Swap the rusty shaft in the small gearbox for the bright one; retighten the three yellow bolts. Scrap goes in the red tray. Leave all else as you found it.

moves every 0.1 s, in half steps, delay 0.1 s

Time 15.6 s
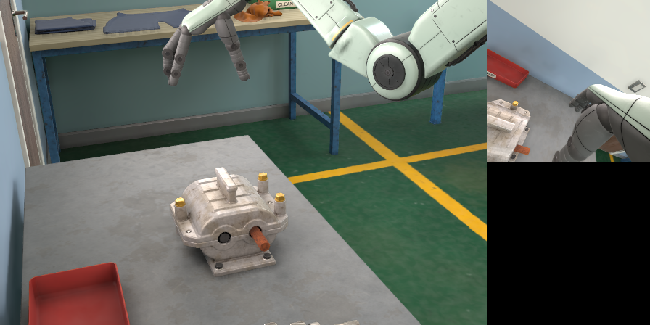C524 R481580534500600500400500492115t519487648i527625649m505626650r484626645e564566491

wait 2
Ri501500500m501500500r500488501
Ri502500500m502500500r500451492
Ri503500500m502500500r502430465
Rm502500500r503440438
Rr504472445
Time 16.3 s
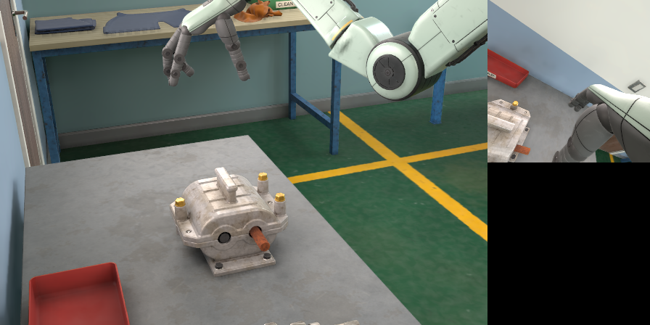C524 R481580534500600500400500492115t519487648i530625649m507626650r484563624e564566491

Rr501494469
hold
hold
R499500497
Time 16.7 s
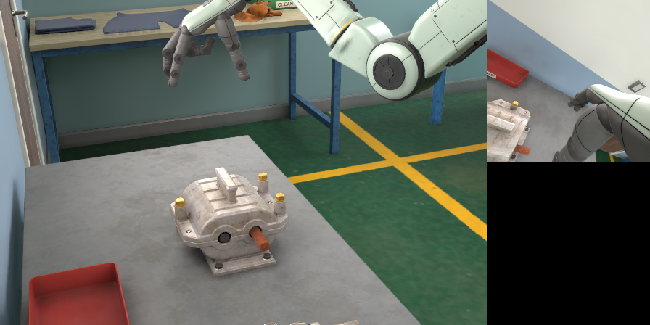C524 R481580534500600500400500492115t519487647i530625649m508626650r487548581e564566491

B500500499
R499500497 B500500497
R498500495 B500500495
R496500492500498500500 B500500493
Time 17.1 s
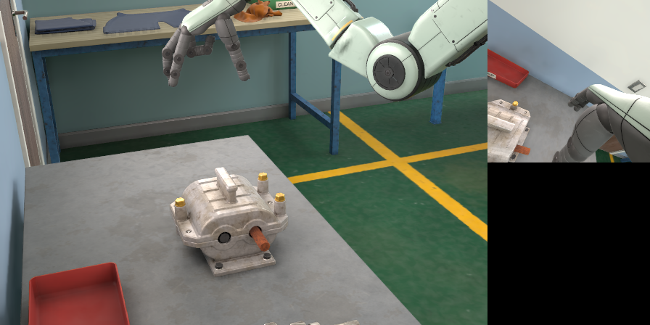C524 R481580534500600500400500492115t519487647i530625649m508626650r486548580e564566491

R495500492 B500500492
R493500489500498500500 B500500491
R491498484500496500500 B500500489
R489498479500496500500 B500500488
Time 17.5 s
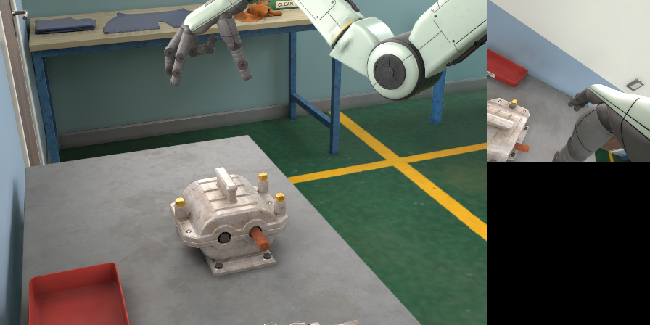C524 R482580536500600500400500493115t519487647i530625649m508626650r486548580e565566492

R487500476500496500500 B500500487
R484502473500496500500 B500500486
R483500470500494500500 B500500484
R482498468500494500500 B500500483
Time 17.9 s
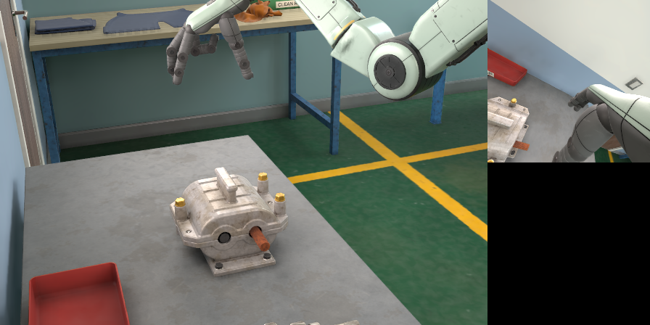C524 R482580537500600500400500494115t519487647i530625649m508626650r486548580e565567493

R482500468500494500500 B500500482
R479500465500494500500 B500500482
R478500462500492500500 B500500481
R476500460500492500500 B500500479
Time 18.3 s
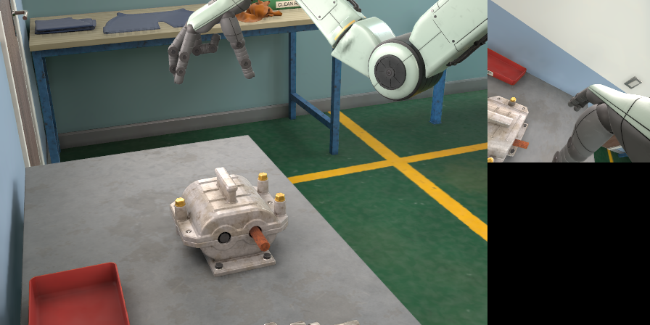C524 R483580538500600500400500495115t519487647i530625649m508626650r486548580e565567493

R475500457499492502500 B500500478
R475500457497492501500 B500500478
R474498454498492499500 B500500478
R471498451500492500500 B500500477
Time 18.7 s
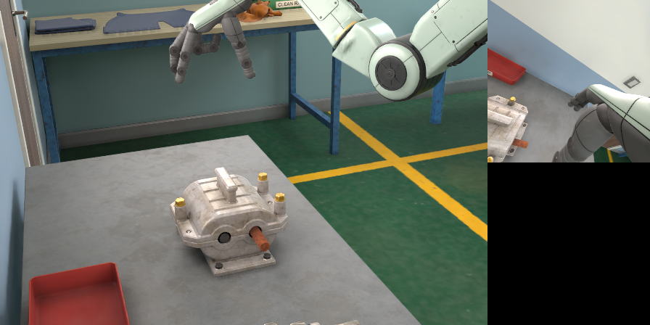C524 R484580539500600500400500495115t519487647i530625649m508626650r486548580e566568495

R469500450500490500500 B500500476
R471500451500490500500 B500500476
R471500451500490500500 B500500476
R470500449500490500500 B500500476
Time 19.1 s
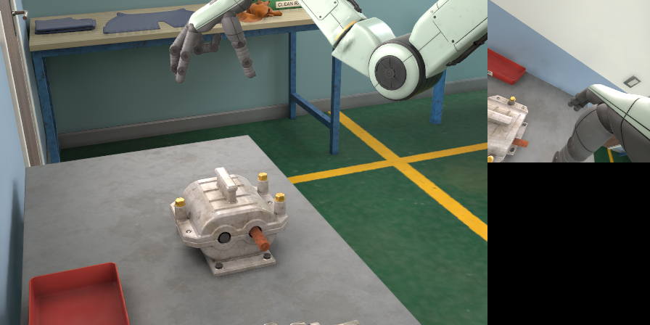C524 R484580539500600500400500495115t519487647i530625649m508626650r486548580e566568495

R470500447500490500500 B500500476
R470500447499490502500 B500500476
R468500448499490502500 B500500476
R470500449500492500500 B500500476
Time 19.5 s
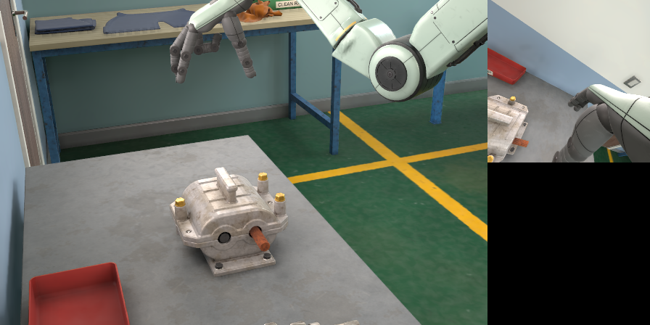C524 R484580539500600500400500495115t519487647i530625649m508626650r486548580e566569496

R470500449500492500500 B500500476
R470500449498490499500 B500500477
R470500449498490499500 B500500478
R470500449500490500500 B500500478
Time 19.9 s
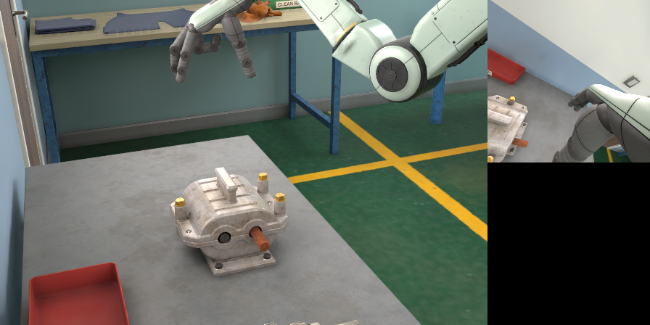C524 R483580539501600500400501495115t519487647i530625649m508626650r486548580e566569497

R471500451499490502500 B500500478
R472498454499492502500 B500500479
R474500454500492500500 B500500481
R474500454500492500500 B500500482
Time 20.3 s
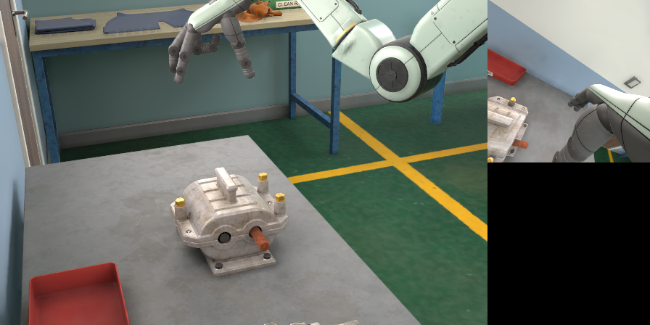C524 R483580538500600500400500495115t519487647i530625649m508626650r486548580e567569497

R475500457500492500500 B500500482
R476500460500492500500 B500500483
R478500462500492500500 B500500484
R479498463499492502500 B500500486
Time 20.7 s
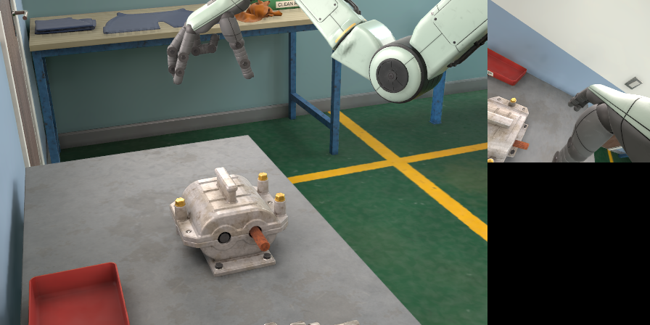C524 R482580537500600500400500494115t519487647i530625649m508626650r486548580e566569497

R481498465499494502500 B500500487
R482500468498494499500 B500500488
R483500470 B500500489
R484500475500496500500 B500500491
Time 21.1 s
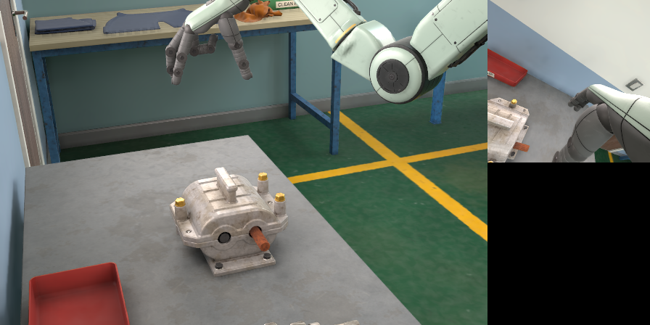C524 R482580536500600500400500493115t519487647i530625649m508626650r486548580e566569497

R487500478500496500500 B500500493
R489500479500496500500 B500500494
R492500482500496500500 B500500495
R494500487
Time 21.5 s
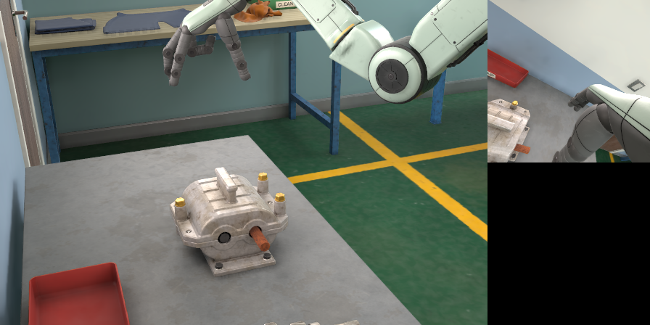C524 R481580534500600500400500492115t519487647i530625649m508626650r486548580e566569496

R493500489500498500500 B500500499
R493500491
R495500492500498500500 B500500498
R496500492 B500500497
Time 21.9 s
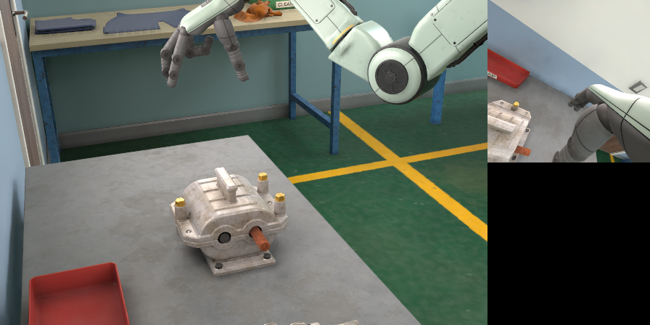C524 R480580533500600500400500491115t519487647i530625649m508626650r486548580e565570496

R498500493 B500500495
R496500492499498502500 B500500494
R495500492 B500500493
R494500487500498500500 B500500491
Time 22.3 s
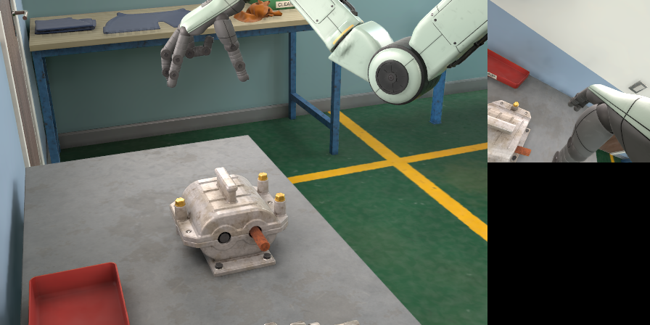C524 R480580533500600500400500491115t519487647i530625649m508626650r486548580e566570496

R491500484500496500500 B500500490
R490498481500496500500 B500500489
R489498479500496500500 B500500488
R487500476500496500500 B500500486
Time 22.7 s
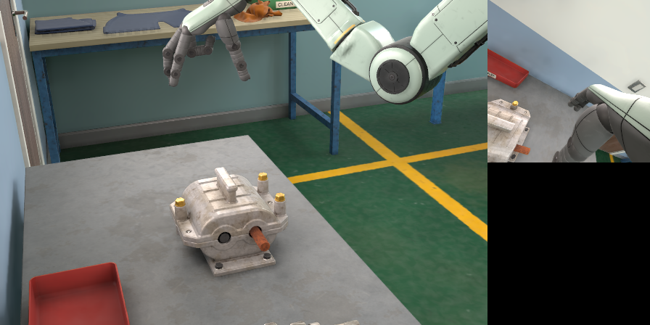C524 R481580535500600500400500492115t519487647i530625649m508626650r486548580e567570497

R485500476500496500500 B500500485
R482500472500494500500 B500500485
R482500468500494500500 B500500484
R481500465500494500500 B500500484
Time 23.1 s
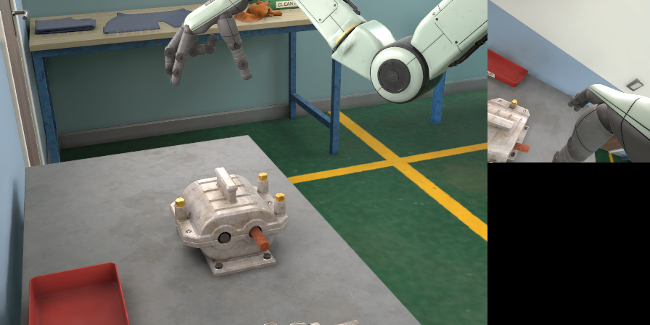C524 R481580536500600500400500492115t519487647i530625649m508626650r486548580e567570498

R481500465500494500500 B500500483
R481500465500494500500 B500500483
R481500465500494500500 B500500482
R479500463500492500500 B500500483
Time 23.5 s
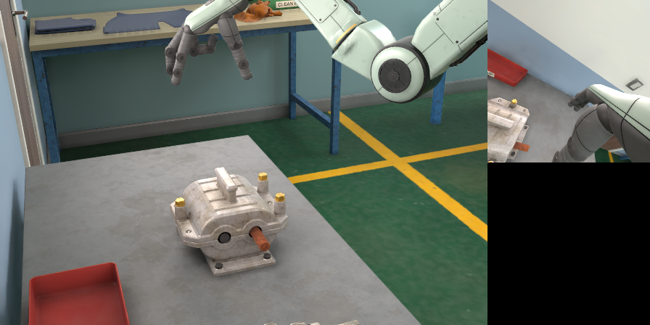C524 R482580536500600500400500493115t519487647i530625649m508626650r486548580e568570498

R478500462500492500500 B500500483
R478498462500494500500 B500500483
R479498465499494502500 B500500483
R479500463499492502500 B500500484
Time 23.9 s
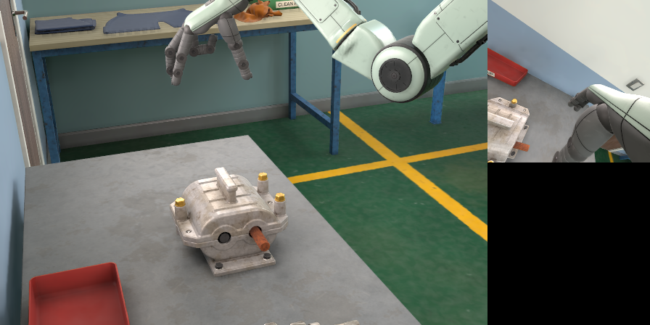C524 R482580536500600501400501493115t519487647i530625649m508626650r486548580e568570498

R481500463498492499500 B500500484
R481500465498494499500 B500500485
R480500467500494500500 B500500486
R480500467500494500500 B500500487
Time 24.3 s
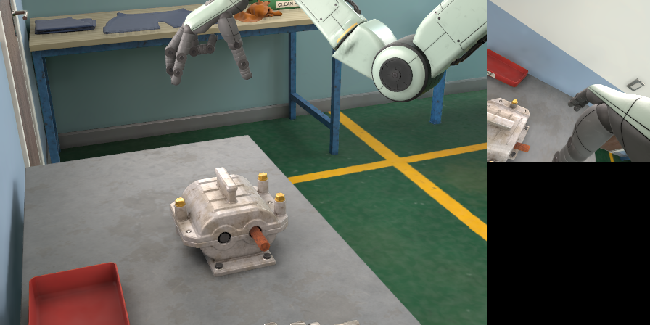C524 R482580536500600500400500493115t519487647i530625649m508626650r486548580e568570499

R483500470500494500500 B500500488
R485500471 B500500489
R486500474500496500500 B500500490
R487500476500496500500 B500500491
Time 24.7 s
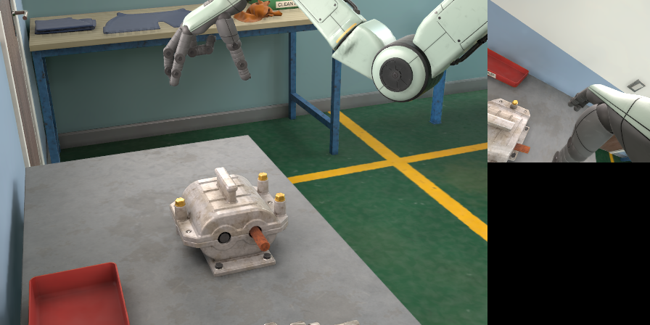C524 R481580535500600500400500492115t519487647i530625649m508626650r486548580e568570499

R487500478499496502500 B500500493
R488500481499496502500 B500500495
R491500484500496500500 B500500496
R494500487
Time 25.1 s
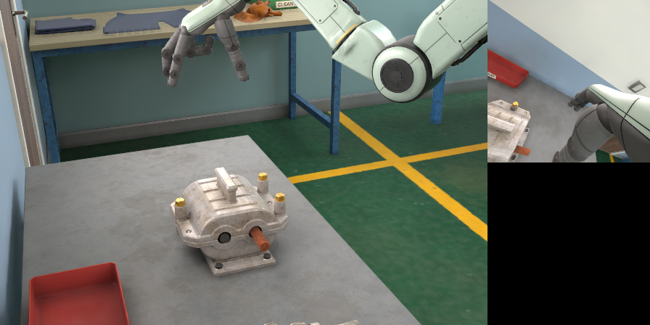C524 R480580533500600500400500491115t519487647i530625649m508626650r486548580e568570498

R495498490500498500500
R496498492
R497500497
R499500497
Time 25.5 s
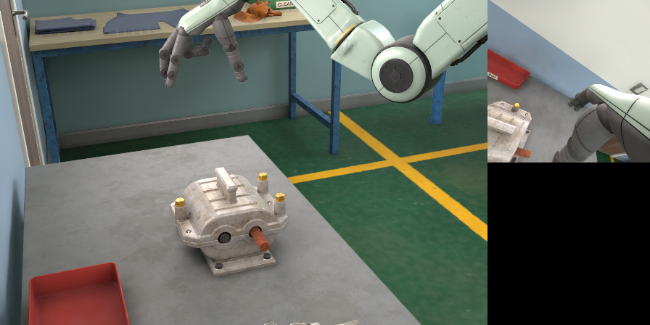C524 R479580532500600500400500490115t519487647i530625649m508626650r486548580e567570498

hold
R500500500
hold
R500500500
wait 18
R500502500e503496499
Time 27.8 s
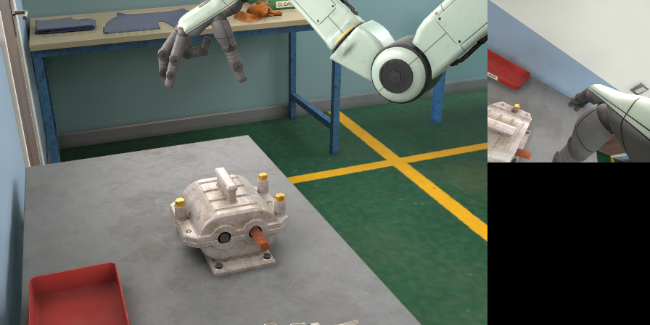C524 R479580531500600500400500490115t519487647i530625649m508626650r486548580e567570497

Re506490496
Re508486495
Re511482493
Re512478491
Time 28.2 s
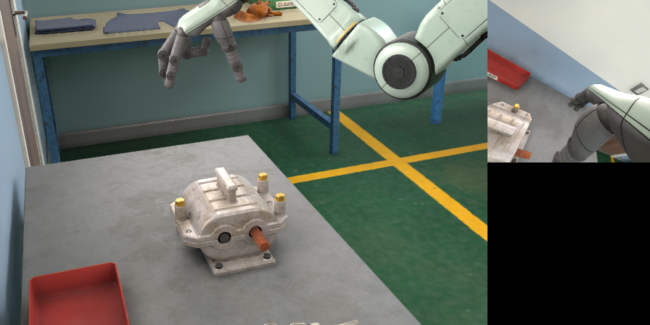C524 R479580531500600500400500490115t519487647i530625649m508626650r486548580e569567496

Re514474490
Re514474490
Re512474491
Re512476491
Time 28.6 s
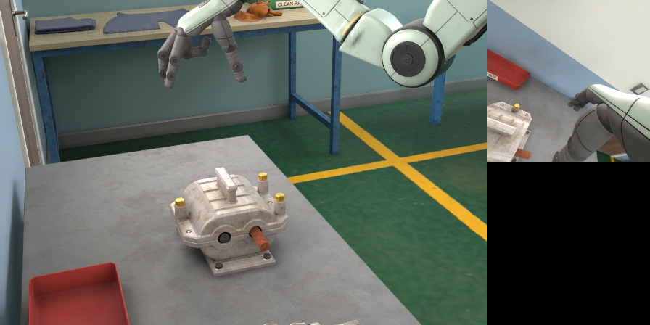C524 R479580531500600500400500490115t519487647i530625649m508626650r486548580e571562495

R500498500e509478493
Re508482495
hold
Re503494497
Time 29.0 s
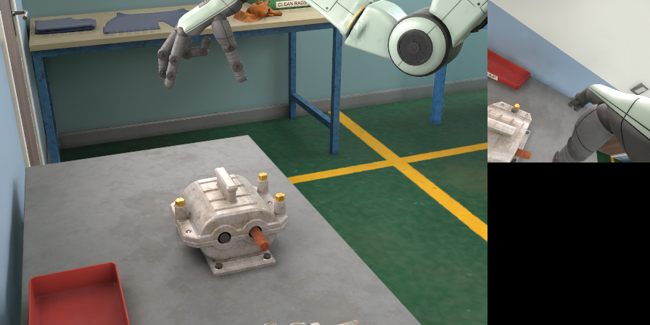C524 R479580531500600500400500490115t519487647i530625649m508626650r486548580e573557494

hold
hold
hold
hold
R513510494500514500500t500502501i500496501m500498500
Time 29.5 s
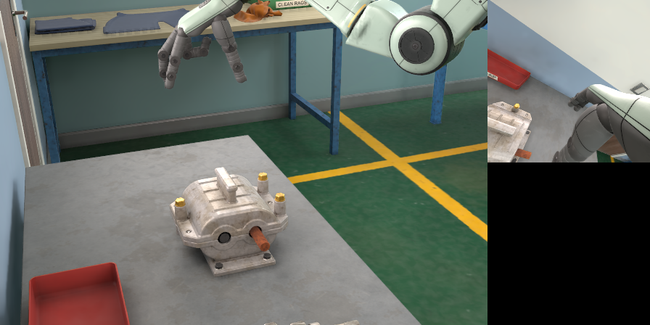C524 R479580531500600500400500490115t519487647i530625649m508626650r486548580e573556493

R524524487500528500500t500505501i500492501m500495500
R531532484500532500500t500508501i500490500m500492500
R531530484500532500500t500510501i500490500m500490500
R530530483500532500500t500510501i500490500m500489500
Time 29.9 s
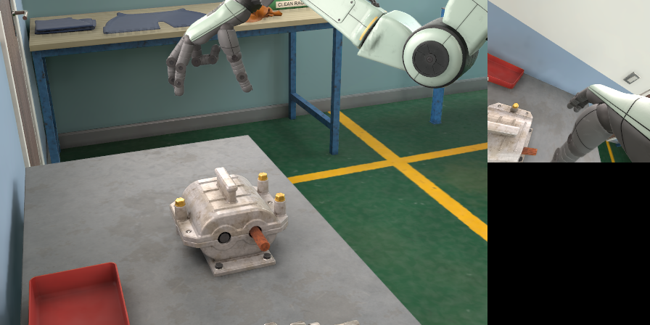C524 R484585529500600500401500510105t519492648i530615650m508619650r486548580e581563486

R527530484500534500500t500507500i500490500m500489500
R529532485500534500500t500505499i500489500m500489500
R529532485501532498500t500503498i500489500m500489500
R529532485501532498500t500506499i500489500m500489500
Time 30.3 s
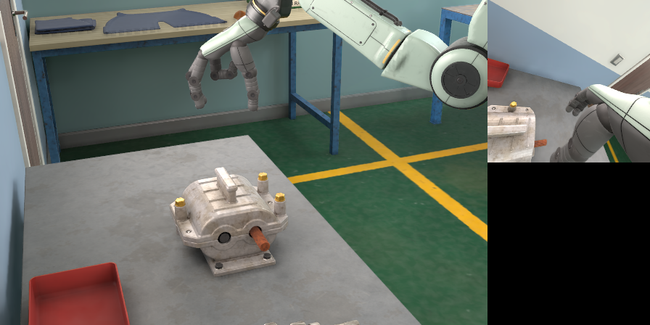C524 R491592525500600500406500535082t520502649i530602650m508605650r486548580e590568478

R530530483500532500500t500508500i500489500m500489500
R529530485500532500500t500510500i500489500m500489500
R526528486500530500500t500511500i500489500m500489500
R524524487500526500500t500511500i500493500m500489500
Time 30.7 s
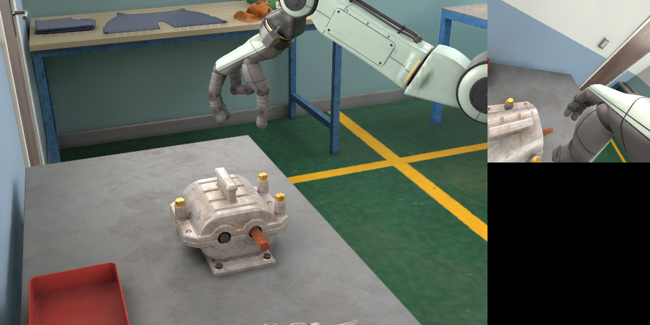C524 R497599522500600500418500557058t520512649i530588650m508591650r486548580e597572471

R517518489501520498500t500511500i500495500m500495500
R508510495501510498500t500511500i500496500m500495500
Rt500511500m500496500
Rt500503499i500497499m500497499r500500499
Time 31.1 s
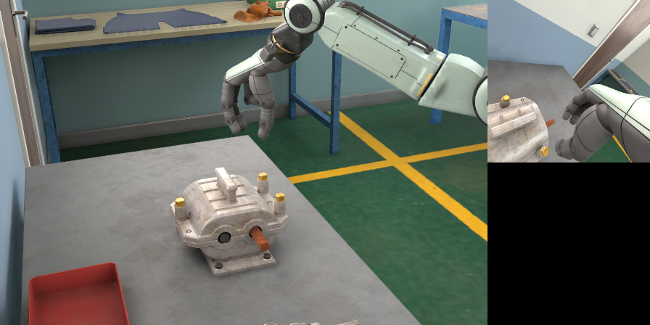C524 R500602520500600500426500567036t520526649i530581650m508583650r486548580e599572469

Rt501514497i500492498m500491497r500500497
R502502501500504500500t500501500i501500500m500499500r501500500
R506514496500528500500t499502501r500500501
R509526493500552500500t500500501i500501501m500500501r500500501
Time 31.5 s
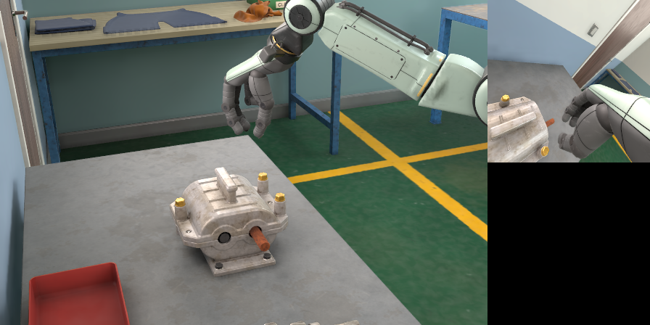C524 R500602520500600500426500568021t520535647i530575649m508576648r487548578e599572469

R510530489500562500500t500499500i500501500m500501500
R510530489500566500500t500501500m500501500
R510530491500566500500t500499500
R512532491501566498500
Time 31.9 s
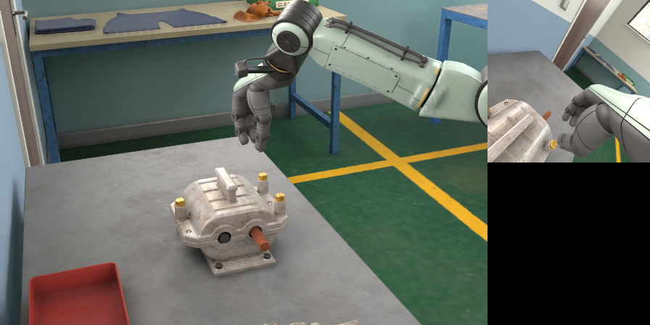C524 R503609518499600499469500595026t520533648i531578650m508579649r487548579e596572466

R512532491501566498500
R509532493501566498500
R506532494500568500500
R504532495500566500500
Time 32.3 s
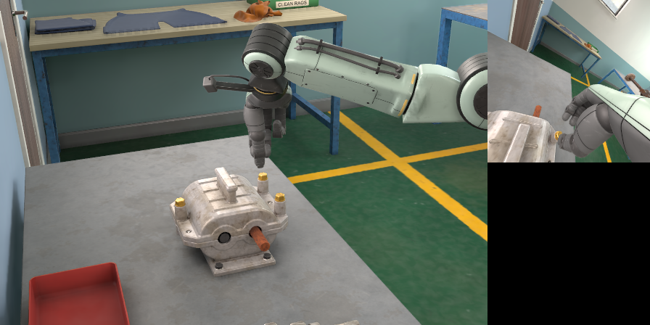C524 R505617516500600500519500598027t520533648i531579650m508579649r487548579e586569467

R503530497499560497500
R501528498498554499500
R500520500500542500500
R499512502500526500500
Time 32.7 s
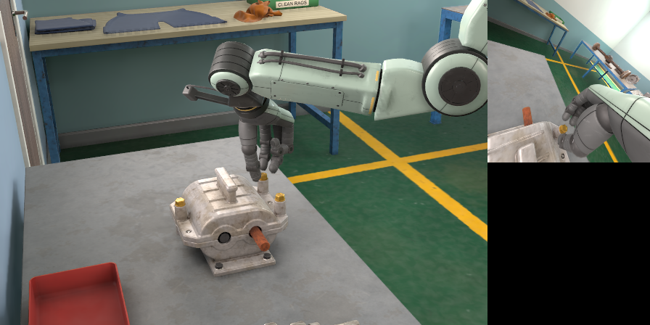C524 R506623516500600500556500583027t520533648i531579650m508579649r487548579e576564469

R499506502500512500500
R502502501498504499500
hold
hold
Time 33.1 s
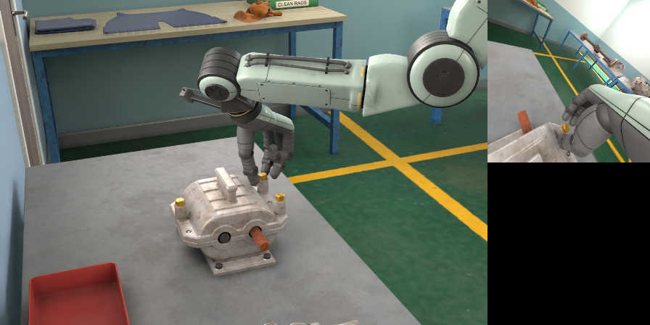C524 R506624516500600500566500575027t520533648i531579650m508579649r487548579e572562470

R499500497500498500500t500501500m500499500
Rt500504500i500496500m500496500
R500500500500498500500
R500500500500498500500t500504500i500496500m500496500
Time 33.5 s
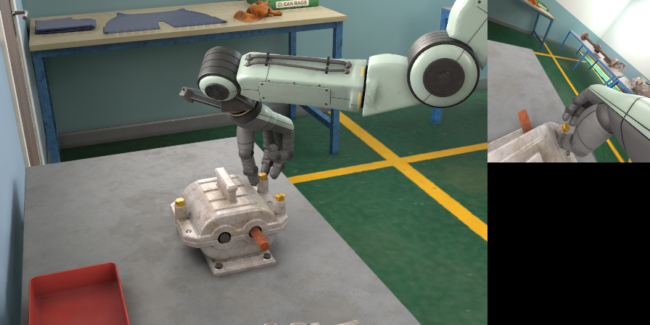C524 R506624516500600500566500575025t520534648i531578650m508578649r487548579e572562470

R500500500500498500500t500503500i500496500m500496500
Rt499503500i500496500m500496500
Rt499503500i500496500m500496500
R500500500500498500500t500503500i500496500m500496500
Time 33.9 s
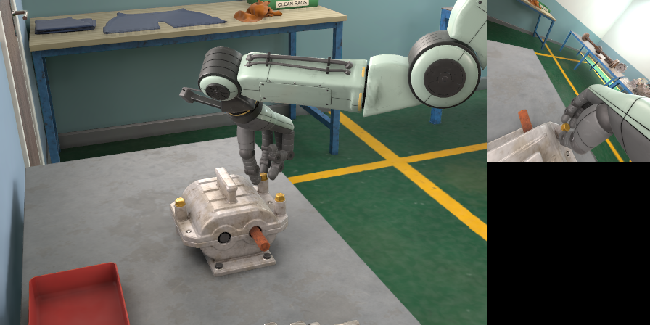C524 R505624516500600500565500576014t520539648i531572650m508572650r487548579e573562470

Rt500504500i500495500m500496500
R500500500500492500500t500504500i499500500m500501500
R501500498500464500500t500503499i499498499m500498499
R501500498500434500500t501508497i499496498m500496498r500500498
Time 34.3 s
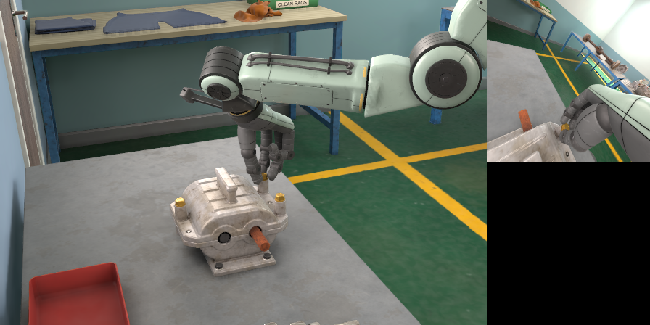C524 R506624516500600500562500578010t519541649i531570650m508570650r487548579e573563470

R503500499500420500500t501513495i499491497m500492496r500500496
R502500501501414503500t501513496i498490497m500491497
R500500500501416503500m500492497r500500496
R498498499501422503500t500513496i498490497m500494497r500500497
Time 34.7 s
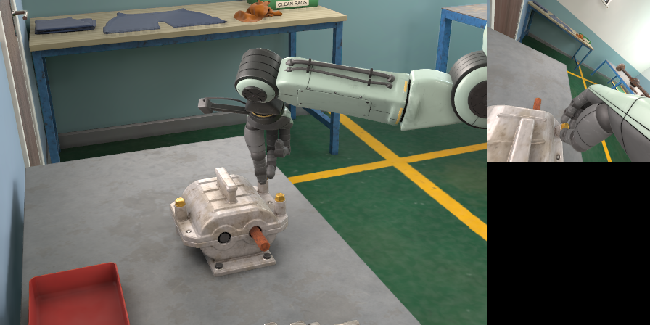C524 R506624516501600500511500599007t521543648i531571650m508569649r487548576e591570466

R498500499499428502500i498488496m500495497r500500497
R496500501499432502500t498513496m500496498r500501497
R496500499499436502500r500501497
R496498499499440502500
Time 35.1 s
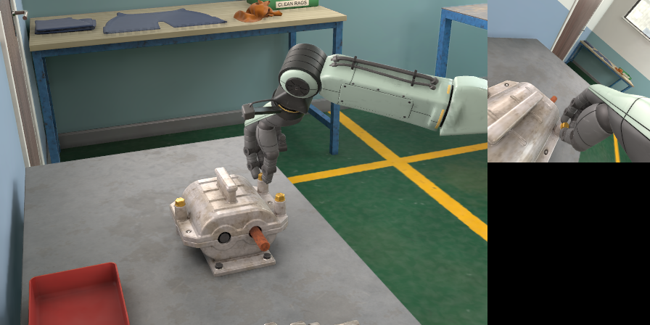C524 R507624516501600500456500590005t521544648i532571650m507565648r487549572e605574464

R496500499499442502500i498489497m501500500r500501497
R496500499499444502500
R497500497499444502500i497487496m501502501r500501498
R496500499498446499500t499514495i496486495m501500500r500502499
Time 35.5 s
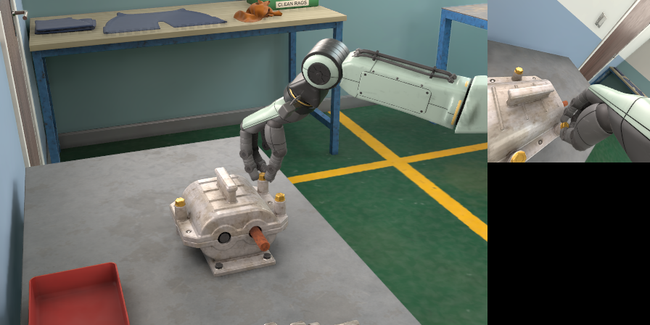C524 R507624516500600501422500562003t520545648i532571651m507564648r487550569e611575464

R496500499498446499500
R497500497498444499500
R497500497498442499500i498488496m500500501
R499500496498440499500
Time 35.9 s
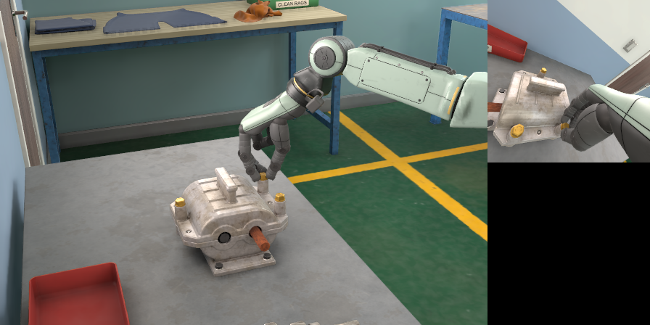C524 R507624517500600501402500519003t519544648i531571651m508564648r487552568e608574468

R499500496498438499500t501515495i497486495
R499502496499434497500
R499502496499428497500
R499502496497424497500
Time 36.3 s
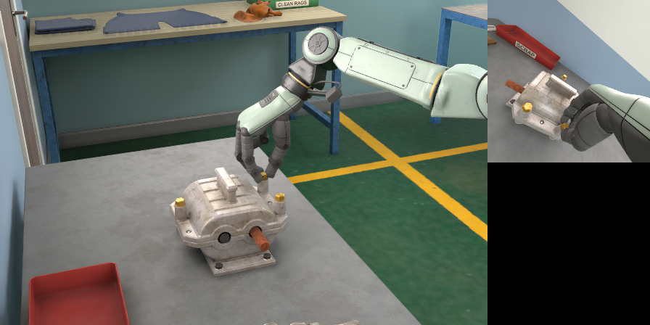C524 R506624517499600502404500471003t518544648i531570650m507563648r487552568e599571477

R501502496497420497500
R501502496499416497500
R501502496499412497500
R501502496499410497500
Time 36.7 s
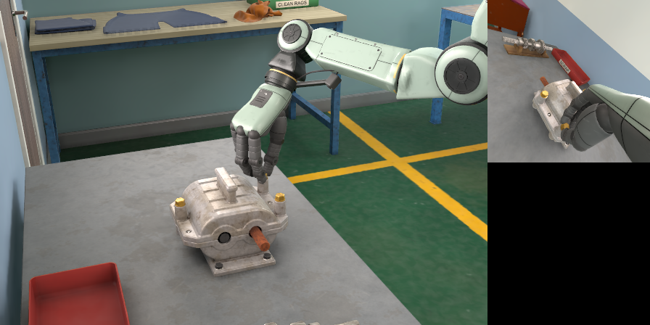C524 R506624517499600501439500421003t518544648i531570650m507563648r487552568e584563490

R501502496499410497500
R503500499499412497500
R503500497499436497500t503516495m501502501
R503500497501472498500
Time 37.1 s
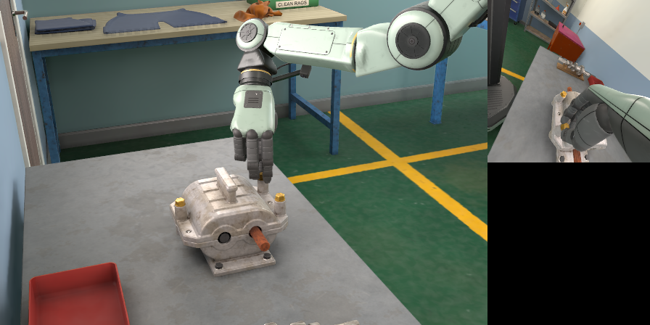C524 R505624517499600500500500400003t518544648i531570650m507563648r487552568e568551498

R505500498501494498500
hold
R503498499500500500500
hold
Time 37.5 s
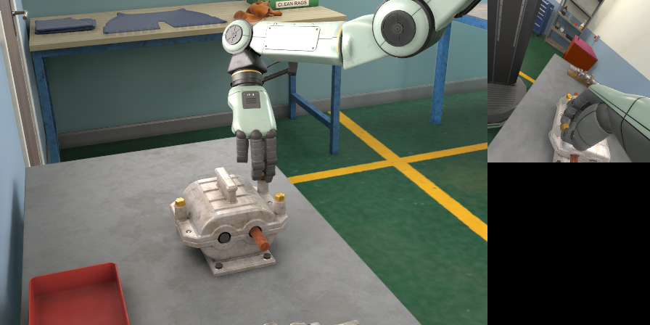C524 R505624517499600500507500400003t518544648i531569650m508563648r487552568e567550498

hold
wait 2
R501498498500500500500
hold
hold
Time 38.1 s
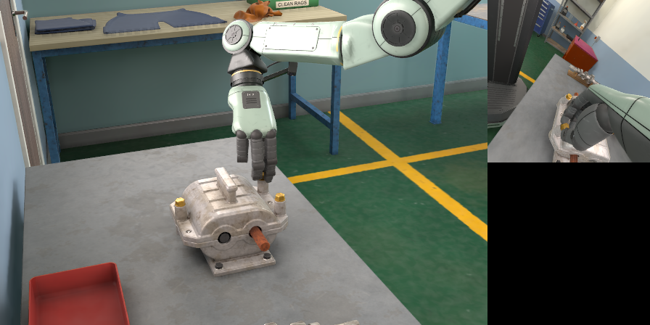C524 R505624517499600499508499400003t518544648i531570650m508563648r487552568e567550498

hold
R503500499501506498500t502511497i498491497
R504500499501508496500t501502499i500498499m500501500
R505500498501510498500t500499500i500501500
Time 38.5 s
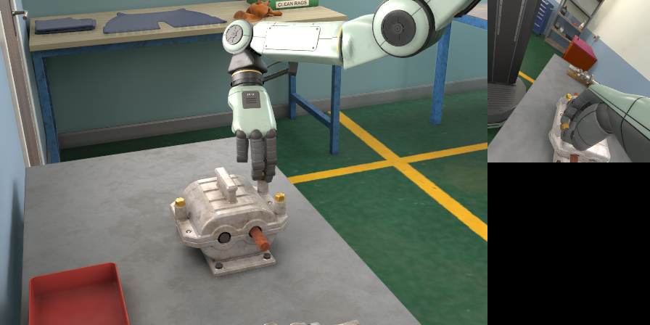C524 R505624517499600500505500400004t518543648i532570650m508563648r487552568e567550498

R505502498501510498500
R504500499501512498500i499502500m500502500
R506500500500522500500t501500500m500503501
R506502500500548500500t501497500i500505500m500506501
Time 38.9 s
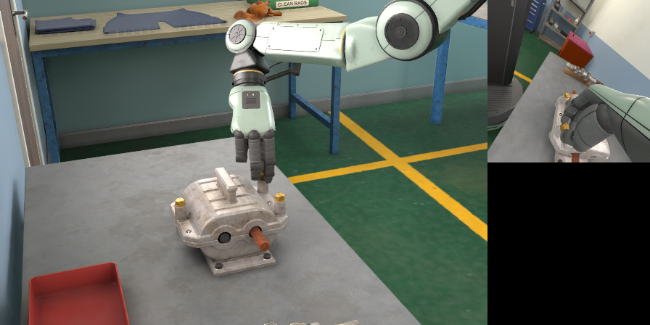C524 R505624517500600500495500400007t518541649i531572650m507564648r487552568e570553497

R506502500500574500500t501492500i500508500m501513501r500498504
R506500500500586500500t502490500i500508500m501518502r500499506
R505500498500590500500t501494500i500504500m501518502r500499506
R501502498500590500500t501499500m500510502r500499507
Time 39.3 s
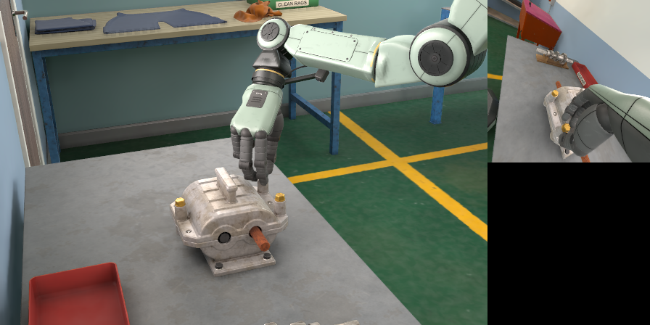C524 R506624516501600500440500420029t519532649i531580650m508581650r487551573e586564489

R501500498502588501500t500501500m500499500
R500498500501584503500m500495500r500498505
R500498500501580503500m500495500
R500498500501574503500
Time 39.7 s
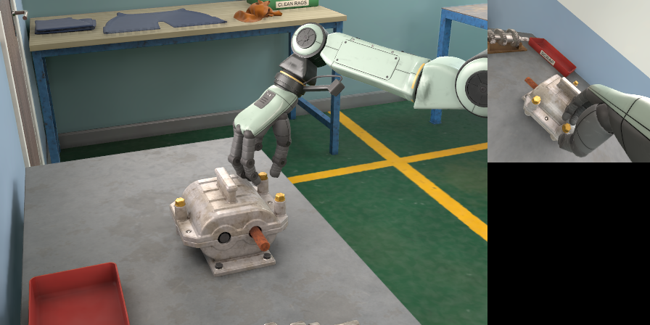C524 R506624516501600500404501471027t519533649i531579650m508580650r487548579e600572476

R500498500501570503500m500499500
R501498498499566502500
R498498499501562503500
R498498499502560501500
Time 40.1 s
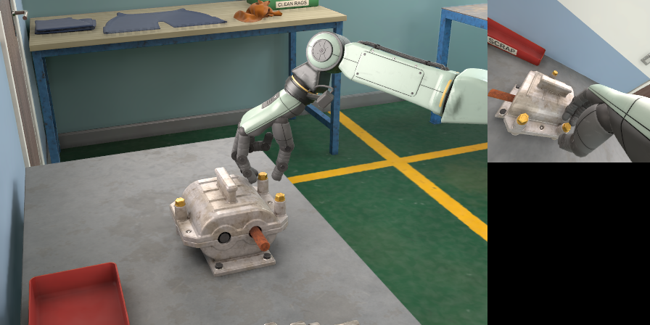C524 R507624516500600499401501514026t519533649i531579650m508579650r487548580e607574469

R500496500502558501500
R500498500502556501500
R498498499502556501500
R499500497500556500500
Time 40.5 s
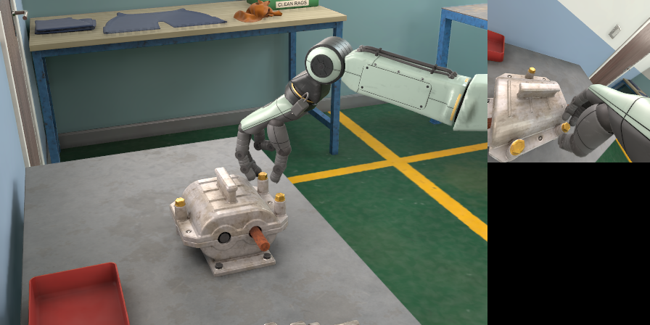C524 R506624516500600500420500560026t519533649i531579650m508579650r487548580e610575464

R498500499500556500500
R498500499500556500500
R498498499500560500500
R498498499500562500500
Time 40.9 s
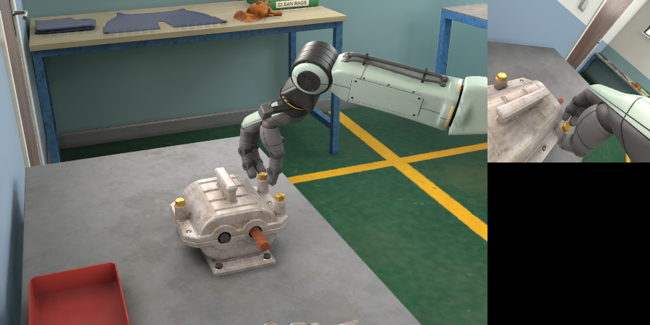C524 R506624516500600500448500585026t519533649i531579650m508579650r487548580e608574464

R498500499500566500500
R498500499500572500500
R498500499501578498500
R496500499499580497500
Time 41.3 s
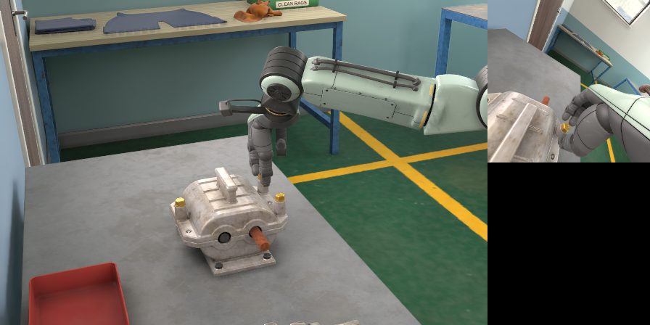C524 R506624515499600500498500600026t519533649i531579650m508579650r487548580e597572465

R496500501498582499500
R497500501498586499500
R500498500499576497500
R499498502499542497500
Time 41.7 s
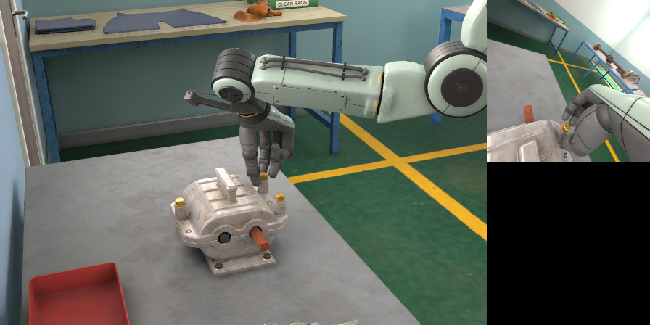C524 R505624516499600501557500582026t519533649i531579650m508579650r487548580e578565468

hold
R503500499
hold
Rt500502500i500496500m500497500
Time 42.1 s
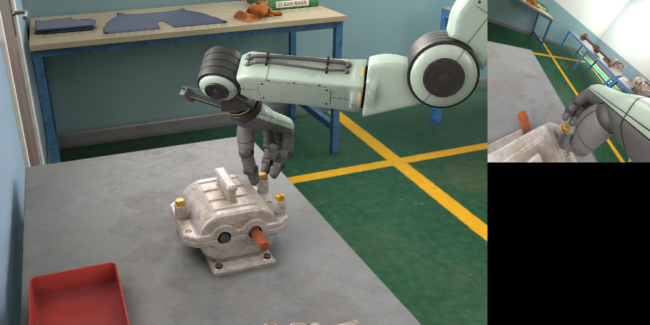C524 R506624516500600500566500575026t519533649i531579650m508579650r487548580e572562470

Rt500505500i500494500m500495500
R499500502498498499500i500494500m500495500
R500500500500496500500t500504500i499493500m500495500
Rt500504500i499494500m500495500
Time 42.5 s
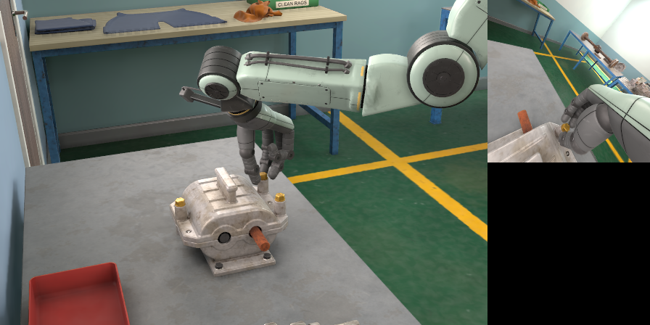C524 R506624516500600500565500576017t519537649i531573650m508574650r487548580e572562470

Rt500504500i500493500m500495500
Rt500504500i500499499m500495500
Rt500504500m500500499
R498502499498488499500t500503499i499494498m500497498
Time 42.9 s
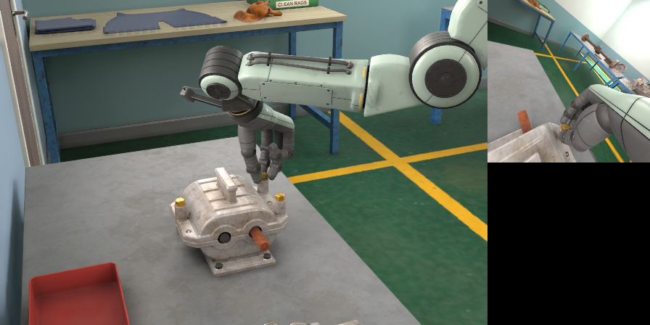C524 R506624516500600500565500576010t520541649i531571650m508570651r487548580e573562470

R500502500500456500500t501509497i499490498m500494497r500501497
R500500500499428502500t501511496i498488497m499492497r500500496
R501500498499418502500t501513496
R498500499502414501500t500514495i497488496m500492496r500500497
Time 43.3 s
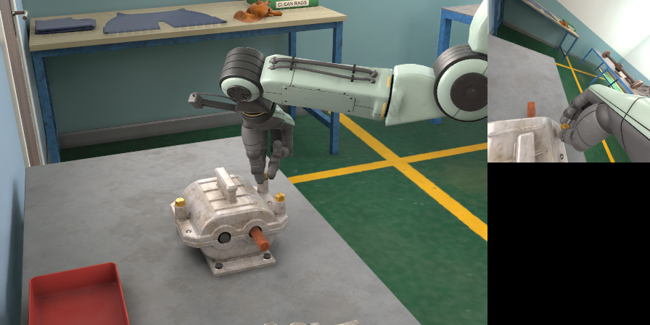C524 R506624516500600499532501595006t521543648i532569651m507569650r487549577e582567467

R498500499502416501500m500494497r500500497
R498500499499422502500t499514495r500500497
R498500499499426502500m500496498r500501497
R498500499499432502500r500501497
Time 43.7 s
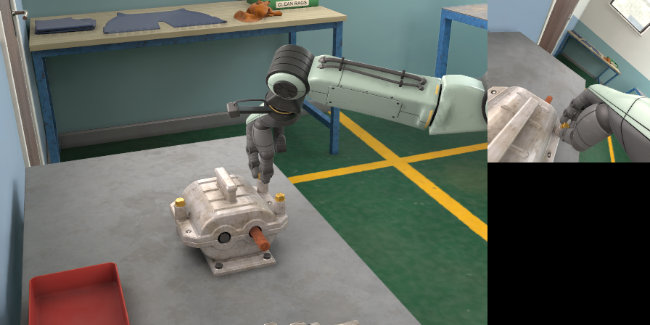C524 R507624516501600500465500594004t522544648i532570651m507565648r487549573e603574464

R498500499499436502500
R498500499499438502500t498513496m501500500r500501497
R500500500499442502500t499514495i497486495m501499500r500501497
R500500500500444500500
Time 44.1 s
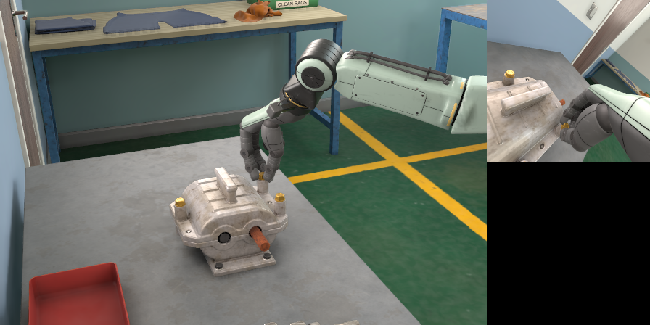C524 R506624516500600500430500572003t520544648i532569651m507564648r487550569e609574464

R501500498500444500500t500515495r500502498
R501500498500446500500
R501500498498446499500
R501500498498444499500
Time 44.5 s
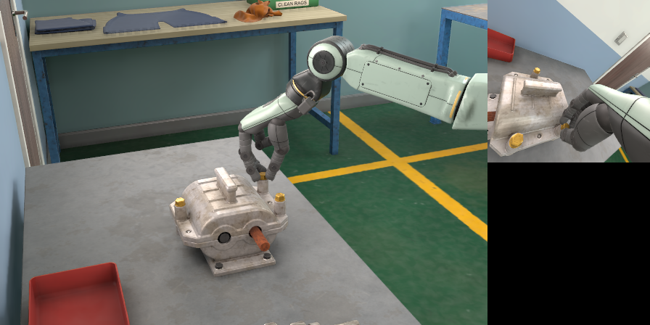C524 R506624516500600500405500532003t519544648i533568651m508565648r487552567e609574466

R501500498498442499500
R501500498500440500500
R501500498500436500500
R501500498499432497500
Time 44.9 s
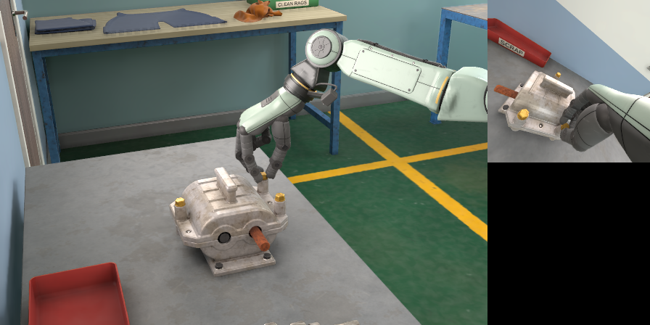C524 R506624517499600501400499493003t519544648i533568651m508565648r487552567e606573470

R501500498499428497500
R501500498498424499500
R501500498498420499500t501515495i496486495m500499500
R501500498501416498500
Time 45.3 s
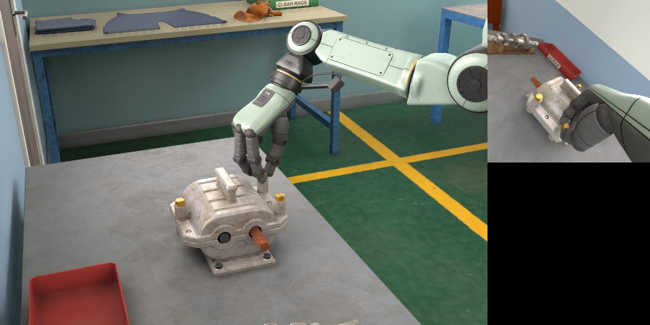C524 R506624517499600500420499440003t519544648i533567651m508565648r487552567e595569481

R501500498501412498500
R501500498501410498500
R503500499501412498500
R502500501501418498500t503516495
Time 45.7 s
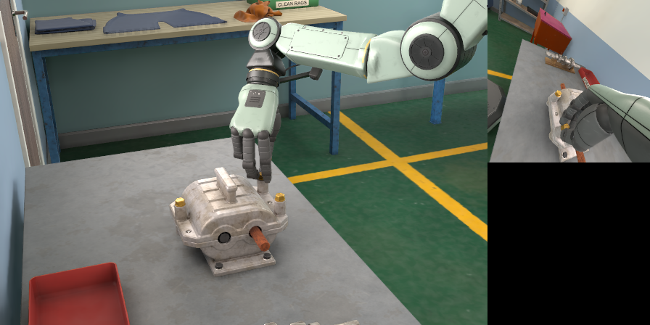C524 R506624517499600500474500403003t519543648i533566651m507565648r487552567e578559493

R502500501499446497500
hold
R503500499500498500500
hold
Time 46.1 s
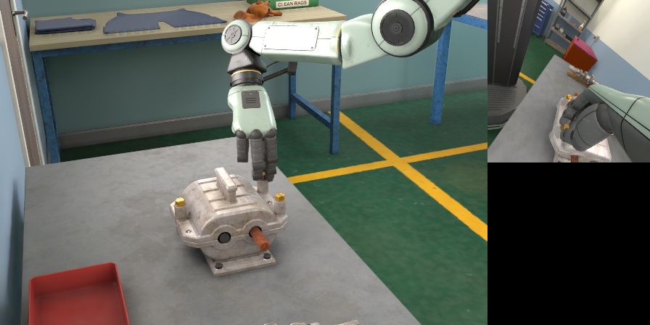C524 R505624516500600499507499400003t519543648i532566651m507565648r487552567e567550498

R502498501500500500500
hold
hold
Ri495486495m501500501
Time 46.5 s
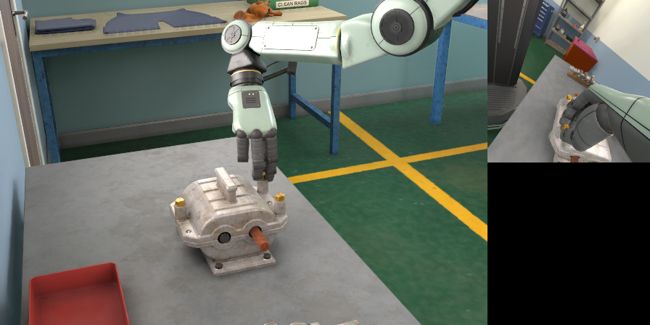C524 R505624516500600499508499400003t519543648i532567651m508565649r487552567e566550498

Rt503515495i496488495
R502500501502504501500t501507498i498494498
R502502501502508501500t500499500i501499500m500500499
R504502501503510499500i501500500m500501500
R504502501503508499500
R502502501500512500500t501500500i500501499m500502500
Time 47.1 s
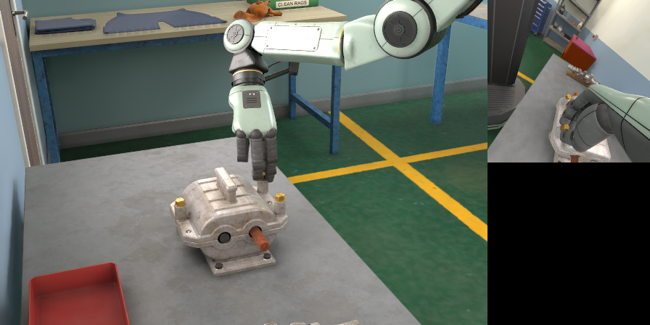C524 R506624516500600500503500400006t518541649i533567651m508565649r487552567e568551497

R504502501500518500500t500499500i499502499m500503500
R504502501500540500500t501495499i499508499m500508500r500499502
R504502501502568501500t501490500i500514500m500513501r500498506
R502500501502584501500i498512499m500515501
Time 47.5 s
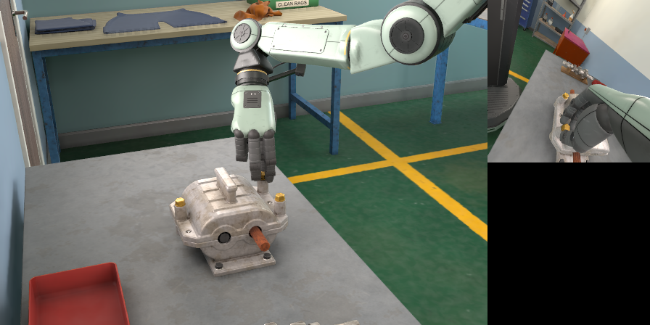C524 R506624516501600500481500402014t519538648i532572650m508570648r487552568e576557495

R500500500500590500500t500496500i499505500m501513502r500499506
R500498500499590502500t500501500i499499500m501503501r500499506
R500498500501590503500m500497500r500499506
R500498500501588503500r500499504
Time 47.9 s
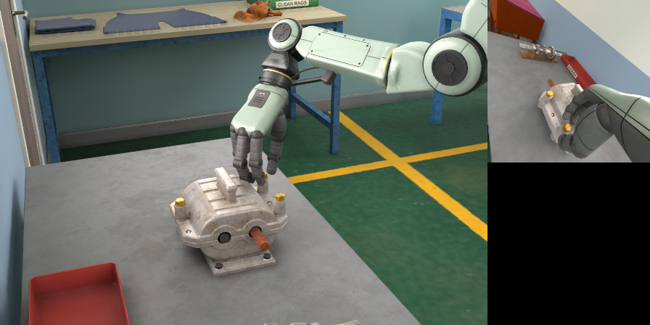C524 R506624516501600499425501434029t519532648i531580650m508583650r487549576e592568483

R501498498501582503500m500497500r500499502
R501498498501576503500
R498496499501570503500
R497496501501566503500
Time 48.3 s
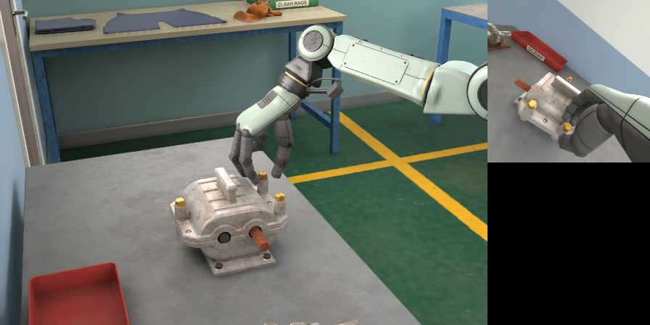C524 R507624516501600499402501480026t519533648i531579650m508579650r487548579e602572474

R497496501501564503500
R498496499503560503500
R499496497503558503500
R499496497501558503500
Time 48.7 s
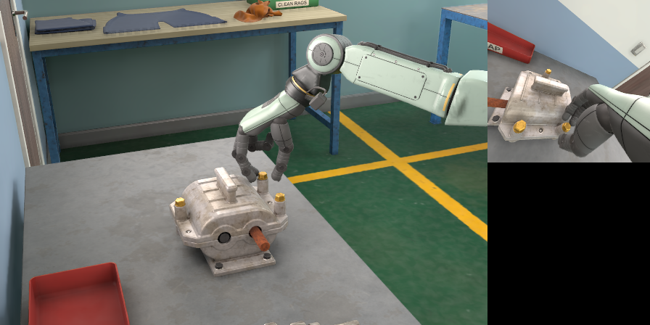C524 R507624516501600500405501533026t519533648i531579650m508579650r487548579e610574466

R498496499502556501500
R498498499502556501500
R498498499500556500500
R498500499500556500500
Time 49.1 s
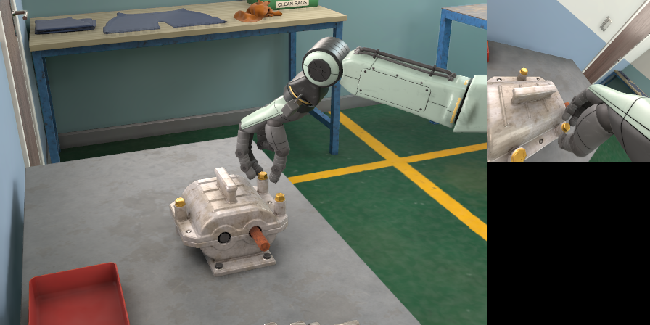C524 R506624516500600500424500566026t519533648i531579650m508579650r487548579e610575464

R498500499500558500500
R498498499500562500500
R498498499500566500500
R498500499500570500500
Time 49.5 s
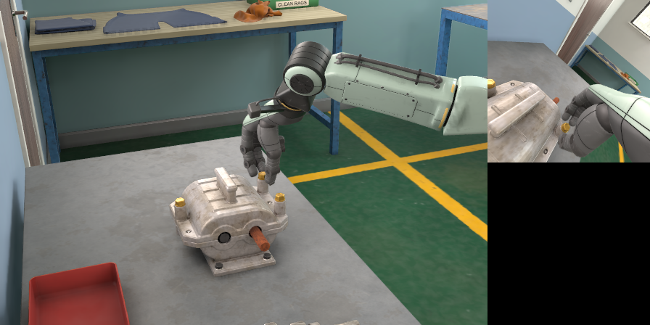C524 R506624516500600500467500594026t519533648i531579650m508579650r487548579e602573464

R498500499501574498500
R496500499499580497500
R496500501498584499500
R497500501499584497500
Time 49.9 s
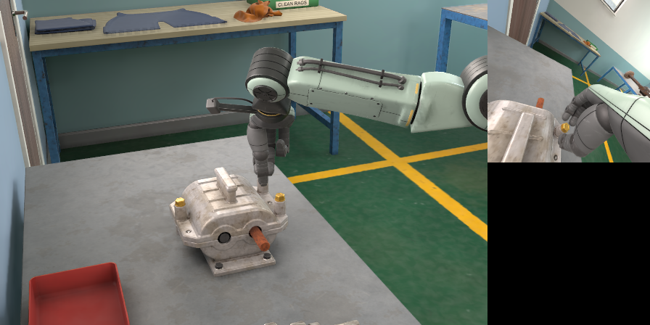C524 R506624516499600500517500599026t519533648i531579650m508579650r487548579e589570466

R497500501499580497500
R500498500499552497500
R500498500498520499500
hold
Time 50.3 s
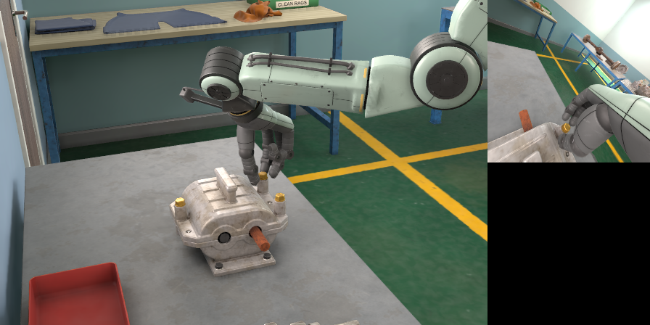C524 R505624516500600501565500576026t519533648i531579650m508579650r487548579e573562470

hold
R500500500498496499500i500499500m500499500
Rt500504500i500495500m500495500
R500500500500498500500
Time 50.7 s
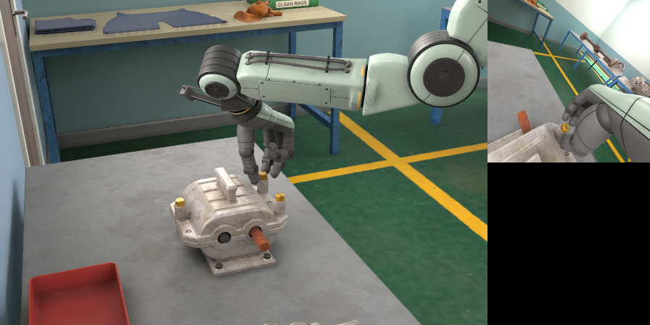C524 R506624516500600500566500575026t519533648i531579650m508578650r487548579e572562470

Rt500504500i500495500m500495500
R501500498500498500500t500504500i500495500m500495500
R500500500t500504500i500495500m500495500
Rt500504500i500495500m500495500
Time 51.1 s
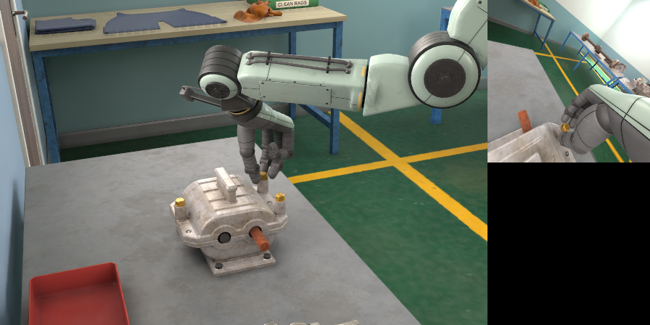C524 R506624516500600500565500576015t519538648i531573650m508572650r487548579e573562470

R500500500500494500500t500504500i499500500m500495500
R500500500500464500500t500504500m500500499
R501502498500432500500t500502499i499497499m500498499
R501500498499418502500t500508497i499493498m500495497r500500498
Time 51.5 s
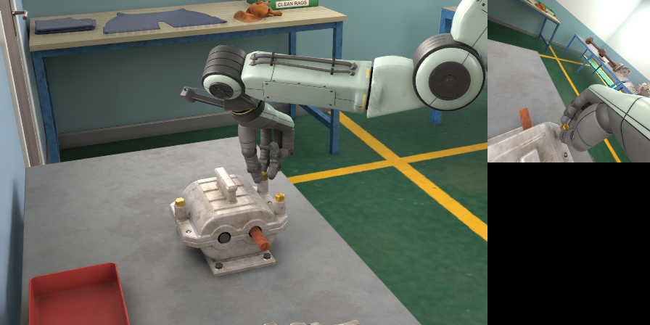C524 R506624516500600499555500583009t520541649i531571650m508569651r487548579e576564469

R502500501501414503500t501513495i499489497m500491497r500500496
R499500502501416503500t500514495m500492496
R497500501501422503500i498489496m500494497r500500496
R496500501499426502500r500500497
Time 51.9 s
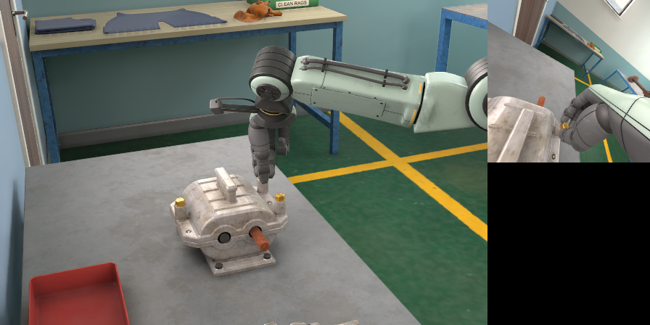C524 R507624516501600499496501600005t521543648i532570650m508566649r487548576e595572465

R496500499499430502500m500497499r500500497
R498500499499436502500t501514496r500501497
R498500499499440502500
R498500499500442500500r500501497
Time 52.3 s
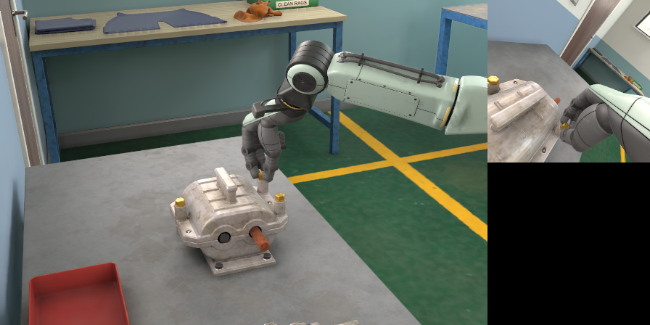C524 R506624516500600500441500580004t520543648i532569650m508564648r487549572e609574464

R499500497500444500500
R501500498499444502500t502514495i497489497r500501497
R501500498497444501500
R499500497498446499500
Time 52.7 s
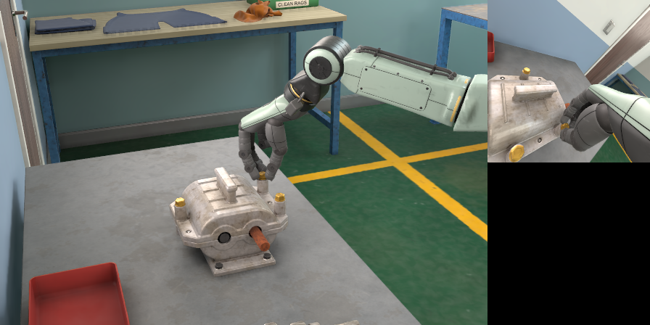C524 R507624516500600500415500553004t520544648i532570650m508565648r487550569e610575464

R499502497500444500500t502515495i497487496m500497499r499502499
R501502498500442500500
R501502498498440499500
R501502498499438497500
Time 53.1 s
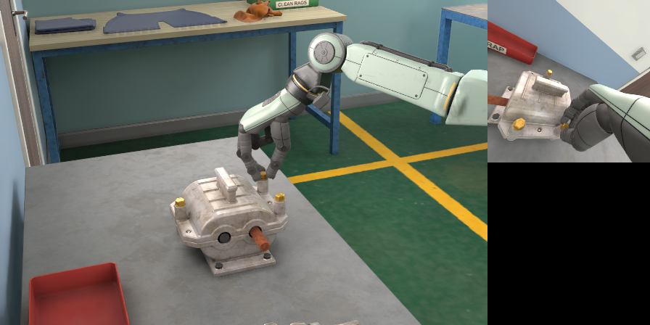C524 R506623517499600501400499507004t519544648i531569651m507564649r486552567e606574470

R501502498499434497500
R501502498499428497500
R501502498498422499500
R501502498498418499500
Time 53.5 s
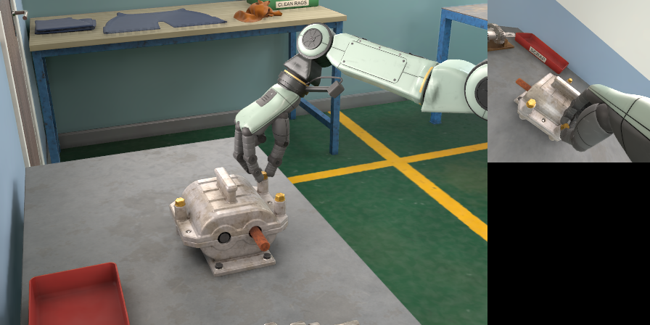C524 R506623517500600500407500462003t519543648i531569651m507564649r486552567e598571478

R501502498501414498500
R503502499501412498500
R503502499501410498500
R503502499501410498500
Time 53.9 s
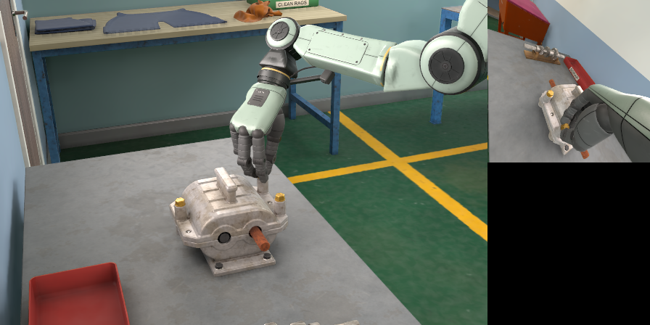C524 R506623517499600500456499410003t519543648i531569651m507564649r486552567e579559493

R503502499501416498500t503516495i498488495m501499500
R503502499501444498500
R504500499501478498500
hold
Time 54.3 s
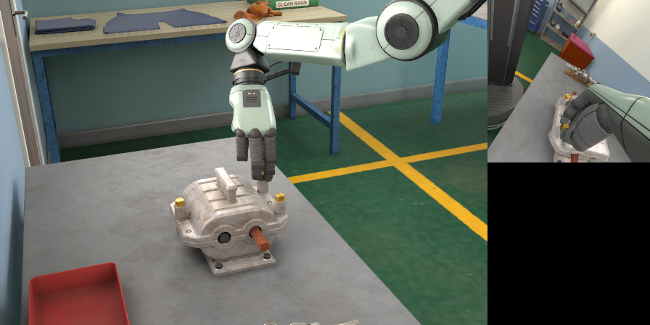C524 R505623516499600499505499400003t519543648i532568650m508564649r486552567e568551498

hold
R502498501500500500500
Rt505516495
hold
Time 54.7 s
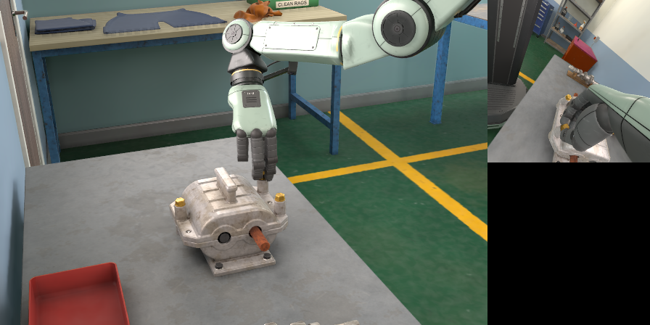C524 R505623516499600498508498400003t519543648i532568650m508564649r486552567e567550498

hold
R504500499503506499500t503512497i497491497m500499500
R504502499503508497500t501503499i499498499m500499500
R504502501503508499500t500500499i500501500m500501500
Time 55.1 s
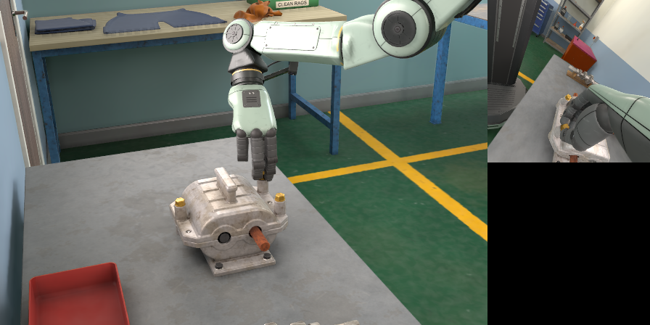C524 R505623516500600499505499400004t519542649i532568650m508564649r486552567e567551498

R504502501503510499500t501500500
R504502501501514498500t501500500i500501500m500502500
R504502501501522498500t501499500i500501500m500502500
R506502502502548501500t501497500i500504500m500505501
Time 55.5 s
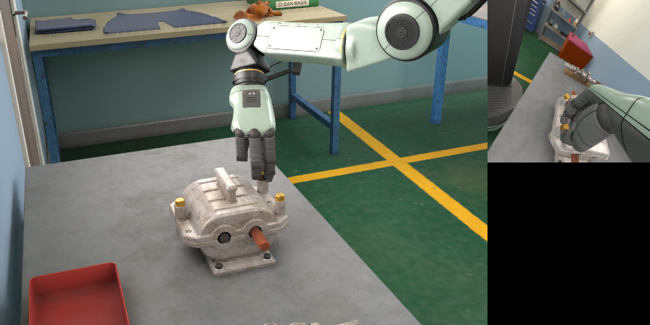C524 R505623516500600499495499400007t519541649i532570650m508565648r486552567e570553497

R506502502502574501500t501493500i500509500m501512501r500498504
R504502501500588500500t500491500i499511499m501516501r501497507
R503502499500590500500t500495500i499506500m501515501r501497508
R500500500502590501500m500505501r501498508
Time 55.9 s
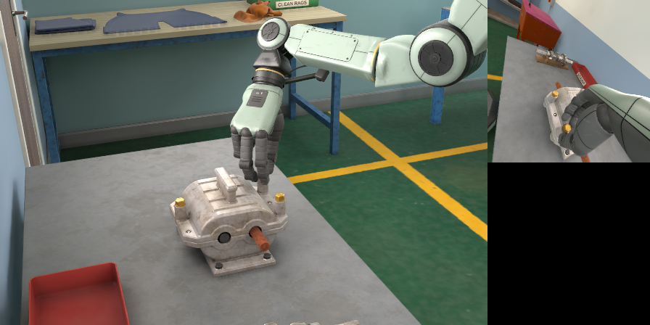C524 R506624516501600499447500415026t519533649i531579650m508579649r486550572e581561492

R500500500502590501500t500501500m500499500
R500498500502586501500m500496500
R500496500501582503500r500500502
R499496502501576503500
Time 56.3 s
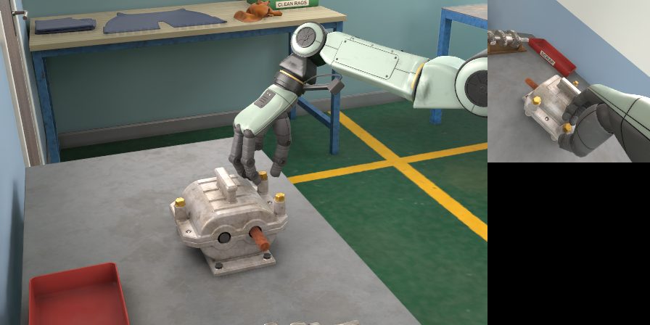C524 R507624516501600499404501472026t519533649i531579650m509579650r487548579e600572476

R499498502501570503500
R498498499504566501500
R498498499504564501500
R498496499503560503500
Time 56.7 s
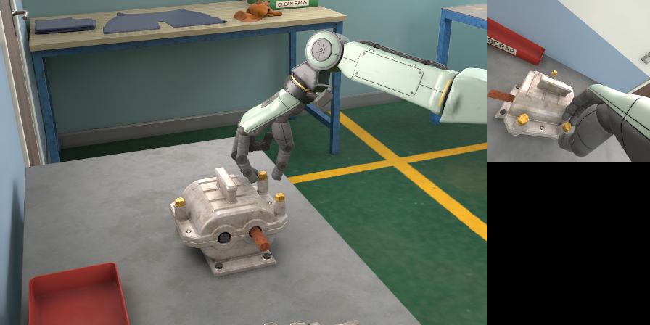C524 R507624516501600499401501515026t519534649i531579650m509579650r487548580e606574469

R499496502501558503500
R499496502501556503500
R498496499502556501500
R498498499502556501500
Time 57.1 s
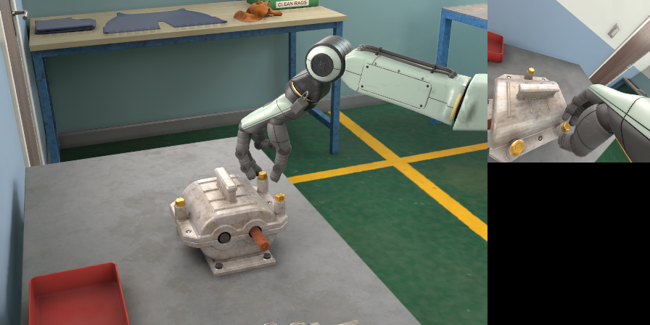C524 R507624516500600499417501556026t519534649i531579650m509579650r487548580e610575465

R498498499502556501500
R498500499500556500500
R498500499500560500500
R498500499501564498500
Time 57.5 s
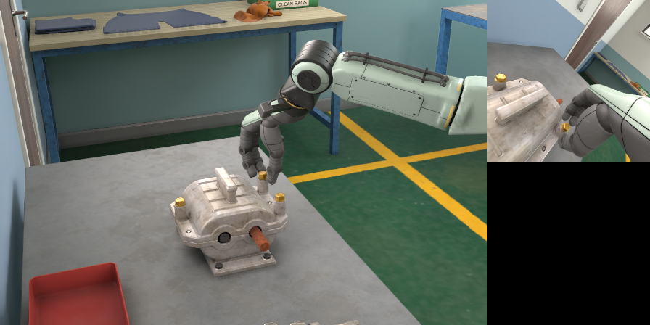C524 R506624516499600500454500589026t519534649i531579650m509579650r487548580e606574464

R498500499501568498500
R496498499500570500500
R498500499500576500500
R498500499499582497500
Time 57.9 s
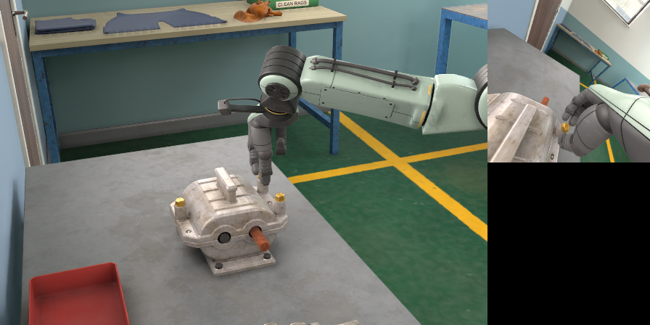C524 R506624516499600500507500600026t519534649i531579650m509579650r487548580e593571465

R497500501499584497500
R496500501498584499500
R498498499498572499500
R499498502499538497500
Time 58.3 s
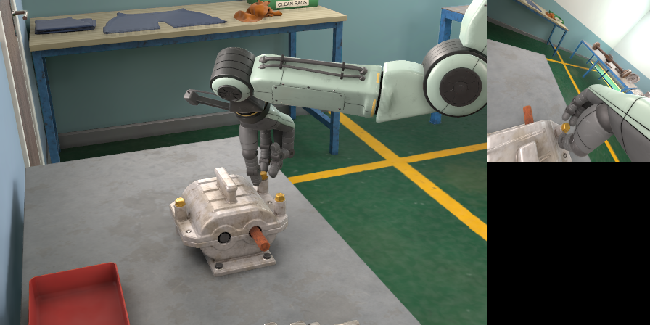C524 R506624516499600501562500578026t519534649i531579650m509579650r487548580e574563469

hold
R503500499498502499500
hold
hold
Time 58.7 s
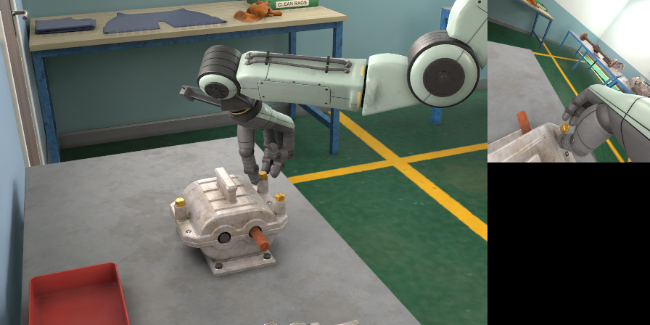C524 R506624516500600500566500575026t519534649i531579650m509579650r487548580e572562470

hold
hold
hold
R498500499
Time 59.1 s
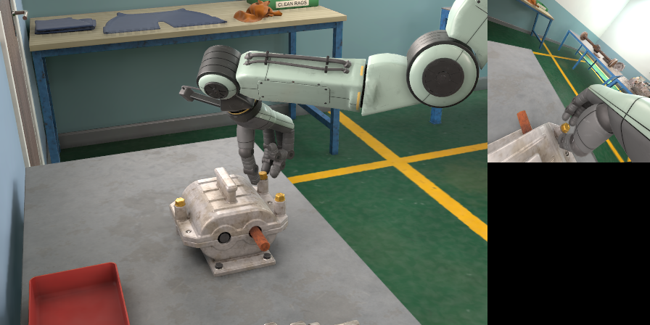C524 R506624516500600500566500575026t519534649i531579650m509579650r487548580e572562470

hold
hold
hold
R502500501500498500500t500502500i500496500m500497500
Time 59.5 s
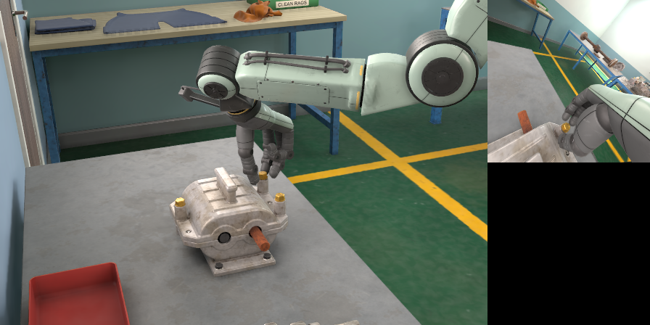C524 R505624516500600500566500575026t519534649i531579650m509579650r487548580e572562470

R502500501500496500500t500504500i500494500m500495500
Rt500504500i500494500m500495500
Rt500504500i500493500m500495500
R500500500500498500500t500504500i500494500m500495500
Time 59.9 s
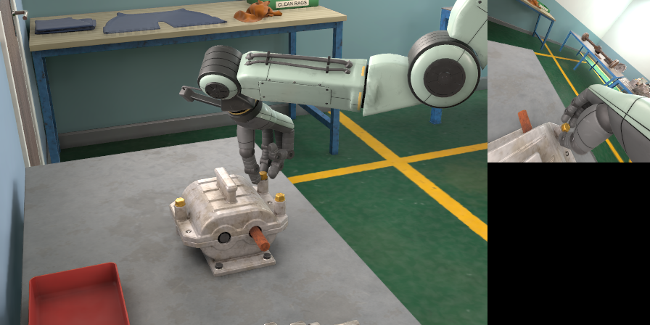C524 R506624516500600500565500576017t520537649i531573650m509574650r487548580e572562470

Rt500504500i500493499m500495500
Rt500504500i499499499m500494500
R500500500500494500500t500504500m500500499
R501500498500464500500t500505499i499495499m499497498r500500499
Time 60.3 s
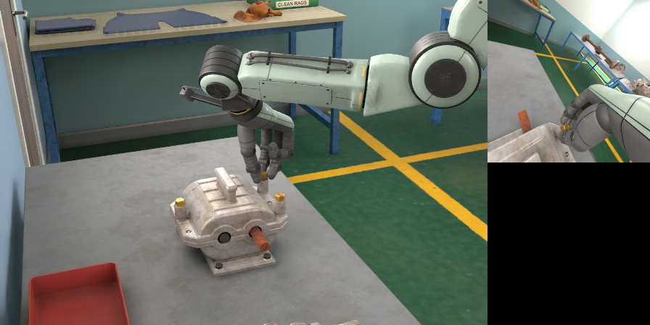C524 R506624516500600500564500577010t520540649i531570650m509570651r487548580e573562470

R501500498500432500500t501511496i499491498m499494497r500500497
R503500499499418502500t501514495i498489497m499491496r500500496
R502500501499416502500t501514495m500490496r500500496
R500500500501418503500t500514495m500491496r500500496
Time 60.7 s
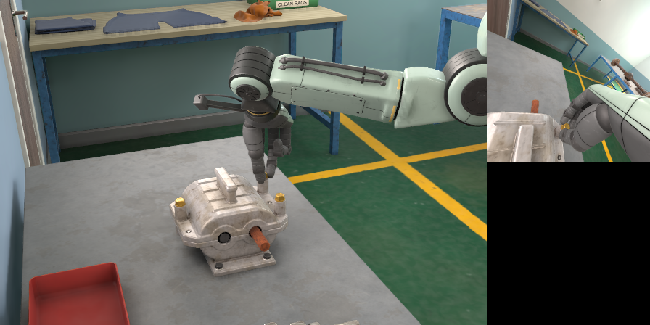C524 R506624516501600499511501599007t521542648i531569650m508569650r487548576e590570466

R500500500501422503500t499515495i498490496r500500497
R498500499499426502500i498490497m500493497r500500497
R500500500500430500500i498490497m500494498r500501497
R501500498499434502500
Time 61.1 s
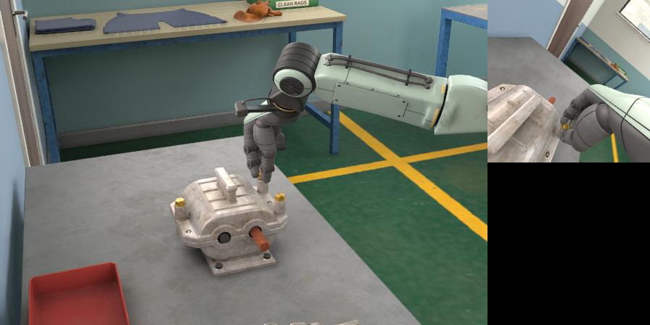C524 R506624516501600500462501592006t520542648i531568650m508568649r487548572e602573464

R503502499499438502500r500501497
R502502501499442502500
R502502501500444500500r499501498
R502502501500446500500
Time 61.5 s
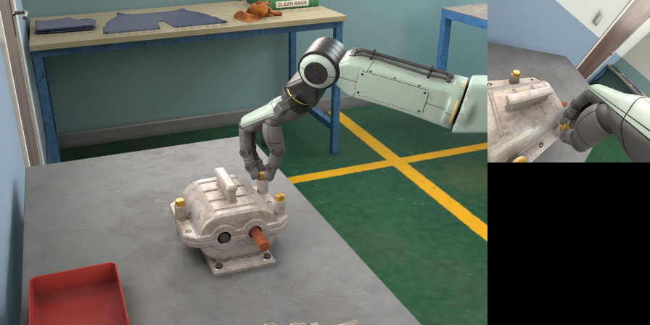C524 R506623516500600501421500561006t520542648i531567650m508568649r487550569e610575464

R502502501498446499500r500502499
R502502501498446499500
R502502501498444499500
R502502501500442500500
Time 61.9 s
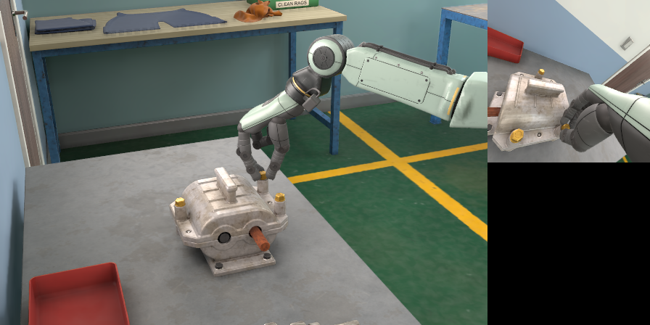C524 R506623516500600500403500523006t520542648i531567650m508568650r487552568e609574467

R502502501500440500500
R502502501499438497500
R500502500499432497500
R500502500499426497500
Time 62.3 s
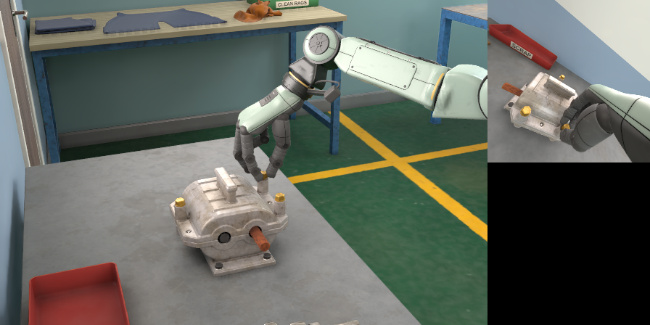C524 R506623516499600500403499475006t520542648i531567650m508568649r487552568e601572475

R502502501499424497500
R501502503501420498500
R499502502501416498500
R499502502501412498500
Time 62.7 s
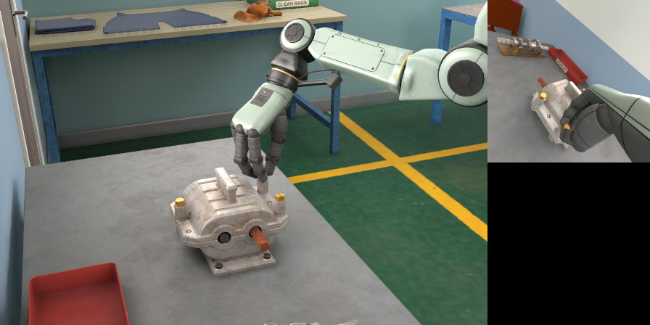C524 R506623516499600500435500424006t519542648i531567650m508568649r487552568e588565487

R499502502501410498500
R499502502501410498500
R499502502501414498500
R500502500501442498500
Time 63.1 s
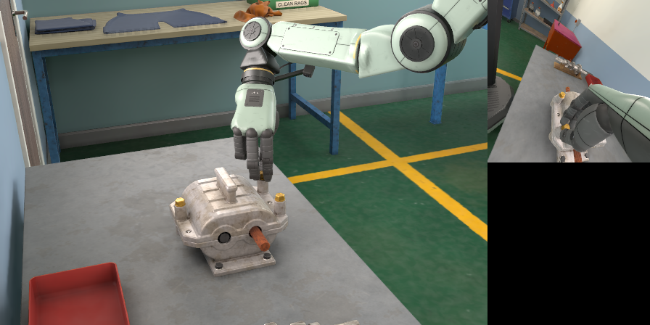C524 R506623516499600500489500401006t519542648i531567650m508568649r487552568e574556495

hold
hold
R502500501500500500500
hold
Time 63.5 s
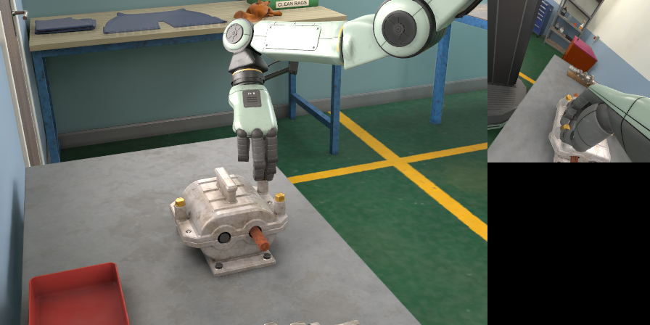C524 R506623516500600499507499400006t519542648i531566650m508568649r487552568e567550498

R500500500
hold
Rt500515495i499493497m500495498
R500500500502502501500t500507498i499497499m500497499
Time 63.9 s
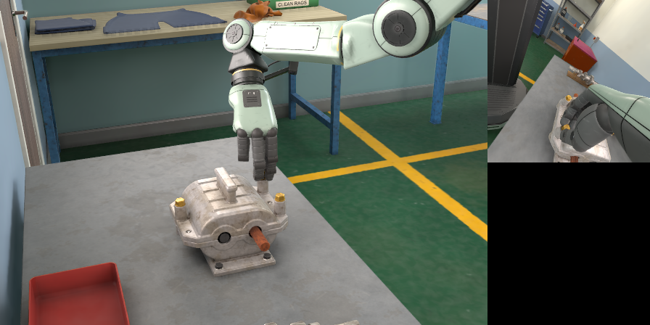C524 R506623516500600499507499400005t519542648i531566650m508568650r487552568e567550498

R499502502503506499500t501500500i499500500m500499500
R499502502503508499500t500499500i500501500m500501500
R499502502502506501500i500501500
R499502502500510500500t500499500i500501500m500501500
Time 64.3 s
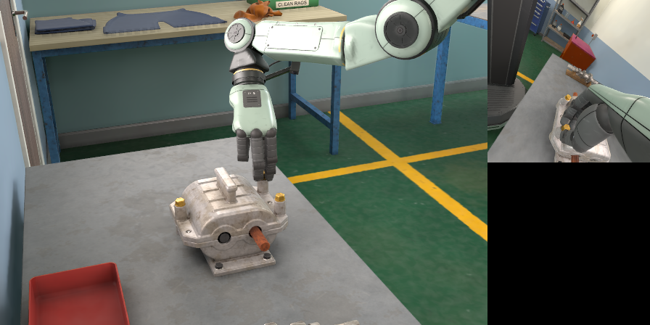C524 R506623516500600500503500400008t518540649i531567650m508569650r487552568e568551498

R499502502500516500500t500499500i500502500m500502500
R500502500500536500500t500495500i500507500m500506500r500499501
R500502500500564500500t501492500i500514500m500511500r500498506
R502500501500580500500t501494500i500514499r500497508
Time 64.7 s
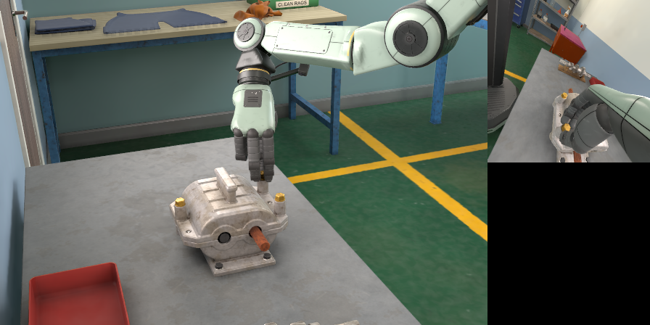C524 R506624517501600500474500403019t519536649i531574650m508575650r487550570e575557495

R503500499502586501500t501497500i499506500m500504500r500498508
R503500499501590503500i499499500r500499506
R501500498499588502500
R501500498499586502500i500498500m500499500r500500502
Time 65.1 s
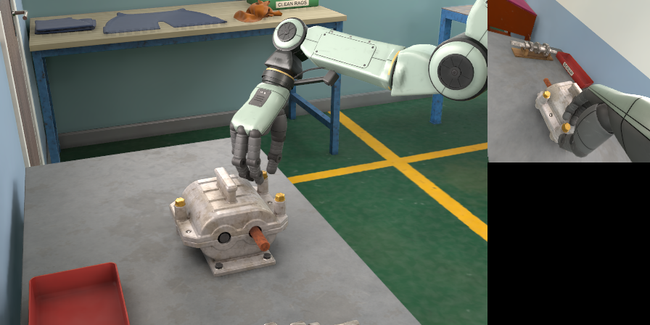C524 R506624517501600500425500433027t519533649i530580650m508580650r487548578e588566487

R501500498502582501500
R501500498502576501500
R499498497501570503500
R499500497501566503500
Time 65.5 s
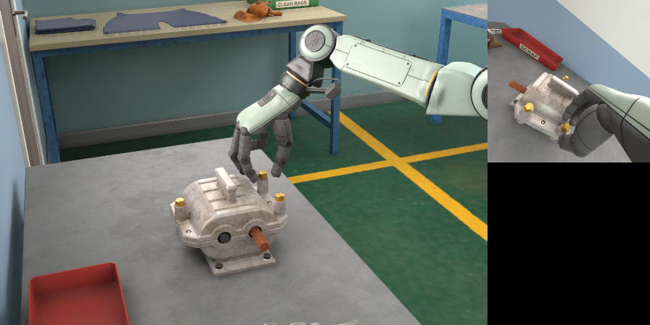C524 R506624516501600499401501487027t519533649i530579650m508579650r487548579e602572474

R501500498502562501500
R500498500502558501500
R498498499502556501500
R499500497502556501500
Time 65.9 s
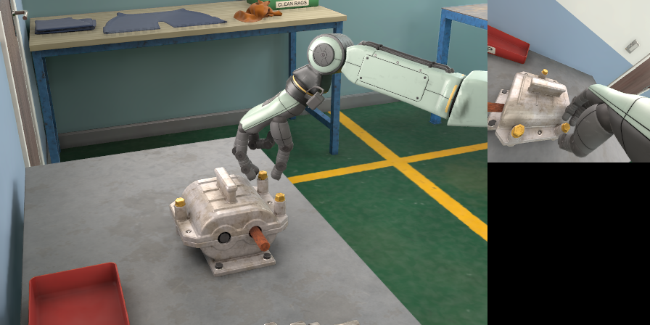C524 R506623516500600499406500533027t519533649i530579650m508579650r487548579e609574467

R499500497502556501500
R499500497500556500500
R498500499500556500500
R498500499500556500500
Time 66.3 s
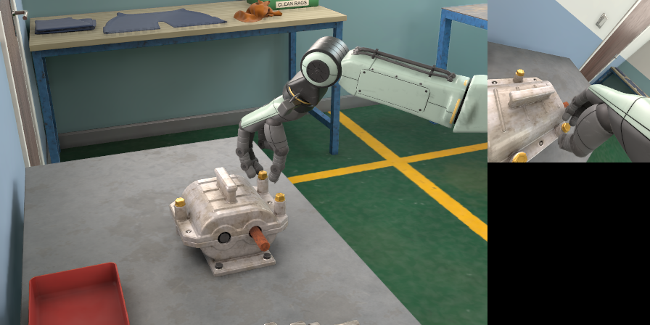C524 R506623516500600500432500573027t519533649i530579650m508579650r487548579e609575464

R498500499500558500500
R498500499501562498500
R498500499501566498500
R498500499500570500500
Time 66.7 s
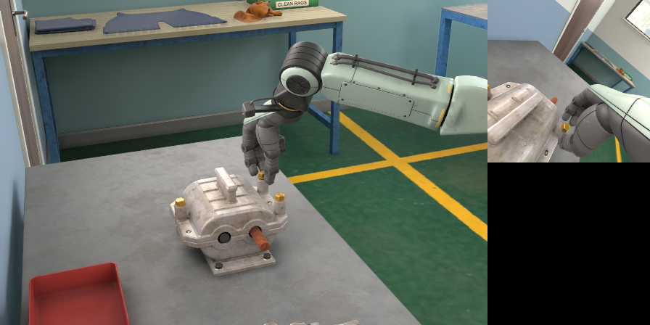C524 R506623516500600500473500596026t519533649i530579650m508579650r487548579e601573464

R498500499498574499500
R498500499499578497500
R496500499499584497500
R496500499499586497500
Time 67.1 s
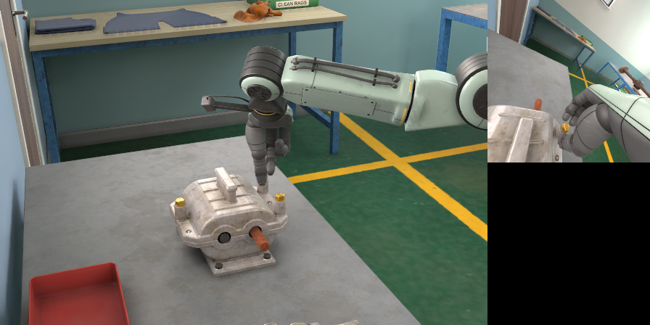C524 R506624516499600500532500595026t519533649i530579650m508579650r487548579e585568467

R497500501499580497500
R499498502499552497500
R502498501498520499500
hold
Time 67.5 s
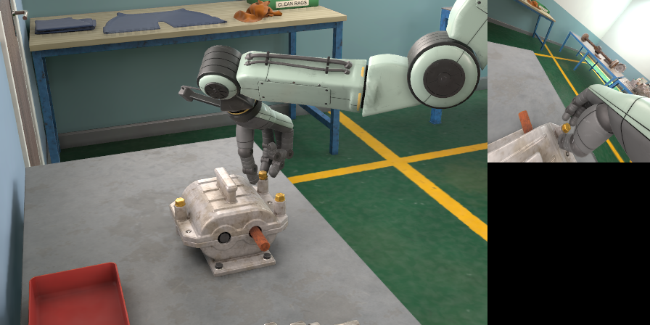C524 R505623516500600500566500575026t519533649i530579650m508579650r487548579e572562470

hold
R498500499
hold
Rt500503500i500497500m500497500
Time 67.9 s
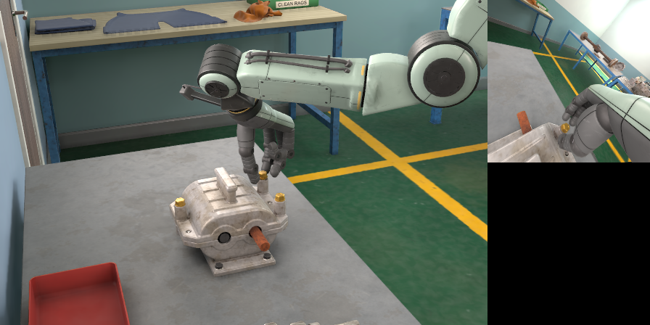C524 R506623516500600500566500575026t519533649i530579650m508579650r487548579e572562470

R500500500500498500500t500505500i500495500m500495500
R500500500500496500500i500495500
Rt500504500i500495500m500495500
Rt500504500i500495500m500495500
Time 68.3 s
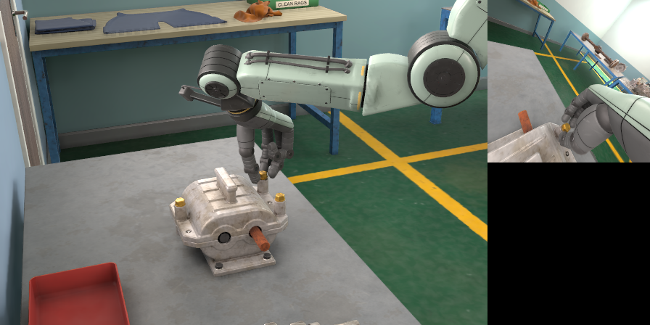C524 R505623516500600500565500576016t520538649i531574650m508574650r487548579e572562470

Rt500504500i500495500m500495500
R502500501500498500500t500504500i500494500m500495500
Rt500504500i500500499m500500499
R501500498500484500500t500503499i500498499m500498499
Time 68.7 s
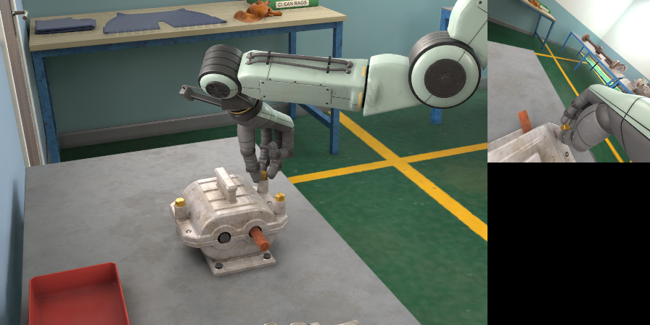C524 R506623516500600500564500577010t520541649i531569651m508570650r487548579e573562470

R499502497500450500500t501509497i499495498m500496498r500500498
R503500499500426500500t501511496i499493498m500494498r500500496
R503500499500416500500t501511497i498492498m500494498
R502500501499414502500t500513496i498491497m500494497r500500496
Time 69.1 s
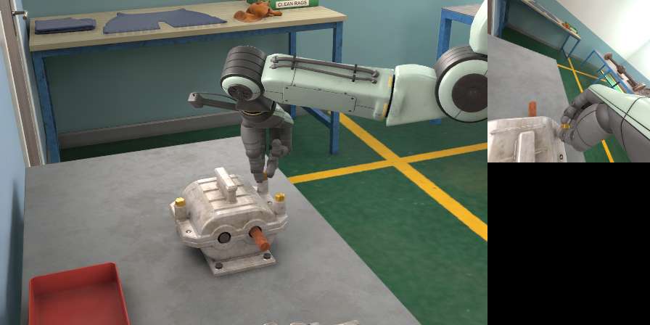C524 R506623516501600500521500598007t521543648i531570650m508569649r487548576e587569466

R502500501499418502500t500514495r500500497
R502502501501424503500t500515495i498490497m500494498r500500497
R502500501501428503500m500496499r500501497
R502500501499432502500
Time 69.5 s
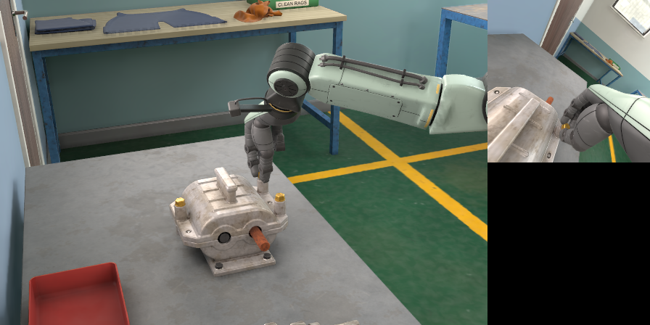C524 R506623516501600500469500595006t521543648i531569650m508567648r487548573e600573465

R500502500499436502500i498490496r500501497
R500502500499440502500
R502502501499442502500t499516494i498490496r500501497
R500500500500444500500
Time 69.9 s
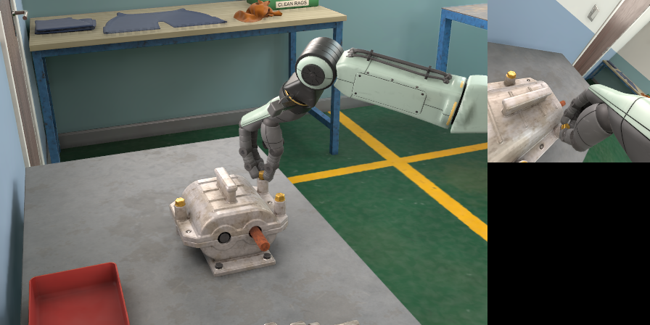C524 R506623516500600500425500566006t521543648i531569650m508567648r487550569e610575464

R500500500500446500500
R500502500497446501500t499516495r499502499
R502500501497444501500
R502500501500444500500
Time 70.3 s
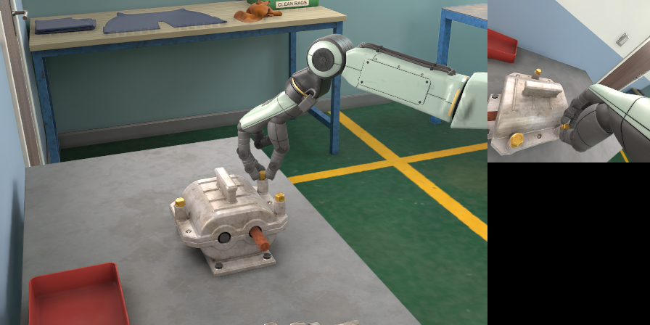C524 R506623516500600500404500529006t520543648i531569650m508567648r486552567e609574466

R500502500500442500500
R500502500498440499500
R500502500498436499500
R500502500501430498500m500497500
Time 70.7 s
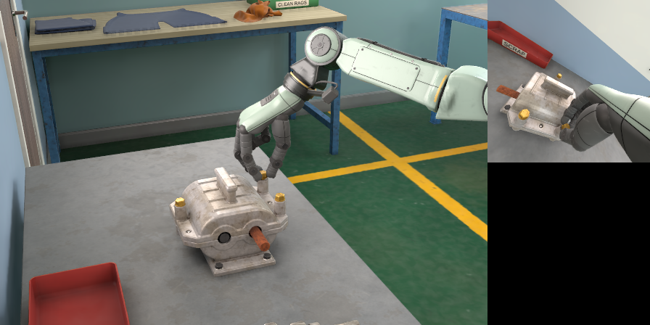C524 R506623516499600500401499484006t520543648i531569650m508567648r486552567e603573473

R500502500501426498500
R499502502499422497500
R499502502499418497500
R499502502498414499500
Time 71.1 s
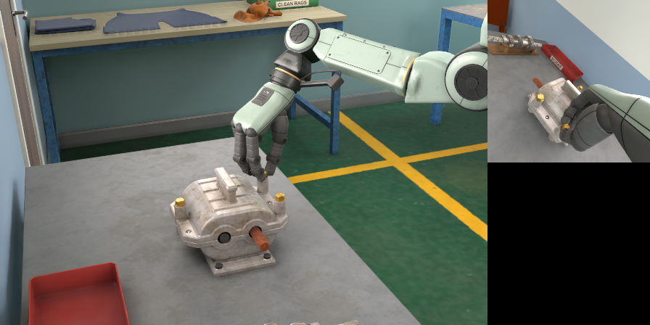C524 R506623516500600500428500431006t520543648i531569650m508566648r486552567e590567485

R499502502498410499500
R497502501501410498500
R498502499501412498500
R498502499501424498500
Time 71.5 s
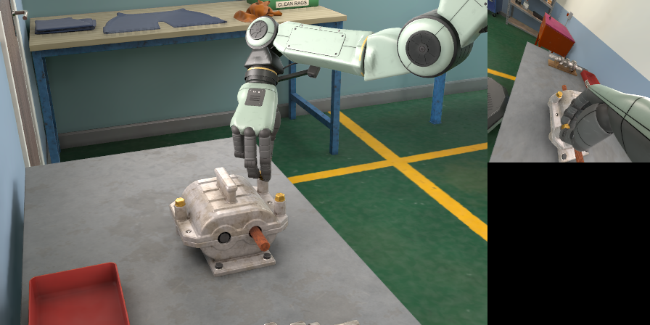C524 R506623517499600500479500402006t520543648i531569650m508566648r486552567e577558494

R500502500501458498500
R500502500501488498500t499517494m500499500
hold
hold
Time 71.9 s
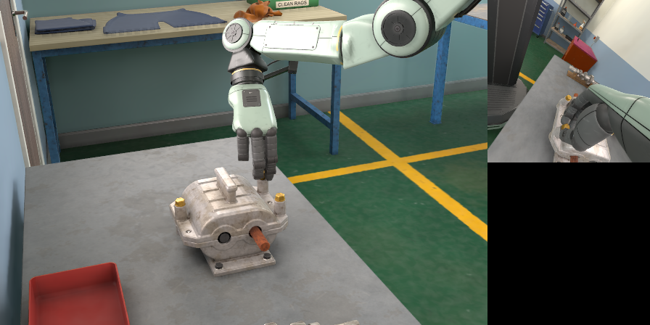C524 R506623517500600499507499400006t520543648i531569650m508566648r486552567e567550498

R500502500502504501500t499511497i499493498
R500502500502506501500t500502499i500498499m500499500
R500502500501506498500t500499500i500501500m500501500
R500502500501508498500
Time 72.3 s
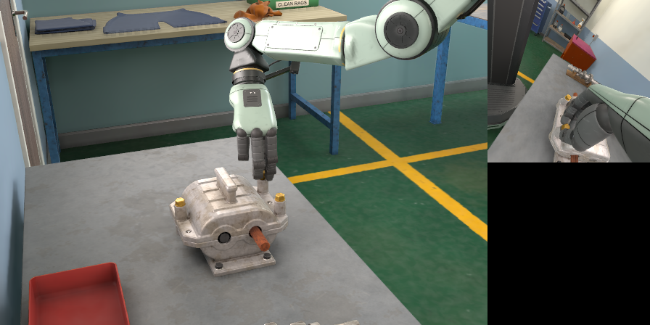C524 R506623516500600500504500400008t520541649i531570650m508566648r486552567e568551498

R499502502500512500500t500500499i500501500m500502500
R500502500500522500500t500499500i500501500
R502502501500548500500t500497500i500504500m500504501
R502500501502572501500t500493500i500509500m500510501r500498504
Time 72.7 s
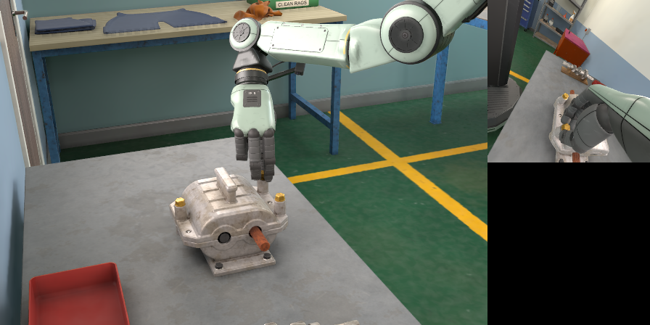C524 R506623516501600500489500401011t520540648i531571650m508569648r486552567e570553497

R502500501502584501500t500493500m501512501r500499506
R503500499500588500500t499496500i500505500r500499506
R503498499499588502500i500501500m500502501r501499507
R501498498501588503500
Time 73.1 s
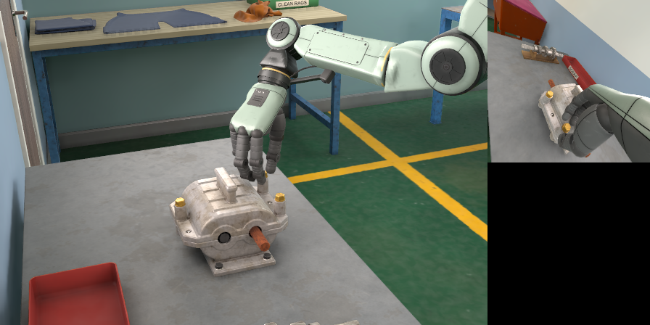C524 R506623516501600500433501426027t520533649i531579650m508581649r486551573e586564489

R501500498501584503500r500498505
R501500498501578503500r500499503
R500498500502574501500
R500498500502570501500
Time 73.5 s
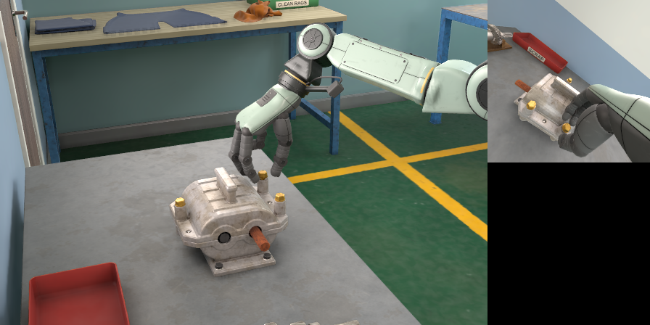C524 R506623516501600499401501486026t519533649i531579650m508579650r487549579e603573473

R498500499502564501500
R498500499502560501500
R498498499502558501500
R499498497501556503500
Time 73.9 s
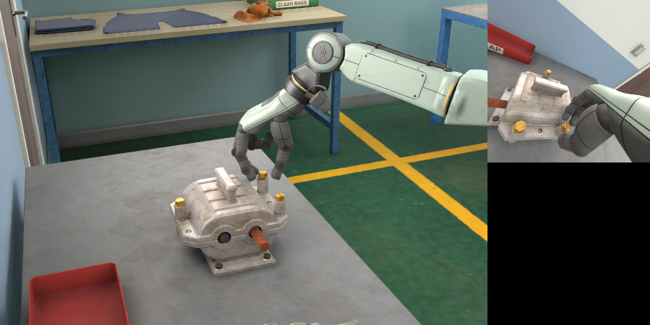C524 R506623516501600499405501532026t519533649i531579650m508579650r487549579e609574466

R499500497502556501500
R500500500502556501500
R500500500500556500500
R498500499500554500500
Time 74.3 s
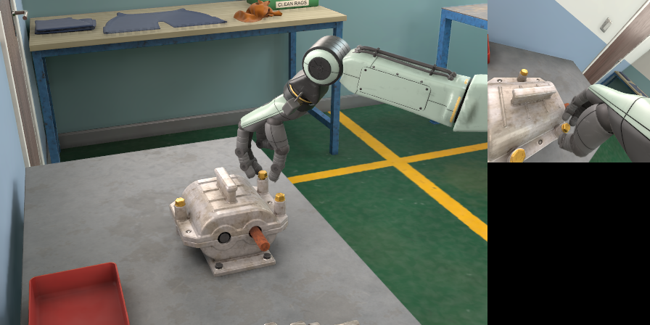C524 R506623516500600500424500565026t519533649i531579650m508579650r487549579e610575464

R498500499500556500500
R498500499501560498500
R498498499501564498500
R498500499500568500500
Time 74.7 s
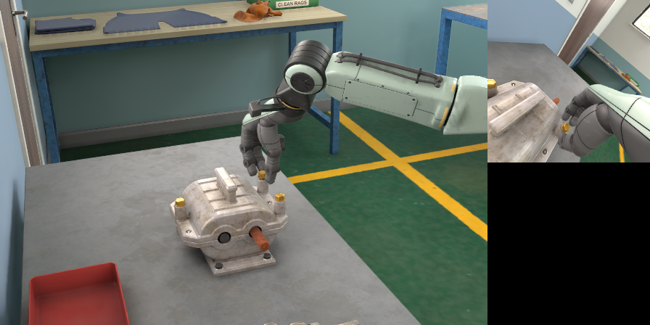C524 R506623516500600500465500594026t519533649i531579650m508579650r487549579e603574464

R498500499500572500500
R496500499499576497500
R496500499499582497500
R496500499499584497500
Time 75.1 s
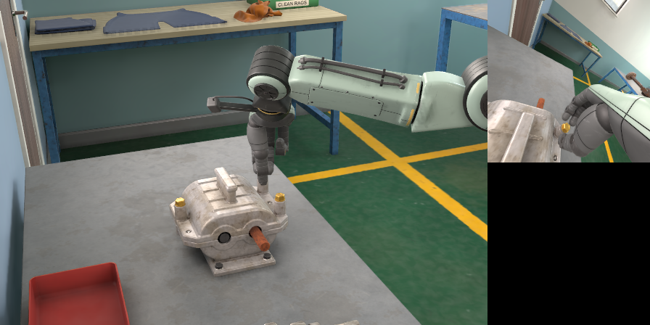C524 R506623516499600500522500597026t519533649i531579650m508579650r487549579e587569466

R497500501499584497500
R499498502499572497500
R500498500499540497500
hold
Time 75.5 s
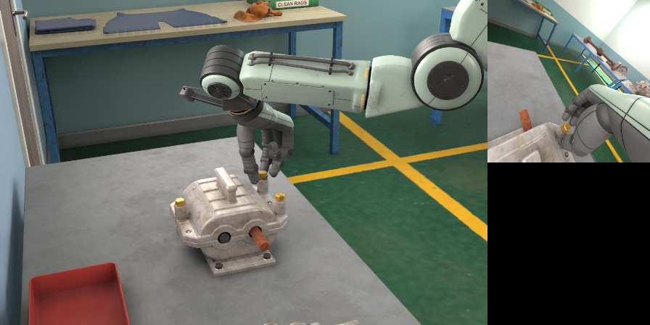C524 R505623516500600501565500576026t519533649i531579650m508579650r487549579e574563469

hold
hold
hold
R499500502499498502500t500503500i500496500m500497500
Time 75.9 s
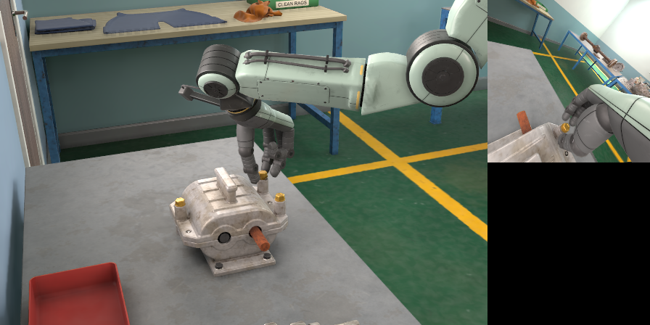C524 R506623515501600500566500575026t519533649i531579650m508579650r487549579e572562470

R499500502499496502500t500505500i500494500m500494500
Ri500494500
Rt500504500i500494500m500494500
Rt500504500i500494500m500494500
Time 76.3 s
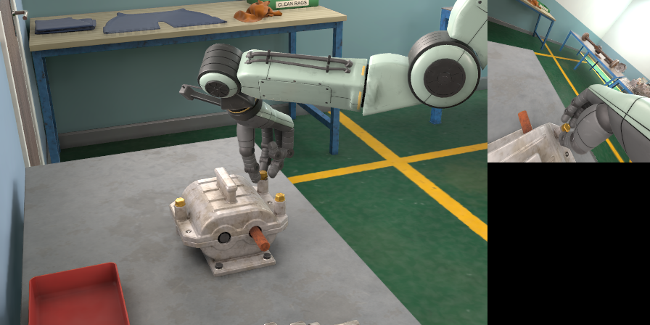C524 R505623516500600500565500576015t519538649i531572650m508573650r487549579e573562470

R500500500500498500500t500504500i500494500m500494500
Rt500504500i499498499m500494499
R501500498500492500500t500504500m500500499
R501502498500464500500t500504499i499496499m500497499
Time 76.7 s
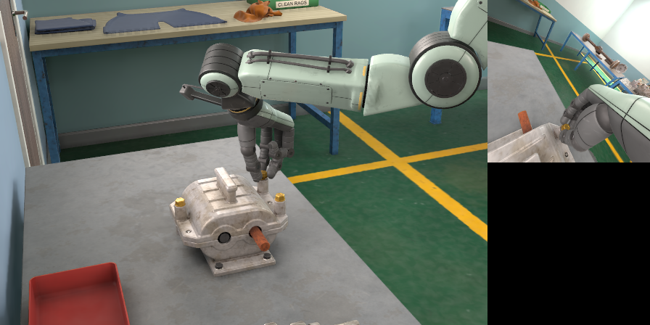C524 R506623516500600500564500577008t520541649i531569650m508568651r487549579e573562470

R501502498500432500500t501509497i499492498m500494497r500500497
R503500499500418500500t501512496i499490498m500492497
R503502499500416500500t500510497i499492498m500493497r500500496
R502502501499418502500r500500497
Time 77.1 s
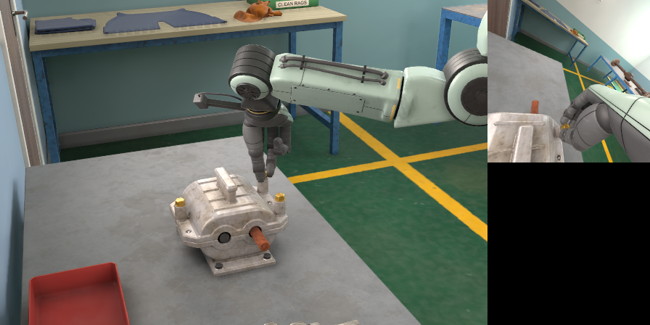C524 R506623516501600499519500598005t520543648i531568651m508568650r487549577e585569467

R501502498499422502500t500511496i498493497r500500497
R501502498501426503500t500513496i498493497m499493497r500500497
R503502499501432503500t501514495i498492497r500501497
R503502499499436502500
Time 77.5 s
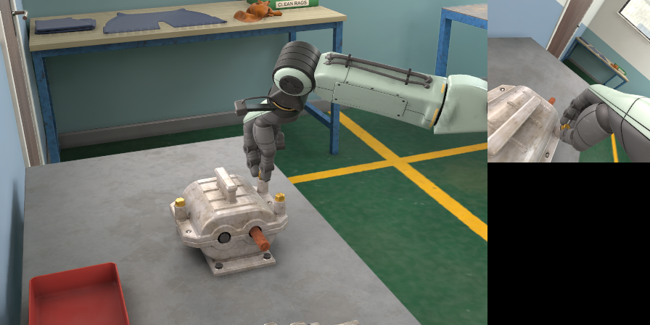C524 R506623516500600500462500593005t520543648i531567650m508568650r487549573e602573464

R502502501500438500500t501515495i498490497m500491497r500501497
R502502501500442500500
R502502501499444502500r500501497
R503502499497444501500
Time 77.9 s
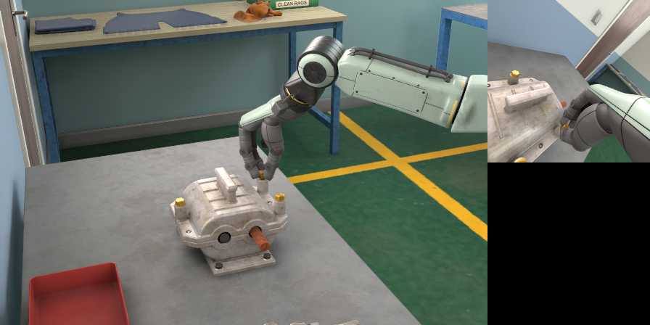C524 R506623516500600501425500566004t520543648i531567650m508567650r487550570e609575464

R503502499498446499500
R502502501498444499500
R502502501498444499500
R502502501498442499500
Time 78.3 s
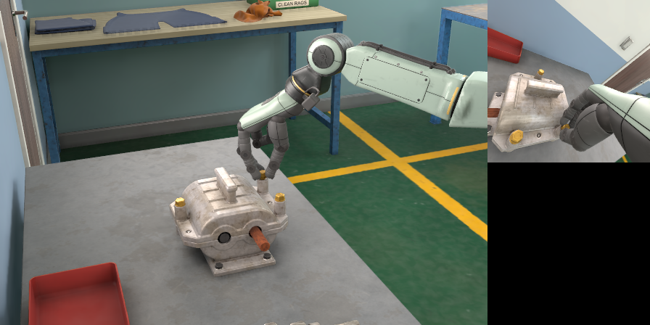C524 R506623516500600500403500524004t520543648i531566650m508567650r487551568e608574467

R502502501498440499500
R502502501498436499500t500516495i498492497m500492496r500501499
R502502501498432499500
R502502501498428499500
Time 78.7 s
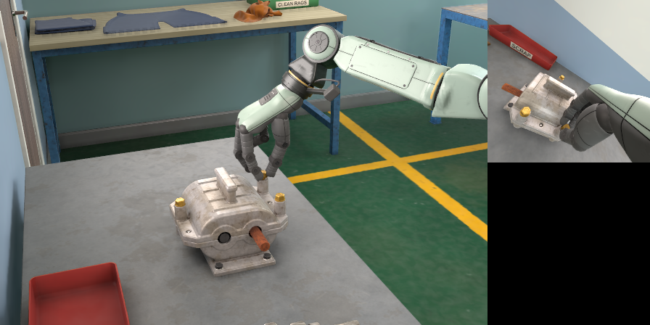C524 R506623516499600500403499476005t520543649i531566650m508567650r487552567e601572475

R502502501501424498500
R502502501501420498500
R502502501499418497500
R499502502499414497500
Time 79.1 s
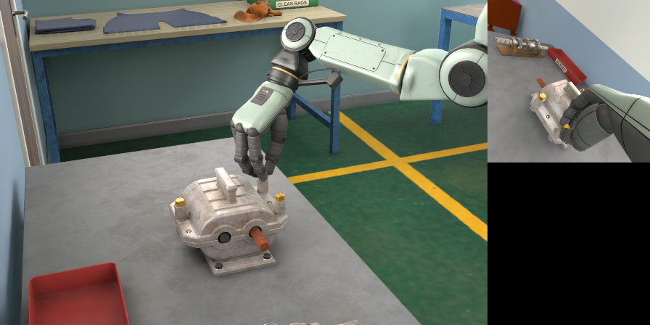C524 R506623516499600500434499425004t520543649i532566650m508567650r487552567e588566487

R499502502501412498500
R499502502501412498500
R499502502501428498500
R499498502501462498500
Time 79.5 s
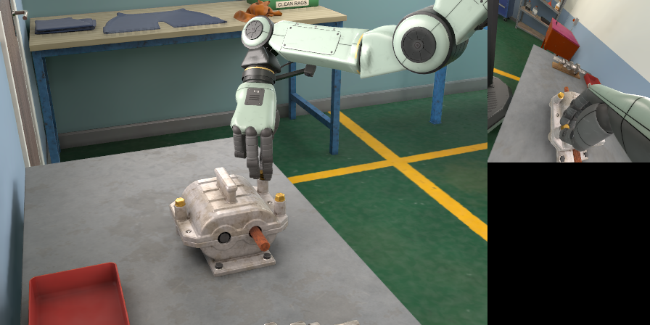C524 R506623516499600499490499400004t520542649i532566650m509566650r487552567e572554497

R501496503
R501496503t499514495i498493497m499494497
R502494501503500499500t499516494i498492497
hold
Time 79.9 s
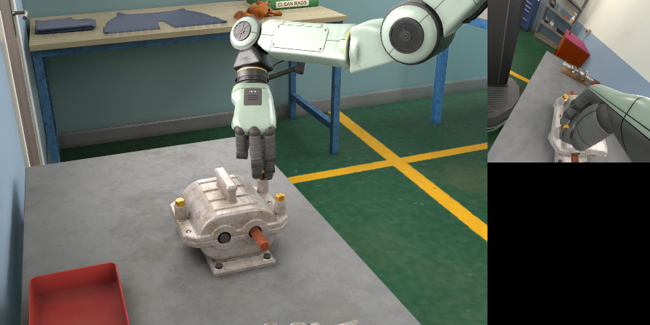C524 R506622516499600499496499400004t520543649i531566650m508566649r487552567e570553497

R499496502
hold
hold
R500500500500504500500t500509498i499496499m500496499
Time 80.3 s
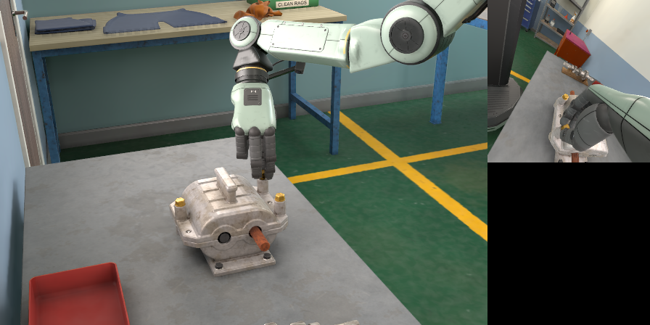C524 R506623516500600500496500400004t520543648i532566650m508566649r487552567e570553497

R500504500500508500500t500501500i500499500m500499500
R500504500500508500500t500499500i500501500m500501500
R502504501501508498500
R502504501501512498500t500500499i500501500m500502500
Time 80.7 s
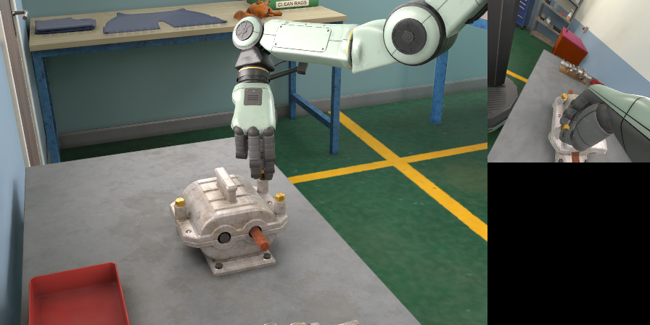C524 R506623516500600499490499401007t520541649i532567650m508567649r487552567e571554497

R502502501500520500500t500499500i500502500
R502502501500548500500t500496500i500505500m500505500
R502502501502574501500t500492500i501513500m500511500r500498505
R503502499502586501500i500514499m500513500r500499506
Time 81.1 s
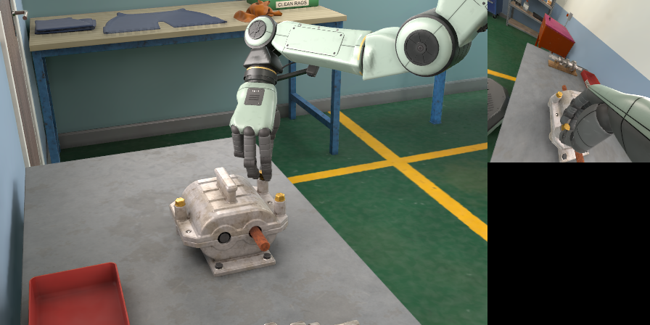C524 R506623517500600500457500410016t519537649i532573650m508573649r487551568e580561492

R501502498500590500500t500496500i498510499m500508501r500499506
R501502496499588502500i498502500m500502501r500499507
R501500496501584503500i499498500m500498500
R501500498502578501500i500497500r500499505
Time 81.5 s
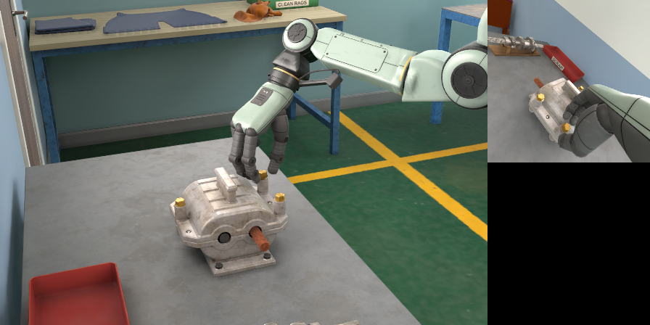C524 R506623516501600499414500448028t519533649i531582650m508580650r487549576e593568483

R501500498500574500500i500498500
R501500498499570502500
R501500498501564503500
R501500498502560501500
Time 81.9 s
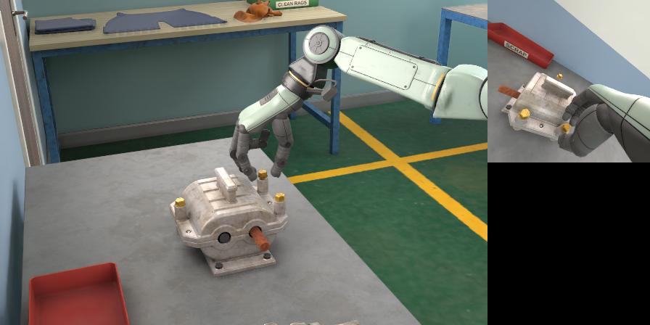C524 R506623516500600499400500507026t519533649i531579650m508579649r487549579e606574470

R501500498502558501500
R499500497502558501500
R499500497502556501500
R499500497500554500500
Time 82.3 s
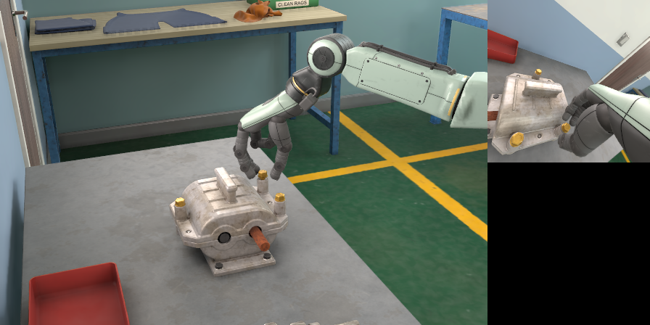C524 R506623516500600500413500549026t520533649i531579650m508579649r487549579e610575465

R501500498500554500500
R500500500501556498500
R498500499501558498500
R498500499500560500500
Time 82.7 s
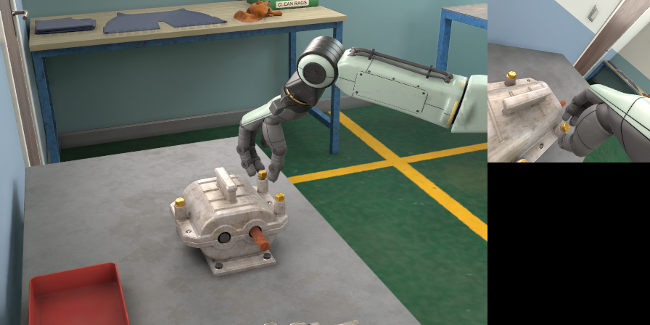C524 R506623516500600499441501581026t520533649i531579650m508579649r487549579e608574464

R498500499500562500500
R498500499501566498500
R496500499501572498500
R496500499500576500500
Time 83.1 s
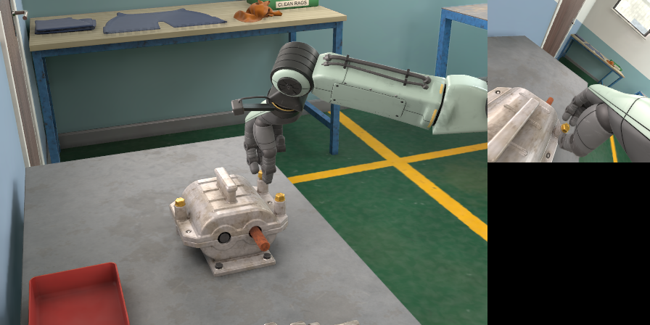C524 R506623516499600500488500599026t520533649i531579650m508579649r487549579e597572465

R498500499498580499500
R498502499499584497500
R498500499499584497500
R498498499499578497500
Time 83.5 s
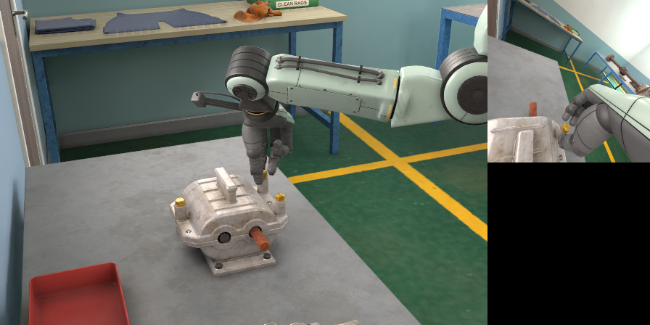C524 R506623516499600501548500588026t520533649i531579650m508579649r487549579e579566468

R499498502499548497500
hold
R503500499496502499500
hold
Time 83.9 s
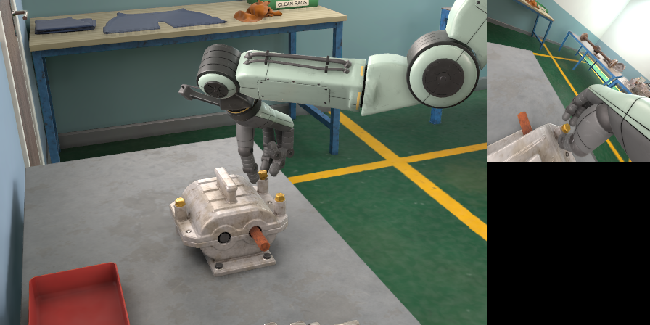C524 R505623516500600500566500575026t520533649i531579650m508579649r487549579e572562470

R500500500
Rt500501500i500499500m500499500
R498502499500498500500t500504500i500496500m500496500
Rt500504500i500496500
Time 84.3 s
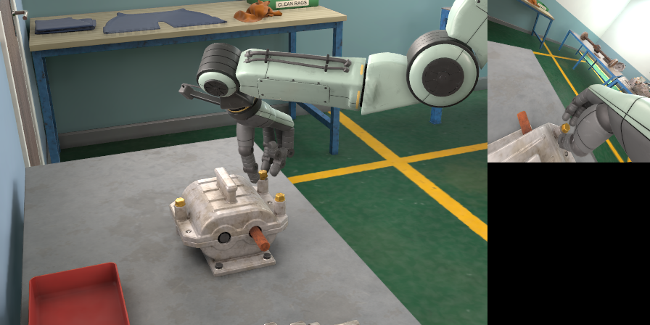C524 R505623516500600500566500575025t520534649i531578650m508578649r487549579e572562470

R502500501500498500500t500504500i500496500m500496500
R502500501500498500500t500504500i500496500m500496500
R500500500t500504500i500496500m500496500
R498500499500498500500t500504500i500495500m500496500
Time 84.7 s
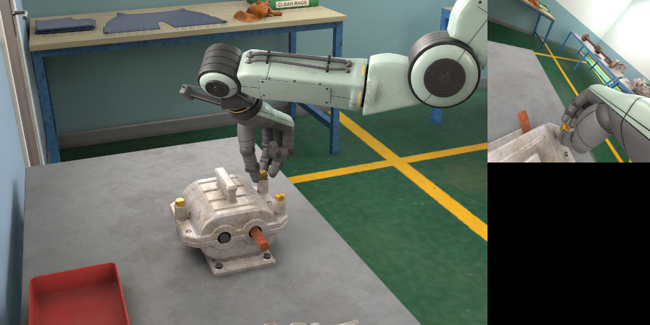C524 R506623516500600500565500576013t520540649i531572650m508572650r487549579e573562470

Rt500504500i500495500m500496500
R500500500500494500500t500504500i500499500m500496500
R502500501500464500500t500503499i500498499m500499499
R503500499500432500500t501509497i499496498m500497498r500500497
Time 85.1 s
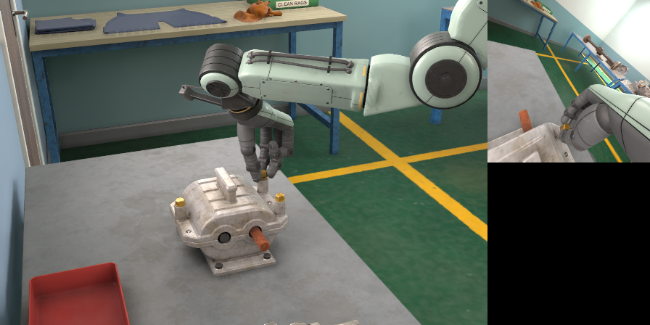C524 R505623516500600500560500580009t520541649i531571650m508570650r487549579e573563470

R503500499499418502500t501514495i499493497m500495497
R502500501501416503500t501515494i498492497r500500496
R502500501501418503500t501514495i498491497m500494498r500500497
R502500501502422501500t500514495r500500497
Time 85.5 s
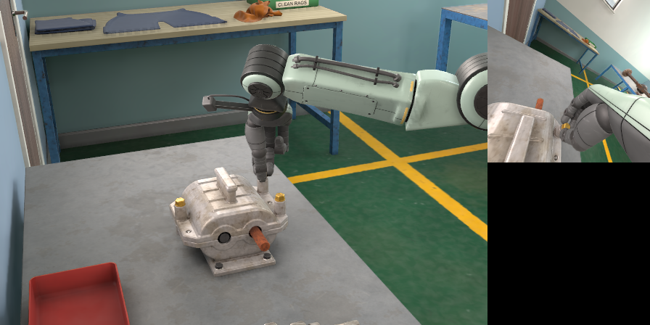C524 R506623516500600499504501600006t521544648i531570650m508568648r487549576e590570466

R502500501499426502500m500497499r500500497
R502500501499432502500r500500497
R502500501499436502500r500501497
R502500501499440502500
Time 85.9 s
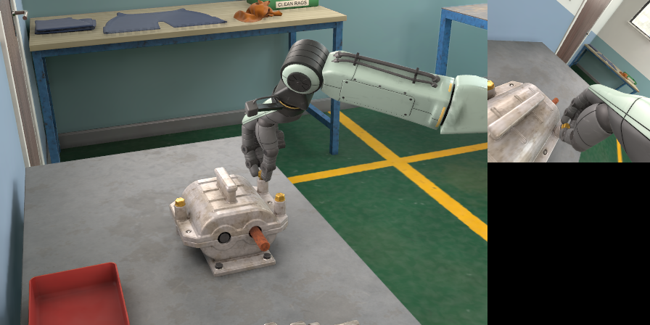C524 R506623516501600500446501584005t521544648i531570650m508567648r487549571e606574464

R500500500499444502500t499514495m500498500r500501497
R499500502499444502500
R499500502499444502500
R500500500500446500500t498514495r500501498
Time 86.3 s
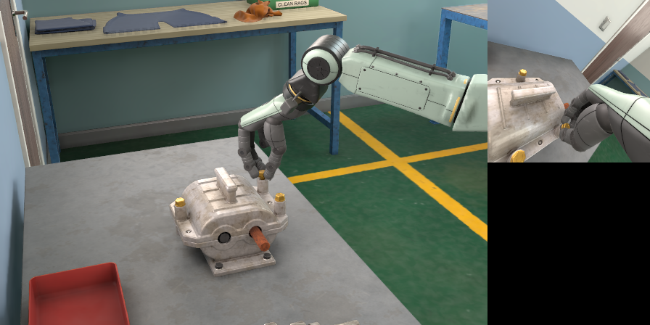C524 R506623516500600500418500558005t521543648i531570650m507566648r487550569e610575464

R500500500500446500500
R499500502500444500500
R499500502498442499500
R499500502498440499500
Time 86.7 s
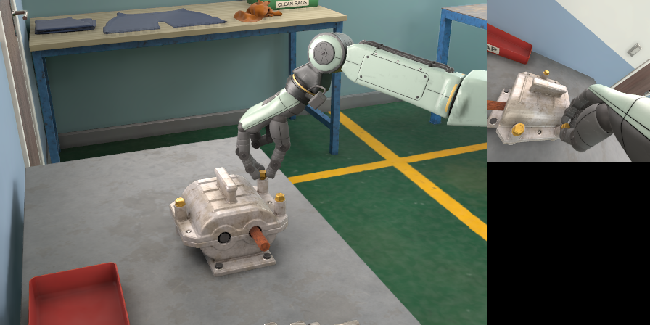C524 R506623516500600501402500519005t521543648i530570650m507566648r487551567e609574467

R499502502498436499500
R499502502500432500500
R499500502500428500500
R499500502499424497500
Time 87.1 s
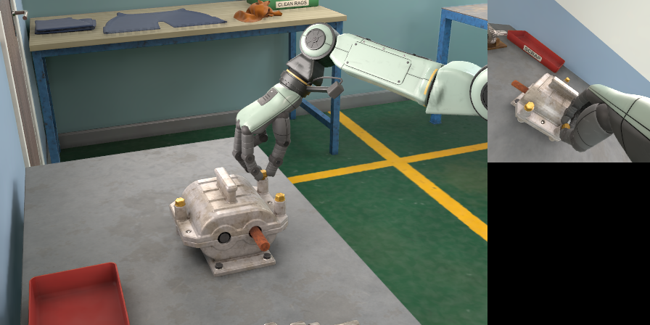C524 R506623516499600501405499469005t521543648i530570650m507566648r487551567e601572475

R499502502499420497500
R499502502499416497500
R500502500499414497500
R498502499501412498500
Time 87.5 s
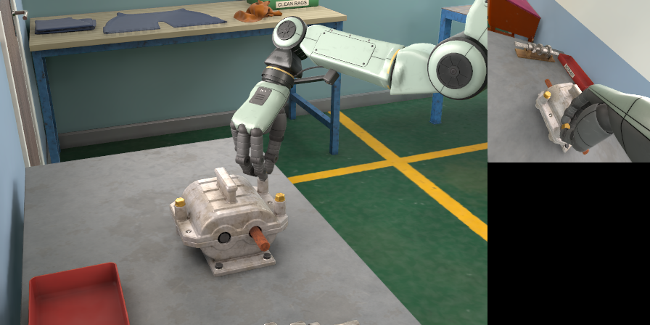C524 R506623517499600500447499415005t520543648i530570650m507567648r487551567e584563490

R498502499501412498500
R498500499499428497500t498515495i499491497m500499500r500501500
R500496500501462496500
R500494500501488496500
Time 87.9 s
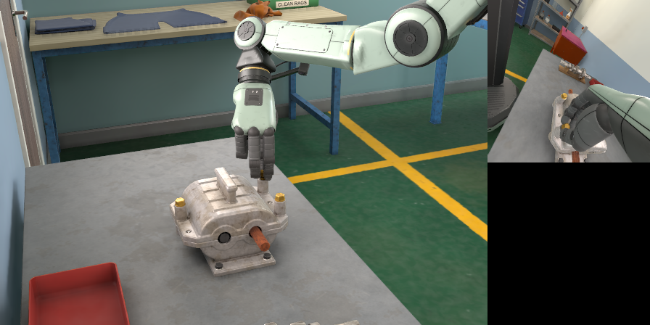C524 R506623517499600499495499400005t520544648i531570650m507567648r487552567e571553497

R501494498t498512496i498492497m501499500
Rt499509497i498494498m501500501
hold
hold
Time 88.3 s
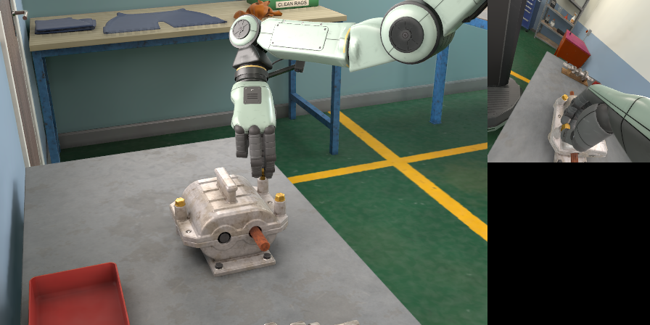C524 R506622516500600499496499400006t518543648i531570650m508569649r487552567e570553497

R502504501500498500500t500505499i499496499m500499500
R502508501500496500500t500501500i500499500
R500506500500494500500t500500499i500501500m500501500
R500502500502492501500t501500500
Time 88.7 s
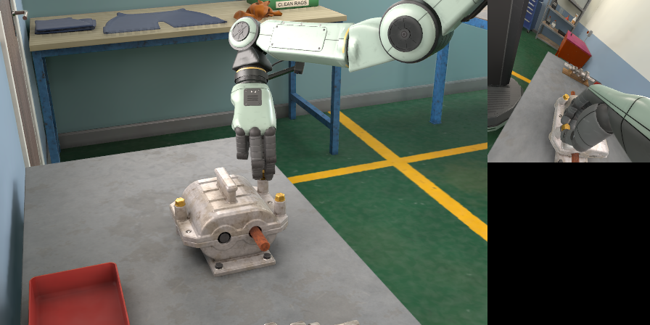C524 R506623517500600499499499400009t518542648i531570650m508569649r487552567e569552497

R500502500503492499500i500501500m500501500
R500500500501492498500t500499500i500501500m500502500
R500500500500492500500t500496500i500505500m500506500
R500500500500492500500t501491500i500508500m500510501r500498505
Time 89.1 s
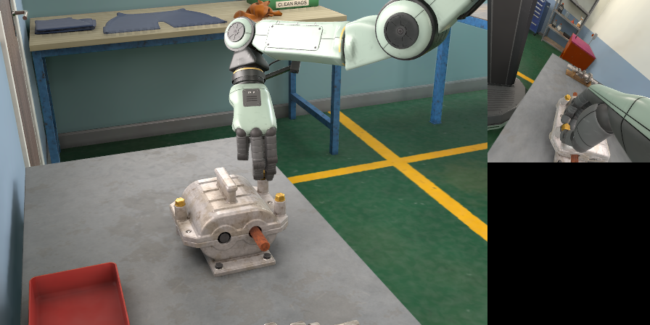C524 R506623517500600500505500400012t518540648i531572650m508572649r487552567e568551498

R500498500500492500500t501493500r500496508
R500494500500498500500m500504501r500497509
R501484498500520500500r500499507
R502474494500544500500r500500505
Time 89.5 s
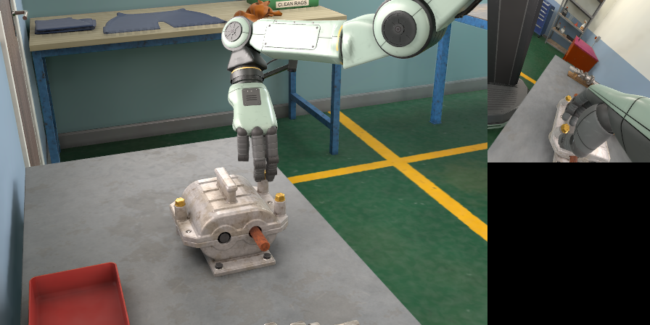C524 R506621516500600500502500400026t519533648i531579650m508579650r487548577e569552497

R507478481500558500500
R511488470499560502500
R514496462499562502500
R516500457498564499500
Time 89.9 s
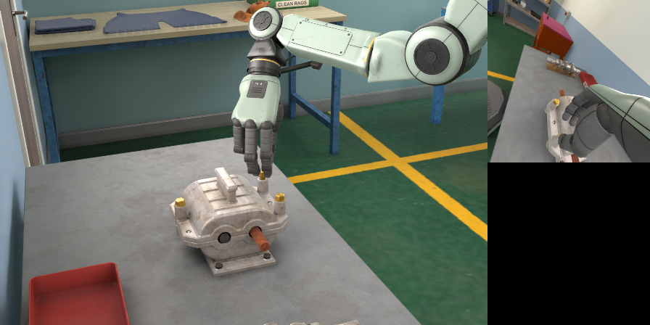C524 R507618512500600500464500407027t519533648i531579650m508579650r487548579e579560491

R516502455498564499500
R514500456499564502500
R516500457499562502500
R516502457500562500500
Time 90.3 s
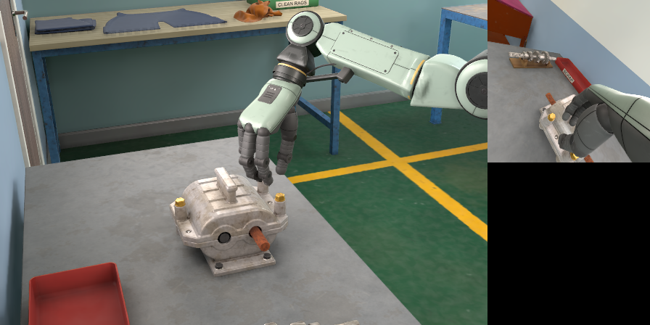C524 R510618502500600500424500435027t519533648i531579650m508579650r487548579e596571477

R514506462500564500500
R512512468500564500500
R507520479500558500500
R504526489502550501500
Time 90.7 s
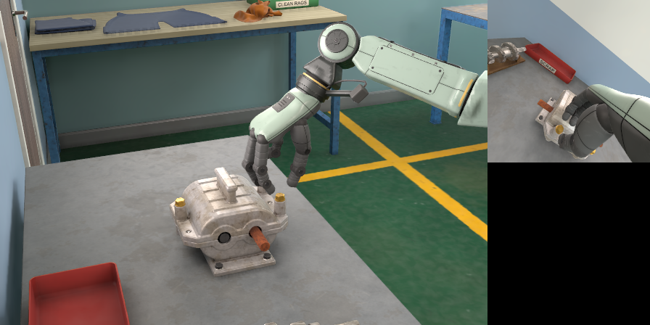C524 R513620494501600499401500483027t519533648i531579650m508579650r487548579e615575462

R499524496502538501500
R499520497499526502500
R500512500499514502500
hold
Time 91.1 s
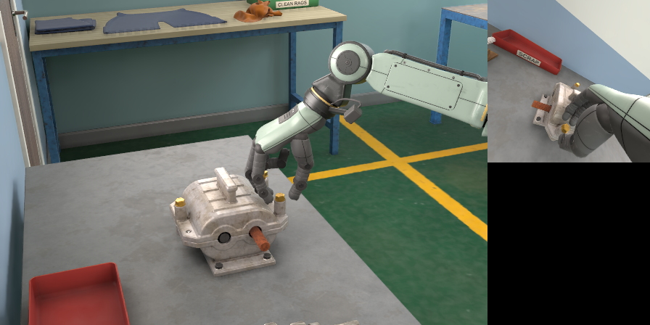C524 R513624494500600499400500504027t519533648i531579650m508579650r487548579e620575459

R500500500
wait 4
R502500501
hold
hold
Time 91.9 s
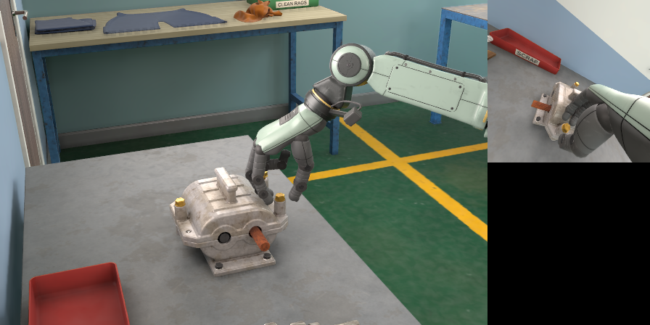C524 R513624494499600500400500504027t519533648i531579650m508579650r487548579e621575459

R500500500501500498500i500499500m500499500
R500500500501498498500t500503501i500496500m500495500
Rt500504501i500495500m500495500
Rt500504500i500495500m500494500
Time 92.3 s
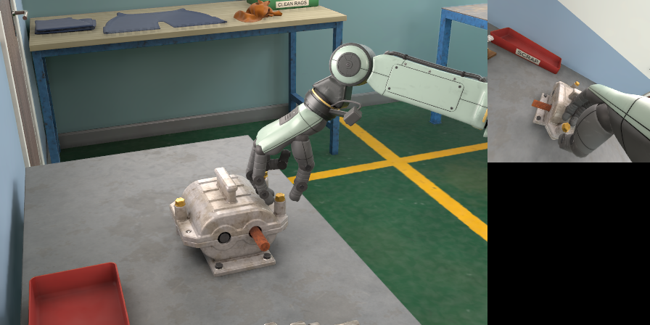C524 R514625494500600500400500504023t519534649i531577650m508576650r487548579e620575459

Rt500506500i500494500m500494500
R500498500500498500500t500506500i500495500m500494500
Rt500505500i500494500m500499500
Rt500506500i499500500m500500499
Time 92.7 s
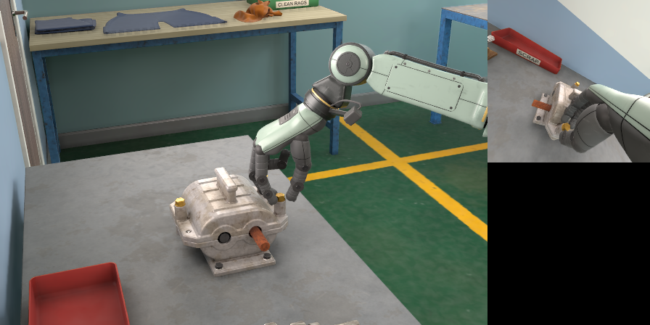C524 R513624494500600500400500503012t519540649i531572650m508572651r487548579e620575459

Rt500502499i499498499m500497498
R502502501500494500500t501507498i499495498m500494498r500500499
R500502500500474500500t501512496i499491497m500490497r500500496
R500500500500452500500t502516495i498489497m499489496
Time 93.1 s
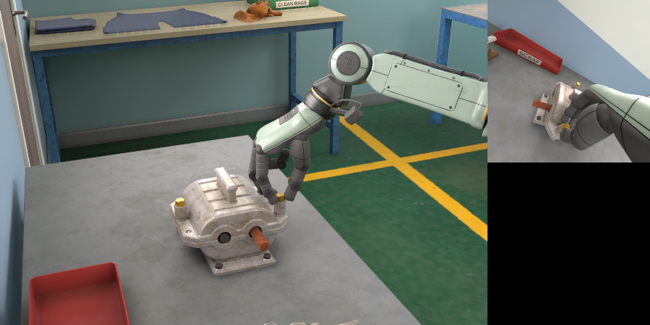C524 R513624494500600500400500501009t519543649i531572650m508572650r487548579e620575459

R502500501498438499500r500500496
R503500499498430499500r500500497
R501500498498426499500t500513496i498491497m500493497r500500497
R501500498501422498500t499514495i498489496r500501497
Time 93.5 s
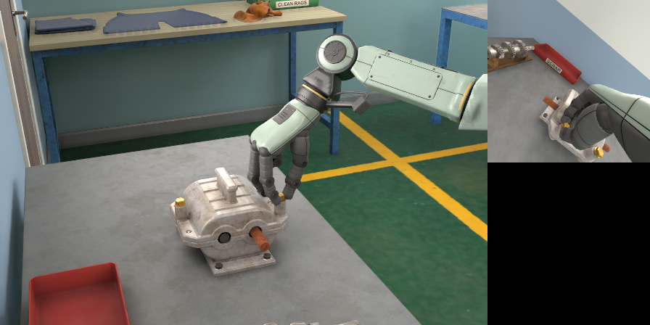C524 R513624494499600500409500458006t521544649i531571651m507568650r487548574e611575465

R503500497501420498500r500501497
R503500497499418497500m501497498r500501497
R503500497499418497500t498514495r500501497
R504500495499420497500
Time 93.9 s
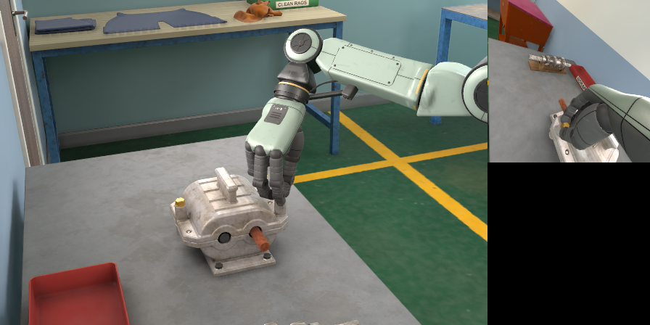C524 R513624495499600500449500414003t522545648i532572651m507564648r487550571e596571476

R506500496501446498500t497514495i497489496m501500500r500501498
R506500496501478498500
R508500496
Rt496514495i498488496m501502501r500501499
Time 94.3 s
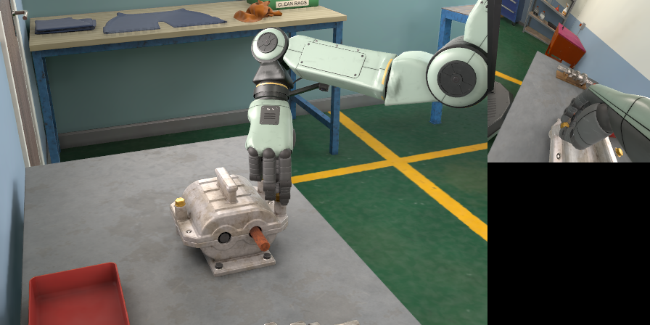C524 R512624495499600500486499401003t522545648i531572651m507563648r487551568e585566481

R503498499500500500500
hold
Rt495514495i497487496m501503501
hold
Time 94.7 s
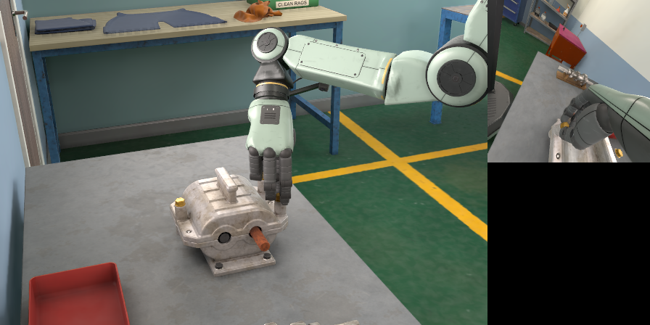C524 R512624495498600499487499401003t522545648i532572651m507563648r487552567e585566481

R500500500500500500500
hold
hold
R501500498
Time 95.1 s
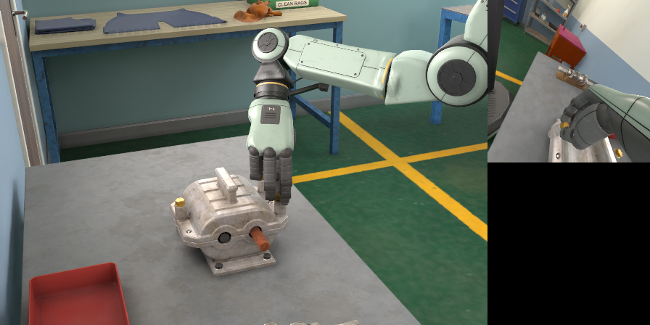C524 R512624495497600499487499401003t520546648i532572651m507564648r487552567e585566481

hold
R503500499501502498500t498507498i498493498m500501501
R506500496501504496500t500501500i500499500m500501500
R508502496501506496500t500499500i500501500
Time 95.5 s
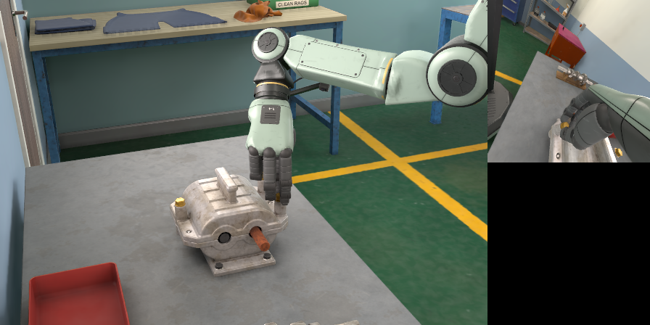C524 R512624495498600500485499401004t520545649i532572651m507564648r487552567e586566481

R508502496501506496500
R508502496499510497500t500500499i500501499m500502500
R508500496499514497500t500499500i500502500m500503501
R508500496501530498500t500496500i500506500m500507501
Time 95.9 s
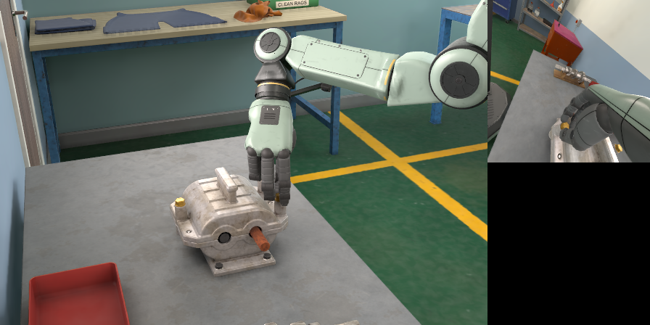C524 R512624495500600500479500402006t520543648i533573650m507564648r487552567e586567480

R508502496500560500500t500491500i499507500m501514502r500498505
R508500496500582500500t500489500i499505500m502518502r500498506
R505498498500588500500t499494500i499501499m501511501r500500508
R503500499500586500500m501502500r500499507
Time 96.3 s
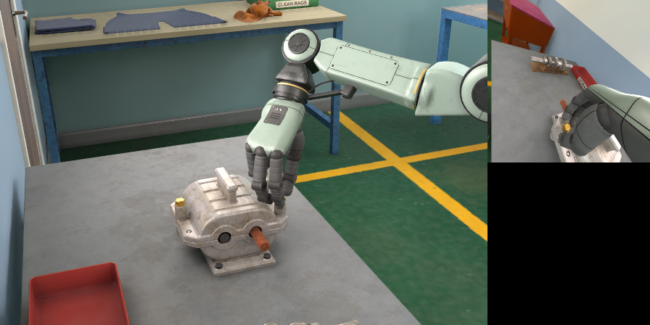C524 R513624494501600500431500428028t520533648i532580650m508581650r487550573e601573472

R500502500502582501500m500498500r500499506
R500500500502578501500i499500500r500498504
R500498500501572503500
R500498500501568503500
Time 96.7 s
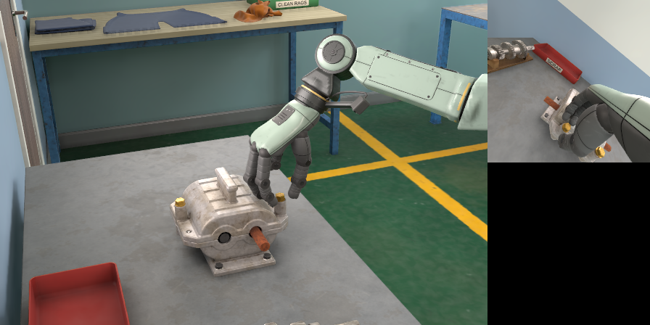C524 R514624494501600499402501478027t519533648i531579650m508579650r487548579e615575462

R501498498501562503500
R501498498502558501500
R498500499502556501500
R498500499502554501500
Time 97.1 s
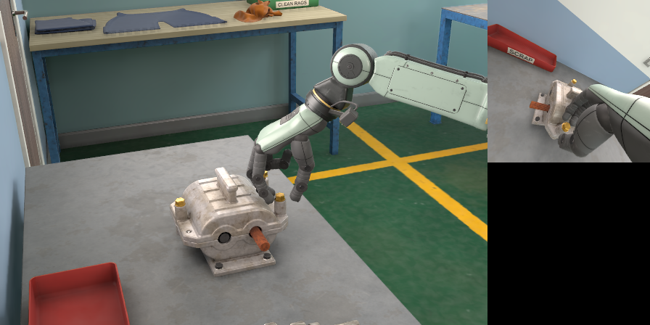C524 R514624494501600499403501523027t519533648i530579650m508579650r487548579e622575458

R501498498502554501500
R501498498502554501500
R498500499500554500500
R498500499500554500500
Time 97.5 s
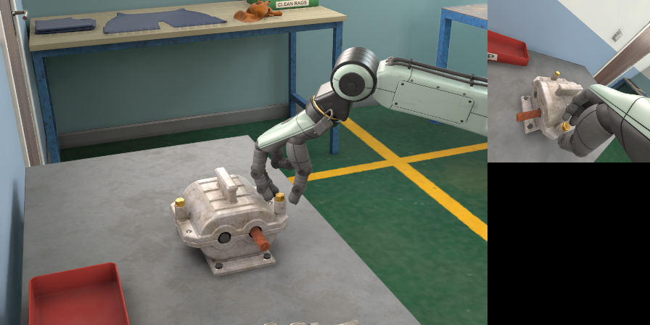C524 R514624493500600500420501561027t519533648i530579650m508579650r487548579e623575458

R498500499500556500500
R498500499500558500500
R498500499500564500500
R498500499500568500500
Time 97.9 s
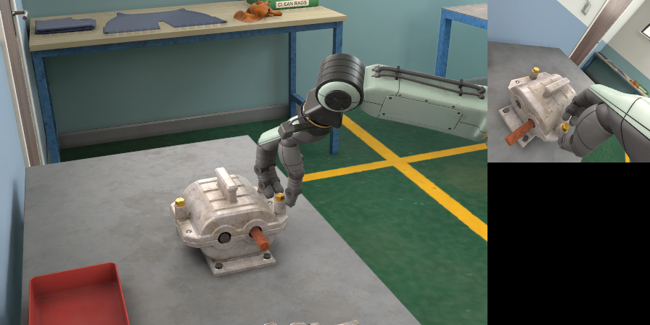C524 R514624493500600500449500586027t519533648i530579650m508579650r487548579e619575459

R498500499501574498500
R498500499499580497500
R496500499499584497500
R496500499499586497500
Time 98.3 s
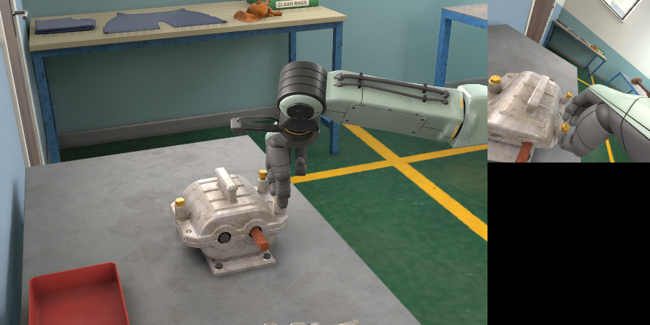C524 R513624493499600500513500599027t519533648i530579650m508579650r487548579e600573459

R498500499499558497500
R500500500499522497500
hold
hold
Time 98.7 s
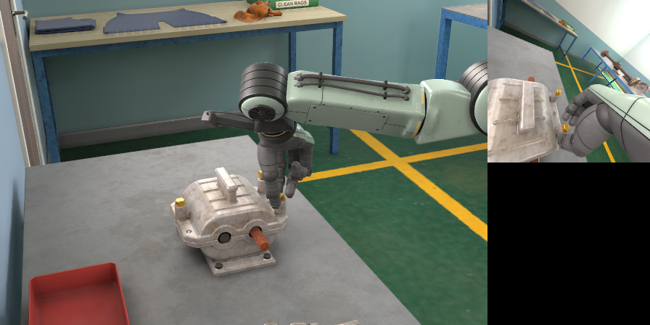C524 R513624493500600500539500592027t519533648i530579650m508579650r487548579e591571460

R500500500500498500500
Rt500504500i500496500m500496500
R500500500500498500500
R500500500t500504500i500496500m500495500
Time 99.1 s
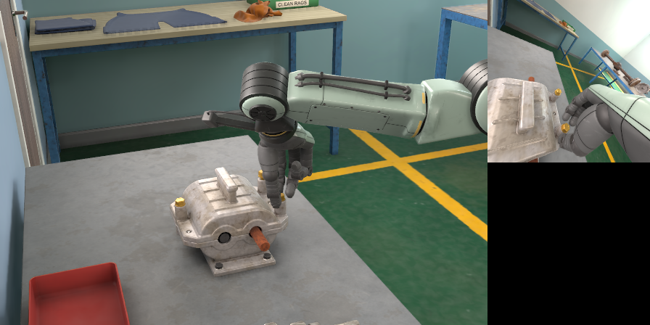C524 R513624493500600500538500593021t519536649i530576650m508576650r487548579e591571460

R502500501500498500500t500504500i500495500m500495500
Rt500504500m500495500
R500500500t500504500i500495500m500495500
R498500499500492500500t500504500i500495500m500495500
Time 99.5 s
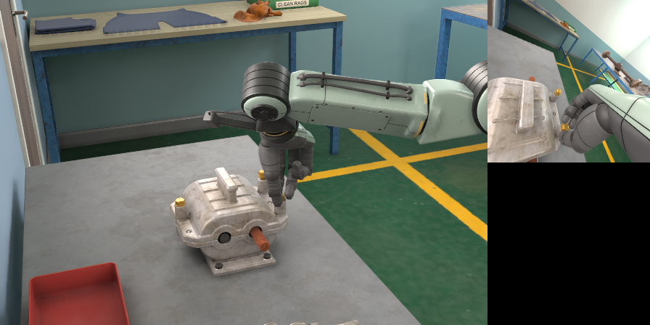C524 R513624493500600500537500593012t519540649i530572650m508571650r487548579e592571460

R500500500500460500500t500499500i500495500m500495500
R500500500500426500500t500503499i500499499m500498499
R503500499500414500500t501510497i499496498m500497498r500501497
R501500498499414502500t501516495i498493497m499495496r500500496
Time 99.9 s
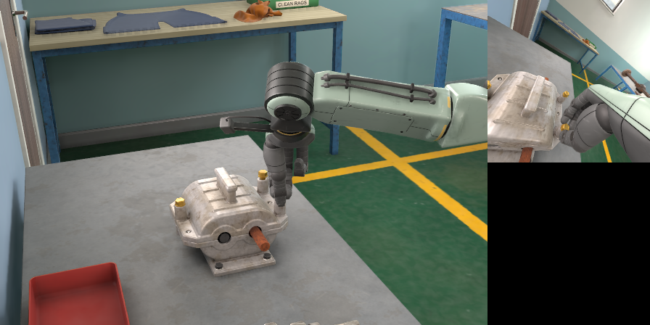C524 R513624494501600500501500600009t520541648i531571650m508569650r487548579e600573459

R501500498499420502500i498491497m499494497
R500500500499428502500i498490497m500493497r500500497
R500500500499434502500r500500497
R500498500499438502500i498489496m500496498r500500497
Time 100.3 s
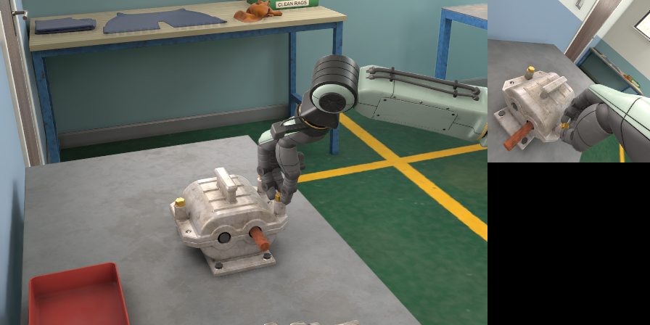C524 R514624494501600500440501580005t520544648i531572650m508565648r487549574e619575459

R499500497499440502500t500513496r500501497
R499500497499444502500i498488496m500498499r500501497
R499498497499446502500
R499500497500446500500t499512496m501500500r500501497
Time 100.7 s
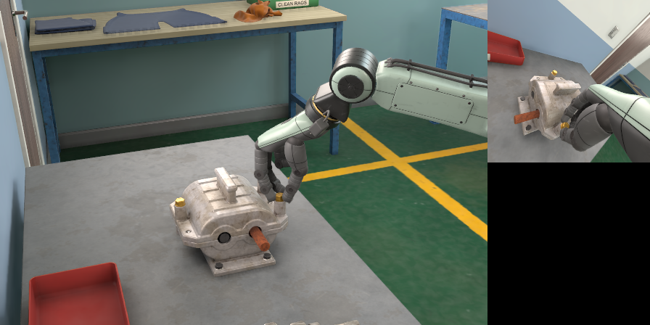C524 R514624494500600500412500548004t520544648i531572650m507563648r487549571e624575458

R499500497500448500500t499513496i497486496
R499500497498448499500
R499500497498446499500r500502499
R501500498498444499500
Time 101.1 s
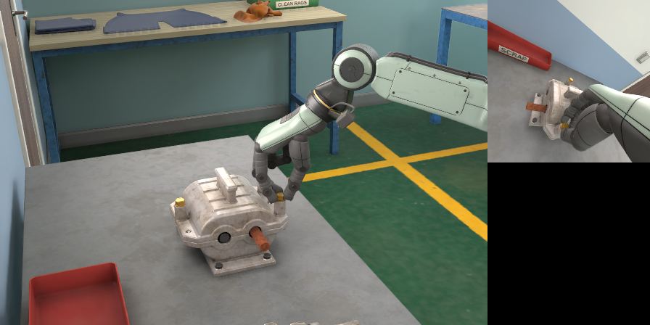C524 R513624494500600501401500514004t519544648i531571651m508564648r487550568e622575458

R501502496498442499500
R501502498498436499500
R503502499499430497500
R503502499501426498500t503514495i498488495
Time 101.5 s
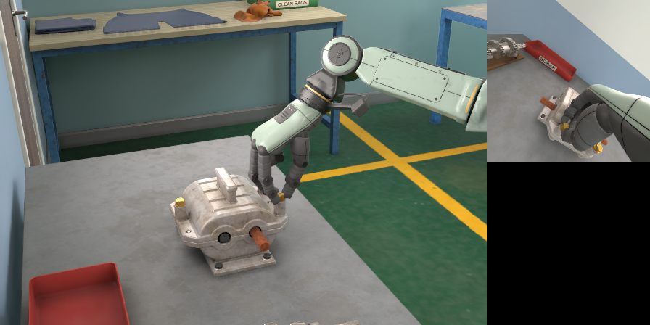C524 R513624494500600500408500462004t518544648i531570651m508565648r487552568e612575465

R503502497501420498500
R503502499499414497500
R503500499499410497500
R503500499499408497500
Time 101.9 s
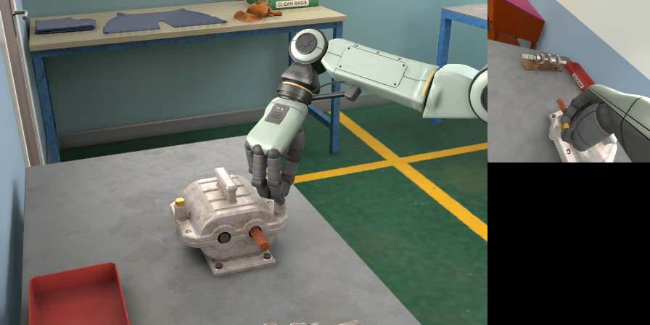C524 R513624494499600500449500414004t518544648i531570650m508565648r487552568e596571476

R503500497499416497500
R505500498501450498500
R504500499501484498500m500500501
hold
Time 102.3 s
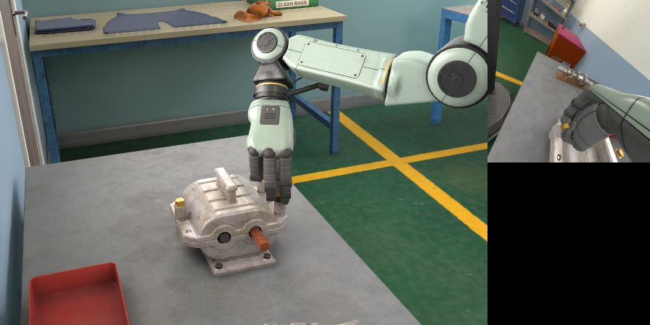C524 R512624494499600500487500401004t518544648i531570650m508565648r487552568e586566481

hold
R502500501500500500500
hold
hold
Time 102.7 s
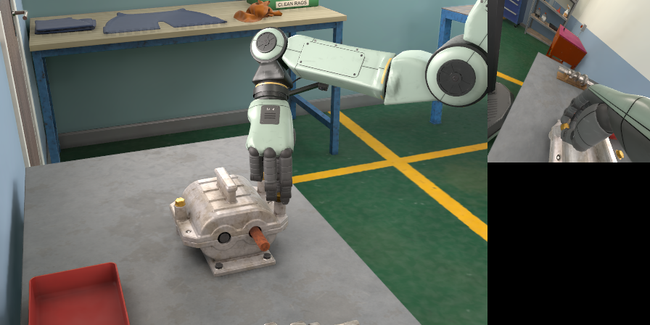C524 R512624494499600499487499401004t518544648i531570650m507565648r487552568e585566481

hold
R500500500500500500500
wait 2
Rt504515495i497487495
Rt503513496i497488496
R503500499501502498500t501506498i499495498
R504500499501506498500t499500500i501500500
R506502500501508498500t500499500i500501500m500501500
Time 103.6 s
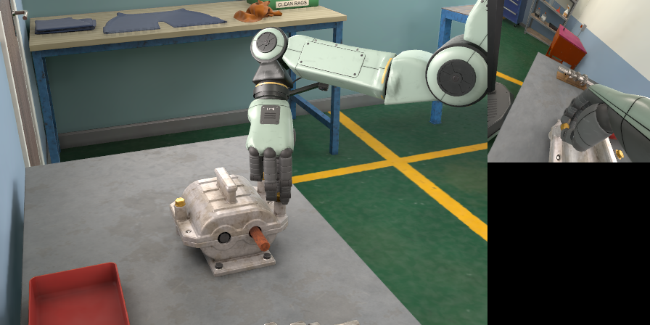C524 R512624494499600499486499401005t518543648i531571650m508565648r487552568e585566481

R506502500501508498500
R506502500501510498500t501499500i499501500m500502500
R506502500500516500500t501498500i500502500m500503501
R506502500500540500500t501494500i500506500m500509501r500499502
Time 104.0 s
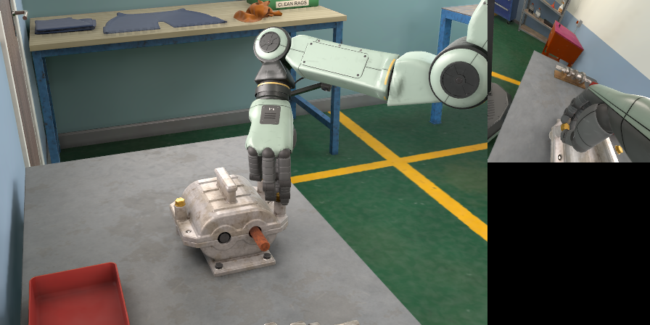C524 R512624494500600500479500402008t518542648i531572650m507566648r487552568e588567480

R506502500501570498500t501492500i500508499m501515501r500498506
R505502498500584500500t501494500i500505499m501516501r500499506
R503500497500588500500i500502500m501514502r500499507
R503500499500586500500m500503501r500499506
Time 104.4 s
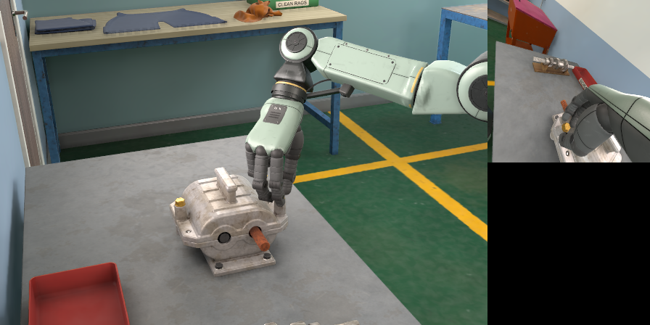C524 R513624494501600500433500426026t519534648i531579649m508581649r487550573e603573471

R501500498501580503500m500497501r500498505
R500500500501574503500m500495500
R500498500502570501500
R501498498502566501500
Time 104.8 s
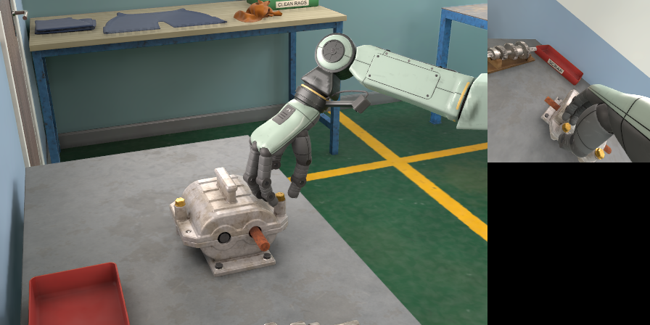C524 R514624494501600499403501475026t519534648i531579650m508580650r487548579e616575462

R499500497501562503500
R498500499501558503500
R500498500502556501500
R501498498502554501500
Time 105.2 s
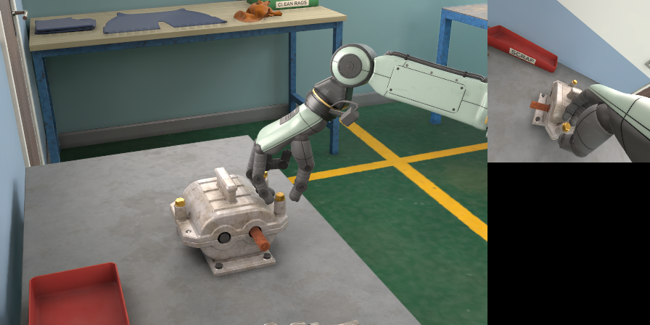C524 R514624494501600499402501521026t519534648i531579650m508579650r487548579e623575458

R498498499502552501500
R498500499500552500500
R499502497500554500500
R499500497500556500500
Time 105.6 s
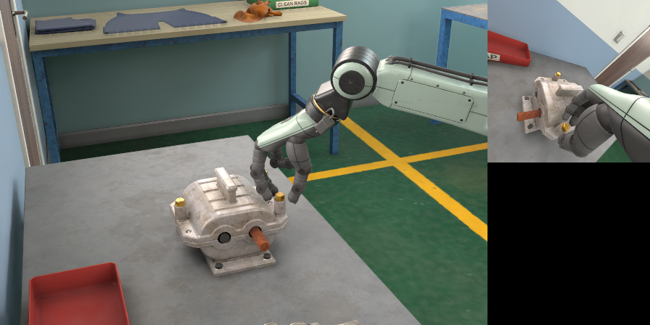C524 R514624494500600499419500558026t519534648i531579650m508579650r487548579e623575458

R498500499500558500500
R498500499500562500500
R498500499501566498500
R498500499501572498500
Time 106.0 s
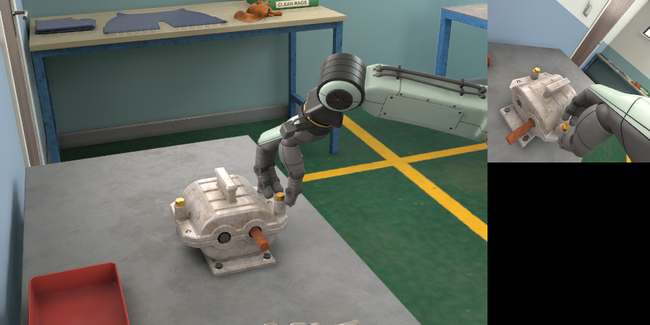C524 R513624493500600500453500588026t519534648i531579650m508579650r487548579e615575459

R498500499501578498500
R496500499500582500500
R496500499498586499500
R498500499499578497500
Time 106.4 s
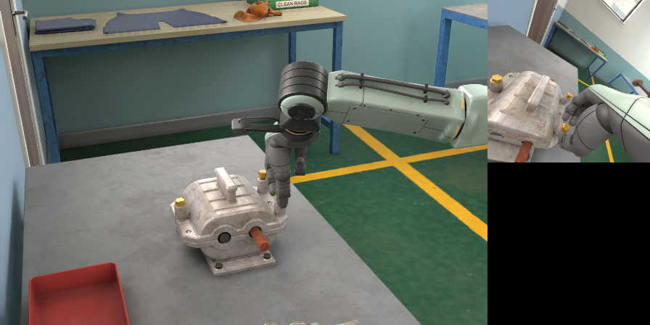C524 R513624493499600501504500600026t519534648i531579650m508579650r487548579e603574459

R500498500499544497500
hold
R502500501
hold
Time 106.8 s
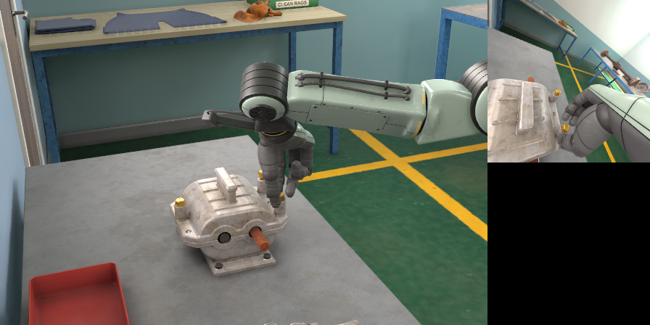C524 R513624493500600500539500592026t519534648i531579650m508579650r487548579e591571460

Ri500497500m500498500
Rt500503500i500495500m500496500
R498502499498498499500i500494500m500496500
Rt500503500i500494500m500495500
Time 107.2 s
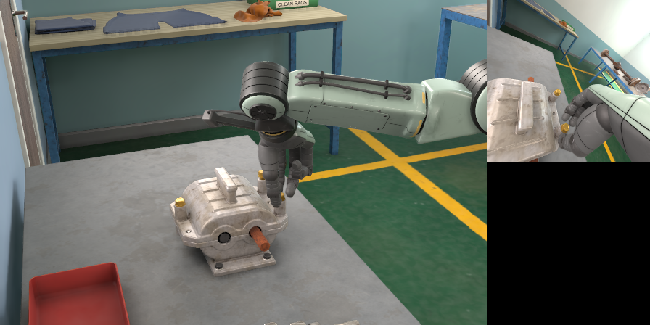C524 R513624493500600500539500592023t519534648i531577650m508577650r487548579e591571460

R502500501500498500500t500503500i500494500m500495500
Ri500494499m500495500
R500500500500498500500t500503500i499496499m500495500
Rt500503500i499500499m500495500
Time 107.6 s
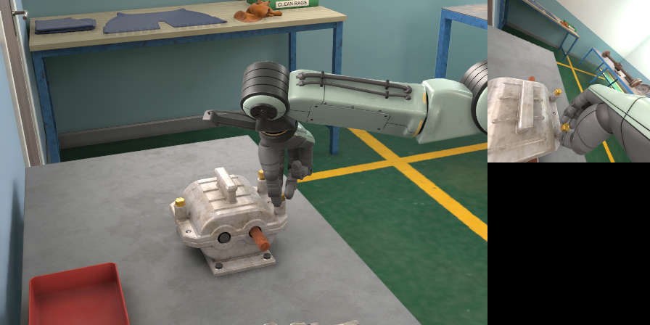C524 R513624493500600500537500593013t520538648i531570650m508571650r487548579e591571460

R501500498500488500500t500503500i499500500m500495500
R501500498500454500500t499500500i500499500m500499500
R501500498500422500500t500506498i499495499m500497498r500500499
R501500498499412502500t501512496i499492497m499494496r500500496
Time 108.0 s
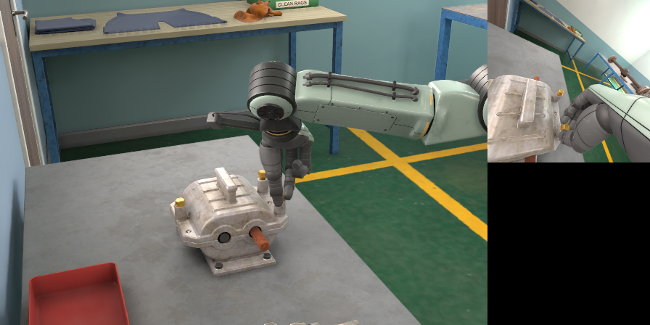C524 R513624493501600499514500599010t519540648i531571650m508568651r487548579e601573459

R500500500499416502500t502514496i498490497m499493496
R500498500501422503500r500500496
R499498497501428503500i498489497r500500497
R499498497499434502500t501512496i498488496m501496499r500500497
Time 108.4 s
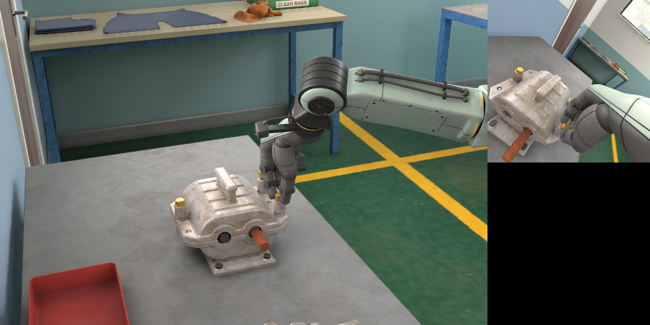C524 R514624494501600500454500589005t520544647i531571651m507565648r487548575e618575459

R498498499499440502500m501497499r500501497
R498500499499442502500i497487495m501498499r500501497
R499500497499444502500t501513496i497487495r500501497
R499500497498446499500
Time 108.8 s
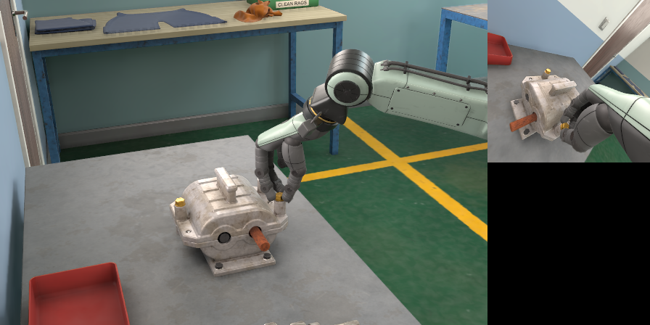C524 R514624494500600500422500563004t520544647i531570650m508563648r487549571e623575458

R501500498498448499500i498487496m500498500r500501498
R501500496497448501500
R501500496498446499500
R501502496498446499500t502514495m500497499r500501499
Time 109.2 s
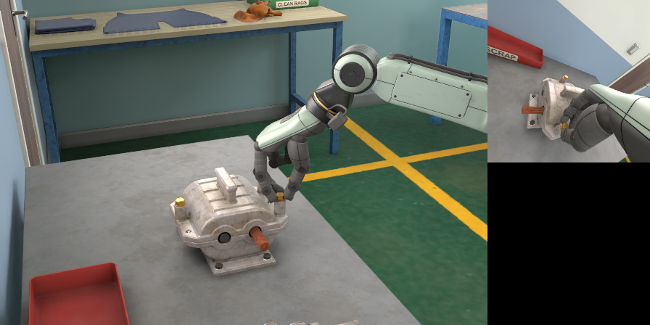C524 R513624494500600500403500522004t519544648i532570651m508564648r487550569e622575458

R501502496498444499500
R503502497498440499500
R503502497499436497500
R503502497499430497500i496486495
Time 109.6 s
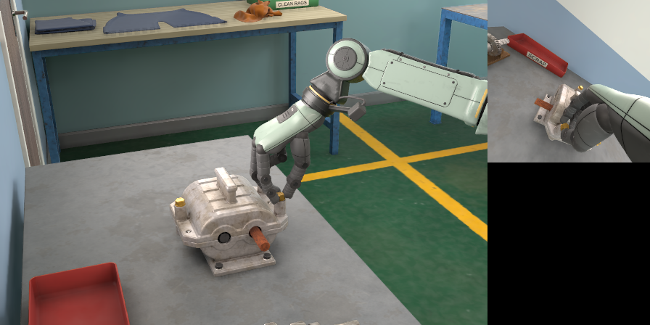C524 R513624494499600501402499479003t519544648i532570651m508564648r487551568e614575463

R503502497497422497500
R503502497497418497500
R503502497499412497500t504514496m500498500
R505502498499410497500
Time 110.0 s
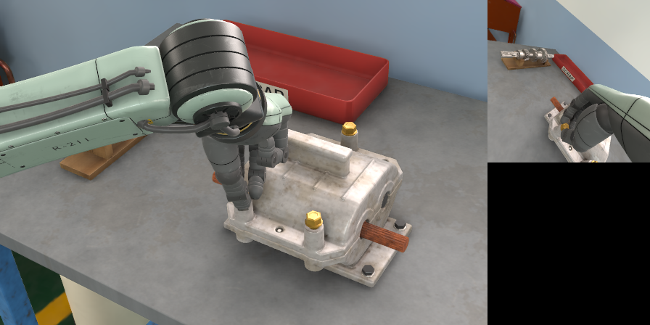C538 R493636411501600500516499599003t518543648i531569651m508563648r487551568e407585372

R496502498498408504500
R496502498498422504500
R495502496499458503500
R495500496499488503500
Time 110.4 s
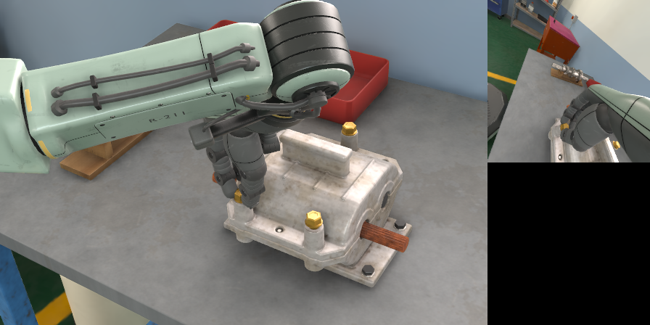C538 R493636412501600501450500587003t519543648i531569651m508563649r487551568e427578376

hold
hold
R499498498500500500500
hold
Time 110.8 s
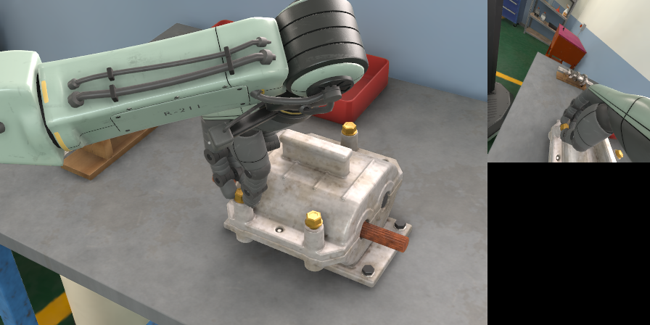C538 R493635412500600501448499585003t519543648i531569651m508563649r487551568e428578376

hold
hold
R500500500500500500500
Rt504515495m500499500
hold
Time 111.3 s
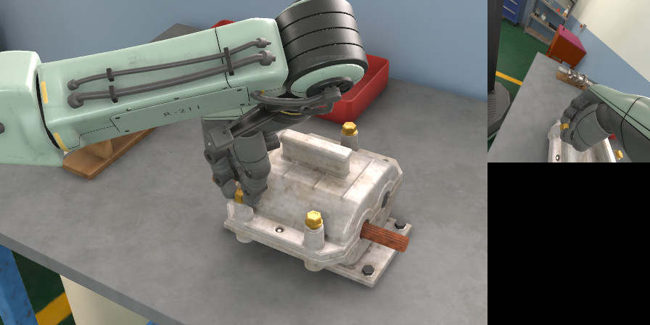C538 R493635412501600502448499585003t519543648i531569651m508563649r487551568e428578376

hold
R496500498498504501500t503512496i498488496
R495502496497506502500t501505499i499496499m501500500
R494502494497506502500t500499500i500501500m500501500
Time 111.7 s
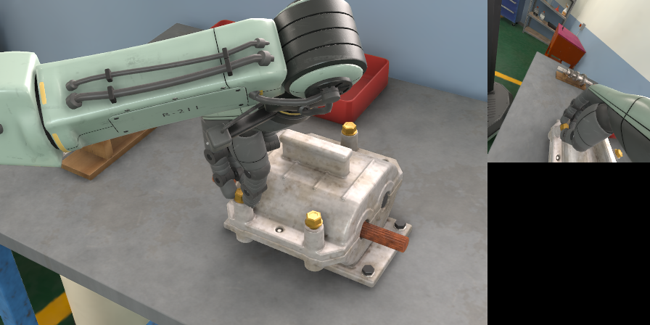C538 R493635412500600501450499587004t519543648i532570651m508563649r487551568e428578376

R494502494498508501500
R494502494498512501500i500501500m500501500
R495502496498522501500t501499500m500502500
R493502497501548502500t501497500i499503500m500503500
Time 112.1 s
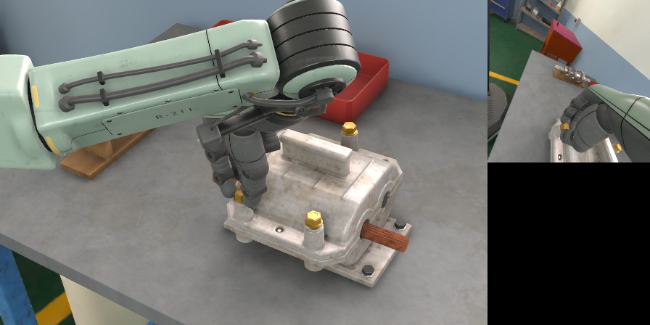C538 R493635411500600500459500591007t518541648i532571651m508565649r487551568e425579375

R493502497500576500500t501493500i499507499m500509500r500499503
R493502497500586500500t501489500i500511499m500516501r500499506
R495502499500586500500t500493500i500507499m501517501r500499506
R497502499500584500500t500498500i500502500r500499507
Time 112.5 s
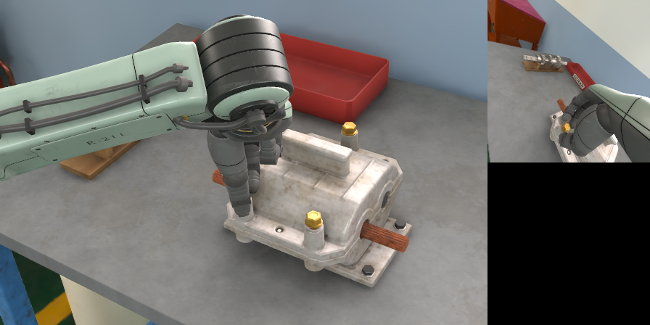C538 R492636411499600500518500598029t519532648i531581650m508580650r487550573e407585372

R498500501499580498500i499498500m500501500r500499506
R498500501499574498500m500496500r500499505
R498498501501568497500i500499500
R498498501501564497500
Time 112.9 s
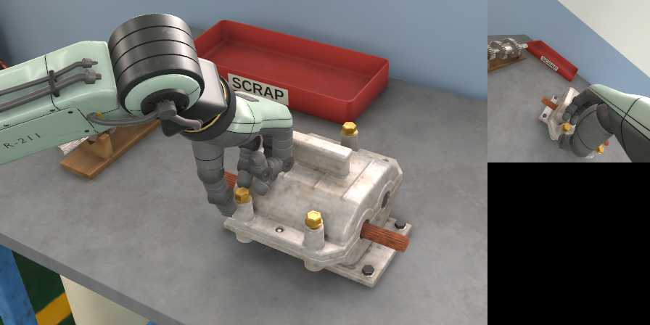C538 R492636411499600500563501578027t519533648i530579650m508581650r487549579e394587372

R498500501499560498500m500499500
R498500501500558500500
R501500502501556497500
R500500500499552498500
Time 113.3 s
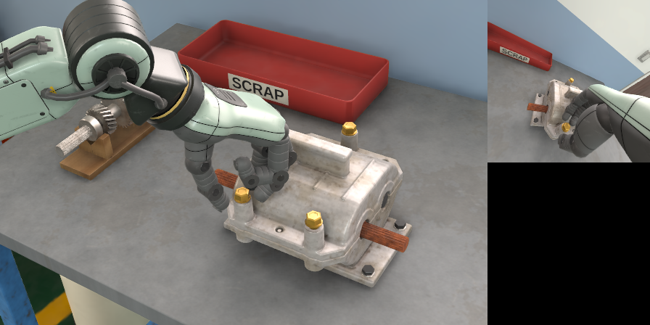C538 R492636411499600500591501542027t519533648i531579650m508579650r487549580e385587370

R498500501500552500500
R499500503500554500500
R499500503499554498500
R501500502500556500500
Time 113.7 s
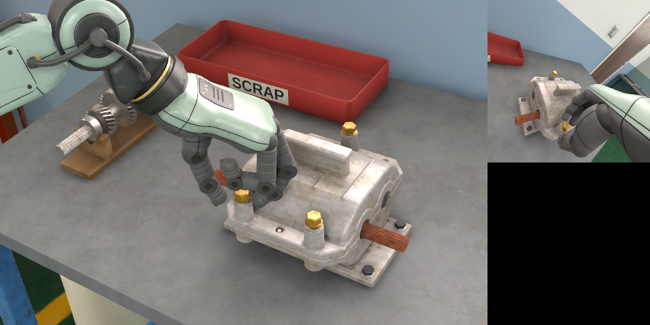C538 R491636411500600500600500497027t519533648i531579650m508579650r487549580e384587370

R501500502500560500500
R501500502498564501500
R501500502498568501500
R501500502500572500500
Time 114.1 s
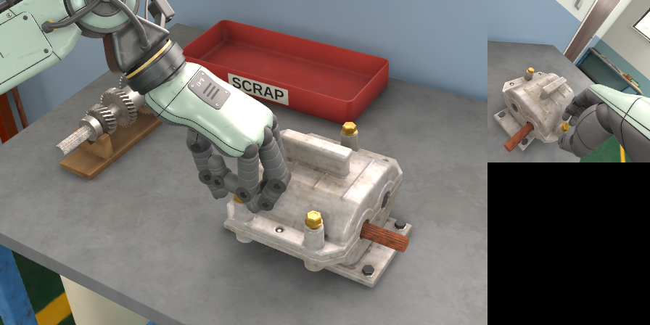C538 R492636411500600500590500457027t519533648i531579650m508579650r487549580e389587373

R501500502501578502500
R501500502499584503500
R502500503499588503500
R501500502499568503500
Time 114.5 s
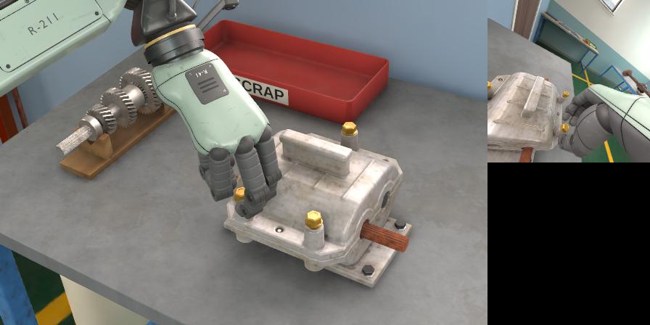C538 R492636412501600500549500413027t519533648i531579650m508579650r487549580e402585383

R500500500499532503500
R499500498499508503500
hold
hold
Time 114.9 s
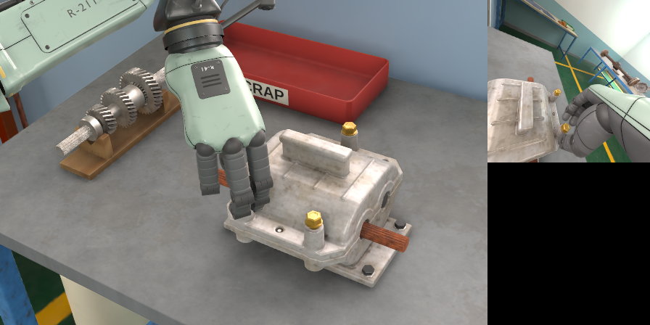C538 R492636412500600500527500404027t519533648i531579650m508579650r487549580e410583389

R501502502500498500500t500502500i500496500m500497500
R501502502500496500500t500504500i500494500m500496500
Ri500494500m500495500
Rt500503500i500494499m500495500
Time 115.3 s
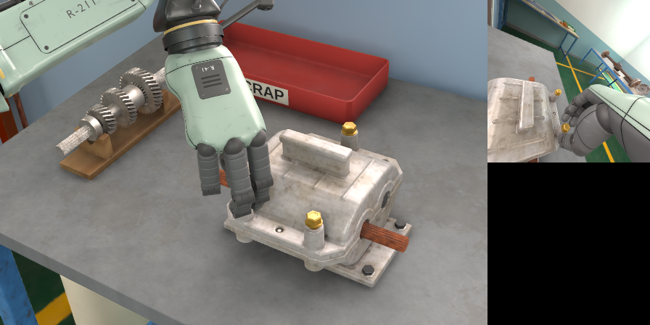C538 R492636412500600500529500404019t519536648i531574650m508575650r487549580e410583389

Rt500503500i500494500m500495500
R500500500500498500500t500503500i500495500m500495500
Rt500503500i500501500m500495500
R501500502500492500500t500504500m500495500
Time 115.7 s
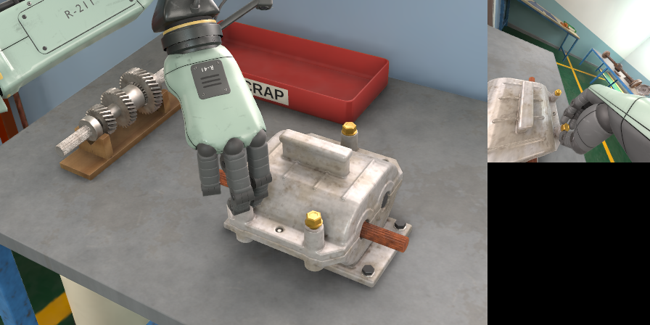C538 R492636412500600500530500405011t520539648i531570650m508569650r487549580e410583389

R498500501501460502500t500504500m500499500
R498500501501428502500t500502499i499496499m500498499
R499500498502414499500t501508497i499493498m500495497r500500497
R500500500502414499500t501513495i498490497m499493496
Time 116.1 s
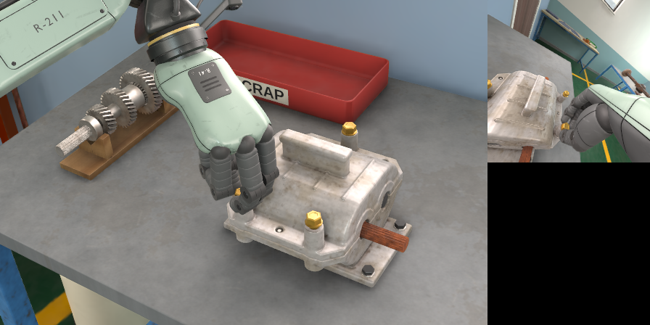C538 R492636411499600500569501427008t520542648i531571650m508568650r487549579e399586380

R500500500501422497500t501513496i498490497m499493497r500500496
R501498502501428497500r500500497
R499498503502434499500i498490497m500496498r500500497
R499498503502438499500t501513496i498489497r500500497
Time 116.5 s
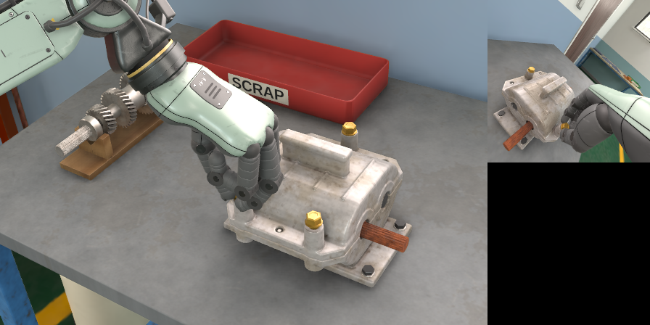C538 R492636411499600499597501475005t520544647i531571650m507565649r487549574e388587372

R499498503502440499500i498488496r500500497
R500500500502444499500r500501497
R500500500503446501500m500496499r500501497
R498500501501448502500
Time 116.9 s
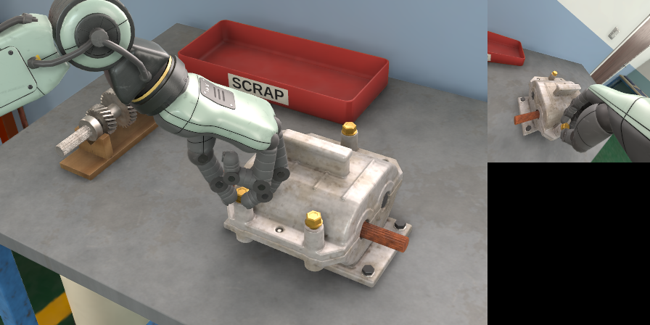C538 R492636411500600500598500519004t519544647i531570650m507565648r487550571e383587370

R498500501500448500500m500497499r500501497
R498500501501448502500
R498500501501446502500
R498500501501444502500
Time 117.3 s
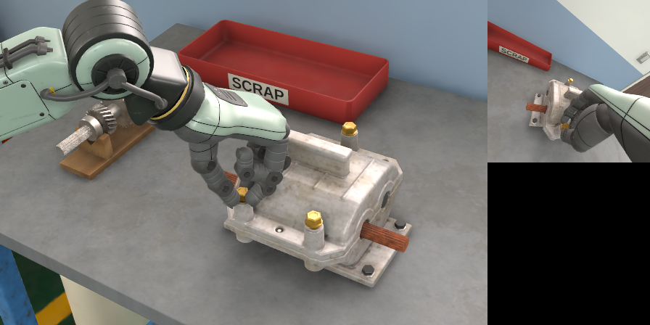C538 R492636411500600500586500551004t519544648i531570650m507565648r487551568e385587370

R496500500501442502500
R496500500501438502500
R498500501499432503500
R497500499499424503500
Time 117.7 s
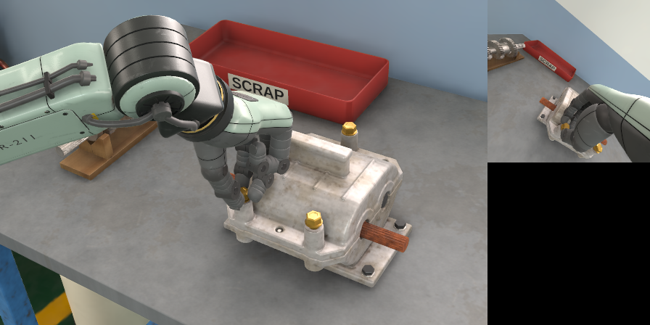C538 R492636411500600500554499584004t519544648i531570650m507565648r487551568e393587372

R497500499499418503500
R497500499499414503500
R497500499499410503500
R497500499498408501500
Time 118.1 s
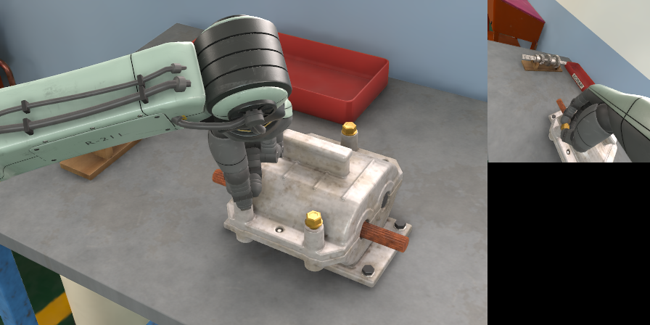C538 R493636411500600500485500599004t519544648i531570650m507565648r487551568e417582373

R497500499498416501500t503513496i497488496m501498500r499501500
R496500498499452503500
R496500498499486503500
R495500496498498501500
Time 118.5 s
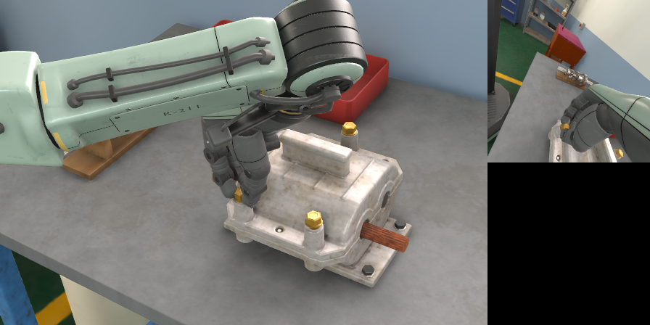C538 R493635412500600501448499586005t519543648i530570650m508564649r486552568e428578376

hold
hold
R499500498500500500500
hold
hold
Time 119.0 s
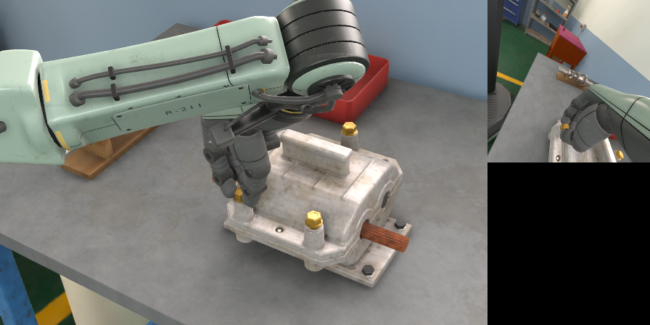C538 R493635412500600501447499585005t519543648i530570650m508564649r486552568e428578376

hold
R500500500500500500500t503514495m500499500
hold
hold
hold
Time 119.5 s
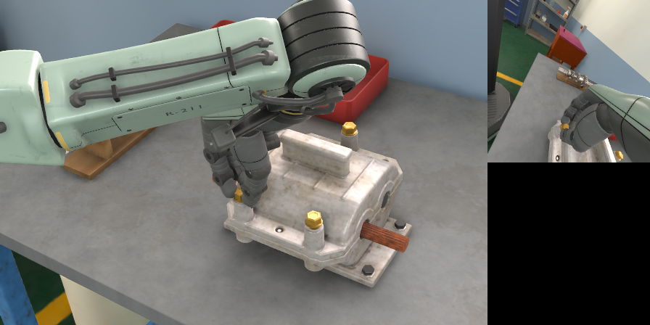C538 R493635412500600502447499585005t520543648i530570650m508565649r486552568e428578376

R498500497498504501500t502513496i498489496
R495500496497508502500t501506499i499495499m500499500
R495502496497508502500t501500500i500501500m501500500
R495502496498508501500t501500500m500501500
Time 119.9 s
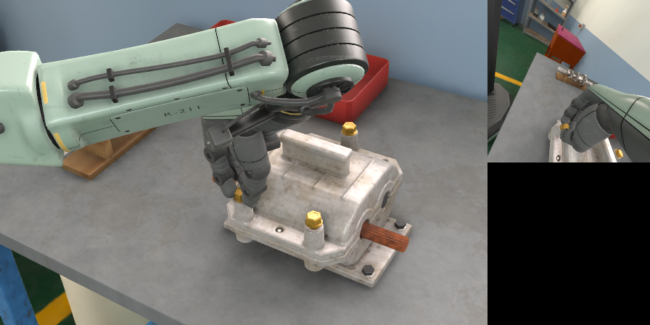C538 R493635412500600501450499587006t519542648i530570651m508565649r486552568e428578376

R495502496500512500500t501499500i500501500
R495502496500522500500i500501500m500502500
R495502496498548501500t501498500i500502500m500502500
R495502496498576501500t501494499i500506499m500507500r500499502
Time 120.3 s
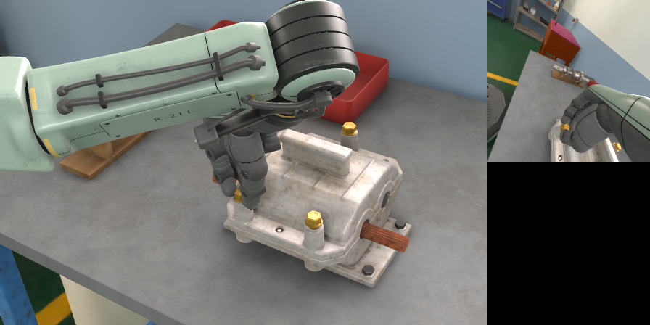C538 R493635411500600500463499593009t519540648i531572651m508567649r486552568e422581374

R493502497499588498500t501490499i500509499m500514500r500498506
R495500499499588498500t500493500i500506499m500515500r501497508
R497500499500584500500t500497501i500502500m500513501r501498508
R500500500501580497500t499501501m500502501r501499506
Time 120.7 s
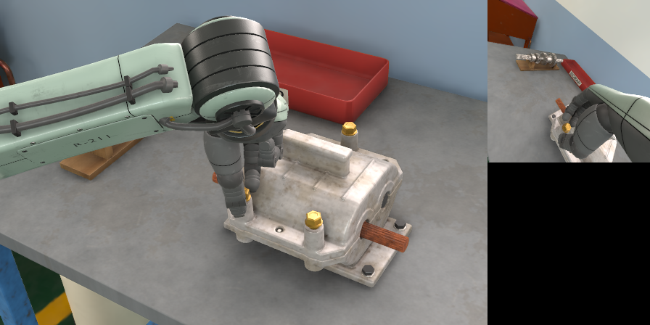C538 R492635411499600500526501597029t520532648i531580649m508581649r486549574e402586372

R501500502501574497500m500496501
R498498501499568498500t500501500r500500502
R500498500499564498500
R500498500501560497500
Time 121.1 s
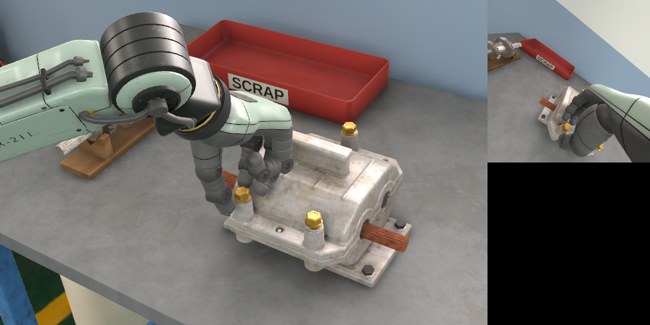C538 R492636411499600500572501569026t519533649i531579650m508579650r487548579e389587371

R500500500501556497500
R501500502499554498500
R499500503499554498500
R499498503499554498500
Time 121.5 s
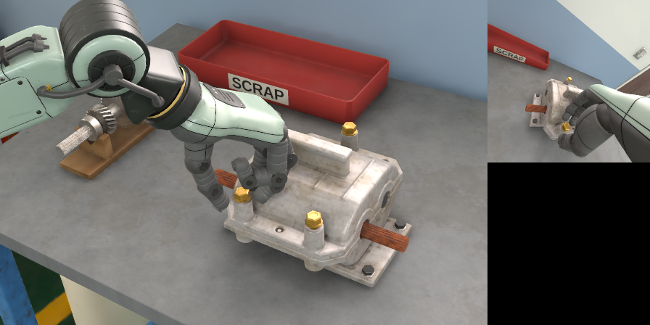C538 R492636411499600500593501537026t520533648i531579650m508579650r487548579e384587370

R498500501500554500500
R500500500500554500500
R501500502500556500500
R501500502500560500500
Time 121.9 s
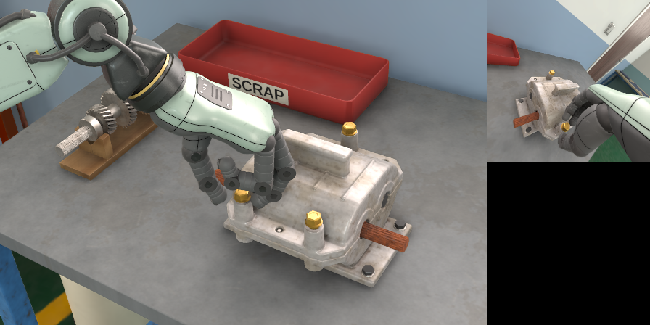C538 R491636411500600500600500497026t520533648i531579650m508579650r487548579e384587370

R501500502498564501500
R499500503498566501500
R502500503500572500500
R501500502501578502500
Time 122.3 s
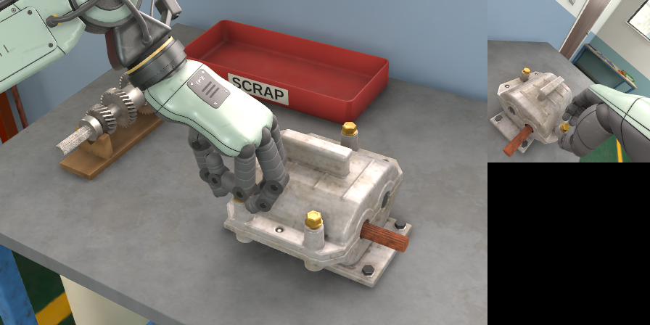C538 R492635412500600500587500451026t520533648i531579650m508579650r487548579e392587375

R501500502499584503500
R501500502499588503500
R502500503499568503500
R501500502499532503500
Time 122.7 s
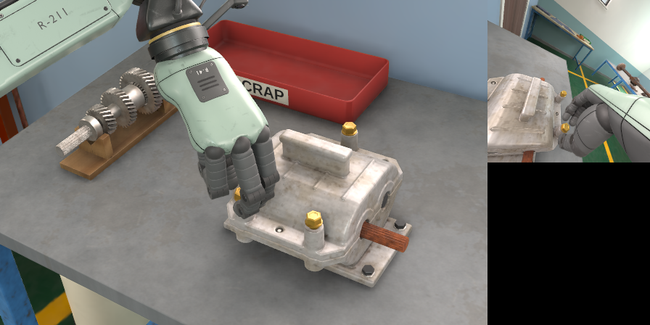C538 R492635412501600500535500406026t520533648i531579650m508579650r487548579e409583388

hold
hold
hold
Rt500502500i500497500m500496500
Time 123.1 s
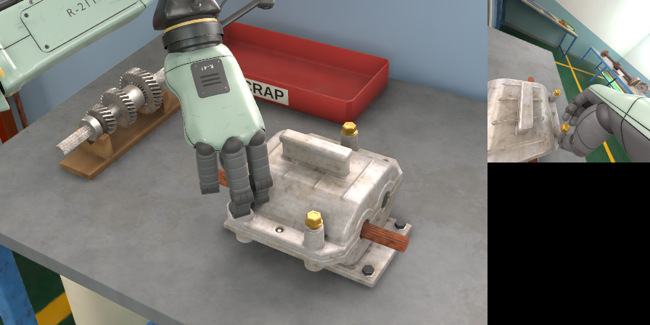C538 R492635412500600500528500404026t520533648i531579650m508579650r487548579e410583389

R503500501500498500500t500504500i500496500m500495500
R502500499500496500500i500496500m500495500
R499500498t500504500i500496500m500494500
Rt500504500i500496500m500495500
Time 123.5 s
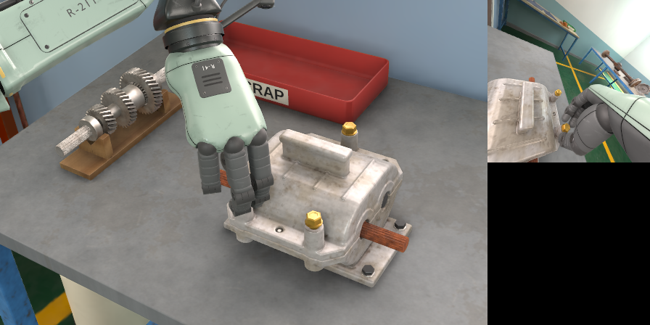C538 R492636412500600500529500404019t520536648i531575650m508574650r487548579e410583389

Ri500496500m500494500
Rt500504500i500495500m500494500
R500500500500492500500t500504500i500495500m500494500
R500500500500460500500t500502500i500499500m500498499
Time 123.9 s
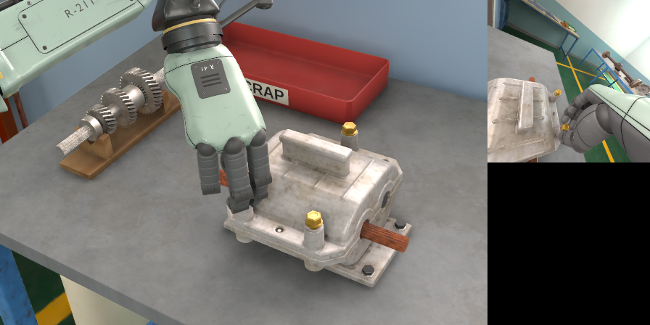C538 R492635412500600500530500405010t520540649i531570650m508568651r487548579e409583388

R498502501500426500500t500508498i499498499m500496497r500500498
R498502501502414499500t501514495i499495497m500493495r500500496
R500500500502414499500t501515495i498492497m500492496
R501498502502420499500t500514495i498489496m499491496r500500496
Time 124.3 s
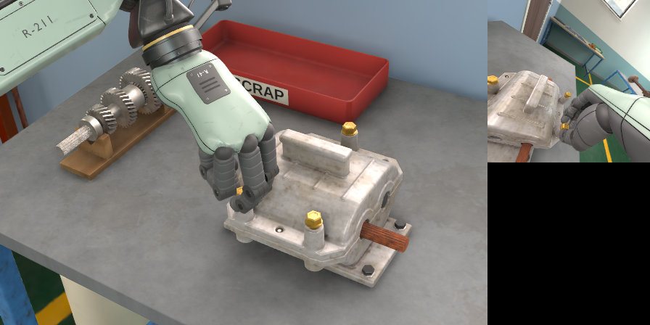C538 R491636411499600500569501427007t520543648i531571650m508567650r487548578e399586380

R501498502502428499500r500500497
R502498503502434499500m500494498r500500497
R499500503502438499500m500498500r500501497
R498500501502442499500
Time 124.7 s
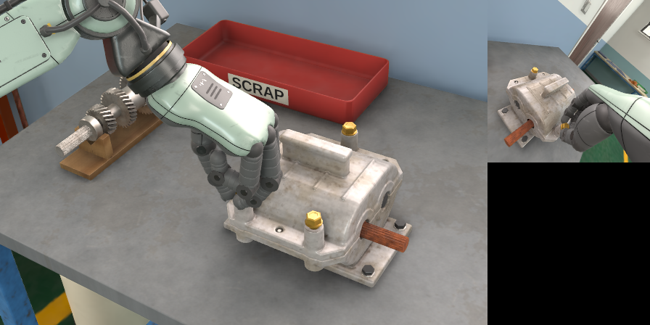C538 R492635411499600500598501481003t520543648i531571650m507562648r487548573e386587371

R499500503502444499500t501514496r500501497
R499500503500446500500
R498500501500448500500t501515495i498489496r500501497
R498500501501448502500
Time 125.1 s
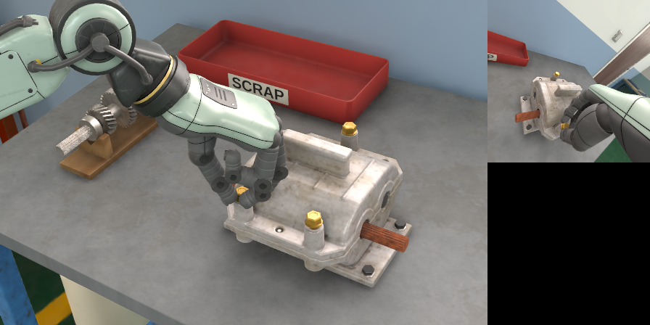C538 R492635411500600499597500524003t519543648i531571650m507562648r487550570e383587370

R498500501501448502500
R497500502501446502500i498488496r499501499
R497500502501444502500
R497500502501442502500
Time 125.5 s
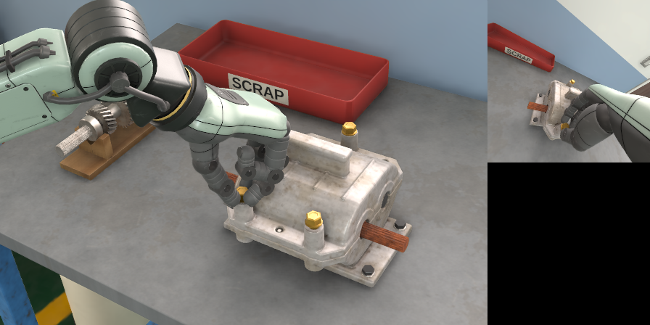C538 R492635411500600500583500556003t519544648i531571650m507562648r487551568e386587371

R497500502501436502500
R497500502499430503500
R497500502499424503500
R496500500499420503500
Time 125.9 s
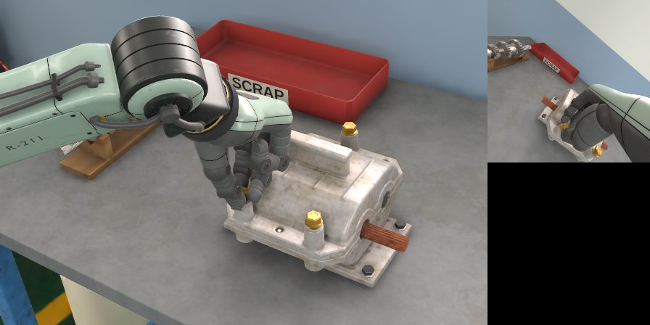C538 R493635411501600500548500588003t519544648i531570650m507562648r486551567e397587372

R496500500499414503500
R497502499499410503500
R497502499498408504500
R497500499498416504500t503515495i498487496m501500501
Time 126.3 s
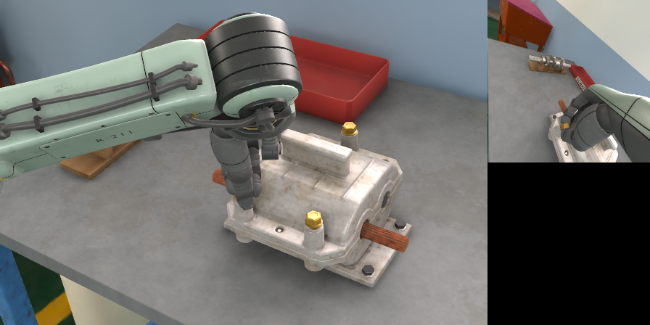C538 R493635411501600501477500597002t518544648i531570650m507562648r486551567e422581374

R495500499499450503500
hold
hold
R497498499500500500500
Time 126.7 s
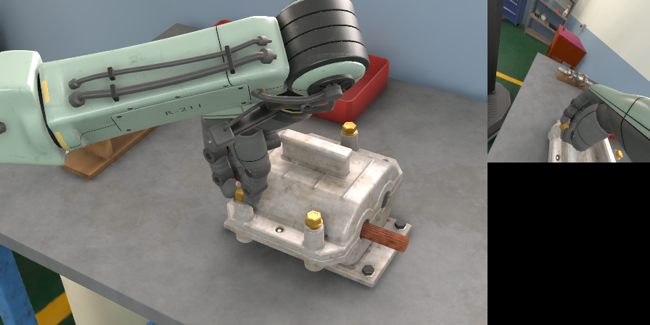C538 R493635412500600501448499585002t519543648i532569650m508562649r486551567e428578376

hold
hold
Rt504516495
hold
R500500500500500500500
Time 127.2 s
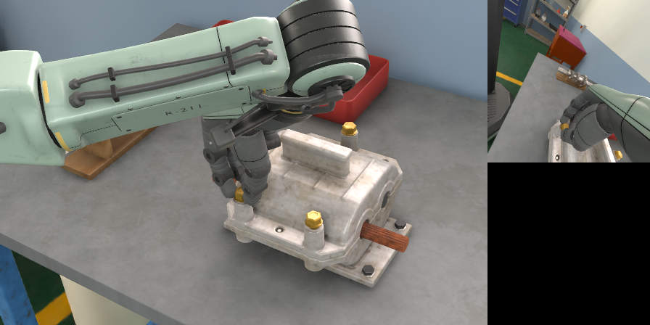C538 R493635412500600502447499585002t519543648i532569650m508562649r486551567e428578376

hold
hold
hold
R496500498498504501500t503510497i497492497m500501500
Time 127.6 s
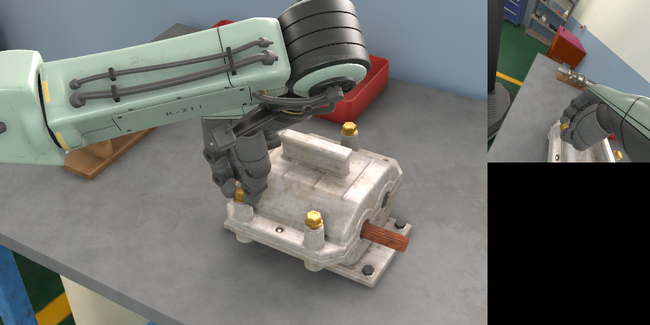C538 R493635412500600502447498585002t519543648i532569650m508562649r486551567e429578376

R493502497497508502500t501502499i499498499m500501500
R493502497497508502500t500499500i500501500
R495502496498508501500
R495502496498512501500t501500500i500501500m500502501
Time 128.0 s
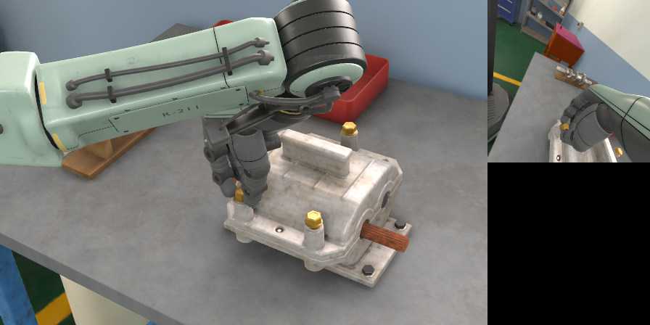C538 R493635412500600501451499587005t518541648i532570650m508562648r486551567e428578376

R495502496498522501500t501500500i500501500m500502501
R493502497498548501500t501497500i500504500m500505501
R493502497500576500500t501492500i500508500m501513501r500498504
R493502497500588500500t502489500i499509500m501520501r501497507
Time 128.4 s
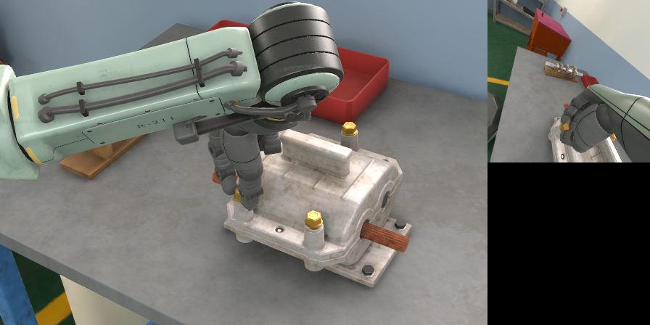C538 R493635411499600500485500599013t519538649i532574650m508566649r486551568e417582374

R493502497499588498500t501493500i499505500m501520501r501497508
R497500499499584498500t500499500m500510500r500499507
R500500500499580498500i500499500m500499500r500500505
R501500502499574498500m500495500r500501504
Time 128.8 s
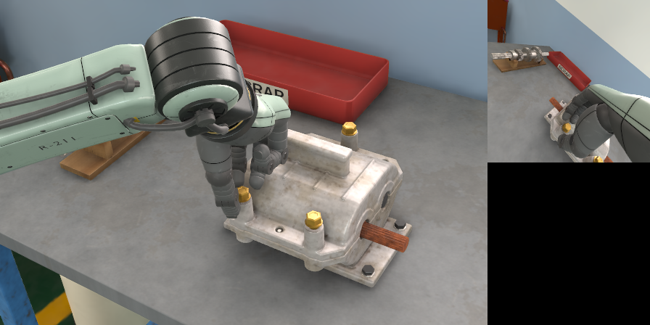C538 R492635411499600499547501588030t520532649i531579650m508584650r486548577e398586372

R498498501501568497500m500495500
R498498501501564497500r500500501
R500498500501560497500
R500498500499556498500
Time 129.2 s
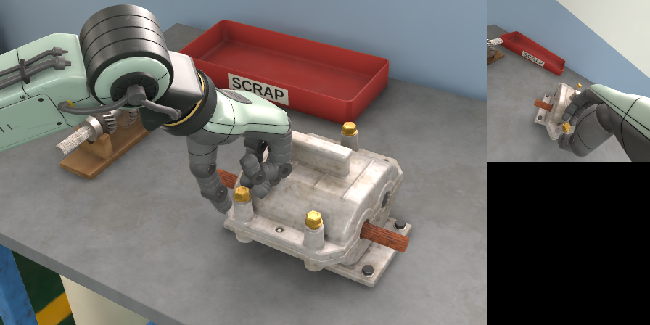C538 R492635411499600500580501560026t519533649i531579650m508579650r487549580e389587371

R501500502499554498500
R501500502499554498500
R500500500500554500500
R498500501500554500500
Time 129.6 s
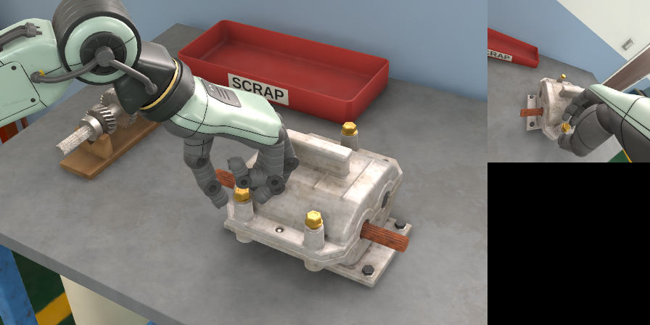C538 R492635411499600500598501518026t519533649i531579650m508579649r487548580e384587370

R499500503499554498500
R501500502500556500500
R501500502500560500500
R501500502500564500500
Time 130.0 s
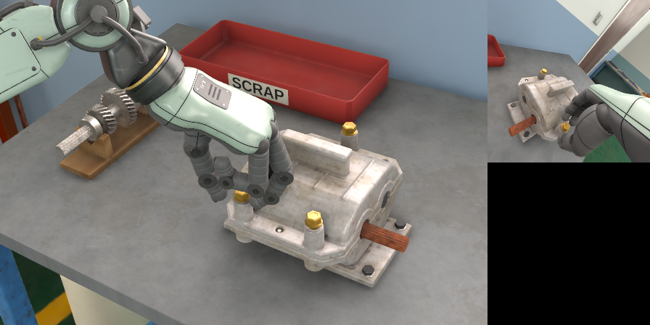C538 R492635411500600500597500474026t519533649i531579650m508579649r487548580e387587371

R499500503498566501500
R501500502498572501500
R502500503499578503500
R502500503499584503500
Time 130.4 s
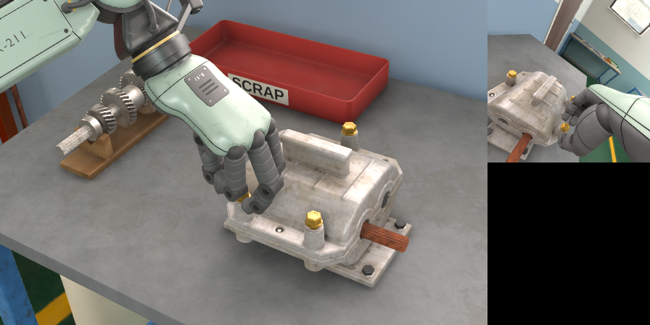C538 R492635412500600500574500433026t519533649i531579650m508579649r487548580e395587377

R501500502499588503500
R501500502499568503500
R500500500499532503500
R499500498
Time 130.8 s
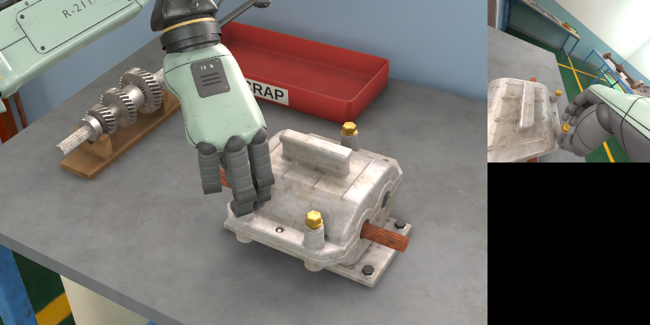C538 R492635412500600500528500404026t519533649i531579650m508579649r487548580e410583389

R499498498500500500500
R500498500500500500500
hold
R501502502t500503500i500495500m500497500
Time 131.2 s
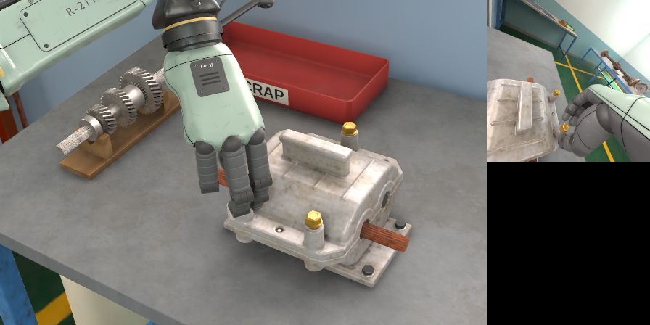C538 R492635412500600500528500404026t519533649i531579650m508579649r487548580e410582389

R500502500500498500500t500505500i500494500m500496500
R500500500500496500500i500493499m500496500
Rt500504500i500493499m500496500
Rt500504500i500494500m500496500
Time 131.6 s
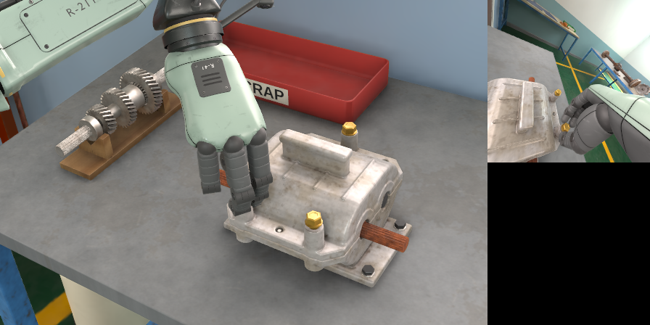C538 R492635412500600500529500404016t520538649i531572650m508575650r487548580e410583389

Rt500504500i500498500m500496500
Rt500504500i499501500m500495500
R500500500500498500500t500502500m500495500
R499500498500478500500t500501500i499498500m499500500
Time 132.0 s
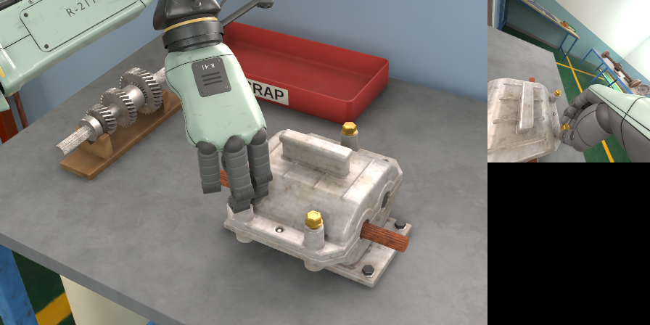C538 R492635412500600500530500405010t520541649i531571650m508570650r487548580e410583389

R497502499501442502500t500507498i499494499m500498499r500500499
R497502499503418501500t501513496i499493498m500496497r500500496
R498500497502412499500t501517494i499491497m500493497
R498500497501418497500r500500496
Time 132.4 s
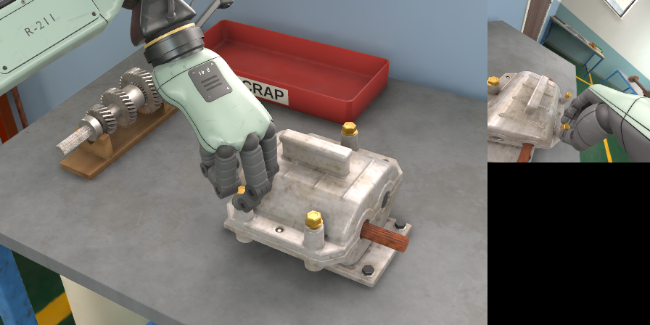C538 R492635412499600500575501433007t520543648i531569650m508569649r487548576e397586379

R499500498501424497500i498491497r500500497
R499500498502430499500r500500497
R499500498502436499500r500501497
R499500498502440499500
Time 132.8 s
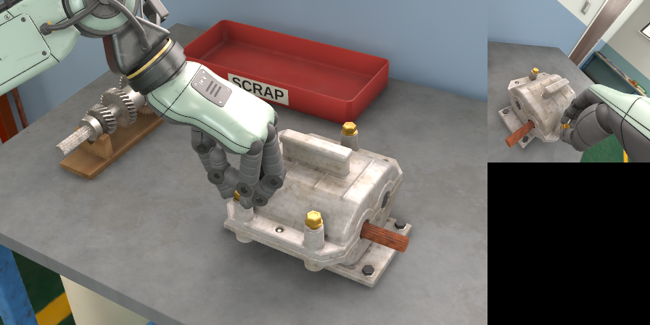C538 R492635412499600500598501481007t520543648i530570650m508569649r487549573e387587371

R499500498502442499500i499490497r500501497
R499500498500444500500
R499500498500446500500r500501497
R500500500503448501500
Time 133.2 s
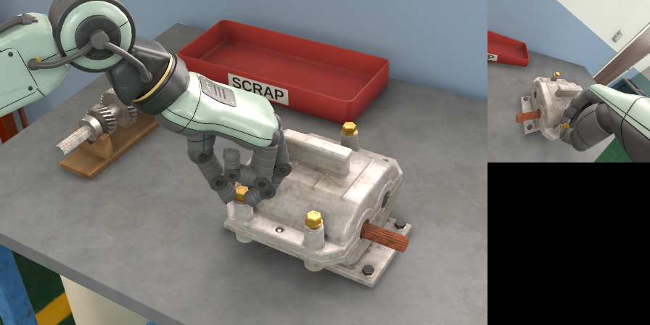C538 R492635411500600499598500519006t520543648i531569650m508569649r487550570e384587370

R499500498503448501500
R499500498500446500500r500501499
R500500500500444500500
R500500500501442502500
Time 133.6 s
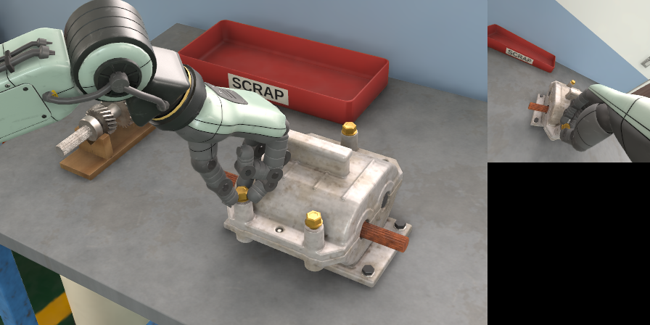C538 R492635411500600500583500556006t520543648i532569650m508569649r487551568e385587371

R500500500501438502500
R499500498498434501500
R500500500498428501500
R500500500500422500500
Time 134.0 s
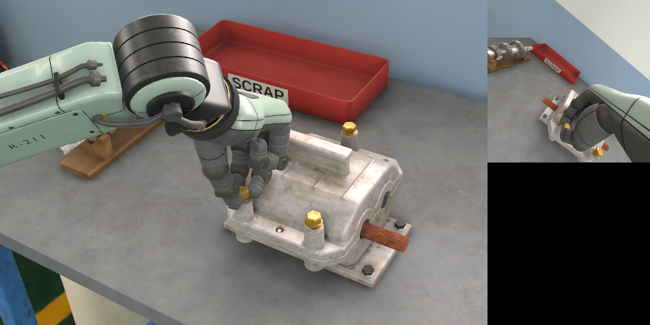C538 R492635411500600500547500588006t519543648i531568650m508569649r486551568e395587372

R500500500501416502500
R502500499499412503500
R502500499498410501500
R500500500500410500500
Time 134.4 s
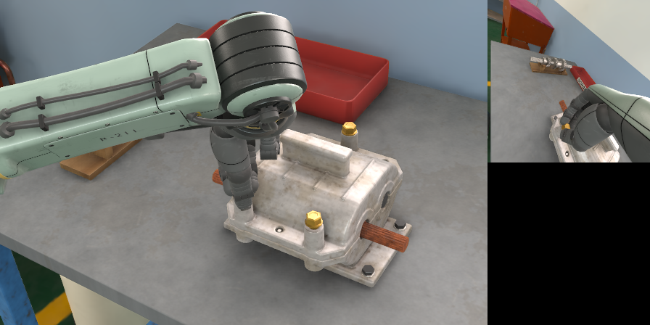C538 R492635411500600500484500599006t519543648i531568650m508569649r486551568e415583373

R500500500501436502500
R500500500499474503500
hold
R497500499499500498500
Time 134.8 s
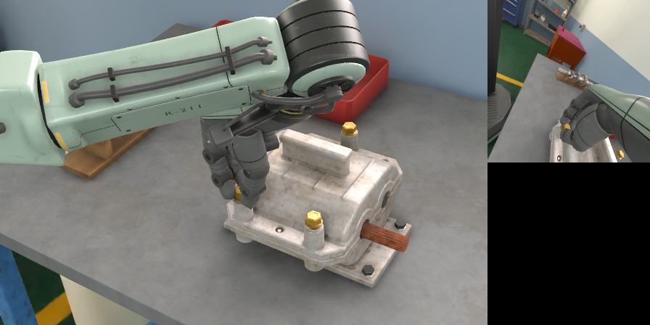C538 R493635411499600500448499586006t519543648i531568650m508569649r486551568e428578376

hold
Rt502514496i498493497
R499500498500502500500t501507498i499497499m500497499
R499500498500506500500t500499500i500501500m500501500
R499500498498508501500
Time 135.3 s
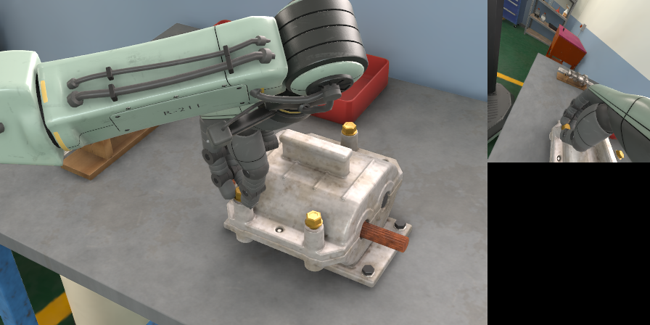C538 R493635411500600501448499586007t519542648i531568650m508569649r486551568e428578376

R499500498498508501500i500501500m500501500
R500500500500510500500t500499500i500501500m500501500
R500500500500516500500t500498500i500502500m500502500
R499502498499540498500t501494500i500507500m500506500r500499502
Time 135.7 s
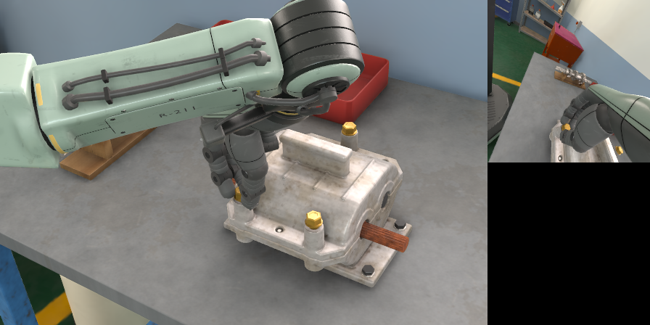C538 R492635411499600500454499589010t519540648i531569650m508571650r486551568e427579376

R497502499499570498500t501492500i500512500m500510500r500498506
R497500499499584498500t501495500i499511499m500506500r500499506
R497498499501588497500t500498500i499504500r500499507
R499498498501586497500i500499500r500499506
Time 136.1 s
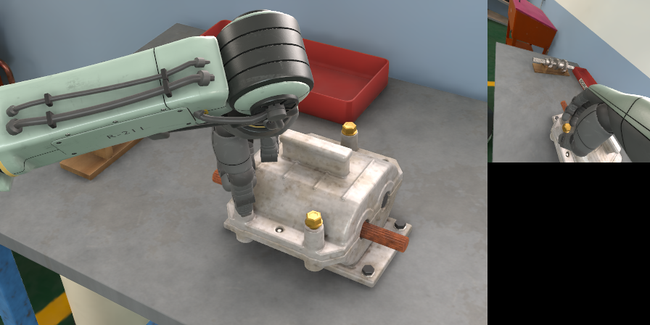C538 R492635411499600499505501600027t519533648i531581650m508579650r487550573e408585373

R498500501502580499500r500499505
R499500503502574499500
R501498502499568498500
R500498500499564498500r500500501
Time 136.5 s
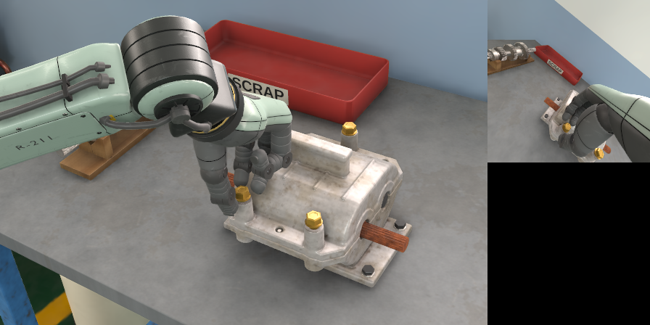C538 R492635411499600500560501580026t519533649i531579650m508579650r487549579e392587372

R498500501499562498500
R498500501499558498500
R501498502499554498500
R501498502499554498500
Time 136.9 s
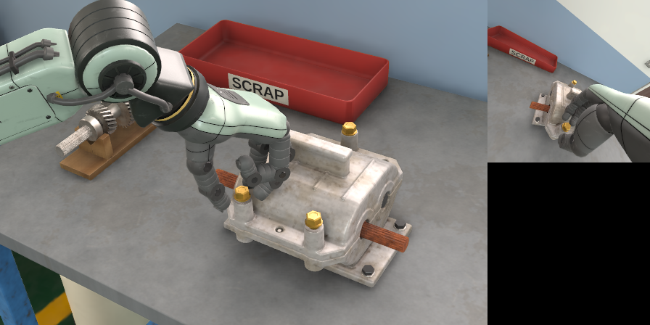C538 R492635411499600500587501549026t519533649i531579650m508579650r487549580e386587371

R499500503499554498500
R499500503499552498500
R501500502500554500500
R501500502500556500500
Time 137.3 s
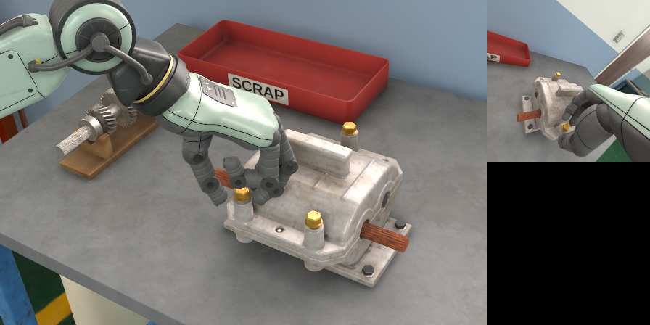C538 R492635411499600500599501511026t519533649i531579650m508579650r487549580e384587370

R501500502500558500500
R501500502500562500500
R499500503498566501500
R499500503498570501500
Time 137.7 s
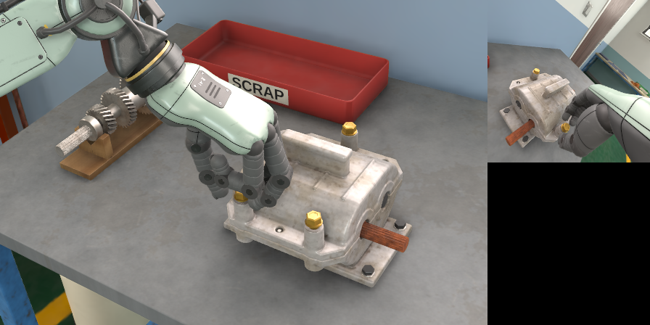C538 R492635412500600501592500460026t519533649i531579650m508579650r487549580e391587374

R501500502498576501500
R501500502499582503500
R501500502499586503500
R501500502499578503500
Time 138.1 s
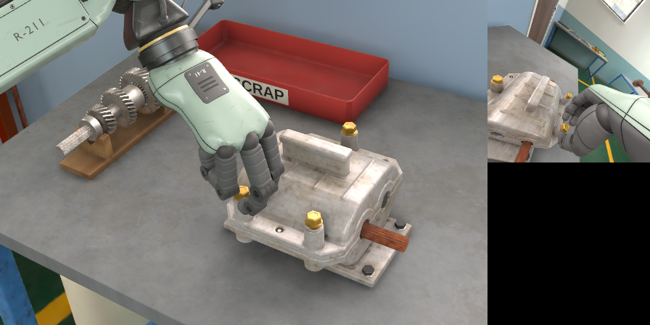C538 R492635412500600500560500420026t519533649i531579650m508579650r487549580e401585382

R501500502499546503500
hold
hold
hold
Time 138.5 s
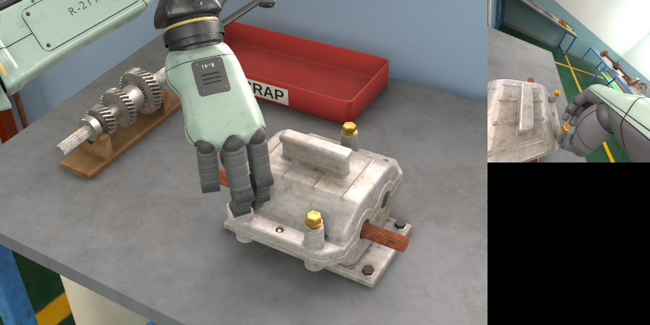C538 R492635412500600500527500404026t519533649i531579650m508579650r487549580e411582389

R500500500500498500500t500502500i500498500m500498500
R500502500500496500500t500504500i500495500m500496500
R500502500t500504500m500496500
Rt500504500i500495500m500495500
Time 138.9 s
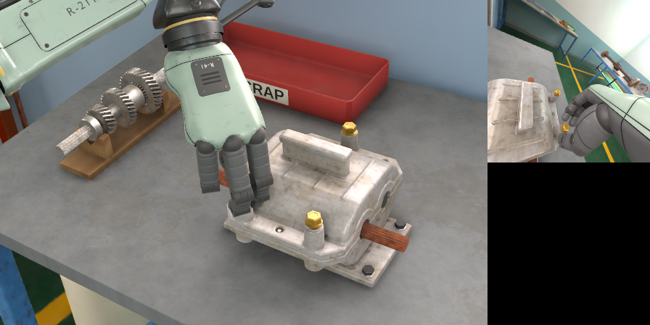C538 R492635412500600500529500404021t519536649i531576650m508576650r487549580e410583389

Rt500504500i500495500m500495500
R500500500500498500500t500504500i500495500m500495500
Rt500504500i500495500m500495500
R500500500500492500500t500504500i499500500m500495500
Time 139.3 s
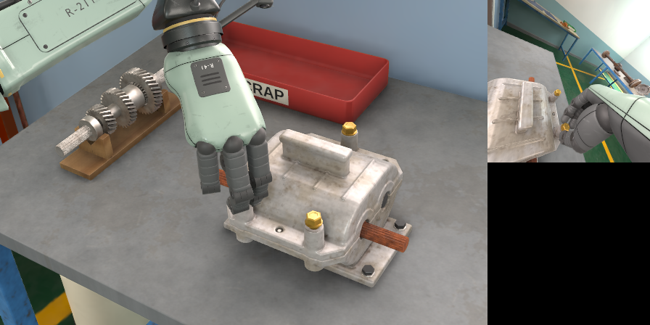C538 R492635412500600500530500405012t520540649i531571650m508571650r487549580e410583389

R500500500500460500500t500499500m500495500
R498500501502428499500t500503499i499496499m500499499
R497500499502414499500t501510497i499492498m500497498r500500497
R499500498502414499500t501516495i499489497m500495497r500500496
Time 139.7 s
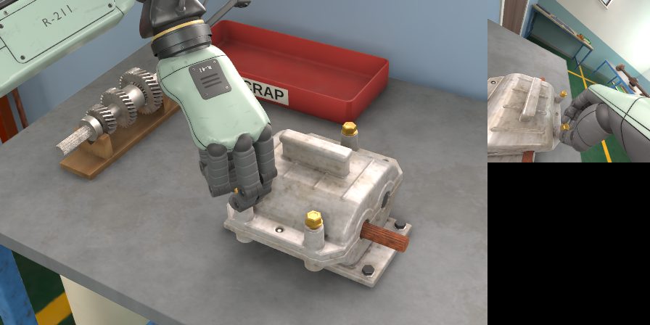C538 R492635412499600500556500417009t520541649i531571650m508568650r487549580e403585383

R499500498502420499500t501516495m500493497
R499502498502428499500t501516495i498490497r500500497
R497502499502434499500m499493497r500500497
R497500499502438499500r500500497
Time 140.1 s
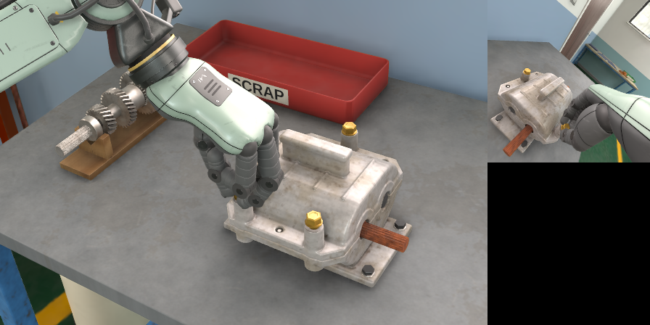C538 R492635411499600500593501463005t519543648i531568650m508567649r487549576e390587373

R499502498500440500500r500501497
R500502500500442500500r500501497
R499502498502446499500
R499502498502448499500m500495498r500501497
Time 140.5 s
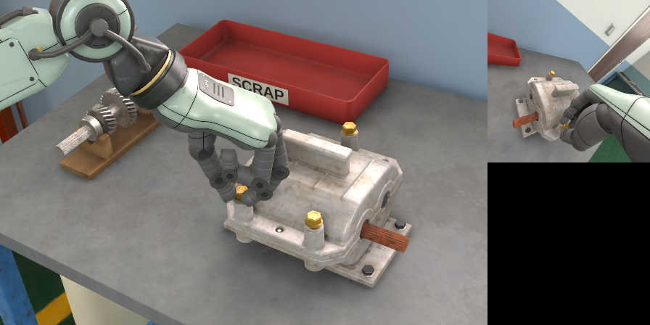C538 R492635411500600500599500514004t519543648i531568650m507566649r487550571e384587370

R499502498500448500500
R499502498501448502500
R500502500501446502500r500501498
R500502500500442500500
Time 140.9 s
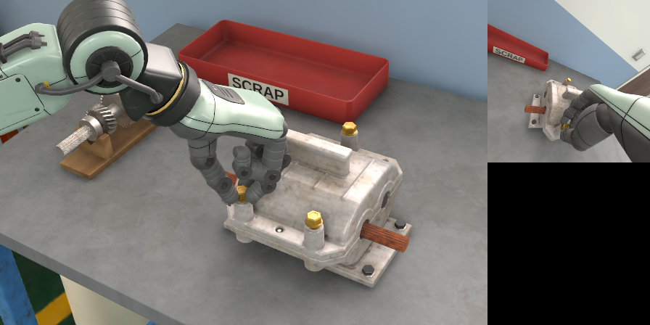C538 R492635411500600500586500551004t519543648i531568650m507566649r487550569e386587371

R499502498498438501500
R499502498499436503500
R500502500499432503500t502516495i498489496
R500502500498424501500
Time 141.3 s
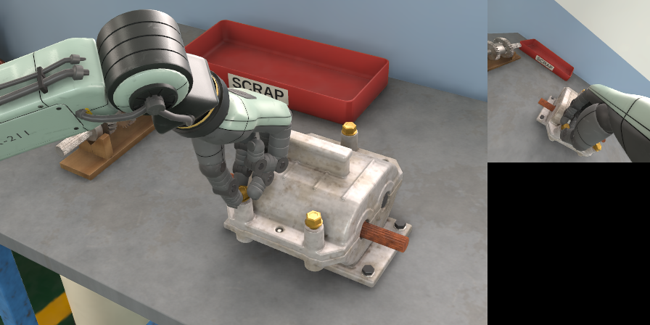C538 R492635411500600500558500581004t519543648i531568650m507566649r487551567e394587372

R499502498500418500500
R499502498499414503500
R500502500499410503500
R500502500498408501500
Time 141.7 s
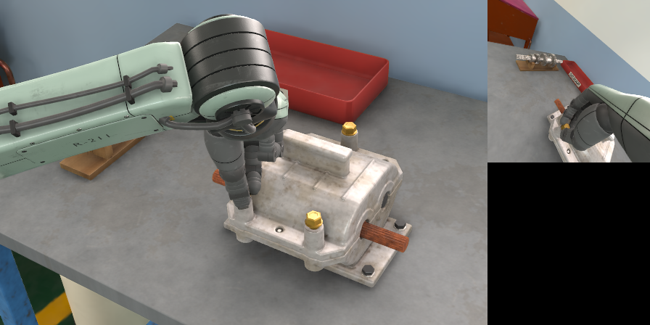C538 R493635411500600501501499600004t519543648i532568650m507566649r487551567e412584373

R499502498498420501500
R497502499498456501500
hold
hold
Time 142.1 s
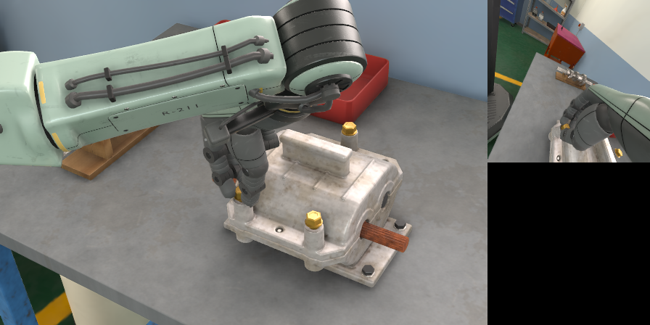C538 R493635411500600501448499585004t519543649i531567650m507566648r487551567e428578376

R499498498500500500500
hold
hold
hold
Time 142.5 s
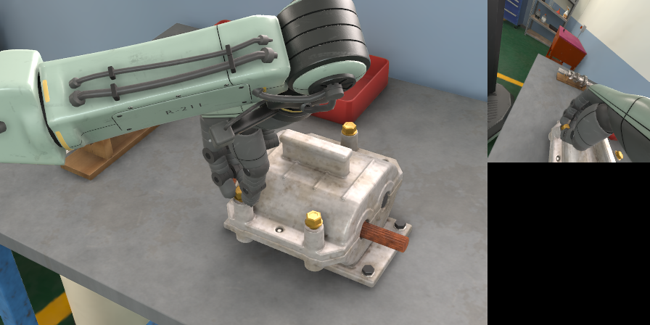C538 R493635411499600501447499585004t518543648i531567650m507566649r487551567e428578376

hold
R499498498500500500500
hold
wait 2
R497500499497506499500t502510497i498494498m500497499
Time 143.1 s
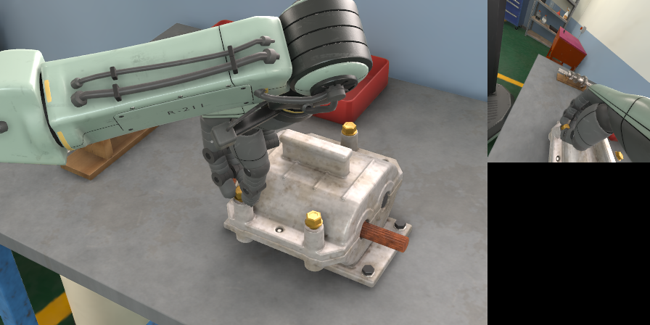C538 R493635411499600502447498585004t518543648i531567650m507566649r487551567e429578376

R497502499497510499500t500502500i500499500m500499500
R499502498497510499500t500499500i500501500m500501500
R499502498497508499500
R499502498499512498500t501500500i500501500m500502500
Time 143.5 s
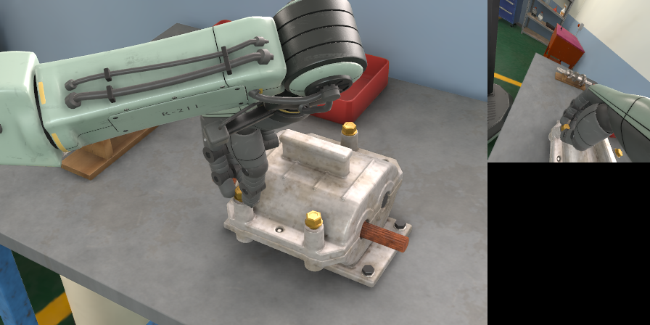C538 R493635411499600501451499587006t518541649i532568650m507567649r487551567e427578376

R499502498500524500500t501499500i500501500
R499502498500550500500t501496500i500505500m500505501
R499502498497576499500t501492500i500511500m500510501r500498505
R497502499499588498500i500513499m501513501r500499506
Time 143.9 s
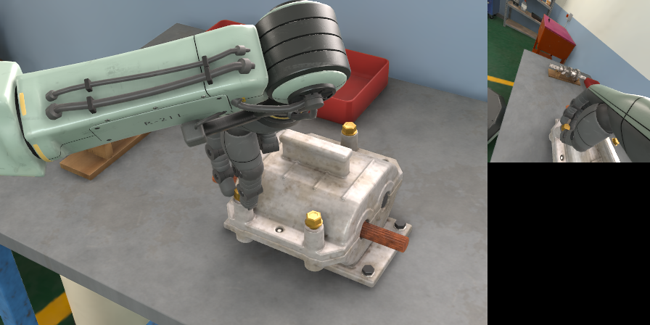C538 R492635411499600501469499595009t518540649i532570650m507569649r487551567e422581374

R497500499499590498500i499508500m501512501r500500508
R500498500499586498500i499501500m501503500r500499507
R501498502501580497500
R500498500501574497500m500497500r500498504
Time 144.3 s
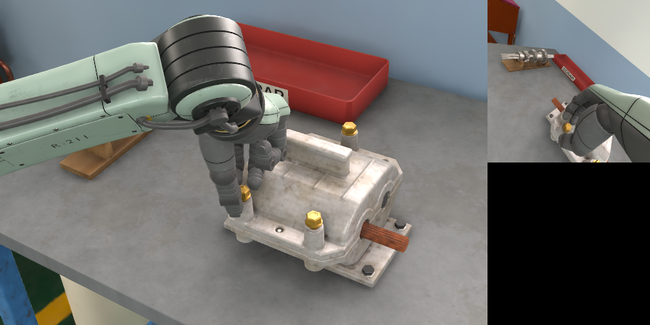C538 R492635411498600499533501594029t519533649i531581650m508582650r487550576e403586372

R500498500501570497500
R501496502501566497500
R501496502501560497500
R503496501498558497500
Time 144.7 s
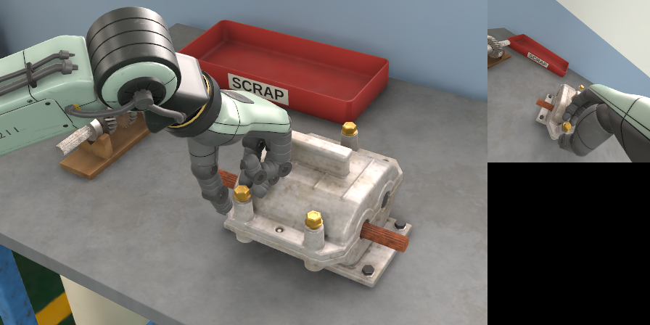C538 R491635411498600500580501561027t519533649i531579650m508579650r487548580e387587371

R501498502499556498500
R501498502501554497500
R501498502499552498500
R501498502499552498500
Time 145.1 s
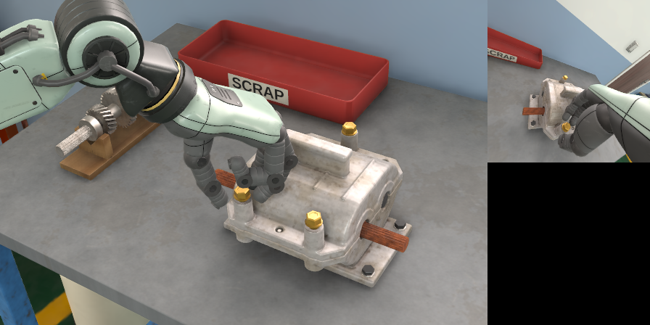C538 R492635411499600500597501523027t519533649i531579650m508579650r487548580e384587370

R501500502499556498500
R498500501500558500500
R499500503500560500500
R501500502500562500500
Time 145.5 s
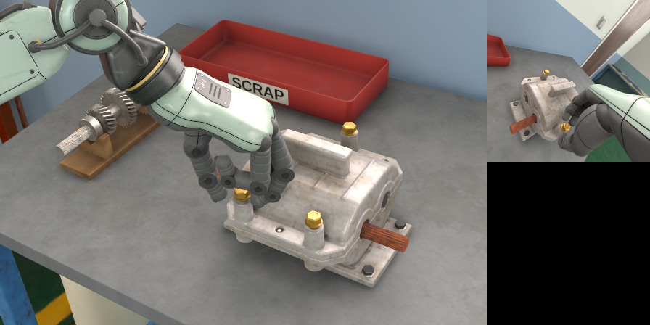C538 R491635411500600500598500480027t519533649i531579650m508579650r487548580e387587371

R501500502498566501500
R501500502499572503500
R502500503499578503500
R502500503499584503500
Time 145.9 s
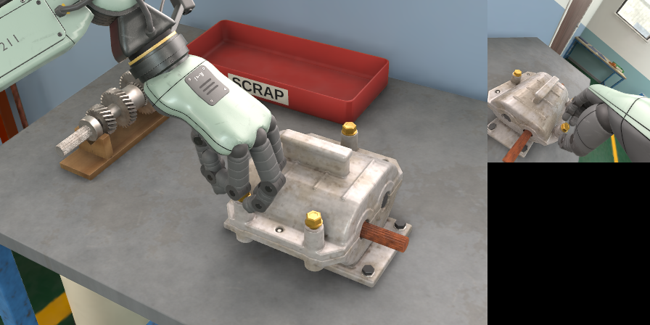C538 R492635412500600501574500433027t519533649i531579650m508579650r487548580e398586380

R501500502499588503500
R501500502498568501500
R501500502498532501500
hold
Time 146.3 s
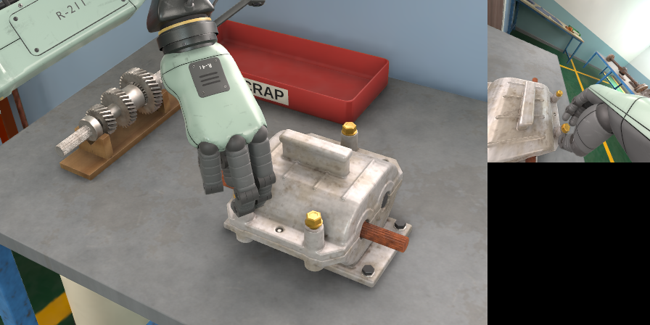C538 R492635412501600500529499404027t519533649i531579650m508579650r487548580e410583389

R499498498501500502500
R499498498501500502500
hold
Rt501504500i500497500m500496500
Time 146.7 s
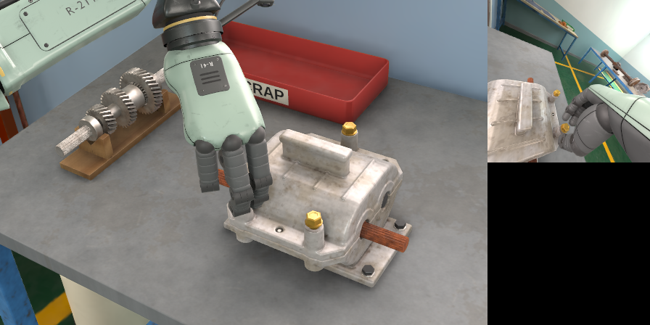C538 R492635412500600500528500404027t519533649i531579650m508579650r487548580e410582389

R500502500500498500500t501506500i500495500m500495500
R500502500500496500500i500495500m500495500
Rt500505500i500495500m500495500
Rt500505500i500495500m500495500
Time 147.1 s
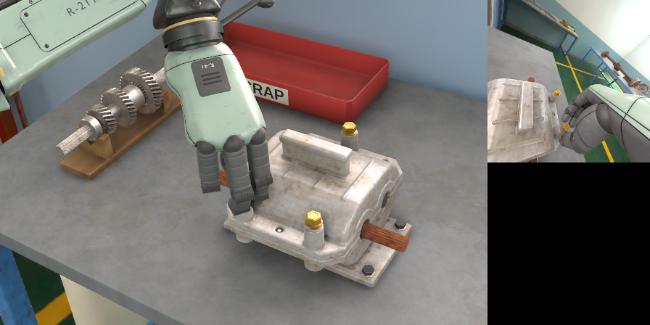C538 R492635412500600500529500404016t520538649i531574650m508574650r487548580e410583389

Rt500505500i500495500m500495500
Rt500505500i500499500m500495500
R500500500500498500500t500502499i500498499m500499499
R500500500500476500500t501508497i499495498m500497498r500501499
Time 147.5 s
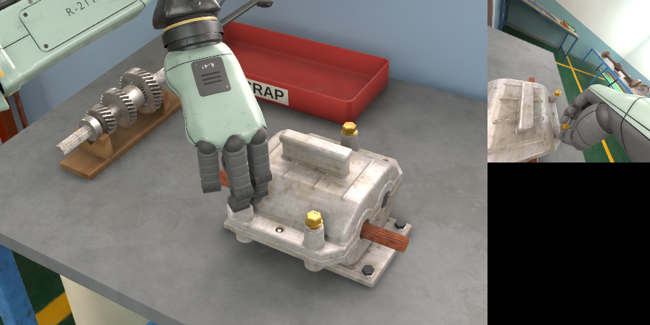C538 R492635412500600500530500404009t520542650i531571650m508569651r487548580e410583389

R499500498500440500500t501513495i499492497m499495497r500500496
R497500499502418499500t501513496i499493498
R496500498502414499500t501514496m500495498r500500496
R498500497502418499500t500514495i498493498m500494497r500500497
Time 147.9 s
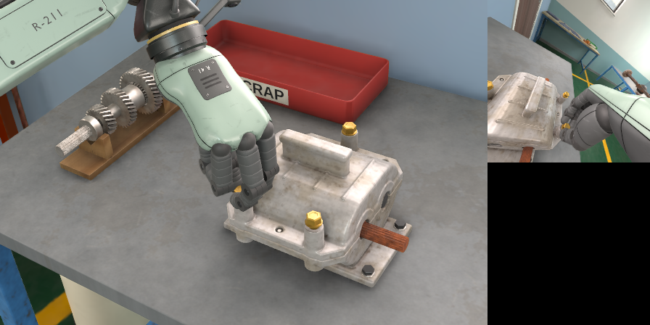C538 R492635412499600500569501428006t521544648i531570650m507568649r487548576e397586379

R499500498502426499500t500515495i498492497r500500497
R499500498502432499500t499515495i498491497r500501497
R499500498502436499500m500496499r500501497
R499500498502440499500
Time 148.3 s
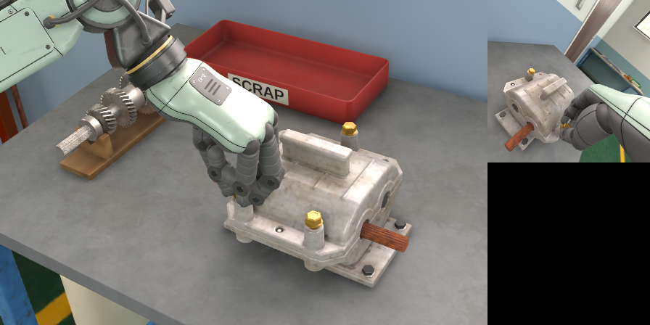C538 R492635412499600500597501475004t521544648i531569650m508567648r487549572e387587371

R499500498502444499500r500501497
R499500498502446499500
R502500499500446500500
R502500499500446500500t498515495r500501498
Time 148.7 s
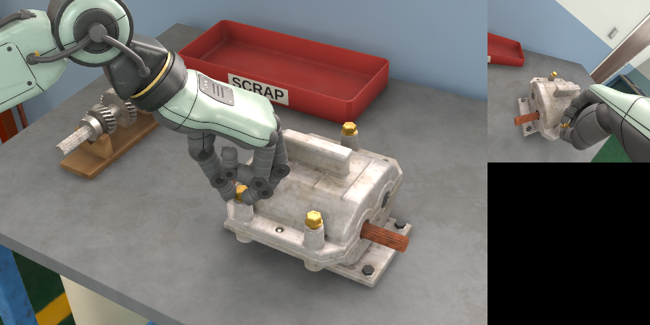C538 R492635411500600500598500518004t521544648i531570650m508567648r487550569e384587370

R500500500503446501500
R500502500501446502500
R500502500500444500500
R499502498500442500500
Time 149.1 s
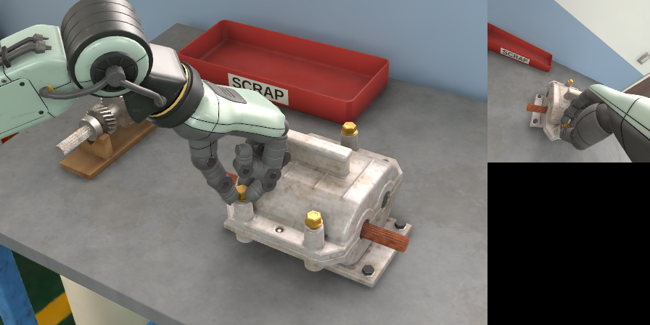C538 R492635411500600500583500556004t521544649i531569650m508567648r487551567e387587371

R499502498501440502500
R500502500499434503500
R500502500499430503500
R500502500501424502500
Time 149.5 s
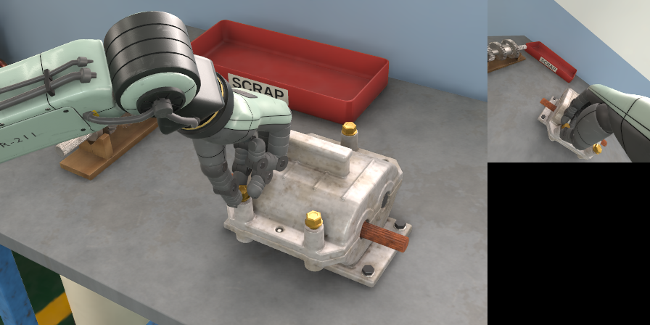C538 R492635411500600500553500585004t520544649i531569650m508567648r487551567e396587372

R500502500500418500500
R500502500498412501500
R500502500498408501500
R500500500499422503500
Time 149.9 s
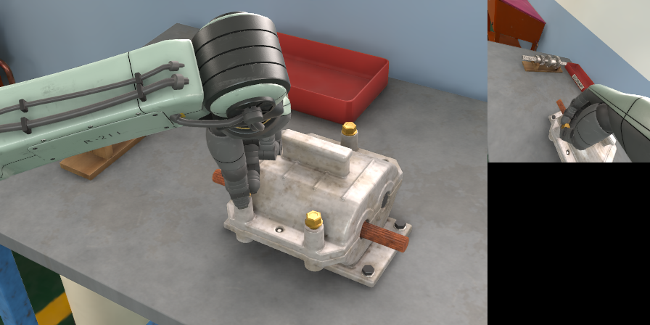C538 R492635411500600500493500600004t520544649i531569650m508567648r487551567e414583373

R500498500499460503500
R497494499500488500500t498516494m500497499r500501500
R497494499
hold
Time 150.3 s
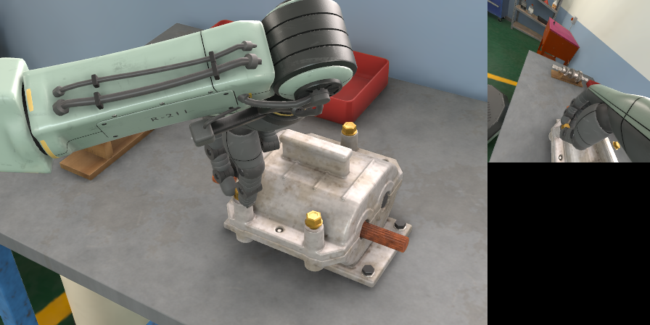C538 R493634411500600501457499590004t519544648i531569650m508567649r487552567e425579375

R500494500
hold
hold
R498498501498506501500t499509497i499496498m500498499
R498502501498508501500t500501500i500499500m500499500
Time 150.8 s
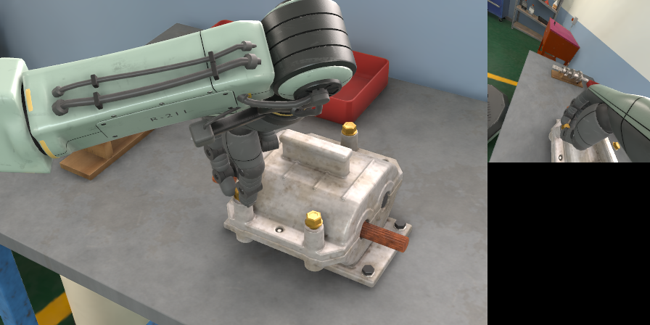C538 R493634411500600500458499591004t519544648i531569650m507567649r487552567e425579375

R499502498500508500500t500499500i500501500m500501500
R499502498500508500500i500501500
R500502500500512500500i500501500m500502501
R500502500500522500500t500499500i500501500m500502501
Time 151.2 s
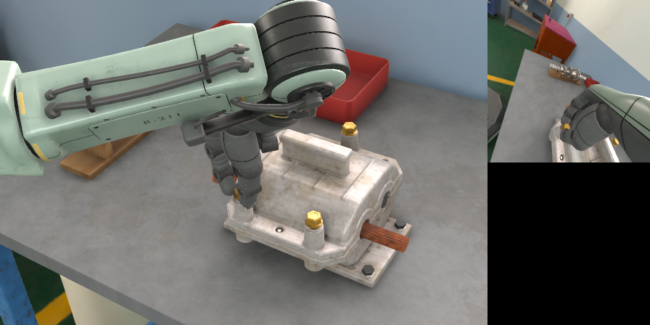C538 R492635411500600500464499593008t519542649i531570650m507568648r487552567e423580375

R497502499500550500500t500496500i500505500m500506501
R497502499498576501500t501491500i500510500m500511501r500498505
R497500499500586500500i499511500m501512501r500497508
R498498501499586498500i500505500m501507500r500497509
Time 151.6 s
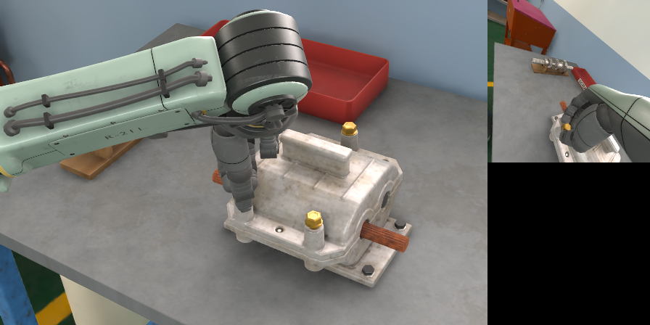C538 R492635411499600500506500600021t519536649i531577650m507576649r487551570e408585373

R498500501499582498500t500499500i500500501m501501500r500499506
R500500500501576497500i500498500m500498500r500500504
R500500500501570497500r500500503
R500498500499564498500
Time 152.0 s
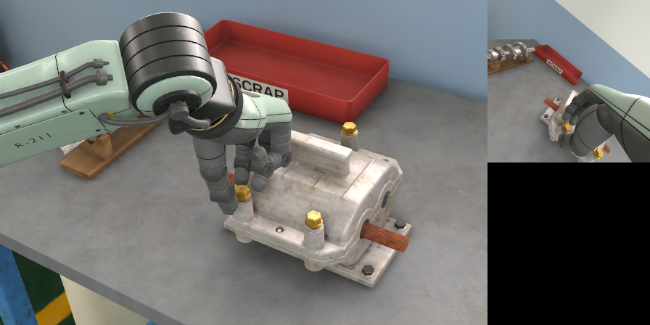C538 R492635411499600500561501579026t520534649i531579650m508580650r487549578e392587372

R500498500499560498500
R501500502499558498500
R499500503499556498500
R499498503499552498500
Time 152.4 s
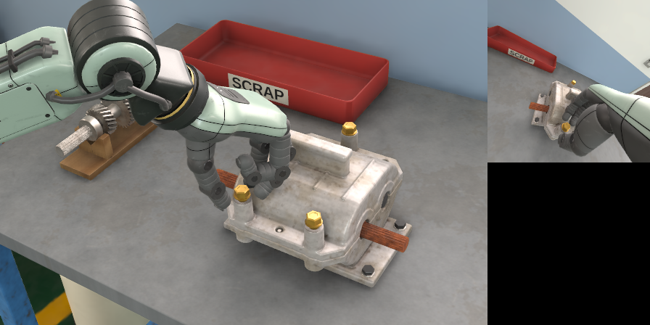C538 R492635411499600500588501548026t520534649i530579650m508579650r487548580e386587371

R500500500499552498500
R500500500500554500500
R499500503500554500500
R501500502500556500500
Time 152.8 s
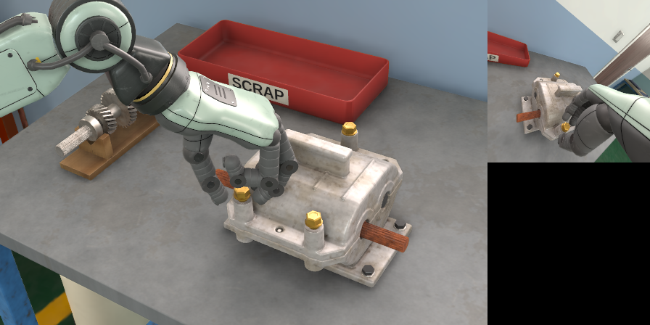C538 R492635411499600500600501504026t520534649i530579650m508579650r487548580e385587370

R501500502500558500500
R499500503500562500500
R499500503498566501500
R501500502498572501500
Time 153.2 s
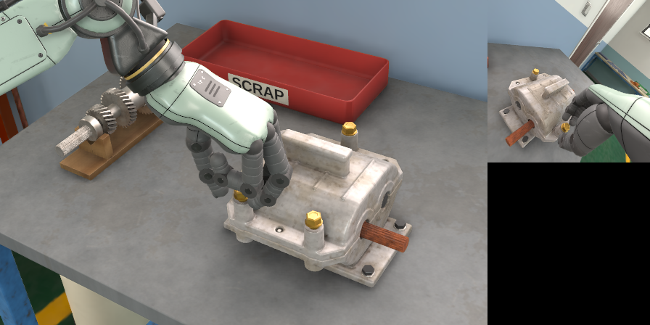C538 R492635412500600501594500465026t520534649i530579650m508579650r487548580e389587372

R501500502498566501500
R501500502498538501500
hold
R499500498501500502500
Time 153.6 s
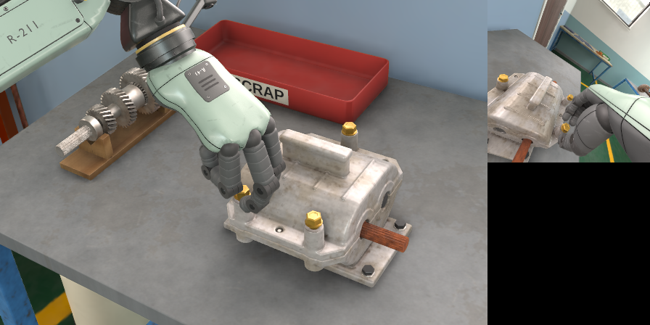C538 R492635412500600500570500429026t520534649i530579650m508579650r487548580e398586380

hold
hold
R501500502500498500500t500502500i500498500m500498500
R501500502500496500500t500505500i500496500m500495500
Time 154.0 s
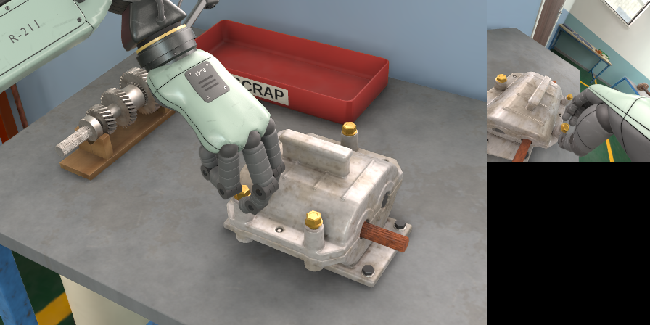C538 R492635412500600500570500429026t520534649i530579650m508579650r487548580e398586380

Ri500496500
Rt500505500i500495500m500495500
Rt500505500i500495500m500495500
R500500500500498500500i500495500m500495500
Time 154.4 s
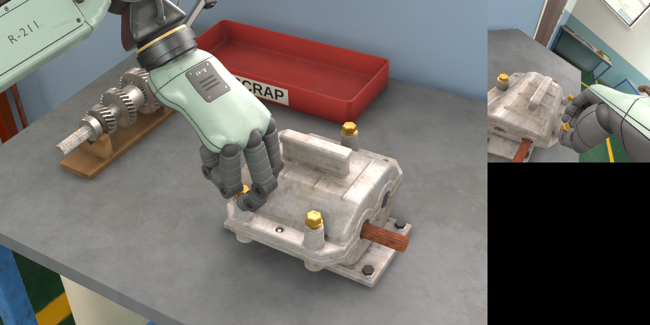C538 R492635412500600500571500430015t520539649i531574650m508573650r487548580e398586379

Rt500505500i500495500m500495500
R500500500500494500500t500499500i501500500m500495500
R500502500500468500500t500504498i500498499m500499499
R499502498500438500500t501511496i499496498m500496497r500500497
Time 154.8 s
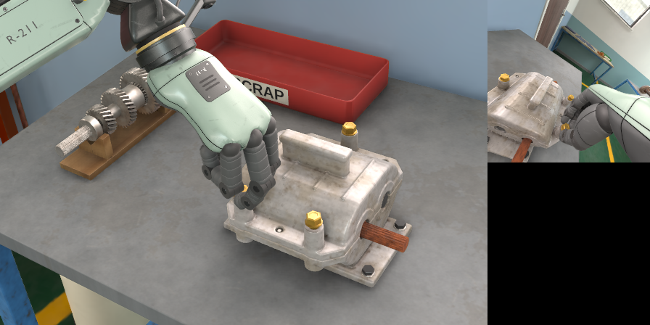C538 R492634412500600500573500432009t520541649i531570650m508569651r487548580e397586379

R497500499500428500500t501516495i498493498m500495497r500500496
R499500498500432500500t501517495i498492498m500494498
R499500498502436499500m499494497r500500497
R500500500502440499500t500515495i499491497r500500497
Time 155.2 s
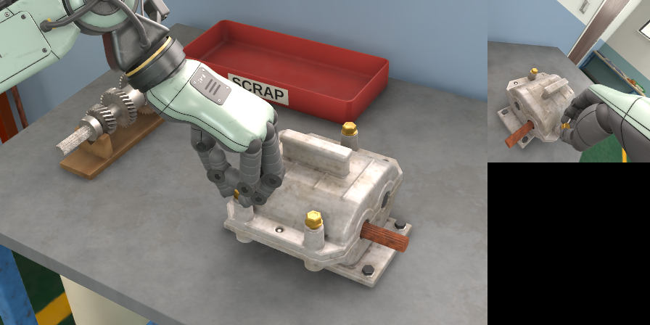C538 R492635411499600499598501480007t521543648i531571650m508568649r487549576e386587371

R500500500502444499500r500500497
R500500500502446499500r500501497
R500500500500446500500r500501497
R500500500500446500500
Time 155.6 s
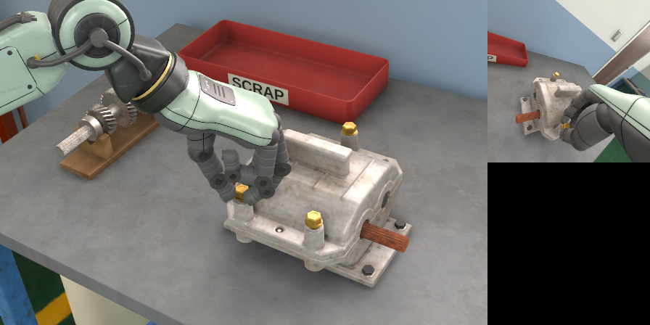C538 R492635411500600500598500518006t520543648i531570650m507568649r487549572e384587370

R500500500500446500500r500501497
R500500500501446502500
R500500500501444502500
R500500500500440500500t500515495m500495498r500501498
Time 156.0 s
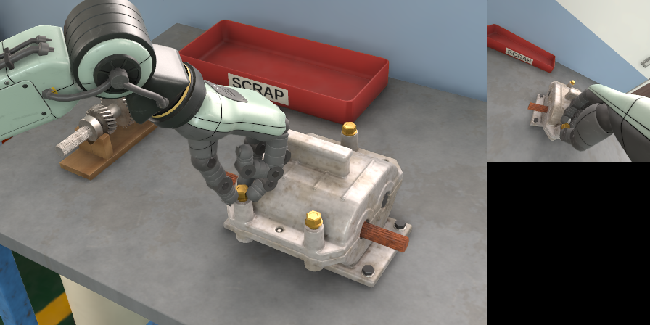C538 R492635411500600500583500556006t520543648i531570650m507568649r487550569e387587371

R500500500500436500500
R500500500501430502500
R502500499501426502500
R502500499500422500500
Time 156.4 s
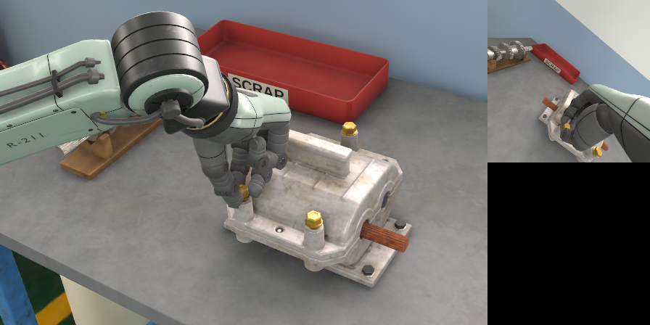C538 R492635411500600500540500592006t519544648i531569650m507569649r487551567e402586372

R501500502500416500500
R501500502499412503500
R501500502499412503500
R500498500500438500500
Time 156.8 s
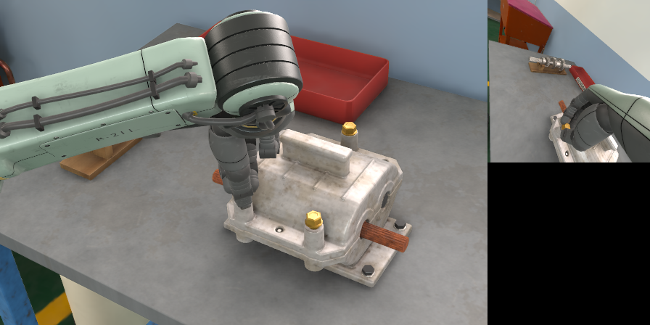C538 R492635411500600500477500597006t519543648i531569650m507569649r487551567e422581374

R500494500500474500500
hold
R498494501
hold
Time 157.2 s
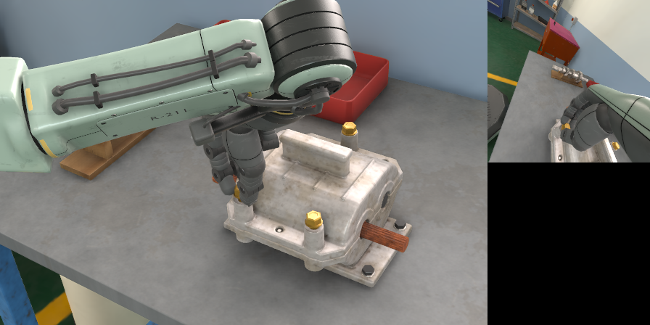C538 R492634411500600501458499591006t519544648i531569650m507569649r487551567e425579375

Rt502513496r500501500
Rt502510497i498495498m500496498
R499498498
R499498498t502508498m500496499
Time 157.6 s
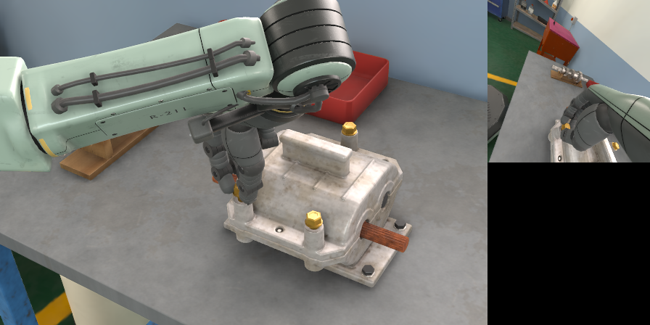C538 R492634411500600500458499591007t519543648i531570650m507569649r487552567e425579375

R500502500500498500500t501503499i500497499m500498499
R500508500500496500500t499500500i501499500m500499500
R500508500498494501500i501500500m500501500
R500502500500492500500t500500499i500501500
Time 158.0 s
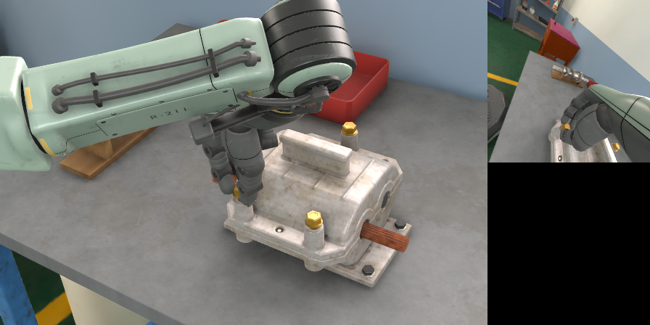C538 R492634411500600500457500590008t519542649i531570650m507569649r487552567e425579375

R500500500500492500500i500502500m500502500
R500500500500492500500t500498500i500503500m500503500
R500500500500492500500t500494500i500506500m500507500r500499502
R500500500500492500500t501492500i500507500m500508500r500498506
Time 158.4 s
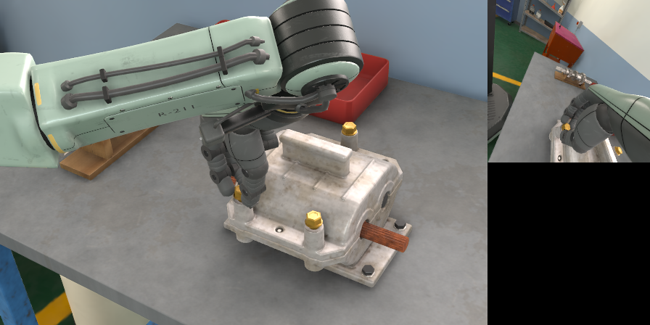C538 R493635411500600500451500587013t518540648i531572650m507572650r487552567e427578376

R500498500500492500500t501494500i499505500m500505500
R500496500r500499506
R501482502500518500500m501500500r500499506
R501464502500546500500r500499506
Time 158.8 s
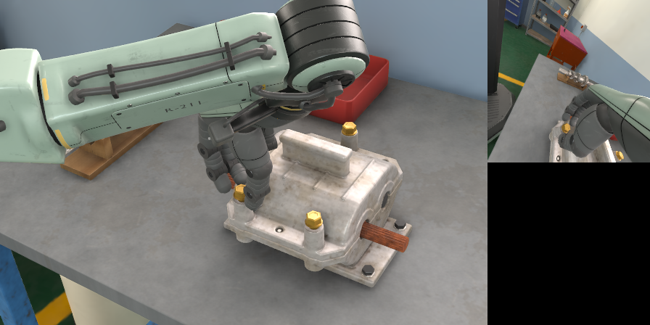C538 R492634411500600500447500585025t519534648i531578650m508579650r487550573e428578376

R504458502500562500500r500499504
R507462508500568500500r500499502
R517472516500568500500
R525482522500566500500
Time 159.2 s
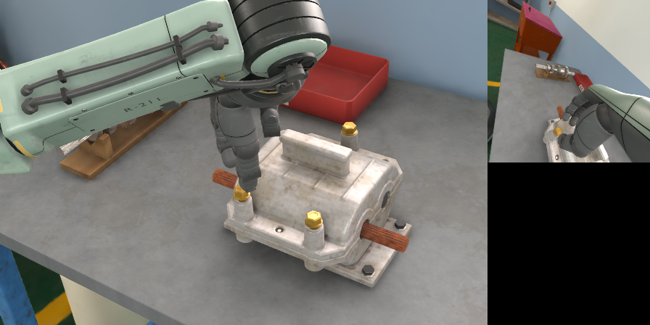C538 R494626412500600500487500599026t519533648i530578650m508579649r487549579e419582374

R530490531500566500500
R534494533500566500500
R535496535499566498500
R537496534501568497500
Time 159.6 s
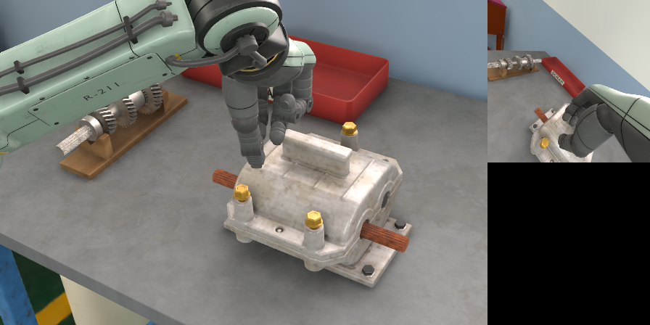C538 R501623419498600500543501590026t519533648i530578650m508579649r487548579e410584375

R534498533501566497500
R536498532499562498500
R534498533499560498500
R533498531499558498500
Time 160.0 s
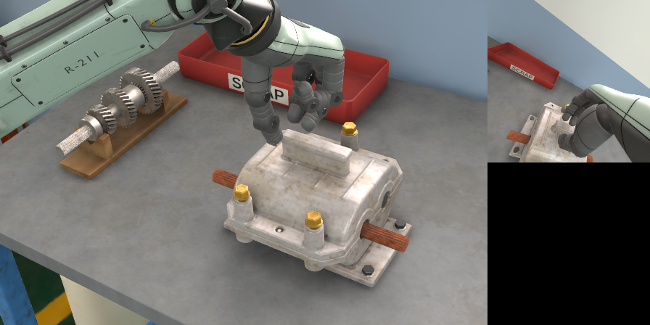C538 R509622426498600500580501559026t519533648i530578650m508579649r487548579e409584379

R532498530499558498500
R532498530499558498500
R533498531499558498500
R534498533497560499500
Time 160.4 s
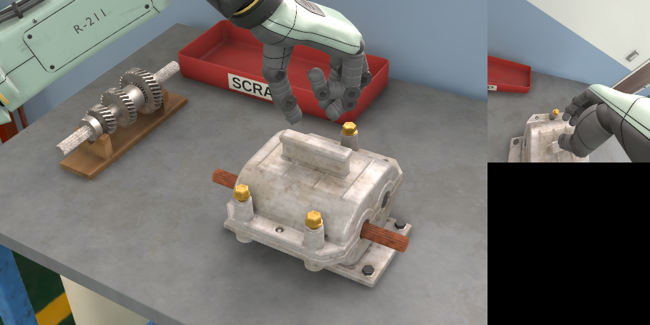C538 R515622432499600501597501524026t519533648i530578650m508579649r487548579e412583383

R534496533497562499500
R532496530499558498500
R528498527499550498500
R520498521498538501500
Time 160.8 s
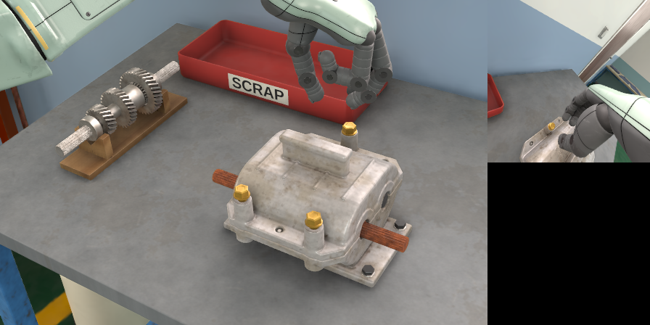C538 R523621439500600500597500474026t519533648i530578650m508579649r487548579e424576397

R513498513500526500500
R506498506500514500500
R503500501
hold
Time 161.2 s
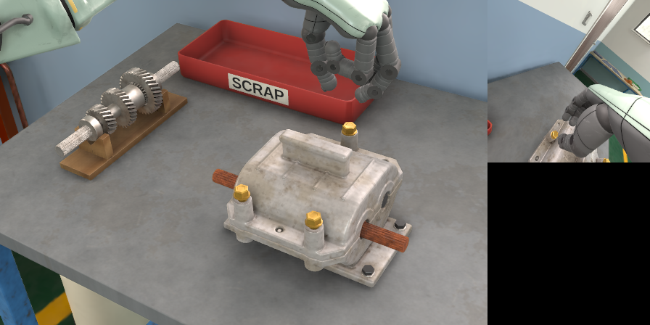C538 R526621442499600500591501458026t519533648i530578650m508579649r487548579e427573401

hold
hold
R500498500
Re500510500
Re501520502
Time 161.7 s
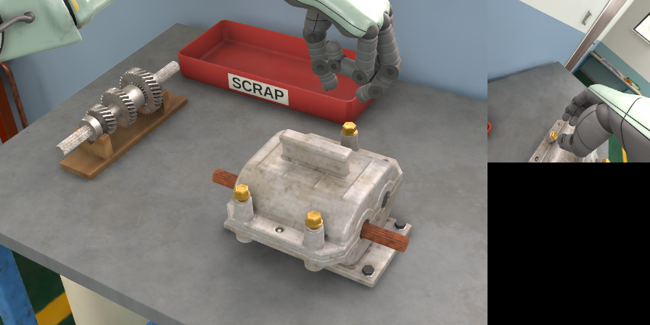C538 R526621442499600500591501458026t519533648i530578650m508579649r487548579e428573401

Re501526502
Re504528502
Re505532504
Re505534504
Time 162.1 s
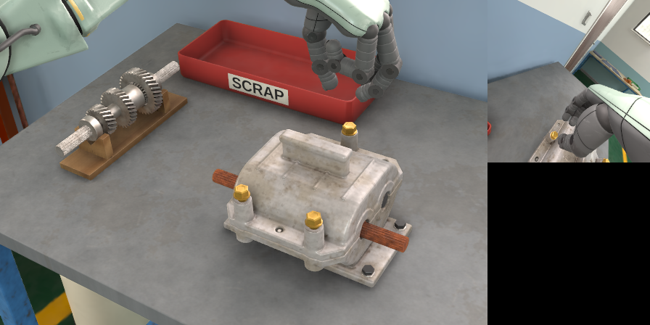C538 R526621442500600500591501458026t519533648i530578650m508579649r487548579e428580401

Re506534506
Re508532505
Re508530505
R500500500e506526506
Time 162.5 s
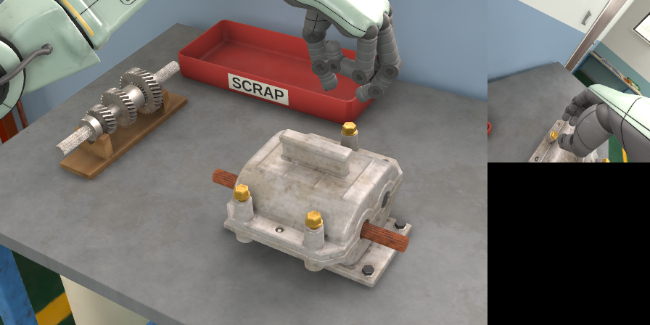C538 R526621442500600500591501459026t519533648i530578650m508579649r487548579e430588402

Re505520504
hold
Re501508502
hold
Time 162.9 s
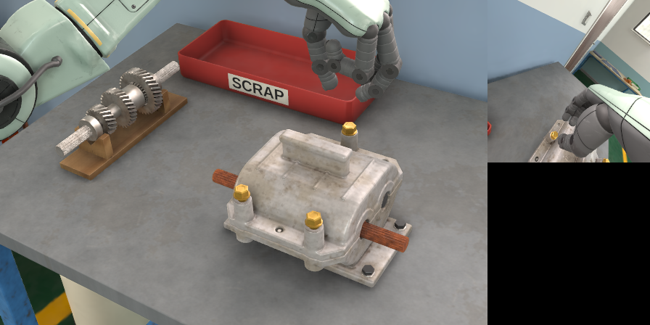C538 R526621442499600500591501459026t519533648i530578650m508579649r487548579e430590403

hold
R500500500
hold
hold
R499520498500524500500
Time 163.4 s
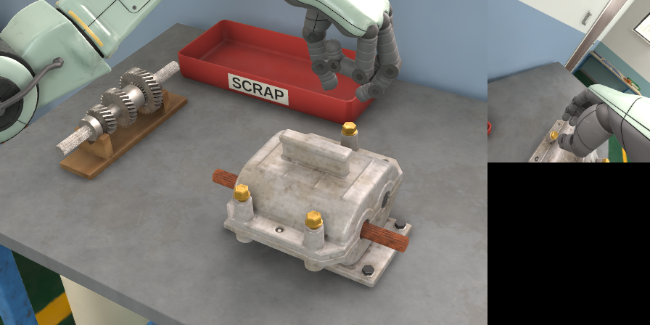C538 R526621442499600500591501459026t519533648i530578650m508579649r487548579e431591403

R499540498500548500500
R501546502500556500500
R501544502500556500500
R500538500498550501500
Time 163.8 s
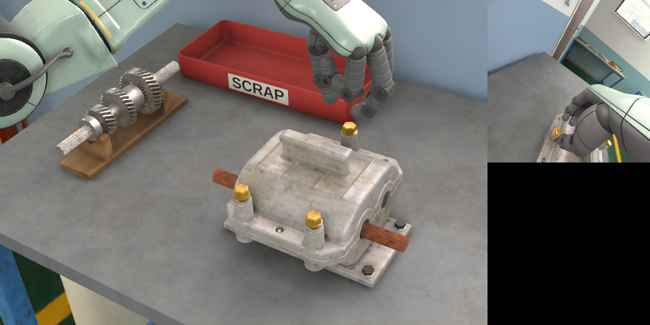C538 R526629442499600501572501430026t519533648i530578650m508579649r487548579e435586409

R499532498497542499500
R500524500500530500500
R498516501500520500500
R500508500500512500500
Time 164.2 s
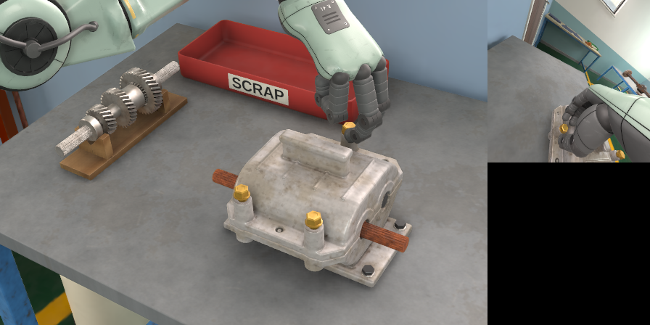C538 R526636442499600500549500413026t519533648i530578650m508579649r487548579e440580414

hold
hold
hold
R500500500500498500500t500503500i500497500m500497500
R500500500500496500500t500504500i500495500m500496500
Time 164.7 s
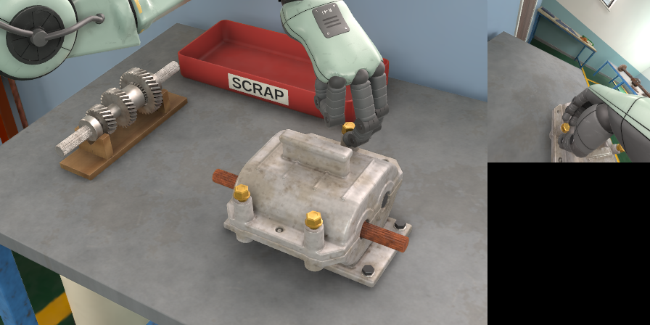C538 R526636442500600500546500411026t519533648i530578650m508578649r487548579e441580414

R500500500500496500500m500496500
Rt500503500i500495500m500496500
Rt500503500i500495500m500496500
R500500500500498500500t500503500i500495500m500495500
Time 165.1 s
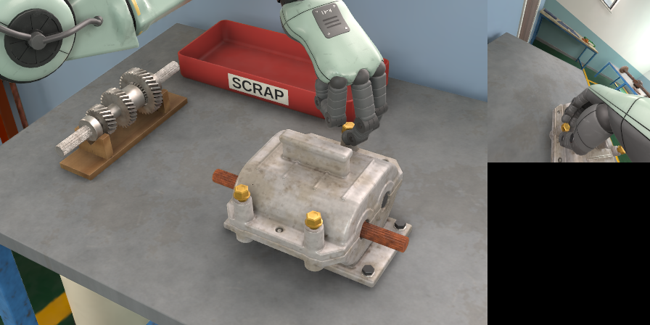C538 R526636442500600500548500412016t520538648i531573650m508573650r487548579e440580414

Rt500503500i500500499m500495500
R498500501500494500500t500503500i500501499m500495500
R498500501500468500500t500503500i500501500m499500500
R498500501502440499500t500499500m500499499
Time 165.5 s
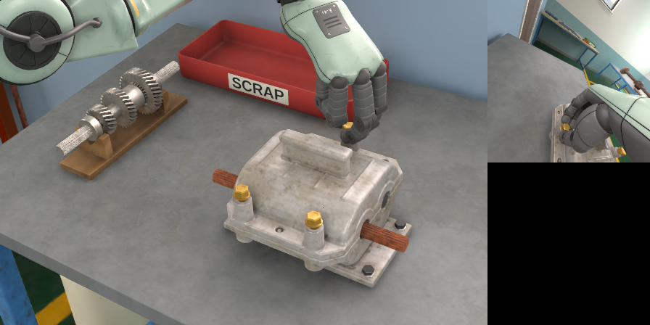C538 R526636442499600500553500415011t520541648i531572650m509570651r487548579e438583411

R499500498502428499500t500505498i499497499m500496498r500500499
R499500498502426499500t501511497i499494498m500493497r500500496
R500500500502426499500t501515495i499492497m499491496
R501500502502428499500r500500496
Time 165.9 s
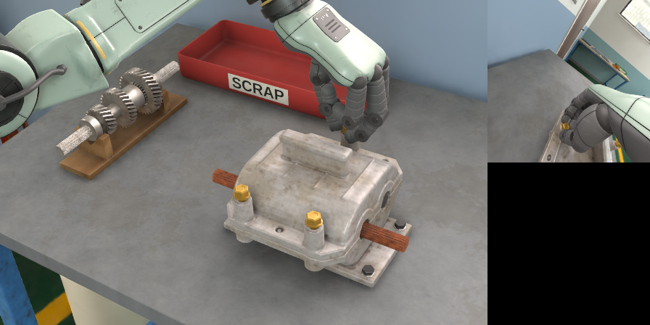C538 R526636441499600500589501454008t521543648i531572650m508568650r487548577e427594400

R501500502500430500500i499492498m500493497r500500497
R501500502500432500500t500513496m500495498r500500497
R501500502502434499500i498491497r500501497
R502500503502436499500t500513496i498490497r500501497
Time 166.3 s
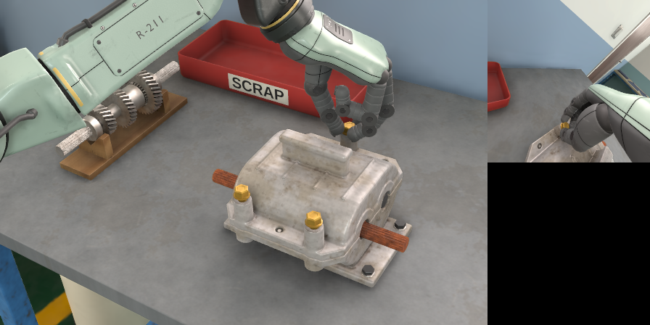C538 R526636441500600499600500506004t521544648i531572650m507564648r487548573e423598392

R500500504503438501500
R499500503501438502500t500514495i498489496m501500500r500501497
R500500504501438502500
R499500503501436502500
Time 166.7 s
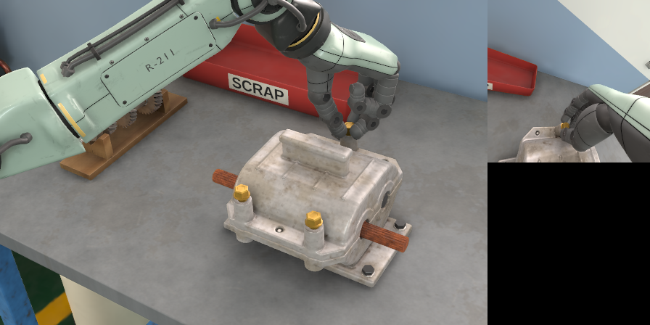C538 R526636441500600500586500551003t520544648i531572650m508562647r487550569e426597387

R498500504501434502500m500501501r500502498
R498500504501432502500
R498500504499430503500
R498502504499428503500
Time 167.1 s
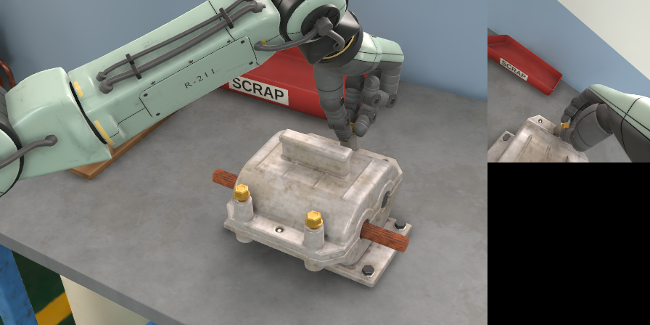C538 R527636441501600500556499583003t520544648i531572650m507562647r487552567e433595386

R497502502499428503500
R497500502499428503500
R495500503499430503500
R494500501499436503500
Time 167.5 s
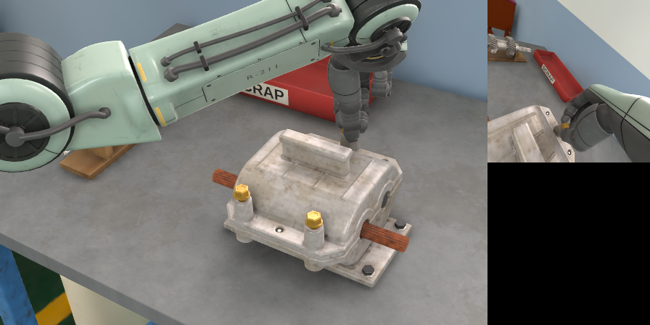C538 R527636441501600500499500600003t519544648i531571650m507562647r487552567e451582388

R494500501499446503500m501502501
R494500501499454503500
R494500501498456504500
R493500500498460504500
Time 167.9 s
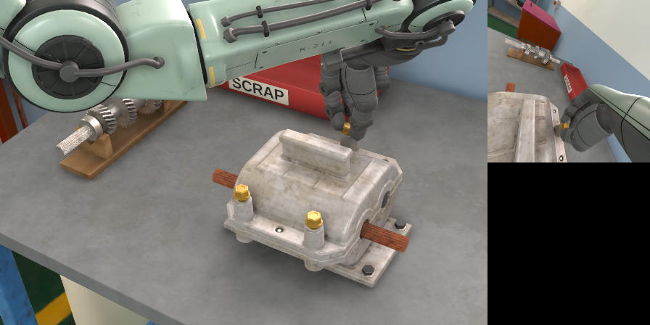C538 R528636441501600501460499592003t519544648i531571650m508562647r487552567e463569392

R493500500497476502500
Rt502515495i498488496m500503502
R492500498498498501500
hold
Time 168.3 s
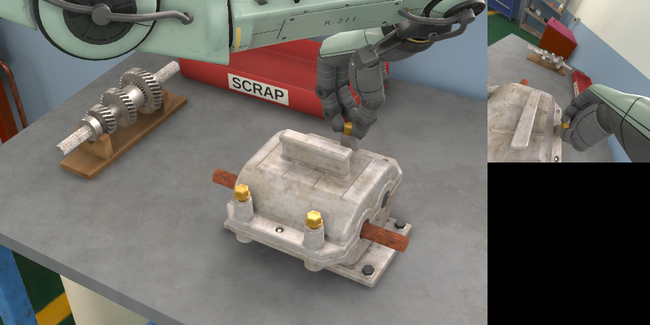C538 R528636441501600501447500585003t519544648i531571650m508562648r487552567e466564394

hold
R500500500500500500500
hold
hold
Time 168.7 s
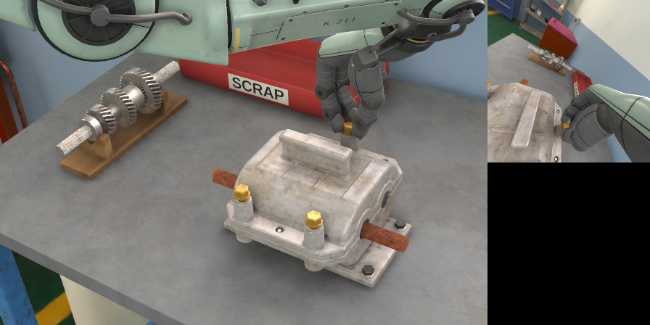C538 R528636441502600501447500585003t519544648i532571650m508562648r487552567e466564394

R498500501
Rt502512496i497491497
R496500500498502501500t501505499i499496499m500501501
R493502500498506504500t500499500i501500500m500501500
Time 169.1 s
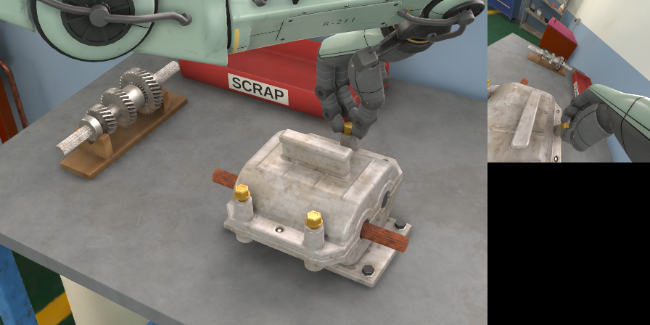C538 R528636441502600502447500585003t519544648i532571650m508563648r487552567e466564394

R492502498498506504500i501501500
R493502497498506504500m500502500
R493502497499512503500t500500499i500502500m500503501
R493500497498518501500t501498500i500503500m500505501
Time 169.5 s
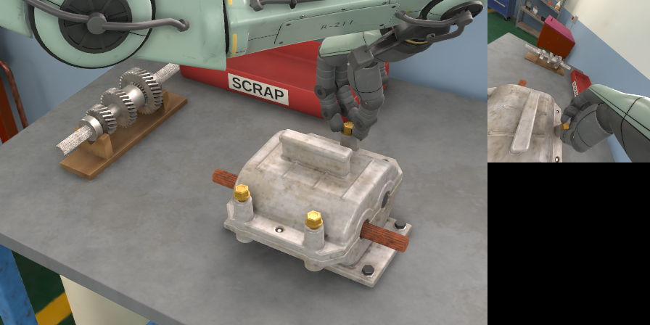C538 R527636441500600501450500587006t519542648i532572650m507562648r487552567e465566393

R493500497498532501500t501494500i499507500m500512501r500499503
R493502497499546503500t501491500i499507500m501519501r500498506
R493502497498552501500t500493500i499504500m501518501r500499506
R496502498500558500500t500497500m501510501r500499507
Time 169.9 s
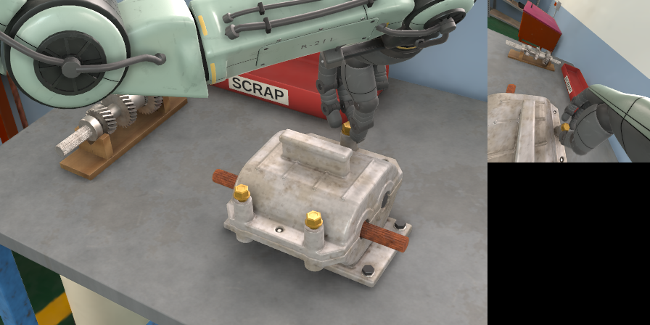C538 R527636441500600500477500597024t520535648i531579650m508577649r487550571e454579389

R497502499500568500500t500500501m500500501r500499506
R497502499500574500500t500500501m500496501r500498505
R498502501500574500500r500499503
R498500501500574500500m500498500
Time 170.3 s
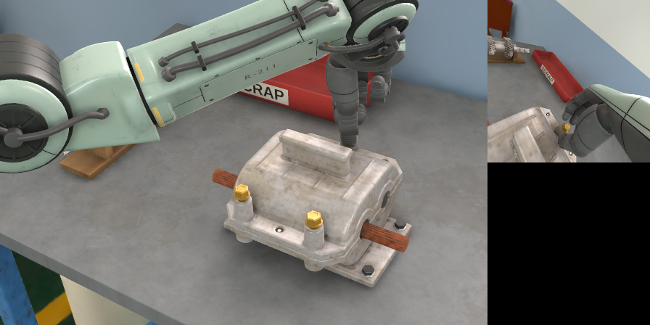C538 R526636441500600500529500596027t519534649i531579650m508580650r487549578e439591386

R497500499500570500500r500500501
R498502501499566498500
R498502501499564498500
R498502501498564501500
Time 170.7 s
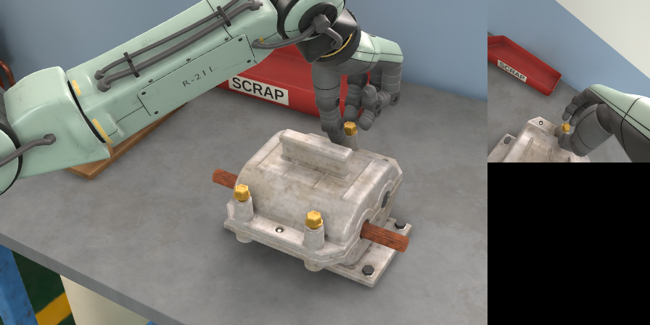C538 R526636441499600501569500573026t519533649i531579650m508579650r487549580e430596387

R498502501498564501500
R501500502497564499500
R500500500497564499500
R498500501499564498500
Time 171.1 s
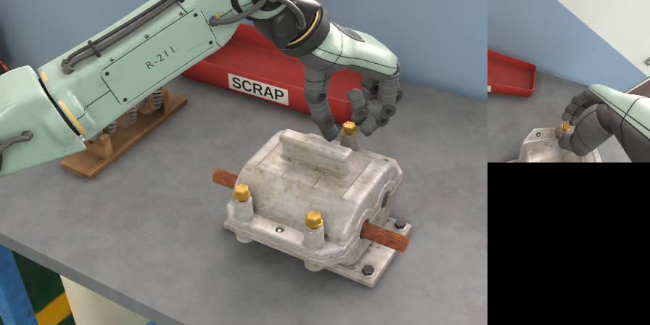C538 R526636441499600501597500526026t519533649i531579650m508579650r487549580e424598391

R499502503500564500500
R499502503498566501500
R501502502497570502500
R501500502498574501500
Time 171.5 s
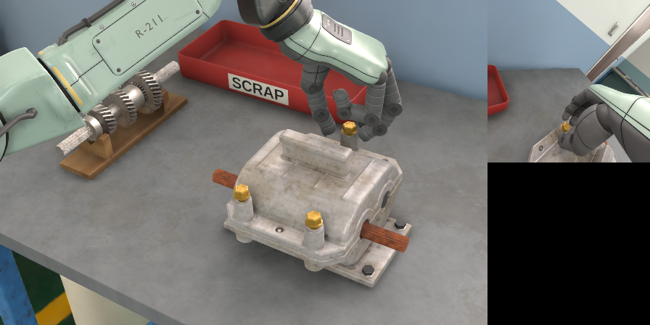C538 R526636441500600501597500476026t519533649i531579650m508579650r487549580e426595398

R501500502498576501500
R501500502497576502500
R501500502497576502500
R501500502498574501500
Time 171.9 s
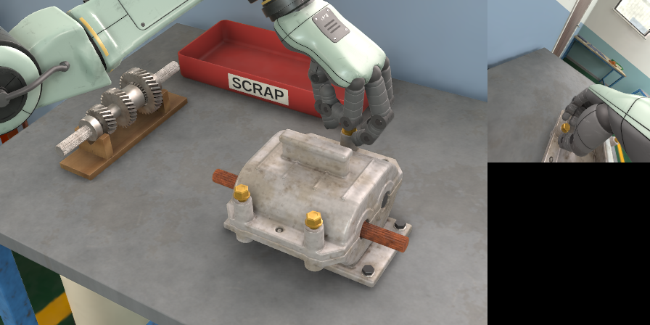C538 R526636442500600501568500427026t519533649i531579650m508579650r487549580e436585410

R501498502498564501500
R498498501499554503500
R500498500499550503500
R502498499500542500500
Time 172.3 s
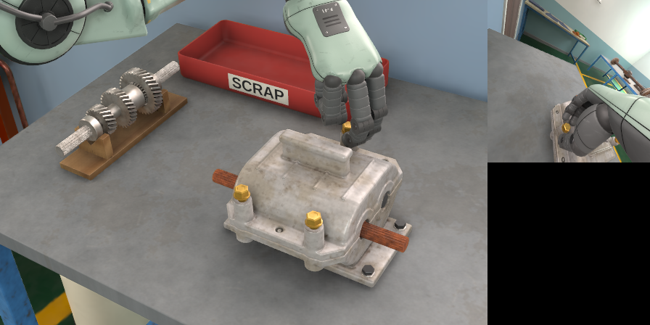C538 R526636442500600500527500404026t519533649i531579650m508579650r487549580e447571418

R502498499500524500500
hold
hold
R499498498500498500500t500501500m500499500
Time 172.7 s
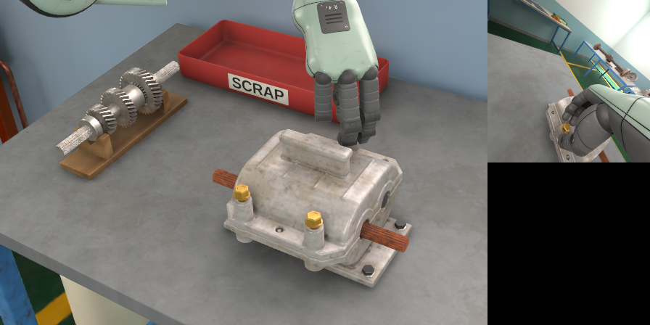C538 R526636442500600500512500401026t519533649i531579650m508579650r487549580e451567420

R500498500500496500500t500504500i500496500m500496500
Rt500505500m500495500
Rt500505500i500495500m500495500
Rt500505500i500495500m500495500
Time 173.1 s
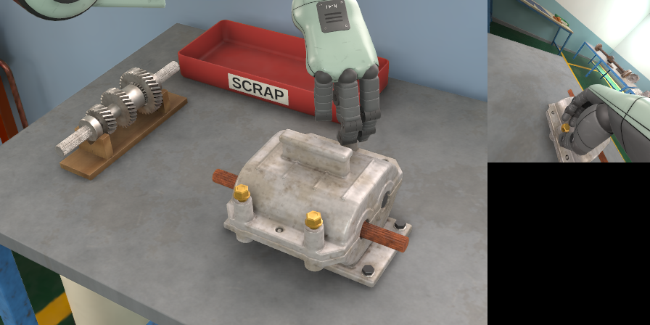C538 R526636442500600500514500401020t519536649i531576650m508576650r487549580e450567420

R499500498500498500500t500504500i500495500m500495500
Rt500505500i500495500m500495500
R500502500500496500500t500505500i499495500m500495500
R500502500500478500500t500499500i499497500m500495500
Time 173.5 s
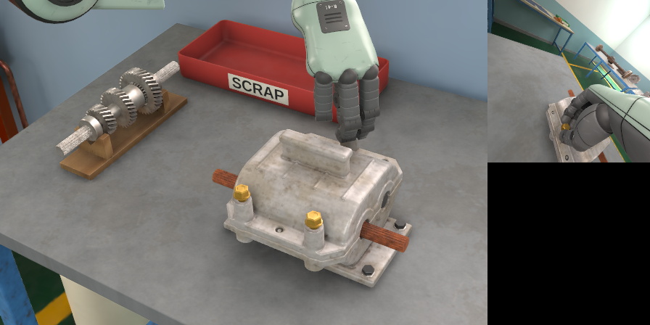C538 R526636442500600500515500401009t520541649i531570650m508570650r487549580e449568420

R498500501500458500500t500506498i499498499m500497498r500500499
R498502501500448500500t501512496i499495498m500494497r500500497
R498502501500442500500t501518494i499492497m500493495r500500496
R500500500502434499500t500517494
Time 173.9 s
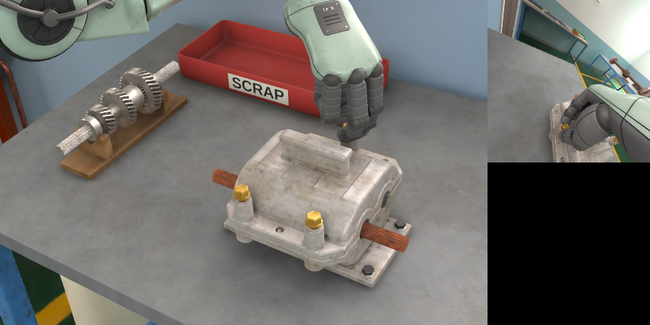C538 R526636442499600500540500408008t521542649i531570650m508569650r487549578e442578415

R500500500502428499500r500500497
R500500500502424499500t499515495r500500497
R503500501502424499500t499514495r500500497
R503500501502426499500m500495498r500501497
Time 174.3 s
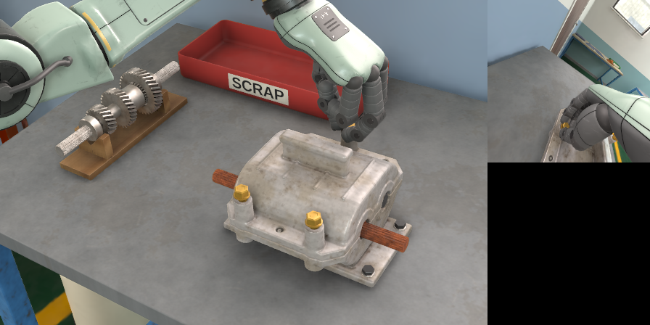C538 R525636441499600500585501447005t522544648i532570650m508566648r487549574e429593402

R502500503502426499500t498514495m500497499r500501497
R502500503502428499500
R503500501502432499500t499515495i497489496r500501497
R501500502503434501500
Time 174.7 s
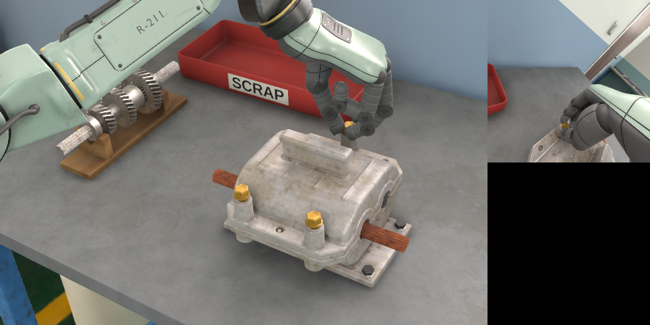C538 R526636441500600500600500493003t521544648i532570650m507564648r487550571e424597394

R501500502501434502500
R501500502500434500500r500502498
R501500502500436500500
R498500501500436500500
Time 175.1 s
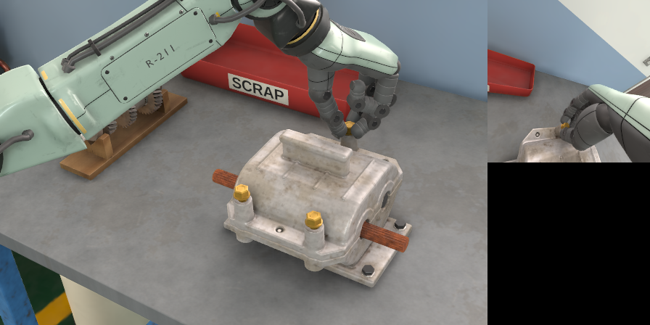C538 R526636441500600500588500548003t520544648i532570650m507564648r487552568e426597388

R498500501501436502500
R499500503501434502500
R498500501501432502500
R498500501501430502500t499515495m501500500
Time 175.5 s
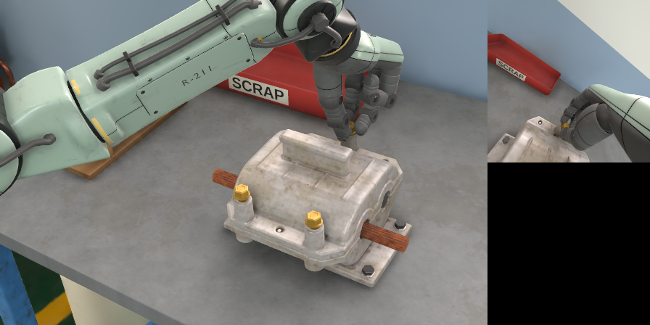C538 R526636441500600500560500580003t520545648i532570650m507564648r487552567e432595386

R498500501501428502500
R498500501498428501500
R497500502498430501500
R497500502499434503500
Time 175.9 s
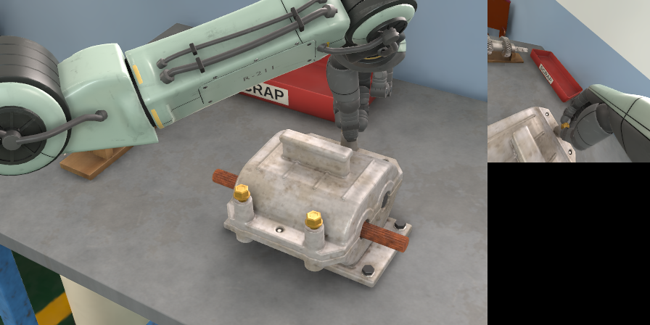C538 R527636441501600500503500600003t520545648i532570650m508565648r487552567e450583388

R496500500501442502500
R496500500500452500500
R496500500498456501500
R496500500497458502500
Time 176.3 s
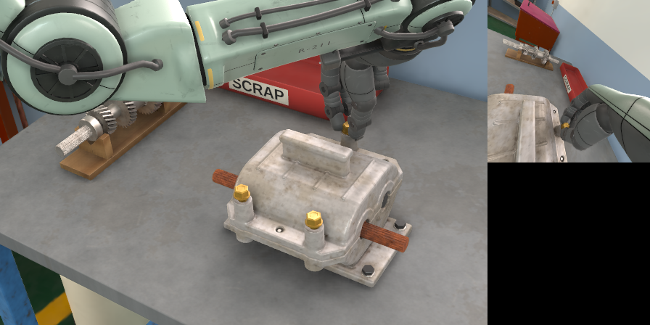C538 R527636441501600501466499594003t519545648i532570650m508565648r487552567e459573391

R496500500498472501500
hold
R495500499498498501500
hold
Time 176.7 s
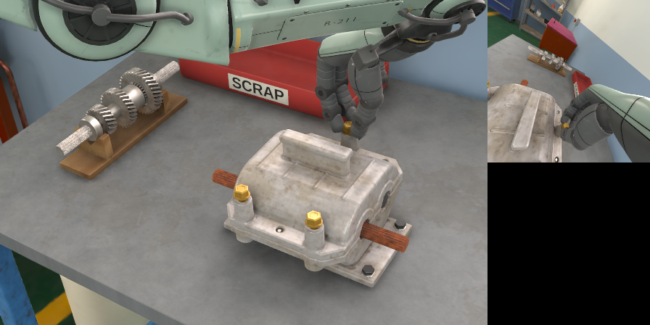C538 R527636441501600501447499585003t519545648i532570650m508565648r487552567e466564394

hold
R498498501500500500500m500500501
hold
hold
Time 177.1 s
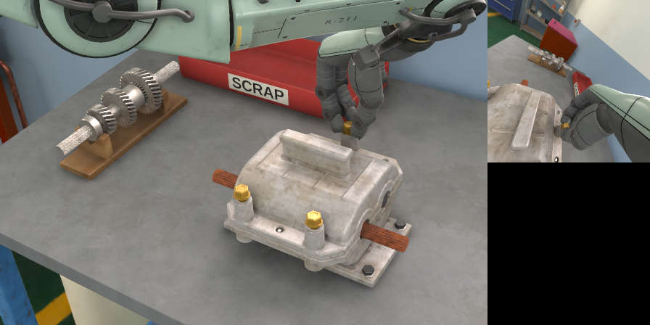C538 R527636441500600501446499584003t519545648i532570650m508565648r487552567e467563394

Rt501515495i497488496
R500500500500500500500
hold
hold
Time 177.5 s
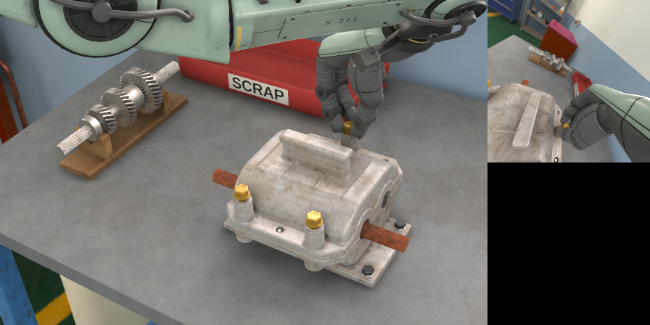C538 R527636441501600502446499584003t519545648i532569650m507564648r487552567e467563394

hold
hold
R497500499498504501500t500508497i498493497
R496502500497508502500t500501500i500499500
R495502499497508502500t500499500i500501500
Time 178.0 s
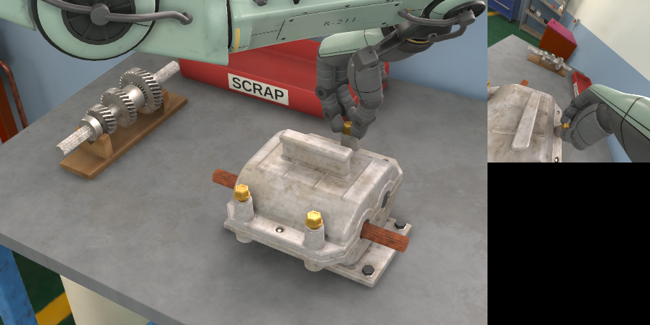C538 R527636441500600501449499586004t519543648i532570650m507564648r487552567e466564394

R496502498498508501500m500502500
R496502498498512501500t500500499i500501500
R496502498498518501500t500500499i500502500m500503500
R496502498500532500500t501496500i500505500m500506501
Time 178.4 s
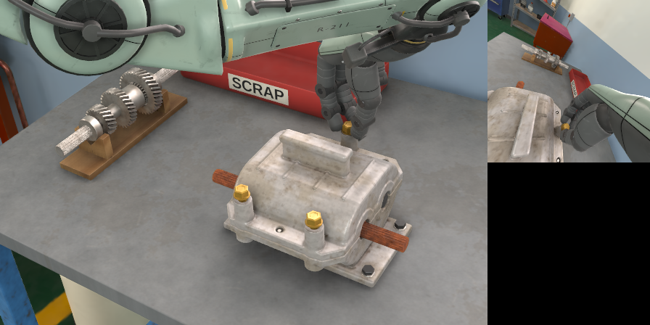C538 R527636441500600500457500590007t519542648i532571650m507566648r487552567e463569393

R496502498500546500500t501492500i500509499m500513501r500498505
R496500498500554500500t501491500i499507499m501516501r500498506
R497502499500560500500t500495500i499504500m501515501r500499506
R499502498500568500500m501504501r500499507
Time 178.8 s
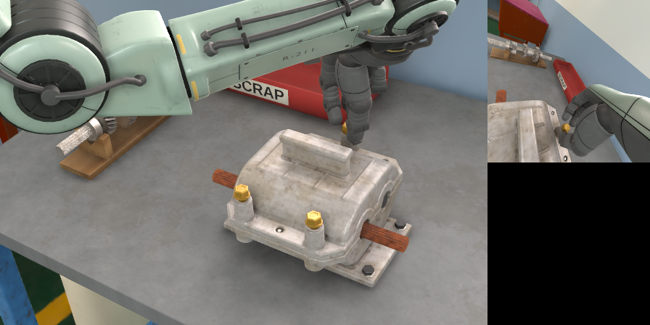C538 R526636441500600500489500599026t519534648i531579649m508580649r487550572e454579389

R497502499500574500500m500498501r500499506
R497500499500576500500i500499500m500495500r500498505
R498500501499574498500m500497500
R498500501499570498500
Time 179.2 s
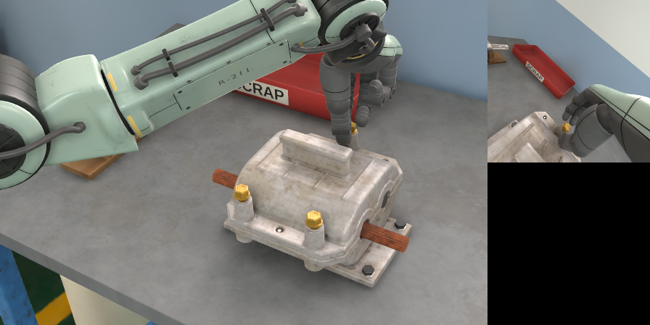C538 R526636441499600500549500587026t519533648i531579650m508579650r487548579e435593386

R498500501499568498500
R498500501499566498500
R500502500500564500500
R500502500500564500500
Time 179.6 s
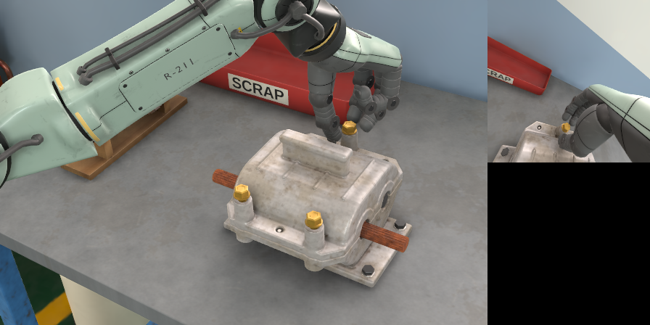C538 R526636441499600501585500552026t519533648i531579650m508579650r487548579e426597388

R499500503499564498500
R499500503497564499500
R499500503498564501500
R499500503498566501500
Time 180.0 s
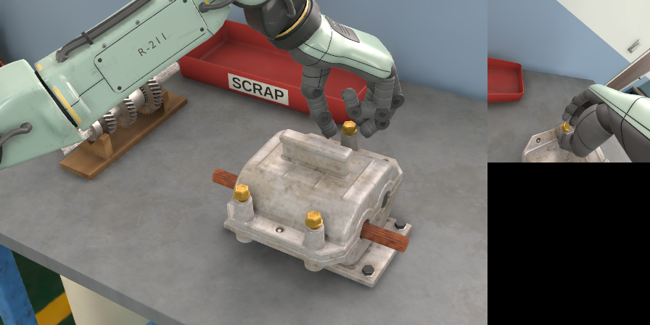C538 R526636441499600501600500505026t519533648i531579650m508579650r487548579e424597393

R499502503497568499500
R501500502497570499500
R501500502498572501500
R501500502498576501500
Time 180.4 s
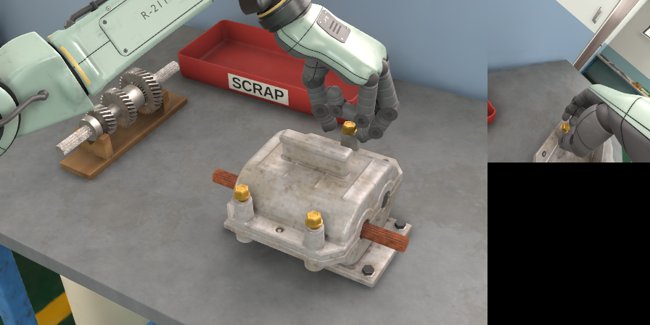C538 R526636442500600501589500454026t519533648i531579650m508579650r487548579e428593401

R501502502498578501500
R499500503499576503500
R500498500498572504500
R500498500497562502500
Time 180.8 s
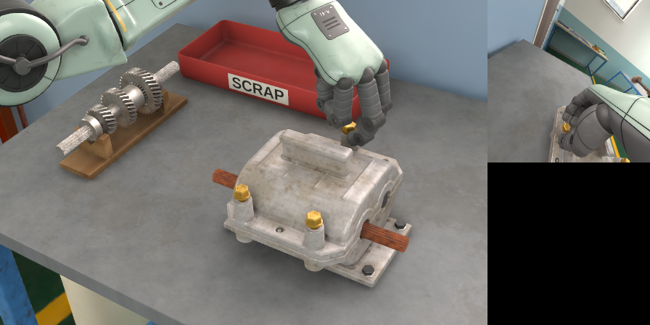C538 R526636442500600501549501413026t519533648i531579650m508579650r487548579e440581413

R500498500498552501500
R500500500501550502500
R500498500501540502500
hold
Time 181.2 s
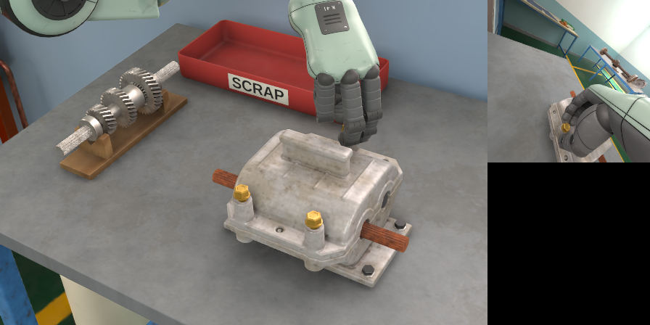C538 R526636442500600500517500401026t519533648i531579650m508579650r487548579e448571419

R502498499500504500500
hold
R500500500
Rt500502500i500497500m500497500
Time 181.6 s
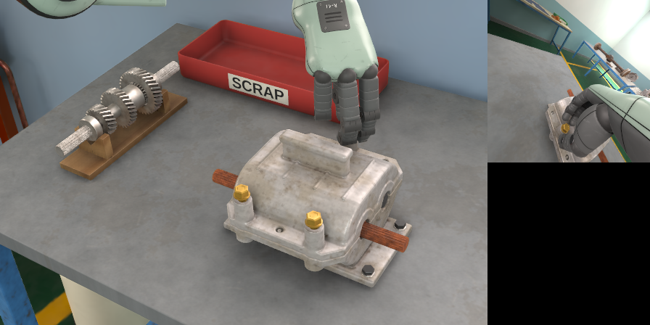C538 R526636442500600500512500401026t519533648i531579650m508579650r487548579e450567420

R500500500500498500500t500504500i500495500m500495500
Ri500495500m500495500
R500500500500498500500t500503500i500495500m500495500
Rt500503500i500495500m500495500
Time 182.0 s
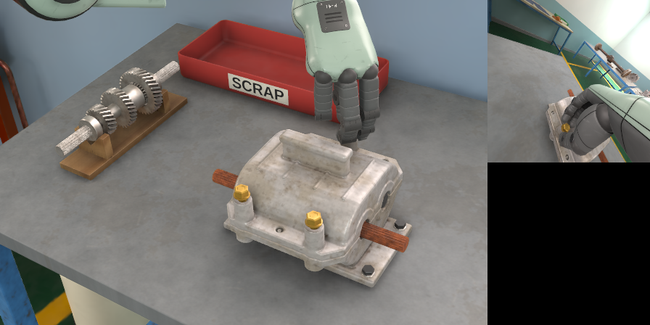C538 R526636442500600500513500401018t519537648i531574650m508574650r487548579e450567420

R500500500498498501500t500503500i500495500m500495500
Rt500503501i500495500m500495500
R500500500500498500500t500503501i500499500m500494500
R500500500502488499500t500502500m500499499
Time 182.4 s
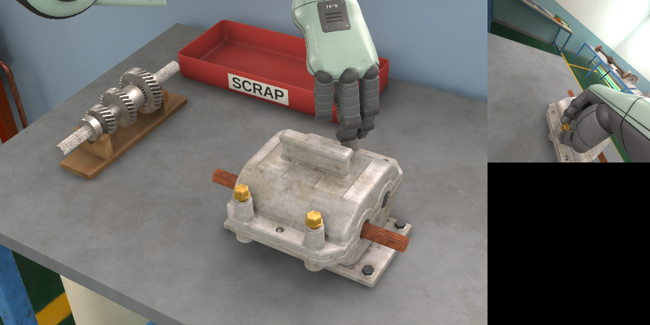C538 R526636442500600500515500401010t520540649i531569651m508569651r487548579e450567420

R498500501502468499500t500505498i499496499m500496498
R498500501500454500500t501511496i498492498m499494497r500500497
R500500500500448500500t501516495i498490497m499491496r500500496
R498500501500440500500t501515495i498490496
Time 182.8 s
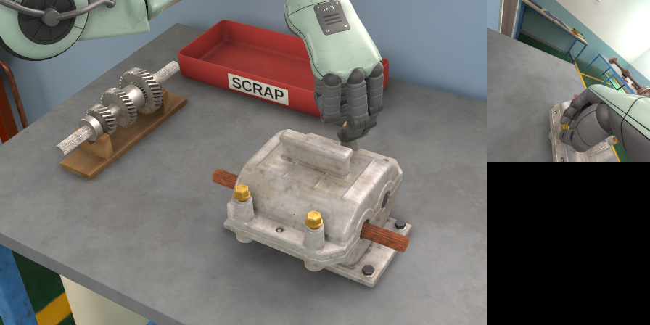C538 R526636442499600500544500410007t520542648i531569651m507568650r487548577e442579414

R498500501502432499500r500500497
R500500500502426499500r500500497
R500500500502424499500t500513496i497489496r500500497
R501500502502424499500m501496498r500501497
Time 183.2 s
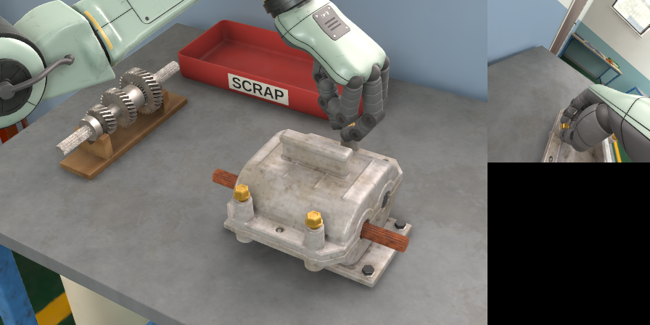C538 R526636441499600500584501446005t521543648i532570650m507565649r487548573e430591403

R501500502502426499500i497488496r500501497
R501500502502428499500i498489496m501499499r500501497
R498500501500430500500t499514495i498486495m500498499r500501497
R498500501500432500500
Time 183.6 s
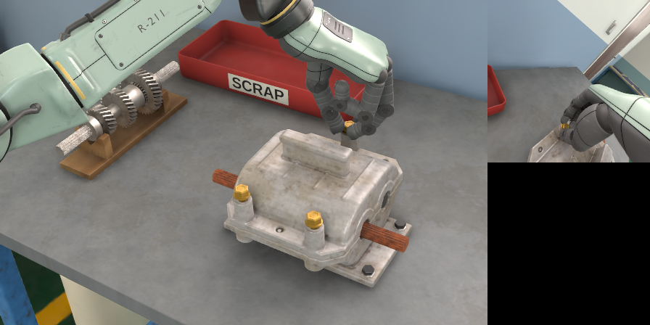C538 R526636441500600499600500499005t520543648i532570650m508564648r487550569e424597394

R498500501501434502500
R498500501501436502500i497487496r500502499
R498500501503436501500
R497500499501436502500
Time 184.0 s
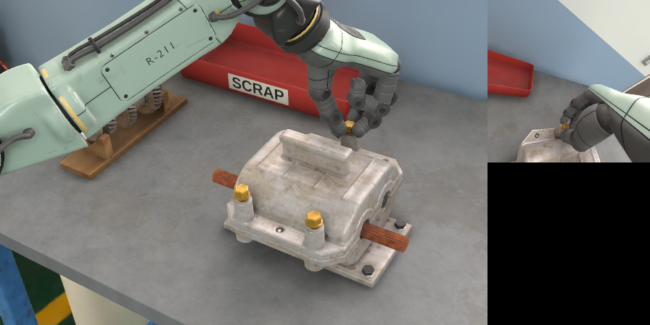C538 R526636441500600500588500547004t519543648i532568651m508564648r487552568e425598388

R497500499501436502500
R497502499501434502500
R497502499501432502500
R497500499499430503500m500498500
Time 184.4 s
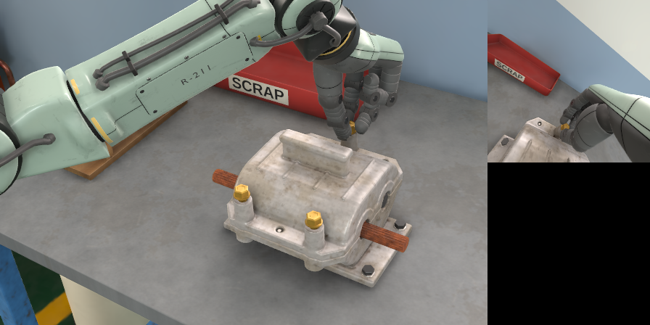C538 R527636441501600500555499584004t519543648i532568651m508565648r487552567e434594386

R497502499499430503500
R497502499499428503500
R496502498498428501500
R498502497498430501500
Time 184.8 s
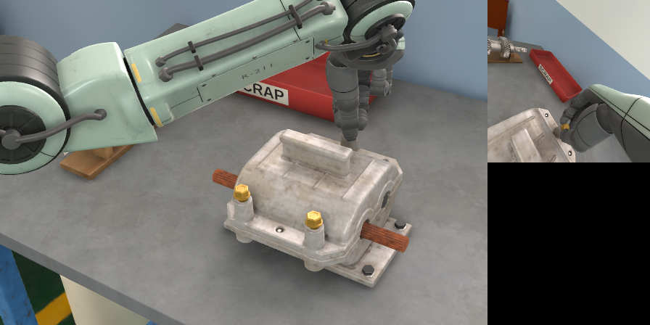C538 R527635441501600500504500600004t519542648i532568651m507564649r487552567e448585388

R498500497499438503500
R498500497499448503500
R498502497498454501500i496487495
R499502498498458501500
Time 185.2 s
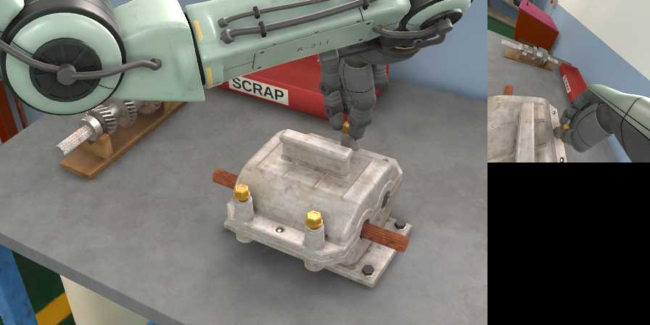C538 R527635442500600501462499593004t519542648i532568651m507565649r487552567e460572391

R498502497498462501500
R498500497498478501500t501515495m501499500
hold
hold
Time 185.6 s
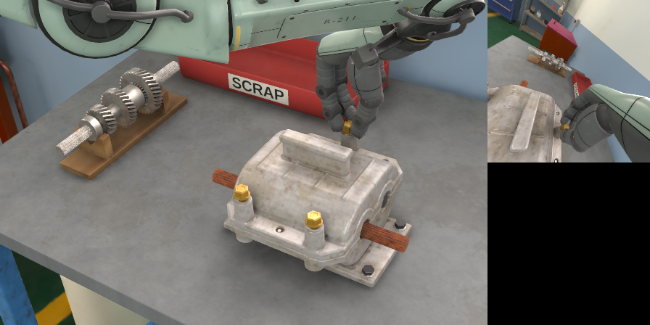C538 R527635442500600501447499585005t519542648i531568651m508565649r487552567e466563394

R498502497497504499500t501510497i498491497m500499500
R498502497497506499500t500502499i500498499
R498502497498508501500t500499500i500501500m499500500
R500502496498508501500m500501500
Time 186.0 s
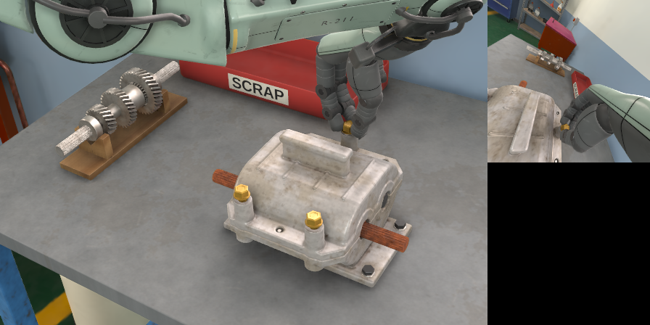C538 R527635442500600501449499586006t519541648i531569651m508565649r487552567e466565394

R499502494498512501500i499501500
R498502497498520501500t500499500i500501500m500501500
R498502497498534501500t500496500i500504500m500504500
R498502497498548501500t501492500i500510499m500511500r500498504
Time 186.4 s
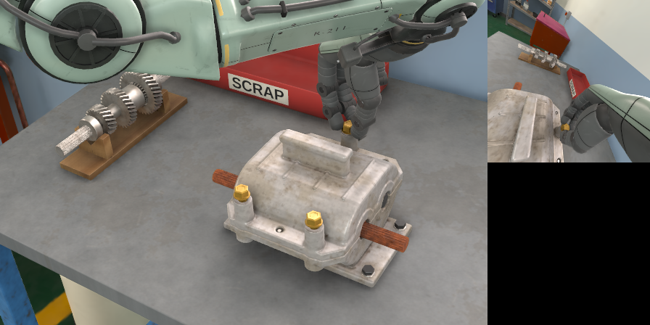C538 R527635442500600501459499591010t518540648i531571651m508567649r487552567e463569392

R498502497500554500500t501491500i499511499m501515500r500499506
R496500498500560500500t501495500i499506499m501514500r500499506
R497500499499570498500t500499500i500501500m500505500r500499507
R498500501499576498500t500502500i500498500m500498500
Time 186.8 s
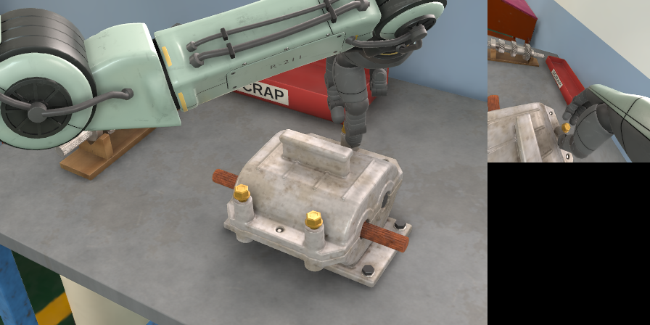C538 R527636441500600500509500600030t519532648i530580650m508583649r487550575e447585387

R498500501500574500500m500496501r500498505
R497500499500574500500
R497502499499572498500
R498500501499570498500
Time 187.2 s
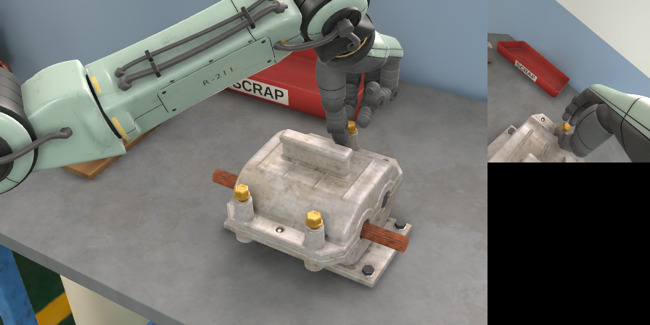C538 R526636441499600500560500580026t519533648i530579650m508579650r487548579e432595386

R499500503499566498500
R501500502499564498500
R500500500500564500500
R498500501500564500500
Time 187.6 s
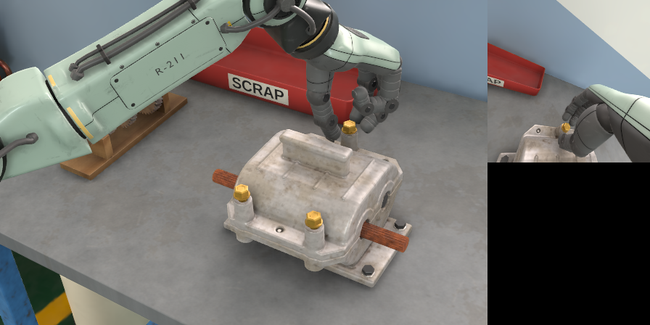C538 R526635441499600501591500541026t519533648i530579650m508579650r487548579e425598389

R499500503497564499500
R499500503497564499500
R501500502497566499500
R501500502497568499500
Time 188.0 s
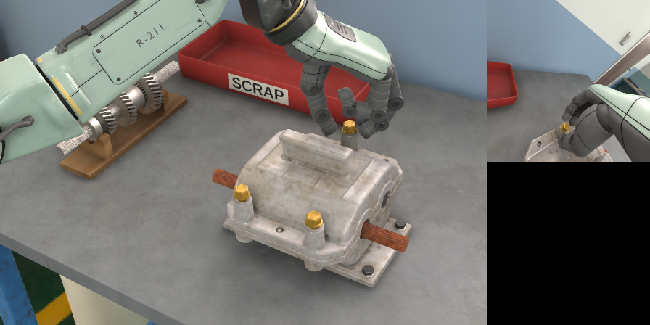C538 R526636441500600501600500499026t519533648i530579650m508579650r487548579e424597393

R501500502498570501500
R501500502498572501500
R501498502498576501500
R501498502498578501500
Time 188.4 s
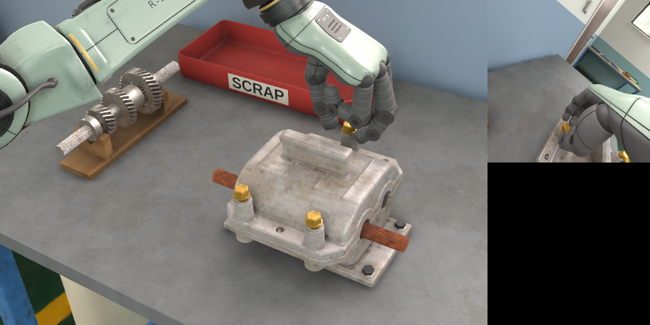C538 R526636442500600501585501447026t519533648i530579650m508579650r487548580e428593402

R499500503498576501500
R501500502498572501500
R501498502498562501500
R500496500498552501500
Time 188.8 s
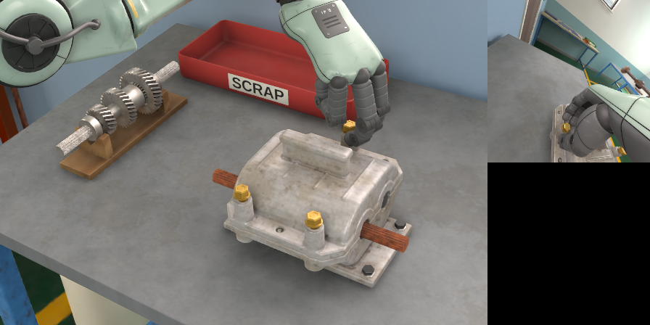C538 R526636442500600501539500408026t519533648i530579650m508579650r487548580e442578415

R500498500499550503500
R500498500499540503500
R502498499
R502500499500504500500
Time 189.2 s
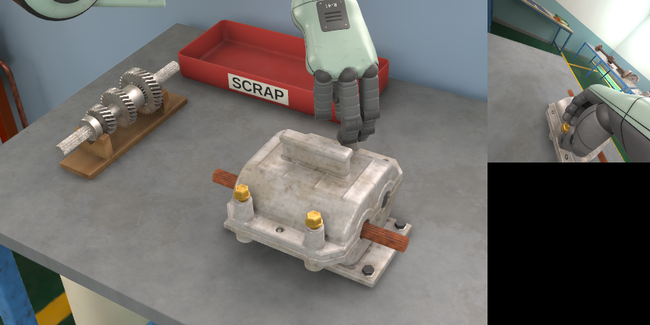C538 R526636442500600500512500401026t519533648i530579650m508579650r487548580e451567420

hold
hold
R500500500500498500500t500502500i500498500m500497500
R500500500500496500500t500503500i500496500m500495500
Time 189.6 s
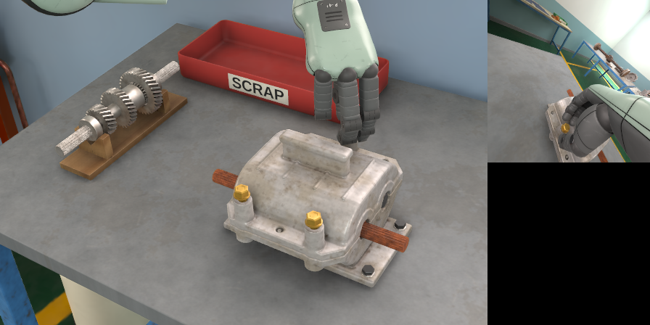C538 R526636442500600500512500401025t519534648i530578650m508578650r487548580e451567420

Rt500503500i500496500m500495500
Rt500503500i500496500m500495500
Rt500503500i500496500m500495500
R500500500500498500500t500503500i500496500m500495500
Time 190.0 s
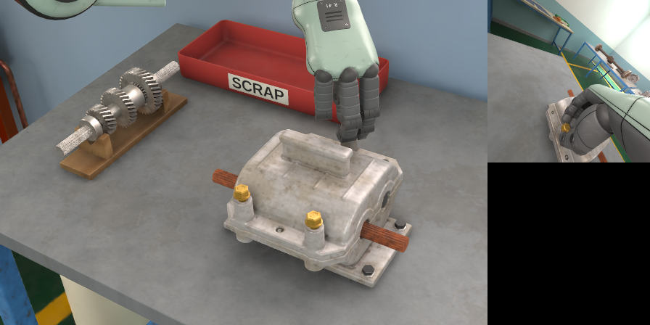C538 R526636442500600500514500401017t520537648i530574650m508573650r487548580e450567420

Rt500503500i500495500m500494500
R500500500500496500500t500503500i500495500m500499499
R500500500500478500500t500503500i500495500m500500499
R498500501500458500500t499500500i500499500m500497499
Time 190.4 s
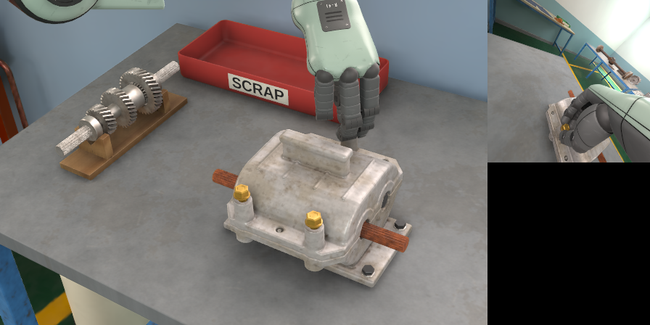C538 R526635442500600500522500402010t520540649i531569650m508570650r487548580e448571419

R497500499500448500500t500506498i499498498m500494498r500500499
R497502499502444499500t501512496i499494497m499491496r500500496
R498502501502434499500t501516495i498492497m499490496
R500500500500426500500r500500496
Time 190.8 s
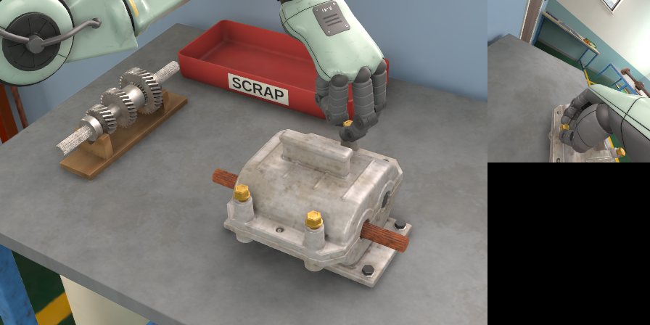C538 R526636442499600500561500421007t521542648i531569650m508568650r487548576e437584410

R500500500500424500500m500492497r500500497
R501500502502426499500i498491497r500500497
R501500502502426499500t498513496i498490497m500495498r500501497
R500502500502428499500t498514495i498489496r500501497
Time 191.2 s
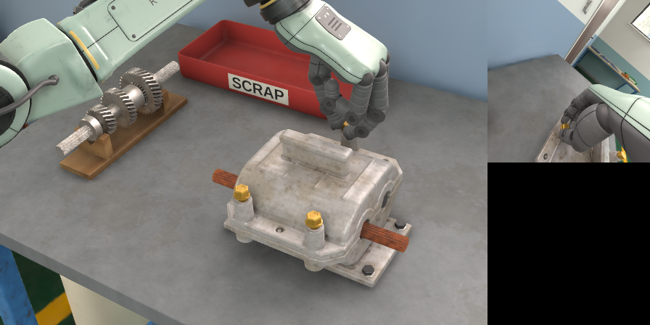C538 R526635441499600499594500467005t521542648i530570650m508564649r487548573e427594399

R500500500502430499500
R500502500502432499500t499515495r500501497
R500502500501432502500
R498502501501434502500
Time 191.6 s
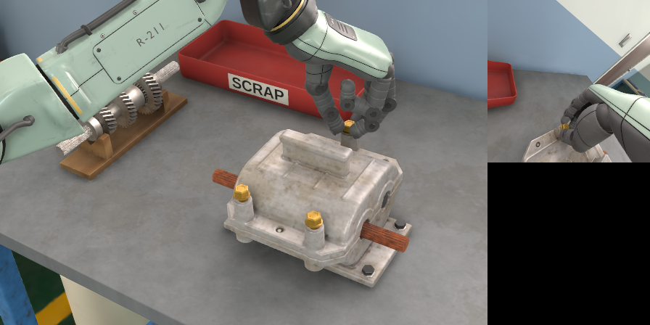C538 R526635441500600500598500519005t520542648i530569650m507564649r487550569e424598391

R498502501500436500500r500502498
R497502499500436500500
R497502499501436502500
R497502499501434502500
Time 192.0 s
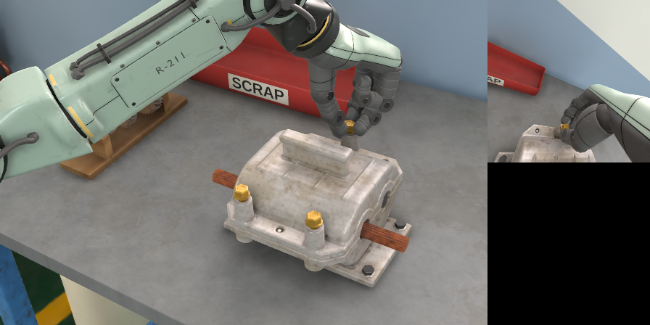C538 R526635441501600499581500558005t520542648i530569650m507564649r487552567e426597388

R497502499501432502500
R497502499501432502500
R497502499499430503500
R497502499499428503500m501497499
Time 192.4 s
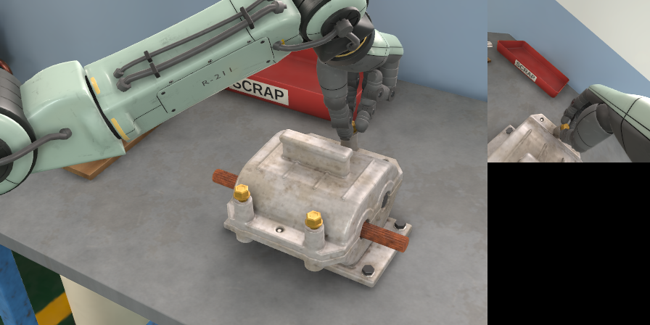C538 R527635441501600500536500593005t520542648i530569650m507564649r487552567e439591386

R497502499499428503500
R497502499499430503500
R497502499499434503500
R496502498498444501500
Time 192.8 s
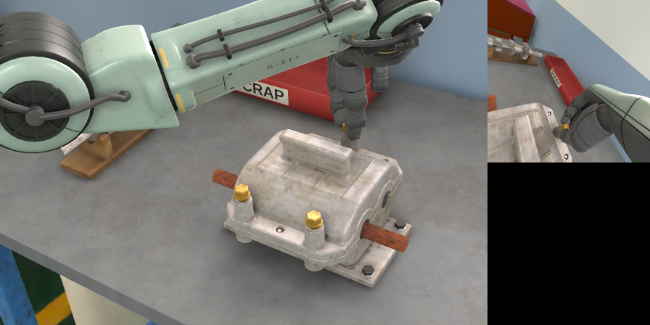C538 R527635441500600501484499599005t520542648i530569650m508564649r487552567e454579389

R496502498498452501500
R496502498498454501500t499515495i498489496m500498500
R496502498497456502500
R496502498497472502500
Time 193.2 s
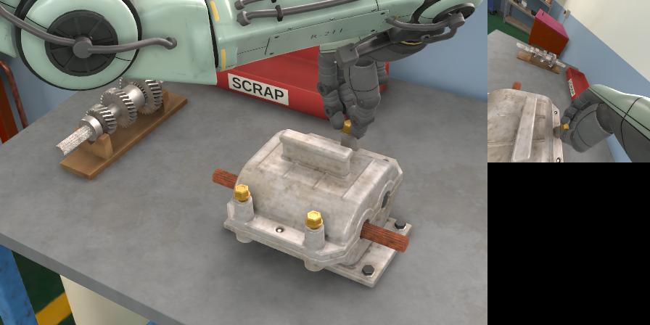C538 R527635442501600501454499589005t519542648i531569650m508565649r487552567e462570392

hold
hold
R499498498500500500500
hold
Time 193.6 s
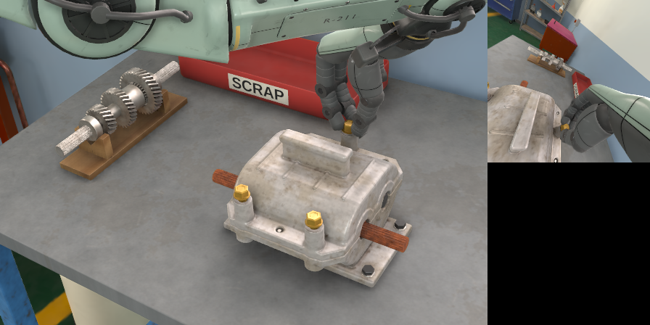C538 R527635442500600502447499585005t519542648i531569650m508565649r487552567e466564394

hold
hold
R500500500500500500500
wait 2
Rt501515495m500498500
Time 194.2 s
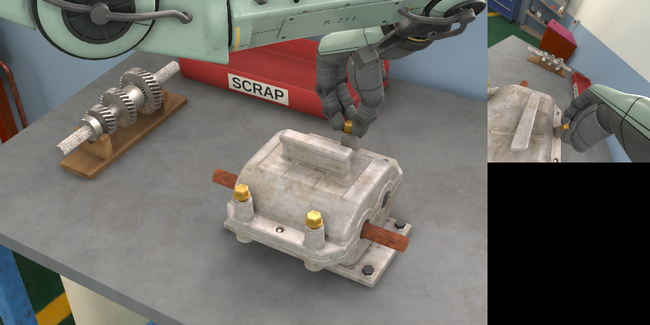C538 R527635442500600502447499585005t519542648i531569650m508565649r487552567e466564394

hold
R499500498498502501500t501508498i499495498m500499500
R498502497497504502500t499500500i500499500m500500499
R498502497496506500500t500499500i500501500m500501500
R496502498497508499500
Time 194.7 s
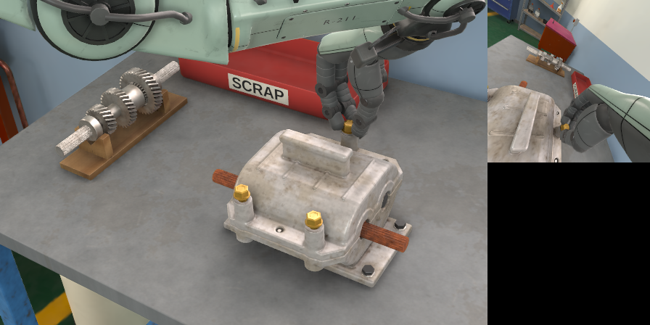C538 R527635442500600501448499586007t519541648i531569650m508565649r487552567e466564394

R496502498500510500500t500499500i500501500m500501501
R498502497501514502500t500499500i500501500m500502500
R498502497498524501500t500495500i500506500m500507500r500500501
R496502498498540501500t501492500i500510500m501515500r500498505
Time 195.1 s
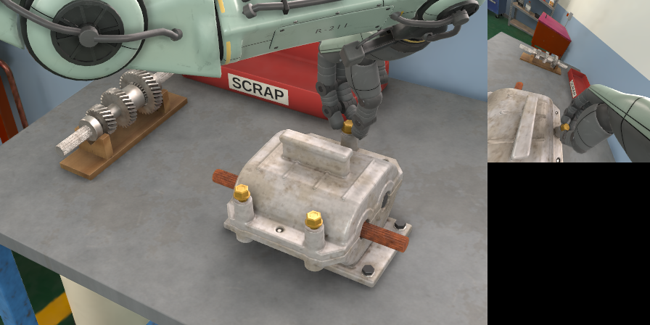C538 R527635441500600500460500592011t518539648i531572650m507568649r487552567e462570392

R497502499500550500500t501494500i499510499m501516500r500499506
R497500499502556499500i500504500m501510500r500499506
R497500499500564500500m500501500r500499506
R497502499500572500500m500497501r500499506
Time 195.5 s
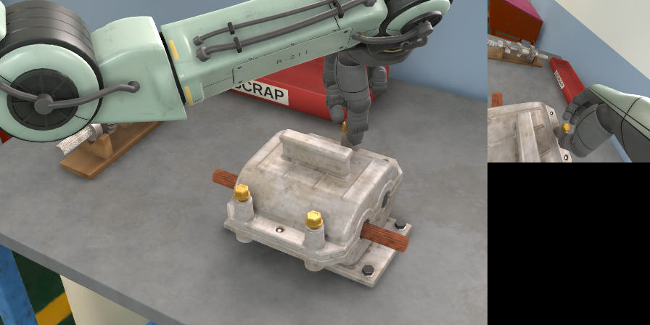C538 R527635441499600500502500600028t519533648i531580650m508582649r487550575e449584388

R498502501500574500500i500499500r500498505
R498500501499574498500
R498500501499572498500
R498500501501570497500
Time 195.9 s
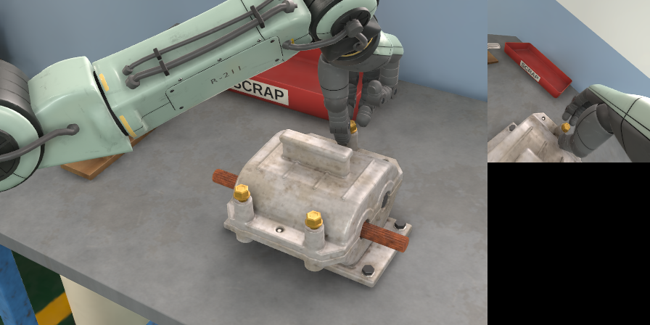C538 R526635441499600500549501587027t519533648i531579650m508579650r487548580e437592386

R498500501499568498500
R498502501500564500500
R499502503500562500500
R499500503499564498500
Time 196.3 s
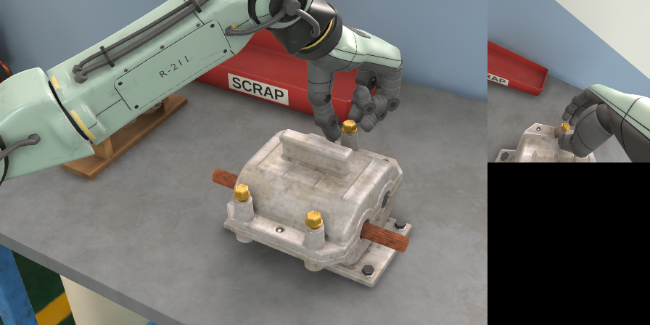C538 R526635441499600501589500546027t519533648i531579650m508579650r487548580e425598388

R498500501497564499500
R498502501498564501500
R501500502498564501500
R501500502498566501500
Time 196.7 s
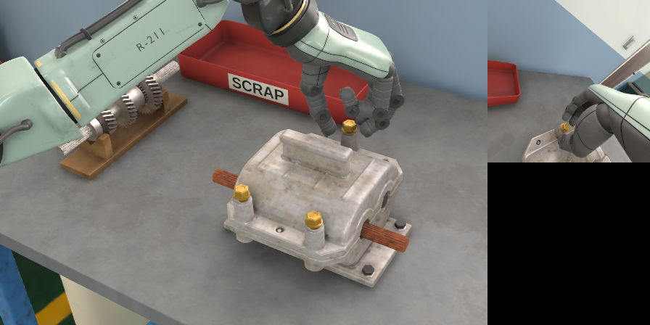C538 R526635441500600501600500505027t519533648i531579650m508579650r487548580e424598392

R501502502497568499500
R499500503497572499500
R499500503498576501500
R502500503499578503500
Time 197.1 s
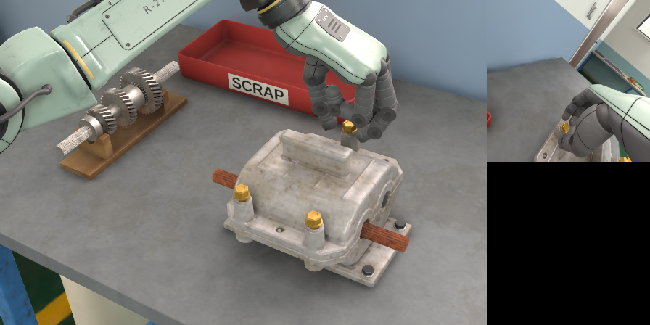C538 R526635442501600501585500447027t519533648i531579650m508579650r487548580e429592403

R501500502499576503500
R501500502497574502500
R500498500497566502500
R501496502498556501500
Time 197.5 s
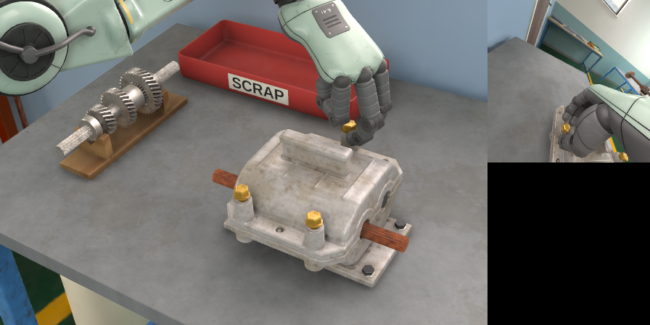C538 R526635442500600500544500410027t519533648i531579650m508579650r487548580e441579414

R500500500500552500500
R500500500501548502500
R500498500501530502500
hold
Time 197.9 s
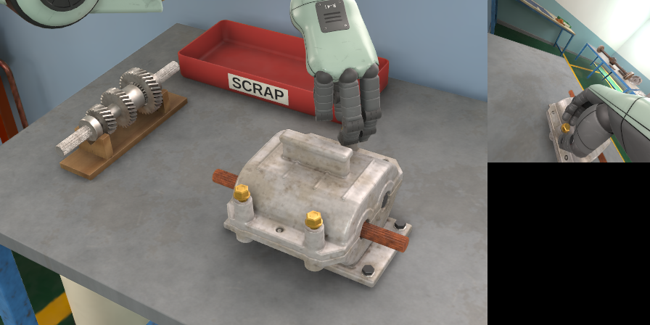C538 R526635442500600500514500401027t519533648i531579650m508579650r487548580e449569419

hold
hold
hold
Ri500499500m500498500
R500500500498498501500t500504500i500495500m500495500
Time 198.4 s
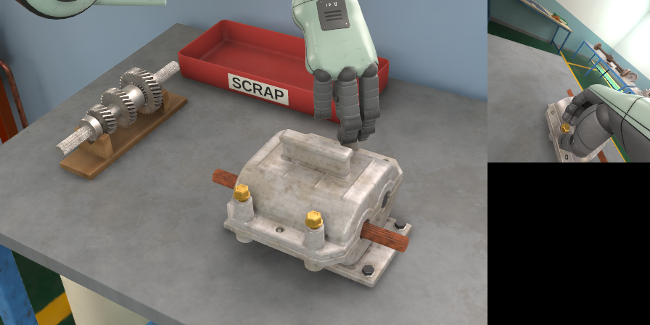C538 R526635442500600500512500401027t519533648i531579650m508579650r487548580e450567420

R500500500m500494500
R500500500500498500500i500495500m500494500
Rt500503501i500495500m500494500
R500500500500498500500t500503501i500495500m500494500
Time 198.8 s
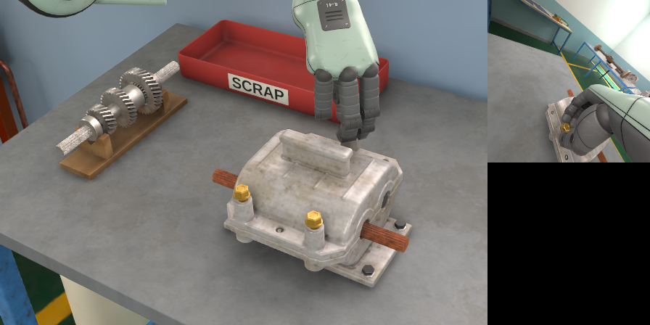C538 R526635442500600500514500401018t519536648i531574650m508573650r487548580e450567420

Rt500504500i500495500m500494500
R500500500500496500500t500506500i500494500m500499500
R500500500502478499500t500506500i499500500m500500499
R498500501502458499500t500502499i499498499m500497498
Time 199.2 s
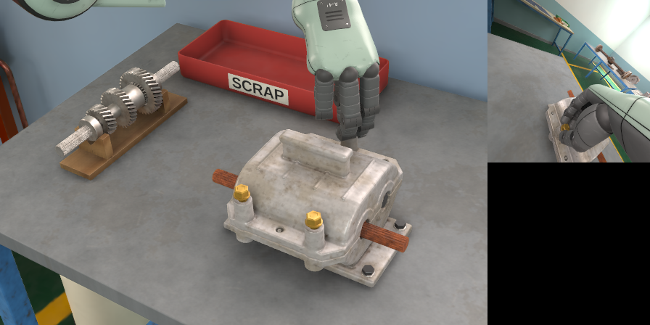C538 R526635442499600500515500401010t520540649i531569651m508569651r487548580e450568420

R497500499500448500500t501507497i499496498m499493497r500501499
R499502498500442500500t501512495i499491497m499489496r500500496
R500500500500434500500t500516495i498490497m499489496
R498500501502428499500r500500496
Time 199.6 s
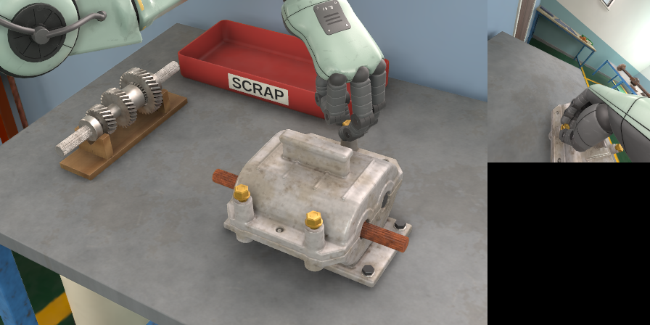C538 R526635442499600500555501417006t521542648i531568650m508567650r487548577e437584411

R498500501502424499500m500492496r500500497
R500502500502424499500i498490497m500496499r500500497
R499502498502426499500i498490496r500500497
R497502499502428499500t499516494r500501497
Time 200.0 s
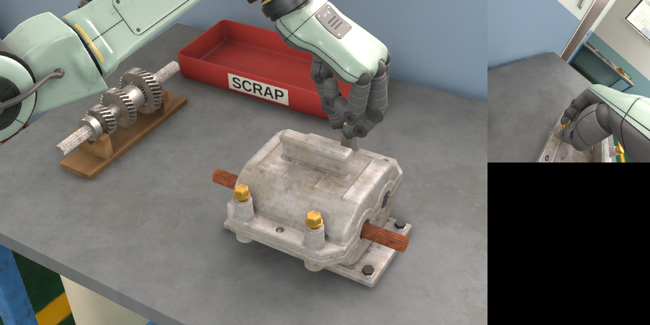C538 R526635442499600500589501454004t521543649i531568650m508564649r487548574e429592402

R499502498502430499500
R499502498501432502500r500501497
R497502499501432502500
R499502498503434501500
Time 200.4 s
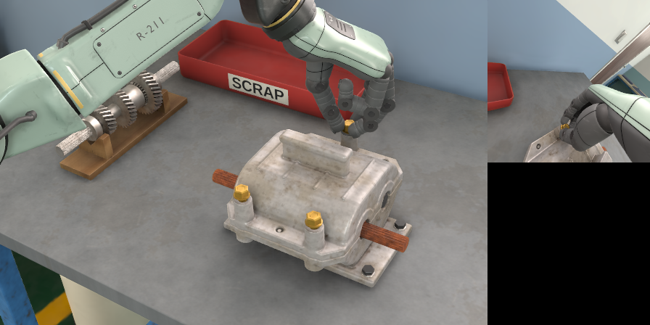C538 R526635441500600499599500512004t521543648i531569650m507564649r487550570e424598391

R499502498503436501500t498515495m500497499r500501498
R499502498501436502500
R499502498501436502500
R499502498501434502500t497515495r500501500
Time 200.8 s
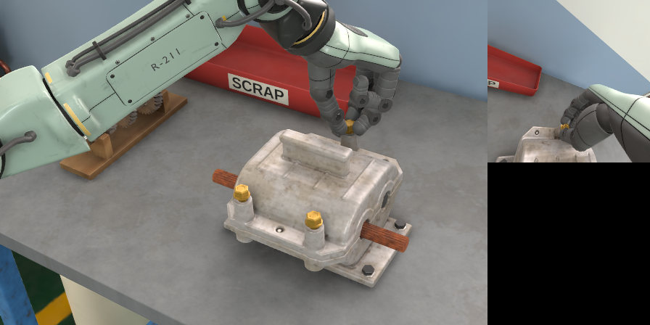C538 R526635441501600499585500553004t521543648i531569650m507564649r487550568e426597388

R499502498502434503500
R499502498500432504500
R499502498499430503500
R499502498499428503500
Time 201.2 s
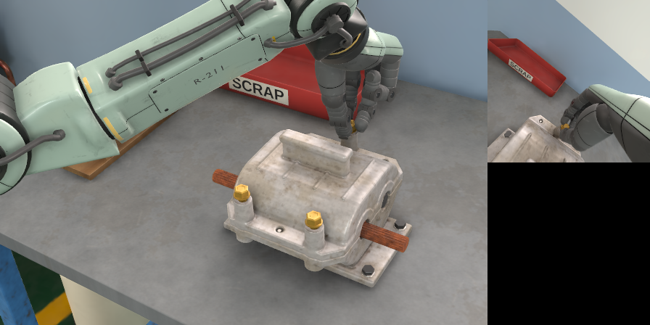C538 R527635441501600500548500587004t520543648i531569650m507564649r487551568e435593386

R499502498500428504500
R499502498500430504500
R499502498499434503500
R499502498499442503500
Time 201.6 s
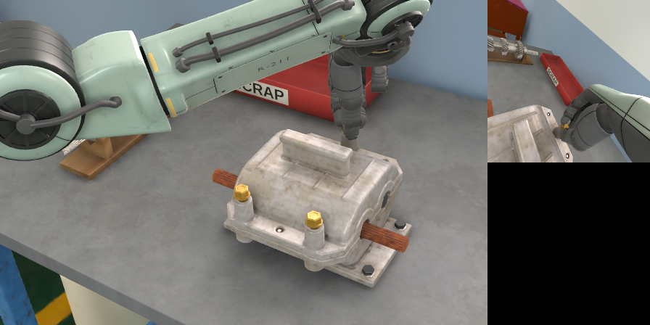C538 R527635441501600500490500600004t520543648i531568650m507564649r487551568e453580389

R499502498499452503500m501498500
R499502498499456503500
R499502498498458501500
R498502497498472501500
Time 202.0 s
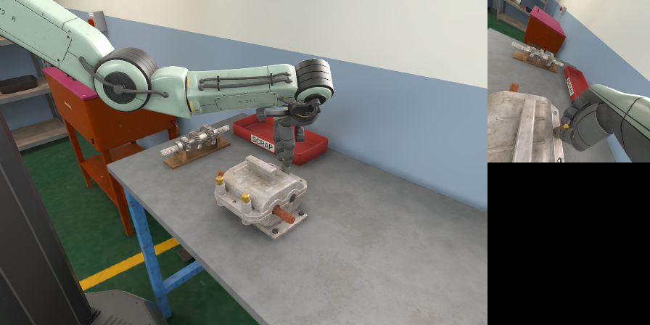C531 R521607430501600501485499599004t520543648i531568650m508564649r487551568e445542400

hold
Rt496515494i498490496m500498500
hold
R499500499500500500500
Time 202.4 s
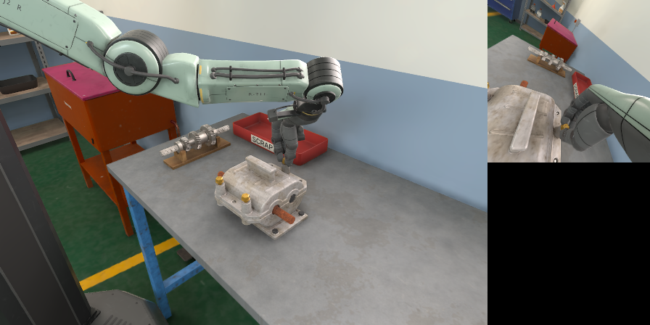C531 R521607430501600501472499596004t520543648i531568650m508564649r487551568e449537401

hold
R501500499
hold
R500500500500500500500
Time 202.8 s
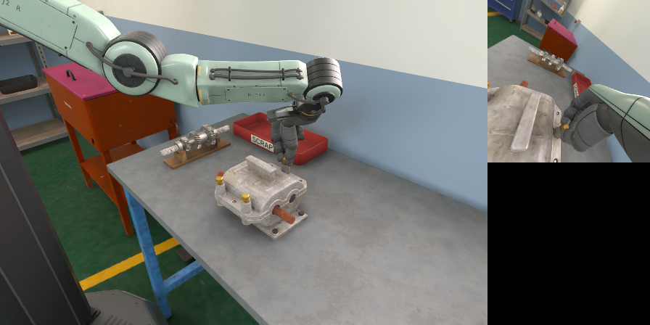C531 R520607430501600502472499596004t518543648i531568650m508565649r487551568e449537401

hold
hold
hold
Rt499516495
R500500500499502501500t499508497i499495498m500499500
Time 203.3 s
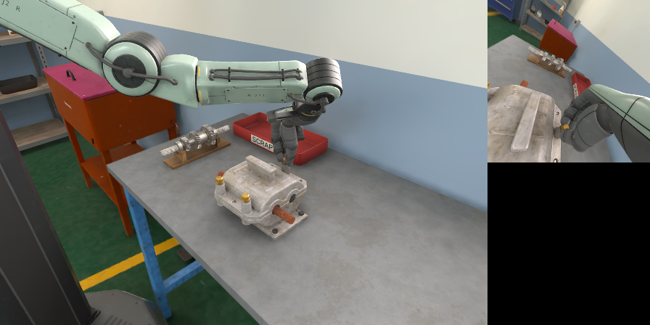C531 R520607430502600502472499596004t518543648i531568650m508565649r487551568e448537401

R500502497497506503500t499500500i500500501m500499500
R500502497496508504500t500499500i500501500m500501500
R497502497497506503500
R497504497499508501500t500499500i500501499m500501500
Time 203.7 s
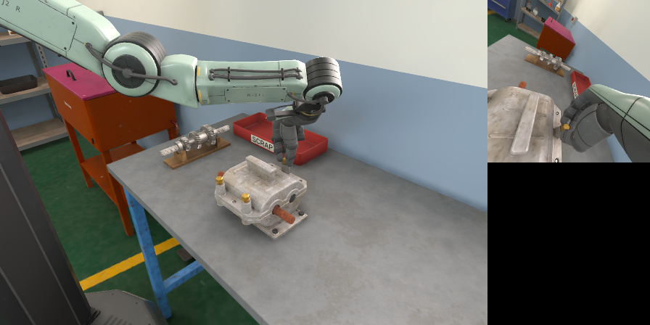C531 R521607430500600500476500597007t518541648i531569650m508566649r487551568e448538401

R497502497500514500500m500502500
R497502497500526500500t500495500i499505500m500506501r500500501
R499502499499540501500t501492500i500509500m500514501r500498506
R497502500499550501500i499511500m501516501r500499506
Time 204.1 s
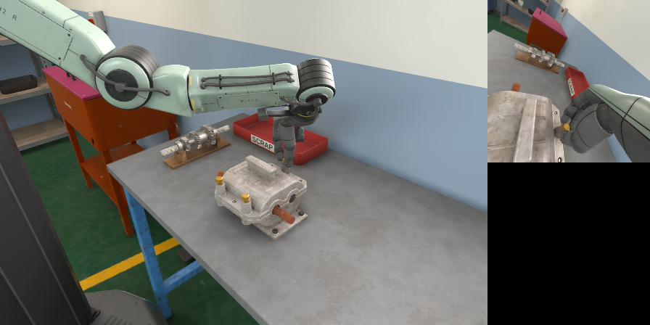C531 R520607429499600500496500600017t518537648i531574650m507572649r487551569e441546400

R497502500500556500500t501496500i500506500m501511500r500499506
R497500500501564499500i500501500m501501500r500499506
R499500501501572499500m500497500r500499505
R499500501499574499500r500499504
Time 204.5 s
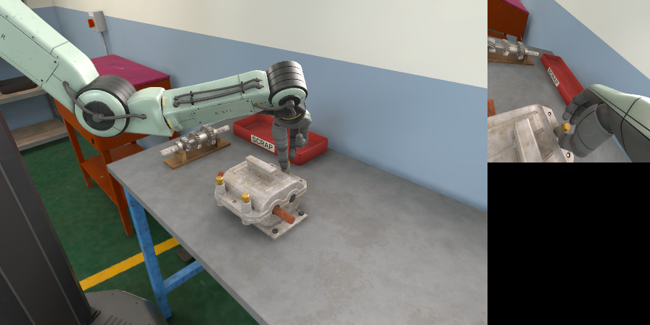C531 R520608429499600500543500590027t519533648i531580650m508580650r487549578e426560400

R499500501499574499500i500499500
R499500501500572500500
R497502503500568500500
R499500501499566499500
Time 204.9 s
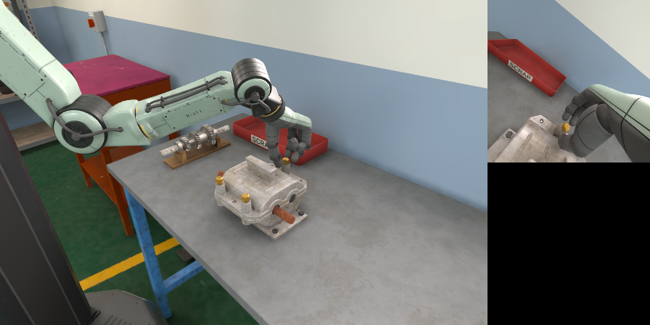C531 R520608429499600501584500554027t519533648i531579650m508579650r487548579e413568404

R499500501499566499500
R500500503499564499500
R500502503499564499500
R500502503499564501500
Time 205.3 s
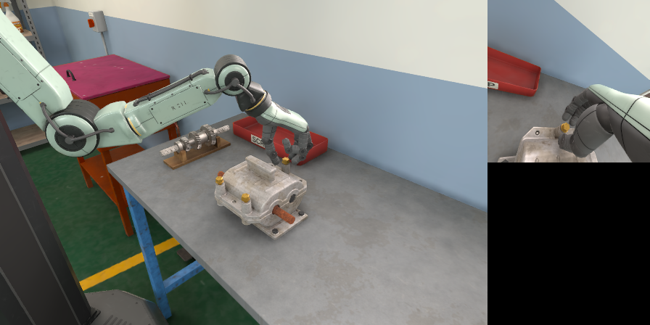C531 R520608430500600501600500507027t519533648i531579650m508579650r487548579e407571408

R500502503499564501500
R501500501499564501500
R499500501499566501500
R500500503497568500500
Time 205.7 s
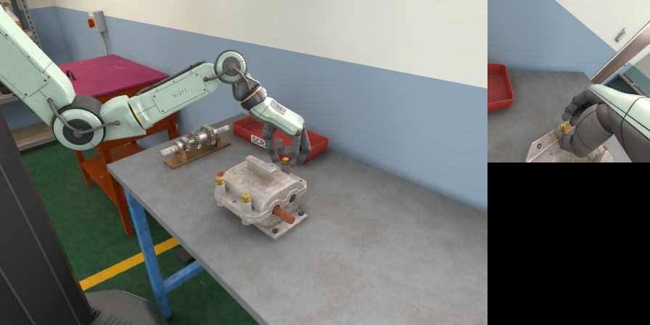C531 R519608430500600501591501459027t519533648i531579650m508579650r487548579e410569414

R501500501497570500500
R501500501499576501500
R501500501499578501500
R501500501499576501500
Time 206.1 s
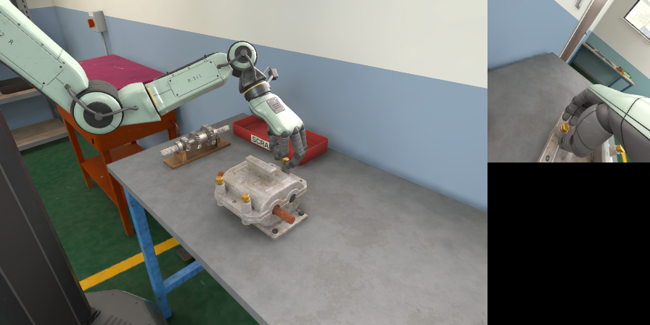C531 R520608430501600501555500416027t519533648i531579650m508579650r487548579e419562422

R500500503500574503500
R501498501500568503500
R501498501499556501500
R500500500499550501500
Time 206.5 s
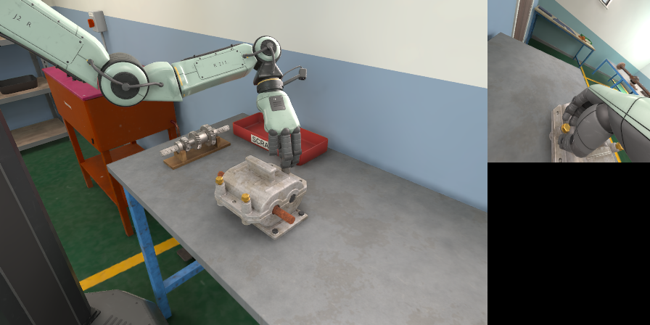C531 R520608430501600500512500401027t519533648i531579650m508579650r487548579e430552427

R500500500500546503500
R500498500501530501500
hold
hold
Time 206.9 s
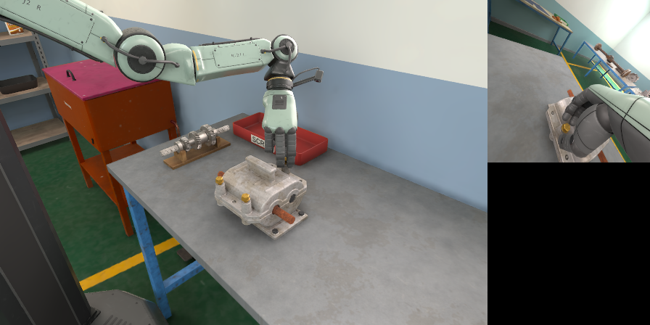C531 R520608430500600500484500401027t519533648i531579650m508579650r487548579e441540430

hold
Rt500502500i500497500m500497500
R500500500499498501500t500504500i500496500m500495500
Ri500496500
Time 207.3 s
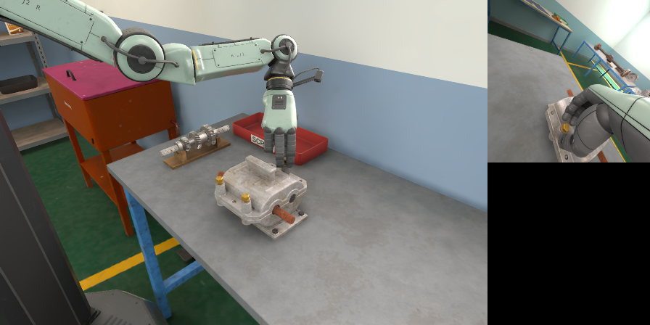C531 R520608430500600500485500401022t519535648i531576650m508577650r487548579e441540430

R500498500500498500500t500504500i500495500m500495500
Rt500503500i500495500m500495500
R500500500500498500500t500503500i500495500m500495500
Rt500503500i500495500m500495500
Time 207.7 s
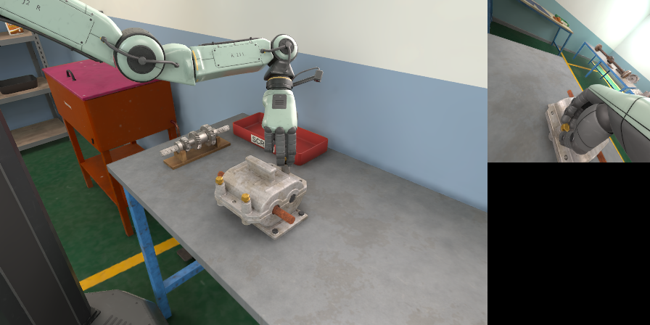C531 R520607430500600500486500401013t519538648i531571650m508571650r487548579e441540430

R500500500500496500500t500503500i500499500m500495500
R500500500500478500500t500504500m500495500
R500500500500458500500t500499501i499501500m500494500
R499500501501448499500t500503499i499496499m500498499
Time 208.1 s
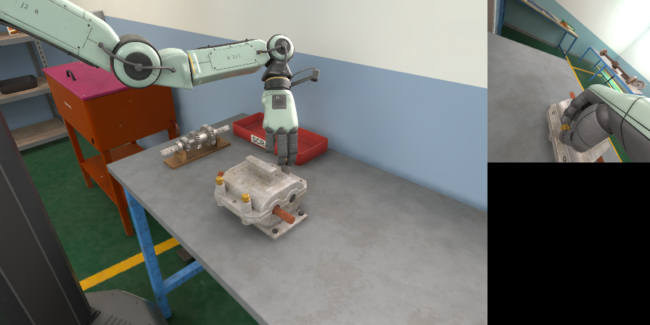C531 R520607430499600500502500400009t520540649i531571650m508566651r487548579e436546429

R499502501501442499500t501509497i499493498m500497497r500500497
R501502501501434499500t501515495i499490497m499494496r500500496
R501502501500428500500t501515495i498490497
R500502500500424500500r500500497
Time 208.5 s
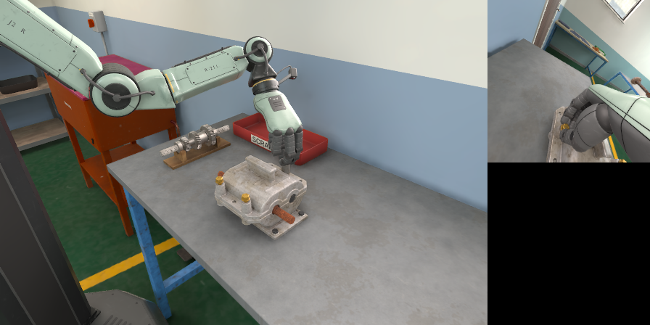C531 R520607430499600500549501413004t520543648i531568650m507565649r487548576e422560423

R499502499501424499500r500500497
R499502499501426499500m500495498r500500497
R499502499501426499500r500501497
R499502499501428499500i498491497r500501497
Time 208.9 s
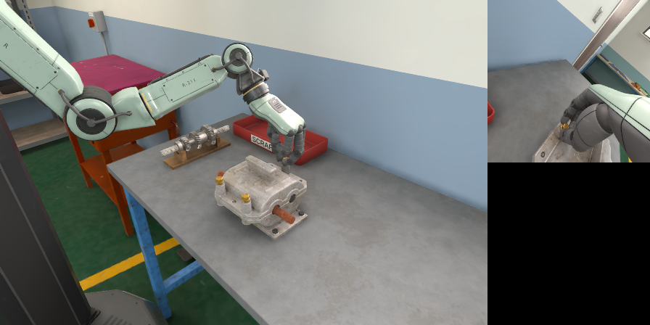C531 R520607430499600499585500447004t521543648i531569650m507564649r487549573e413567417

R499502499501432499500
R499502499501434501500t499514496r500501497
R499502499501434501500
R499502499503434500500
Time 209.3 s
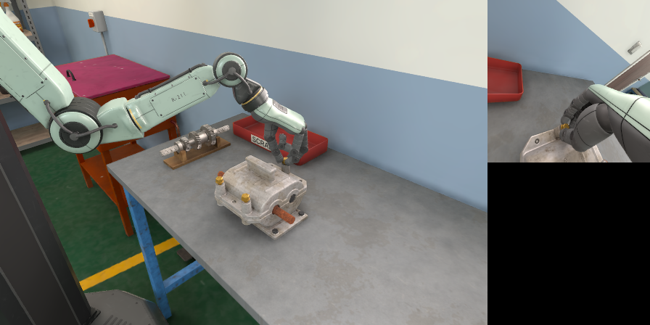C531 R520607430500600499600500503004t521543648i531569650m507564649r487550569e408570409

R499502499503434500500i498490496r499502499
R499502499501436501500
R499502499501436501500
R500502500501432501500
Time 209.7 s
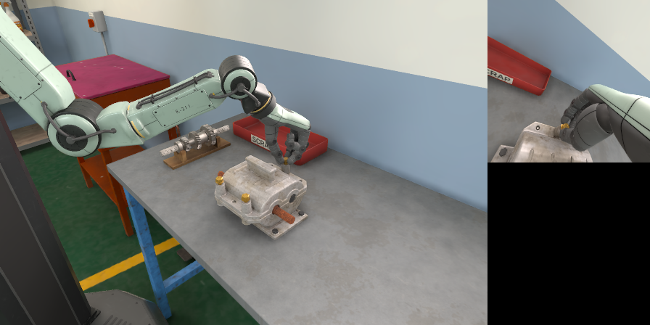C531 R520607429500600500590500544004t521543648i531569650m507565649r486552568e410569405

R499502499501430501500
R499502499500430503500
R499502499500428503500t499513495m500496498
R499502499501428501500
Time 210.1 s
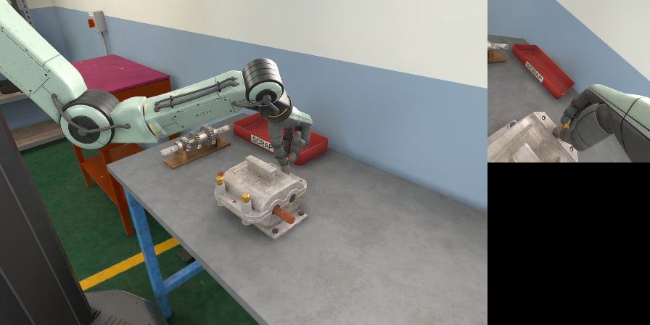C531 R520607429500600499555500584004t520543648i530569650m507564649r486552568e421564401

R499502499501428501500
R499502499500432503500
R499502499500442503500
R499502499500450503500
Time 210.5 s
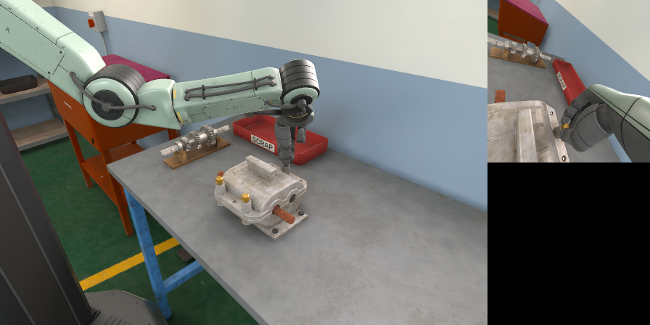C531 R521607430501600500501500600004t520543648i530569650m507565648r486552568e439548400

R499502499499454501500
R499502499499460501500
R497502497499476501500t498513496m501497500
hold
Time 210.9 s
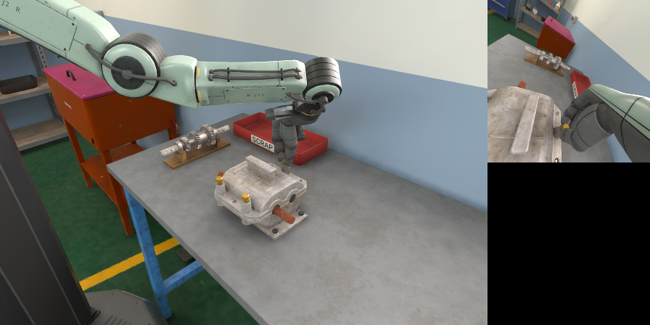C531 R521607430500600500474500597004t520543648i530569650m507565649r486552568e448538401

R497502497
R497502497
R499500499500500500500
hold
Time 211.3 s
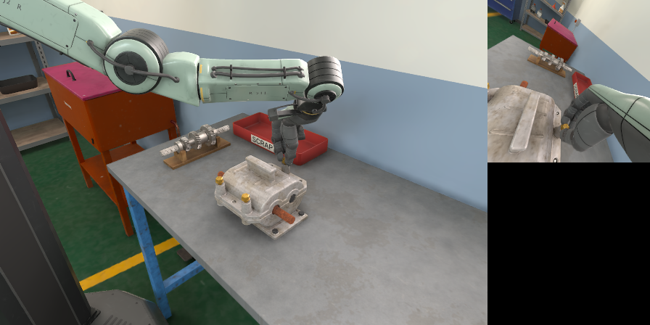C531 R521607430501600501472500596004t520543648i531569650m508564649r486552568e449536401

hold
hold
R500500500500500500500
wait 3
R499500499499504501500t498513496
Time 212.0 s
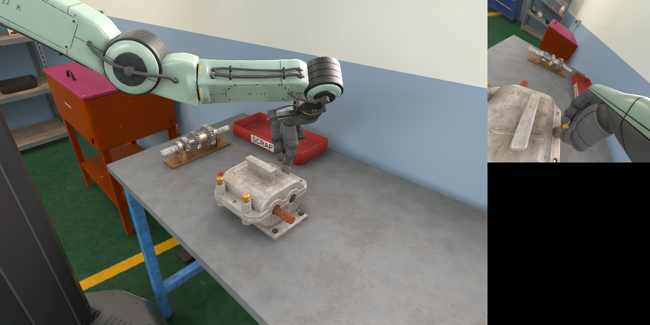C531 R521607430501600501472499596004t520543648i531569650m508564649r486552568e449537401

R497502497497508503500t499506499i499496499m500499500
R497502497497508503500t500499500i500501500m500500499
R497502497499508501500m500501500
R497502497500512503500i500501500
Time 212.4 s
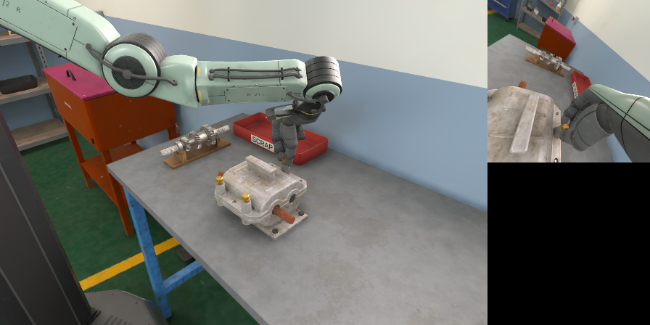C531 R521607430501600500476500597006t520542649i531570650m508565649r486552568e447539401

R497502497500520503500t500499500m500501501
R497502497499534501500t500498500i500502500m500502500
R497502497500546500500t500494500i499506499m500508500r500499502
R497504497500552500500t500492500i499510499m500515500r500498506
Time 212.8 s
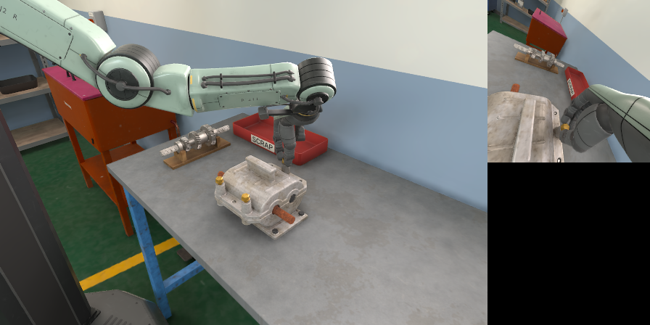C531 R520607429500600500496500600010t520540648i531572650m508567649r486552568e440548400

R497502500500560500500t500494500i500508499m501515500
R499500501500568500500i500503500m500508500r501499507
R497500503500574500500m500500501r501499506
R497500500499574499500r501498505
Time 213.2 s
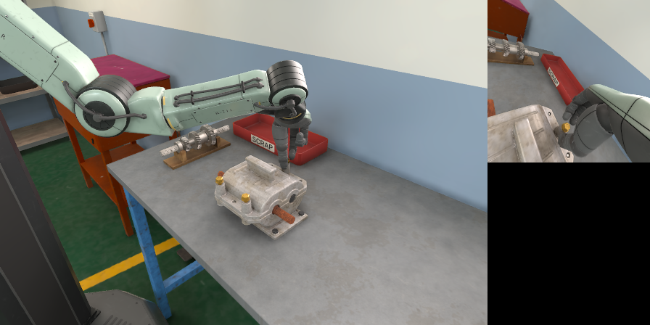C531 R520607429499600500543500590028t519533648i530580649m508582649r486550575e425561401

R497500500499572499500m500497500r500499503
R499500501499572499500
R500500503499570499500
R500500503499566499500
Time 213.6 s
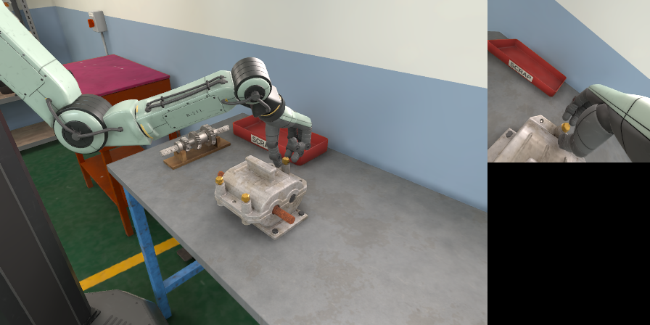C531 R520607429499600500584501554027t519533648i530579649m508579650r487549579e412568404

R499500501499564499500
R499502501500564500500
R501500501500564500500
R501500501497564500500
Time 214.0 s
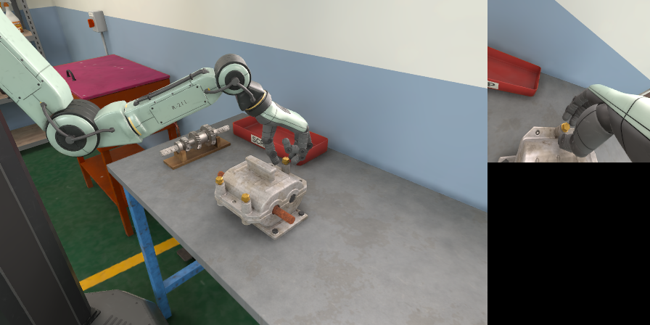C531 R519607430499600501600501507027t519533648i530579649m508579650r487549580e408570409

R500502503497564500500
R500502503499564501500
R500500503499566501500
R500500503497570500500
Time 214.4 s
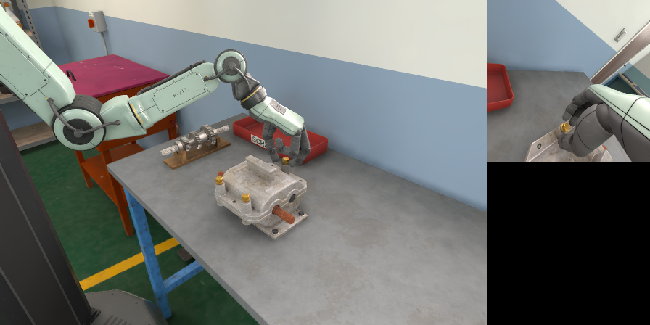C531 R520607430500600501591501459027t519533648i530579649m508579650r487549580e411568415

R501500501497574500500
R501500501499576501500
R501500501499576501500
R500500503499576501500
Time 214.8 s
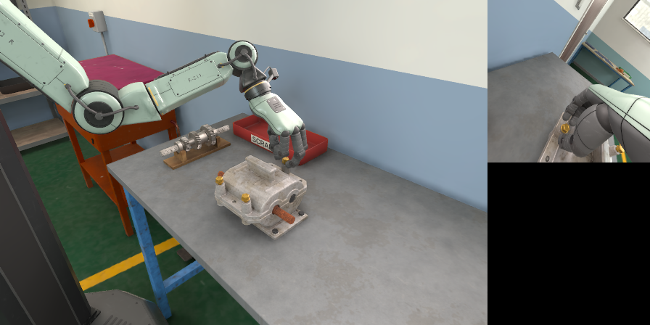C531 R520608430501600501555500416027t519533648i530579649m508579650r487549580e421560423

R501498501500572503500
R500498500500562503500
R500498500499554501500
R500500500499552501500
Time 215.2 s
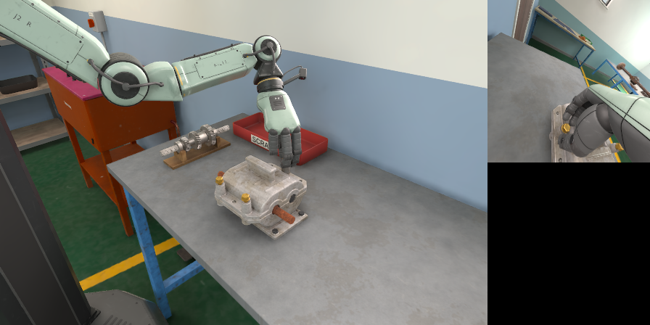C531 R520608430500600500507500400027t519533648i530579649m508579650r487549580e435547429

R500498500500540503500
hold
hold
R500500500500500500500
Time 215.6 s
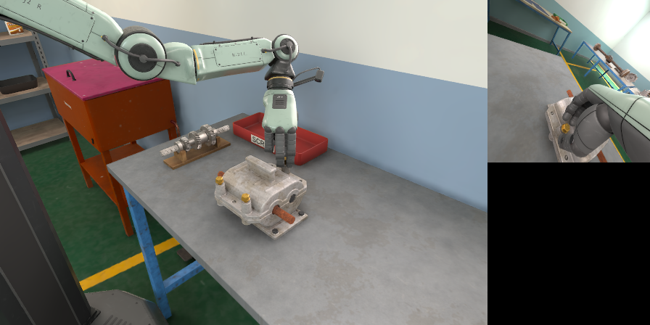C531 R520608430499600500484500401027t519533648i530579649m508579650r487549580e441539431

R500498500
hold
Rt500503500i500498500m500497500
R500500500501498499500t500504500i500497500m500496500
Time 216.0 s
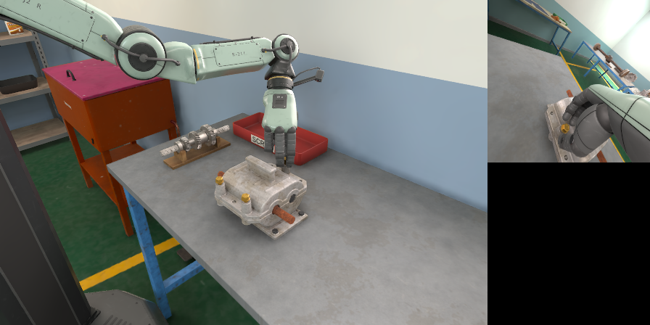C531 R520607430499600500484500401026t519533648i530579649m508579650r487549580e442539431

R500500500501496499500t500504500i500497500m500496500
Rt500504500i500497500m500496500
Rt500503500i500497500m500496500
Rt500503500i500497500m500496500
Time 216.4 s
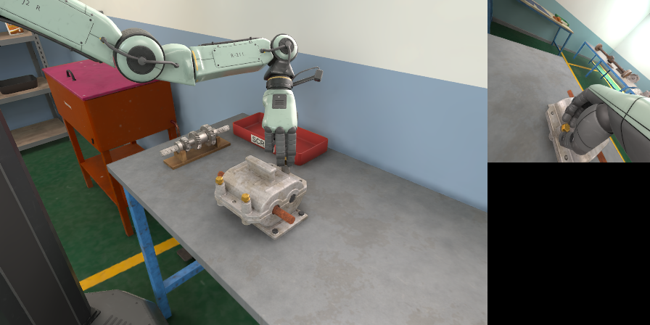C531 R520607430500600500486500401017t520538648i530576650m508573650r487549580e441540430

R500500500500498500500t500504500i500497500m500495500
Ri500496500m500495500
R499500499500488500500t500504500m501500500
R499500499500466500500t500499500i500496500m500501500
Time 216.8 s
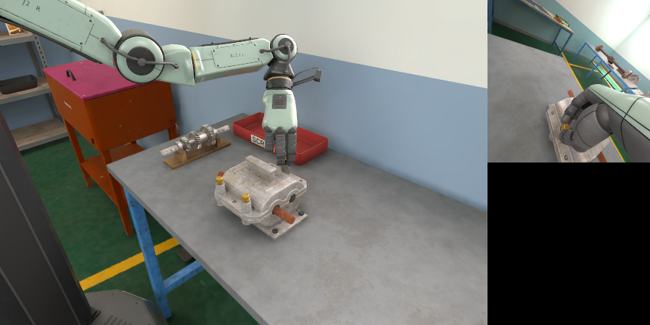C531 R520607430500600500486500401010t520541649i530572650m508569650r487549580e440541430

R500500500500452500500i500498501
R499500499500448500500t500506498i500498499m499496499r500500499
R497502500500440500500t501513496i499496498m500493497r500500496
R497502500499430499500t501518495i499493497m500491497
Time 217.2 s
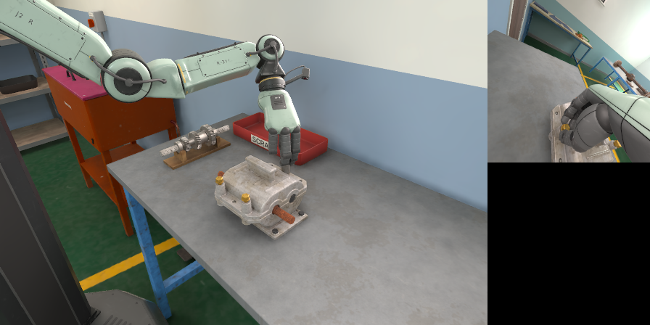C531 R520607430499600500524501403008t520542648i531570650m508568650r487549579e427555426

R499500499500426497500t500516495m500493497r500500496
R499500499501424499500t500514495r500500497
R499502499500424500500t499514495r500500497
R500502497501426499500r500501497
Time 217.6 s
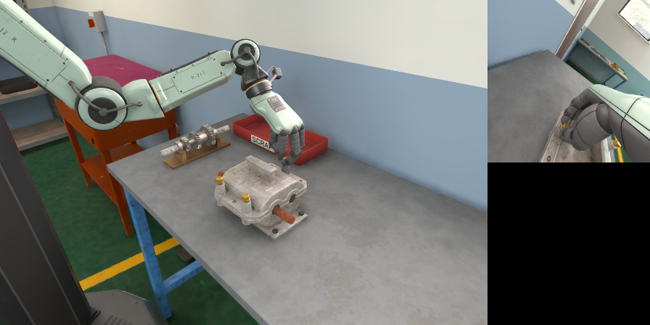C531 R520607430499600500572500431005t522544648i531570650m508567649r487549574e414566418

R500500497503428500500r500501497
R499500499501432499500
R500502500501434499500r500501497
R500500500501434501500
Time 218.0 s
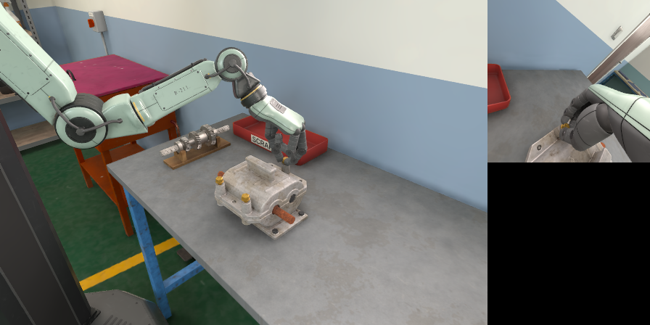C531 R520607430500600499598500478005t522544648i531570650m508567649r487550571e408570411

R500500500501434501500
R500502500503436500500r500501498
R500502500503436500500
R500500500500436500500
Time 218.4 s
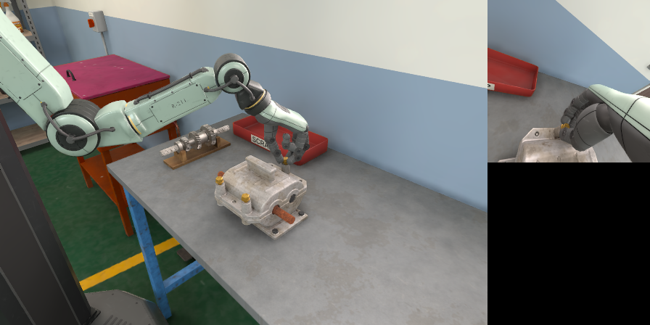C531 R520607429500600500596500527005t522544648i531570650m508567649r487551568e410570406

R500502500500434500500
R500502500501432501500
R500500500501432501500
R500502500499430501500t497514495
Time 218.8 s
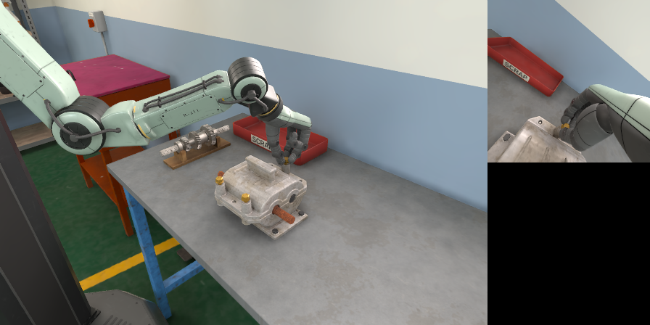C531 R520607429500600500575500566005t522544648i531570650m508567649r487551567e416566403

R500502500499428501500
R500500500501428501500
R499502499501428501500
R499502499499436501500
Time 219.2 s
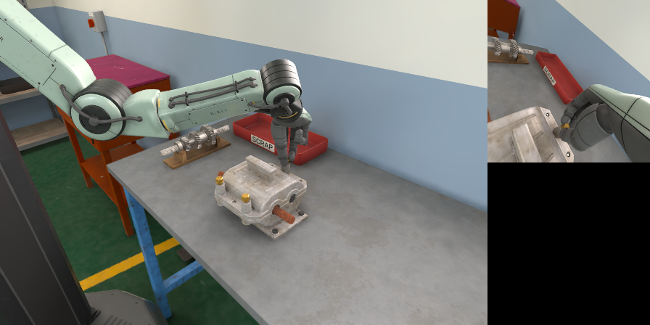C531 R520607429500600500523499597005t521544648i531569650m508567649r487551567e434553400

R499500499499448501500
R499500499499454501500
R500502500499456501500
R499502499500468500500
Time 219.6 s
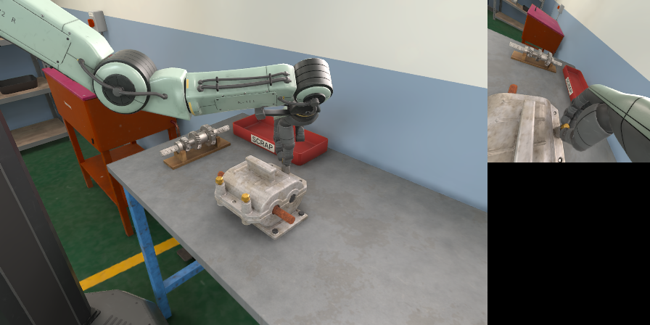C531 R521607429500600500483500599005t521544648i531569650m508567649r487551567e447539401

R499502499500486500500
hold
hold
R500500500500500500500
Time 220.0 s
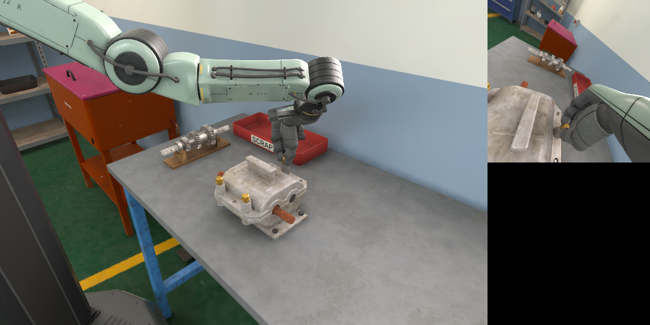C531 R521607429500600501472499596005t521544648i531569650m508567649r487551567e449536401

hold
hold
hold
R499500499497504500500t498511496i499496498m500496498
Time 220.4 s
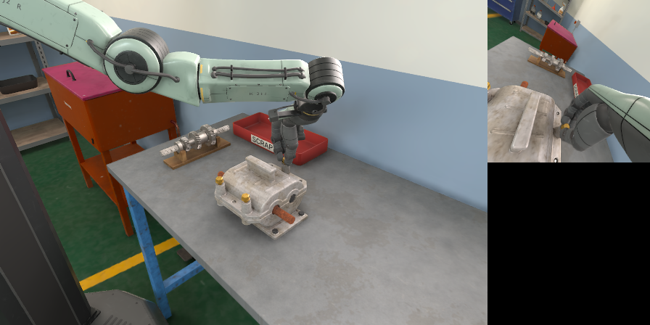C531 R521607429500600501472499596005t521544648i531569650m508567649r487551567e449536401

R499500499497508500500t499504499i500498500m500498500
R499502499499508501500t500499500i500501500m499500500
R499502499499508501500m500501500
R499502499500512500500t500499500i500501500
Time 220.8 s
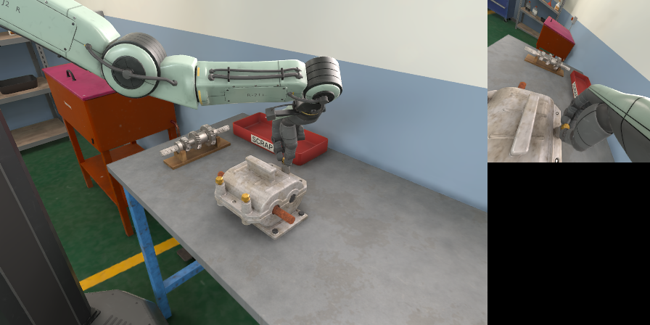C531 R520607429500600500478500597007t520542648i531571650m507567649r487551567e447538401

R499502499500518500500i500501500m501502500
R499502499500534500500t500498500i500503500m500503500
R499500499500550500500t500493500i500508500m500509501r500499503
R497500500500556500500t500492500i499510500m500512501r500498507
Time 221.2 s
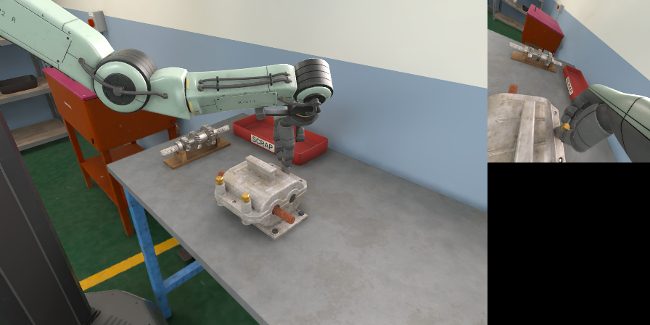C531 R520607429500600500502500600013t520540648i531574650m508571649r487551568e439548400

R497500500500564500500i500506500r500497508
R500500500499572499500i500501500m500504500r500498508
R499500501499574499500m500499500r500499506
R497500503501572499500
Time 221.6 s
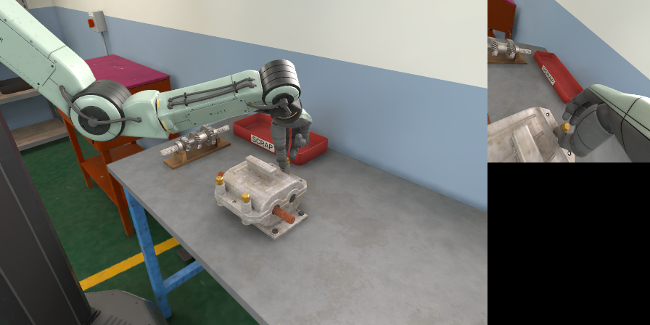C531 R520607429499600500552501585026t520534648i531579650m508580649r487548578e424561401

R499500501501572499500t499500500
R500500500499570499500
R500500500499568499500
R500500503499566499500
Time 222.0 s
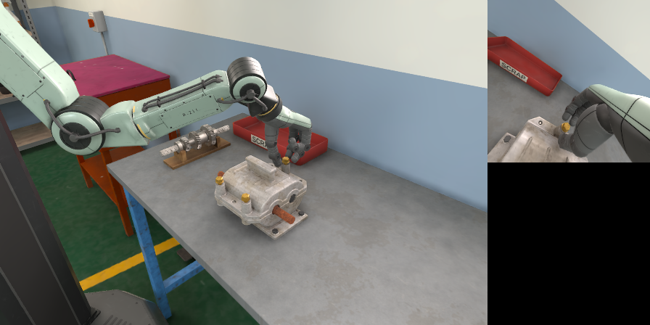C531 R520607429499600500585500552026t519534648i531579650m508579649r487548579e414567403

R500498503499564499500
R500498503499564499500
R499500501499566499500
R499502501499566501500
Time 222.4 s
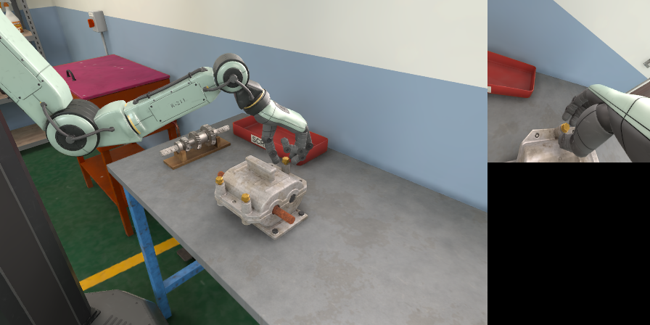C531 R519607430500600501600500498026t519534648i531579650m508579649r487548579e407571409

R501500501499564501500
R503500503497566500500
R500500503497568500500
R500500503499572501500
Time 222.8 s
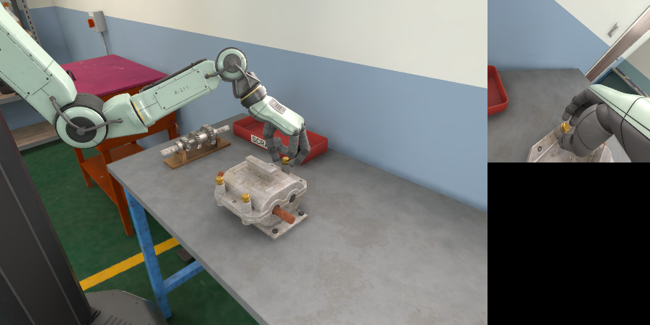C531 R520607430500600501590500456026t519534648i531579650m508579649r487548579e409569414

R501500501499574501500
R503500503499576501500
R501500501499578501500
R501498501499572501500
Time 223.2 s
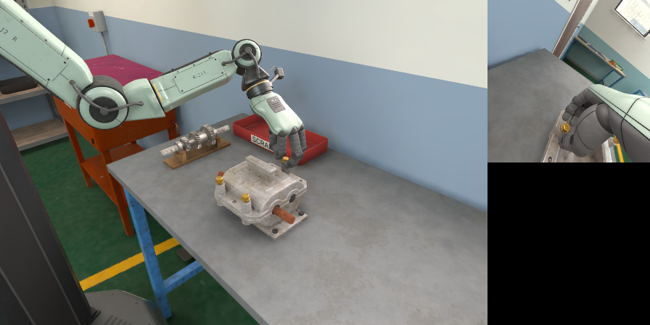C531 R520608430501600501551500414026t519534648i531579650m508579649r487548579e419562421

R500496500499542501500
hold
hold
hold
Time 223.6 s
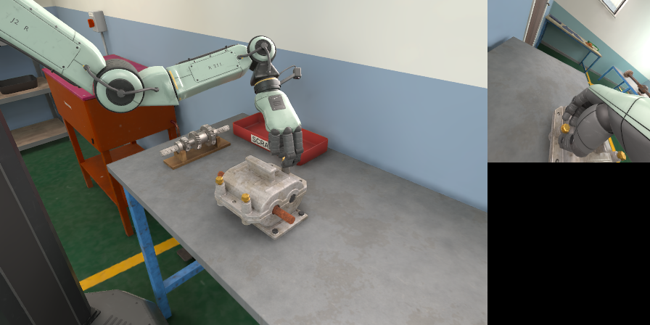C531 R520607430500600500527500404026t519534648i531579650m508579649r487548579e427555426

Rt500501500i500499500m500499500
R501502501500498500500t500504500i500496500m500496500
hold
R499500501501498501500t500503500i500496500m500496500
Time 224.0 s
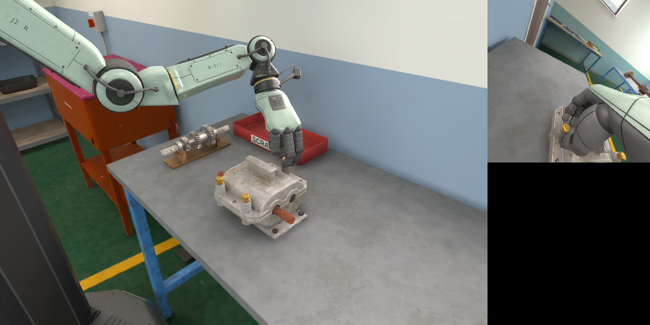C531 R520607430500600500528500404021t519536648i531577650m508576649r487548579e427555426

Rt500503500i500496500m500496500
R500500500500498500500t500503500i500496500m500496500
Rt500503500i500496500m500496500
R500500500500494500500t500503500i500495500m500496500
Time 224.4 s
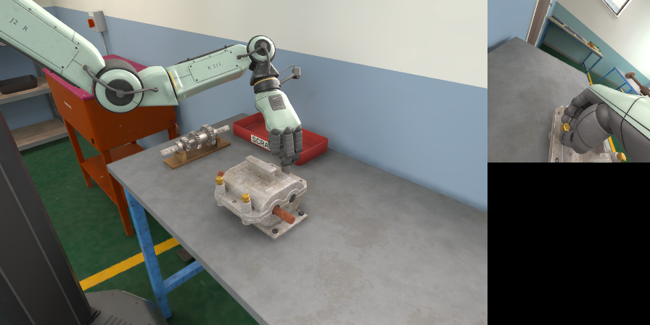C531 R520607430500600500529500404013t519539648i531572650m508571649r487548579e427555426

R499500499500466500500t500503500i500498500m500496500
R499500499500438500500t500503500i500501500m500501500
R499500499500424500500t500501500i499498500m501500500
R499500499500422500500t500506498i499494498m500497498r500500499
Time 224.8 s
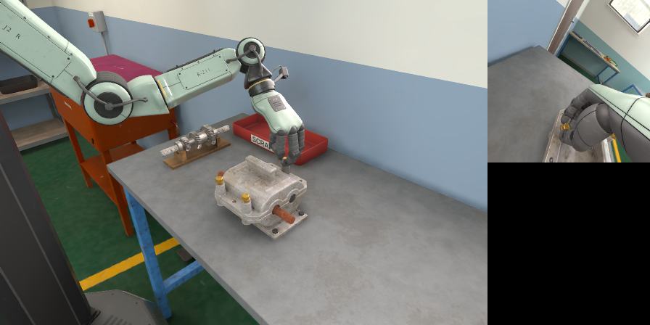C531 R520607430499600500558501419009t520542649i531571650m508570650r487548579e421560423

R499500499501424499500t500511496i498491497m500493497r500500496
R499502499501426499500t501515495i498490497m499492497
R499500499501430499500i498492497m499492497r500500496
R499500499501432499500i499492497r500500497
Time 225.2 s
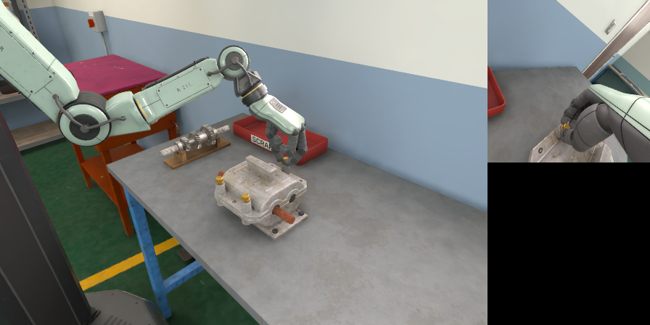C531 R520607430499600500595500469006t520543648i530569650m508568649r487548575e409569413

R499500499501434499500i499491497r500500497
R500500497501436501500r500501497
R500500497501436501500
R499500499501434501500t501514495r500501497
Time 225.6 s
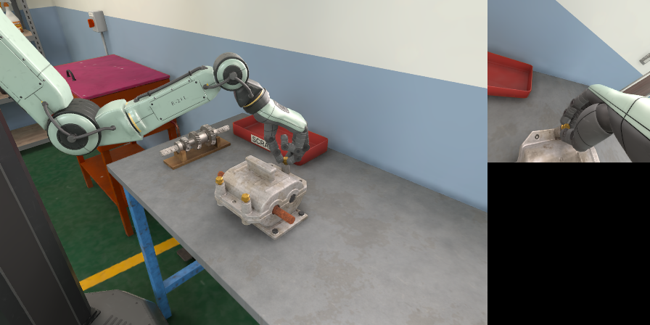C531 R520607430500600499599500512005t520543648i531568650m507567649r487549572e408570409

R499502499501434501500
R499502499501432501500r500501497
R499500499501430501500
R499502499501430501500
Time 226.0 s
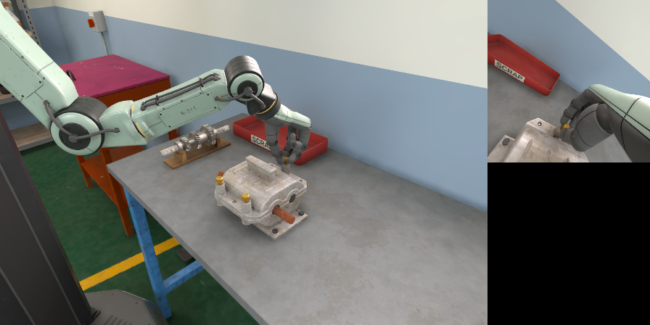C531 R520607429500600500576500565004t520544648i531568650m507567649r487550568e416567403

R500502500501428501500r500502499
R501502499501426501500
R501502499500424500500
R499500499499430501500
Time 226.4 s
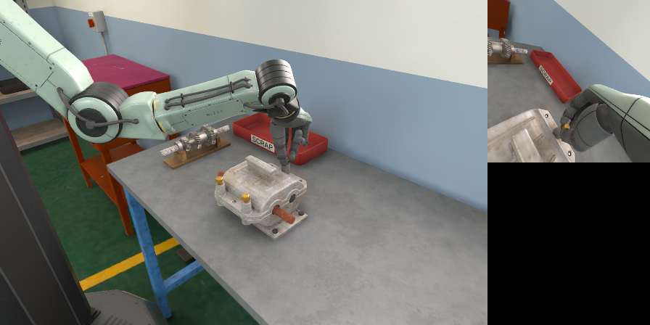C531 R520607429500600500537499593004t520544648i531568650m507566648r487552567e426560400

R500500500499440501500
R500502500499446501500
R499500499500454500500t501514495i498491497m500496499
R499498499500472500500
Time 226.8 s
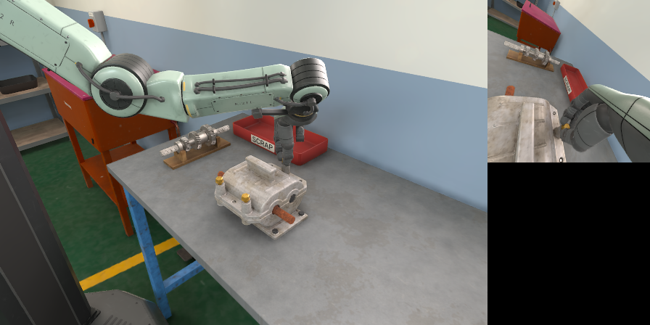C531 R520607429500600501488500599004t519544648i531567650m507566648r487552567e443544400

R500496500499490501500
R499494499t501513496i498493497m500497499
R499494499t501514496i498492497m500496499
hold
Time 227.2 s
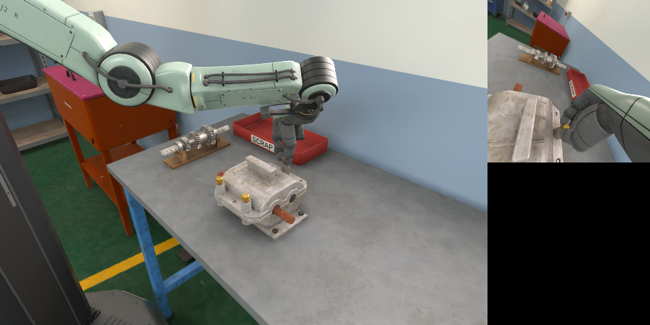C531 R520606429500600500483500599004t519544648i531567650m507567649r487552567e445542400

Rt502515495i498491497
R501498499m500495498
hold
Rt501510497i498494498m500496499
R499504499500498500500t500502500i500499500m500499500
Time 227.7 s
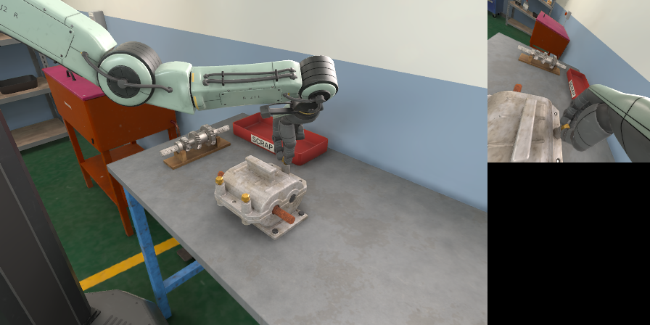C531 R520606429500600500484500599004t519544648i532567650m507567649r487552567e445542400

R499506499500494500500t500499500i500501500m500501500
R500504500500494500500
R500502500500494500500t500499500i500501500m500501500
R500502500500492500500t500499500i500501500m500502500
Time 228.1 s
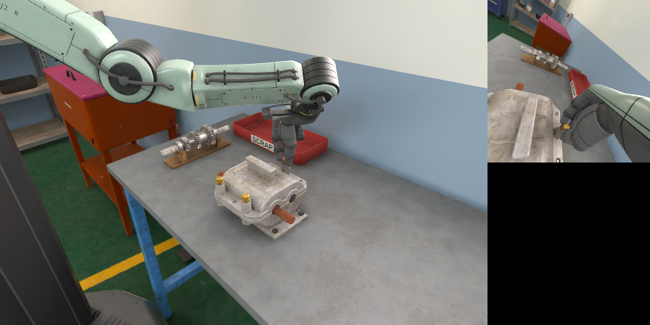C531 R520607429500600500480500598006t518542648i532568650m507567649r487552567e446540400

R500502500500492500500t500496500i500504500m500505500
R500500500500492500500t501493500i500511500m500511501r500498504
R500500500500492500500t501491500i499515499m501515501r500497507
R500498500500492500500t501494500i499510499m501510500r500497509
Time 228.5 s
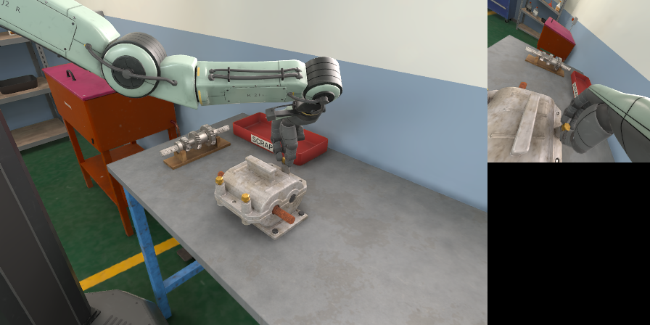C531 R520607429500600501475499597015t519538648i532573650m507573649r487551568e448537401

R500494500500498500500i499503500m501503500r500499507
R501482501500512500500i500498500r500500505
R500472500500526500500i500498501r500500503
R499466499500532500500m500499500
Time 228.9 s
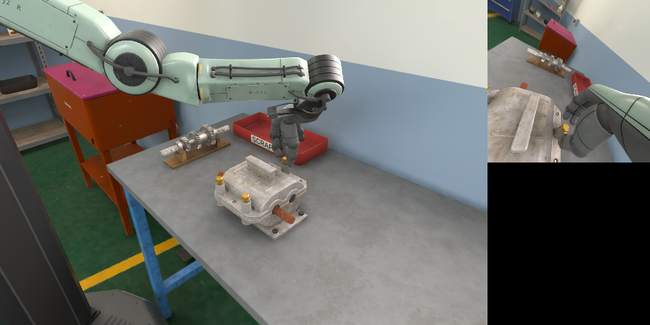C531 R520605429500600500475499597029t519533648i531581650m508581649r487549578e448538401

R496464496500538500500
R494464495500542500500
R488466492500546500500
R480476484500548500500
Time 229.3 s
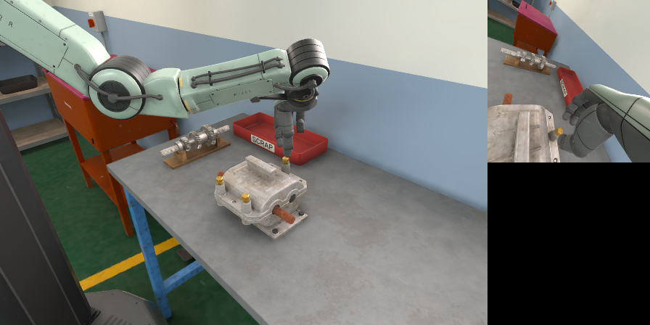C531 R520597429500600500503500600029t519532648i531581650m508580649r487549579e439549399

R471488479500548500500
R462494470499552501500
R456498465500558500500
R456502465500556500500
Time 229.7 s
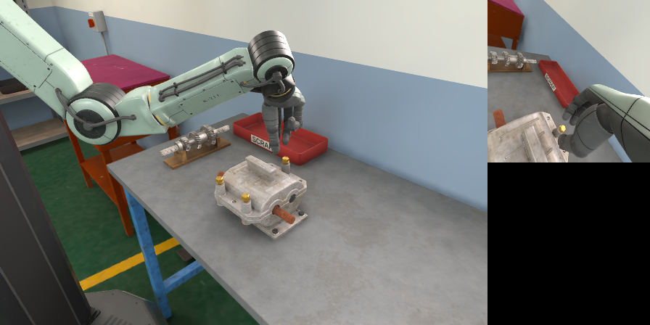C531 R514594424500600500540500592029t519532648i531581650m508580649r487549579e424561398

R459504468501552501500
R471506476500540500500
R484510485499528501500
R490526491499516501500
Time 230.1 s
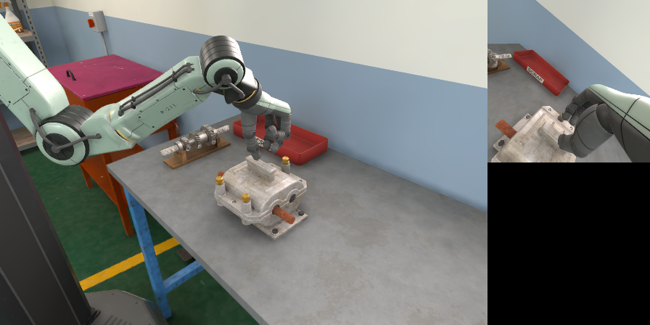C531 R505594417500600501572499570029t519532648i531581650m508580649r487549579e408570398

R491544492
R491546495
R497534497
R500520500
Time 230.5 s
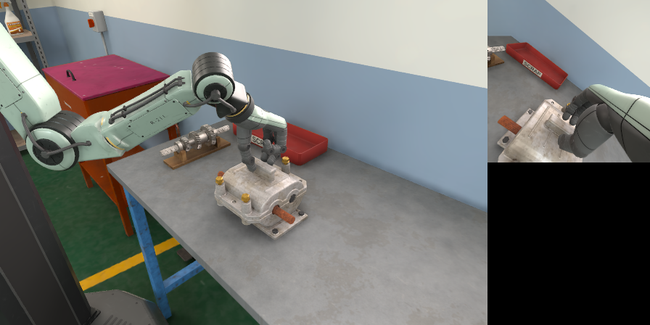C531 R503603416500600500577500564029t519532648i531581650m508580649r487549579e402573398

hold
hold
hold
Ri500498499
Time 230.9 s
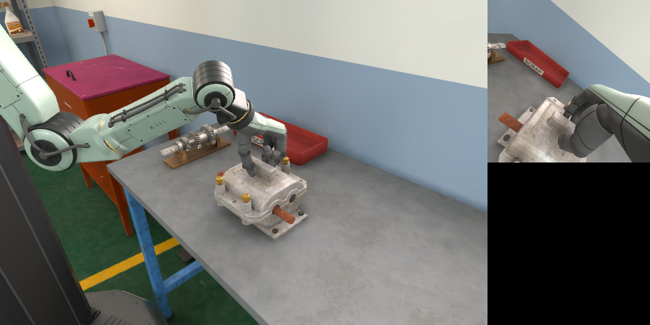C531 R503604416500600500576500565029t519532648i531581650m508580649r487549579e402573398

Rt500503500i500494499m500496500
Rt500507500i500491500m500493500
Rt500510500i500491500m500490500
Rt500505499i499499500m500498500
Rt502516495i498493497m499493497r500500497
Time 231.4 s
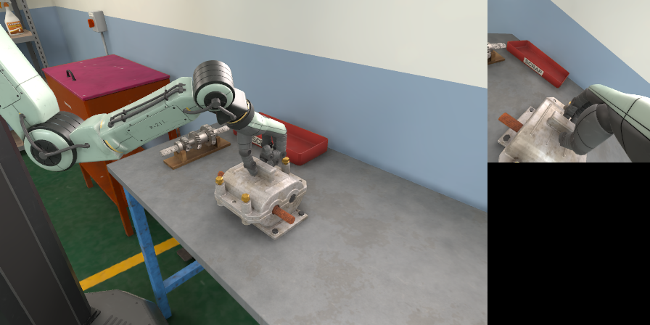C531 R503604416500600500576500565016t520538648i531573650m508574650r487549579e402573398

Rt503528488i498487494m499488493
Rt504533485i498483493m499485492r500500496
Rt504531486r500500497
R500494500t504531486i497484494m499485493r500500497
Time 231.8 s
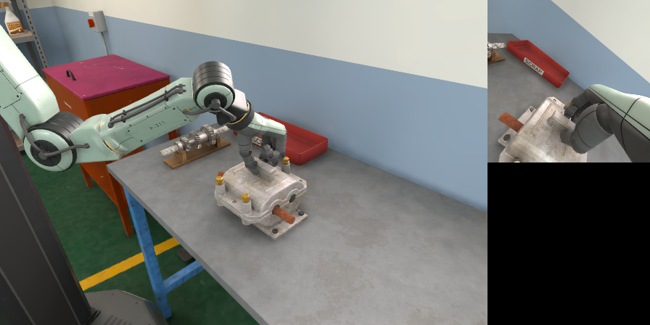C531 R503605416500600500576500565009t520543647i531571649m508571648r487549576e402573398

R500490500r500500497
R500488500r500501497
R500486500
R500486500r500501497
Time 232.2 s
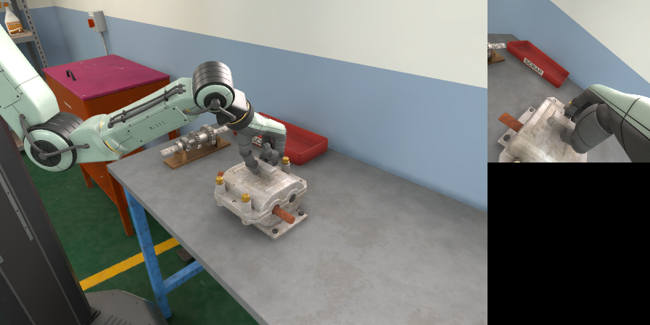C531 R503604416500600500576500565009t520543647i530572649m508572648r487549572e402573398

R500486500
R500486500t503530487r500501497
R499484499
R497484500
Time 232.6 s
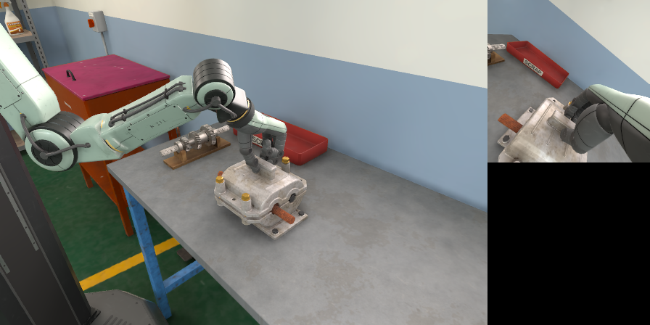C531 R503603416500600500576500565009t520543647i530572649m508572648r487550569e402573398

R499484501r500501499
R499486501
R499478499
R499480499
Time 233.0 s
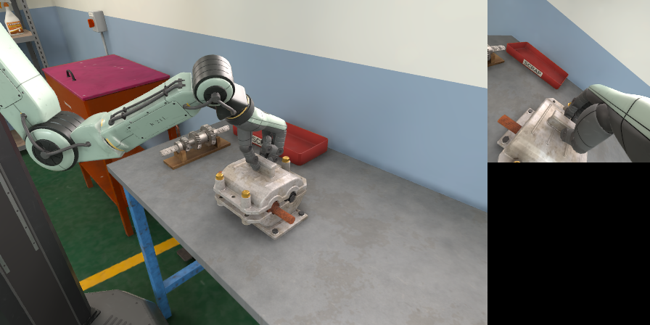C531 R503601416500600500576500565009t520544647i530572649m508572649r487551567e403573398

hold
hold
hold
hold
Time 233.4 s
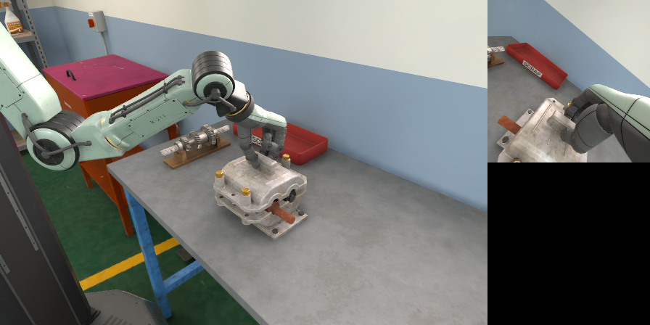C531 R503600416500600500576500565009t520544647i530572649m508572649r487551567e403573398

hold
R497490500
hold
R497490500
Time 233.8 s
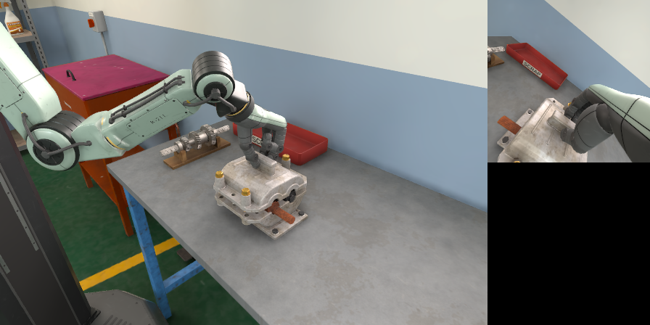C531 R503600416500600500576500565009t520544647i530572649m508572649r487551567e403573398

hold
hold
R499466499
R501440493
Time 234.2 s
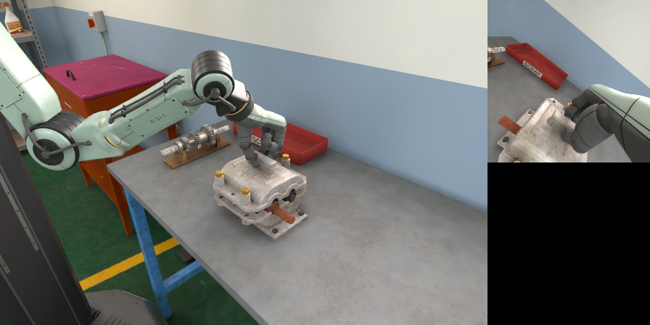C531 R503600416500600500576500565009t520544647i530572649m508572649r487551567e403572398

R514428473
R526434448
R538456421
R546480406501500499500
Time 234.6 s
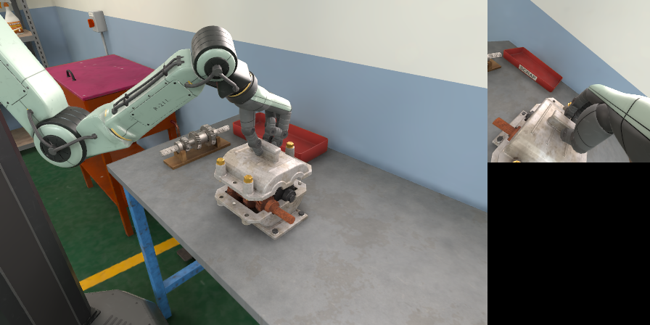C531 R507587408500600500576500565009t520544647i530572649m508572649r487551567e413568393

R547492402
R546492403
R547492405t502529487m499484492
R547490405501502499500
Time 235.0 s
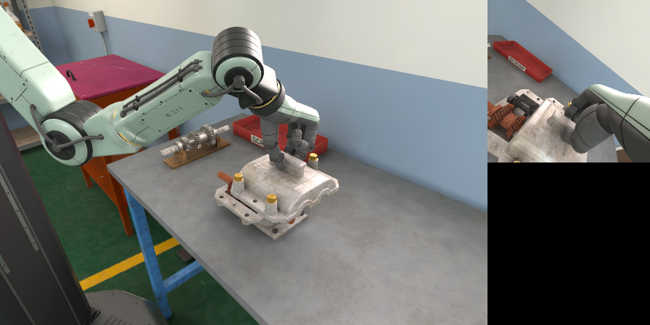C531 R517587389500600501576499565009t520544647i530572649m508572649r487551567e420563386

R547490405
R547494405500500497500
R542508413
R535524424500502497500
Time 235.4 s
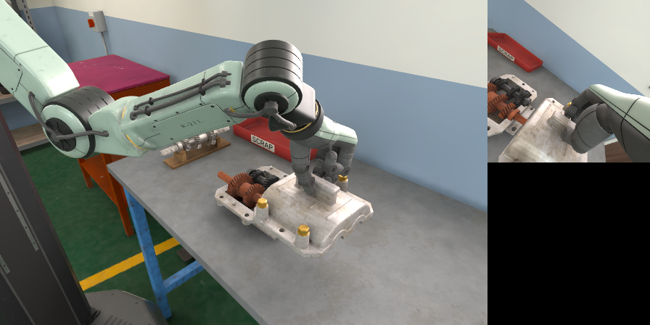C531 R529588365501600503576497564008t519544647i530572649m508572649r487551567e432549372

R523552451
R509580478
R500592497
R497588503
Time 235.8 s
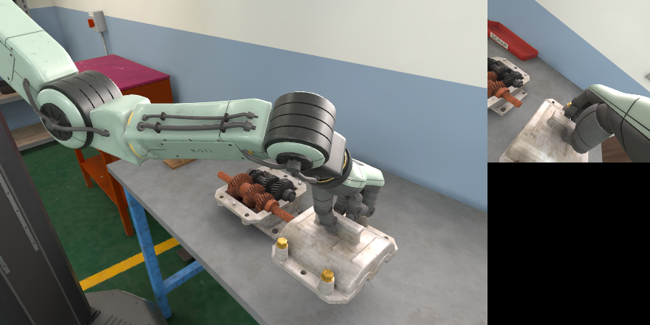C531 R533603356501600504577497564008t519544647i530572649m508572649r487551567e435545367

R499566504
R497544503
R499524501
R499514501
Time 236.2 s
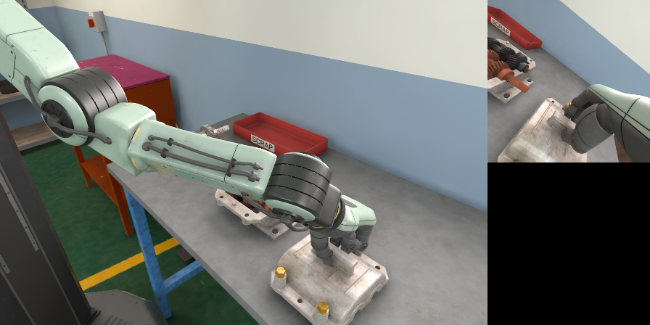C531 R533617356502600503577497564008t519544647i530572649m508572649r487551567e436544367

R499506501
hold
hold
R499504501t501518494i499490497m499490496
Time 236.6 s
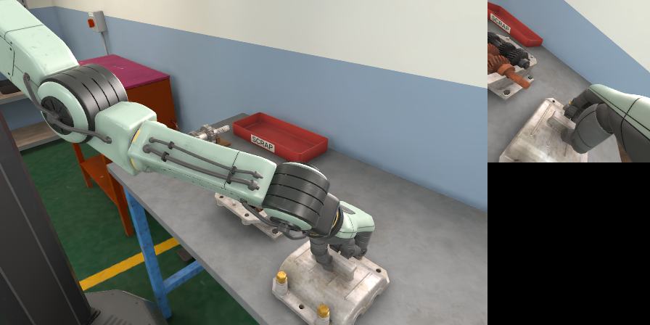C531 R533620356503600503577496564008t519544647i530571649m508572648r487551567e436543367

R499502501t500503499i500498499m500498499
Rt500499500i500501500m500501500
hold
Rt500500499i500501500m500501500
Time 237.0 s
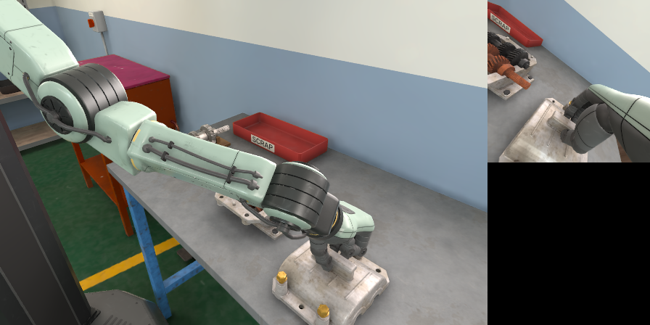C531 R533620356502600503577496564012t519541647i530573649m508573649r487551567e437543367

R497498500i500501500m500501500
R497480500t500497500i500504500m500504500
R499460501t500490501i500510500m500509500r500498505
R496442510t501484501i500514500m500513500r500497507
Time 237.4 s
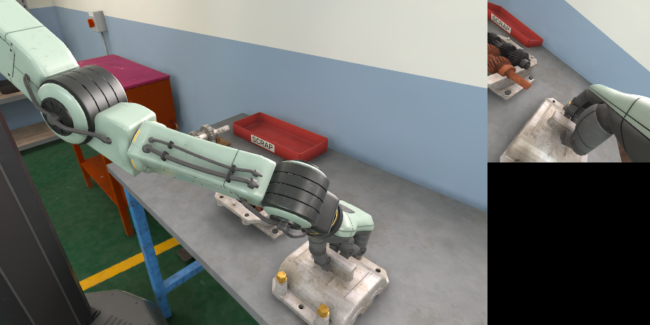C531 R533617356502600503577497564019t518539647i530577650m509577649r487551567e435545368

R488438519t501483501i500514500m500513500r500498509
R479446532499498501500t501487501i500511501m500511501r500499507
R471456546497498503500t500490501i501509501m500509501r500500505
R464464559497500506500i501505500m500505500
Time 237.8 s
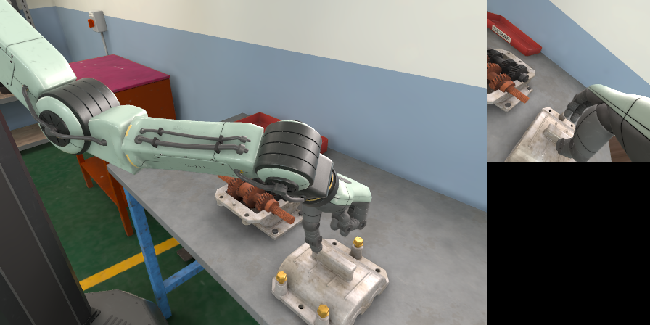C531 R531606360502600502577497564049t519522648i530591650m508591649r487549577e431550371

R457466567496500507500t500497500i500502500m500502500
R453468571r500500501
R459472565497500506500
R468478552
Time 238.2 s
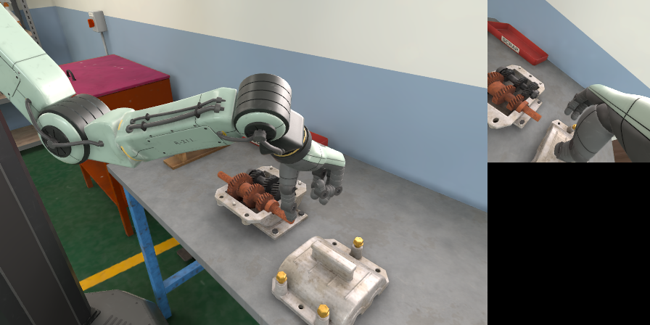C531 R520597376499600499577501564059t519517649i530596650m509595650r487549579e422561381

R483488530
R495498509500498503500
hold
hold
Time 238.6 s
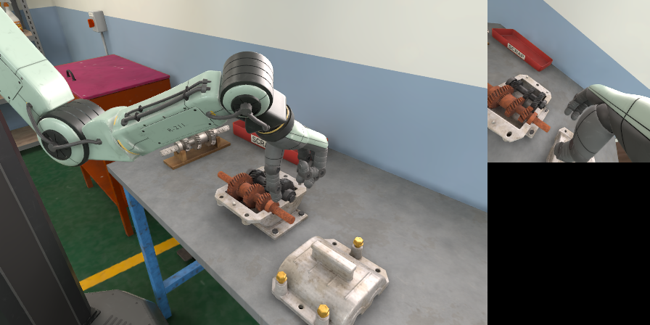C531 R517595381497600498576504564059t519517649i530596650m509595650r487549580e421562383

hold
hold
R501500501
hold
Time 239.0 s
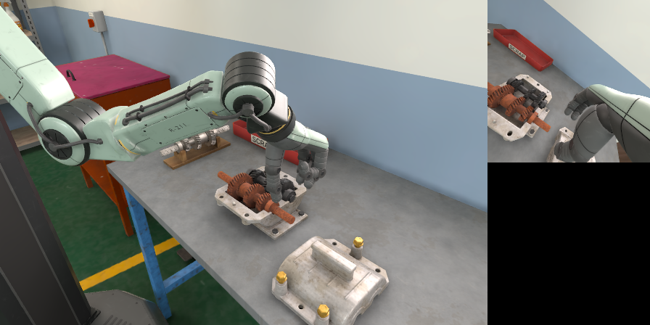C531 R517595381497600498576504565059t519517649i530596650m509595650r487549580e421562383

R501500501
hold
hold
hold
Rt500499500i500501500
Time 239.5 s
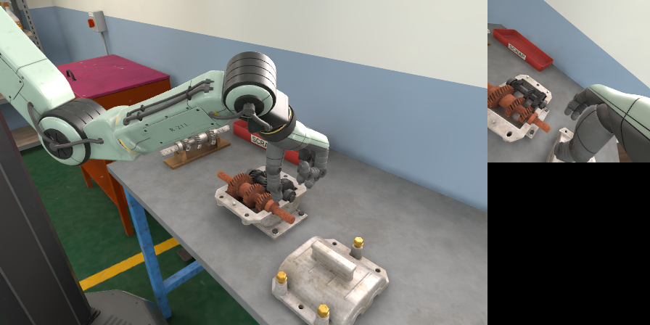C531 R517595381497600498576504565059t519517649i530596650m509595650r487549580e421562383

Rt500493501i498509501m499489496
Rt500482501i494519501m498469477
Rt500477500i493523499m499461455
Rt500478498i493519497m500471450
Ri494511497m501488465
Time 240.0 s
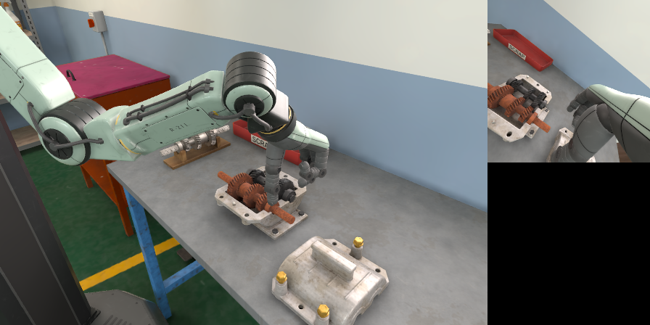C531 R517595381497600498576504565069t519500650i525614651m506564626r487549580e421562383

Rm501499486
Rm501500494
hold
R493502510t500503501i500496501m500499498
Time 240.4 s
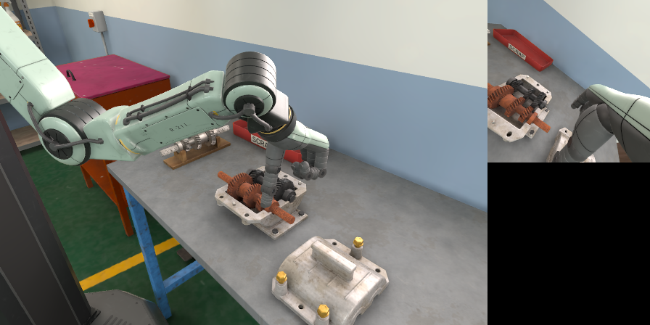C531 R517595381497600498576504565082t519488648i519625648m508553592r487549580e421562383

R480506528t500506501i500493502
R472508542t500509501i500491501
R468510549t500510500i500490500
R467512551t500510500i500490500
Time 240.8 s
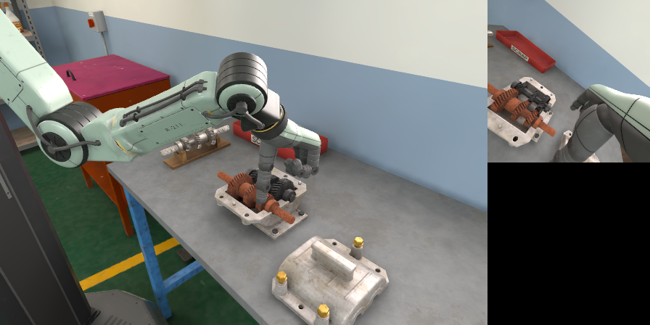C531 R514596386497600498576504565072t519494649i519618650m508553590r487549580e417564386

R467512548t500511500i500490500
R468510547t500511500i500490500
R468512549500500500500t500511500i500489500
R467512551t500511500i500489500
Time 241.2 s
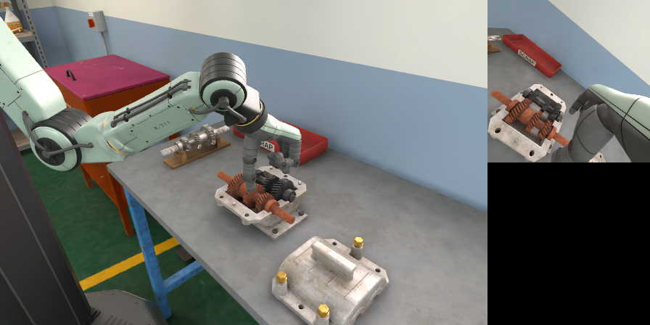C531 R507598397497600498576504564052t519507649i519605650m508553590r487549580e409569392

R467512551t500510500i500489500
R469514548t500509500i500489500
R471520544t500508500i500495500
R477530533t500502500i500496500
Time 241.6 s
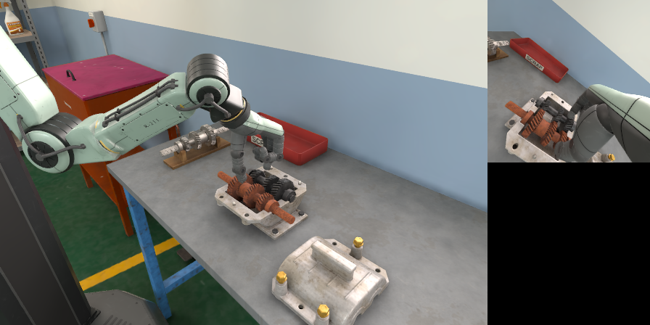C531 R499602410497600497576504564031t519520649i520590650m508552589r487549580e400574397

R487540518t500503500
R496532504i500496500
R499516501t501511498i501488498m500500497r500500497
Rt500501500i500499500m500500501r500499500
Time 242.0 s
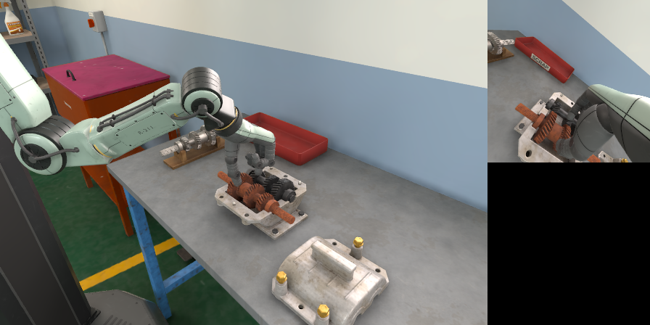C531 R496609413497600498576504564026t519524649i520586650m508552589r487549580e396575398

Ri500503500m500500501r500500501
hold
R500512500
R500534500
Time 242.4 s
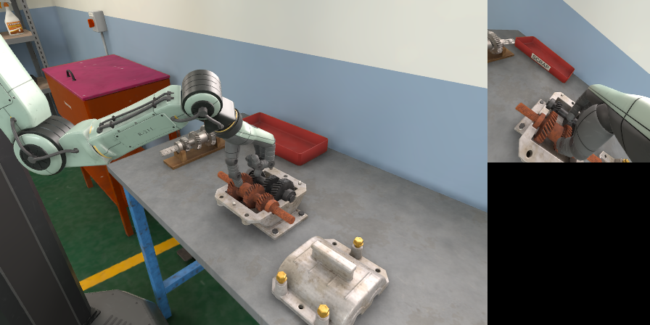C531 R496609413497600498576504564024t519525649i520586650m508552590r487548580e396575398

R500546500
R500542500
R500532500
R500524500
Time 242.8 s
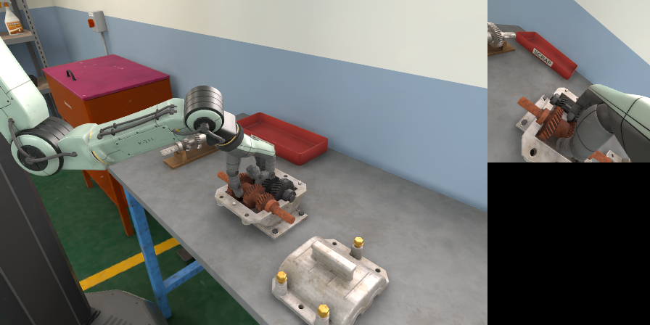C531 R496618413497600498576504565025t519525649i520587650m508552590r487549580e394576398

R500516500
hold
R497502500
hold
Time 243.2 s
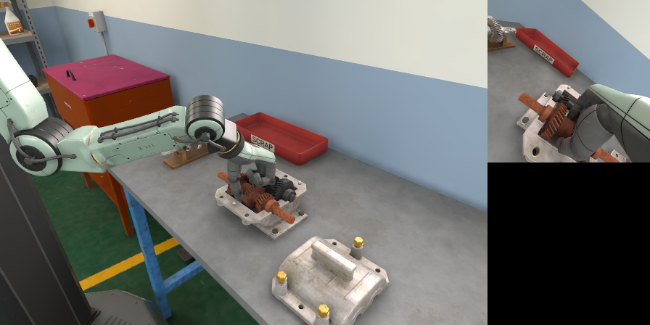C531 R496621413497600498576504565024t519526649i520587650m508552590r487549580e394576398

Rt500498500
Rt500503500i499499500
Rt501505500i500497500
Rt500505500
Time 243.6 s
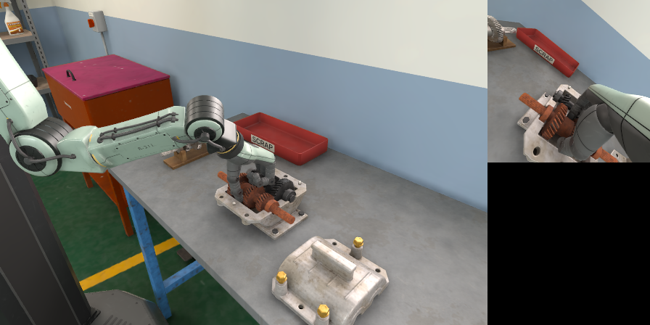C531 R496621413497600498576504565023t519527649i520587650m508552590r487549580e393576398

Rt500499500i500496500
hold
Rt500504499i500498500
Rt501520495i502484496m500500497r500500497
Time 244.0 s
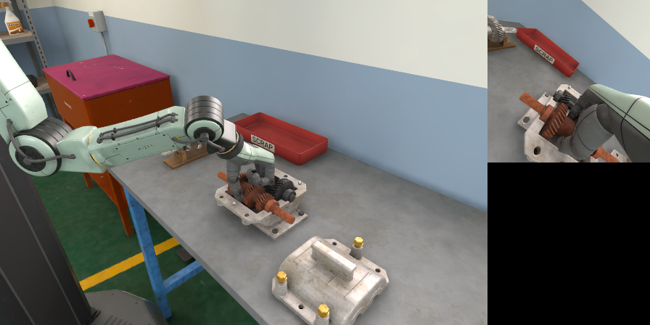C531 R496621413497600498576504564021t519528649i520584650m508552590r487549580e393576398

Rt503533490i505471491m500500496r500500496
R500498500t504539486i506465487
R501492501t504537487m500500496r500500496
R501486501t504538486i506464486m500500496
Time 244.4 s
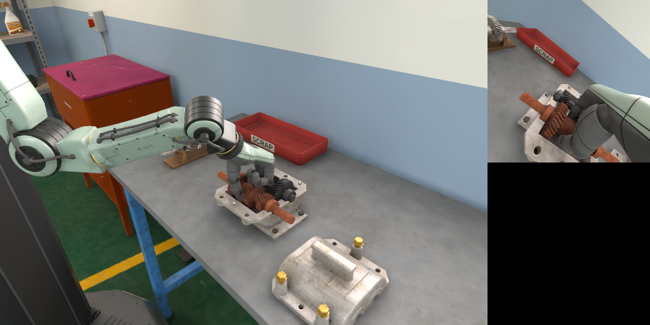C531 R496621413497600498576504564016t519532648i520582649m508552585r487549576e393576398

R503480500m500500496r500500497
R501470501m500500496r500501497
R495458506501498499500
R492442509t498539485i491467486m500500496r500501497
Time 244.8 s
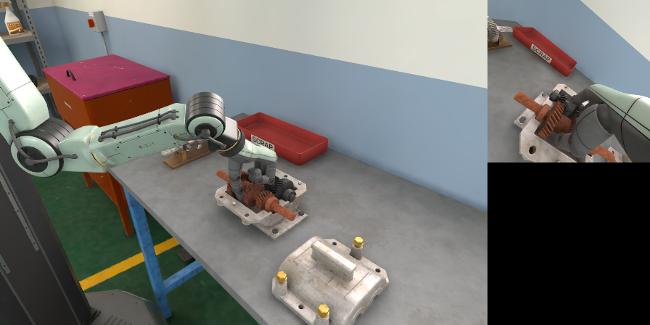C531 R497618412497600497578504563016t526531649i535581650m508552580r487549572e394576398

R493428507
R502420504t506539485m500501497r500501497
R504428501t509538485i507464486
R503436500t505538485m500501499r500501498
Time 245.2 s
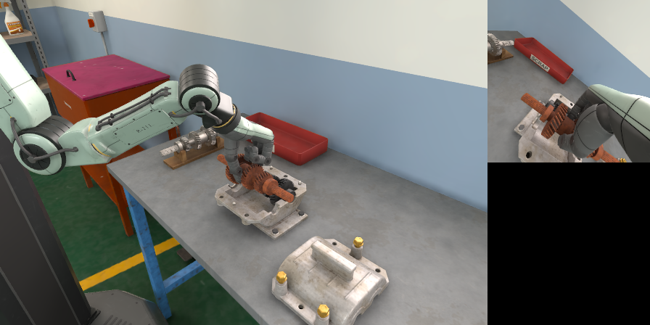C531 R496603413498600497577503564017t520531649i520582649m508553576r487551569e397575398

R497460500
R497480500t503538485r500501499
hold
Rt502538485
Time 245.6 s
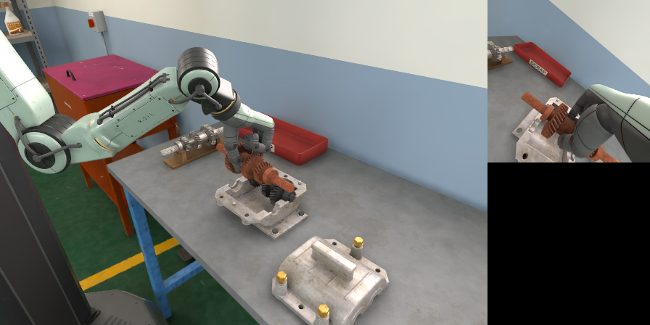C531 R496599413498600498577503564017t519531649i520582649m508554576r487552567e399574398

hold
hold
Rt503538485
R499492499
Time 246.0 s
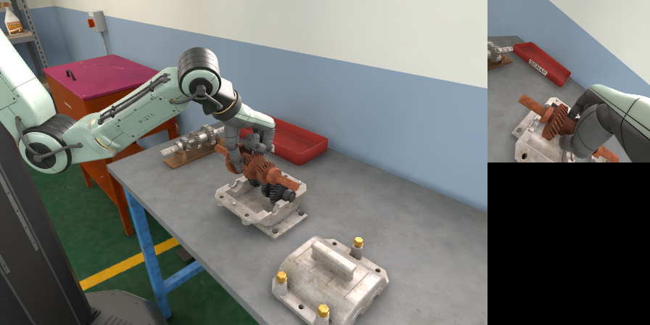C531 R496599413497600498577503564016t516532648i521582650m508554576r487552567e399574398

hold
hold
Rt506537486i506463485
R499492501
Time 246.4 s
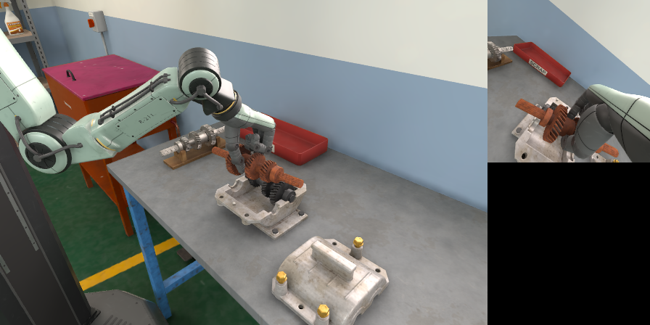C531 R496599413497600498576503564016t513532648i520582650m508554576r487552567e399574398

R502488521
R509482544503502500500
R516478569
R520478584504502501500
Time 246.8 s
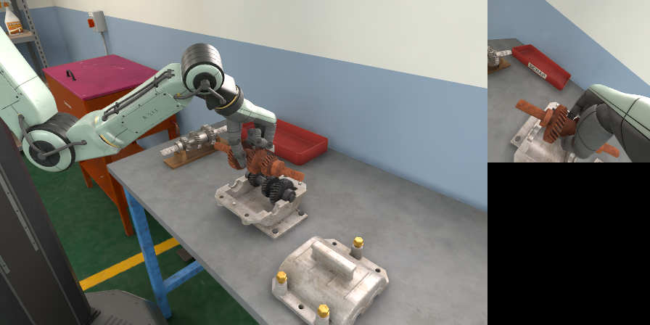C531 R498598422497600499577503564016t512532648i520582650m508554576r487552567e401573400

R521476593504504501500
R522476594504504501500
R522480594504504501500
R522482594506504500500
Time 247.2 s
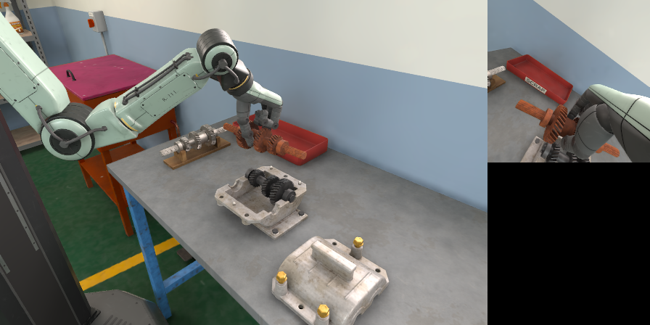C531 R504595443494600502579503562016t512532648i520582650m508554576r487552567e408570407

R521490595506504500500t507536487
R521496595506502500500
R522502594506502500500
R524506592506504500500
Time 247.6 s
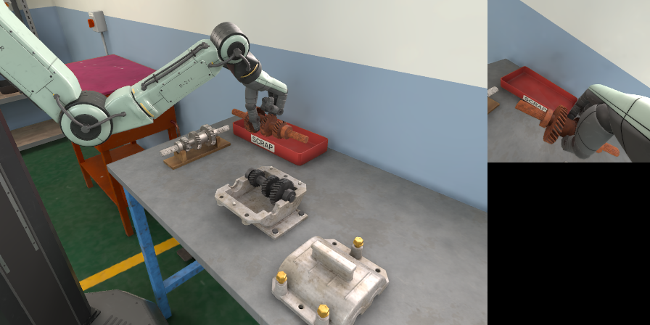C531 R508595461493600505580502560016t512532648i520582649m508554576r487552567e412568413

R522510591506504500500
R522514591506504500500
R522518591504504498500
R522520588504502498500
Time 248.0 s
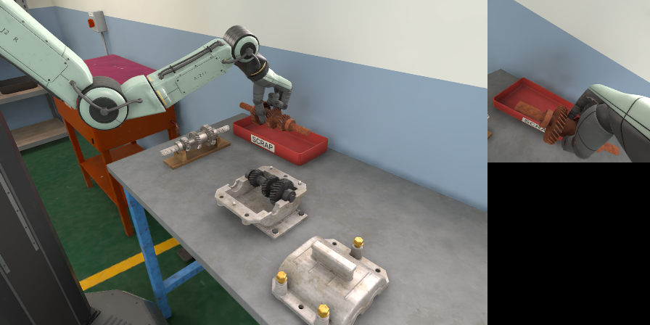C531 R513600482491599509582502558016t511532648i520582649m508554576r487552567e418563422

R522524585503502497500
R520528584
R516526572
R514520556
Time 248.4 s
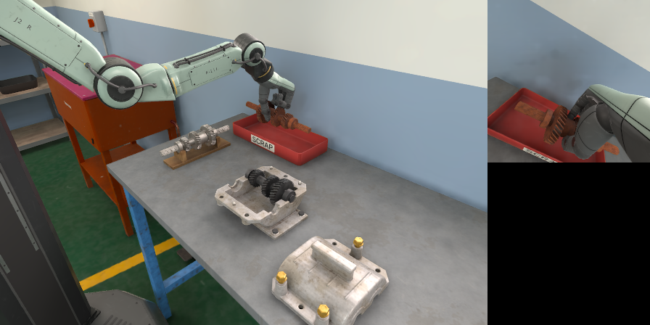C531 R518609503491599510582501557016t511532648i520582649m508554576r487552567e426553434

R510508531
hold
hold
R500490494
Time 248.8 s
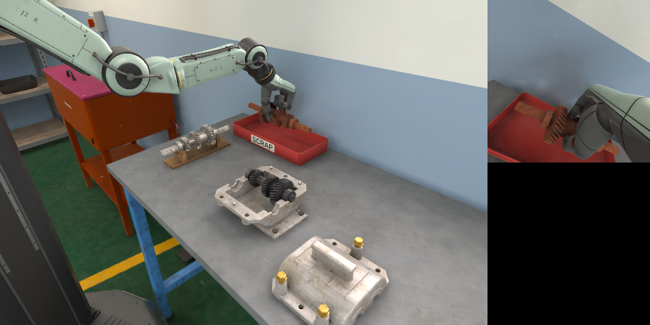C531 R520611508492599510582501557016t511532648i520582649m508554576r487552567e427550437

R500492497501500499500
R500510500501504499500
R499532499503512500500
R496544499501512501500
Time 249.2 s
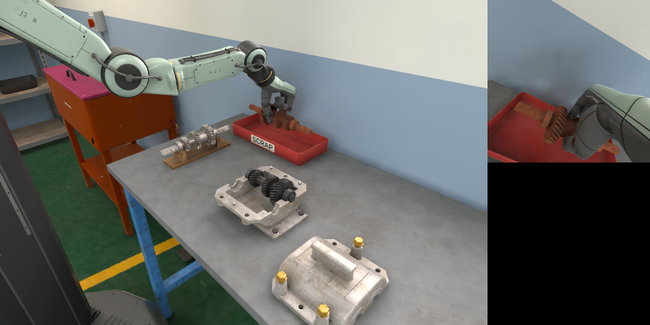C531 R520614508493599512584500555016t510532648i520582649m508554576r487552567e427550437

R499542499500508500500
R500532500
R499524499
R499514499
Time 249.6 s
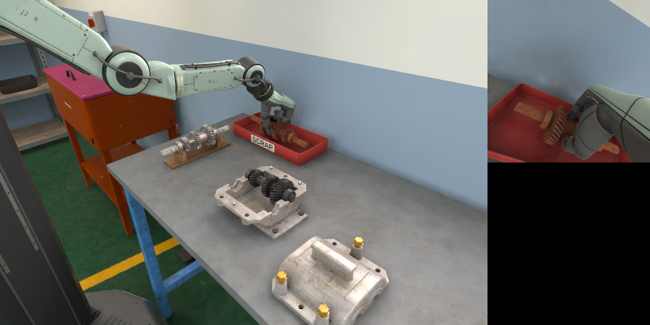C531 R520624508492599512586500551016t510532648i520582650m508554576r487552567e428550438

R499508499
R499500499
hold
R499500499
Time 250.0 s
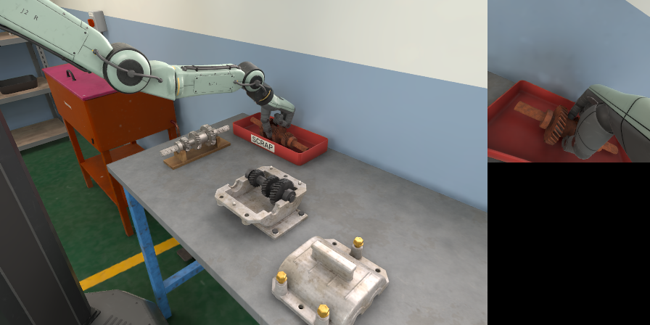C531 R520627508493599513586500551016t510532648i520582649m508554576r487552567e428549438

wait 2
R499498499t506531490i505468488
R499502499t502513497i502486497
Rt500499500i501500500
Ri500501500
hold
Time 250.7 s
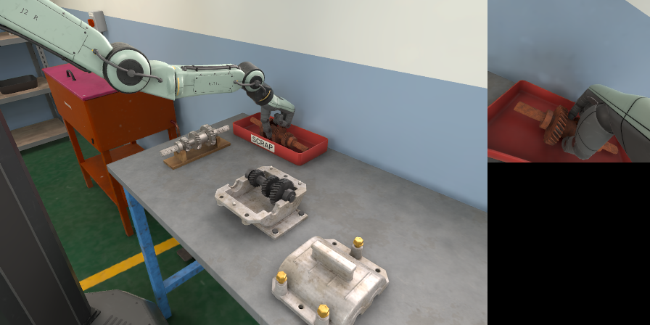C531 R520627508493599513586500551018t510530648i521583650m508554576r487552567e429548439

R499498499t501500500i499500500
R500484497t501498500i500502500
R503466494t503493500i500506500m500499503r500499502
R505444491t505490501i500510500m500499507r500499506
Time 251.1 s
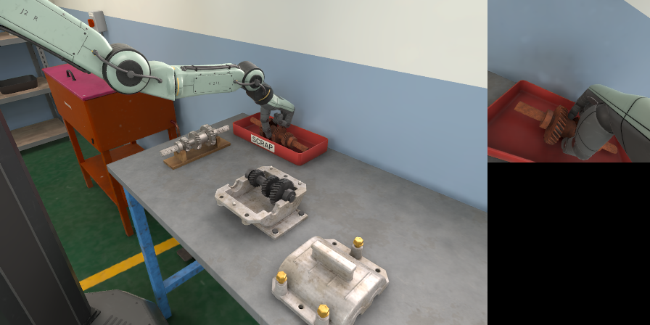C531 R519625508493599512586500551020t511530648i520585650m508554576r487552567e428549438

R504432490t506493501i499507500m500498509r500499506
R504424493t505497500i499502500m500500507r500499507
R505420494t504500500i500498500m500500506r500499506
R503428497i500497500m500501504r500498505
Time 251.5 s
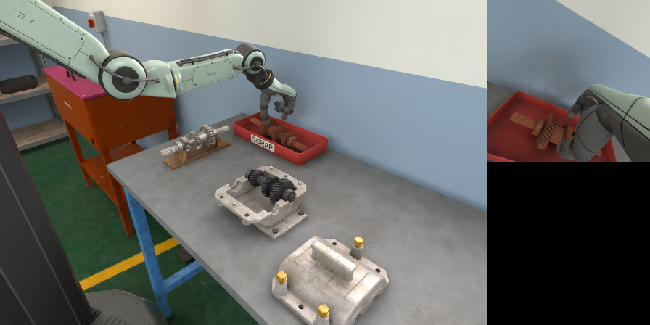C531 R520611506493599513586499550032t517521649i519593650m508552585r487550574e426552436

R501444499r500499503
R500470500r500499502
R500490500m500500501
hold
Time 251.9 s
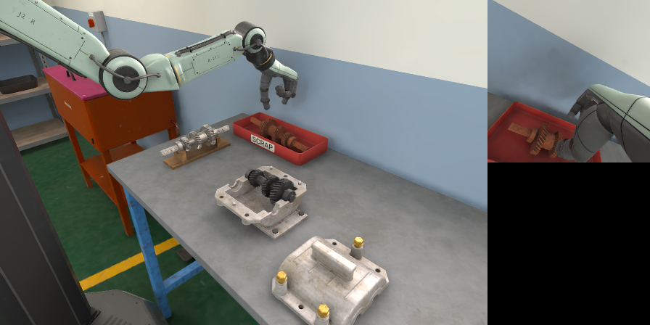C531 R521599505493599512586500551031t519521649i519591650m508553589r487548579e427551436

hold
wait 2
R500500500
Re499490499
Re499480499
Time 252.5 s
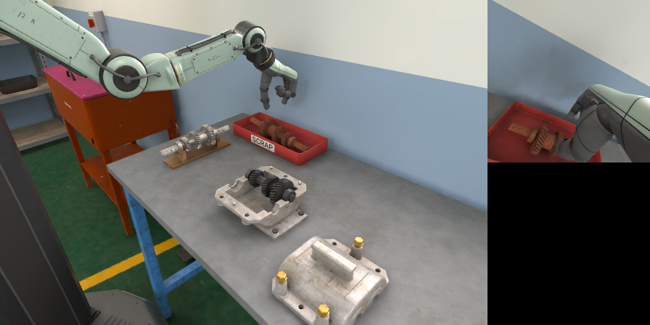C531 R521599505493599512586500551031t519521649i519591650m508552589r487548580e427551436

Re499474499
Re499470499
Re499466499
Re499464499
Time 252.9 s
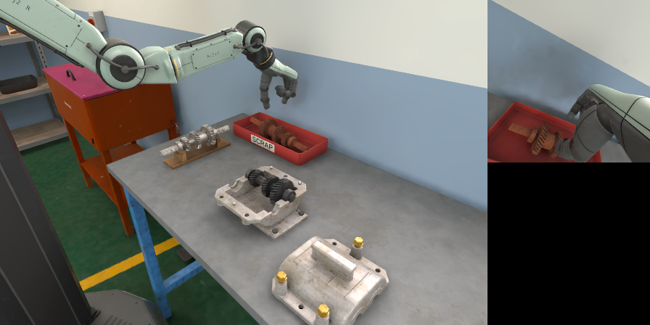C531 R521599505493599512586500551031t519521649i519591650m508552589r487548580e427546436

Re500462500
Re500460500
Re501462501
Re501466501
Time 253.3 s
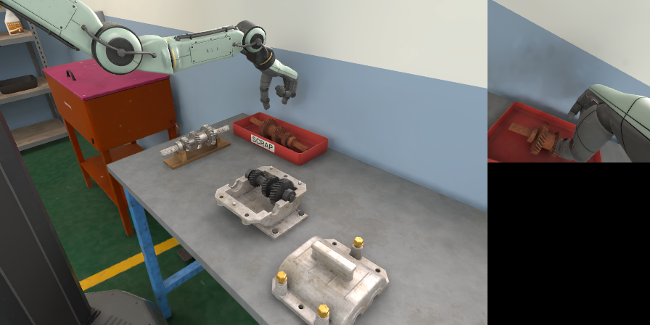C531 R521599505493599512586500551031t519521649i519591650m508552589r487548580e427535436

Re501474501
R500498500e500482500
Re500490500
hold
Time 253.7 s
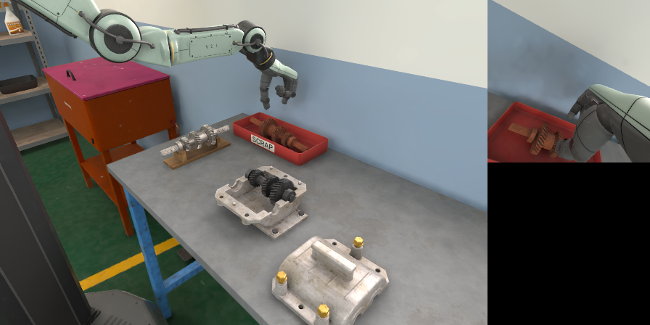C531 R521599505493599512586500551031t519521649i519591650m508552589r487548580e428530437

hold
hold
R480500495499514501500
R457502490497528503500
R437504486493538505500
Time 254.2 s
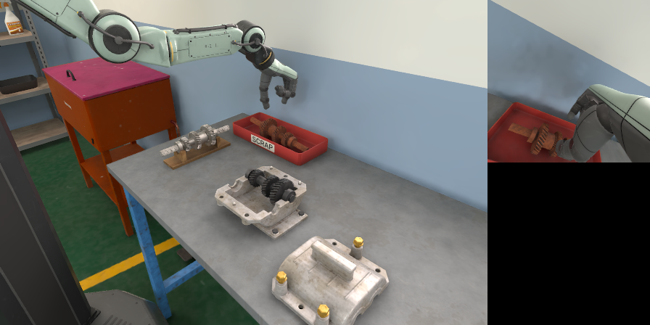C531 R519599505493599512588501547031t519521649i519591650m508552589r487548580e425532436

R426504483492546506500
R420506481492552506500
R418506479492554506500
R418506479492554509500
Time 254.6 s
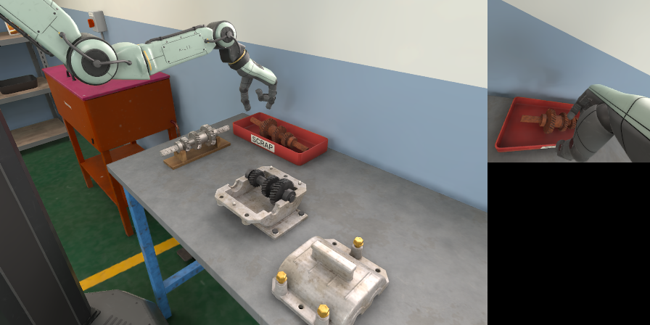C531 R502600501493599510599506510031t519521649i519591650m508552589r487548580e407545434

R418506479493554510500
R418506479495554509500
R418506479496554510500
R417506478496554513500
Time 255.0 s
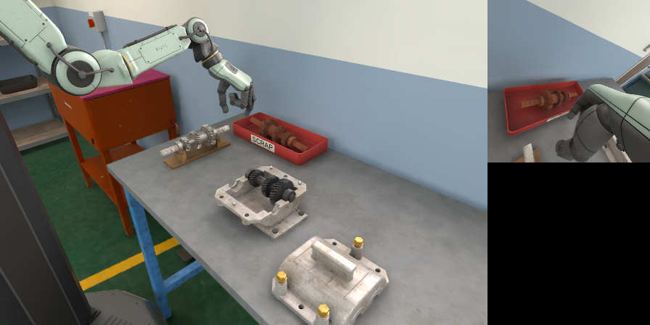C531 R484602496491599510595511469031t519521649i519591650m508552589r487548580e398548435

R417506478496554513500
R421506479498550511500
R430504482499546510500
R447508487499538510500
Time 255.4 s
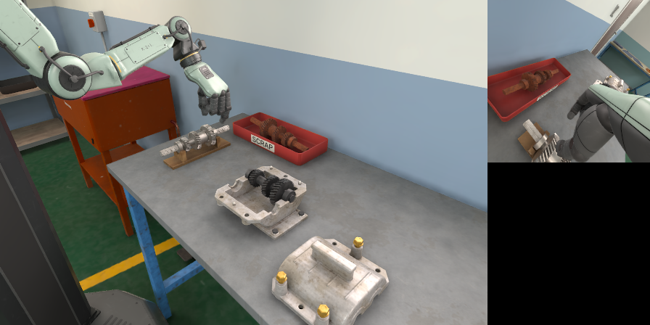C531 R467603492489598514575518436031t519521649i519591650m508552589r487548580e392550434

R464512492500526508500
R477524498500514506500
R483536504
R489528503
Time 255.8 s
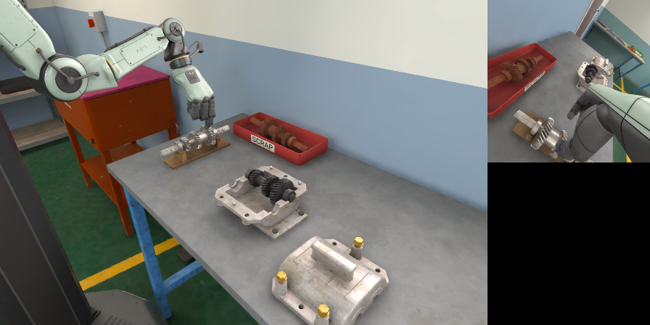C531 R459607491487598517562521424031t519521649i519591650m508552589r487548580e391551434

hold
hold
hold
R496524504t500502500i500498500
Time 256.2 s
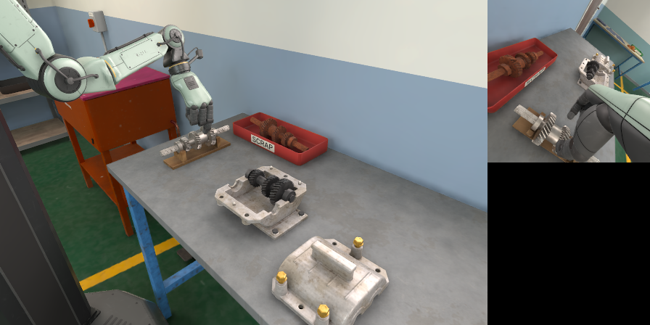C531 R458609491487598516562521424031t519521649i519591650m508552589r487548580e391551434

R492546509500498500500t501506499i501494499m500500498r500500498
R491552510t501501500i500499500m499500500r500501500
R492546509t500499500i500501500m500500501r500500501
R495536506r500500501
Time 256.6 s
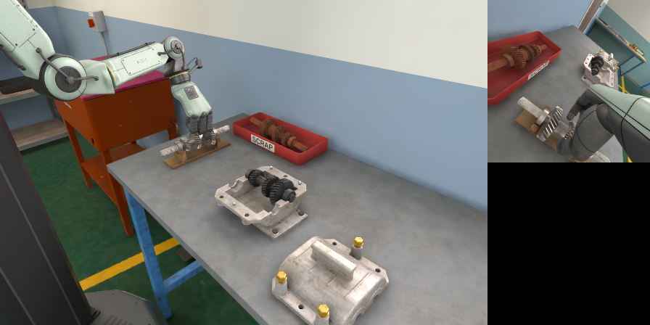C531 R456620493487598516562521425027t520524648i520588650m508552589r487549579e391550435

R497524503
R497512500
hold
hold
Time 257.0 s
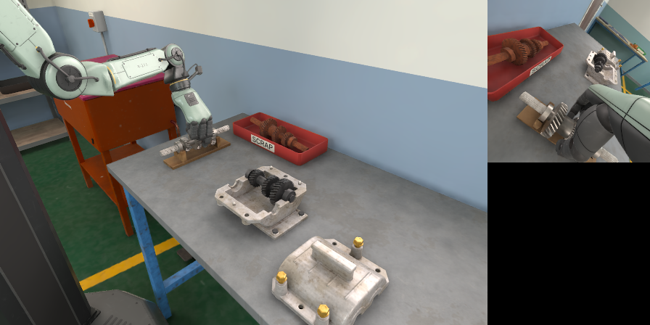C531 R456623494487598516562521425029t519522648i520589650m508552589r487548580e391550436

hold
R500506500m499500501
hold
R499506499m499500502
Rm500500503
hold
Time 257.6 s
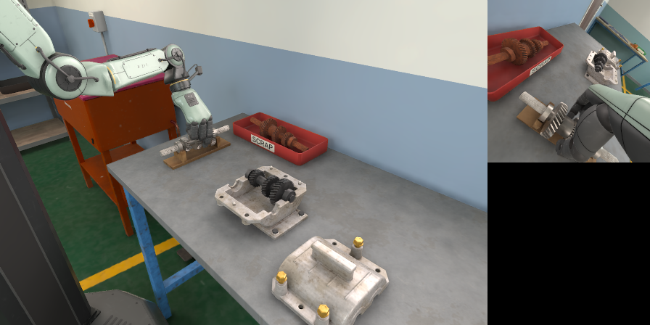C531 R456623494487598516562521425029t519522648i520589650m507552588r487548580e391550436

hold
Rt500503500i500497500m500501502
Rt500505500i500496500
hold
Rt500504500i500496500m500500502
Rt500503500i500496500
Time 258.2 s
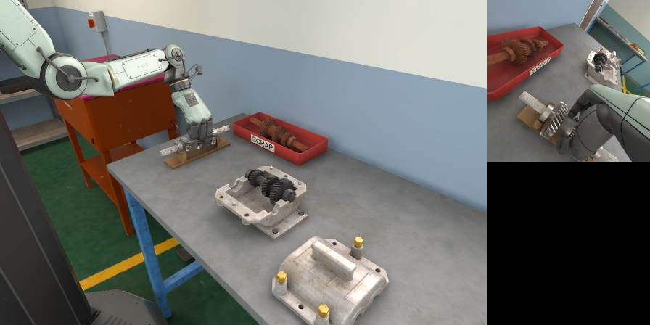C531 R456623494487598516562521425024t519526648i520587650m508552588r487548580e391550436

Rt500503500i500496500
Rt500499500i500496500
Rt500505499i500495499
Rt502520495i503481495m500500499r500500497
Rt503534489i505468489m500500496r500500496
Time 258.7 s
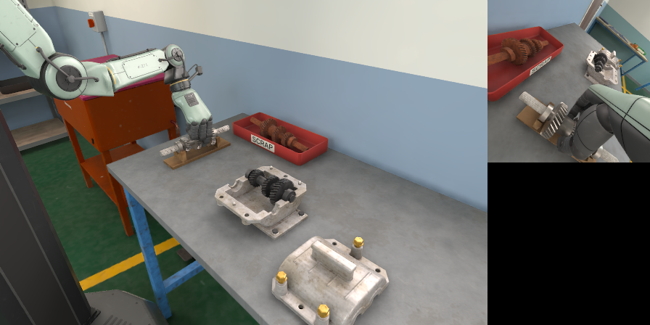C531 R456623493487598516562521425018t520529648i520582650m508552587r487548579e391550436

R499502501t503537487i506465487
R500494500t503537487i506465486m500500496r500500496
R499488499i506464486m500500496
R500482500m500500496r500500497
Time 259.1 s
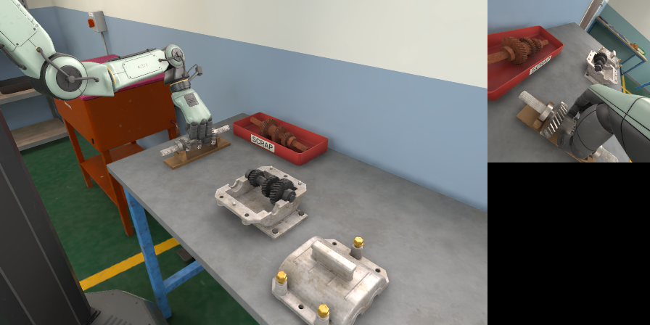C531 R456623493486598516562521424016t522532648i525582650m508552583r487548574e391550436

R503468503m500500496r500501497
R503448500
R501430499t510534487i495463484m500501497r500501497
R500406497t513533488r500501497
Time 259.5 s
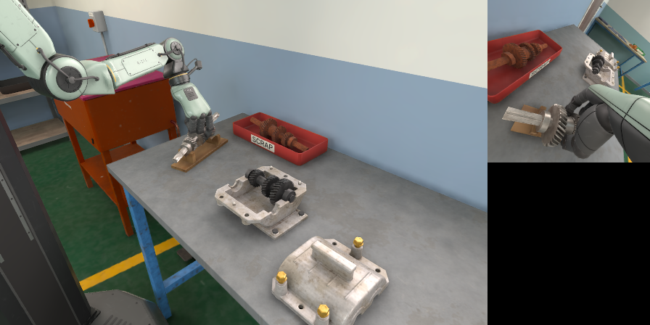C531 R456615494487598516562521425013t513534647i530581650m508553578r487550571e390551435

R501404499t515534487i497463484m500501498
R501420501i506464486m500501499r500501498
R500446500
Rt502536486r499501499
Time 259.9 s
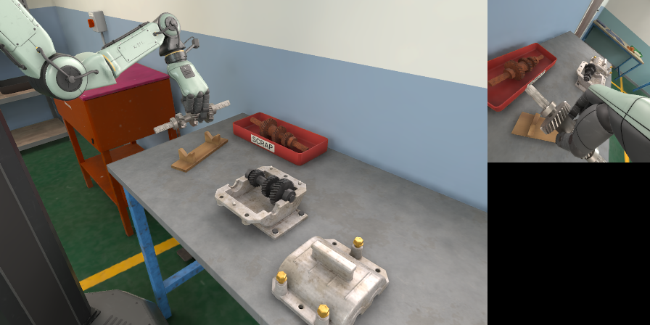C531 R456600494487598516562521425016t525532649i520582650m508554576r487551568e391550436

hold
hold
Rt501535486
R506488484499490499500
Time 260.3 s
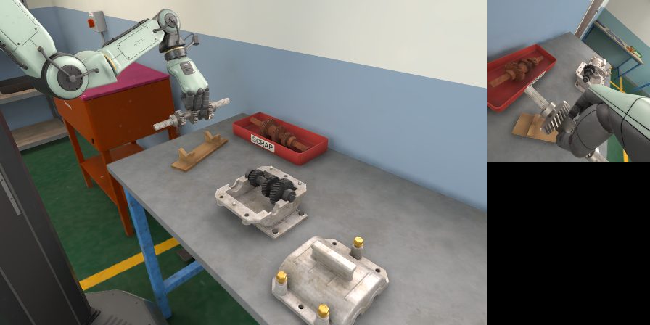C531 R456599494487598516562521425016t524532649i520582650m508554576r486551567e391550436

R518488462497474497500
R529488439497460497500
R533486429498452496500
R534486425498450496500
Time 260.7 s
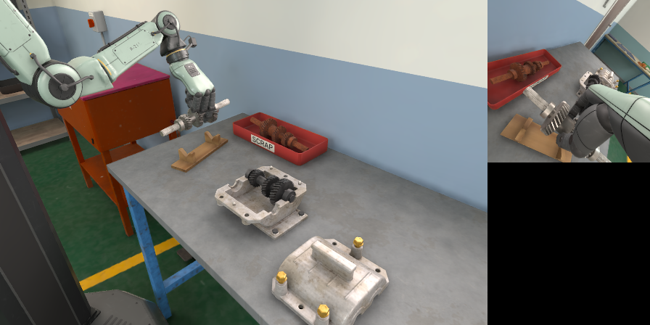C531 R462599482485598510581518444016t523532648i521582650m508554576r486551567e388554426

R535488426498448493500t501535486i506463485
R537490428498448493500
R535488426498450493500
R535486426498450493500
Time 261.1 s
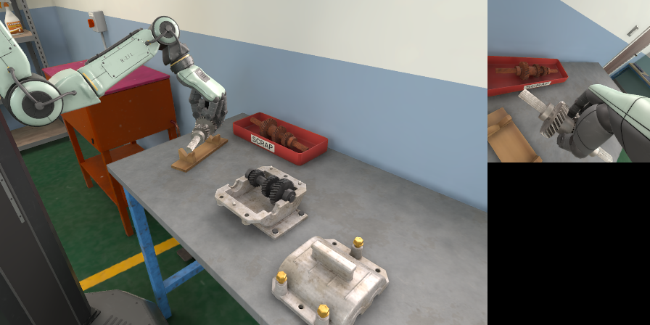C531 R469598468485599504596515475016t520532648i524582650m508554576r486551567e384557417

R535488426498448493500
R534488428498450493500
R531488431495452493500
R533486432494450492500t506535487
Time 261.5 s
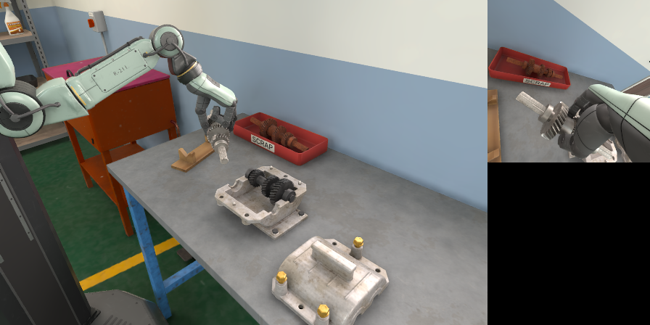C531 R478598450490599496598511517016t519532648i524582650m508554576r486551567e379559407

R531486431495450493500
R531486431497452492500
R531488431498452490500
R530490432497454492500
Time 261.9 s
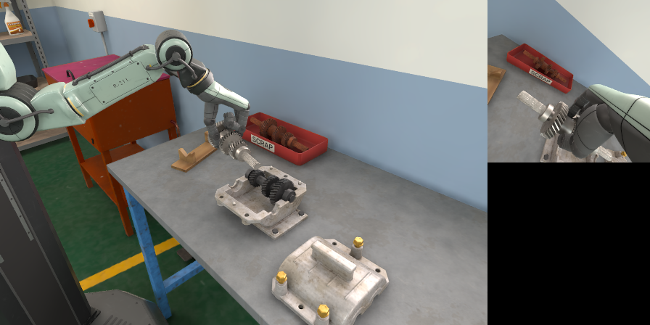C531 R485597436497600492587507548016t520532648i524582650m508554576r486551567e380559405

R526492440497458492500
R523494448498464493500
R522500450498478496500t506535487
R522506450499490499500
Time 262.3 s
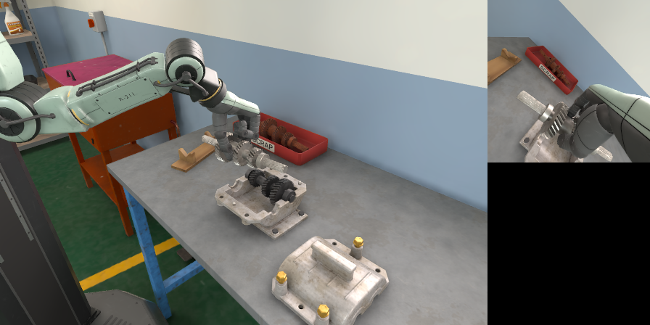C531 R491598423505599491570503571016t520532648i524582650m508554576r486551567e386558402

R522514450
R518514457
R510504477
Rt502536486
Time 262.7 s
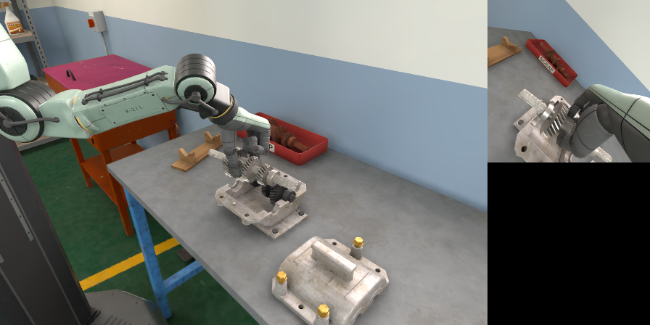C531 R496603413505599491568503573017t522532648i524582650m508554576r486551567e391556399

hold
hold
hold
hold
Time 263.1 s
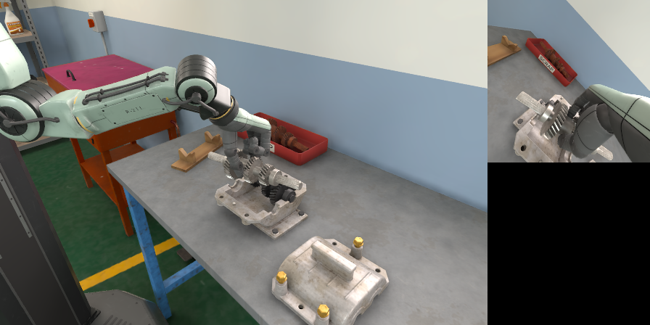C531 R496603413505599490568504573016t520532648i524582650m508554576r486551567e391556399

R497488500
hold
hold
R497488500500498500500
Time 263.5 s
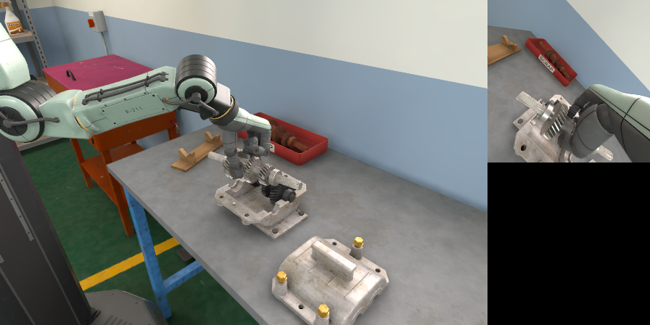C531 R496603413505599490568504573016t520532648i524582650m508554576r486551567e391556399

hold
hold
R499496499501508501500
R499504499504518504500
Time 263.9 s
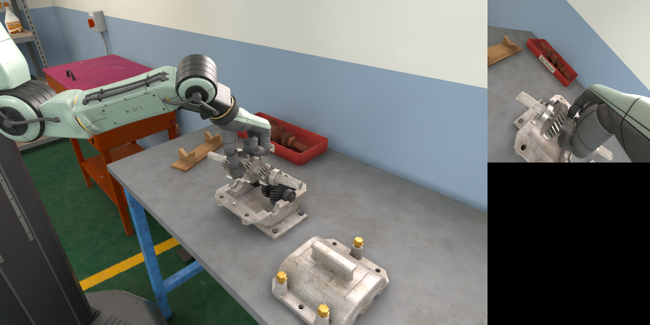C531 R496603413504599491568504573016t520532648i524582650m508554576r486551567e391556399

R497510500507524504500t506536486
R497510500507524504500
R497512500504516504500
R499516499501508501500
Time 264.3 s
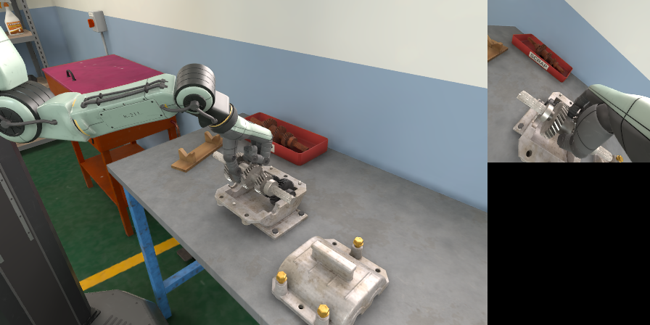C531 R495607413499600495579504561016t521532648i524582650m508554576r486551567e389557399

R500518500501504499500
R497516500
R499504499
R497496500
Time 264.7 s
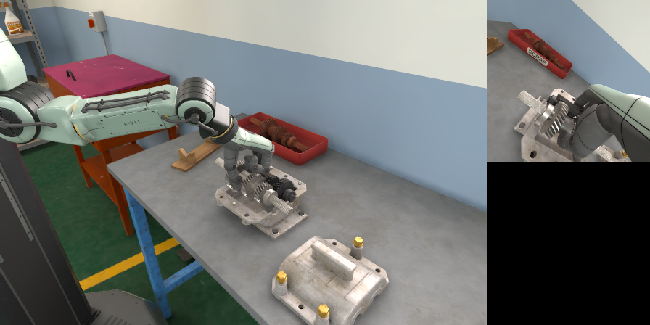C531 R495614413499600496581504559016t521532648i524582650m508554576r486551567e389557399

hold
R499488501500500500500
hold
R500498500500498500500
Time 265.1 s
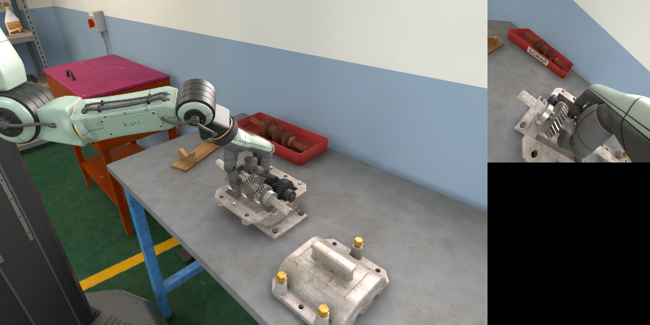C531 R496614413499600496581504559016t521532648i524582650m508554576r486551567e389557399

R500510497
R500512497500498500500
R500508500
R500500500
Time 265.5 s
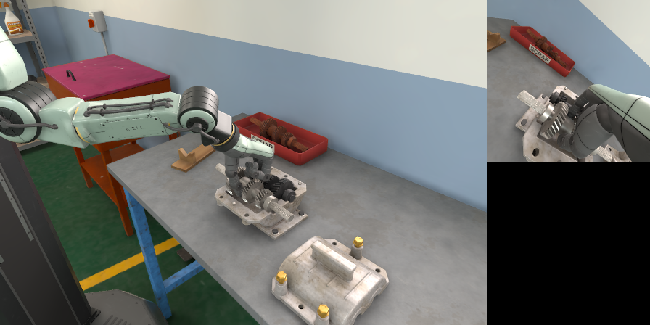C531 R496618413498600496580504560016t521532648i524582650m508554576r486551567e390557399

R499494499
R500492497500500497500
R500494497
R499496499497500497500
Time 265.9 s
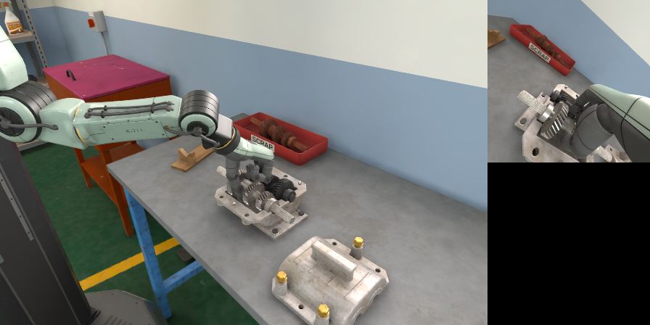C531 R496619412499600495580503560016t521532648i524582650m508554576r486551567e389557399

R499494501496500496500
R497494503496500496500
R496496502496500496500
R496496502496500496500
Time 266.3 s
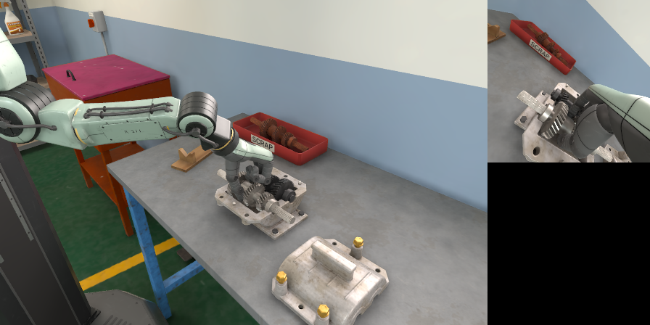C531 R496620412502600492580503560016t521532648i524582650m508554576r486551567e388557400

R497494503t506536486
R497494500
R497492500
hold
hold
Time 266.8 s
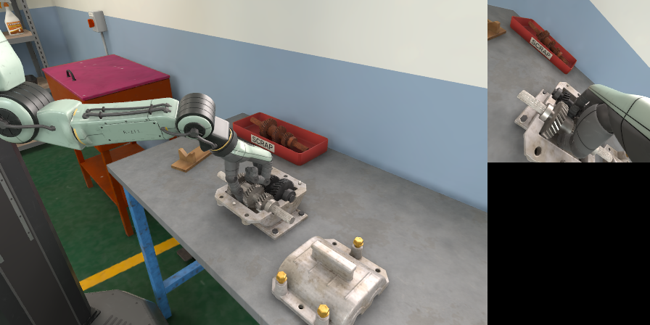C531 R496621413503600491580503560016t521532648i524582650m508554576r486551567e387557400

R497500500t504524493i501474492
R497498500t501506499i500494499
Rt500499500i500501500
R499498499
R499498499i500500499
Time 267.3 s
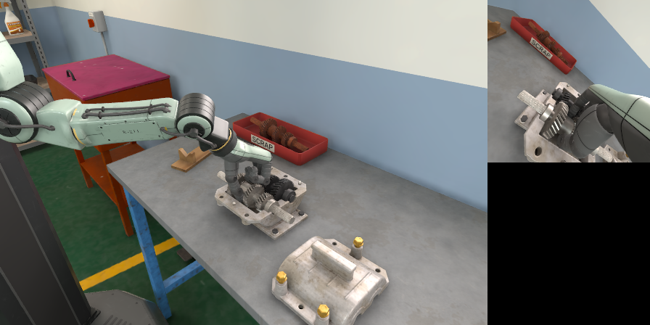C531 R496621413503600491580503560019t521530649i524584651m508554576r486551567e387557400

R499496499t500499500i500500499
R497488500t500497500i500503500
R497478500t499493500i498505500m500499505r500498504
R497474500t499495500i498505500m500500507r501499506
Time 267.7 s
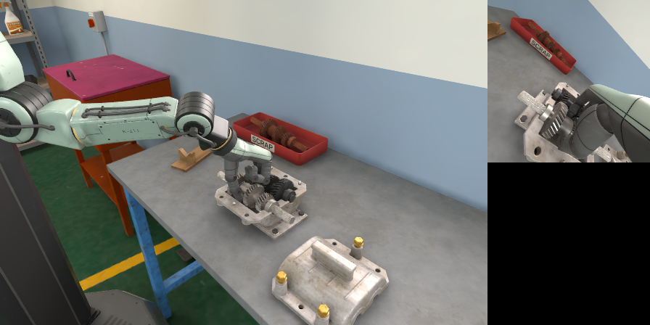C531 R496620413503600491580503560022t521529649i524586650m508554576r486551567e387557400

R500470500i497502500m500500507r500500508
R501458499503498503500t499500500i497498500m500500507r500499507
R501444499507496504500m500499506r500499506
R501438499513494504500m500499505r501498504
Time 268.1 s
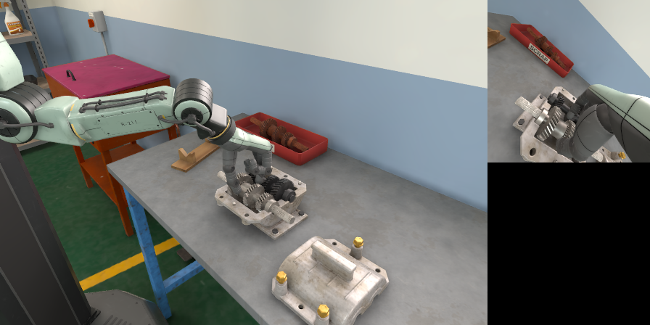C531 R496612413503600492580503560028t520524649i521590650m508553584r486550576e387557400

R500442497514492505500t500501500m500500502
R501464496m500500502
Rm500500501
hold
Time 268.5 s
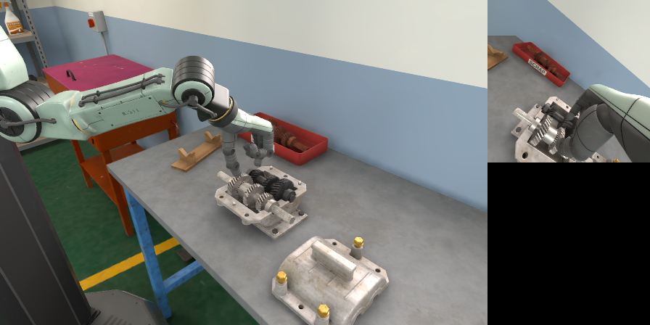C531 R496601412500600500577500564026t520525649i520588650m508552589r487548580e391556398

hold
hold
hold
hold
R501502501
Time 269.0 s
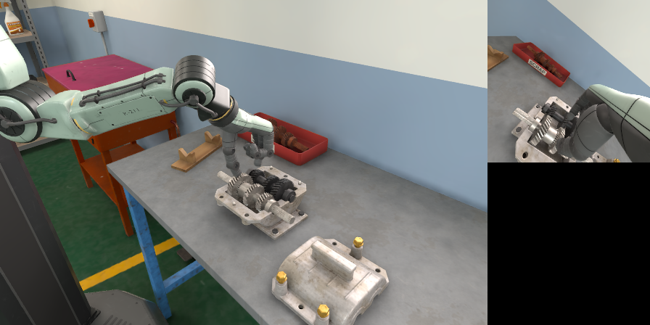C531 R496601412500600500577500564026t520525649i520588650m508552589r487548580e391556398

hold
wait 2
Rt500499500i500501500m500500501
Rt500491502i501511502m499501511
Rt499478502i504523502m498517541
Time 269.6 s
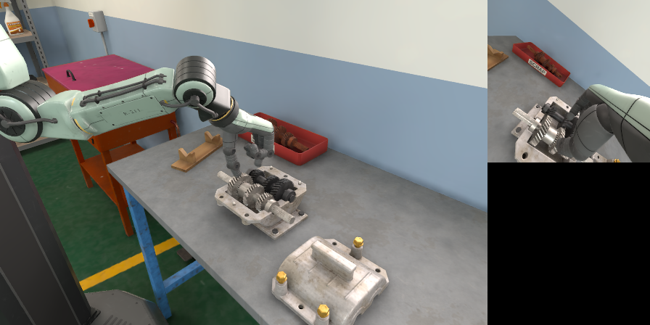C531 R496601413500600500577500564026t520525649i520588650m508552589r487548580e391556398

Rt500472500i508530499m498542555
Rt500472497i509524497m499567545
Ri507515497m502550520
Rt500490498m502534504
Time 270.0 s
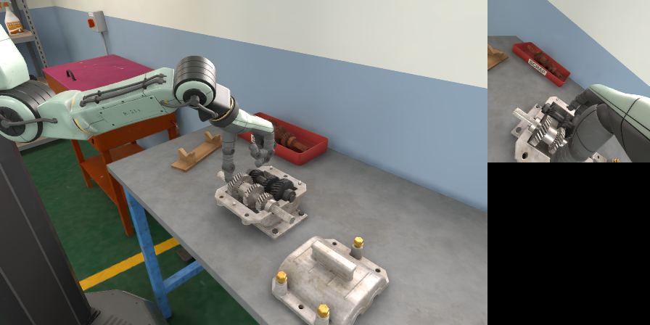C531 R496601413500600500577500564100t519493649i528621650m506604650r487548580e391556398

Rm502514499
hold
R500498500
hold
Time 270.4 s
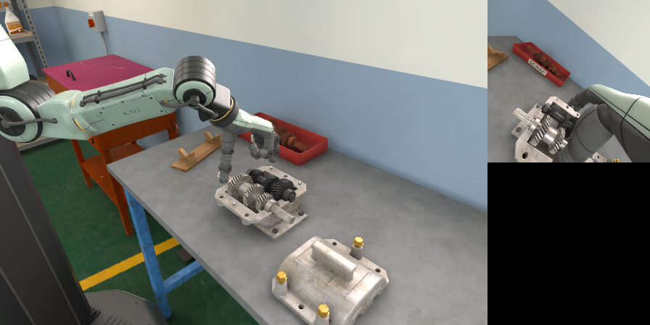C531 R496601413500600500577500564115t519487647i531626649m508626650r487548580e391556398

Re503514500
Re506524500
R500498500e507530498
Re508530500
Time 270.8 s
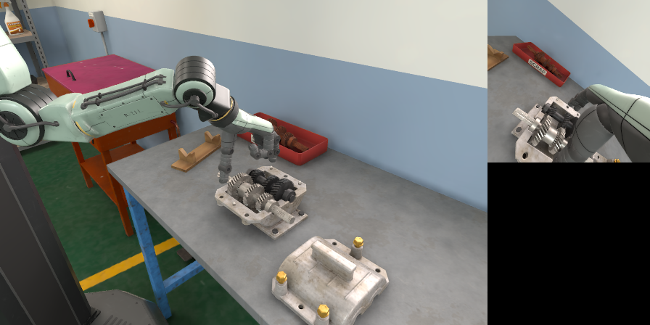C531 R496601413500600500577500564115t519487647i531626649m508626649r487548580e392559398

Re510534498
Re510536498
Re513536498
Re513534498
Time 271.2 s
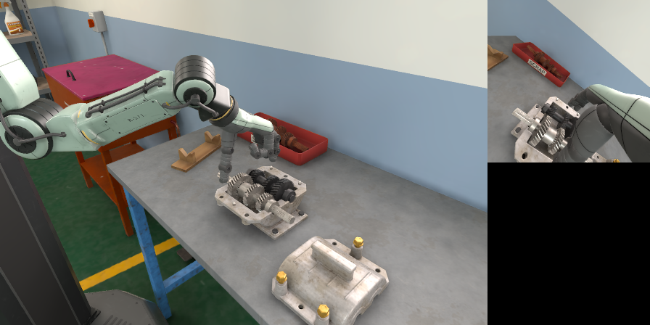C531 R496601413500600500577500564115t519487647i531626649m508626649r487548580e393566398

Re513530498
R500500500e510524498
R500502500e507518498
Re506512500
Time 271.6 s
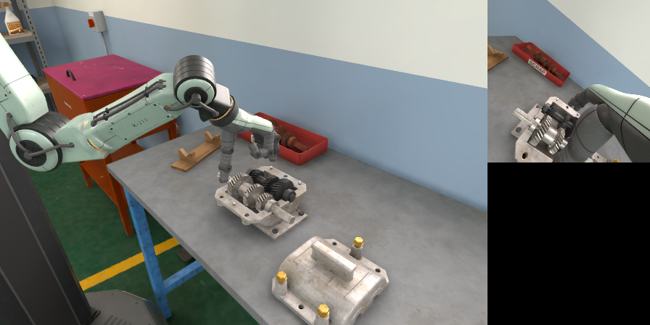C531 R496601413500600500577500564115t519487647i531626649m508626649r487548580e396573398

hold
hold
hold
hold
R515500478t500507501i500497501m500496500
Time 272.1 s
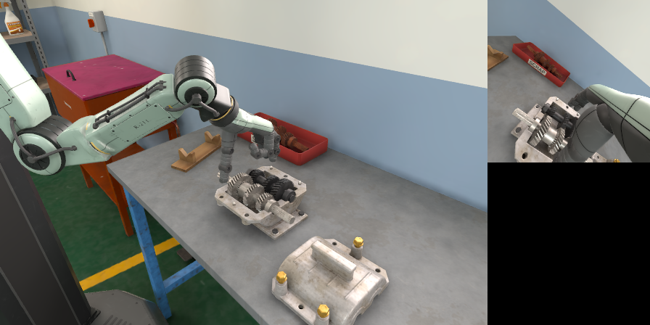C531 R496601413500600500577500564115t519487647i531626649m508626649r487548580e396575398

R531498452t500511501i500493501m500492500
R544496435t500513501i500490501m500490501
R552496423500498500500t500511500i500490500m500489500
R555496417t500511500i500491499m500489500
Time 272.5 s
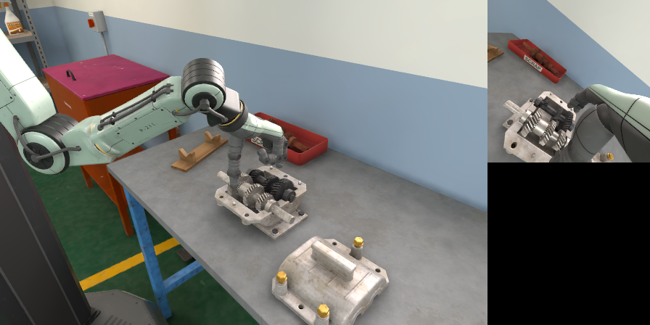C531 R503601402500600500577500564098t520499649i530616650m508617650r487548580e406571392

R556500416t500511500i500490500m500489500
R556502416t500511500i500490500m500489500
R556504416t500511500i500489500m500489500
R555508417t500510500i500489500m500489500
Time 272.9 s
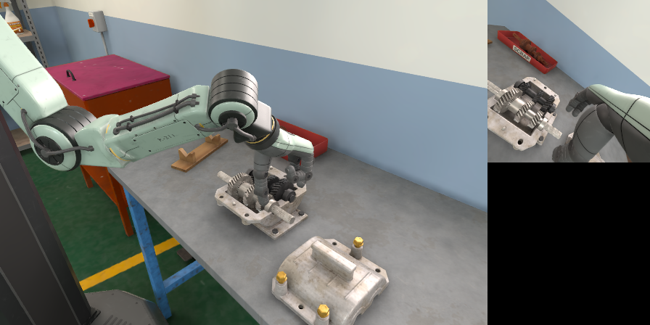C531 R516601383499600500576500565071t520513649i530604650m508603650r487548580e418563383

R555512417t500510500i500489500m500489500
R551512422499498499500t500508500i500489500m500489500
R547512429t500508500i500489500m500489500
R541512440t500499500i500499500m500499500
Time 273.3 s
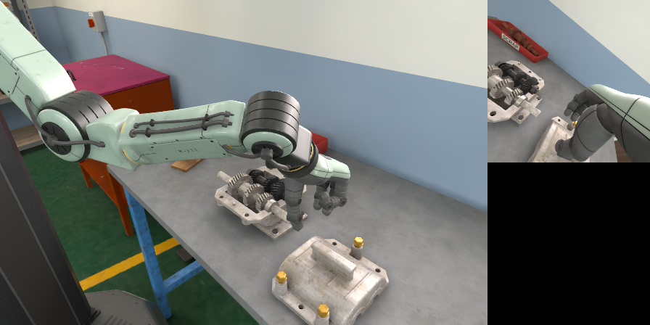C531 R527604365499600500575500566046t519524649i530589650m508589650r487548580e430551373

R535512450t501511498i500494499m500495499r500500498
R521506468t500500499i500497500m500498500r499500500
R508502488t500503500i500495500m500496500r500500501
Rt500506499i500496499m500496499r500501500
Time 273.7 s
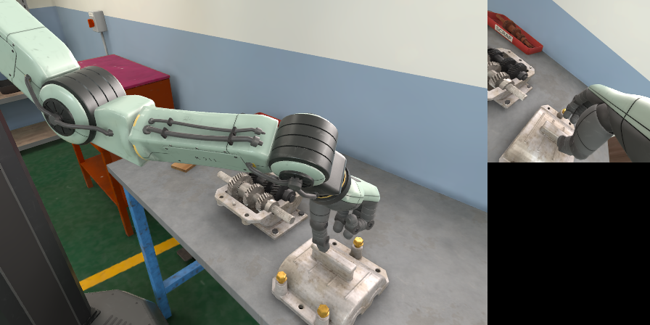C531 R533606356499600500575500566034t520531648i530584650m508584649r487548579e436543368

Rt500497501i500499500m500500501r500500501
Rt500500501m500500501
Rt500506499i500497500m500497499r500500499
R500506500t500501500i500499500m500498500r500501500
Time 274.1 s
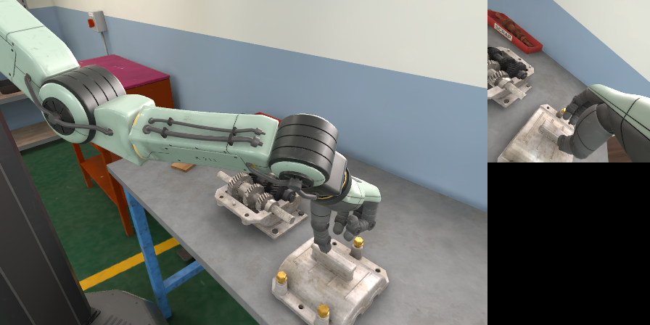C531 R533606356500600500576500566034t520529649i530582650m508583650r487548580e436544368

R500526500t500503500i500499500m500498500r500500499
R500544503t500506499i500497499m500496499r500500498
R500550503501500499500t500499500i500501500m500499500r500499500
R500544503i500501500m500501500r500500501
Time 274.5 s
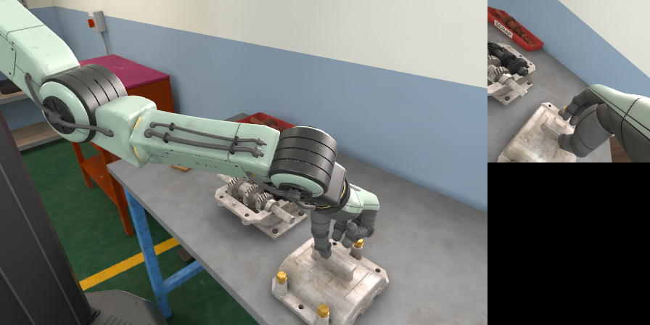C531 R533611356500600500575500566026t520534648i530580650m508579650r487549579e437543368

R500534500
R500522500t500498501
R500510500
hold
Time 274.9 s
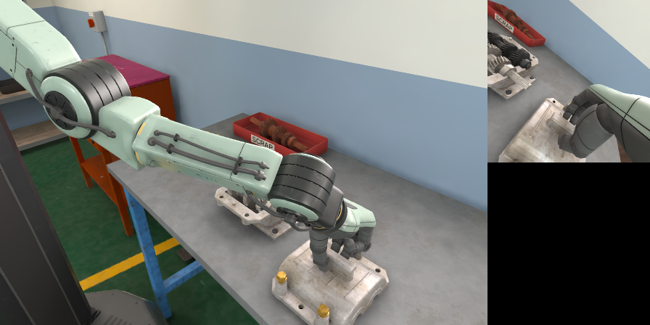C531 R533619356500600500575499566029t519532648i530580650m508580650r487549580e438541367

hold
Rt500502500
Rt500505499i500497500m500496500
Rt500506499i500494500m500493500
Rt500505500i500491500m500490500
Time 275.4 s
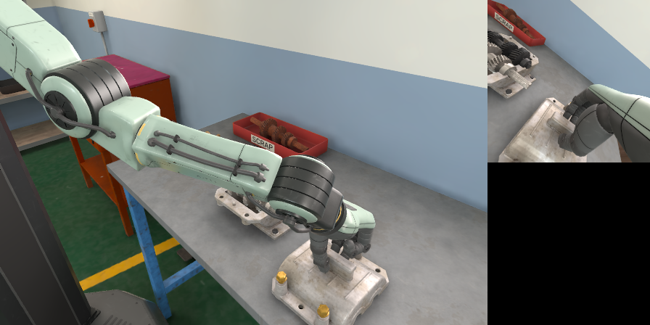C531 R533619356501600500575499566024t520535648i530579650m508578650r487549580e438541367

Ri500494500m500495500
Rt500502500i500496500m500496500
Rt500504500i500497500m500499500
hold
Rt501509498i499496499m500495498r500500499
Rt502522492i498490496m499489495r500500497
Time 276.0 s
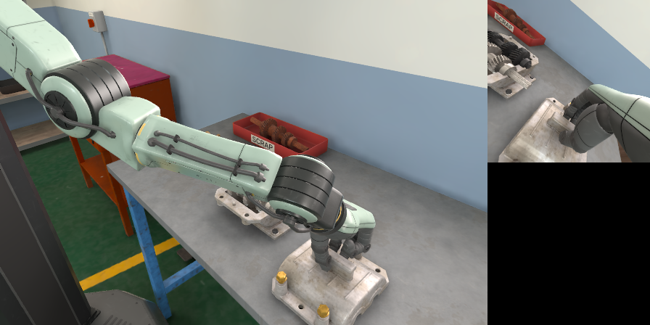C531 R533619356501600500575499566012t520539649i531571650m508571650r487549579e438541367

Rt503531487i498485494m499485492r500500496
R500496500t503527489i498487495m499487494
R500488500i498487495m499486494r500500497
R500480500r500500497
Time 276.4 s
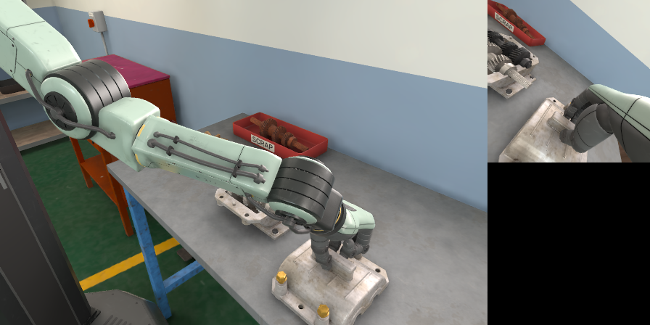C531 R533619356501600501575499566009t520542648i530570649m508570649r487549575e437542367

R500472500t503525490r500500497
R500456500t502523491i498488496m499487494r500501497
R500440500t502522492m499488494r500501497
R503424500t502521493i498489497m499489495r500501497
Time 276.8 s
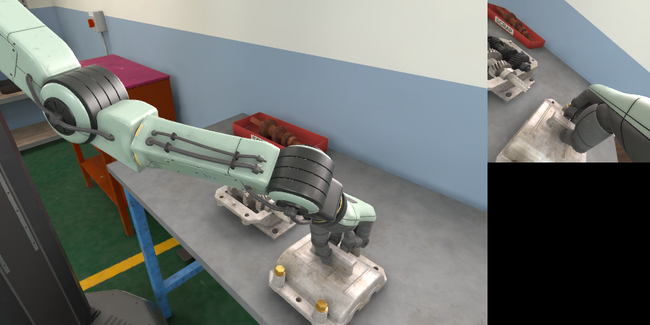C531 R533614356500600501575499566009t520542648i530570650m508570650r487549572e436543368

R501410499t501520493i499489496m499490495r500501497
R500408497t499519494i499489496m500491496
R499412499t501517495i499492497m500491496r500501498
R499426501t501516494m500492496r500501499
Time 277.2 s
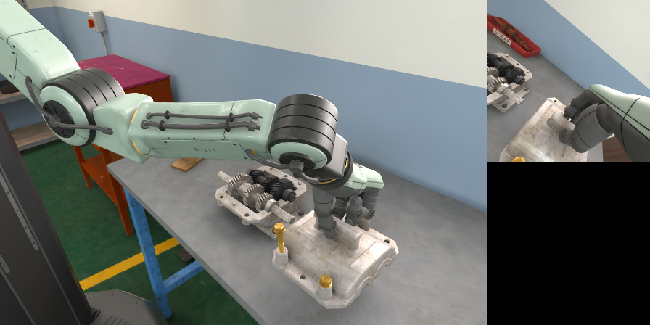C531 R534597356501600500576499566010t520540649i531570650m508569650r487550568e435544368

R499438499t500515495i499493497m499493496
R503452497t506513496i499498499
Rt510517496i499500500m498487495
Rt509520494i499495498m498485494
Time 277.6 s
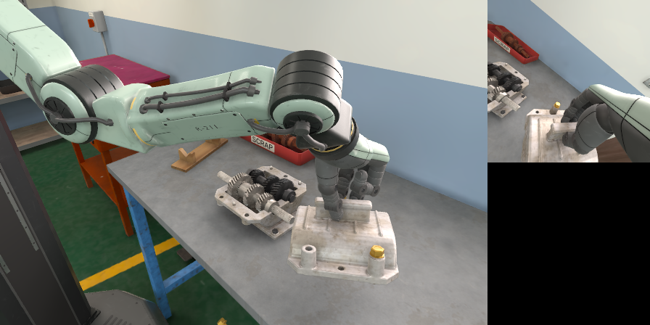C531 R533588356500600500575500566014t516538649i530568649m509574652r486551568e436543368

Rt505525492i499492497m499484493
Rt506523492m498482491
Ri499495498
Rt506522493m498485493
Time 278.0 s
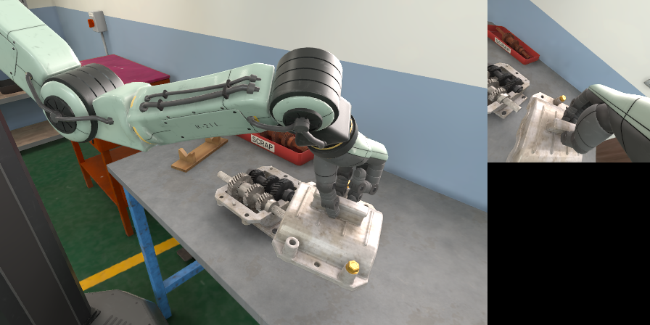C531 R534587357500600501575499566012t517539649i530567648m509574651r486551568e436543368

Rt502522493i498491497
R496490502t499524491i498486494m499488494
Rt497525491m500489495
Rt497524491i498487495
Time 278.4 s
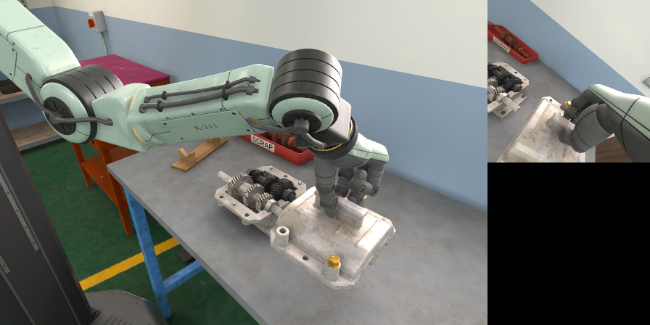C531 R533588356501600500576499566009t520541648i531568649m508572651r486551568e436543368

Rt499523492i498489496
hold
Rt502520493i498492497m498487494
Rt501519494m498488495
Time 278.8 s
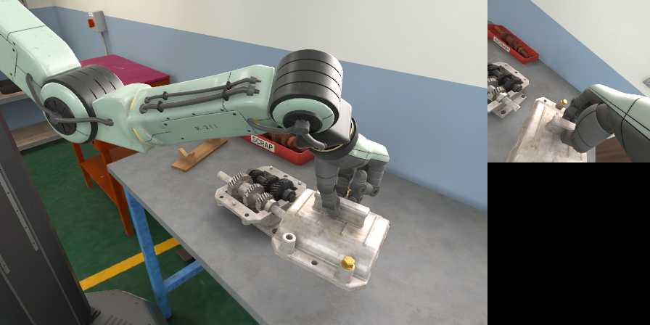C531 R534588356500600500575499566010t518541648i531568649m509573651r486551568e436543368

Rt501518494
Rm499489495
R497490503t500518494
R487490523500502500500t500517494i499492497
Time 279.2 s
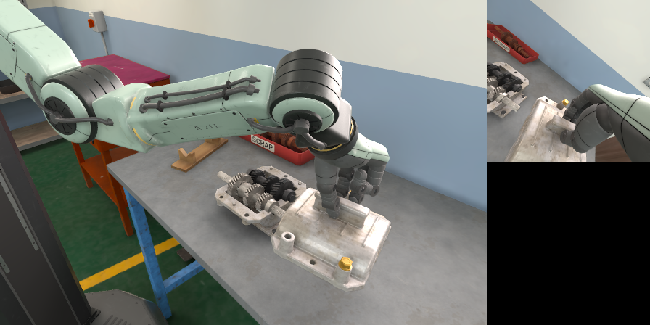C531 R534588356500600500575499566010t518540648i530568649m508573651r486551568e436543368

R474488549500506497500
R462488571498510496500
R455488581498510496500t500519494i498491497
R453490587498510496500
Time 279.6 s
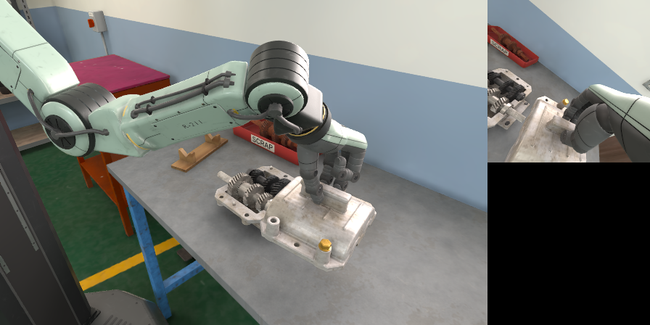C531 R528587368503600500579498561010t517540648i531568649m508573651r486551568e430552374

R451490588498512496500
R450492593498512496500
R450494595500512494500
R449496597500512494500t500518494m500490496
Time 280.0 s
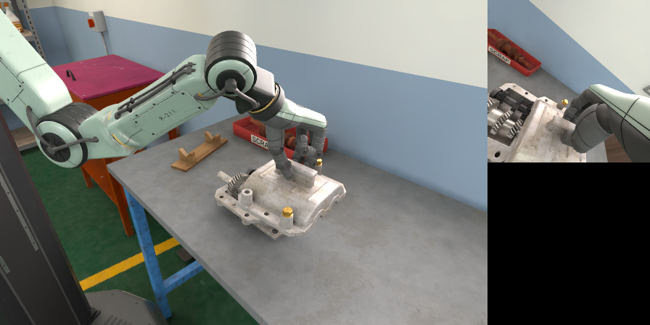C531 R518587388506600498584496554010t517540648i530567649m508573651r486551568e417564386

R447498596498512496500
R453500590498512496500t499517495i499492497m499491497
R458500581498512496500t499516495
R466498564500508497500i499493497m499491496
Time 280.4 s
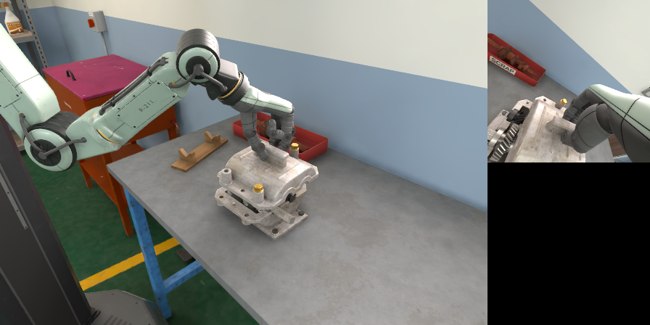C531 R506589410510599496589493544011t516540648i530567649m508574652r486551568e400574399

R475498545500504497500t500515495
R487496523500502500500t500513496i499494498m500492497
R493494507500502500500
Ri499495498
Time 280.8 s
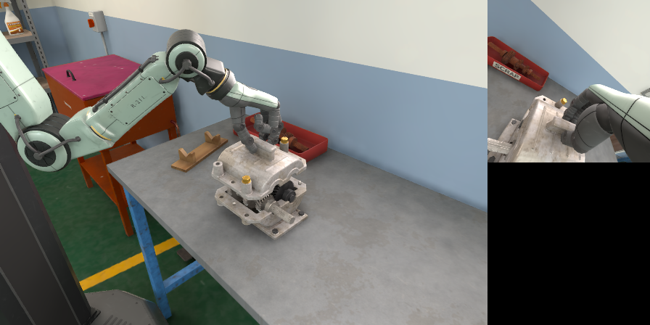C531 R503590417510599495590493542011t516540648i530567649m509574652r486551568e396575401

Rt500513496
Rt500512497m499493497
hold
hold
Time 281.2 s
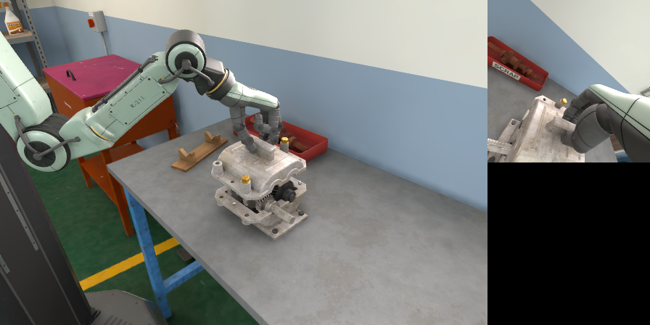C531 R503590417511599495590492542011t516539649i530567649m509574652r486551568e395575401

R497490500t500512496
Rt500511496i499495498
hold
hold
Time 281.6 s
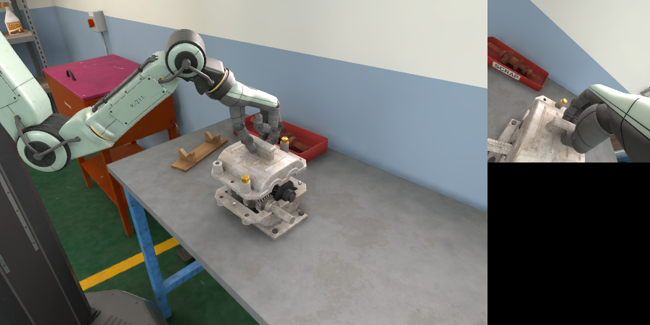C531 R503590417511599495590492542012t516539648i530567649m509573652r486551568e395575401

Rt500515495i499494497m499492496
R497494500t501519494i498492497m499490495
R499504501496502499500t501520494
R500514503490504499500t501522493i498490496m499489495
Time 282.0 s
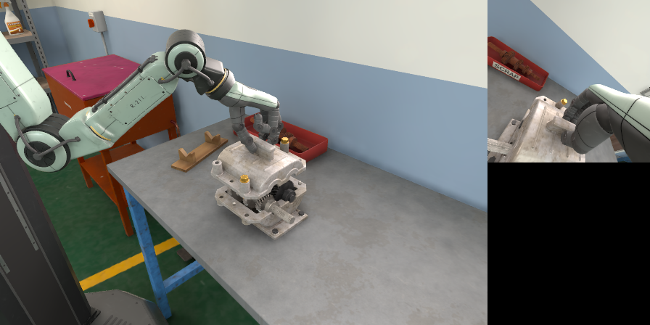C531 R503591417511599494591492542010t516540648i530567649m508573652r486551568e395575401

R499518504490504499500m499488495
R497520503494502497500m500489495
R497522500497502497500t501520493
R499520499t500519493i499490496
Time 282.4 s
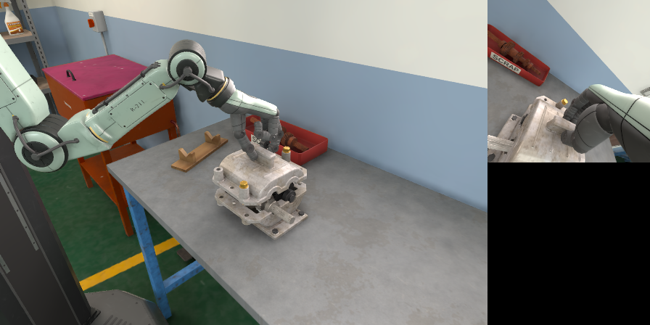C531 R503596417512599489591494540010t516541648i530567649m509573652r486551568e393576402

R499514499t500518494i499491497m499490496
R497508500
hold
Rt501517495i498492497m499490496
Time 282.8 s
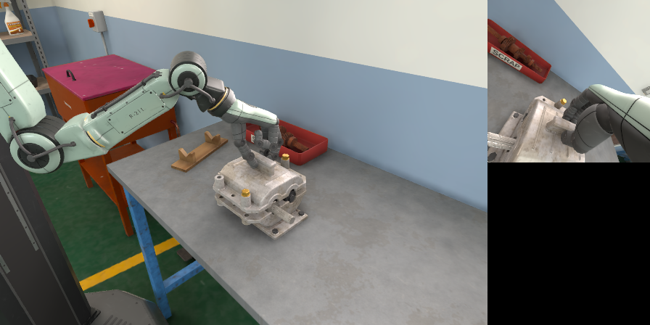C531 R503601417512599489592494540010t516540648i531567649m509573652r486551568e390576402

Rt501516495m499491496
Rt500515495i498493497
Rt500514496m499492497
Ri499493497
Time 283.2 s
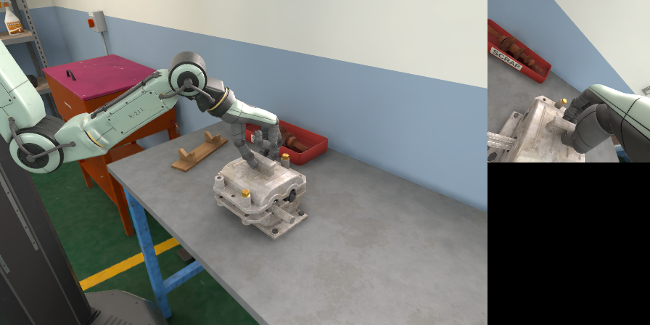C531 R503600417512599489592493540011t516540648i530567649m509573652r486551568e390576402

hold
R497496500499500499500
R497500500498500496500
R497502500t501514496
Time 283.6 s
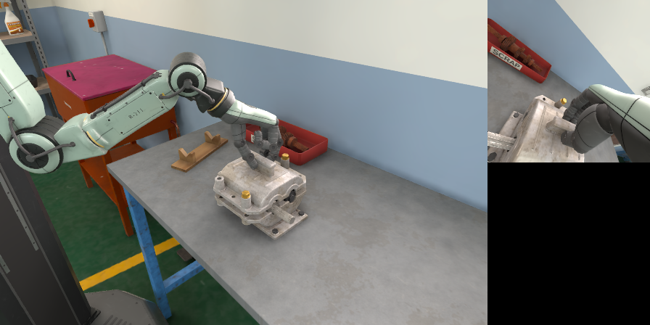C531 R503601417513598488591493540011t516540648i530567648m509573652r486551568e389577402

R497500500i499494498m499493497
R497500500t501513496
R500500500
R499498501
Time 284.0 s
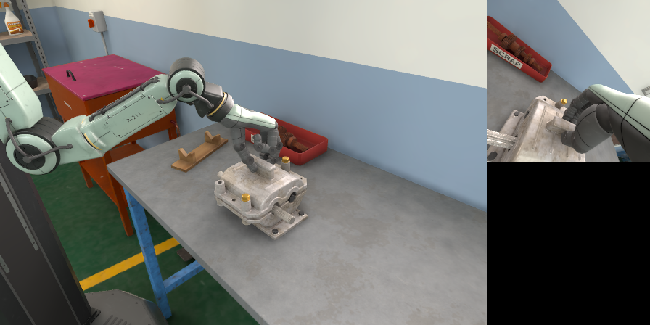C531 R503603417513598488591492540011t516539648i530567649m509573652r486551568e388577402

R497498500t501512497
R497500500i499494498
R497502500
Ri499495498m500494497
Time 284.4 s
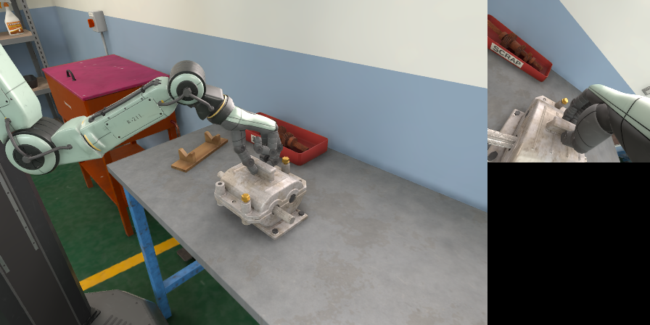C531 R503604417514598488591492540011t516539649i530566649m509573652r486551568e388577402

hold
Rt501510497i499496498
Rm499494497
R497504500t501509497m499495497
Rt500504499i500498499m500498499
R497500500t500499500i500500501m500500501
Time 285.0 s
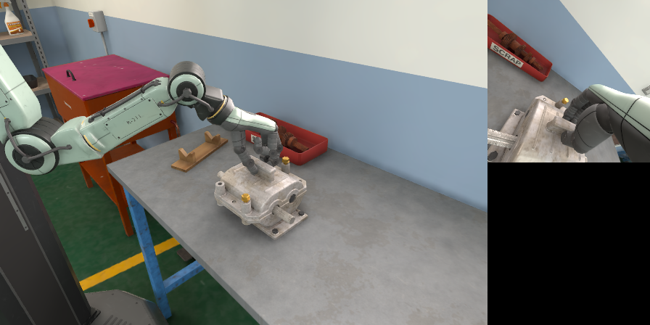C531 R503605417514598488591492540011t516540648i530567648m509573651r486551568e388577402

Ri500501500m500500501
R500500500t500499500m500501500
Rt500499500i500501499
R500496500t501498500i500503500m500503499
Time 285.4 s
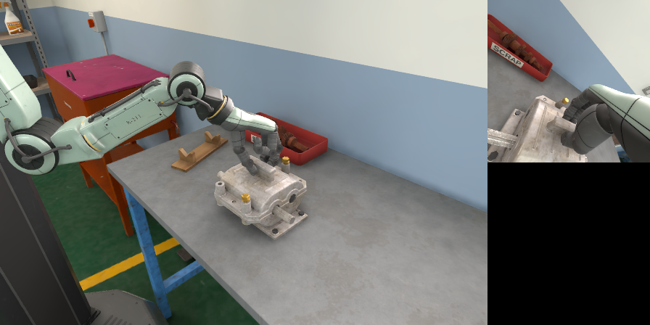C531 R503605417514598488591492540014t515538648i530568648m509575652r486551568e388577402

R500476500501498501500t501494500i500507501m500506499r500499502
R506450503504494504500t503494500i500508501m500505498r500499506
R529444519506488508500t503496500i500507501m499502498r500497508
R554458539507484510500t503500500m499500499r500498508
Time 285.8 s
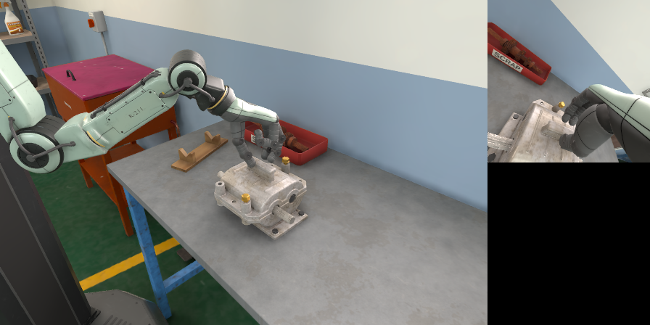C531 R504598418512599491590493542026t517532648i530576649m509580650r487550571e391576402

R570486551509482511500m499499500r500499506
R573516554508482512500m500499500
R551540536506486511500r500500502
R523554516506490508500
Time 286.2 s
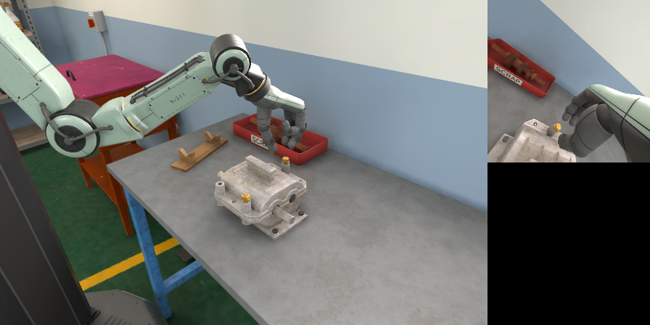C531 R518597429504600497584499554026t519533648i530579650m508580650r487548579e410569404

R504552504504492504500
R499538499504494501500
R497522497
hold
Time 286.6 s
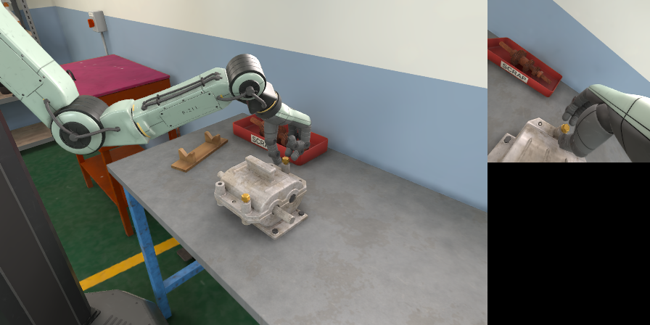C531 R519607429500600500581500558026t519533648i530579650m508579650r487548579e414567403

hold
hold
R500500500500502500500t500502500i500498500m500497500
R501500501500504500500t500504500i500496500m500495500
Ri500495500m500495500
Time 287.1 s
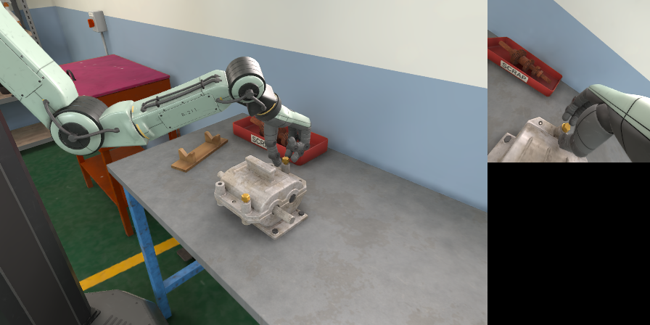C531 R519607429500600500582500558024t519534648i530578650m508578650r487548579e414567403

R500500500t500504500i500495500m500495500
Rt500503500i500495500m500495500
R500500497500502500500t500503500i500495500m500495500
Rt500503500i500495500m500497500
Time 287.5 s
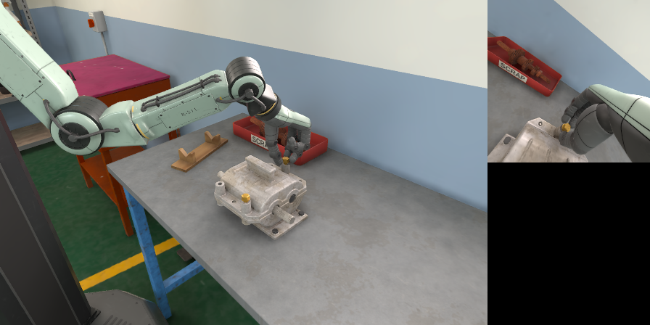C531 R520607430500600500582500557015t520538648i530572650m508572650r487548579e413568403

R500500500500506500500t500504500i500500499m500500499
R500500500499528501500t500504500i500501499
R497500500499552501500t500499500i500498499m500499499
R497500500499562499500t500504499i499494500m500495499r500500499
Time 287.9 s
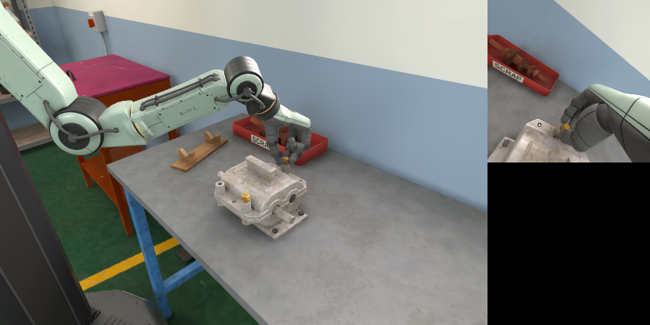C531 R520607429499600500590501543010t519542649i531572650m508571650r487548579e410569405

R499500501499564499500t501510497i499491498m499492498r500500497
R499500501500564500500t502515495i498490497m499491496r500500496
R499502501500566500500i498492497
R499500501499566499500t502515495i498492497m500491496r500500497
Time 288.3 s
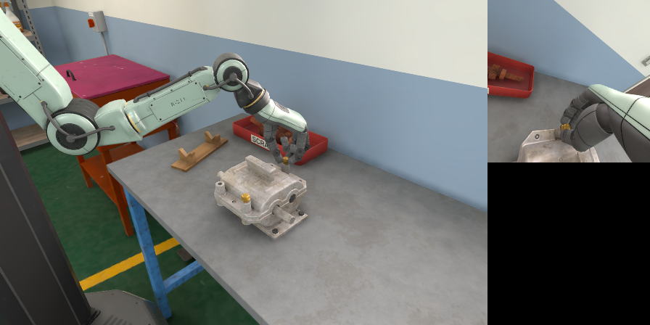C531 R520607430500600501600500496006t519543648i531568650m508570650r487548576e407570410

R499500501497566500500r500500497
R500500500499568501500r500500497
R500500500499570501500r500501497
R499500501500572500500r500501497
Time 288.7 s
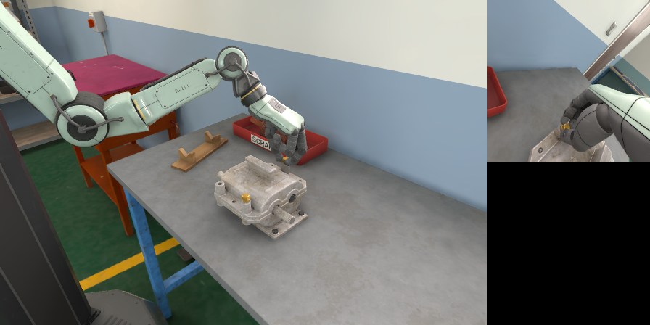C531 R520607430500600500588500453006t519543648i531568650m509569650r487548573e410568415

R500500500500576500500
R500500500499578501500r500501497
R500500500499576501500
R500500500500572500500
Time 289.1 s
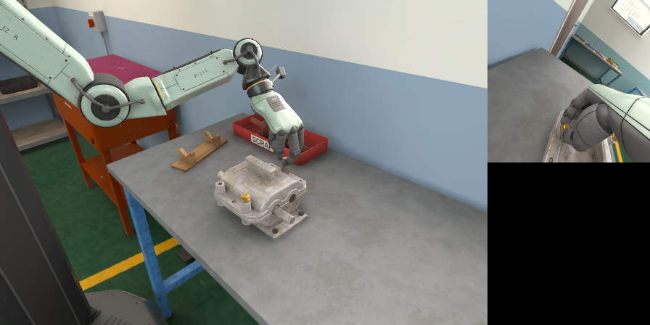C531 R520607430500600500542500409006t519543648i531568650m509569649r487550569e425557425

R500500500501562501500m499492497r500502499
R500500500501554501500
R500500500500552500500
R500500500500538500500
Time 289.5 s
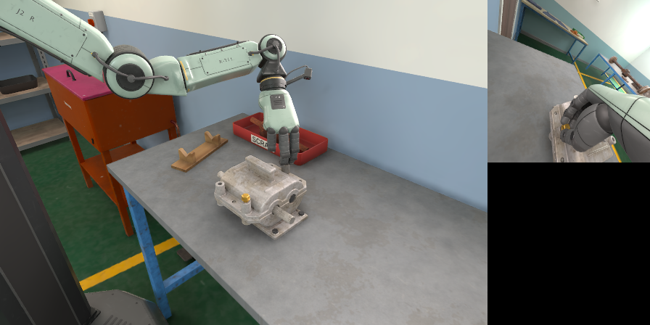C531 R520607430501600500496500400006t519543648i531568650m508569650r487552568e438543430

R499500499501518501500
Rt502513496i499494498m499493497
Rt502510497i499495499m499494498
Rt502512496i499494498
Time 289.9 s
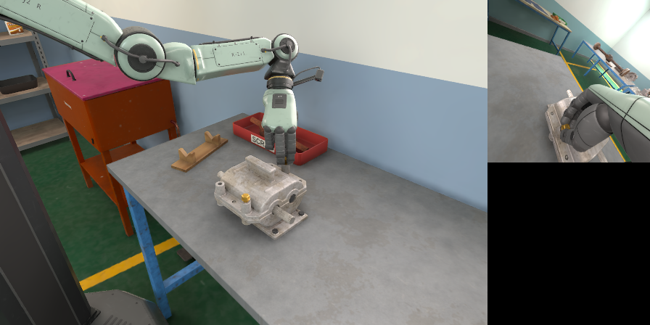C531 R520607430500600500483500401006t519543648i531568650m508569650r487552568e441539431

R499500499500498500500t501506498i499497499m500497499
R499500499500494500500t499500500i500500499m501500500
R499500499500492500500i500501500m501501500
R500500500500494500500t500499500i500501500m500501500
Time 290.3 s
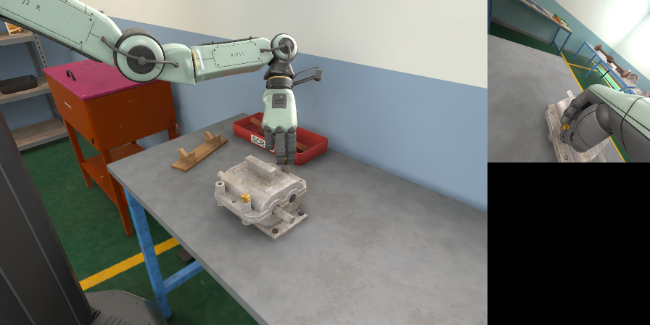C531 R520607430500600500486500401008t519541648i531569650m508569650r487552568e441540430

R500500500500492500500i500501500m500502500
R500500500500486500500t500499500i500501500
R500500500500472500500t500496500i500506500m500506500r500500501
R497500500500456500500t500492500i499510500m500508500r500498505
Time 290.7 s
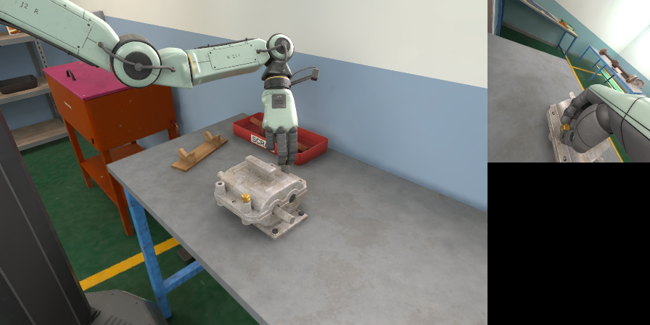C531 R520607430500600500499500400013t519539649i531571650m508572650r487552568e436545429

R497500500500446500500t500494500i499508500r500497508
R497500500500438500500r500497508
R499500499500430497500r500499506
R499502499501424499500r500500504
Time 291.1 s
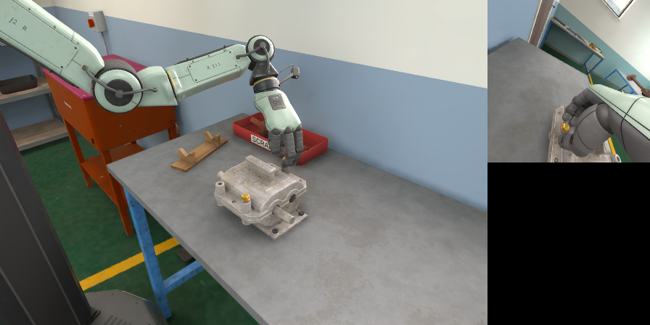C531 R520607430499600500538500408026t519533648i530579650m508579650r487549576e427555426

R499502499500422500500
R500500497500424500500r500500502
R500500497501426499500
R500500497501430499500
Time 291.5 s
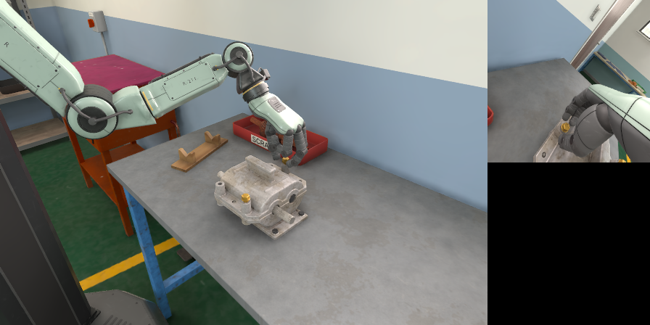C531 R519607430499600500587500450026t519533649i530579650m508579650r487549580e411567416

R499500499501434499500
R500500500501436499500
R501502499501436499500
R501502499501436501500
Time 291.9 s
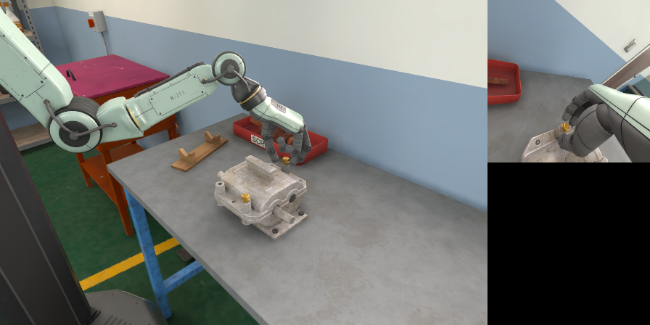C531 R519607430500600499600499492026t519533649i530579650m508579650r487549580e407570411

R501502499501436501500
R501500499501436501500
R500500497501436501500
R501500499501434501500
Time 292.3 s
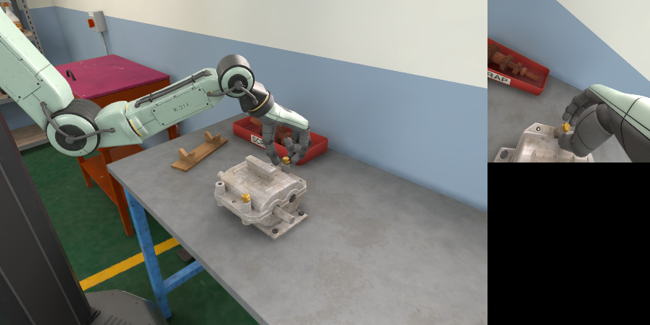C531 R519607430500600499592500540026t519533649i530579650m508579650r487549580e409569406

R501500499501432501500
R503500497501428501500
R504500498501426501500
R503500500501426501500
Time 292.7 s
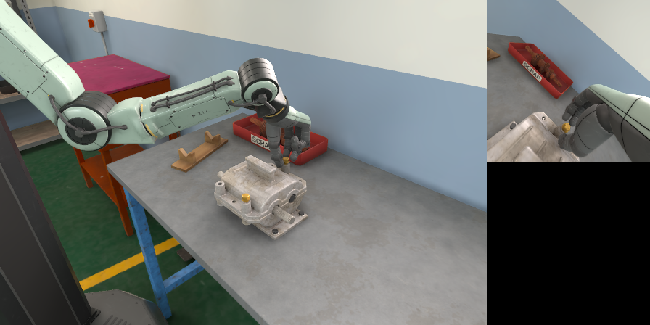C531 R520607429501600499559500581026t519533649i530579650m508579650r487549580e419564402

R500500500501428501500
R501498499500432503500
R501498499500440503500
R500498500501450501500
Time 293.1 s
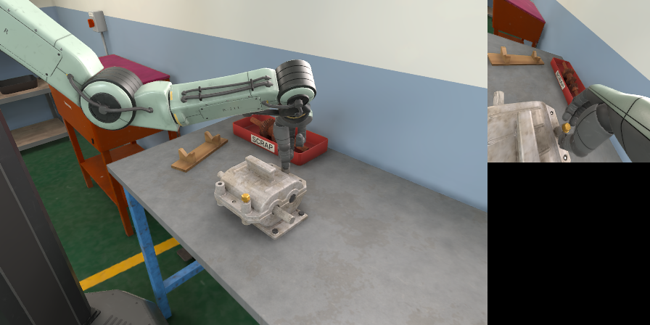C531 R520607429500600500504500600026t519533649i530579650m508579650r487549580e438549400

R500500500500456500500
R500498500499456501500
R500498500499468501500
hold
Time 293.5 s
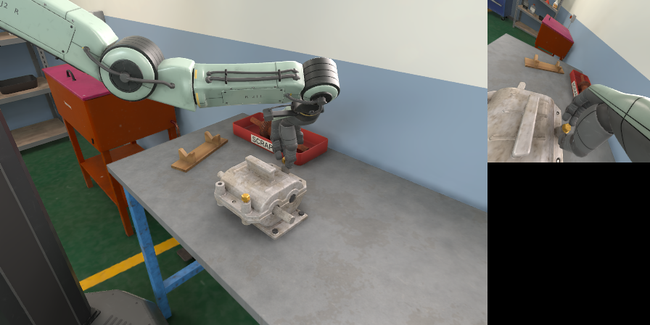C531 R520607429500600500475500597026t519533649i530579650m508579650r487549580e447539401

R500500500
hold
hold
hold
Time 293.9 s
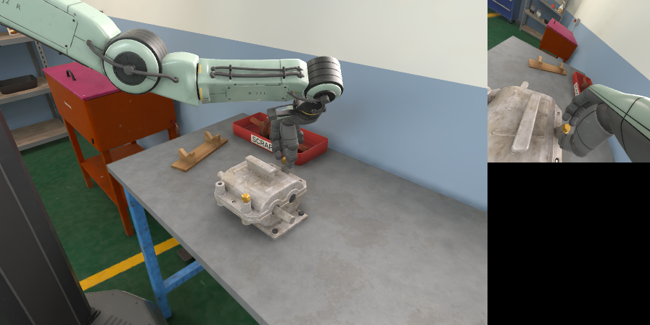C531 R520607429500600500473500596026t519533649i530579650m508579650r487549580e449536401

hold
R503502500
hold
hold
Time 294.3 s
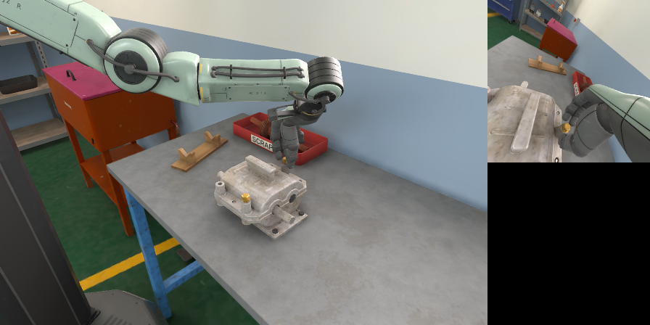C531 R521607429500600500473500596026t519533649i530579650m508579650r487549580e449536401

hold
R499500501500502500500t500502500i500498500m500497500
Rt500505500i500495500m500495500
R499498499500502500500m500495500
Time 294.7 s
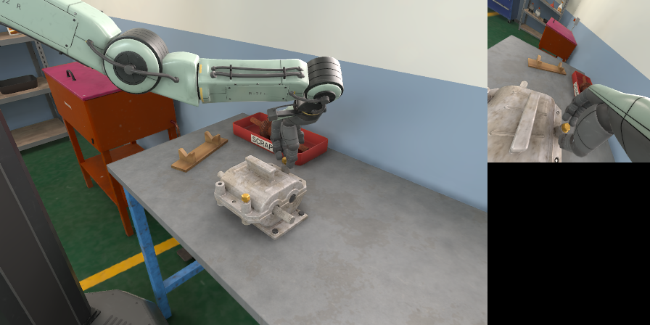C531 R520608430500600500474500597022t519535649i530577650m508576650r487549580e449536401

Rt500504500i500495500m500494500
R500500500t500504500i500495500m500495500
R500502500500502500500t500504500i500495500m500494500
Rt500504500i500495500m500499500
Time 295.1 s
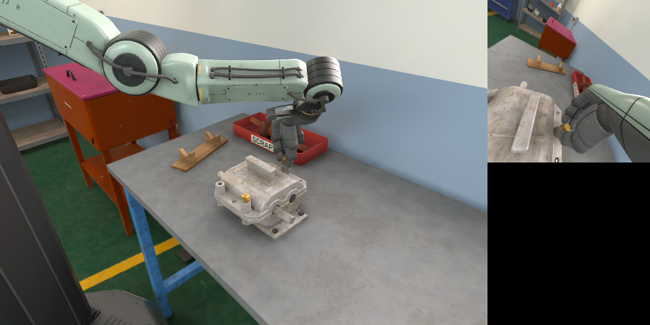C531 R520607429500600500475500597011t519540649i531571650m508570650r487549580e448537401

R499500499500504500500t500504500i500501500
R499500499500520500500t500501500i500498499m500498499
R499502499500538500500t501506498i499496498m500494498r500500498
R499500499500546500500t502512496i499492498m499491497r500500496
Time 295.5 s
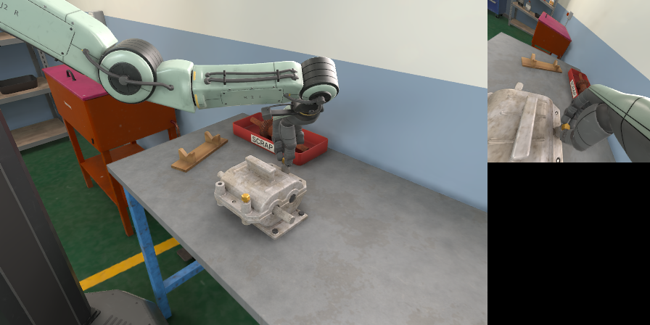C531 R520607429500600500490500599009t519542649i531570650m508570650r487549580e443544400

R499500499500550500500t503516494i498491497m499491496
R499502499500560500500t503515495r500500496
R499502499500570500500i498491497r500500497
R497500500501574499500r500500497
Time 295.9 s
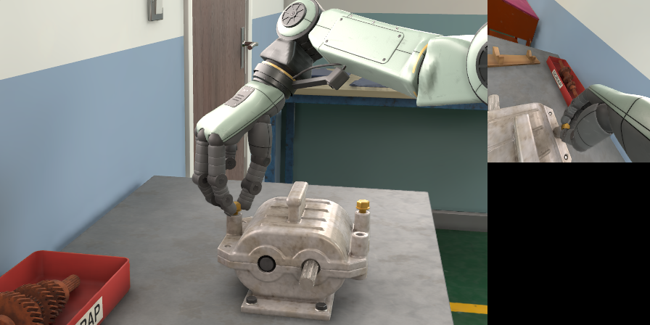C513 R499571488500600499405500468005t519543648i531570650m508566649r487549574e579520435

R502502498502574500500t502515495m500494498r500501497
R502502498502572500500r500501497
R502502498500570500500
R502502498500570500500t501515495i498490497m500495499r500501497
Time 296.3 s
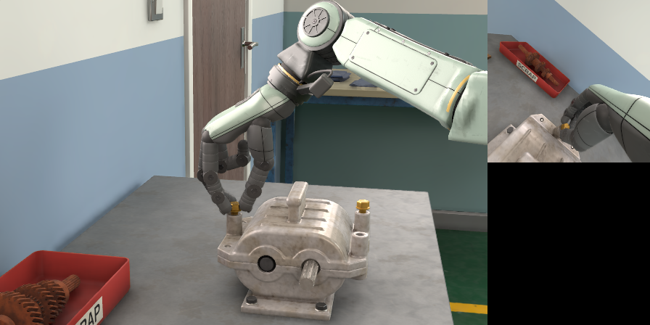C513 R499571488500600500401500516005t520543648i531570650m508566649r487550571e584528425

R499502496500568500500
R499502496500566500500
R500502498500564498500m500496498r500501498
R500502498500564498500
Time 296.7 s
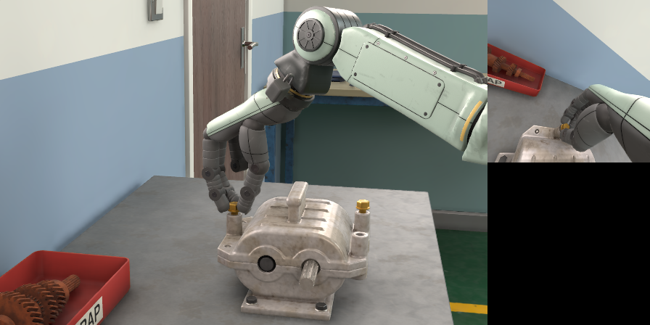C513 R499570488499600500426500567005t520543648i531570650m508565649r487551568e586533414

R499502496500564498500
R499502496500564498500
R498502498500566498500
R498502498500568500500
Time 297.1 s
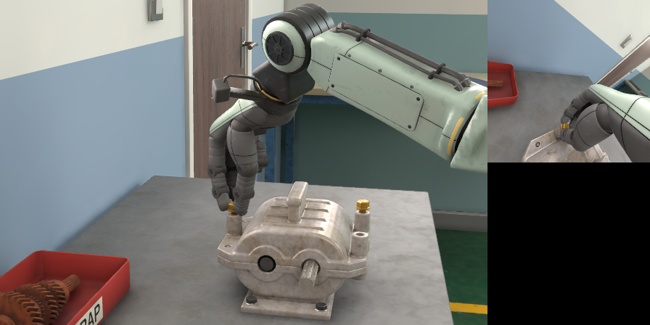C513 R499571487500600500461500592005t520543648i531570650m508566649r487551567e583533411

R498502498500570500500
R498502498500574498500
R496502499500576498500
R496502501500576498500t500515495m500497499
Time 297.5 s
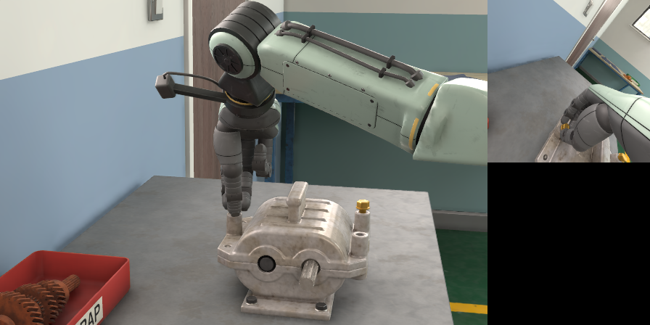C513 R499571487499600500515500599005t520543648i530570650m508566649r487551567e574529412

R496502501498574498500
R496502501498572498500
R498502500500564498500
R498502500500554500500
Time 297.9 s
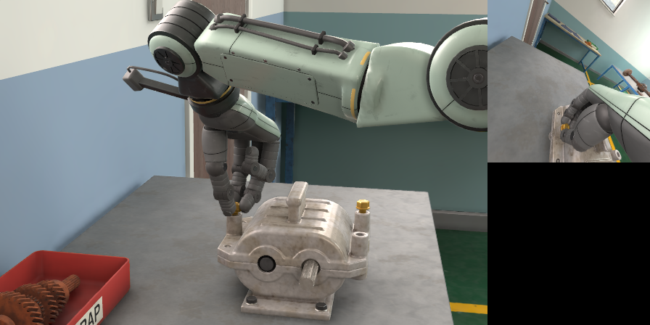C513 R499571487500600501568500573005t519543648i530569650m508566649r487551567e556514419

R498502500498550500500
R498502502498544500500
R498502502498526500500
hold
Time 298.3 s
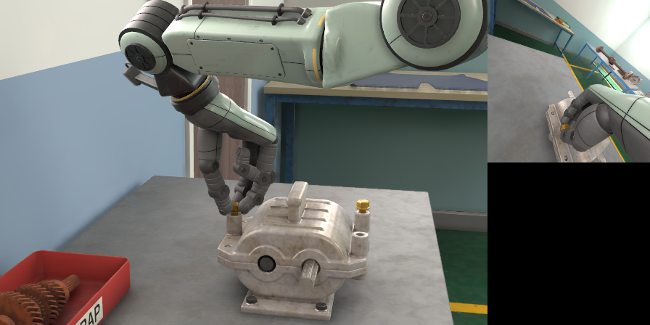C513 R499571487500600501587500550005t518543648i530569650m508566649r487551567e548504424

hold
R500500500500500500500
hold
Rt502516495i498490496m500497500
hold
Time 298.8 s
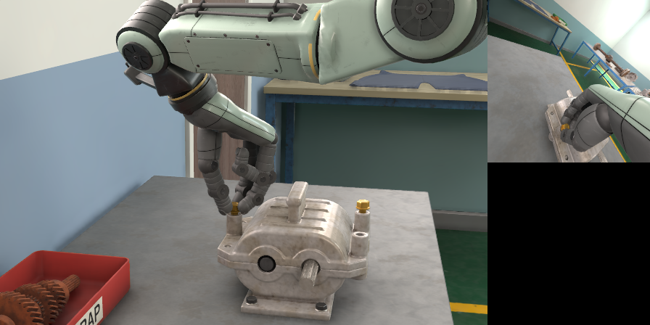C513 R498571487500600501587500549005t518543648i530569650m508566649r487551567e547503425

Rt502513496i499492497m500498500
R500502500500498500500t501505499i500497499m500499500
R498502502500494500500t500500499i500501500m500501500
R498502502498494500500t500499500
R500502500500494500500i499501500m500502500
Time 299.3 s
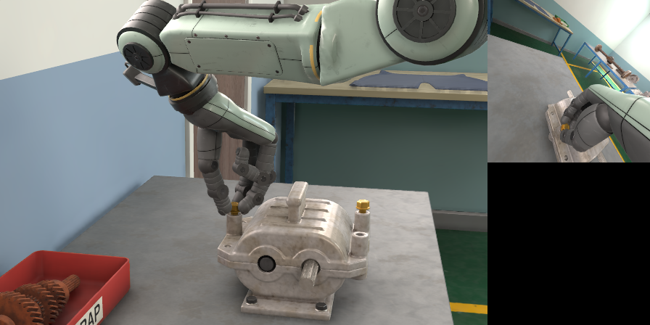C513 R499571487500600500586500551008t518541648i531571650m508567649r487551567e548503425

R500502500500488500500t500499500i499501500
R500502500500482500500t500498500i500503500m500504500
R500500500500468502500t500494500i500507500m500509501r500499503
R500500500500452502500t501493500i500509500m501513501r500498507
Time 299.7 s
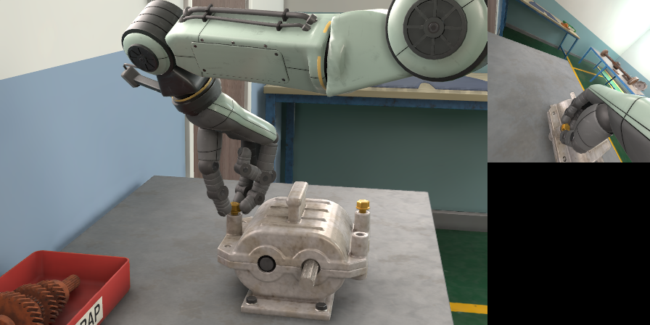C513 R498571487500600500577500564015t518538648i530574650m508571649r487551568e552510422

R502500500500444500500t501495500i500506500r500497508
R502500500500436500500i500502500m500504500r500498508
R502502498500428500500r500499505
R502502498502424500500m500499500r500500504
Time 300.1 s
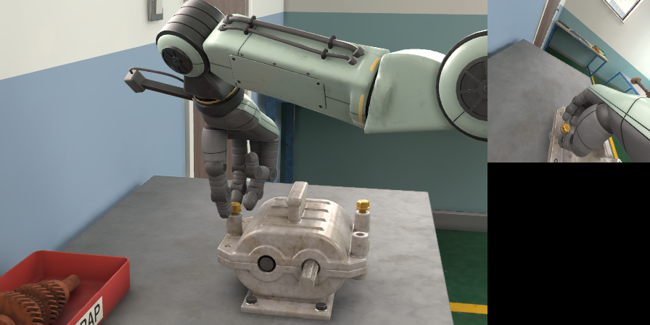C513 R499571487500600499545501590027t519534648i530580650m508580650r487548577e561520416

R502500500502424502500m500499500
R502500502500424502500
R502500502500428500500
R502500502500432500500
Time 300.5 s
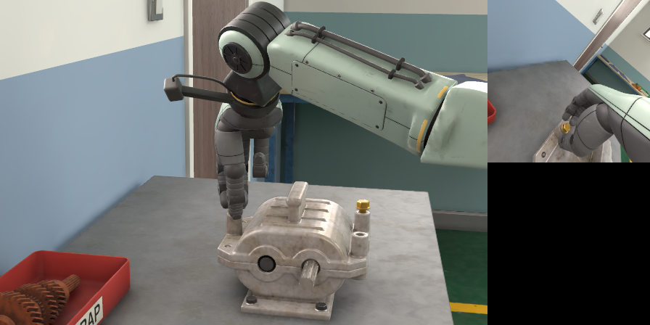C513 R499571487501600500482500598026t519533648i530579650m508579650r487548580e578531411

R502502500498434502500
R502502500498436502500
R500500502500436502500
R500502502500436500500
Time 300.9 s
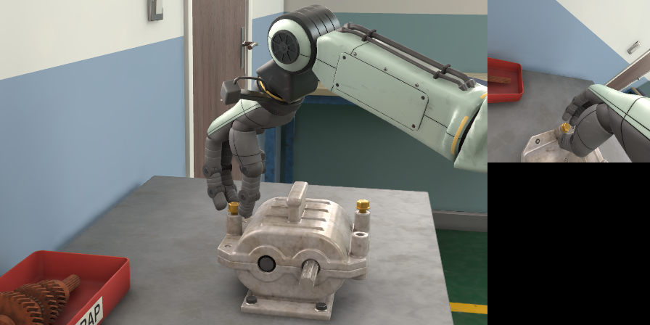C513 R499571487500600501437500577026t519533648i530579650m508579650r487548580e585534412

R500502502498436500500
R500500502498436500500
R500500502498436500500
R500502502498434500500
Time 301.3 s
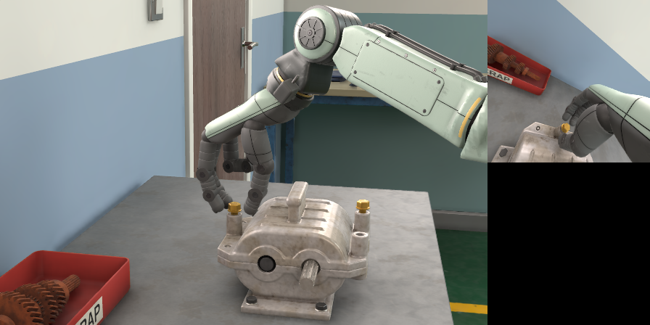C513 R499571487500600501408500538026t519533648i530579650m508579650r487548580e586532418

R500500502498432500500
R500500502498430500500
R500500502498428500500
R500500502498428498500
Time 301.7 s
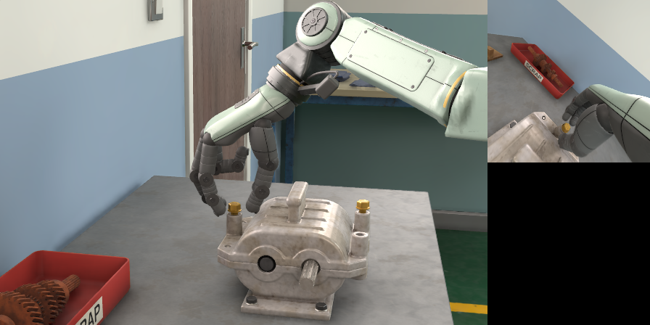C513 R499571488500600501401500486026t519533648i530579650m508579650r487548580e582525430

R498498502498428498500
R500498502498432500500
R500498500498442500500
R500498500500452498500
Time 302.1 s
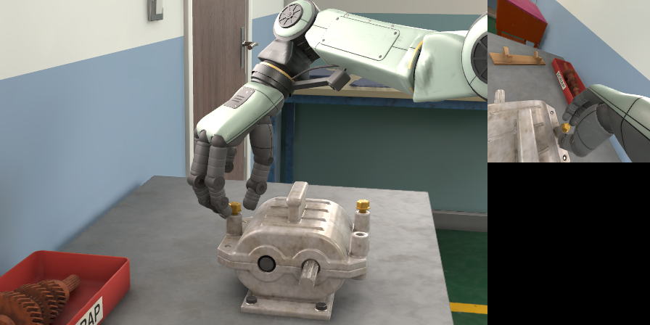C513 R499571488499600500417500444026t519533648i530579650m508579650r487548580e575515440

R500498500500456498500
R500500500500458500500
R498500500500472500500
R500498500
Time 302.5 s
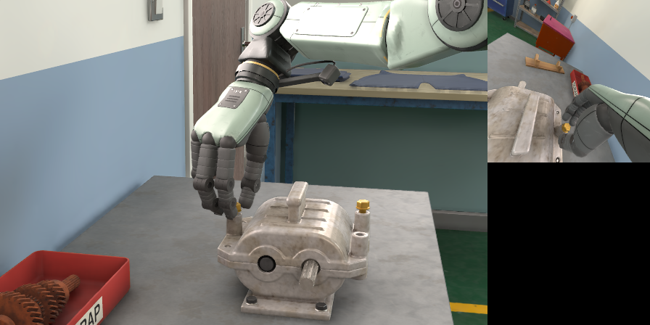C513 R499571488500600500441500419026t519533648i530579650m508579650r487548580e566500449

hold
hold
hold
hold
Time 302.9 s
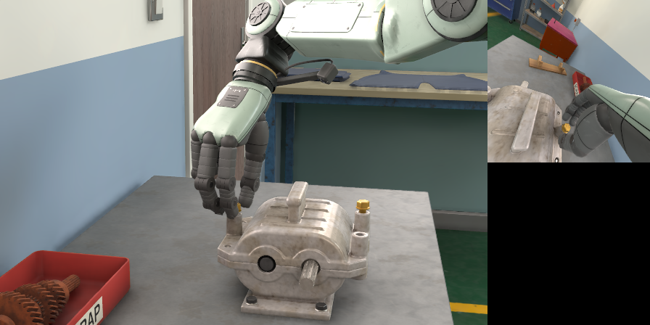C513 R499571488500600500441500419026t519533648i530579650m508579650r487548580e566500450

R500500500500502500500t500502500i500496500m500498500
R500500500t500504500i500494500m500495500
R500500500500502500500i500494500
Rt500504500i500494499m500495500
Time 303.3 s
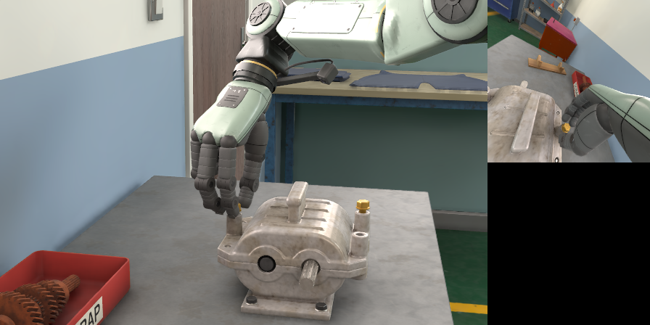C513 R499571488500600500440500420019t519537648i530574650m508575650r487548580e566500449

R500500500500502500500t500503500i500494499m500495500
Rt500503500i500495500m500495500
Rt500503500i500501500m500495500
R502500500500504500500t500504500i500501500m500495500
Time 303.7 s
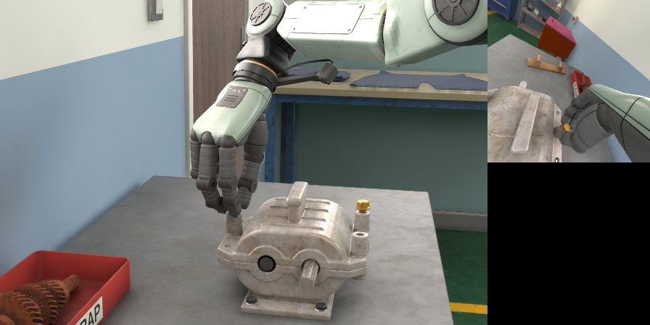C513 R499571488500600500440500420011t520540648i531570650m508570650r487548580e566501449

R502502500500522500500m501500500
R502502500500540500500t500499500i500499500m500499499
R502500500500546500500t501505498i500496499m500496498r500500499
R502502500500550500500t502511497i499494498m499492497r500500496
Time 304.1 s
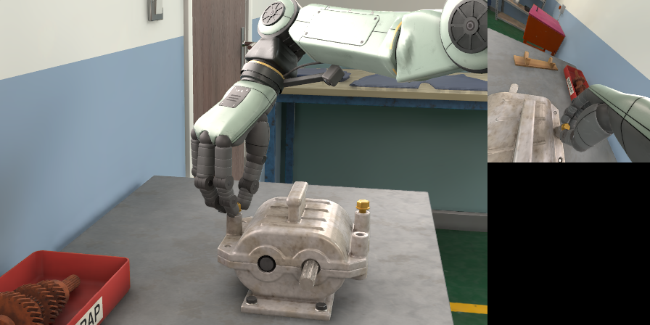C513 R499571488500600500422500437009t519541648i531571650m508570650r487548579e572511443

R502502500500558500500t502516495i499492497m499491496
R502502500500566500500r500500496
R502502500500570500500r500500497
R502502498500572500500i498492498m500496499r500500497
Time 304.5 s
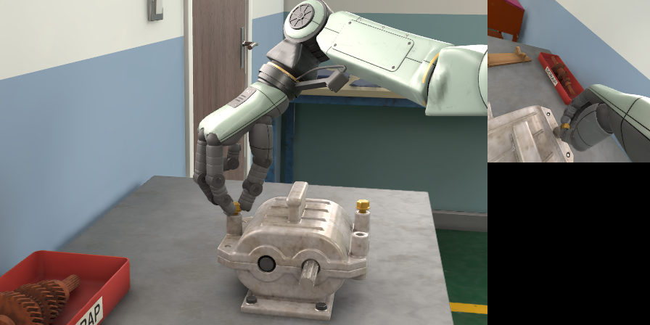C513 R499571488500600500403500474004t520544648i531570650m507566648r487548575e579520435

R500502498500574500500t500513496r500501497
R500502498500572500500t501514496m500494498r500501497
R500502498502568500500
R500502498502568500500r500501497
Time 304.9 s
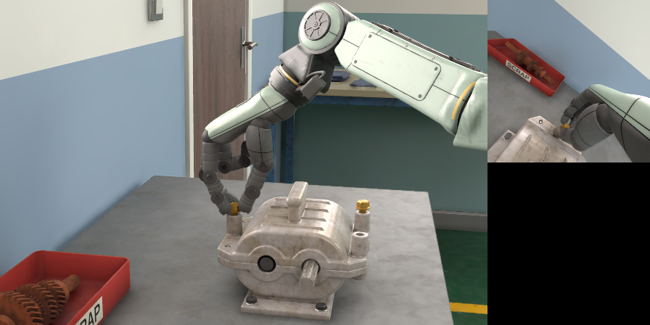C513 R499571488500600500406500534004t520544648i531570650m508565649r487549571e586531420

R500502498500566500500
R498502498500564500500
R498502498500564498500t501514495i498492497r500501498
R498502498500564498500
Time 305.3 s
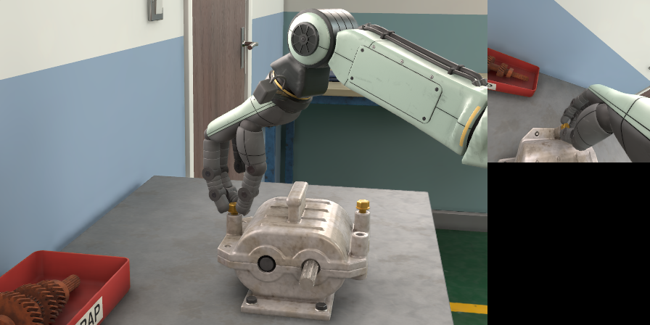C513 R499571487500600500429500571004t520544648i531570650m508565649r487550569e586533414

R498502498500564500500
R498502498500566500500
R498502498500568498500
R498502500500570498500
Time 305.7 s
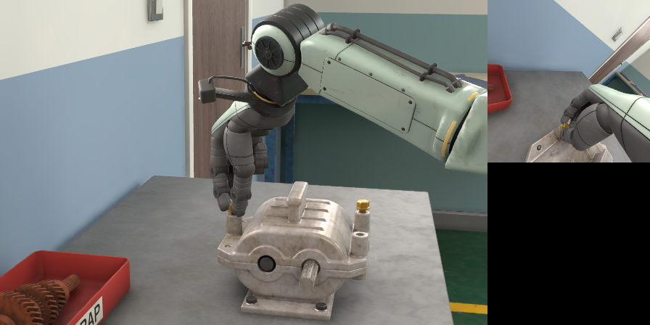C513 R499571487499600500472500596004t520544648i531570650m508565649r487551567e582533411

R498502500500572500500
R498502500498574500500
R496502501498576498500
R496502501500574498500
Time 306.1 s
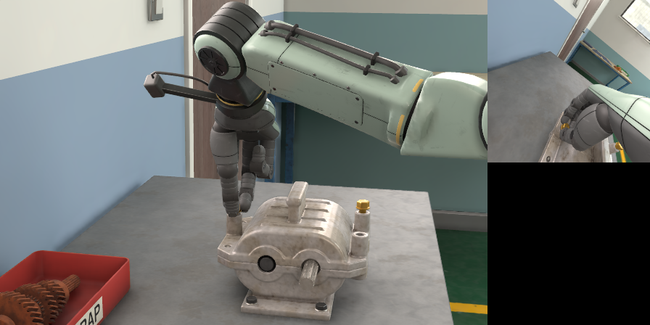C513 R499571487500600500534500594004t520544648i531570650m508565648r487551567e566524414

R498502500500572498500
R498502502498564500500
R498502502498556500500
R498502502498550500500
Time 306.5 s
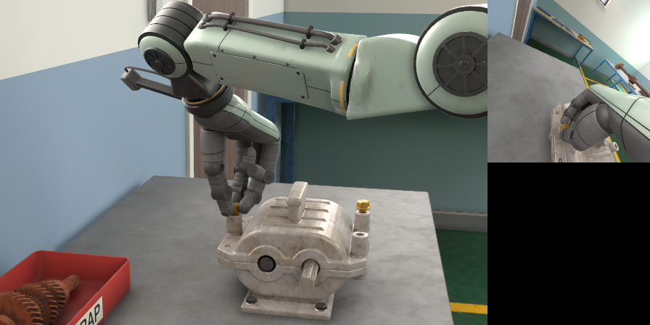C513 R499571487500600501571500570004t520543648i531569650m507565648r487551567e556515419

R498502502498546500500
R498502502498528500500
hold
hold
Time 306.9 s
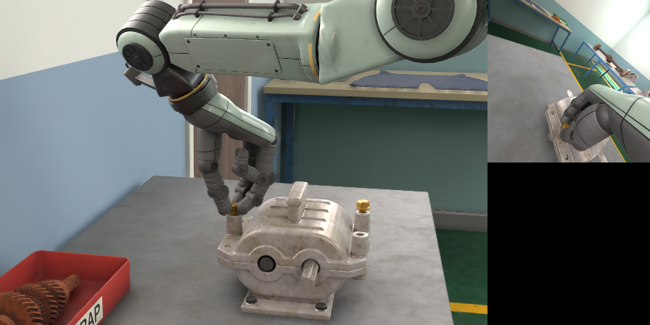C513 R498571487500600500587500549004t520544648i531569650m507565648r487551567e547503425

R500500500500500500500
hold
hold
hold
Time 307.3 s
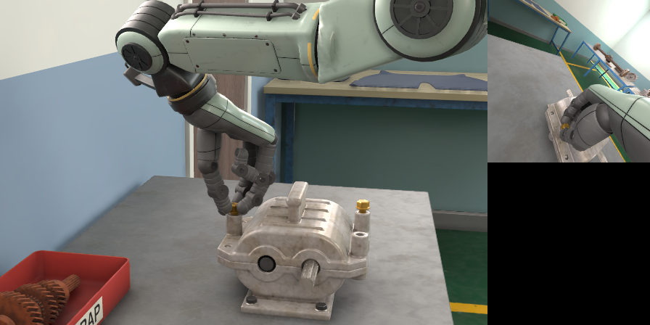C513 R498571487500600500587500549004t520544648i531570650m507565648r487551567e547502425

R500500502500498500500t500513496i499494498m500496498r500501500
R500502502500494500500t500505498i499497499m500498499
R500502502500492500500t500499500i500501500m500501500r500499500
R500502502500492500500r500499500
R500502502500488500500t500499500i500501500m500502500
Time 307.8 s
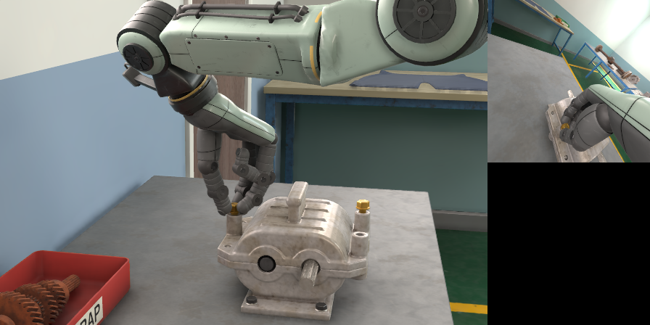C513 R498571487500600500585500552006t520542648i531571650m507565648r487551567e548504424

R500500502500482502500i500501500
R500500500500466502500t500498500i500503500m500504501
R500502500500450500500t500494500i500507500m500510501r500499502
R500502500500444500500t499491500i499509500m501516502r500499506
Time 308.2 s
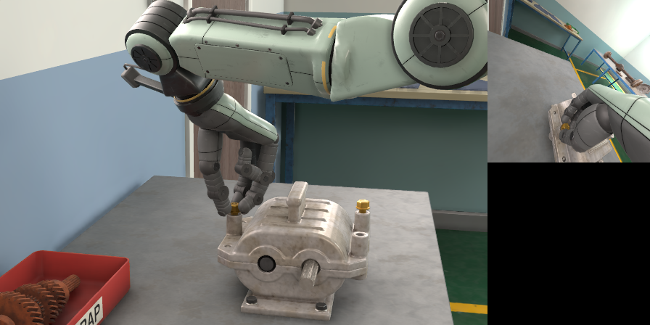C513 R499571487500600500573500568010t520541648i531573650m507567648r487551567e555513420

R500500500500436500500t499494500i500505500m501514501r500497508
R502500500500426500500m501505501r500498508
R504500499502422502500m500499500r500499506
R504500499502424502500r500501504
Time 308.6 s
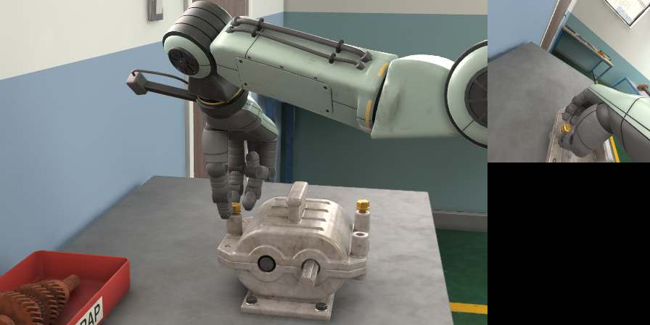C513 R498571487501600499537501593027t520534648i531579650m508581650r487548575e565523415

R502502500500426500500
R502502500500428500500
R502502500500430502500r500500501
R502500500498434502500
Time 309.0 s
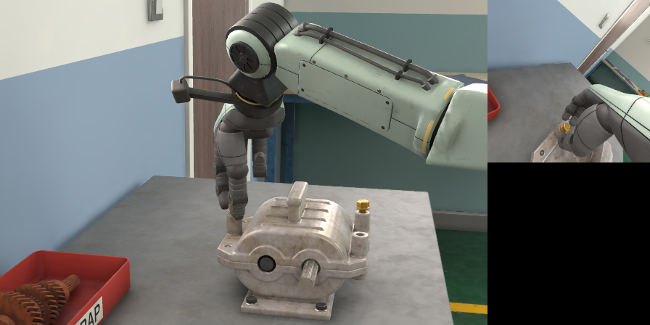C513 R499571487501600500480500598026t519533648i531579650m508579650r487549579e578531411

R502500502498436502500
R500500502498436502500
R500502502498438500500
R500500502500438500500
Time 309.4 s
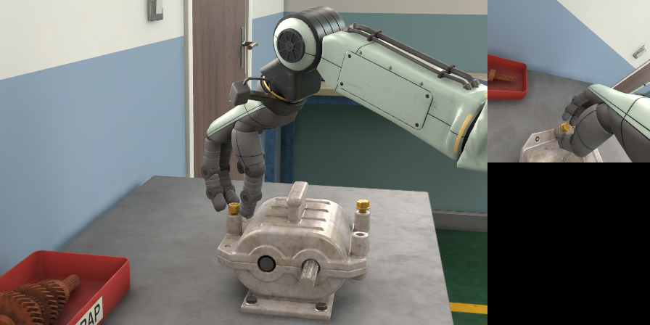C513 R499571487500600500436500576026t519533648i531579650m508579650r487549580e585534412

R500500500498436502500
R500502500498434500500
R500500502498432500500
R500500502498432500500
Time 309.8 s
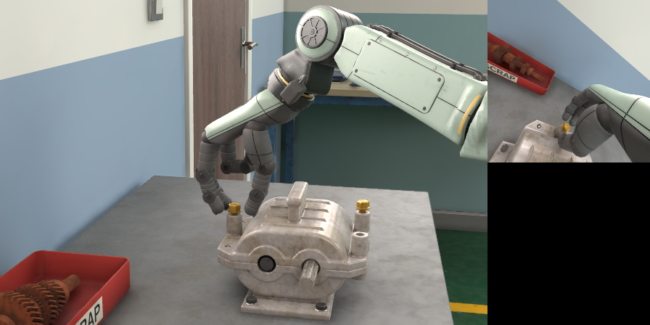C513 R499571487501600501405500531026t519533648i531579650m508579650r487549580e585530421

R500500502498430500500
R500500502498428500500
R500500502498428500500
R500500502498428498500
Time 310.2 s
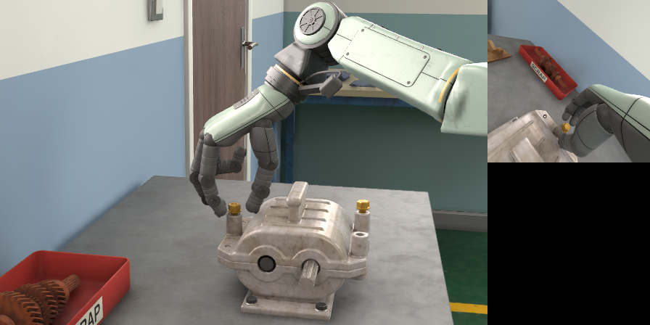C513 R499571488500600501403500478026t519533648i531579650m508579650r487549580e580522433

R500498502498432498500
R498496500498444500500
R498498498500452500500
R500500500500456498500
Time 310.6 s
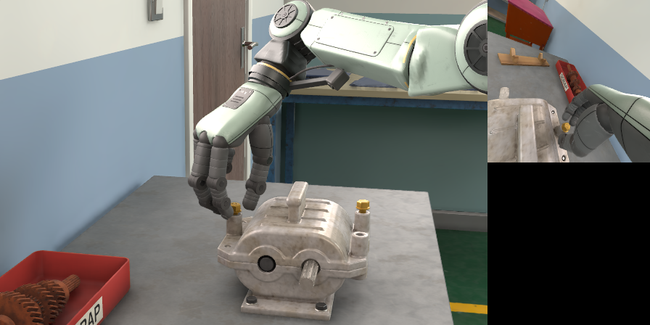C513 R499571488499600500424500436026t519533648i531579650m508579650r487549580e571509445

R500498500500460498500
R500498500500474500500
hold
hold
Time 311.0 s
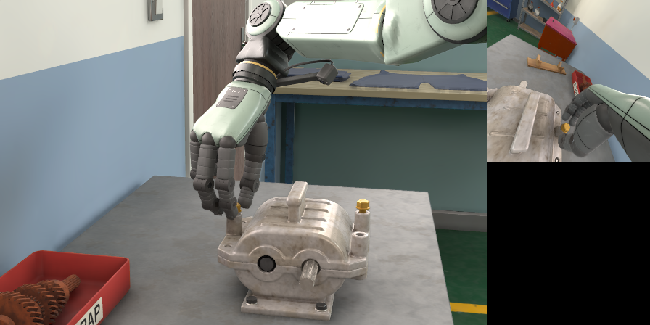C513 R499571488500600500442500419026t519533648i531579650m508579650r487549580e566500450

hold
hold
R500500502500502500500t500501500i500498500m500499500
R500500502500504500500t500504500i500495500m500495500
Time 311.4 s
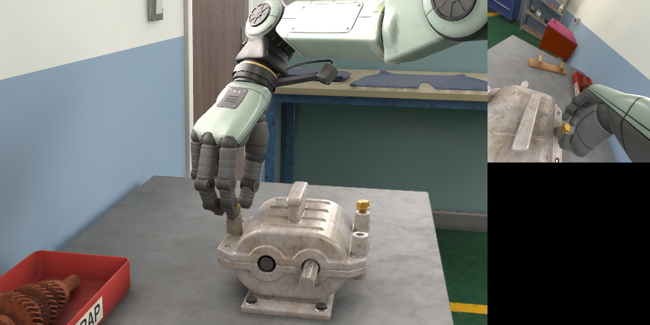C513 R499571488500600500441500419026t519533648i531579650m508579650r487549580e566500450

R500500500i500495500
Rt500504500i500495500m500495500
Rt500503500i500495500m500495500
R500500500500502500500t500503500i500495500m500495500
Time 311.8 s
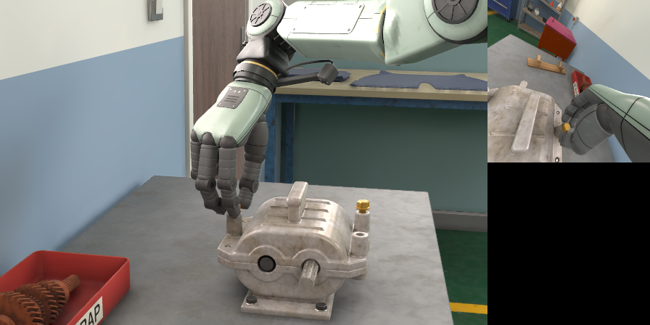C513 R499571488500600500440500420016t520538648i531573650m508574650r487549580e566500449

Rt500503500i500494500m500495500
R502500500500504500500t500504500i499499500m500495500
R502500500500520500500t500504500m500500499
R502500502500538500500t500501500m500501499
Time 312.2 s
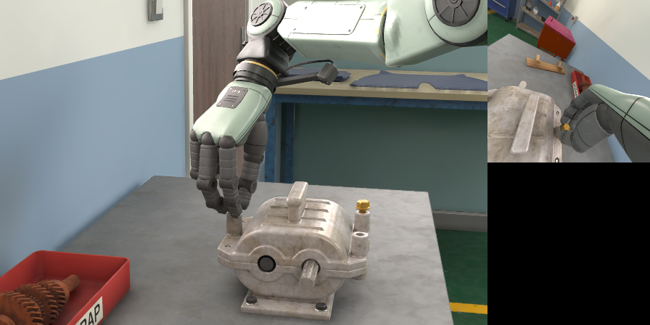C513 R499571488500600500439500421009t520541648i531570651m508569650r487549580e567501449

R502502500500548500500t501504498i499494498m500496498r500500499
R502502500500550500500t501510496i499490497m500492497r500500496
R500500500500558500500t502515495i499489497m500490497
R502502500500568500500r500500496
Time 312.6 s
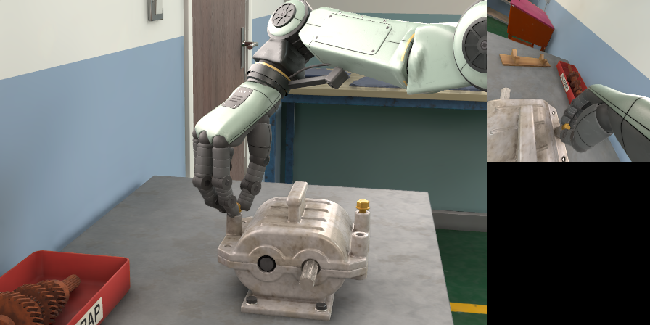C513 R499571488500600500416500445007t519543648i531569650m508569650r487549578e574514441

R502500500500574500500r500500497
R502502500500574500500m499493497r500500497
R502502498502572500500r500500497
R502502498502572500500r500501497
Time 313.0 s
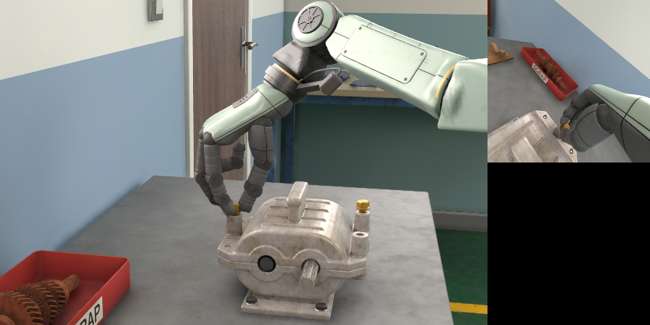C513 R499571488500600499400500496005t520543648i532567650m508568649r487549574e582526428

R502502498502570500500
R502502498500568500500i497491497m500494498r500501497
R500502498500566498500
R500502498500564498500
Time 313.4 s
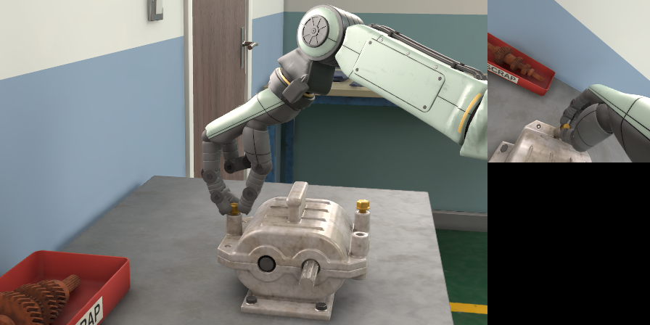C513 R499571487499600500412499548004t520543648i532567650m508566649r487550570e587532417

R500502498500562498500t501515495r500501498
R500502498500564498500
R500502498500564498500
R500502498500566500500
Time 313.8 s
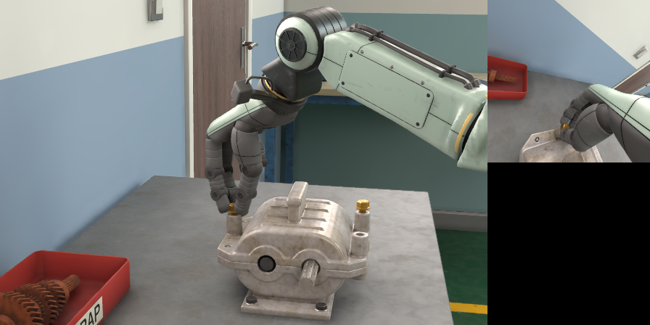C513 R499571487500600500450500587004t520543648i531568650m508566649r487551568e583533411

R500502498500568500500
R498502498500570498500
R498502500498572498500
R498502500498576498500
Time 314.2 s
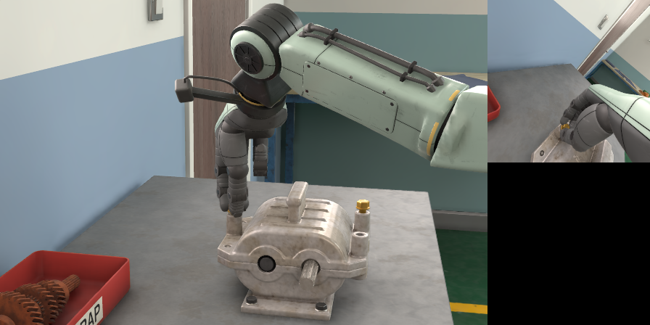C513 R499571487500600500500500600004t520543648i531568650m508566649r487551567e573529412

R498502500500576498500
R498502500500574500500
R498502500498572500500
R498502500498562500500
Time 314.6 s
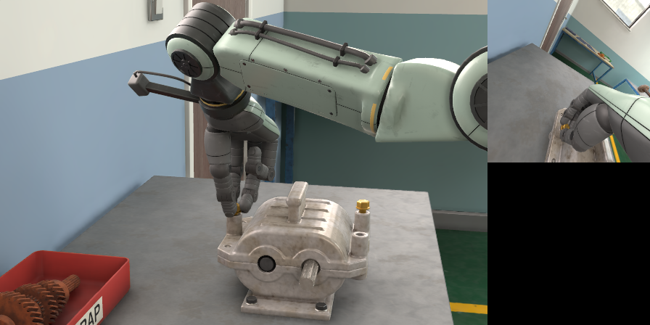C513 R499571487500600501549499587004t520543648i531567650m508565648r487551567e562521416

R498502500498554500500
R498502500498550500500
R498502502500544500500
R498502502500526500500
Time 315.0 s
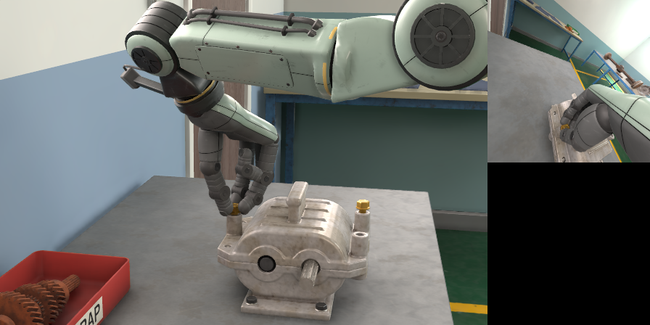C513 R499571487501600500584499555004t520543648i531567650m508565649r487551567e548503425

hold
hold
Rr500501500
R500502500500496502500t501512496i498493497m500496498r500500501
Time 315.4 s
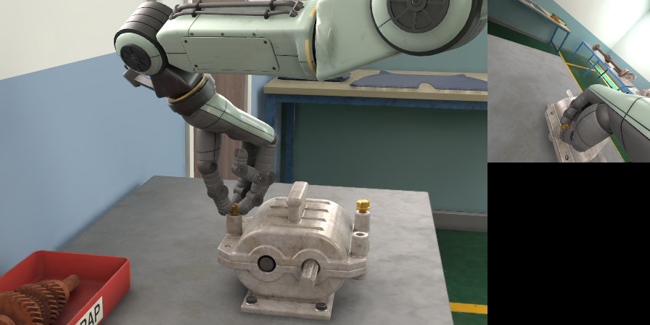C513 R499571487501600500588499548004t520543648i531567650m508565649r487551567e546501426

R500502500500494502500t500503499i499501499m500504500r500499506
R500502500500494502500t500493500i500509499m500511501r500497508
R500502502500492500500t499490501i501511500m500513502r500499507
R502502502500488500500t499489501i500510500m501513502r500499507
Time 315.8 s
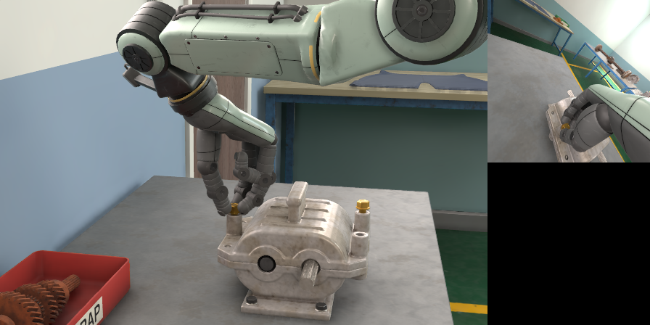C513 R498571487500600500586500552012t520540648i531572649m508572649r487549574e548504424

R500498500500480500500t500495500i500505500m500505500
R500498498500466500500t500499500i499501500m500501500
R500500498500452500500
R502502498500444500500
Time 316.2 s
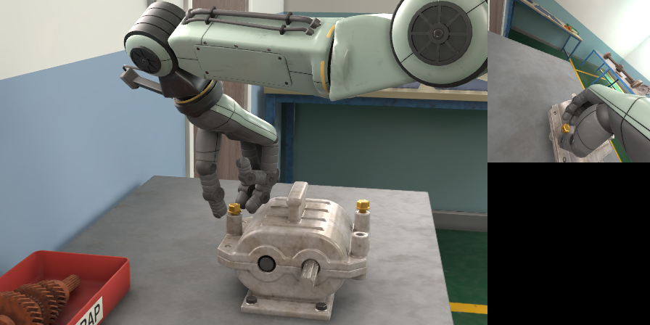C513 R498571487501600500573500568027t519533648i531580650m508580650r487549579e555513420

R502500500500436502500
R502500500500426502500
R502500500500422500500
R504500499500424500500
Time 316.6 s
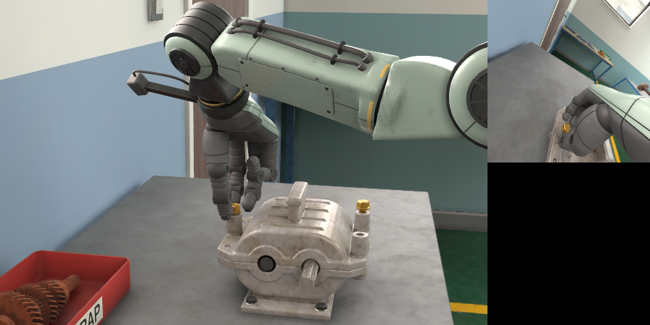C513 R499571487500600500529500596026t519533649i530579650m508579650r487549579e569526413

R502502500500426502500
R502502500500428502500
R502500502500432502500
R500500502500434502500
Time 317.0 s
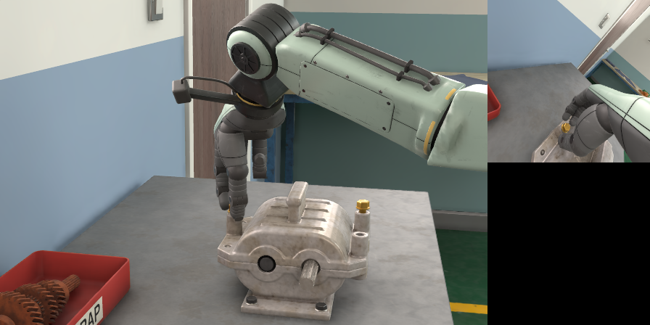C513 R499571487501600500480500598026t519533649i530579650m508579650r487549579e579531411

R500502502500436500500
R500502502498438500500
R502502502498438500500
R502500502498436502500
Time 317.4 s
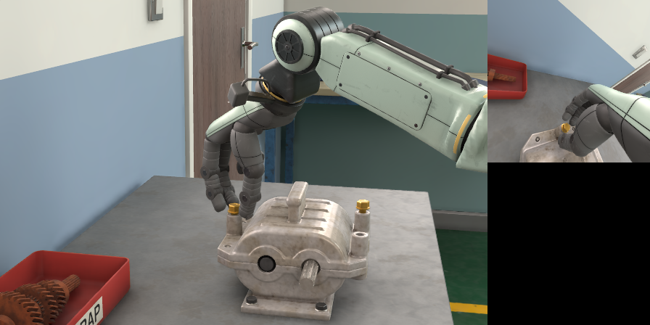C513 R499571487501600500436500577026t519533649i530579650m508579650r487549579e585533412

R500500502498436502500
R500500502498438500500
R500502502498436500500
R498500502498432500500
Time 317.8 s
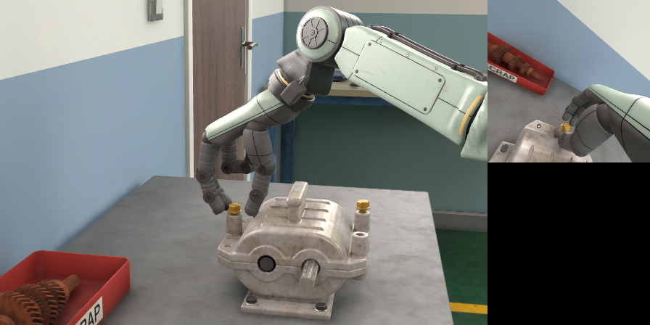C513 R499571488500600501405500533026t519533649i530579650m508579650r487549579e586531421

R500500502498430500500
R500500502498428500500
R500500502498428498500
R498498502498428498500
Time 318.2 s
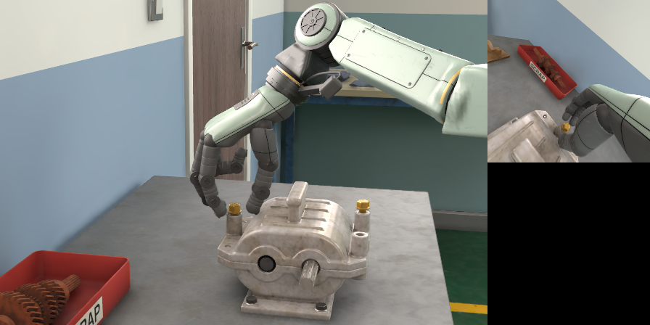C513 R499571488500600501402500479026t519533649i530579650m508579650r487549580e580522433

R500498502498432500500
R500498500500442500500
R500498500500452500500
R500500500500456498500
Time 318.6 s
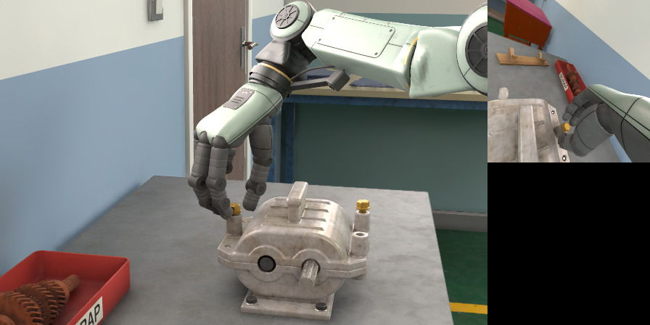C513 R499571488500600500423500436026t519533649i530579650m508579650r487549580e571509444

R500500500500458498500
R498498500500472500500
hold
hold
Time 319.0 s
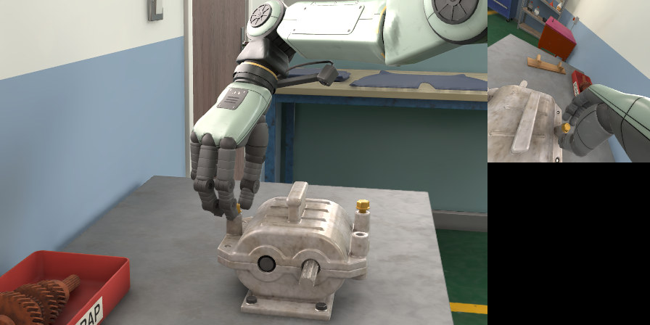C513 R499571488500600500441500419026t519533649i530579650m508579650r487549580e566500450

hold
hold
Rt500502500i500499500m500498500
R500500500500502500500t500505500i500495500m500495500
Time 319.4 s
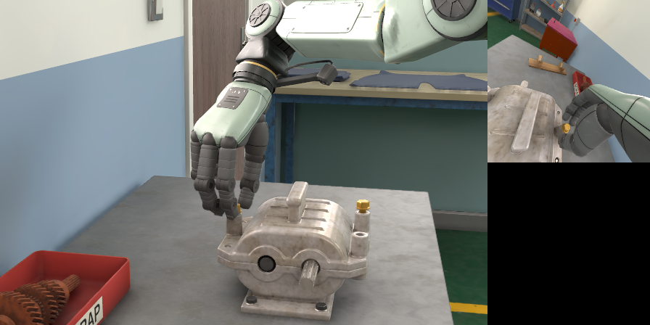C513 R499571488500600500441500419026t519533649i530579650m508579650r487549580e566500450

R502500500500504500500t500505500m500495500
Rt500505500i500495500m500495500
Rt500504500i500495500m500495500
Rt500504500i500495500m500495500
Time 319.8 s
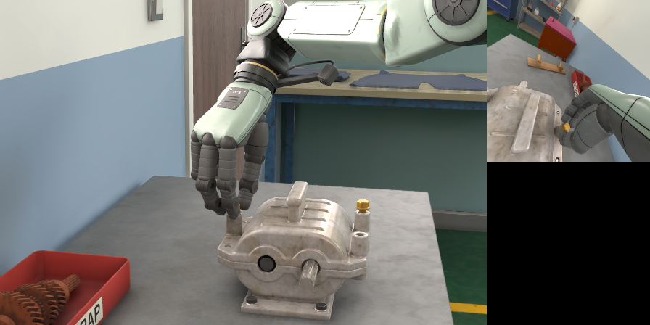C513 R499571488500600500440500420016t519538649i530574650m508574650r487549580e566501449

R500502500500502498500t500504500i500495500m500499500
R500502500500506498500t500504500i500499500
R500500500500520500500t500503499i500498499m500497498
R502500500500536502500t501509497i499495498m500493497r500500497
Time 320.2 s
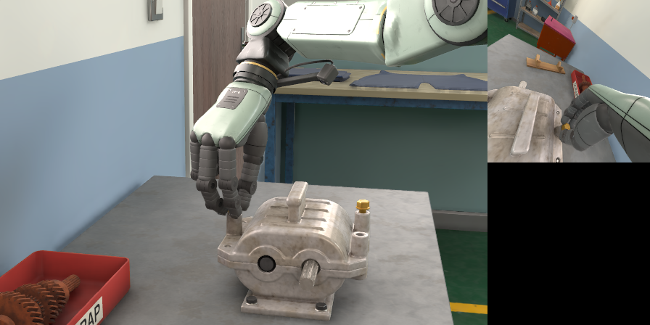C513 R499571488501600500437500423010t519542649i531570650m508572650r487549580e568504448

R502500500500546500500t502515494i499492497m500490496r500500496
R502500500500548500500t502516495
R502502500500556500500m499489496r500500497
R502500500500566500500r500500497
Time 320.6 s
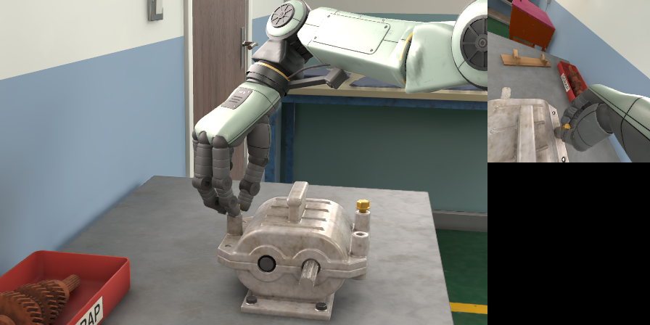C513 R499571488500600500414500449006t518544648i531568649m509572650r487549576e576517439

R502500500502570500500t504514495r500500497
R500502500502572500500r500501497
R500500498502574500500t505514495i498494498m500488495r500501497
R500500498502572500500
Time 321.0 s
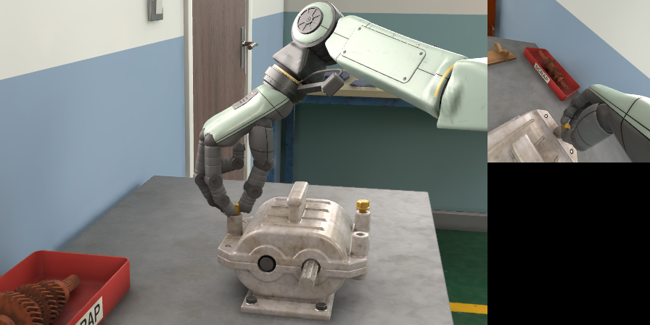C513 R499571488500600499400500493006t518544648i531568649m508571651r487549572e582526429

R500500498500568500500r500501497
R500500500500566500500
R500500500500566500500
R500500500502566498500t505515495r500501498
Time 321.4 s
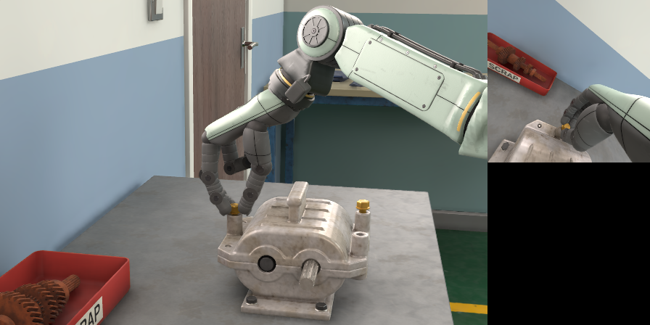C513 R499571487499600499414500550006t518544648i531568649m509571651r487550569e587533416

R500500500502564498500t505513496i499495499m498489495
R500500498500564500500t505515495i499494498m498488494
R500500498500564500500m499489494
R500502500500566498500m500490495
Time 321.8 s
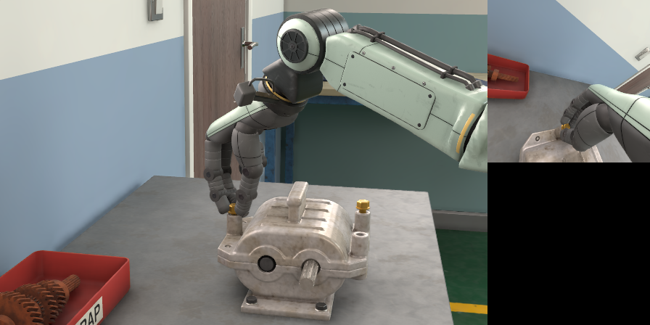C513 R499571487499600500448500585006t519544648i531568650m507570651r487551567e584533411

R500502500500568498500
R500500498500570498500t504512497i498497499m499492496
R498500500498572498500t503513496i498495499m499491496
R498502500498576498500t503515495i498494498m499490495
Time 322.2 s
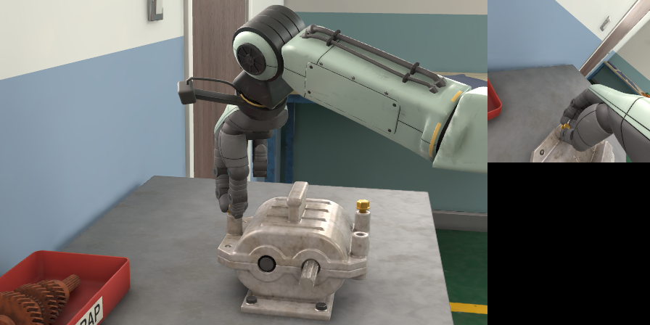C513 R499571487500600501490499600006t520543648i531568649m508570650r487551567e577531411

R498502500500576498500
R498502500500574500500t504516495
R500502500498572500500t504514496i499495498m500491496
R500500500498564498500t504512496i499496498
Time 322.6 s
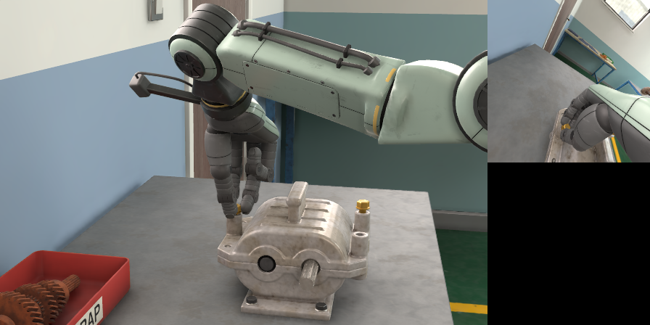C513 R499571487500600501552500585006t519543648i531568649m507570650r487551567e559518417

R500500500498554498500t504514496i499495499
R500502500500550500500t504511497i499496499m500492497
R500502502500548500500t503512497
R500502502498532500500t503513496m500491496
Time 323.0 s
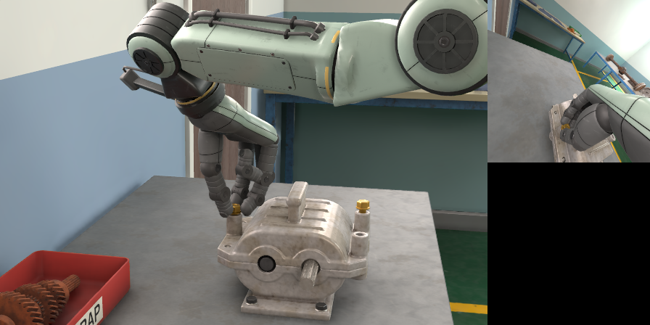C513 R498571487500600501583499557006t520543648i531568650m508570650r487551567e548504424

Rt503512496m500492496
R500502500
Rt504514495i499495498m499491495
Rt503513496i499496498m499492496
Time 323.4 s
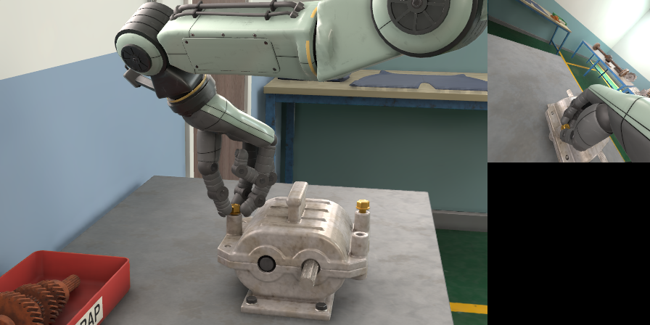C513 R498571487501600500588500548007t520543648i531568650m508570651r487551567e547501426

R500502500500498500500t501505499i499498500m500496499
R500500500500494500500t500499500i500500501m501500500
R500500500500494502500i500501500m501501500
R500502500500494502500t500499500m500501500
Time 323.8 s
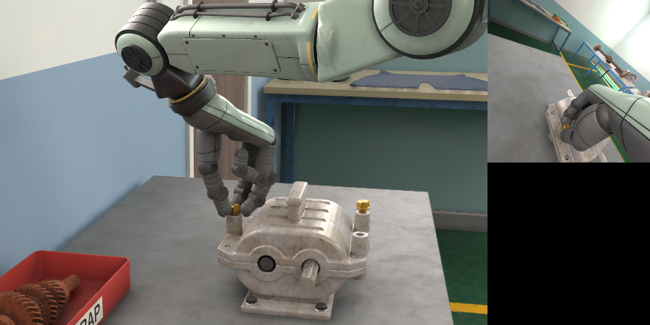C513 R498571487501600500587499550008t519542649i531568650m508570651r487551567e547502425

R500502500500488500500t500499500i500501499m500502500
R500502500500482500500t500498500i500503500m500503500
R502500500500470500500t500494500i500508500m500508500r500499502
R502500500500454500500t500492500i500511500m500508499r500498506
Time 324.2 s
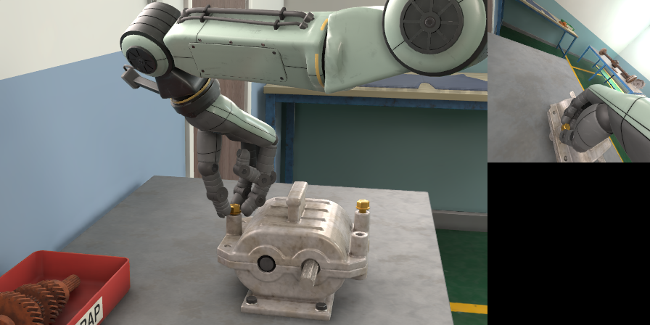C513 R498572487500600500580500560012t519540649i531571649m508573650r487551567e552509422

R502500500500444500500t500494500i500508500m500505499
R502500498500438500500i500503501r500499507
R502500498500430500500r500499507
R502502500500424502500i500499500r500499506
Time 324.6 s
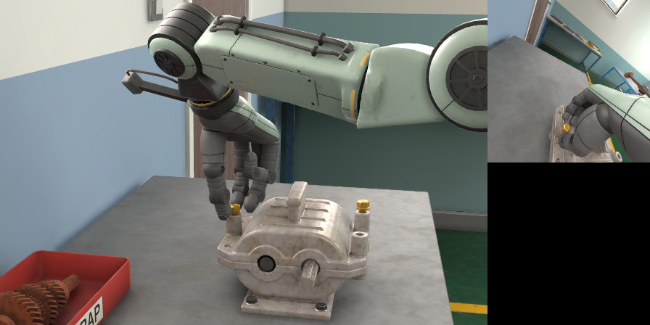C513 R499571487500600500552500585027t519533649i531580650m508579649r487549573e561519417

R502500502500422502500
R502500502500424502500
R502500500500428502500
R502502500500430500500
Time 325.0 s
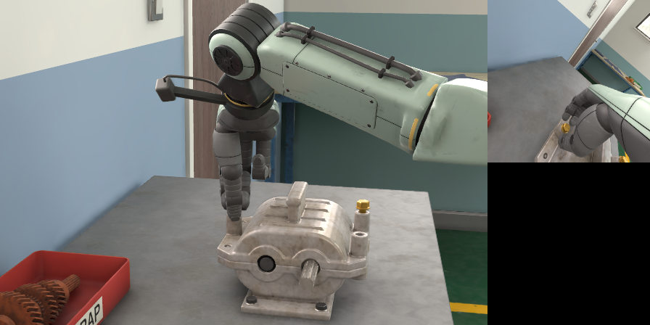C513 R499571487500600500490500599027t519533649i531579650m508579649r487548579e578531411

R500502502500434500500
R500502502500436502500
R500500502498436502500
R502500502498436500500
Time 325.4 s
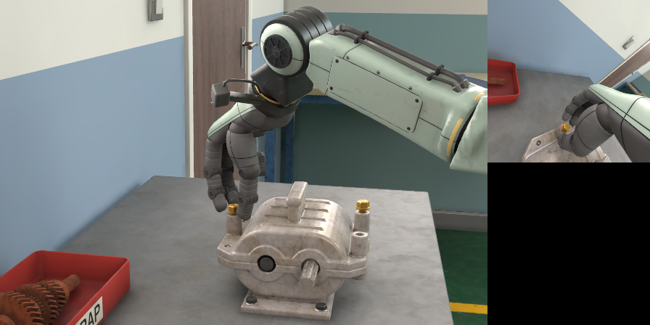C513 R499571487501600501448500585027t519533649i531579650m508579649r487548579e584533411

R500500502498438502500
R500502502498438502500
R500500502498438500500
R500500502498436500500
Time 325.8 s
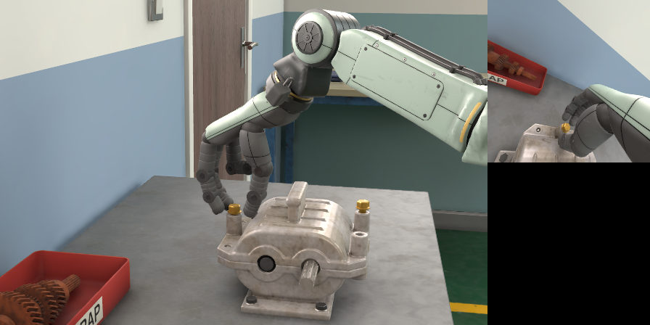C513 R499572487500600501414500551027t519533649i531579650m508579649r487548579e587533416

R500500502498434500500
R500500502498430500500
R500500502498428500500
R500500502498428500500
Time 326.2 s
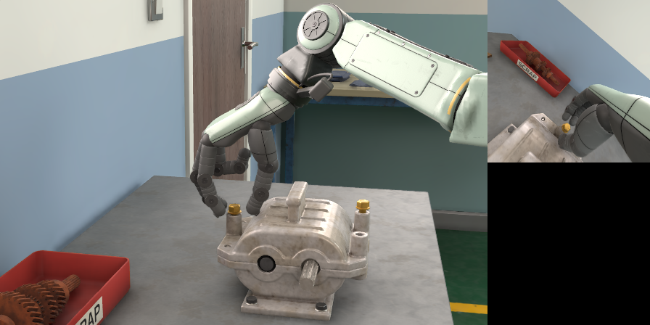C513 R499571487500600501400500503027t519533649i531579650m508579649r487548579e584528426

R500500502498428498500
R500498502500430498500
R500498502500440500500
R500498500498450500500
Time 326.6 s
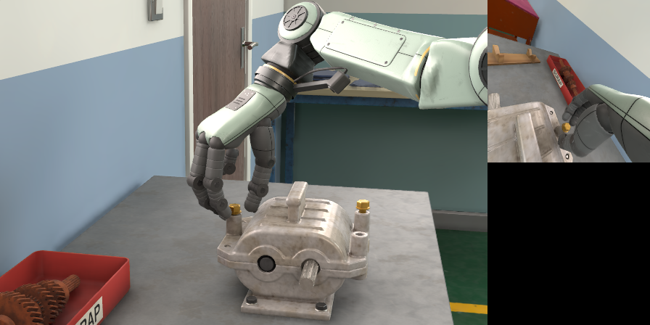C513 R499572488500600501416500445027t519533649i531579650m508579649r487548579e574513442

R500498500498456498500
R498500500500458498500
R498500500500468500500
R500498500
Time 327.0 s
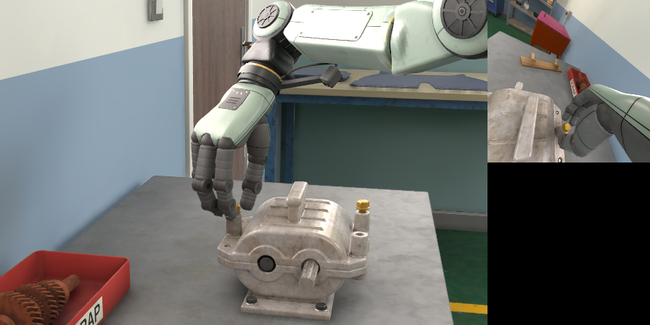C513 R499572488500600500439500421027t519533649i531579650m508579649r487548579e566500450

hold
hold
hold
hold
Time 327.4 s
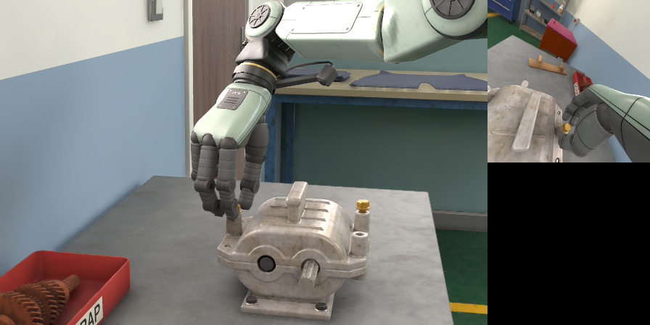C513 R499571488500600500441500419027t519533649i531579650m508579649r487548579e566499450

Rt500502500i500498500m500499500
R500500500500502500500t500505500i500496500m500496500
Ri500496500
R500500500500502500500t500504500i500495500m500496500
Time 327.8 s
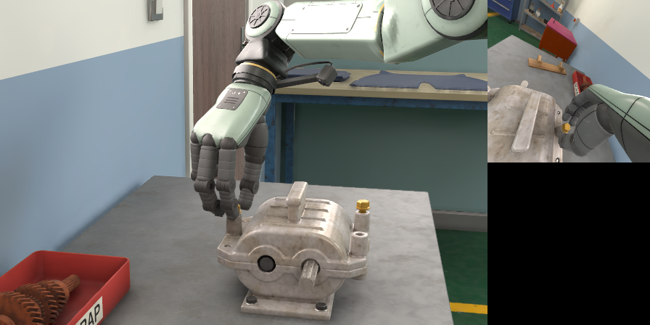C513 R499572488500600500440500420021t519536649i531576650m508577650r487548579e566500450

R500500500t500504500i500495500m500496500
R500500500500502500500t500504500i500495500m500496500
Rt500504500i500495500m500496500
R500500500500504500500t500504500i500495500m500496500
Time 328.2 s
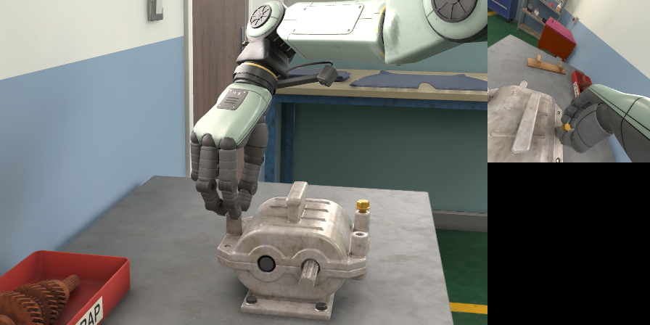C513 R499572488500600500439500420012t519540649i531571650m508572650r487548579e566500449

R502500500502520500500t500502499i499499499m500499499
R502500500500538500500t501508497i499497498m500497498r500500498
R502500500500546500500t502514495i498494497m499494497r500500496
R502500500500548500500t503516495i499493498m499493497
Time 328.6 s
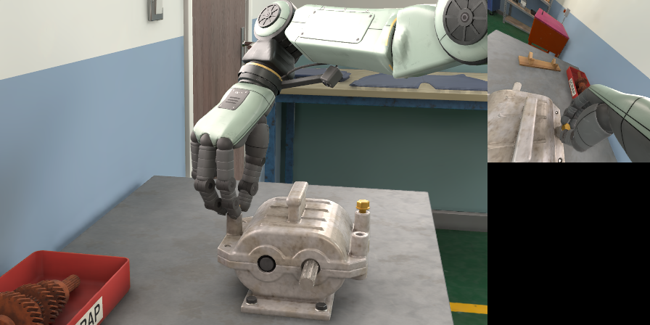C513 R499571488500600500428500430010t519541648i531569650m508572649r487548579e570507446

R502500500500556500500m499492497r500500496
R500500500502566500500r500500497
R500500498502570500500i498494498m500491497r500500497
R500500498500572500500i498493498r500501497
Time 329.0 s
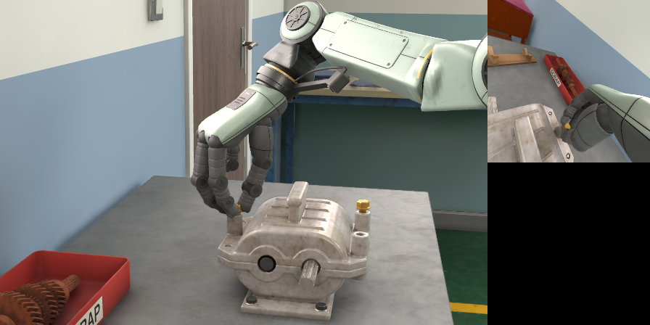C513 R499571488501600500404501473006t518544648i531568649m507571650r487548573e581523432

R500502498500572500500r500501497
R500502500502570500500
R500500498502568500500m500491496r500501497
R500500500502566500500
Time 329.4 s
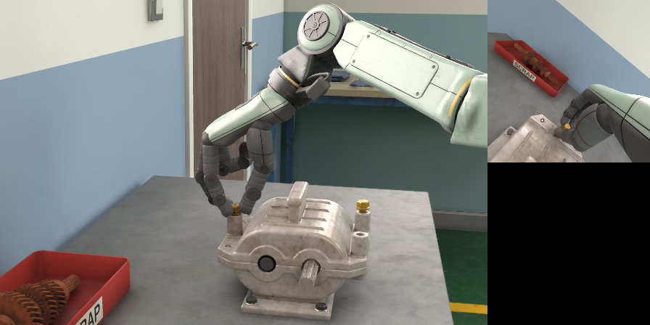C513 R499571487500600500404500527006t518544648i531567650m508571650r487549570e586531420

R500502500500564500500
R500502500500564498500t505515495i498495498r500502499
R500500500500562498500
R500500500500562498500
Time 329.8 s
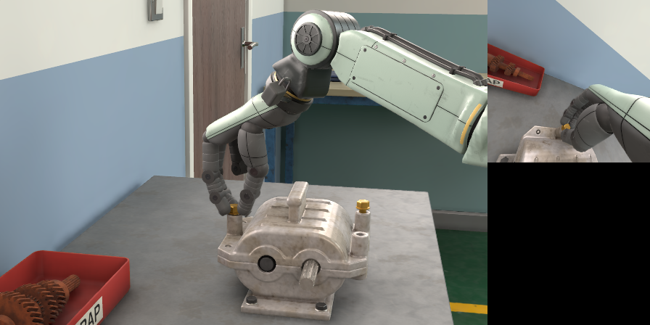C513 R499571487500600500424500565006t518543648i531567649m508571650r487551568e586533414

R500502500500564498500
R500500500502566498500
R500500500502568498500
R500502500500570500500
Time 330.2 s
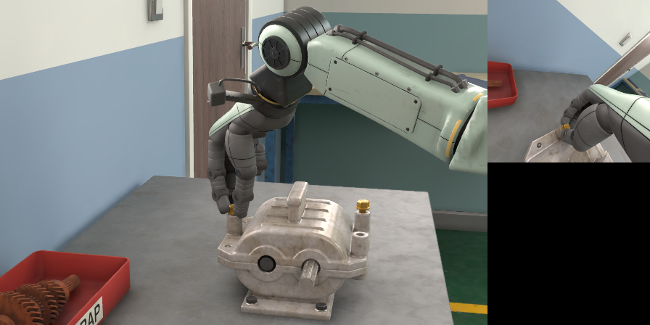C513 R499572487500600500469500595007t518543648i530567649m508572650r487552567e580532411

R500502500500574500500
R500500500498576498500
R500500500498576498500t506515496m499490495
R500502500500574498500
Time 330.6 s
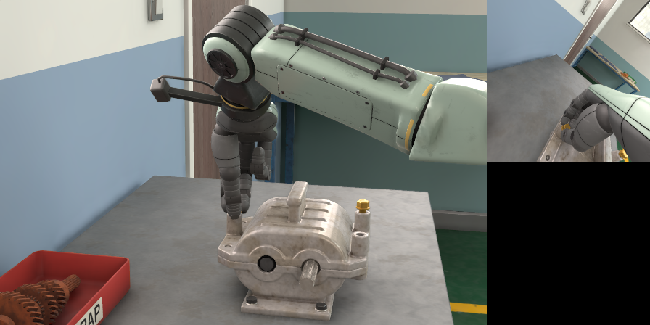C513 R499572487499600500525500597007t518543648i530568649m508571650r487552567e567524414

R500502500500572498500
R500500500498566500500t505514495
R500500502498556500500
R500502502498548500500t504515495i499494498
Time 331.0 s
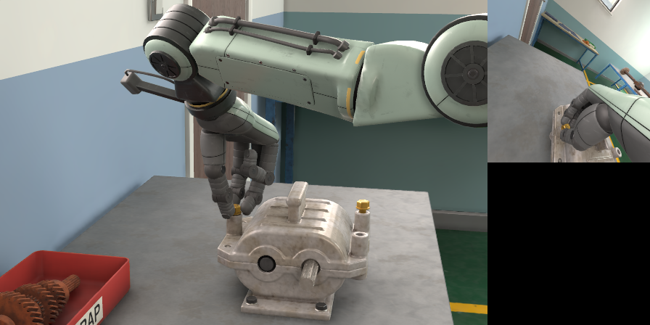C513 R498572487500600501570500571007t519543648i530568649m508571650r487552567e554512420

R500502500498546500500
R500500500500534500500
hold
R500500500498502500500
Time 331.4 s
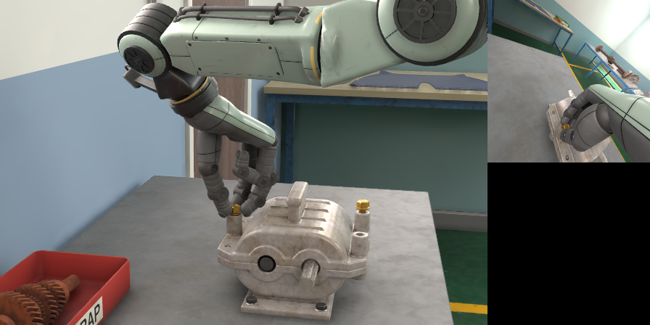C513 R498572487500600501587500549007t519543648i531567649m508571650r487552567e547502425

hold
Rt504514496i499496499m499491496
R500500500500498500500t502506498i499498499m500496498
R500500500500496500500t500499500i500500499m501500500
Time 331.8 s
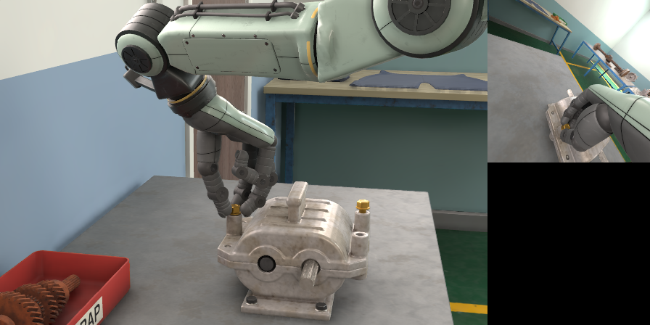C513 R498572487500600500587500548007t519543648i531567649m508571650r487552567e547502426

R502500500500494500500i500501500m500501500
R502500500500492500500t500499500m500501500
R500500500500490500500i500501500m500502500
R502502500500484500500t500499500i500502500m500503500
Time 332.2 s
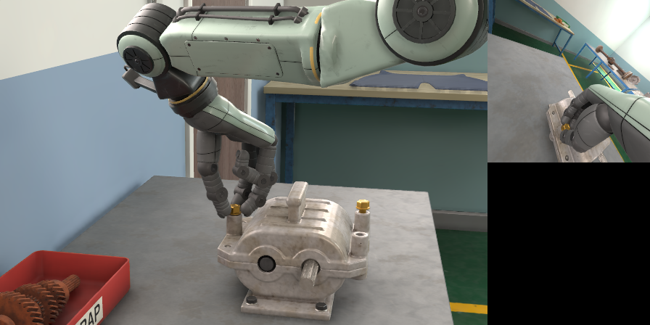C513 R498572487501600500585499553010t518541648i531569649m508572650r487552567e548504424

R502500500500470500500t501495500i500508500m500506500r500499502
R502500498500454500500t501491500i500511500m500506500r500498506
R502500498500446502500t501493500r500497508
R502500500500440502500t500497500i500504501r500498508
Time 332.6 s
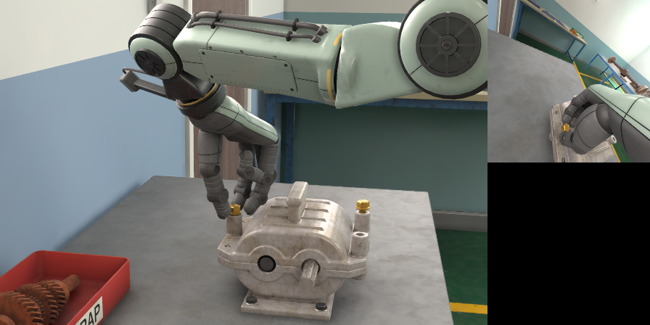C513 R499572487501600500567500574024t519534648i531577649m508578650r487550571e557516418

R500500500500430500500i500500501r500499506
R502502500500424500500
R502502500500424500500r500500502
R502500500500424502500
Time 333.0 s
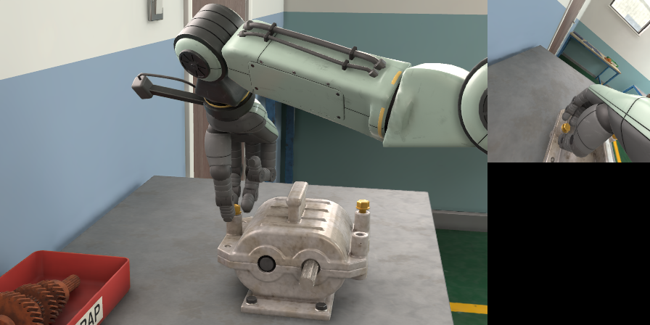C513 R499572487501600500520500598026t519533648i531579650m508579650r487549579e571527412

R502500500500426502500
R502500502500430502500
R500500502500434502500
R500502502500436500500
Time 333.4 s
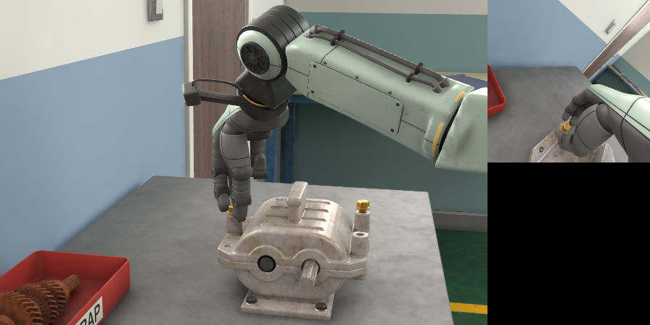C513 R499571487501600500465500594026t519533648i531579650m508579650r487549579e582533411

R500502502498436500500
R502502502498436502500
R502500502498438502500
R500500502498438500500
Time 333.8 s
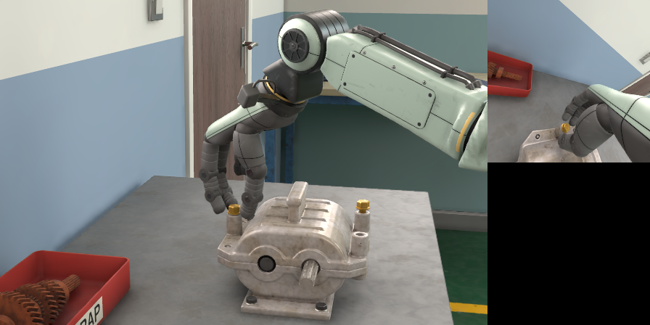C513 R499572487500600501425500566026t519533648i531579650m508579650r487549579e587533414

R500500502498438500500
R500502502498436500500
R500500502498434500500
R500500502498430500500
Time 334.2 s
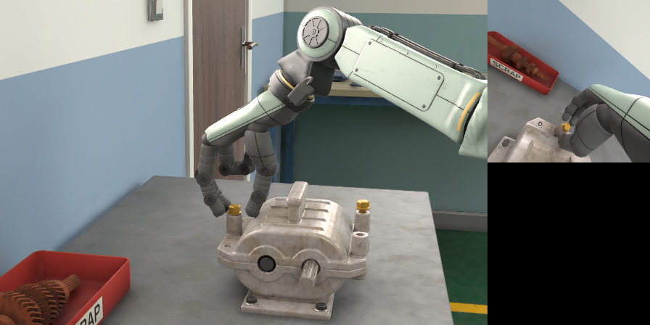C513 R499572487500600501403500524026t519533648i531579650m508579650r487549579e585530423

R500500502498428500500
R500500502498428500500
R498500502498428498500
R498498502498430498500
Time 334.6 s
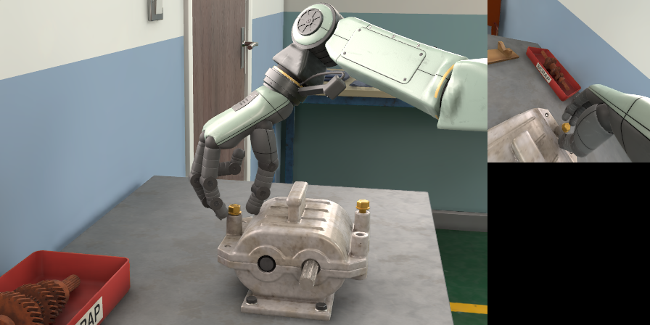C513 R499572488500600501405500470026t519533648i531579650m508579650r487549579e578520436

R500496500498438500500
R500498500498450500500
R500500500500456498500
R500498500500458498500
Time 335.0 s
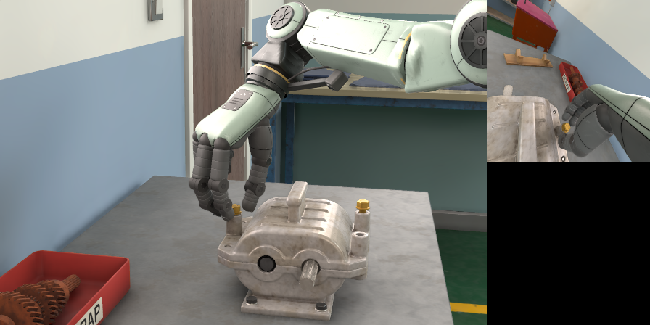C513 R499572488500600500427500432026t519533648i531579650m508579650r487549579e570506446

R500498500500468500500
R500498500500484500500
R500500500
hold
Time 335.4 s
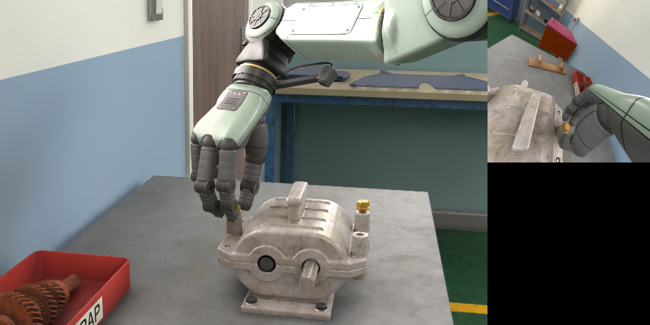C513 R499572488500600500442500419026t519533648i531579650m508579650r487549579e565499450

hold
R500500500500502500500t500503500i500496500m500497500
R500500500500504500500t500504500i500494500m500495500
Rt500504500i500494500m500495500
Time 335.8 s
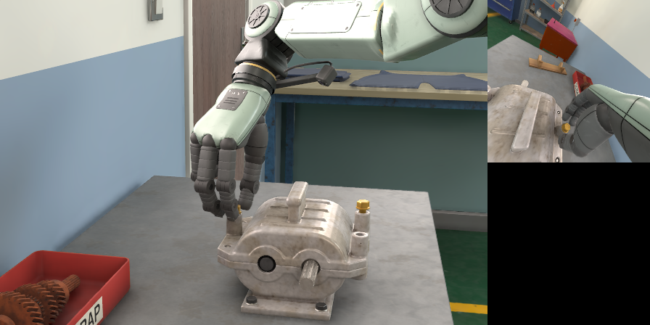C513 R499572488500600500441500419023t519535648i531577650m508578650r487549579e566499450

Rt500504500i500494500m500495500
R502500500500502500500t500504500i500494500m500495500
Ri500494500m500495500
Rt500504500i499499499m500499500
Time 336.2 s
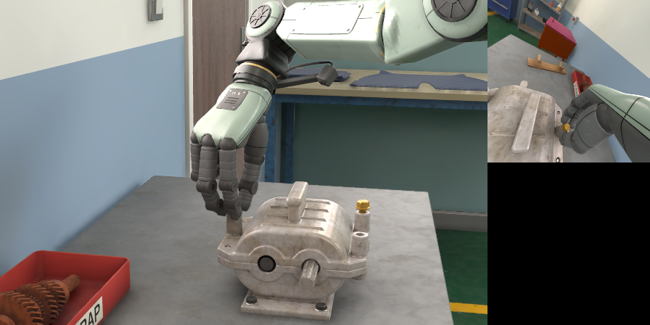C513 R499572488500600500439500420012t519540648i531570651m508572650r487549579e566500449

R500500502500504500500t500504500m500500499
R502502502500520500500t500503499i499495498m500497498
R502500500500538500500t501508497i499491498m500493497r500500498
R502500500500546500500t501513495i498488497m499490496r500500496
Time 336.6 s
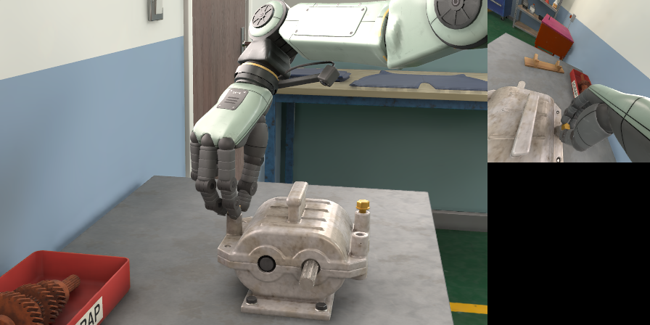C513 R499572488500600500431500427010t519541649i531569650m508572650r487549579e570507446

R502500500502548500500t502515495m499489496
R502500502502556500500r500500497
R502500502500566500500t504514496r500500497
R502500502500572502500i499493498r500500497
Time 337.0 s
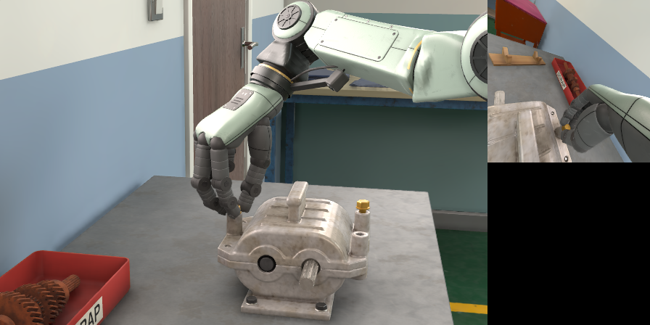C513 R499572488501600500408500460006t517543648i531566650m508571650r487549575e578520435

R502502502502572500500r500500497
R502500502502572500500r500501497
R500502500502572500500
R500502500502570500500t505513496r500501497
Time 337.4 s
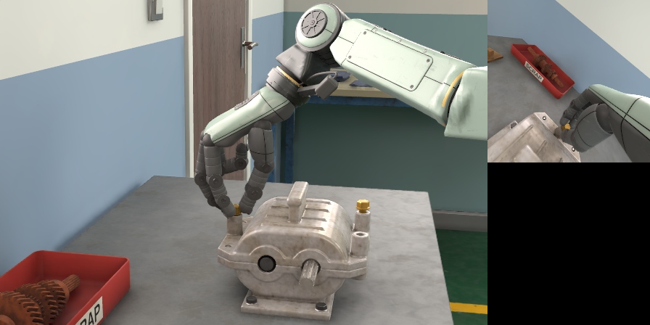C513 R499572487500600499401500514005t517543648i532566650m508571650r487549571e585530422

R502502500502568500500
R502502500502564498500
R502502500500562498500t506513496r500502498
R502502500500562498500
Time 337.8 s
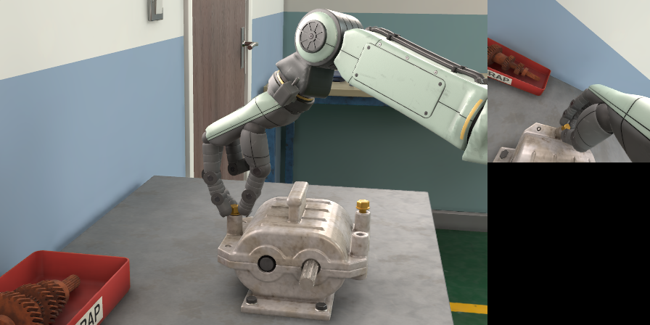C513 R499572487499600500417500555005t518543648i532565650m508571650r487550569e587533415

R502502500502564498500
R500502500502564498500
R500502500500566498500
R500502500500568498500
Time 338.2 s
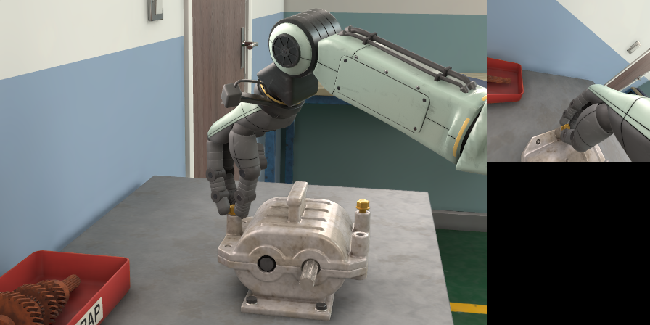C513 R499572487499600500452499588005t518543648i532565650m508570650r487552567e584533411

R500502500500570498500
R500502500500572498500
R500502500498574498500
R500502500498576500500
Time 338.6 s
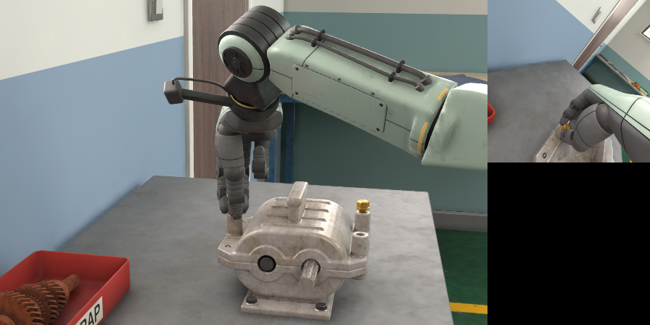C513 R499572487500600500510500599005t519543648i532565650m508570650r487552567e571527412

R500502500500576500500
R500502500500574498500
R500500500498566498500t506514495
R500500500498554500500
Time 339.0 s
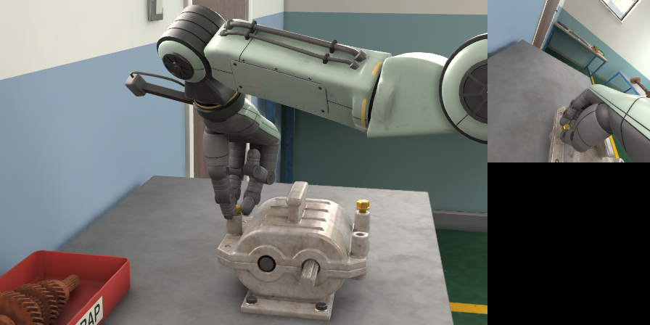C513 R499572487500600501562499578006t519542648i532565650m508570650r487552567e556515419

R500502500498548500500
R500502500498548500500t505510497i498496498m500493496
R500500500498534500500
hold
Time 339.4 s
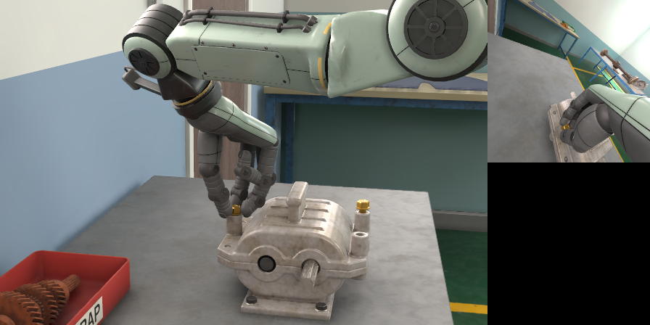C513 R499572487500600501586500551006t519542648i531566650m508570650r487552567e547502425

hold
Rt505513496i498494498m499492496
Rt502506498i499497499m500496498
R500500500500496500500t499500500i500499500m500501500
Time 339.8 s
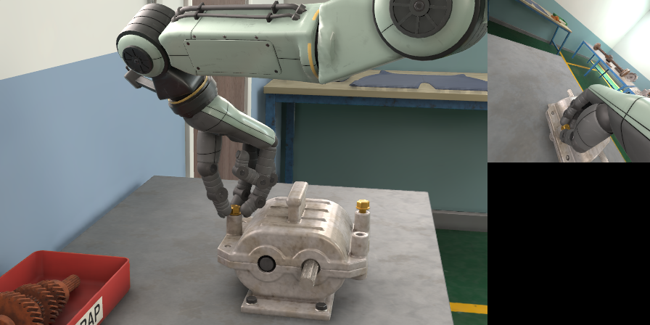C513 R499572487500600500587500549007t520542648i531566650m508570650r487552567e547502425

R500500500500494500500i500501500
R500500498500494500500t500499500
R500502498500490500500i500501500m500502500
R502502500500486500500t500499500i500501500
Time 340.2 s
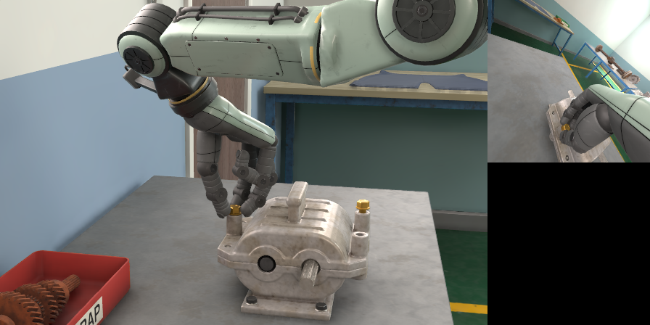C513 R498572487500600500586500551010t519540648i531568650m508571650r487552567e548503425

R502500500500474500500t500495500i500505499m500505500r500500501
R502500498500456500500t500492500i501513499m500507500r500498505
R502500498500446500500i500514499r500498506
R500500500500440500500t500497500i499507500m500503500r500499506
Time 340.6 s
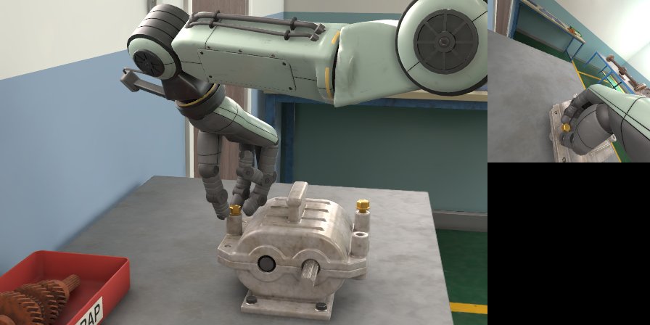C513 R499572487501600500573500568019t519536648i531573649m508576650r487551569e554512420

R500500500500432502500i499500501r500499507
R502500500500424502500r500499506
R502500500500422500500
R502500500500424500500r500499502
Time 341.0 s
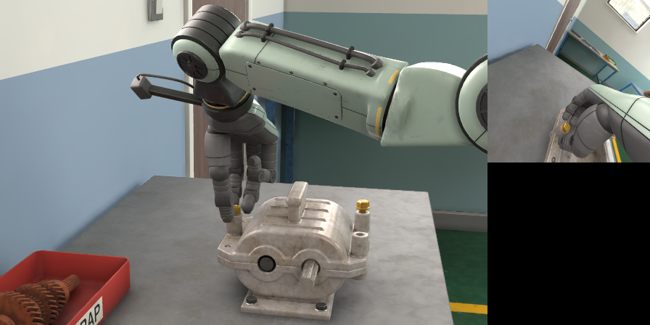C513 R499572487501600500522500597027t519533648i531579650m508579650r487549578e571527412

R502500502500428502500
R502500502500430502500
R500500502500432502500
R500500502500436502500
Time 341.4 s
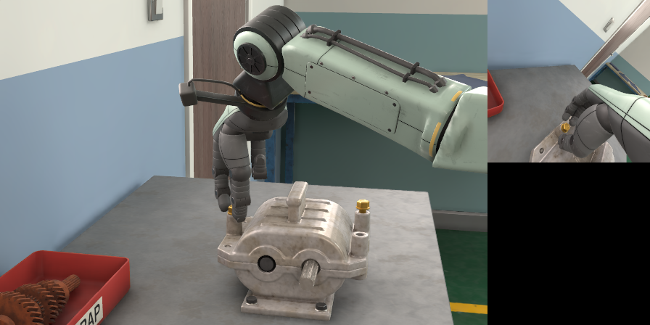C513 R499572487501600500474500597027t519533648i531579650m508579650r487548579e580532411

R500500502498436502500
R502502502498436500500
R502500502498438502500
R500500502498438502500
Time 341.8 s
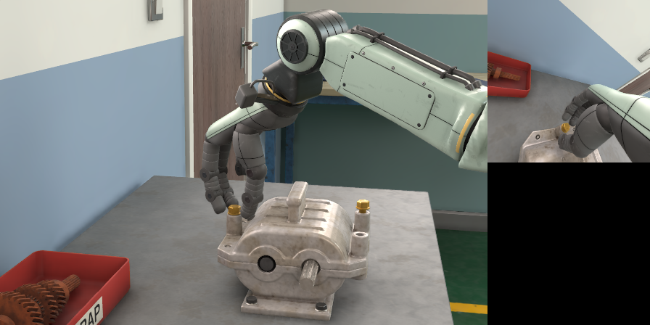C513 R499572487501600501431500573027t519533648i531579650m508579650r487548579e586534413

R500500502498438500500
R500502502498436500500
R498500502498434500500
R500500502498432500500
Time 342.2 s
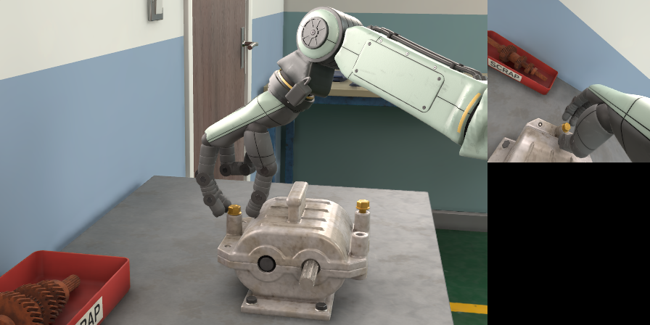C513 R499572487500600501403500526026t519533648i531579650m508579650r487548579e585530422

R501500504498428500500t500500501
R501500504498428500500
R500500502498428500500
R500498502498430500500
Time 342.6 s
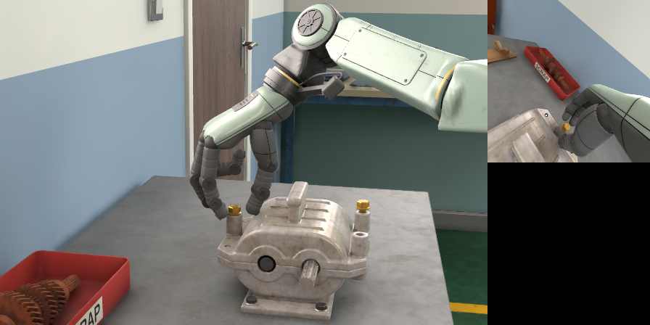C513 R499572488500600501404500472026t519533649i531579650m508579650r487548579e579520435

R498498500498438498500
R498498500500448498500
R500498500500454500500
R500498500500456500500
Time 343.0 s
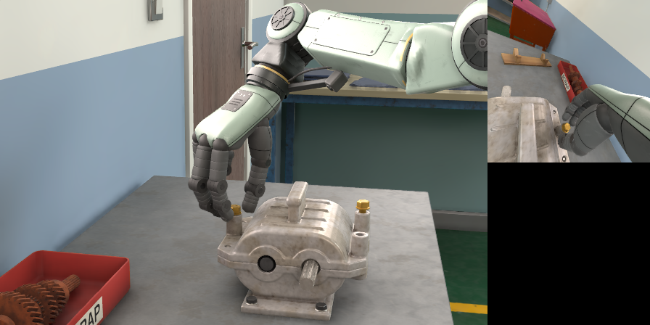C513 R499572488500600500426500433026t519533649i531579650m508579650r487548579e570507445

R500498500500464500500
R500498500500482500500
hold
hold
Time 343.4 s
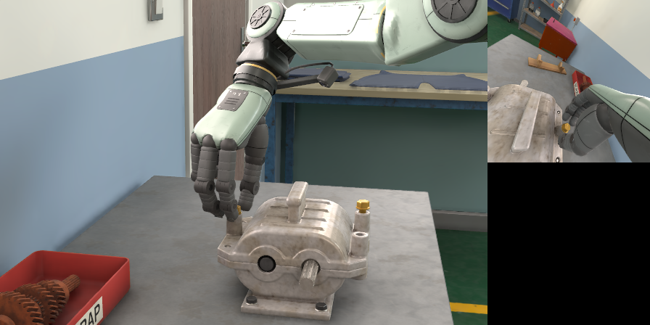C513 R499572488500600500441500419026t519533649i531579650m508579650r487548579e566500450

hold
hold
Rt500504500i500497500m500497500
R500500502500502498500t500507500i500495500m500495500
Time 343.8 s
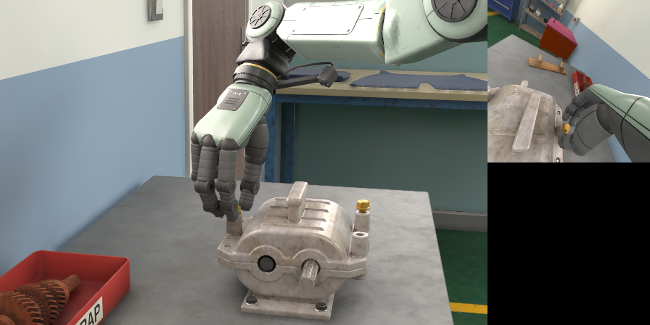C513 R499572488500600500441500419026t519533649i531579650m508579650r487548579e566500449

Ri500495500
R500500500500502500500t500506500i500494500m500495500
Rt500506500i500494500m500495500
Rt500506500i500494500m500495500
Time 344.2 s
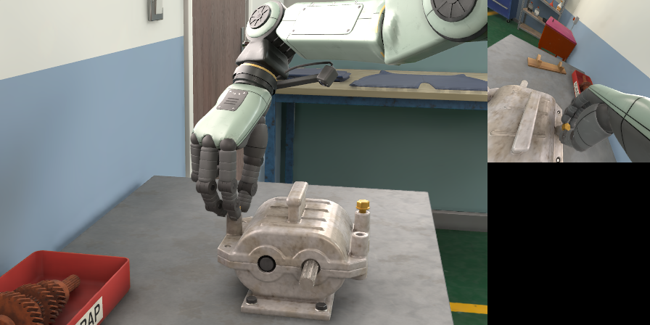C513 R499572488500600500440500420011t519541649i531572650m508573650r487548579e566500449

R500500500500502500500t500502499i500499499m500499499
R500500500500506500500t501508497i499497498m500497498r500500499
R500502500500520500500t501514495i498494498m500494497r500500496
R502500500500536500500t502517494i498492498m499492497
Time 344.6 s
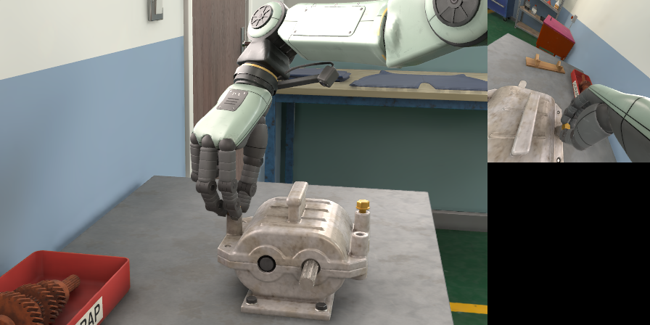C513 R499572488501600500434500425009t519543649i531570650m508572650r487548578e568503448

R502498500500544500500r500500496
R502500500500546500500m499491496r500500497
R500500500502554500500i499493497r500500497
R500500498502564500500r500500497
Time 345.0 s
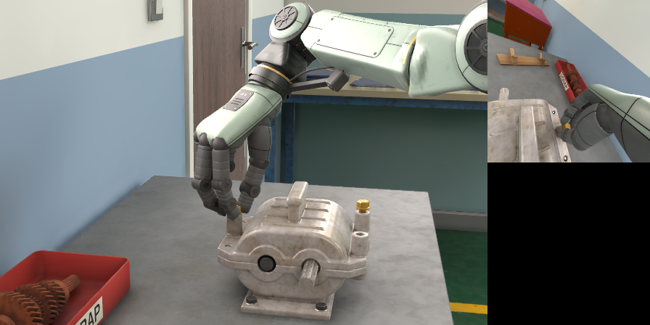C513 R499572488501600499414500448007t518544648i531569650m507572650r487548574e574513442

R500500498502570502500t504514495r500501497
R500500500502572502500t505512497i499496499m500492497r500501497
R500500500500572500500t505513496r500501497
R500500498500572500500t505514495i498494498m500492496r500501498
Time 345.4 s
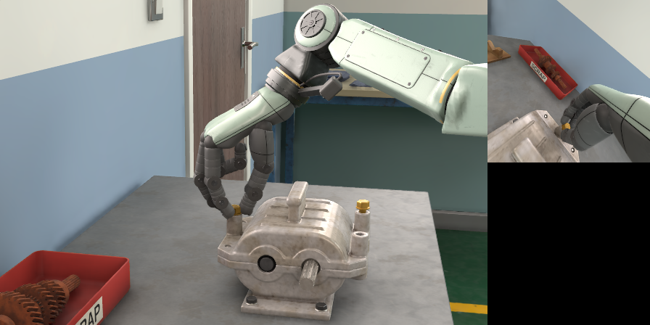C513 R499572488500600500400500506008t519543649i531569650m508572650r487549570e584528426

R500500498500570500500t504516495m500491496r500501498
R500500498500566500500r499502499
R500500500502564498500
R500500500502562498500t504514496i499495498m499492496r500501499
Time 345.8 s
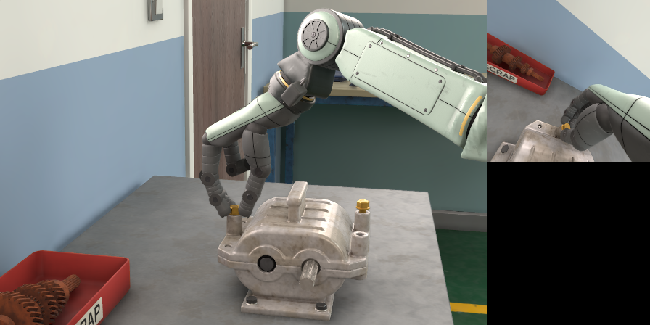C513 R499572487499600500413500549008t518543649i531569650m508572650r486551568e587532417

R500500500500562500500t504512496
R500500500500564500500t504515495i499494498m499492496
R498500500500564498500t504517495i498493498
R498500500500566498500
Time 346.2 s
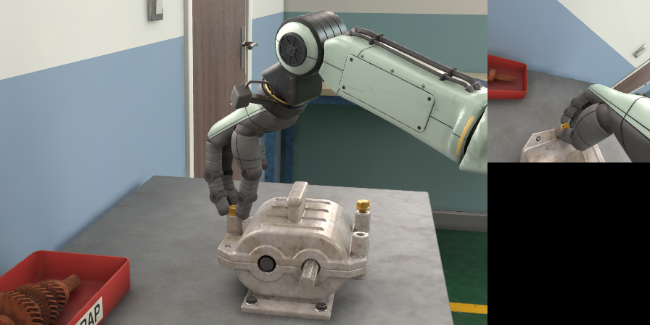C513 R499572487500600500451500587007t519543649i531569650m507571649r487552567e584533411

R498500500500568500500
R500500500500570500500
R500500502500572498500
R498500502500576498500
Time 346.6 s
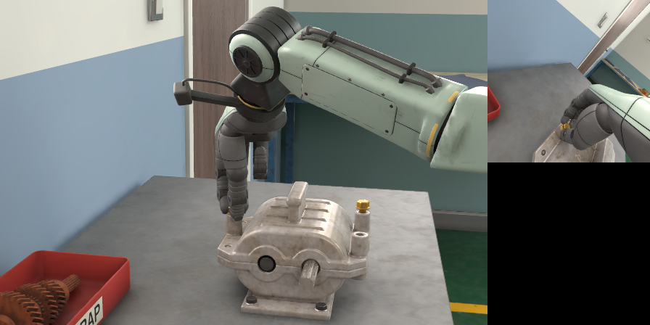C513 R499572487499600500502500600007t519543649i530569650m507570649r487552567e575529411

R498500502500576498500
R500500502498574498500
R500500502498574498500
R500500502500568498500
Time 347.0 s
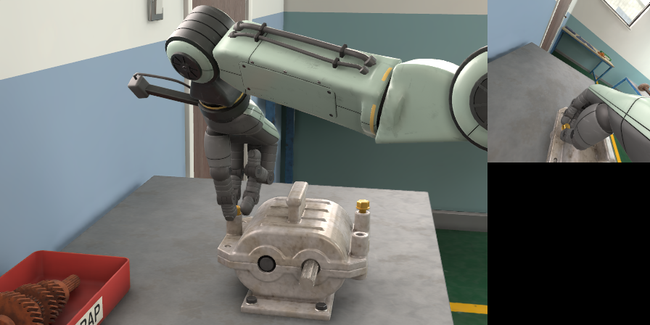C513 R498572487500600500549500587007t518543649i530569650m507571649r487552567e564522415

R500500502500558500500
R500500502498550500500
R502502502496548501500
R502500502498536500500
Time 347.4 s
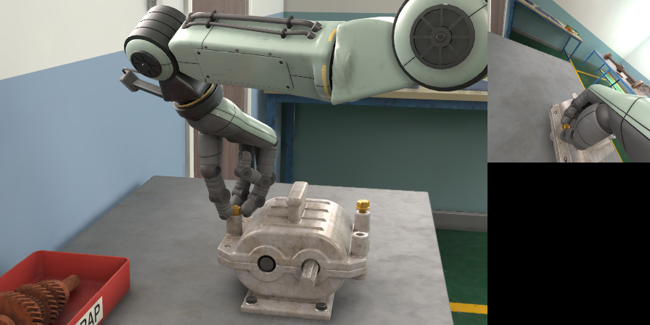C513 R498572487500600501584500554008t518543649i530569650m507571650r487552567e549505424

hold
hold
Rt505516495i499494498
R502500502498498500500t502508498i500497499m500496499
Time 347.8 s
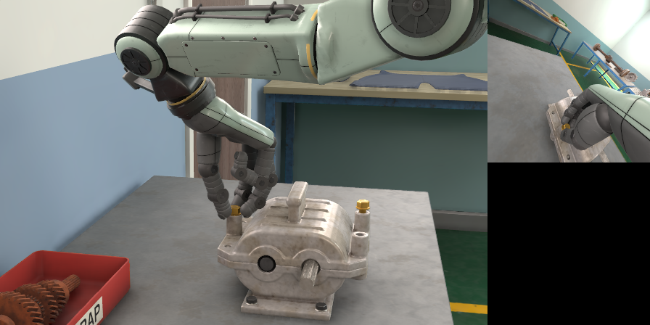C513 R498572487500600501587499549008t518543649i530569650m507571650r487552567e547502425

R502500502498494500500t499500500i499500500m500501500
R502500500498492500500t500499500i500501500
R502502500498492500500m500502500
R502502500498490500500t501500500i500501500m500502500
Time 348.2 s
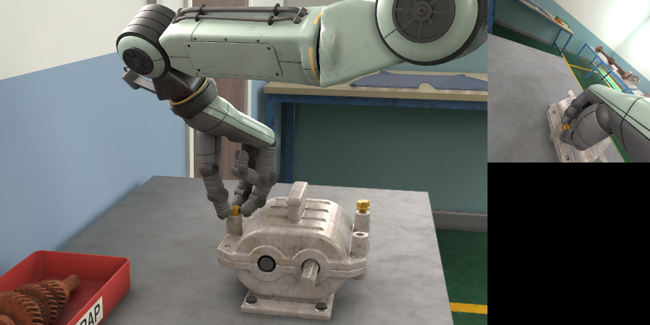C513 R498572487500600500585499553011t518541649i530570650m507572650r487552567e548504424

R502502500500482500500t500499500i500502500m500502500
R502502500500464500500t500495499i500506500m500505500r500499501
R502500498500448500500t501491499i500508500m500508500r500498506
R502500498500442500500m500506500r500499507
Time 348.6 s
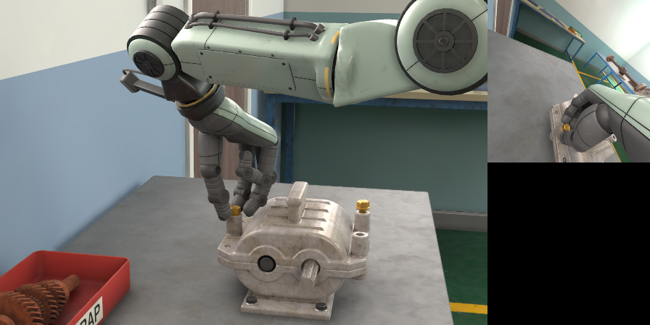C513 R499572487501600500573500569017t518538649i530574650m507576650r487551568e552510422

R502500500500434500500t501496500m501502500r500500508
R502502500500426502500t501500500m501499500r500499506
R502502500500424502500r500498505
R502500500500424500500
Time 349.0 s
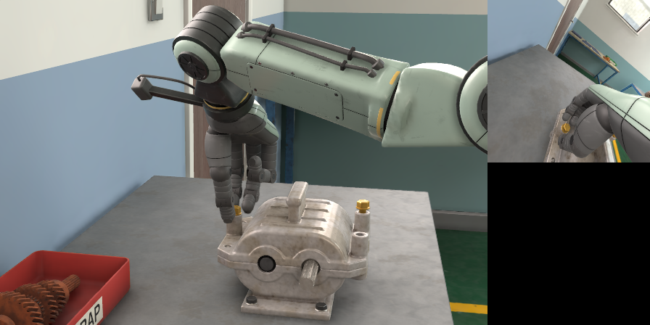C513 R499572487500600500529500596027t519532649i530579650m508579650r487549577e566523414

R502498500500444500500
R500500500500476502500r500500501
hold
hold
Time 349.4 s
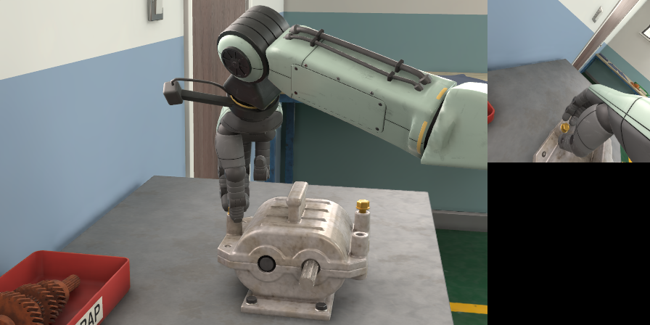C513 R499572487501600500496500600027t519533648i530579650m508579650r487548579e575530411

R500500500
Rt500503500i500496500m500497500
R502500500500502500500t500504500i500495500m500496500
R500500500500504500500t500504500i500495500m500496500
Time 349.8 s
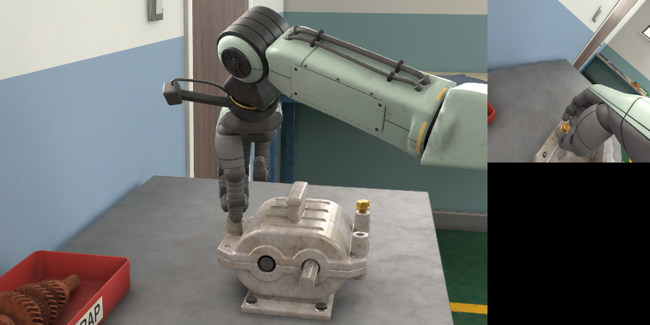C513 R499572487500600500497500600022t519535648i530576650m508577650r487548580e576530411

Rt500504500i500495500m500495500
Rt500504500i500495500m500496500
Ri500495500m500495500
Rt500504500i500499500m500495500
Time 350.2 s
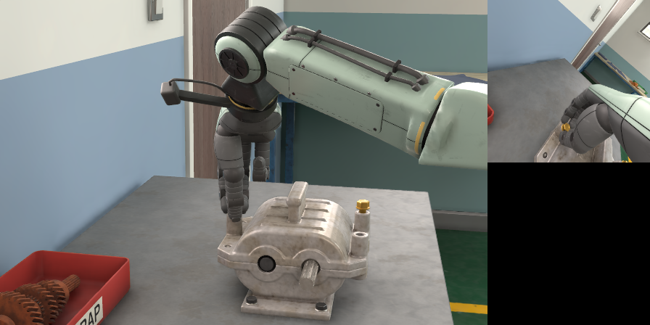C513 R499572487500600500498500600012t520540648i531571650m508571650r487548580e575530411

R502500500500506500500t500504500m500495500
R500502500500534500500t500501500i500497499m500499500
R498502498500562500500t500506498i499494498m499497498r500500499
R498502498500572500500t501512496i499491497m499495497r500500496
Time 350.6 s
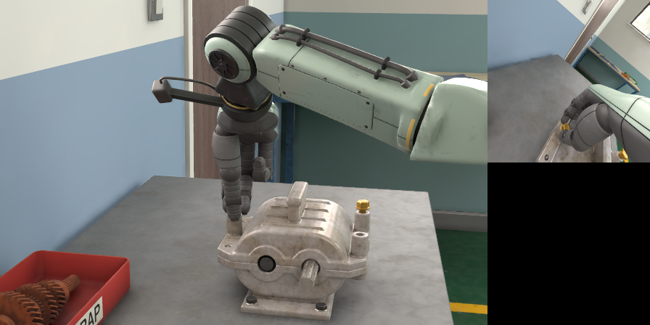C513 R499572487500600500516500599010t519540649i531570650m509570650r487548580e573528412

R498500500500574500500t503516495i498491497m499492496
R498500500500572498500r500500496
R500500500500562498500t505513496r500500497
R500500500498552500500i499494498r500500497
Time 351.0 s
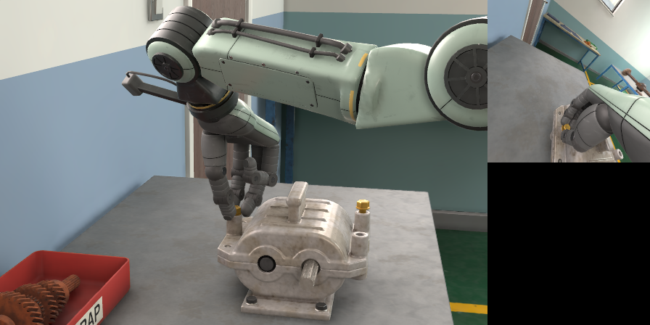C513 R499572487500600501565499576007t517543648i530567649m508570650r487548575e559517418

R500500500498548500500r500501497
R500500500498544500500t505508498i499496499m500494497r500501497
R500500500498528500500m500493497r500501497
Rt507510497m500492496r500501497
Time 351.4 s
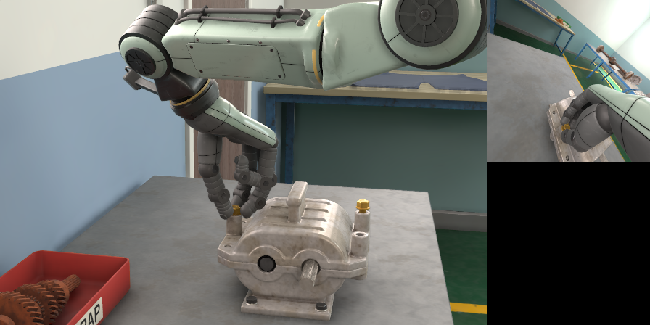C513 R498572487500600500587500550006t516543648i531567650m508571650r487549571e548504424

Rt507512496i499495498
R500500500500500500500t507513496i498494498m499490496r500501498
Rm499490495r500502498
Rt508515496i498493498m499489495
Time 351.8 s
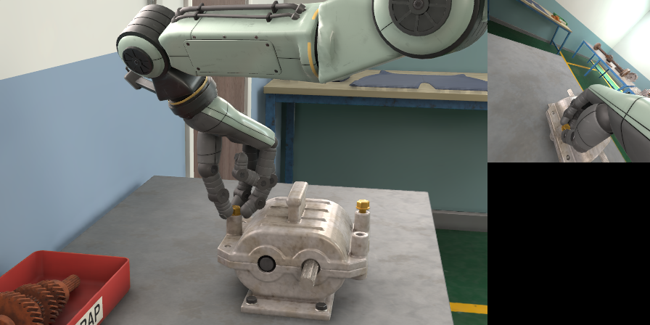C513 R498572487500600500587500549006t517543648i530567650m508570650r487551568e547502426

hold
Rt505511497i499495498m500492497
R500500500500502500500t501504499i499498499m500498499
R500500500500504500500t499500500i500501500m500501500
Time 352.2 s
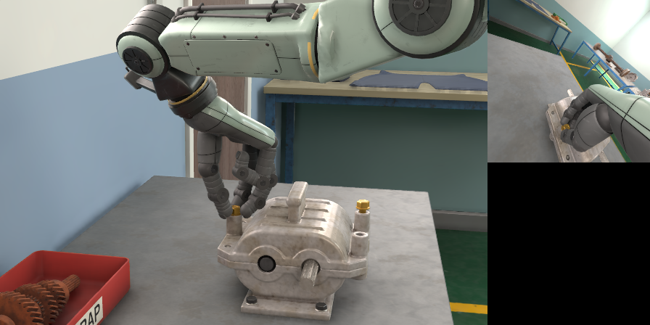C513 R499572487500600500588500548007t518542648i531567650m508570650r487552567e547501426

R500500500500506500500t500499500
Ri500501500m500501500
R502498500500504500500t501499500m500502500
R500496500t501497500i499504500m500504500
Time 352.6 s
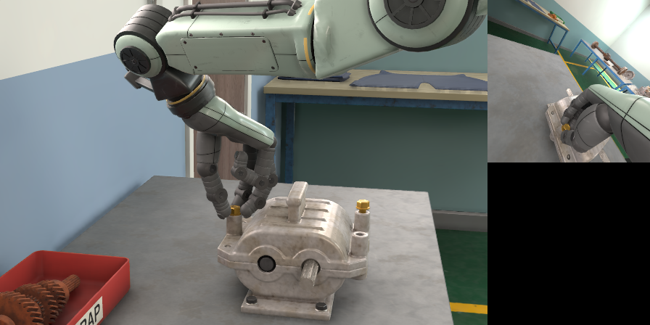C513 R498572487500600500589500546009t517541648i531568650m508571650r487552567e546500426

R500488500498488500500t501492500i500510500m500507500r500498504
R500478500498472500500i500512499m500506500r500498506
R502474498500466500500t501496500i500508500r500499506
R502474500502464500500t501499500i500502500r500499507
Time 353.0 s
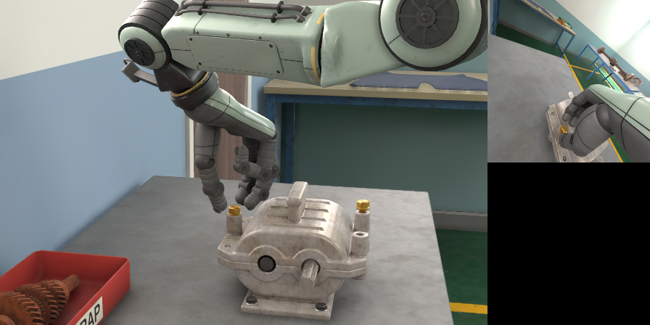C513 R498568487500600499581500559026t518534648i531580649m508578650r487550572e550507423

R506474499502458500500r500499506
R508472499500452500500r500499505
R514474500500448500500r500499503
R521476503500444500500
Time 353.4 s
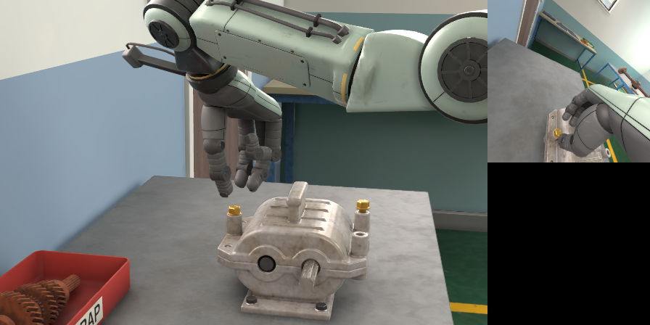C513 R500562487500600500555500583026t519534648i531579650m508579650r487549579e560519417

R531482503500440500500
R539490504500438502500
R545496503500436502500
R547496503500436500500
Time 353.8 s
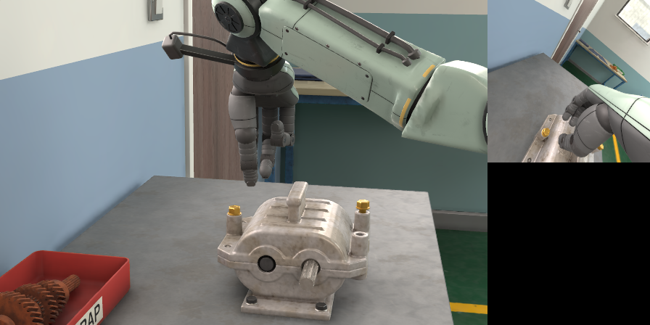C513 R507559488500600500517500599026t519534648i531579650m508579650r487548580e572527413

R549496502500436500500
R549498504500436500500
R549498504500436500500
R547498505500436500500
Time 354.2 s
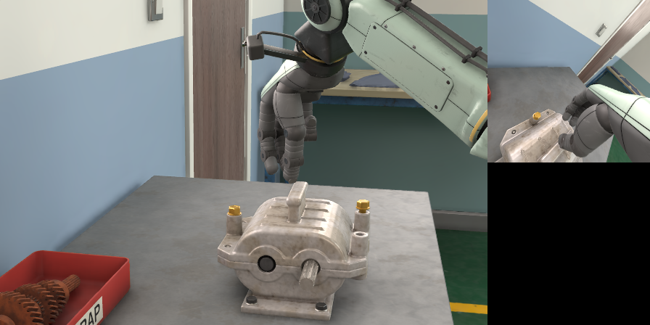C513 R519558489500600500462500593026t519534648i531579650m508579650r487548580e591536409

R547498505500436500500
R549498504500436500500
R549498504500436500500
R549498502498436500500
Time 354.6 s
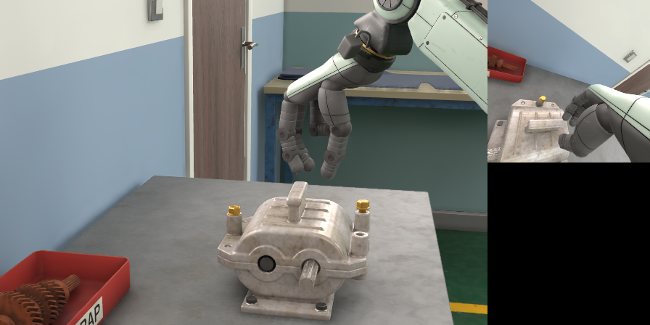C513 R528558489500600501427500568026t519534648i531579650m508579650r487548580e598538409

R547498505498436500500
R547498505500436498500
R545498505500440498500
R539498504498448498500
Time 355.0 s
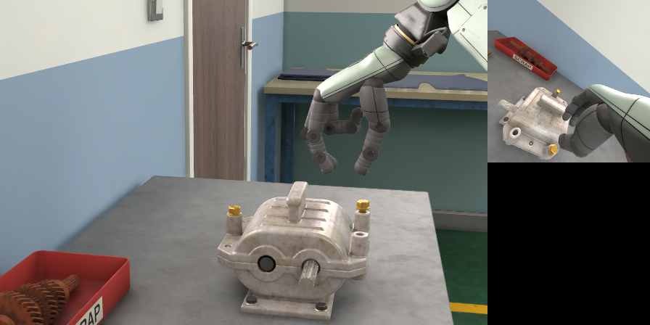C513 R538557490500600501403499526026t519534648i531579650m508579650r487548580e602537415

R531498503498458498500
R520500501498470498500
R512500500498484498500
hold
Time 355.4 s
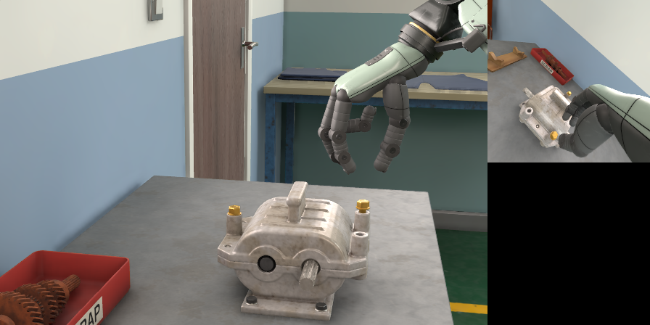C513 R544557491499600501400499498026t519534648i531579650m508579650r487548580e603534422

R500500500
hold
hold
hold
R500502500e502494498
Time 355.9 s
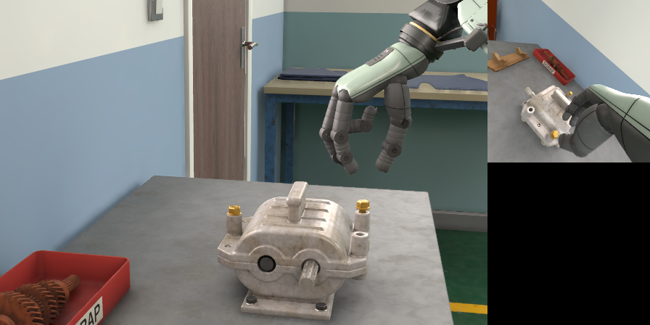C513 R545557491500600500400500497026t519534648i531579650m508579650r487548580e603534423

Re503486493
Re503480491
Re504476489
Re504472489
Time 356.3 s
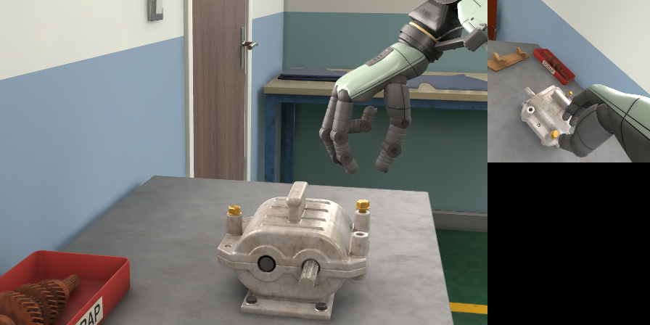C513 R545557491500600500400500497026t519534648i531579650m508579650r487548580e603530422

Re504468489
Re504466489
Re504466489
Re505468491
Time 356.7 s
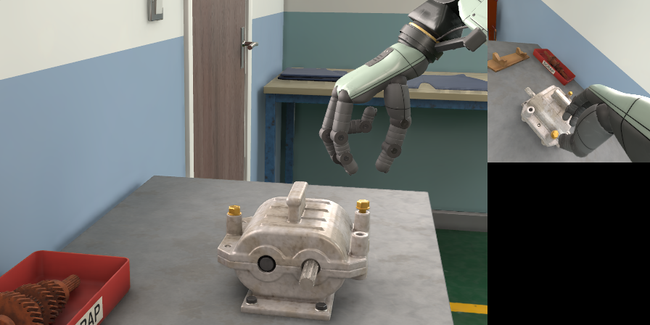C513 R545557491500600500400500497026t519534648i531579650m508579650r487548580e604523420

R500500500e503470491
Re503476493
R500498500e501482496
Re502488498
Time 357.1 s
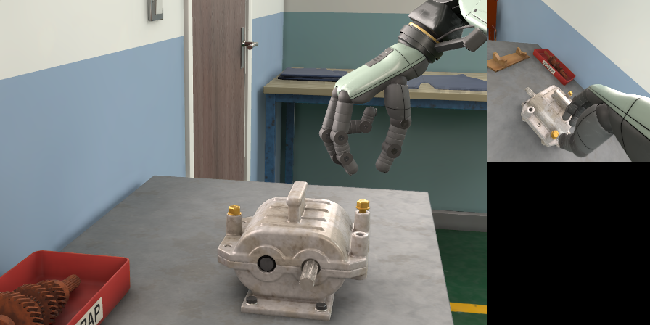C513 R545557491500600500400500497026t519534648i531579650m508579650r487548580e605517418

hold
hold
R500502500500496500500
R500516500500474500500
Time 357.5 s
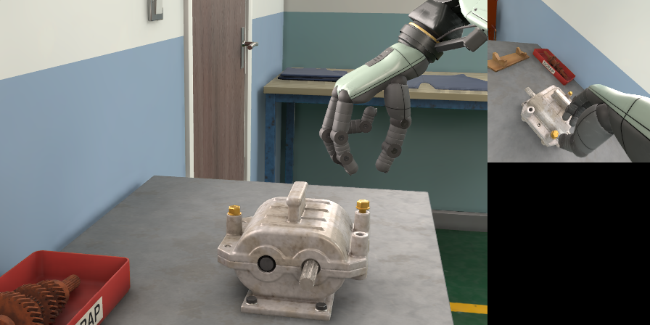C513 R545557491500600500400500497026t519534648i531579650m508579650r487548580e605516418

R500532500500452500500
R500540500500442500500
R500538502500440500500
R500534500500446500500
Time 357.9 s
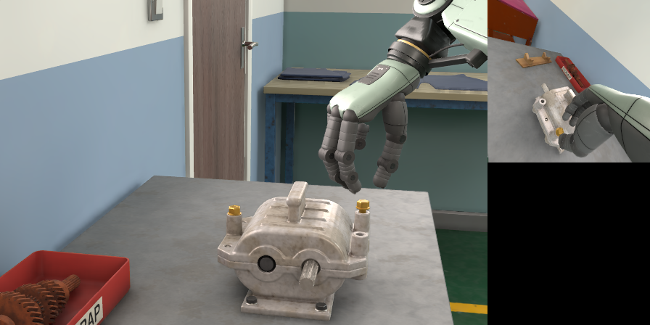C513 R545564491500600500408500462026t519534648i531579650m508579650r487548580e602513425

R500528500500456500500
R500520500500468500500
R500512500500478500500
R500506500500488500500
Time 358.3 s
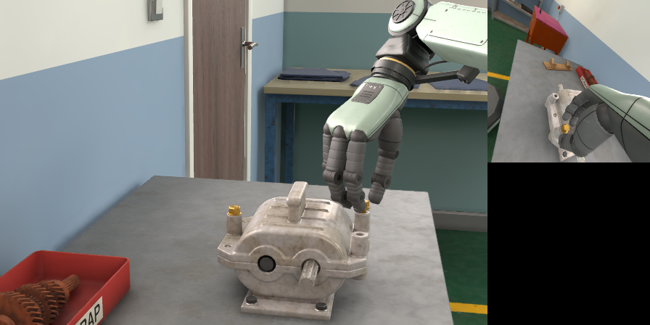C513 R545570491500600500425500434026t519534648i531579650m508579650r487548580e597507436

hold
hold
hold
hold
R500500500500502500500t501503500i500498500m500496500
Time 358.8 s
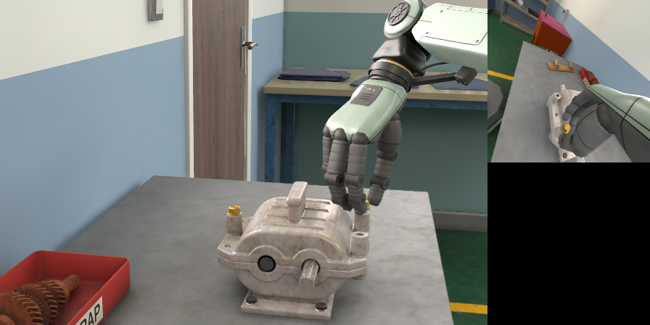C513 R545570491500600500426500433026t519534648i531579650m508579650r487548580e597506436

R500500500500504500500t501504500i500496500m500495500
Rm501495500
Rt500503500i500496500m501495499
R500500500500502500500t500503500i500496500m500495500
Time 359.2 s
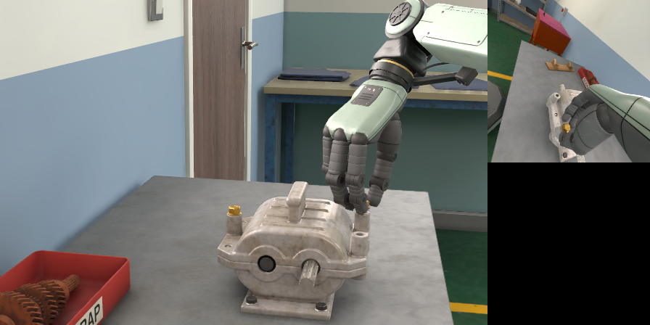C513 R545570491500600500425500434018t520537648i531576650m508574650r487548580e597507435

Rt500503500i500496500m500495500
Rt500503500i500496500m499500500
R502500500500508500500t500503500i500496500
R502502500500540500500t500503500i500496500
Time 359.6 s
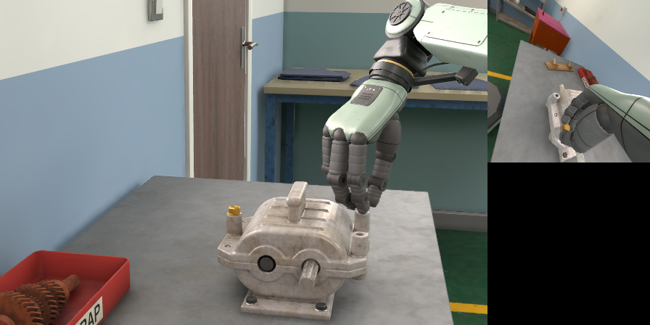C513 R545570491500600500424500436011t520540648i531571650m508571650r487548580e597507435

R502502500500572500500t500501500i500499500m500498500
R502500498502584500500t501506498i499497499m500495499r500500498
R502500498502584500500t502512496i499495498m500492497r500500496
R500502498500582500500t501514495i499494497m500491496
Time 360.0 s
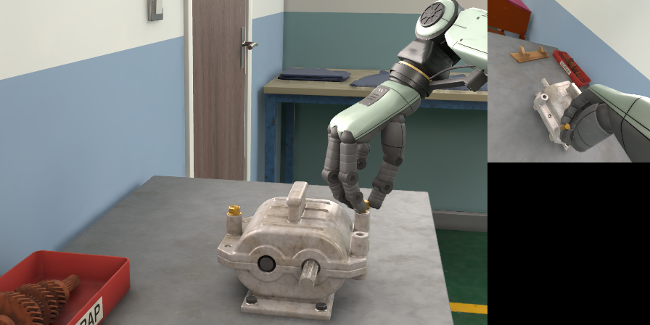C513 R545570490501600500402501482008t520543648i531569650m508571650r487548579e603514423

R500502500500578500500t501513496i499493498m500490496r500500496
R500500500502572502500r500500497
R500500500502568502500r500500497
R500500500502564500500t501513496r500501497
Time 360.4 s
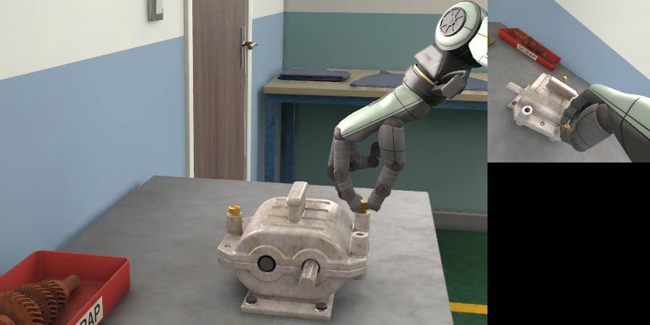C513 R545570490500600499410500544006t520544648i531568650m508570650r487548573e609521403

R500502500502560500500r500501497
R502502500502558500500
R502500500500556500500r500501497
R500500500500554500500
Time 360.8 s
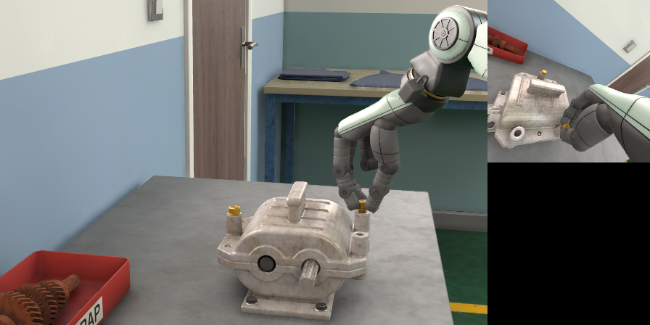C513 R545570490500600500439500579005t520544648i531568650m508570650r487549570e611522396

R500502500500554498500
R500502500500556498500r500502499
R502500500500556500500
R502502500500558500500
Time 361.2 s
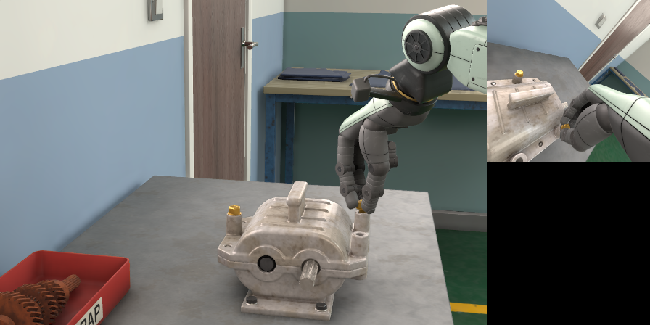C513 R544570490500600500471500596005t520544648i531568650m508570650r487551568e610522394

R500502500500560500500
R500502500500562500500
R502502500498568498500
R500502500498572498500
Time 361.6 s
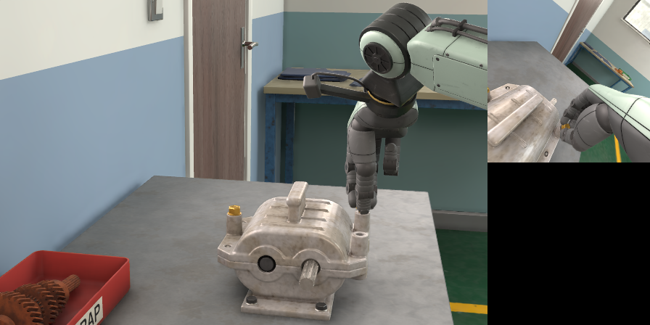C513 R544570490500600500524500597005t520544648i531568650m508570650r487552568e602521399

R500502502498576500500
R500502500498582500500
R500502500498584498500
R500502502498586498500
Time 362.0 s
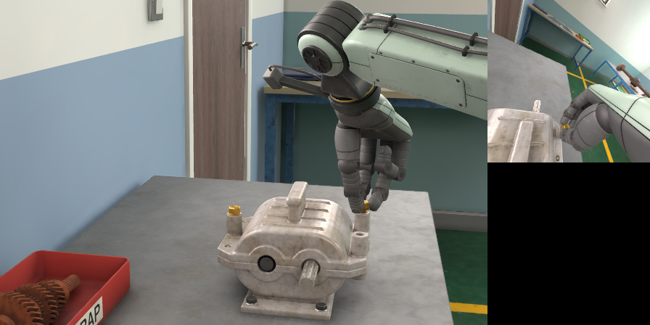C513 R544570490500600501570500571005t520544648i531567650m508569650r487552568e592517407

R502502500500578500500
R502500500500546500500
hold
hold
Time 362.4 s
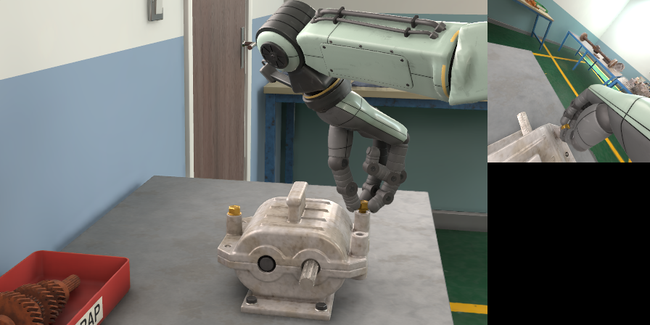C513 R544570490501600501594499533005t520543648i531567650m508569650r487552568e580510418

R502498500500500500500
hold
hold
hold
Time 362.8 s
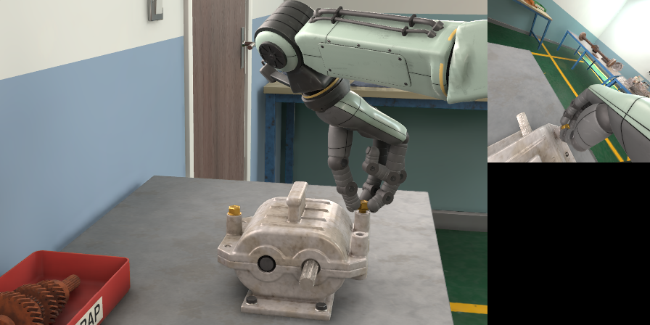C513 R544570490501600501595499533005t520543648i531567650m508569650r487552568e580509418

hold
R502500500500496502500t500508498i499498499m500496498
R502502500498492502500t500501500i500499500m500499500
R502502500498492500500t500499500i500501500m500501500
R502500498500492500500
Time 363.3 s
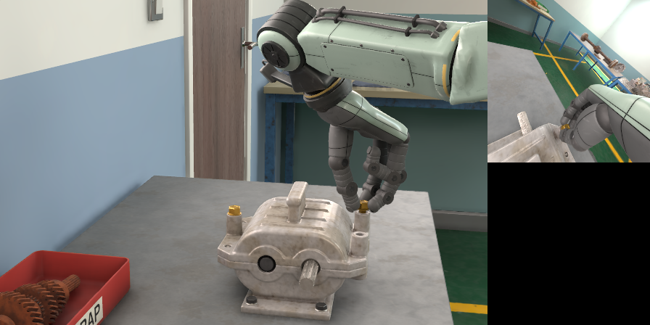C513 R544570490500600500594500535007t520542649i531567650m508569650r487552568e580510418

R500502498500486502500t500500499i500502500m500502500
R500502500500478502500t499500500
R502500500500452500500t499496500i500505500m500505500
R502500498500426500500t499491500i500511500m500509500r500498505
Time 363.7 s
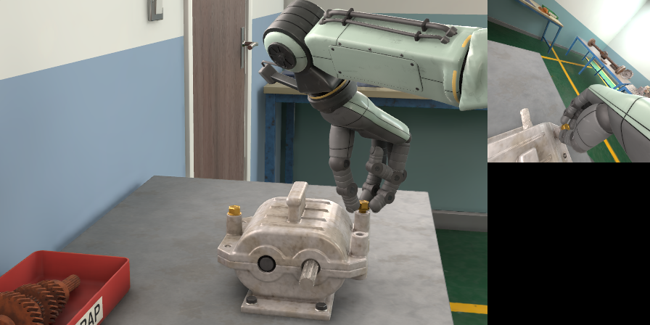C513 R544571490500600500588500548010t521540648i531569650m508571650r487552568e582511416

R502500498500416502500t499490500m500507500r500499506
R502498500502414502500t499495500i500505500r500499506
R500498500502418502500t500500501m500501500r500499506
R500498500502424502500t500502500r500498505
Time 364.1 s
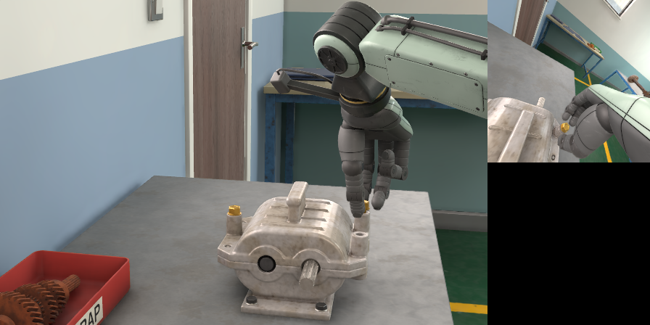C513 R545571489501600499538501593027t519532649i531579650m508579650r487550575e599520402

R500498502502428502500r500498504
R500498500502432502500
R500496500502436502500r500500501
R500496502502438502500r500500501
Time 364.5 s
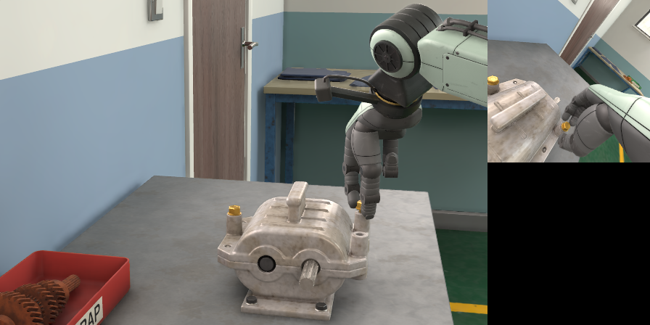C513 R545571489501600499488501599026t519533649i531579650m508579650r487548579e608522395

R500496502500442502500
R500496502500444502500
R500498502500446502500
R500498502500446502500
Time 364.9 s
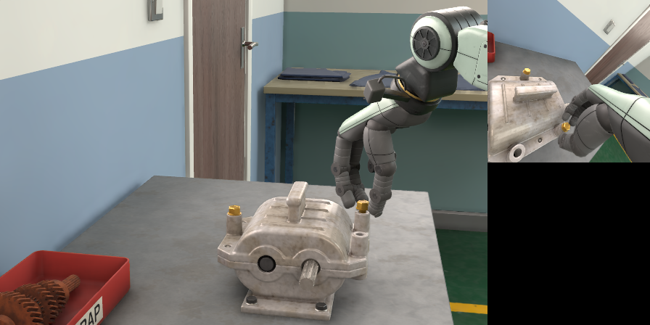C513 R545571490501600500447501585026t519534648i531579650m508579650r487548580e611522395

R500498502500444502500
R500500502500444502500
R500500502500442500500
R502500502500438500500
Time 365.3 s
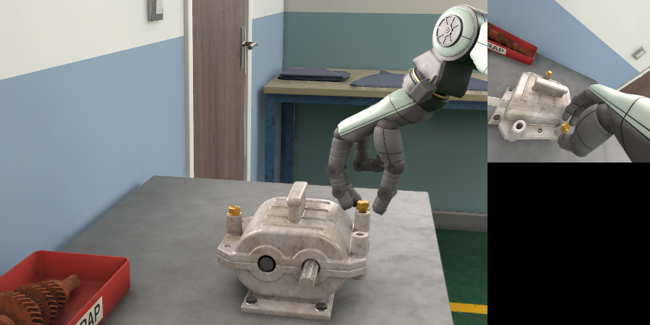C513 R545571490500600500419500559026t519534648i531579650m508579650r487548580e610522398

R500500502500436500500
R500500502500432500500
R500500502498426500500
R500500502498422498500
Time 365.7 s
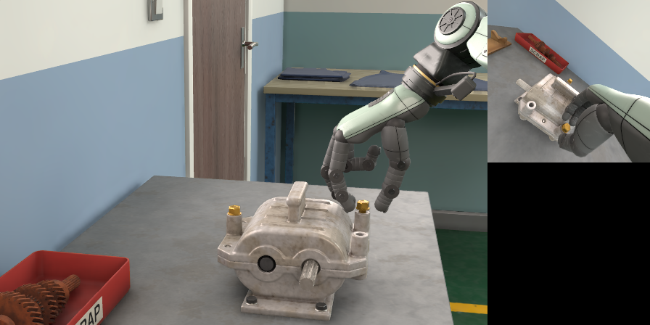C513 R545571490500600500400500505026t519534648i531579650m508579650r487548580e606518414

R500500502500416498500
R500500502500412498500
R498498502498412498500
R498498502498412498500
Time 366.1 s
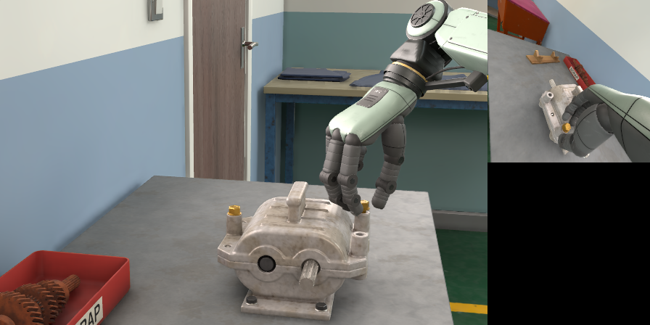C513 R545571491500600501413500450026t519533648i531579650m508579650r487548580e601512427

R498500500500414498500
R498500500500424498500
R500498498500456498500
hold
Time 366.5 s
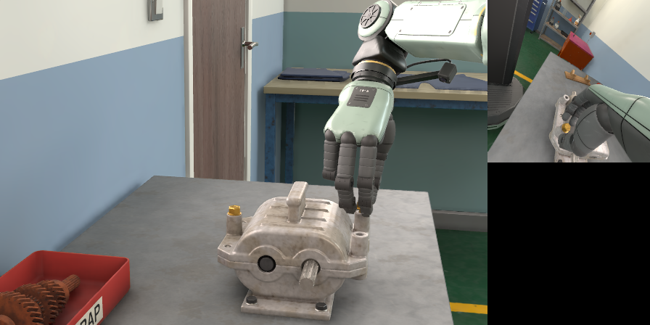C513 R544571491499600500457500410026t519533648i531579650m508579650r487548580e590499444

hold
hold
hold
R498502502500502498500m500499500
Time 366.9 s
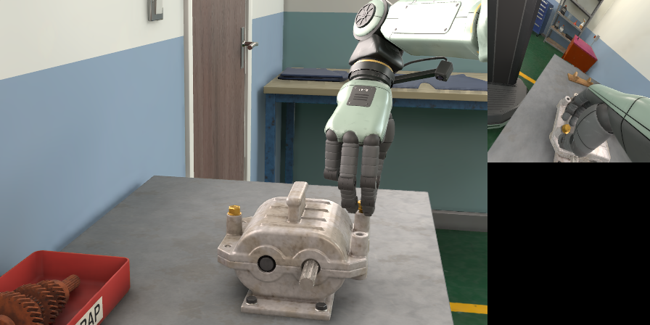C513 R545570491500600500457500410026t519534648i531579650m508579650r487548580e590499444

R498502502500504498500t500504500i499497500m500496500
R500500500i499496500m500495500
Rt500504500m500495500
Rt500504500i500496500m500495500
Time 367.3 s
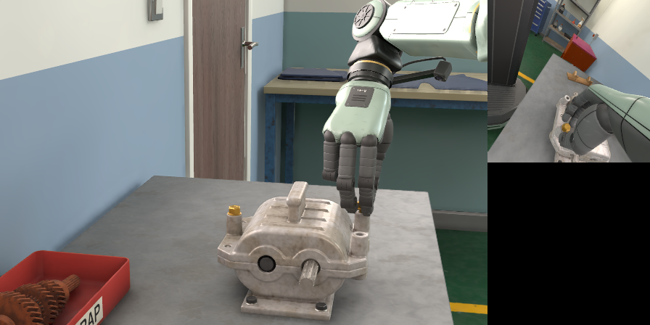C513 R544571491501600500456500410018t520537648i530575650m508574650r487548580e589499444

R500500500500502500500t500504500i500496500m500495500
Rt500504500i500496500m500495500
R500500500500508500500t500504500i500496500m500500499
R502500500500538500500t500504500i500496500m500501499
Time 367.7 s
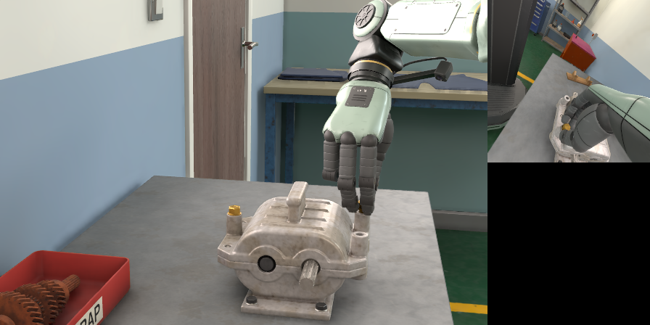C513 R544571491501600500453500412010t520541649i530571650m508570650r487548580e590499444

R502500500500570500500t500502499i500499500m500497499
R502500500500586502500t501507497i499497498m500493498r500501498
R502502498502590502500t502513495i499494497m499490497r500500496
R502502498502588500500t502515495i499493497
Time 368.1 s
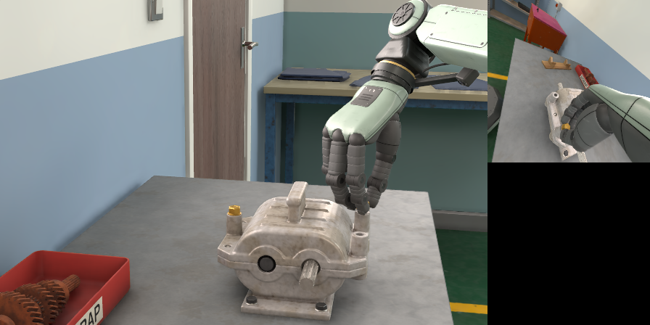C513 R545571491501600500416500446008t519543648i531571650m508569650r487549579e598508434

R502502498500586500500r500500496
R502502498500584502500i498493498m500495499r500500497
R502500498502580502500m500497499r500500497
R502500498502574500500i498492498r500501497
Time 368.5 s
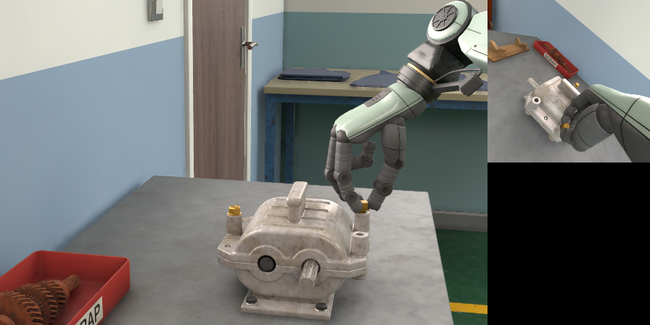C513 R545571491500600500400500508005t520544648i531571650m507566648r487549574e606517416

R500502498500568500500
R500502498500566500500i498490497m500496499r500501497
R500500498500562500500
R500502498500560500500r500501497
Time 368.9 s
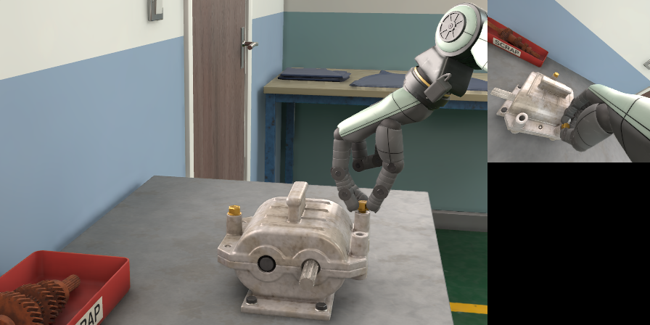C513 R545571490500600500421500561004t520544648i531570650m507566649r487550570e610522399

R500502498500558500500
R500502498500556500500
R500502500500554498500t501514496r500501499
R500502500500554498500
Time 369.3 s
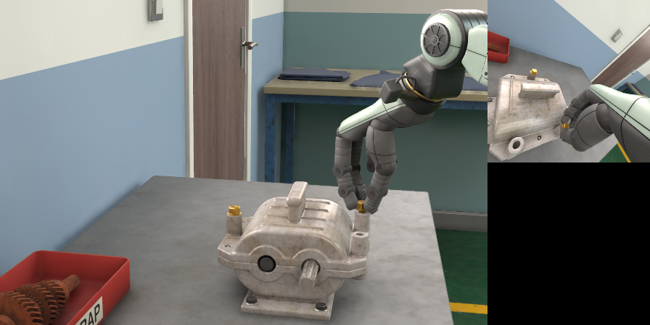C513 R545571490500600500454500589004t520544648i531570650m507565649r487551568e611522394

R500502500500556500500
R500502500500558500500
R500502500500560500500
R498502500498562500500
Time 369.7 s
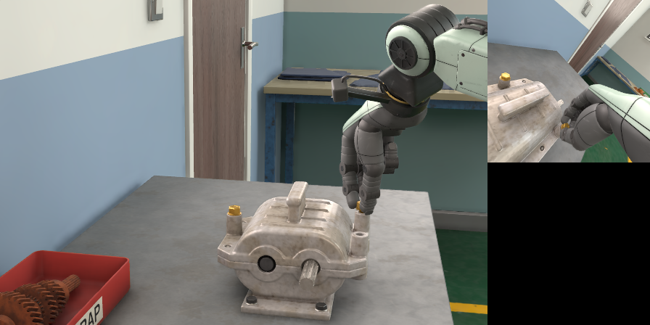C513 R544571490500600501490499599004t520544648i531570650m507565649r487551568e609522395

R498502500498566500500
R498502500500570500500
R498502500500572500500
R498502502498578500500
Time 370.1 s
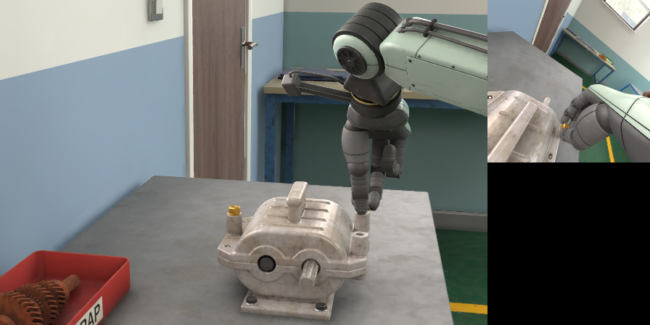C513 R544571490500600501547499588004t520544648i531570650m507565649r487551568e597519403

R498502502498584500500t500515495i498490496
R500502502498584500500
R500502502498582500500
R500502502500558500500
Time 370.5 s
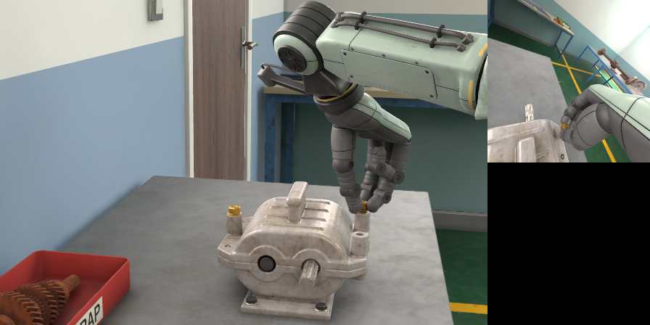C513 R544571490500600500586500550004t520544648i531570650m507565648r487551568e586514412

R500500502500524500500
hold
hold
Rt500510497i499494498m501498500
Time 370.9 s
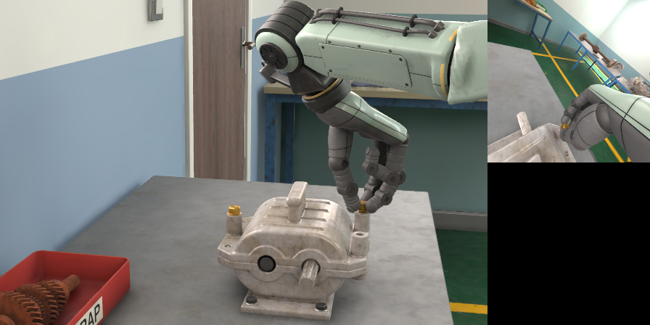C513 R544571490501600500594499533004t520544648i531570650m507565649r487551568e580509418

R502502502498494502500t500502500i500499500m500499500
R500502502500492502500t500499500i500501500m500501500
R500502500500492500500
R500502500500488500500i500501500m500502500
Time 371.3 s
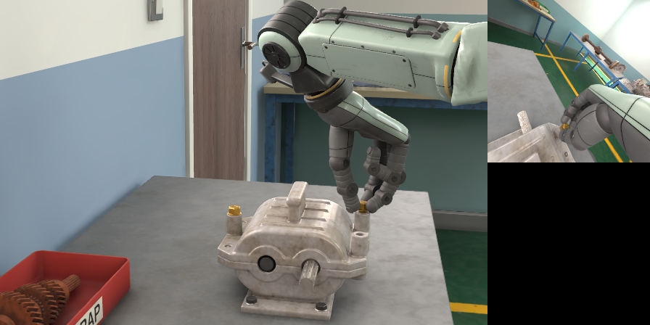C513 R544571490501600500593499537007t520542649i531571650m507566649r487551568e581510417

R500502502500478500500t500499500i500501500m500502500
R500502500500452500500t499497500i500504500m500505501
R502500500500428502500t499492500i500508500m500513501r500498504
R502500500500418502500t499492500m501516502r500497507
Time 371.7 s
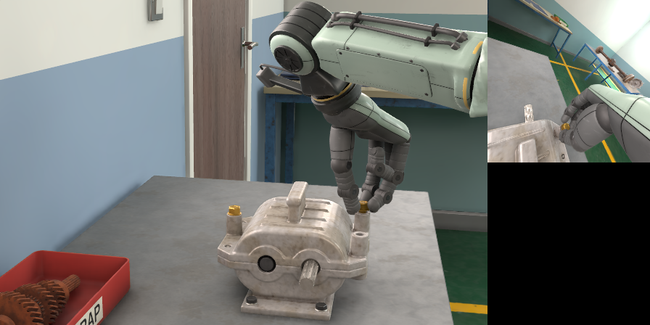C513 R544571490501600500580500560012t520540649i531574650m507568649r487551568e585513413

R502500500500416500500t500495500i500503500r500497508
R502500500500418500500t500498500m501503501r500499507
R500500500500424502500m500498500r500500505
R500500500502430502500
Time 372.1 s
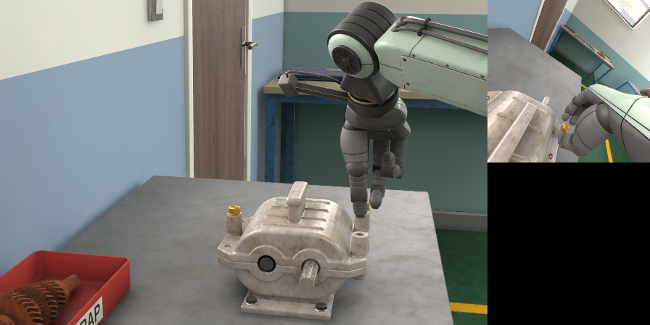C513 R544571490501600499524501597027t519533649i531578650m508581650r487548578e602521400

R502500500502434502500r500500502
R502500500500438502500
R500498502500440502500
R500498502500442502500
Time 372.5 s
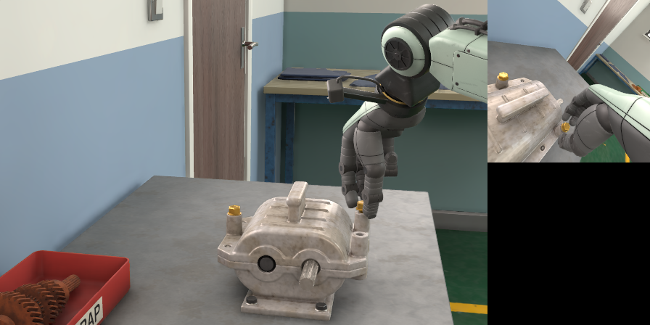C513 R545571490501600500476500597026t519533649i531578650m508579650r487548580e609522395

R500500502500446502500
R502500500500446502500
R502500500500444502500
R500500500500444500500
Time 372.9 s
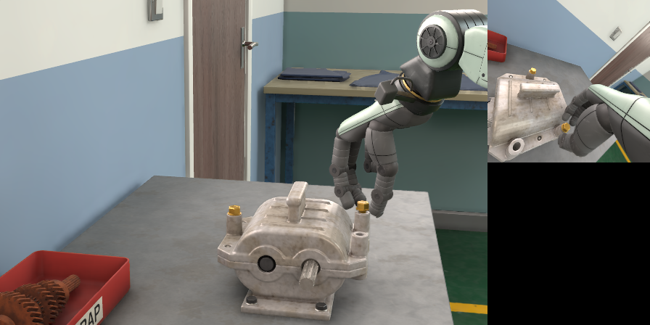C513 R545571490500600501438500578026t519533649i531578650m508579650r487548580e611522395

R500500502498444500500
R500500502498444500500
R500500502500440500500
R500500502500436500500
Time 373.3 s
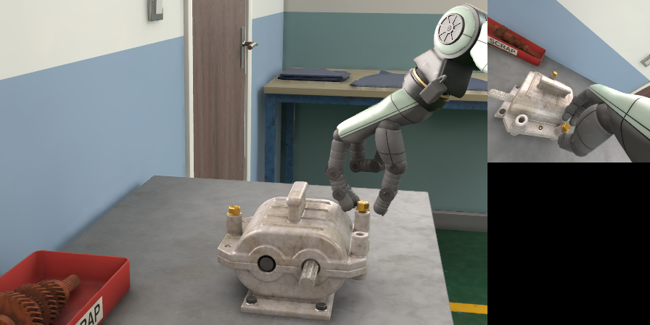C513 R545571490500600500413500550026t519533649i531578650m508579650r487548580e610521400

R502500502498430500500
R502500502498426500500
R500500502498422498500
R498500502500416498500
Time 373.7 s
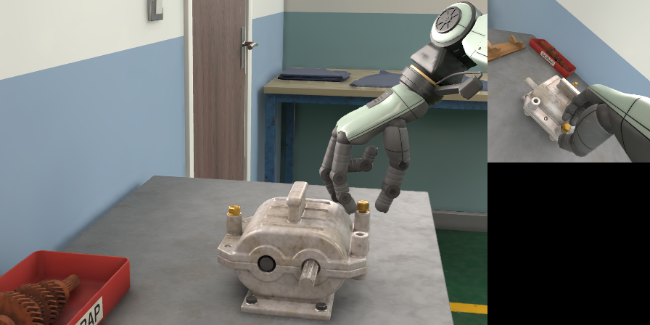C513 R545571490500600500401500490026t519533649i531578650m508579650r487548580e605516418

R498498502500412498500
R498498502498412498500
R498500502498412498500
R500500500498412498500
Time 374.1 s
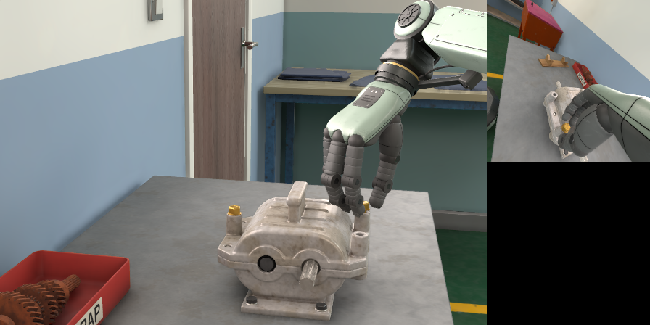C513 R545571491500600501423500437026t519533649i531578650m508579650r487548580e599509432

R500498500500424498500
R498498500500458498500i500501500
hold
R502498498
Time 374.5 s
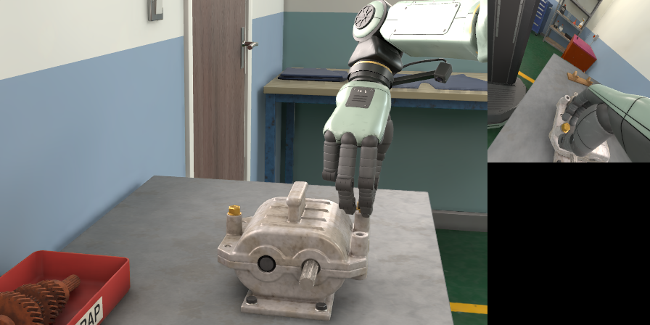C513 R544571491500600500457500410026t519533649i531579650m508579650r487548580e589498444

R502498500500500498500
hold
hold
R500500500500502500500t500503500i500498500m500497500
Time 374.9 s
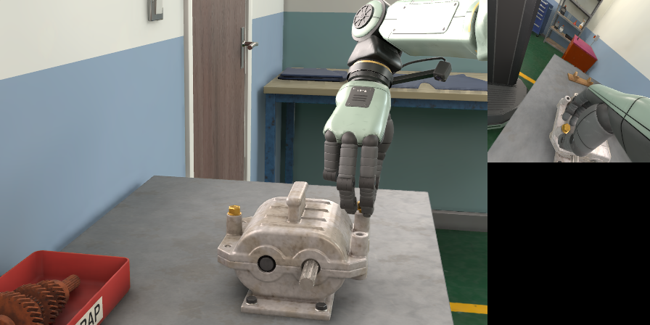C513 R544571491500600500457500410027t519533649i531579650m508579650r487548580e589498445

Rt500505500i500495500m500495500
R502500500500502500500t500505500m500495500
Rt500505500i500495500m500495500
R500502500500502500500t500505500i500495500m500495500
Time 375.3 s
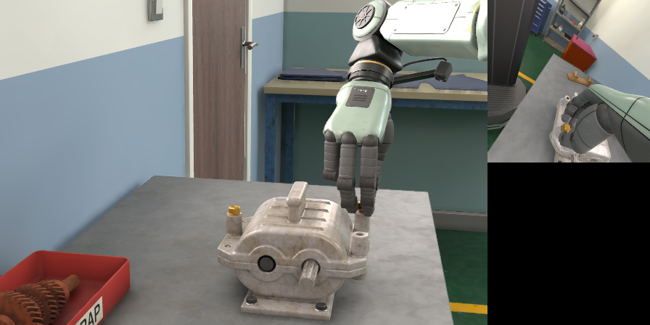C513 R545571491500600500456500410016t520538649i531574650m508574650r487548580e589498444

Rt500504500i500495500m500495500
R500500500t500505500i500495500m500495500
R500500500500508500500t500499500i500494500m500500499
R500500500500538500500t500504498i499498499m500498498
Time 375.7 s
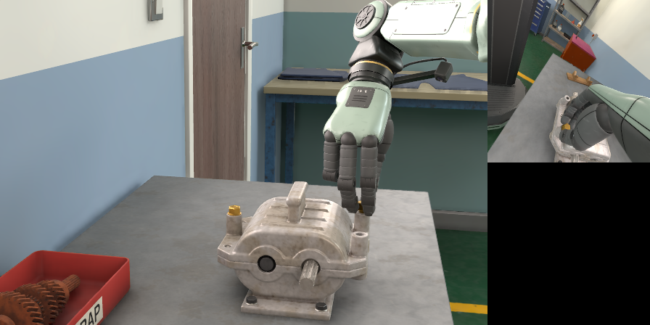C513 R544571491500600500453500412009t520541649i531569651m508570651r487548580e590499444

R502502500502570500500t501511496i498496498m500495497r500501497
R504502499502586500500t501517494i498494497m500492497r500500496
R502500498500590502500t502516495i498493497
R502500498500590502500r500500497
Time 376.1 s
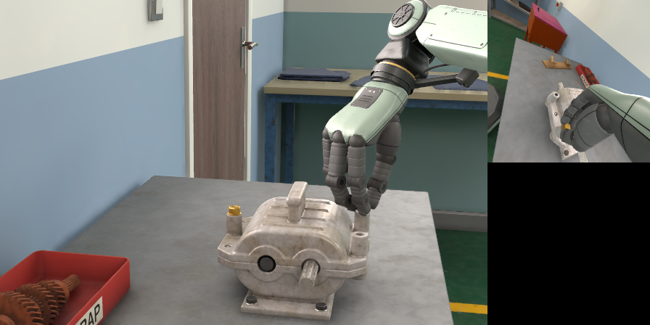C513 R545571491501600500416501446007t519543648i531569650m508570649r487549577e597508434

R500500498500588502500m499492497r500500497
R500500498502584500500r500500497
R500500500502578500500i499493498r500501497
R500500500502574500500r500501497
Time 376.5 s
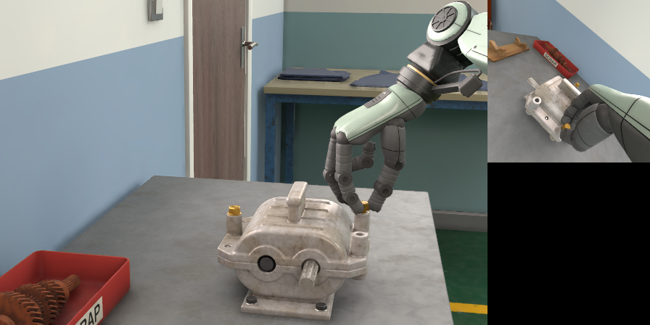C513 R545571490501600499400501508007t519543648i530569650m508570649r487548573e606517415

R500500500502570500500
R500500500502564502500r500501497
R500500500502560502500
R500500500500558500500
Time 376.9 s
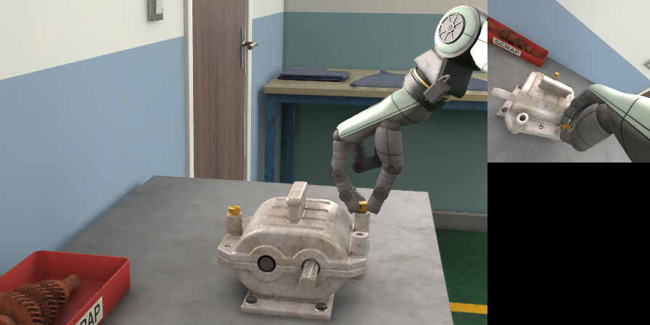C513 R545571490500600500417500556006t520543648i531569650m507569649r487550569e610521401

R500500500500558500500r500501498
R500500500502556500500
R500500500500554500500
R500500500500556500500
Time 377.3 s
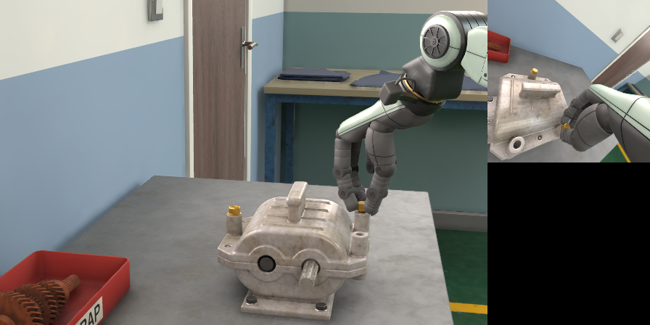C513 R544571490500600500449500586006t520543648i531569650m507569649r487551567e611522395

R500500500500556498500
R500500500500556498500
R500500500500560500500
R500500500500564500500
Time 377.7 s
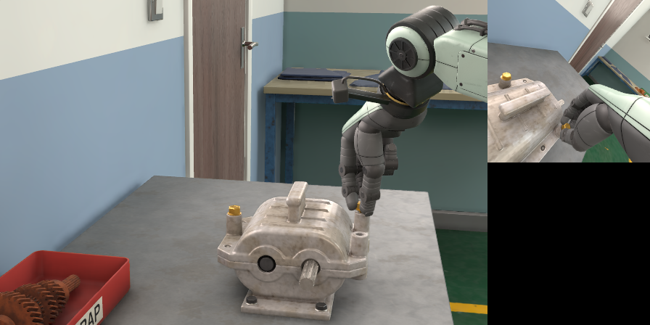C513 R544571490500600500495500600006t520543648i531569650m507569649r487551567e608522396

R500500502500566498500
R500500502500570498500
R500500500500574500500
R500500500498578500500
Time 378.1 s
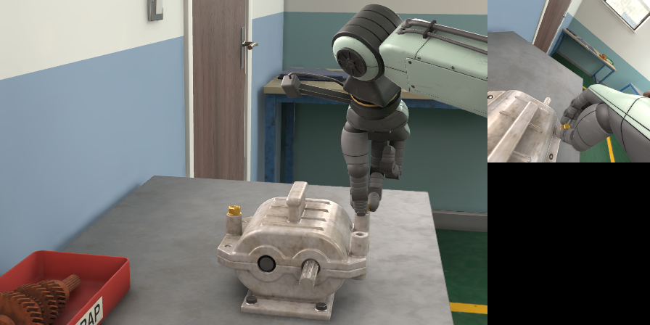C513 R544571490500600501540499591006t520543648i531568650m507569649r487551567e600520401

R500500502498584500500
R500500502498584498500
R500500502498582498500
R502500500498558500500
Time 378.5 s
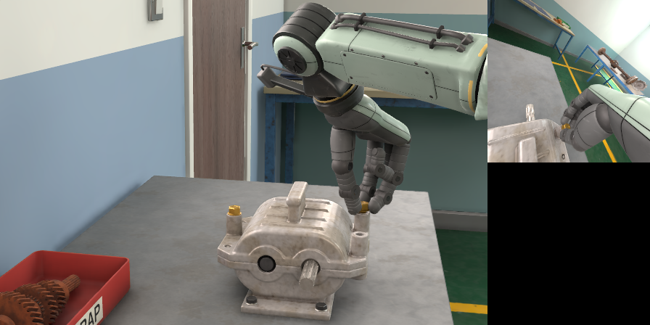C513 R544571490500600500590500543006t520543648i531568650m507569649r487551567e582511416

R502500500500524500500
hold
hold
R502498500500500500500
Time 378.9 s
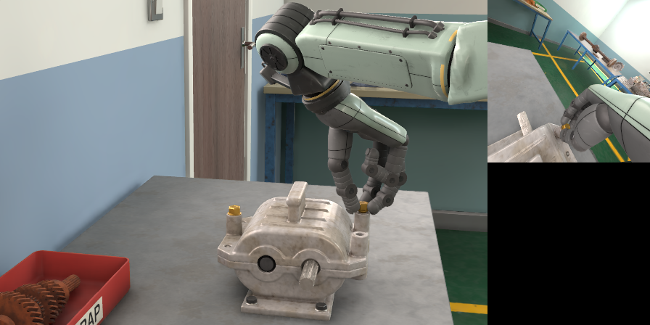C513 R544571490501600501594499533006t520543648i531568650m507569649r487551567e580509418

hold
hold
hold
R502500500500496502500t501512496i499495498m500496498
R502500500498492502500t500504499i500498499m500498499
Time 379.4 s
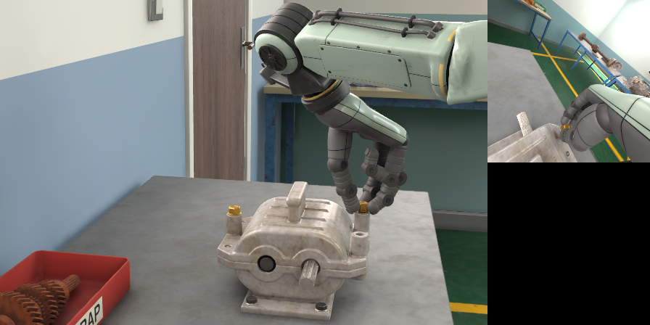C513 R544571490501600501595499532006t520543648i531568650m507569649r487551567e580509418

R502500500498490500500t500499500i500501500m500501500
R502500500500490500500
R500500498500488500500i500501500m500501500
R500500498500478500500t500500499i500501500m500501500
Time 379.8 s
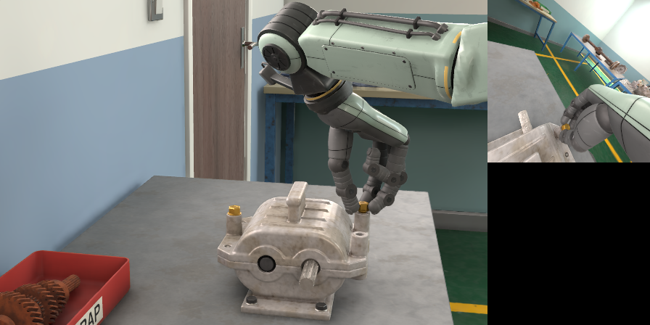C513 R544571490500600500592499539010t520540649i531569650m507570649r487551567e581511417

R502500500500452500500t500498500i500503500m500504500
R502500500500428502500t500493500i500508500m500507500r500499504
R502500498500418502500t500491500i499509500m500508500r500497507
R502498498500416500500t500495500i500506500r500497508
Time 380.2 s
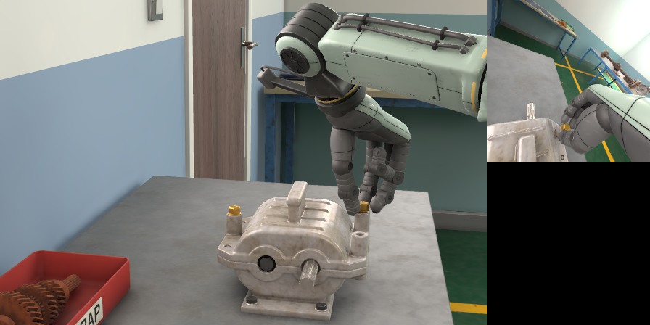C513 R544571490500600500569500572019t520536648i531575650m507575649r487550569e592517407

R502500500502420500500m501502500r500499507
R500500502502424502500r500500505
R500500502500428502500r500500504
R502498500500434502500
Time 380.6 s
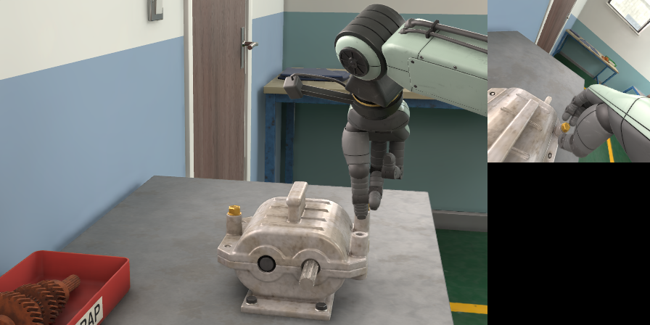C513 R544571490501600500524500597026t520533648i531579650m508579649r487548577e602521399

R502498500500438502500
R500498500500440502500
R500500502500444502500
R500500502500446502500
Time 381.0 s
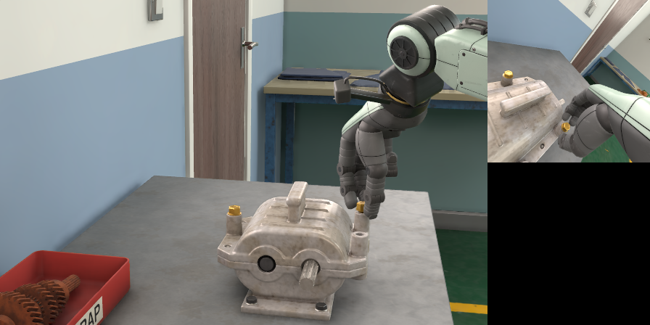C513 R545571490501600499476501597026t520533648i531579650m508578649r487548579e609522395

R502500500500446502500
R502498500500444502500
R500500502500444502500
R500500502500444500500
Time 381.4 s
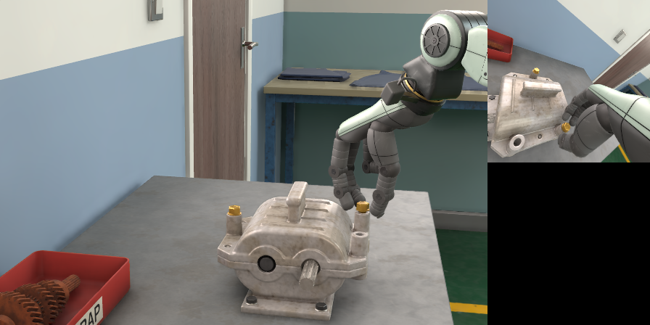C513 R545571490500600500434500575026t520533648i531579650m508578649r487548579e611522397

R500500502500442500500
R500500502500440500500
R500500502498436500500
R500500502498430500500
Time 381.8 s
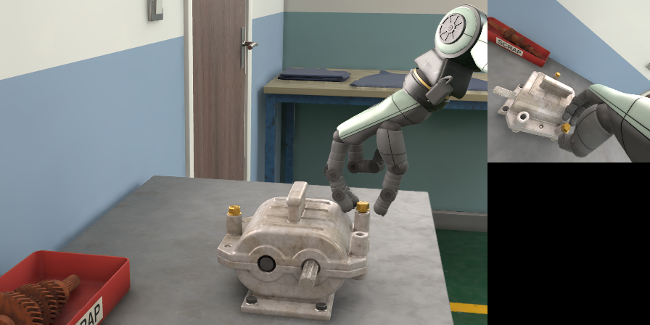C513 R545571490500600501410500544026t520533648i531579650m508578649r487548579e609521403

R500500502500426500500
R500500502500422498500
R500500502498416498500
R500500502498412498500
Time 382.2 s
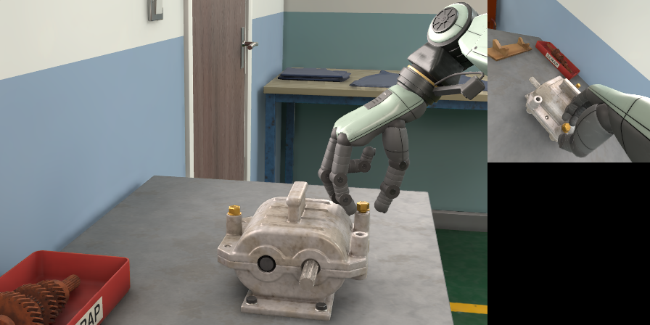C513 R545571490500600501402500482026t520533648i531579650m508578649r487548579e603514423

R500500502498412498500
R498498502500412498500
R498498500500412498500
R498498500500424498500
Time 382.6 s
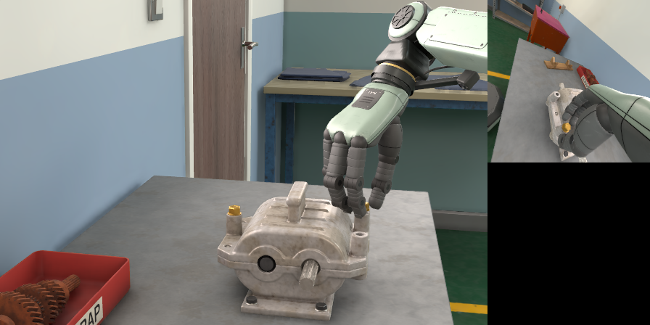C513 R545571491499600501428500430026t520533648i531579650m508578649r487548579e596506437

R500498500500458498500
hold
R502500498
R500498500500500498500
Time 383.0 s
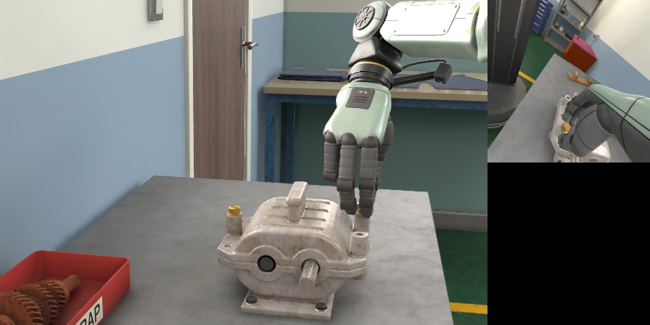C513 R544571491499600500457500410026t520533648i531579650m508578649r487548579e590499444

R500500500
hold
hold
R500500500500502500500
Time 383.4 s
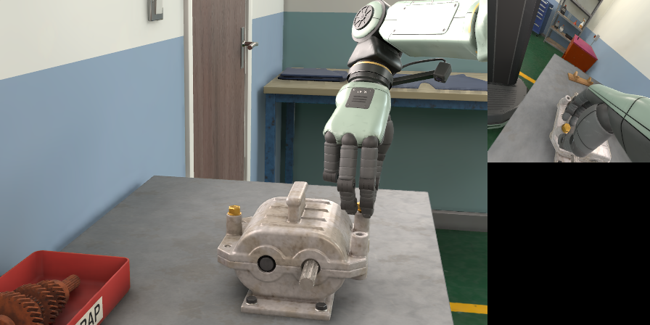C513 R544571491500600500457500410026t520533648i531579650m508578649r487548579e589498444

Rt500503500i500496500m500497500
R502500500500502500500t500504500m500496500
Rt500504500i500495500m500496500
R500500500500502500500t500504500i500495500m500496500
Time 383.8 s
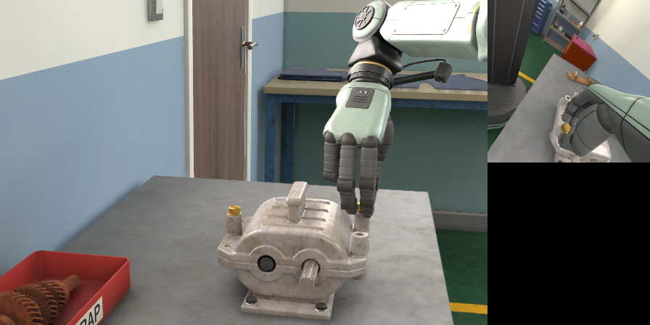C513 R545571491500600500456500410020t520536648i531575650m508575649r487548579e590499444

Rt500503500i500495500m500496500
Rt500503500i500495500m500496500
R500500500500506500500t499503500i500495500m500501500
R500500500500538500500t499504500i499495500m500501500
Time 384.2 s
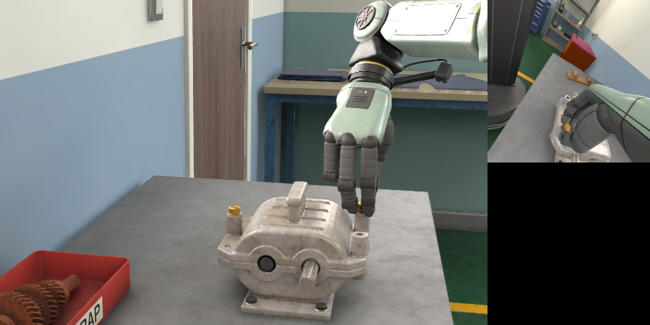C513 R544571491500600500455500411012t520540648i531570650m508572650r487548579e590499444

R502500500500572500500t500504500i499500500
R504500499500586500500t500501500
R502502500500590502500t501504498i499496498m500497499
R500502498502590502500t501506498i499494498r500501497
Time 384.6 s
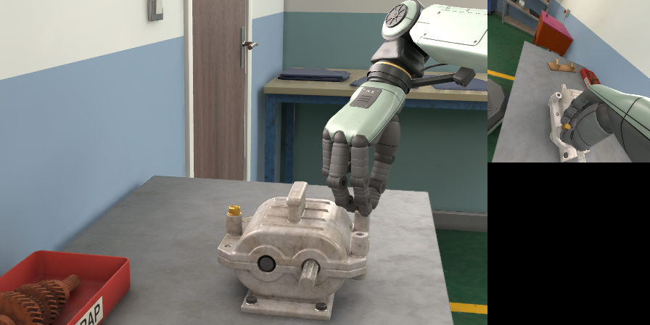C513 R545571491501600500421501439009t519542649i531570650m508573650r487548579e597508434

R500500498502586500500t501506498i499493498m499496498r500500496
R500500500502582500500t501507498m499496499
R500500500502578502500t501508498r500500497
R500500500502574502500t501509497i499494498m500497499r500500497
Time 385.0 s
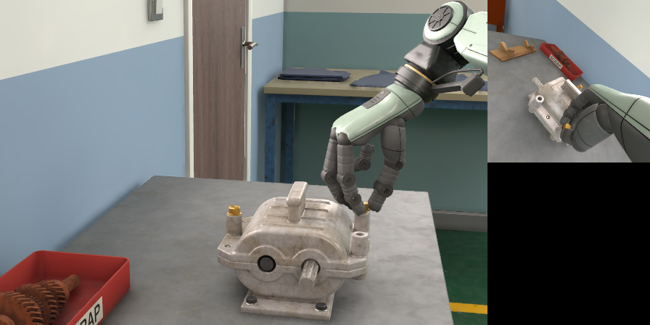C513 R545571490501600500400501508006t519543648i531568650m508571649r487548576e607519411

R500500500500568500500t501510497i498493498m500497499r500500497
R500500500500564500500t501511497i498492498m500496499r500501497
R500500500502562500500t501512496m500495498r500501497
R500500500502560500500t502513496i498491497
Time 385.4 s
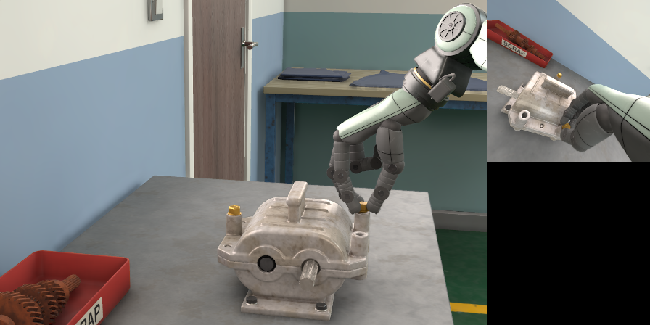C513 R545571490500600499417501556005t519544648i531567650m508570649r487549572e610522399

R500502502502558500500t502515495i498490496m500494497r500501498
R500502502500554500500
R502502500500554500500m500495498r500501498
R502502500500556500500
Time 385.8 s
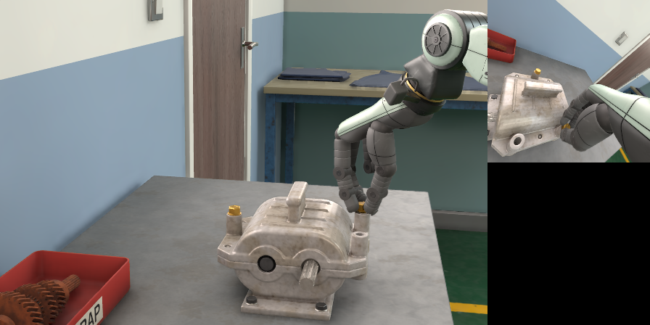C513 R544571490500600500444500583005t519544648i531567650m508569648r487550570e611522395

R502502500500556498500m500496499r500501498
R500502500500556498500
R502502500500560500500
R502502500500564500500
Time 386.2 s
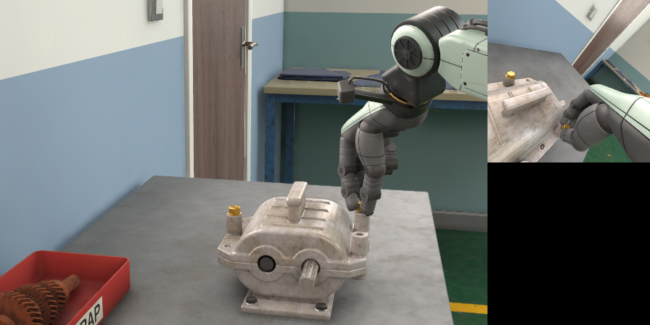C513 R544571490500600500484500599005t520544648i531567650m508569649r487551568e609522395

R500502502498566498500
R500502502498570498500
R502502500500574500500
R502502500500578500500
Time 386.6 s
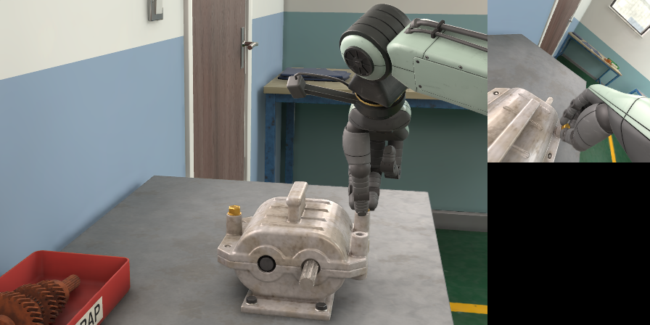C513 R544571490500600500534500594004t520544648i531566650m508569648r487551567e600520401

R500502502498584500500
R500502502498586500500
R500502502498582500500
R502502500498556500500
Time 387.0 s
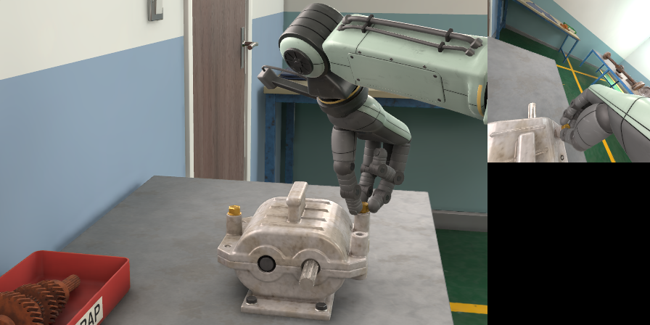C513 R544571490500600501583499556004t520544648i531566650m508569648r487551567e586514412

R502500500498524500500t500516495m500498500
hold
hold
R502498500500500500500
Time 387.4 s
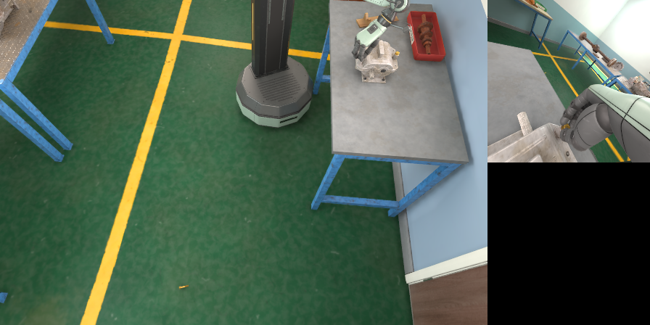C563 R634790542500600500409499459004t520544648i531566650m508569649r487551567e591729611

hold
hold
hold
R498500502500494498500t500512496i498493498
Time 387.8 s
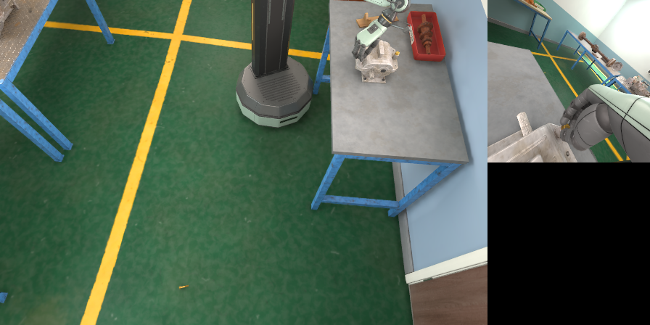C563 R634790542499600500409499459004t519544648i531566650m508569649r487551567e592728610

R498502500500492498500t500504499i499498499m500499500
R498502500502492498500t500499500i500500499m500501500
R498502502502490500500i500501500
R498502502500486500500i500501500m500502500
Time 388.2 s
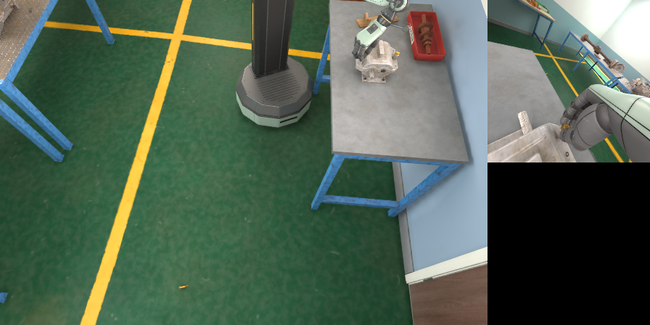C563 R634790542500600500411500455007t520542649i532567650m508569649r487551567e590729611

R498502500500478498500t499500500i500501500m500502500
R498502502500452498500t499497500i500503500m500504501
R498500502500426500500t499493500i500510500m500509501r500499503
R498500502500416500500t499490500i500513500m500511501r500497507
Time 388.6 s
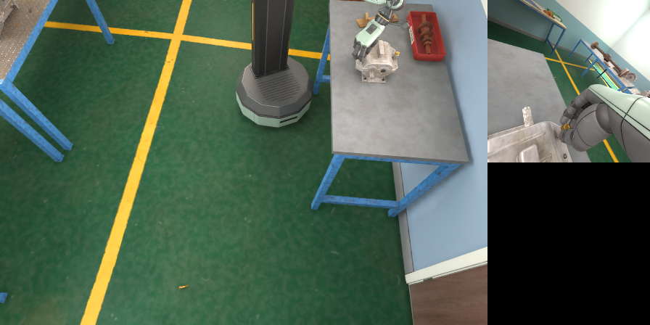C563 R633791543500600500426500433012t519540649i532570650m508572649r487551567e582734618

R498500500500414498500t500494500i499511499m500506500r500497508
R500500500498416498500i499503500m500501500r500498507
R500498500498422498500i499499500r500500505
R500496500498428498500r500500504
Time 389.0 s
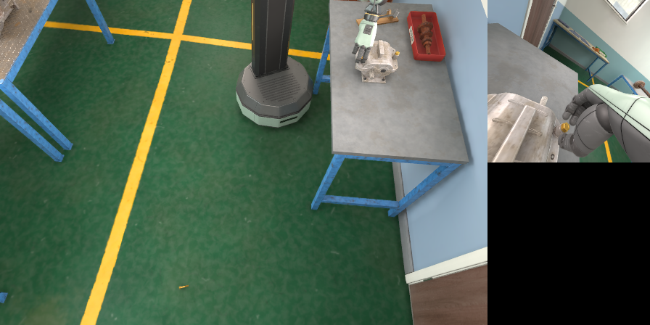C563 R633791543499600501478500402028t519533649i531581650m508580650r487548576e567740627

R500496500498432498500t500501500
R500498500500436498500i500499500
R502496498500438496500
R500496498498442496500
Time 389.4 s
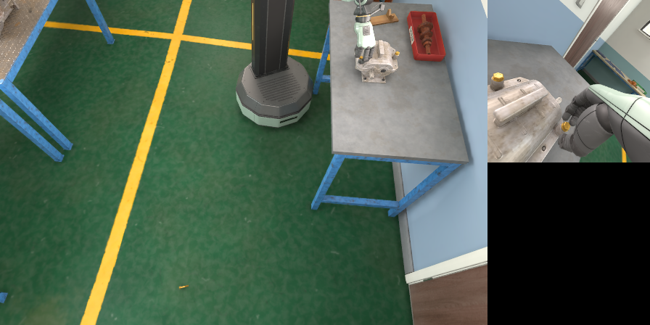C563 R633791543498600501522501402026t519533649i530579650m508579650r487548579e561741631

R500496498498444498500
R500498500500444498500
R500498498500444498500
R500500498500444498500
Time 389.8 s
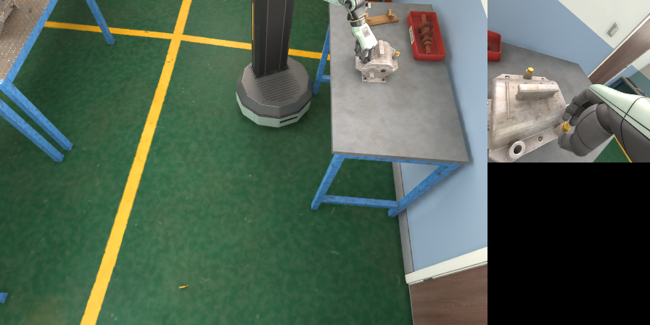C563 R633791543499600500565501424026t519534649i531579650m508579650r487548579e558741630

R500500498500444500500
R500498498500444500500
R498498498500440500500
R500500498500436500500
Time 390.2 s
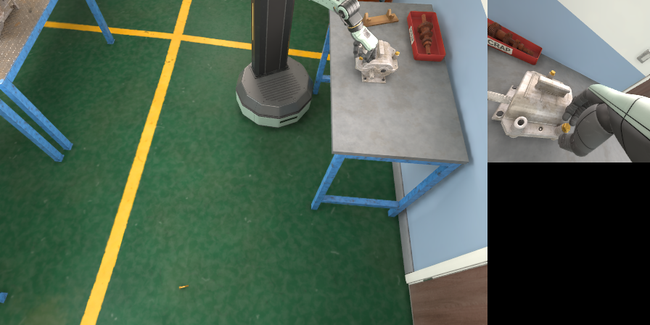C563 R633791543499600500591500459026t519534649i531579650m508579650r487548579e560740623

R500500498502430500500
R500500498502426500500
R500500496500422500500
R500500498500416500500
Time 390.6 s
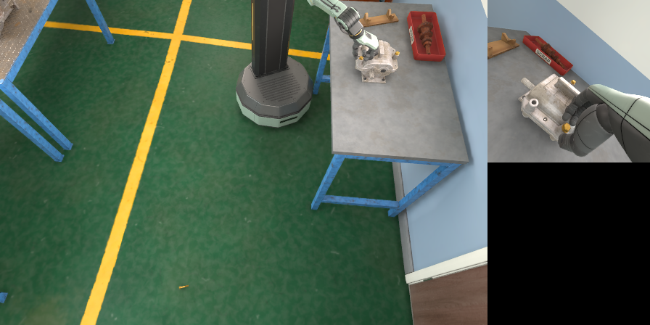C563 R633791542500600500599500512026t519534649i531579650m508579650r487548579e566736609

R500500498502412502500
R502500498502412502500
R502498498500412502500
R502498500500414502500
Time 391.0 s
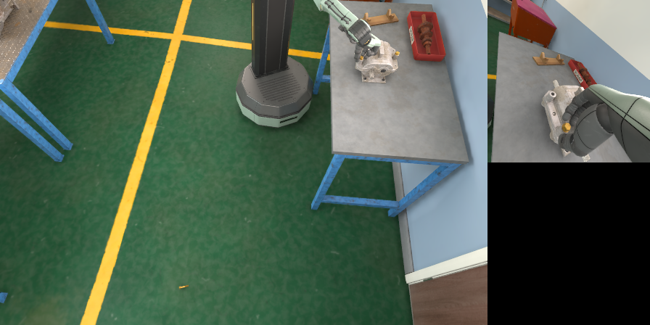C563 R633791542501600500571500571026t519534649i531579650m508579650r487548579e577725591

R502498500500424502500
R500498502500458502500
R500498502500488502500
R498500500500498502500
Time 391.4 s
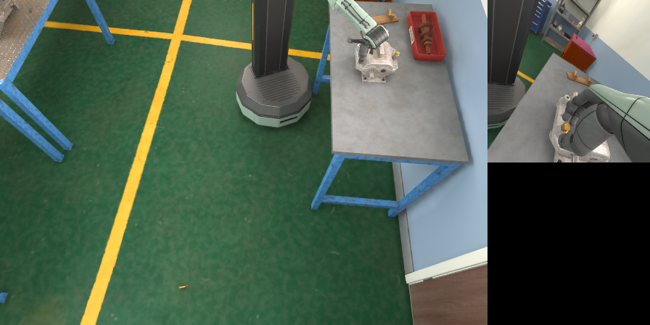C563 R633791542501600500535500594026t519534649i531579650m508579650r487548579e584718584

hold
R500500500
Rt500502500i500498500m500498500
R500500500500502502500t500505500i500496500m500495500
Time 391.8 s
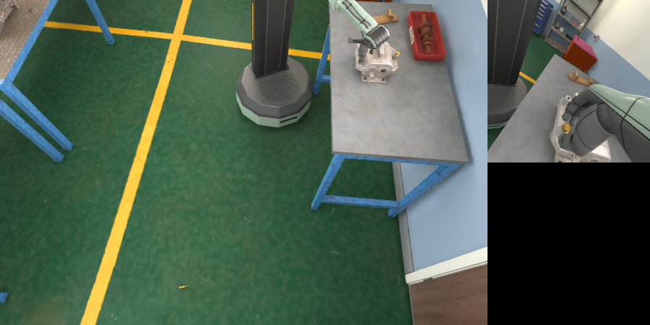C563 R633791542500600500534500594026t519534649i531579650m508579650r487548579e584717584

R500500500500504500500i500496500
Rt500505500i500496500m500495500
R500500500500502500500t500504500i500496500m500495500
R500500500t500504500i500496500m500495500
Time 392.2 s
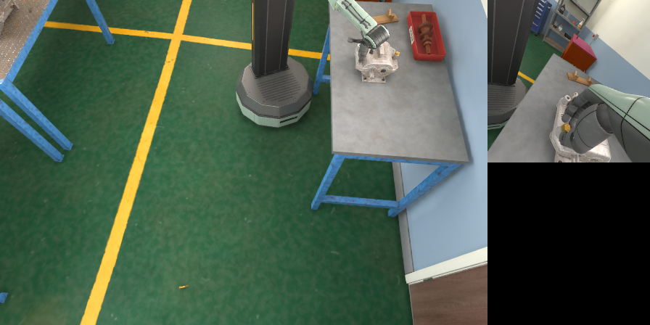C563 R633791542500600500536500593016t519539649i531575650m508574650r487548579e584718584

Rt500504500i500496500m500495500
Rt500499500i500496500m500500499
R498500500500512500500i500495500m500501499
R498502498500546500500t500504499i500499500m500497499
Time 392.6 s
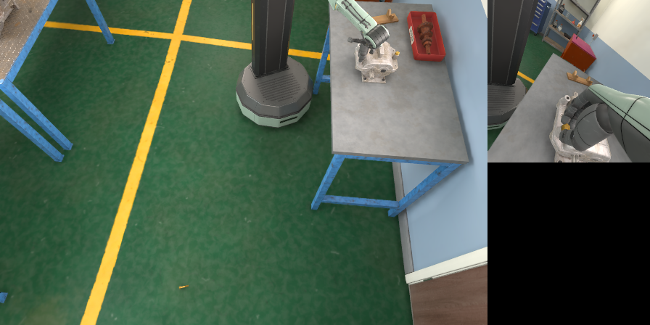C563 R633791542500600500537500593011t519540649i531570650m508571650r487548579e583719585

R498502500500576500500t501510498i499497499m500494499r500501498
R498502500500588500500t501516495i499495497m500491497r500500496
R498502500498590500500t502517494i498493497m499489495
R498502500498588500500t503516495m499488495r500500496
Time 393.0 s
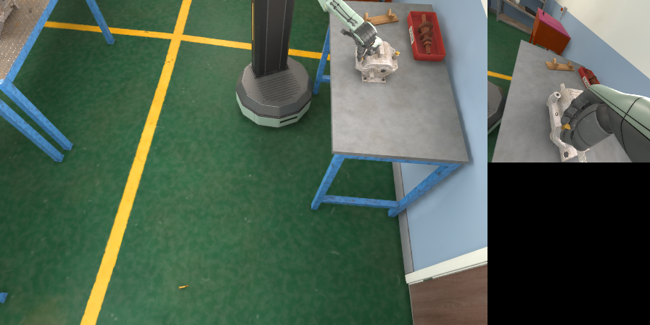C563 R633791542499600501575500566008t518543649i531568650m509572651r487549578e574727594

R500500502498586498500i499495498m499487494r500500497
R500500500498584498500r500500497
R500500500498578500500r500501497
R500500500498572500500
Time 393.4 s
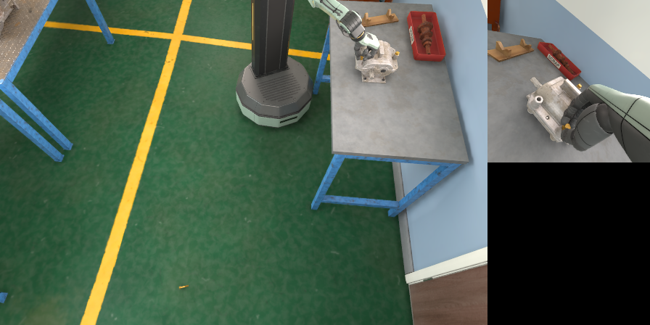C563 R633791542500600501600500499007t518544648i531567649m509572651r487548573e563738616

R500500500498568500500t505515495r500501497
R500500500498564500500
R500500500498562500500r500501497
R498500500500560500500t504512496i499497499
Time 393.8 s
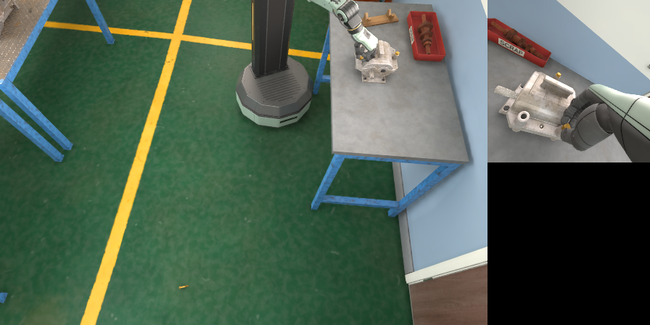C563 R633791543500600500587500450006t519544648i531568649m509572651r487550569e559741627

R500500500500556500500t503511496i499497499m499490495r500502498
R500500500500554500500t503512496m499489495
R500500500500556500500t503515496i498495499m499489495
R500500500500556502500t503516495
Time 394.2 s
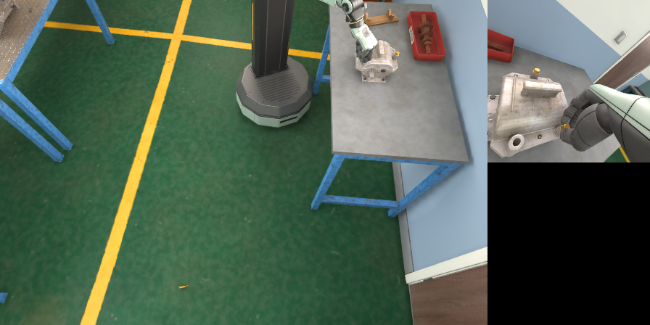C563 R633791543500600500558500418007t519543648i531568649m508571650r487552567e558742632

R500500500500556502500
R500502500500558502500m499488494
R500502500500560500500
R498500500500564500500
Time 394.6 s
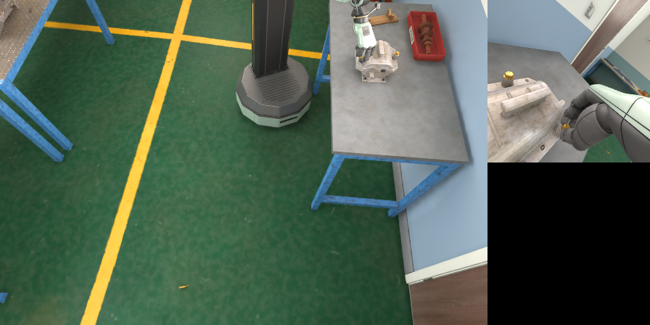C563 R633791543500600500523500403006t519543648i530568650m508571650r487552567e560741631

R498502500502568502500
R500502500502570502500
R500502500502574500500
R500502500502580500500t502513496i499497499m500489495
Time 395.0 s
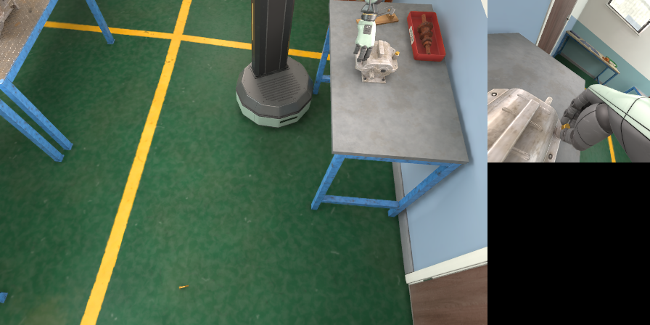C563 R633791543500600500473500404007t519543649i530568650m508571650r487552567e569739626

R500502500502584502500t503511497i500498499m500490496
R500502498502586502500t503513496m500490495
R500500500502580500500t503515495i499496499m499489495
R500500500500552500500t503516495i499496499
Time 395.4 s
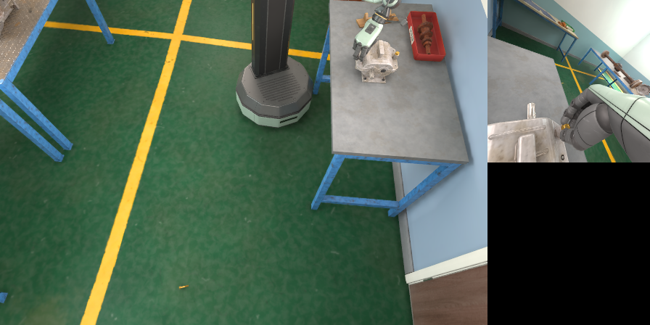C563 R634791543500600499421500438007t519543649i531568649m508571650r487552567e585733616

Rt502513496i499497499
R498500500502502500500t503511496i499499499m500490495
Rt503513496i499498499m500489495
Rt502512496m500492496
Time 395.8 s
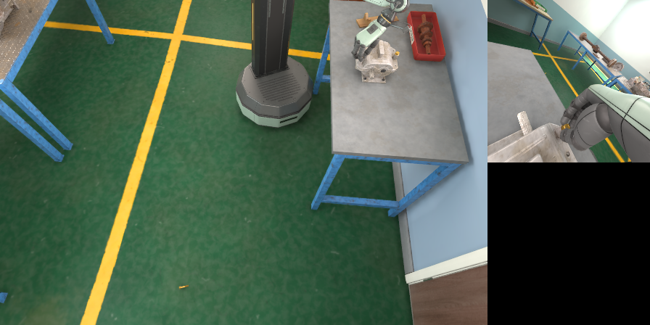C563 R634791543499600499409499458007t519543649i531568649m508570650r487552567e591729611

R500500500500496500500t500505499i500499500m499497499
R500500500500494498500t499500500i501500500m499500500
R498500500500492498500i500501500m500501500
R498500500500492500500t500499500m500502500
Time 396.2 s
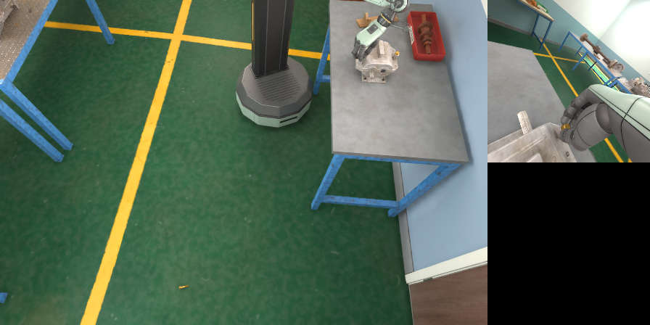C563 R634791542500600500410499456008t519542649i531568650m507570650r487552567e590729611

R500502500500488500500i499501500m500502500
R500502500500480500500t500498499i500503500m500503500
R498500502500456500500t500494499i500508500m500506500r500499503
R498500502502430498500t500491499i500511500m500507500r500497507
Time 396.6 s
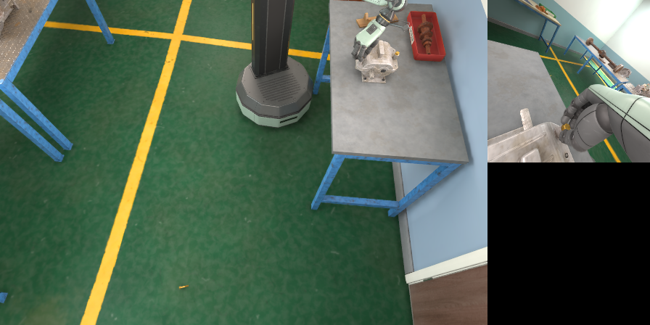C563 R634791542499600500415499448011t519540649i531570649m507572650r487552567e589731613

R498500502500418498500t500494500i500508500r500497508
R498498500498416500500i500503501r500498508
R498498500498418500500t500500501m501500500r500500506
R500500498500424498500
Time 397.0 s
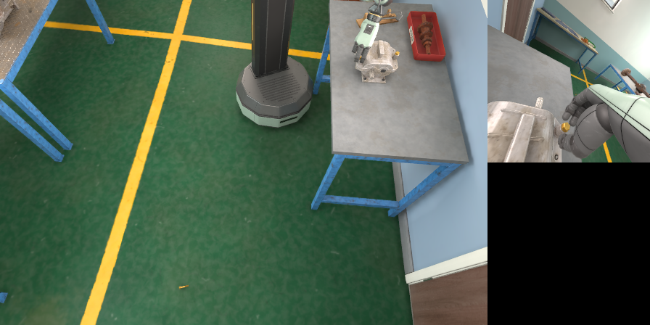C563 R633791543499600500464500407027t519533648i531580650m508579650r487548577e570739625

R500500498500430498500r500500502
R500498500498434498500
R498498500498436498500
R498498498500440498500
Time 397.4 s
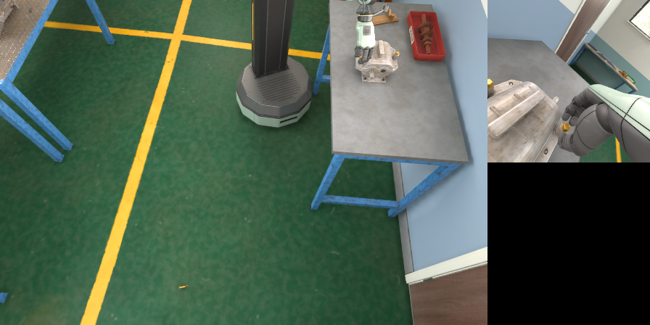C563 R633791543499600500509500400027t519533649i531579650m508579650r487548580e563741630

R500498498500444498500
R500498498500444498500
R500500498500444498500
R500500498500446498500
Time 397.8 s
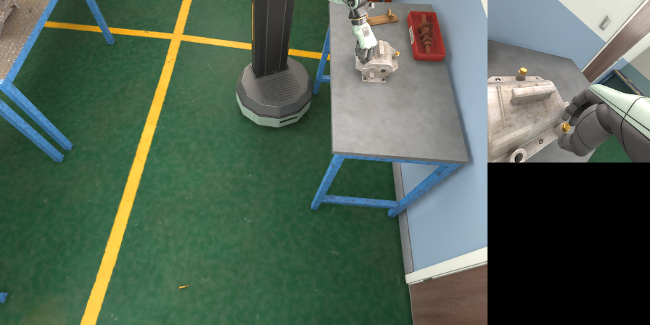C563 R633791543499600500556501417027t519533649i531579650m509579650r487548580e558741631

R500500498500446500500
R498500498500444500500
R498498498502442500500
R500500498502440500500
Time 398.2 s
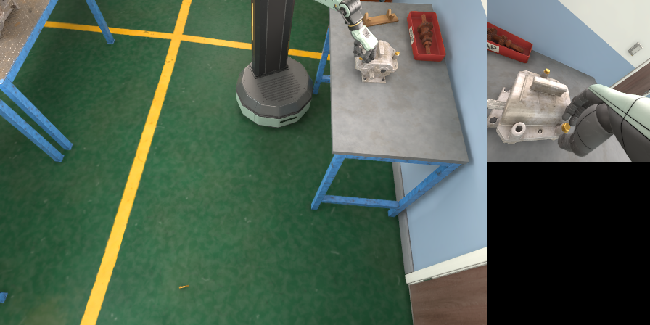C563 R633791542499600499582500443027t519533649i531579650m509579650r487548580e559741628

R500500498500436500500
R500500500500432500500
R500500498502428500500
R500500498502422502500
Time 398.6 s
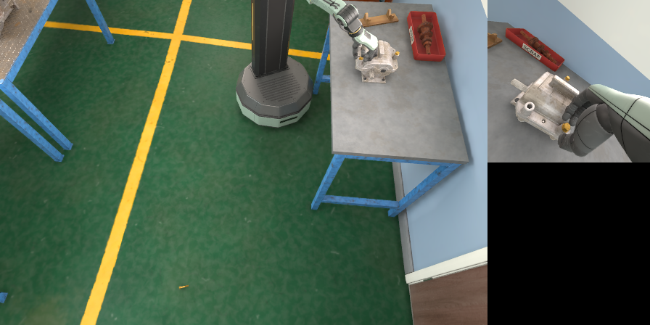C563 R633791542500600499600500495027t519533649i531579650m509579650r487548580e564738613

R500500498502416502500
R500500498502412502500
R502500498502412500500
R502500498500412502500
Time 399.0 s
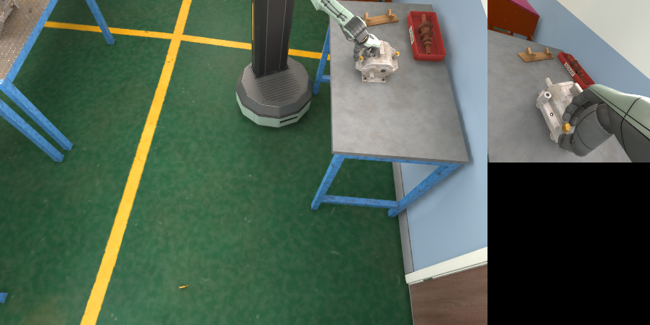C563 R633791542500600500587500549027t519533649i531579650m509579650r487548580e570731600

R502498500500412502500
R502498500502422502500
R500498500500454502500
hold
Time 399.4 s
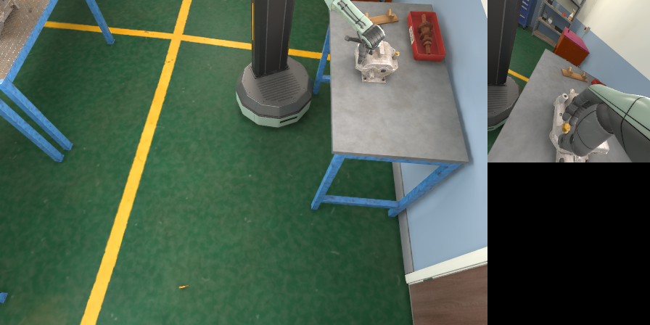C563 R633791542501600500537500593027t519533649i531579650m509579650r487548580e584718584

R498498502500498502500
hold
hold
R502502500500502500500t500503500i500497500m500497500
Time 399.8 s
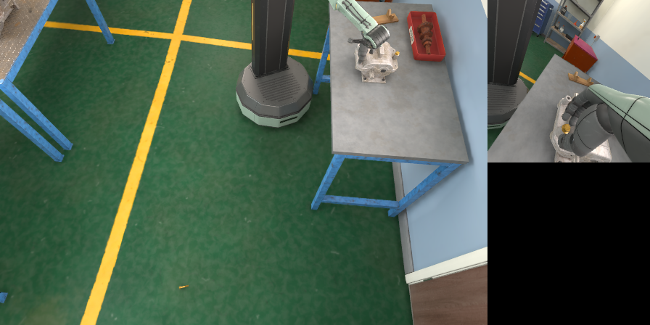C563 R633791542500600500534500594027t519533649i531579650m509579650r487548580e584717583

R502502500500504500500t500506500i500494500m500495500
Ri500494500m500494500
Rt500506500i500493500m500494500
R498500498500502500500t500505500i500493500m500494500
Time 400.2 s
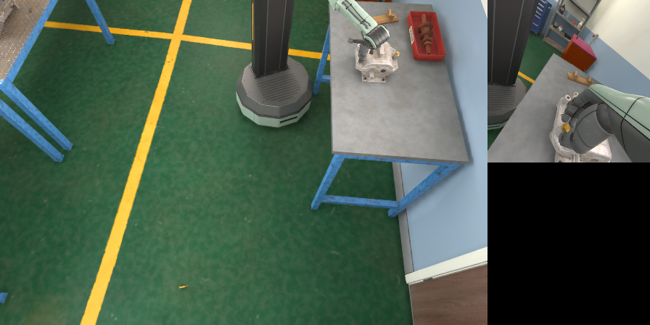C563 R633791542500600500536500593016t519538649i531573650m509573650r487548580e584718584

Rt500505500i500493500m500494500
Rt500505499i500497499m500499499
R500500500498506500500i499496499m499496498
R498502500498538500500t501510497i499494498m499494497r500500497
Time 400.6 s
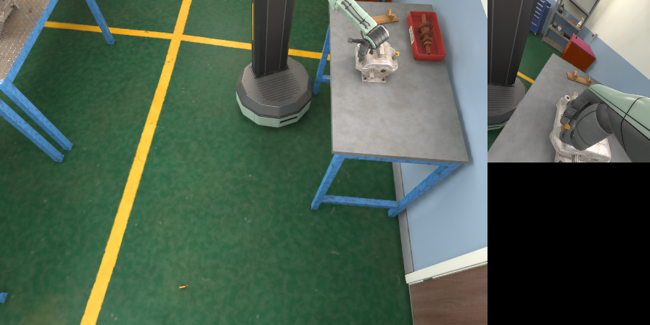C563 R633791542500600500537500593009t519542649i531569651m509571651r487548580e583718584

R498502500500570500500t501514495i498491497m499491496r500500496
R498502500500586500500t502515495m500491496
R498502500500592500500t503515495m500490496r500500496
R498500500500590498500m499489495
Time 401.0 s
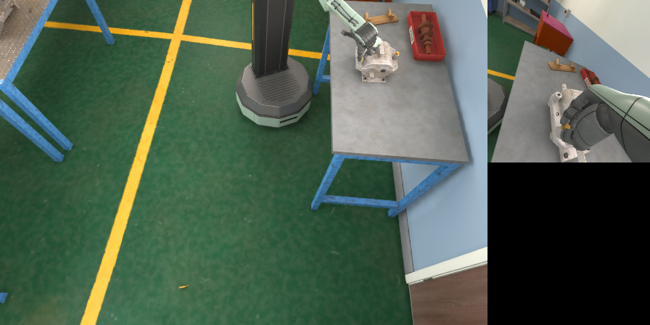C563 R633791542499600500579501562007t518543648i531567650m509572651r487548576e572730597

R498502500498586498500r500500497
R498502500498584500500r500501497
R498500500498580500500
R498500500498574500500i498492497r500501497
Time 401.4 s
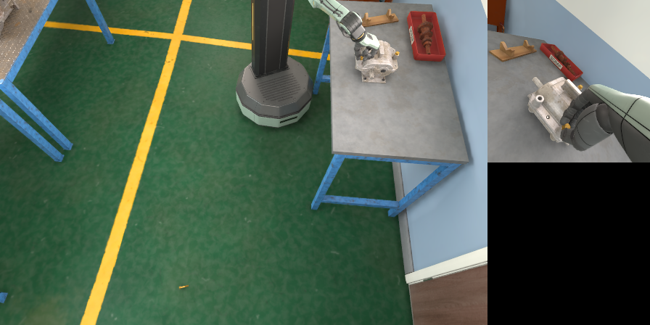C563 R633791542500600501600500509006t518544648i531567650m508572651r487549572e565737611

R500500500498570500500
R498500500498566500500r500501497
R498500500498562500500
R498500500498560502500
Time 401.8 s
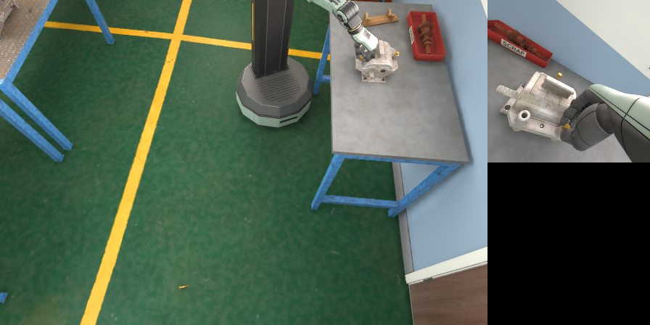C563 R633791543500600500590500457006t519543648i531567650m508571651r487550569e560741625

R500500500500558502500r499502499
R498500500500556500500
R498500500498554500500
R498500500500554502500
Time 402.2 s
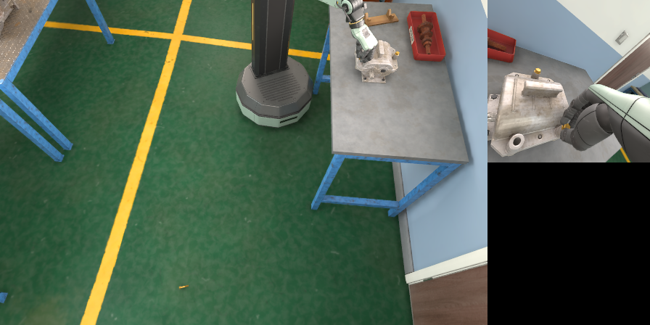C563 R633791543500600500563500422006t519543648i531567650m508570650r486552567e558741631

R500500500500556502500
R498502500500558502500
R498500500500560500500
R500500500500562500500
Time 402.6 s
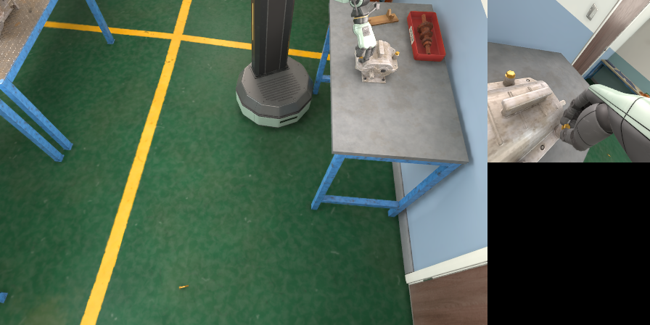C563 R633791543500600500520500402006t519543648i531567650m508570650r486552567e561741631

R500502500502566502500
R500500500502570502500
R500502500502574500500
R500502500500580500500
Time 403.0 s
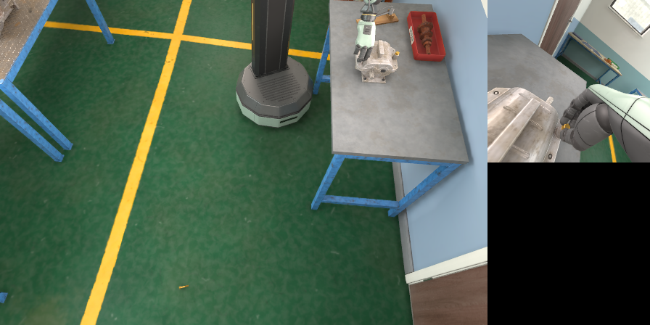C563 R633791543500600499469500405006t519543648i531567650m508570650r486552567e572738624

R500502500502584502500
R500502500502584502500
R500500500502582500500
R500500500502558500500
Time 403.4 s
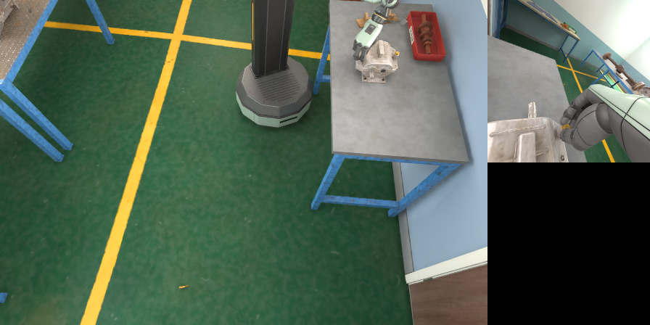C563 R634791542500600499419499442006t519543648i531567650m508570650r486552567e588731613

R498500500502524500500
R498500502
hold
R498500500500500500500
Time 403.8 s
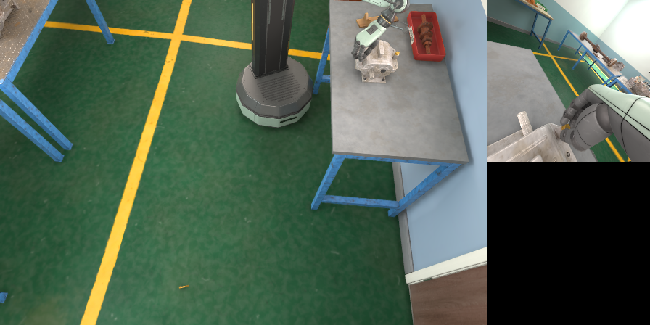C563 R634791542500600500409500458006t519543648i531566650m508570650r486552567e591729611

hold
hold
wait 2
R498500500500500500500
hold
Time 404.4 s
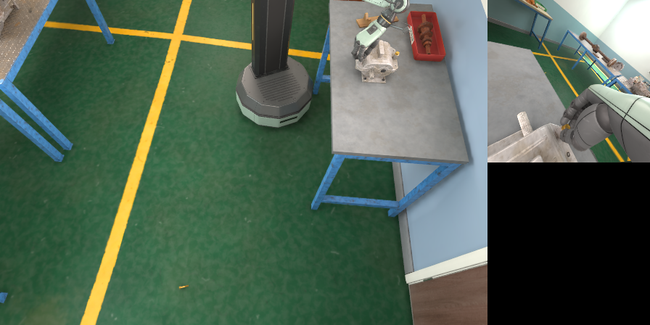C563 R634791542499600500409499459006t519543649i531566650m508570650r486552567e591728610

hold
hold
R498500502500496500500t502510497i499496498m500495497
R500500502502492500500t500502500i500499500m500499500
R500500502502490498500t500499500i500501500m500501500
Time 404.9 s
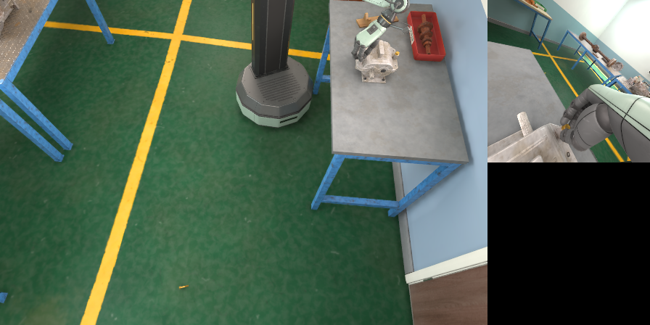C563 R634791542499600499409499458006t519543649i531566650m508570650r486552567e591729611

R498500502500492498500
R498502502500488500500t500499500i499500500m500501500
R500502500500478500500t500499500i500501500m500502500
R498500502500452500500t499496500i500504500m500505500
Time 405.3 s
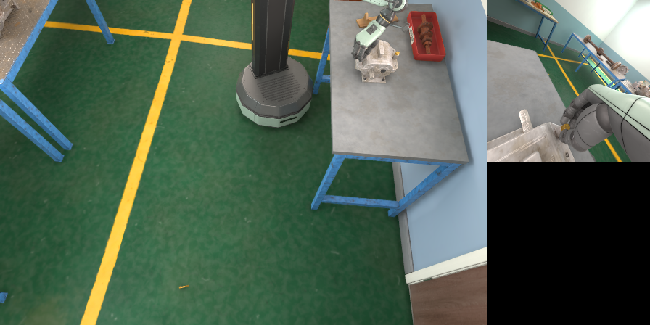C563 R634791542499600500413500450009t519541649i531568650m508571650r486552567e588731613

R498500502500426500500t499491500i500511500m500507500r500498505
R498500502500416498500t500491500i500513499m500506500r501496508
R498498500498416498500t501496500i499509499r501497508
R498498500498418498500i500502500r500499507
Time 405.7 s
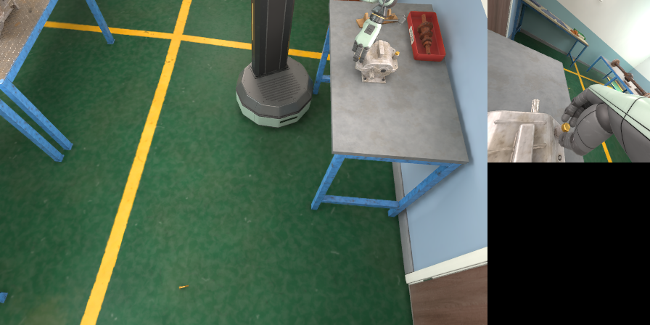C563 R633791543499600501450501413027t519532649i531580650m508578650r486549573e574738623

R500500500498422498500i500498501r500500505
R500498498498428498500
R500496498498432498500
R498496498498436498500
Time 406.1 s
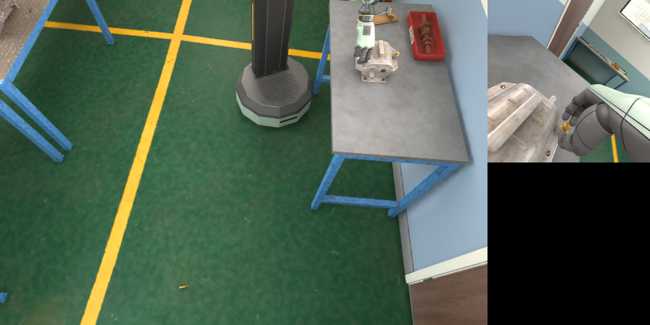C563 R633792543499600501498501400027t520533649i531579650m508579650r486549579e564741629

R498498500498440498500
R500498500498442498500
R500496498500444498500
R500498498500446500500
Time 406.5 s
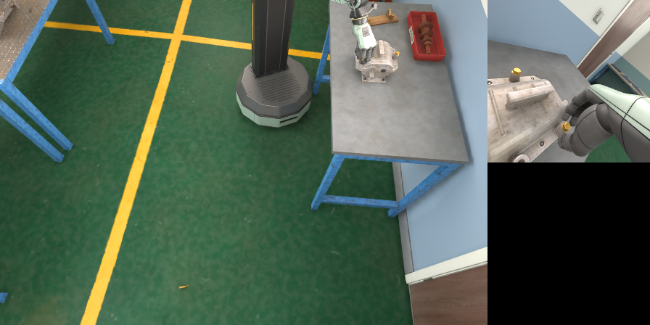C563 R633791543499600500548500412026t520533649i531579650m508579650r487549579e558742631

R500498498500446498500
R500500498500444498500
R498500498500444500500
R498498498500442500500
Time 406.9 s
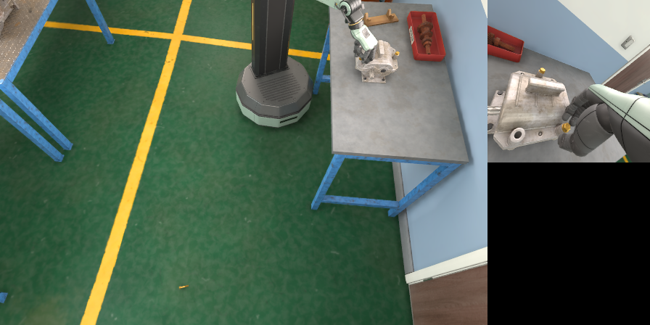C563 R633791543500600500576500435026t520533649i531579650m508579650r487549579e558741629

R500500498500440500500
R500500498500436500500
R500500498502430500500
R500500498502426500500
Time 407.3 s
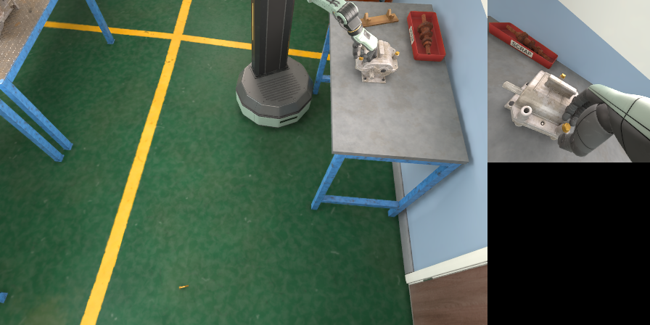C563 R633791542500600499599500483026t520533649i531579650m508579650r487549579e563739617

R500500498502422502500
R500500498500416502500
R500500496500412502500
R502500498502412502500
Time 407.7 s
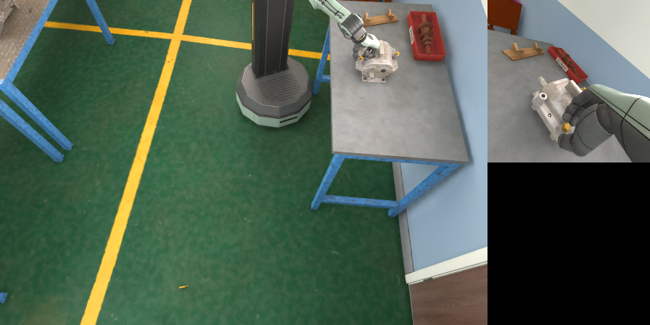C563 R633791542500600499590500543026t520533649i531579650m508579650r487549579e571731599

R502498500502412502500
R502498500500412502500
R502498500500424502500
R500498500502458502500
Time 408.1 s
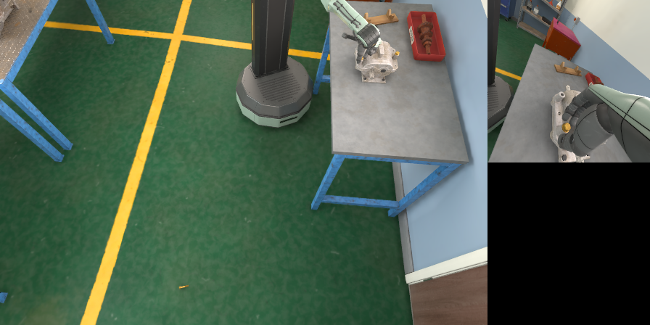C563 R633791542501600499545500589026t520533649i531579650m508579650r487549579e583719585

hold
hold
hold
hold
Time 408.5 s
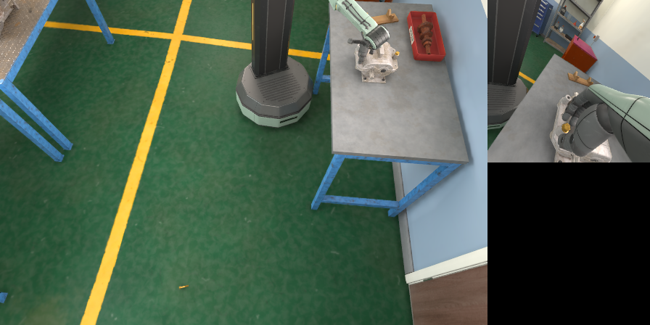C563 R633791542500600500534499594026t520533649i531579650m508579650r487549579e584717583

Rt500501500i500498500m500499500
R502502500498502502500t500505500i500494500m500495500
Rt500505500i500493500m500494500
R498500502500502500500t500505500i500493500m500494500
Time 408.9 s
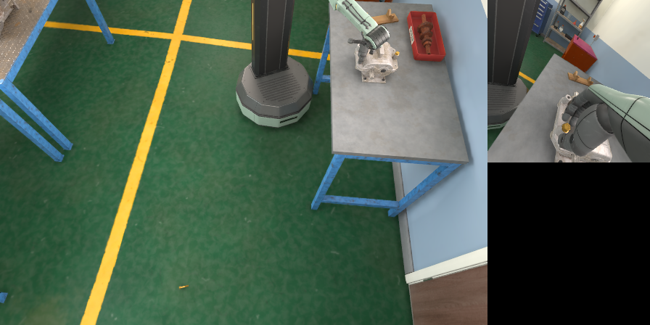C563 R633791542499600500535500594023t520534649i531577650m508578650r487549579e584717583

Rt500505500i500493500m500494500
R500500500500502500500t500505500i500493500m500494500
Rt500505500i500495499m500500499
R500500498500508500500t500503499m500497499
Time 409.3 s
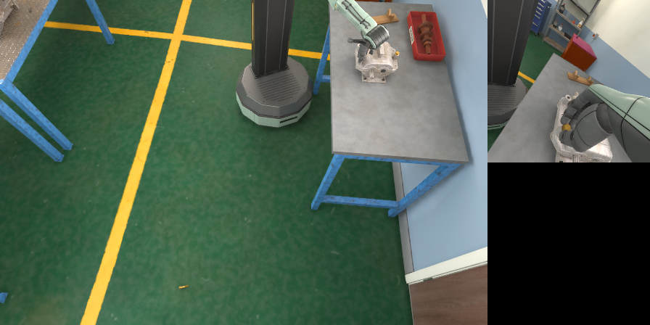C563 R633791542499600500536500593010t520540649i531569651m508571651r487549579e584718584

R500500498500538500500t500509496i498494497m500495497r500500498
R498502498498570500500t501512496i498493497m500493497r500500496
R498500500498586498500t501513496i498492497m500492497
R498500500498590498500t503514496i498492497m500490496r500500497
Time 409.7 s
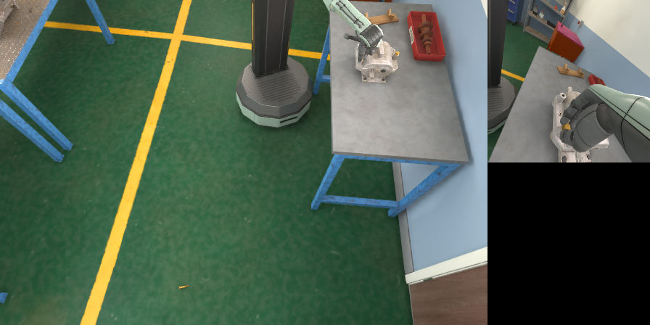C563 R633791542499600500567501574007t518542648i531567650m508572650r487549576e575727593

R498500500500590498500t504515495m499489495r500500497
R500500498500586498500m499488495r500500497
R500500498498582500500r500501497
R498500500498578500500m499488495r500501497
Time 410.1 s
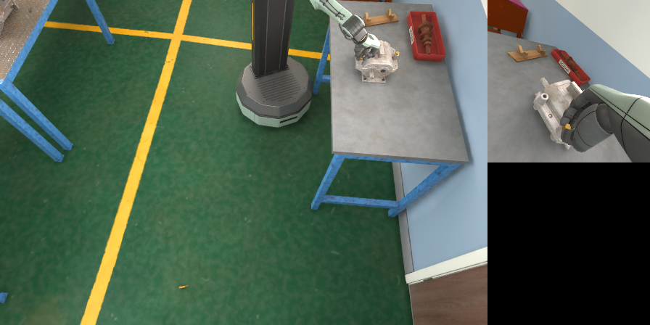C563 R633791542500600501599500517006t518543648i531566650m508572651r487549573e565737611

R498500500498574500500
R500500498498570500500t505514496r500501497
R498500498498566502500
R498500500498560502500t505513496i498494498m500489495r500501498
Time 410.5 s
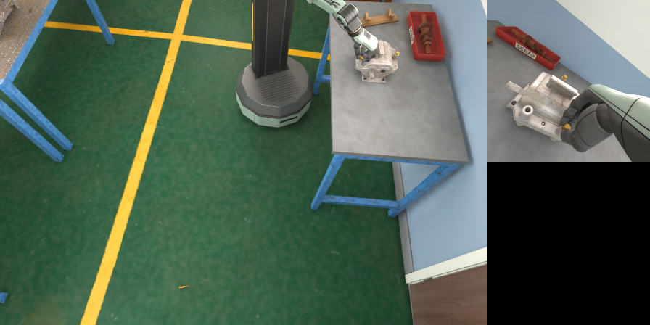C563 R633791543500600501595500468006t518543648i531566650m508572651r487550570e561740622

R498500500498558502500r500501498
R498500500498556500500t505514495i498493498m499488494
R498502500498554500500
R498502500500554502500
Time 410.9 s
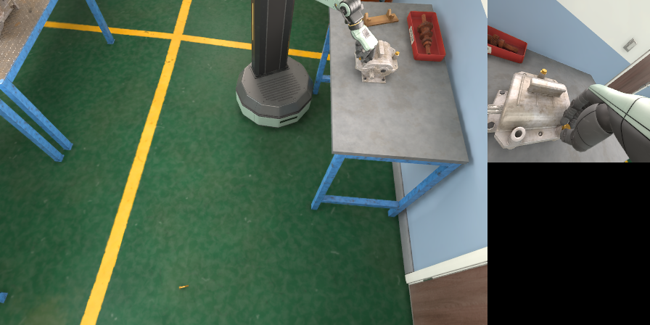C563 R633791543501600500568499427007t519542648i531566650m508572651r486551567e558742631

R498500500500556502500
R498500500500556502500
R498502500500556502500
R498502500502558502500t504515495m500491496
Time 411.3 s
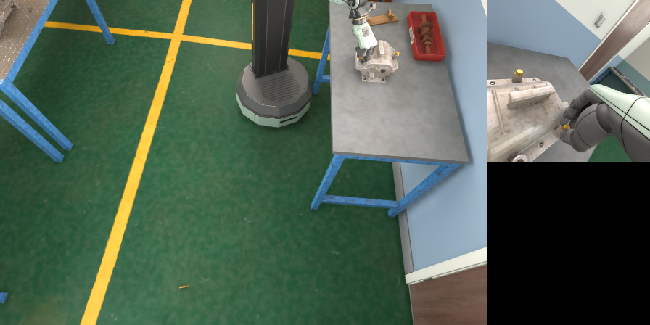C563 R633791543500600499532499405006t520542648i531566650m507570650r486551567e560741632

R498500502502560502500
R498502502500564502500
R498502500500570502500
R498500500502572500500
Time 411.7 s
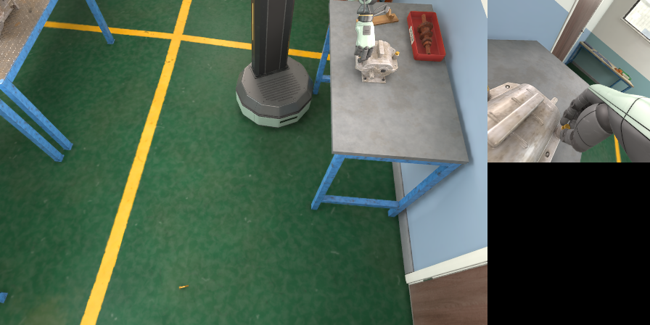C563 R633791543500600499492499400006t520542648i531566650m508570650r486551567e565740629

R500502500502578500500
R500502500502584502500t503513496i499494498
R500502500502584502500t504515495
R500502500502584500500i498494497
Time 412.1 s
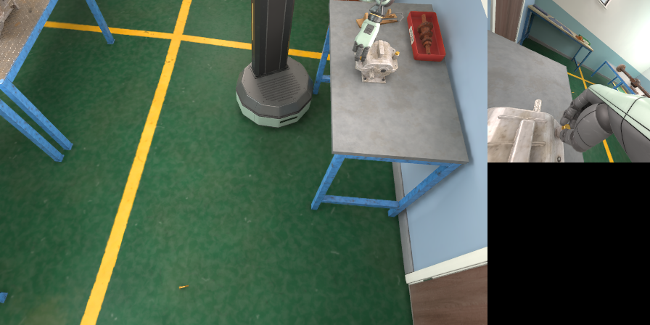C563 R634791542500600499437499422006t520542648i531566650m508570650r486551567e580736620

R500500500502564500500
R500500500502530500500
R498500502502508500500
Rt504514496i499495499
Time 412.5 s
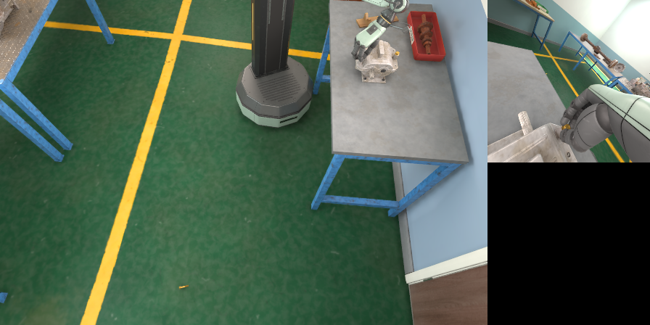C563 R634791542499600499409499458006t519542648i530566649m508570650r486551567e591729611

Rt504515495i499494498
hold
R500500500500500500500
hold
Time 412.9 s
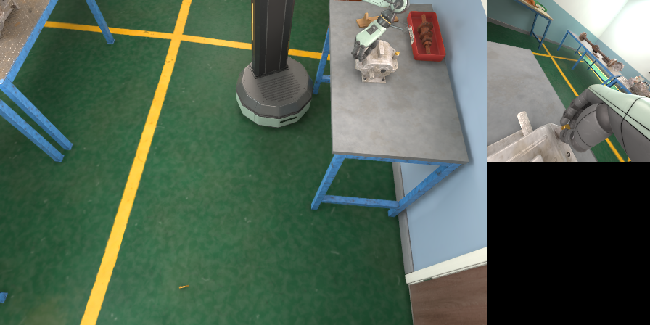C563 R634791542499600499409499459006t520542648i531566650m508570650r486551567e591728611

hold
hold
Rt503511497i499496499m500493497
R500500502502502498500t501503499i500499499m500498499
R500500502502504498500t500499500i500501500m500501500
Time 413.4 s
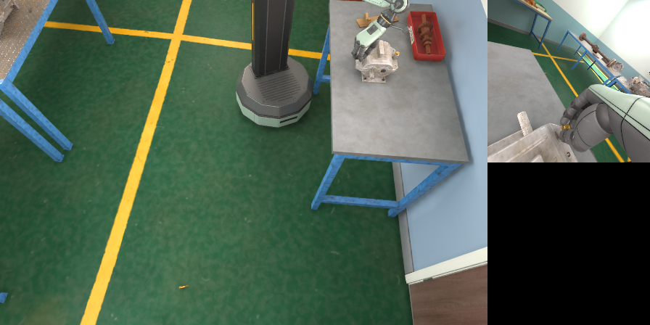C563 R634791542499600499409499459007t520542648i531566650m508570650r486551567e591728611

R500500502500504500500
R500498502500504500500t500499500i500501500m500501500
R500494502500500500500t500499500m500501500
R498476500500480500500t500497500i500503500m500504500
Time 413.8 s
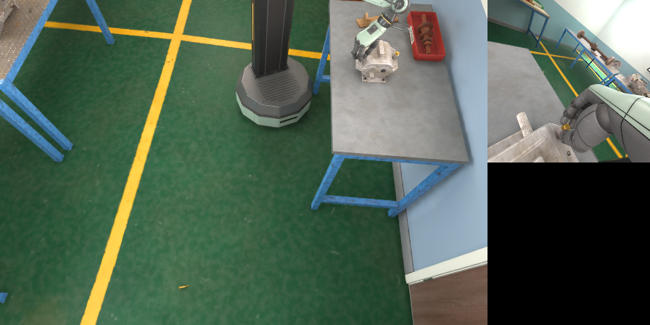C563 R634791542500600500408499461010t519541648i532568650m508572650r486551567e592728610

R498456498500458500500t500493500i500510500m500507500r500499504
R498446494500446500500t500490501i499514500m500509500r500497507
R495448488500442500500t500488500i499514500m500510500r500498509
R491456477500440500500r500499507
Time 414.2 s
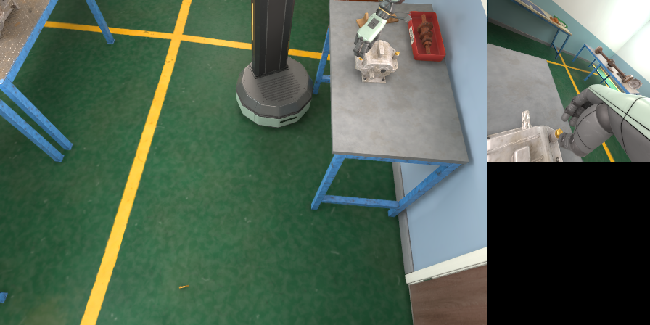C563 R633782542500600500425500434027t519533649i531579650m508580650r487549572e586732615

R488462469500440500500t500496500r500500505
R484468461500440500500r500500503
R481472455500442500500r500500502
R479474449498442498500
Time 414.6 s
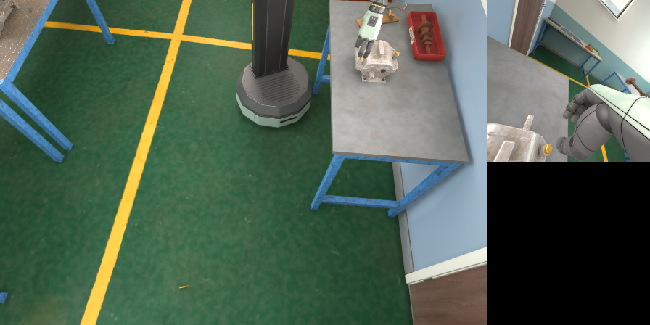C563 R630773533499600501467500406039t519527649i531585650m508585650r487549579e574737619

R479476447498442498500
R479478449500442500500
R481478447500442500500
R481476447498440498500
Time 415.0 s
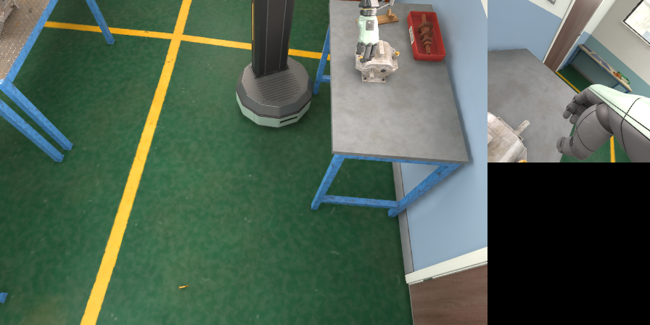C563 R626769523499600501506501400039t519527649i531585650m508585650r487549579e570738618

R479476447498440498500
R477476447500442500500
R479476449500444500500
R481480453500446498500
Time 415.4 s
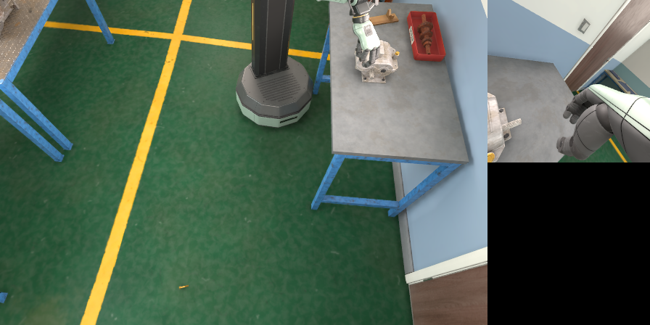C563 R621763510499600500554500416039t519527649i531585650m508585650r487549579e566735606

R483482459500452498500
R486486469500466500500
R491490479500478500500
R495494490500488500500
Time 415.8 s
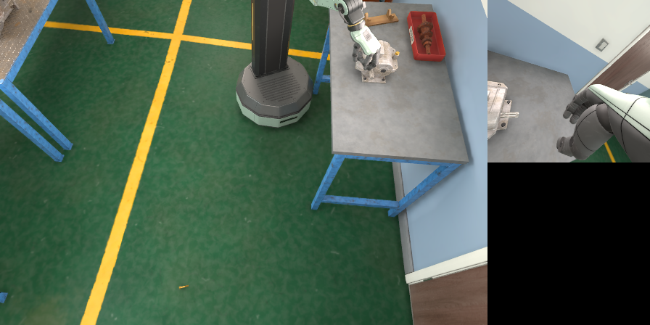C563 R618760503500600500574500432039t519527649i531585650m508585650r487549579e566731598

hold
hold
hold
B497500500
B488500500
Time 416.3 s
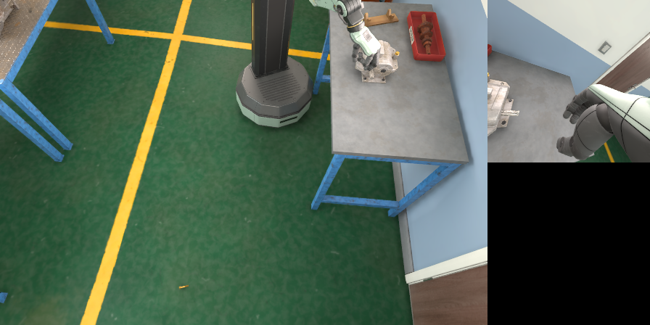C563 R618759503500600500576500435039t519527649i531585650m508585650r487549579e565730596

B476500499
B465500499
B455500499
B449500499
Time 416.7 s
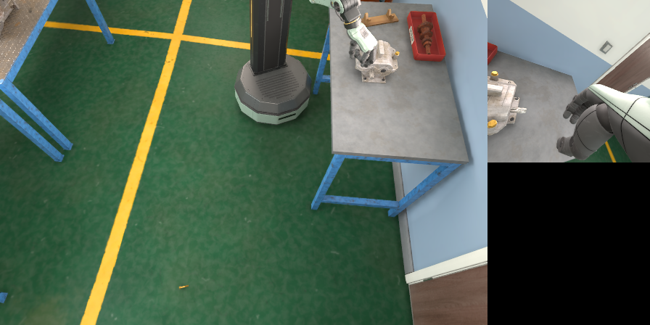C563 R614760514500600500576500435039t519527649i531585650m508585650r487549579e561730609

B446500499
B446500499
B449500499
B456500499
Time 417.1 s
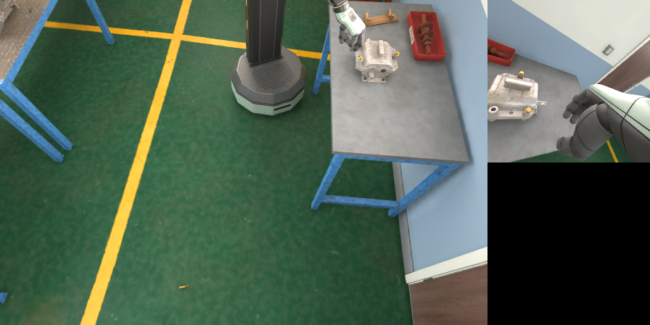C563 R606759534500600500576500435039t519527649i531585650m508585650r487549579e554730627

B465500499
B476500499
B488500499
B497500497
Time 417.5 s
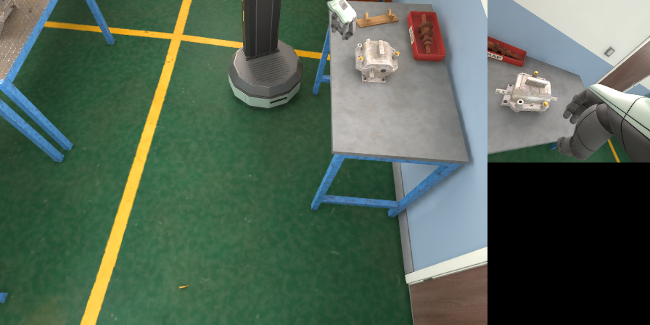C563 R600759549500600499576500435039t519527649i531585650m508585650r487549579e549730642

B501500492
B501500483
B500500474
R496498502 B500500466
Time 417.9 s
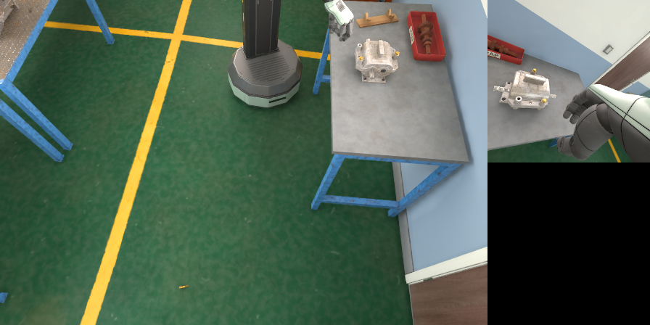C563 R596760547500600500574500433039t519527649i531585650m508585650r487549579e547730642

B500500460
B500500454
R500502498 B500500448
R498500500 B500500442
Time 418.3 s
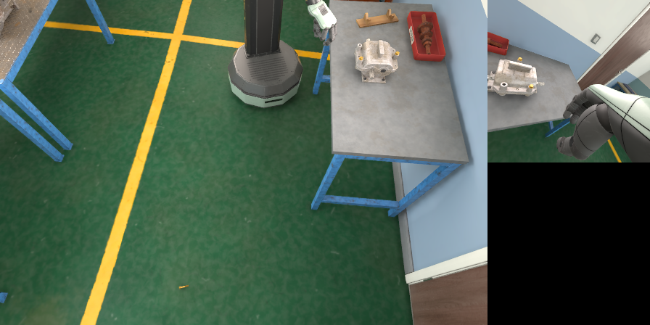C563 R573759539500600500564500423039t519527649i531585650m508585650r487549579e536730639

B500500439
B500500436
B500500435
B500500434
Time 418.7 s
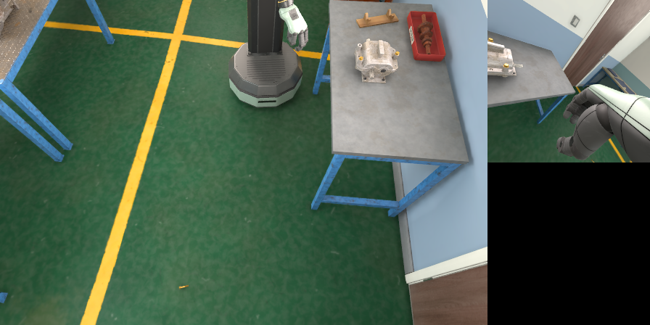C563 R544759534500600500550500413039t519527649i531585650m508585650r487549579e526730639

B500500435
B500500437
B500500440
B500500443
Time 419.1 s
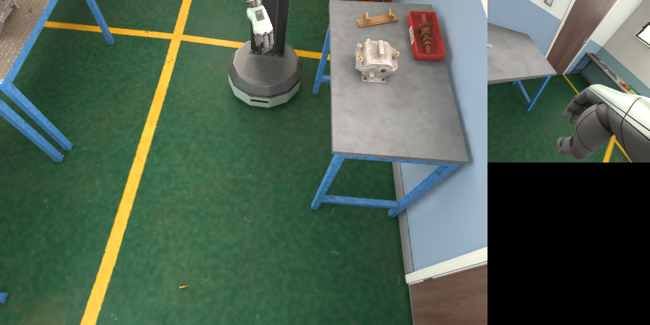C563 R510759534500600500532500405039t519527649i531585650m508585650r487549579e513730640

B500500447
B500500453
B500500459
B500500466
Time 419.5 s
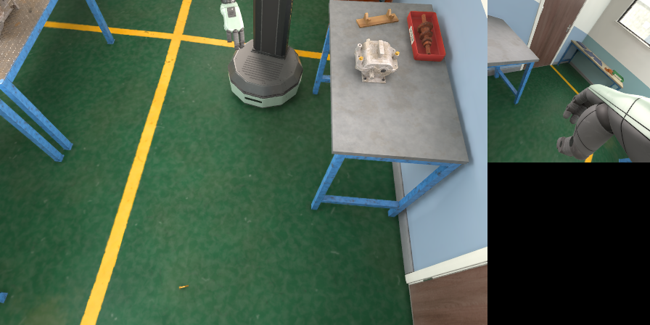C563 R479759540500600500514500401039t519527649i531585650m508585650r487549579e500730644

R502500500 B500500474
B500500482
R502500498 B500500490
R504500498
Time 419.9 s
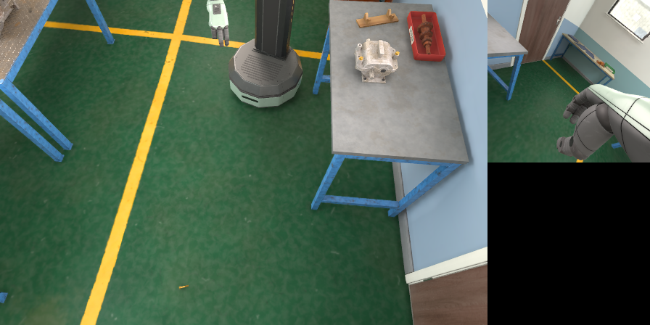C563 R467759544500600500507500400039t519527649i531585650m508585650r487549579e497730646

hold
hold
hold
hold
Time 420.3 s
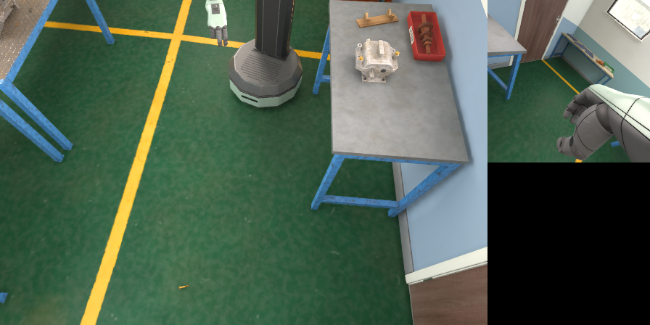C563 R467759543500600500507500400039t519527649i531585650m508585650r487549579e497730646

Rt500499500i500502500m500500499
Rt500492501i498511502m499493496
Rt500478502i495525502m499477477
Rt501468500i493529500m499469455
Rt501472498i494524498m501477448
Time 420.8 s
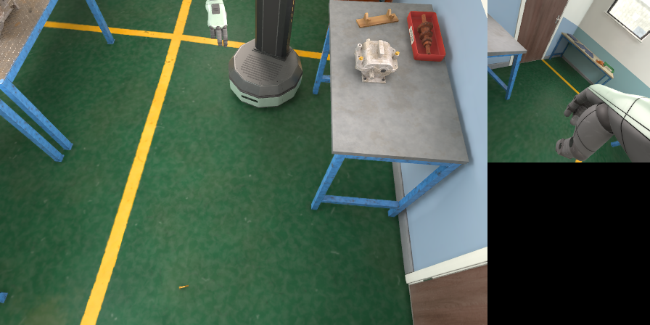C563 R467759543500600500507500400049t519518650i529598652m507575643r487549579e497730646

Rt500480496i493516496m501491465
Rt500490498m501498488
Rm500500496
hold
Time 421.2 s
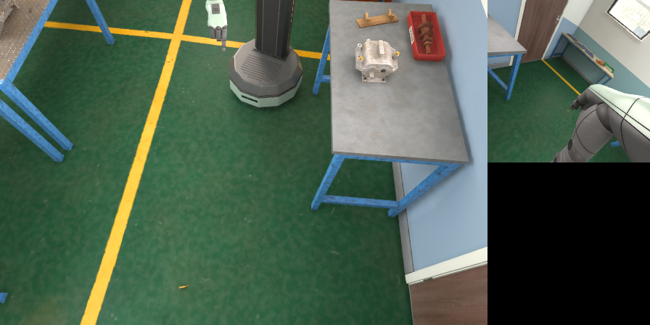C563 R467759543500600500507500400080t519487647i520621650m508552593r487549579e497730646

hold
Rm500500499
B502500500
B506500500
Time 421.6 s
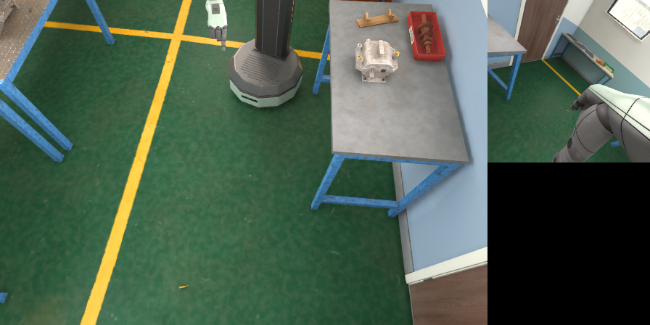C563 R467759543500600500507500400080t520487647i519620650m508552590r487549579e497730646

B510500500
B513500500
B517500500
B521500500
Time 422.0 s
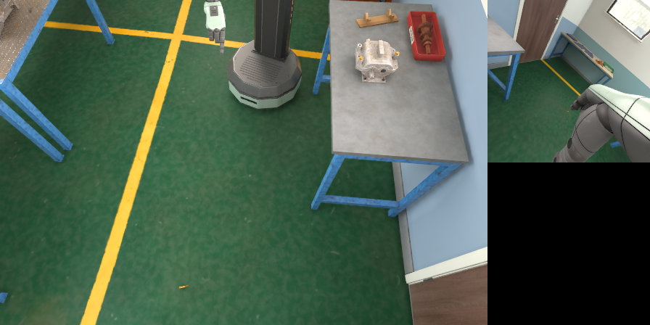C563 R465759538500600500507500400080t520487647i519620650m508552590r487549579e494730641

B524500500
B527500500
B530500500
B534500500
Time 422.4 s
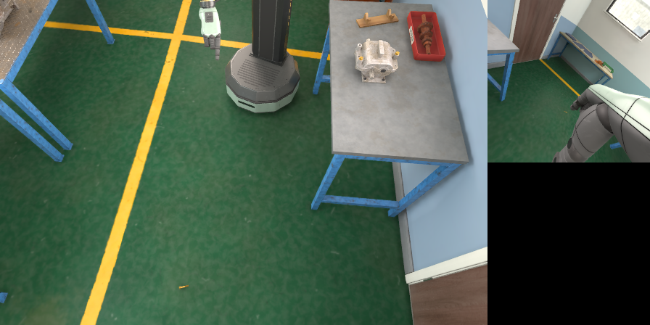C563 R460759529500600500507500400080t520487647i519620650m508552590r487549579e490730633

B537500500
B540500500
B543500500
B546500500
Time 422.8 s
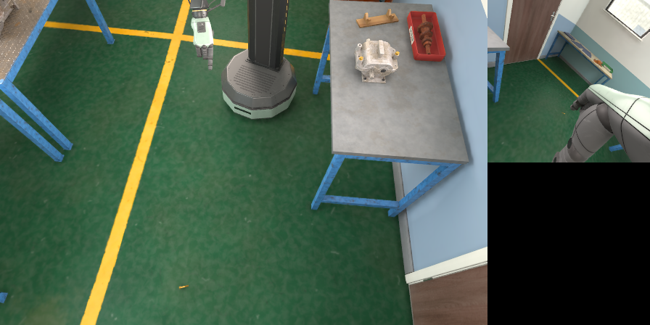C563 R452759512500600500507500400080t520487647i519620650m508552590r487549579e481730614

B548500500
B550500500
B553500500
B555500500
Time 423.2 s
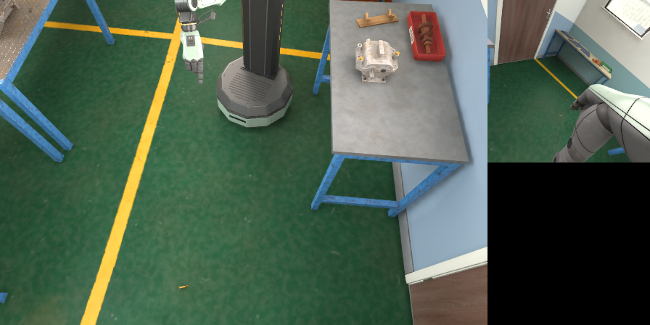C563 R442759492500600500507500400080t520487647i519620650m508552590r487549579e471730594

B557500500
B559500500
B561500500
B562500500
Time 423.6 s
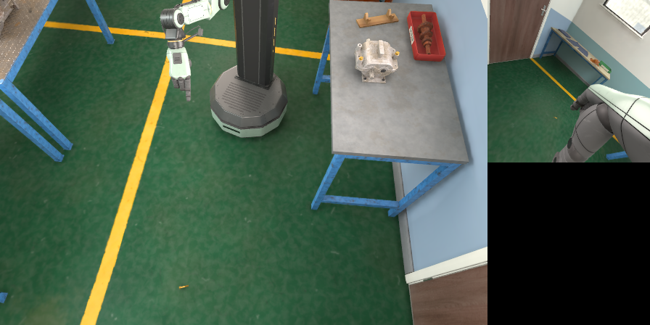C563 R430759469500600500507500400080t520487647i519620650m508552590r487549579e460730571

B563500500
B565500500
B566500500
B566500500
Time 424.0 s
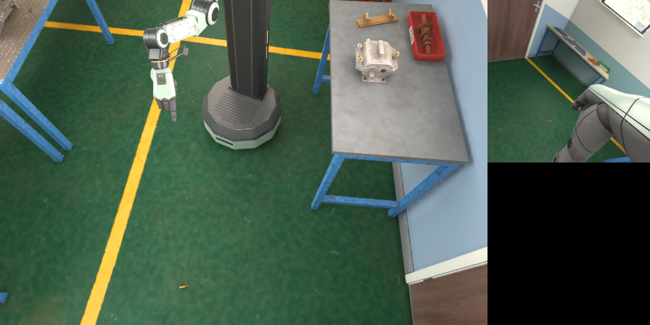C563 R419759446500600500507500400080t520487647i519620650m508552590r487549579e451730552

B567500500
B567500500
B567500500
B567500500
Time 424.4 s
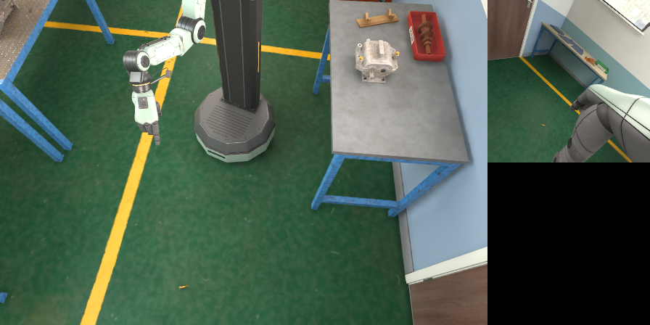C563 R405759416500600500507500400080t520487647i519620650m508552590r487549579e434730518

B567500500
B567500500
B566500500
B565500500
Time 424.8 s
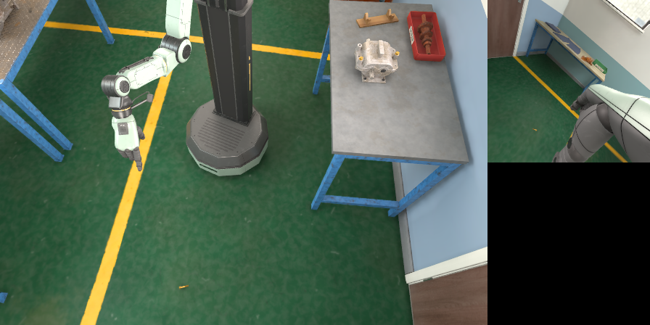C563 R392760389500600500507500400080t520487647i519620650m508552590r487549579e421730492

B564500500
B563500500
B561500500
B559500500
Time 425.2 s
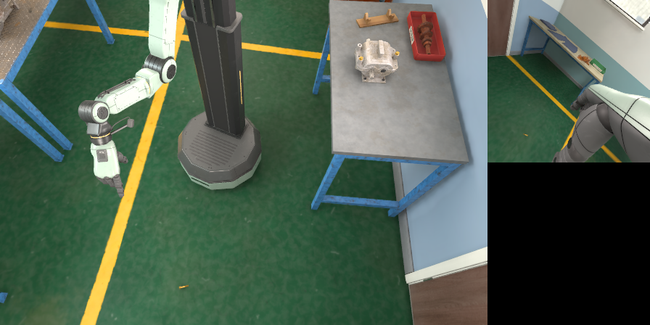C563 R381759367500600500507500400080t520487647i519620650m508552590r487549579e412730473

B558500500
B557500500
B554500500
B551500500
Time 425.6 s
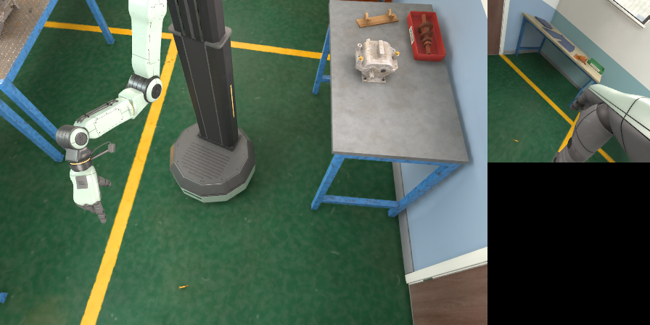C563 R368760342500600500507500400080t520487647i519620650m508552590r487549579e398730444

B549500500
B547500500
B544500500
B540500500
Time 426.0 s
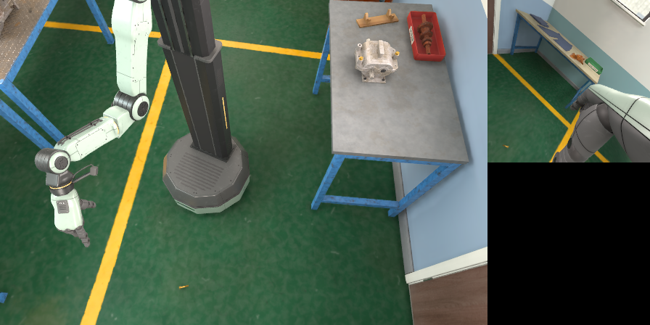C563 R360760325500600500507500400080t520487647i519620650m508552590r487549579e391730430

B538500500
B535500500
B532500500
B528500500
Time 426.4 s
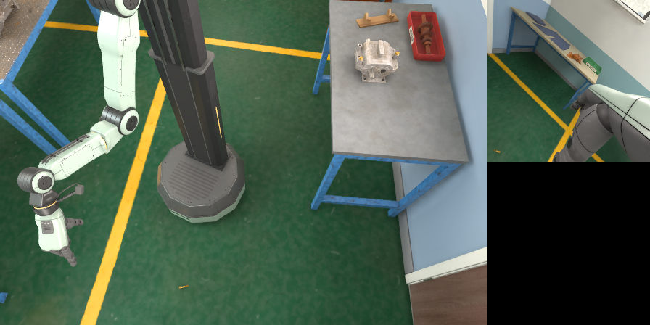C563 R352760309500600500507500400080t520487647i519620650m508552590r487549579e382730411

B525500500
B521500500
B518500500
B515500500
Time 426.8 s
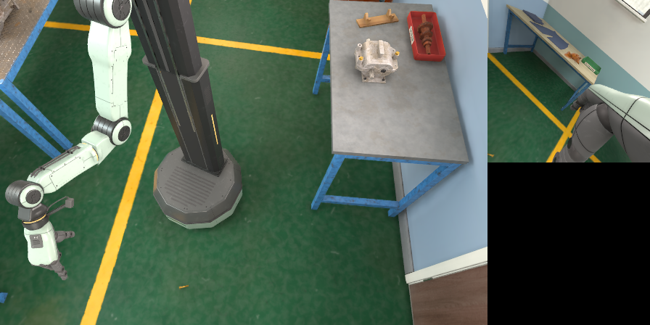C563 R348760300500600500507500400080t520487647i519620650m508552590r487549579e378730403

B511500500
B507500500
hold
hold
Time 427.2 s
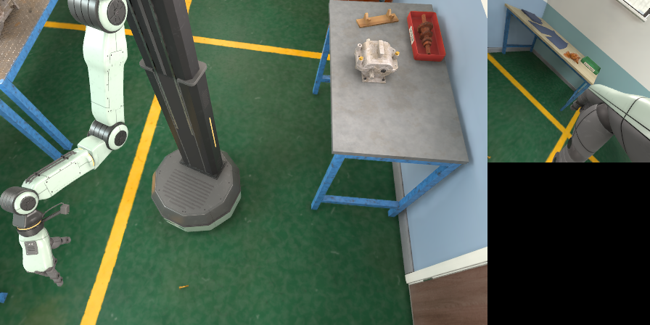C563 R346760297500600500507500400080t520487647i519620650m508552590r487549579e376730400

hold
hold
hold
hold
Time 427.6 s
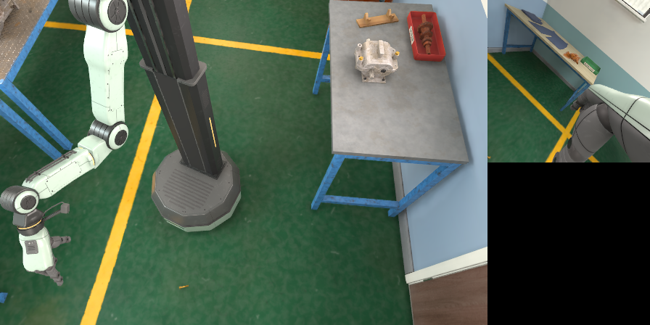C563 R347759297500600500507500400080t520487647i519620650m508552590r487549579e376730400

hold
hold
hold
hold
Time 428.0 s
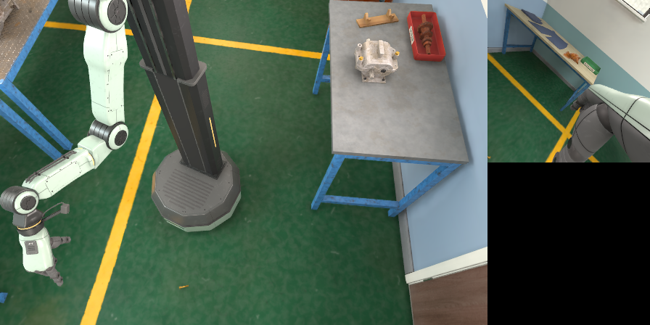C563 R347759298500600500507500400080t520487647i519620650m508552590r487549579e376730400

R500502500
R500508500e500508500
R500516500e500516500
R500520500e500522498
R500526500e500528498
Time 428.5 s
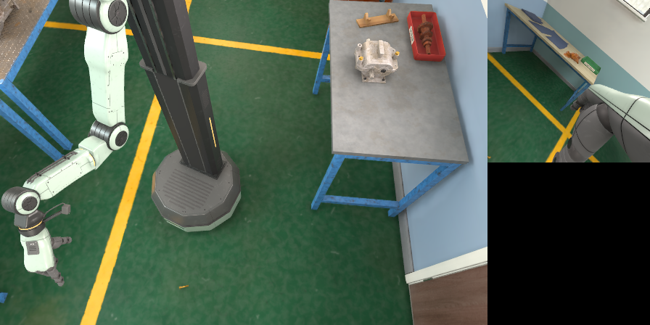C563 R347761297500600500507500400080t520487647i519620650m508552590r487549579e376732400

R500532500e500534500
R500538500e500538500
R500544500e500540500
R500550500e500542502
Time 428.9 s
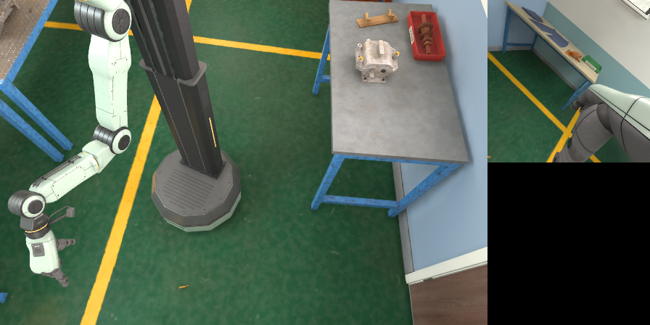C563 R347769297500600500507500400080t520487647i519620650m508552590r487549579e376739400

R500550500e500542502
R500546500e500542502
R500540500e500540500
R500538500e500540500
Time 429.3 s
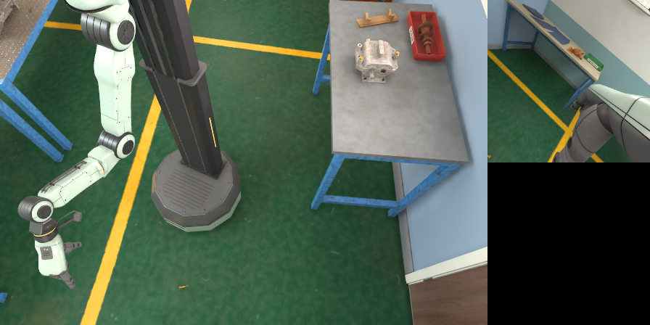C563 R347779297500600500507500400080t520487647i519620650m508552590r487549579e377749400

R500538500e500540500
R500540500e500540500
R500538500e500540500
R500540502e500540500
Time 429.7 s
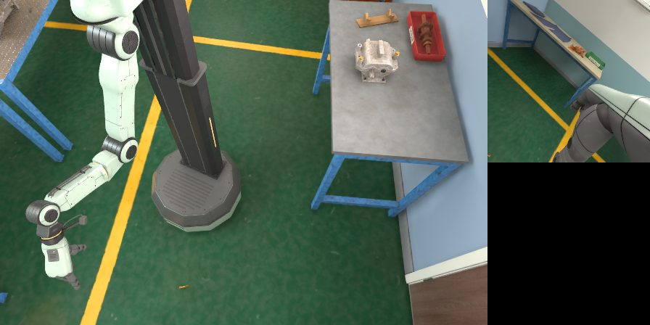C563 R347789297500600500507500400080t520487647i519620650m508552590r487549579e376760400

R500538500e500540500
R500540500e500540500
R500540500e500540500
R500540500e500540500
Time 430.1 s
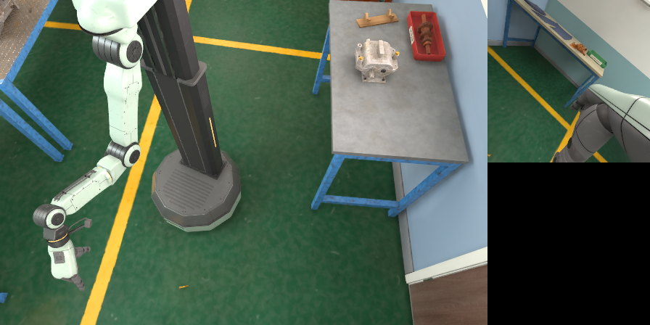C563 R347798297500600500507500400080t520487647i519620650m508552590r487549579e377769400

R500538500e500540500
R500538500e500540500
R500538500e500540500
R500542500e500540500
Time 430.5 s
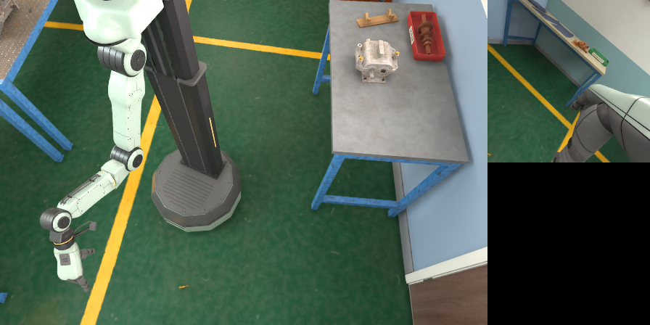C563 R347807297500600500507500400080t520487647i519620650m508552590r487549579e376777400

R500542500e500540500
R500540500e500540500
R500538500e500540500
R500536500e500540500
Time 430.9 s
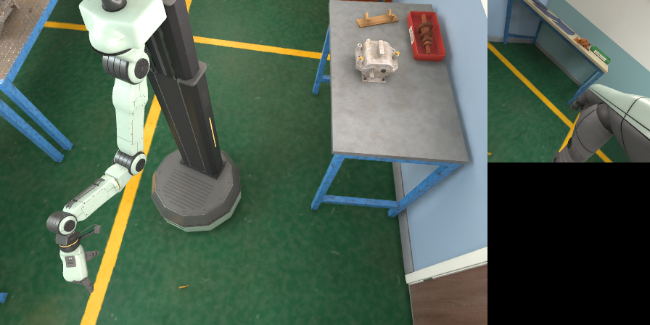C563 R347815297500600500507500400080t520487647i519620650m508552590r487549579e376784400

R500540500e500540500
R500540500e500540500
R500538502e500540500
R500540500e500540500
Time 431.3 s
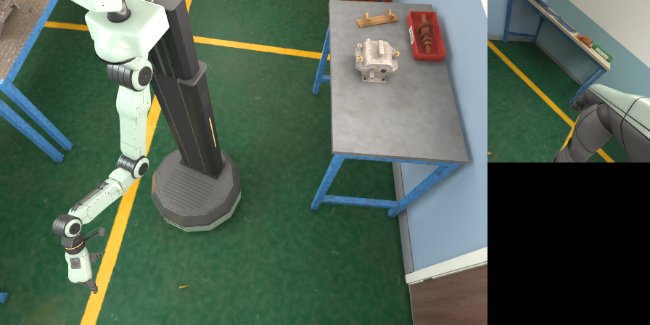C563 R347824297500600500507500400080t520487647i519620650m508552590r487549579e376793400

R500540500e500540500
R500540500e500540500
R500540500e500540500
R500540500e500540500
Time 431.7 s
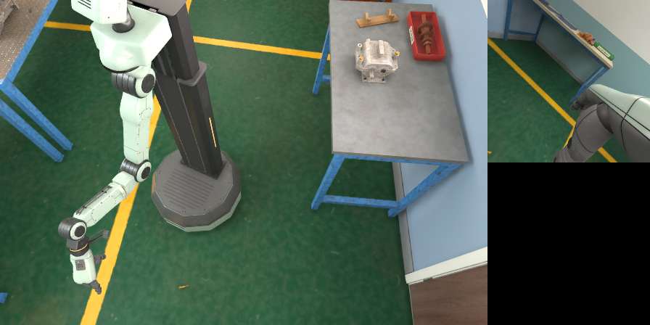C563 R347834297500600500507500400080t520487647i519620650m508552590r487549579e376804400

R500538500e500540500
R500538500e500540500
R500540500e500540500
R500540500e500540500
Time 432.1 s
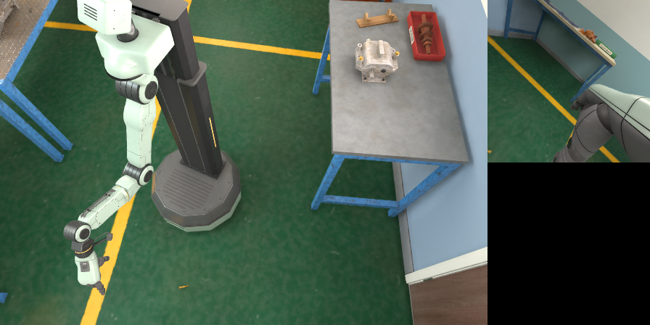C563 R347842297500600500507500400080t520487647i519620650m508552590r487549579e376813400

R500540500e500540500
R500540500e500540500
R500540500e500540500
R500538500e500540500
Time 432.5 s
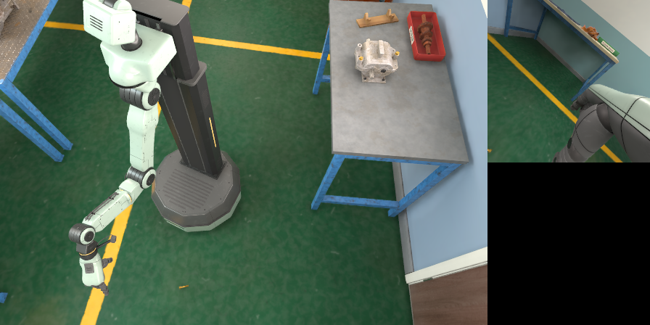C563 R347851297500600500507500400080t520487647i519620650m508552590r487549579e376822400

R500532500e500540498
R500526500e498536496
R500520500e500526498
R500514500e500516500
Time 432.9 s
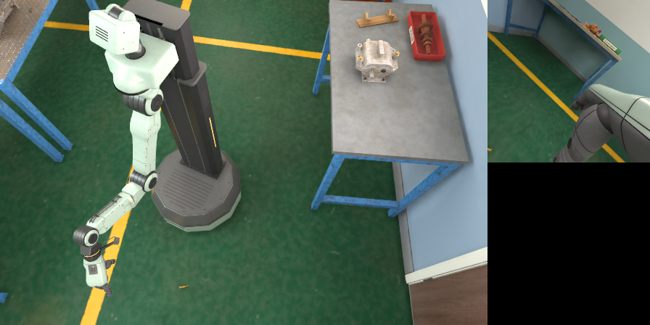C563 R347858297500600500507500400080t520487647i519620650m508552590r487549579e376828400

hold
hold
hold
hold
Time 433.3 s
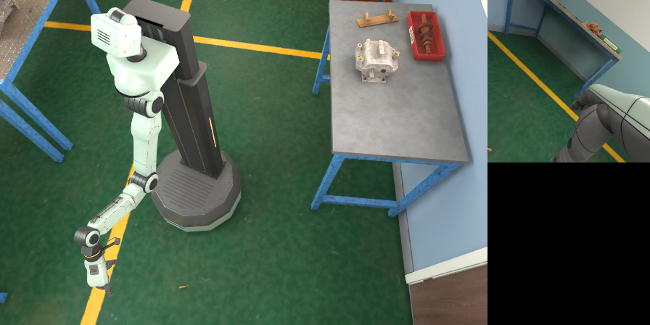C563 R347859297500600500507500400080t520487647i519620650m508552590r487549579e376830400

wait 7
R500502500
R500506500
R500512500e500512500
R500518500e500522498
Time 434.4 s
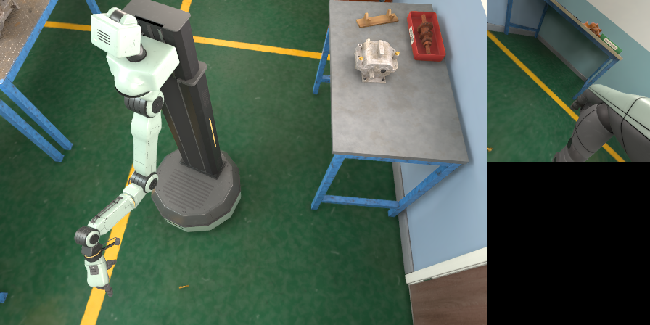C563 R347860297500600500507500400080t520487647i519620650m508552590r487549579e376831400

R500524500e500528498
R500528500e500530500
R500536500e500536500
R500542500e500540500
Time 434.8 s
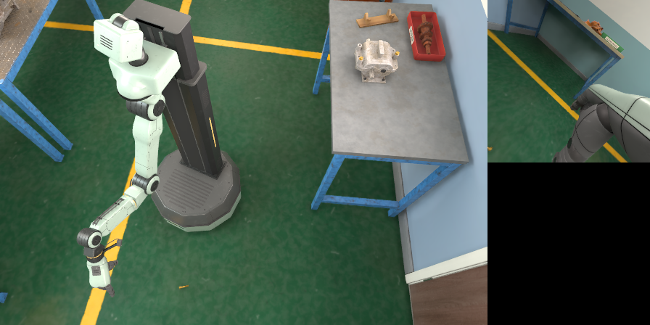C563 R347866297500600500507500400080t520487647i519620650m508552590r487549579e376838400

R500548500e500542502
R500550500e502542502
R500546500e500542502
R502542500e500542500
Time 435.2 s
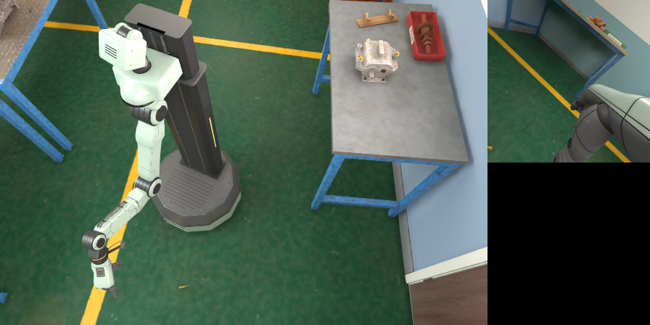C563 R347877297500600500507500400080t520487647i519620650m508552590r487549579e376847400

R500540500e500542500
R500542500e500542500
R500542500e500542500
R500542502e500542500
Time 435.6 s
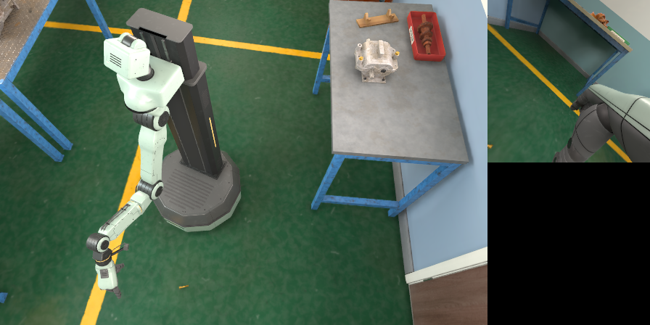C563 R347885297500600500507500400080t520487647i519620650m508552590r487549579e376854400

R500540502e500542500
R500540500e500542500
R500542500e500542500
R500542500e500540500
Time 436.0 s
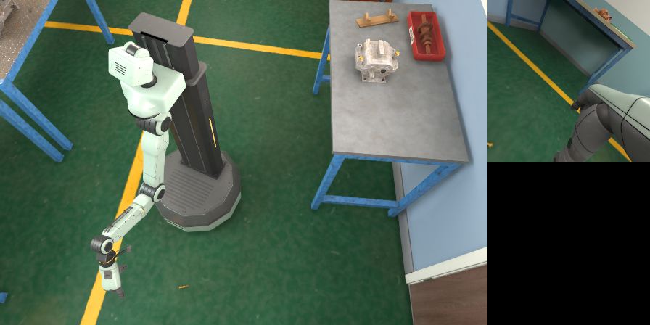C563 R347895297500600500507500400080t520487647i519620650m508552590r487549579e376866400

R500540500e500540500
R500542500e500540500
R500540500e500540500
R500540500e500540500
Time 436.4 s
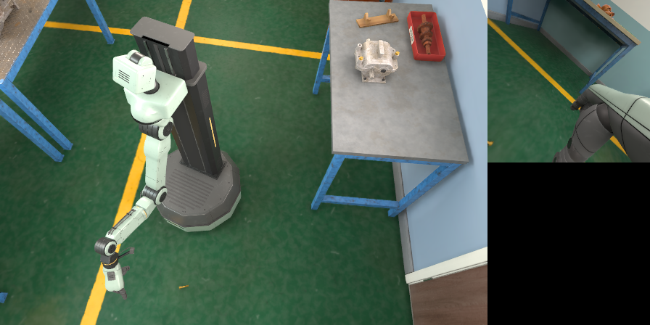C563 R347903297500600500507500400080t520487647i519620650m508552590r487549579e377873400

R500538500e500540500
R500538500e500540500
R500538500e500540500
R500538500e500540500
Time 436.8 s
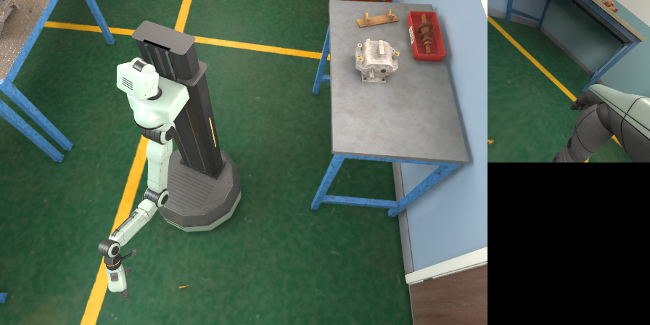C563 R347913297500600500507500400080t520487647i519620650m508552590r487549579e376884400

R500542500e500540500
R500542500e500540500
R500538500e500540500
R500540500e500540500
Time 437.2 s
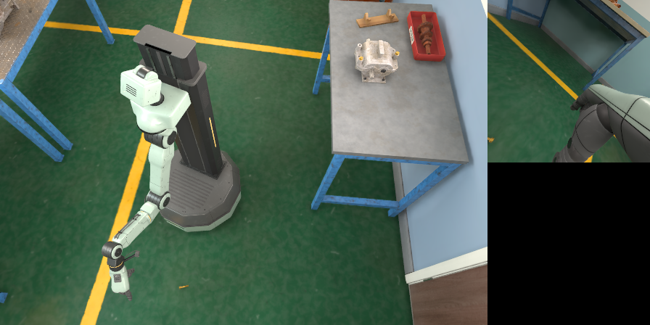C563 R347921297500600500507500400080t520487647i519620650m508552590r487549579e377891400

R500540500e500540500
R500540500e500540500
R500538500e500540500
R500538500e500540500
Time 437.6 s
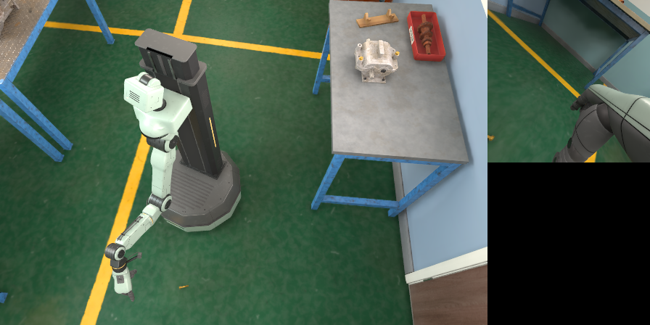C563 R347930297500600500507500400080t520487647i519620650m508552590r487549579e376899400

R500538500e500540500
R500542500e500540500
R500540500e500540500
R500540500e500540500
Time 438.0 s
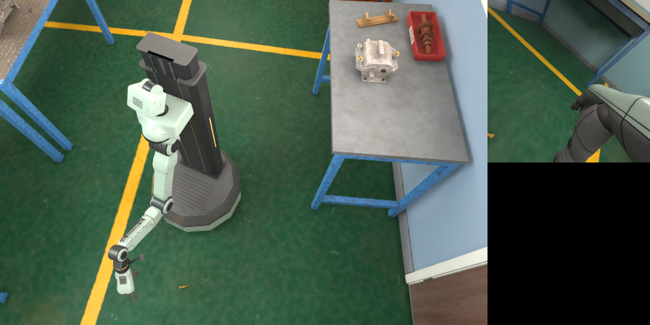C563 R347940297500600500507500400080t520487647i519620650m508552590r487549579e376911400

R500538500e500540500
R500540500e500540500
R500540500e500540500
R500540500e500540500
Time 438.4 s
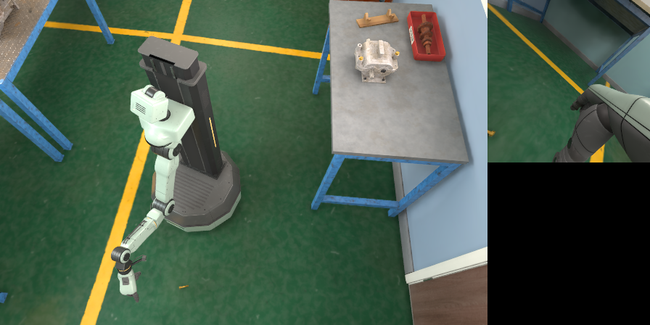C563 R347948297500600500507500400080t520487647i519620650m508552590r487549579e376917400

R500538500e500540500
R500534500e500540498
R500528500e498538496
R500520500e500528498
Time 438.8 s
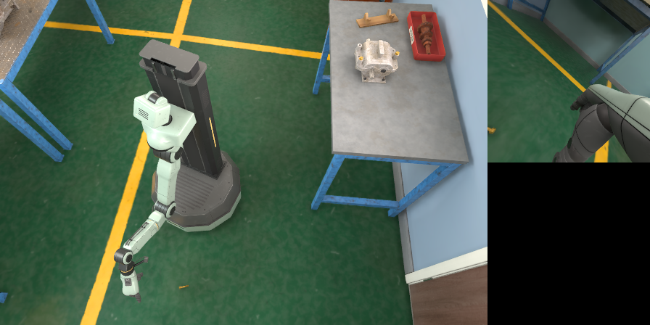C563 R347957297500600500507500400080t520487647i519620650m508552590r487549579e376928400

R500514500e500516500
R500508500e500508500
hold
hold
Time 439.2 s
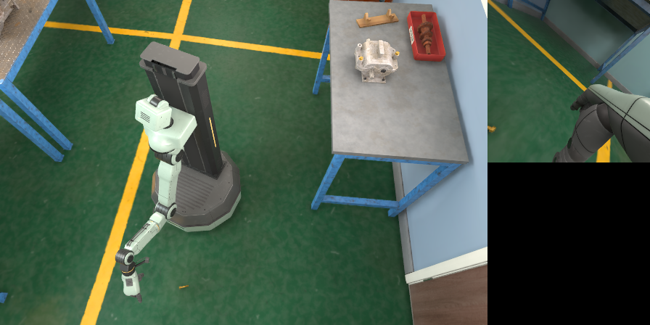C563 R347959297500600500507500400080t520487647i519620650m508552590r487549579e376930400

hold
hold
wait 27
R514520501500498494500t500505501i500501500
R530542504501496488500t500509501i500497500
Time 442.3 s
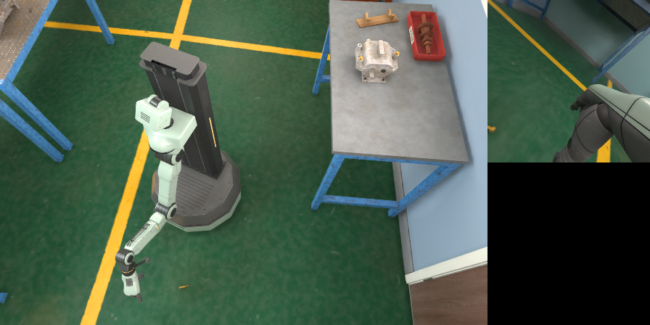C563 R347960297500600500507500400080t520487647i519620650m508552590r487549579e376931400

R539556508503494486500t500511501i500494500
R541556508501494486500t500511500i500491500
R541558508501494484500t500510500i500490500
R541558508501494484500t500511500i500490500
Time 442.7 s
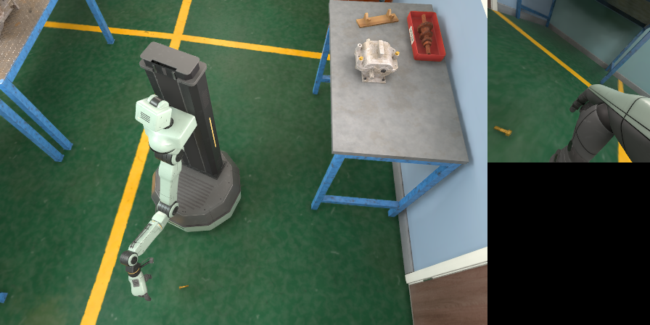C563 R357973299513599502512500401060t520502649i519610650m508552590r487549579e379933403

R541560508501494484500t500511500i500489500
R540558506501494484500t500511500i500489500
R540558506503494484500t500511500i500489500
R541558508503494486500t500510500i500489500
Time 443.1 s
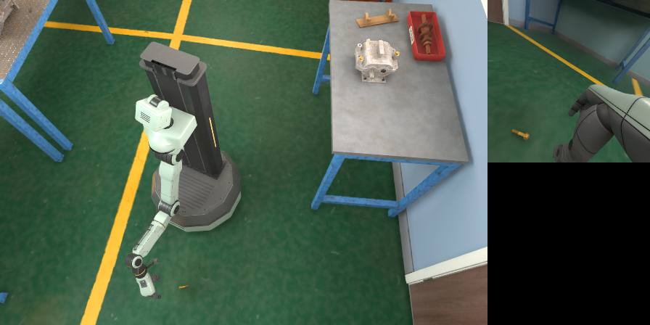C563 R366985300523597504516500401042t520514649i519598650m508552590r487549579e380933405

R539558508501494486500t500509500i500489500
R538558506501494484500t500509500i500495500
R534558504503496488500t500507500i500495500
R530556506502498492500t500502500i500496500
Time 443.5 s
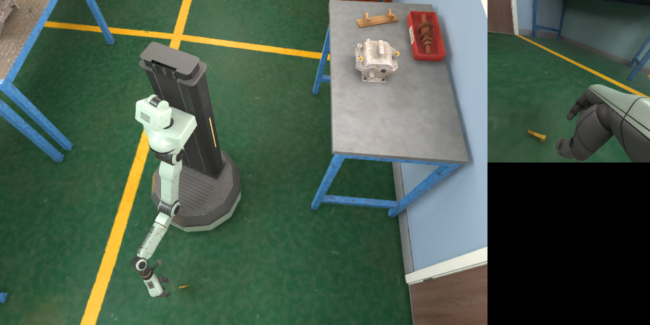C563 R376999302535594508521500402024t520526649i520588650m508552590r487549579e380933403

R528554506500498496500t500498500i500499500
R524550506t500503499i500494499m500500499
R516538503t500501500i500498500m500501500
R510528503t500502500i500497500
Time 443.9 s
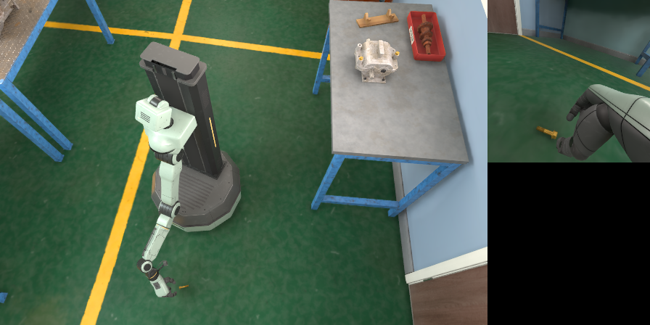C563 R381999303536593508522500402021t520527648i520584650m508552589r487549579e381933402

R504514502t500507499i501492499m500500498r500500498
Rt500501500i500499500m500500501r500500501
Ri500502500m500500501
hold
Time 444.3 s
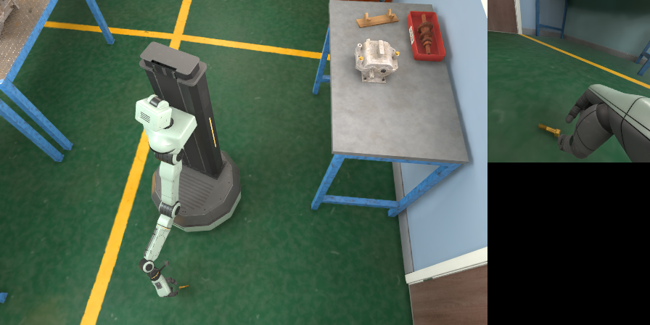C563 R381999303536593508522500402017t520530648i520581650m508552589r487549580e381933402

R502502500
R504510500i499501500
R508518502
R510522503
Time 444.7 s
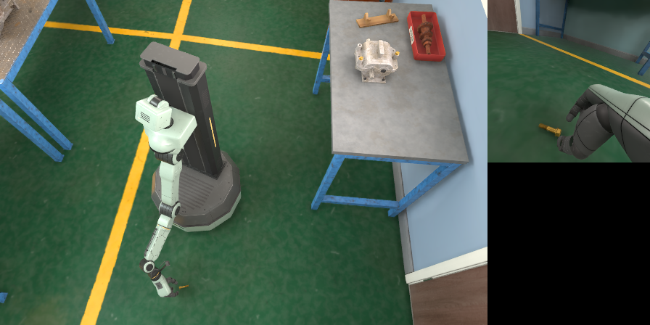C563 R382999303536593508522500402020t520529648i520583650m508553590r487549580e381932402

R510522503
R506518502
R504512502
R504512502
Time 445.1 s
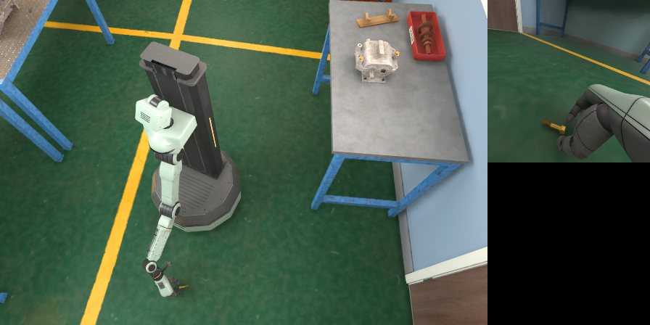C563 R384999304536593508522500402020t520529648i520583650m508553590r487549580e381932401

R504510500
R504506500
hold
hold
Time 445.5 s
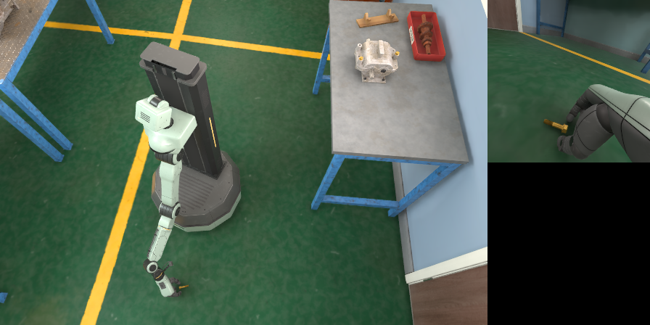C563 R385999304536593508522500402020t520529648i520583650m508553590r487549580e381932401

hold
Rt500503500i501497500
Rt500504500i501495500
Rt500504500
Rt500504500i500495500
Rt500503500i500495500
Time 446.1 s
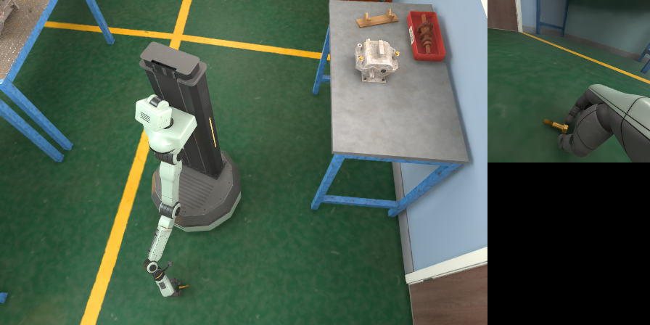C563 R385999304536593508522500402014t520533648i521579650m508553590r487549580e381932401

Rt500503500i500495500
Rt499503500i500495500
Rt500504500i501495500
Rt500504500i501495500
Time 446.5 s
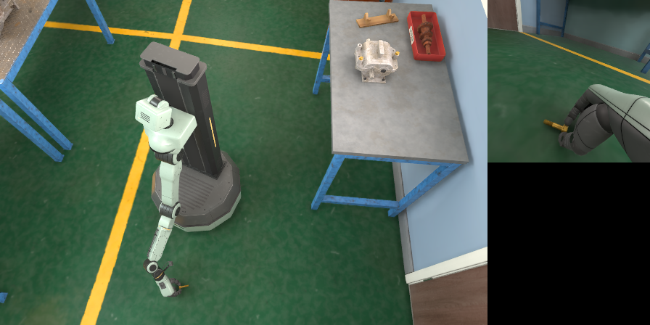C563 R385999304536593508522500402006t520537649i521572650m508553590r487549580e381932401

Rt500504500i501495500
Rt500503499i500496499m500500499r500500499
Rt500509497i501490496m500500497r500500497
Rt501516495i502484494m500499496r500500496
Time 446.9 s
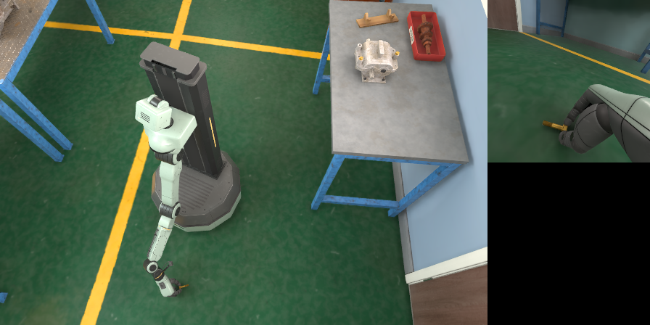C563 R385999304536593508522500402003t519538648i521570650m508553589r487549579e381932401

Rt502517495i503484494m500500496
Rt503517495i503484494m500500496r500500497
Rm500500496r500500497
Rm500500496r500500497
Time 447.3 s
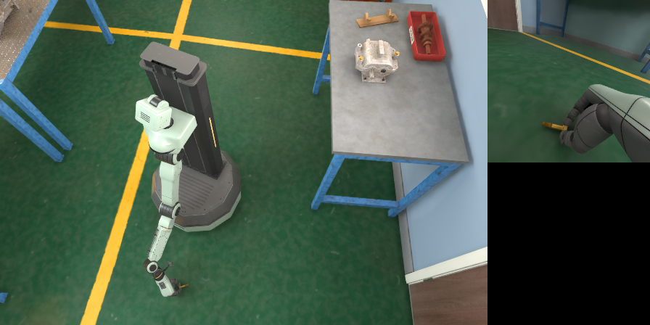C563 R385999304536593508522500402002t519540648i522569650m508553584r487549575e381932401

Rm500500496r500500497
Rm500500496r500501497
hold
R500498500m500500497r500501497
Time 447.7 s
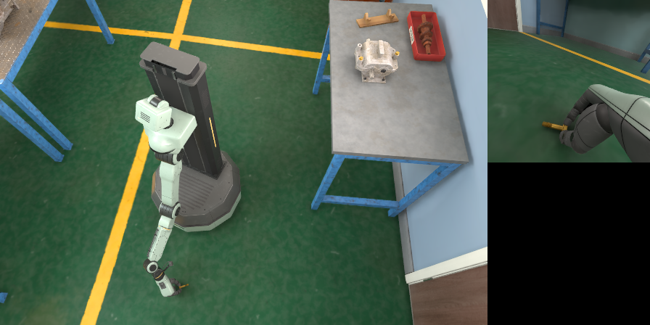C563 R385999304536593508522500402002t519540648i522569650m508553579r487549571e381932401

R500496500
R500492500m500501498r500501497
R500488500t502511497i501489496m500501498
R500484500t502507498i500494498r500502498
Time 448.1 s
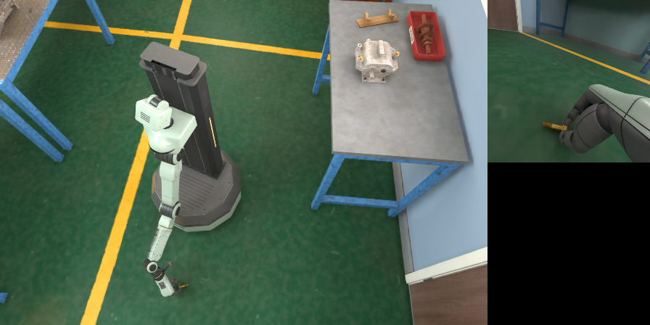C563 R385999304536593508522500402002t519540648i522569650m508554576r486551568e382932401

R500478500
R500472502i501493498r500501500
R500462502
R500454500i501492497
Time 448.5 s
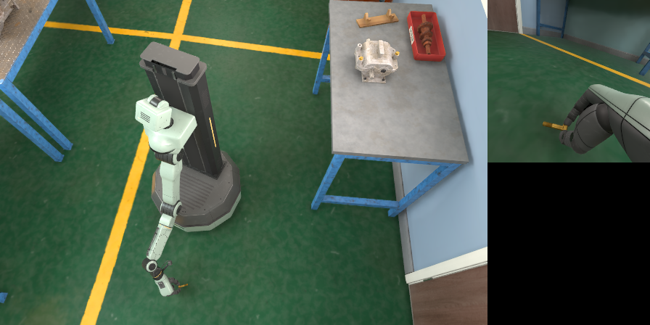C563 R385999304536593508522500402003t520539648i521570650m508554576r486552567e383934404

R500448498t502510498i502490497
R500458500502500498500t502511497i502488496
R500478500t502513496i502487495
Rt502515496i502485495
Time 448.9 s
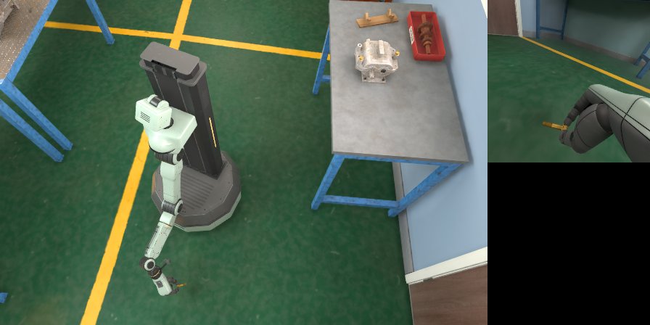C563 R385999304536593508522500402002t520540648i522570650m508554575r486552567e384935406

Rt502516495i503483494
hold
hold
R492488506497506510500
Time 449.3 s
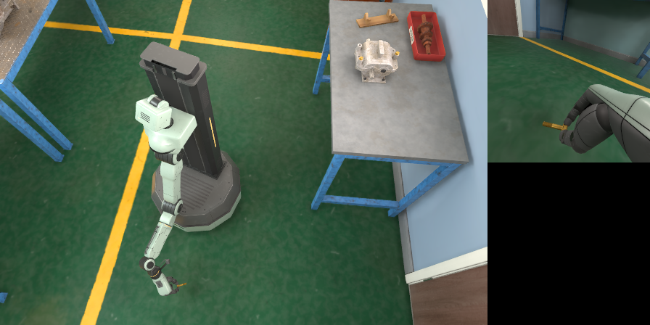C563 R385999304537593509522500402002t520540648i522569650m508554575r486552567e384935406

R485474515493512522500
R483470521492514527500
R483472521494512526500
R483472519496512526500
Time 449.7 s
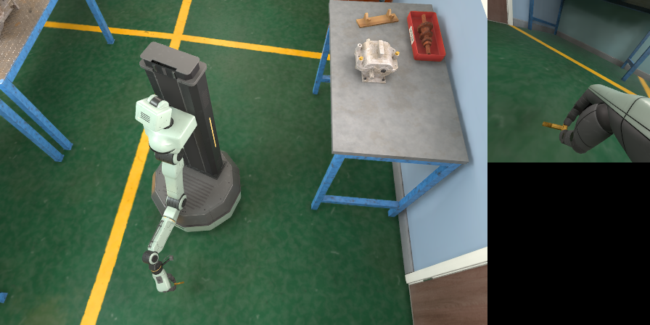C563 R381998307522598501513498401002t520540648i522569650m508554575r486552567e388938415

R483472517496514526500
R483474519496514526500
R483474519498512526500
R483472517498512526500
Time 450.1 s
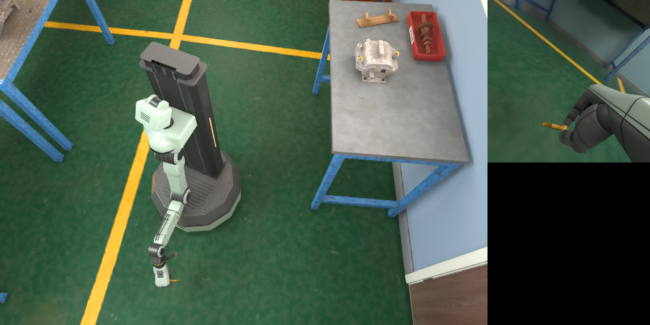C563 R376992312499600497503497400002t520540648i522569650m508554575r486552567e393941427

R483472517498514528500
R483474519500514528500
R485474517500514526500
R485474515502514526500
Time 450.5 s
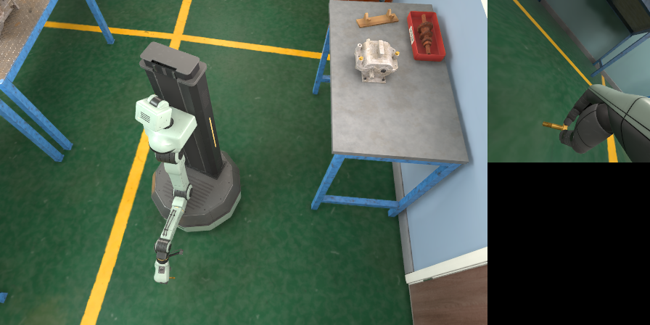C563 R371986316479598497492495400002t520540648i522569650m508554575r486552567e396942432

R483474515502512528500
R481474517502512528500
R483474517504514528500
R483474515504514528500
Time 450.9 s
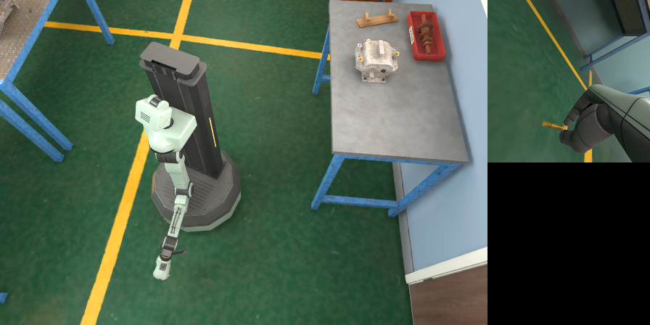C563 R366979320459591501483494402002t520540648i522569650m508554575r486552567e397942434

R483476515504514526500
R483476515506514526500
R483474513508512528500
R481476515508512528500
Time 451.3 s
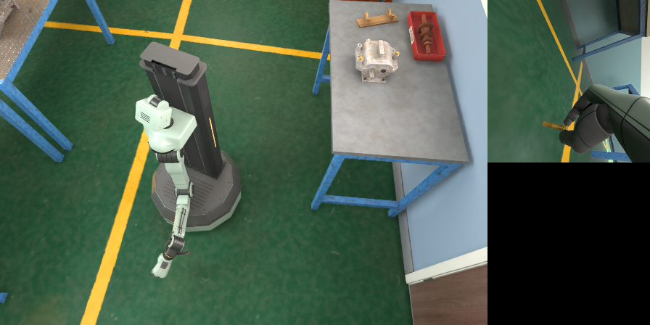C563 R362974323444582508476493403002t520540648i522569650m508554575r486552567e398942434

R481476515508514526500
R481476515508514526500
R481476513510514525500
R483476513510514525500
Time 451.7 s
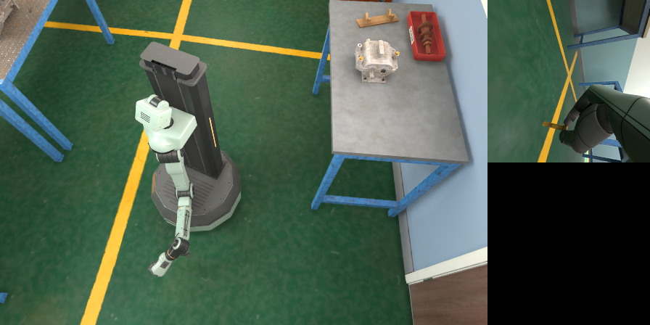C563 R356967327429567521466493406002t520540648i522569650m508554575r486552567e399942430

R483476513509514523500
R485482513509510519500
R489486509507508516500
R494492504t502513496i502486495
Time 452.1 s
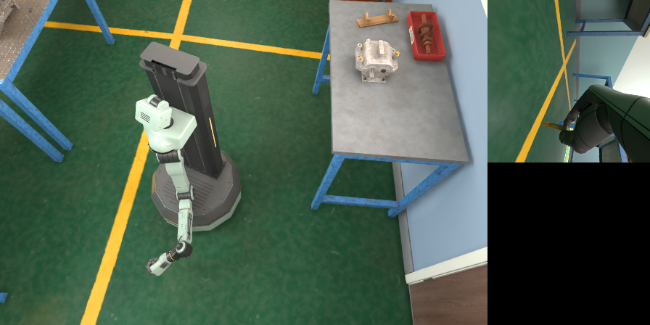C563 R353963330422554531460493409002t520540648i522569650m508554575r486552567e399941427

R498498500t502508498i501491497
Rt502506499i501493498
R500500500500500502500
Rt501507498i501493498
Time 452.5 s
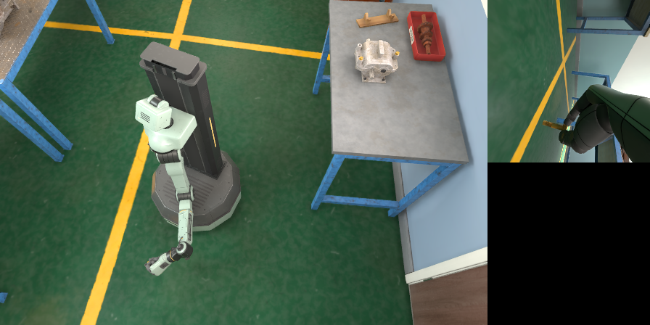C563 R353962330421553531459493409003t521539649i522570650m508554575r486552567e400941426

hold
hold
R500498500
R500492500e500490498
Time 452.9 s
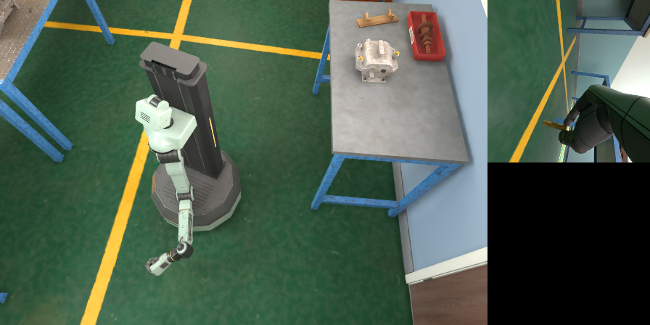C563 R353962330421553531459493409003t521539648i522570650m508554575r486552567e400941426

R500484500e500480498
R500476500e500474498
R500472500e500472500
R500466500e500466500
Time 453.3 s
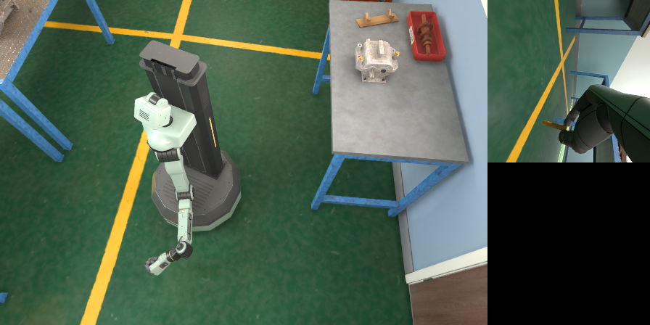C563 R353957330421553531459493409003t521539648i522570650m508554575r486552567e400936426

R500460500e500460498
R500454500e500458498
R500448500e500458498
R500450500e500458498
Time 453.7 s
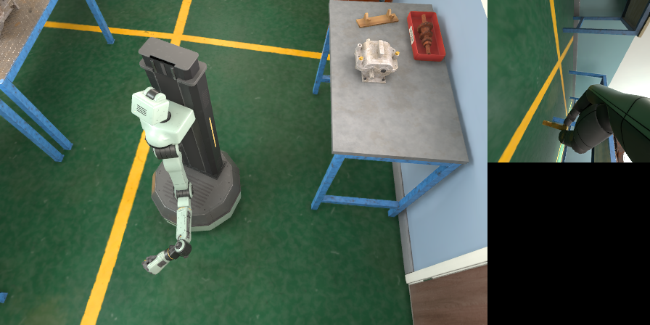C563 R353947330421553531459493409003t521539648i522570650m508554575r486552567e400927426

R500456500e500458498
R500458500e500458498
R500460500e500458500
R500460500e500458500
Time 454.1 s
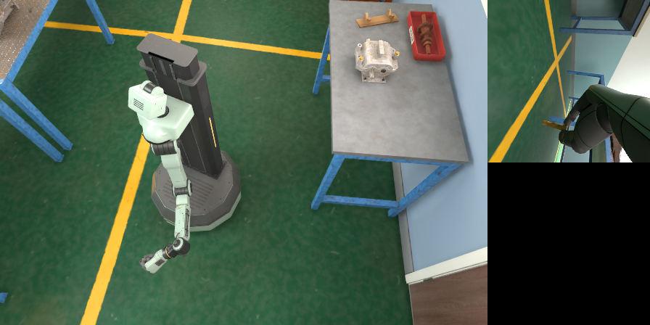C563 R353937330421553531459493409003t521539648i522570650m508554575r486552567e400918426

R500458500e500458500
R500456500e500458498
R500456500e500458498
R500460500t500507498e500458500
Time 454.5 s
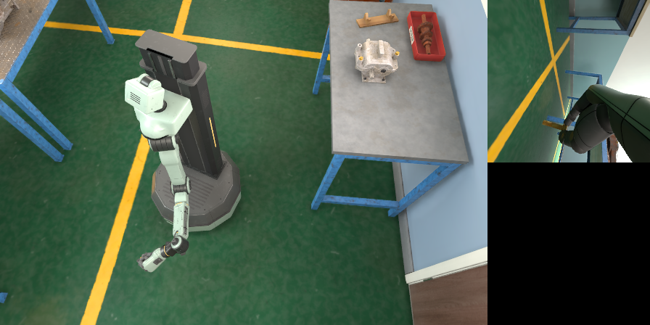C563 R353928330421553531459493409003t521539648i522570650m508554575r486552567e400908426

R500460500e500458500
R500460502e500458500
R500456502e500458500
R500458500e500458498
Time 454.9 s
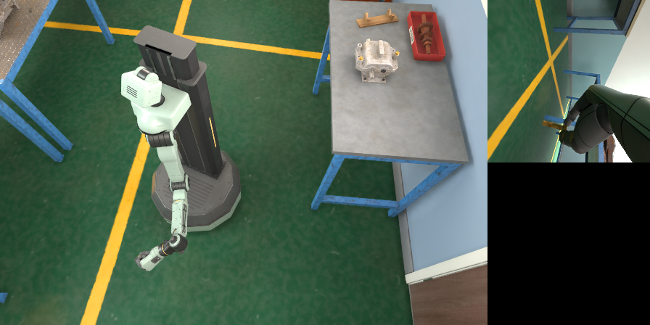C563 R353919331421553531459493409003t520539648i522570650m508554575r486552567e400899426

R500456500e500458498
R500458500e500458498
R500460500e500458498
R500458500e500458498
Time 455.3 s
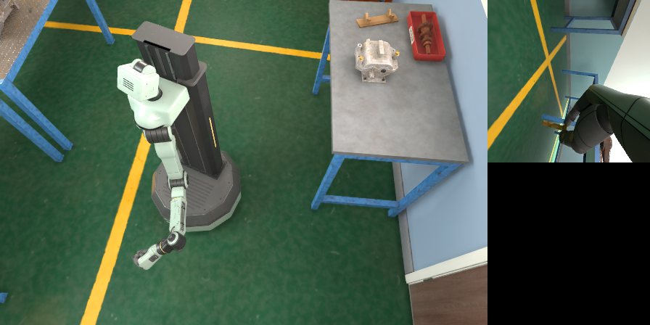C563 R353910331421553531459493409003t520539648i522570650m508554575r486552567e400890426

R500458500e500458498
R500460500e500458498
R500458500e500458498
R500456500e500458498
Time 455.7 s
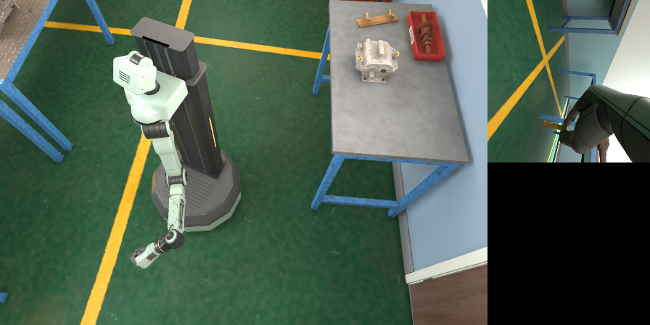C563 R353902330421553531459493409003t520539648i522570650m508554575r486552567e400883426

R500458500e500458498
R500458500e500458498
R500458500e500458498
R500458500e500458498
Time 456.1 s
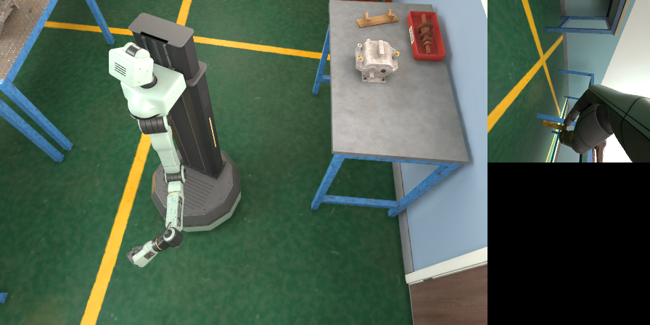C563 R353891330421553531459493409003t520539648i522570650m508554575r486552567e400871426

R500460500e500458500
R500460500e500458500
R500458500e500458500
R500458500e500458498
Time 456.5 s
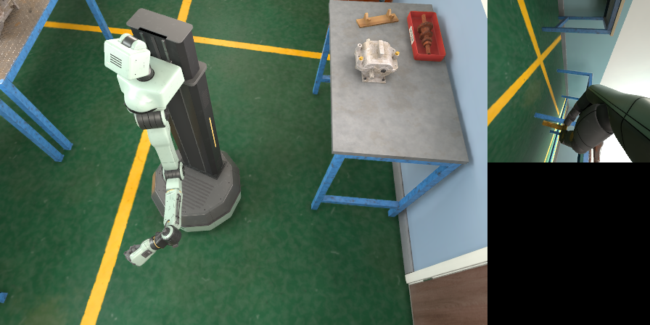C563 R353882330421553531459493409003t520539648i522570650m508554575r486552567e400862426

R500458500e500458500
R500456500e500458498
R500458502e500458500
R500458500e500458500
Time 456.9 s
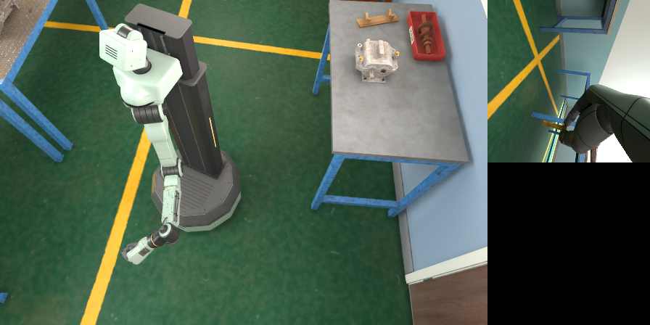C563 R353874330421553531459493409003t520539648i522570650m508554575r486552567e400855426

R500460500e500458498
R500464500e500460500
R500470500e500460500
R500478500e500468500
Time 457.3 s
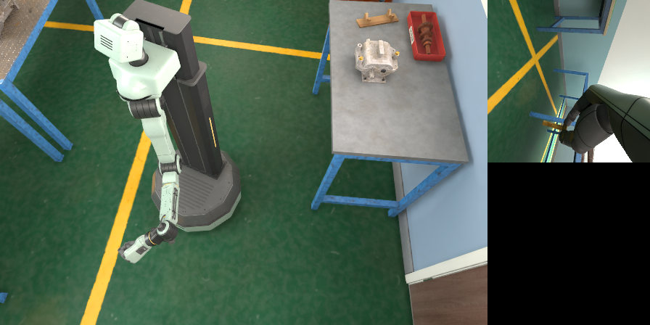C563 R353865330421553531459493409003t520539648i522570650m508554575r486552567e400844426

R500484500e500480500
R500490500e500492500
hold
hold
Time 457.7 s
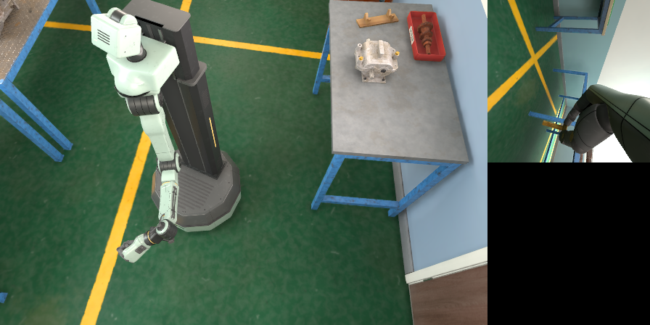C563 R353863330421553531459493409003t520539648i522570650m508554575r486552567e400841426

hold
R500496500
R500490500e500492498
R500484500e500484498
R500480500e500478500
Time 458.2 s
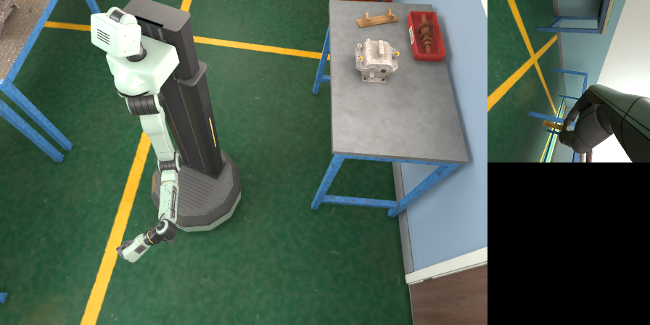C563 R352861330421553531459493409003t520539648i522570650m508554575r486552567e400839426

R500474502e500472500
R500466502e500466500
R500460500e500462498
R500456500e500460498
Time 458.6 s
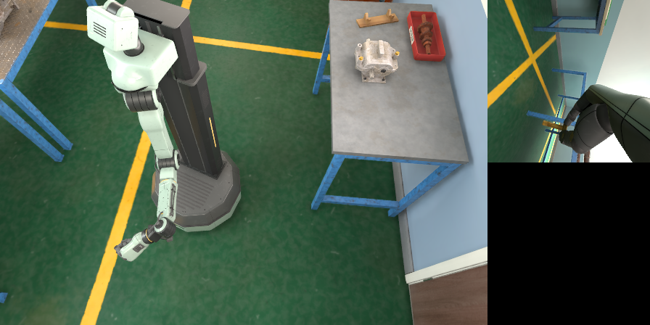C563 R353853331421553531459493409003t520539648i522570650m508554575r486552567e400832426

R500450500e500458498
R500448500e500458496
R500454500t499507498i501492497e500460498
R500462500e500460498
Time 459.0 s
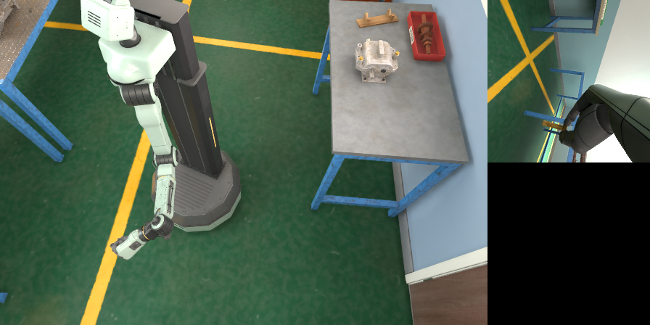C563 R352843330421553531459493409003t520539648i522570650m508554575r486552567e400823426

R500460500e500460498
R500460500e500460498
R500460500e500460498
R500458500e500460498
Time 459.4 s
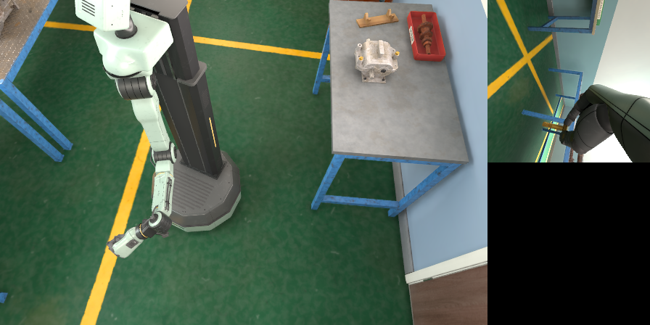C563 R352835330421553531459493409003t519539648i522569650m508554575r486552567e400817426

R500460500e500460500
R500460500e500460500
R500460500e500460500
R500460500e500460498
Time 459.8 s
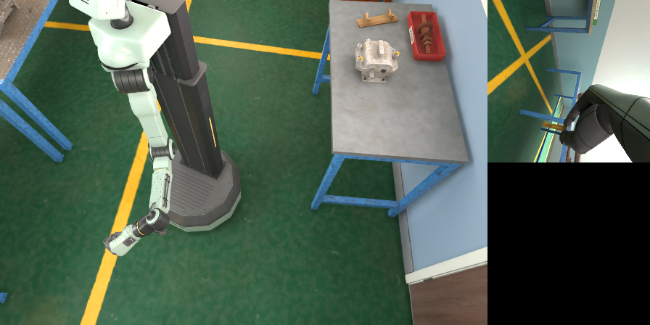C563 R352826330421553531459493409003t519539648i522569650m508554575r486552567e400808426

R500462500t502507498i501493498e500460500
R500462500e500460500
R500458502e500460500
R500458502e500460498
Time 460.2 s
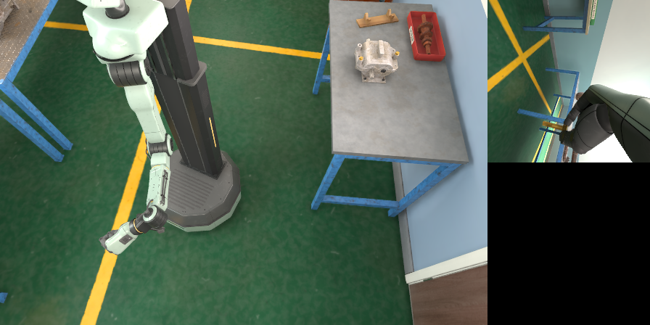C563 R352816330421553531459493409003t520539648i522570650m508554575r486552567e400797426

R500460500e500460498
R500460500e500460498
R500460500e500460498
R500462500e500460498
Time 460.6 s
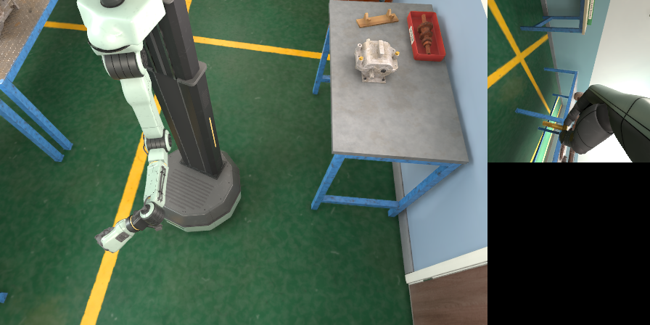C563 R352807330421553531459493409003t520539648i522570650m508554575r486552567e400788426

R500462500e500460498
R500460500e500460498
R500458500e500460498
R500460500e500460498
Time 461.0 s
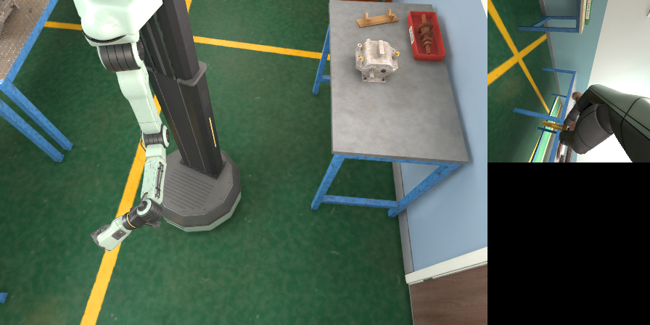C563 R352799330421553531459493409003t520539648i522570650m508554575r486552567e400779426

R500458500e500460498
R500460500e500460498
R500460500e500460498
R500460500e500460500
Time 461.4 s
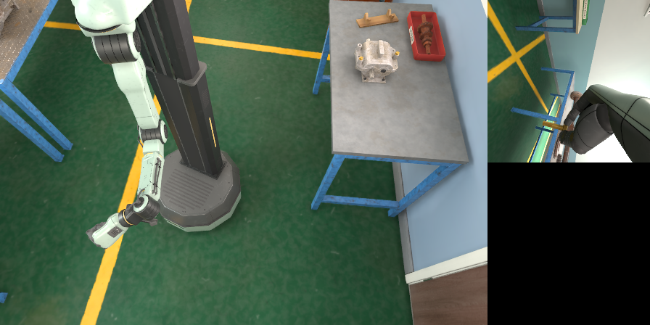C563 R352791330421553531459493409003t520539648i522570650m508554575r486552567e400772426

R500458500e500460500
R500460502e500460500
R500462502e500460500
R500462500e500460498
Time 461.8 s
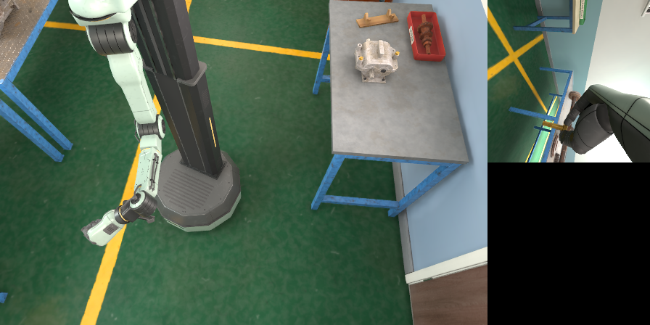C563 R352781331421553531459493409003t520539648i522570650m508554575r486552567e400761426

R500460500e500460498
R500460500e500460498
R500460500e500460498
R500460500e500460498
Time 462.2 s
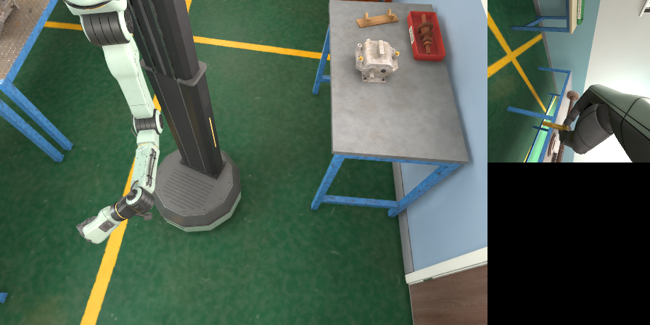C563 R352773330421553531459493409003t520539648i522570650m508554575r486552567e400755426

R500462500e500460498
R500466500e500460500
R500470500e500460500
R500476500e500468500
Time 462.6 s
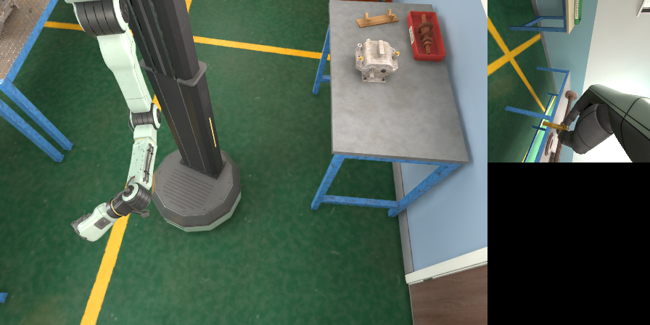C563 R352765330421553531459493409003t520539648i522570650m508554575r486552567e400746426

R500484500e500480500
R500490500e500492500
hold
hold
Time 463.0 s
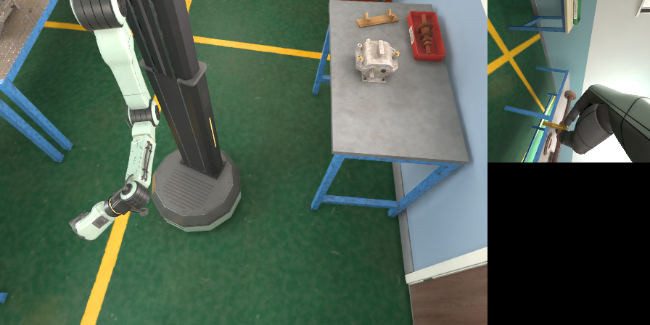C563 R352762330421553531459493409003t520539648i522570650m508554575r486552567e400741426

hold
B499500500
B495500500
B489500500
R502498504 B484500500
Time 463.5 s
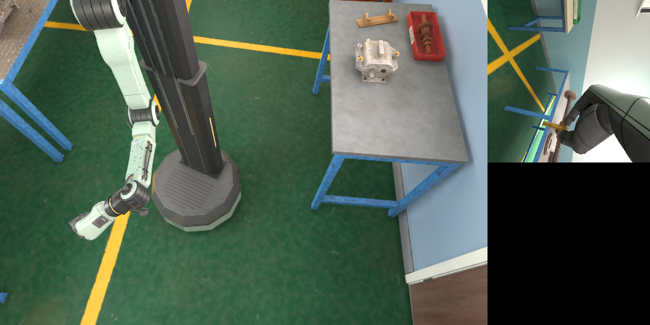C563 R353763331421553531459493409003t520539648i522570650m508554575r486552567e400741427

R502496506500500500500 B479500500
B474500500
B469500501
B465500501
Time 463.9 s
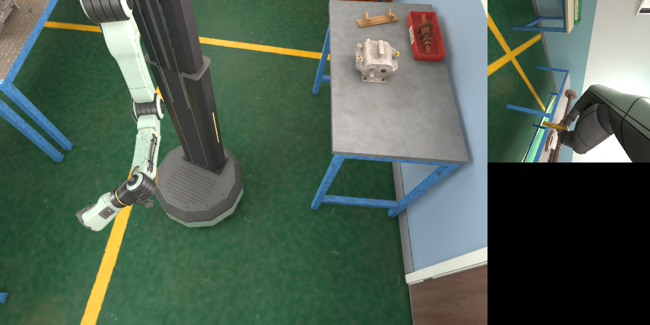C563 R358762341421553531459493409003t520539648i522570650m508554575r486552567e405741438

B461500500
B456500500
B453500500
B450500501
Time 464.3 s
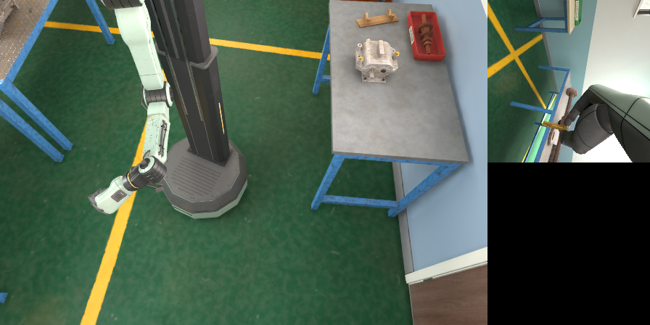C563 R366762357421553531459493409003t520539648i522570650m508554575r486552567e414741455

B446500501
B443500501
B441500500
B439500500
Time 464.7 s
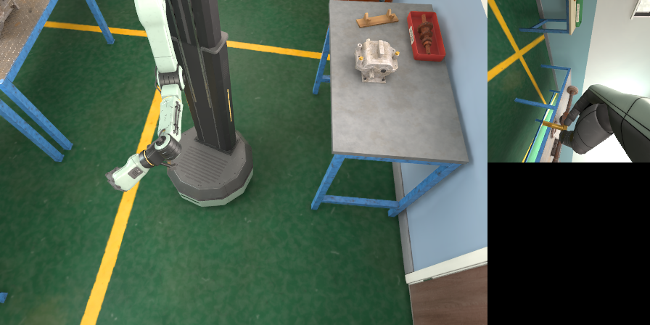C563 R376762378421553531460493409003t520539648i522570650m508554575r486552567e425741478

B437500501
R500500500 B436500501
B435500501
B434500501
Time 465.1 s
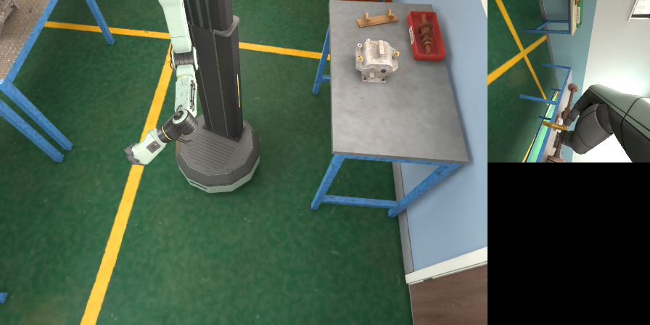C563 R389762404421553531460493409003t520539648i522570650m508554575r486552567e437741503

B434500501
B435500500
B436500500
B437500500
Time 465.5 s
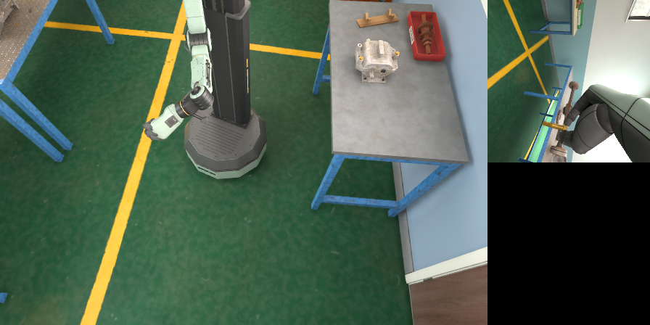C563 R402762430421553531460493409003t520539648i522570650m508554575r486552567e450741529

B439500501
B440500501
B442500501
B445500500
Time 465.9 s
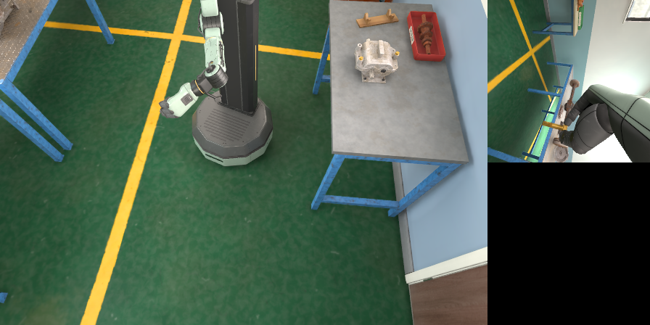C563 R412762451421553531460493409003t520539648i522570650m508554575r486552567e458741547

B449500500
B452500500
B455500501
B459500501
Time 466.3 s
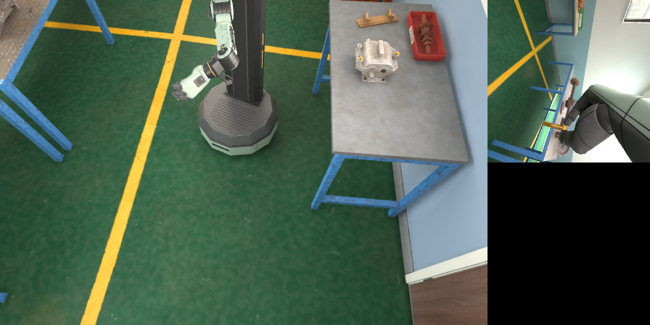C563 R422762472421553530460493409003t520539648i522570650m508554575r486552567e468741568

B464500501
B468500500
B472500500
B477500500
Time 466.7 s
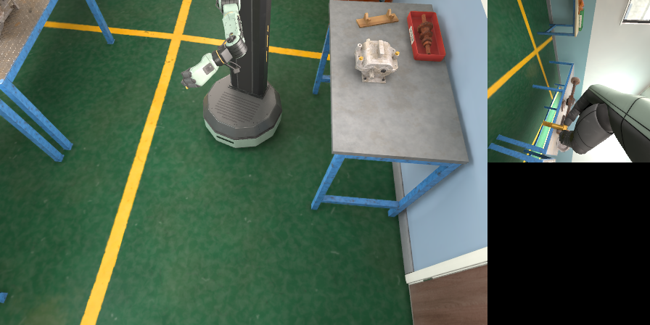C563 R430762488421553530460493409003t520539648i522570650m508554575r486552567e477741586

B482500500
B487500500
B493500500
hold
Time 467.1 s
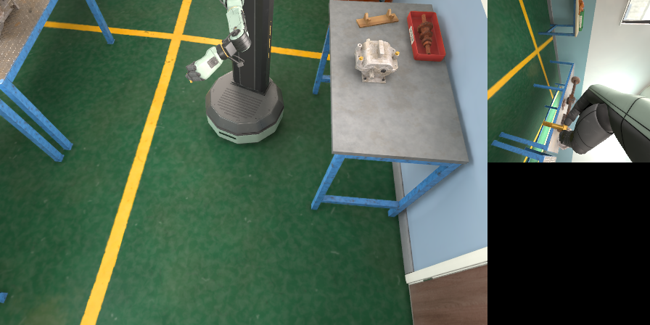C563 R434762495421553530460493409003t520539648i522570650m508554575r486552567e480741591

B500500502
B501500506
B501500512
B502500516
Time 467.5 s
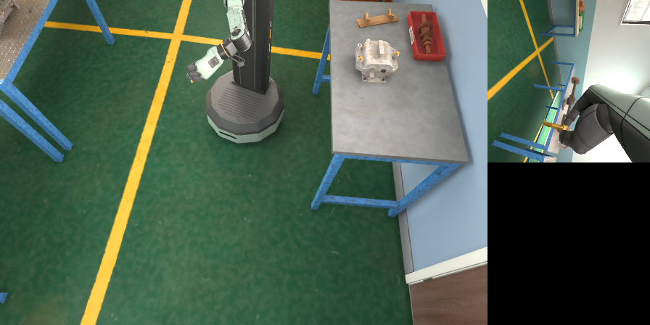C563 R434762494420553530461493408003t520539648i522570650m508554575r486552567e480741591

B502500520
R502500498 B503500524
B504500528
B504500532
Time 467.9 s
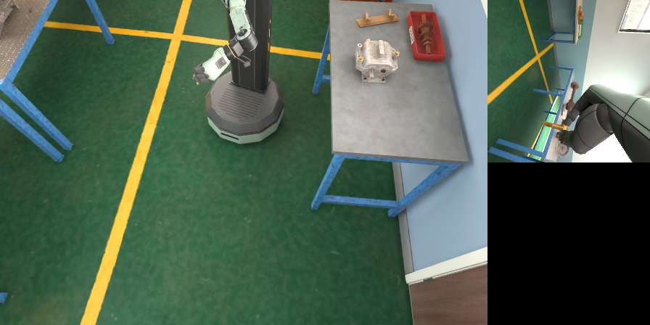C563 R444762490419553524468493406003t520539648i522570650m508554575r486552567e482741589

B504500536
B505500540
B506500544
B506500547
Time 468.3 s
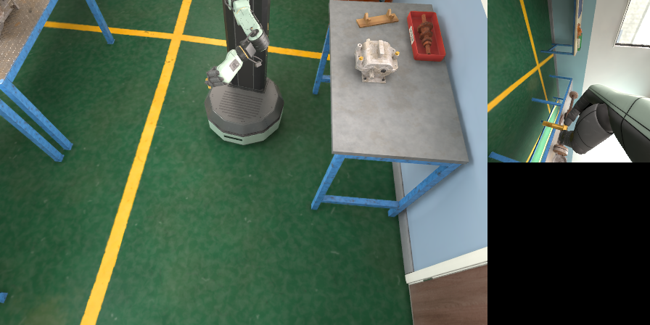C563 R459762484416553515479493403003t520539648i522570650m508554575r486552567e486741587

B506500550
B506500553
R502498502 B507500556
B508500558
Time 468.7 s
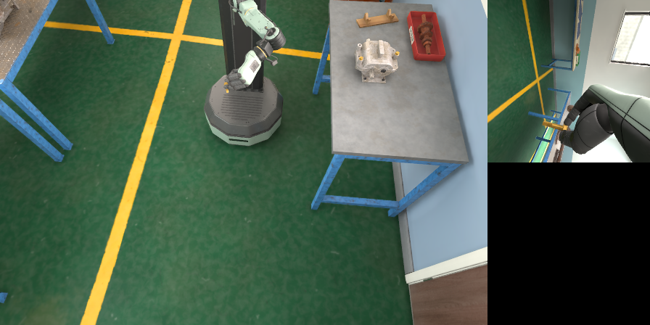C563 R480762479415553501494493400003t520539648i522570650m508554575r486552567e491741585

B508500561
B508500563
B508501565
B508501567
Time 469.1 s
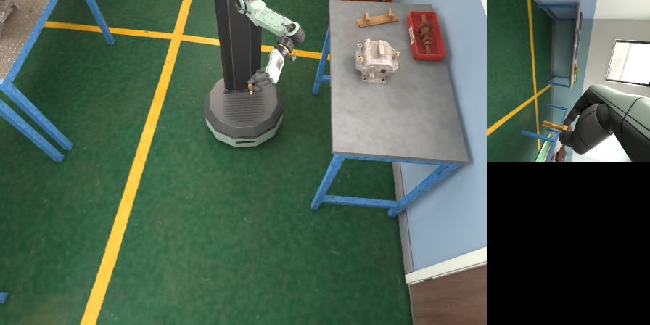C563 R503762477416553487510493401003t520539648i522570650m508554575r486552567e496741583

B508501568
B509501569
B509501569
B509501570
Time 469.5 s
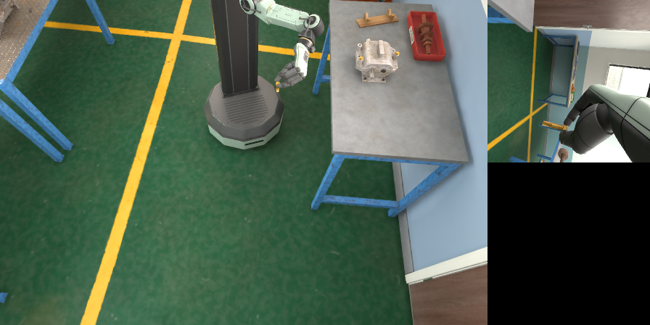C563 R533762481420553470531493405003t520539648i522570650m508554575r486552567e503741583

B509501570
R500500502 B509501571
B508501570
B508501569
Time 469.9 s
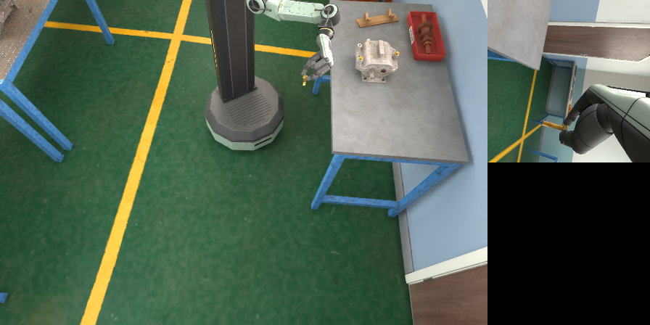C563 R562762490429553454551493414003t520539648i522570650m508554575r486552567e511741584

B509501569
B509501568
B508501566
B508501564
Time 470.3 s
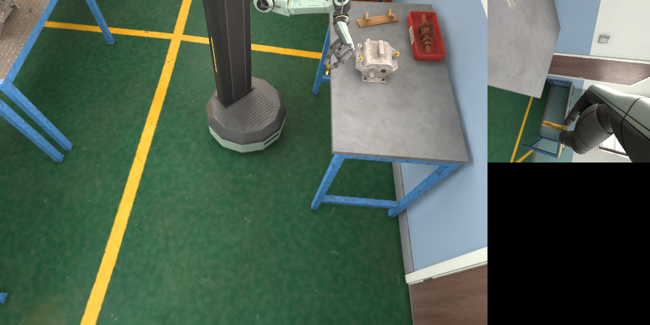C563 R591762508442553438570493429003t520539648i522570650m508554575r486552567e519741587

Rt500508498i501491497 B508501563
Ri501490497 B507501561
B507501558
Ri502491497 B507501556
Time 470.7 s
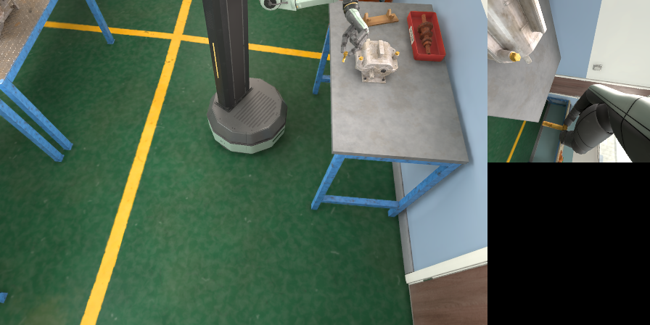C563 R608762525453553429581493442003t519539648i521570650m508554575r486552567e524741590

Rt501507498i501493498 B507501553
B506501550
Rt501508498i501492498 B505501547
Rt501507499i501492498 B505501544
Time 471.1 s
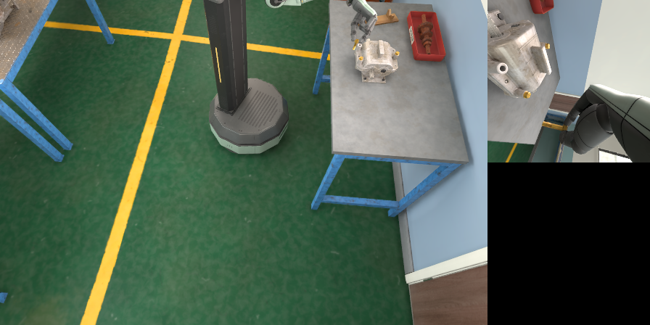C563 R623762546467553422590493457003t519539648i522570650m508554575r486552567e529741595

B505501540
R500500498t501507498 B505501536
B504501532
B503501529
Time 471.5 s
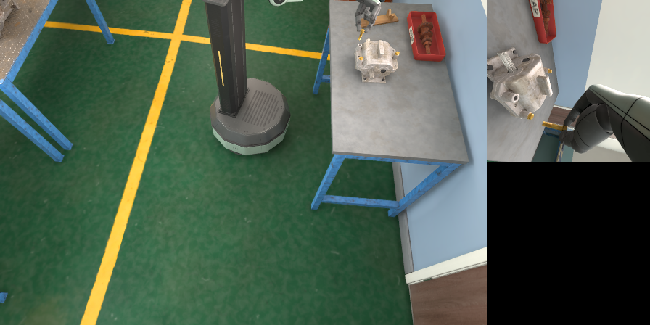C563 R631762560477553418595493469003t520539649i521569650m508554575r486552567e531741598

B502501525
B502501521
B502501516
R500500498 B502501512
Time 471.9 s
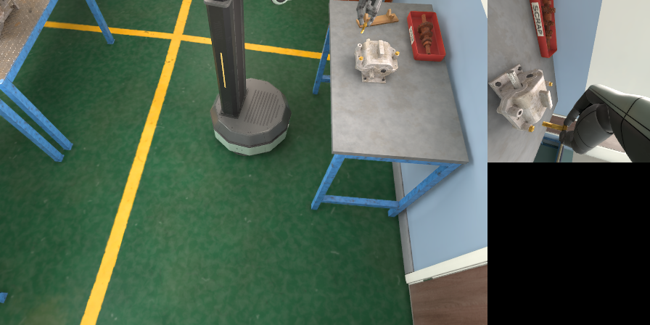C563 R635762570483553417597493475003t520539648i521569650m508554575r486552567e533741600

B501501507
B500501503
hold
hold
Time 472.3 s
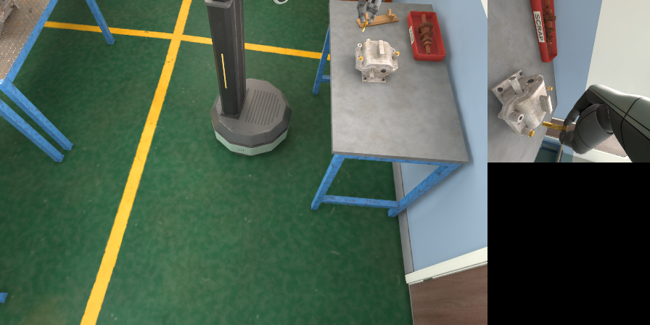C563 R636762572484553417597493477003t520539648i521569650m508554575r486552567e533741600

hold
hold
R502520492 B500500500
R503540482500500498500
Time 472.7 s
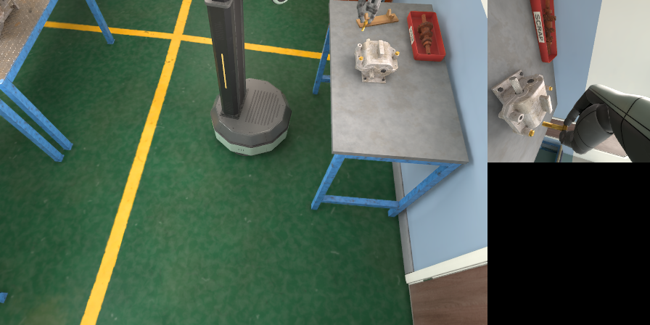C563 R636763572484553417597493477003t520539648i521569650m508554575r486552567e532741600

R505548478500500496500
R505548480t501509498i502491497
R503540488t501510497i502489496
R502532494502500498500t501512497i502487495
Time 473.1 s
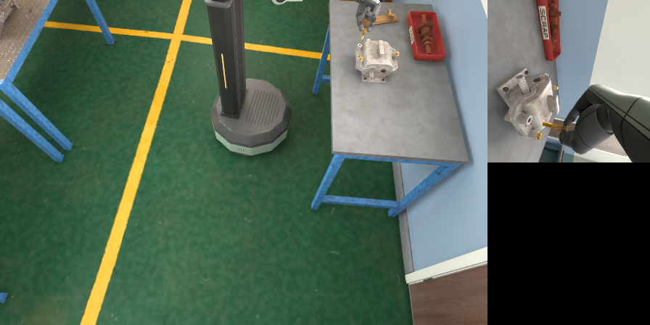C563 R637773567485553416597491477003t520539648i522569650m508554575r486552567e532741599

R500526496t501511497i501489496
R500518498t501507499i501493498
R500510500t501507498
hold
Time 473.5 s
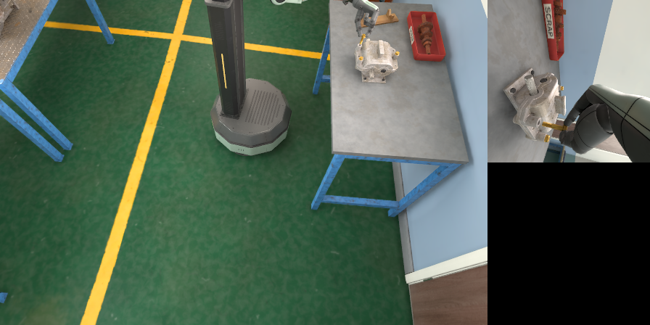C563 R637778567485553417597491477003t520539648i522569650m508554575r486552567e532741599

hold
hold
R498500502498500500500
R498502504492500500500
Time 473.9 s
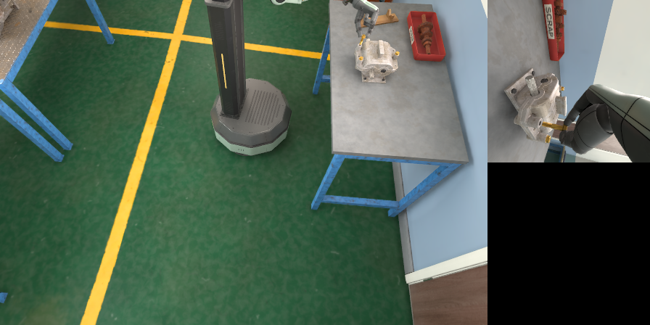C563 R637779567485554417597491477003t520539648i522569650m508554575r486552567e532741599

R498504506488500501500
R500504506490500501500
R500504502
R500504500
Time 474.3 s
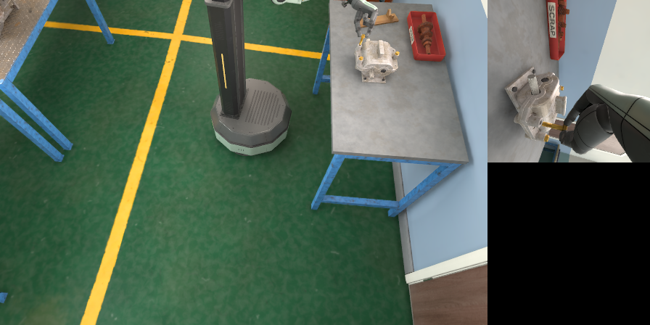C563 R637779568485547413597489478003t520539648i522569650m508554575r486552567e533741599

R500506500
R500506500
R500506500
R500506500
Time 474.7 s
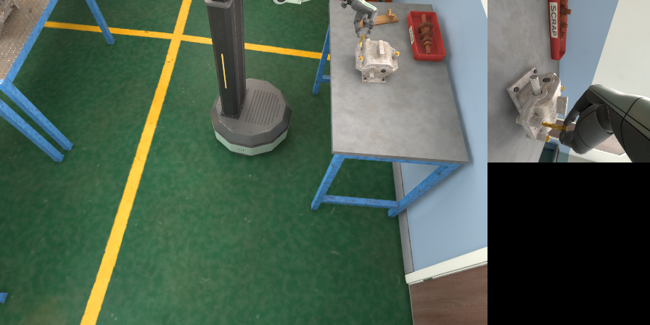C563 R637780568485547413597490478003t520539648i522569650m508554575r486552567e533741600

R500506500
R500506500
R500508500
R500508500
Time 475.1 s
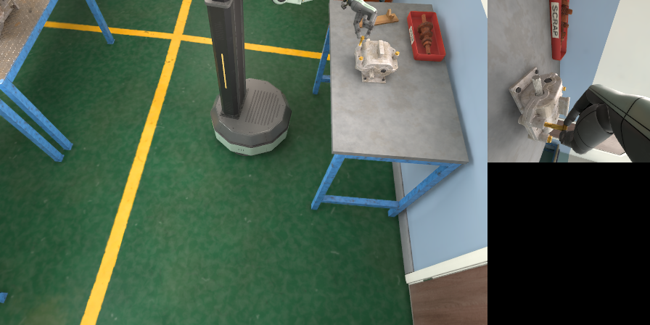C563 R637782568485547413597489477003t520539648i522569650m508554575r486552567e533741600

R500508500
R500510500
R500510500
R500510500
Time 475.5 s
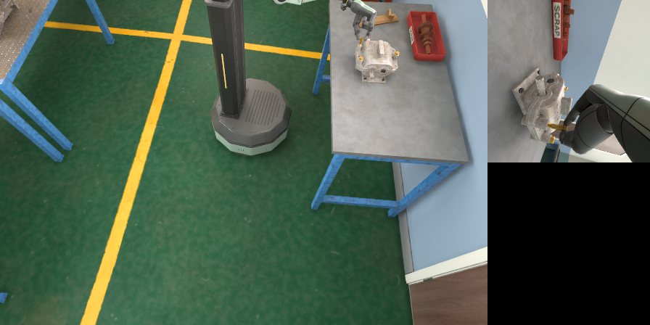C563 R637784568485547413597490477003t520539648i522569650m508554575r486552567e533741600

R500512500
R500512500
R500510500
R500510500
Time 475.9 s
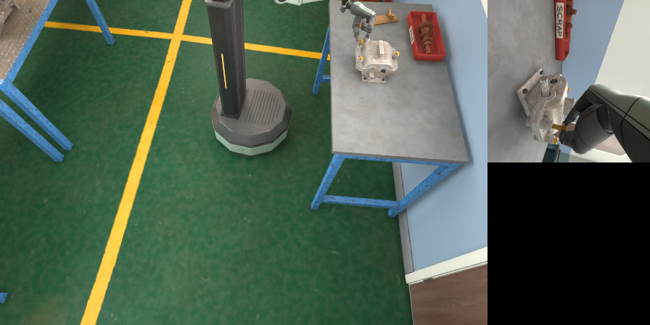C563 R637787568485547413597489478003t520539648i522569650m508554575r486552567e534741600

R500510500
R500510500
R500508500
hold
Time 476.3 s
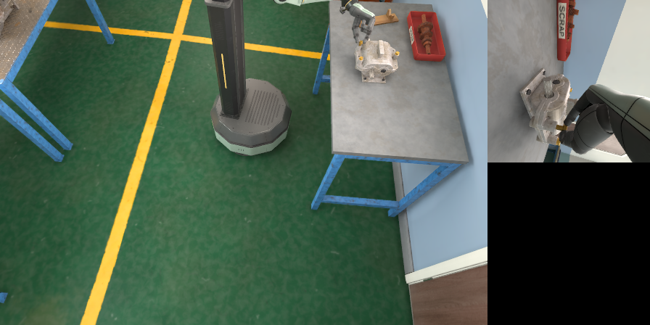C563 R637789568485548413597490477003t520539648i522569650m508554575r486552567e534741600

R500502500
hold
Rt502507498
hold
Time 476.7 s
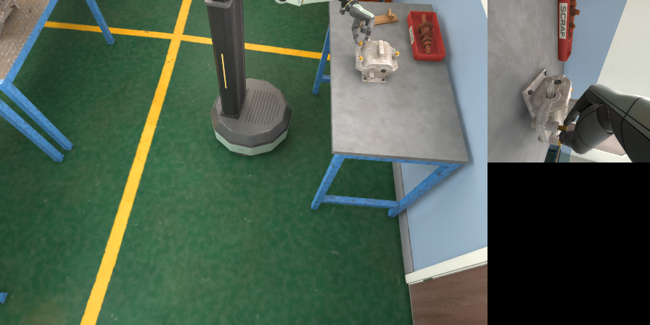C563 R637790568485548413597490478003t520539648i522569650m508554575r486552567e534741600

R498500500
R498502500
R500504500
hold
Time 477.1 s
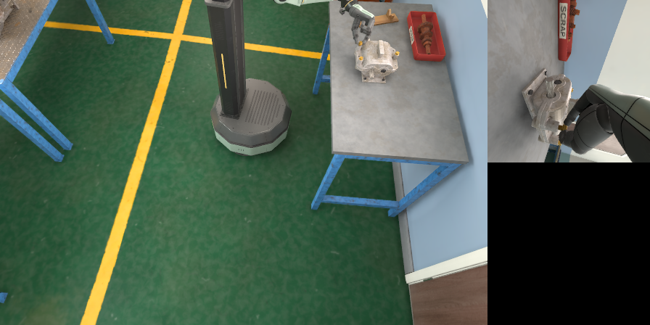C563 R636790568485548413597490478003t521539648i522569650m508554575r486552567e534741600

hold
Ri501491497
Ri501493497
Rt501508498i501492497
Rt501507499i501493498
Rt500502500i500498500
Rt500499500i500500501
Ri500501500
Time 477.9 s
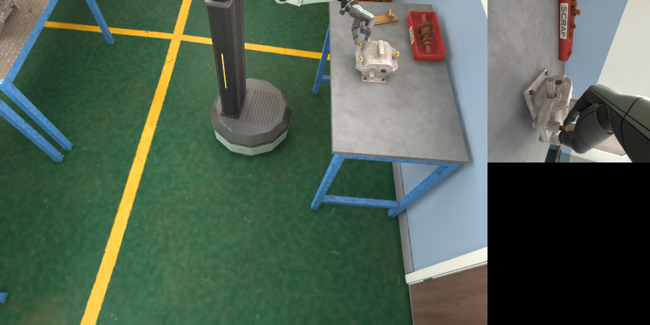C563 R637790568485548413597490478005t521538649i522570651m508554575r486552567e535741600

Rt500499499
Ri500501499
Rt500497500i500503500
Rt500493501i499509500m500499503r500498503
Rt499494501m500499505r500497507
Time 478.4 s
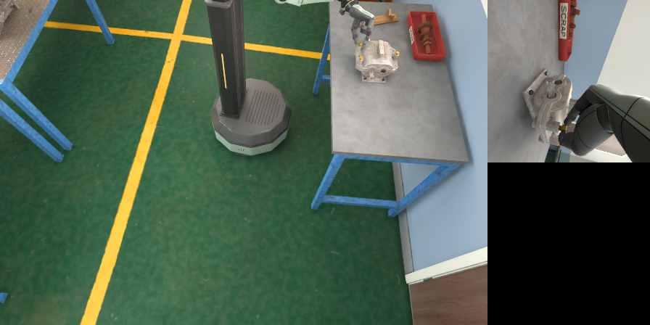C563 R637790568485548413597490478007t521537648i522571650m508554575r486552567e535741600

Rt499497500i499506500m500497507r500497508
Rt499500500i499502500m500499508r500498508
Rt499501500m500501505
Rm500500504r500500503
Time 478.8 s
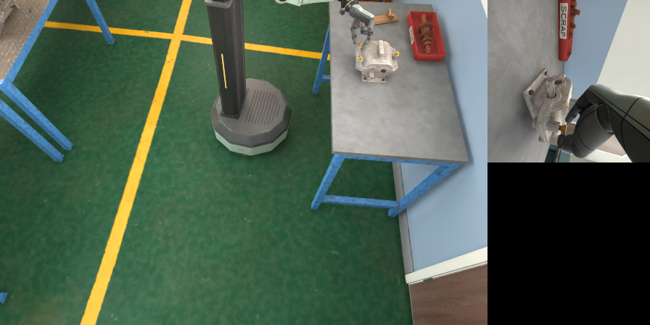C563 R637790568485548413597490478015t520531649i521580650m508551584r487548577e535741600

Rt500501500m500500503r500500502
Rm500500503
hold
R500496500m500501502
R500486500
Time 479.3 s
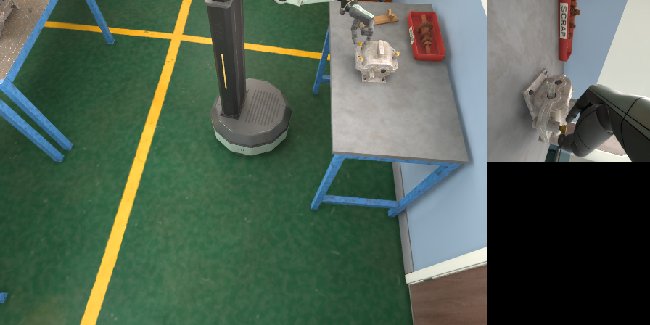C563 R637790568485548413597490478014t519532649i520580650m508552588r487548580e534741600

R500474500
R498460502
R498452504
R496450506
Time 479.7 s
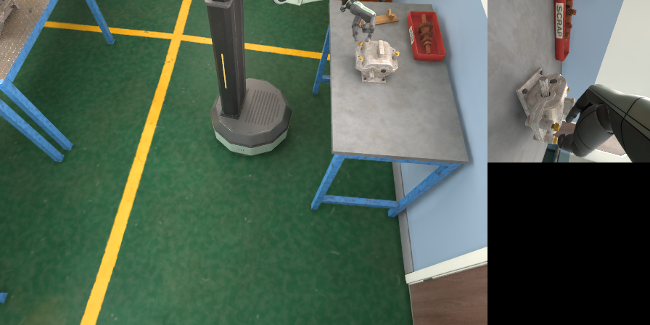C563 R636783568485548413597489478014t519532649i520580650m508552589r487548580e533741600

R495450508500500500500
R495454508
R497460508
R498476506
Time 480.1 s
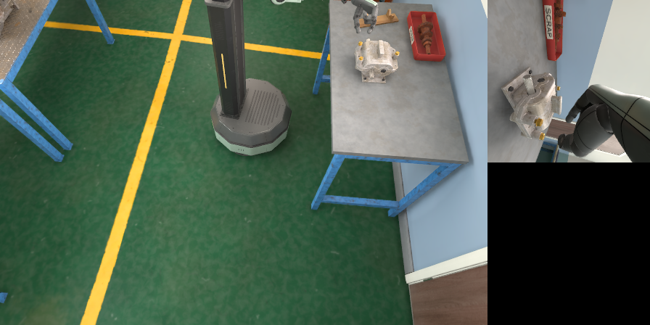C563 R636774570486548413597489478014t519532649i520580650m508552589r487548580e531741599

R500492502
hold
hold
Rt500499500i500502500m500500501
Rt500490502i500513502m499501511
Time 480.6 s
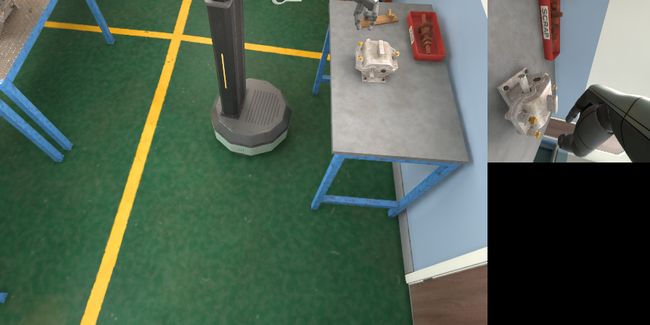C563 R635771570485548413597489478014t519532649i520580650m508552589r487548580e531741600

Rt500474502i504529502m497517541
Rt500464500i508538499m498548555
Rt500465497i508527498m499562546
Ri507517497m502556519
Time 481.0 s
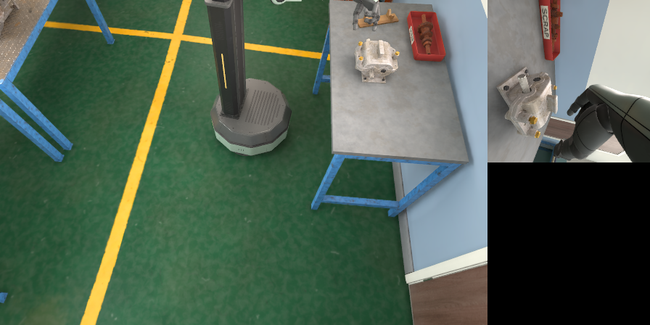C563 R635771570485548413597489478059t519509651i524608652m506568630r487548580e531741600

Rm503528502
Rm502514499
hold
R500500498506500500500t500506501i500497501m500495501
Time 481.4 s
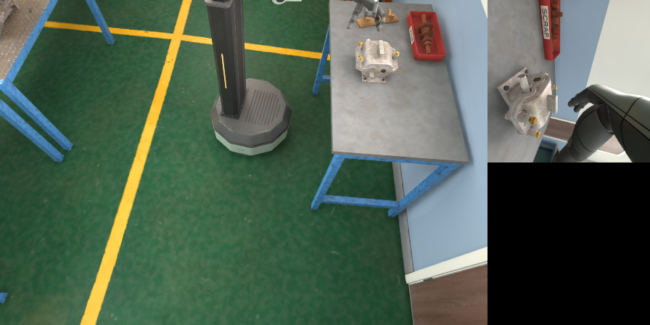C563 R635771570485548413597489478115t519487648i531625649m508622649r487548580e531741600

R498500496518498497500t500510501i500493500m500489500
R496500494528496494500t500512501i500491500m500488500
R496500492532496494500t500511500i500490500m500490500
R496500492532496494500t500511500i500491500m500490500
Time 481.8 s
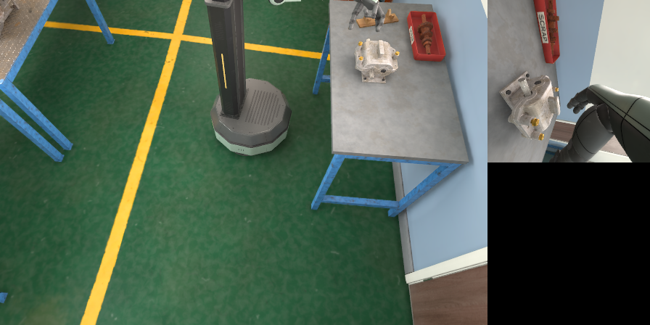C563 R635771570488561421597490478097t520499649i531616650m508614650r487548580e528742598

R498498492532494494500t500511500i500490500m500489500
R498500492532496494500t500511500i500489500m500489500
R498500492532496494500t500511500i500489500m500489500
R497502490532496496500t500510500i500489500m500489500
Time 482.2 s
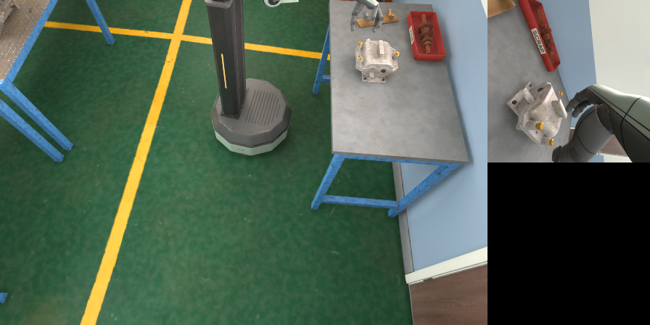C563 R635772569493577436597491479073t520510649i531605650m508602650r487548580e524742596

R495502490532496496500t500509500i500489500m500489500
R497502490532496496500t500509500i500489500m500489500
R498502492532496498500t500509500i500489500m500489500
R498502492532496498500t500509500i500489500m500495500
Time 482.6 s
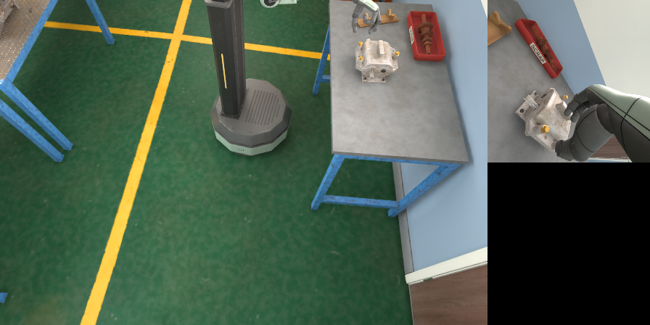C563 R634773568498591459598494480044t519524649i531589650m508586650r487548580e521742595

R497502490532496498500t500508500i500494500m500495500
R497504490532496500500t500504500i500495500m500497500
R499504490532496500500t500501500i500498500m500499500
R499502490530496500500t501509498i500493499m500495499r500500498
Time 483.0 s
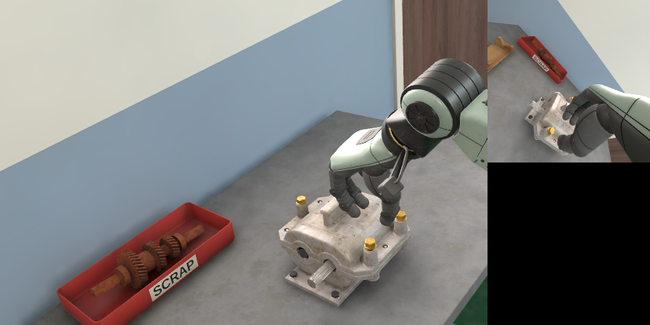C529 R528618419511599513432498573029t520532649i531580650m508580650r487548580e600586331

R507502505479498515500t500501500i500499500m500499500r500501500
R504502502486498512500r500500501
R501502502494498505500r500500501
Rt500499500
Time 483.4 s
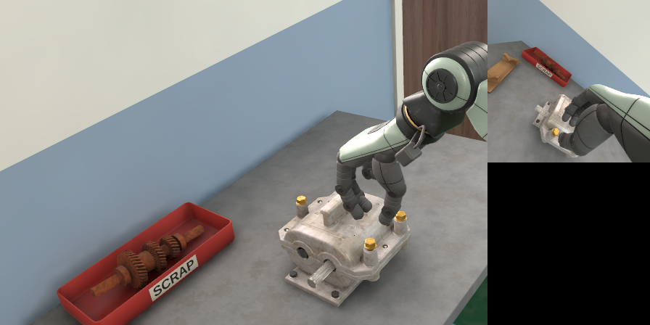C529 R528619419500600501430500571025t520534649i531578650m508578650r487548580e599586333

hold
hold
R498506501500474500500
R498514504500448500500
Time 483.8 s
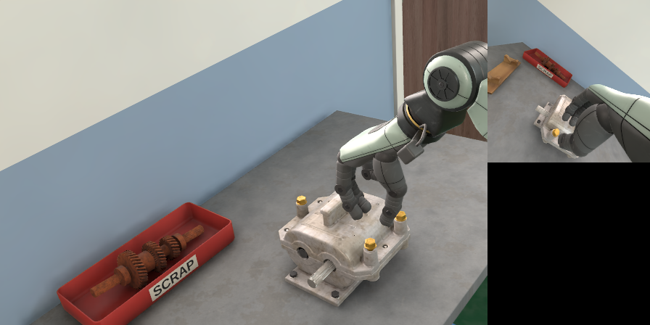C529 R528620419500600500424500566025t520533649i531578650m508579650r487548580e599586334

R498518507500438500500
R498518507500436500500
R498518507498434501500
R497518505498432501500
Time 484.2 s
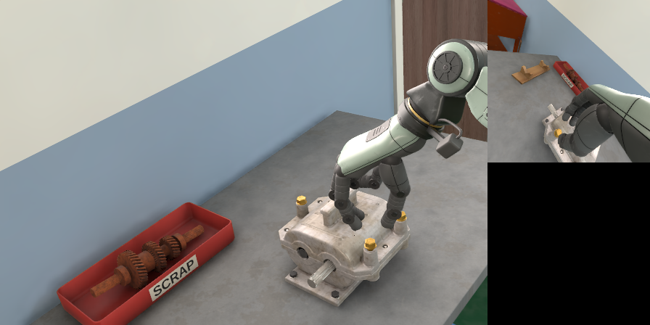C529 R528623420500600501404500529026t520533649i531578650m508579650r487548580e597585340

R498518504500432500500
R498518504500434500500
R498518504499434498500
R500518503499434498500
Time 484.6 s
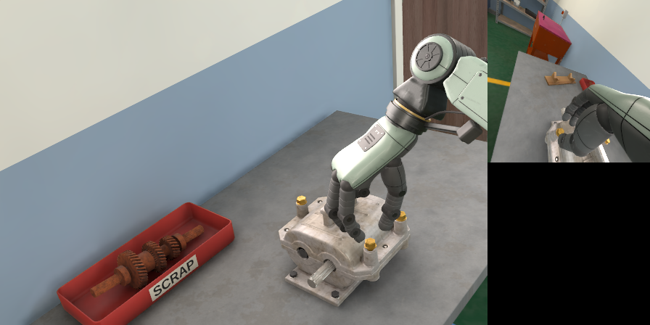C529 R527627421500600500403500477026t520533649i531578650m508579650r487548580e592582354

R500518503500432500500
R498518501500432500500
R498518501500438500500
R500516500499446498500
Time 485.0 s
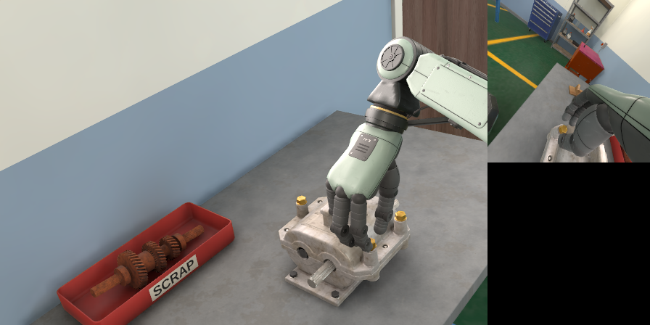C529 R527632422499600500430500428026t520533649i531578650m508579650r487548580e583574370

R500510500499460498500
R500506500500472500500
R502504499500484500500
hold
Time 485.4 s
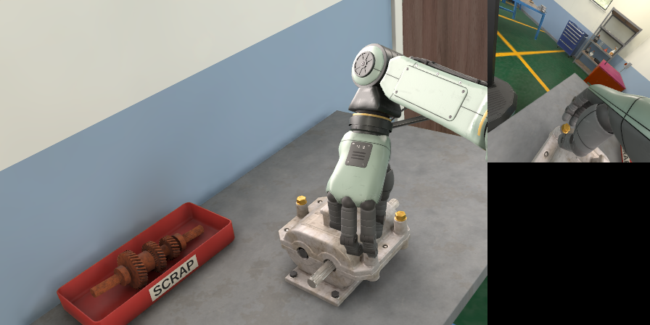C529 R527634422500600500449499414026t520533649i531578650m508579650r487548580e578570375

R500500500
hold
Rt500501500i500498500m500499500
R500500500502502499500t500505500i500495500m500496500
R500500500502504499500i500494500m500495500
Rt500505500i500494500m500495500
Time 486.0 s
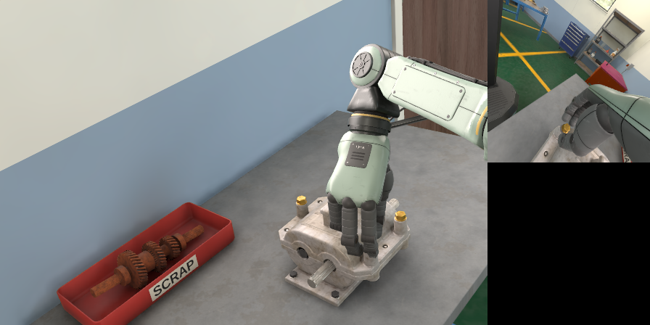C529 R527634422500600500448500414020t520536649i531575650m508576650r487548580e578571375

R500500500500502500500t500504500i500494500m500495500
Rt500504500i500494500m500495500
Rt500504500m500495500
R500500500500502500500t499500500i500499499m500495500
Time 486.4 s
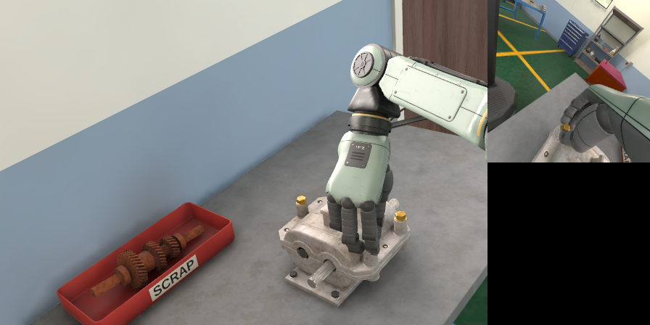C529 R527634422500600500447500415010t520540649i531570651m508570650r487548580e579571375

R500502500500504500500t500503499i499496498m500499499
R501502502500532500500t501509497i499493498m500497498r500500498
R503500500500568500500t501515495i498491497m500495497r500500496
R502500499501588502500t502517495i498490497m499493497
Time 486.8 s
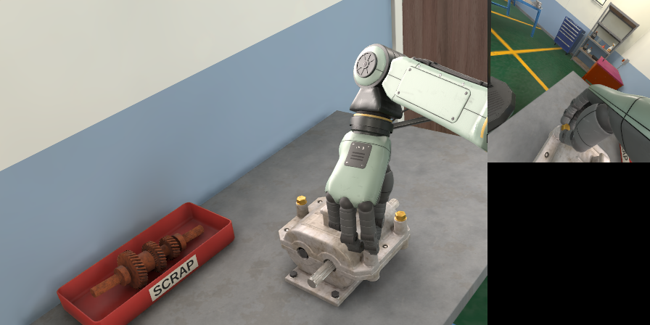C529 R527634422501600500433501426008t519542648i531568650m508569650r487548579e583575369

R502500499501592502500r500500496
R502500499501590502500r500500497
R502500499501586502500r500500497
R500500497501580502500t504515495r500501497
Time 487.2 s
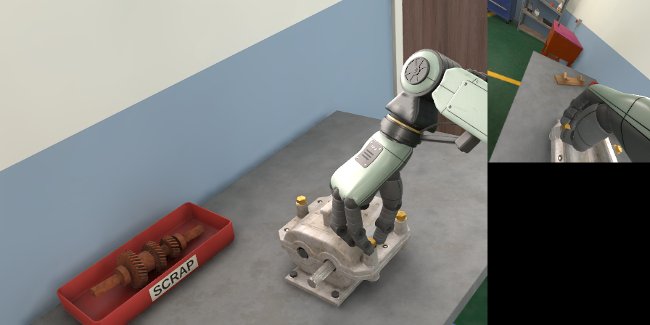C529 R527634421501600500403501476006t518543648i531568650m507569650r487548574e591581356

R499500498501576502500
R499500498501572502500r500501497
R500500500502566499500
R499500498502562499500r500501497
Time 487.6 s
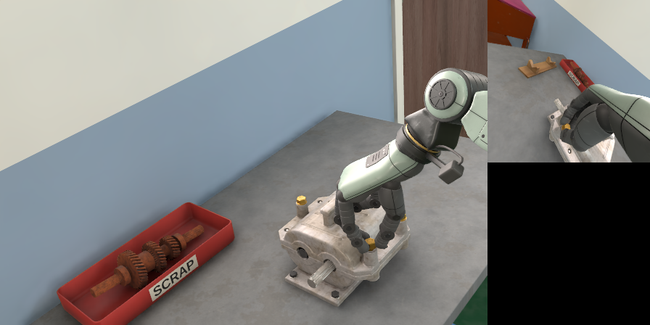C529 R527634421500600499408500540006t519543648i531568650m507569650r487550570e598586338

R499500498503560500500
R500500500503556500500
R500500500500554500500r500502499
R499500498500554500500
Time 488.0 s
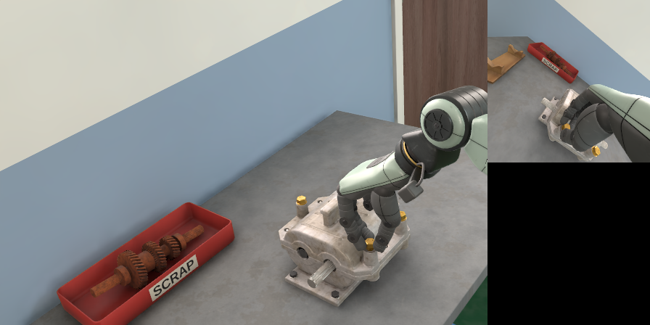C529 R527634421500600500431500572006t519543648i531568650m507569650r487550568e600586332

R499500498500554500500
R499500498500554500500
R500500500500556500500
R500500500500558500500
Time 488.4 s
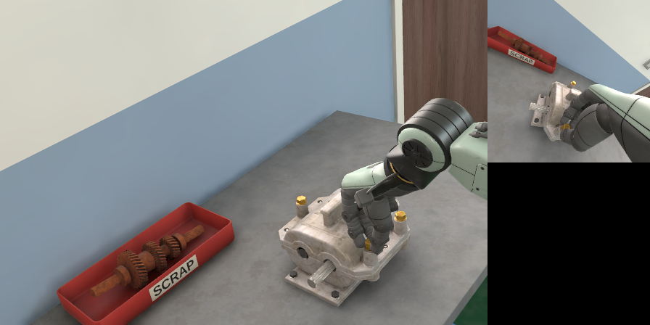C529 R527634421500600500466500594006t519543648i531568650m507569650r487552567e600586331

R499500498499562498500
R499500498499566498500
R500500500499568498500
R500500500499574498500
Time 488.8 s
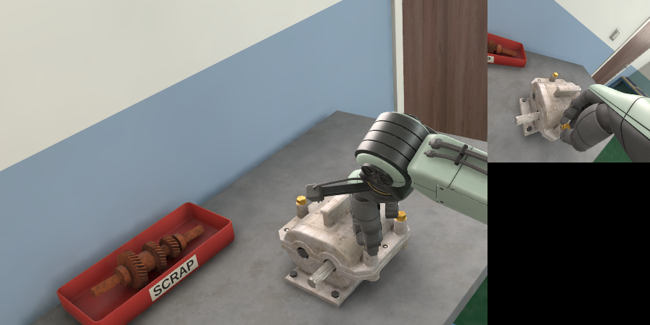C529 R527634421499600500519500598006t519543648i531568650m507569650r487552567e591585337

R500500500500580500500
R498500501500584500500
R498500501499584498500
R500500500499556498500
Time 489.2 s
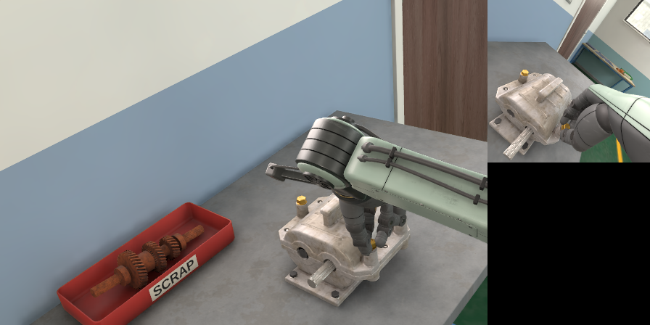C529 R526634421499600501566500575006t519543648i531568650m507568649r487552567e579582344

R500500500499522498500
hold
hold
R500500500498496501500t502509497i498494498m500496498
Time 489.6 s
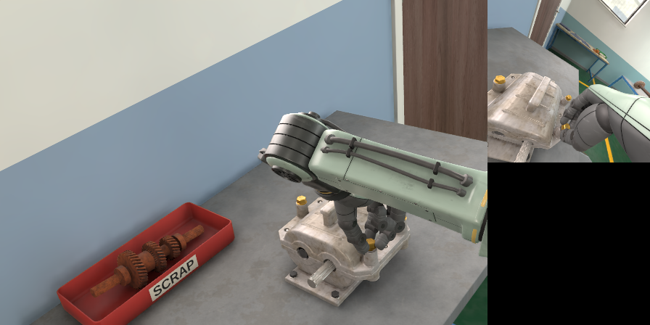C529 R526634421500600501583499556006t519543648i531568650m507568649r487552567e573579349

R500500500498494501500t500502500i500499500m500499500
R502500499500492500500t500499500i500501500m500501500
R500500497500492500500
R499500498500488500500i500501500m500501500
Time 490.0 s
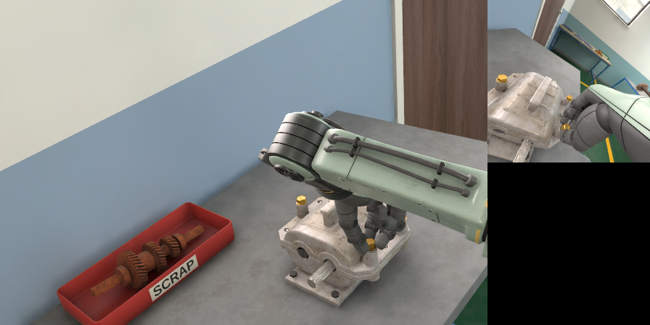C529 R526634421500600500581500559009t519541649i531569651m507569650r487552567e574580348

R500500500500478500500t500499500i500501500m500501500
R502500499500452500500t500496500i500504500m500505500
R502502499500426500500t500491500i500511499m500509500r500498505
R502500499500418500500t500493500m501510500r500499506
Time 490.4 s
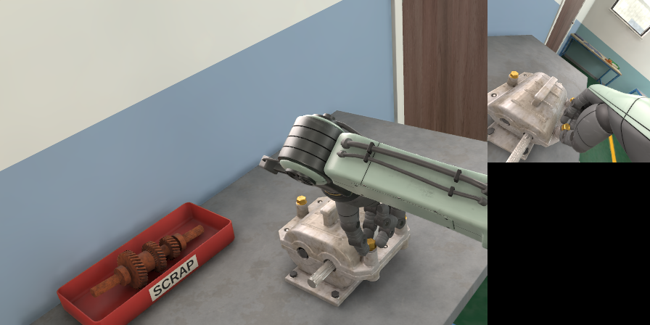C529 R526634421500600500567500574012t519540649i532571651m507571650r487552567e578582345

R503498500501420502500t500496500i499506499m501505500r500499506
R503500500501426502500i499500500r500499506
R501500502501432502500m500499500r500498505
R501500502501436502500r500498505
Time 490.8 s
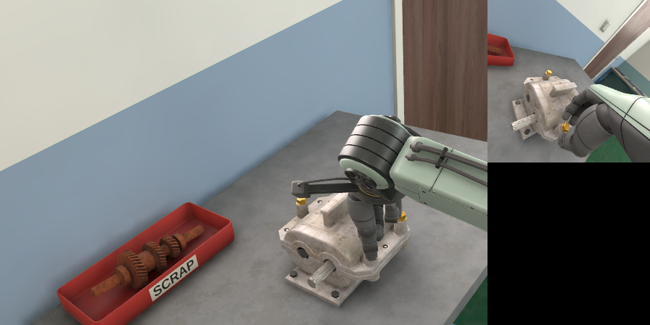C529 R527634421501600500507500600027t519533649i531580650m508580650r487550576e595586334

R503500500501438502500
R502498499500442503500
R501498502498444501500
R501500502500446500500
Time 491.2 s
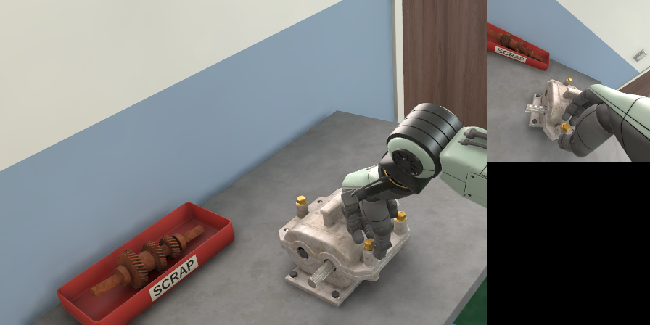C529 R527634420500600500462500592027t519533649i531579650m508579650r487548579e600586331

R501500502501446502500
R501500502501446502500
R501500502500446500500
R501500502499444498500
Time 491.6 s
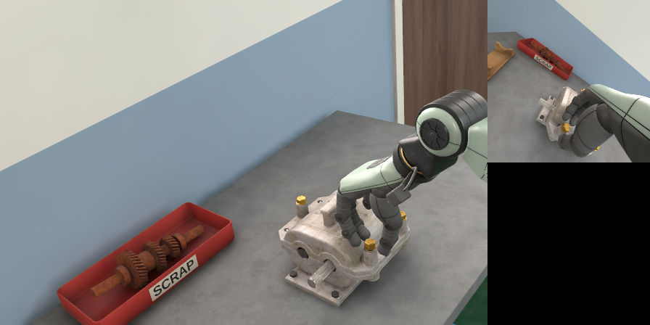C529 R527634421500600501431500573027t519533649i531579650m508579650r487548579e600586332

R500500503498442501500
R500500503498438501500
R500500503500434500500
R501500502499428498500
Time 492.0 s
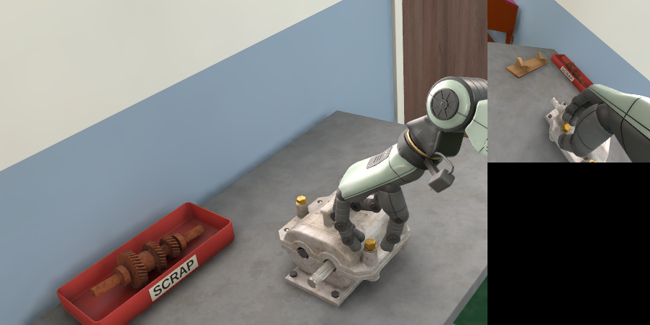C529 R527634421500600500407500536027t519533649i531579650m508579650r487548579e597586339

R501500502499424498500
R500500503499420498500
R498502501499414498500
R498500501499410498500
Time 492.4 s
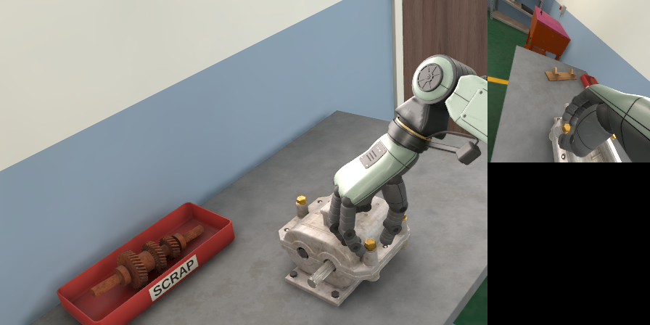C529 R527634421500600501402500479027t519533649i531579650m508579650r487548579e591582354

R500498503499408498500
R498498501499410498500
R497500500499434498500
R500500500500470497500
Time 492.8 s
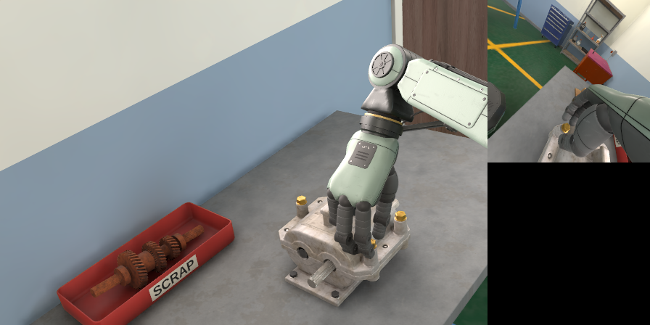C529 R527634422499600501438500422027t519533649i531579650m508579650r487548579e581573372

R502498499
hold
hold
hold
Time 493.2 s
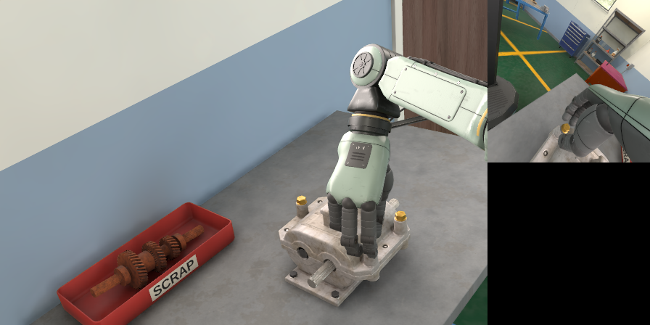C529 R527634422500600501449500414027t519533649i531579650m508579650r487548579e578571375

R500502500
R500502500
hold
hold
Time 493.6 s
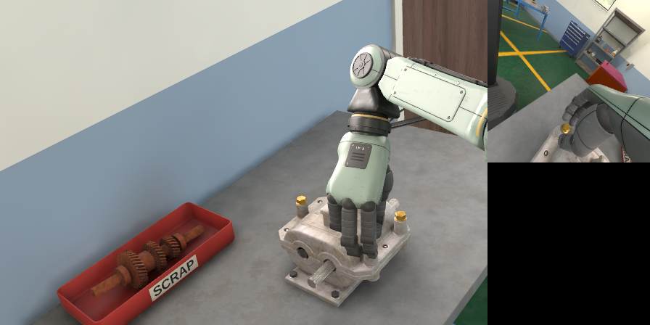C529 R527634422500600501449500414027t519533649i531579650m508579650r487548579e578571375

R500500500500502500500t500502500i500498500m500498500
Rt500505500i500495500m500495500
R500500500499502498500i500495500
Rt500504500i500495500m500495500
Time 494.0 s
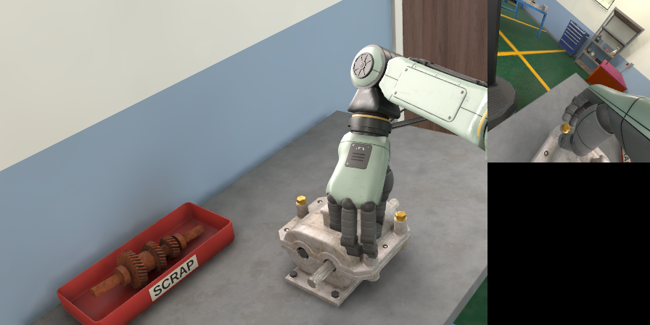C529 R527634422500600500448500415020t519536649i531576650m508576650r487548579e578571375

R500500500500502500500t500504500i500495500m500495500
Rt500504500i500495500m500495500
Rt500504500i500494500m500495500
R503500500500508500500t500504500i500500499m500499500
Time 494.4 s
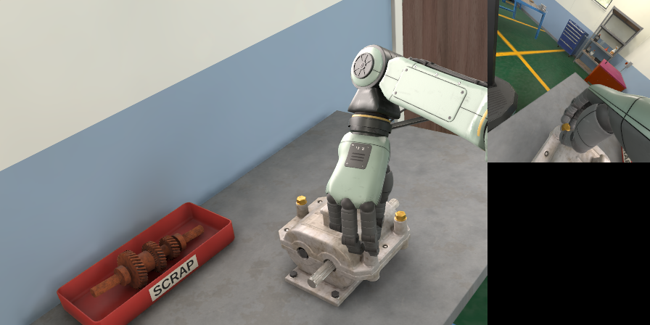C529 R527634422500600500447500415011t519541649i531571650m508570650r487548579e579571375

R503500500500540500500t500502499i500497499m500499499
R503502500500574500500t501508498i499495498m500496498r500500498
R502502499501588502500t502513495i498491497m499492496r500500496
R503500497501592502500t503515495i498491497m499491496
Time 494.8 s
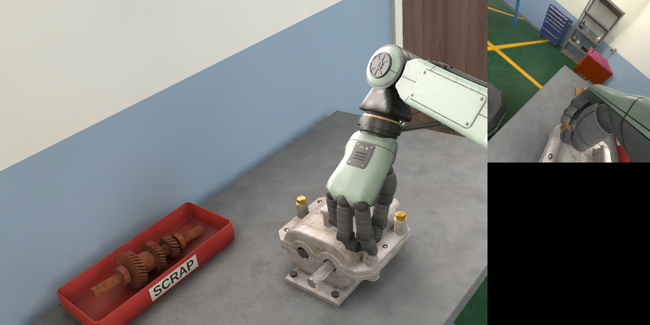C529 R527634422501600500419501441008t519543648i531570650m508570650r487548578e586578364

R502500499500590500500i498490497r500500496
R500500497500584500500r500500497
R500500497501580502500m500496499r500500497
R500500497501576502500m501498500r500501497
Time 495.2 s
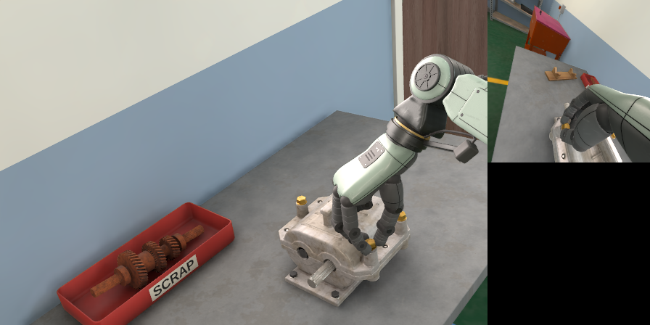C529 R527634421501600499400501502004t519543648i531569650m507565647r487548574e594584346

R500500497502570499500
R500502497500566500500t502515495i498490496r500501497
R500502497501562502500
R499502496500558500500r500501497
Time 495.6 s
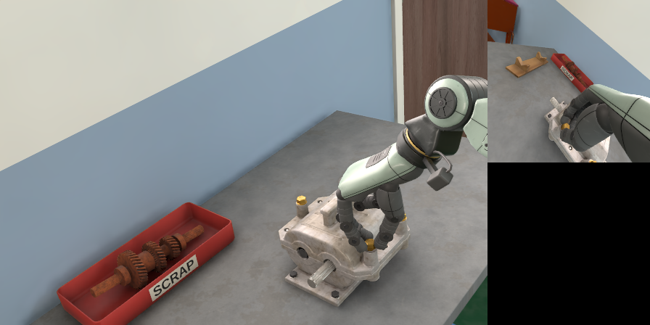C529 R527634421500600500415500552005t520543648i532569650m508566648r487550570e599586335

R499502496500556500500
R499502496500556500500
R497500497500556500500r500501499
R497502497500554500500
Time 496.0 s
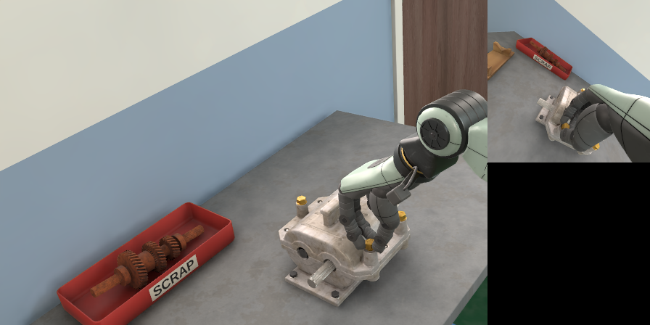C529 R527634421500600500440500580005t520543648i532569650m508566648r487550568e600586331

R497502497500554500500
R499502498499556498500
R499502498499560498500
R496502498500564500500
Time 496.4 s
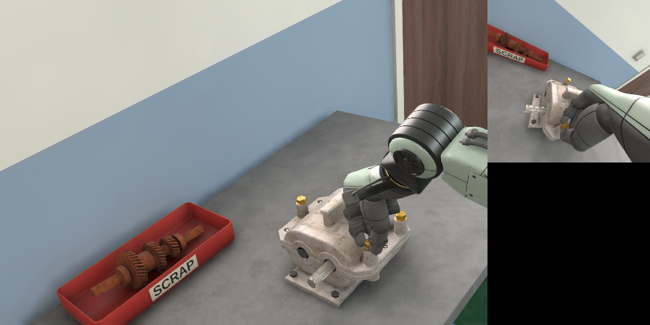C529 R527634421500600500478500597005t520543648i532569650m508566648r487551567e599586332

R496500498500566500500
R497502500498568501500
R497502500498576501500
R496502501499582498500i497489496m500499501
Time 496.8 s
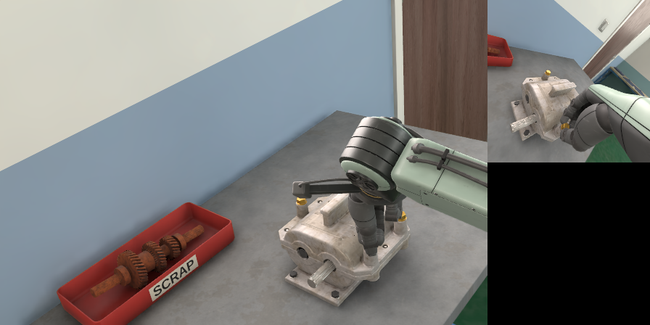C529 R527634421499600500535500594005t520543648i532569650m508565648r487551567e587584339

R496502501499584498500
R496502501500580500500
R498500501498550501500
hold
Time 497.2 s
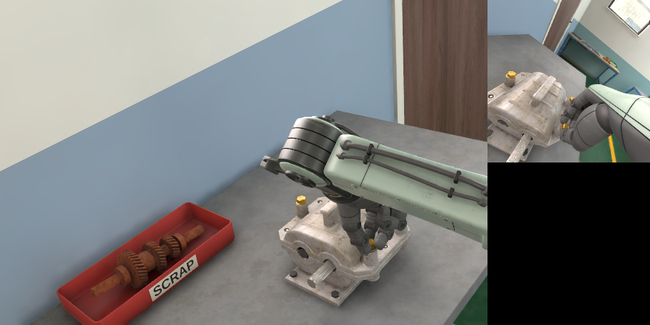C529 R527634421500600501581499558004t520543648i532569650m508565648r487551567e573579349

hold
R498502501500498500500t501512496i498492497
R498502501500496500500t500504499i499497499
R498502501500492500500t500499500i500501500m500501500
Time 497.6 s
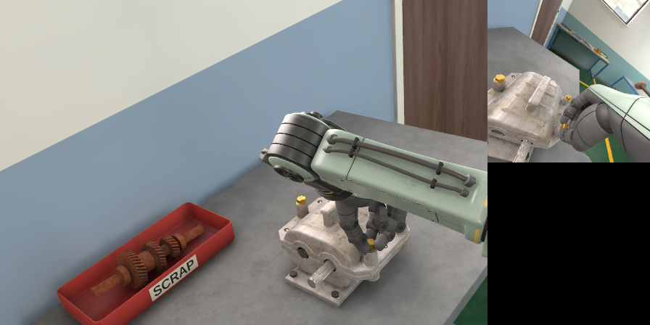C529 R527634421500600500583500556005t520543648i532569650m508565648r487551567e573579349

R498502501500492500500
R498502501500488500500i500501500m500502500
R500502500498478501500t500499500i500501500m500502500
R500500500498452501500t500497500i500503500m500504501
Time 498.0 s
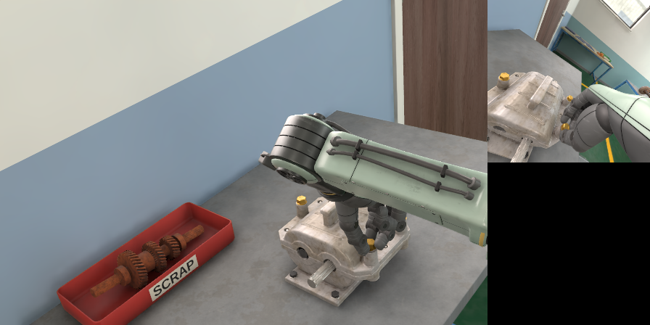C529 R527634421501600500577499564008t520541648i532571650m508566647r487551567e576580347

R500500500500426500500t500493500i500507500m500511502r500499504
R500500500501418502500t500493500i499509499m501515502r500497507
R502500499501420502500i499506499m501514501r500497508
R503500500501426502500i499502500m500505501r500499507
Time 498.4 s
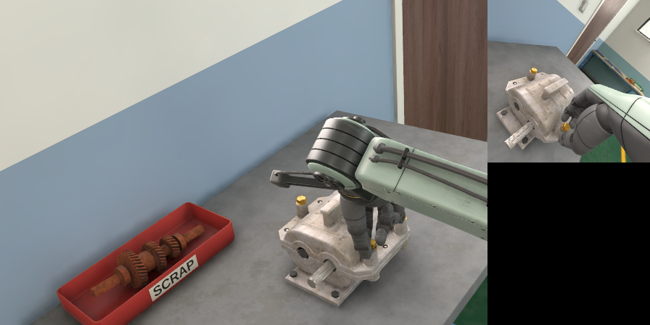C529 R526634421501600499534500594024t520535648i531579650m508578649r487549572e590585338

R503502500501432502500m500499500r500500505
R503502500501436502500m500497500r500500504
R502500499501438502500
R503500500500442500500
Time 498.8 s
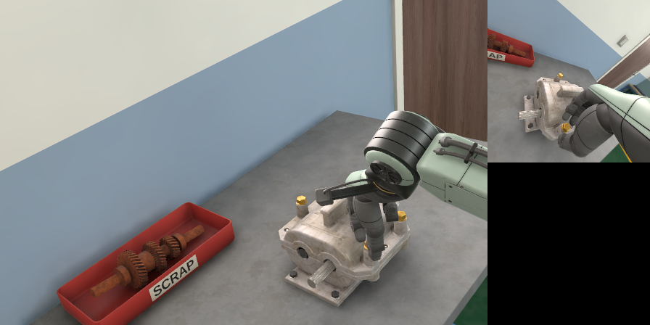C529 R527635421501600500483500599027t520533648i531579650m508580650r487548579e599586332

R501500502498444501500
R501500502498446501500
R501500502501446502500
R501500502501446502500
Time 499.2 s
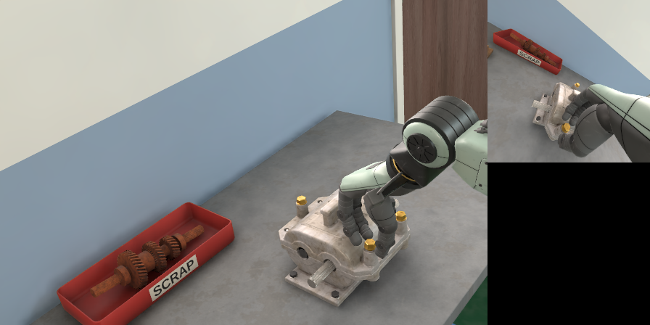C529 R527634421501600500443500582027t520533648i531579650m508579650r487548580e600586331

R503500500498446501500
R500500500498446501500
R501500502500444500500
R501500502499440498500
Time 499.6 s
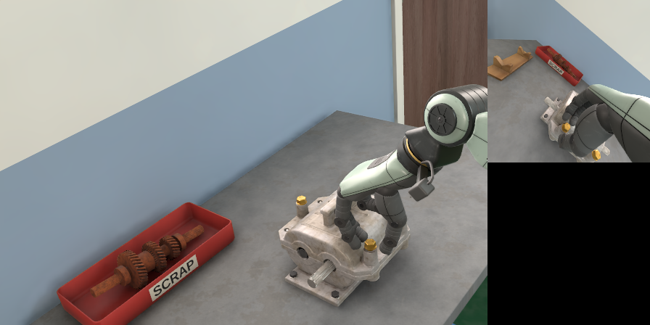C529 R527634421500600500418500557027t520533648i531579650m508579650r487548580e599586334

R500500503499434498500
R500500503500430500500
R501502502500424500500
R501500502499420498500
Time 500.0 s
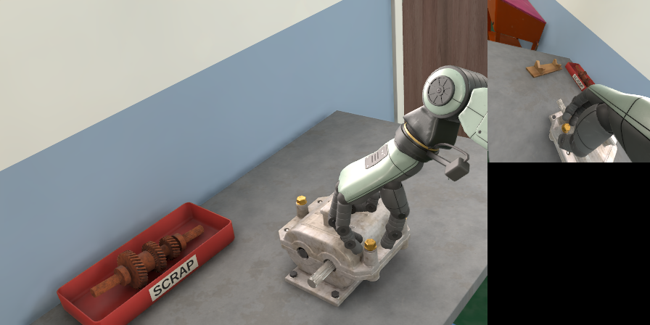C529 R527634421500600501401500511027t520533648i531579650m508579650r487548580e595584345

R498500501499416498500
R498500501499410498500
R500500503499408498500
R498500501497408497500
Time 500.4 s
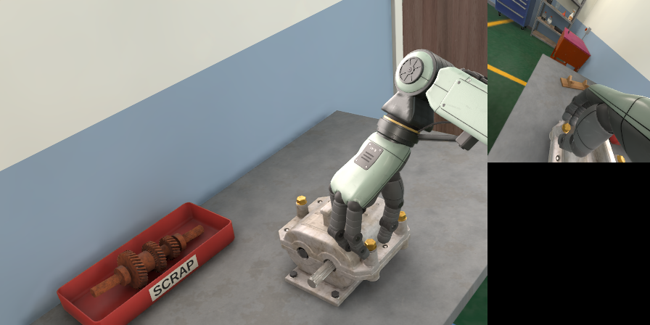C529 R527635422499600501419500441027t520533648i531579650m508579650r487548580e584576368

R499498498497430497500
R500498500499468498500
R502500499500492497500
R502500499
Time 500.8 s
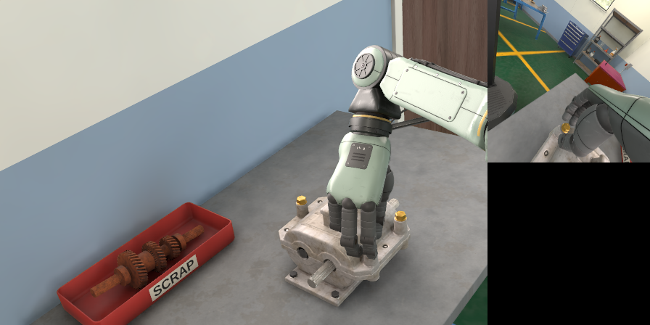C529 R527635422499600500448499414027t520533648i531579650m508579650r487548580e579571375

hold
R498500501500502500500t500502500i500497500m500497500
Rt500504500i500495500m500496500
R500500500500502500500i500495500m500496500
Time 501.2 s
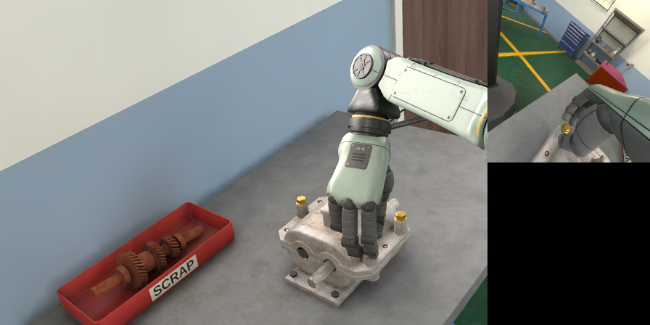C529 R527634422500600500448500414026t520533648i531579650m508579650r487548580e578570375

R502500499t500504500i500495500m500495500
R502500499500502500500t500503500i500495500m500495500
Rt500503500i500495500m500495500
R500500500500502500500t500503500i500495500m500495500
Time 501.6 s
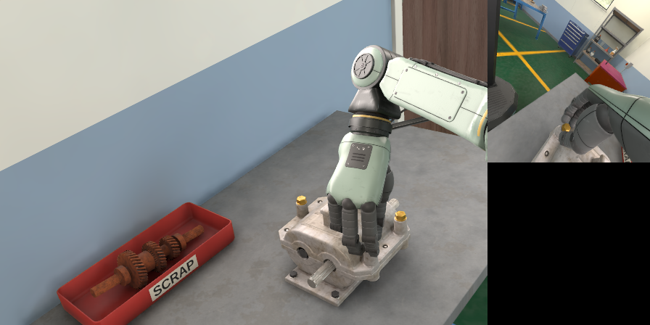C529 R527634422500600500447500415013t520539648i531571650m508572650r487548580e579571375

Rt499504500m500501500
R501500502500522500500i500500499m500501500
R503502500500558500500t500501499i499497499m500498499
R502500499500584500500t501506498i499494498m500494498r500500498
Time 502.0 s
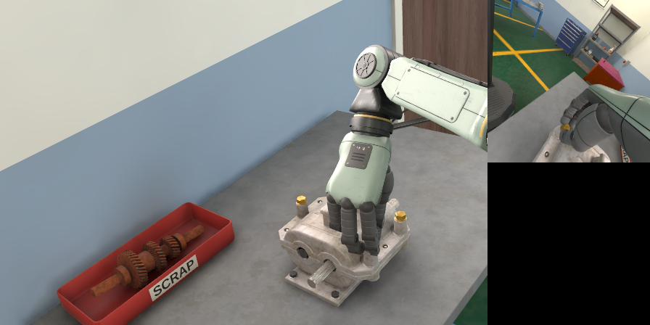C529 R527634422500600500436500423010t519542649i531570650m508572650r487548580e582574370

R502500499500592500500t501504499i499494499r500500497
R502502499501590502500r500500496
R502500499503586500500t501505499r500500497
R502500499502582499500t502507498i499495499m499495499r500501497
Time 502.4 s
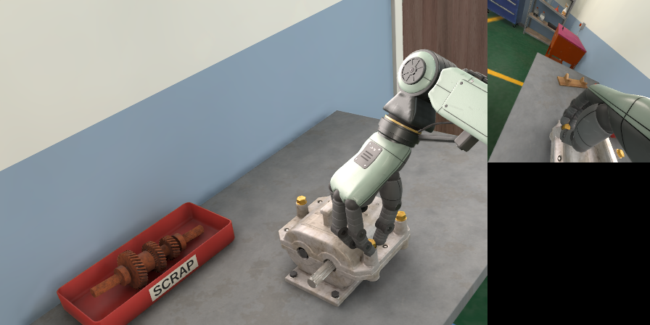C529 R527634421500600499404500471007t519542648i531567650m509570650r487548577e590581357

R502502499501578502500t502508497i499494498m499494498r500501497
R502502499501574502500t502509497r500501497
R502502499503568500500t501510497i498493497m500494497r500501497
R502500499502564499500t501511497
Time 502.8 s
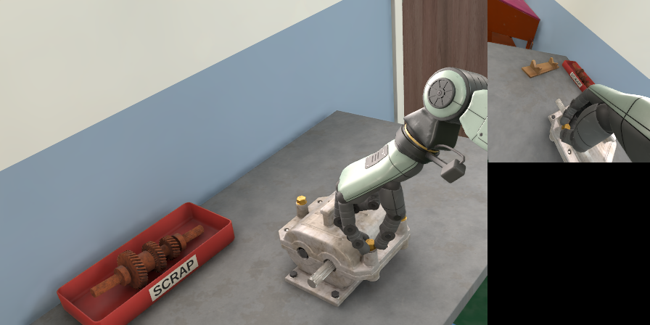C529 R527634421500600499407500536006t520543648i531567650m508569650r487549572e598586338

R502500499502560499500t501512497i498492498m500493498r500501498
R502502499502558499500t502513496i498491497r500501498
R502502499500556500500
R502502499500554500500t502515495i498490496m499492497r500501498
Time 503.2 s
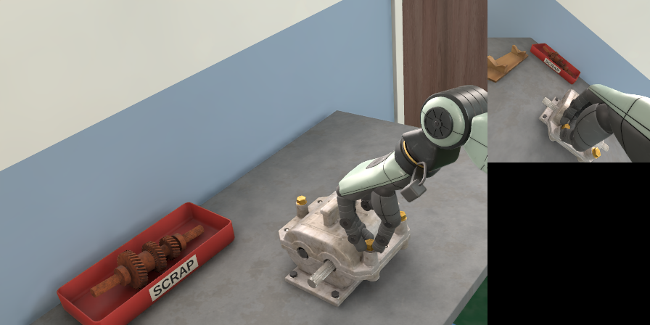C529 R527634421500600500428500570005t520543648i531567650m508568650r487551570e600586333

R502502499502554499500
R500502497502554499500
R500502497500556500500
R500502497499556498500
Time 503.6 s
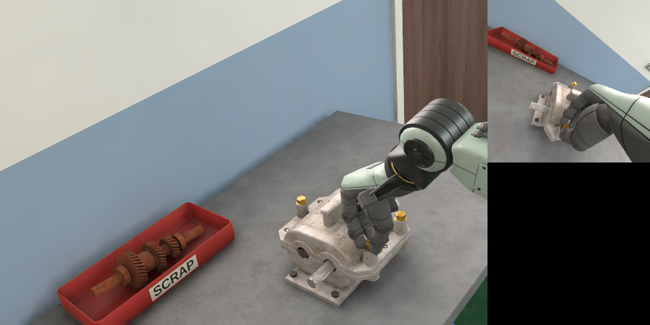C529 R527634421500600501468499595004t521543648i532566650m508566649r487552568e599586331

R499502498499560498500
R499502498497564500500
R499502498498568501500
R499502498500572500500
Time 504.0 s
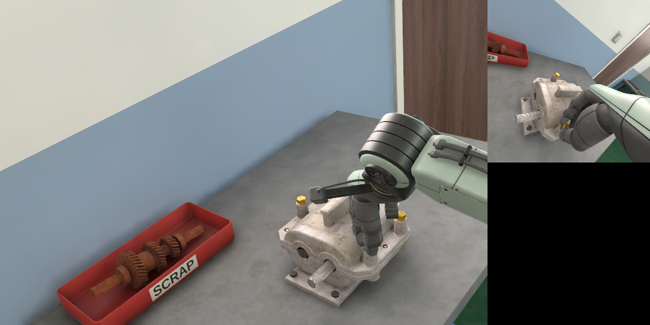C529 R527634421500600500508500600003t521543648i532567650m507565649r487552568e594586335

R497502500499578498500
R498502501497582500500
R498502501498586501500
R498502501498566501500
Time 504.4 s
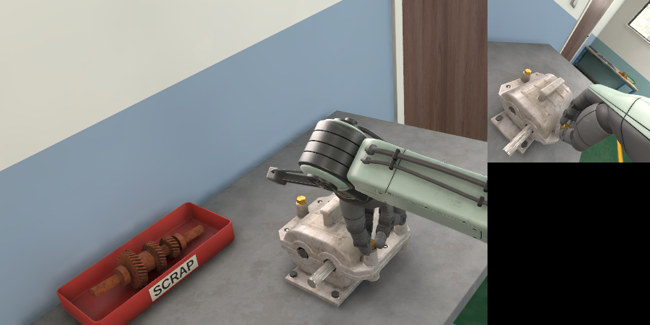C529 R527634421500600501562499578003t521543648i532567650m507565649r487552568e580582343

R500502500497532500500
hold
hold
R500502500501496502500t500515495i497491497m500495498r500500499
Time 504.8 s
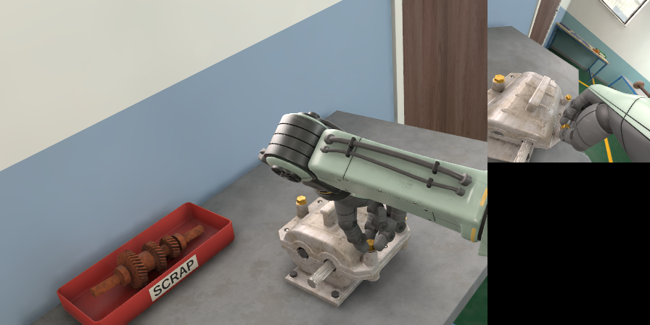C529 R526634421501600500583499555003t521543648i532567650m507565649r487552568e572579349

R500502500501492502500t499509497i498496498m500499499r500499502
R500502500498492501500t499499499i499505499m501508500r500497507
R500502500498492501500t498491500i500511500m501514501r500498508
R500500500500488500500t498489501i499511500m501514502r500499507
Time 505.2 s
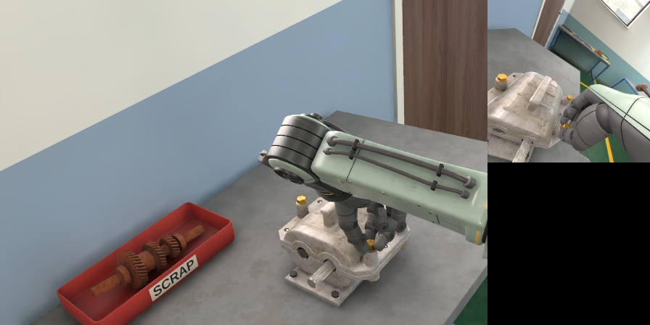C529 R526635421500600500581500559007t521543648i531570650m508568648r487549572e573579348

R502500499500478500500i500509500m500510502r500499506
R500500500498452501500t500497501i500503500m500503501
R500500500498426501500
R502500499501418502500i500499500m500499500
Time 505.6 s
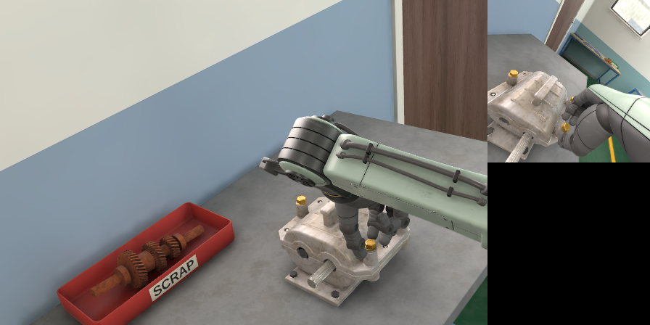C529 R526635421501600499562500579028t519533649i531580650m508580650r487548580e582583343

R504498499501420502500
R503500500501424502500
R500500500501430502500
R500500500501434502500
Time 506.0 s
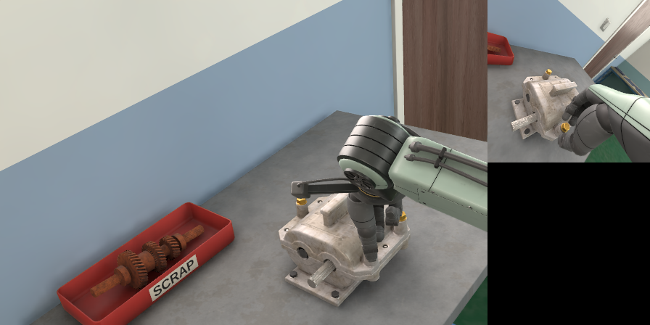C529 R527635421501600499507501600026t520533649i531579650m508579650r487548580e595586334

R501500502501438502500
R501500502500442503500
R501498502500444503500
R501498502501446502500
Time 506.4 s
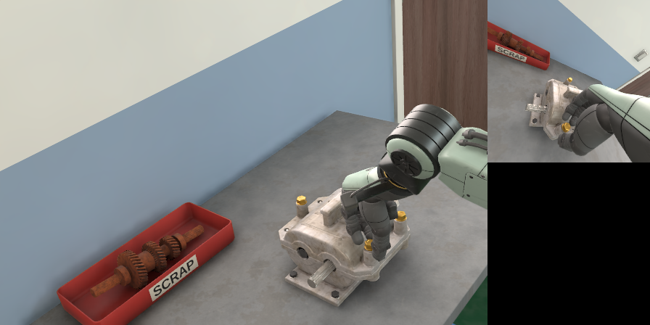C529 R527635421501600500462501592026t520533649i531579650m508579650r487548580e600586331

R501500502501448502500
R501500502498446501500
R501500502498446501500
R501500502500446500500
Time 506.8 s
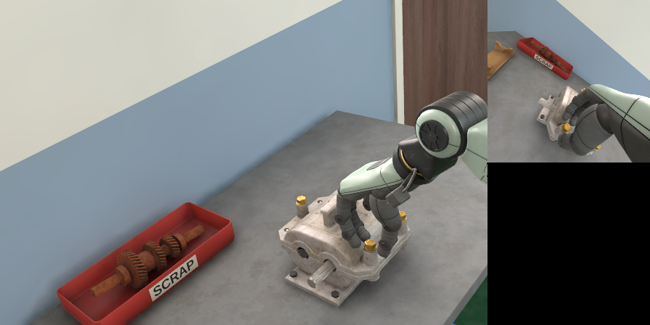C529 R527635421500600500428500569026t520533649i531579650m508579650r487548580e600586333

R501500502500442500500
R501500502500440500500
R500500503500436500500
R500500503499430498500
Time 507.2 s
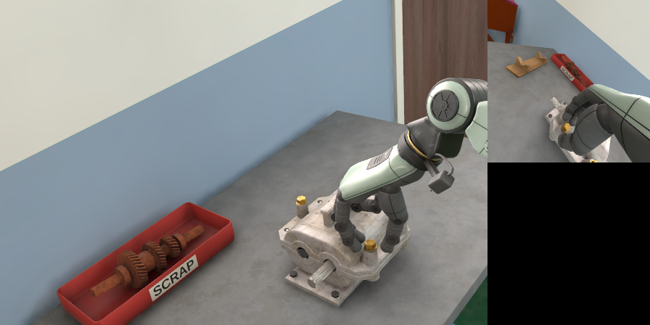C529 R527635421500600501405500531026t520533649i531579650m508579650r487548580e596585342

R500500503499424498500
R501500502499420498500
R501500502499416498500
R500500503499410498500
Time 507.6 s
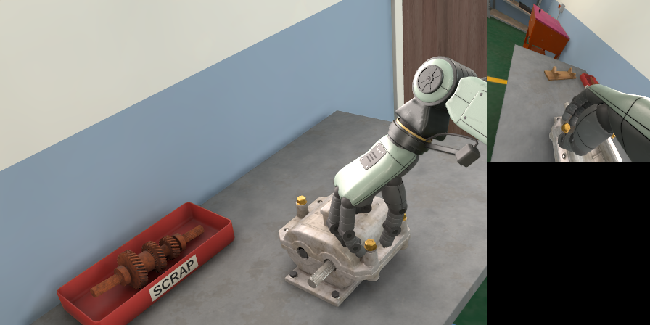C529 R527635421500600501404500473026t520533649i531579650m508579650r487548580e590580358

R498500501499408498500
R498500501499408498500
R497500500497430497500
R499498498497468497500
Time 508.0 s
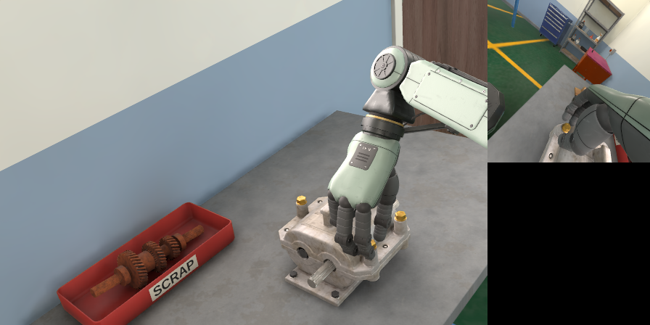C529 R527635422499600501437500423026t520533649i531579650m508579650r487548580e581573372

hold
hold
R501500502502500499500
hold
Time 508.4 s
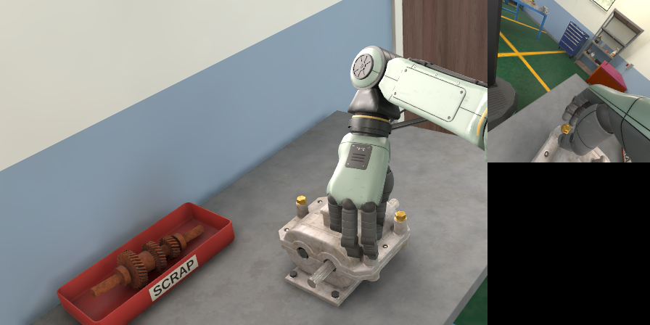C529 R527634421500600500448500414026t520533649i531579650m508579650r487548580e578570375

hold
R499500498500502500500t500505499i500497500m500496499
Rt500507499i500496500m500494499
R502500499500502500500i500496500m500495500
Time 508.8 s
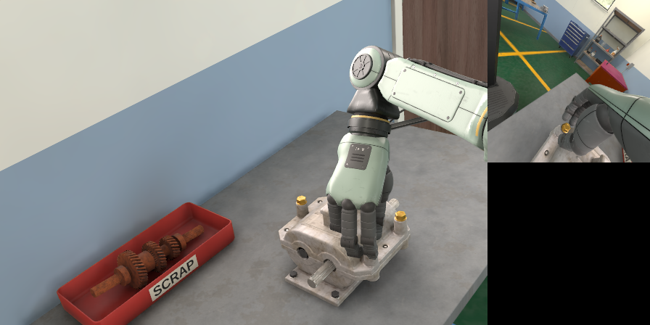C529 R527635422500600500448500415022t520536649i531578650m508577650r487548580e578571375

Rt500504500i500495500m500496500
R500500500500502500500t500503500i500495500m500496500
Rt500503500i500495500m500495500
R500500500t500499500i500495500m500495500
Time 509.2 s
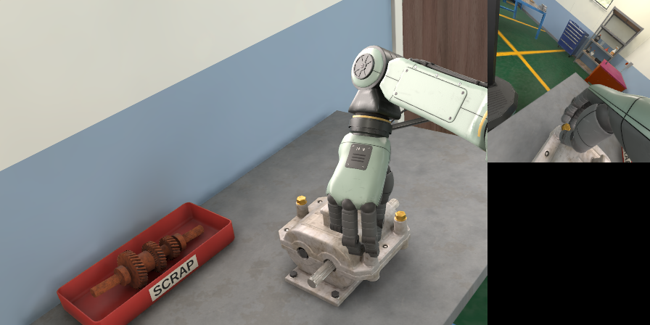C529 R527635422500600500447500415012t520540649i531572650m508572650r487548580e579571375

R500500500500508500500i500495500m500501500
R500502500500540500500i500497500m500501500
R503502500500574500500t500507499i499498499m500497499r500501499
R503502500500588500500t500510497i499497498m500495498r500500497
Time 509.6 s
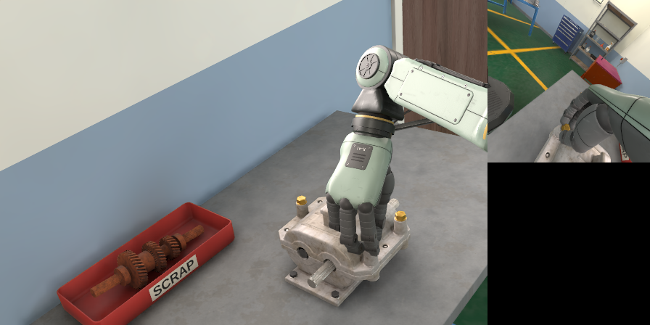C529 R527635421500600500436500423011t520540649i531568650m508571650r487548580e581573372

R502502499501590502500t500507499i499498499m500496499r500500496
R502502499501588502500t501505499i499497499m499494498
R500502500501586502500t501506498r500501497
R500502500500582500500t502507498i499496499m499493498r500501497
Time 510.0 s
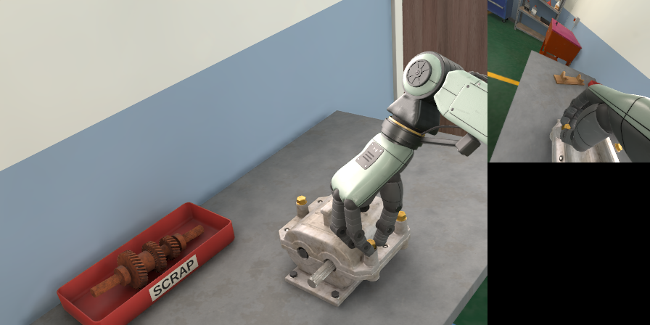C529 R527635421500600500402500479007t519543648i531568650m508571650r487548576e591582355

R502502499502576499500t501509498m500494498
R502502499503570500500t501509498i499495499r500501497
R502502499503566500500
R500502500502562499500t501510497i499495498m500494497r500501498
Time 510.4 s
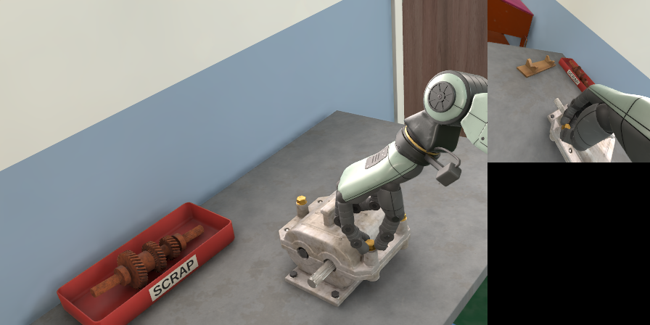C529 R527635421500600499407500536006t520543649i531568650m508569650r487549573e597585340

R500502500500558500500
R502502499501556502500t501513496i499493497m499492497r500501498
R502502499502556499500
R500502500502554499500t501515495i498492497m499491496
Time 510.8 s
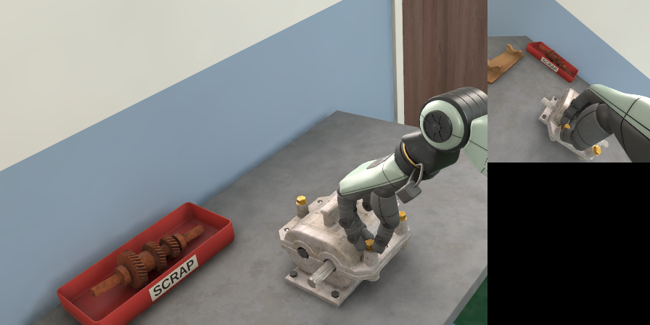C529 R527635421500600500436500577005t520544648i531567650m508569650r487551570e600586331

R499502498500554500500
R500502500500556500500t501516494m500492497r500500498
R500502500500556500500
R499502498499558498500
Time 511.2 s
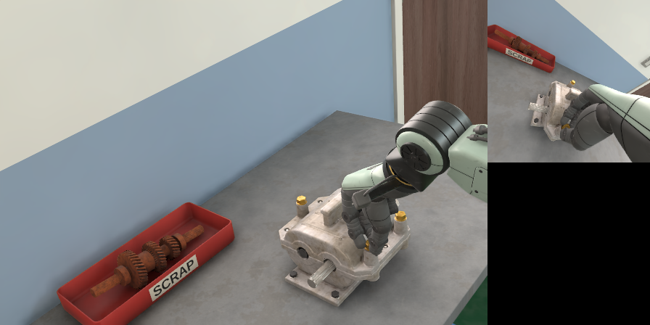C529 R527635421500600500468500595004t520544648i531567650m507566648r487551569e600586331

R499502498499562498500
R499502498500566500500i498491497m500495498r500501500
R500502500498570501500
R500502500498576501500
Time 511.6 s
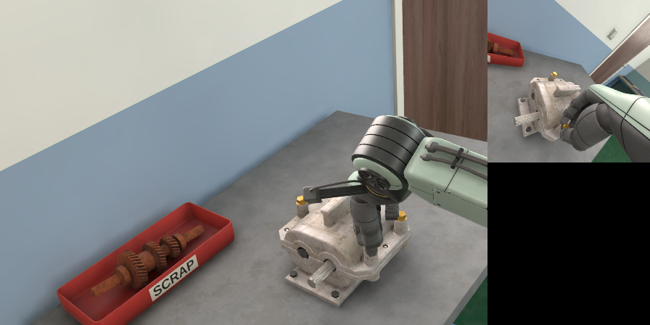C529 R527635421500600501515499599003t520544648i531567650m508566649r487551568e593586335

R498502501497580500500
R498502501497584500500
R498502501498580501500
R500502500500550500500
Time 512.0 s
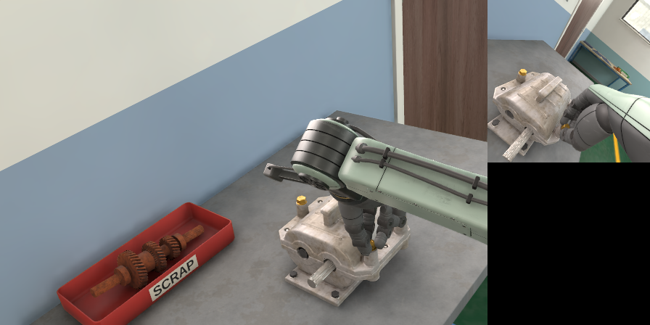C529 R526635421500600500569499573003t520544648i531567650m508566648r487552568e578581345

hold
hold
hold
R500502500498496501500t500508498i499496499m500498500
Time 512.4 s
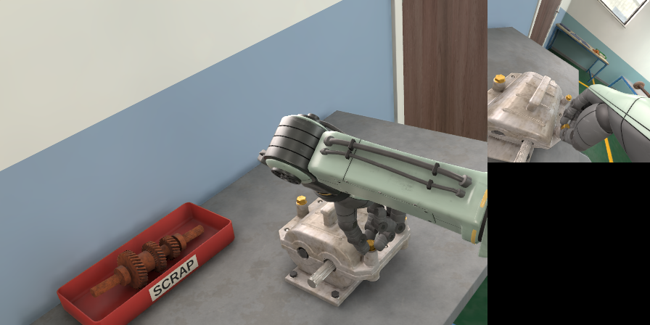C529 R526635421501600501583499556003t520543648i531567650m508566648r487552568e572579349

R500502500498494501500t499500500i500499500m500499500
R500502500498492501500t500499500i500501500m500501500
R500502500500490503500
R500502500501486502500t500499500i500501500m500502500
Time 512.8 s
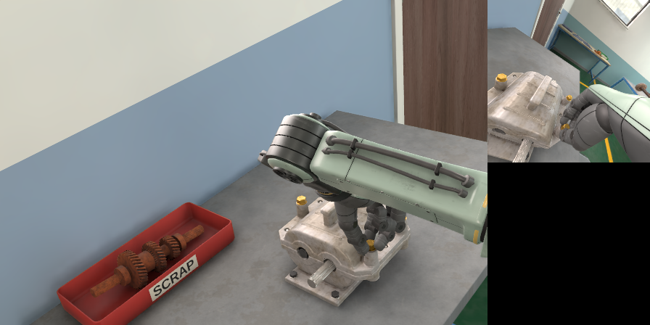C529 R526635421501600500581499558005t520542649i532568650m507566648r487552568e573579349

R500502500500478500500i500501500m500502500
R500502500498452501500t499495500i500506500m500507501r500500501
R500502500498426501500t499490499i499512499m500513501r500498505
R502500499501416502500t499493500i499513499m501515502r500497508
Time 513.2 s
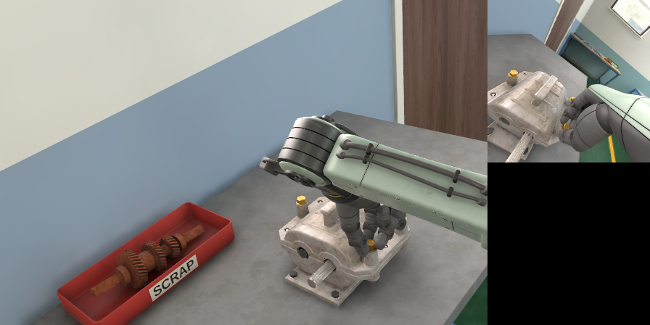C529 R526635421500600499562500579013t520539649i532572650m507570648r487552568e582583342

R502500499501418502500i499507500m501510501r500497508
R503498500501424502500i500500501m501502501r500499506
R501498502501430502500m500498500r500500504
R500500500501434502500m500497500
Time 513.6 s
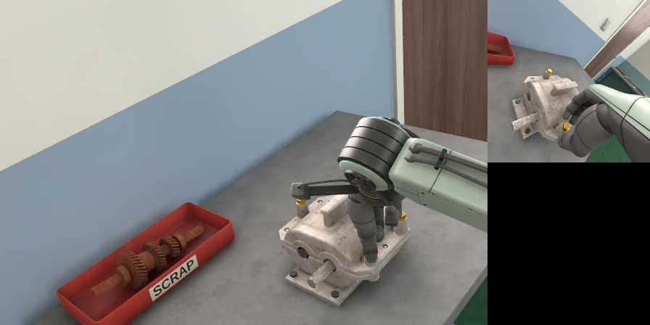C529 R527635420501600499507501600028t519533649i531580650m508582650r487549578e595586334

R500500500501438502500
R501498502501442502500
R501496502501444502500
R501498502500446503500
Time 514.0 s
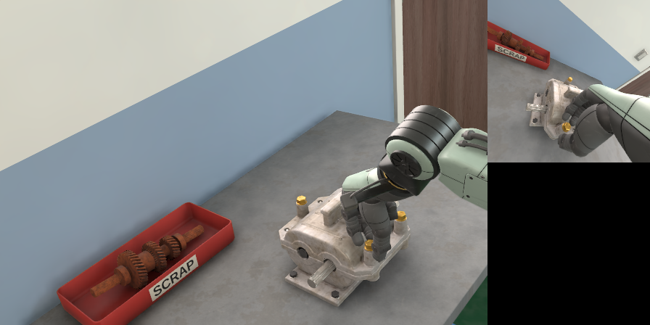C529 R527635421501600500462501592027t519533649i531579650m508579650r487549579e600586331

R501500502500446503500
R500500503501446502500
R500500503500446500500
R501500502500444500500
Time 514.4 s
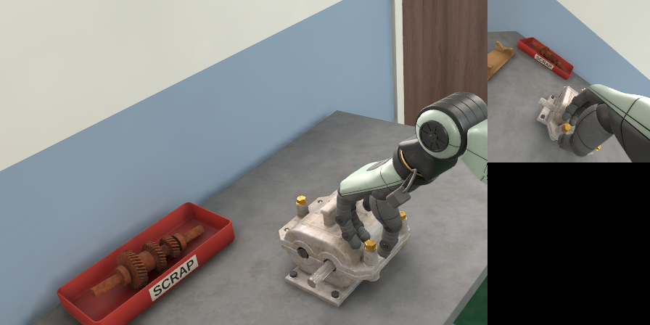C529 R527635421500600500428500569026t519533649i531579650m508579650r487549579e600586333

R501500502500442500500
R501500502500440500500
R501500502497436500500
R501500502497430500500
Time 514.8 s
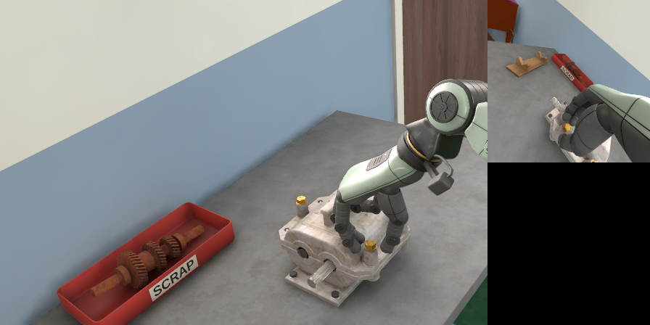C529 R527635421500600501405500530026t519533649i531579650m508579650r487549579e596585342

R500500503500424500500
R500500503499420498500
R500500503499416498500
R500500503499412498500
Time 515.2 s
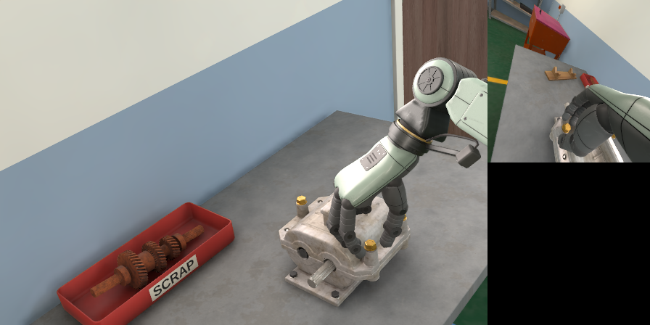C529 R527635421500600501402500480026t519533649i531579650m508579650r487549579e591582354

R498500501499408498500
R498498501499408498500
R498498501500430497500
R499498498500468497500
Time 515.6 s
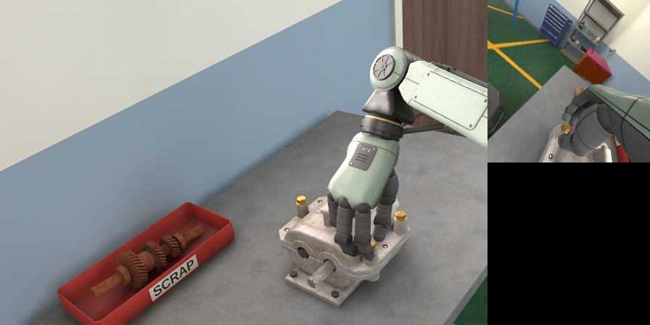C529 R527635422499600500442500418026t519533649i531579650m508579650r487549579e579571374

hold
R502500499499500498500
hold
hold
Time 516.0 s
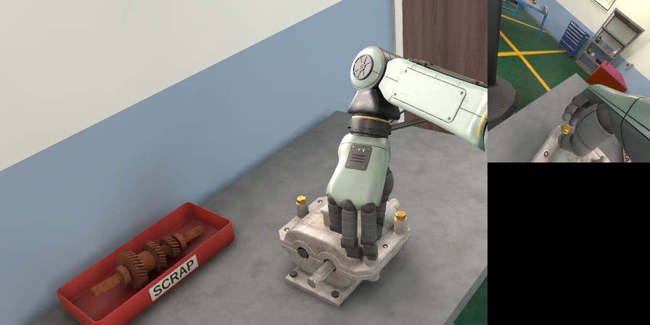C529 R527635421500600500449500414026t519533649i531579650m508579650r487549579e578570375

Rt500503500i500495500m500497500
R502500499500502500500t500505500i500494500m500495500
Ri500494500m500495500
R502500499500502500500t500504500i500493500m500495500
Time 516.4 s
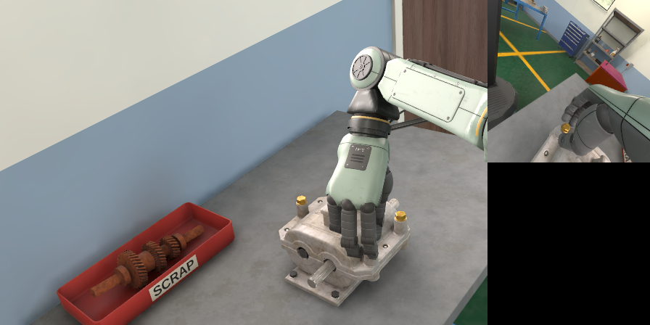C529 R527635422500600500448500415019t520536649i531574650m508576650r487549579e579571375

Rt500504500i500494500m500495500
R498500501502502499500t500504500i500493499m500495500
Rt500504500i500497499m500495500
R501500502500508500500t500500499m500499499
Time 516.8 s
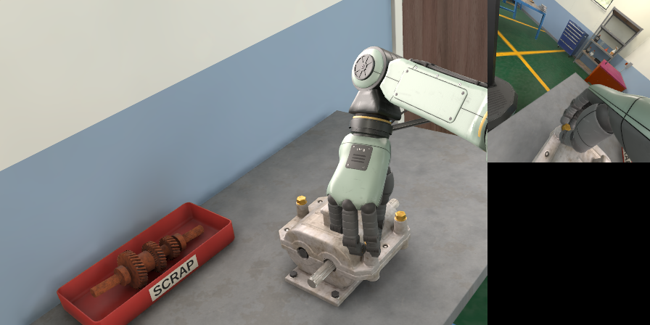C529 R527635421500600500447500415010t520540649i532568651m508571650r487549579e579571374

R501500502500540500500t500506498i499496499m499497498r500500499
R501502502500574500500t501513496i498493498m499494497r500500496
R502500499501588502500t501516495i497490497m499491496
R502500499501590502500r500500497
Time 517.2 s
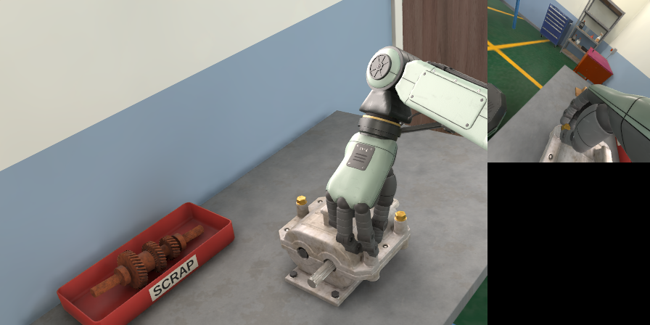C529 R527635422501600500425501434007t519542648i532568650m508571650r487549578e584575368

R500502500501588502500t504513496i498492497m500490496r500500497
R501502502501586502500t505514495m500489495r500500497
R501500502502580499500r500500497
R503500500502576499500t505514496r500501497
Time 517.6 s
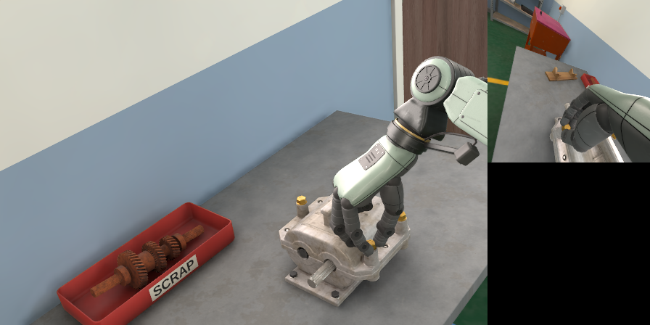C529 R527635421500600499400500495006t517543648i531566650m508571650r487549573e593583350

R502502499503570500500
R502500499503566500500t505514496r500501497
R503500500502562499500
R502502499502558499500r500501498
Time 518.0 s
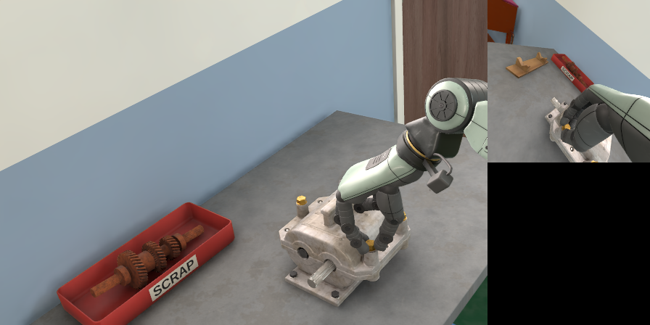C529 R527635421500600500412500547006t518543648i531566650m509571650r487550570e598586337

R502502499502556499500
R502500499502556499500
R502500499500554497500
R502502499499554498500
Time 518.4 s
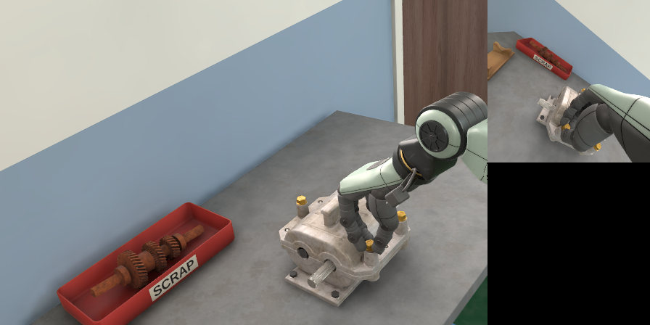C529 R527635421500600500444500583006t518543648i531566650m509571650r487551568e600586331

R502502499500556500500
R502502499500556497500t506515496r500501499
R502502499500558497500
R502502499499562498500
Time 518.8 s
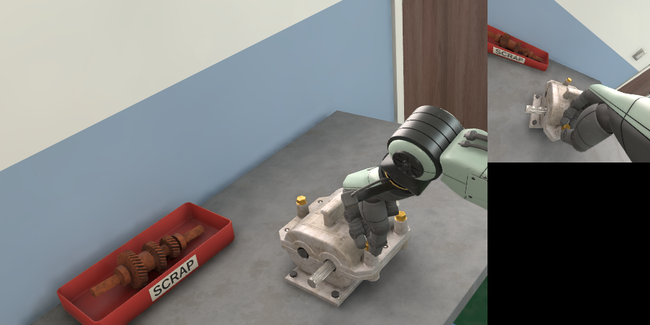C529 R527635421500600501484499599006t519543648i531566650m509571650r487552568e597586333

R500502497499566498500
R499502498499570498500
R499502498497576500500
R499502498497580500500t504514495
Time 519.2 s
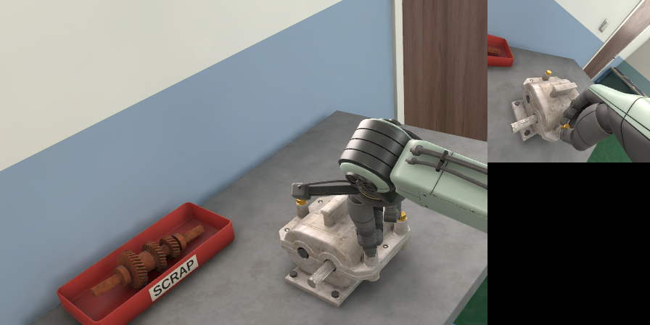C529 R527635421500600501528499596006t520543649i531566650m509571650r487552567e590585337

R500502500499584498500
R499502498499580498500
R499500498499550498500
hold
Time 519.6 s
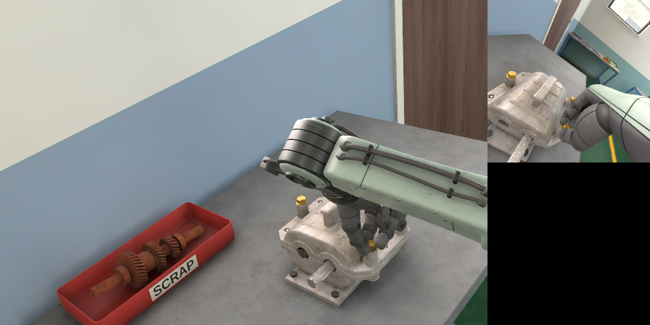C529 R526635421500600501578499562006t520543648i531566650m509571650r487552567e575580347

hold
R502500499498500501500
hold
R500500500500500500500
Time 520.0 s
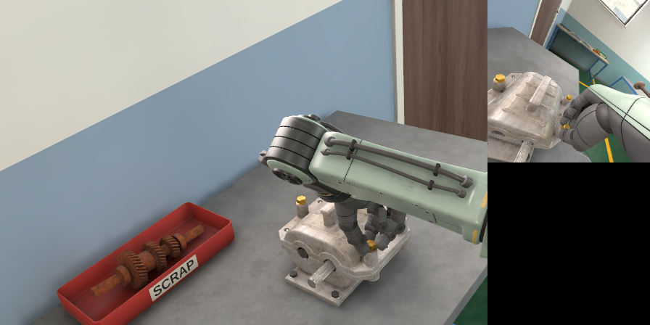C529 R526635421501600501583499556006t520543648i531566650m509570650r487552567e572579349

hold
hold
hold
R500500500500500500500
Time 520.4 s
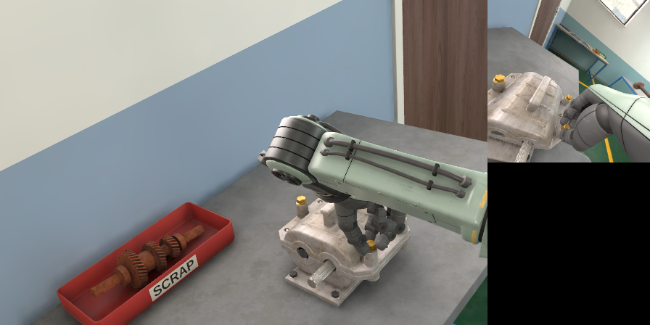C529 R526635421501600501583499556006t520543648i531566650m508570650r487552567e572579349

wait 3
Ri498493498
R500500500498496501500t502507498i499497499m499495498
R499500498497494503500t500499500i500500499m500501500
R500502497498494501500i500501500
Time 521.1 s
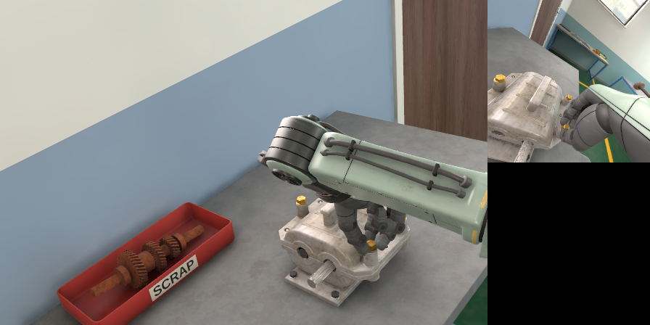C529 R526635421501600501582499557006t520543648i531566650m508570650r487552567e573579349

R502502499500492500500t500499500
R502500499500488500500t500499500i500501500m500501500
R502502499500478500500t500498500m500502500
R502502499500452500500t500494500i500506500m500506500r500499501
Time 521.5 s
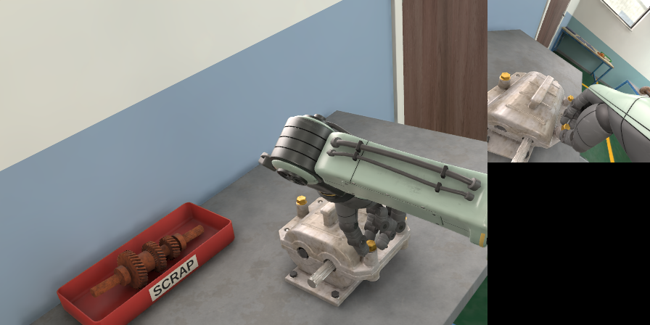C529 R526635421500600500577500564010t520541648i531569650m508572650r487552567e576580347

R502500499498426501500t500492500i500512500m500508500r500498506
R502500499500418500500t500494500i500513499m500506500r500497508
R502500499501420502500i499507500r500497508
R502500499501426502500i499500500r500499506
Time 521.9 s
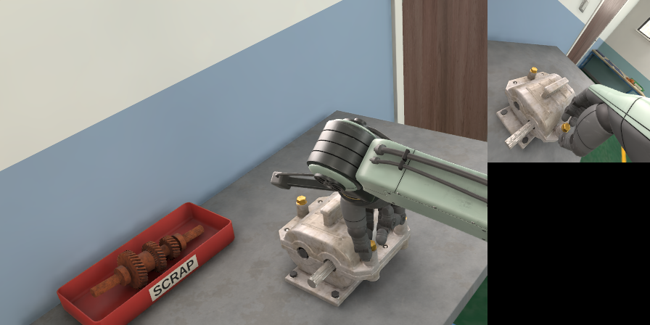C529 R527635421501600499534500594027t519533648i531581649m508579650r487549574e590585338

R501498502501432502500r500500504
R501498502501434502500i500498500r500500503
R501500502501438502500
R501500502501442502500r500500501
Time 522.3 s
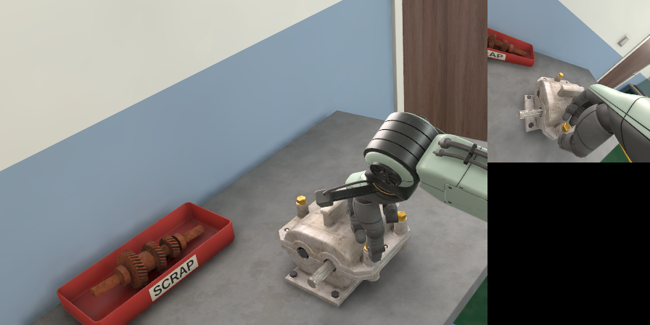C529 R527635421501600500488500599027t520533648i530579650m508579650r487548579e597586333

R501498502500444503500
R501500502498446501500
R501500502500446500500
R501500502500446500500
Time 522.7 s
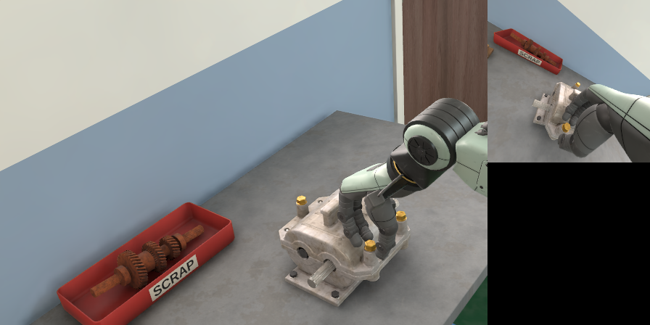C529 R527635421501600500443501582027t520533648i531579650m508579650r487548580e600586331

R501500502500446500500
R501500502500446500500
R501500502498444501500
R501500502498440501500
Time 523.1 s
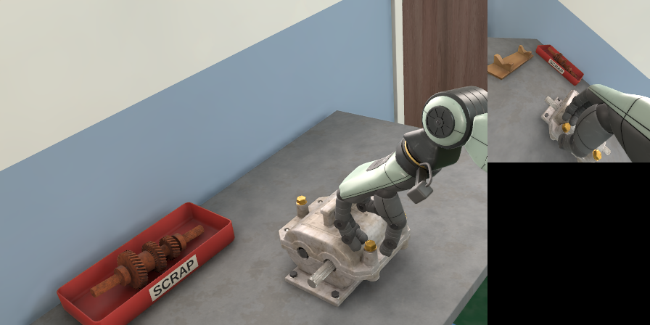C529 R527635421501600500415500552027t520533648i531579650m508579650r487548580e598586336

R500500503500434500500
R500500503500430500500
R500500503499424498500
R500500503499420498500
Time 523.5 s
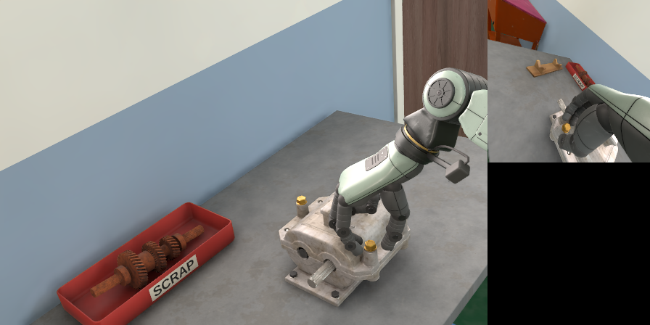C529 R527635421500600501400500504027t520533648i531579650m508579650r487548580e593583349

R500500503499416498500
R501500502499410498500
R498498501499408498500
R498498501499410498500
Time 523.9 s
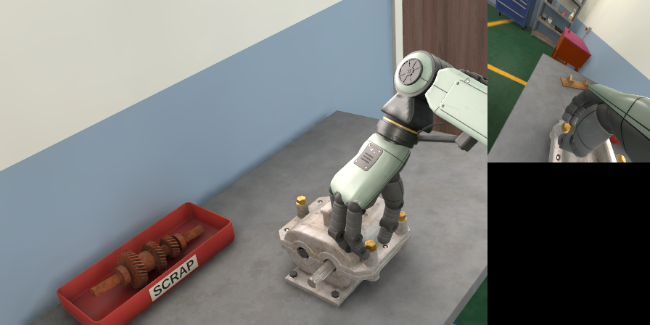C529 R527635422500600501414500449027t520533648i531579650m508579650r487548580e587578363

R497500500497430497500
R499500498497466497500
hold
hold
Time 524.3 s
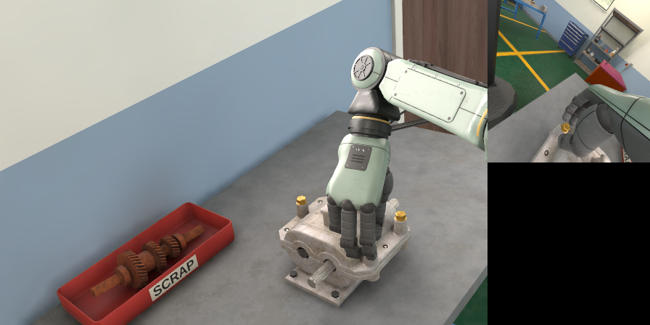C529 R527635422500600500449499414027t520533648i531579650m508579650r487548580e578570375

hold
hold
R498500501502502499500t500501500i500499500m500497499
Rt500504500i500496500m500494499
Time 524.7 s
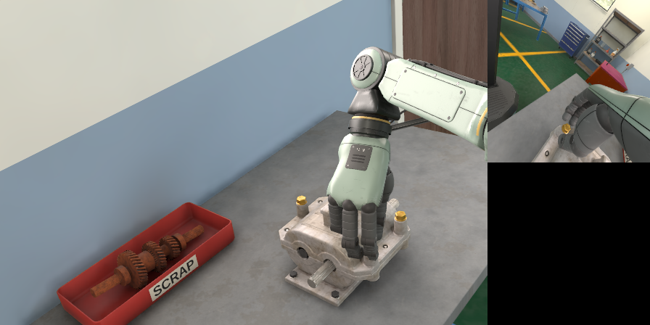C529 R527635422500600500448500414027t520533648i531579650m508579650r487548580e578570375

R502500499500502500500i500496500m500495500
Rt500504500i500495500m500496500
R500500500500502500500t500503500i500495500m500496500
Rt500503500i500495500m500495500
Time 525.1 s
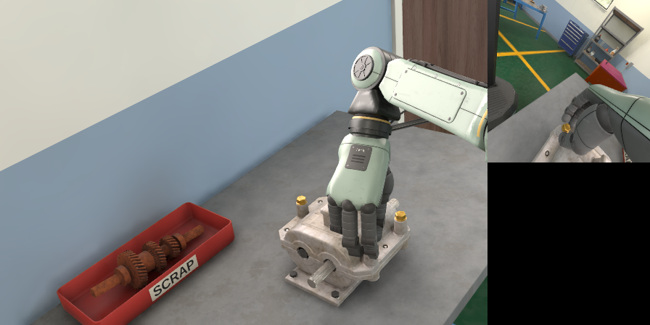C529 R527635422500600500447500415017t520537648i531574650m508573650r487548580e578571375

R500500500t500503500i500495500m500495500
R500500500500508500500t500504500i500495500m500501500
R503500500500540500500t500504500i500500499
R503500500500574500500t500502499i500498499m500497499
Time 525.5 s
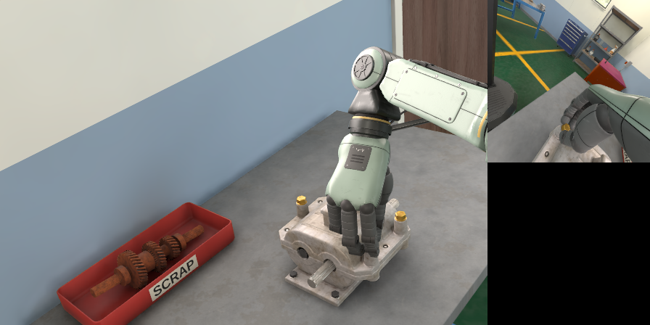C529 R527635422500600500445500417011t520540649i531570650m508571650r487548580e579571374

R502502499501588502500t501507497i499495498m499493498r500500497
R502500499501590502500t501512496i498492498m499490497r500500496
R502500499501588502500t502513496i498493498m499489496
R502500499503586500500r500500496
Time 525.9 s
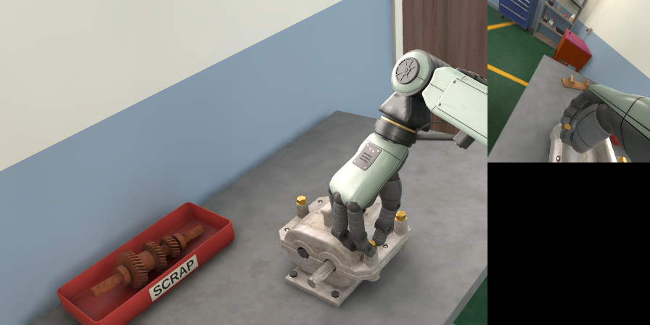C529 R527635421501600499404500471007t519543647i530567649m508571651r487548577e591582355

R502500499503582500500t502513496m500489495
R501500502501576502500r500500497
R501500502500570500500r500501497
R502500499502566499500r500501497
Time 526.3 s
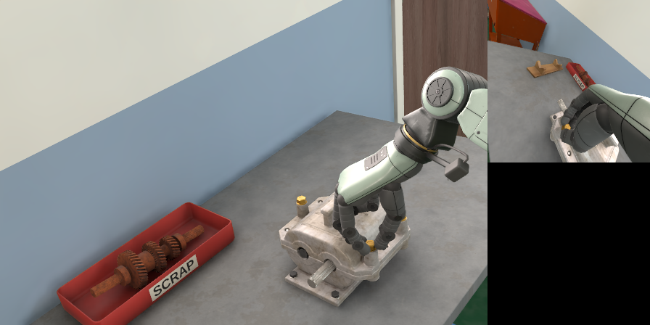C529 R527635421500600499405500530007t519543648i530567649m509572651r487548573e597585340

R502500499502562499500
R503500500502558499500t503513496m498487494r500501497
R503500500502556499500
R502500499502556499500
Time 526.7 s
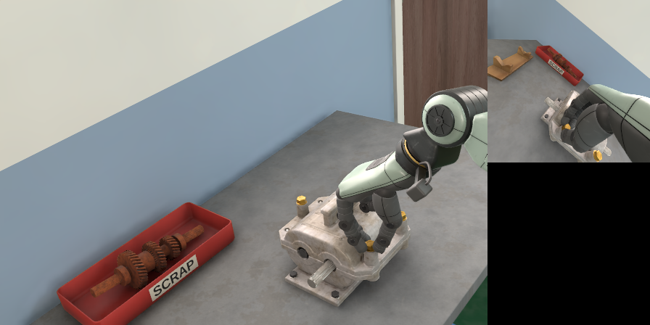C529 R527635421500600499424500565007t519543648i530567649m509572651r487550570e600586333

R502500499502556499500i499494498r500502499
R502500499502554499500
R502502499500556497500
R502502499499558498500
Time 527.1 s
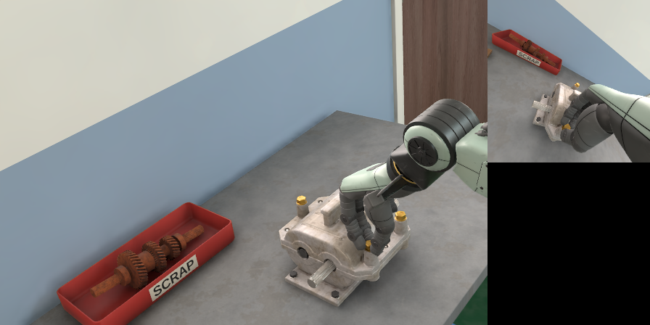C529 R527635421500600500462500593006t519543648i531567649m508571651r487552568e600586331

R502500499499558498500
R502500499499562498500
R502500499499566498500
R500502500499570498500
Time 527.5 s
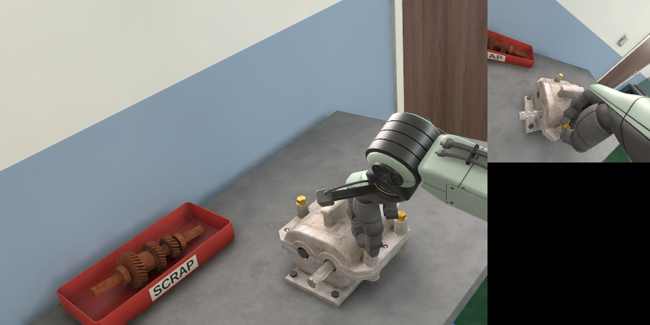C529 R527635421500600500508500600006t519543648i531567649m508570650r487552568e593586335

R499502498499576498500
R499500498499580498500
R500502500499584498500
R499502498499580498500
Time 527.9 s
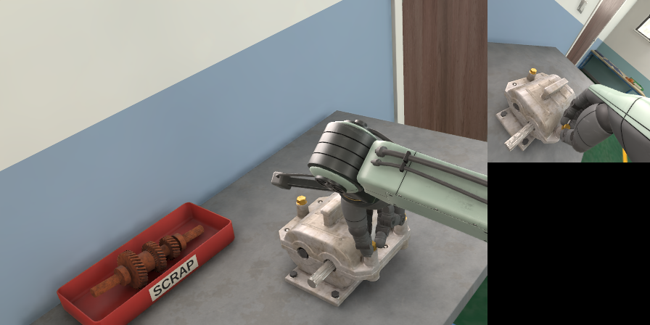C529 R526635421500600501555499583006t519543648i531567649m508570650r487552568e583583342

R499500498499550498500
R502500499498518501500
R502500499498502501500m500488494
hold
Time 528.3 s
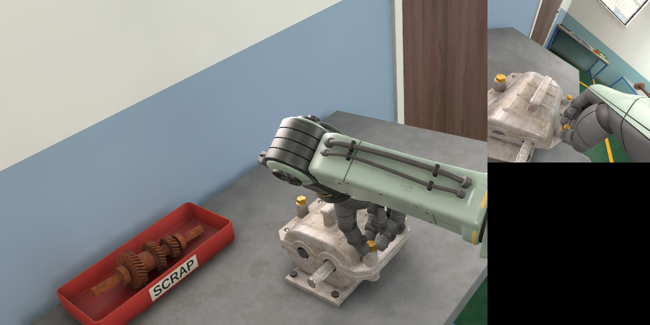C529 R526635421500600501583499556006t519543648i531567649m508570650r487552568e573579349

R502498499500500500500
hold
hold
hold
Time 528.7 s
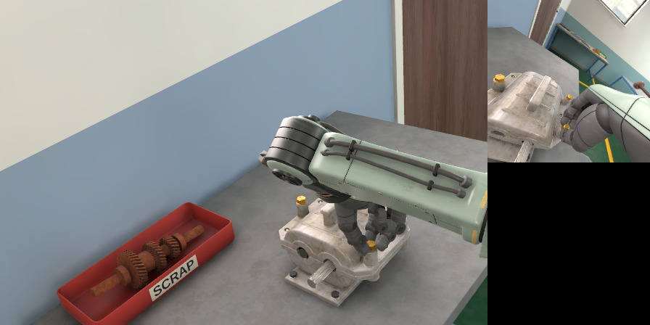C529 R526635421501600501583499555006t520543648i531567649m509570650r487552568e572579349

R502498499500500500500
hold
hold
hold
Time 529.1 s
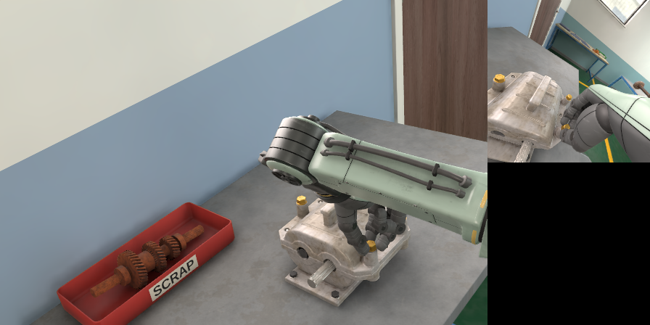C529 R526635421501600501583499555006t520543648i531567649m509570650r487552568e572579349

Rt501513496i499495499
R500500500498496501500t500506498i500498499m499494497
R499500498498492501500t500499500i500500499m500501500
R499500498498492501500i500501500
R500502500500492500500t500499500
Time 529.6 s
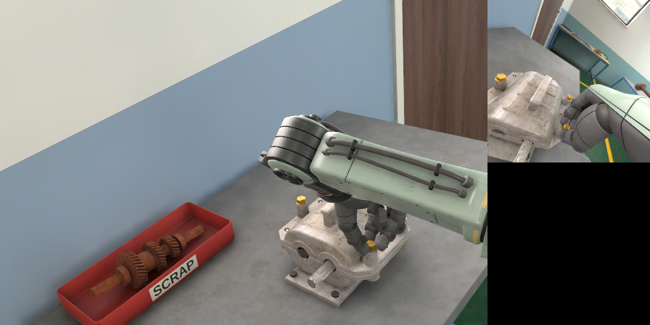C529 R526635421501600500581499558008t520542648i531568649m508571650r487552568e573579349

R500502500500488500500t500499500i499501500m500501500
R502500499500478500500t500498500m500502500
R502500499500452500500t500494500i500506500m500507500r500499501
R502502499498426501500t500492500i500511500m500509499r500498505
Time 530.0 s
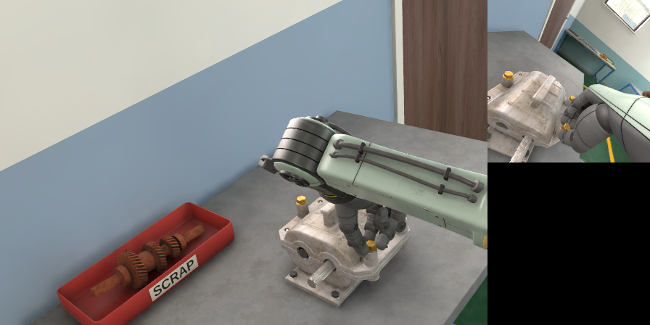C529 R526635421501600500572499569011t520540648i531570650m508572650r487552568e578581345

R503500497500418503500i500512500m500506500r500499506
R502498499501420502500t500498501i500506500m500502500r500499506
R500498500501424502500i500501500r500499506
R501500502501430502500i500498501r500498505
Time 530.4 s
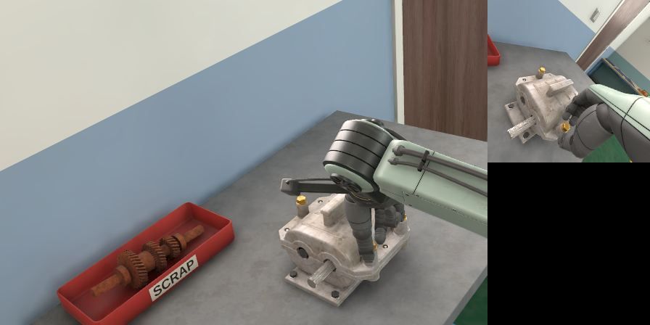C529 R527635420501600499520500598027t520533649i531581650m508579650r487550574e593585336

R501500502501436502500r500499504
R501498502501440502500i500499500
R501498502501442502500r500500501
R501500502501442502500
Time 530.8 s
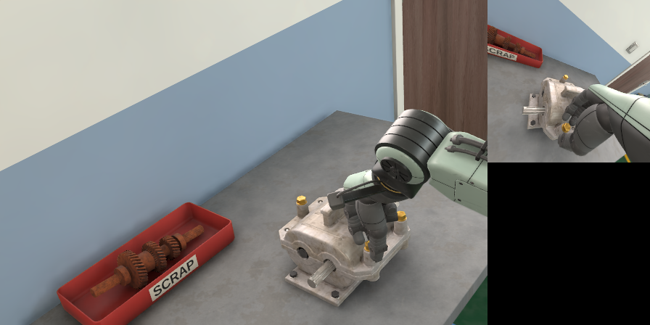C529 R527635421501600500472500596025t520534649i531579650m508579650r487549579e599586331

R501500502500444503500t500499500
R501500502498448501500
R501500502500448500500
R501500502500446500500
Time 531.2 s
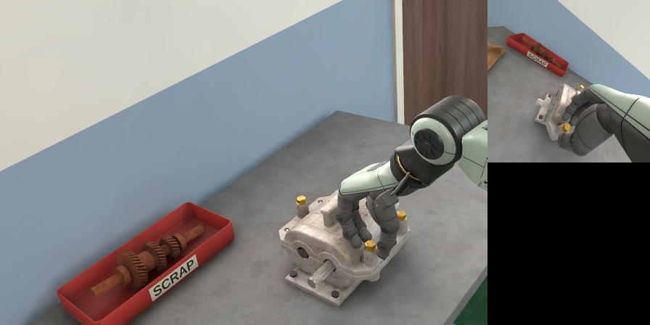C529 R527635421501600500439500579026t520533649i531579650m508579650r487549579e600586331

R501500502500444500500
R500498503500442500500
R501500502498440501500
R501500502498436501500
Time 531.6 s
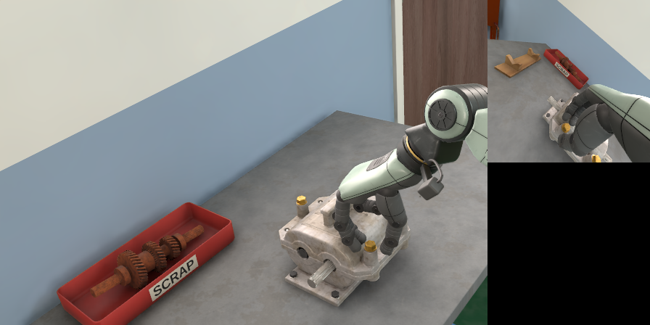C529 R527635421501600501412500547026t520533649i531579650m508579650r487549579e598586337

R501500502499430498500
R500500503499424498500
R500500503499420498500
R498500501499416498500
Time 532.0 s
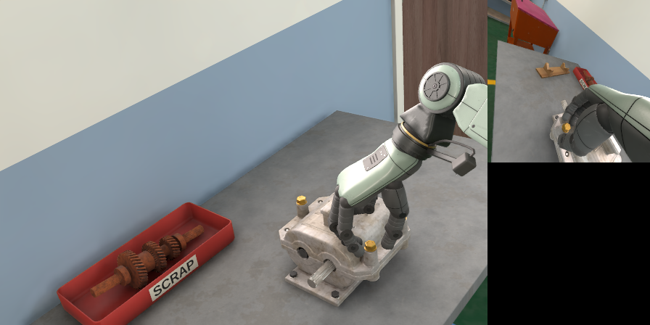C529 R527635421500600501401500488026t520533649i531579650m508579650r487549579e591582354

R498500501499410498500
R498500501499408498500
R498500501499410498500
R500498500499430498500
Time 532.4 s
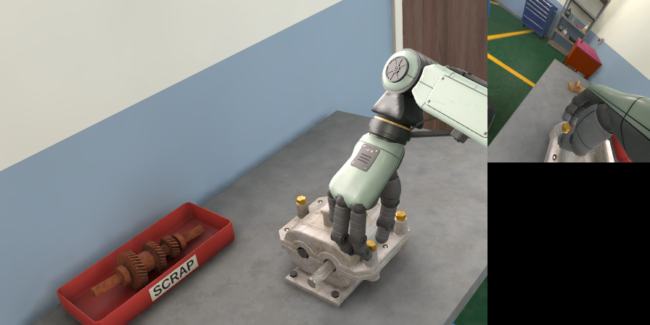C529 R527635422499600501430500428026t520533649i531579650m508579650r487549579e581573372

R500498500499466498500
hold
R502500499500500497500
hold
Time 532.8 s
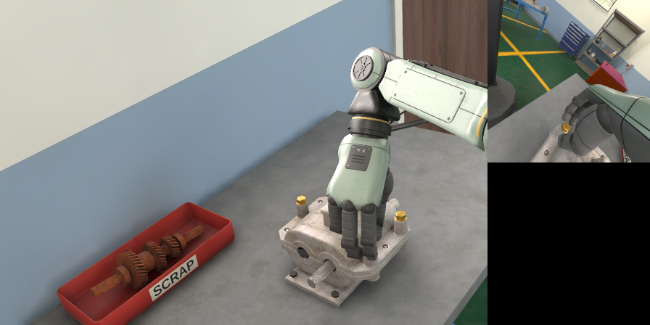C529 R527635422499600500449500414026t520533649i531579650m508579650r487549579e578570375

R500500500
Rt500505500i500497500m500496500
R500500500500502500500t500506500i500496500m500494500
R500500500500504500500t500506500i500496500
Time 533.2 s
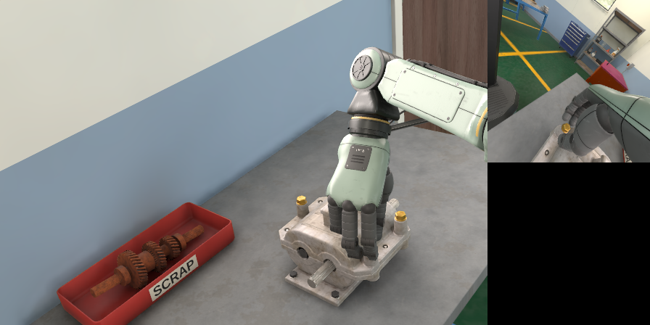C529 R527635422500600500449500414023t520535649i531577650m508577650r487549579e578570375

Rt500506500i500495500m500494500
Rt500505500i500495500m500494500
R500500500500502500500t499505500i500495500m500494500
Rt499500499i500495500m500499499
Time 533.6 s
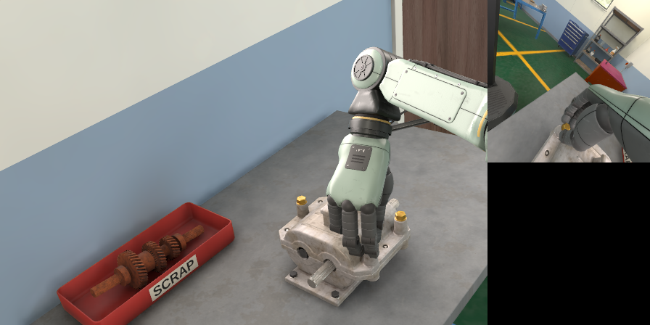C529 R527635422500600500447500415011t520541649i531572650m509572651r487549579e579571375

Rt500503499i500499500m500497499
R502502499500522500500t501509497i499498499m499494497r500500499
R502502499500558500500t501515496i499496498m499491497r500500496
R503500500500582500500t501515496i499495498
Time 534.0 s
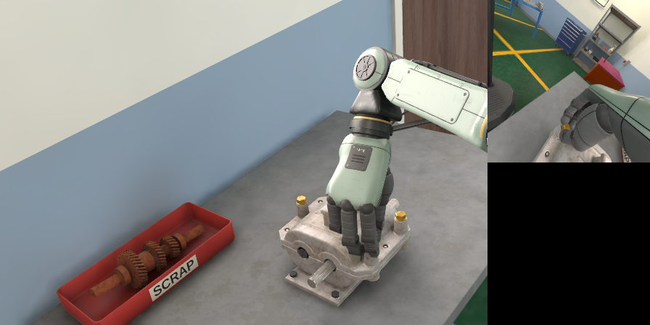C529 R527635422500600500436500423009t519542649i531570650m508570651r487549579e582574370

R503500497500590500500t502515495i499495498m499491496r500500496
R502502499502592499500t504516495i499494498m499488495r500500497
R500500497503588500500t505516495m499488494r500500497
R500500497501582502500r500501497
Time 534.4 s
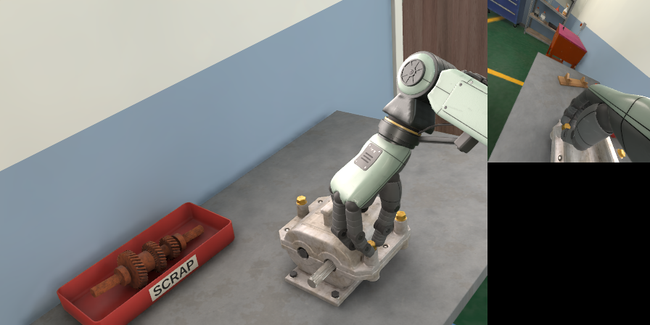C529 R527635421501600499404501471006t517544648i531569649m508571651r487549574e590581357

R500500497501578502500t505516495r500501497
R500500497502574499500
R502500499502568499500t506516495r500501497
R499500498503564500500
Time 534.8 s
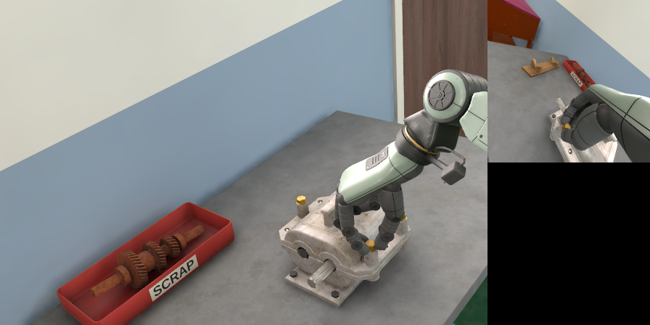C529 R527635421501600499407501536006t518544648i531568649m507571651r487550571e598586338

R499500498503562500500
R499500498500558500500i498494498r500501498
R499500498500556500500
R499500498502554499500
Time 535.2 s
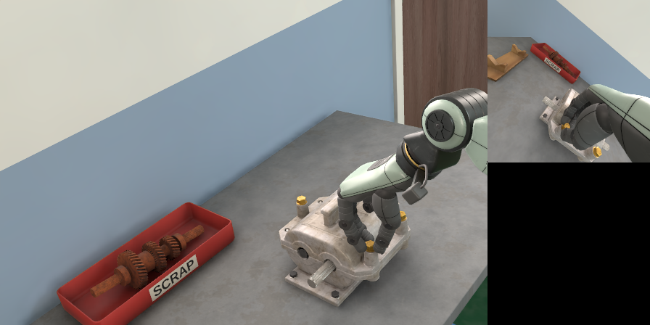C529 R527635421500600499432500573006t519544649i531569649m507570651r487551568e600586332

R499500498502554499500t505514495i498494498m500491496
R499500498500554500500t505516495m500490496
R499500498500556500500
R497500500499558498500m500490495
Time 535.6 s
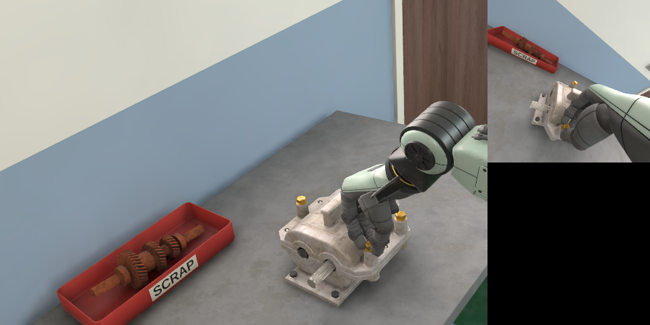C529 R527635421500600500467500595006t519544649i530569650m507569651r487551567e599586331

R497502500499560498500i499493497
R497502500500564500500
R499502498500568500500
R498502501497574500500
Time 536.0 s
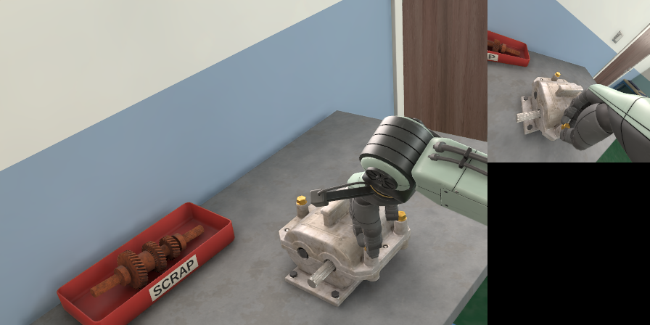C529 R527635421500600501508499600006t519544649i531569649m508570651r487551567e594586334

R498500501497578500500t504515495i498494498
R498500501499582498500t504516494
R497502503499586498500
R498500501499568498500
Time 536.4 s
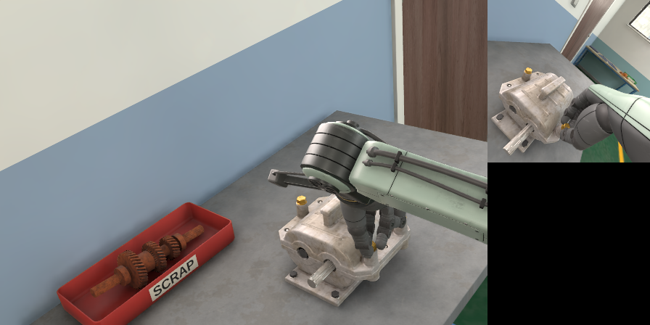C529 R527635421500600501562499579006t519543649i531569649m508570650r487551567e581582343

R500500500497532500500
Rt505514496i499495499m500490496
R502500499498500501500t505512497i499496499
Rt505514496
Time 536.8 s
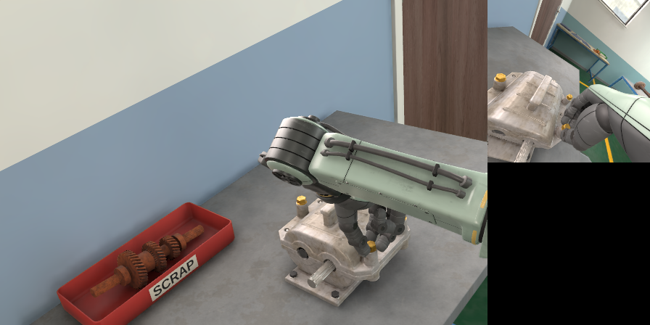C529 R526635421501600500583499556007t519543649i530569649m509571651r487551567e573579349

Rt503510497i499497499m499494497
R500500500500496500500t500502499i500499499m499499499
R500500500500494500500t499500500i500501500m500501500
R500500500498494501500t500499500
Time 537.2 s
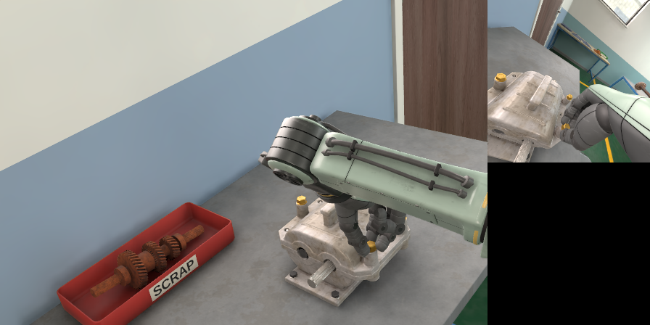C529 R526635421501600500582499557008t519542649i530569649m508570651r487551567e573579349

R500500500498492501500i500501500m500502500
R500502500500488500500t500499500i500501500m500502500
R500502500500472500500t500496500i500504500m500505500
R502500499500442500500t500492499i500510500m500508499r500498505
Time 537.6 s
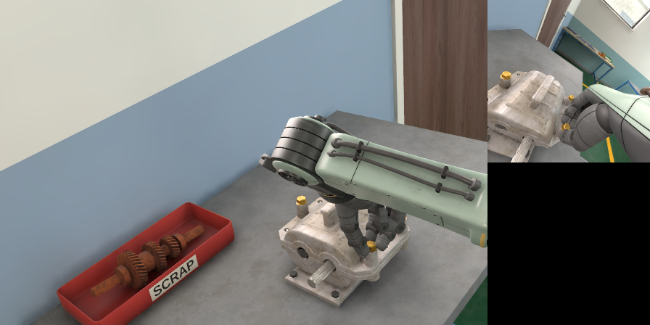C529 R526635421500600500578500563011t519541649i530570649m508572651r487551567e574580348

R503500497500422500500t500492499i500511500r500497507
R503500497501418502500t501495500i500505501m500503500r500498509
R503498500501422502500t501499500r500499507
R501500502501428502500i500498500r500500505
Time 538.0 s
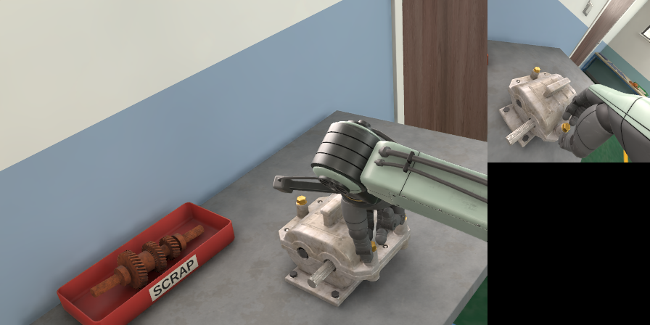C529 R527636421501600500537500593028t519533648i530581650m508580650r487549574e587584339

R500500500501432502500t500501500r500500503
R500500500501436502500
R501500502500440503500r500500501
R503500500498442501500
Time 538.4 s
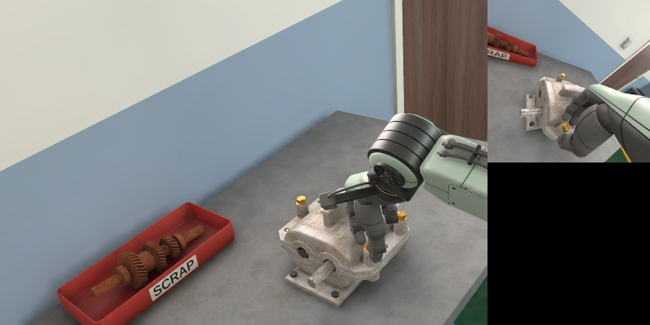C529 R527636421501600500485500599026t520533648i530579650m508579650r487548579e598586332

R501498502500444500500
R501500502501446502500
R501500502500448503500
R501500502498448501500
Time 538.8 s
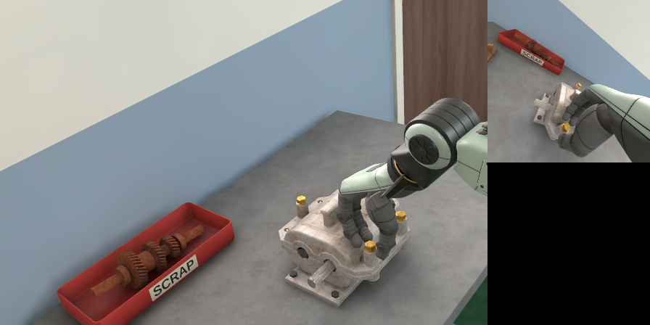C529 R527636421501600500441500581026t519533648i530579650m508579650r487548580e600586331

R501500502500446500500
R501500502500444500500
R500500503500442500500
R500500503499438498500
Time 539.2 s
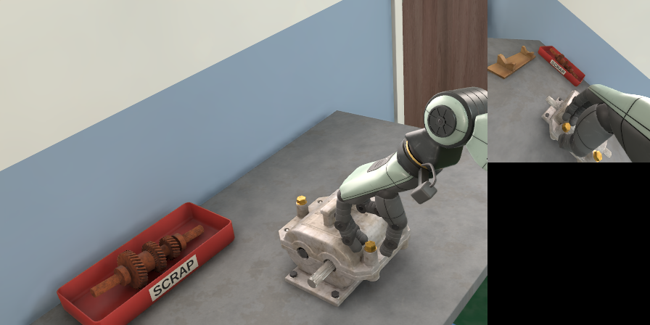C529 R527635421500600501413500549026t519533648i530579650m508579650r487548580e598586337

R500500503499434498500
R501500502498432501500
R501500502498426501500
R500500503499420498500
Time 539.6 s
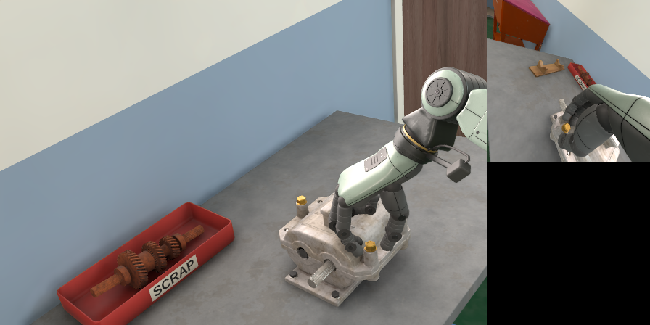C529 R527636421500600501400500500026t519533648i530579650m508579650r487548580e593583350

R498500501499414498500
R498500501499410498500
R500500503499408498500
R498498501497410497500
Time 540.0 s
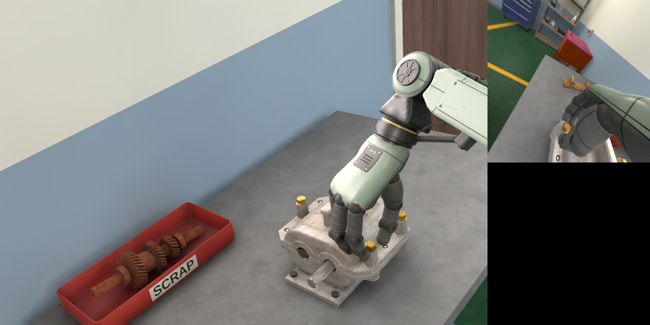C529 R527636421499600501416500446026t519533648i530579650m508579650r487548580e587578364

R499498498499438496500
R500498500500474497500
hold
Rm500500499
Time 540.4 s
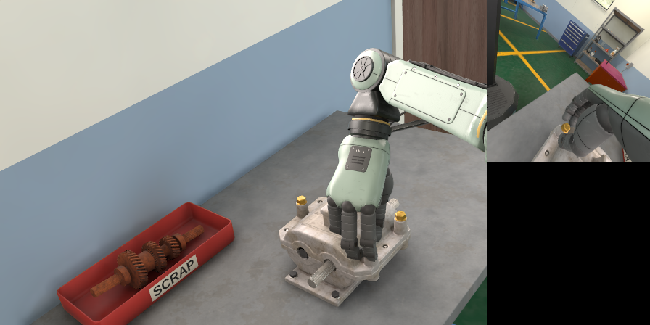C529 R527635422500600500449500414026t519533648i530579650m508579650r487548580e578570375

hold
hold
Rt500502500i500498500m500497500
R499500498500502500500t500504500i500496500m500496500
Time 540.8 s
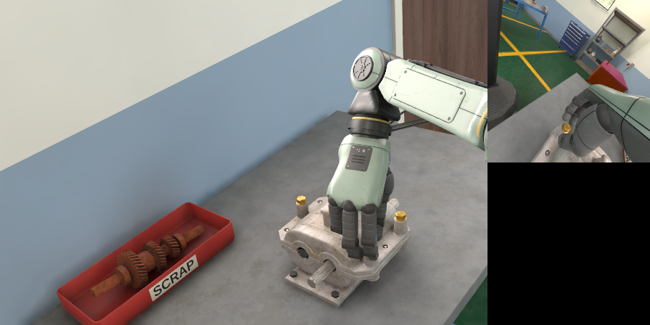C529 R527635422500600500449500414026t519534648i530579650m508579649r487548580e578570375

R499500498500504500500i500496500m500496500
R502500499t500504500i500496500m500495500
Rt500503500i500496500m500496500
Rt500503500i500496500m500496500
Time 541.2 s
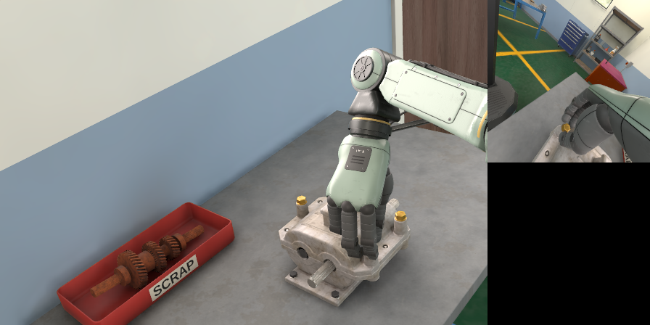C529 R527635422500600500447500415017t520537648i530575650m508574650r487548580e579571375

Rt500503500i500495500m500499500
R500500500500508500500t500504500i500495500m500501500
R500500500500540500500t500499500i500495500m500501500
R503502500500574500500t500503499i500499499m500498499
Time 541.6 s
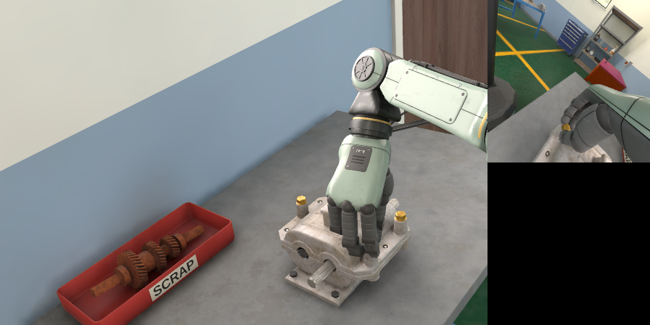C529 R527635421500600500445500416011t520540649i531570650m508572650r487548580e579571374

R502502499500588500500t501510497i499496498m499494498r500500497
R500500500501592502500t501512497i499495498m499492498r500500496
R500500500501590502500t501509498i499496499m499493498
R500500500503584500500i499496499r500500497
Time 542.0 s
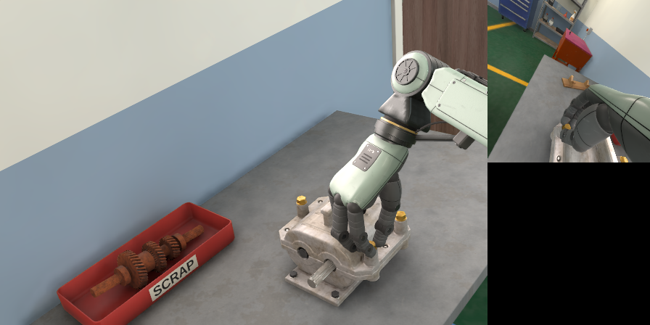C529 R527635421501600499404500472007t519543648i531567649m508572650r487548576e591582355

R500502500503578500500t501510497i499495499m500492497r500500497
R500502500503574500500t502511496i499495498r500500497
R500502500503570500500t502513496i499494498m500491496r500501497
R500502500501566502500
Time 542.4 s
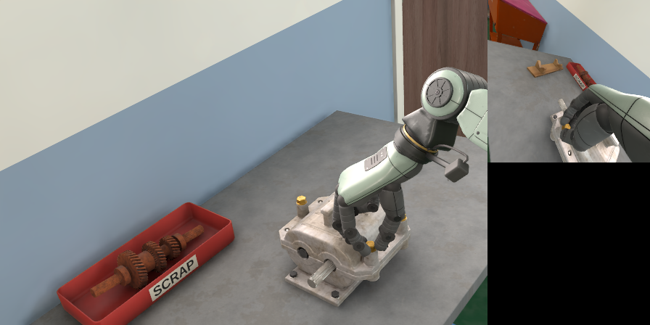C529 R527635421500600500405501530006t519543648i531566649m508572651r487549573e597585339

R501500502500562500500t502515495m499489495r500501498
R500502500502558499500r500501498
R500502500502556499500t503517495i498493498m499488495r500501497
R502500499500554500500t503518494
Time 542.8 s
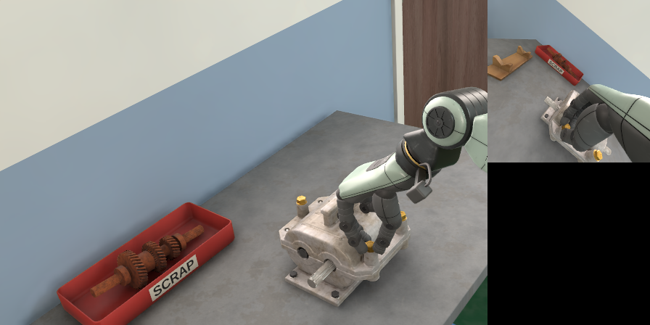C529 R527635421500600500425500566006t519543648i531566649m508572650r487550571e600586333

R500502500500554500500t503515495i498494498m500489495r500501498
R500502500499554498500t503517494i498493497m500487494
R503502500499556498500
R503502500499558498500
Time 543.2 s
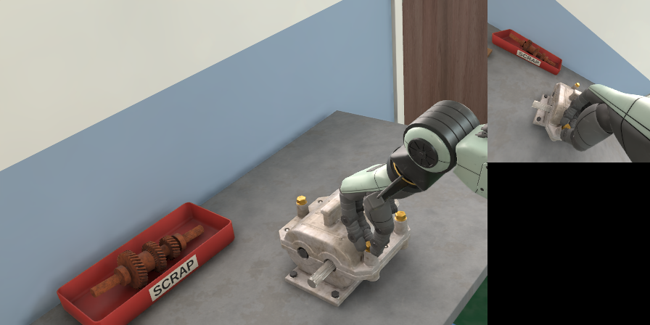C529 R527635421500600500457500590006t519544648i531566650m509572651r487551568e600586331

R502502499499558498500
R502502499499562498500
R502502499499566498500
R502502499499570498500t504517494i499494498m498487494
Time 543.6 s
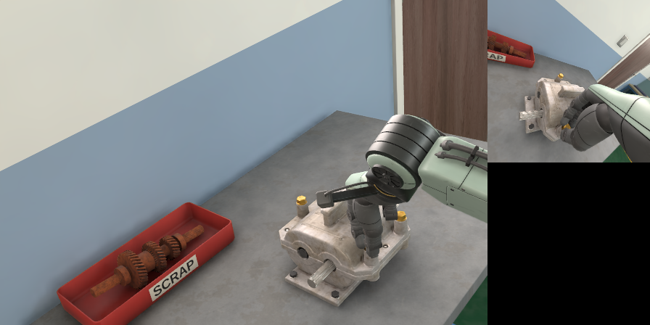C529 R526635421499600501501499600006t519543648i531566649m509573651r487551568e595586334

R502502499499578498500m498487494
R500502500497582500500
R500502500497584500500i498493497
R500502500499580498500
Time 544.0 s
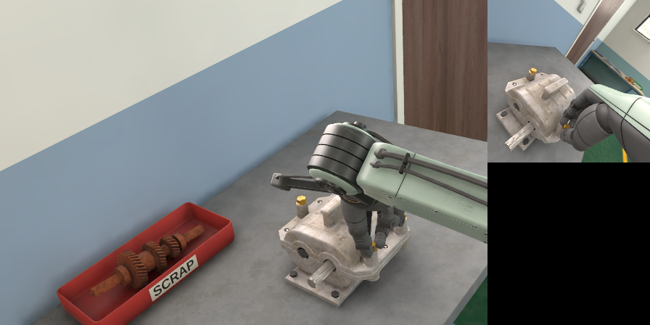C529 R526636421500600501562500578005t518544648i531565649m508571650r487551568e578582345

R502500499499550498500t505515495i498495498m500489495
R502500499497518500500t505513496i498496499
Rm499490495
Rt504515495i498495498m499489495
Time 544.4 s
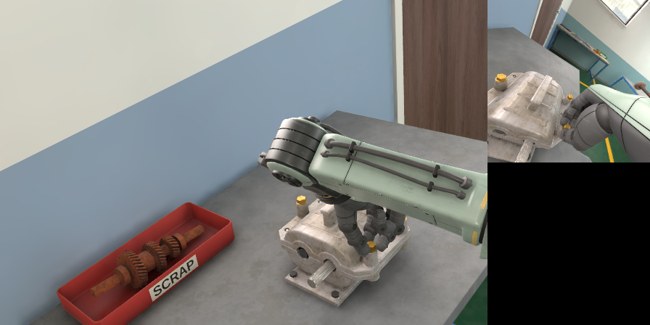C529 R526635421501600501583499556005t519544648i531566649m509571650r487551568e572579349

R500500500500500500500t504516494i498493497m499488494
hold
hold
hold
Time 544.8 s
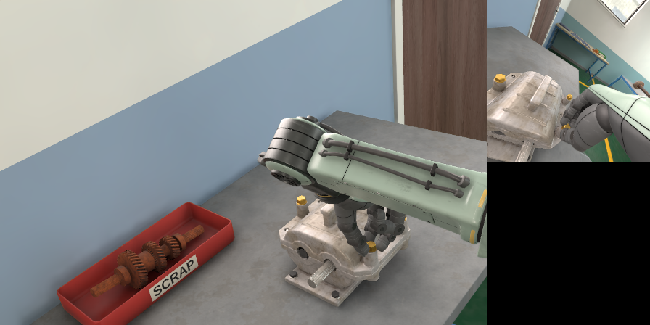C529 R526635421501600501583499556005t520543648i531566649m508571650r487551568e572579349

hold
R500500500500500500500
hold
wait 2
R502500499498496501500t502511497i499496499m500493497
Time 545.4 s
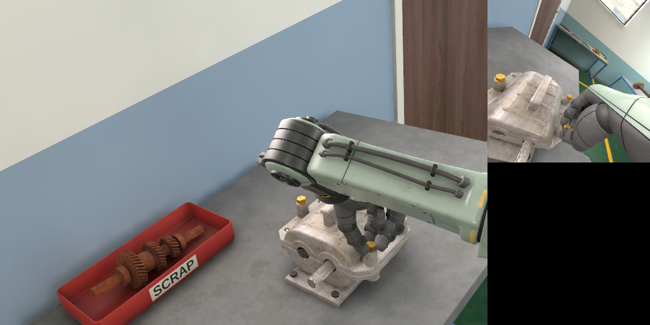C529 R526636421501600501583498556005t520543648i530566649m508571650r487551568e572579349

R502500499498494501500t500503499i500499499m500498499
R500500497498494501500t500499500i500501500m500501500
R500502497498492501500
R502502499500488500500t500499500i499501500m500501500
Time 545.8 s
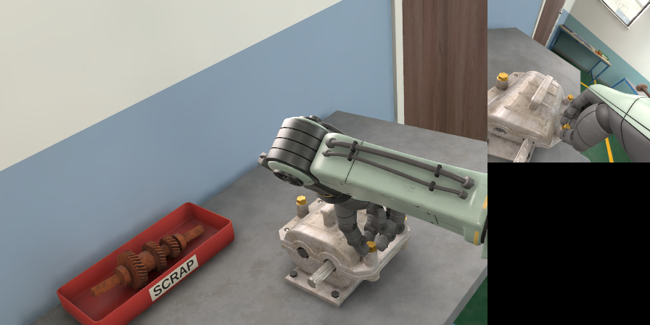C529 R526635421501600500581499559007t519543648i531567649m508572650r487551568e573579349

R503502497500480500500t500499500m500501500
R503502497500456500500t500496500i500504500m500505500
R503502497500430500500t500491500i500511500m500509500r500498504
R503500497498420501500t500492500i500513500r500499506
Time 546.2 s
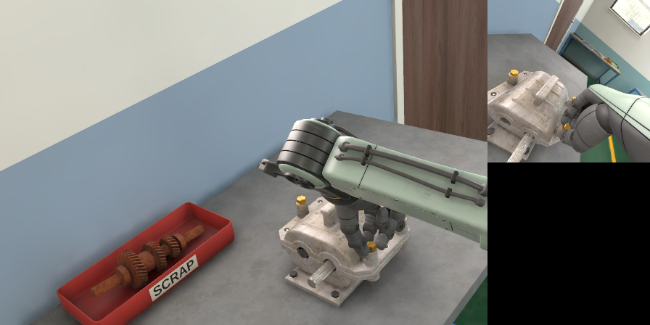C529 R526636421501600500568500573011t519541648i530569649m508573650r487551568e578581345

R503498497501426502500t500496500i500512500m500503499r500499506
R503498500501454502500i500503501m500499500r500499507
R500500503501484502500t500500501i500498501r500499506
hold
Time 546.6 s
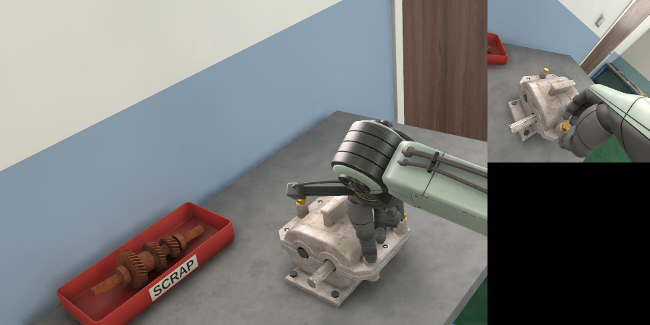C529 R527635421501600500524500597027t519534648i531582650m508579650r487549576e591585337

hold
R500500497t500502500i500497500m500498500r500500501
R502500499500502500500t500505500i500494500m500495500
Rt500506500i500494500m500495500
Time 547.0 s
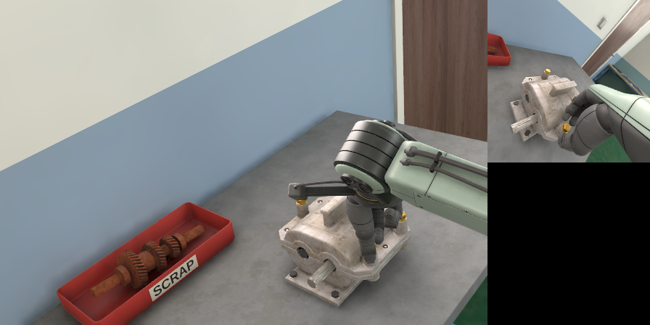C529 R527636420500600500525500597024t519534649i530578650m508578650r487549579e591585337

R498500501500502500500t500505500i500493500m500494500
Rt500505500i500493500m500494500
Rt500505500i500498500m500494500
Rt500501500i500500499m500494500
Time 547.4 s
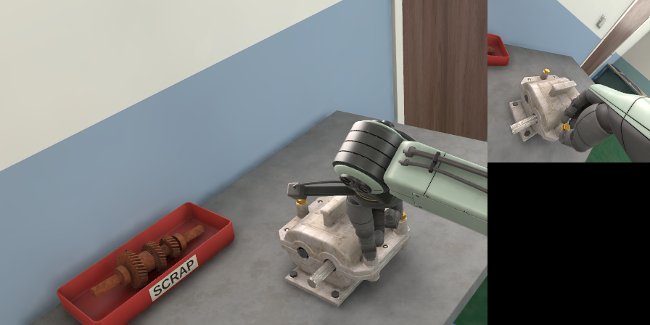C529 R527636421500600500526500597011t519540649i531571651m508571650r487549580e590585337

R500500497500506500500t501505498i499495498m500498498
R499502498500536500500t501508497i499492498m500497497r500500498
R499502498500564500500t500510497i499492498m500495497r500500496
R497502500500580500500
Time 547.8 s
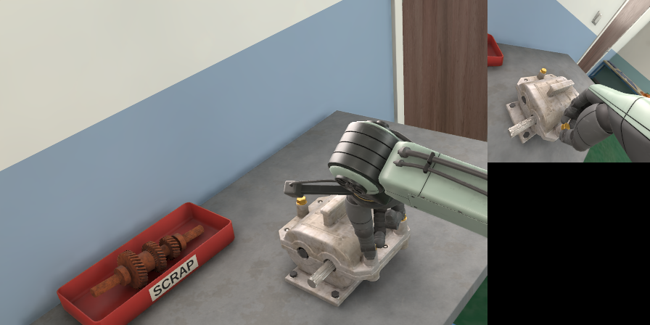C529 R527636421500600500543500590009t519542649i531569650m508571650r487549578e584584341

R497502500499586498500t502511497m499493497r500500497
R500500500499566498500t504511497i499495499m499492497r500500497
R502500499497530500500t506511497i499495499m499490496r500500497
Rt507512497r500501497
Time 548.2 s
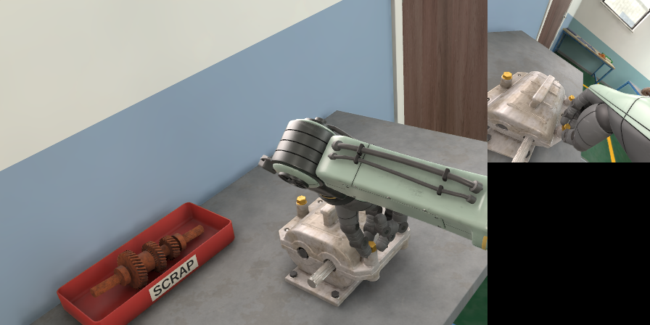C529 R526636421500600501582499557006t516544648i531566650m508571651r487549574e573579349

Rt507513496i499495498m500489495r500501497
R502500499500500500500t507515496m500488495
Rt507516495i498494498m499488494r500501498
Rt508517495m499487494r500501498
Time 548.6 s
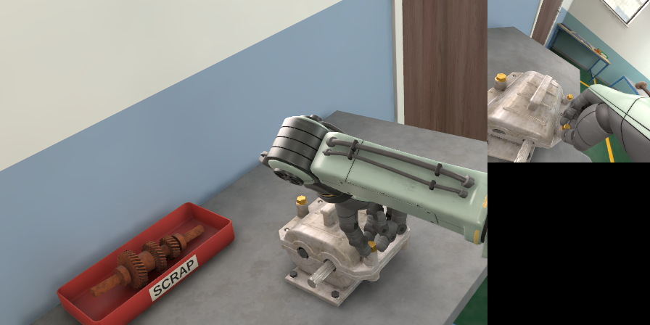C529 R526635421500600501583500556005t517544648i532566650m508571651r487550571e573579349

R500500500t508518494i498493498
hold
R500500500500500500500m499486493r500501499
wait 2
Rt509519494r500500499
Rt506512496i498495498m500491495
R502500499498498501500t501503499i500499499m500498499r500500501
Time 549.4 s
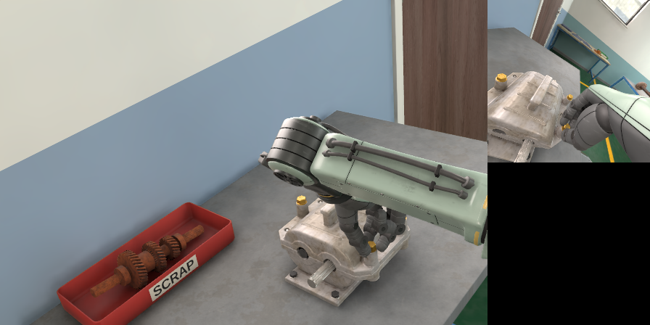C529 R526635421500600501582499557005t517544648i531565650m508571651r487552568e573579349

R502502499497496500500t500499500i500501500m500501500r500500501
R502502499499494498500
R502502499500492500500t500499500i500501500m500502500
R502502499500488500500i500501500m500502500
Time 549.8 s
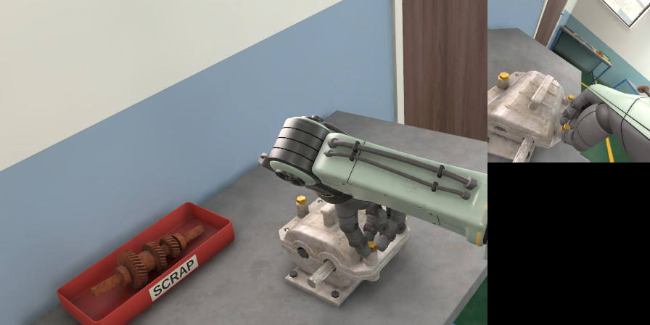C529 R526635421500600500580500561008t516542648i532567650m508572651r487552569e574580348

R502502499500486500500t501496500i500504500m500505500
Rt502492500i501511500m500507500r500498504
Rt503490500i501515500m500507500r500499506
Rt502494500i498513499m500503499r500499506
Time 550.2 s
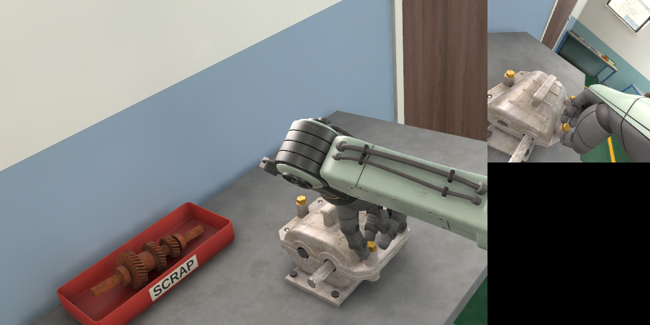C529 R526636421500600500576500565023t518535648i533576650m508579651r487550572e575580347

Rt501498500i498504500r500499506
Ri499498500r500498505
Ri500497501
R500498500
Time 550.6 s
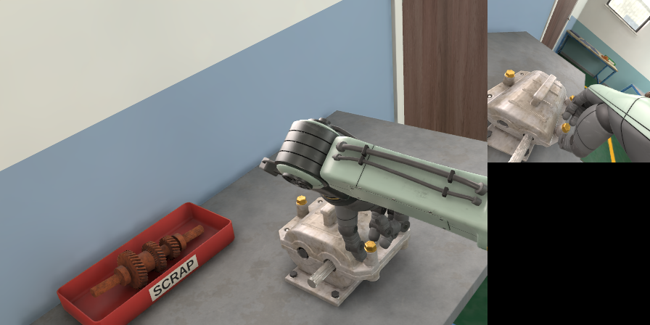C529 R526636421500600500576500565027t519533648i531580649m508579650r487549578e575580347

Rr500500501
R500498500
hold
hold
R502474499500476500500
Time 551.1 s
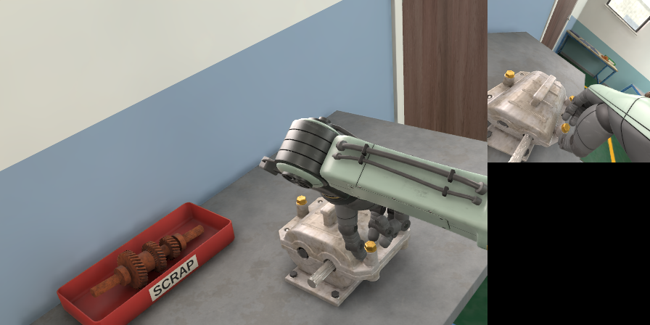C529 R526635421500600500576500565027t519533648i531579650m508579650r487548580e575580347

R500448500500452500500
R498440501500442500500
R495444510500440500500
R487460524500438500500
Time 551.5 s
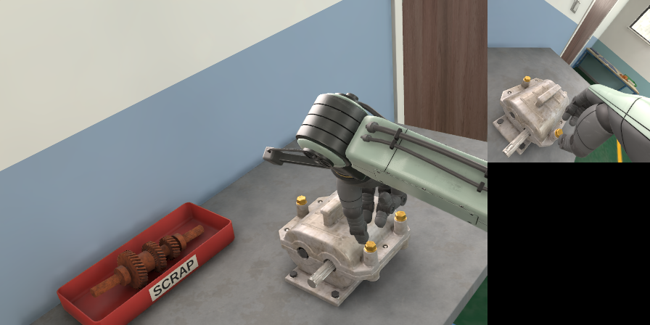C529 R526623422500600500543500590027t519533648i531579650m508579650r487548580e584583342

R476474539500436500500
R469488550500436500500
R466496558501436502500
R465500561500438503500
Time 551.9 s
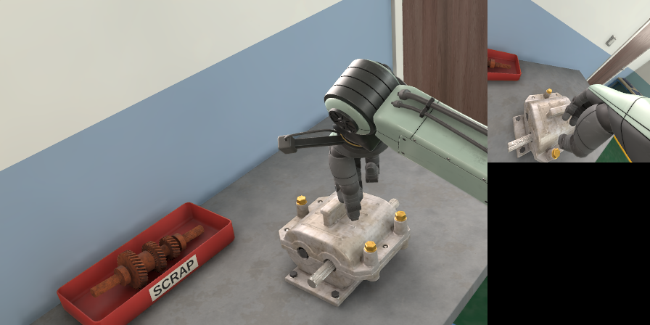C529 R519620432501600500496500600027t519533648i531579650m508579650r487548580e585583344

R465500561500438503500
R464500562501438502500
R464502560501440502500
R466500558500440503500
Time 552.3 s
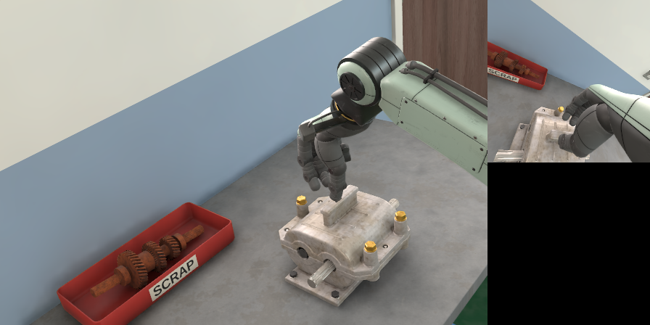C529 R513620444501600500456501590027t519533648i531579650m508579650r487548580e583581352

R466500558500440503500
R467506554500440503500
R472514547500440503500
R482526534500442500500
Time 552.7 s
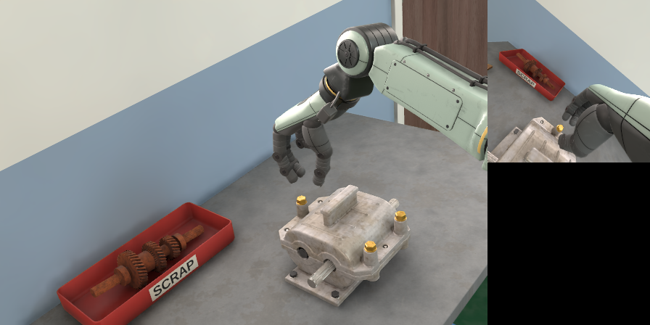C529 R505622457501600500417500556027t519533648i531579650m508579650r487548580e577572371

R488538520500444500500
R493546511500448503500
R498548504500454503500
R500542500498462501500
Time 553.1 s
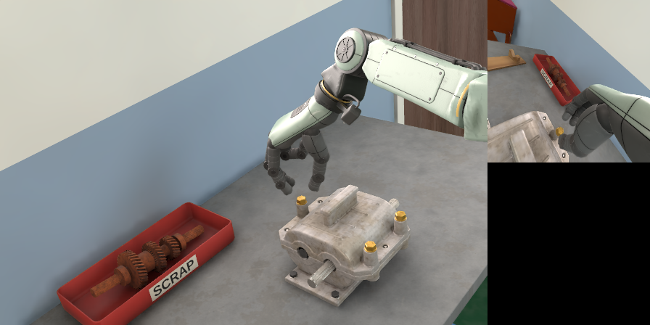C529 R503630460500600500403500523027t519533648i531579650m508579650r487548580e574566381

R500530500500472500500
R500518500500484500500
R502508499500494500500
hold
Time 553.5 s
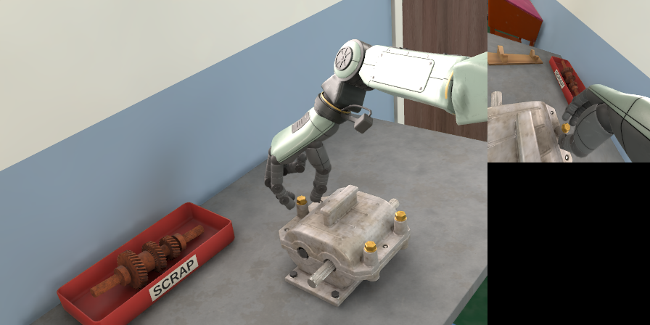C529 R503636460500600500400500505027t519533648i531579650m508579650r487548580e572559389

hold
hold
Rt501502500i500497500m500497500
R499500498500502500500t501504500i500495500m500496500
Ri500495500m500496500
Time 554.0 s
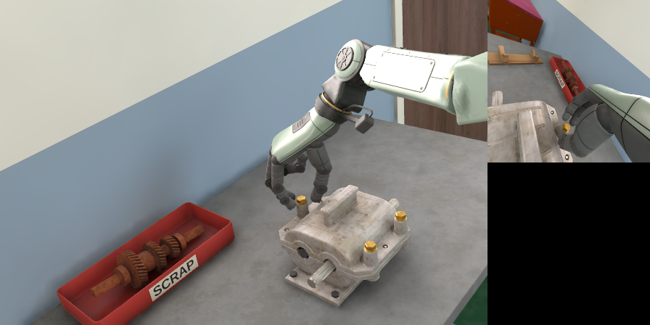C529 R503636460500600500400500505025t519534648i531578650m508578650r487548580e572559388

R500500500500502500500t500504500i500494500m500495500
Rt500503500i500494500m500496500
Rt500503500i500494500m500495500
R500500500500502500500t500503500m500495500
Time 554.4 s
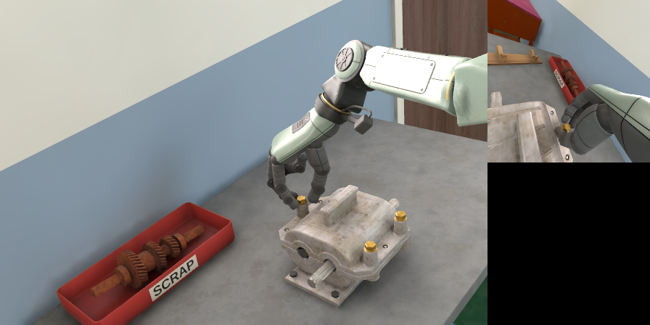C529 R503636460500600500400500506014t520538648i531571650m508572650r487548580e572559388

R502500499500506500500t500504500i500500499m501500500
R502500499500526500500m500501499
R502500499500548500500t500502499i499496499m500497499
R500500497500558500500t501508497i499491498m499493498r500500497
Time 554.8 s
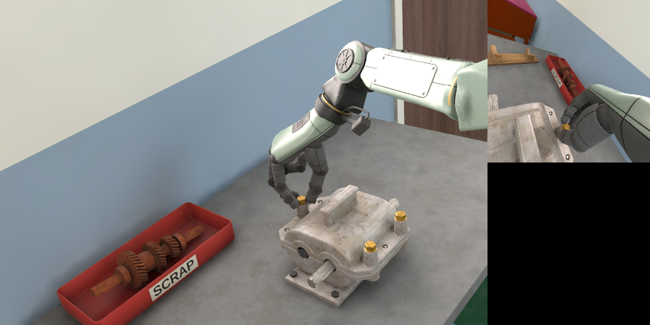C529 R503636460500600500402500521011t519541649i531571650m508572650r487548580e574565382

R500500497500558500500t502515495i498488497m499489496r500500496
R500500497500558500500t502516495m499488495
R502500499500556500500t503516495r500500497
R502500499502554499500m500488494r500500497
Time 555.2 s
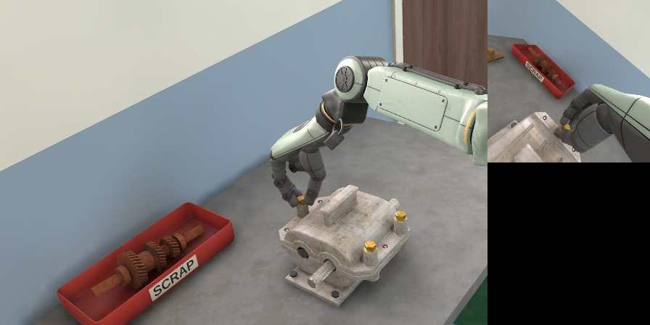C529 R503635459499600499420500561006t517543648i531565649m508572651r487548576e575572371

R502500499500554497500t505515495i498494498m500487494r500500497
R502500499500554497500t506515495r500501497
R502500499502554499500i498493498m499485494r500501497
R502500499500554500500
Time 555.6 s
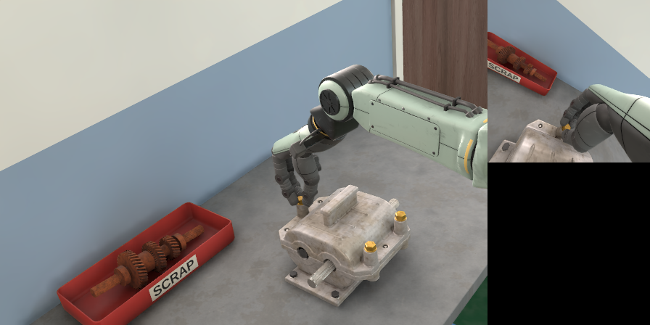C529 R502635459500600500451500587005t515544647i530564649m509573651r487549572e573573366

R503500500499554498500t509516495i499495498m498485493r500501497
R503502500497556497500
R504500499497560497500t512515495m498484492r500501498
R503500497499562498500
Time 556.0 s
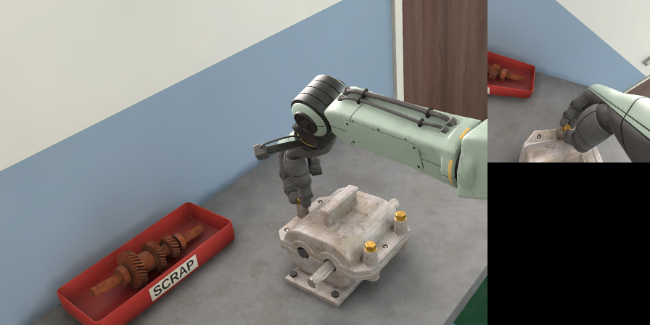C529 R502635459499600500490500600004t514544647i531563649m508573651r487550569e567571366

R503500500500556497500t507515495i498494497m499487494r500501499
R504500499499532496500
R504500499497512497500
Rt511514496
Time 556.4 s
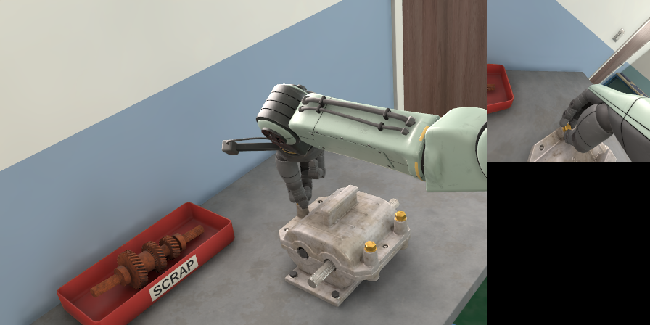C529 R502636459500600501521499598003t511545646i531562649m508573651r487551568e561567368

hold
R503498500500500500500
hold
hold
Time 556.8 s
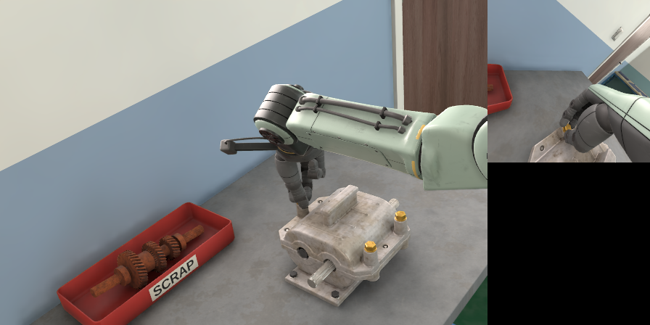C529 R502636459500600502522499598003t511545646i531562648m508573651r487551568e561567368

hold
R500500500500500500500t512514496
hold
hold
hold
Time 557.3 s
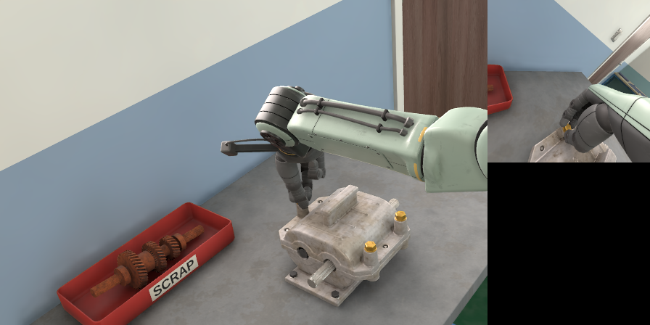C529 R502636459499600502521498598003t511545646i531562648m508573651r487551568e561567368

R503498500497498500500t511512497m500488496
R504498499496496498500t505505499i499498499m500495498
R507500499496496498500t499500500i500500499m500500499
R504500499497494500500t500499500i500501500m500501500
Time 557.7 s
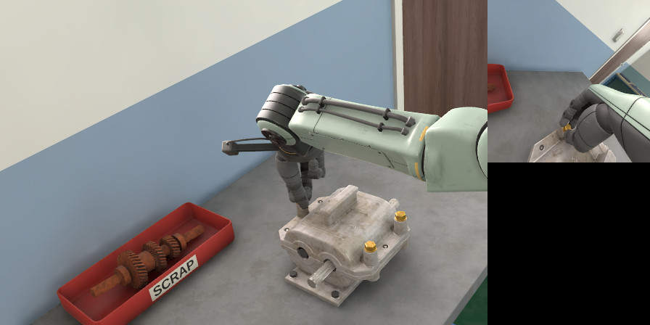C529 R502635459500600501519499598003t511545646i531563649m508573651r487551568e561567368

R504500499497490500500t500499500
R506498500500482500500t501498500i500501500m500501500
R506500500500466500500t500497500i500502500m500502500
R506500500500450500500t502493500i500509500m500506499r500499502
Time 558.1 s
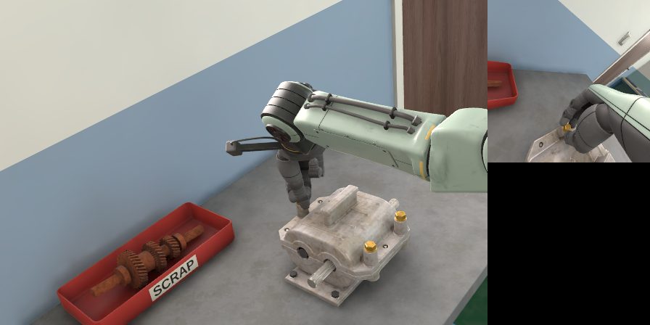C529 R502635459500600500507500600006t511543647i532564648m508574651r487551568e565570367

R506500500500442500500t505492501i501516500m500508499r500499506
R504500502498444501500t506493502i501517501m500505500r500497508
R503498503498446501500t506496502i499514501m501500500r500498508
R501500502501454502500i498502501m500498500r500499506
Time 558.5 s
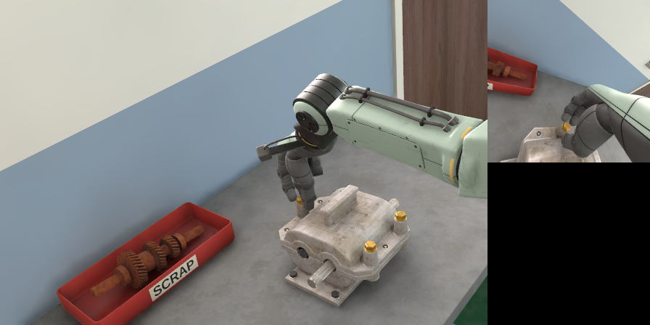C529 R503635459501600500471500596025t515536647i533578649m508581650r487550573e571573366

R498500501501474502500i498497501
Rt501500500r500500502
R500498500
Ri500499500
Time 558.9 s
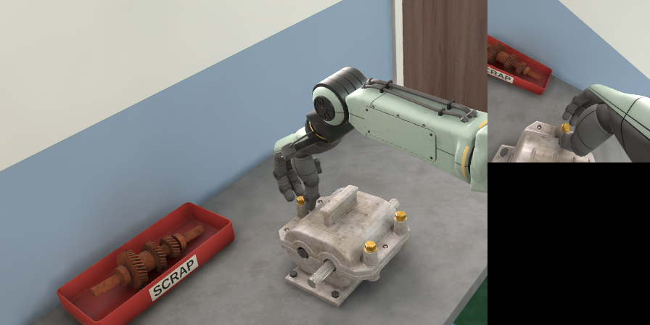C529 R503635459500600500451500587026t519534649i530580650m508580650r487548579e573573367

Rt501503500i500497500m500497500
R500500500500502500500t501505500i500494500m500495500
R500500500500504500500m500495500
Rt500504500i500494500m500495500
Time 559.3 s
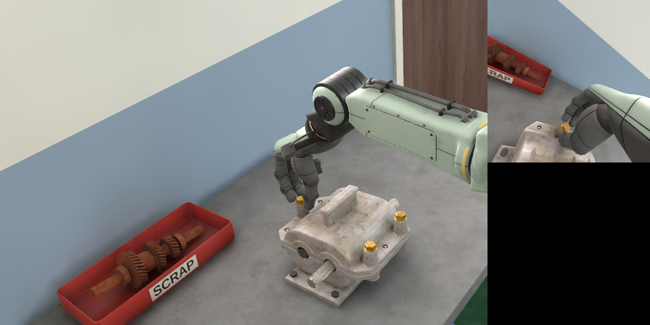C529 R503635459500600500452500588017t520538649i530574650m508575650r487548579e573573367

Rt500504500i500494500m500495500
Rt500504500i500494500m500495500
R500500500500502500500t500504500i500499500m500495500
Rt500504500i500500499m500500499
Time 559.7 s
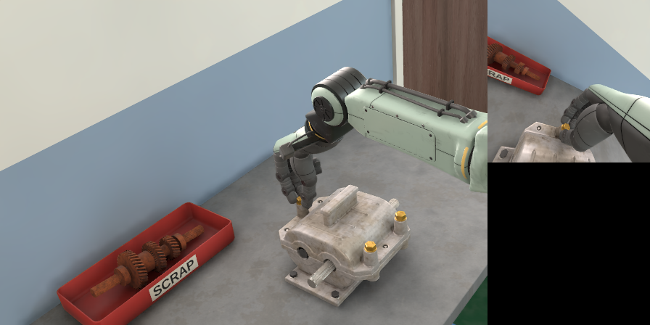C529 R503635459500600500453500588010t520541649i531570651m508571650r487548579e573573367

R500502497500510500500t500505498i499495498m500497498
R500502497500530500500t501511496i499491497m500494497r500500497
R499500498500546500500t501512495i498490497m500491496r500500496
R499500498500554500500t502513495i498490497m499490496
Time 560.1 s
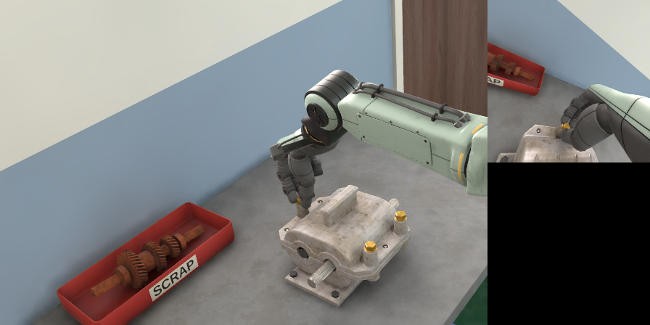C529 R503635459500600500467500594007t519544648i531569650m508572650r487548578e572573366

R499500498499560498500t503516495m499489495r500500497
R500500497499562498500t505517495m499488495r500500497
R502500499500560500500t507517495r500500497
R502500499499538498500r500501497
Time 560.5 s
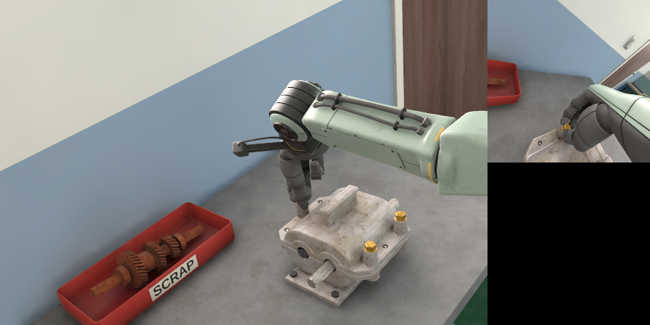C529 R502635459499600500516500599006t514544648i531567650m508572650r487548573e563568368

Rt510516494r500501497
R503500497499502498500
Rt512516495m499487494r500501497
R502498499500500500500
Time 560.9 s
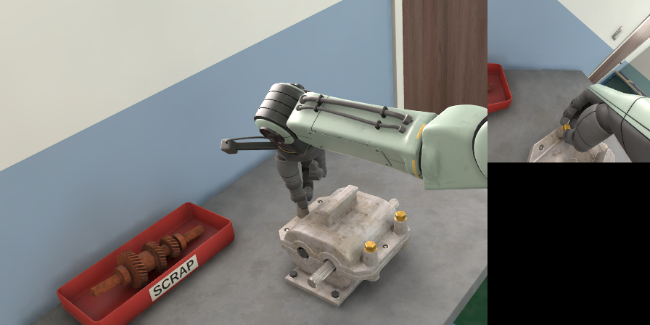C529 R502635459500600500522500598006t514544647i531567650m508572651r487549570e561567369

hold
Rt513517495i498492497r500502499
hold
R502498499500500500500
hold
Rt514517494m500486493
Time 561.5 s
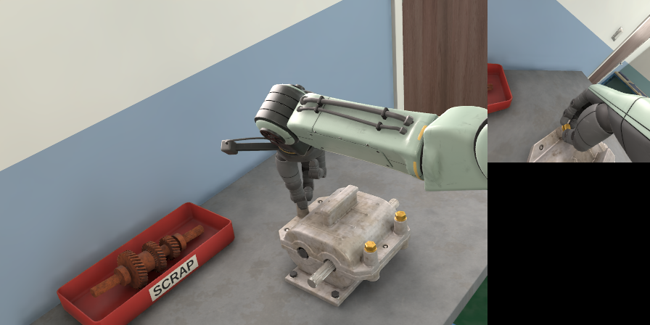C529 R502635459500600501521499598006t515544648i531567650m508572651r487552568e561567368

hold
Rt513516495
R500500500t506508498i499496499m499494497
R500500500497498500500t499500500i500499500m499500500
R503500500497494500500i500501500m499501500
R503500500498494501500t500499500m500501500
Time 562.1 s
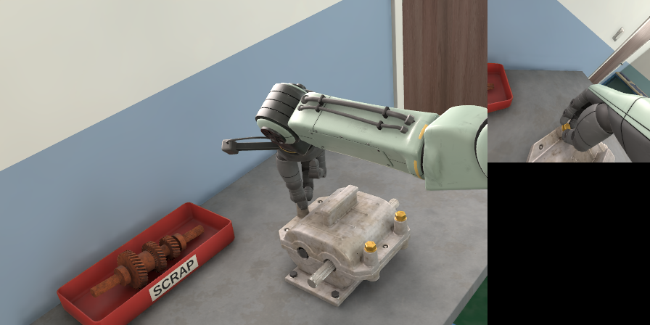C529 R502635459500600500519500598007t514543648i532568650m507573651r487552568e562567368

R503500500500492500500t501499500i499501500m500502500
R503500500500486500500t501498500i499502500m500503500
R503500500500488500500t502494500i500506500m500505500r500499501
R502500499500494500500t503491500i500511499m500506499r500498505
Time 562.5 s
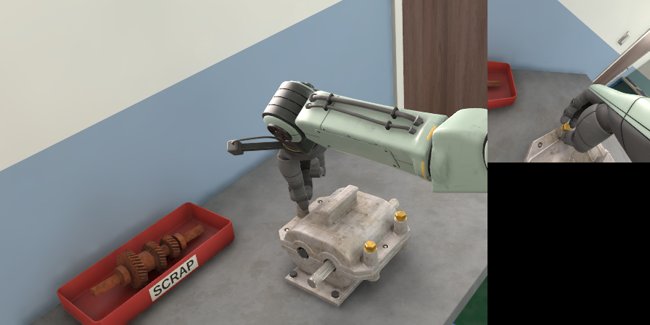C529 R503635459500600500511500599013t515541648i531571650m507576651r487552568e564569367

Rt504493500i499512499m501504499r500499506
Rt503496501i499506500m501501500r500499506
Ri499500501r500499506
R500484500500490500500r500498505
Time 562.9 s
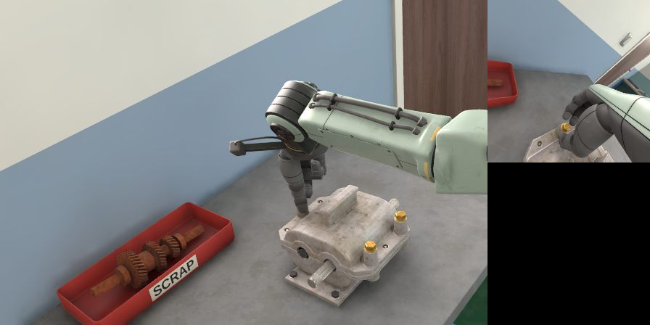C529 R503635459500600500510500599027t518533649i531581650m508579650r487550575e564569367

R500460500500474500500t501500500i500498500r500499504
R506444498500460500500
R513438494500452500500
R528448487500448500500
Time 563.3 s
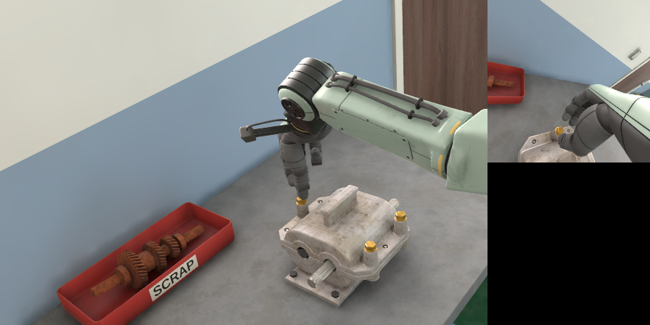C529 R503626459500600500488500599026t519534649i531579650m508579650r487549579e568572366

R549468477498446501500
R565486468498444501500
R572496465500446500500
R574500463499446498500
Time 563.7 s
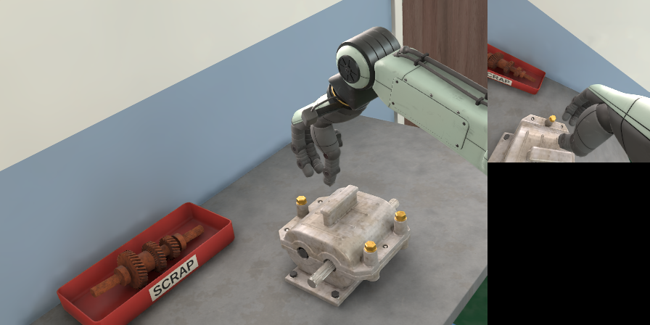C529 R516620452500600501445499583026t519533649i531579650m508579650r487549579e583579358

R575502462497446500500
R577502461497446500500
R577504461497444500500
R578508462497440500500
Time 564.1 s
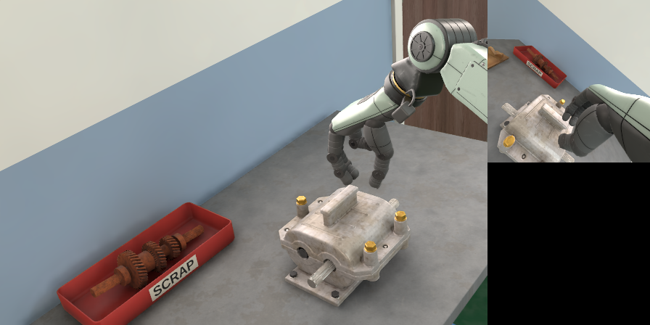C529 R533620443500600501415500553026t519533649i531579650m508579650r487549579e593582354

R565526468497440500500
R543546479497442500500
R522556489497450500500
R507556496499460498500
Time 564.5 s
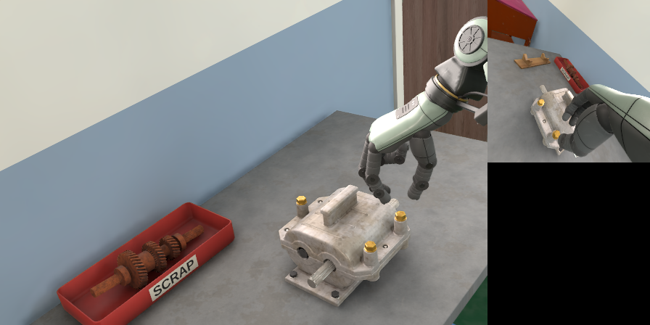C529 R543628438499600501401499513026t519533649i531579650m508579650r487549579e596582357

R500544500499470498500
R500530500499480498500
R502514499
R500504497500498500500
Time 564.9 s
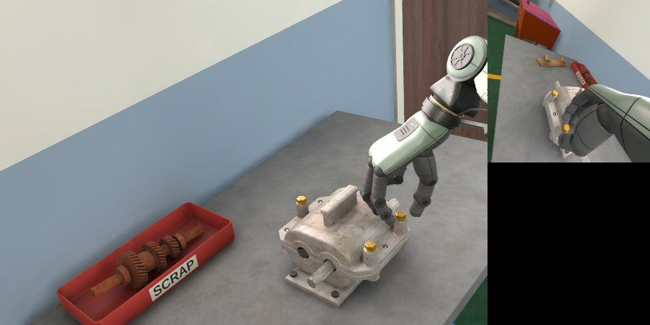C529 R543635438500600500400500497026t519533649i531579650m508579650r487549579e595580361

R500500500
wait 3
Rt500502500i500498500m500497499
R500500500500502500500t500505500i500496500m500494499
Ri500496500m500494500
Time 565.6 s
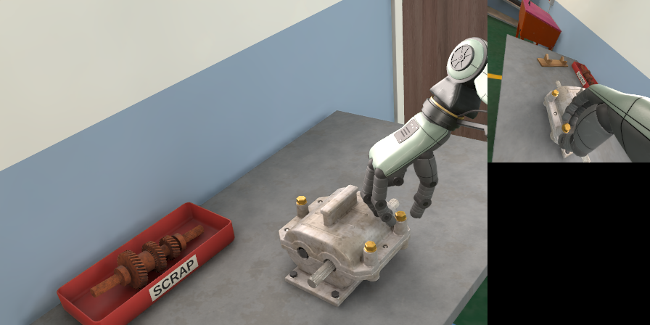C529 R543635438500600500400500497024t519534649i531578650m508578650r487549579e595580361

R500500500500502500500t500504500i500495500m500495500
Rt500504500i500495500m500495500
Rt500504500i500495500m500499500
R500500500500502500500t500504500i500495500
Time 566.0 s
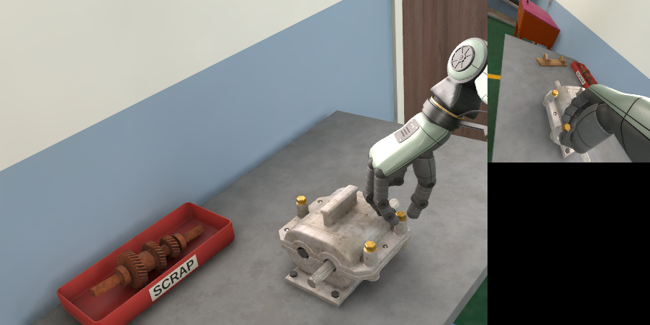C529 R543635438500600500400500498013t519540649i531572650m509572650r487549579e595580361

R500500500500508500500t500504500i500495500
R500500500500536500500t500501500i500499500m500499500
R500502497499564498500t501507497i499496498m499496498r500500499
R500502497500574500500t502514495i498494497m499493497r500500496
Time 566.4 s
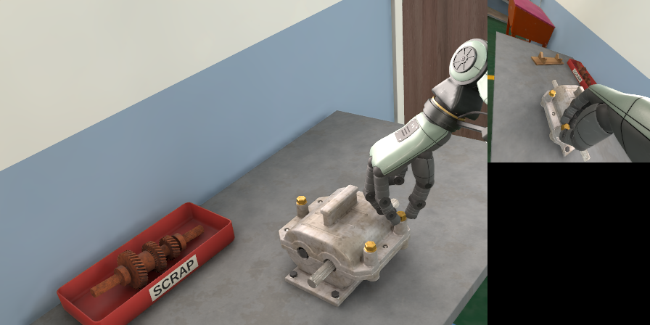C529 R543635438500600499401500517010t519541649i531569650m509572650r487549579e597583354

R500500497502572499500t502519493i498492496m499489495
R500500500502566499500t502517494i498493497r500500496
R500500500501562502500i499494498r500500497
R500500500503560500500t504513496i499496499m500490496r500500497
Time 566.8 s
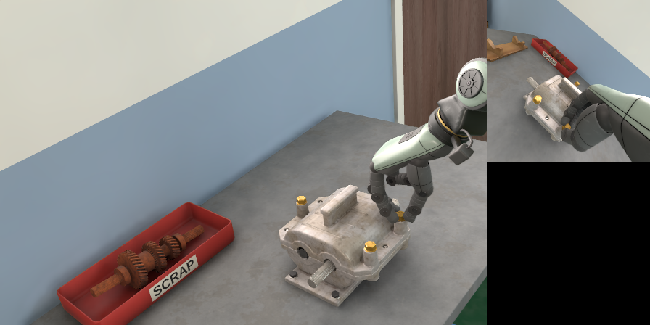C529 R543636438500600499423501564006t518544648i530567649m508573650r487549575e599585341

R500500500502558499500t504510497i499497499m500491496r500501497
R500500500499556498500r500501497
R500500500499556498500r500501497
R500500500500556500500m499490496r500501497
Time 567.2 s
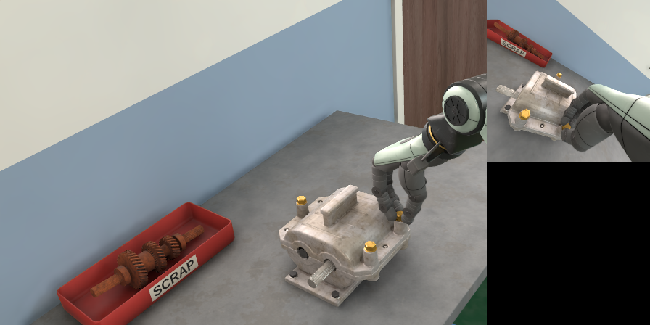C529 R543635438500600500453500588006t518544648i530567649m509573650r487550571e599586337

R503500500502556499500t506510497
R503500500499556498500t508512496i499497499m499489495r500501498
R503500500499560498500t509514496i499496499m499487495
R503500500499562498500t510516495i499495499m499486494
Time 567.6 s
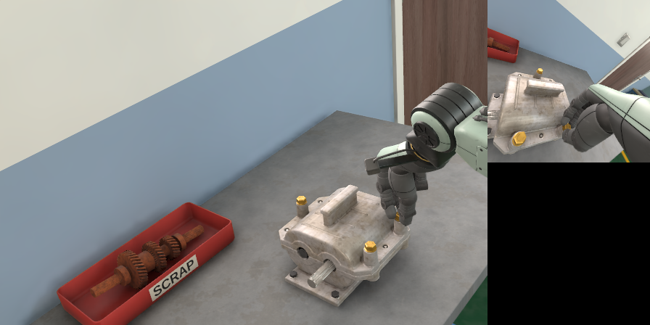C529 R542636438499600500499500600006t514544647i531566649m508573651r487551568e596586338

R504500502499566498500t512516495
R504500502499572498500t513516495i498497499
R504500499499566498500t514516495m499486493
R507500499496540498500
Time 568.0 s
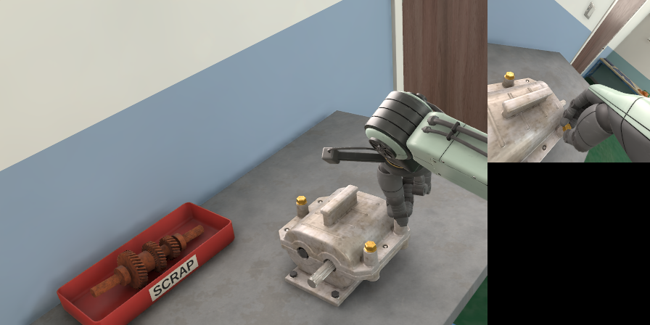C529 R542635438499600501541499591004t515545647i531564649m508574651r487551567e590584343

R504500499
hold
hold
R502498499500500500500
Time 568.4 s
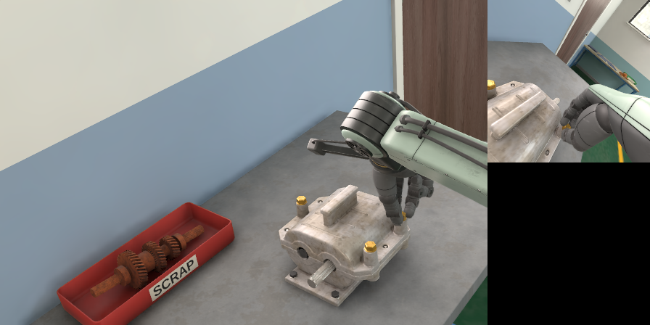C529 R542635438500600501556500583005t517545648i530565649m508573650r487551567e586583346

hold
hold
hold
R500500500500500500500
hold
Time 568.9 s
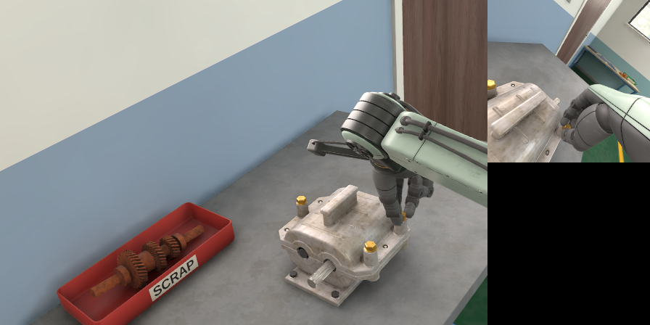C529 R542635438500600501556499583005t517545648i530565649m508573650r487551567e586583346

Rt511516495i499496498m500486493
hold
Rt509513496m500488495
R502500499498500501500t503506499i499499500m499495498
R504500499496498501500t499500500i499500500m499500500
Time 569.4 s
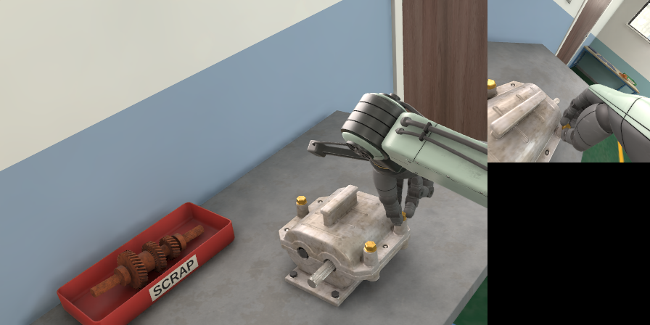C529 R542635438500600501556499583005t518545648i531566649m508573650r487551567e586583346

R504500499497496500500t500499500i500501500m500501500
R506502498497494500500i500501500m500501500
R506502498499490498500t501499500i500502500m500502500
R506500498500484500500t500498500i500503500m500503500
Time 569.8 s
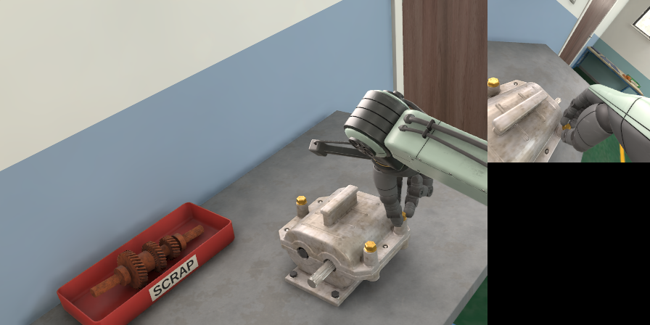C529 R542635438500600500551500586008t517543648i531566649m507574650r487551567e587583345

R506502498500464500500t501493500i500509501m500506500r500499502
R504502499500442500500t501491500i500513500r500499506
R504500499500434500500t502493500i500513500r500497508
R502498499500434500500i500505500m501500499r500498508
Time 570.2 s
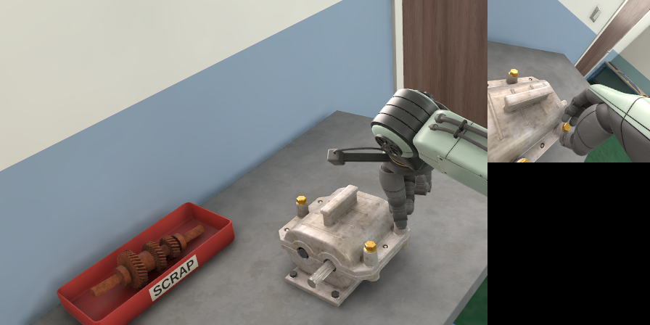C529 R543635438501600499516500599025t518535648i531579649m507580650r487549573e594585339

R500500500501440502500t501499501i500500501r500499506
R500502500501462502500r500500504
hold
hold
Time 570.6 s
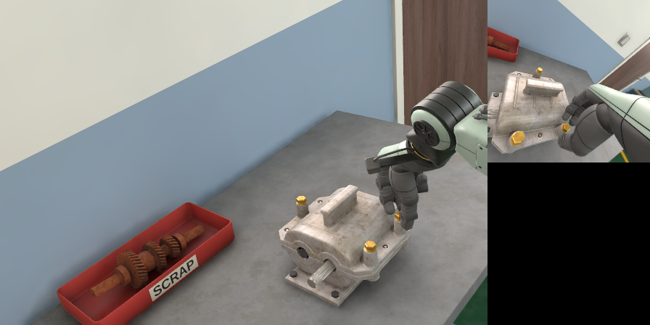C529 R543635438500600500487500599026t519534649i531579650m508579649r487548579e597586337

hold
Rt500504500i500496500m500497501
R500500500500502500500t500506500i500494500m500496501
Rt500506500i500494500m500495500
R500500500500502500500t500506500i500494500m500494500
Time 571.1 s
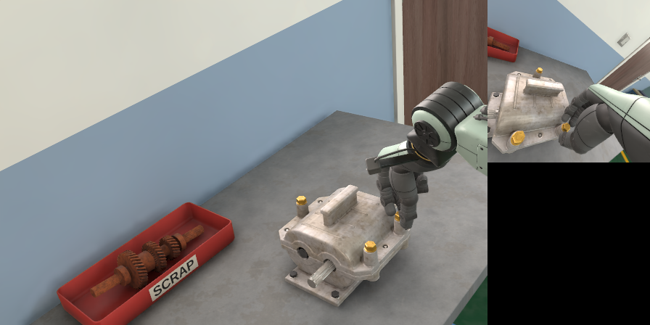C529 R543636438500600500488500599018t519538649i531575650m508576650r487548579e598586336

Rt500505500i500494500m500494500
R500500500500502500500t500505500i500494500m500494500
Rt500502499i500498499m500498499
R500500497500506500500t501509497i499495498m499496497r500500499
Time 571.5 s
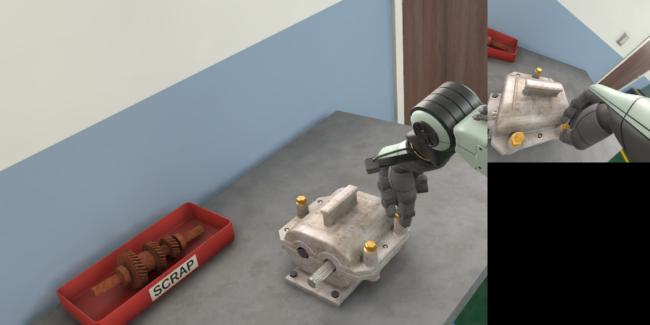C529 R543635438500600500489500599010t519541650i531570651m509571651r487548579e597586336

R500500497500526500500t502516494i498493497m499493496r500500496
R499500498498548501500t502520493i498490496m499490495
R497500500499560498500i498490496r500500496
R498500501499566498500t504518494m500489495r500500497
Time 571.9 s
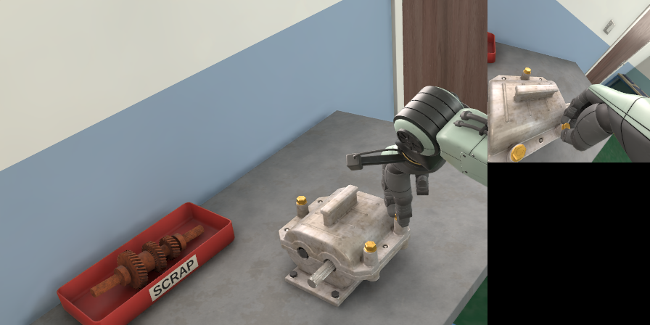C529 R543636438500600500521500598007t517544648i531569649m508572650r487548575e594585340

R498500501500570500500r500500497
R500498500500558500500i498493498m499488495r500501497
R502498499499530498500t508518494r500501497
hold
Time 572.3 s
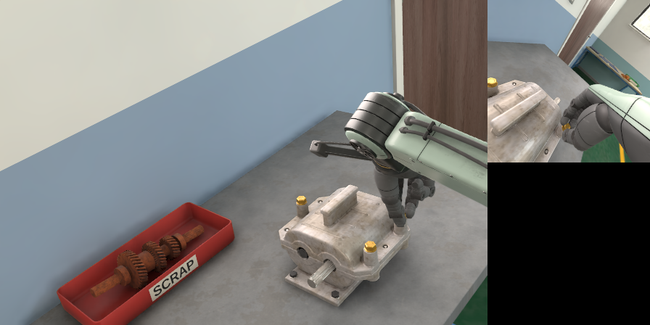C529 R542636438500600501557499582005t514545648i531566649m508572650r487549571e586583346

Rt510517494m500487494r500501497
hold
R502498499500500500500
Rt506517494i498493497m499489495r500502499
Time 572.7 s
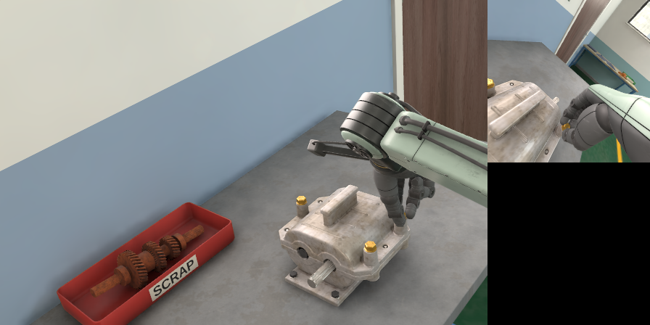C529 R542636438501600500557499582004t516545648i532567649m508572650r487550569e586583346

hold
hold
R503498500498498501500t504511497i498495499m500493497
R503498500498494501500t501502500i500499500m500499500r500499500
R503500500498492501500t500499500i500501500m500501500
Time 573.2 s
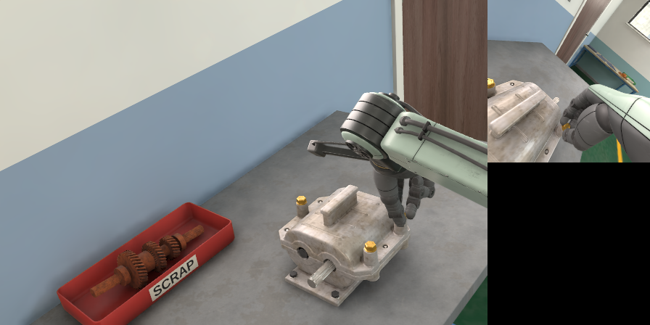C529 R542635438501600501555499583005t515545648i532567650m507571650r487552568e586583346

R503500500498492501500
R503500500498488501500t501500500i500501500m500502500
R503500500500484500500t501500500i500502500m500502500
Rt501497500i500505500m500505500
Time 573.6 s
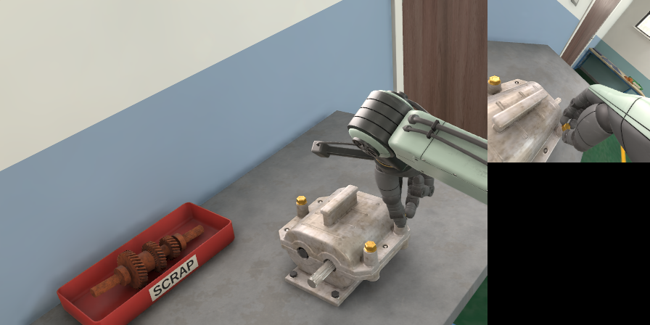C529 R542635438500600500548500588008t515543648i532568649m507573650r487551568e588584344

R502500499500496500500t502492500i500510500m501507500r500499504
Rt504489500i500512500r500498507
Rt503493500i499508500m501502499r500497508
R498498501t502499501i499501501m500499500r500499507
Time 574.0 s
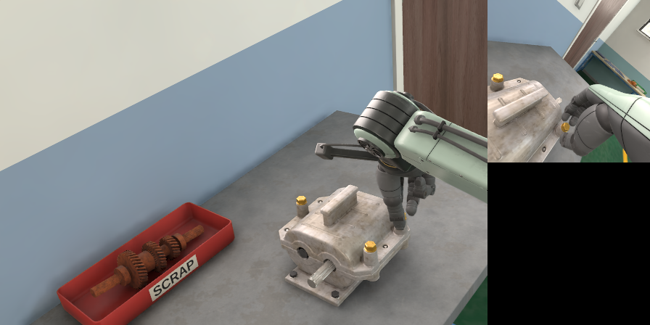C529 R543635438500600500547500588027t518533648i532580649m508580650r487549574e589584344

R500480500500484500500t501498501i499501501m500502500r500500505
R500458500500466500500t501495500i499504500m500506500
R505448496500456500500t501491500i500508500m500509500
R505444493500452500500t500489500i500510500m500510500
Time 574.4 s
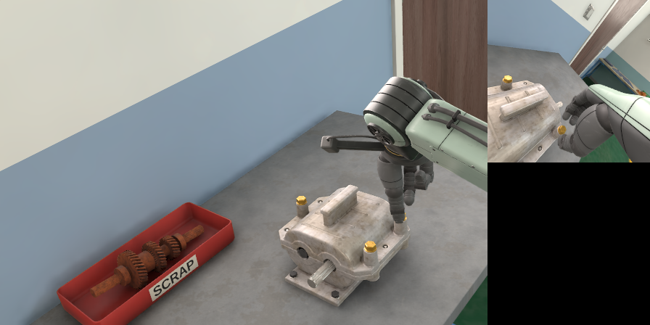C529 R543630438500600500531500595033t519530649i531582650m508583650r487549579e591584342

R507444489498452501500t500488500i500511500m500511500
R508446485500452503500t500488500i500511500m500511500
R512450480500450500500t500490500i500510500m500510500
R513450476500450500500
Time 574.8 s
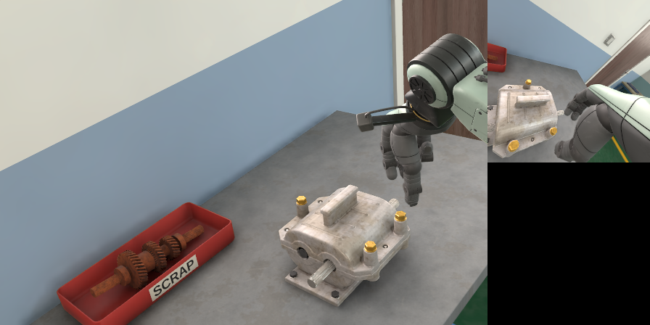C529 R545616434500600500489500599063t519515649i531597650m508598650r487549579e597586336

R515452474500454500500
R515454477500456500500
R512462480500464500500
R508474485497474500500
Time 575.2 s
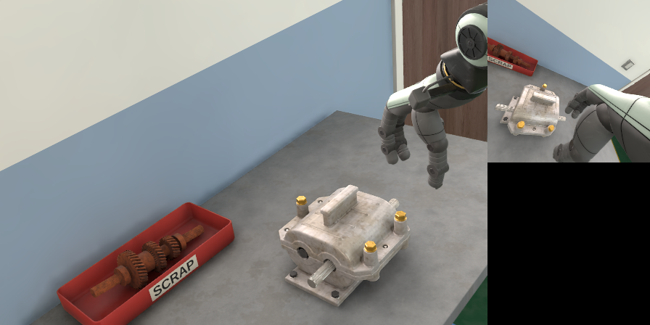C529 R547607429500600501460499592069t519512649i531600650m508601650r487549579e600586334

R505486493497486500500
hold
R500500500500500500500
hold
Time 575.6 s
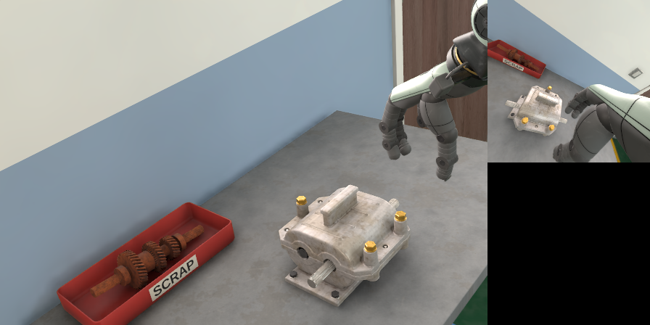C529 R548604428500600500452500588069t519512649i531600650m508601650r487549579e600586335

hold
hold
hold
hold
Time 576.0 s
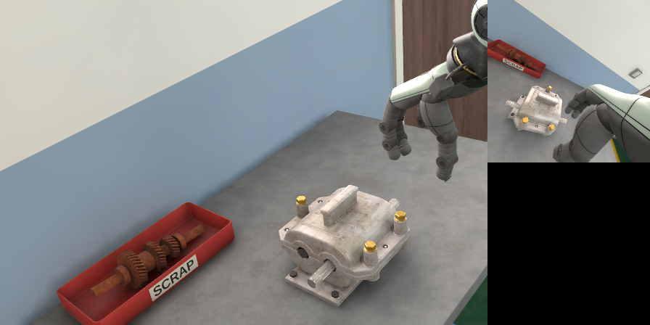C529 R548604428500600500452500588069t519512649i531600650m508601650r487549579e600586335

hold
hold
hold
hold
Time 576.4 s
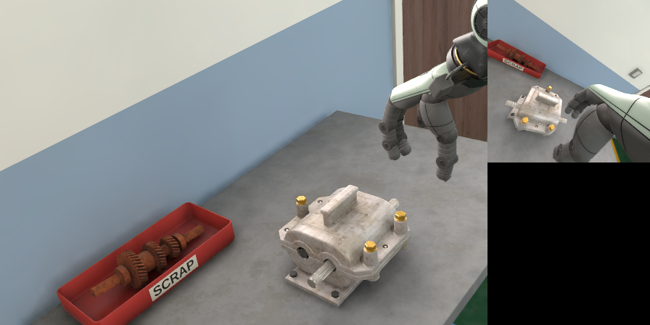C529 R548604428500600500452500588069t519512649i531600650m508601650r487549579e600586335

done
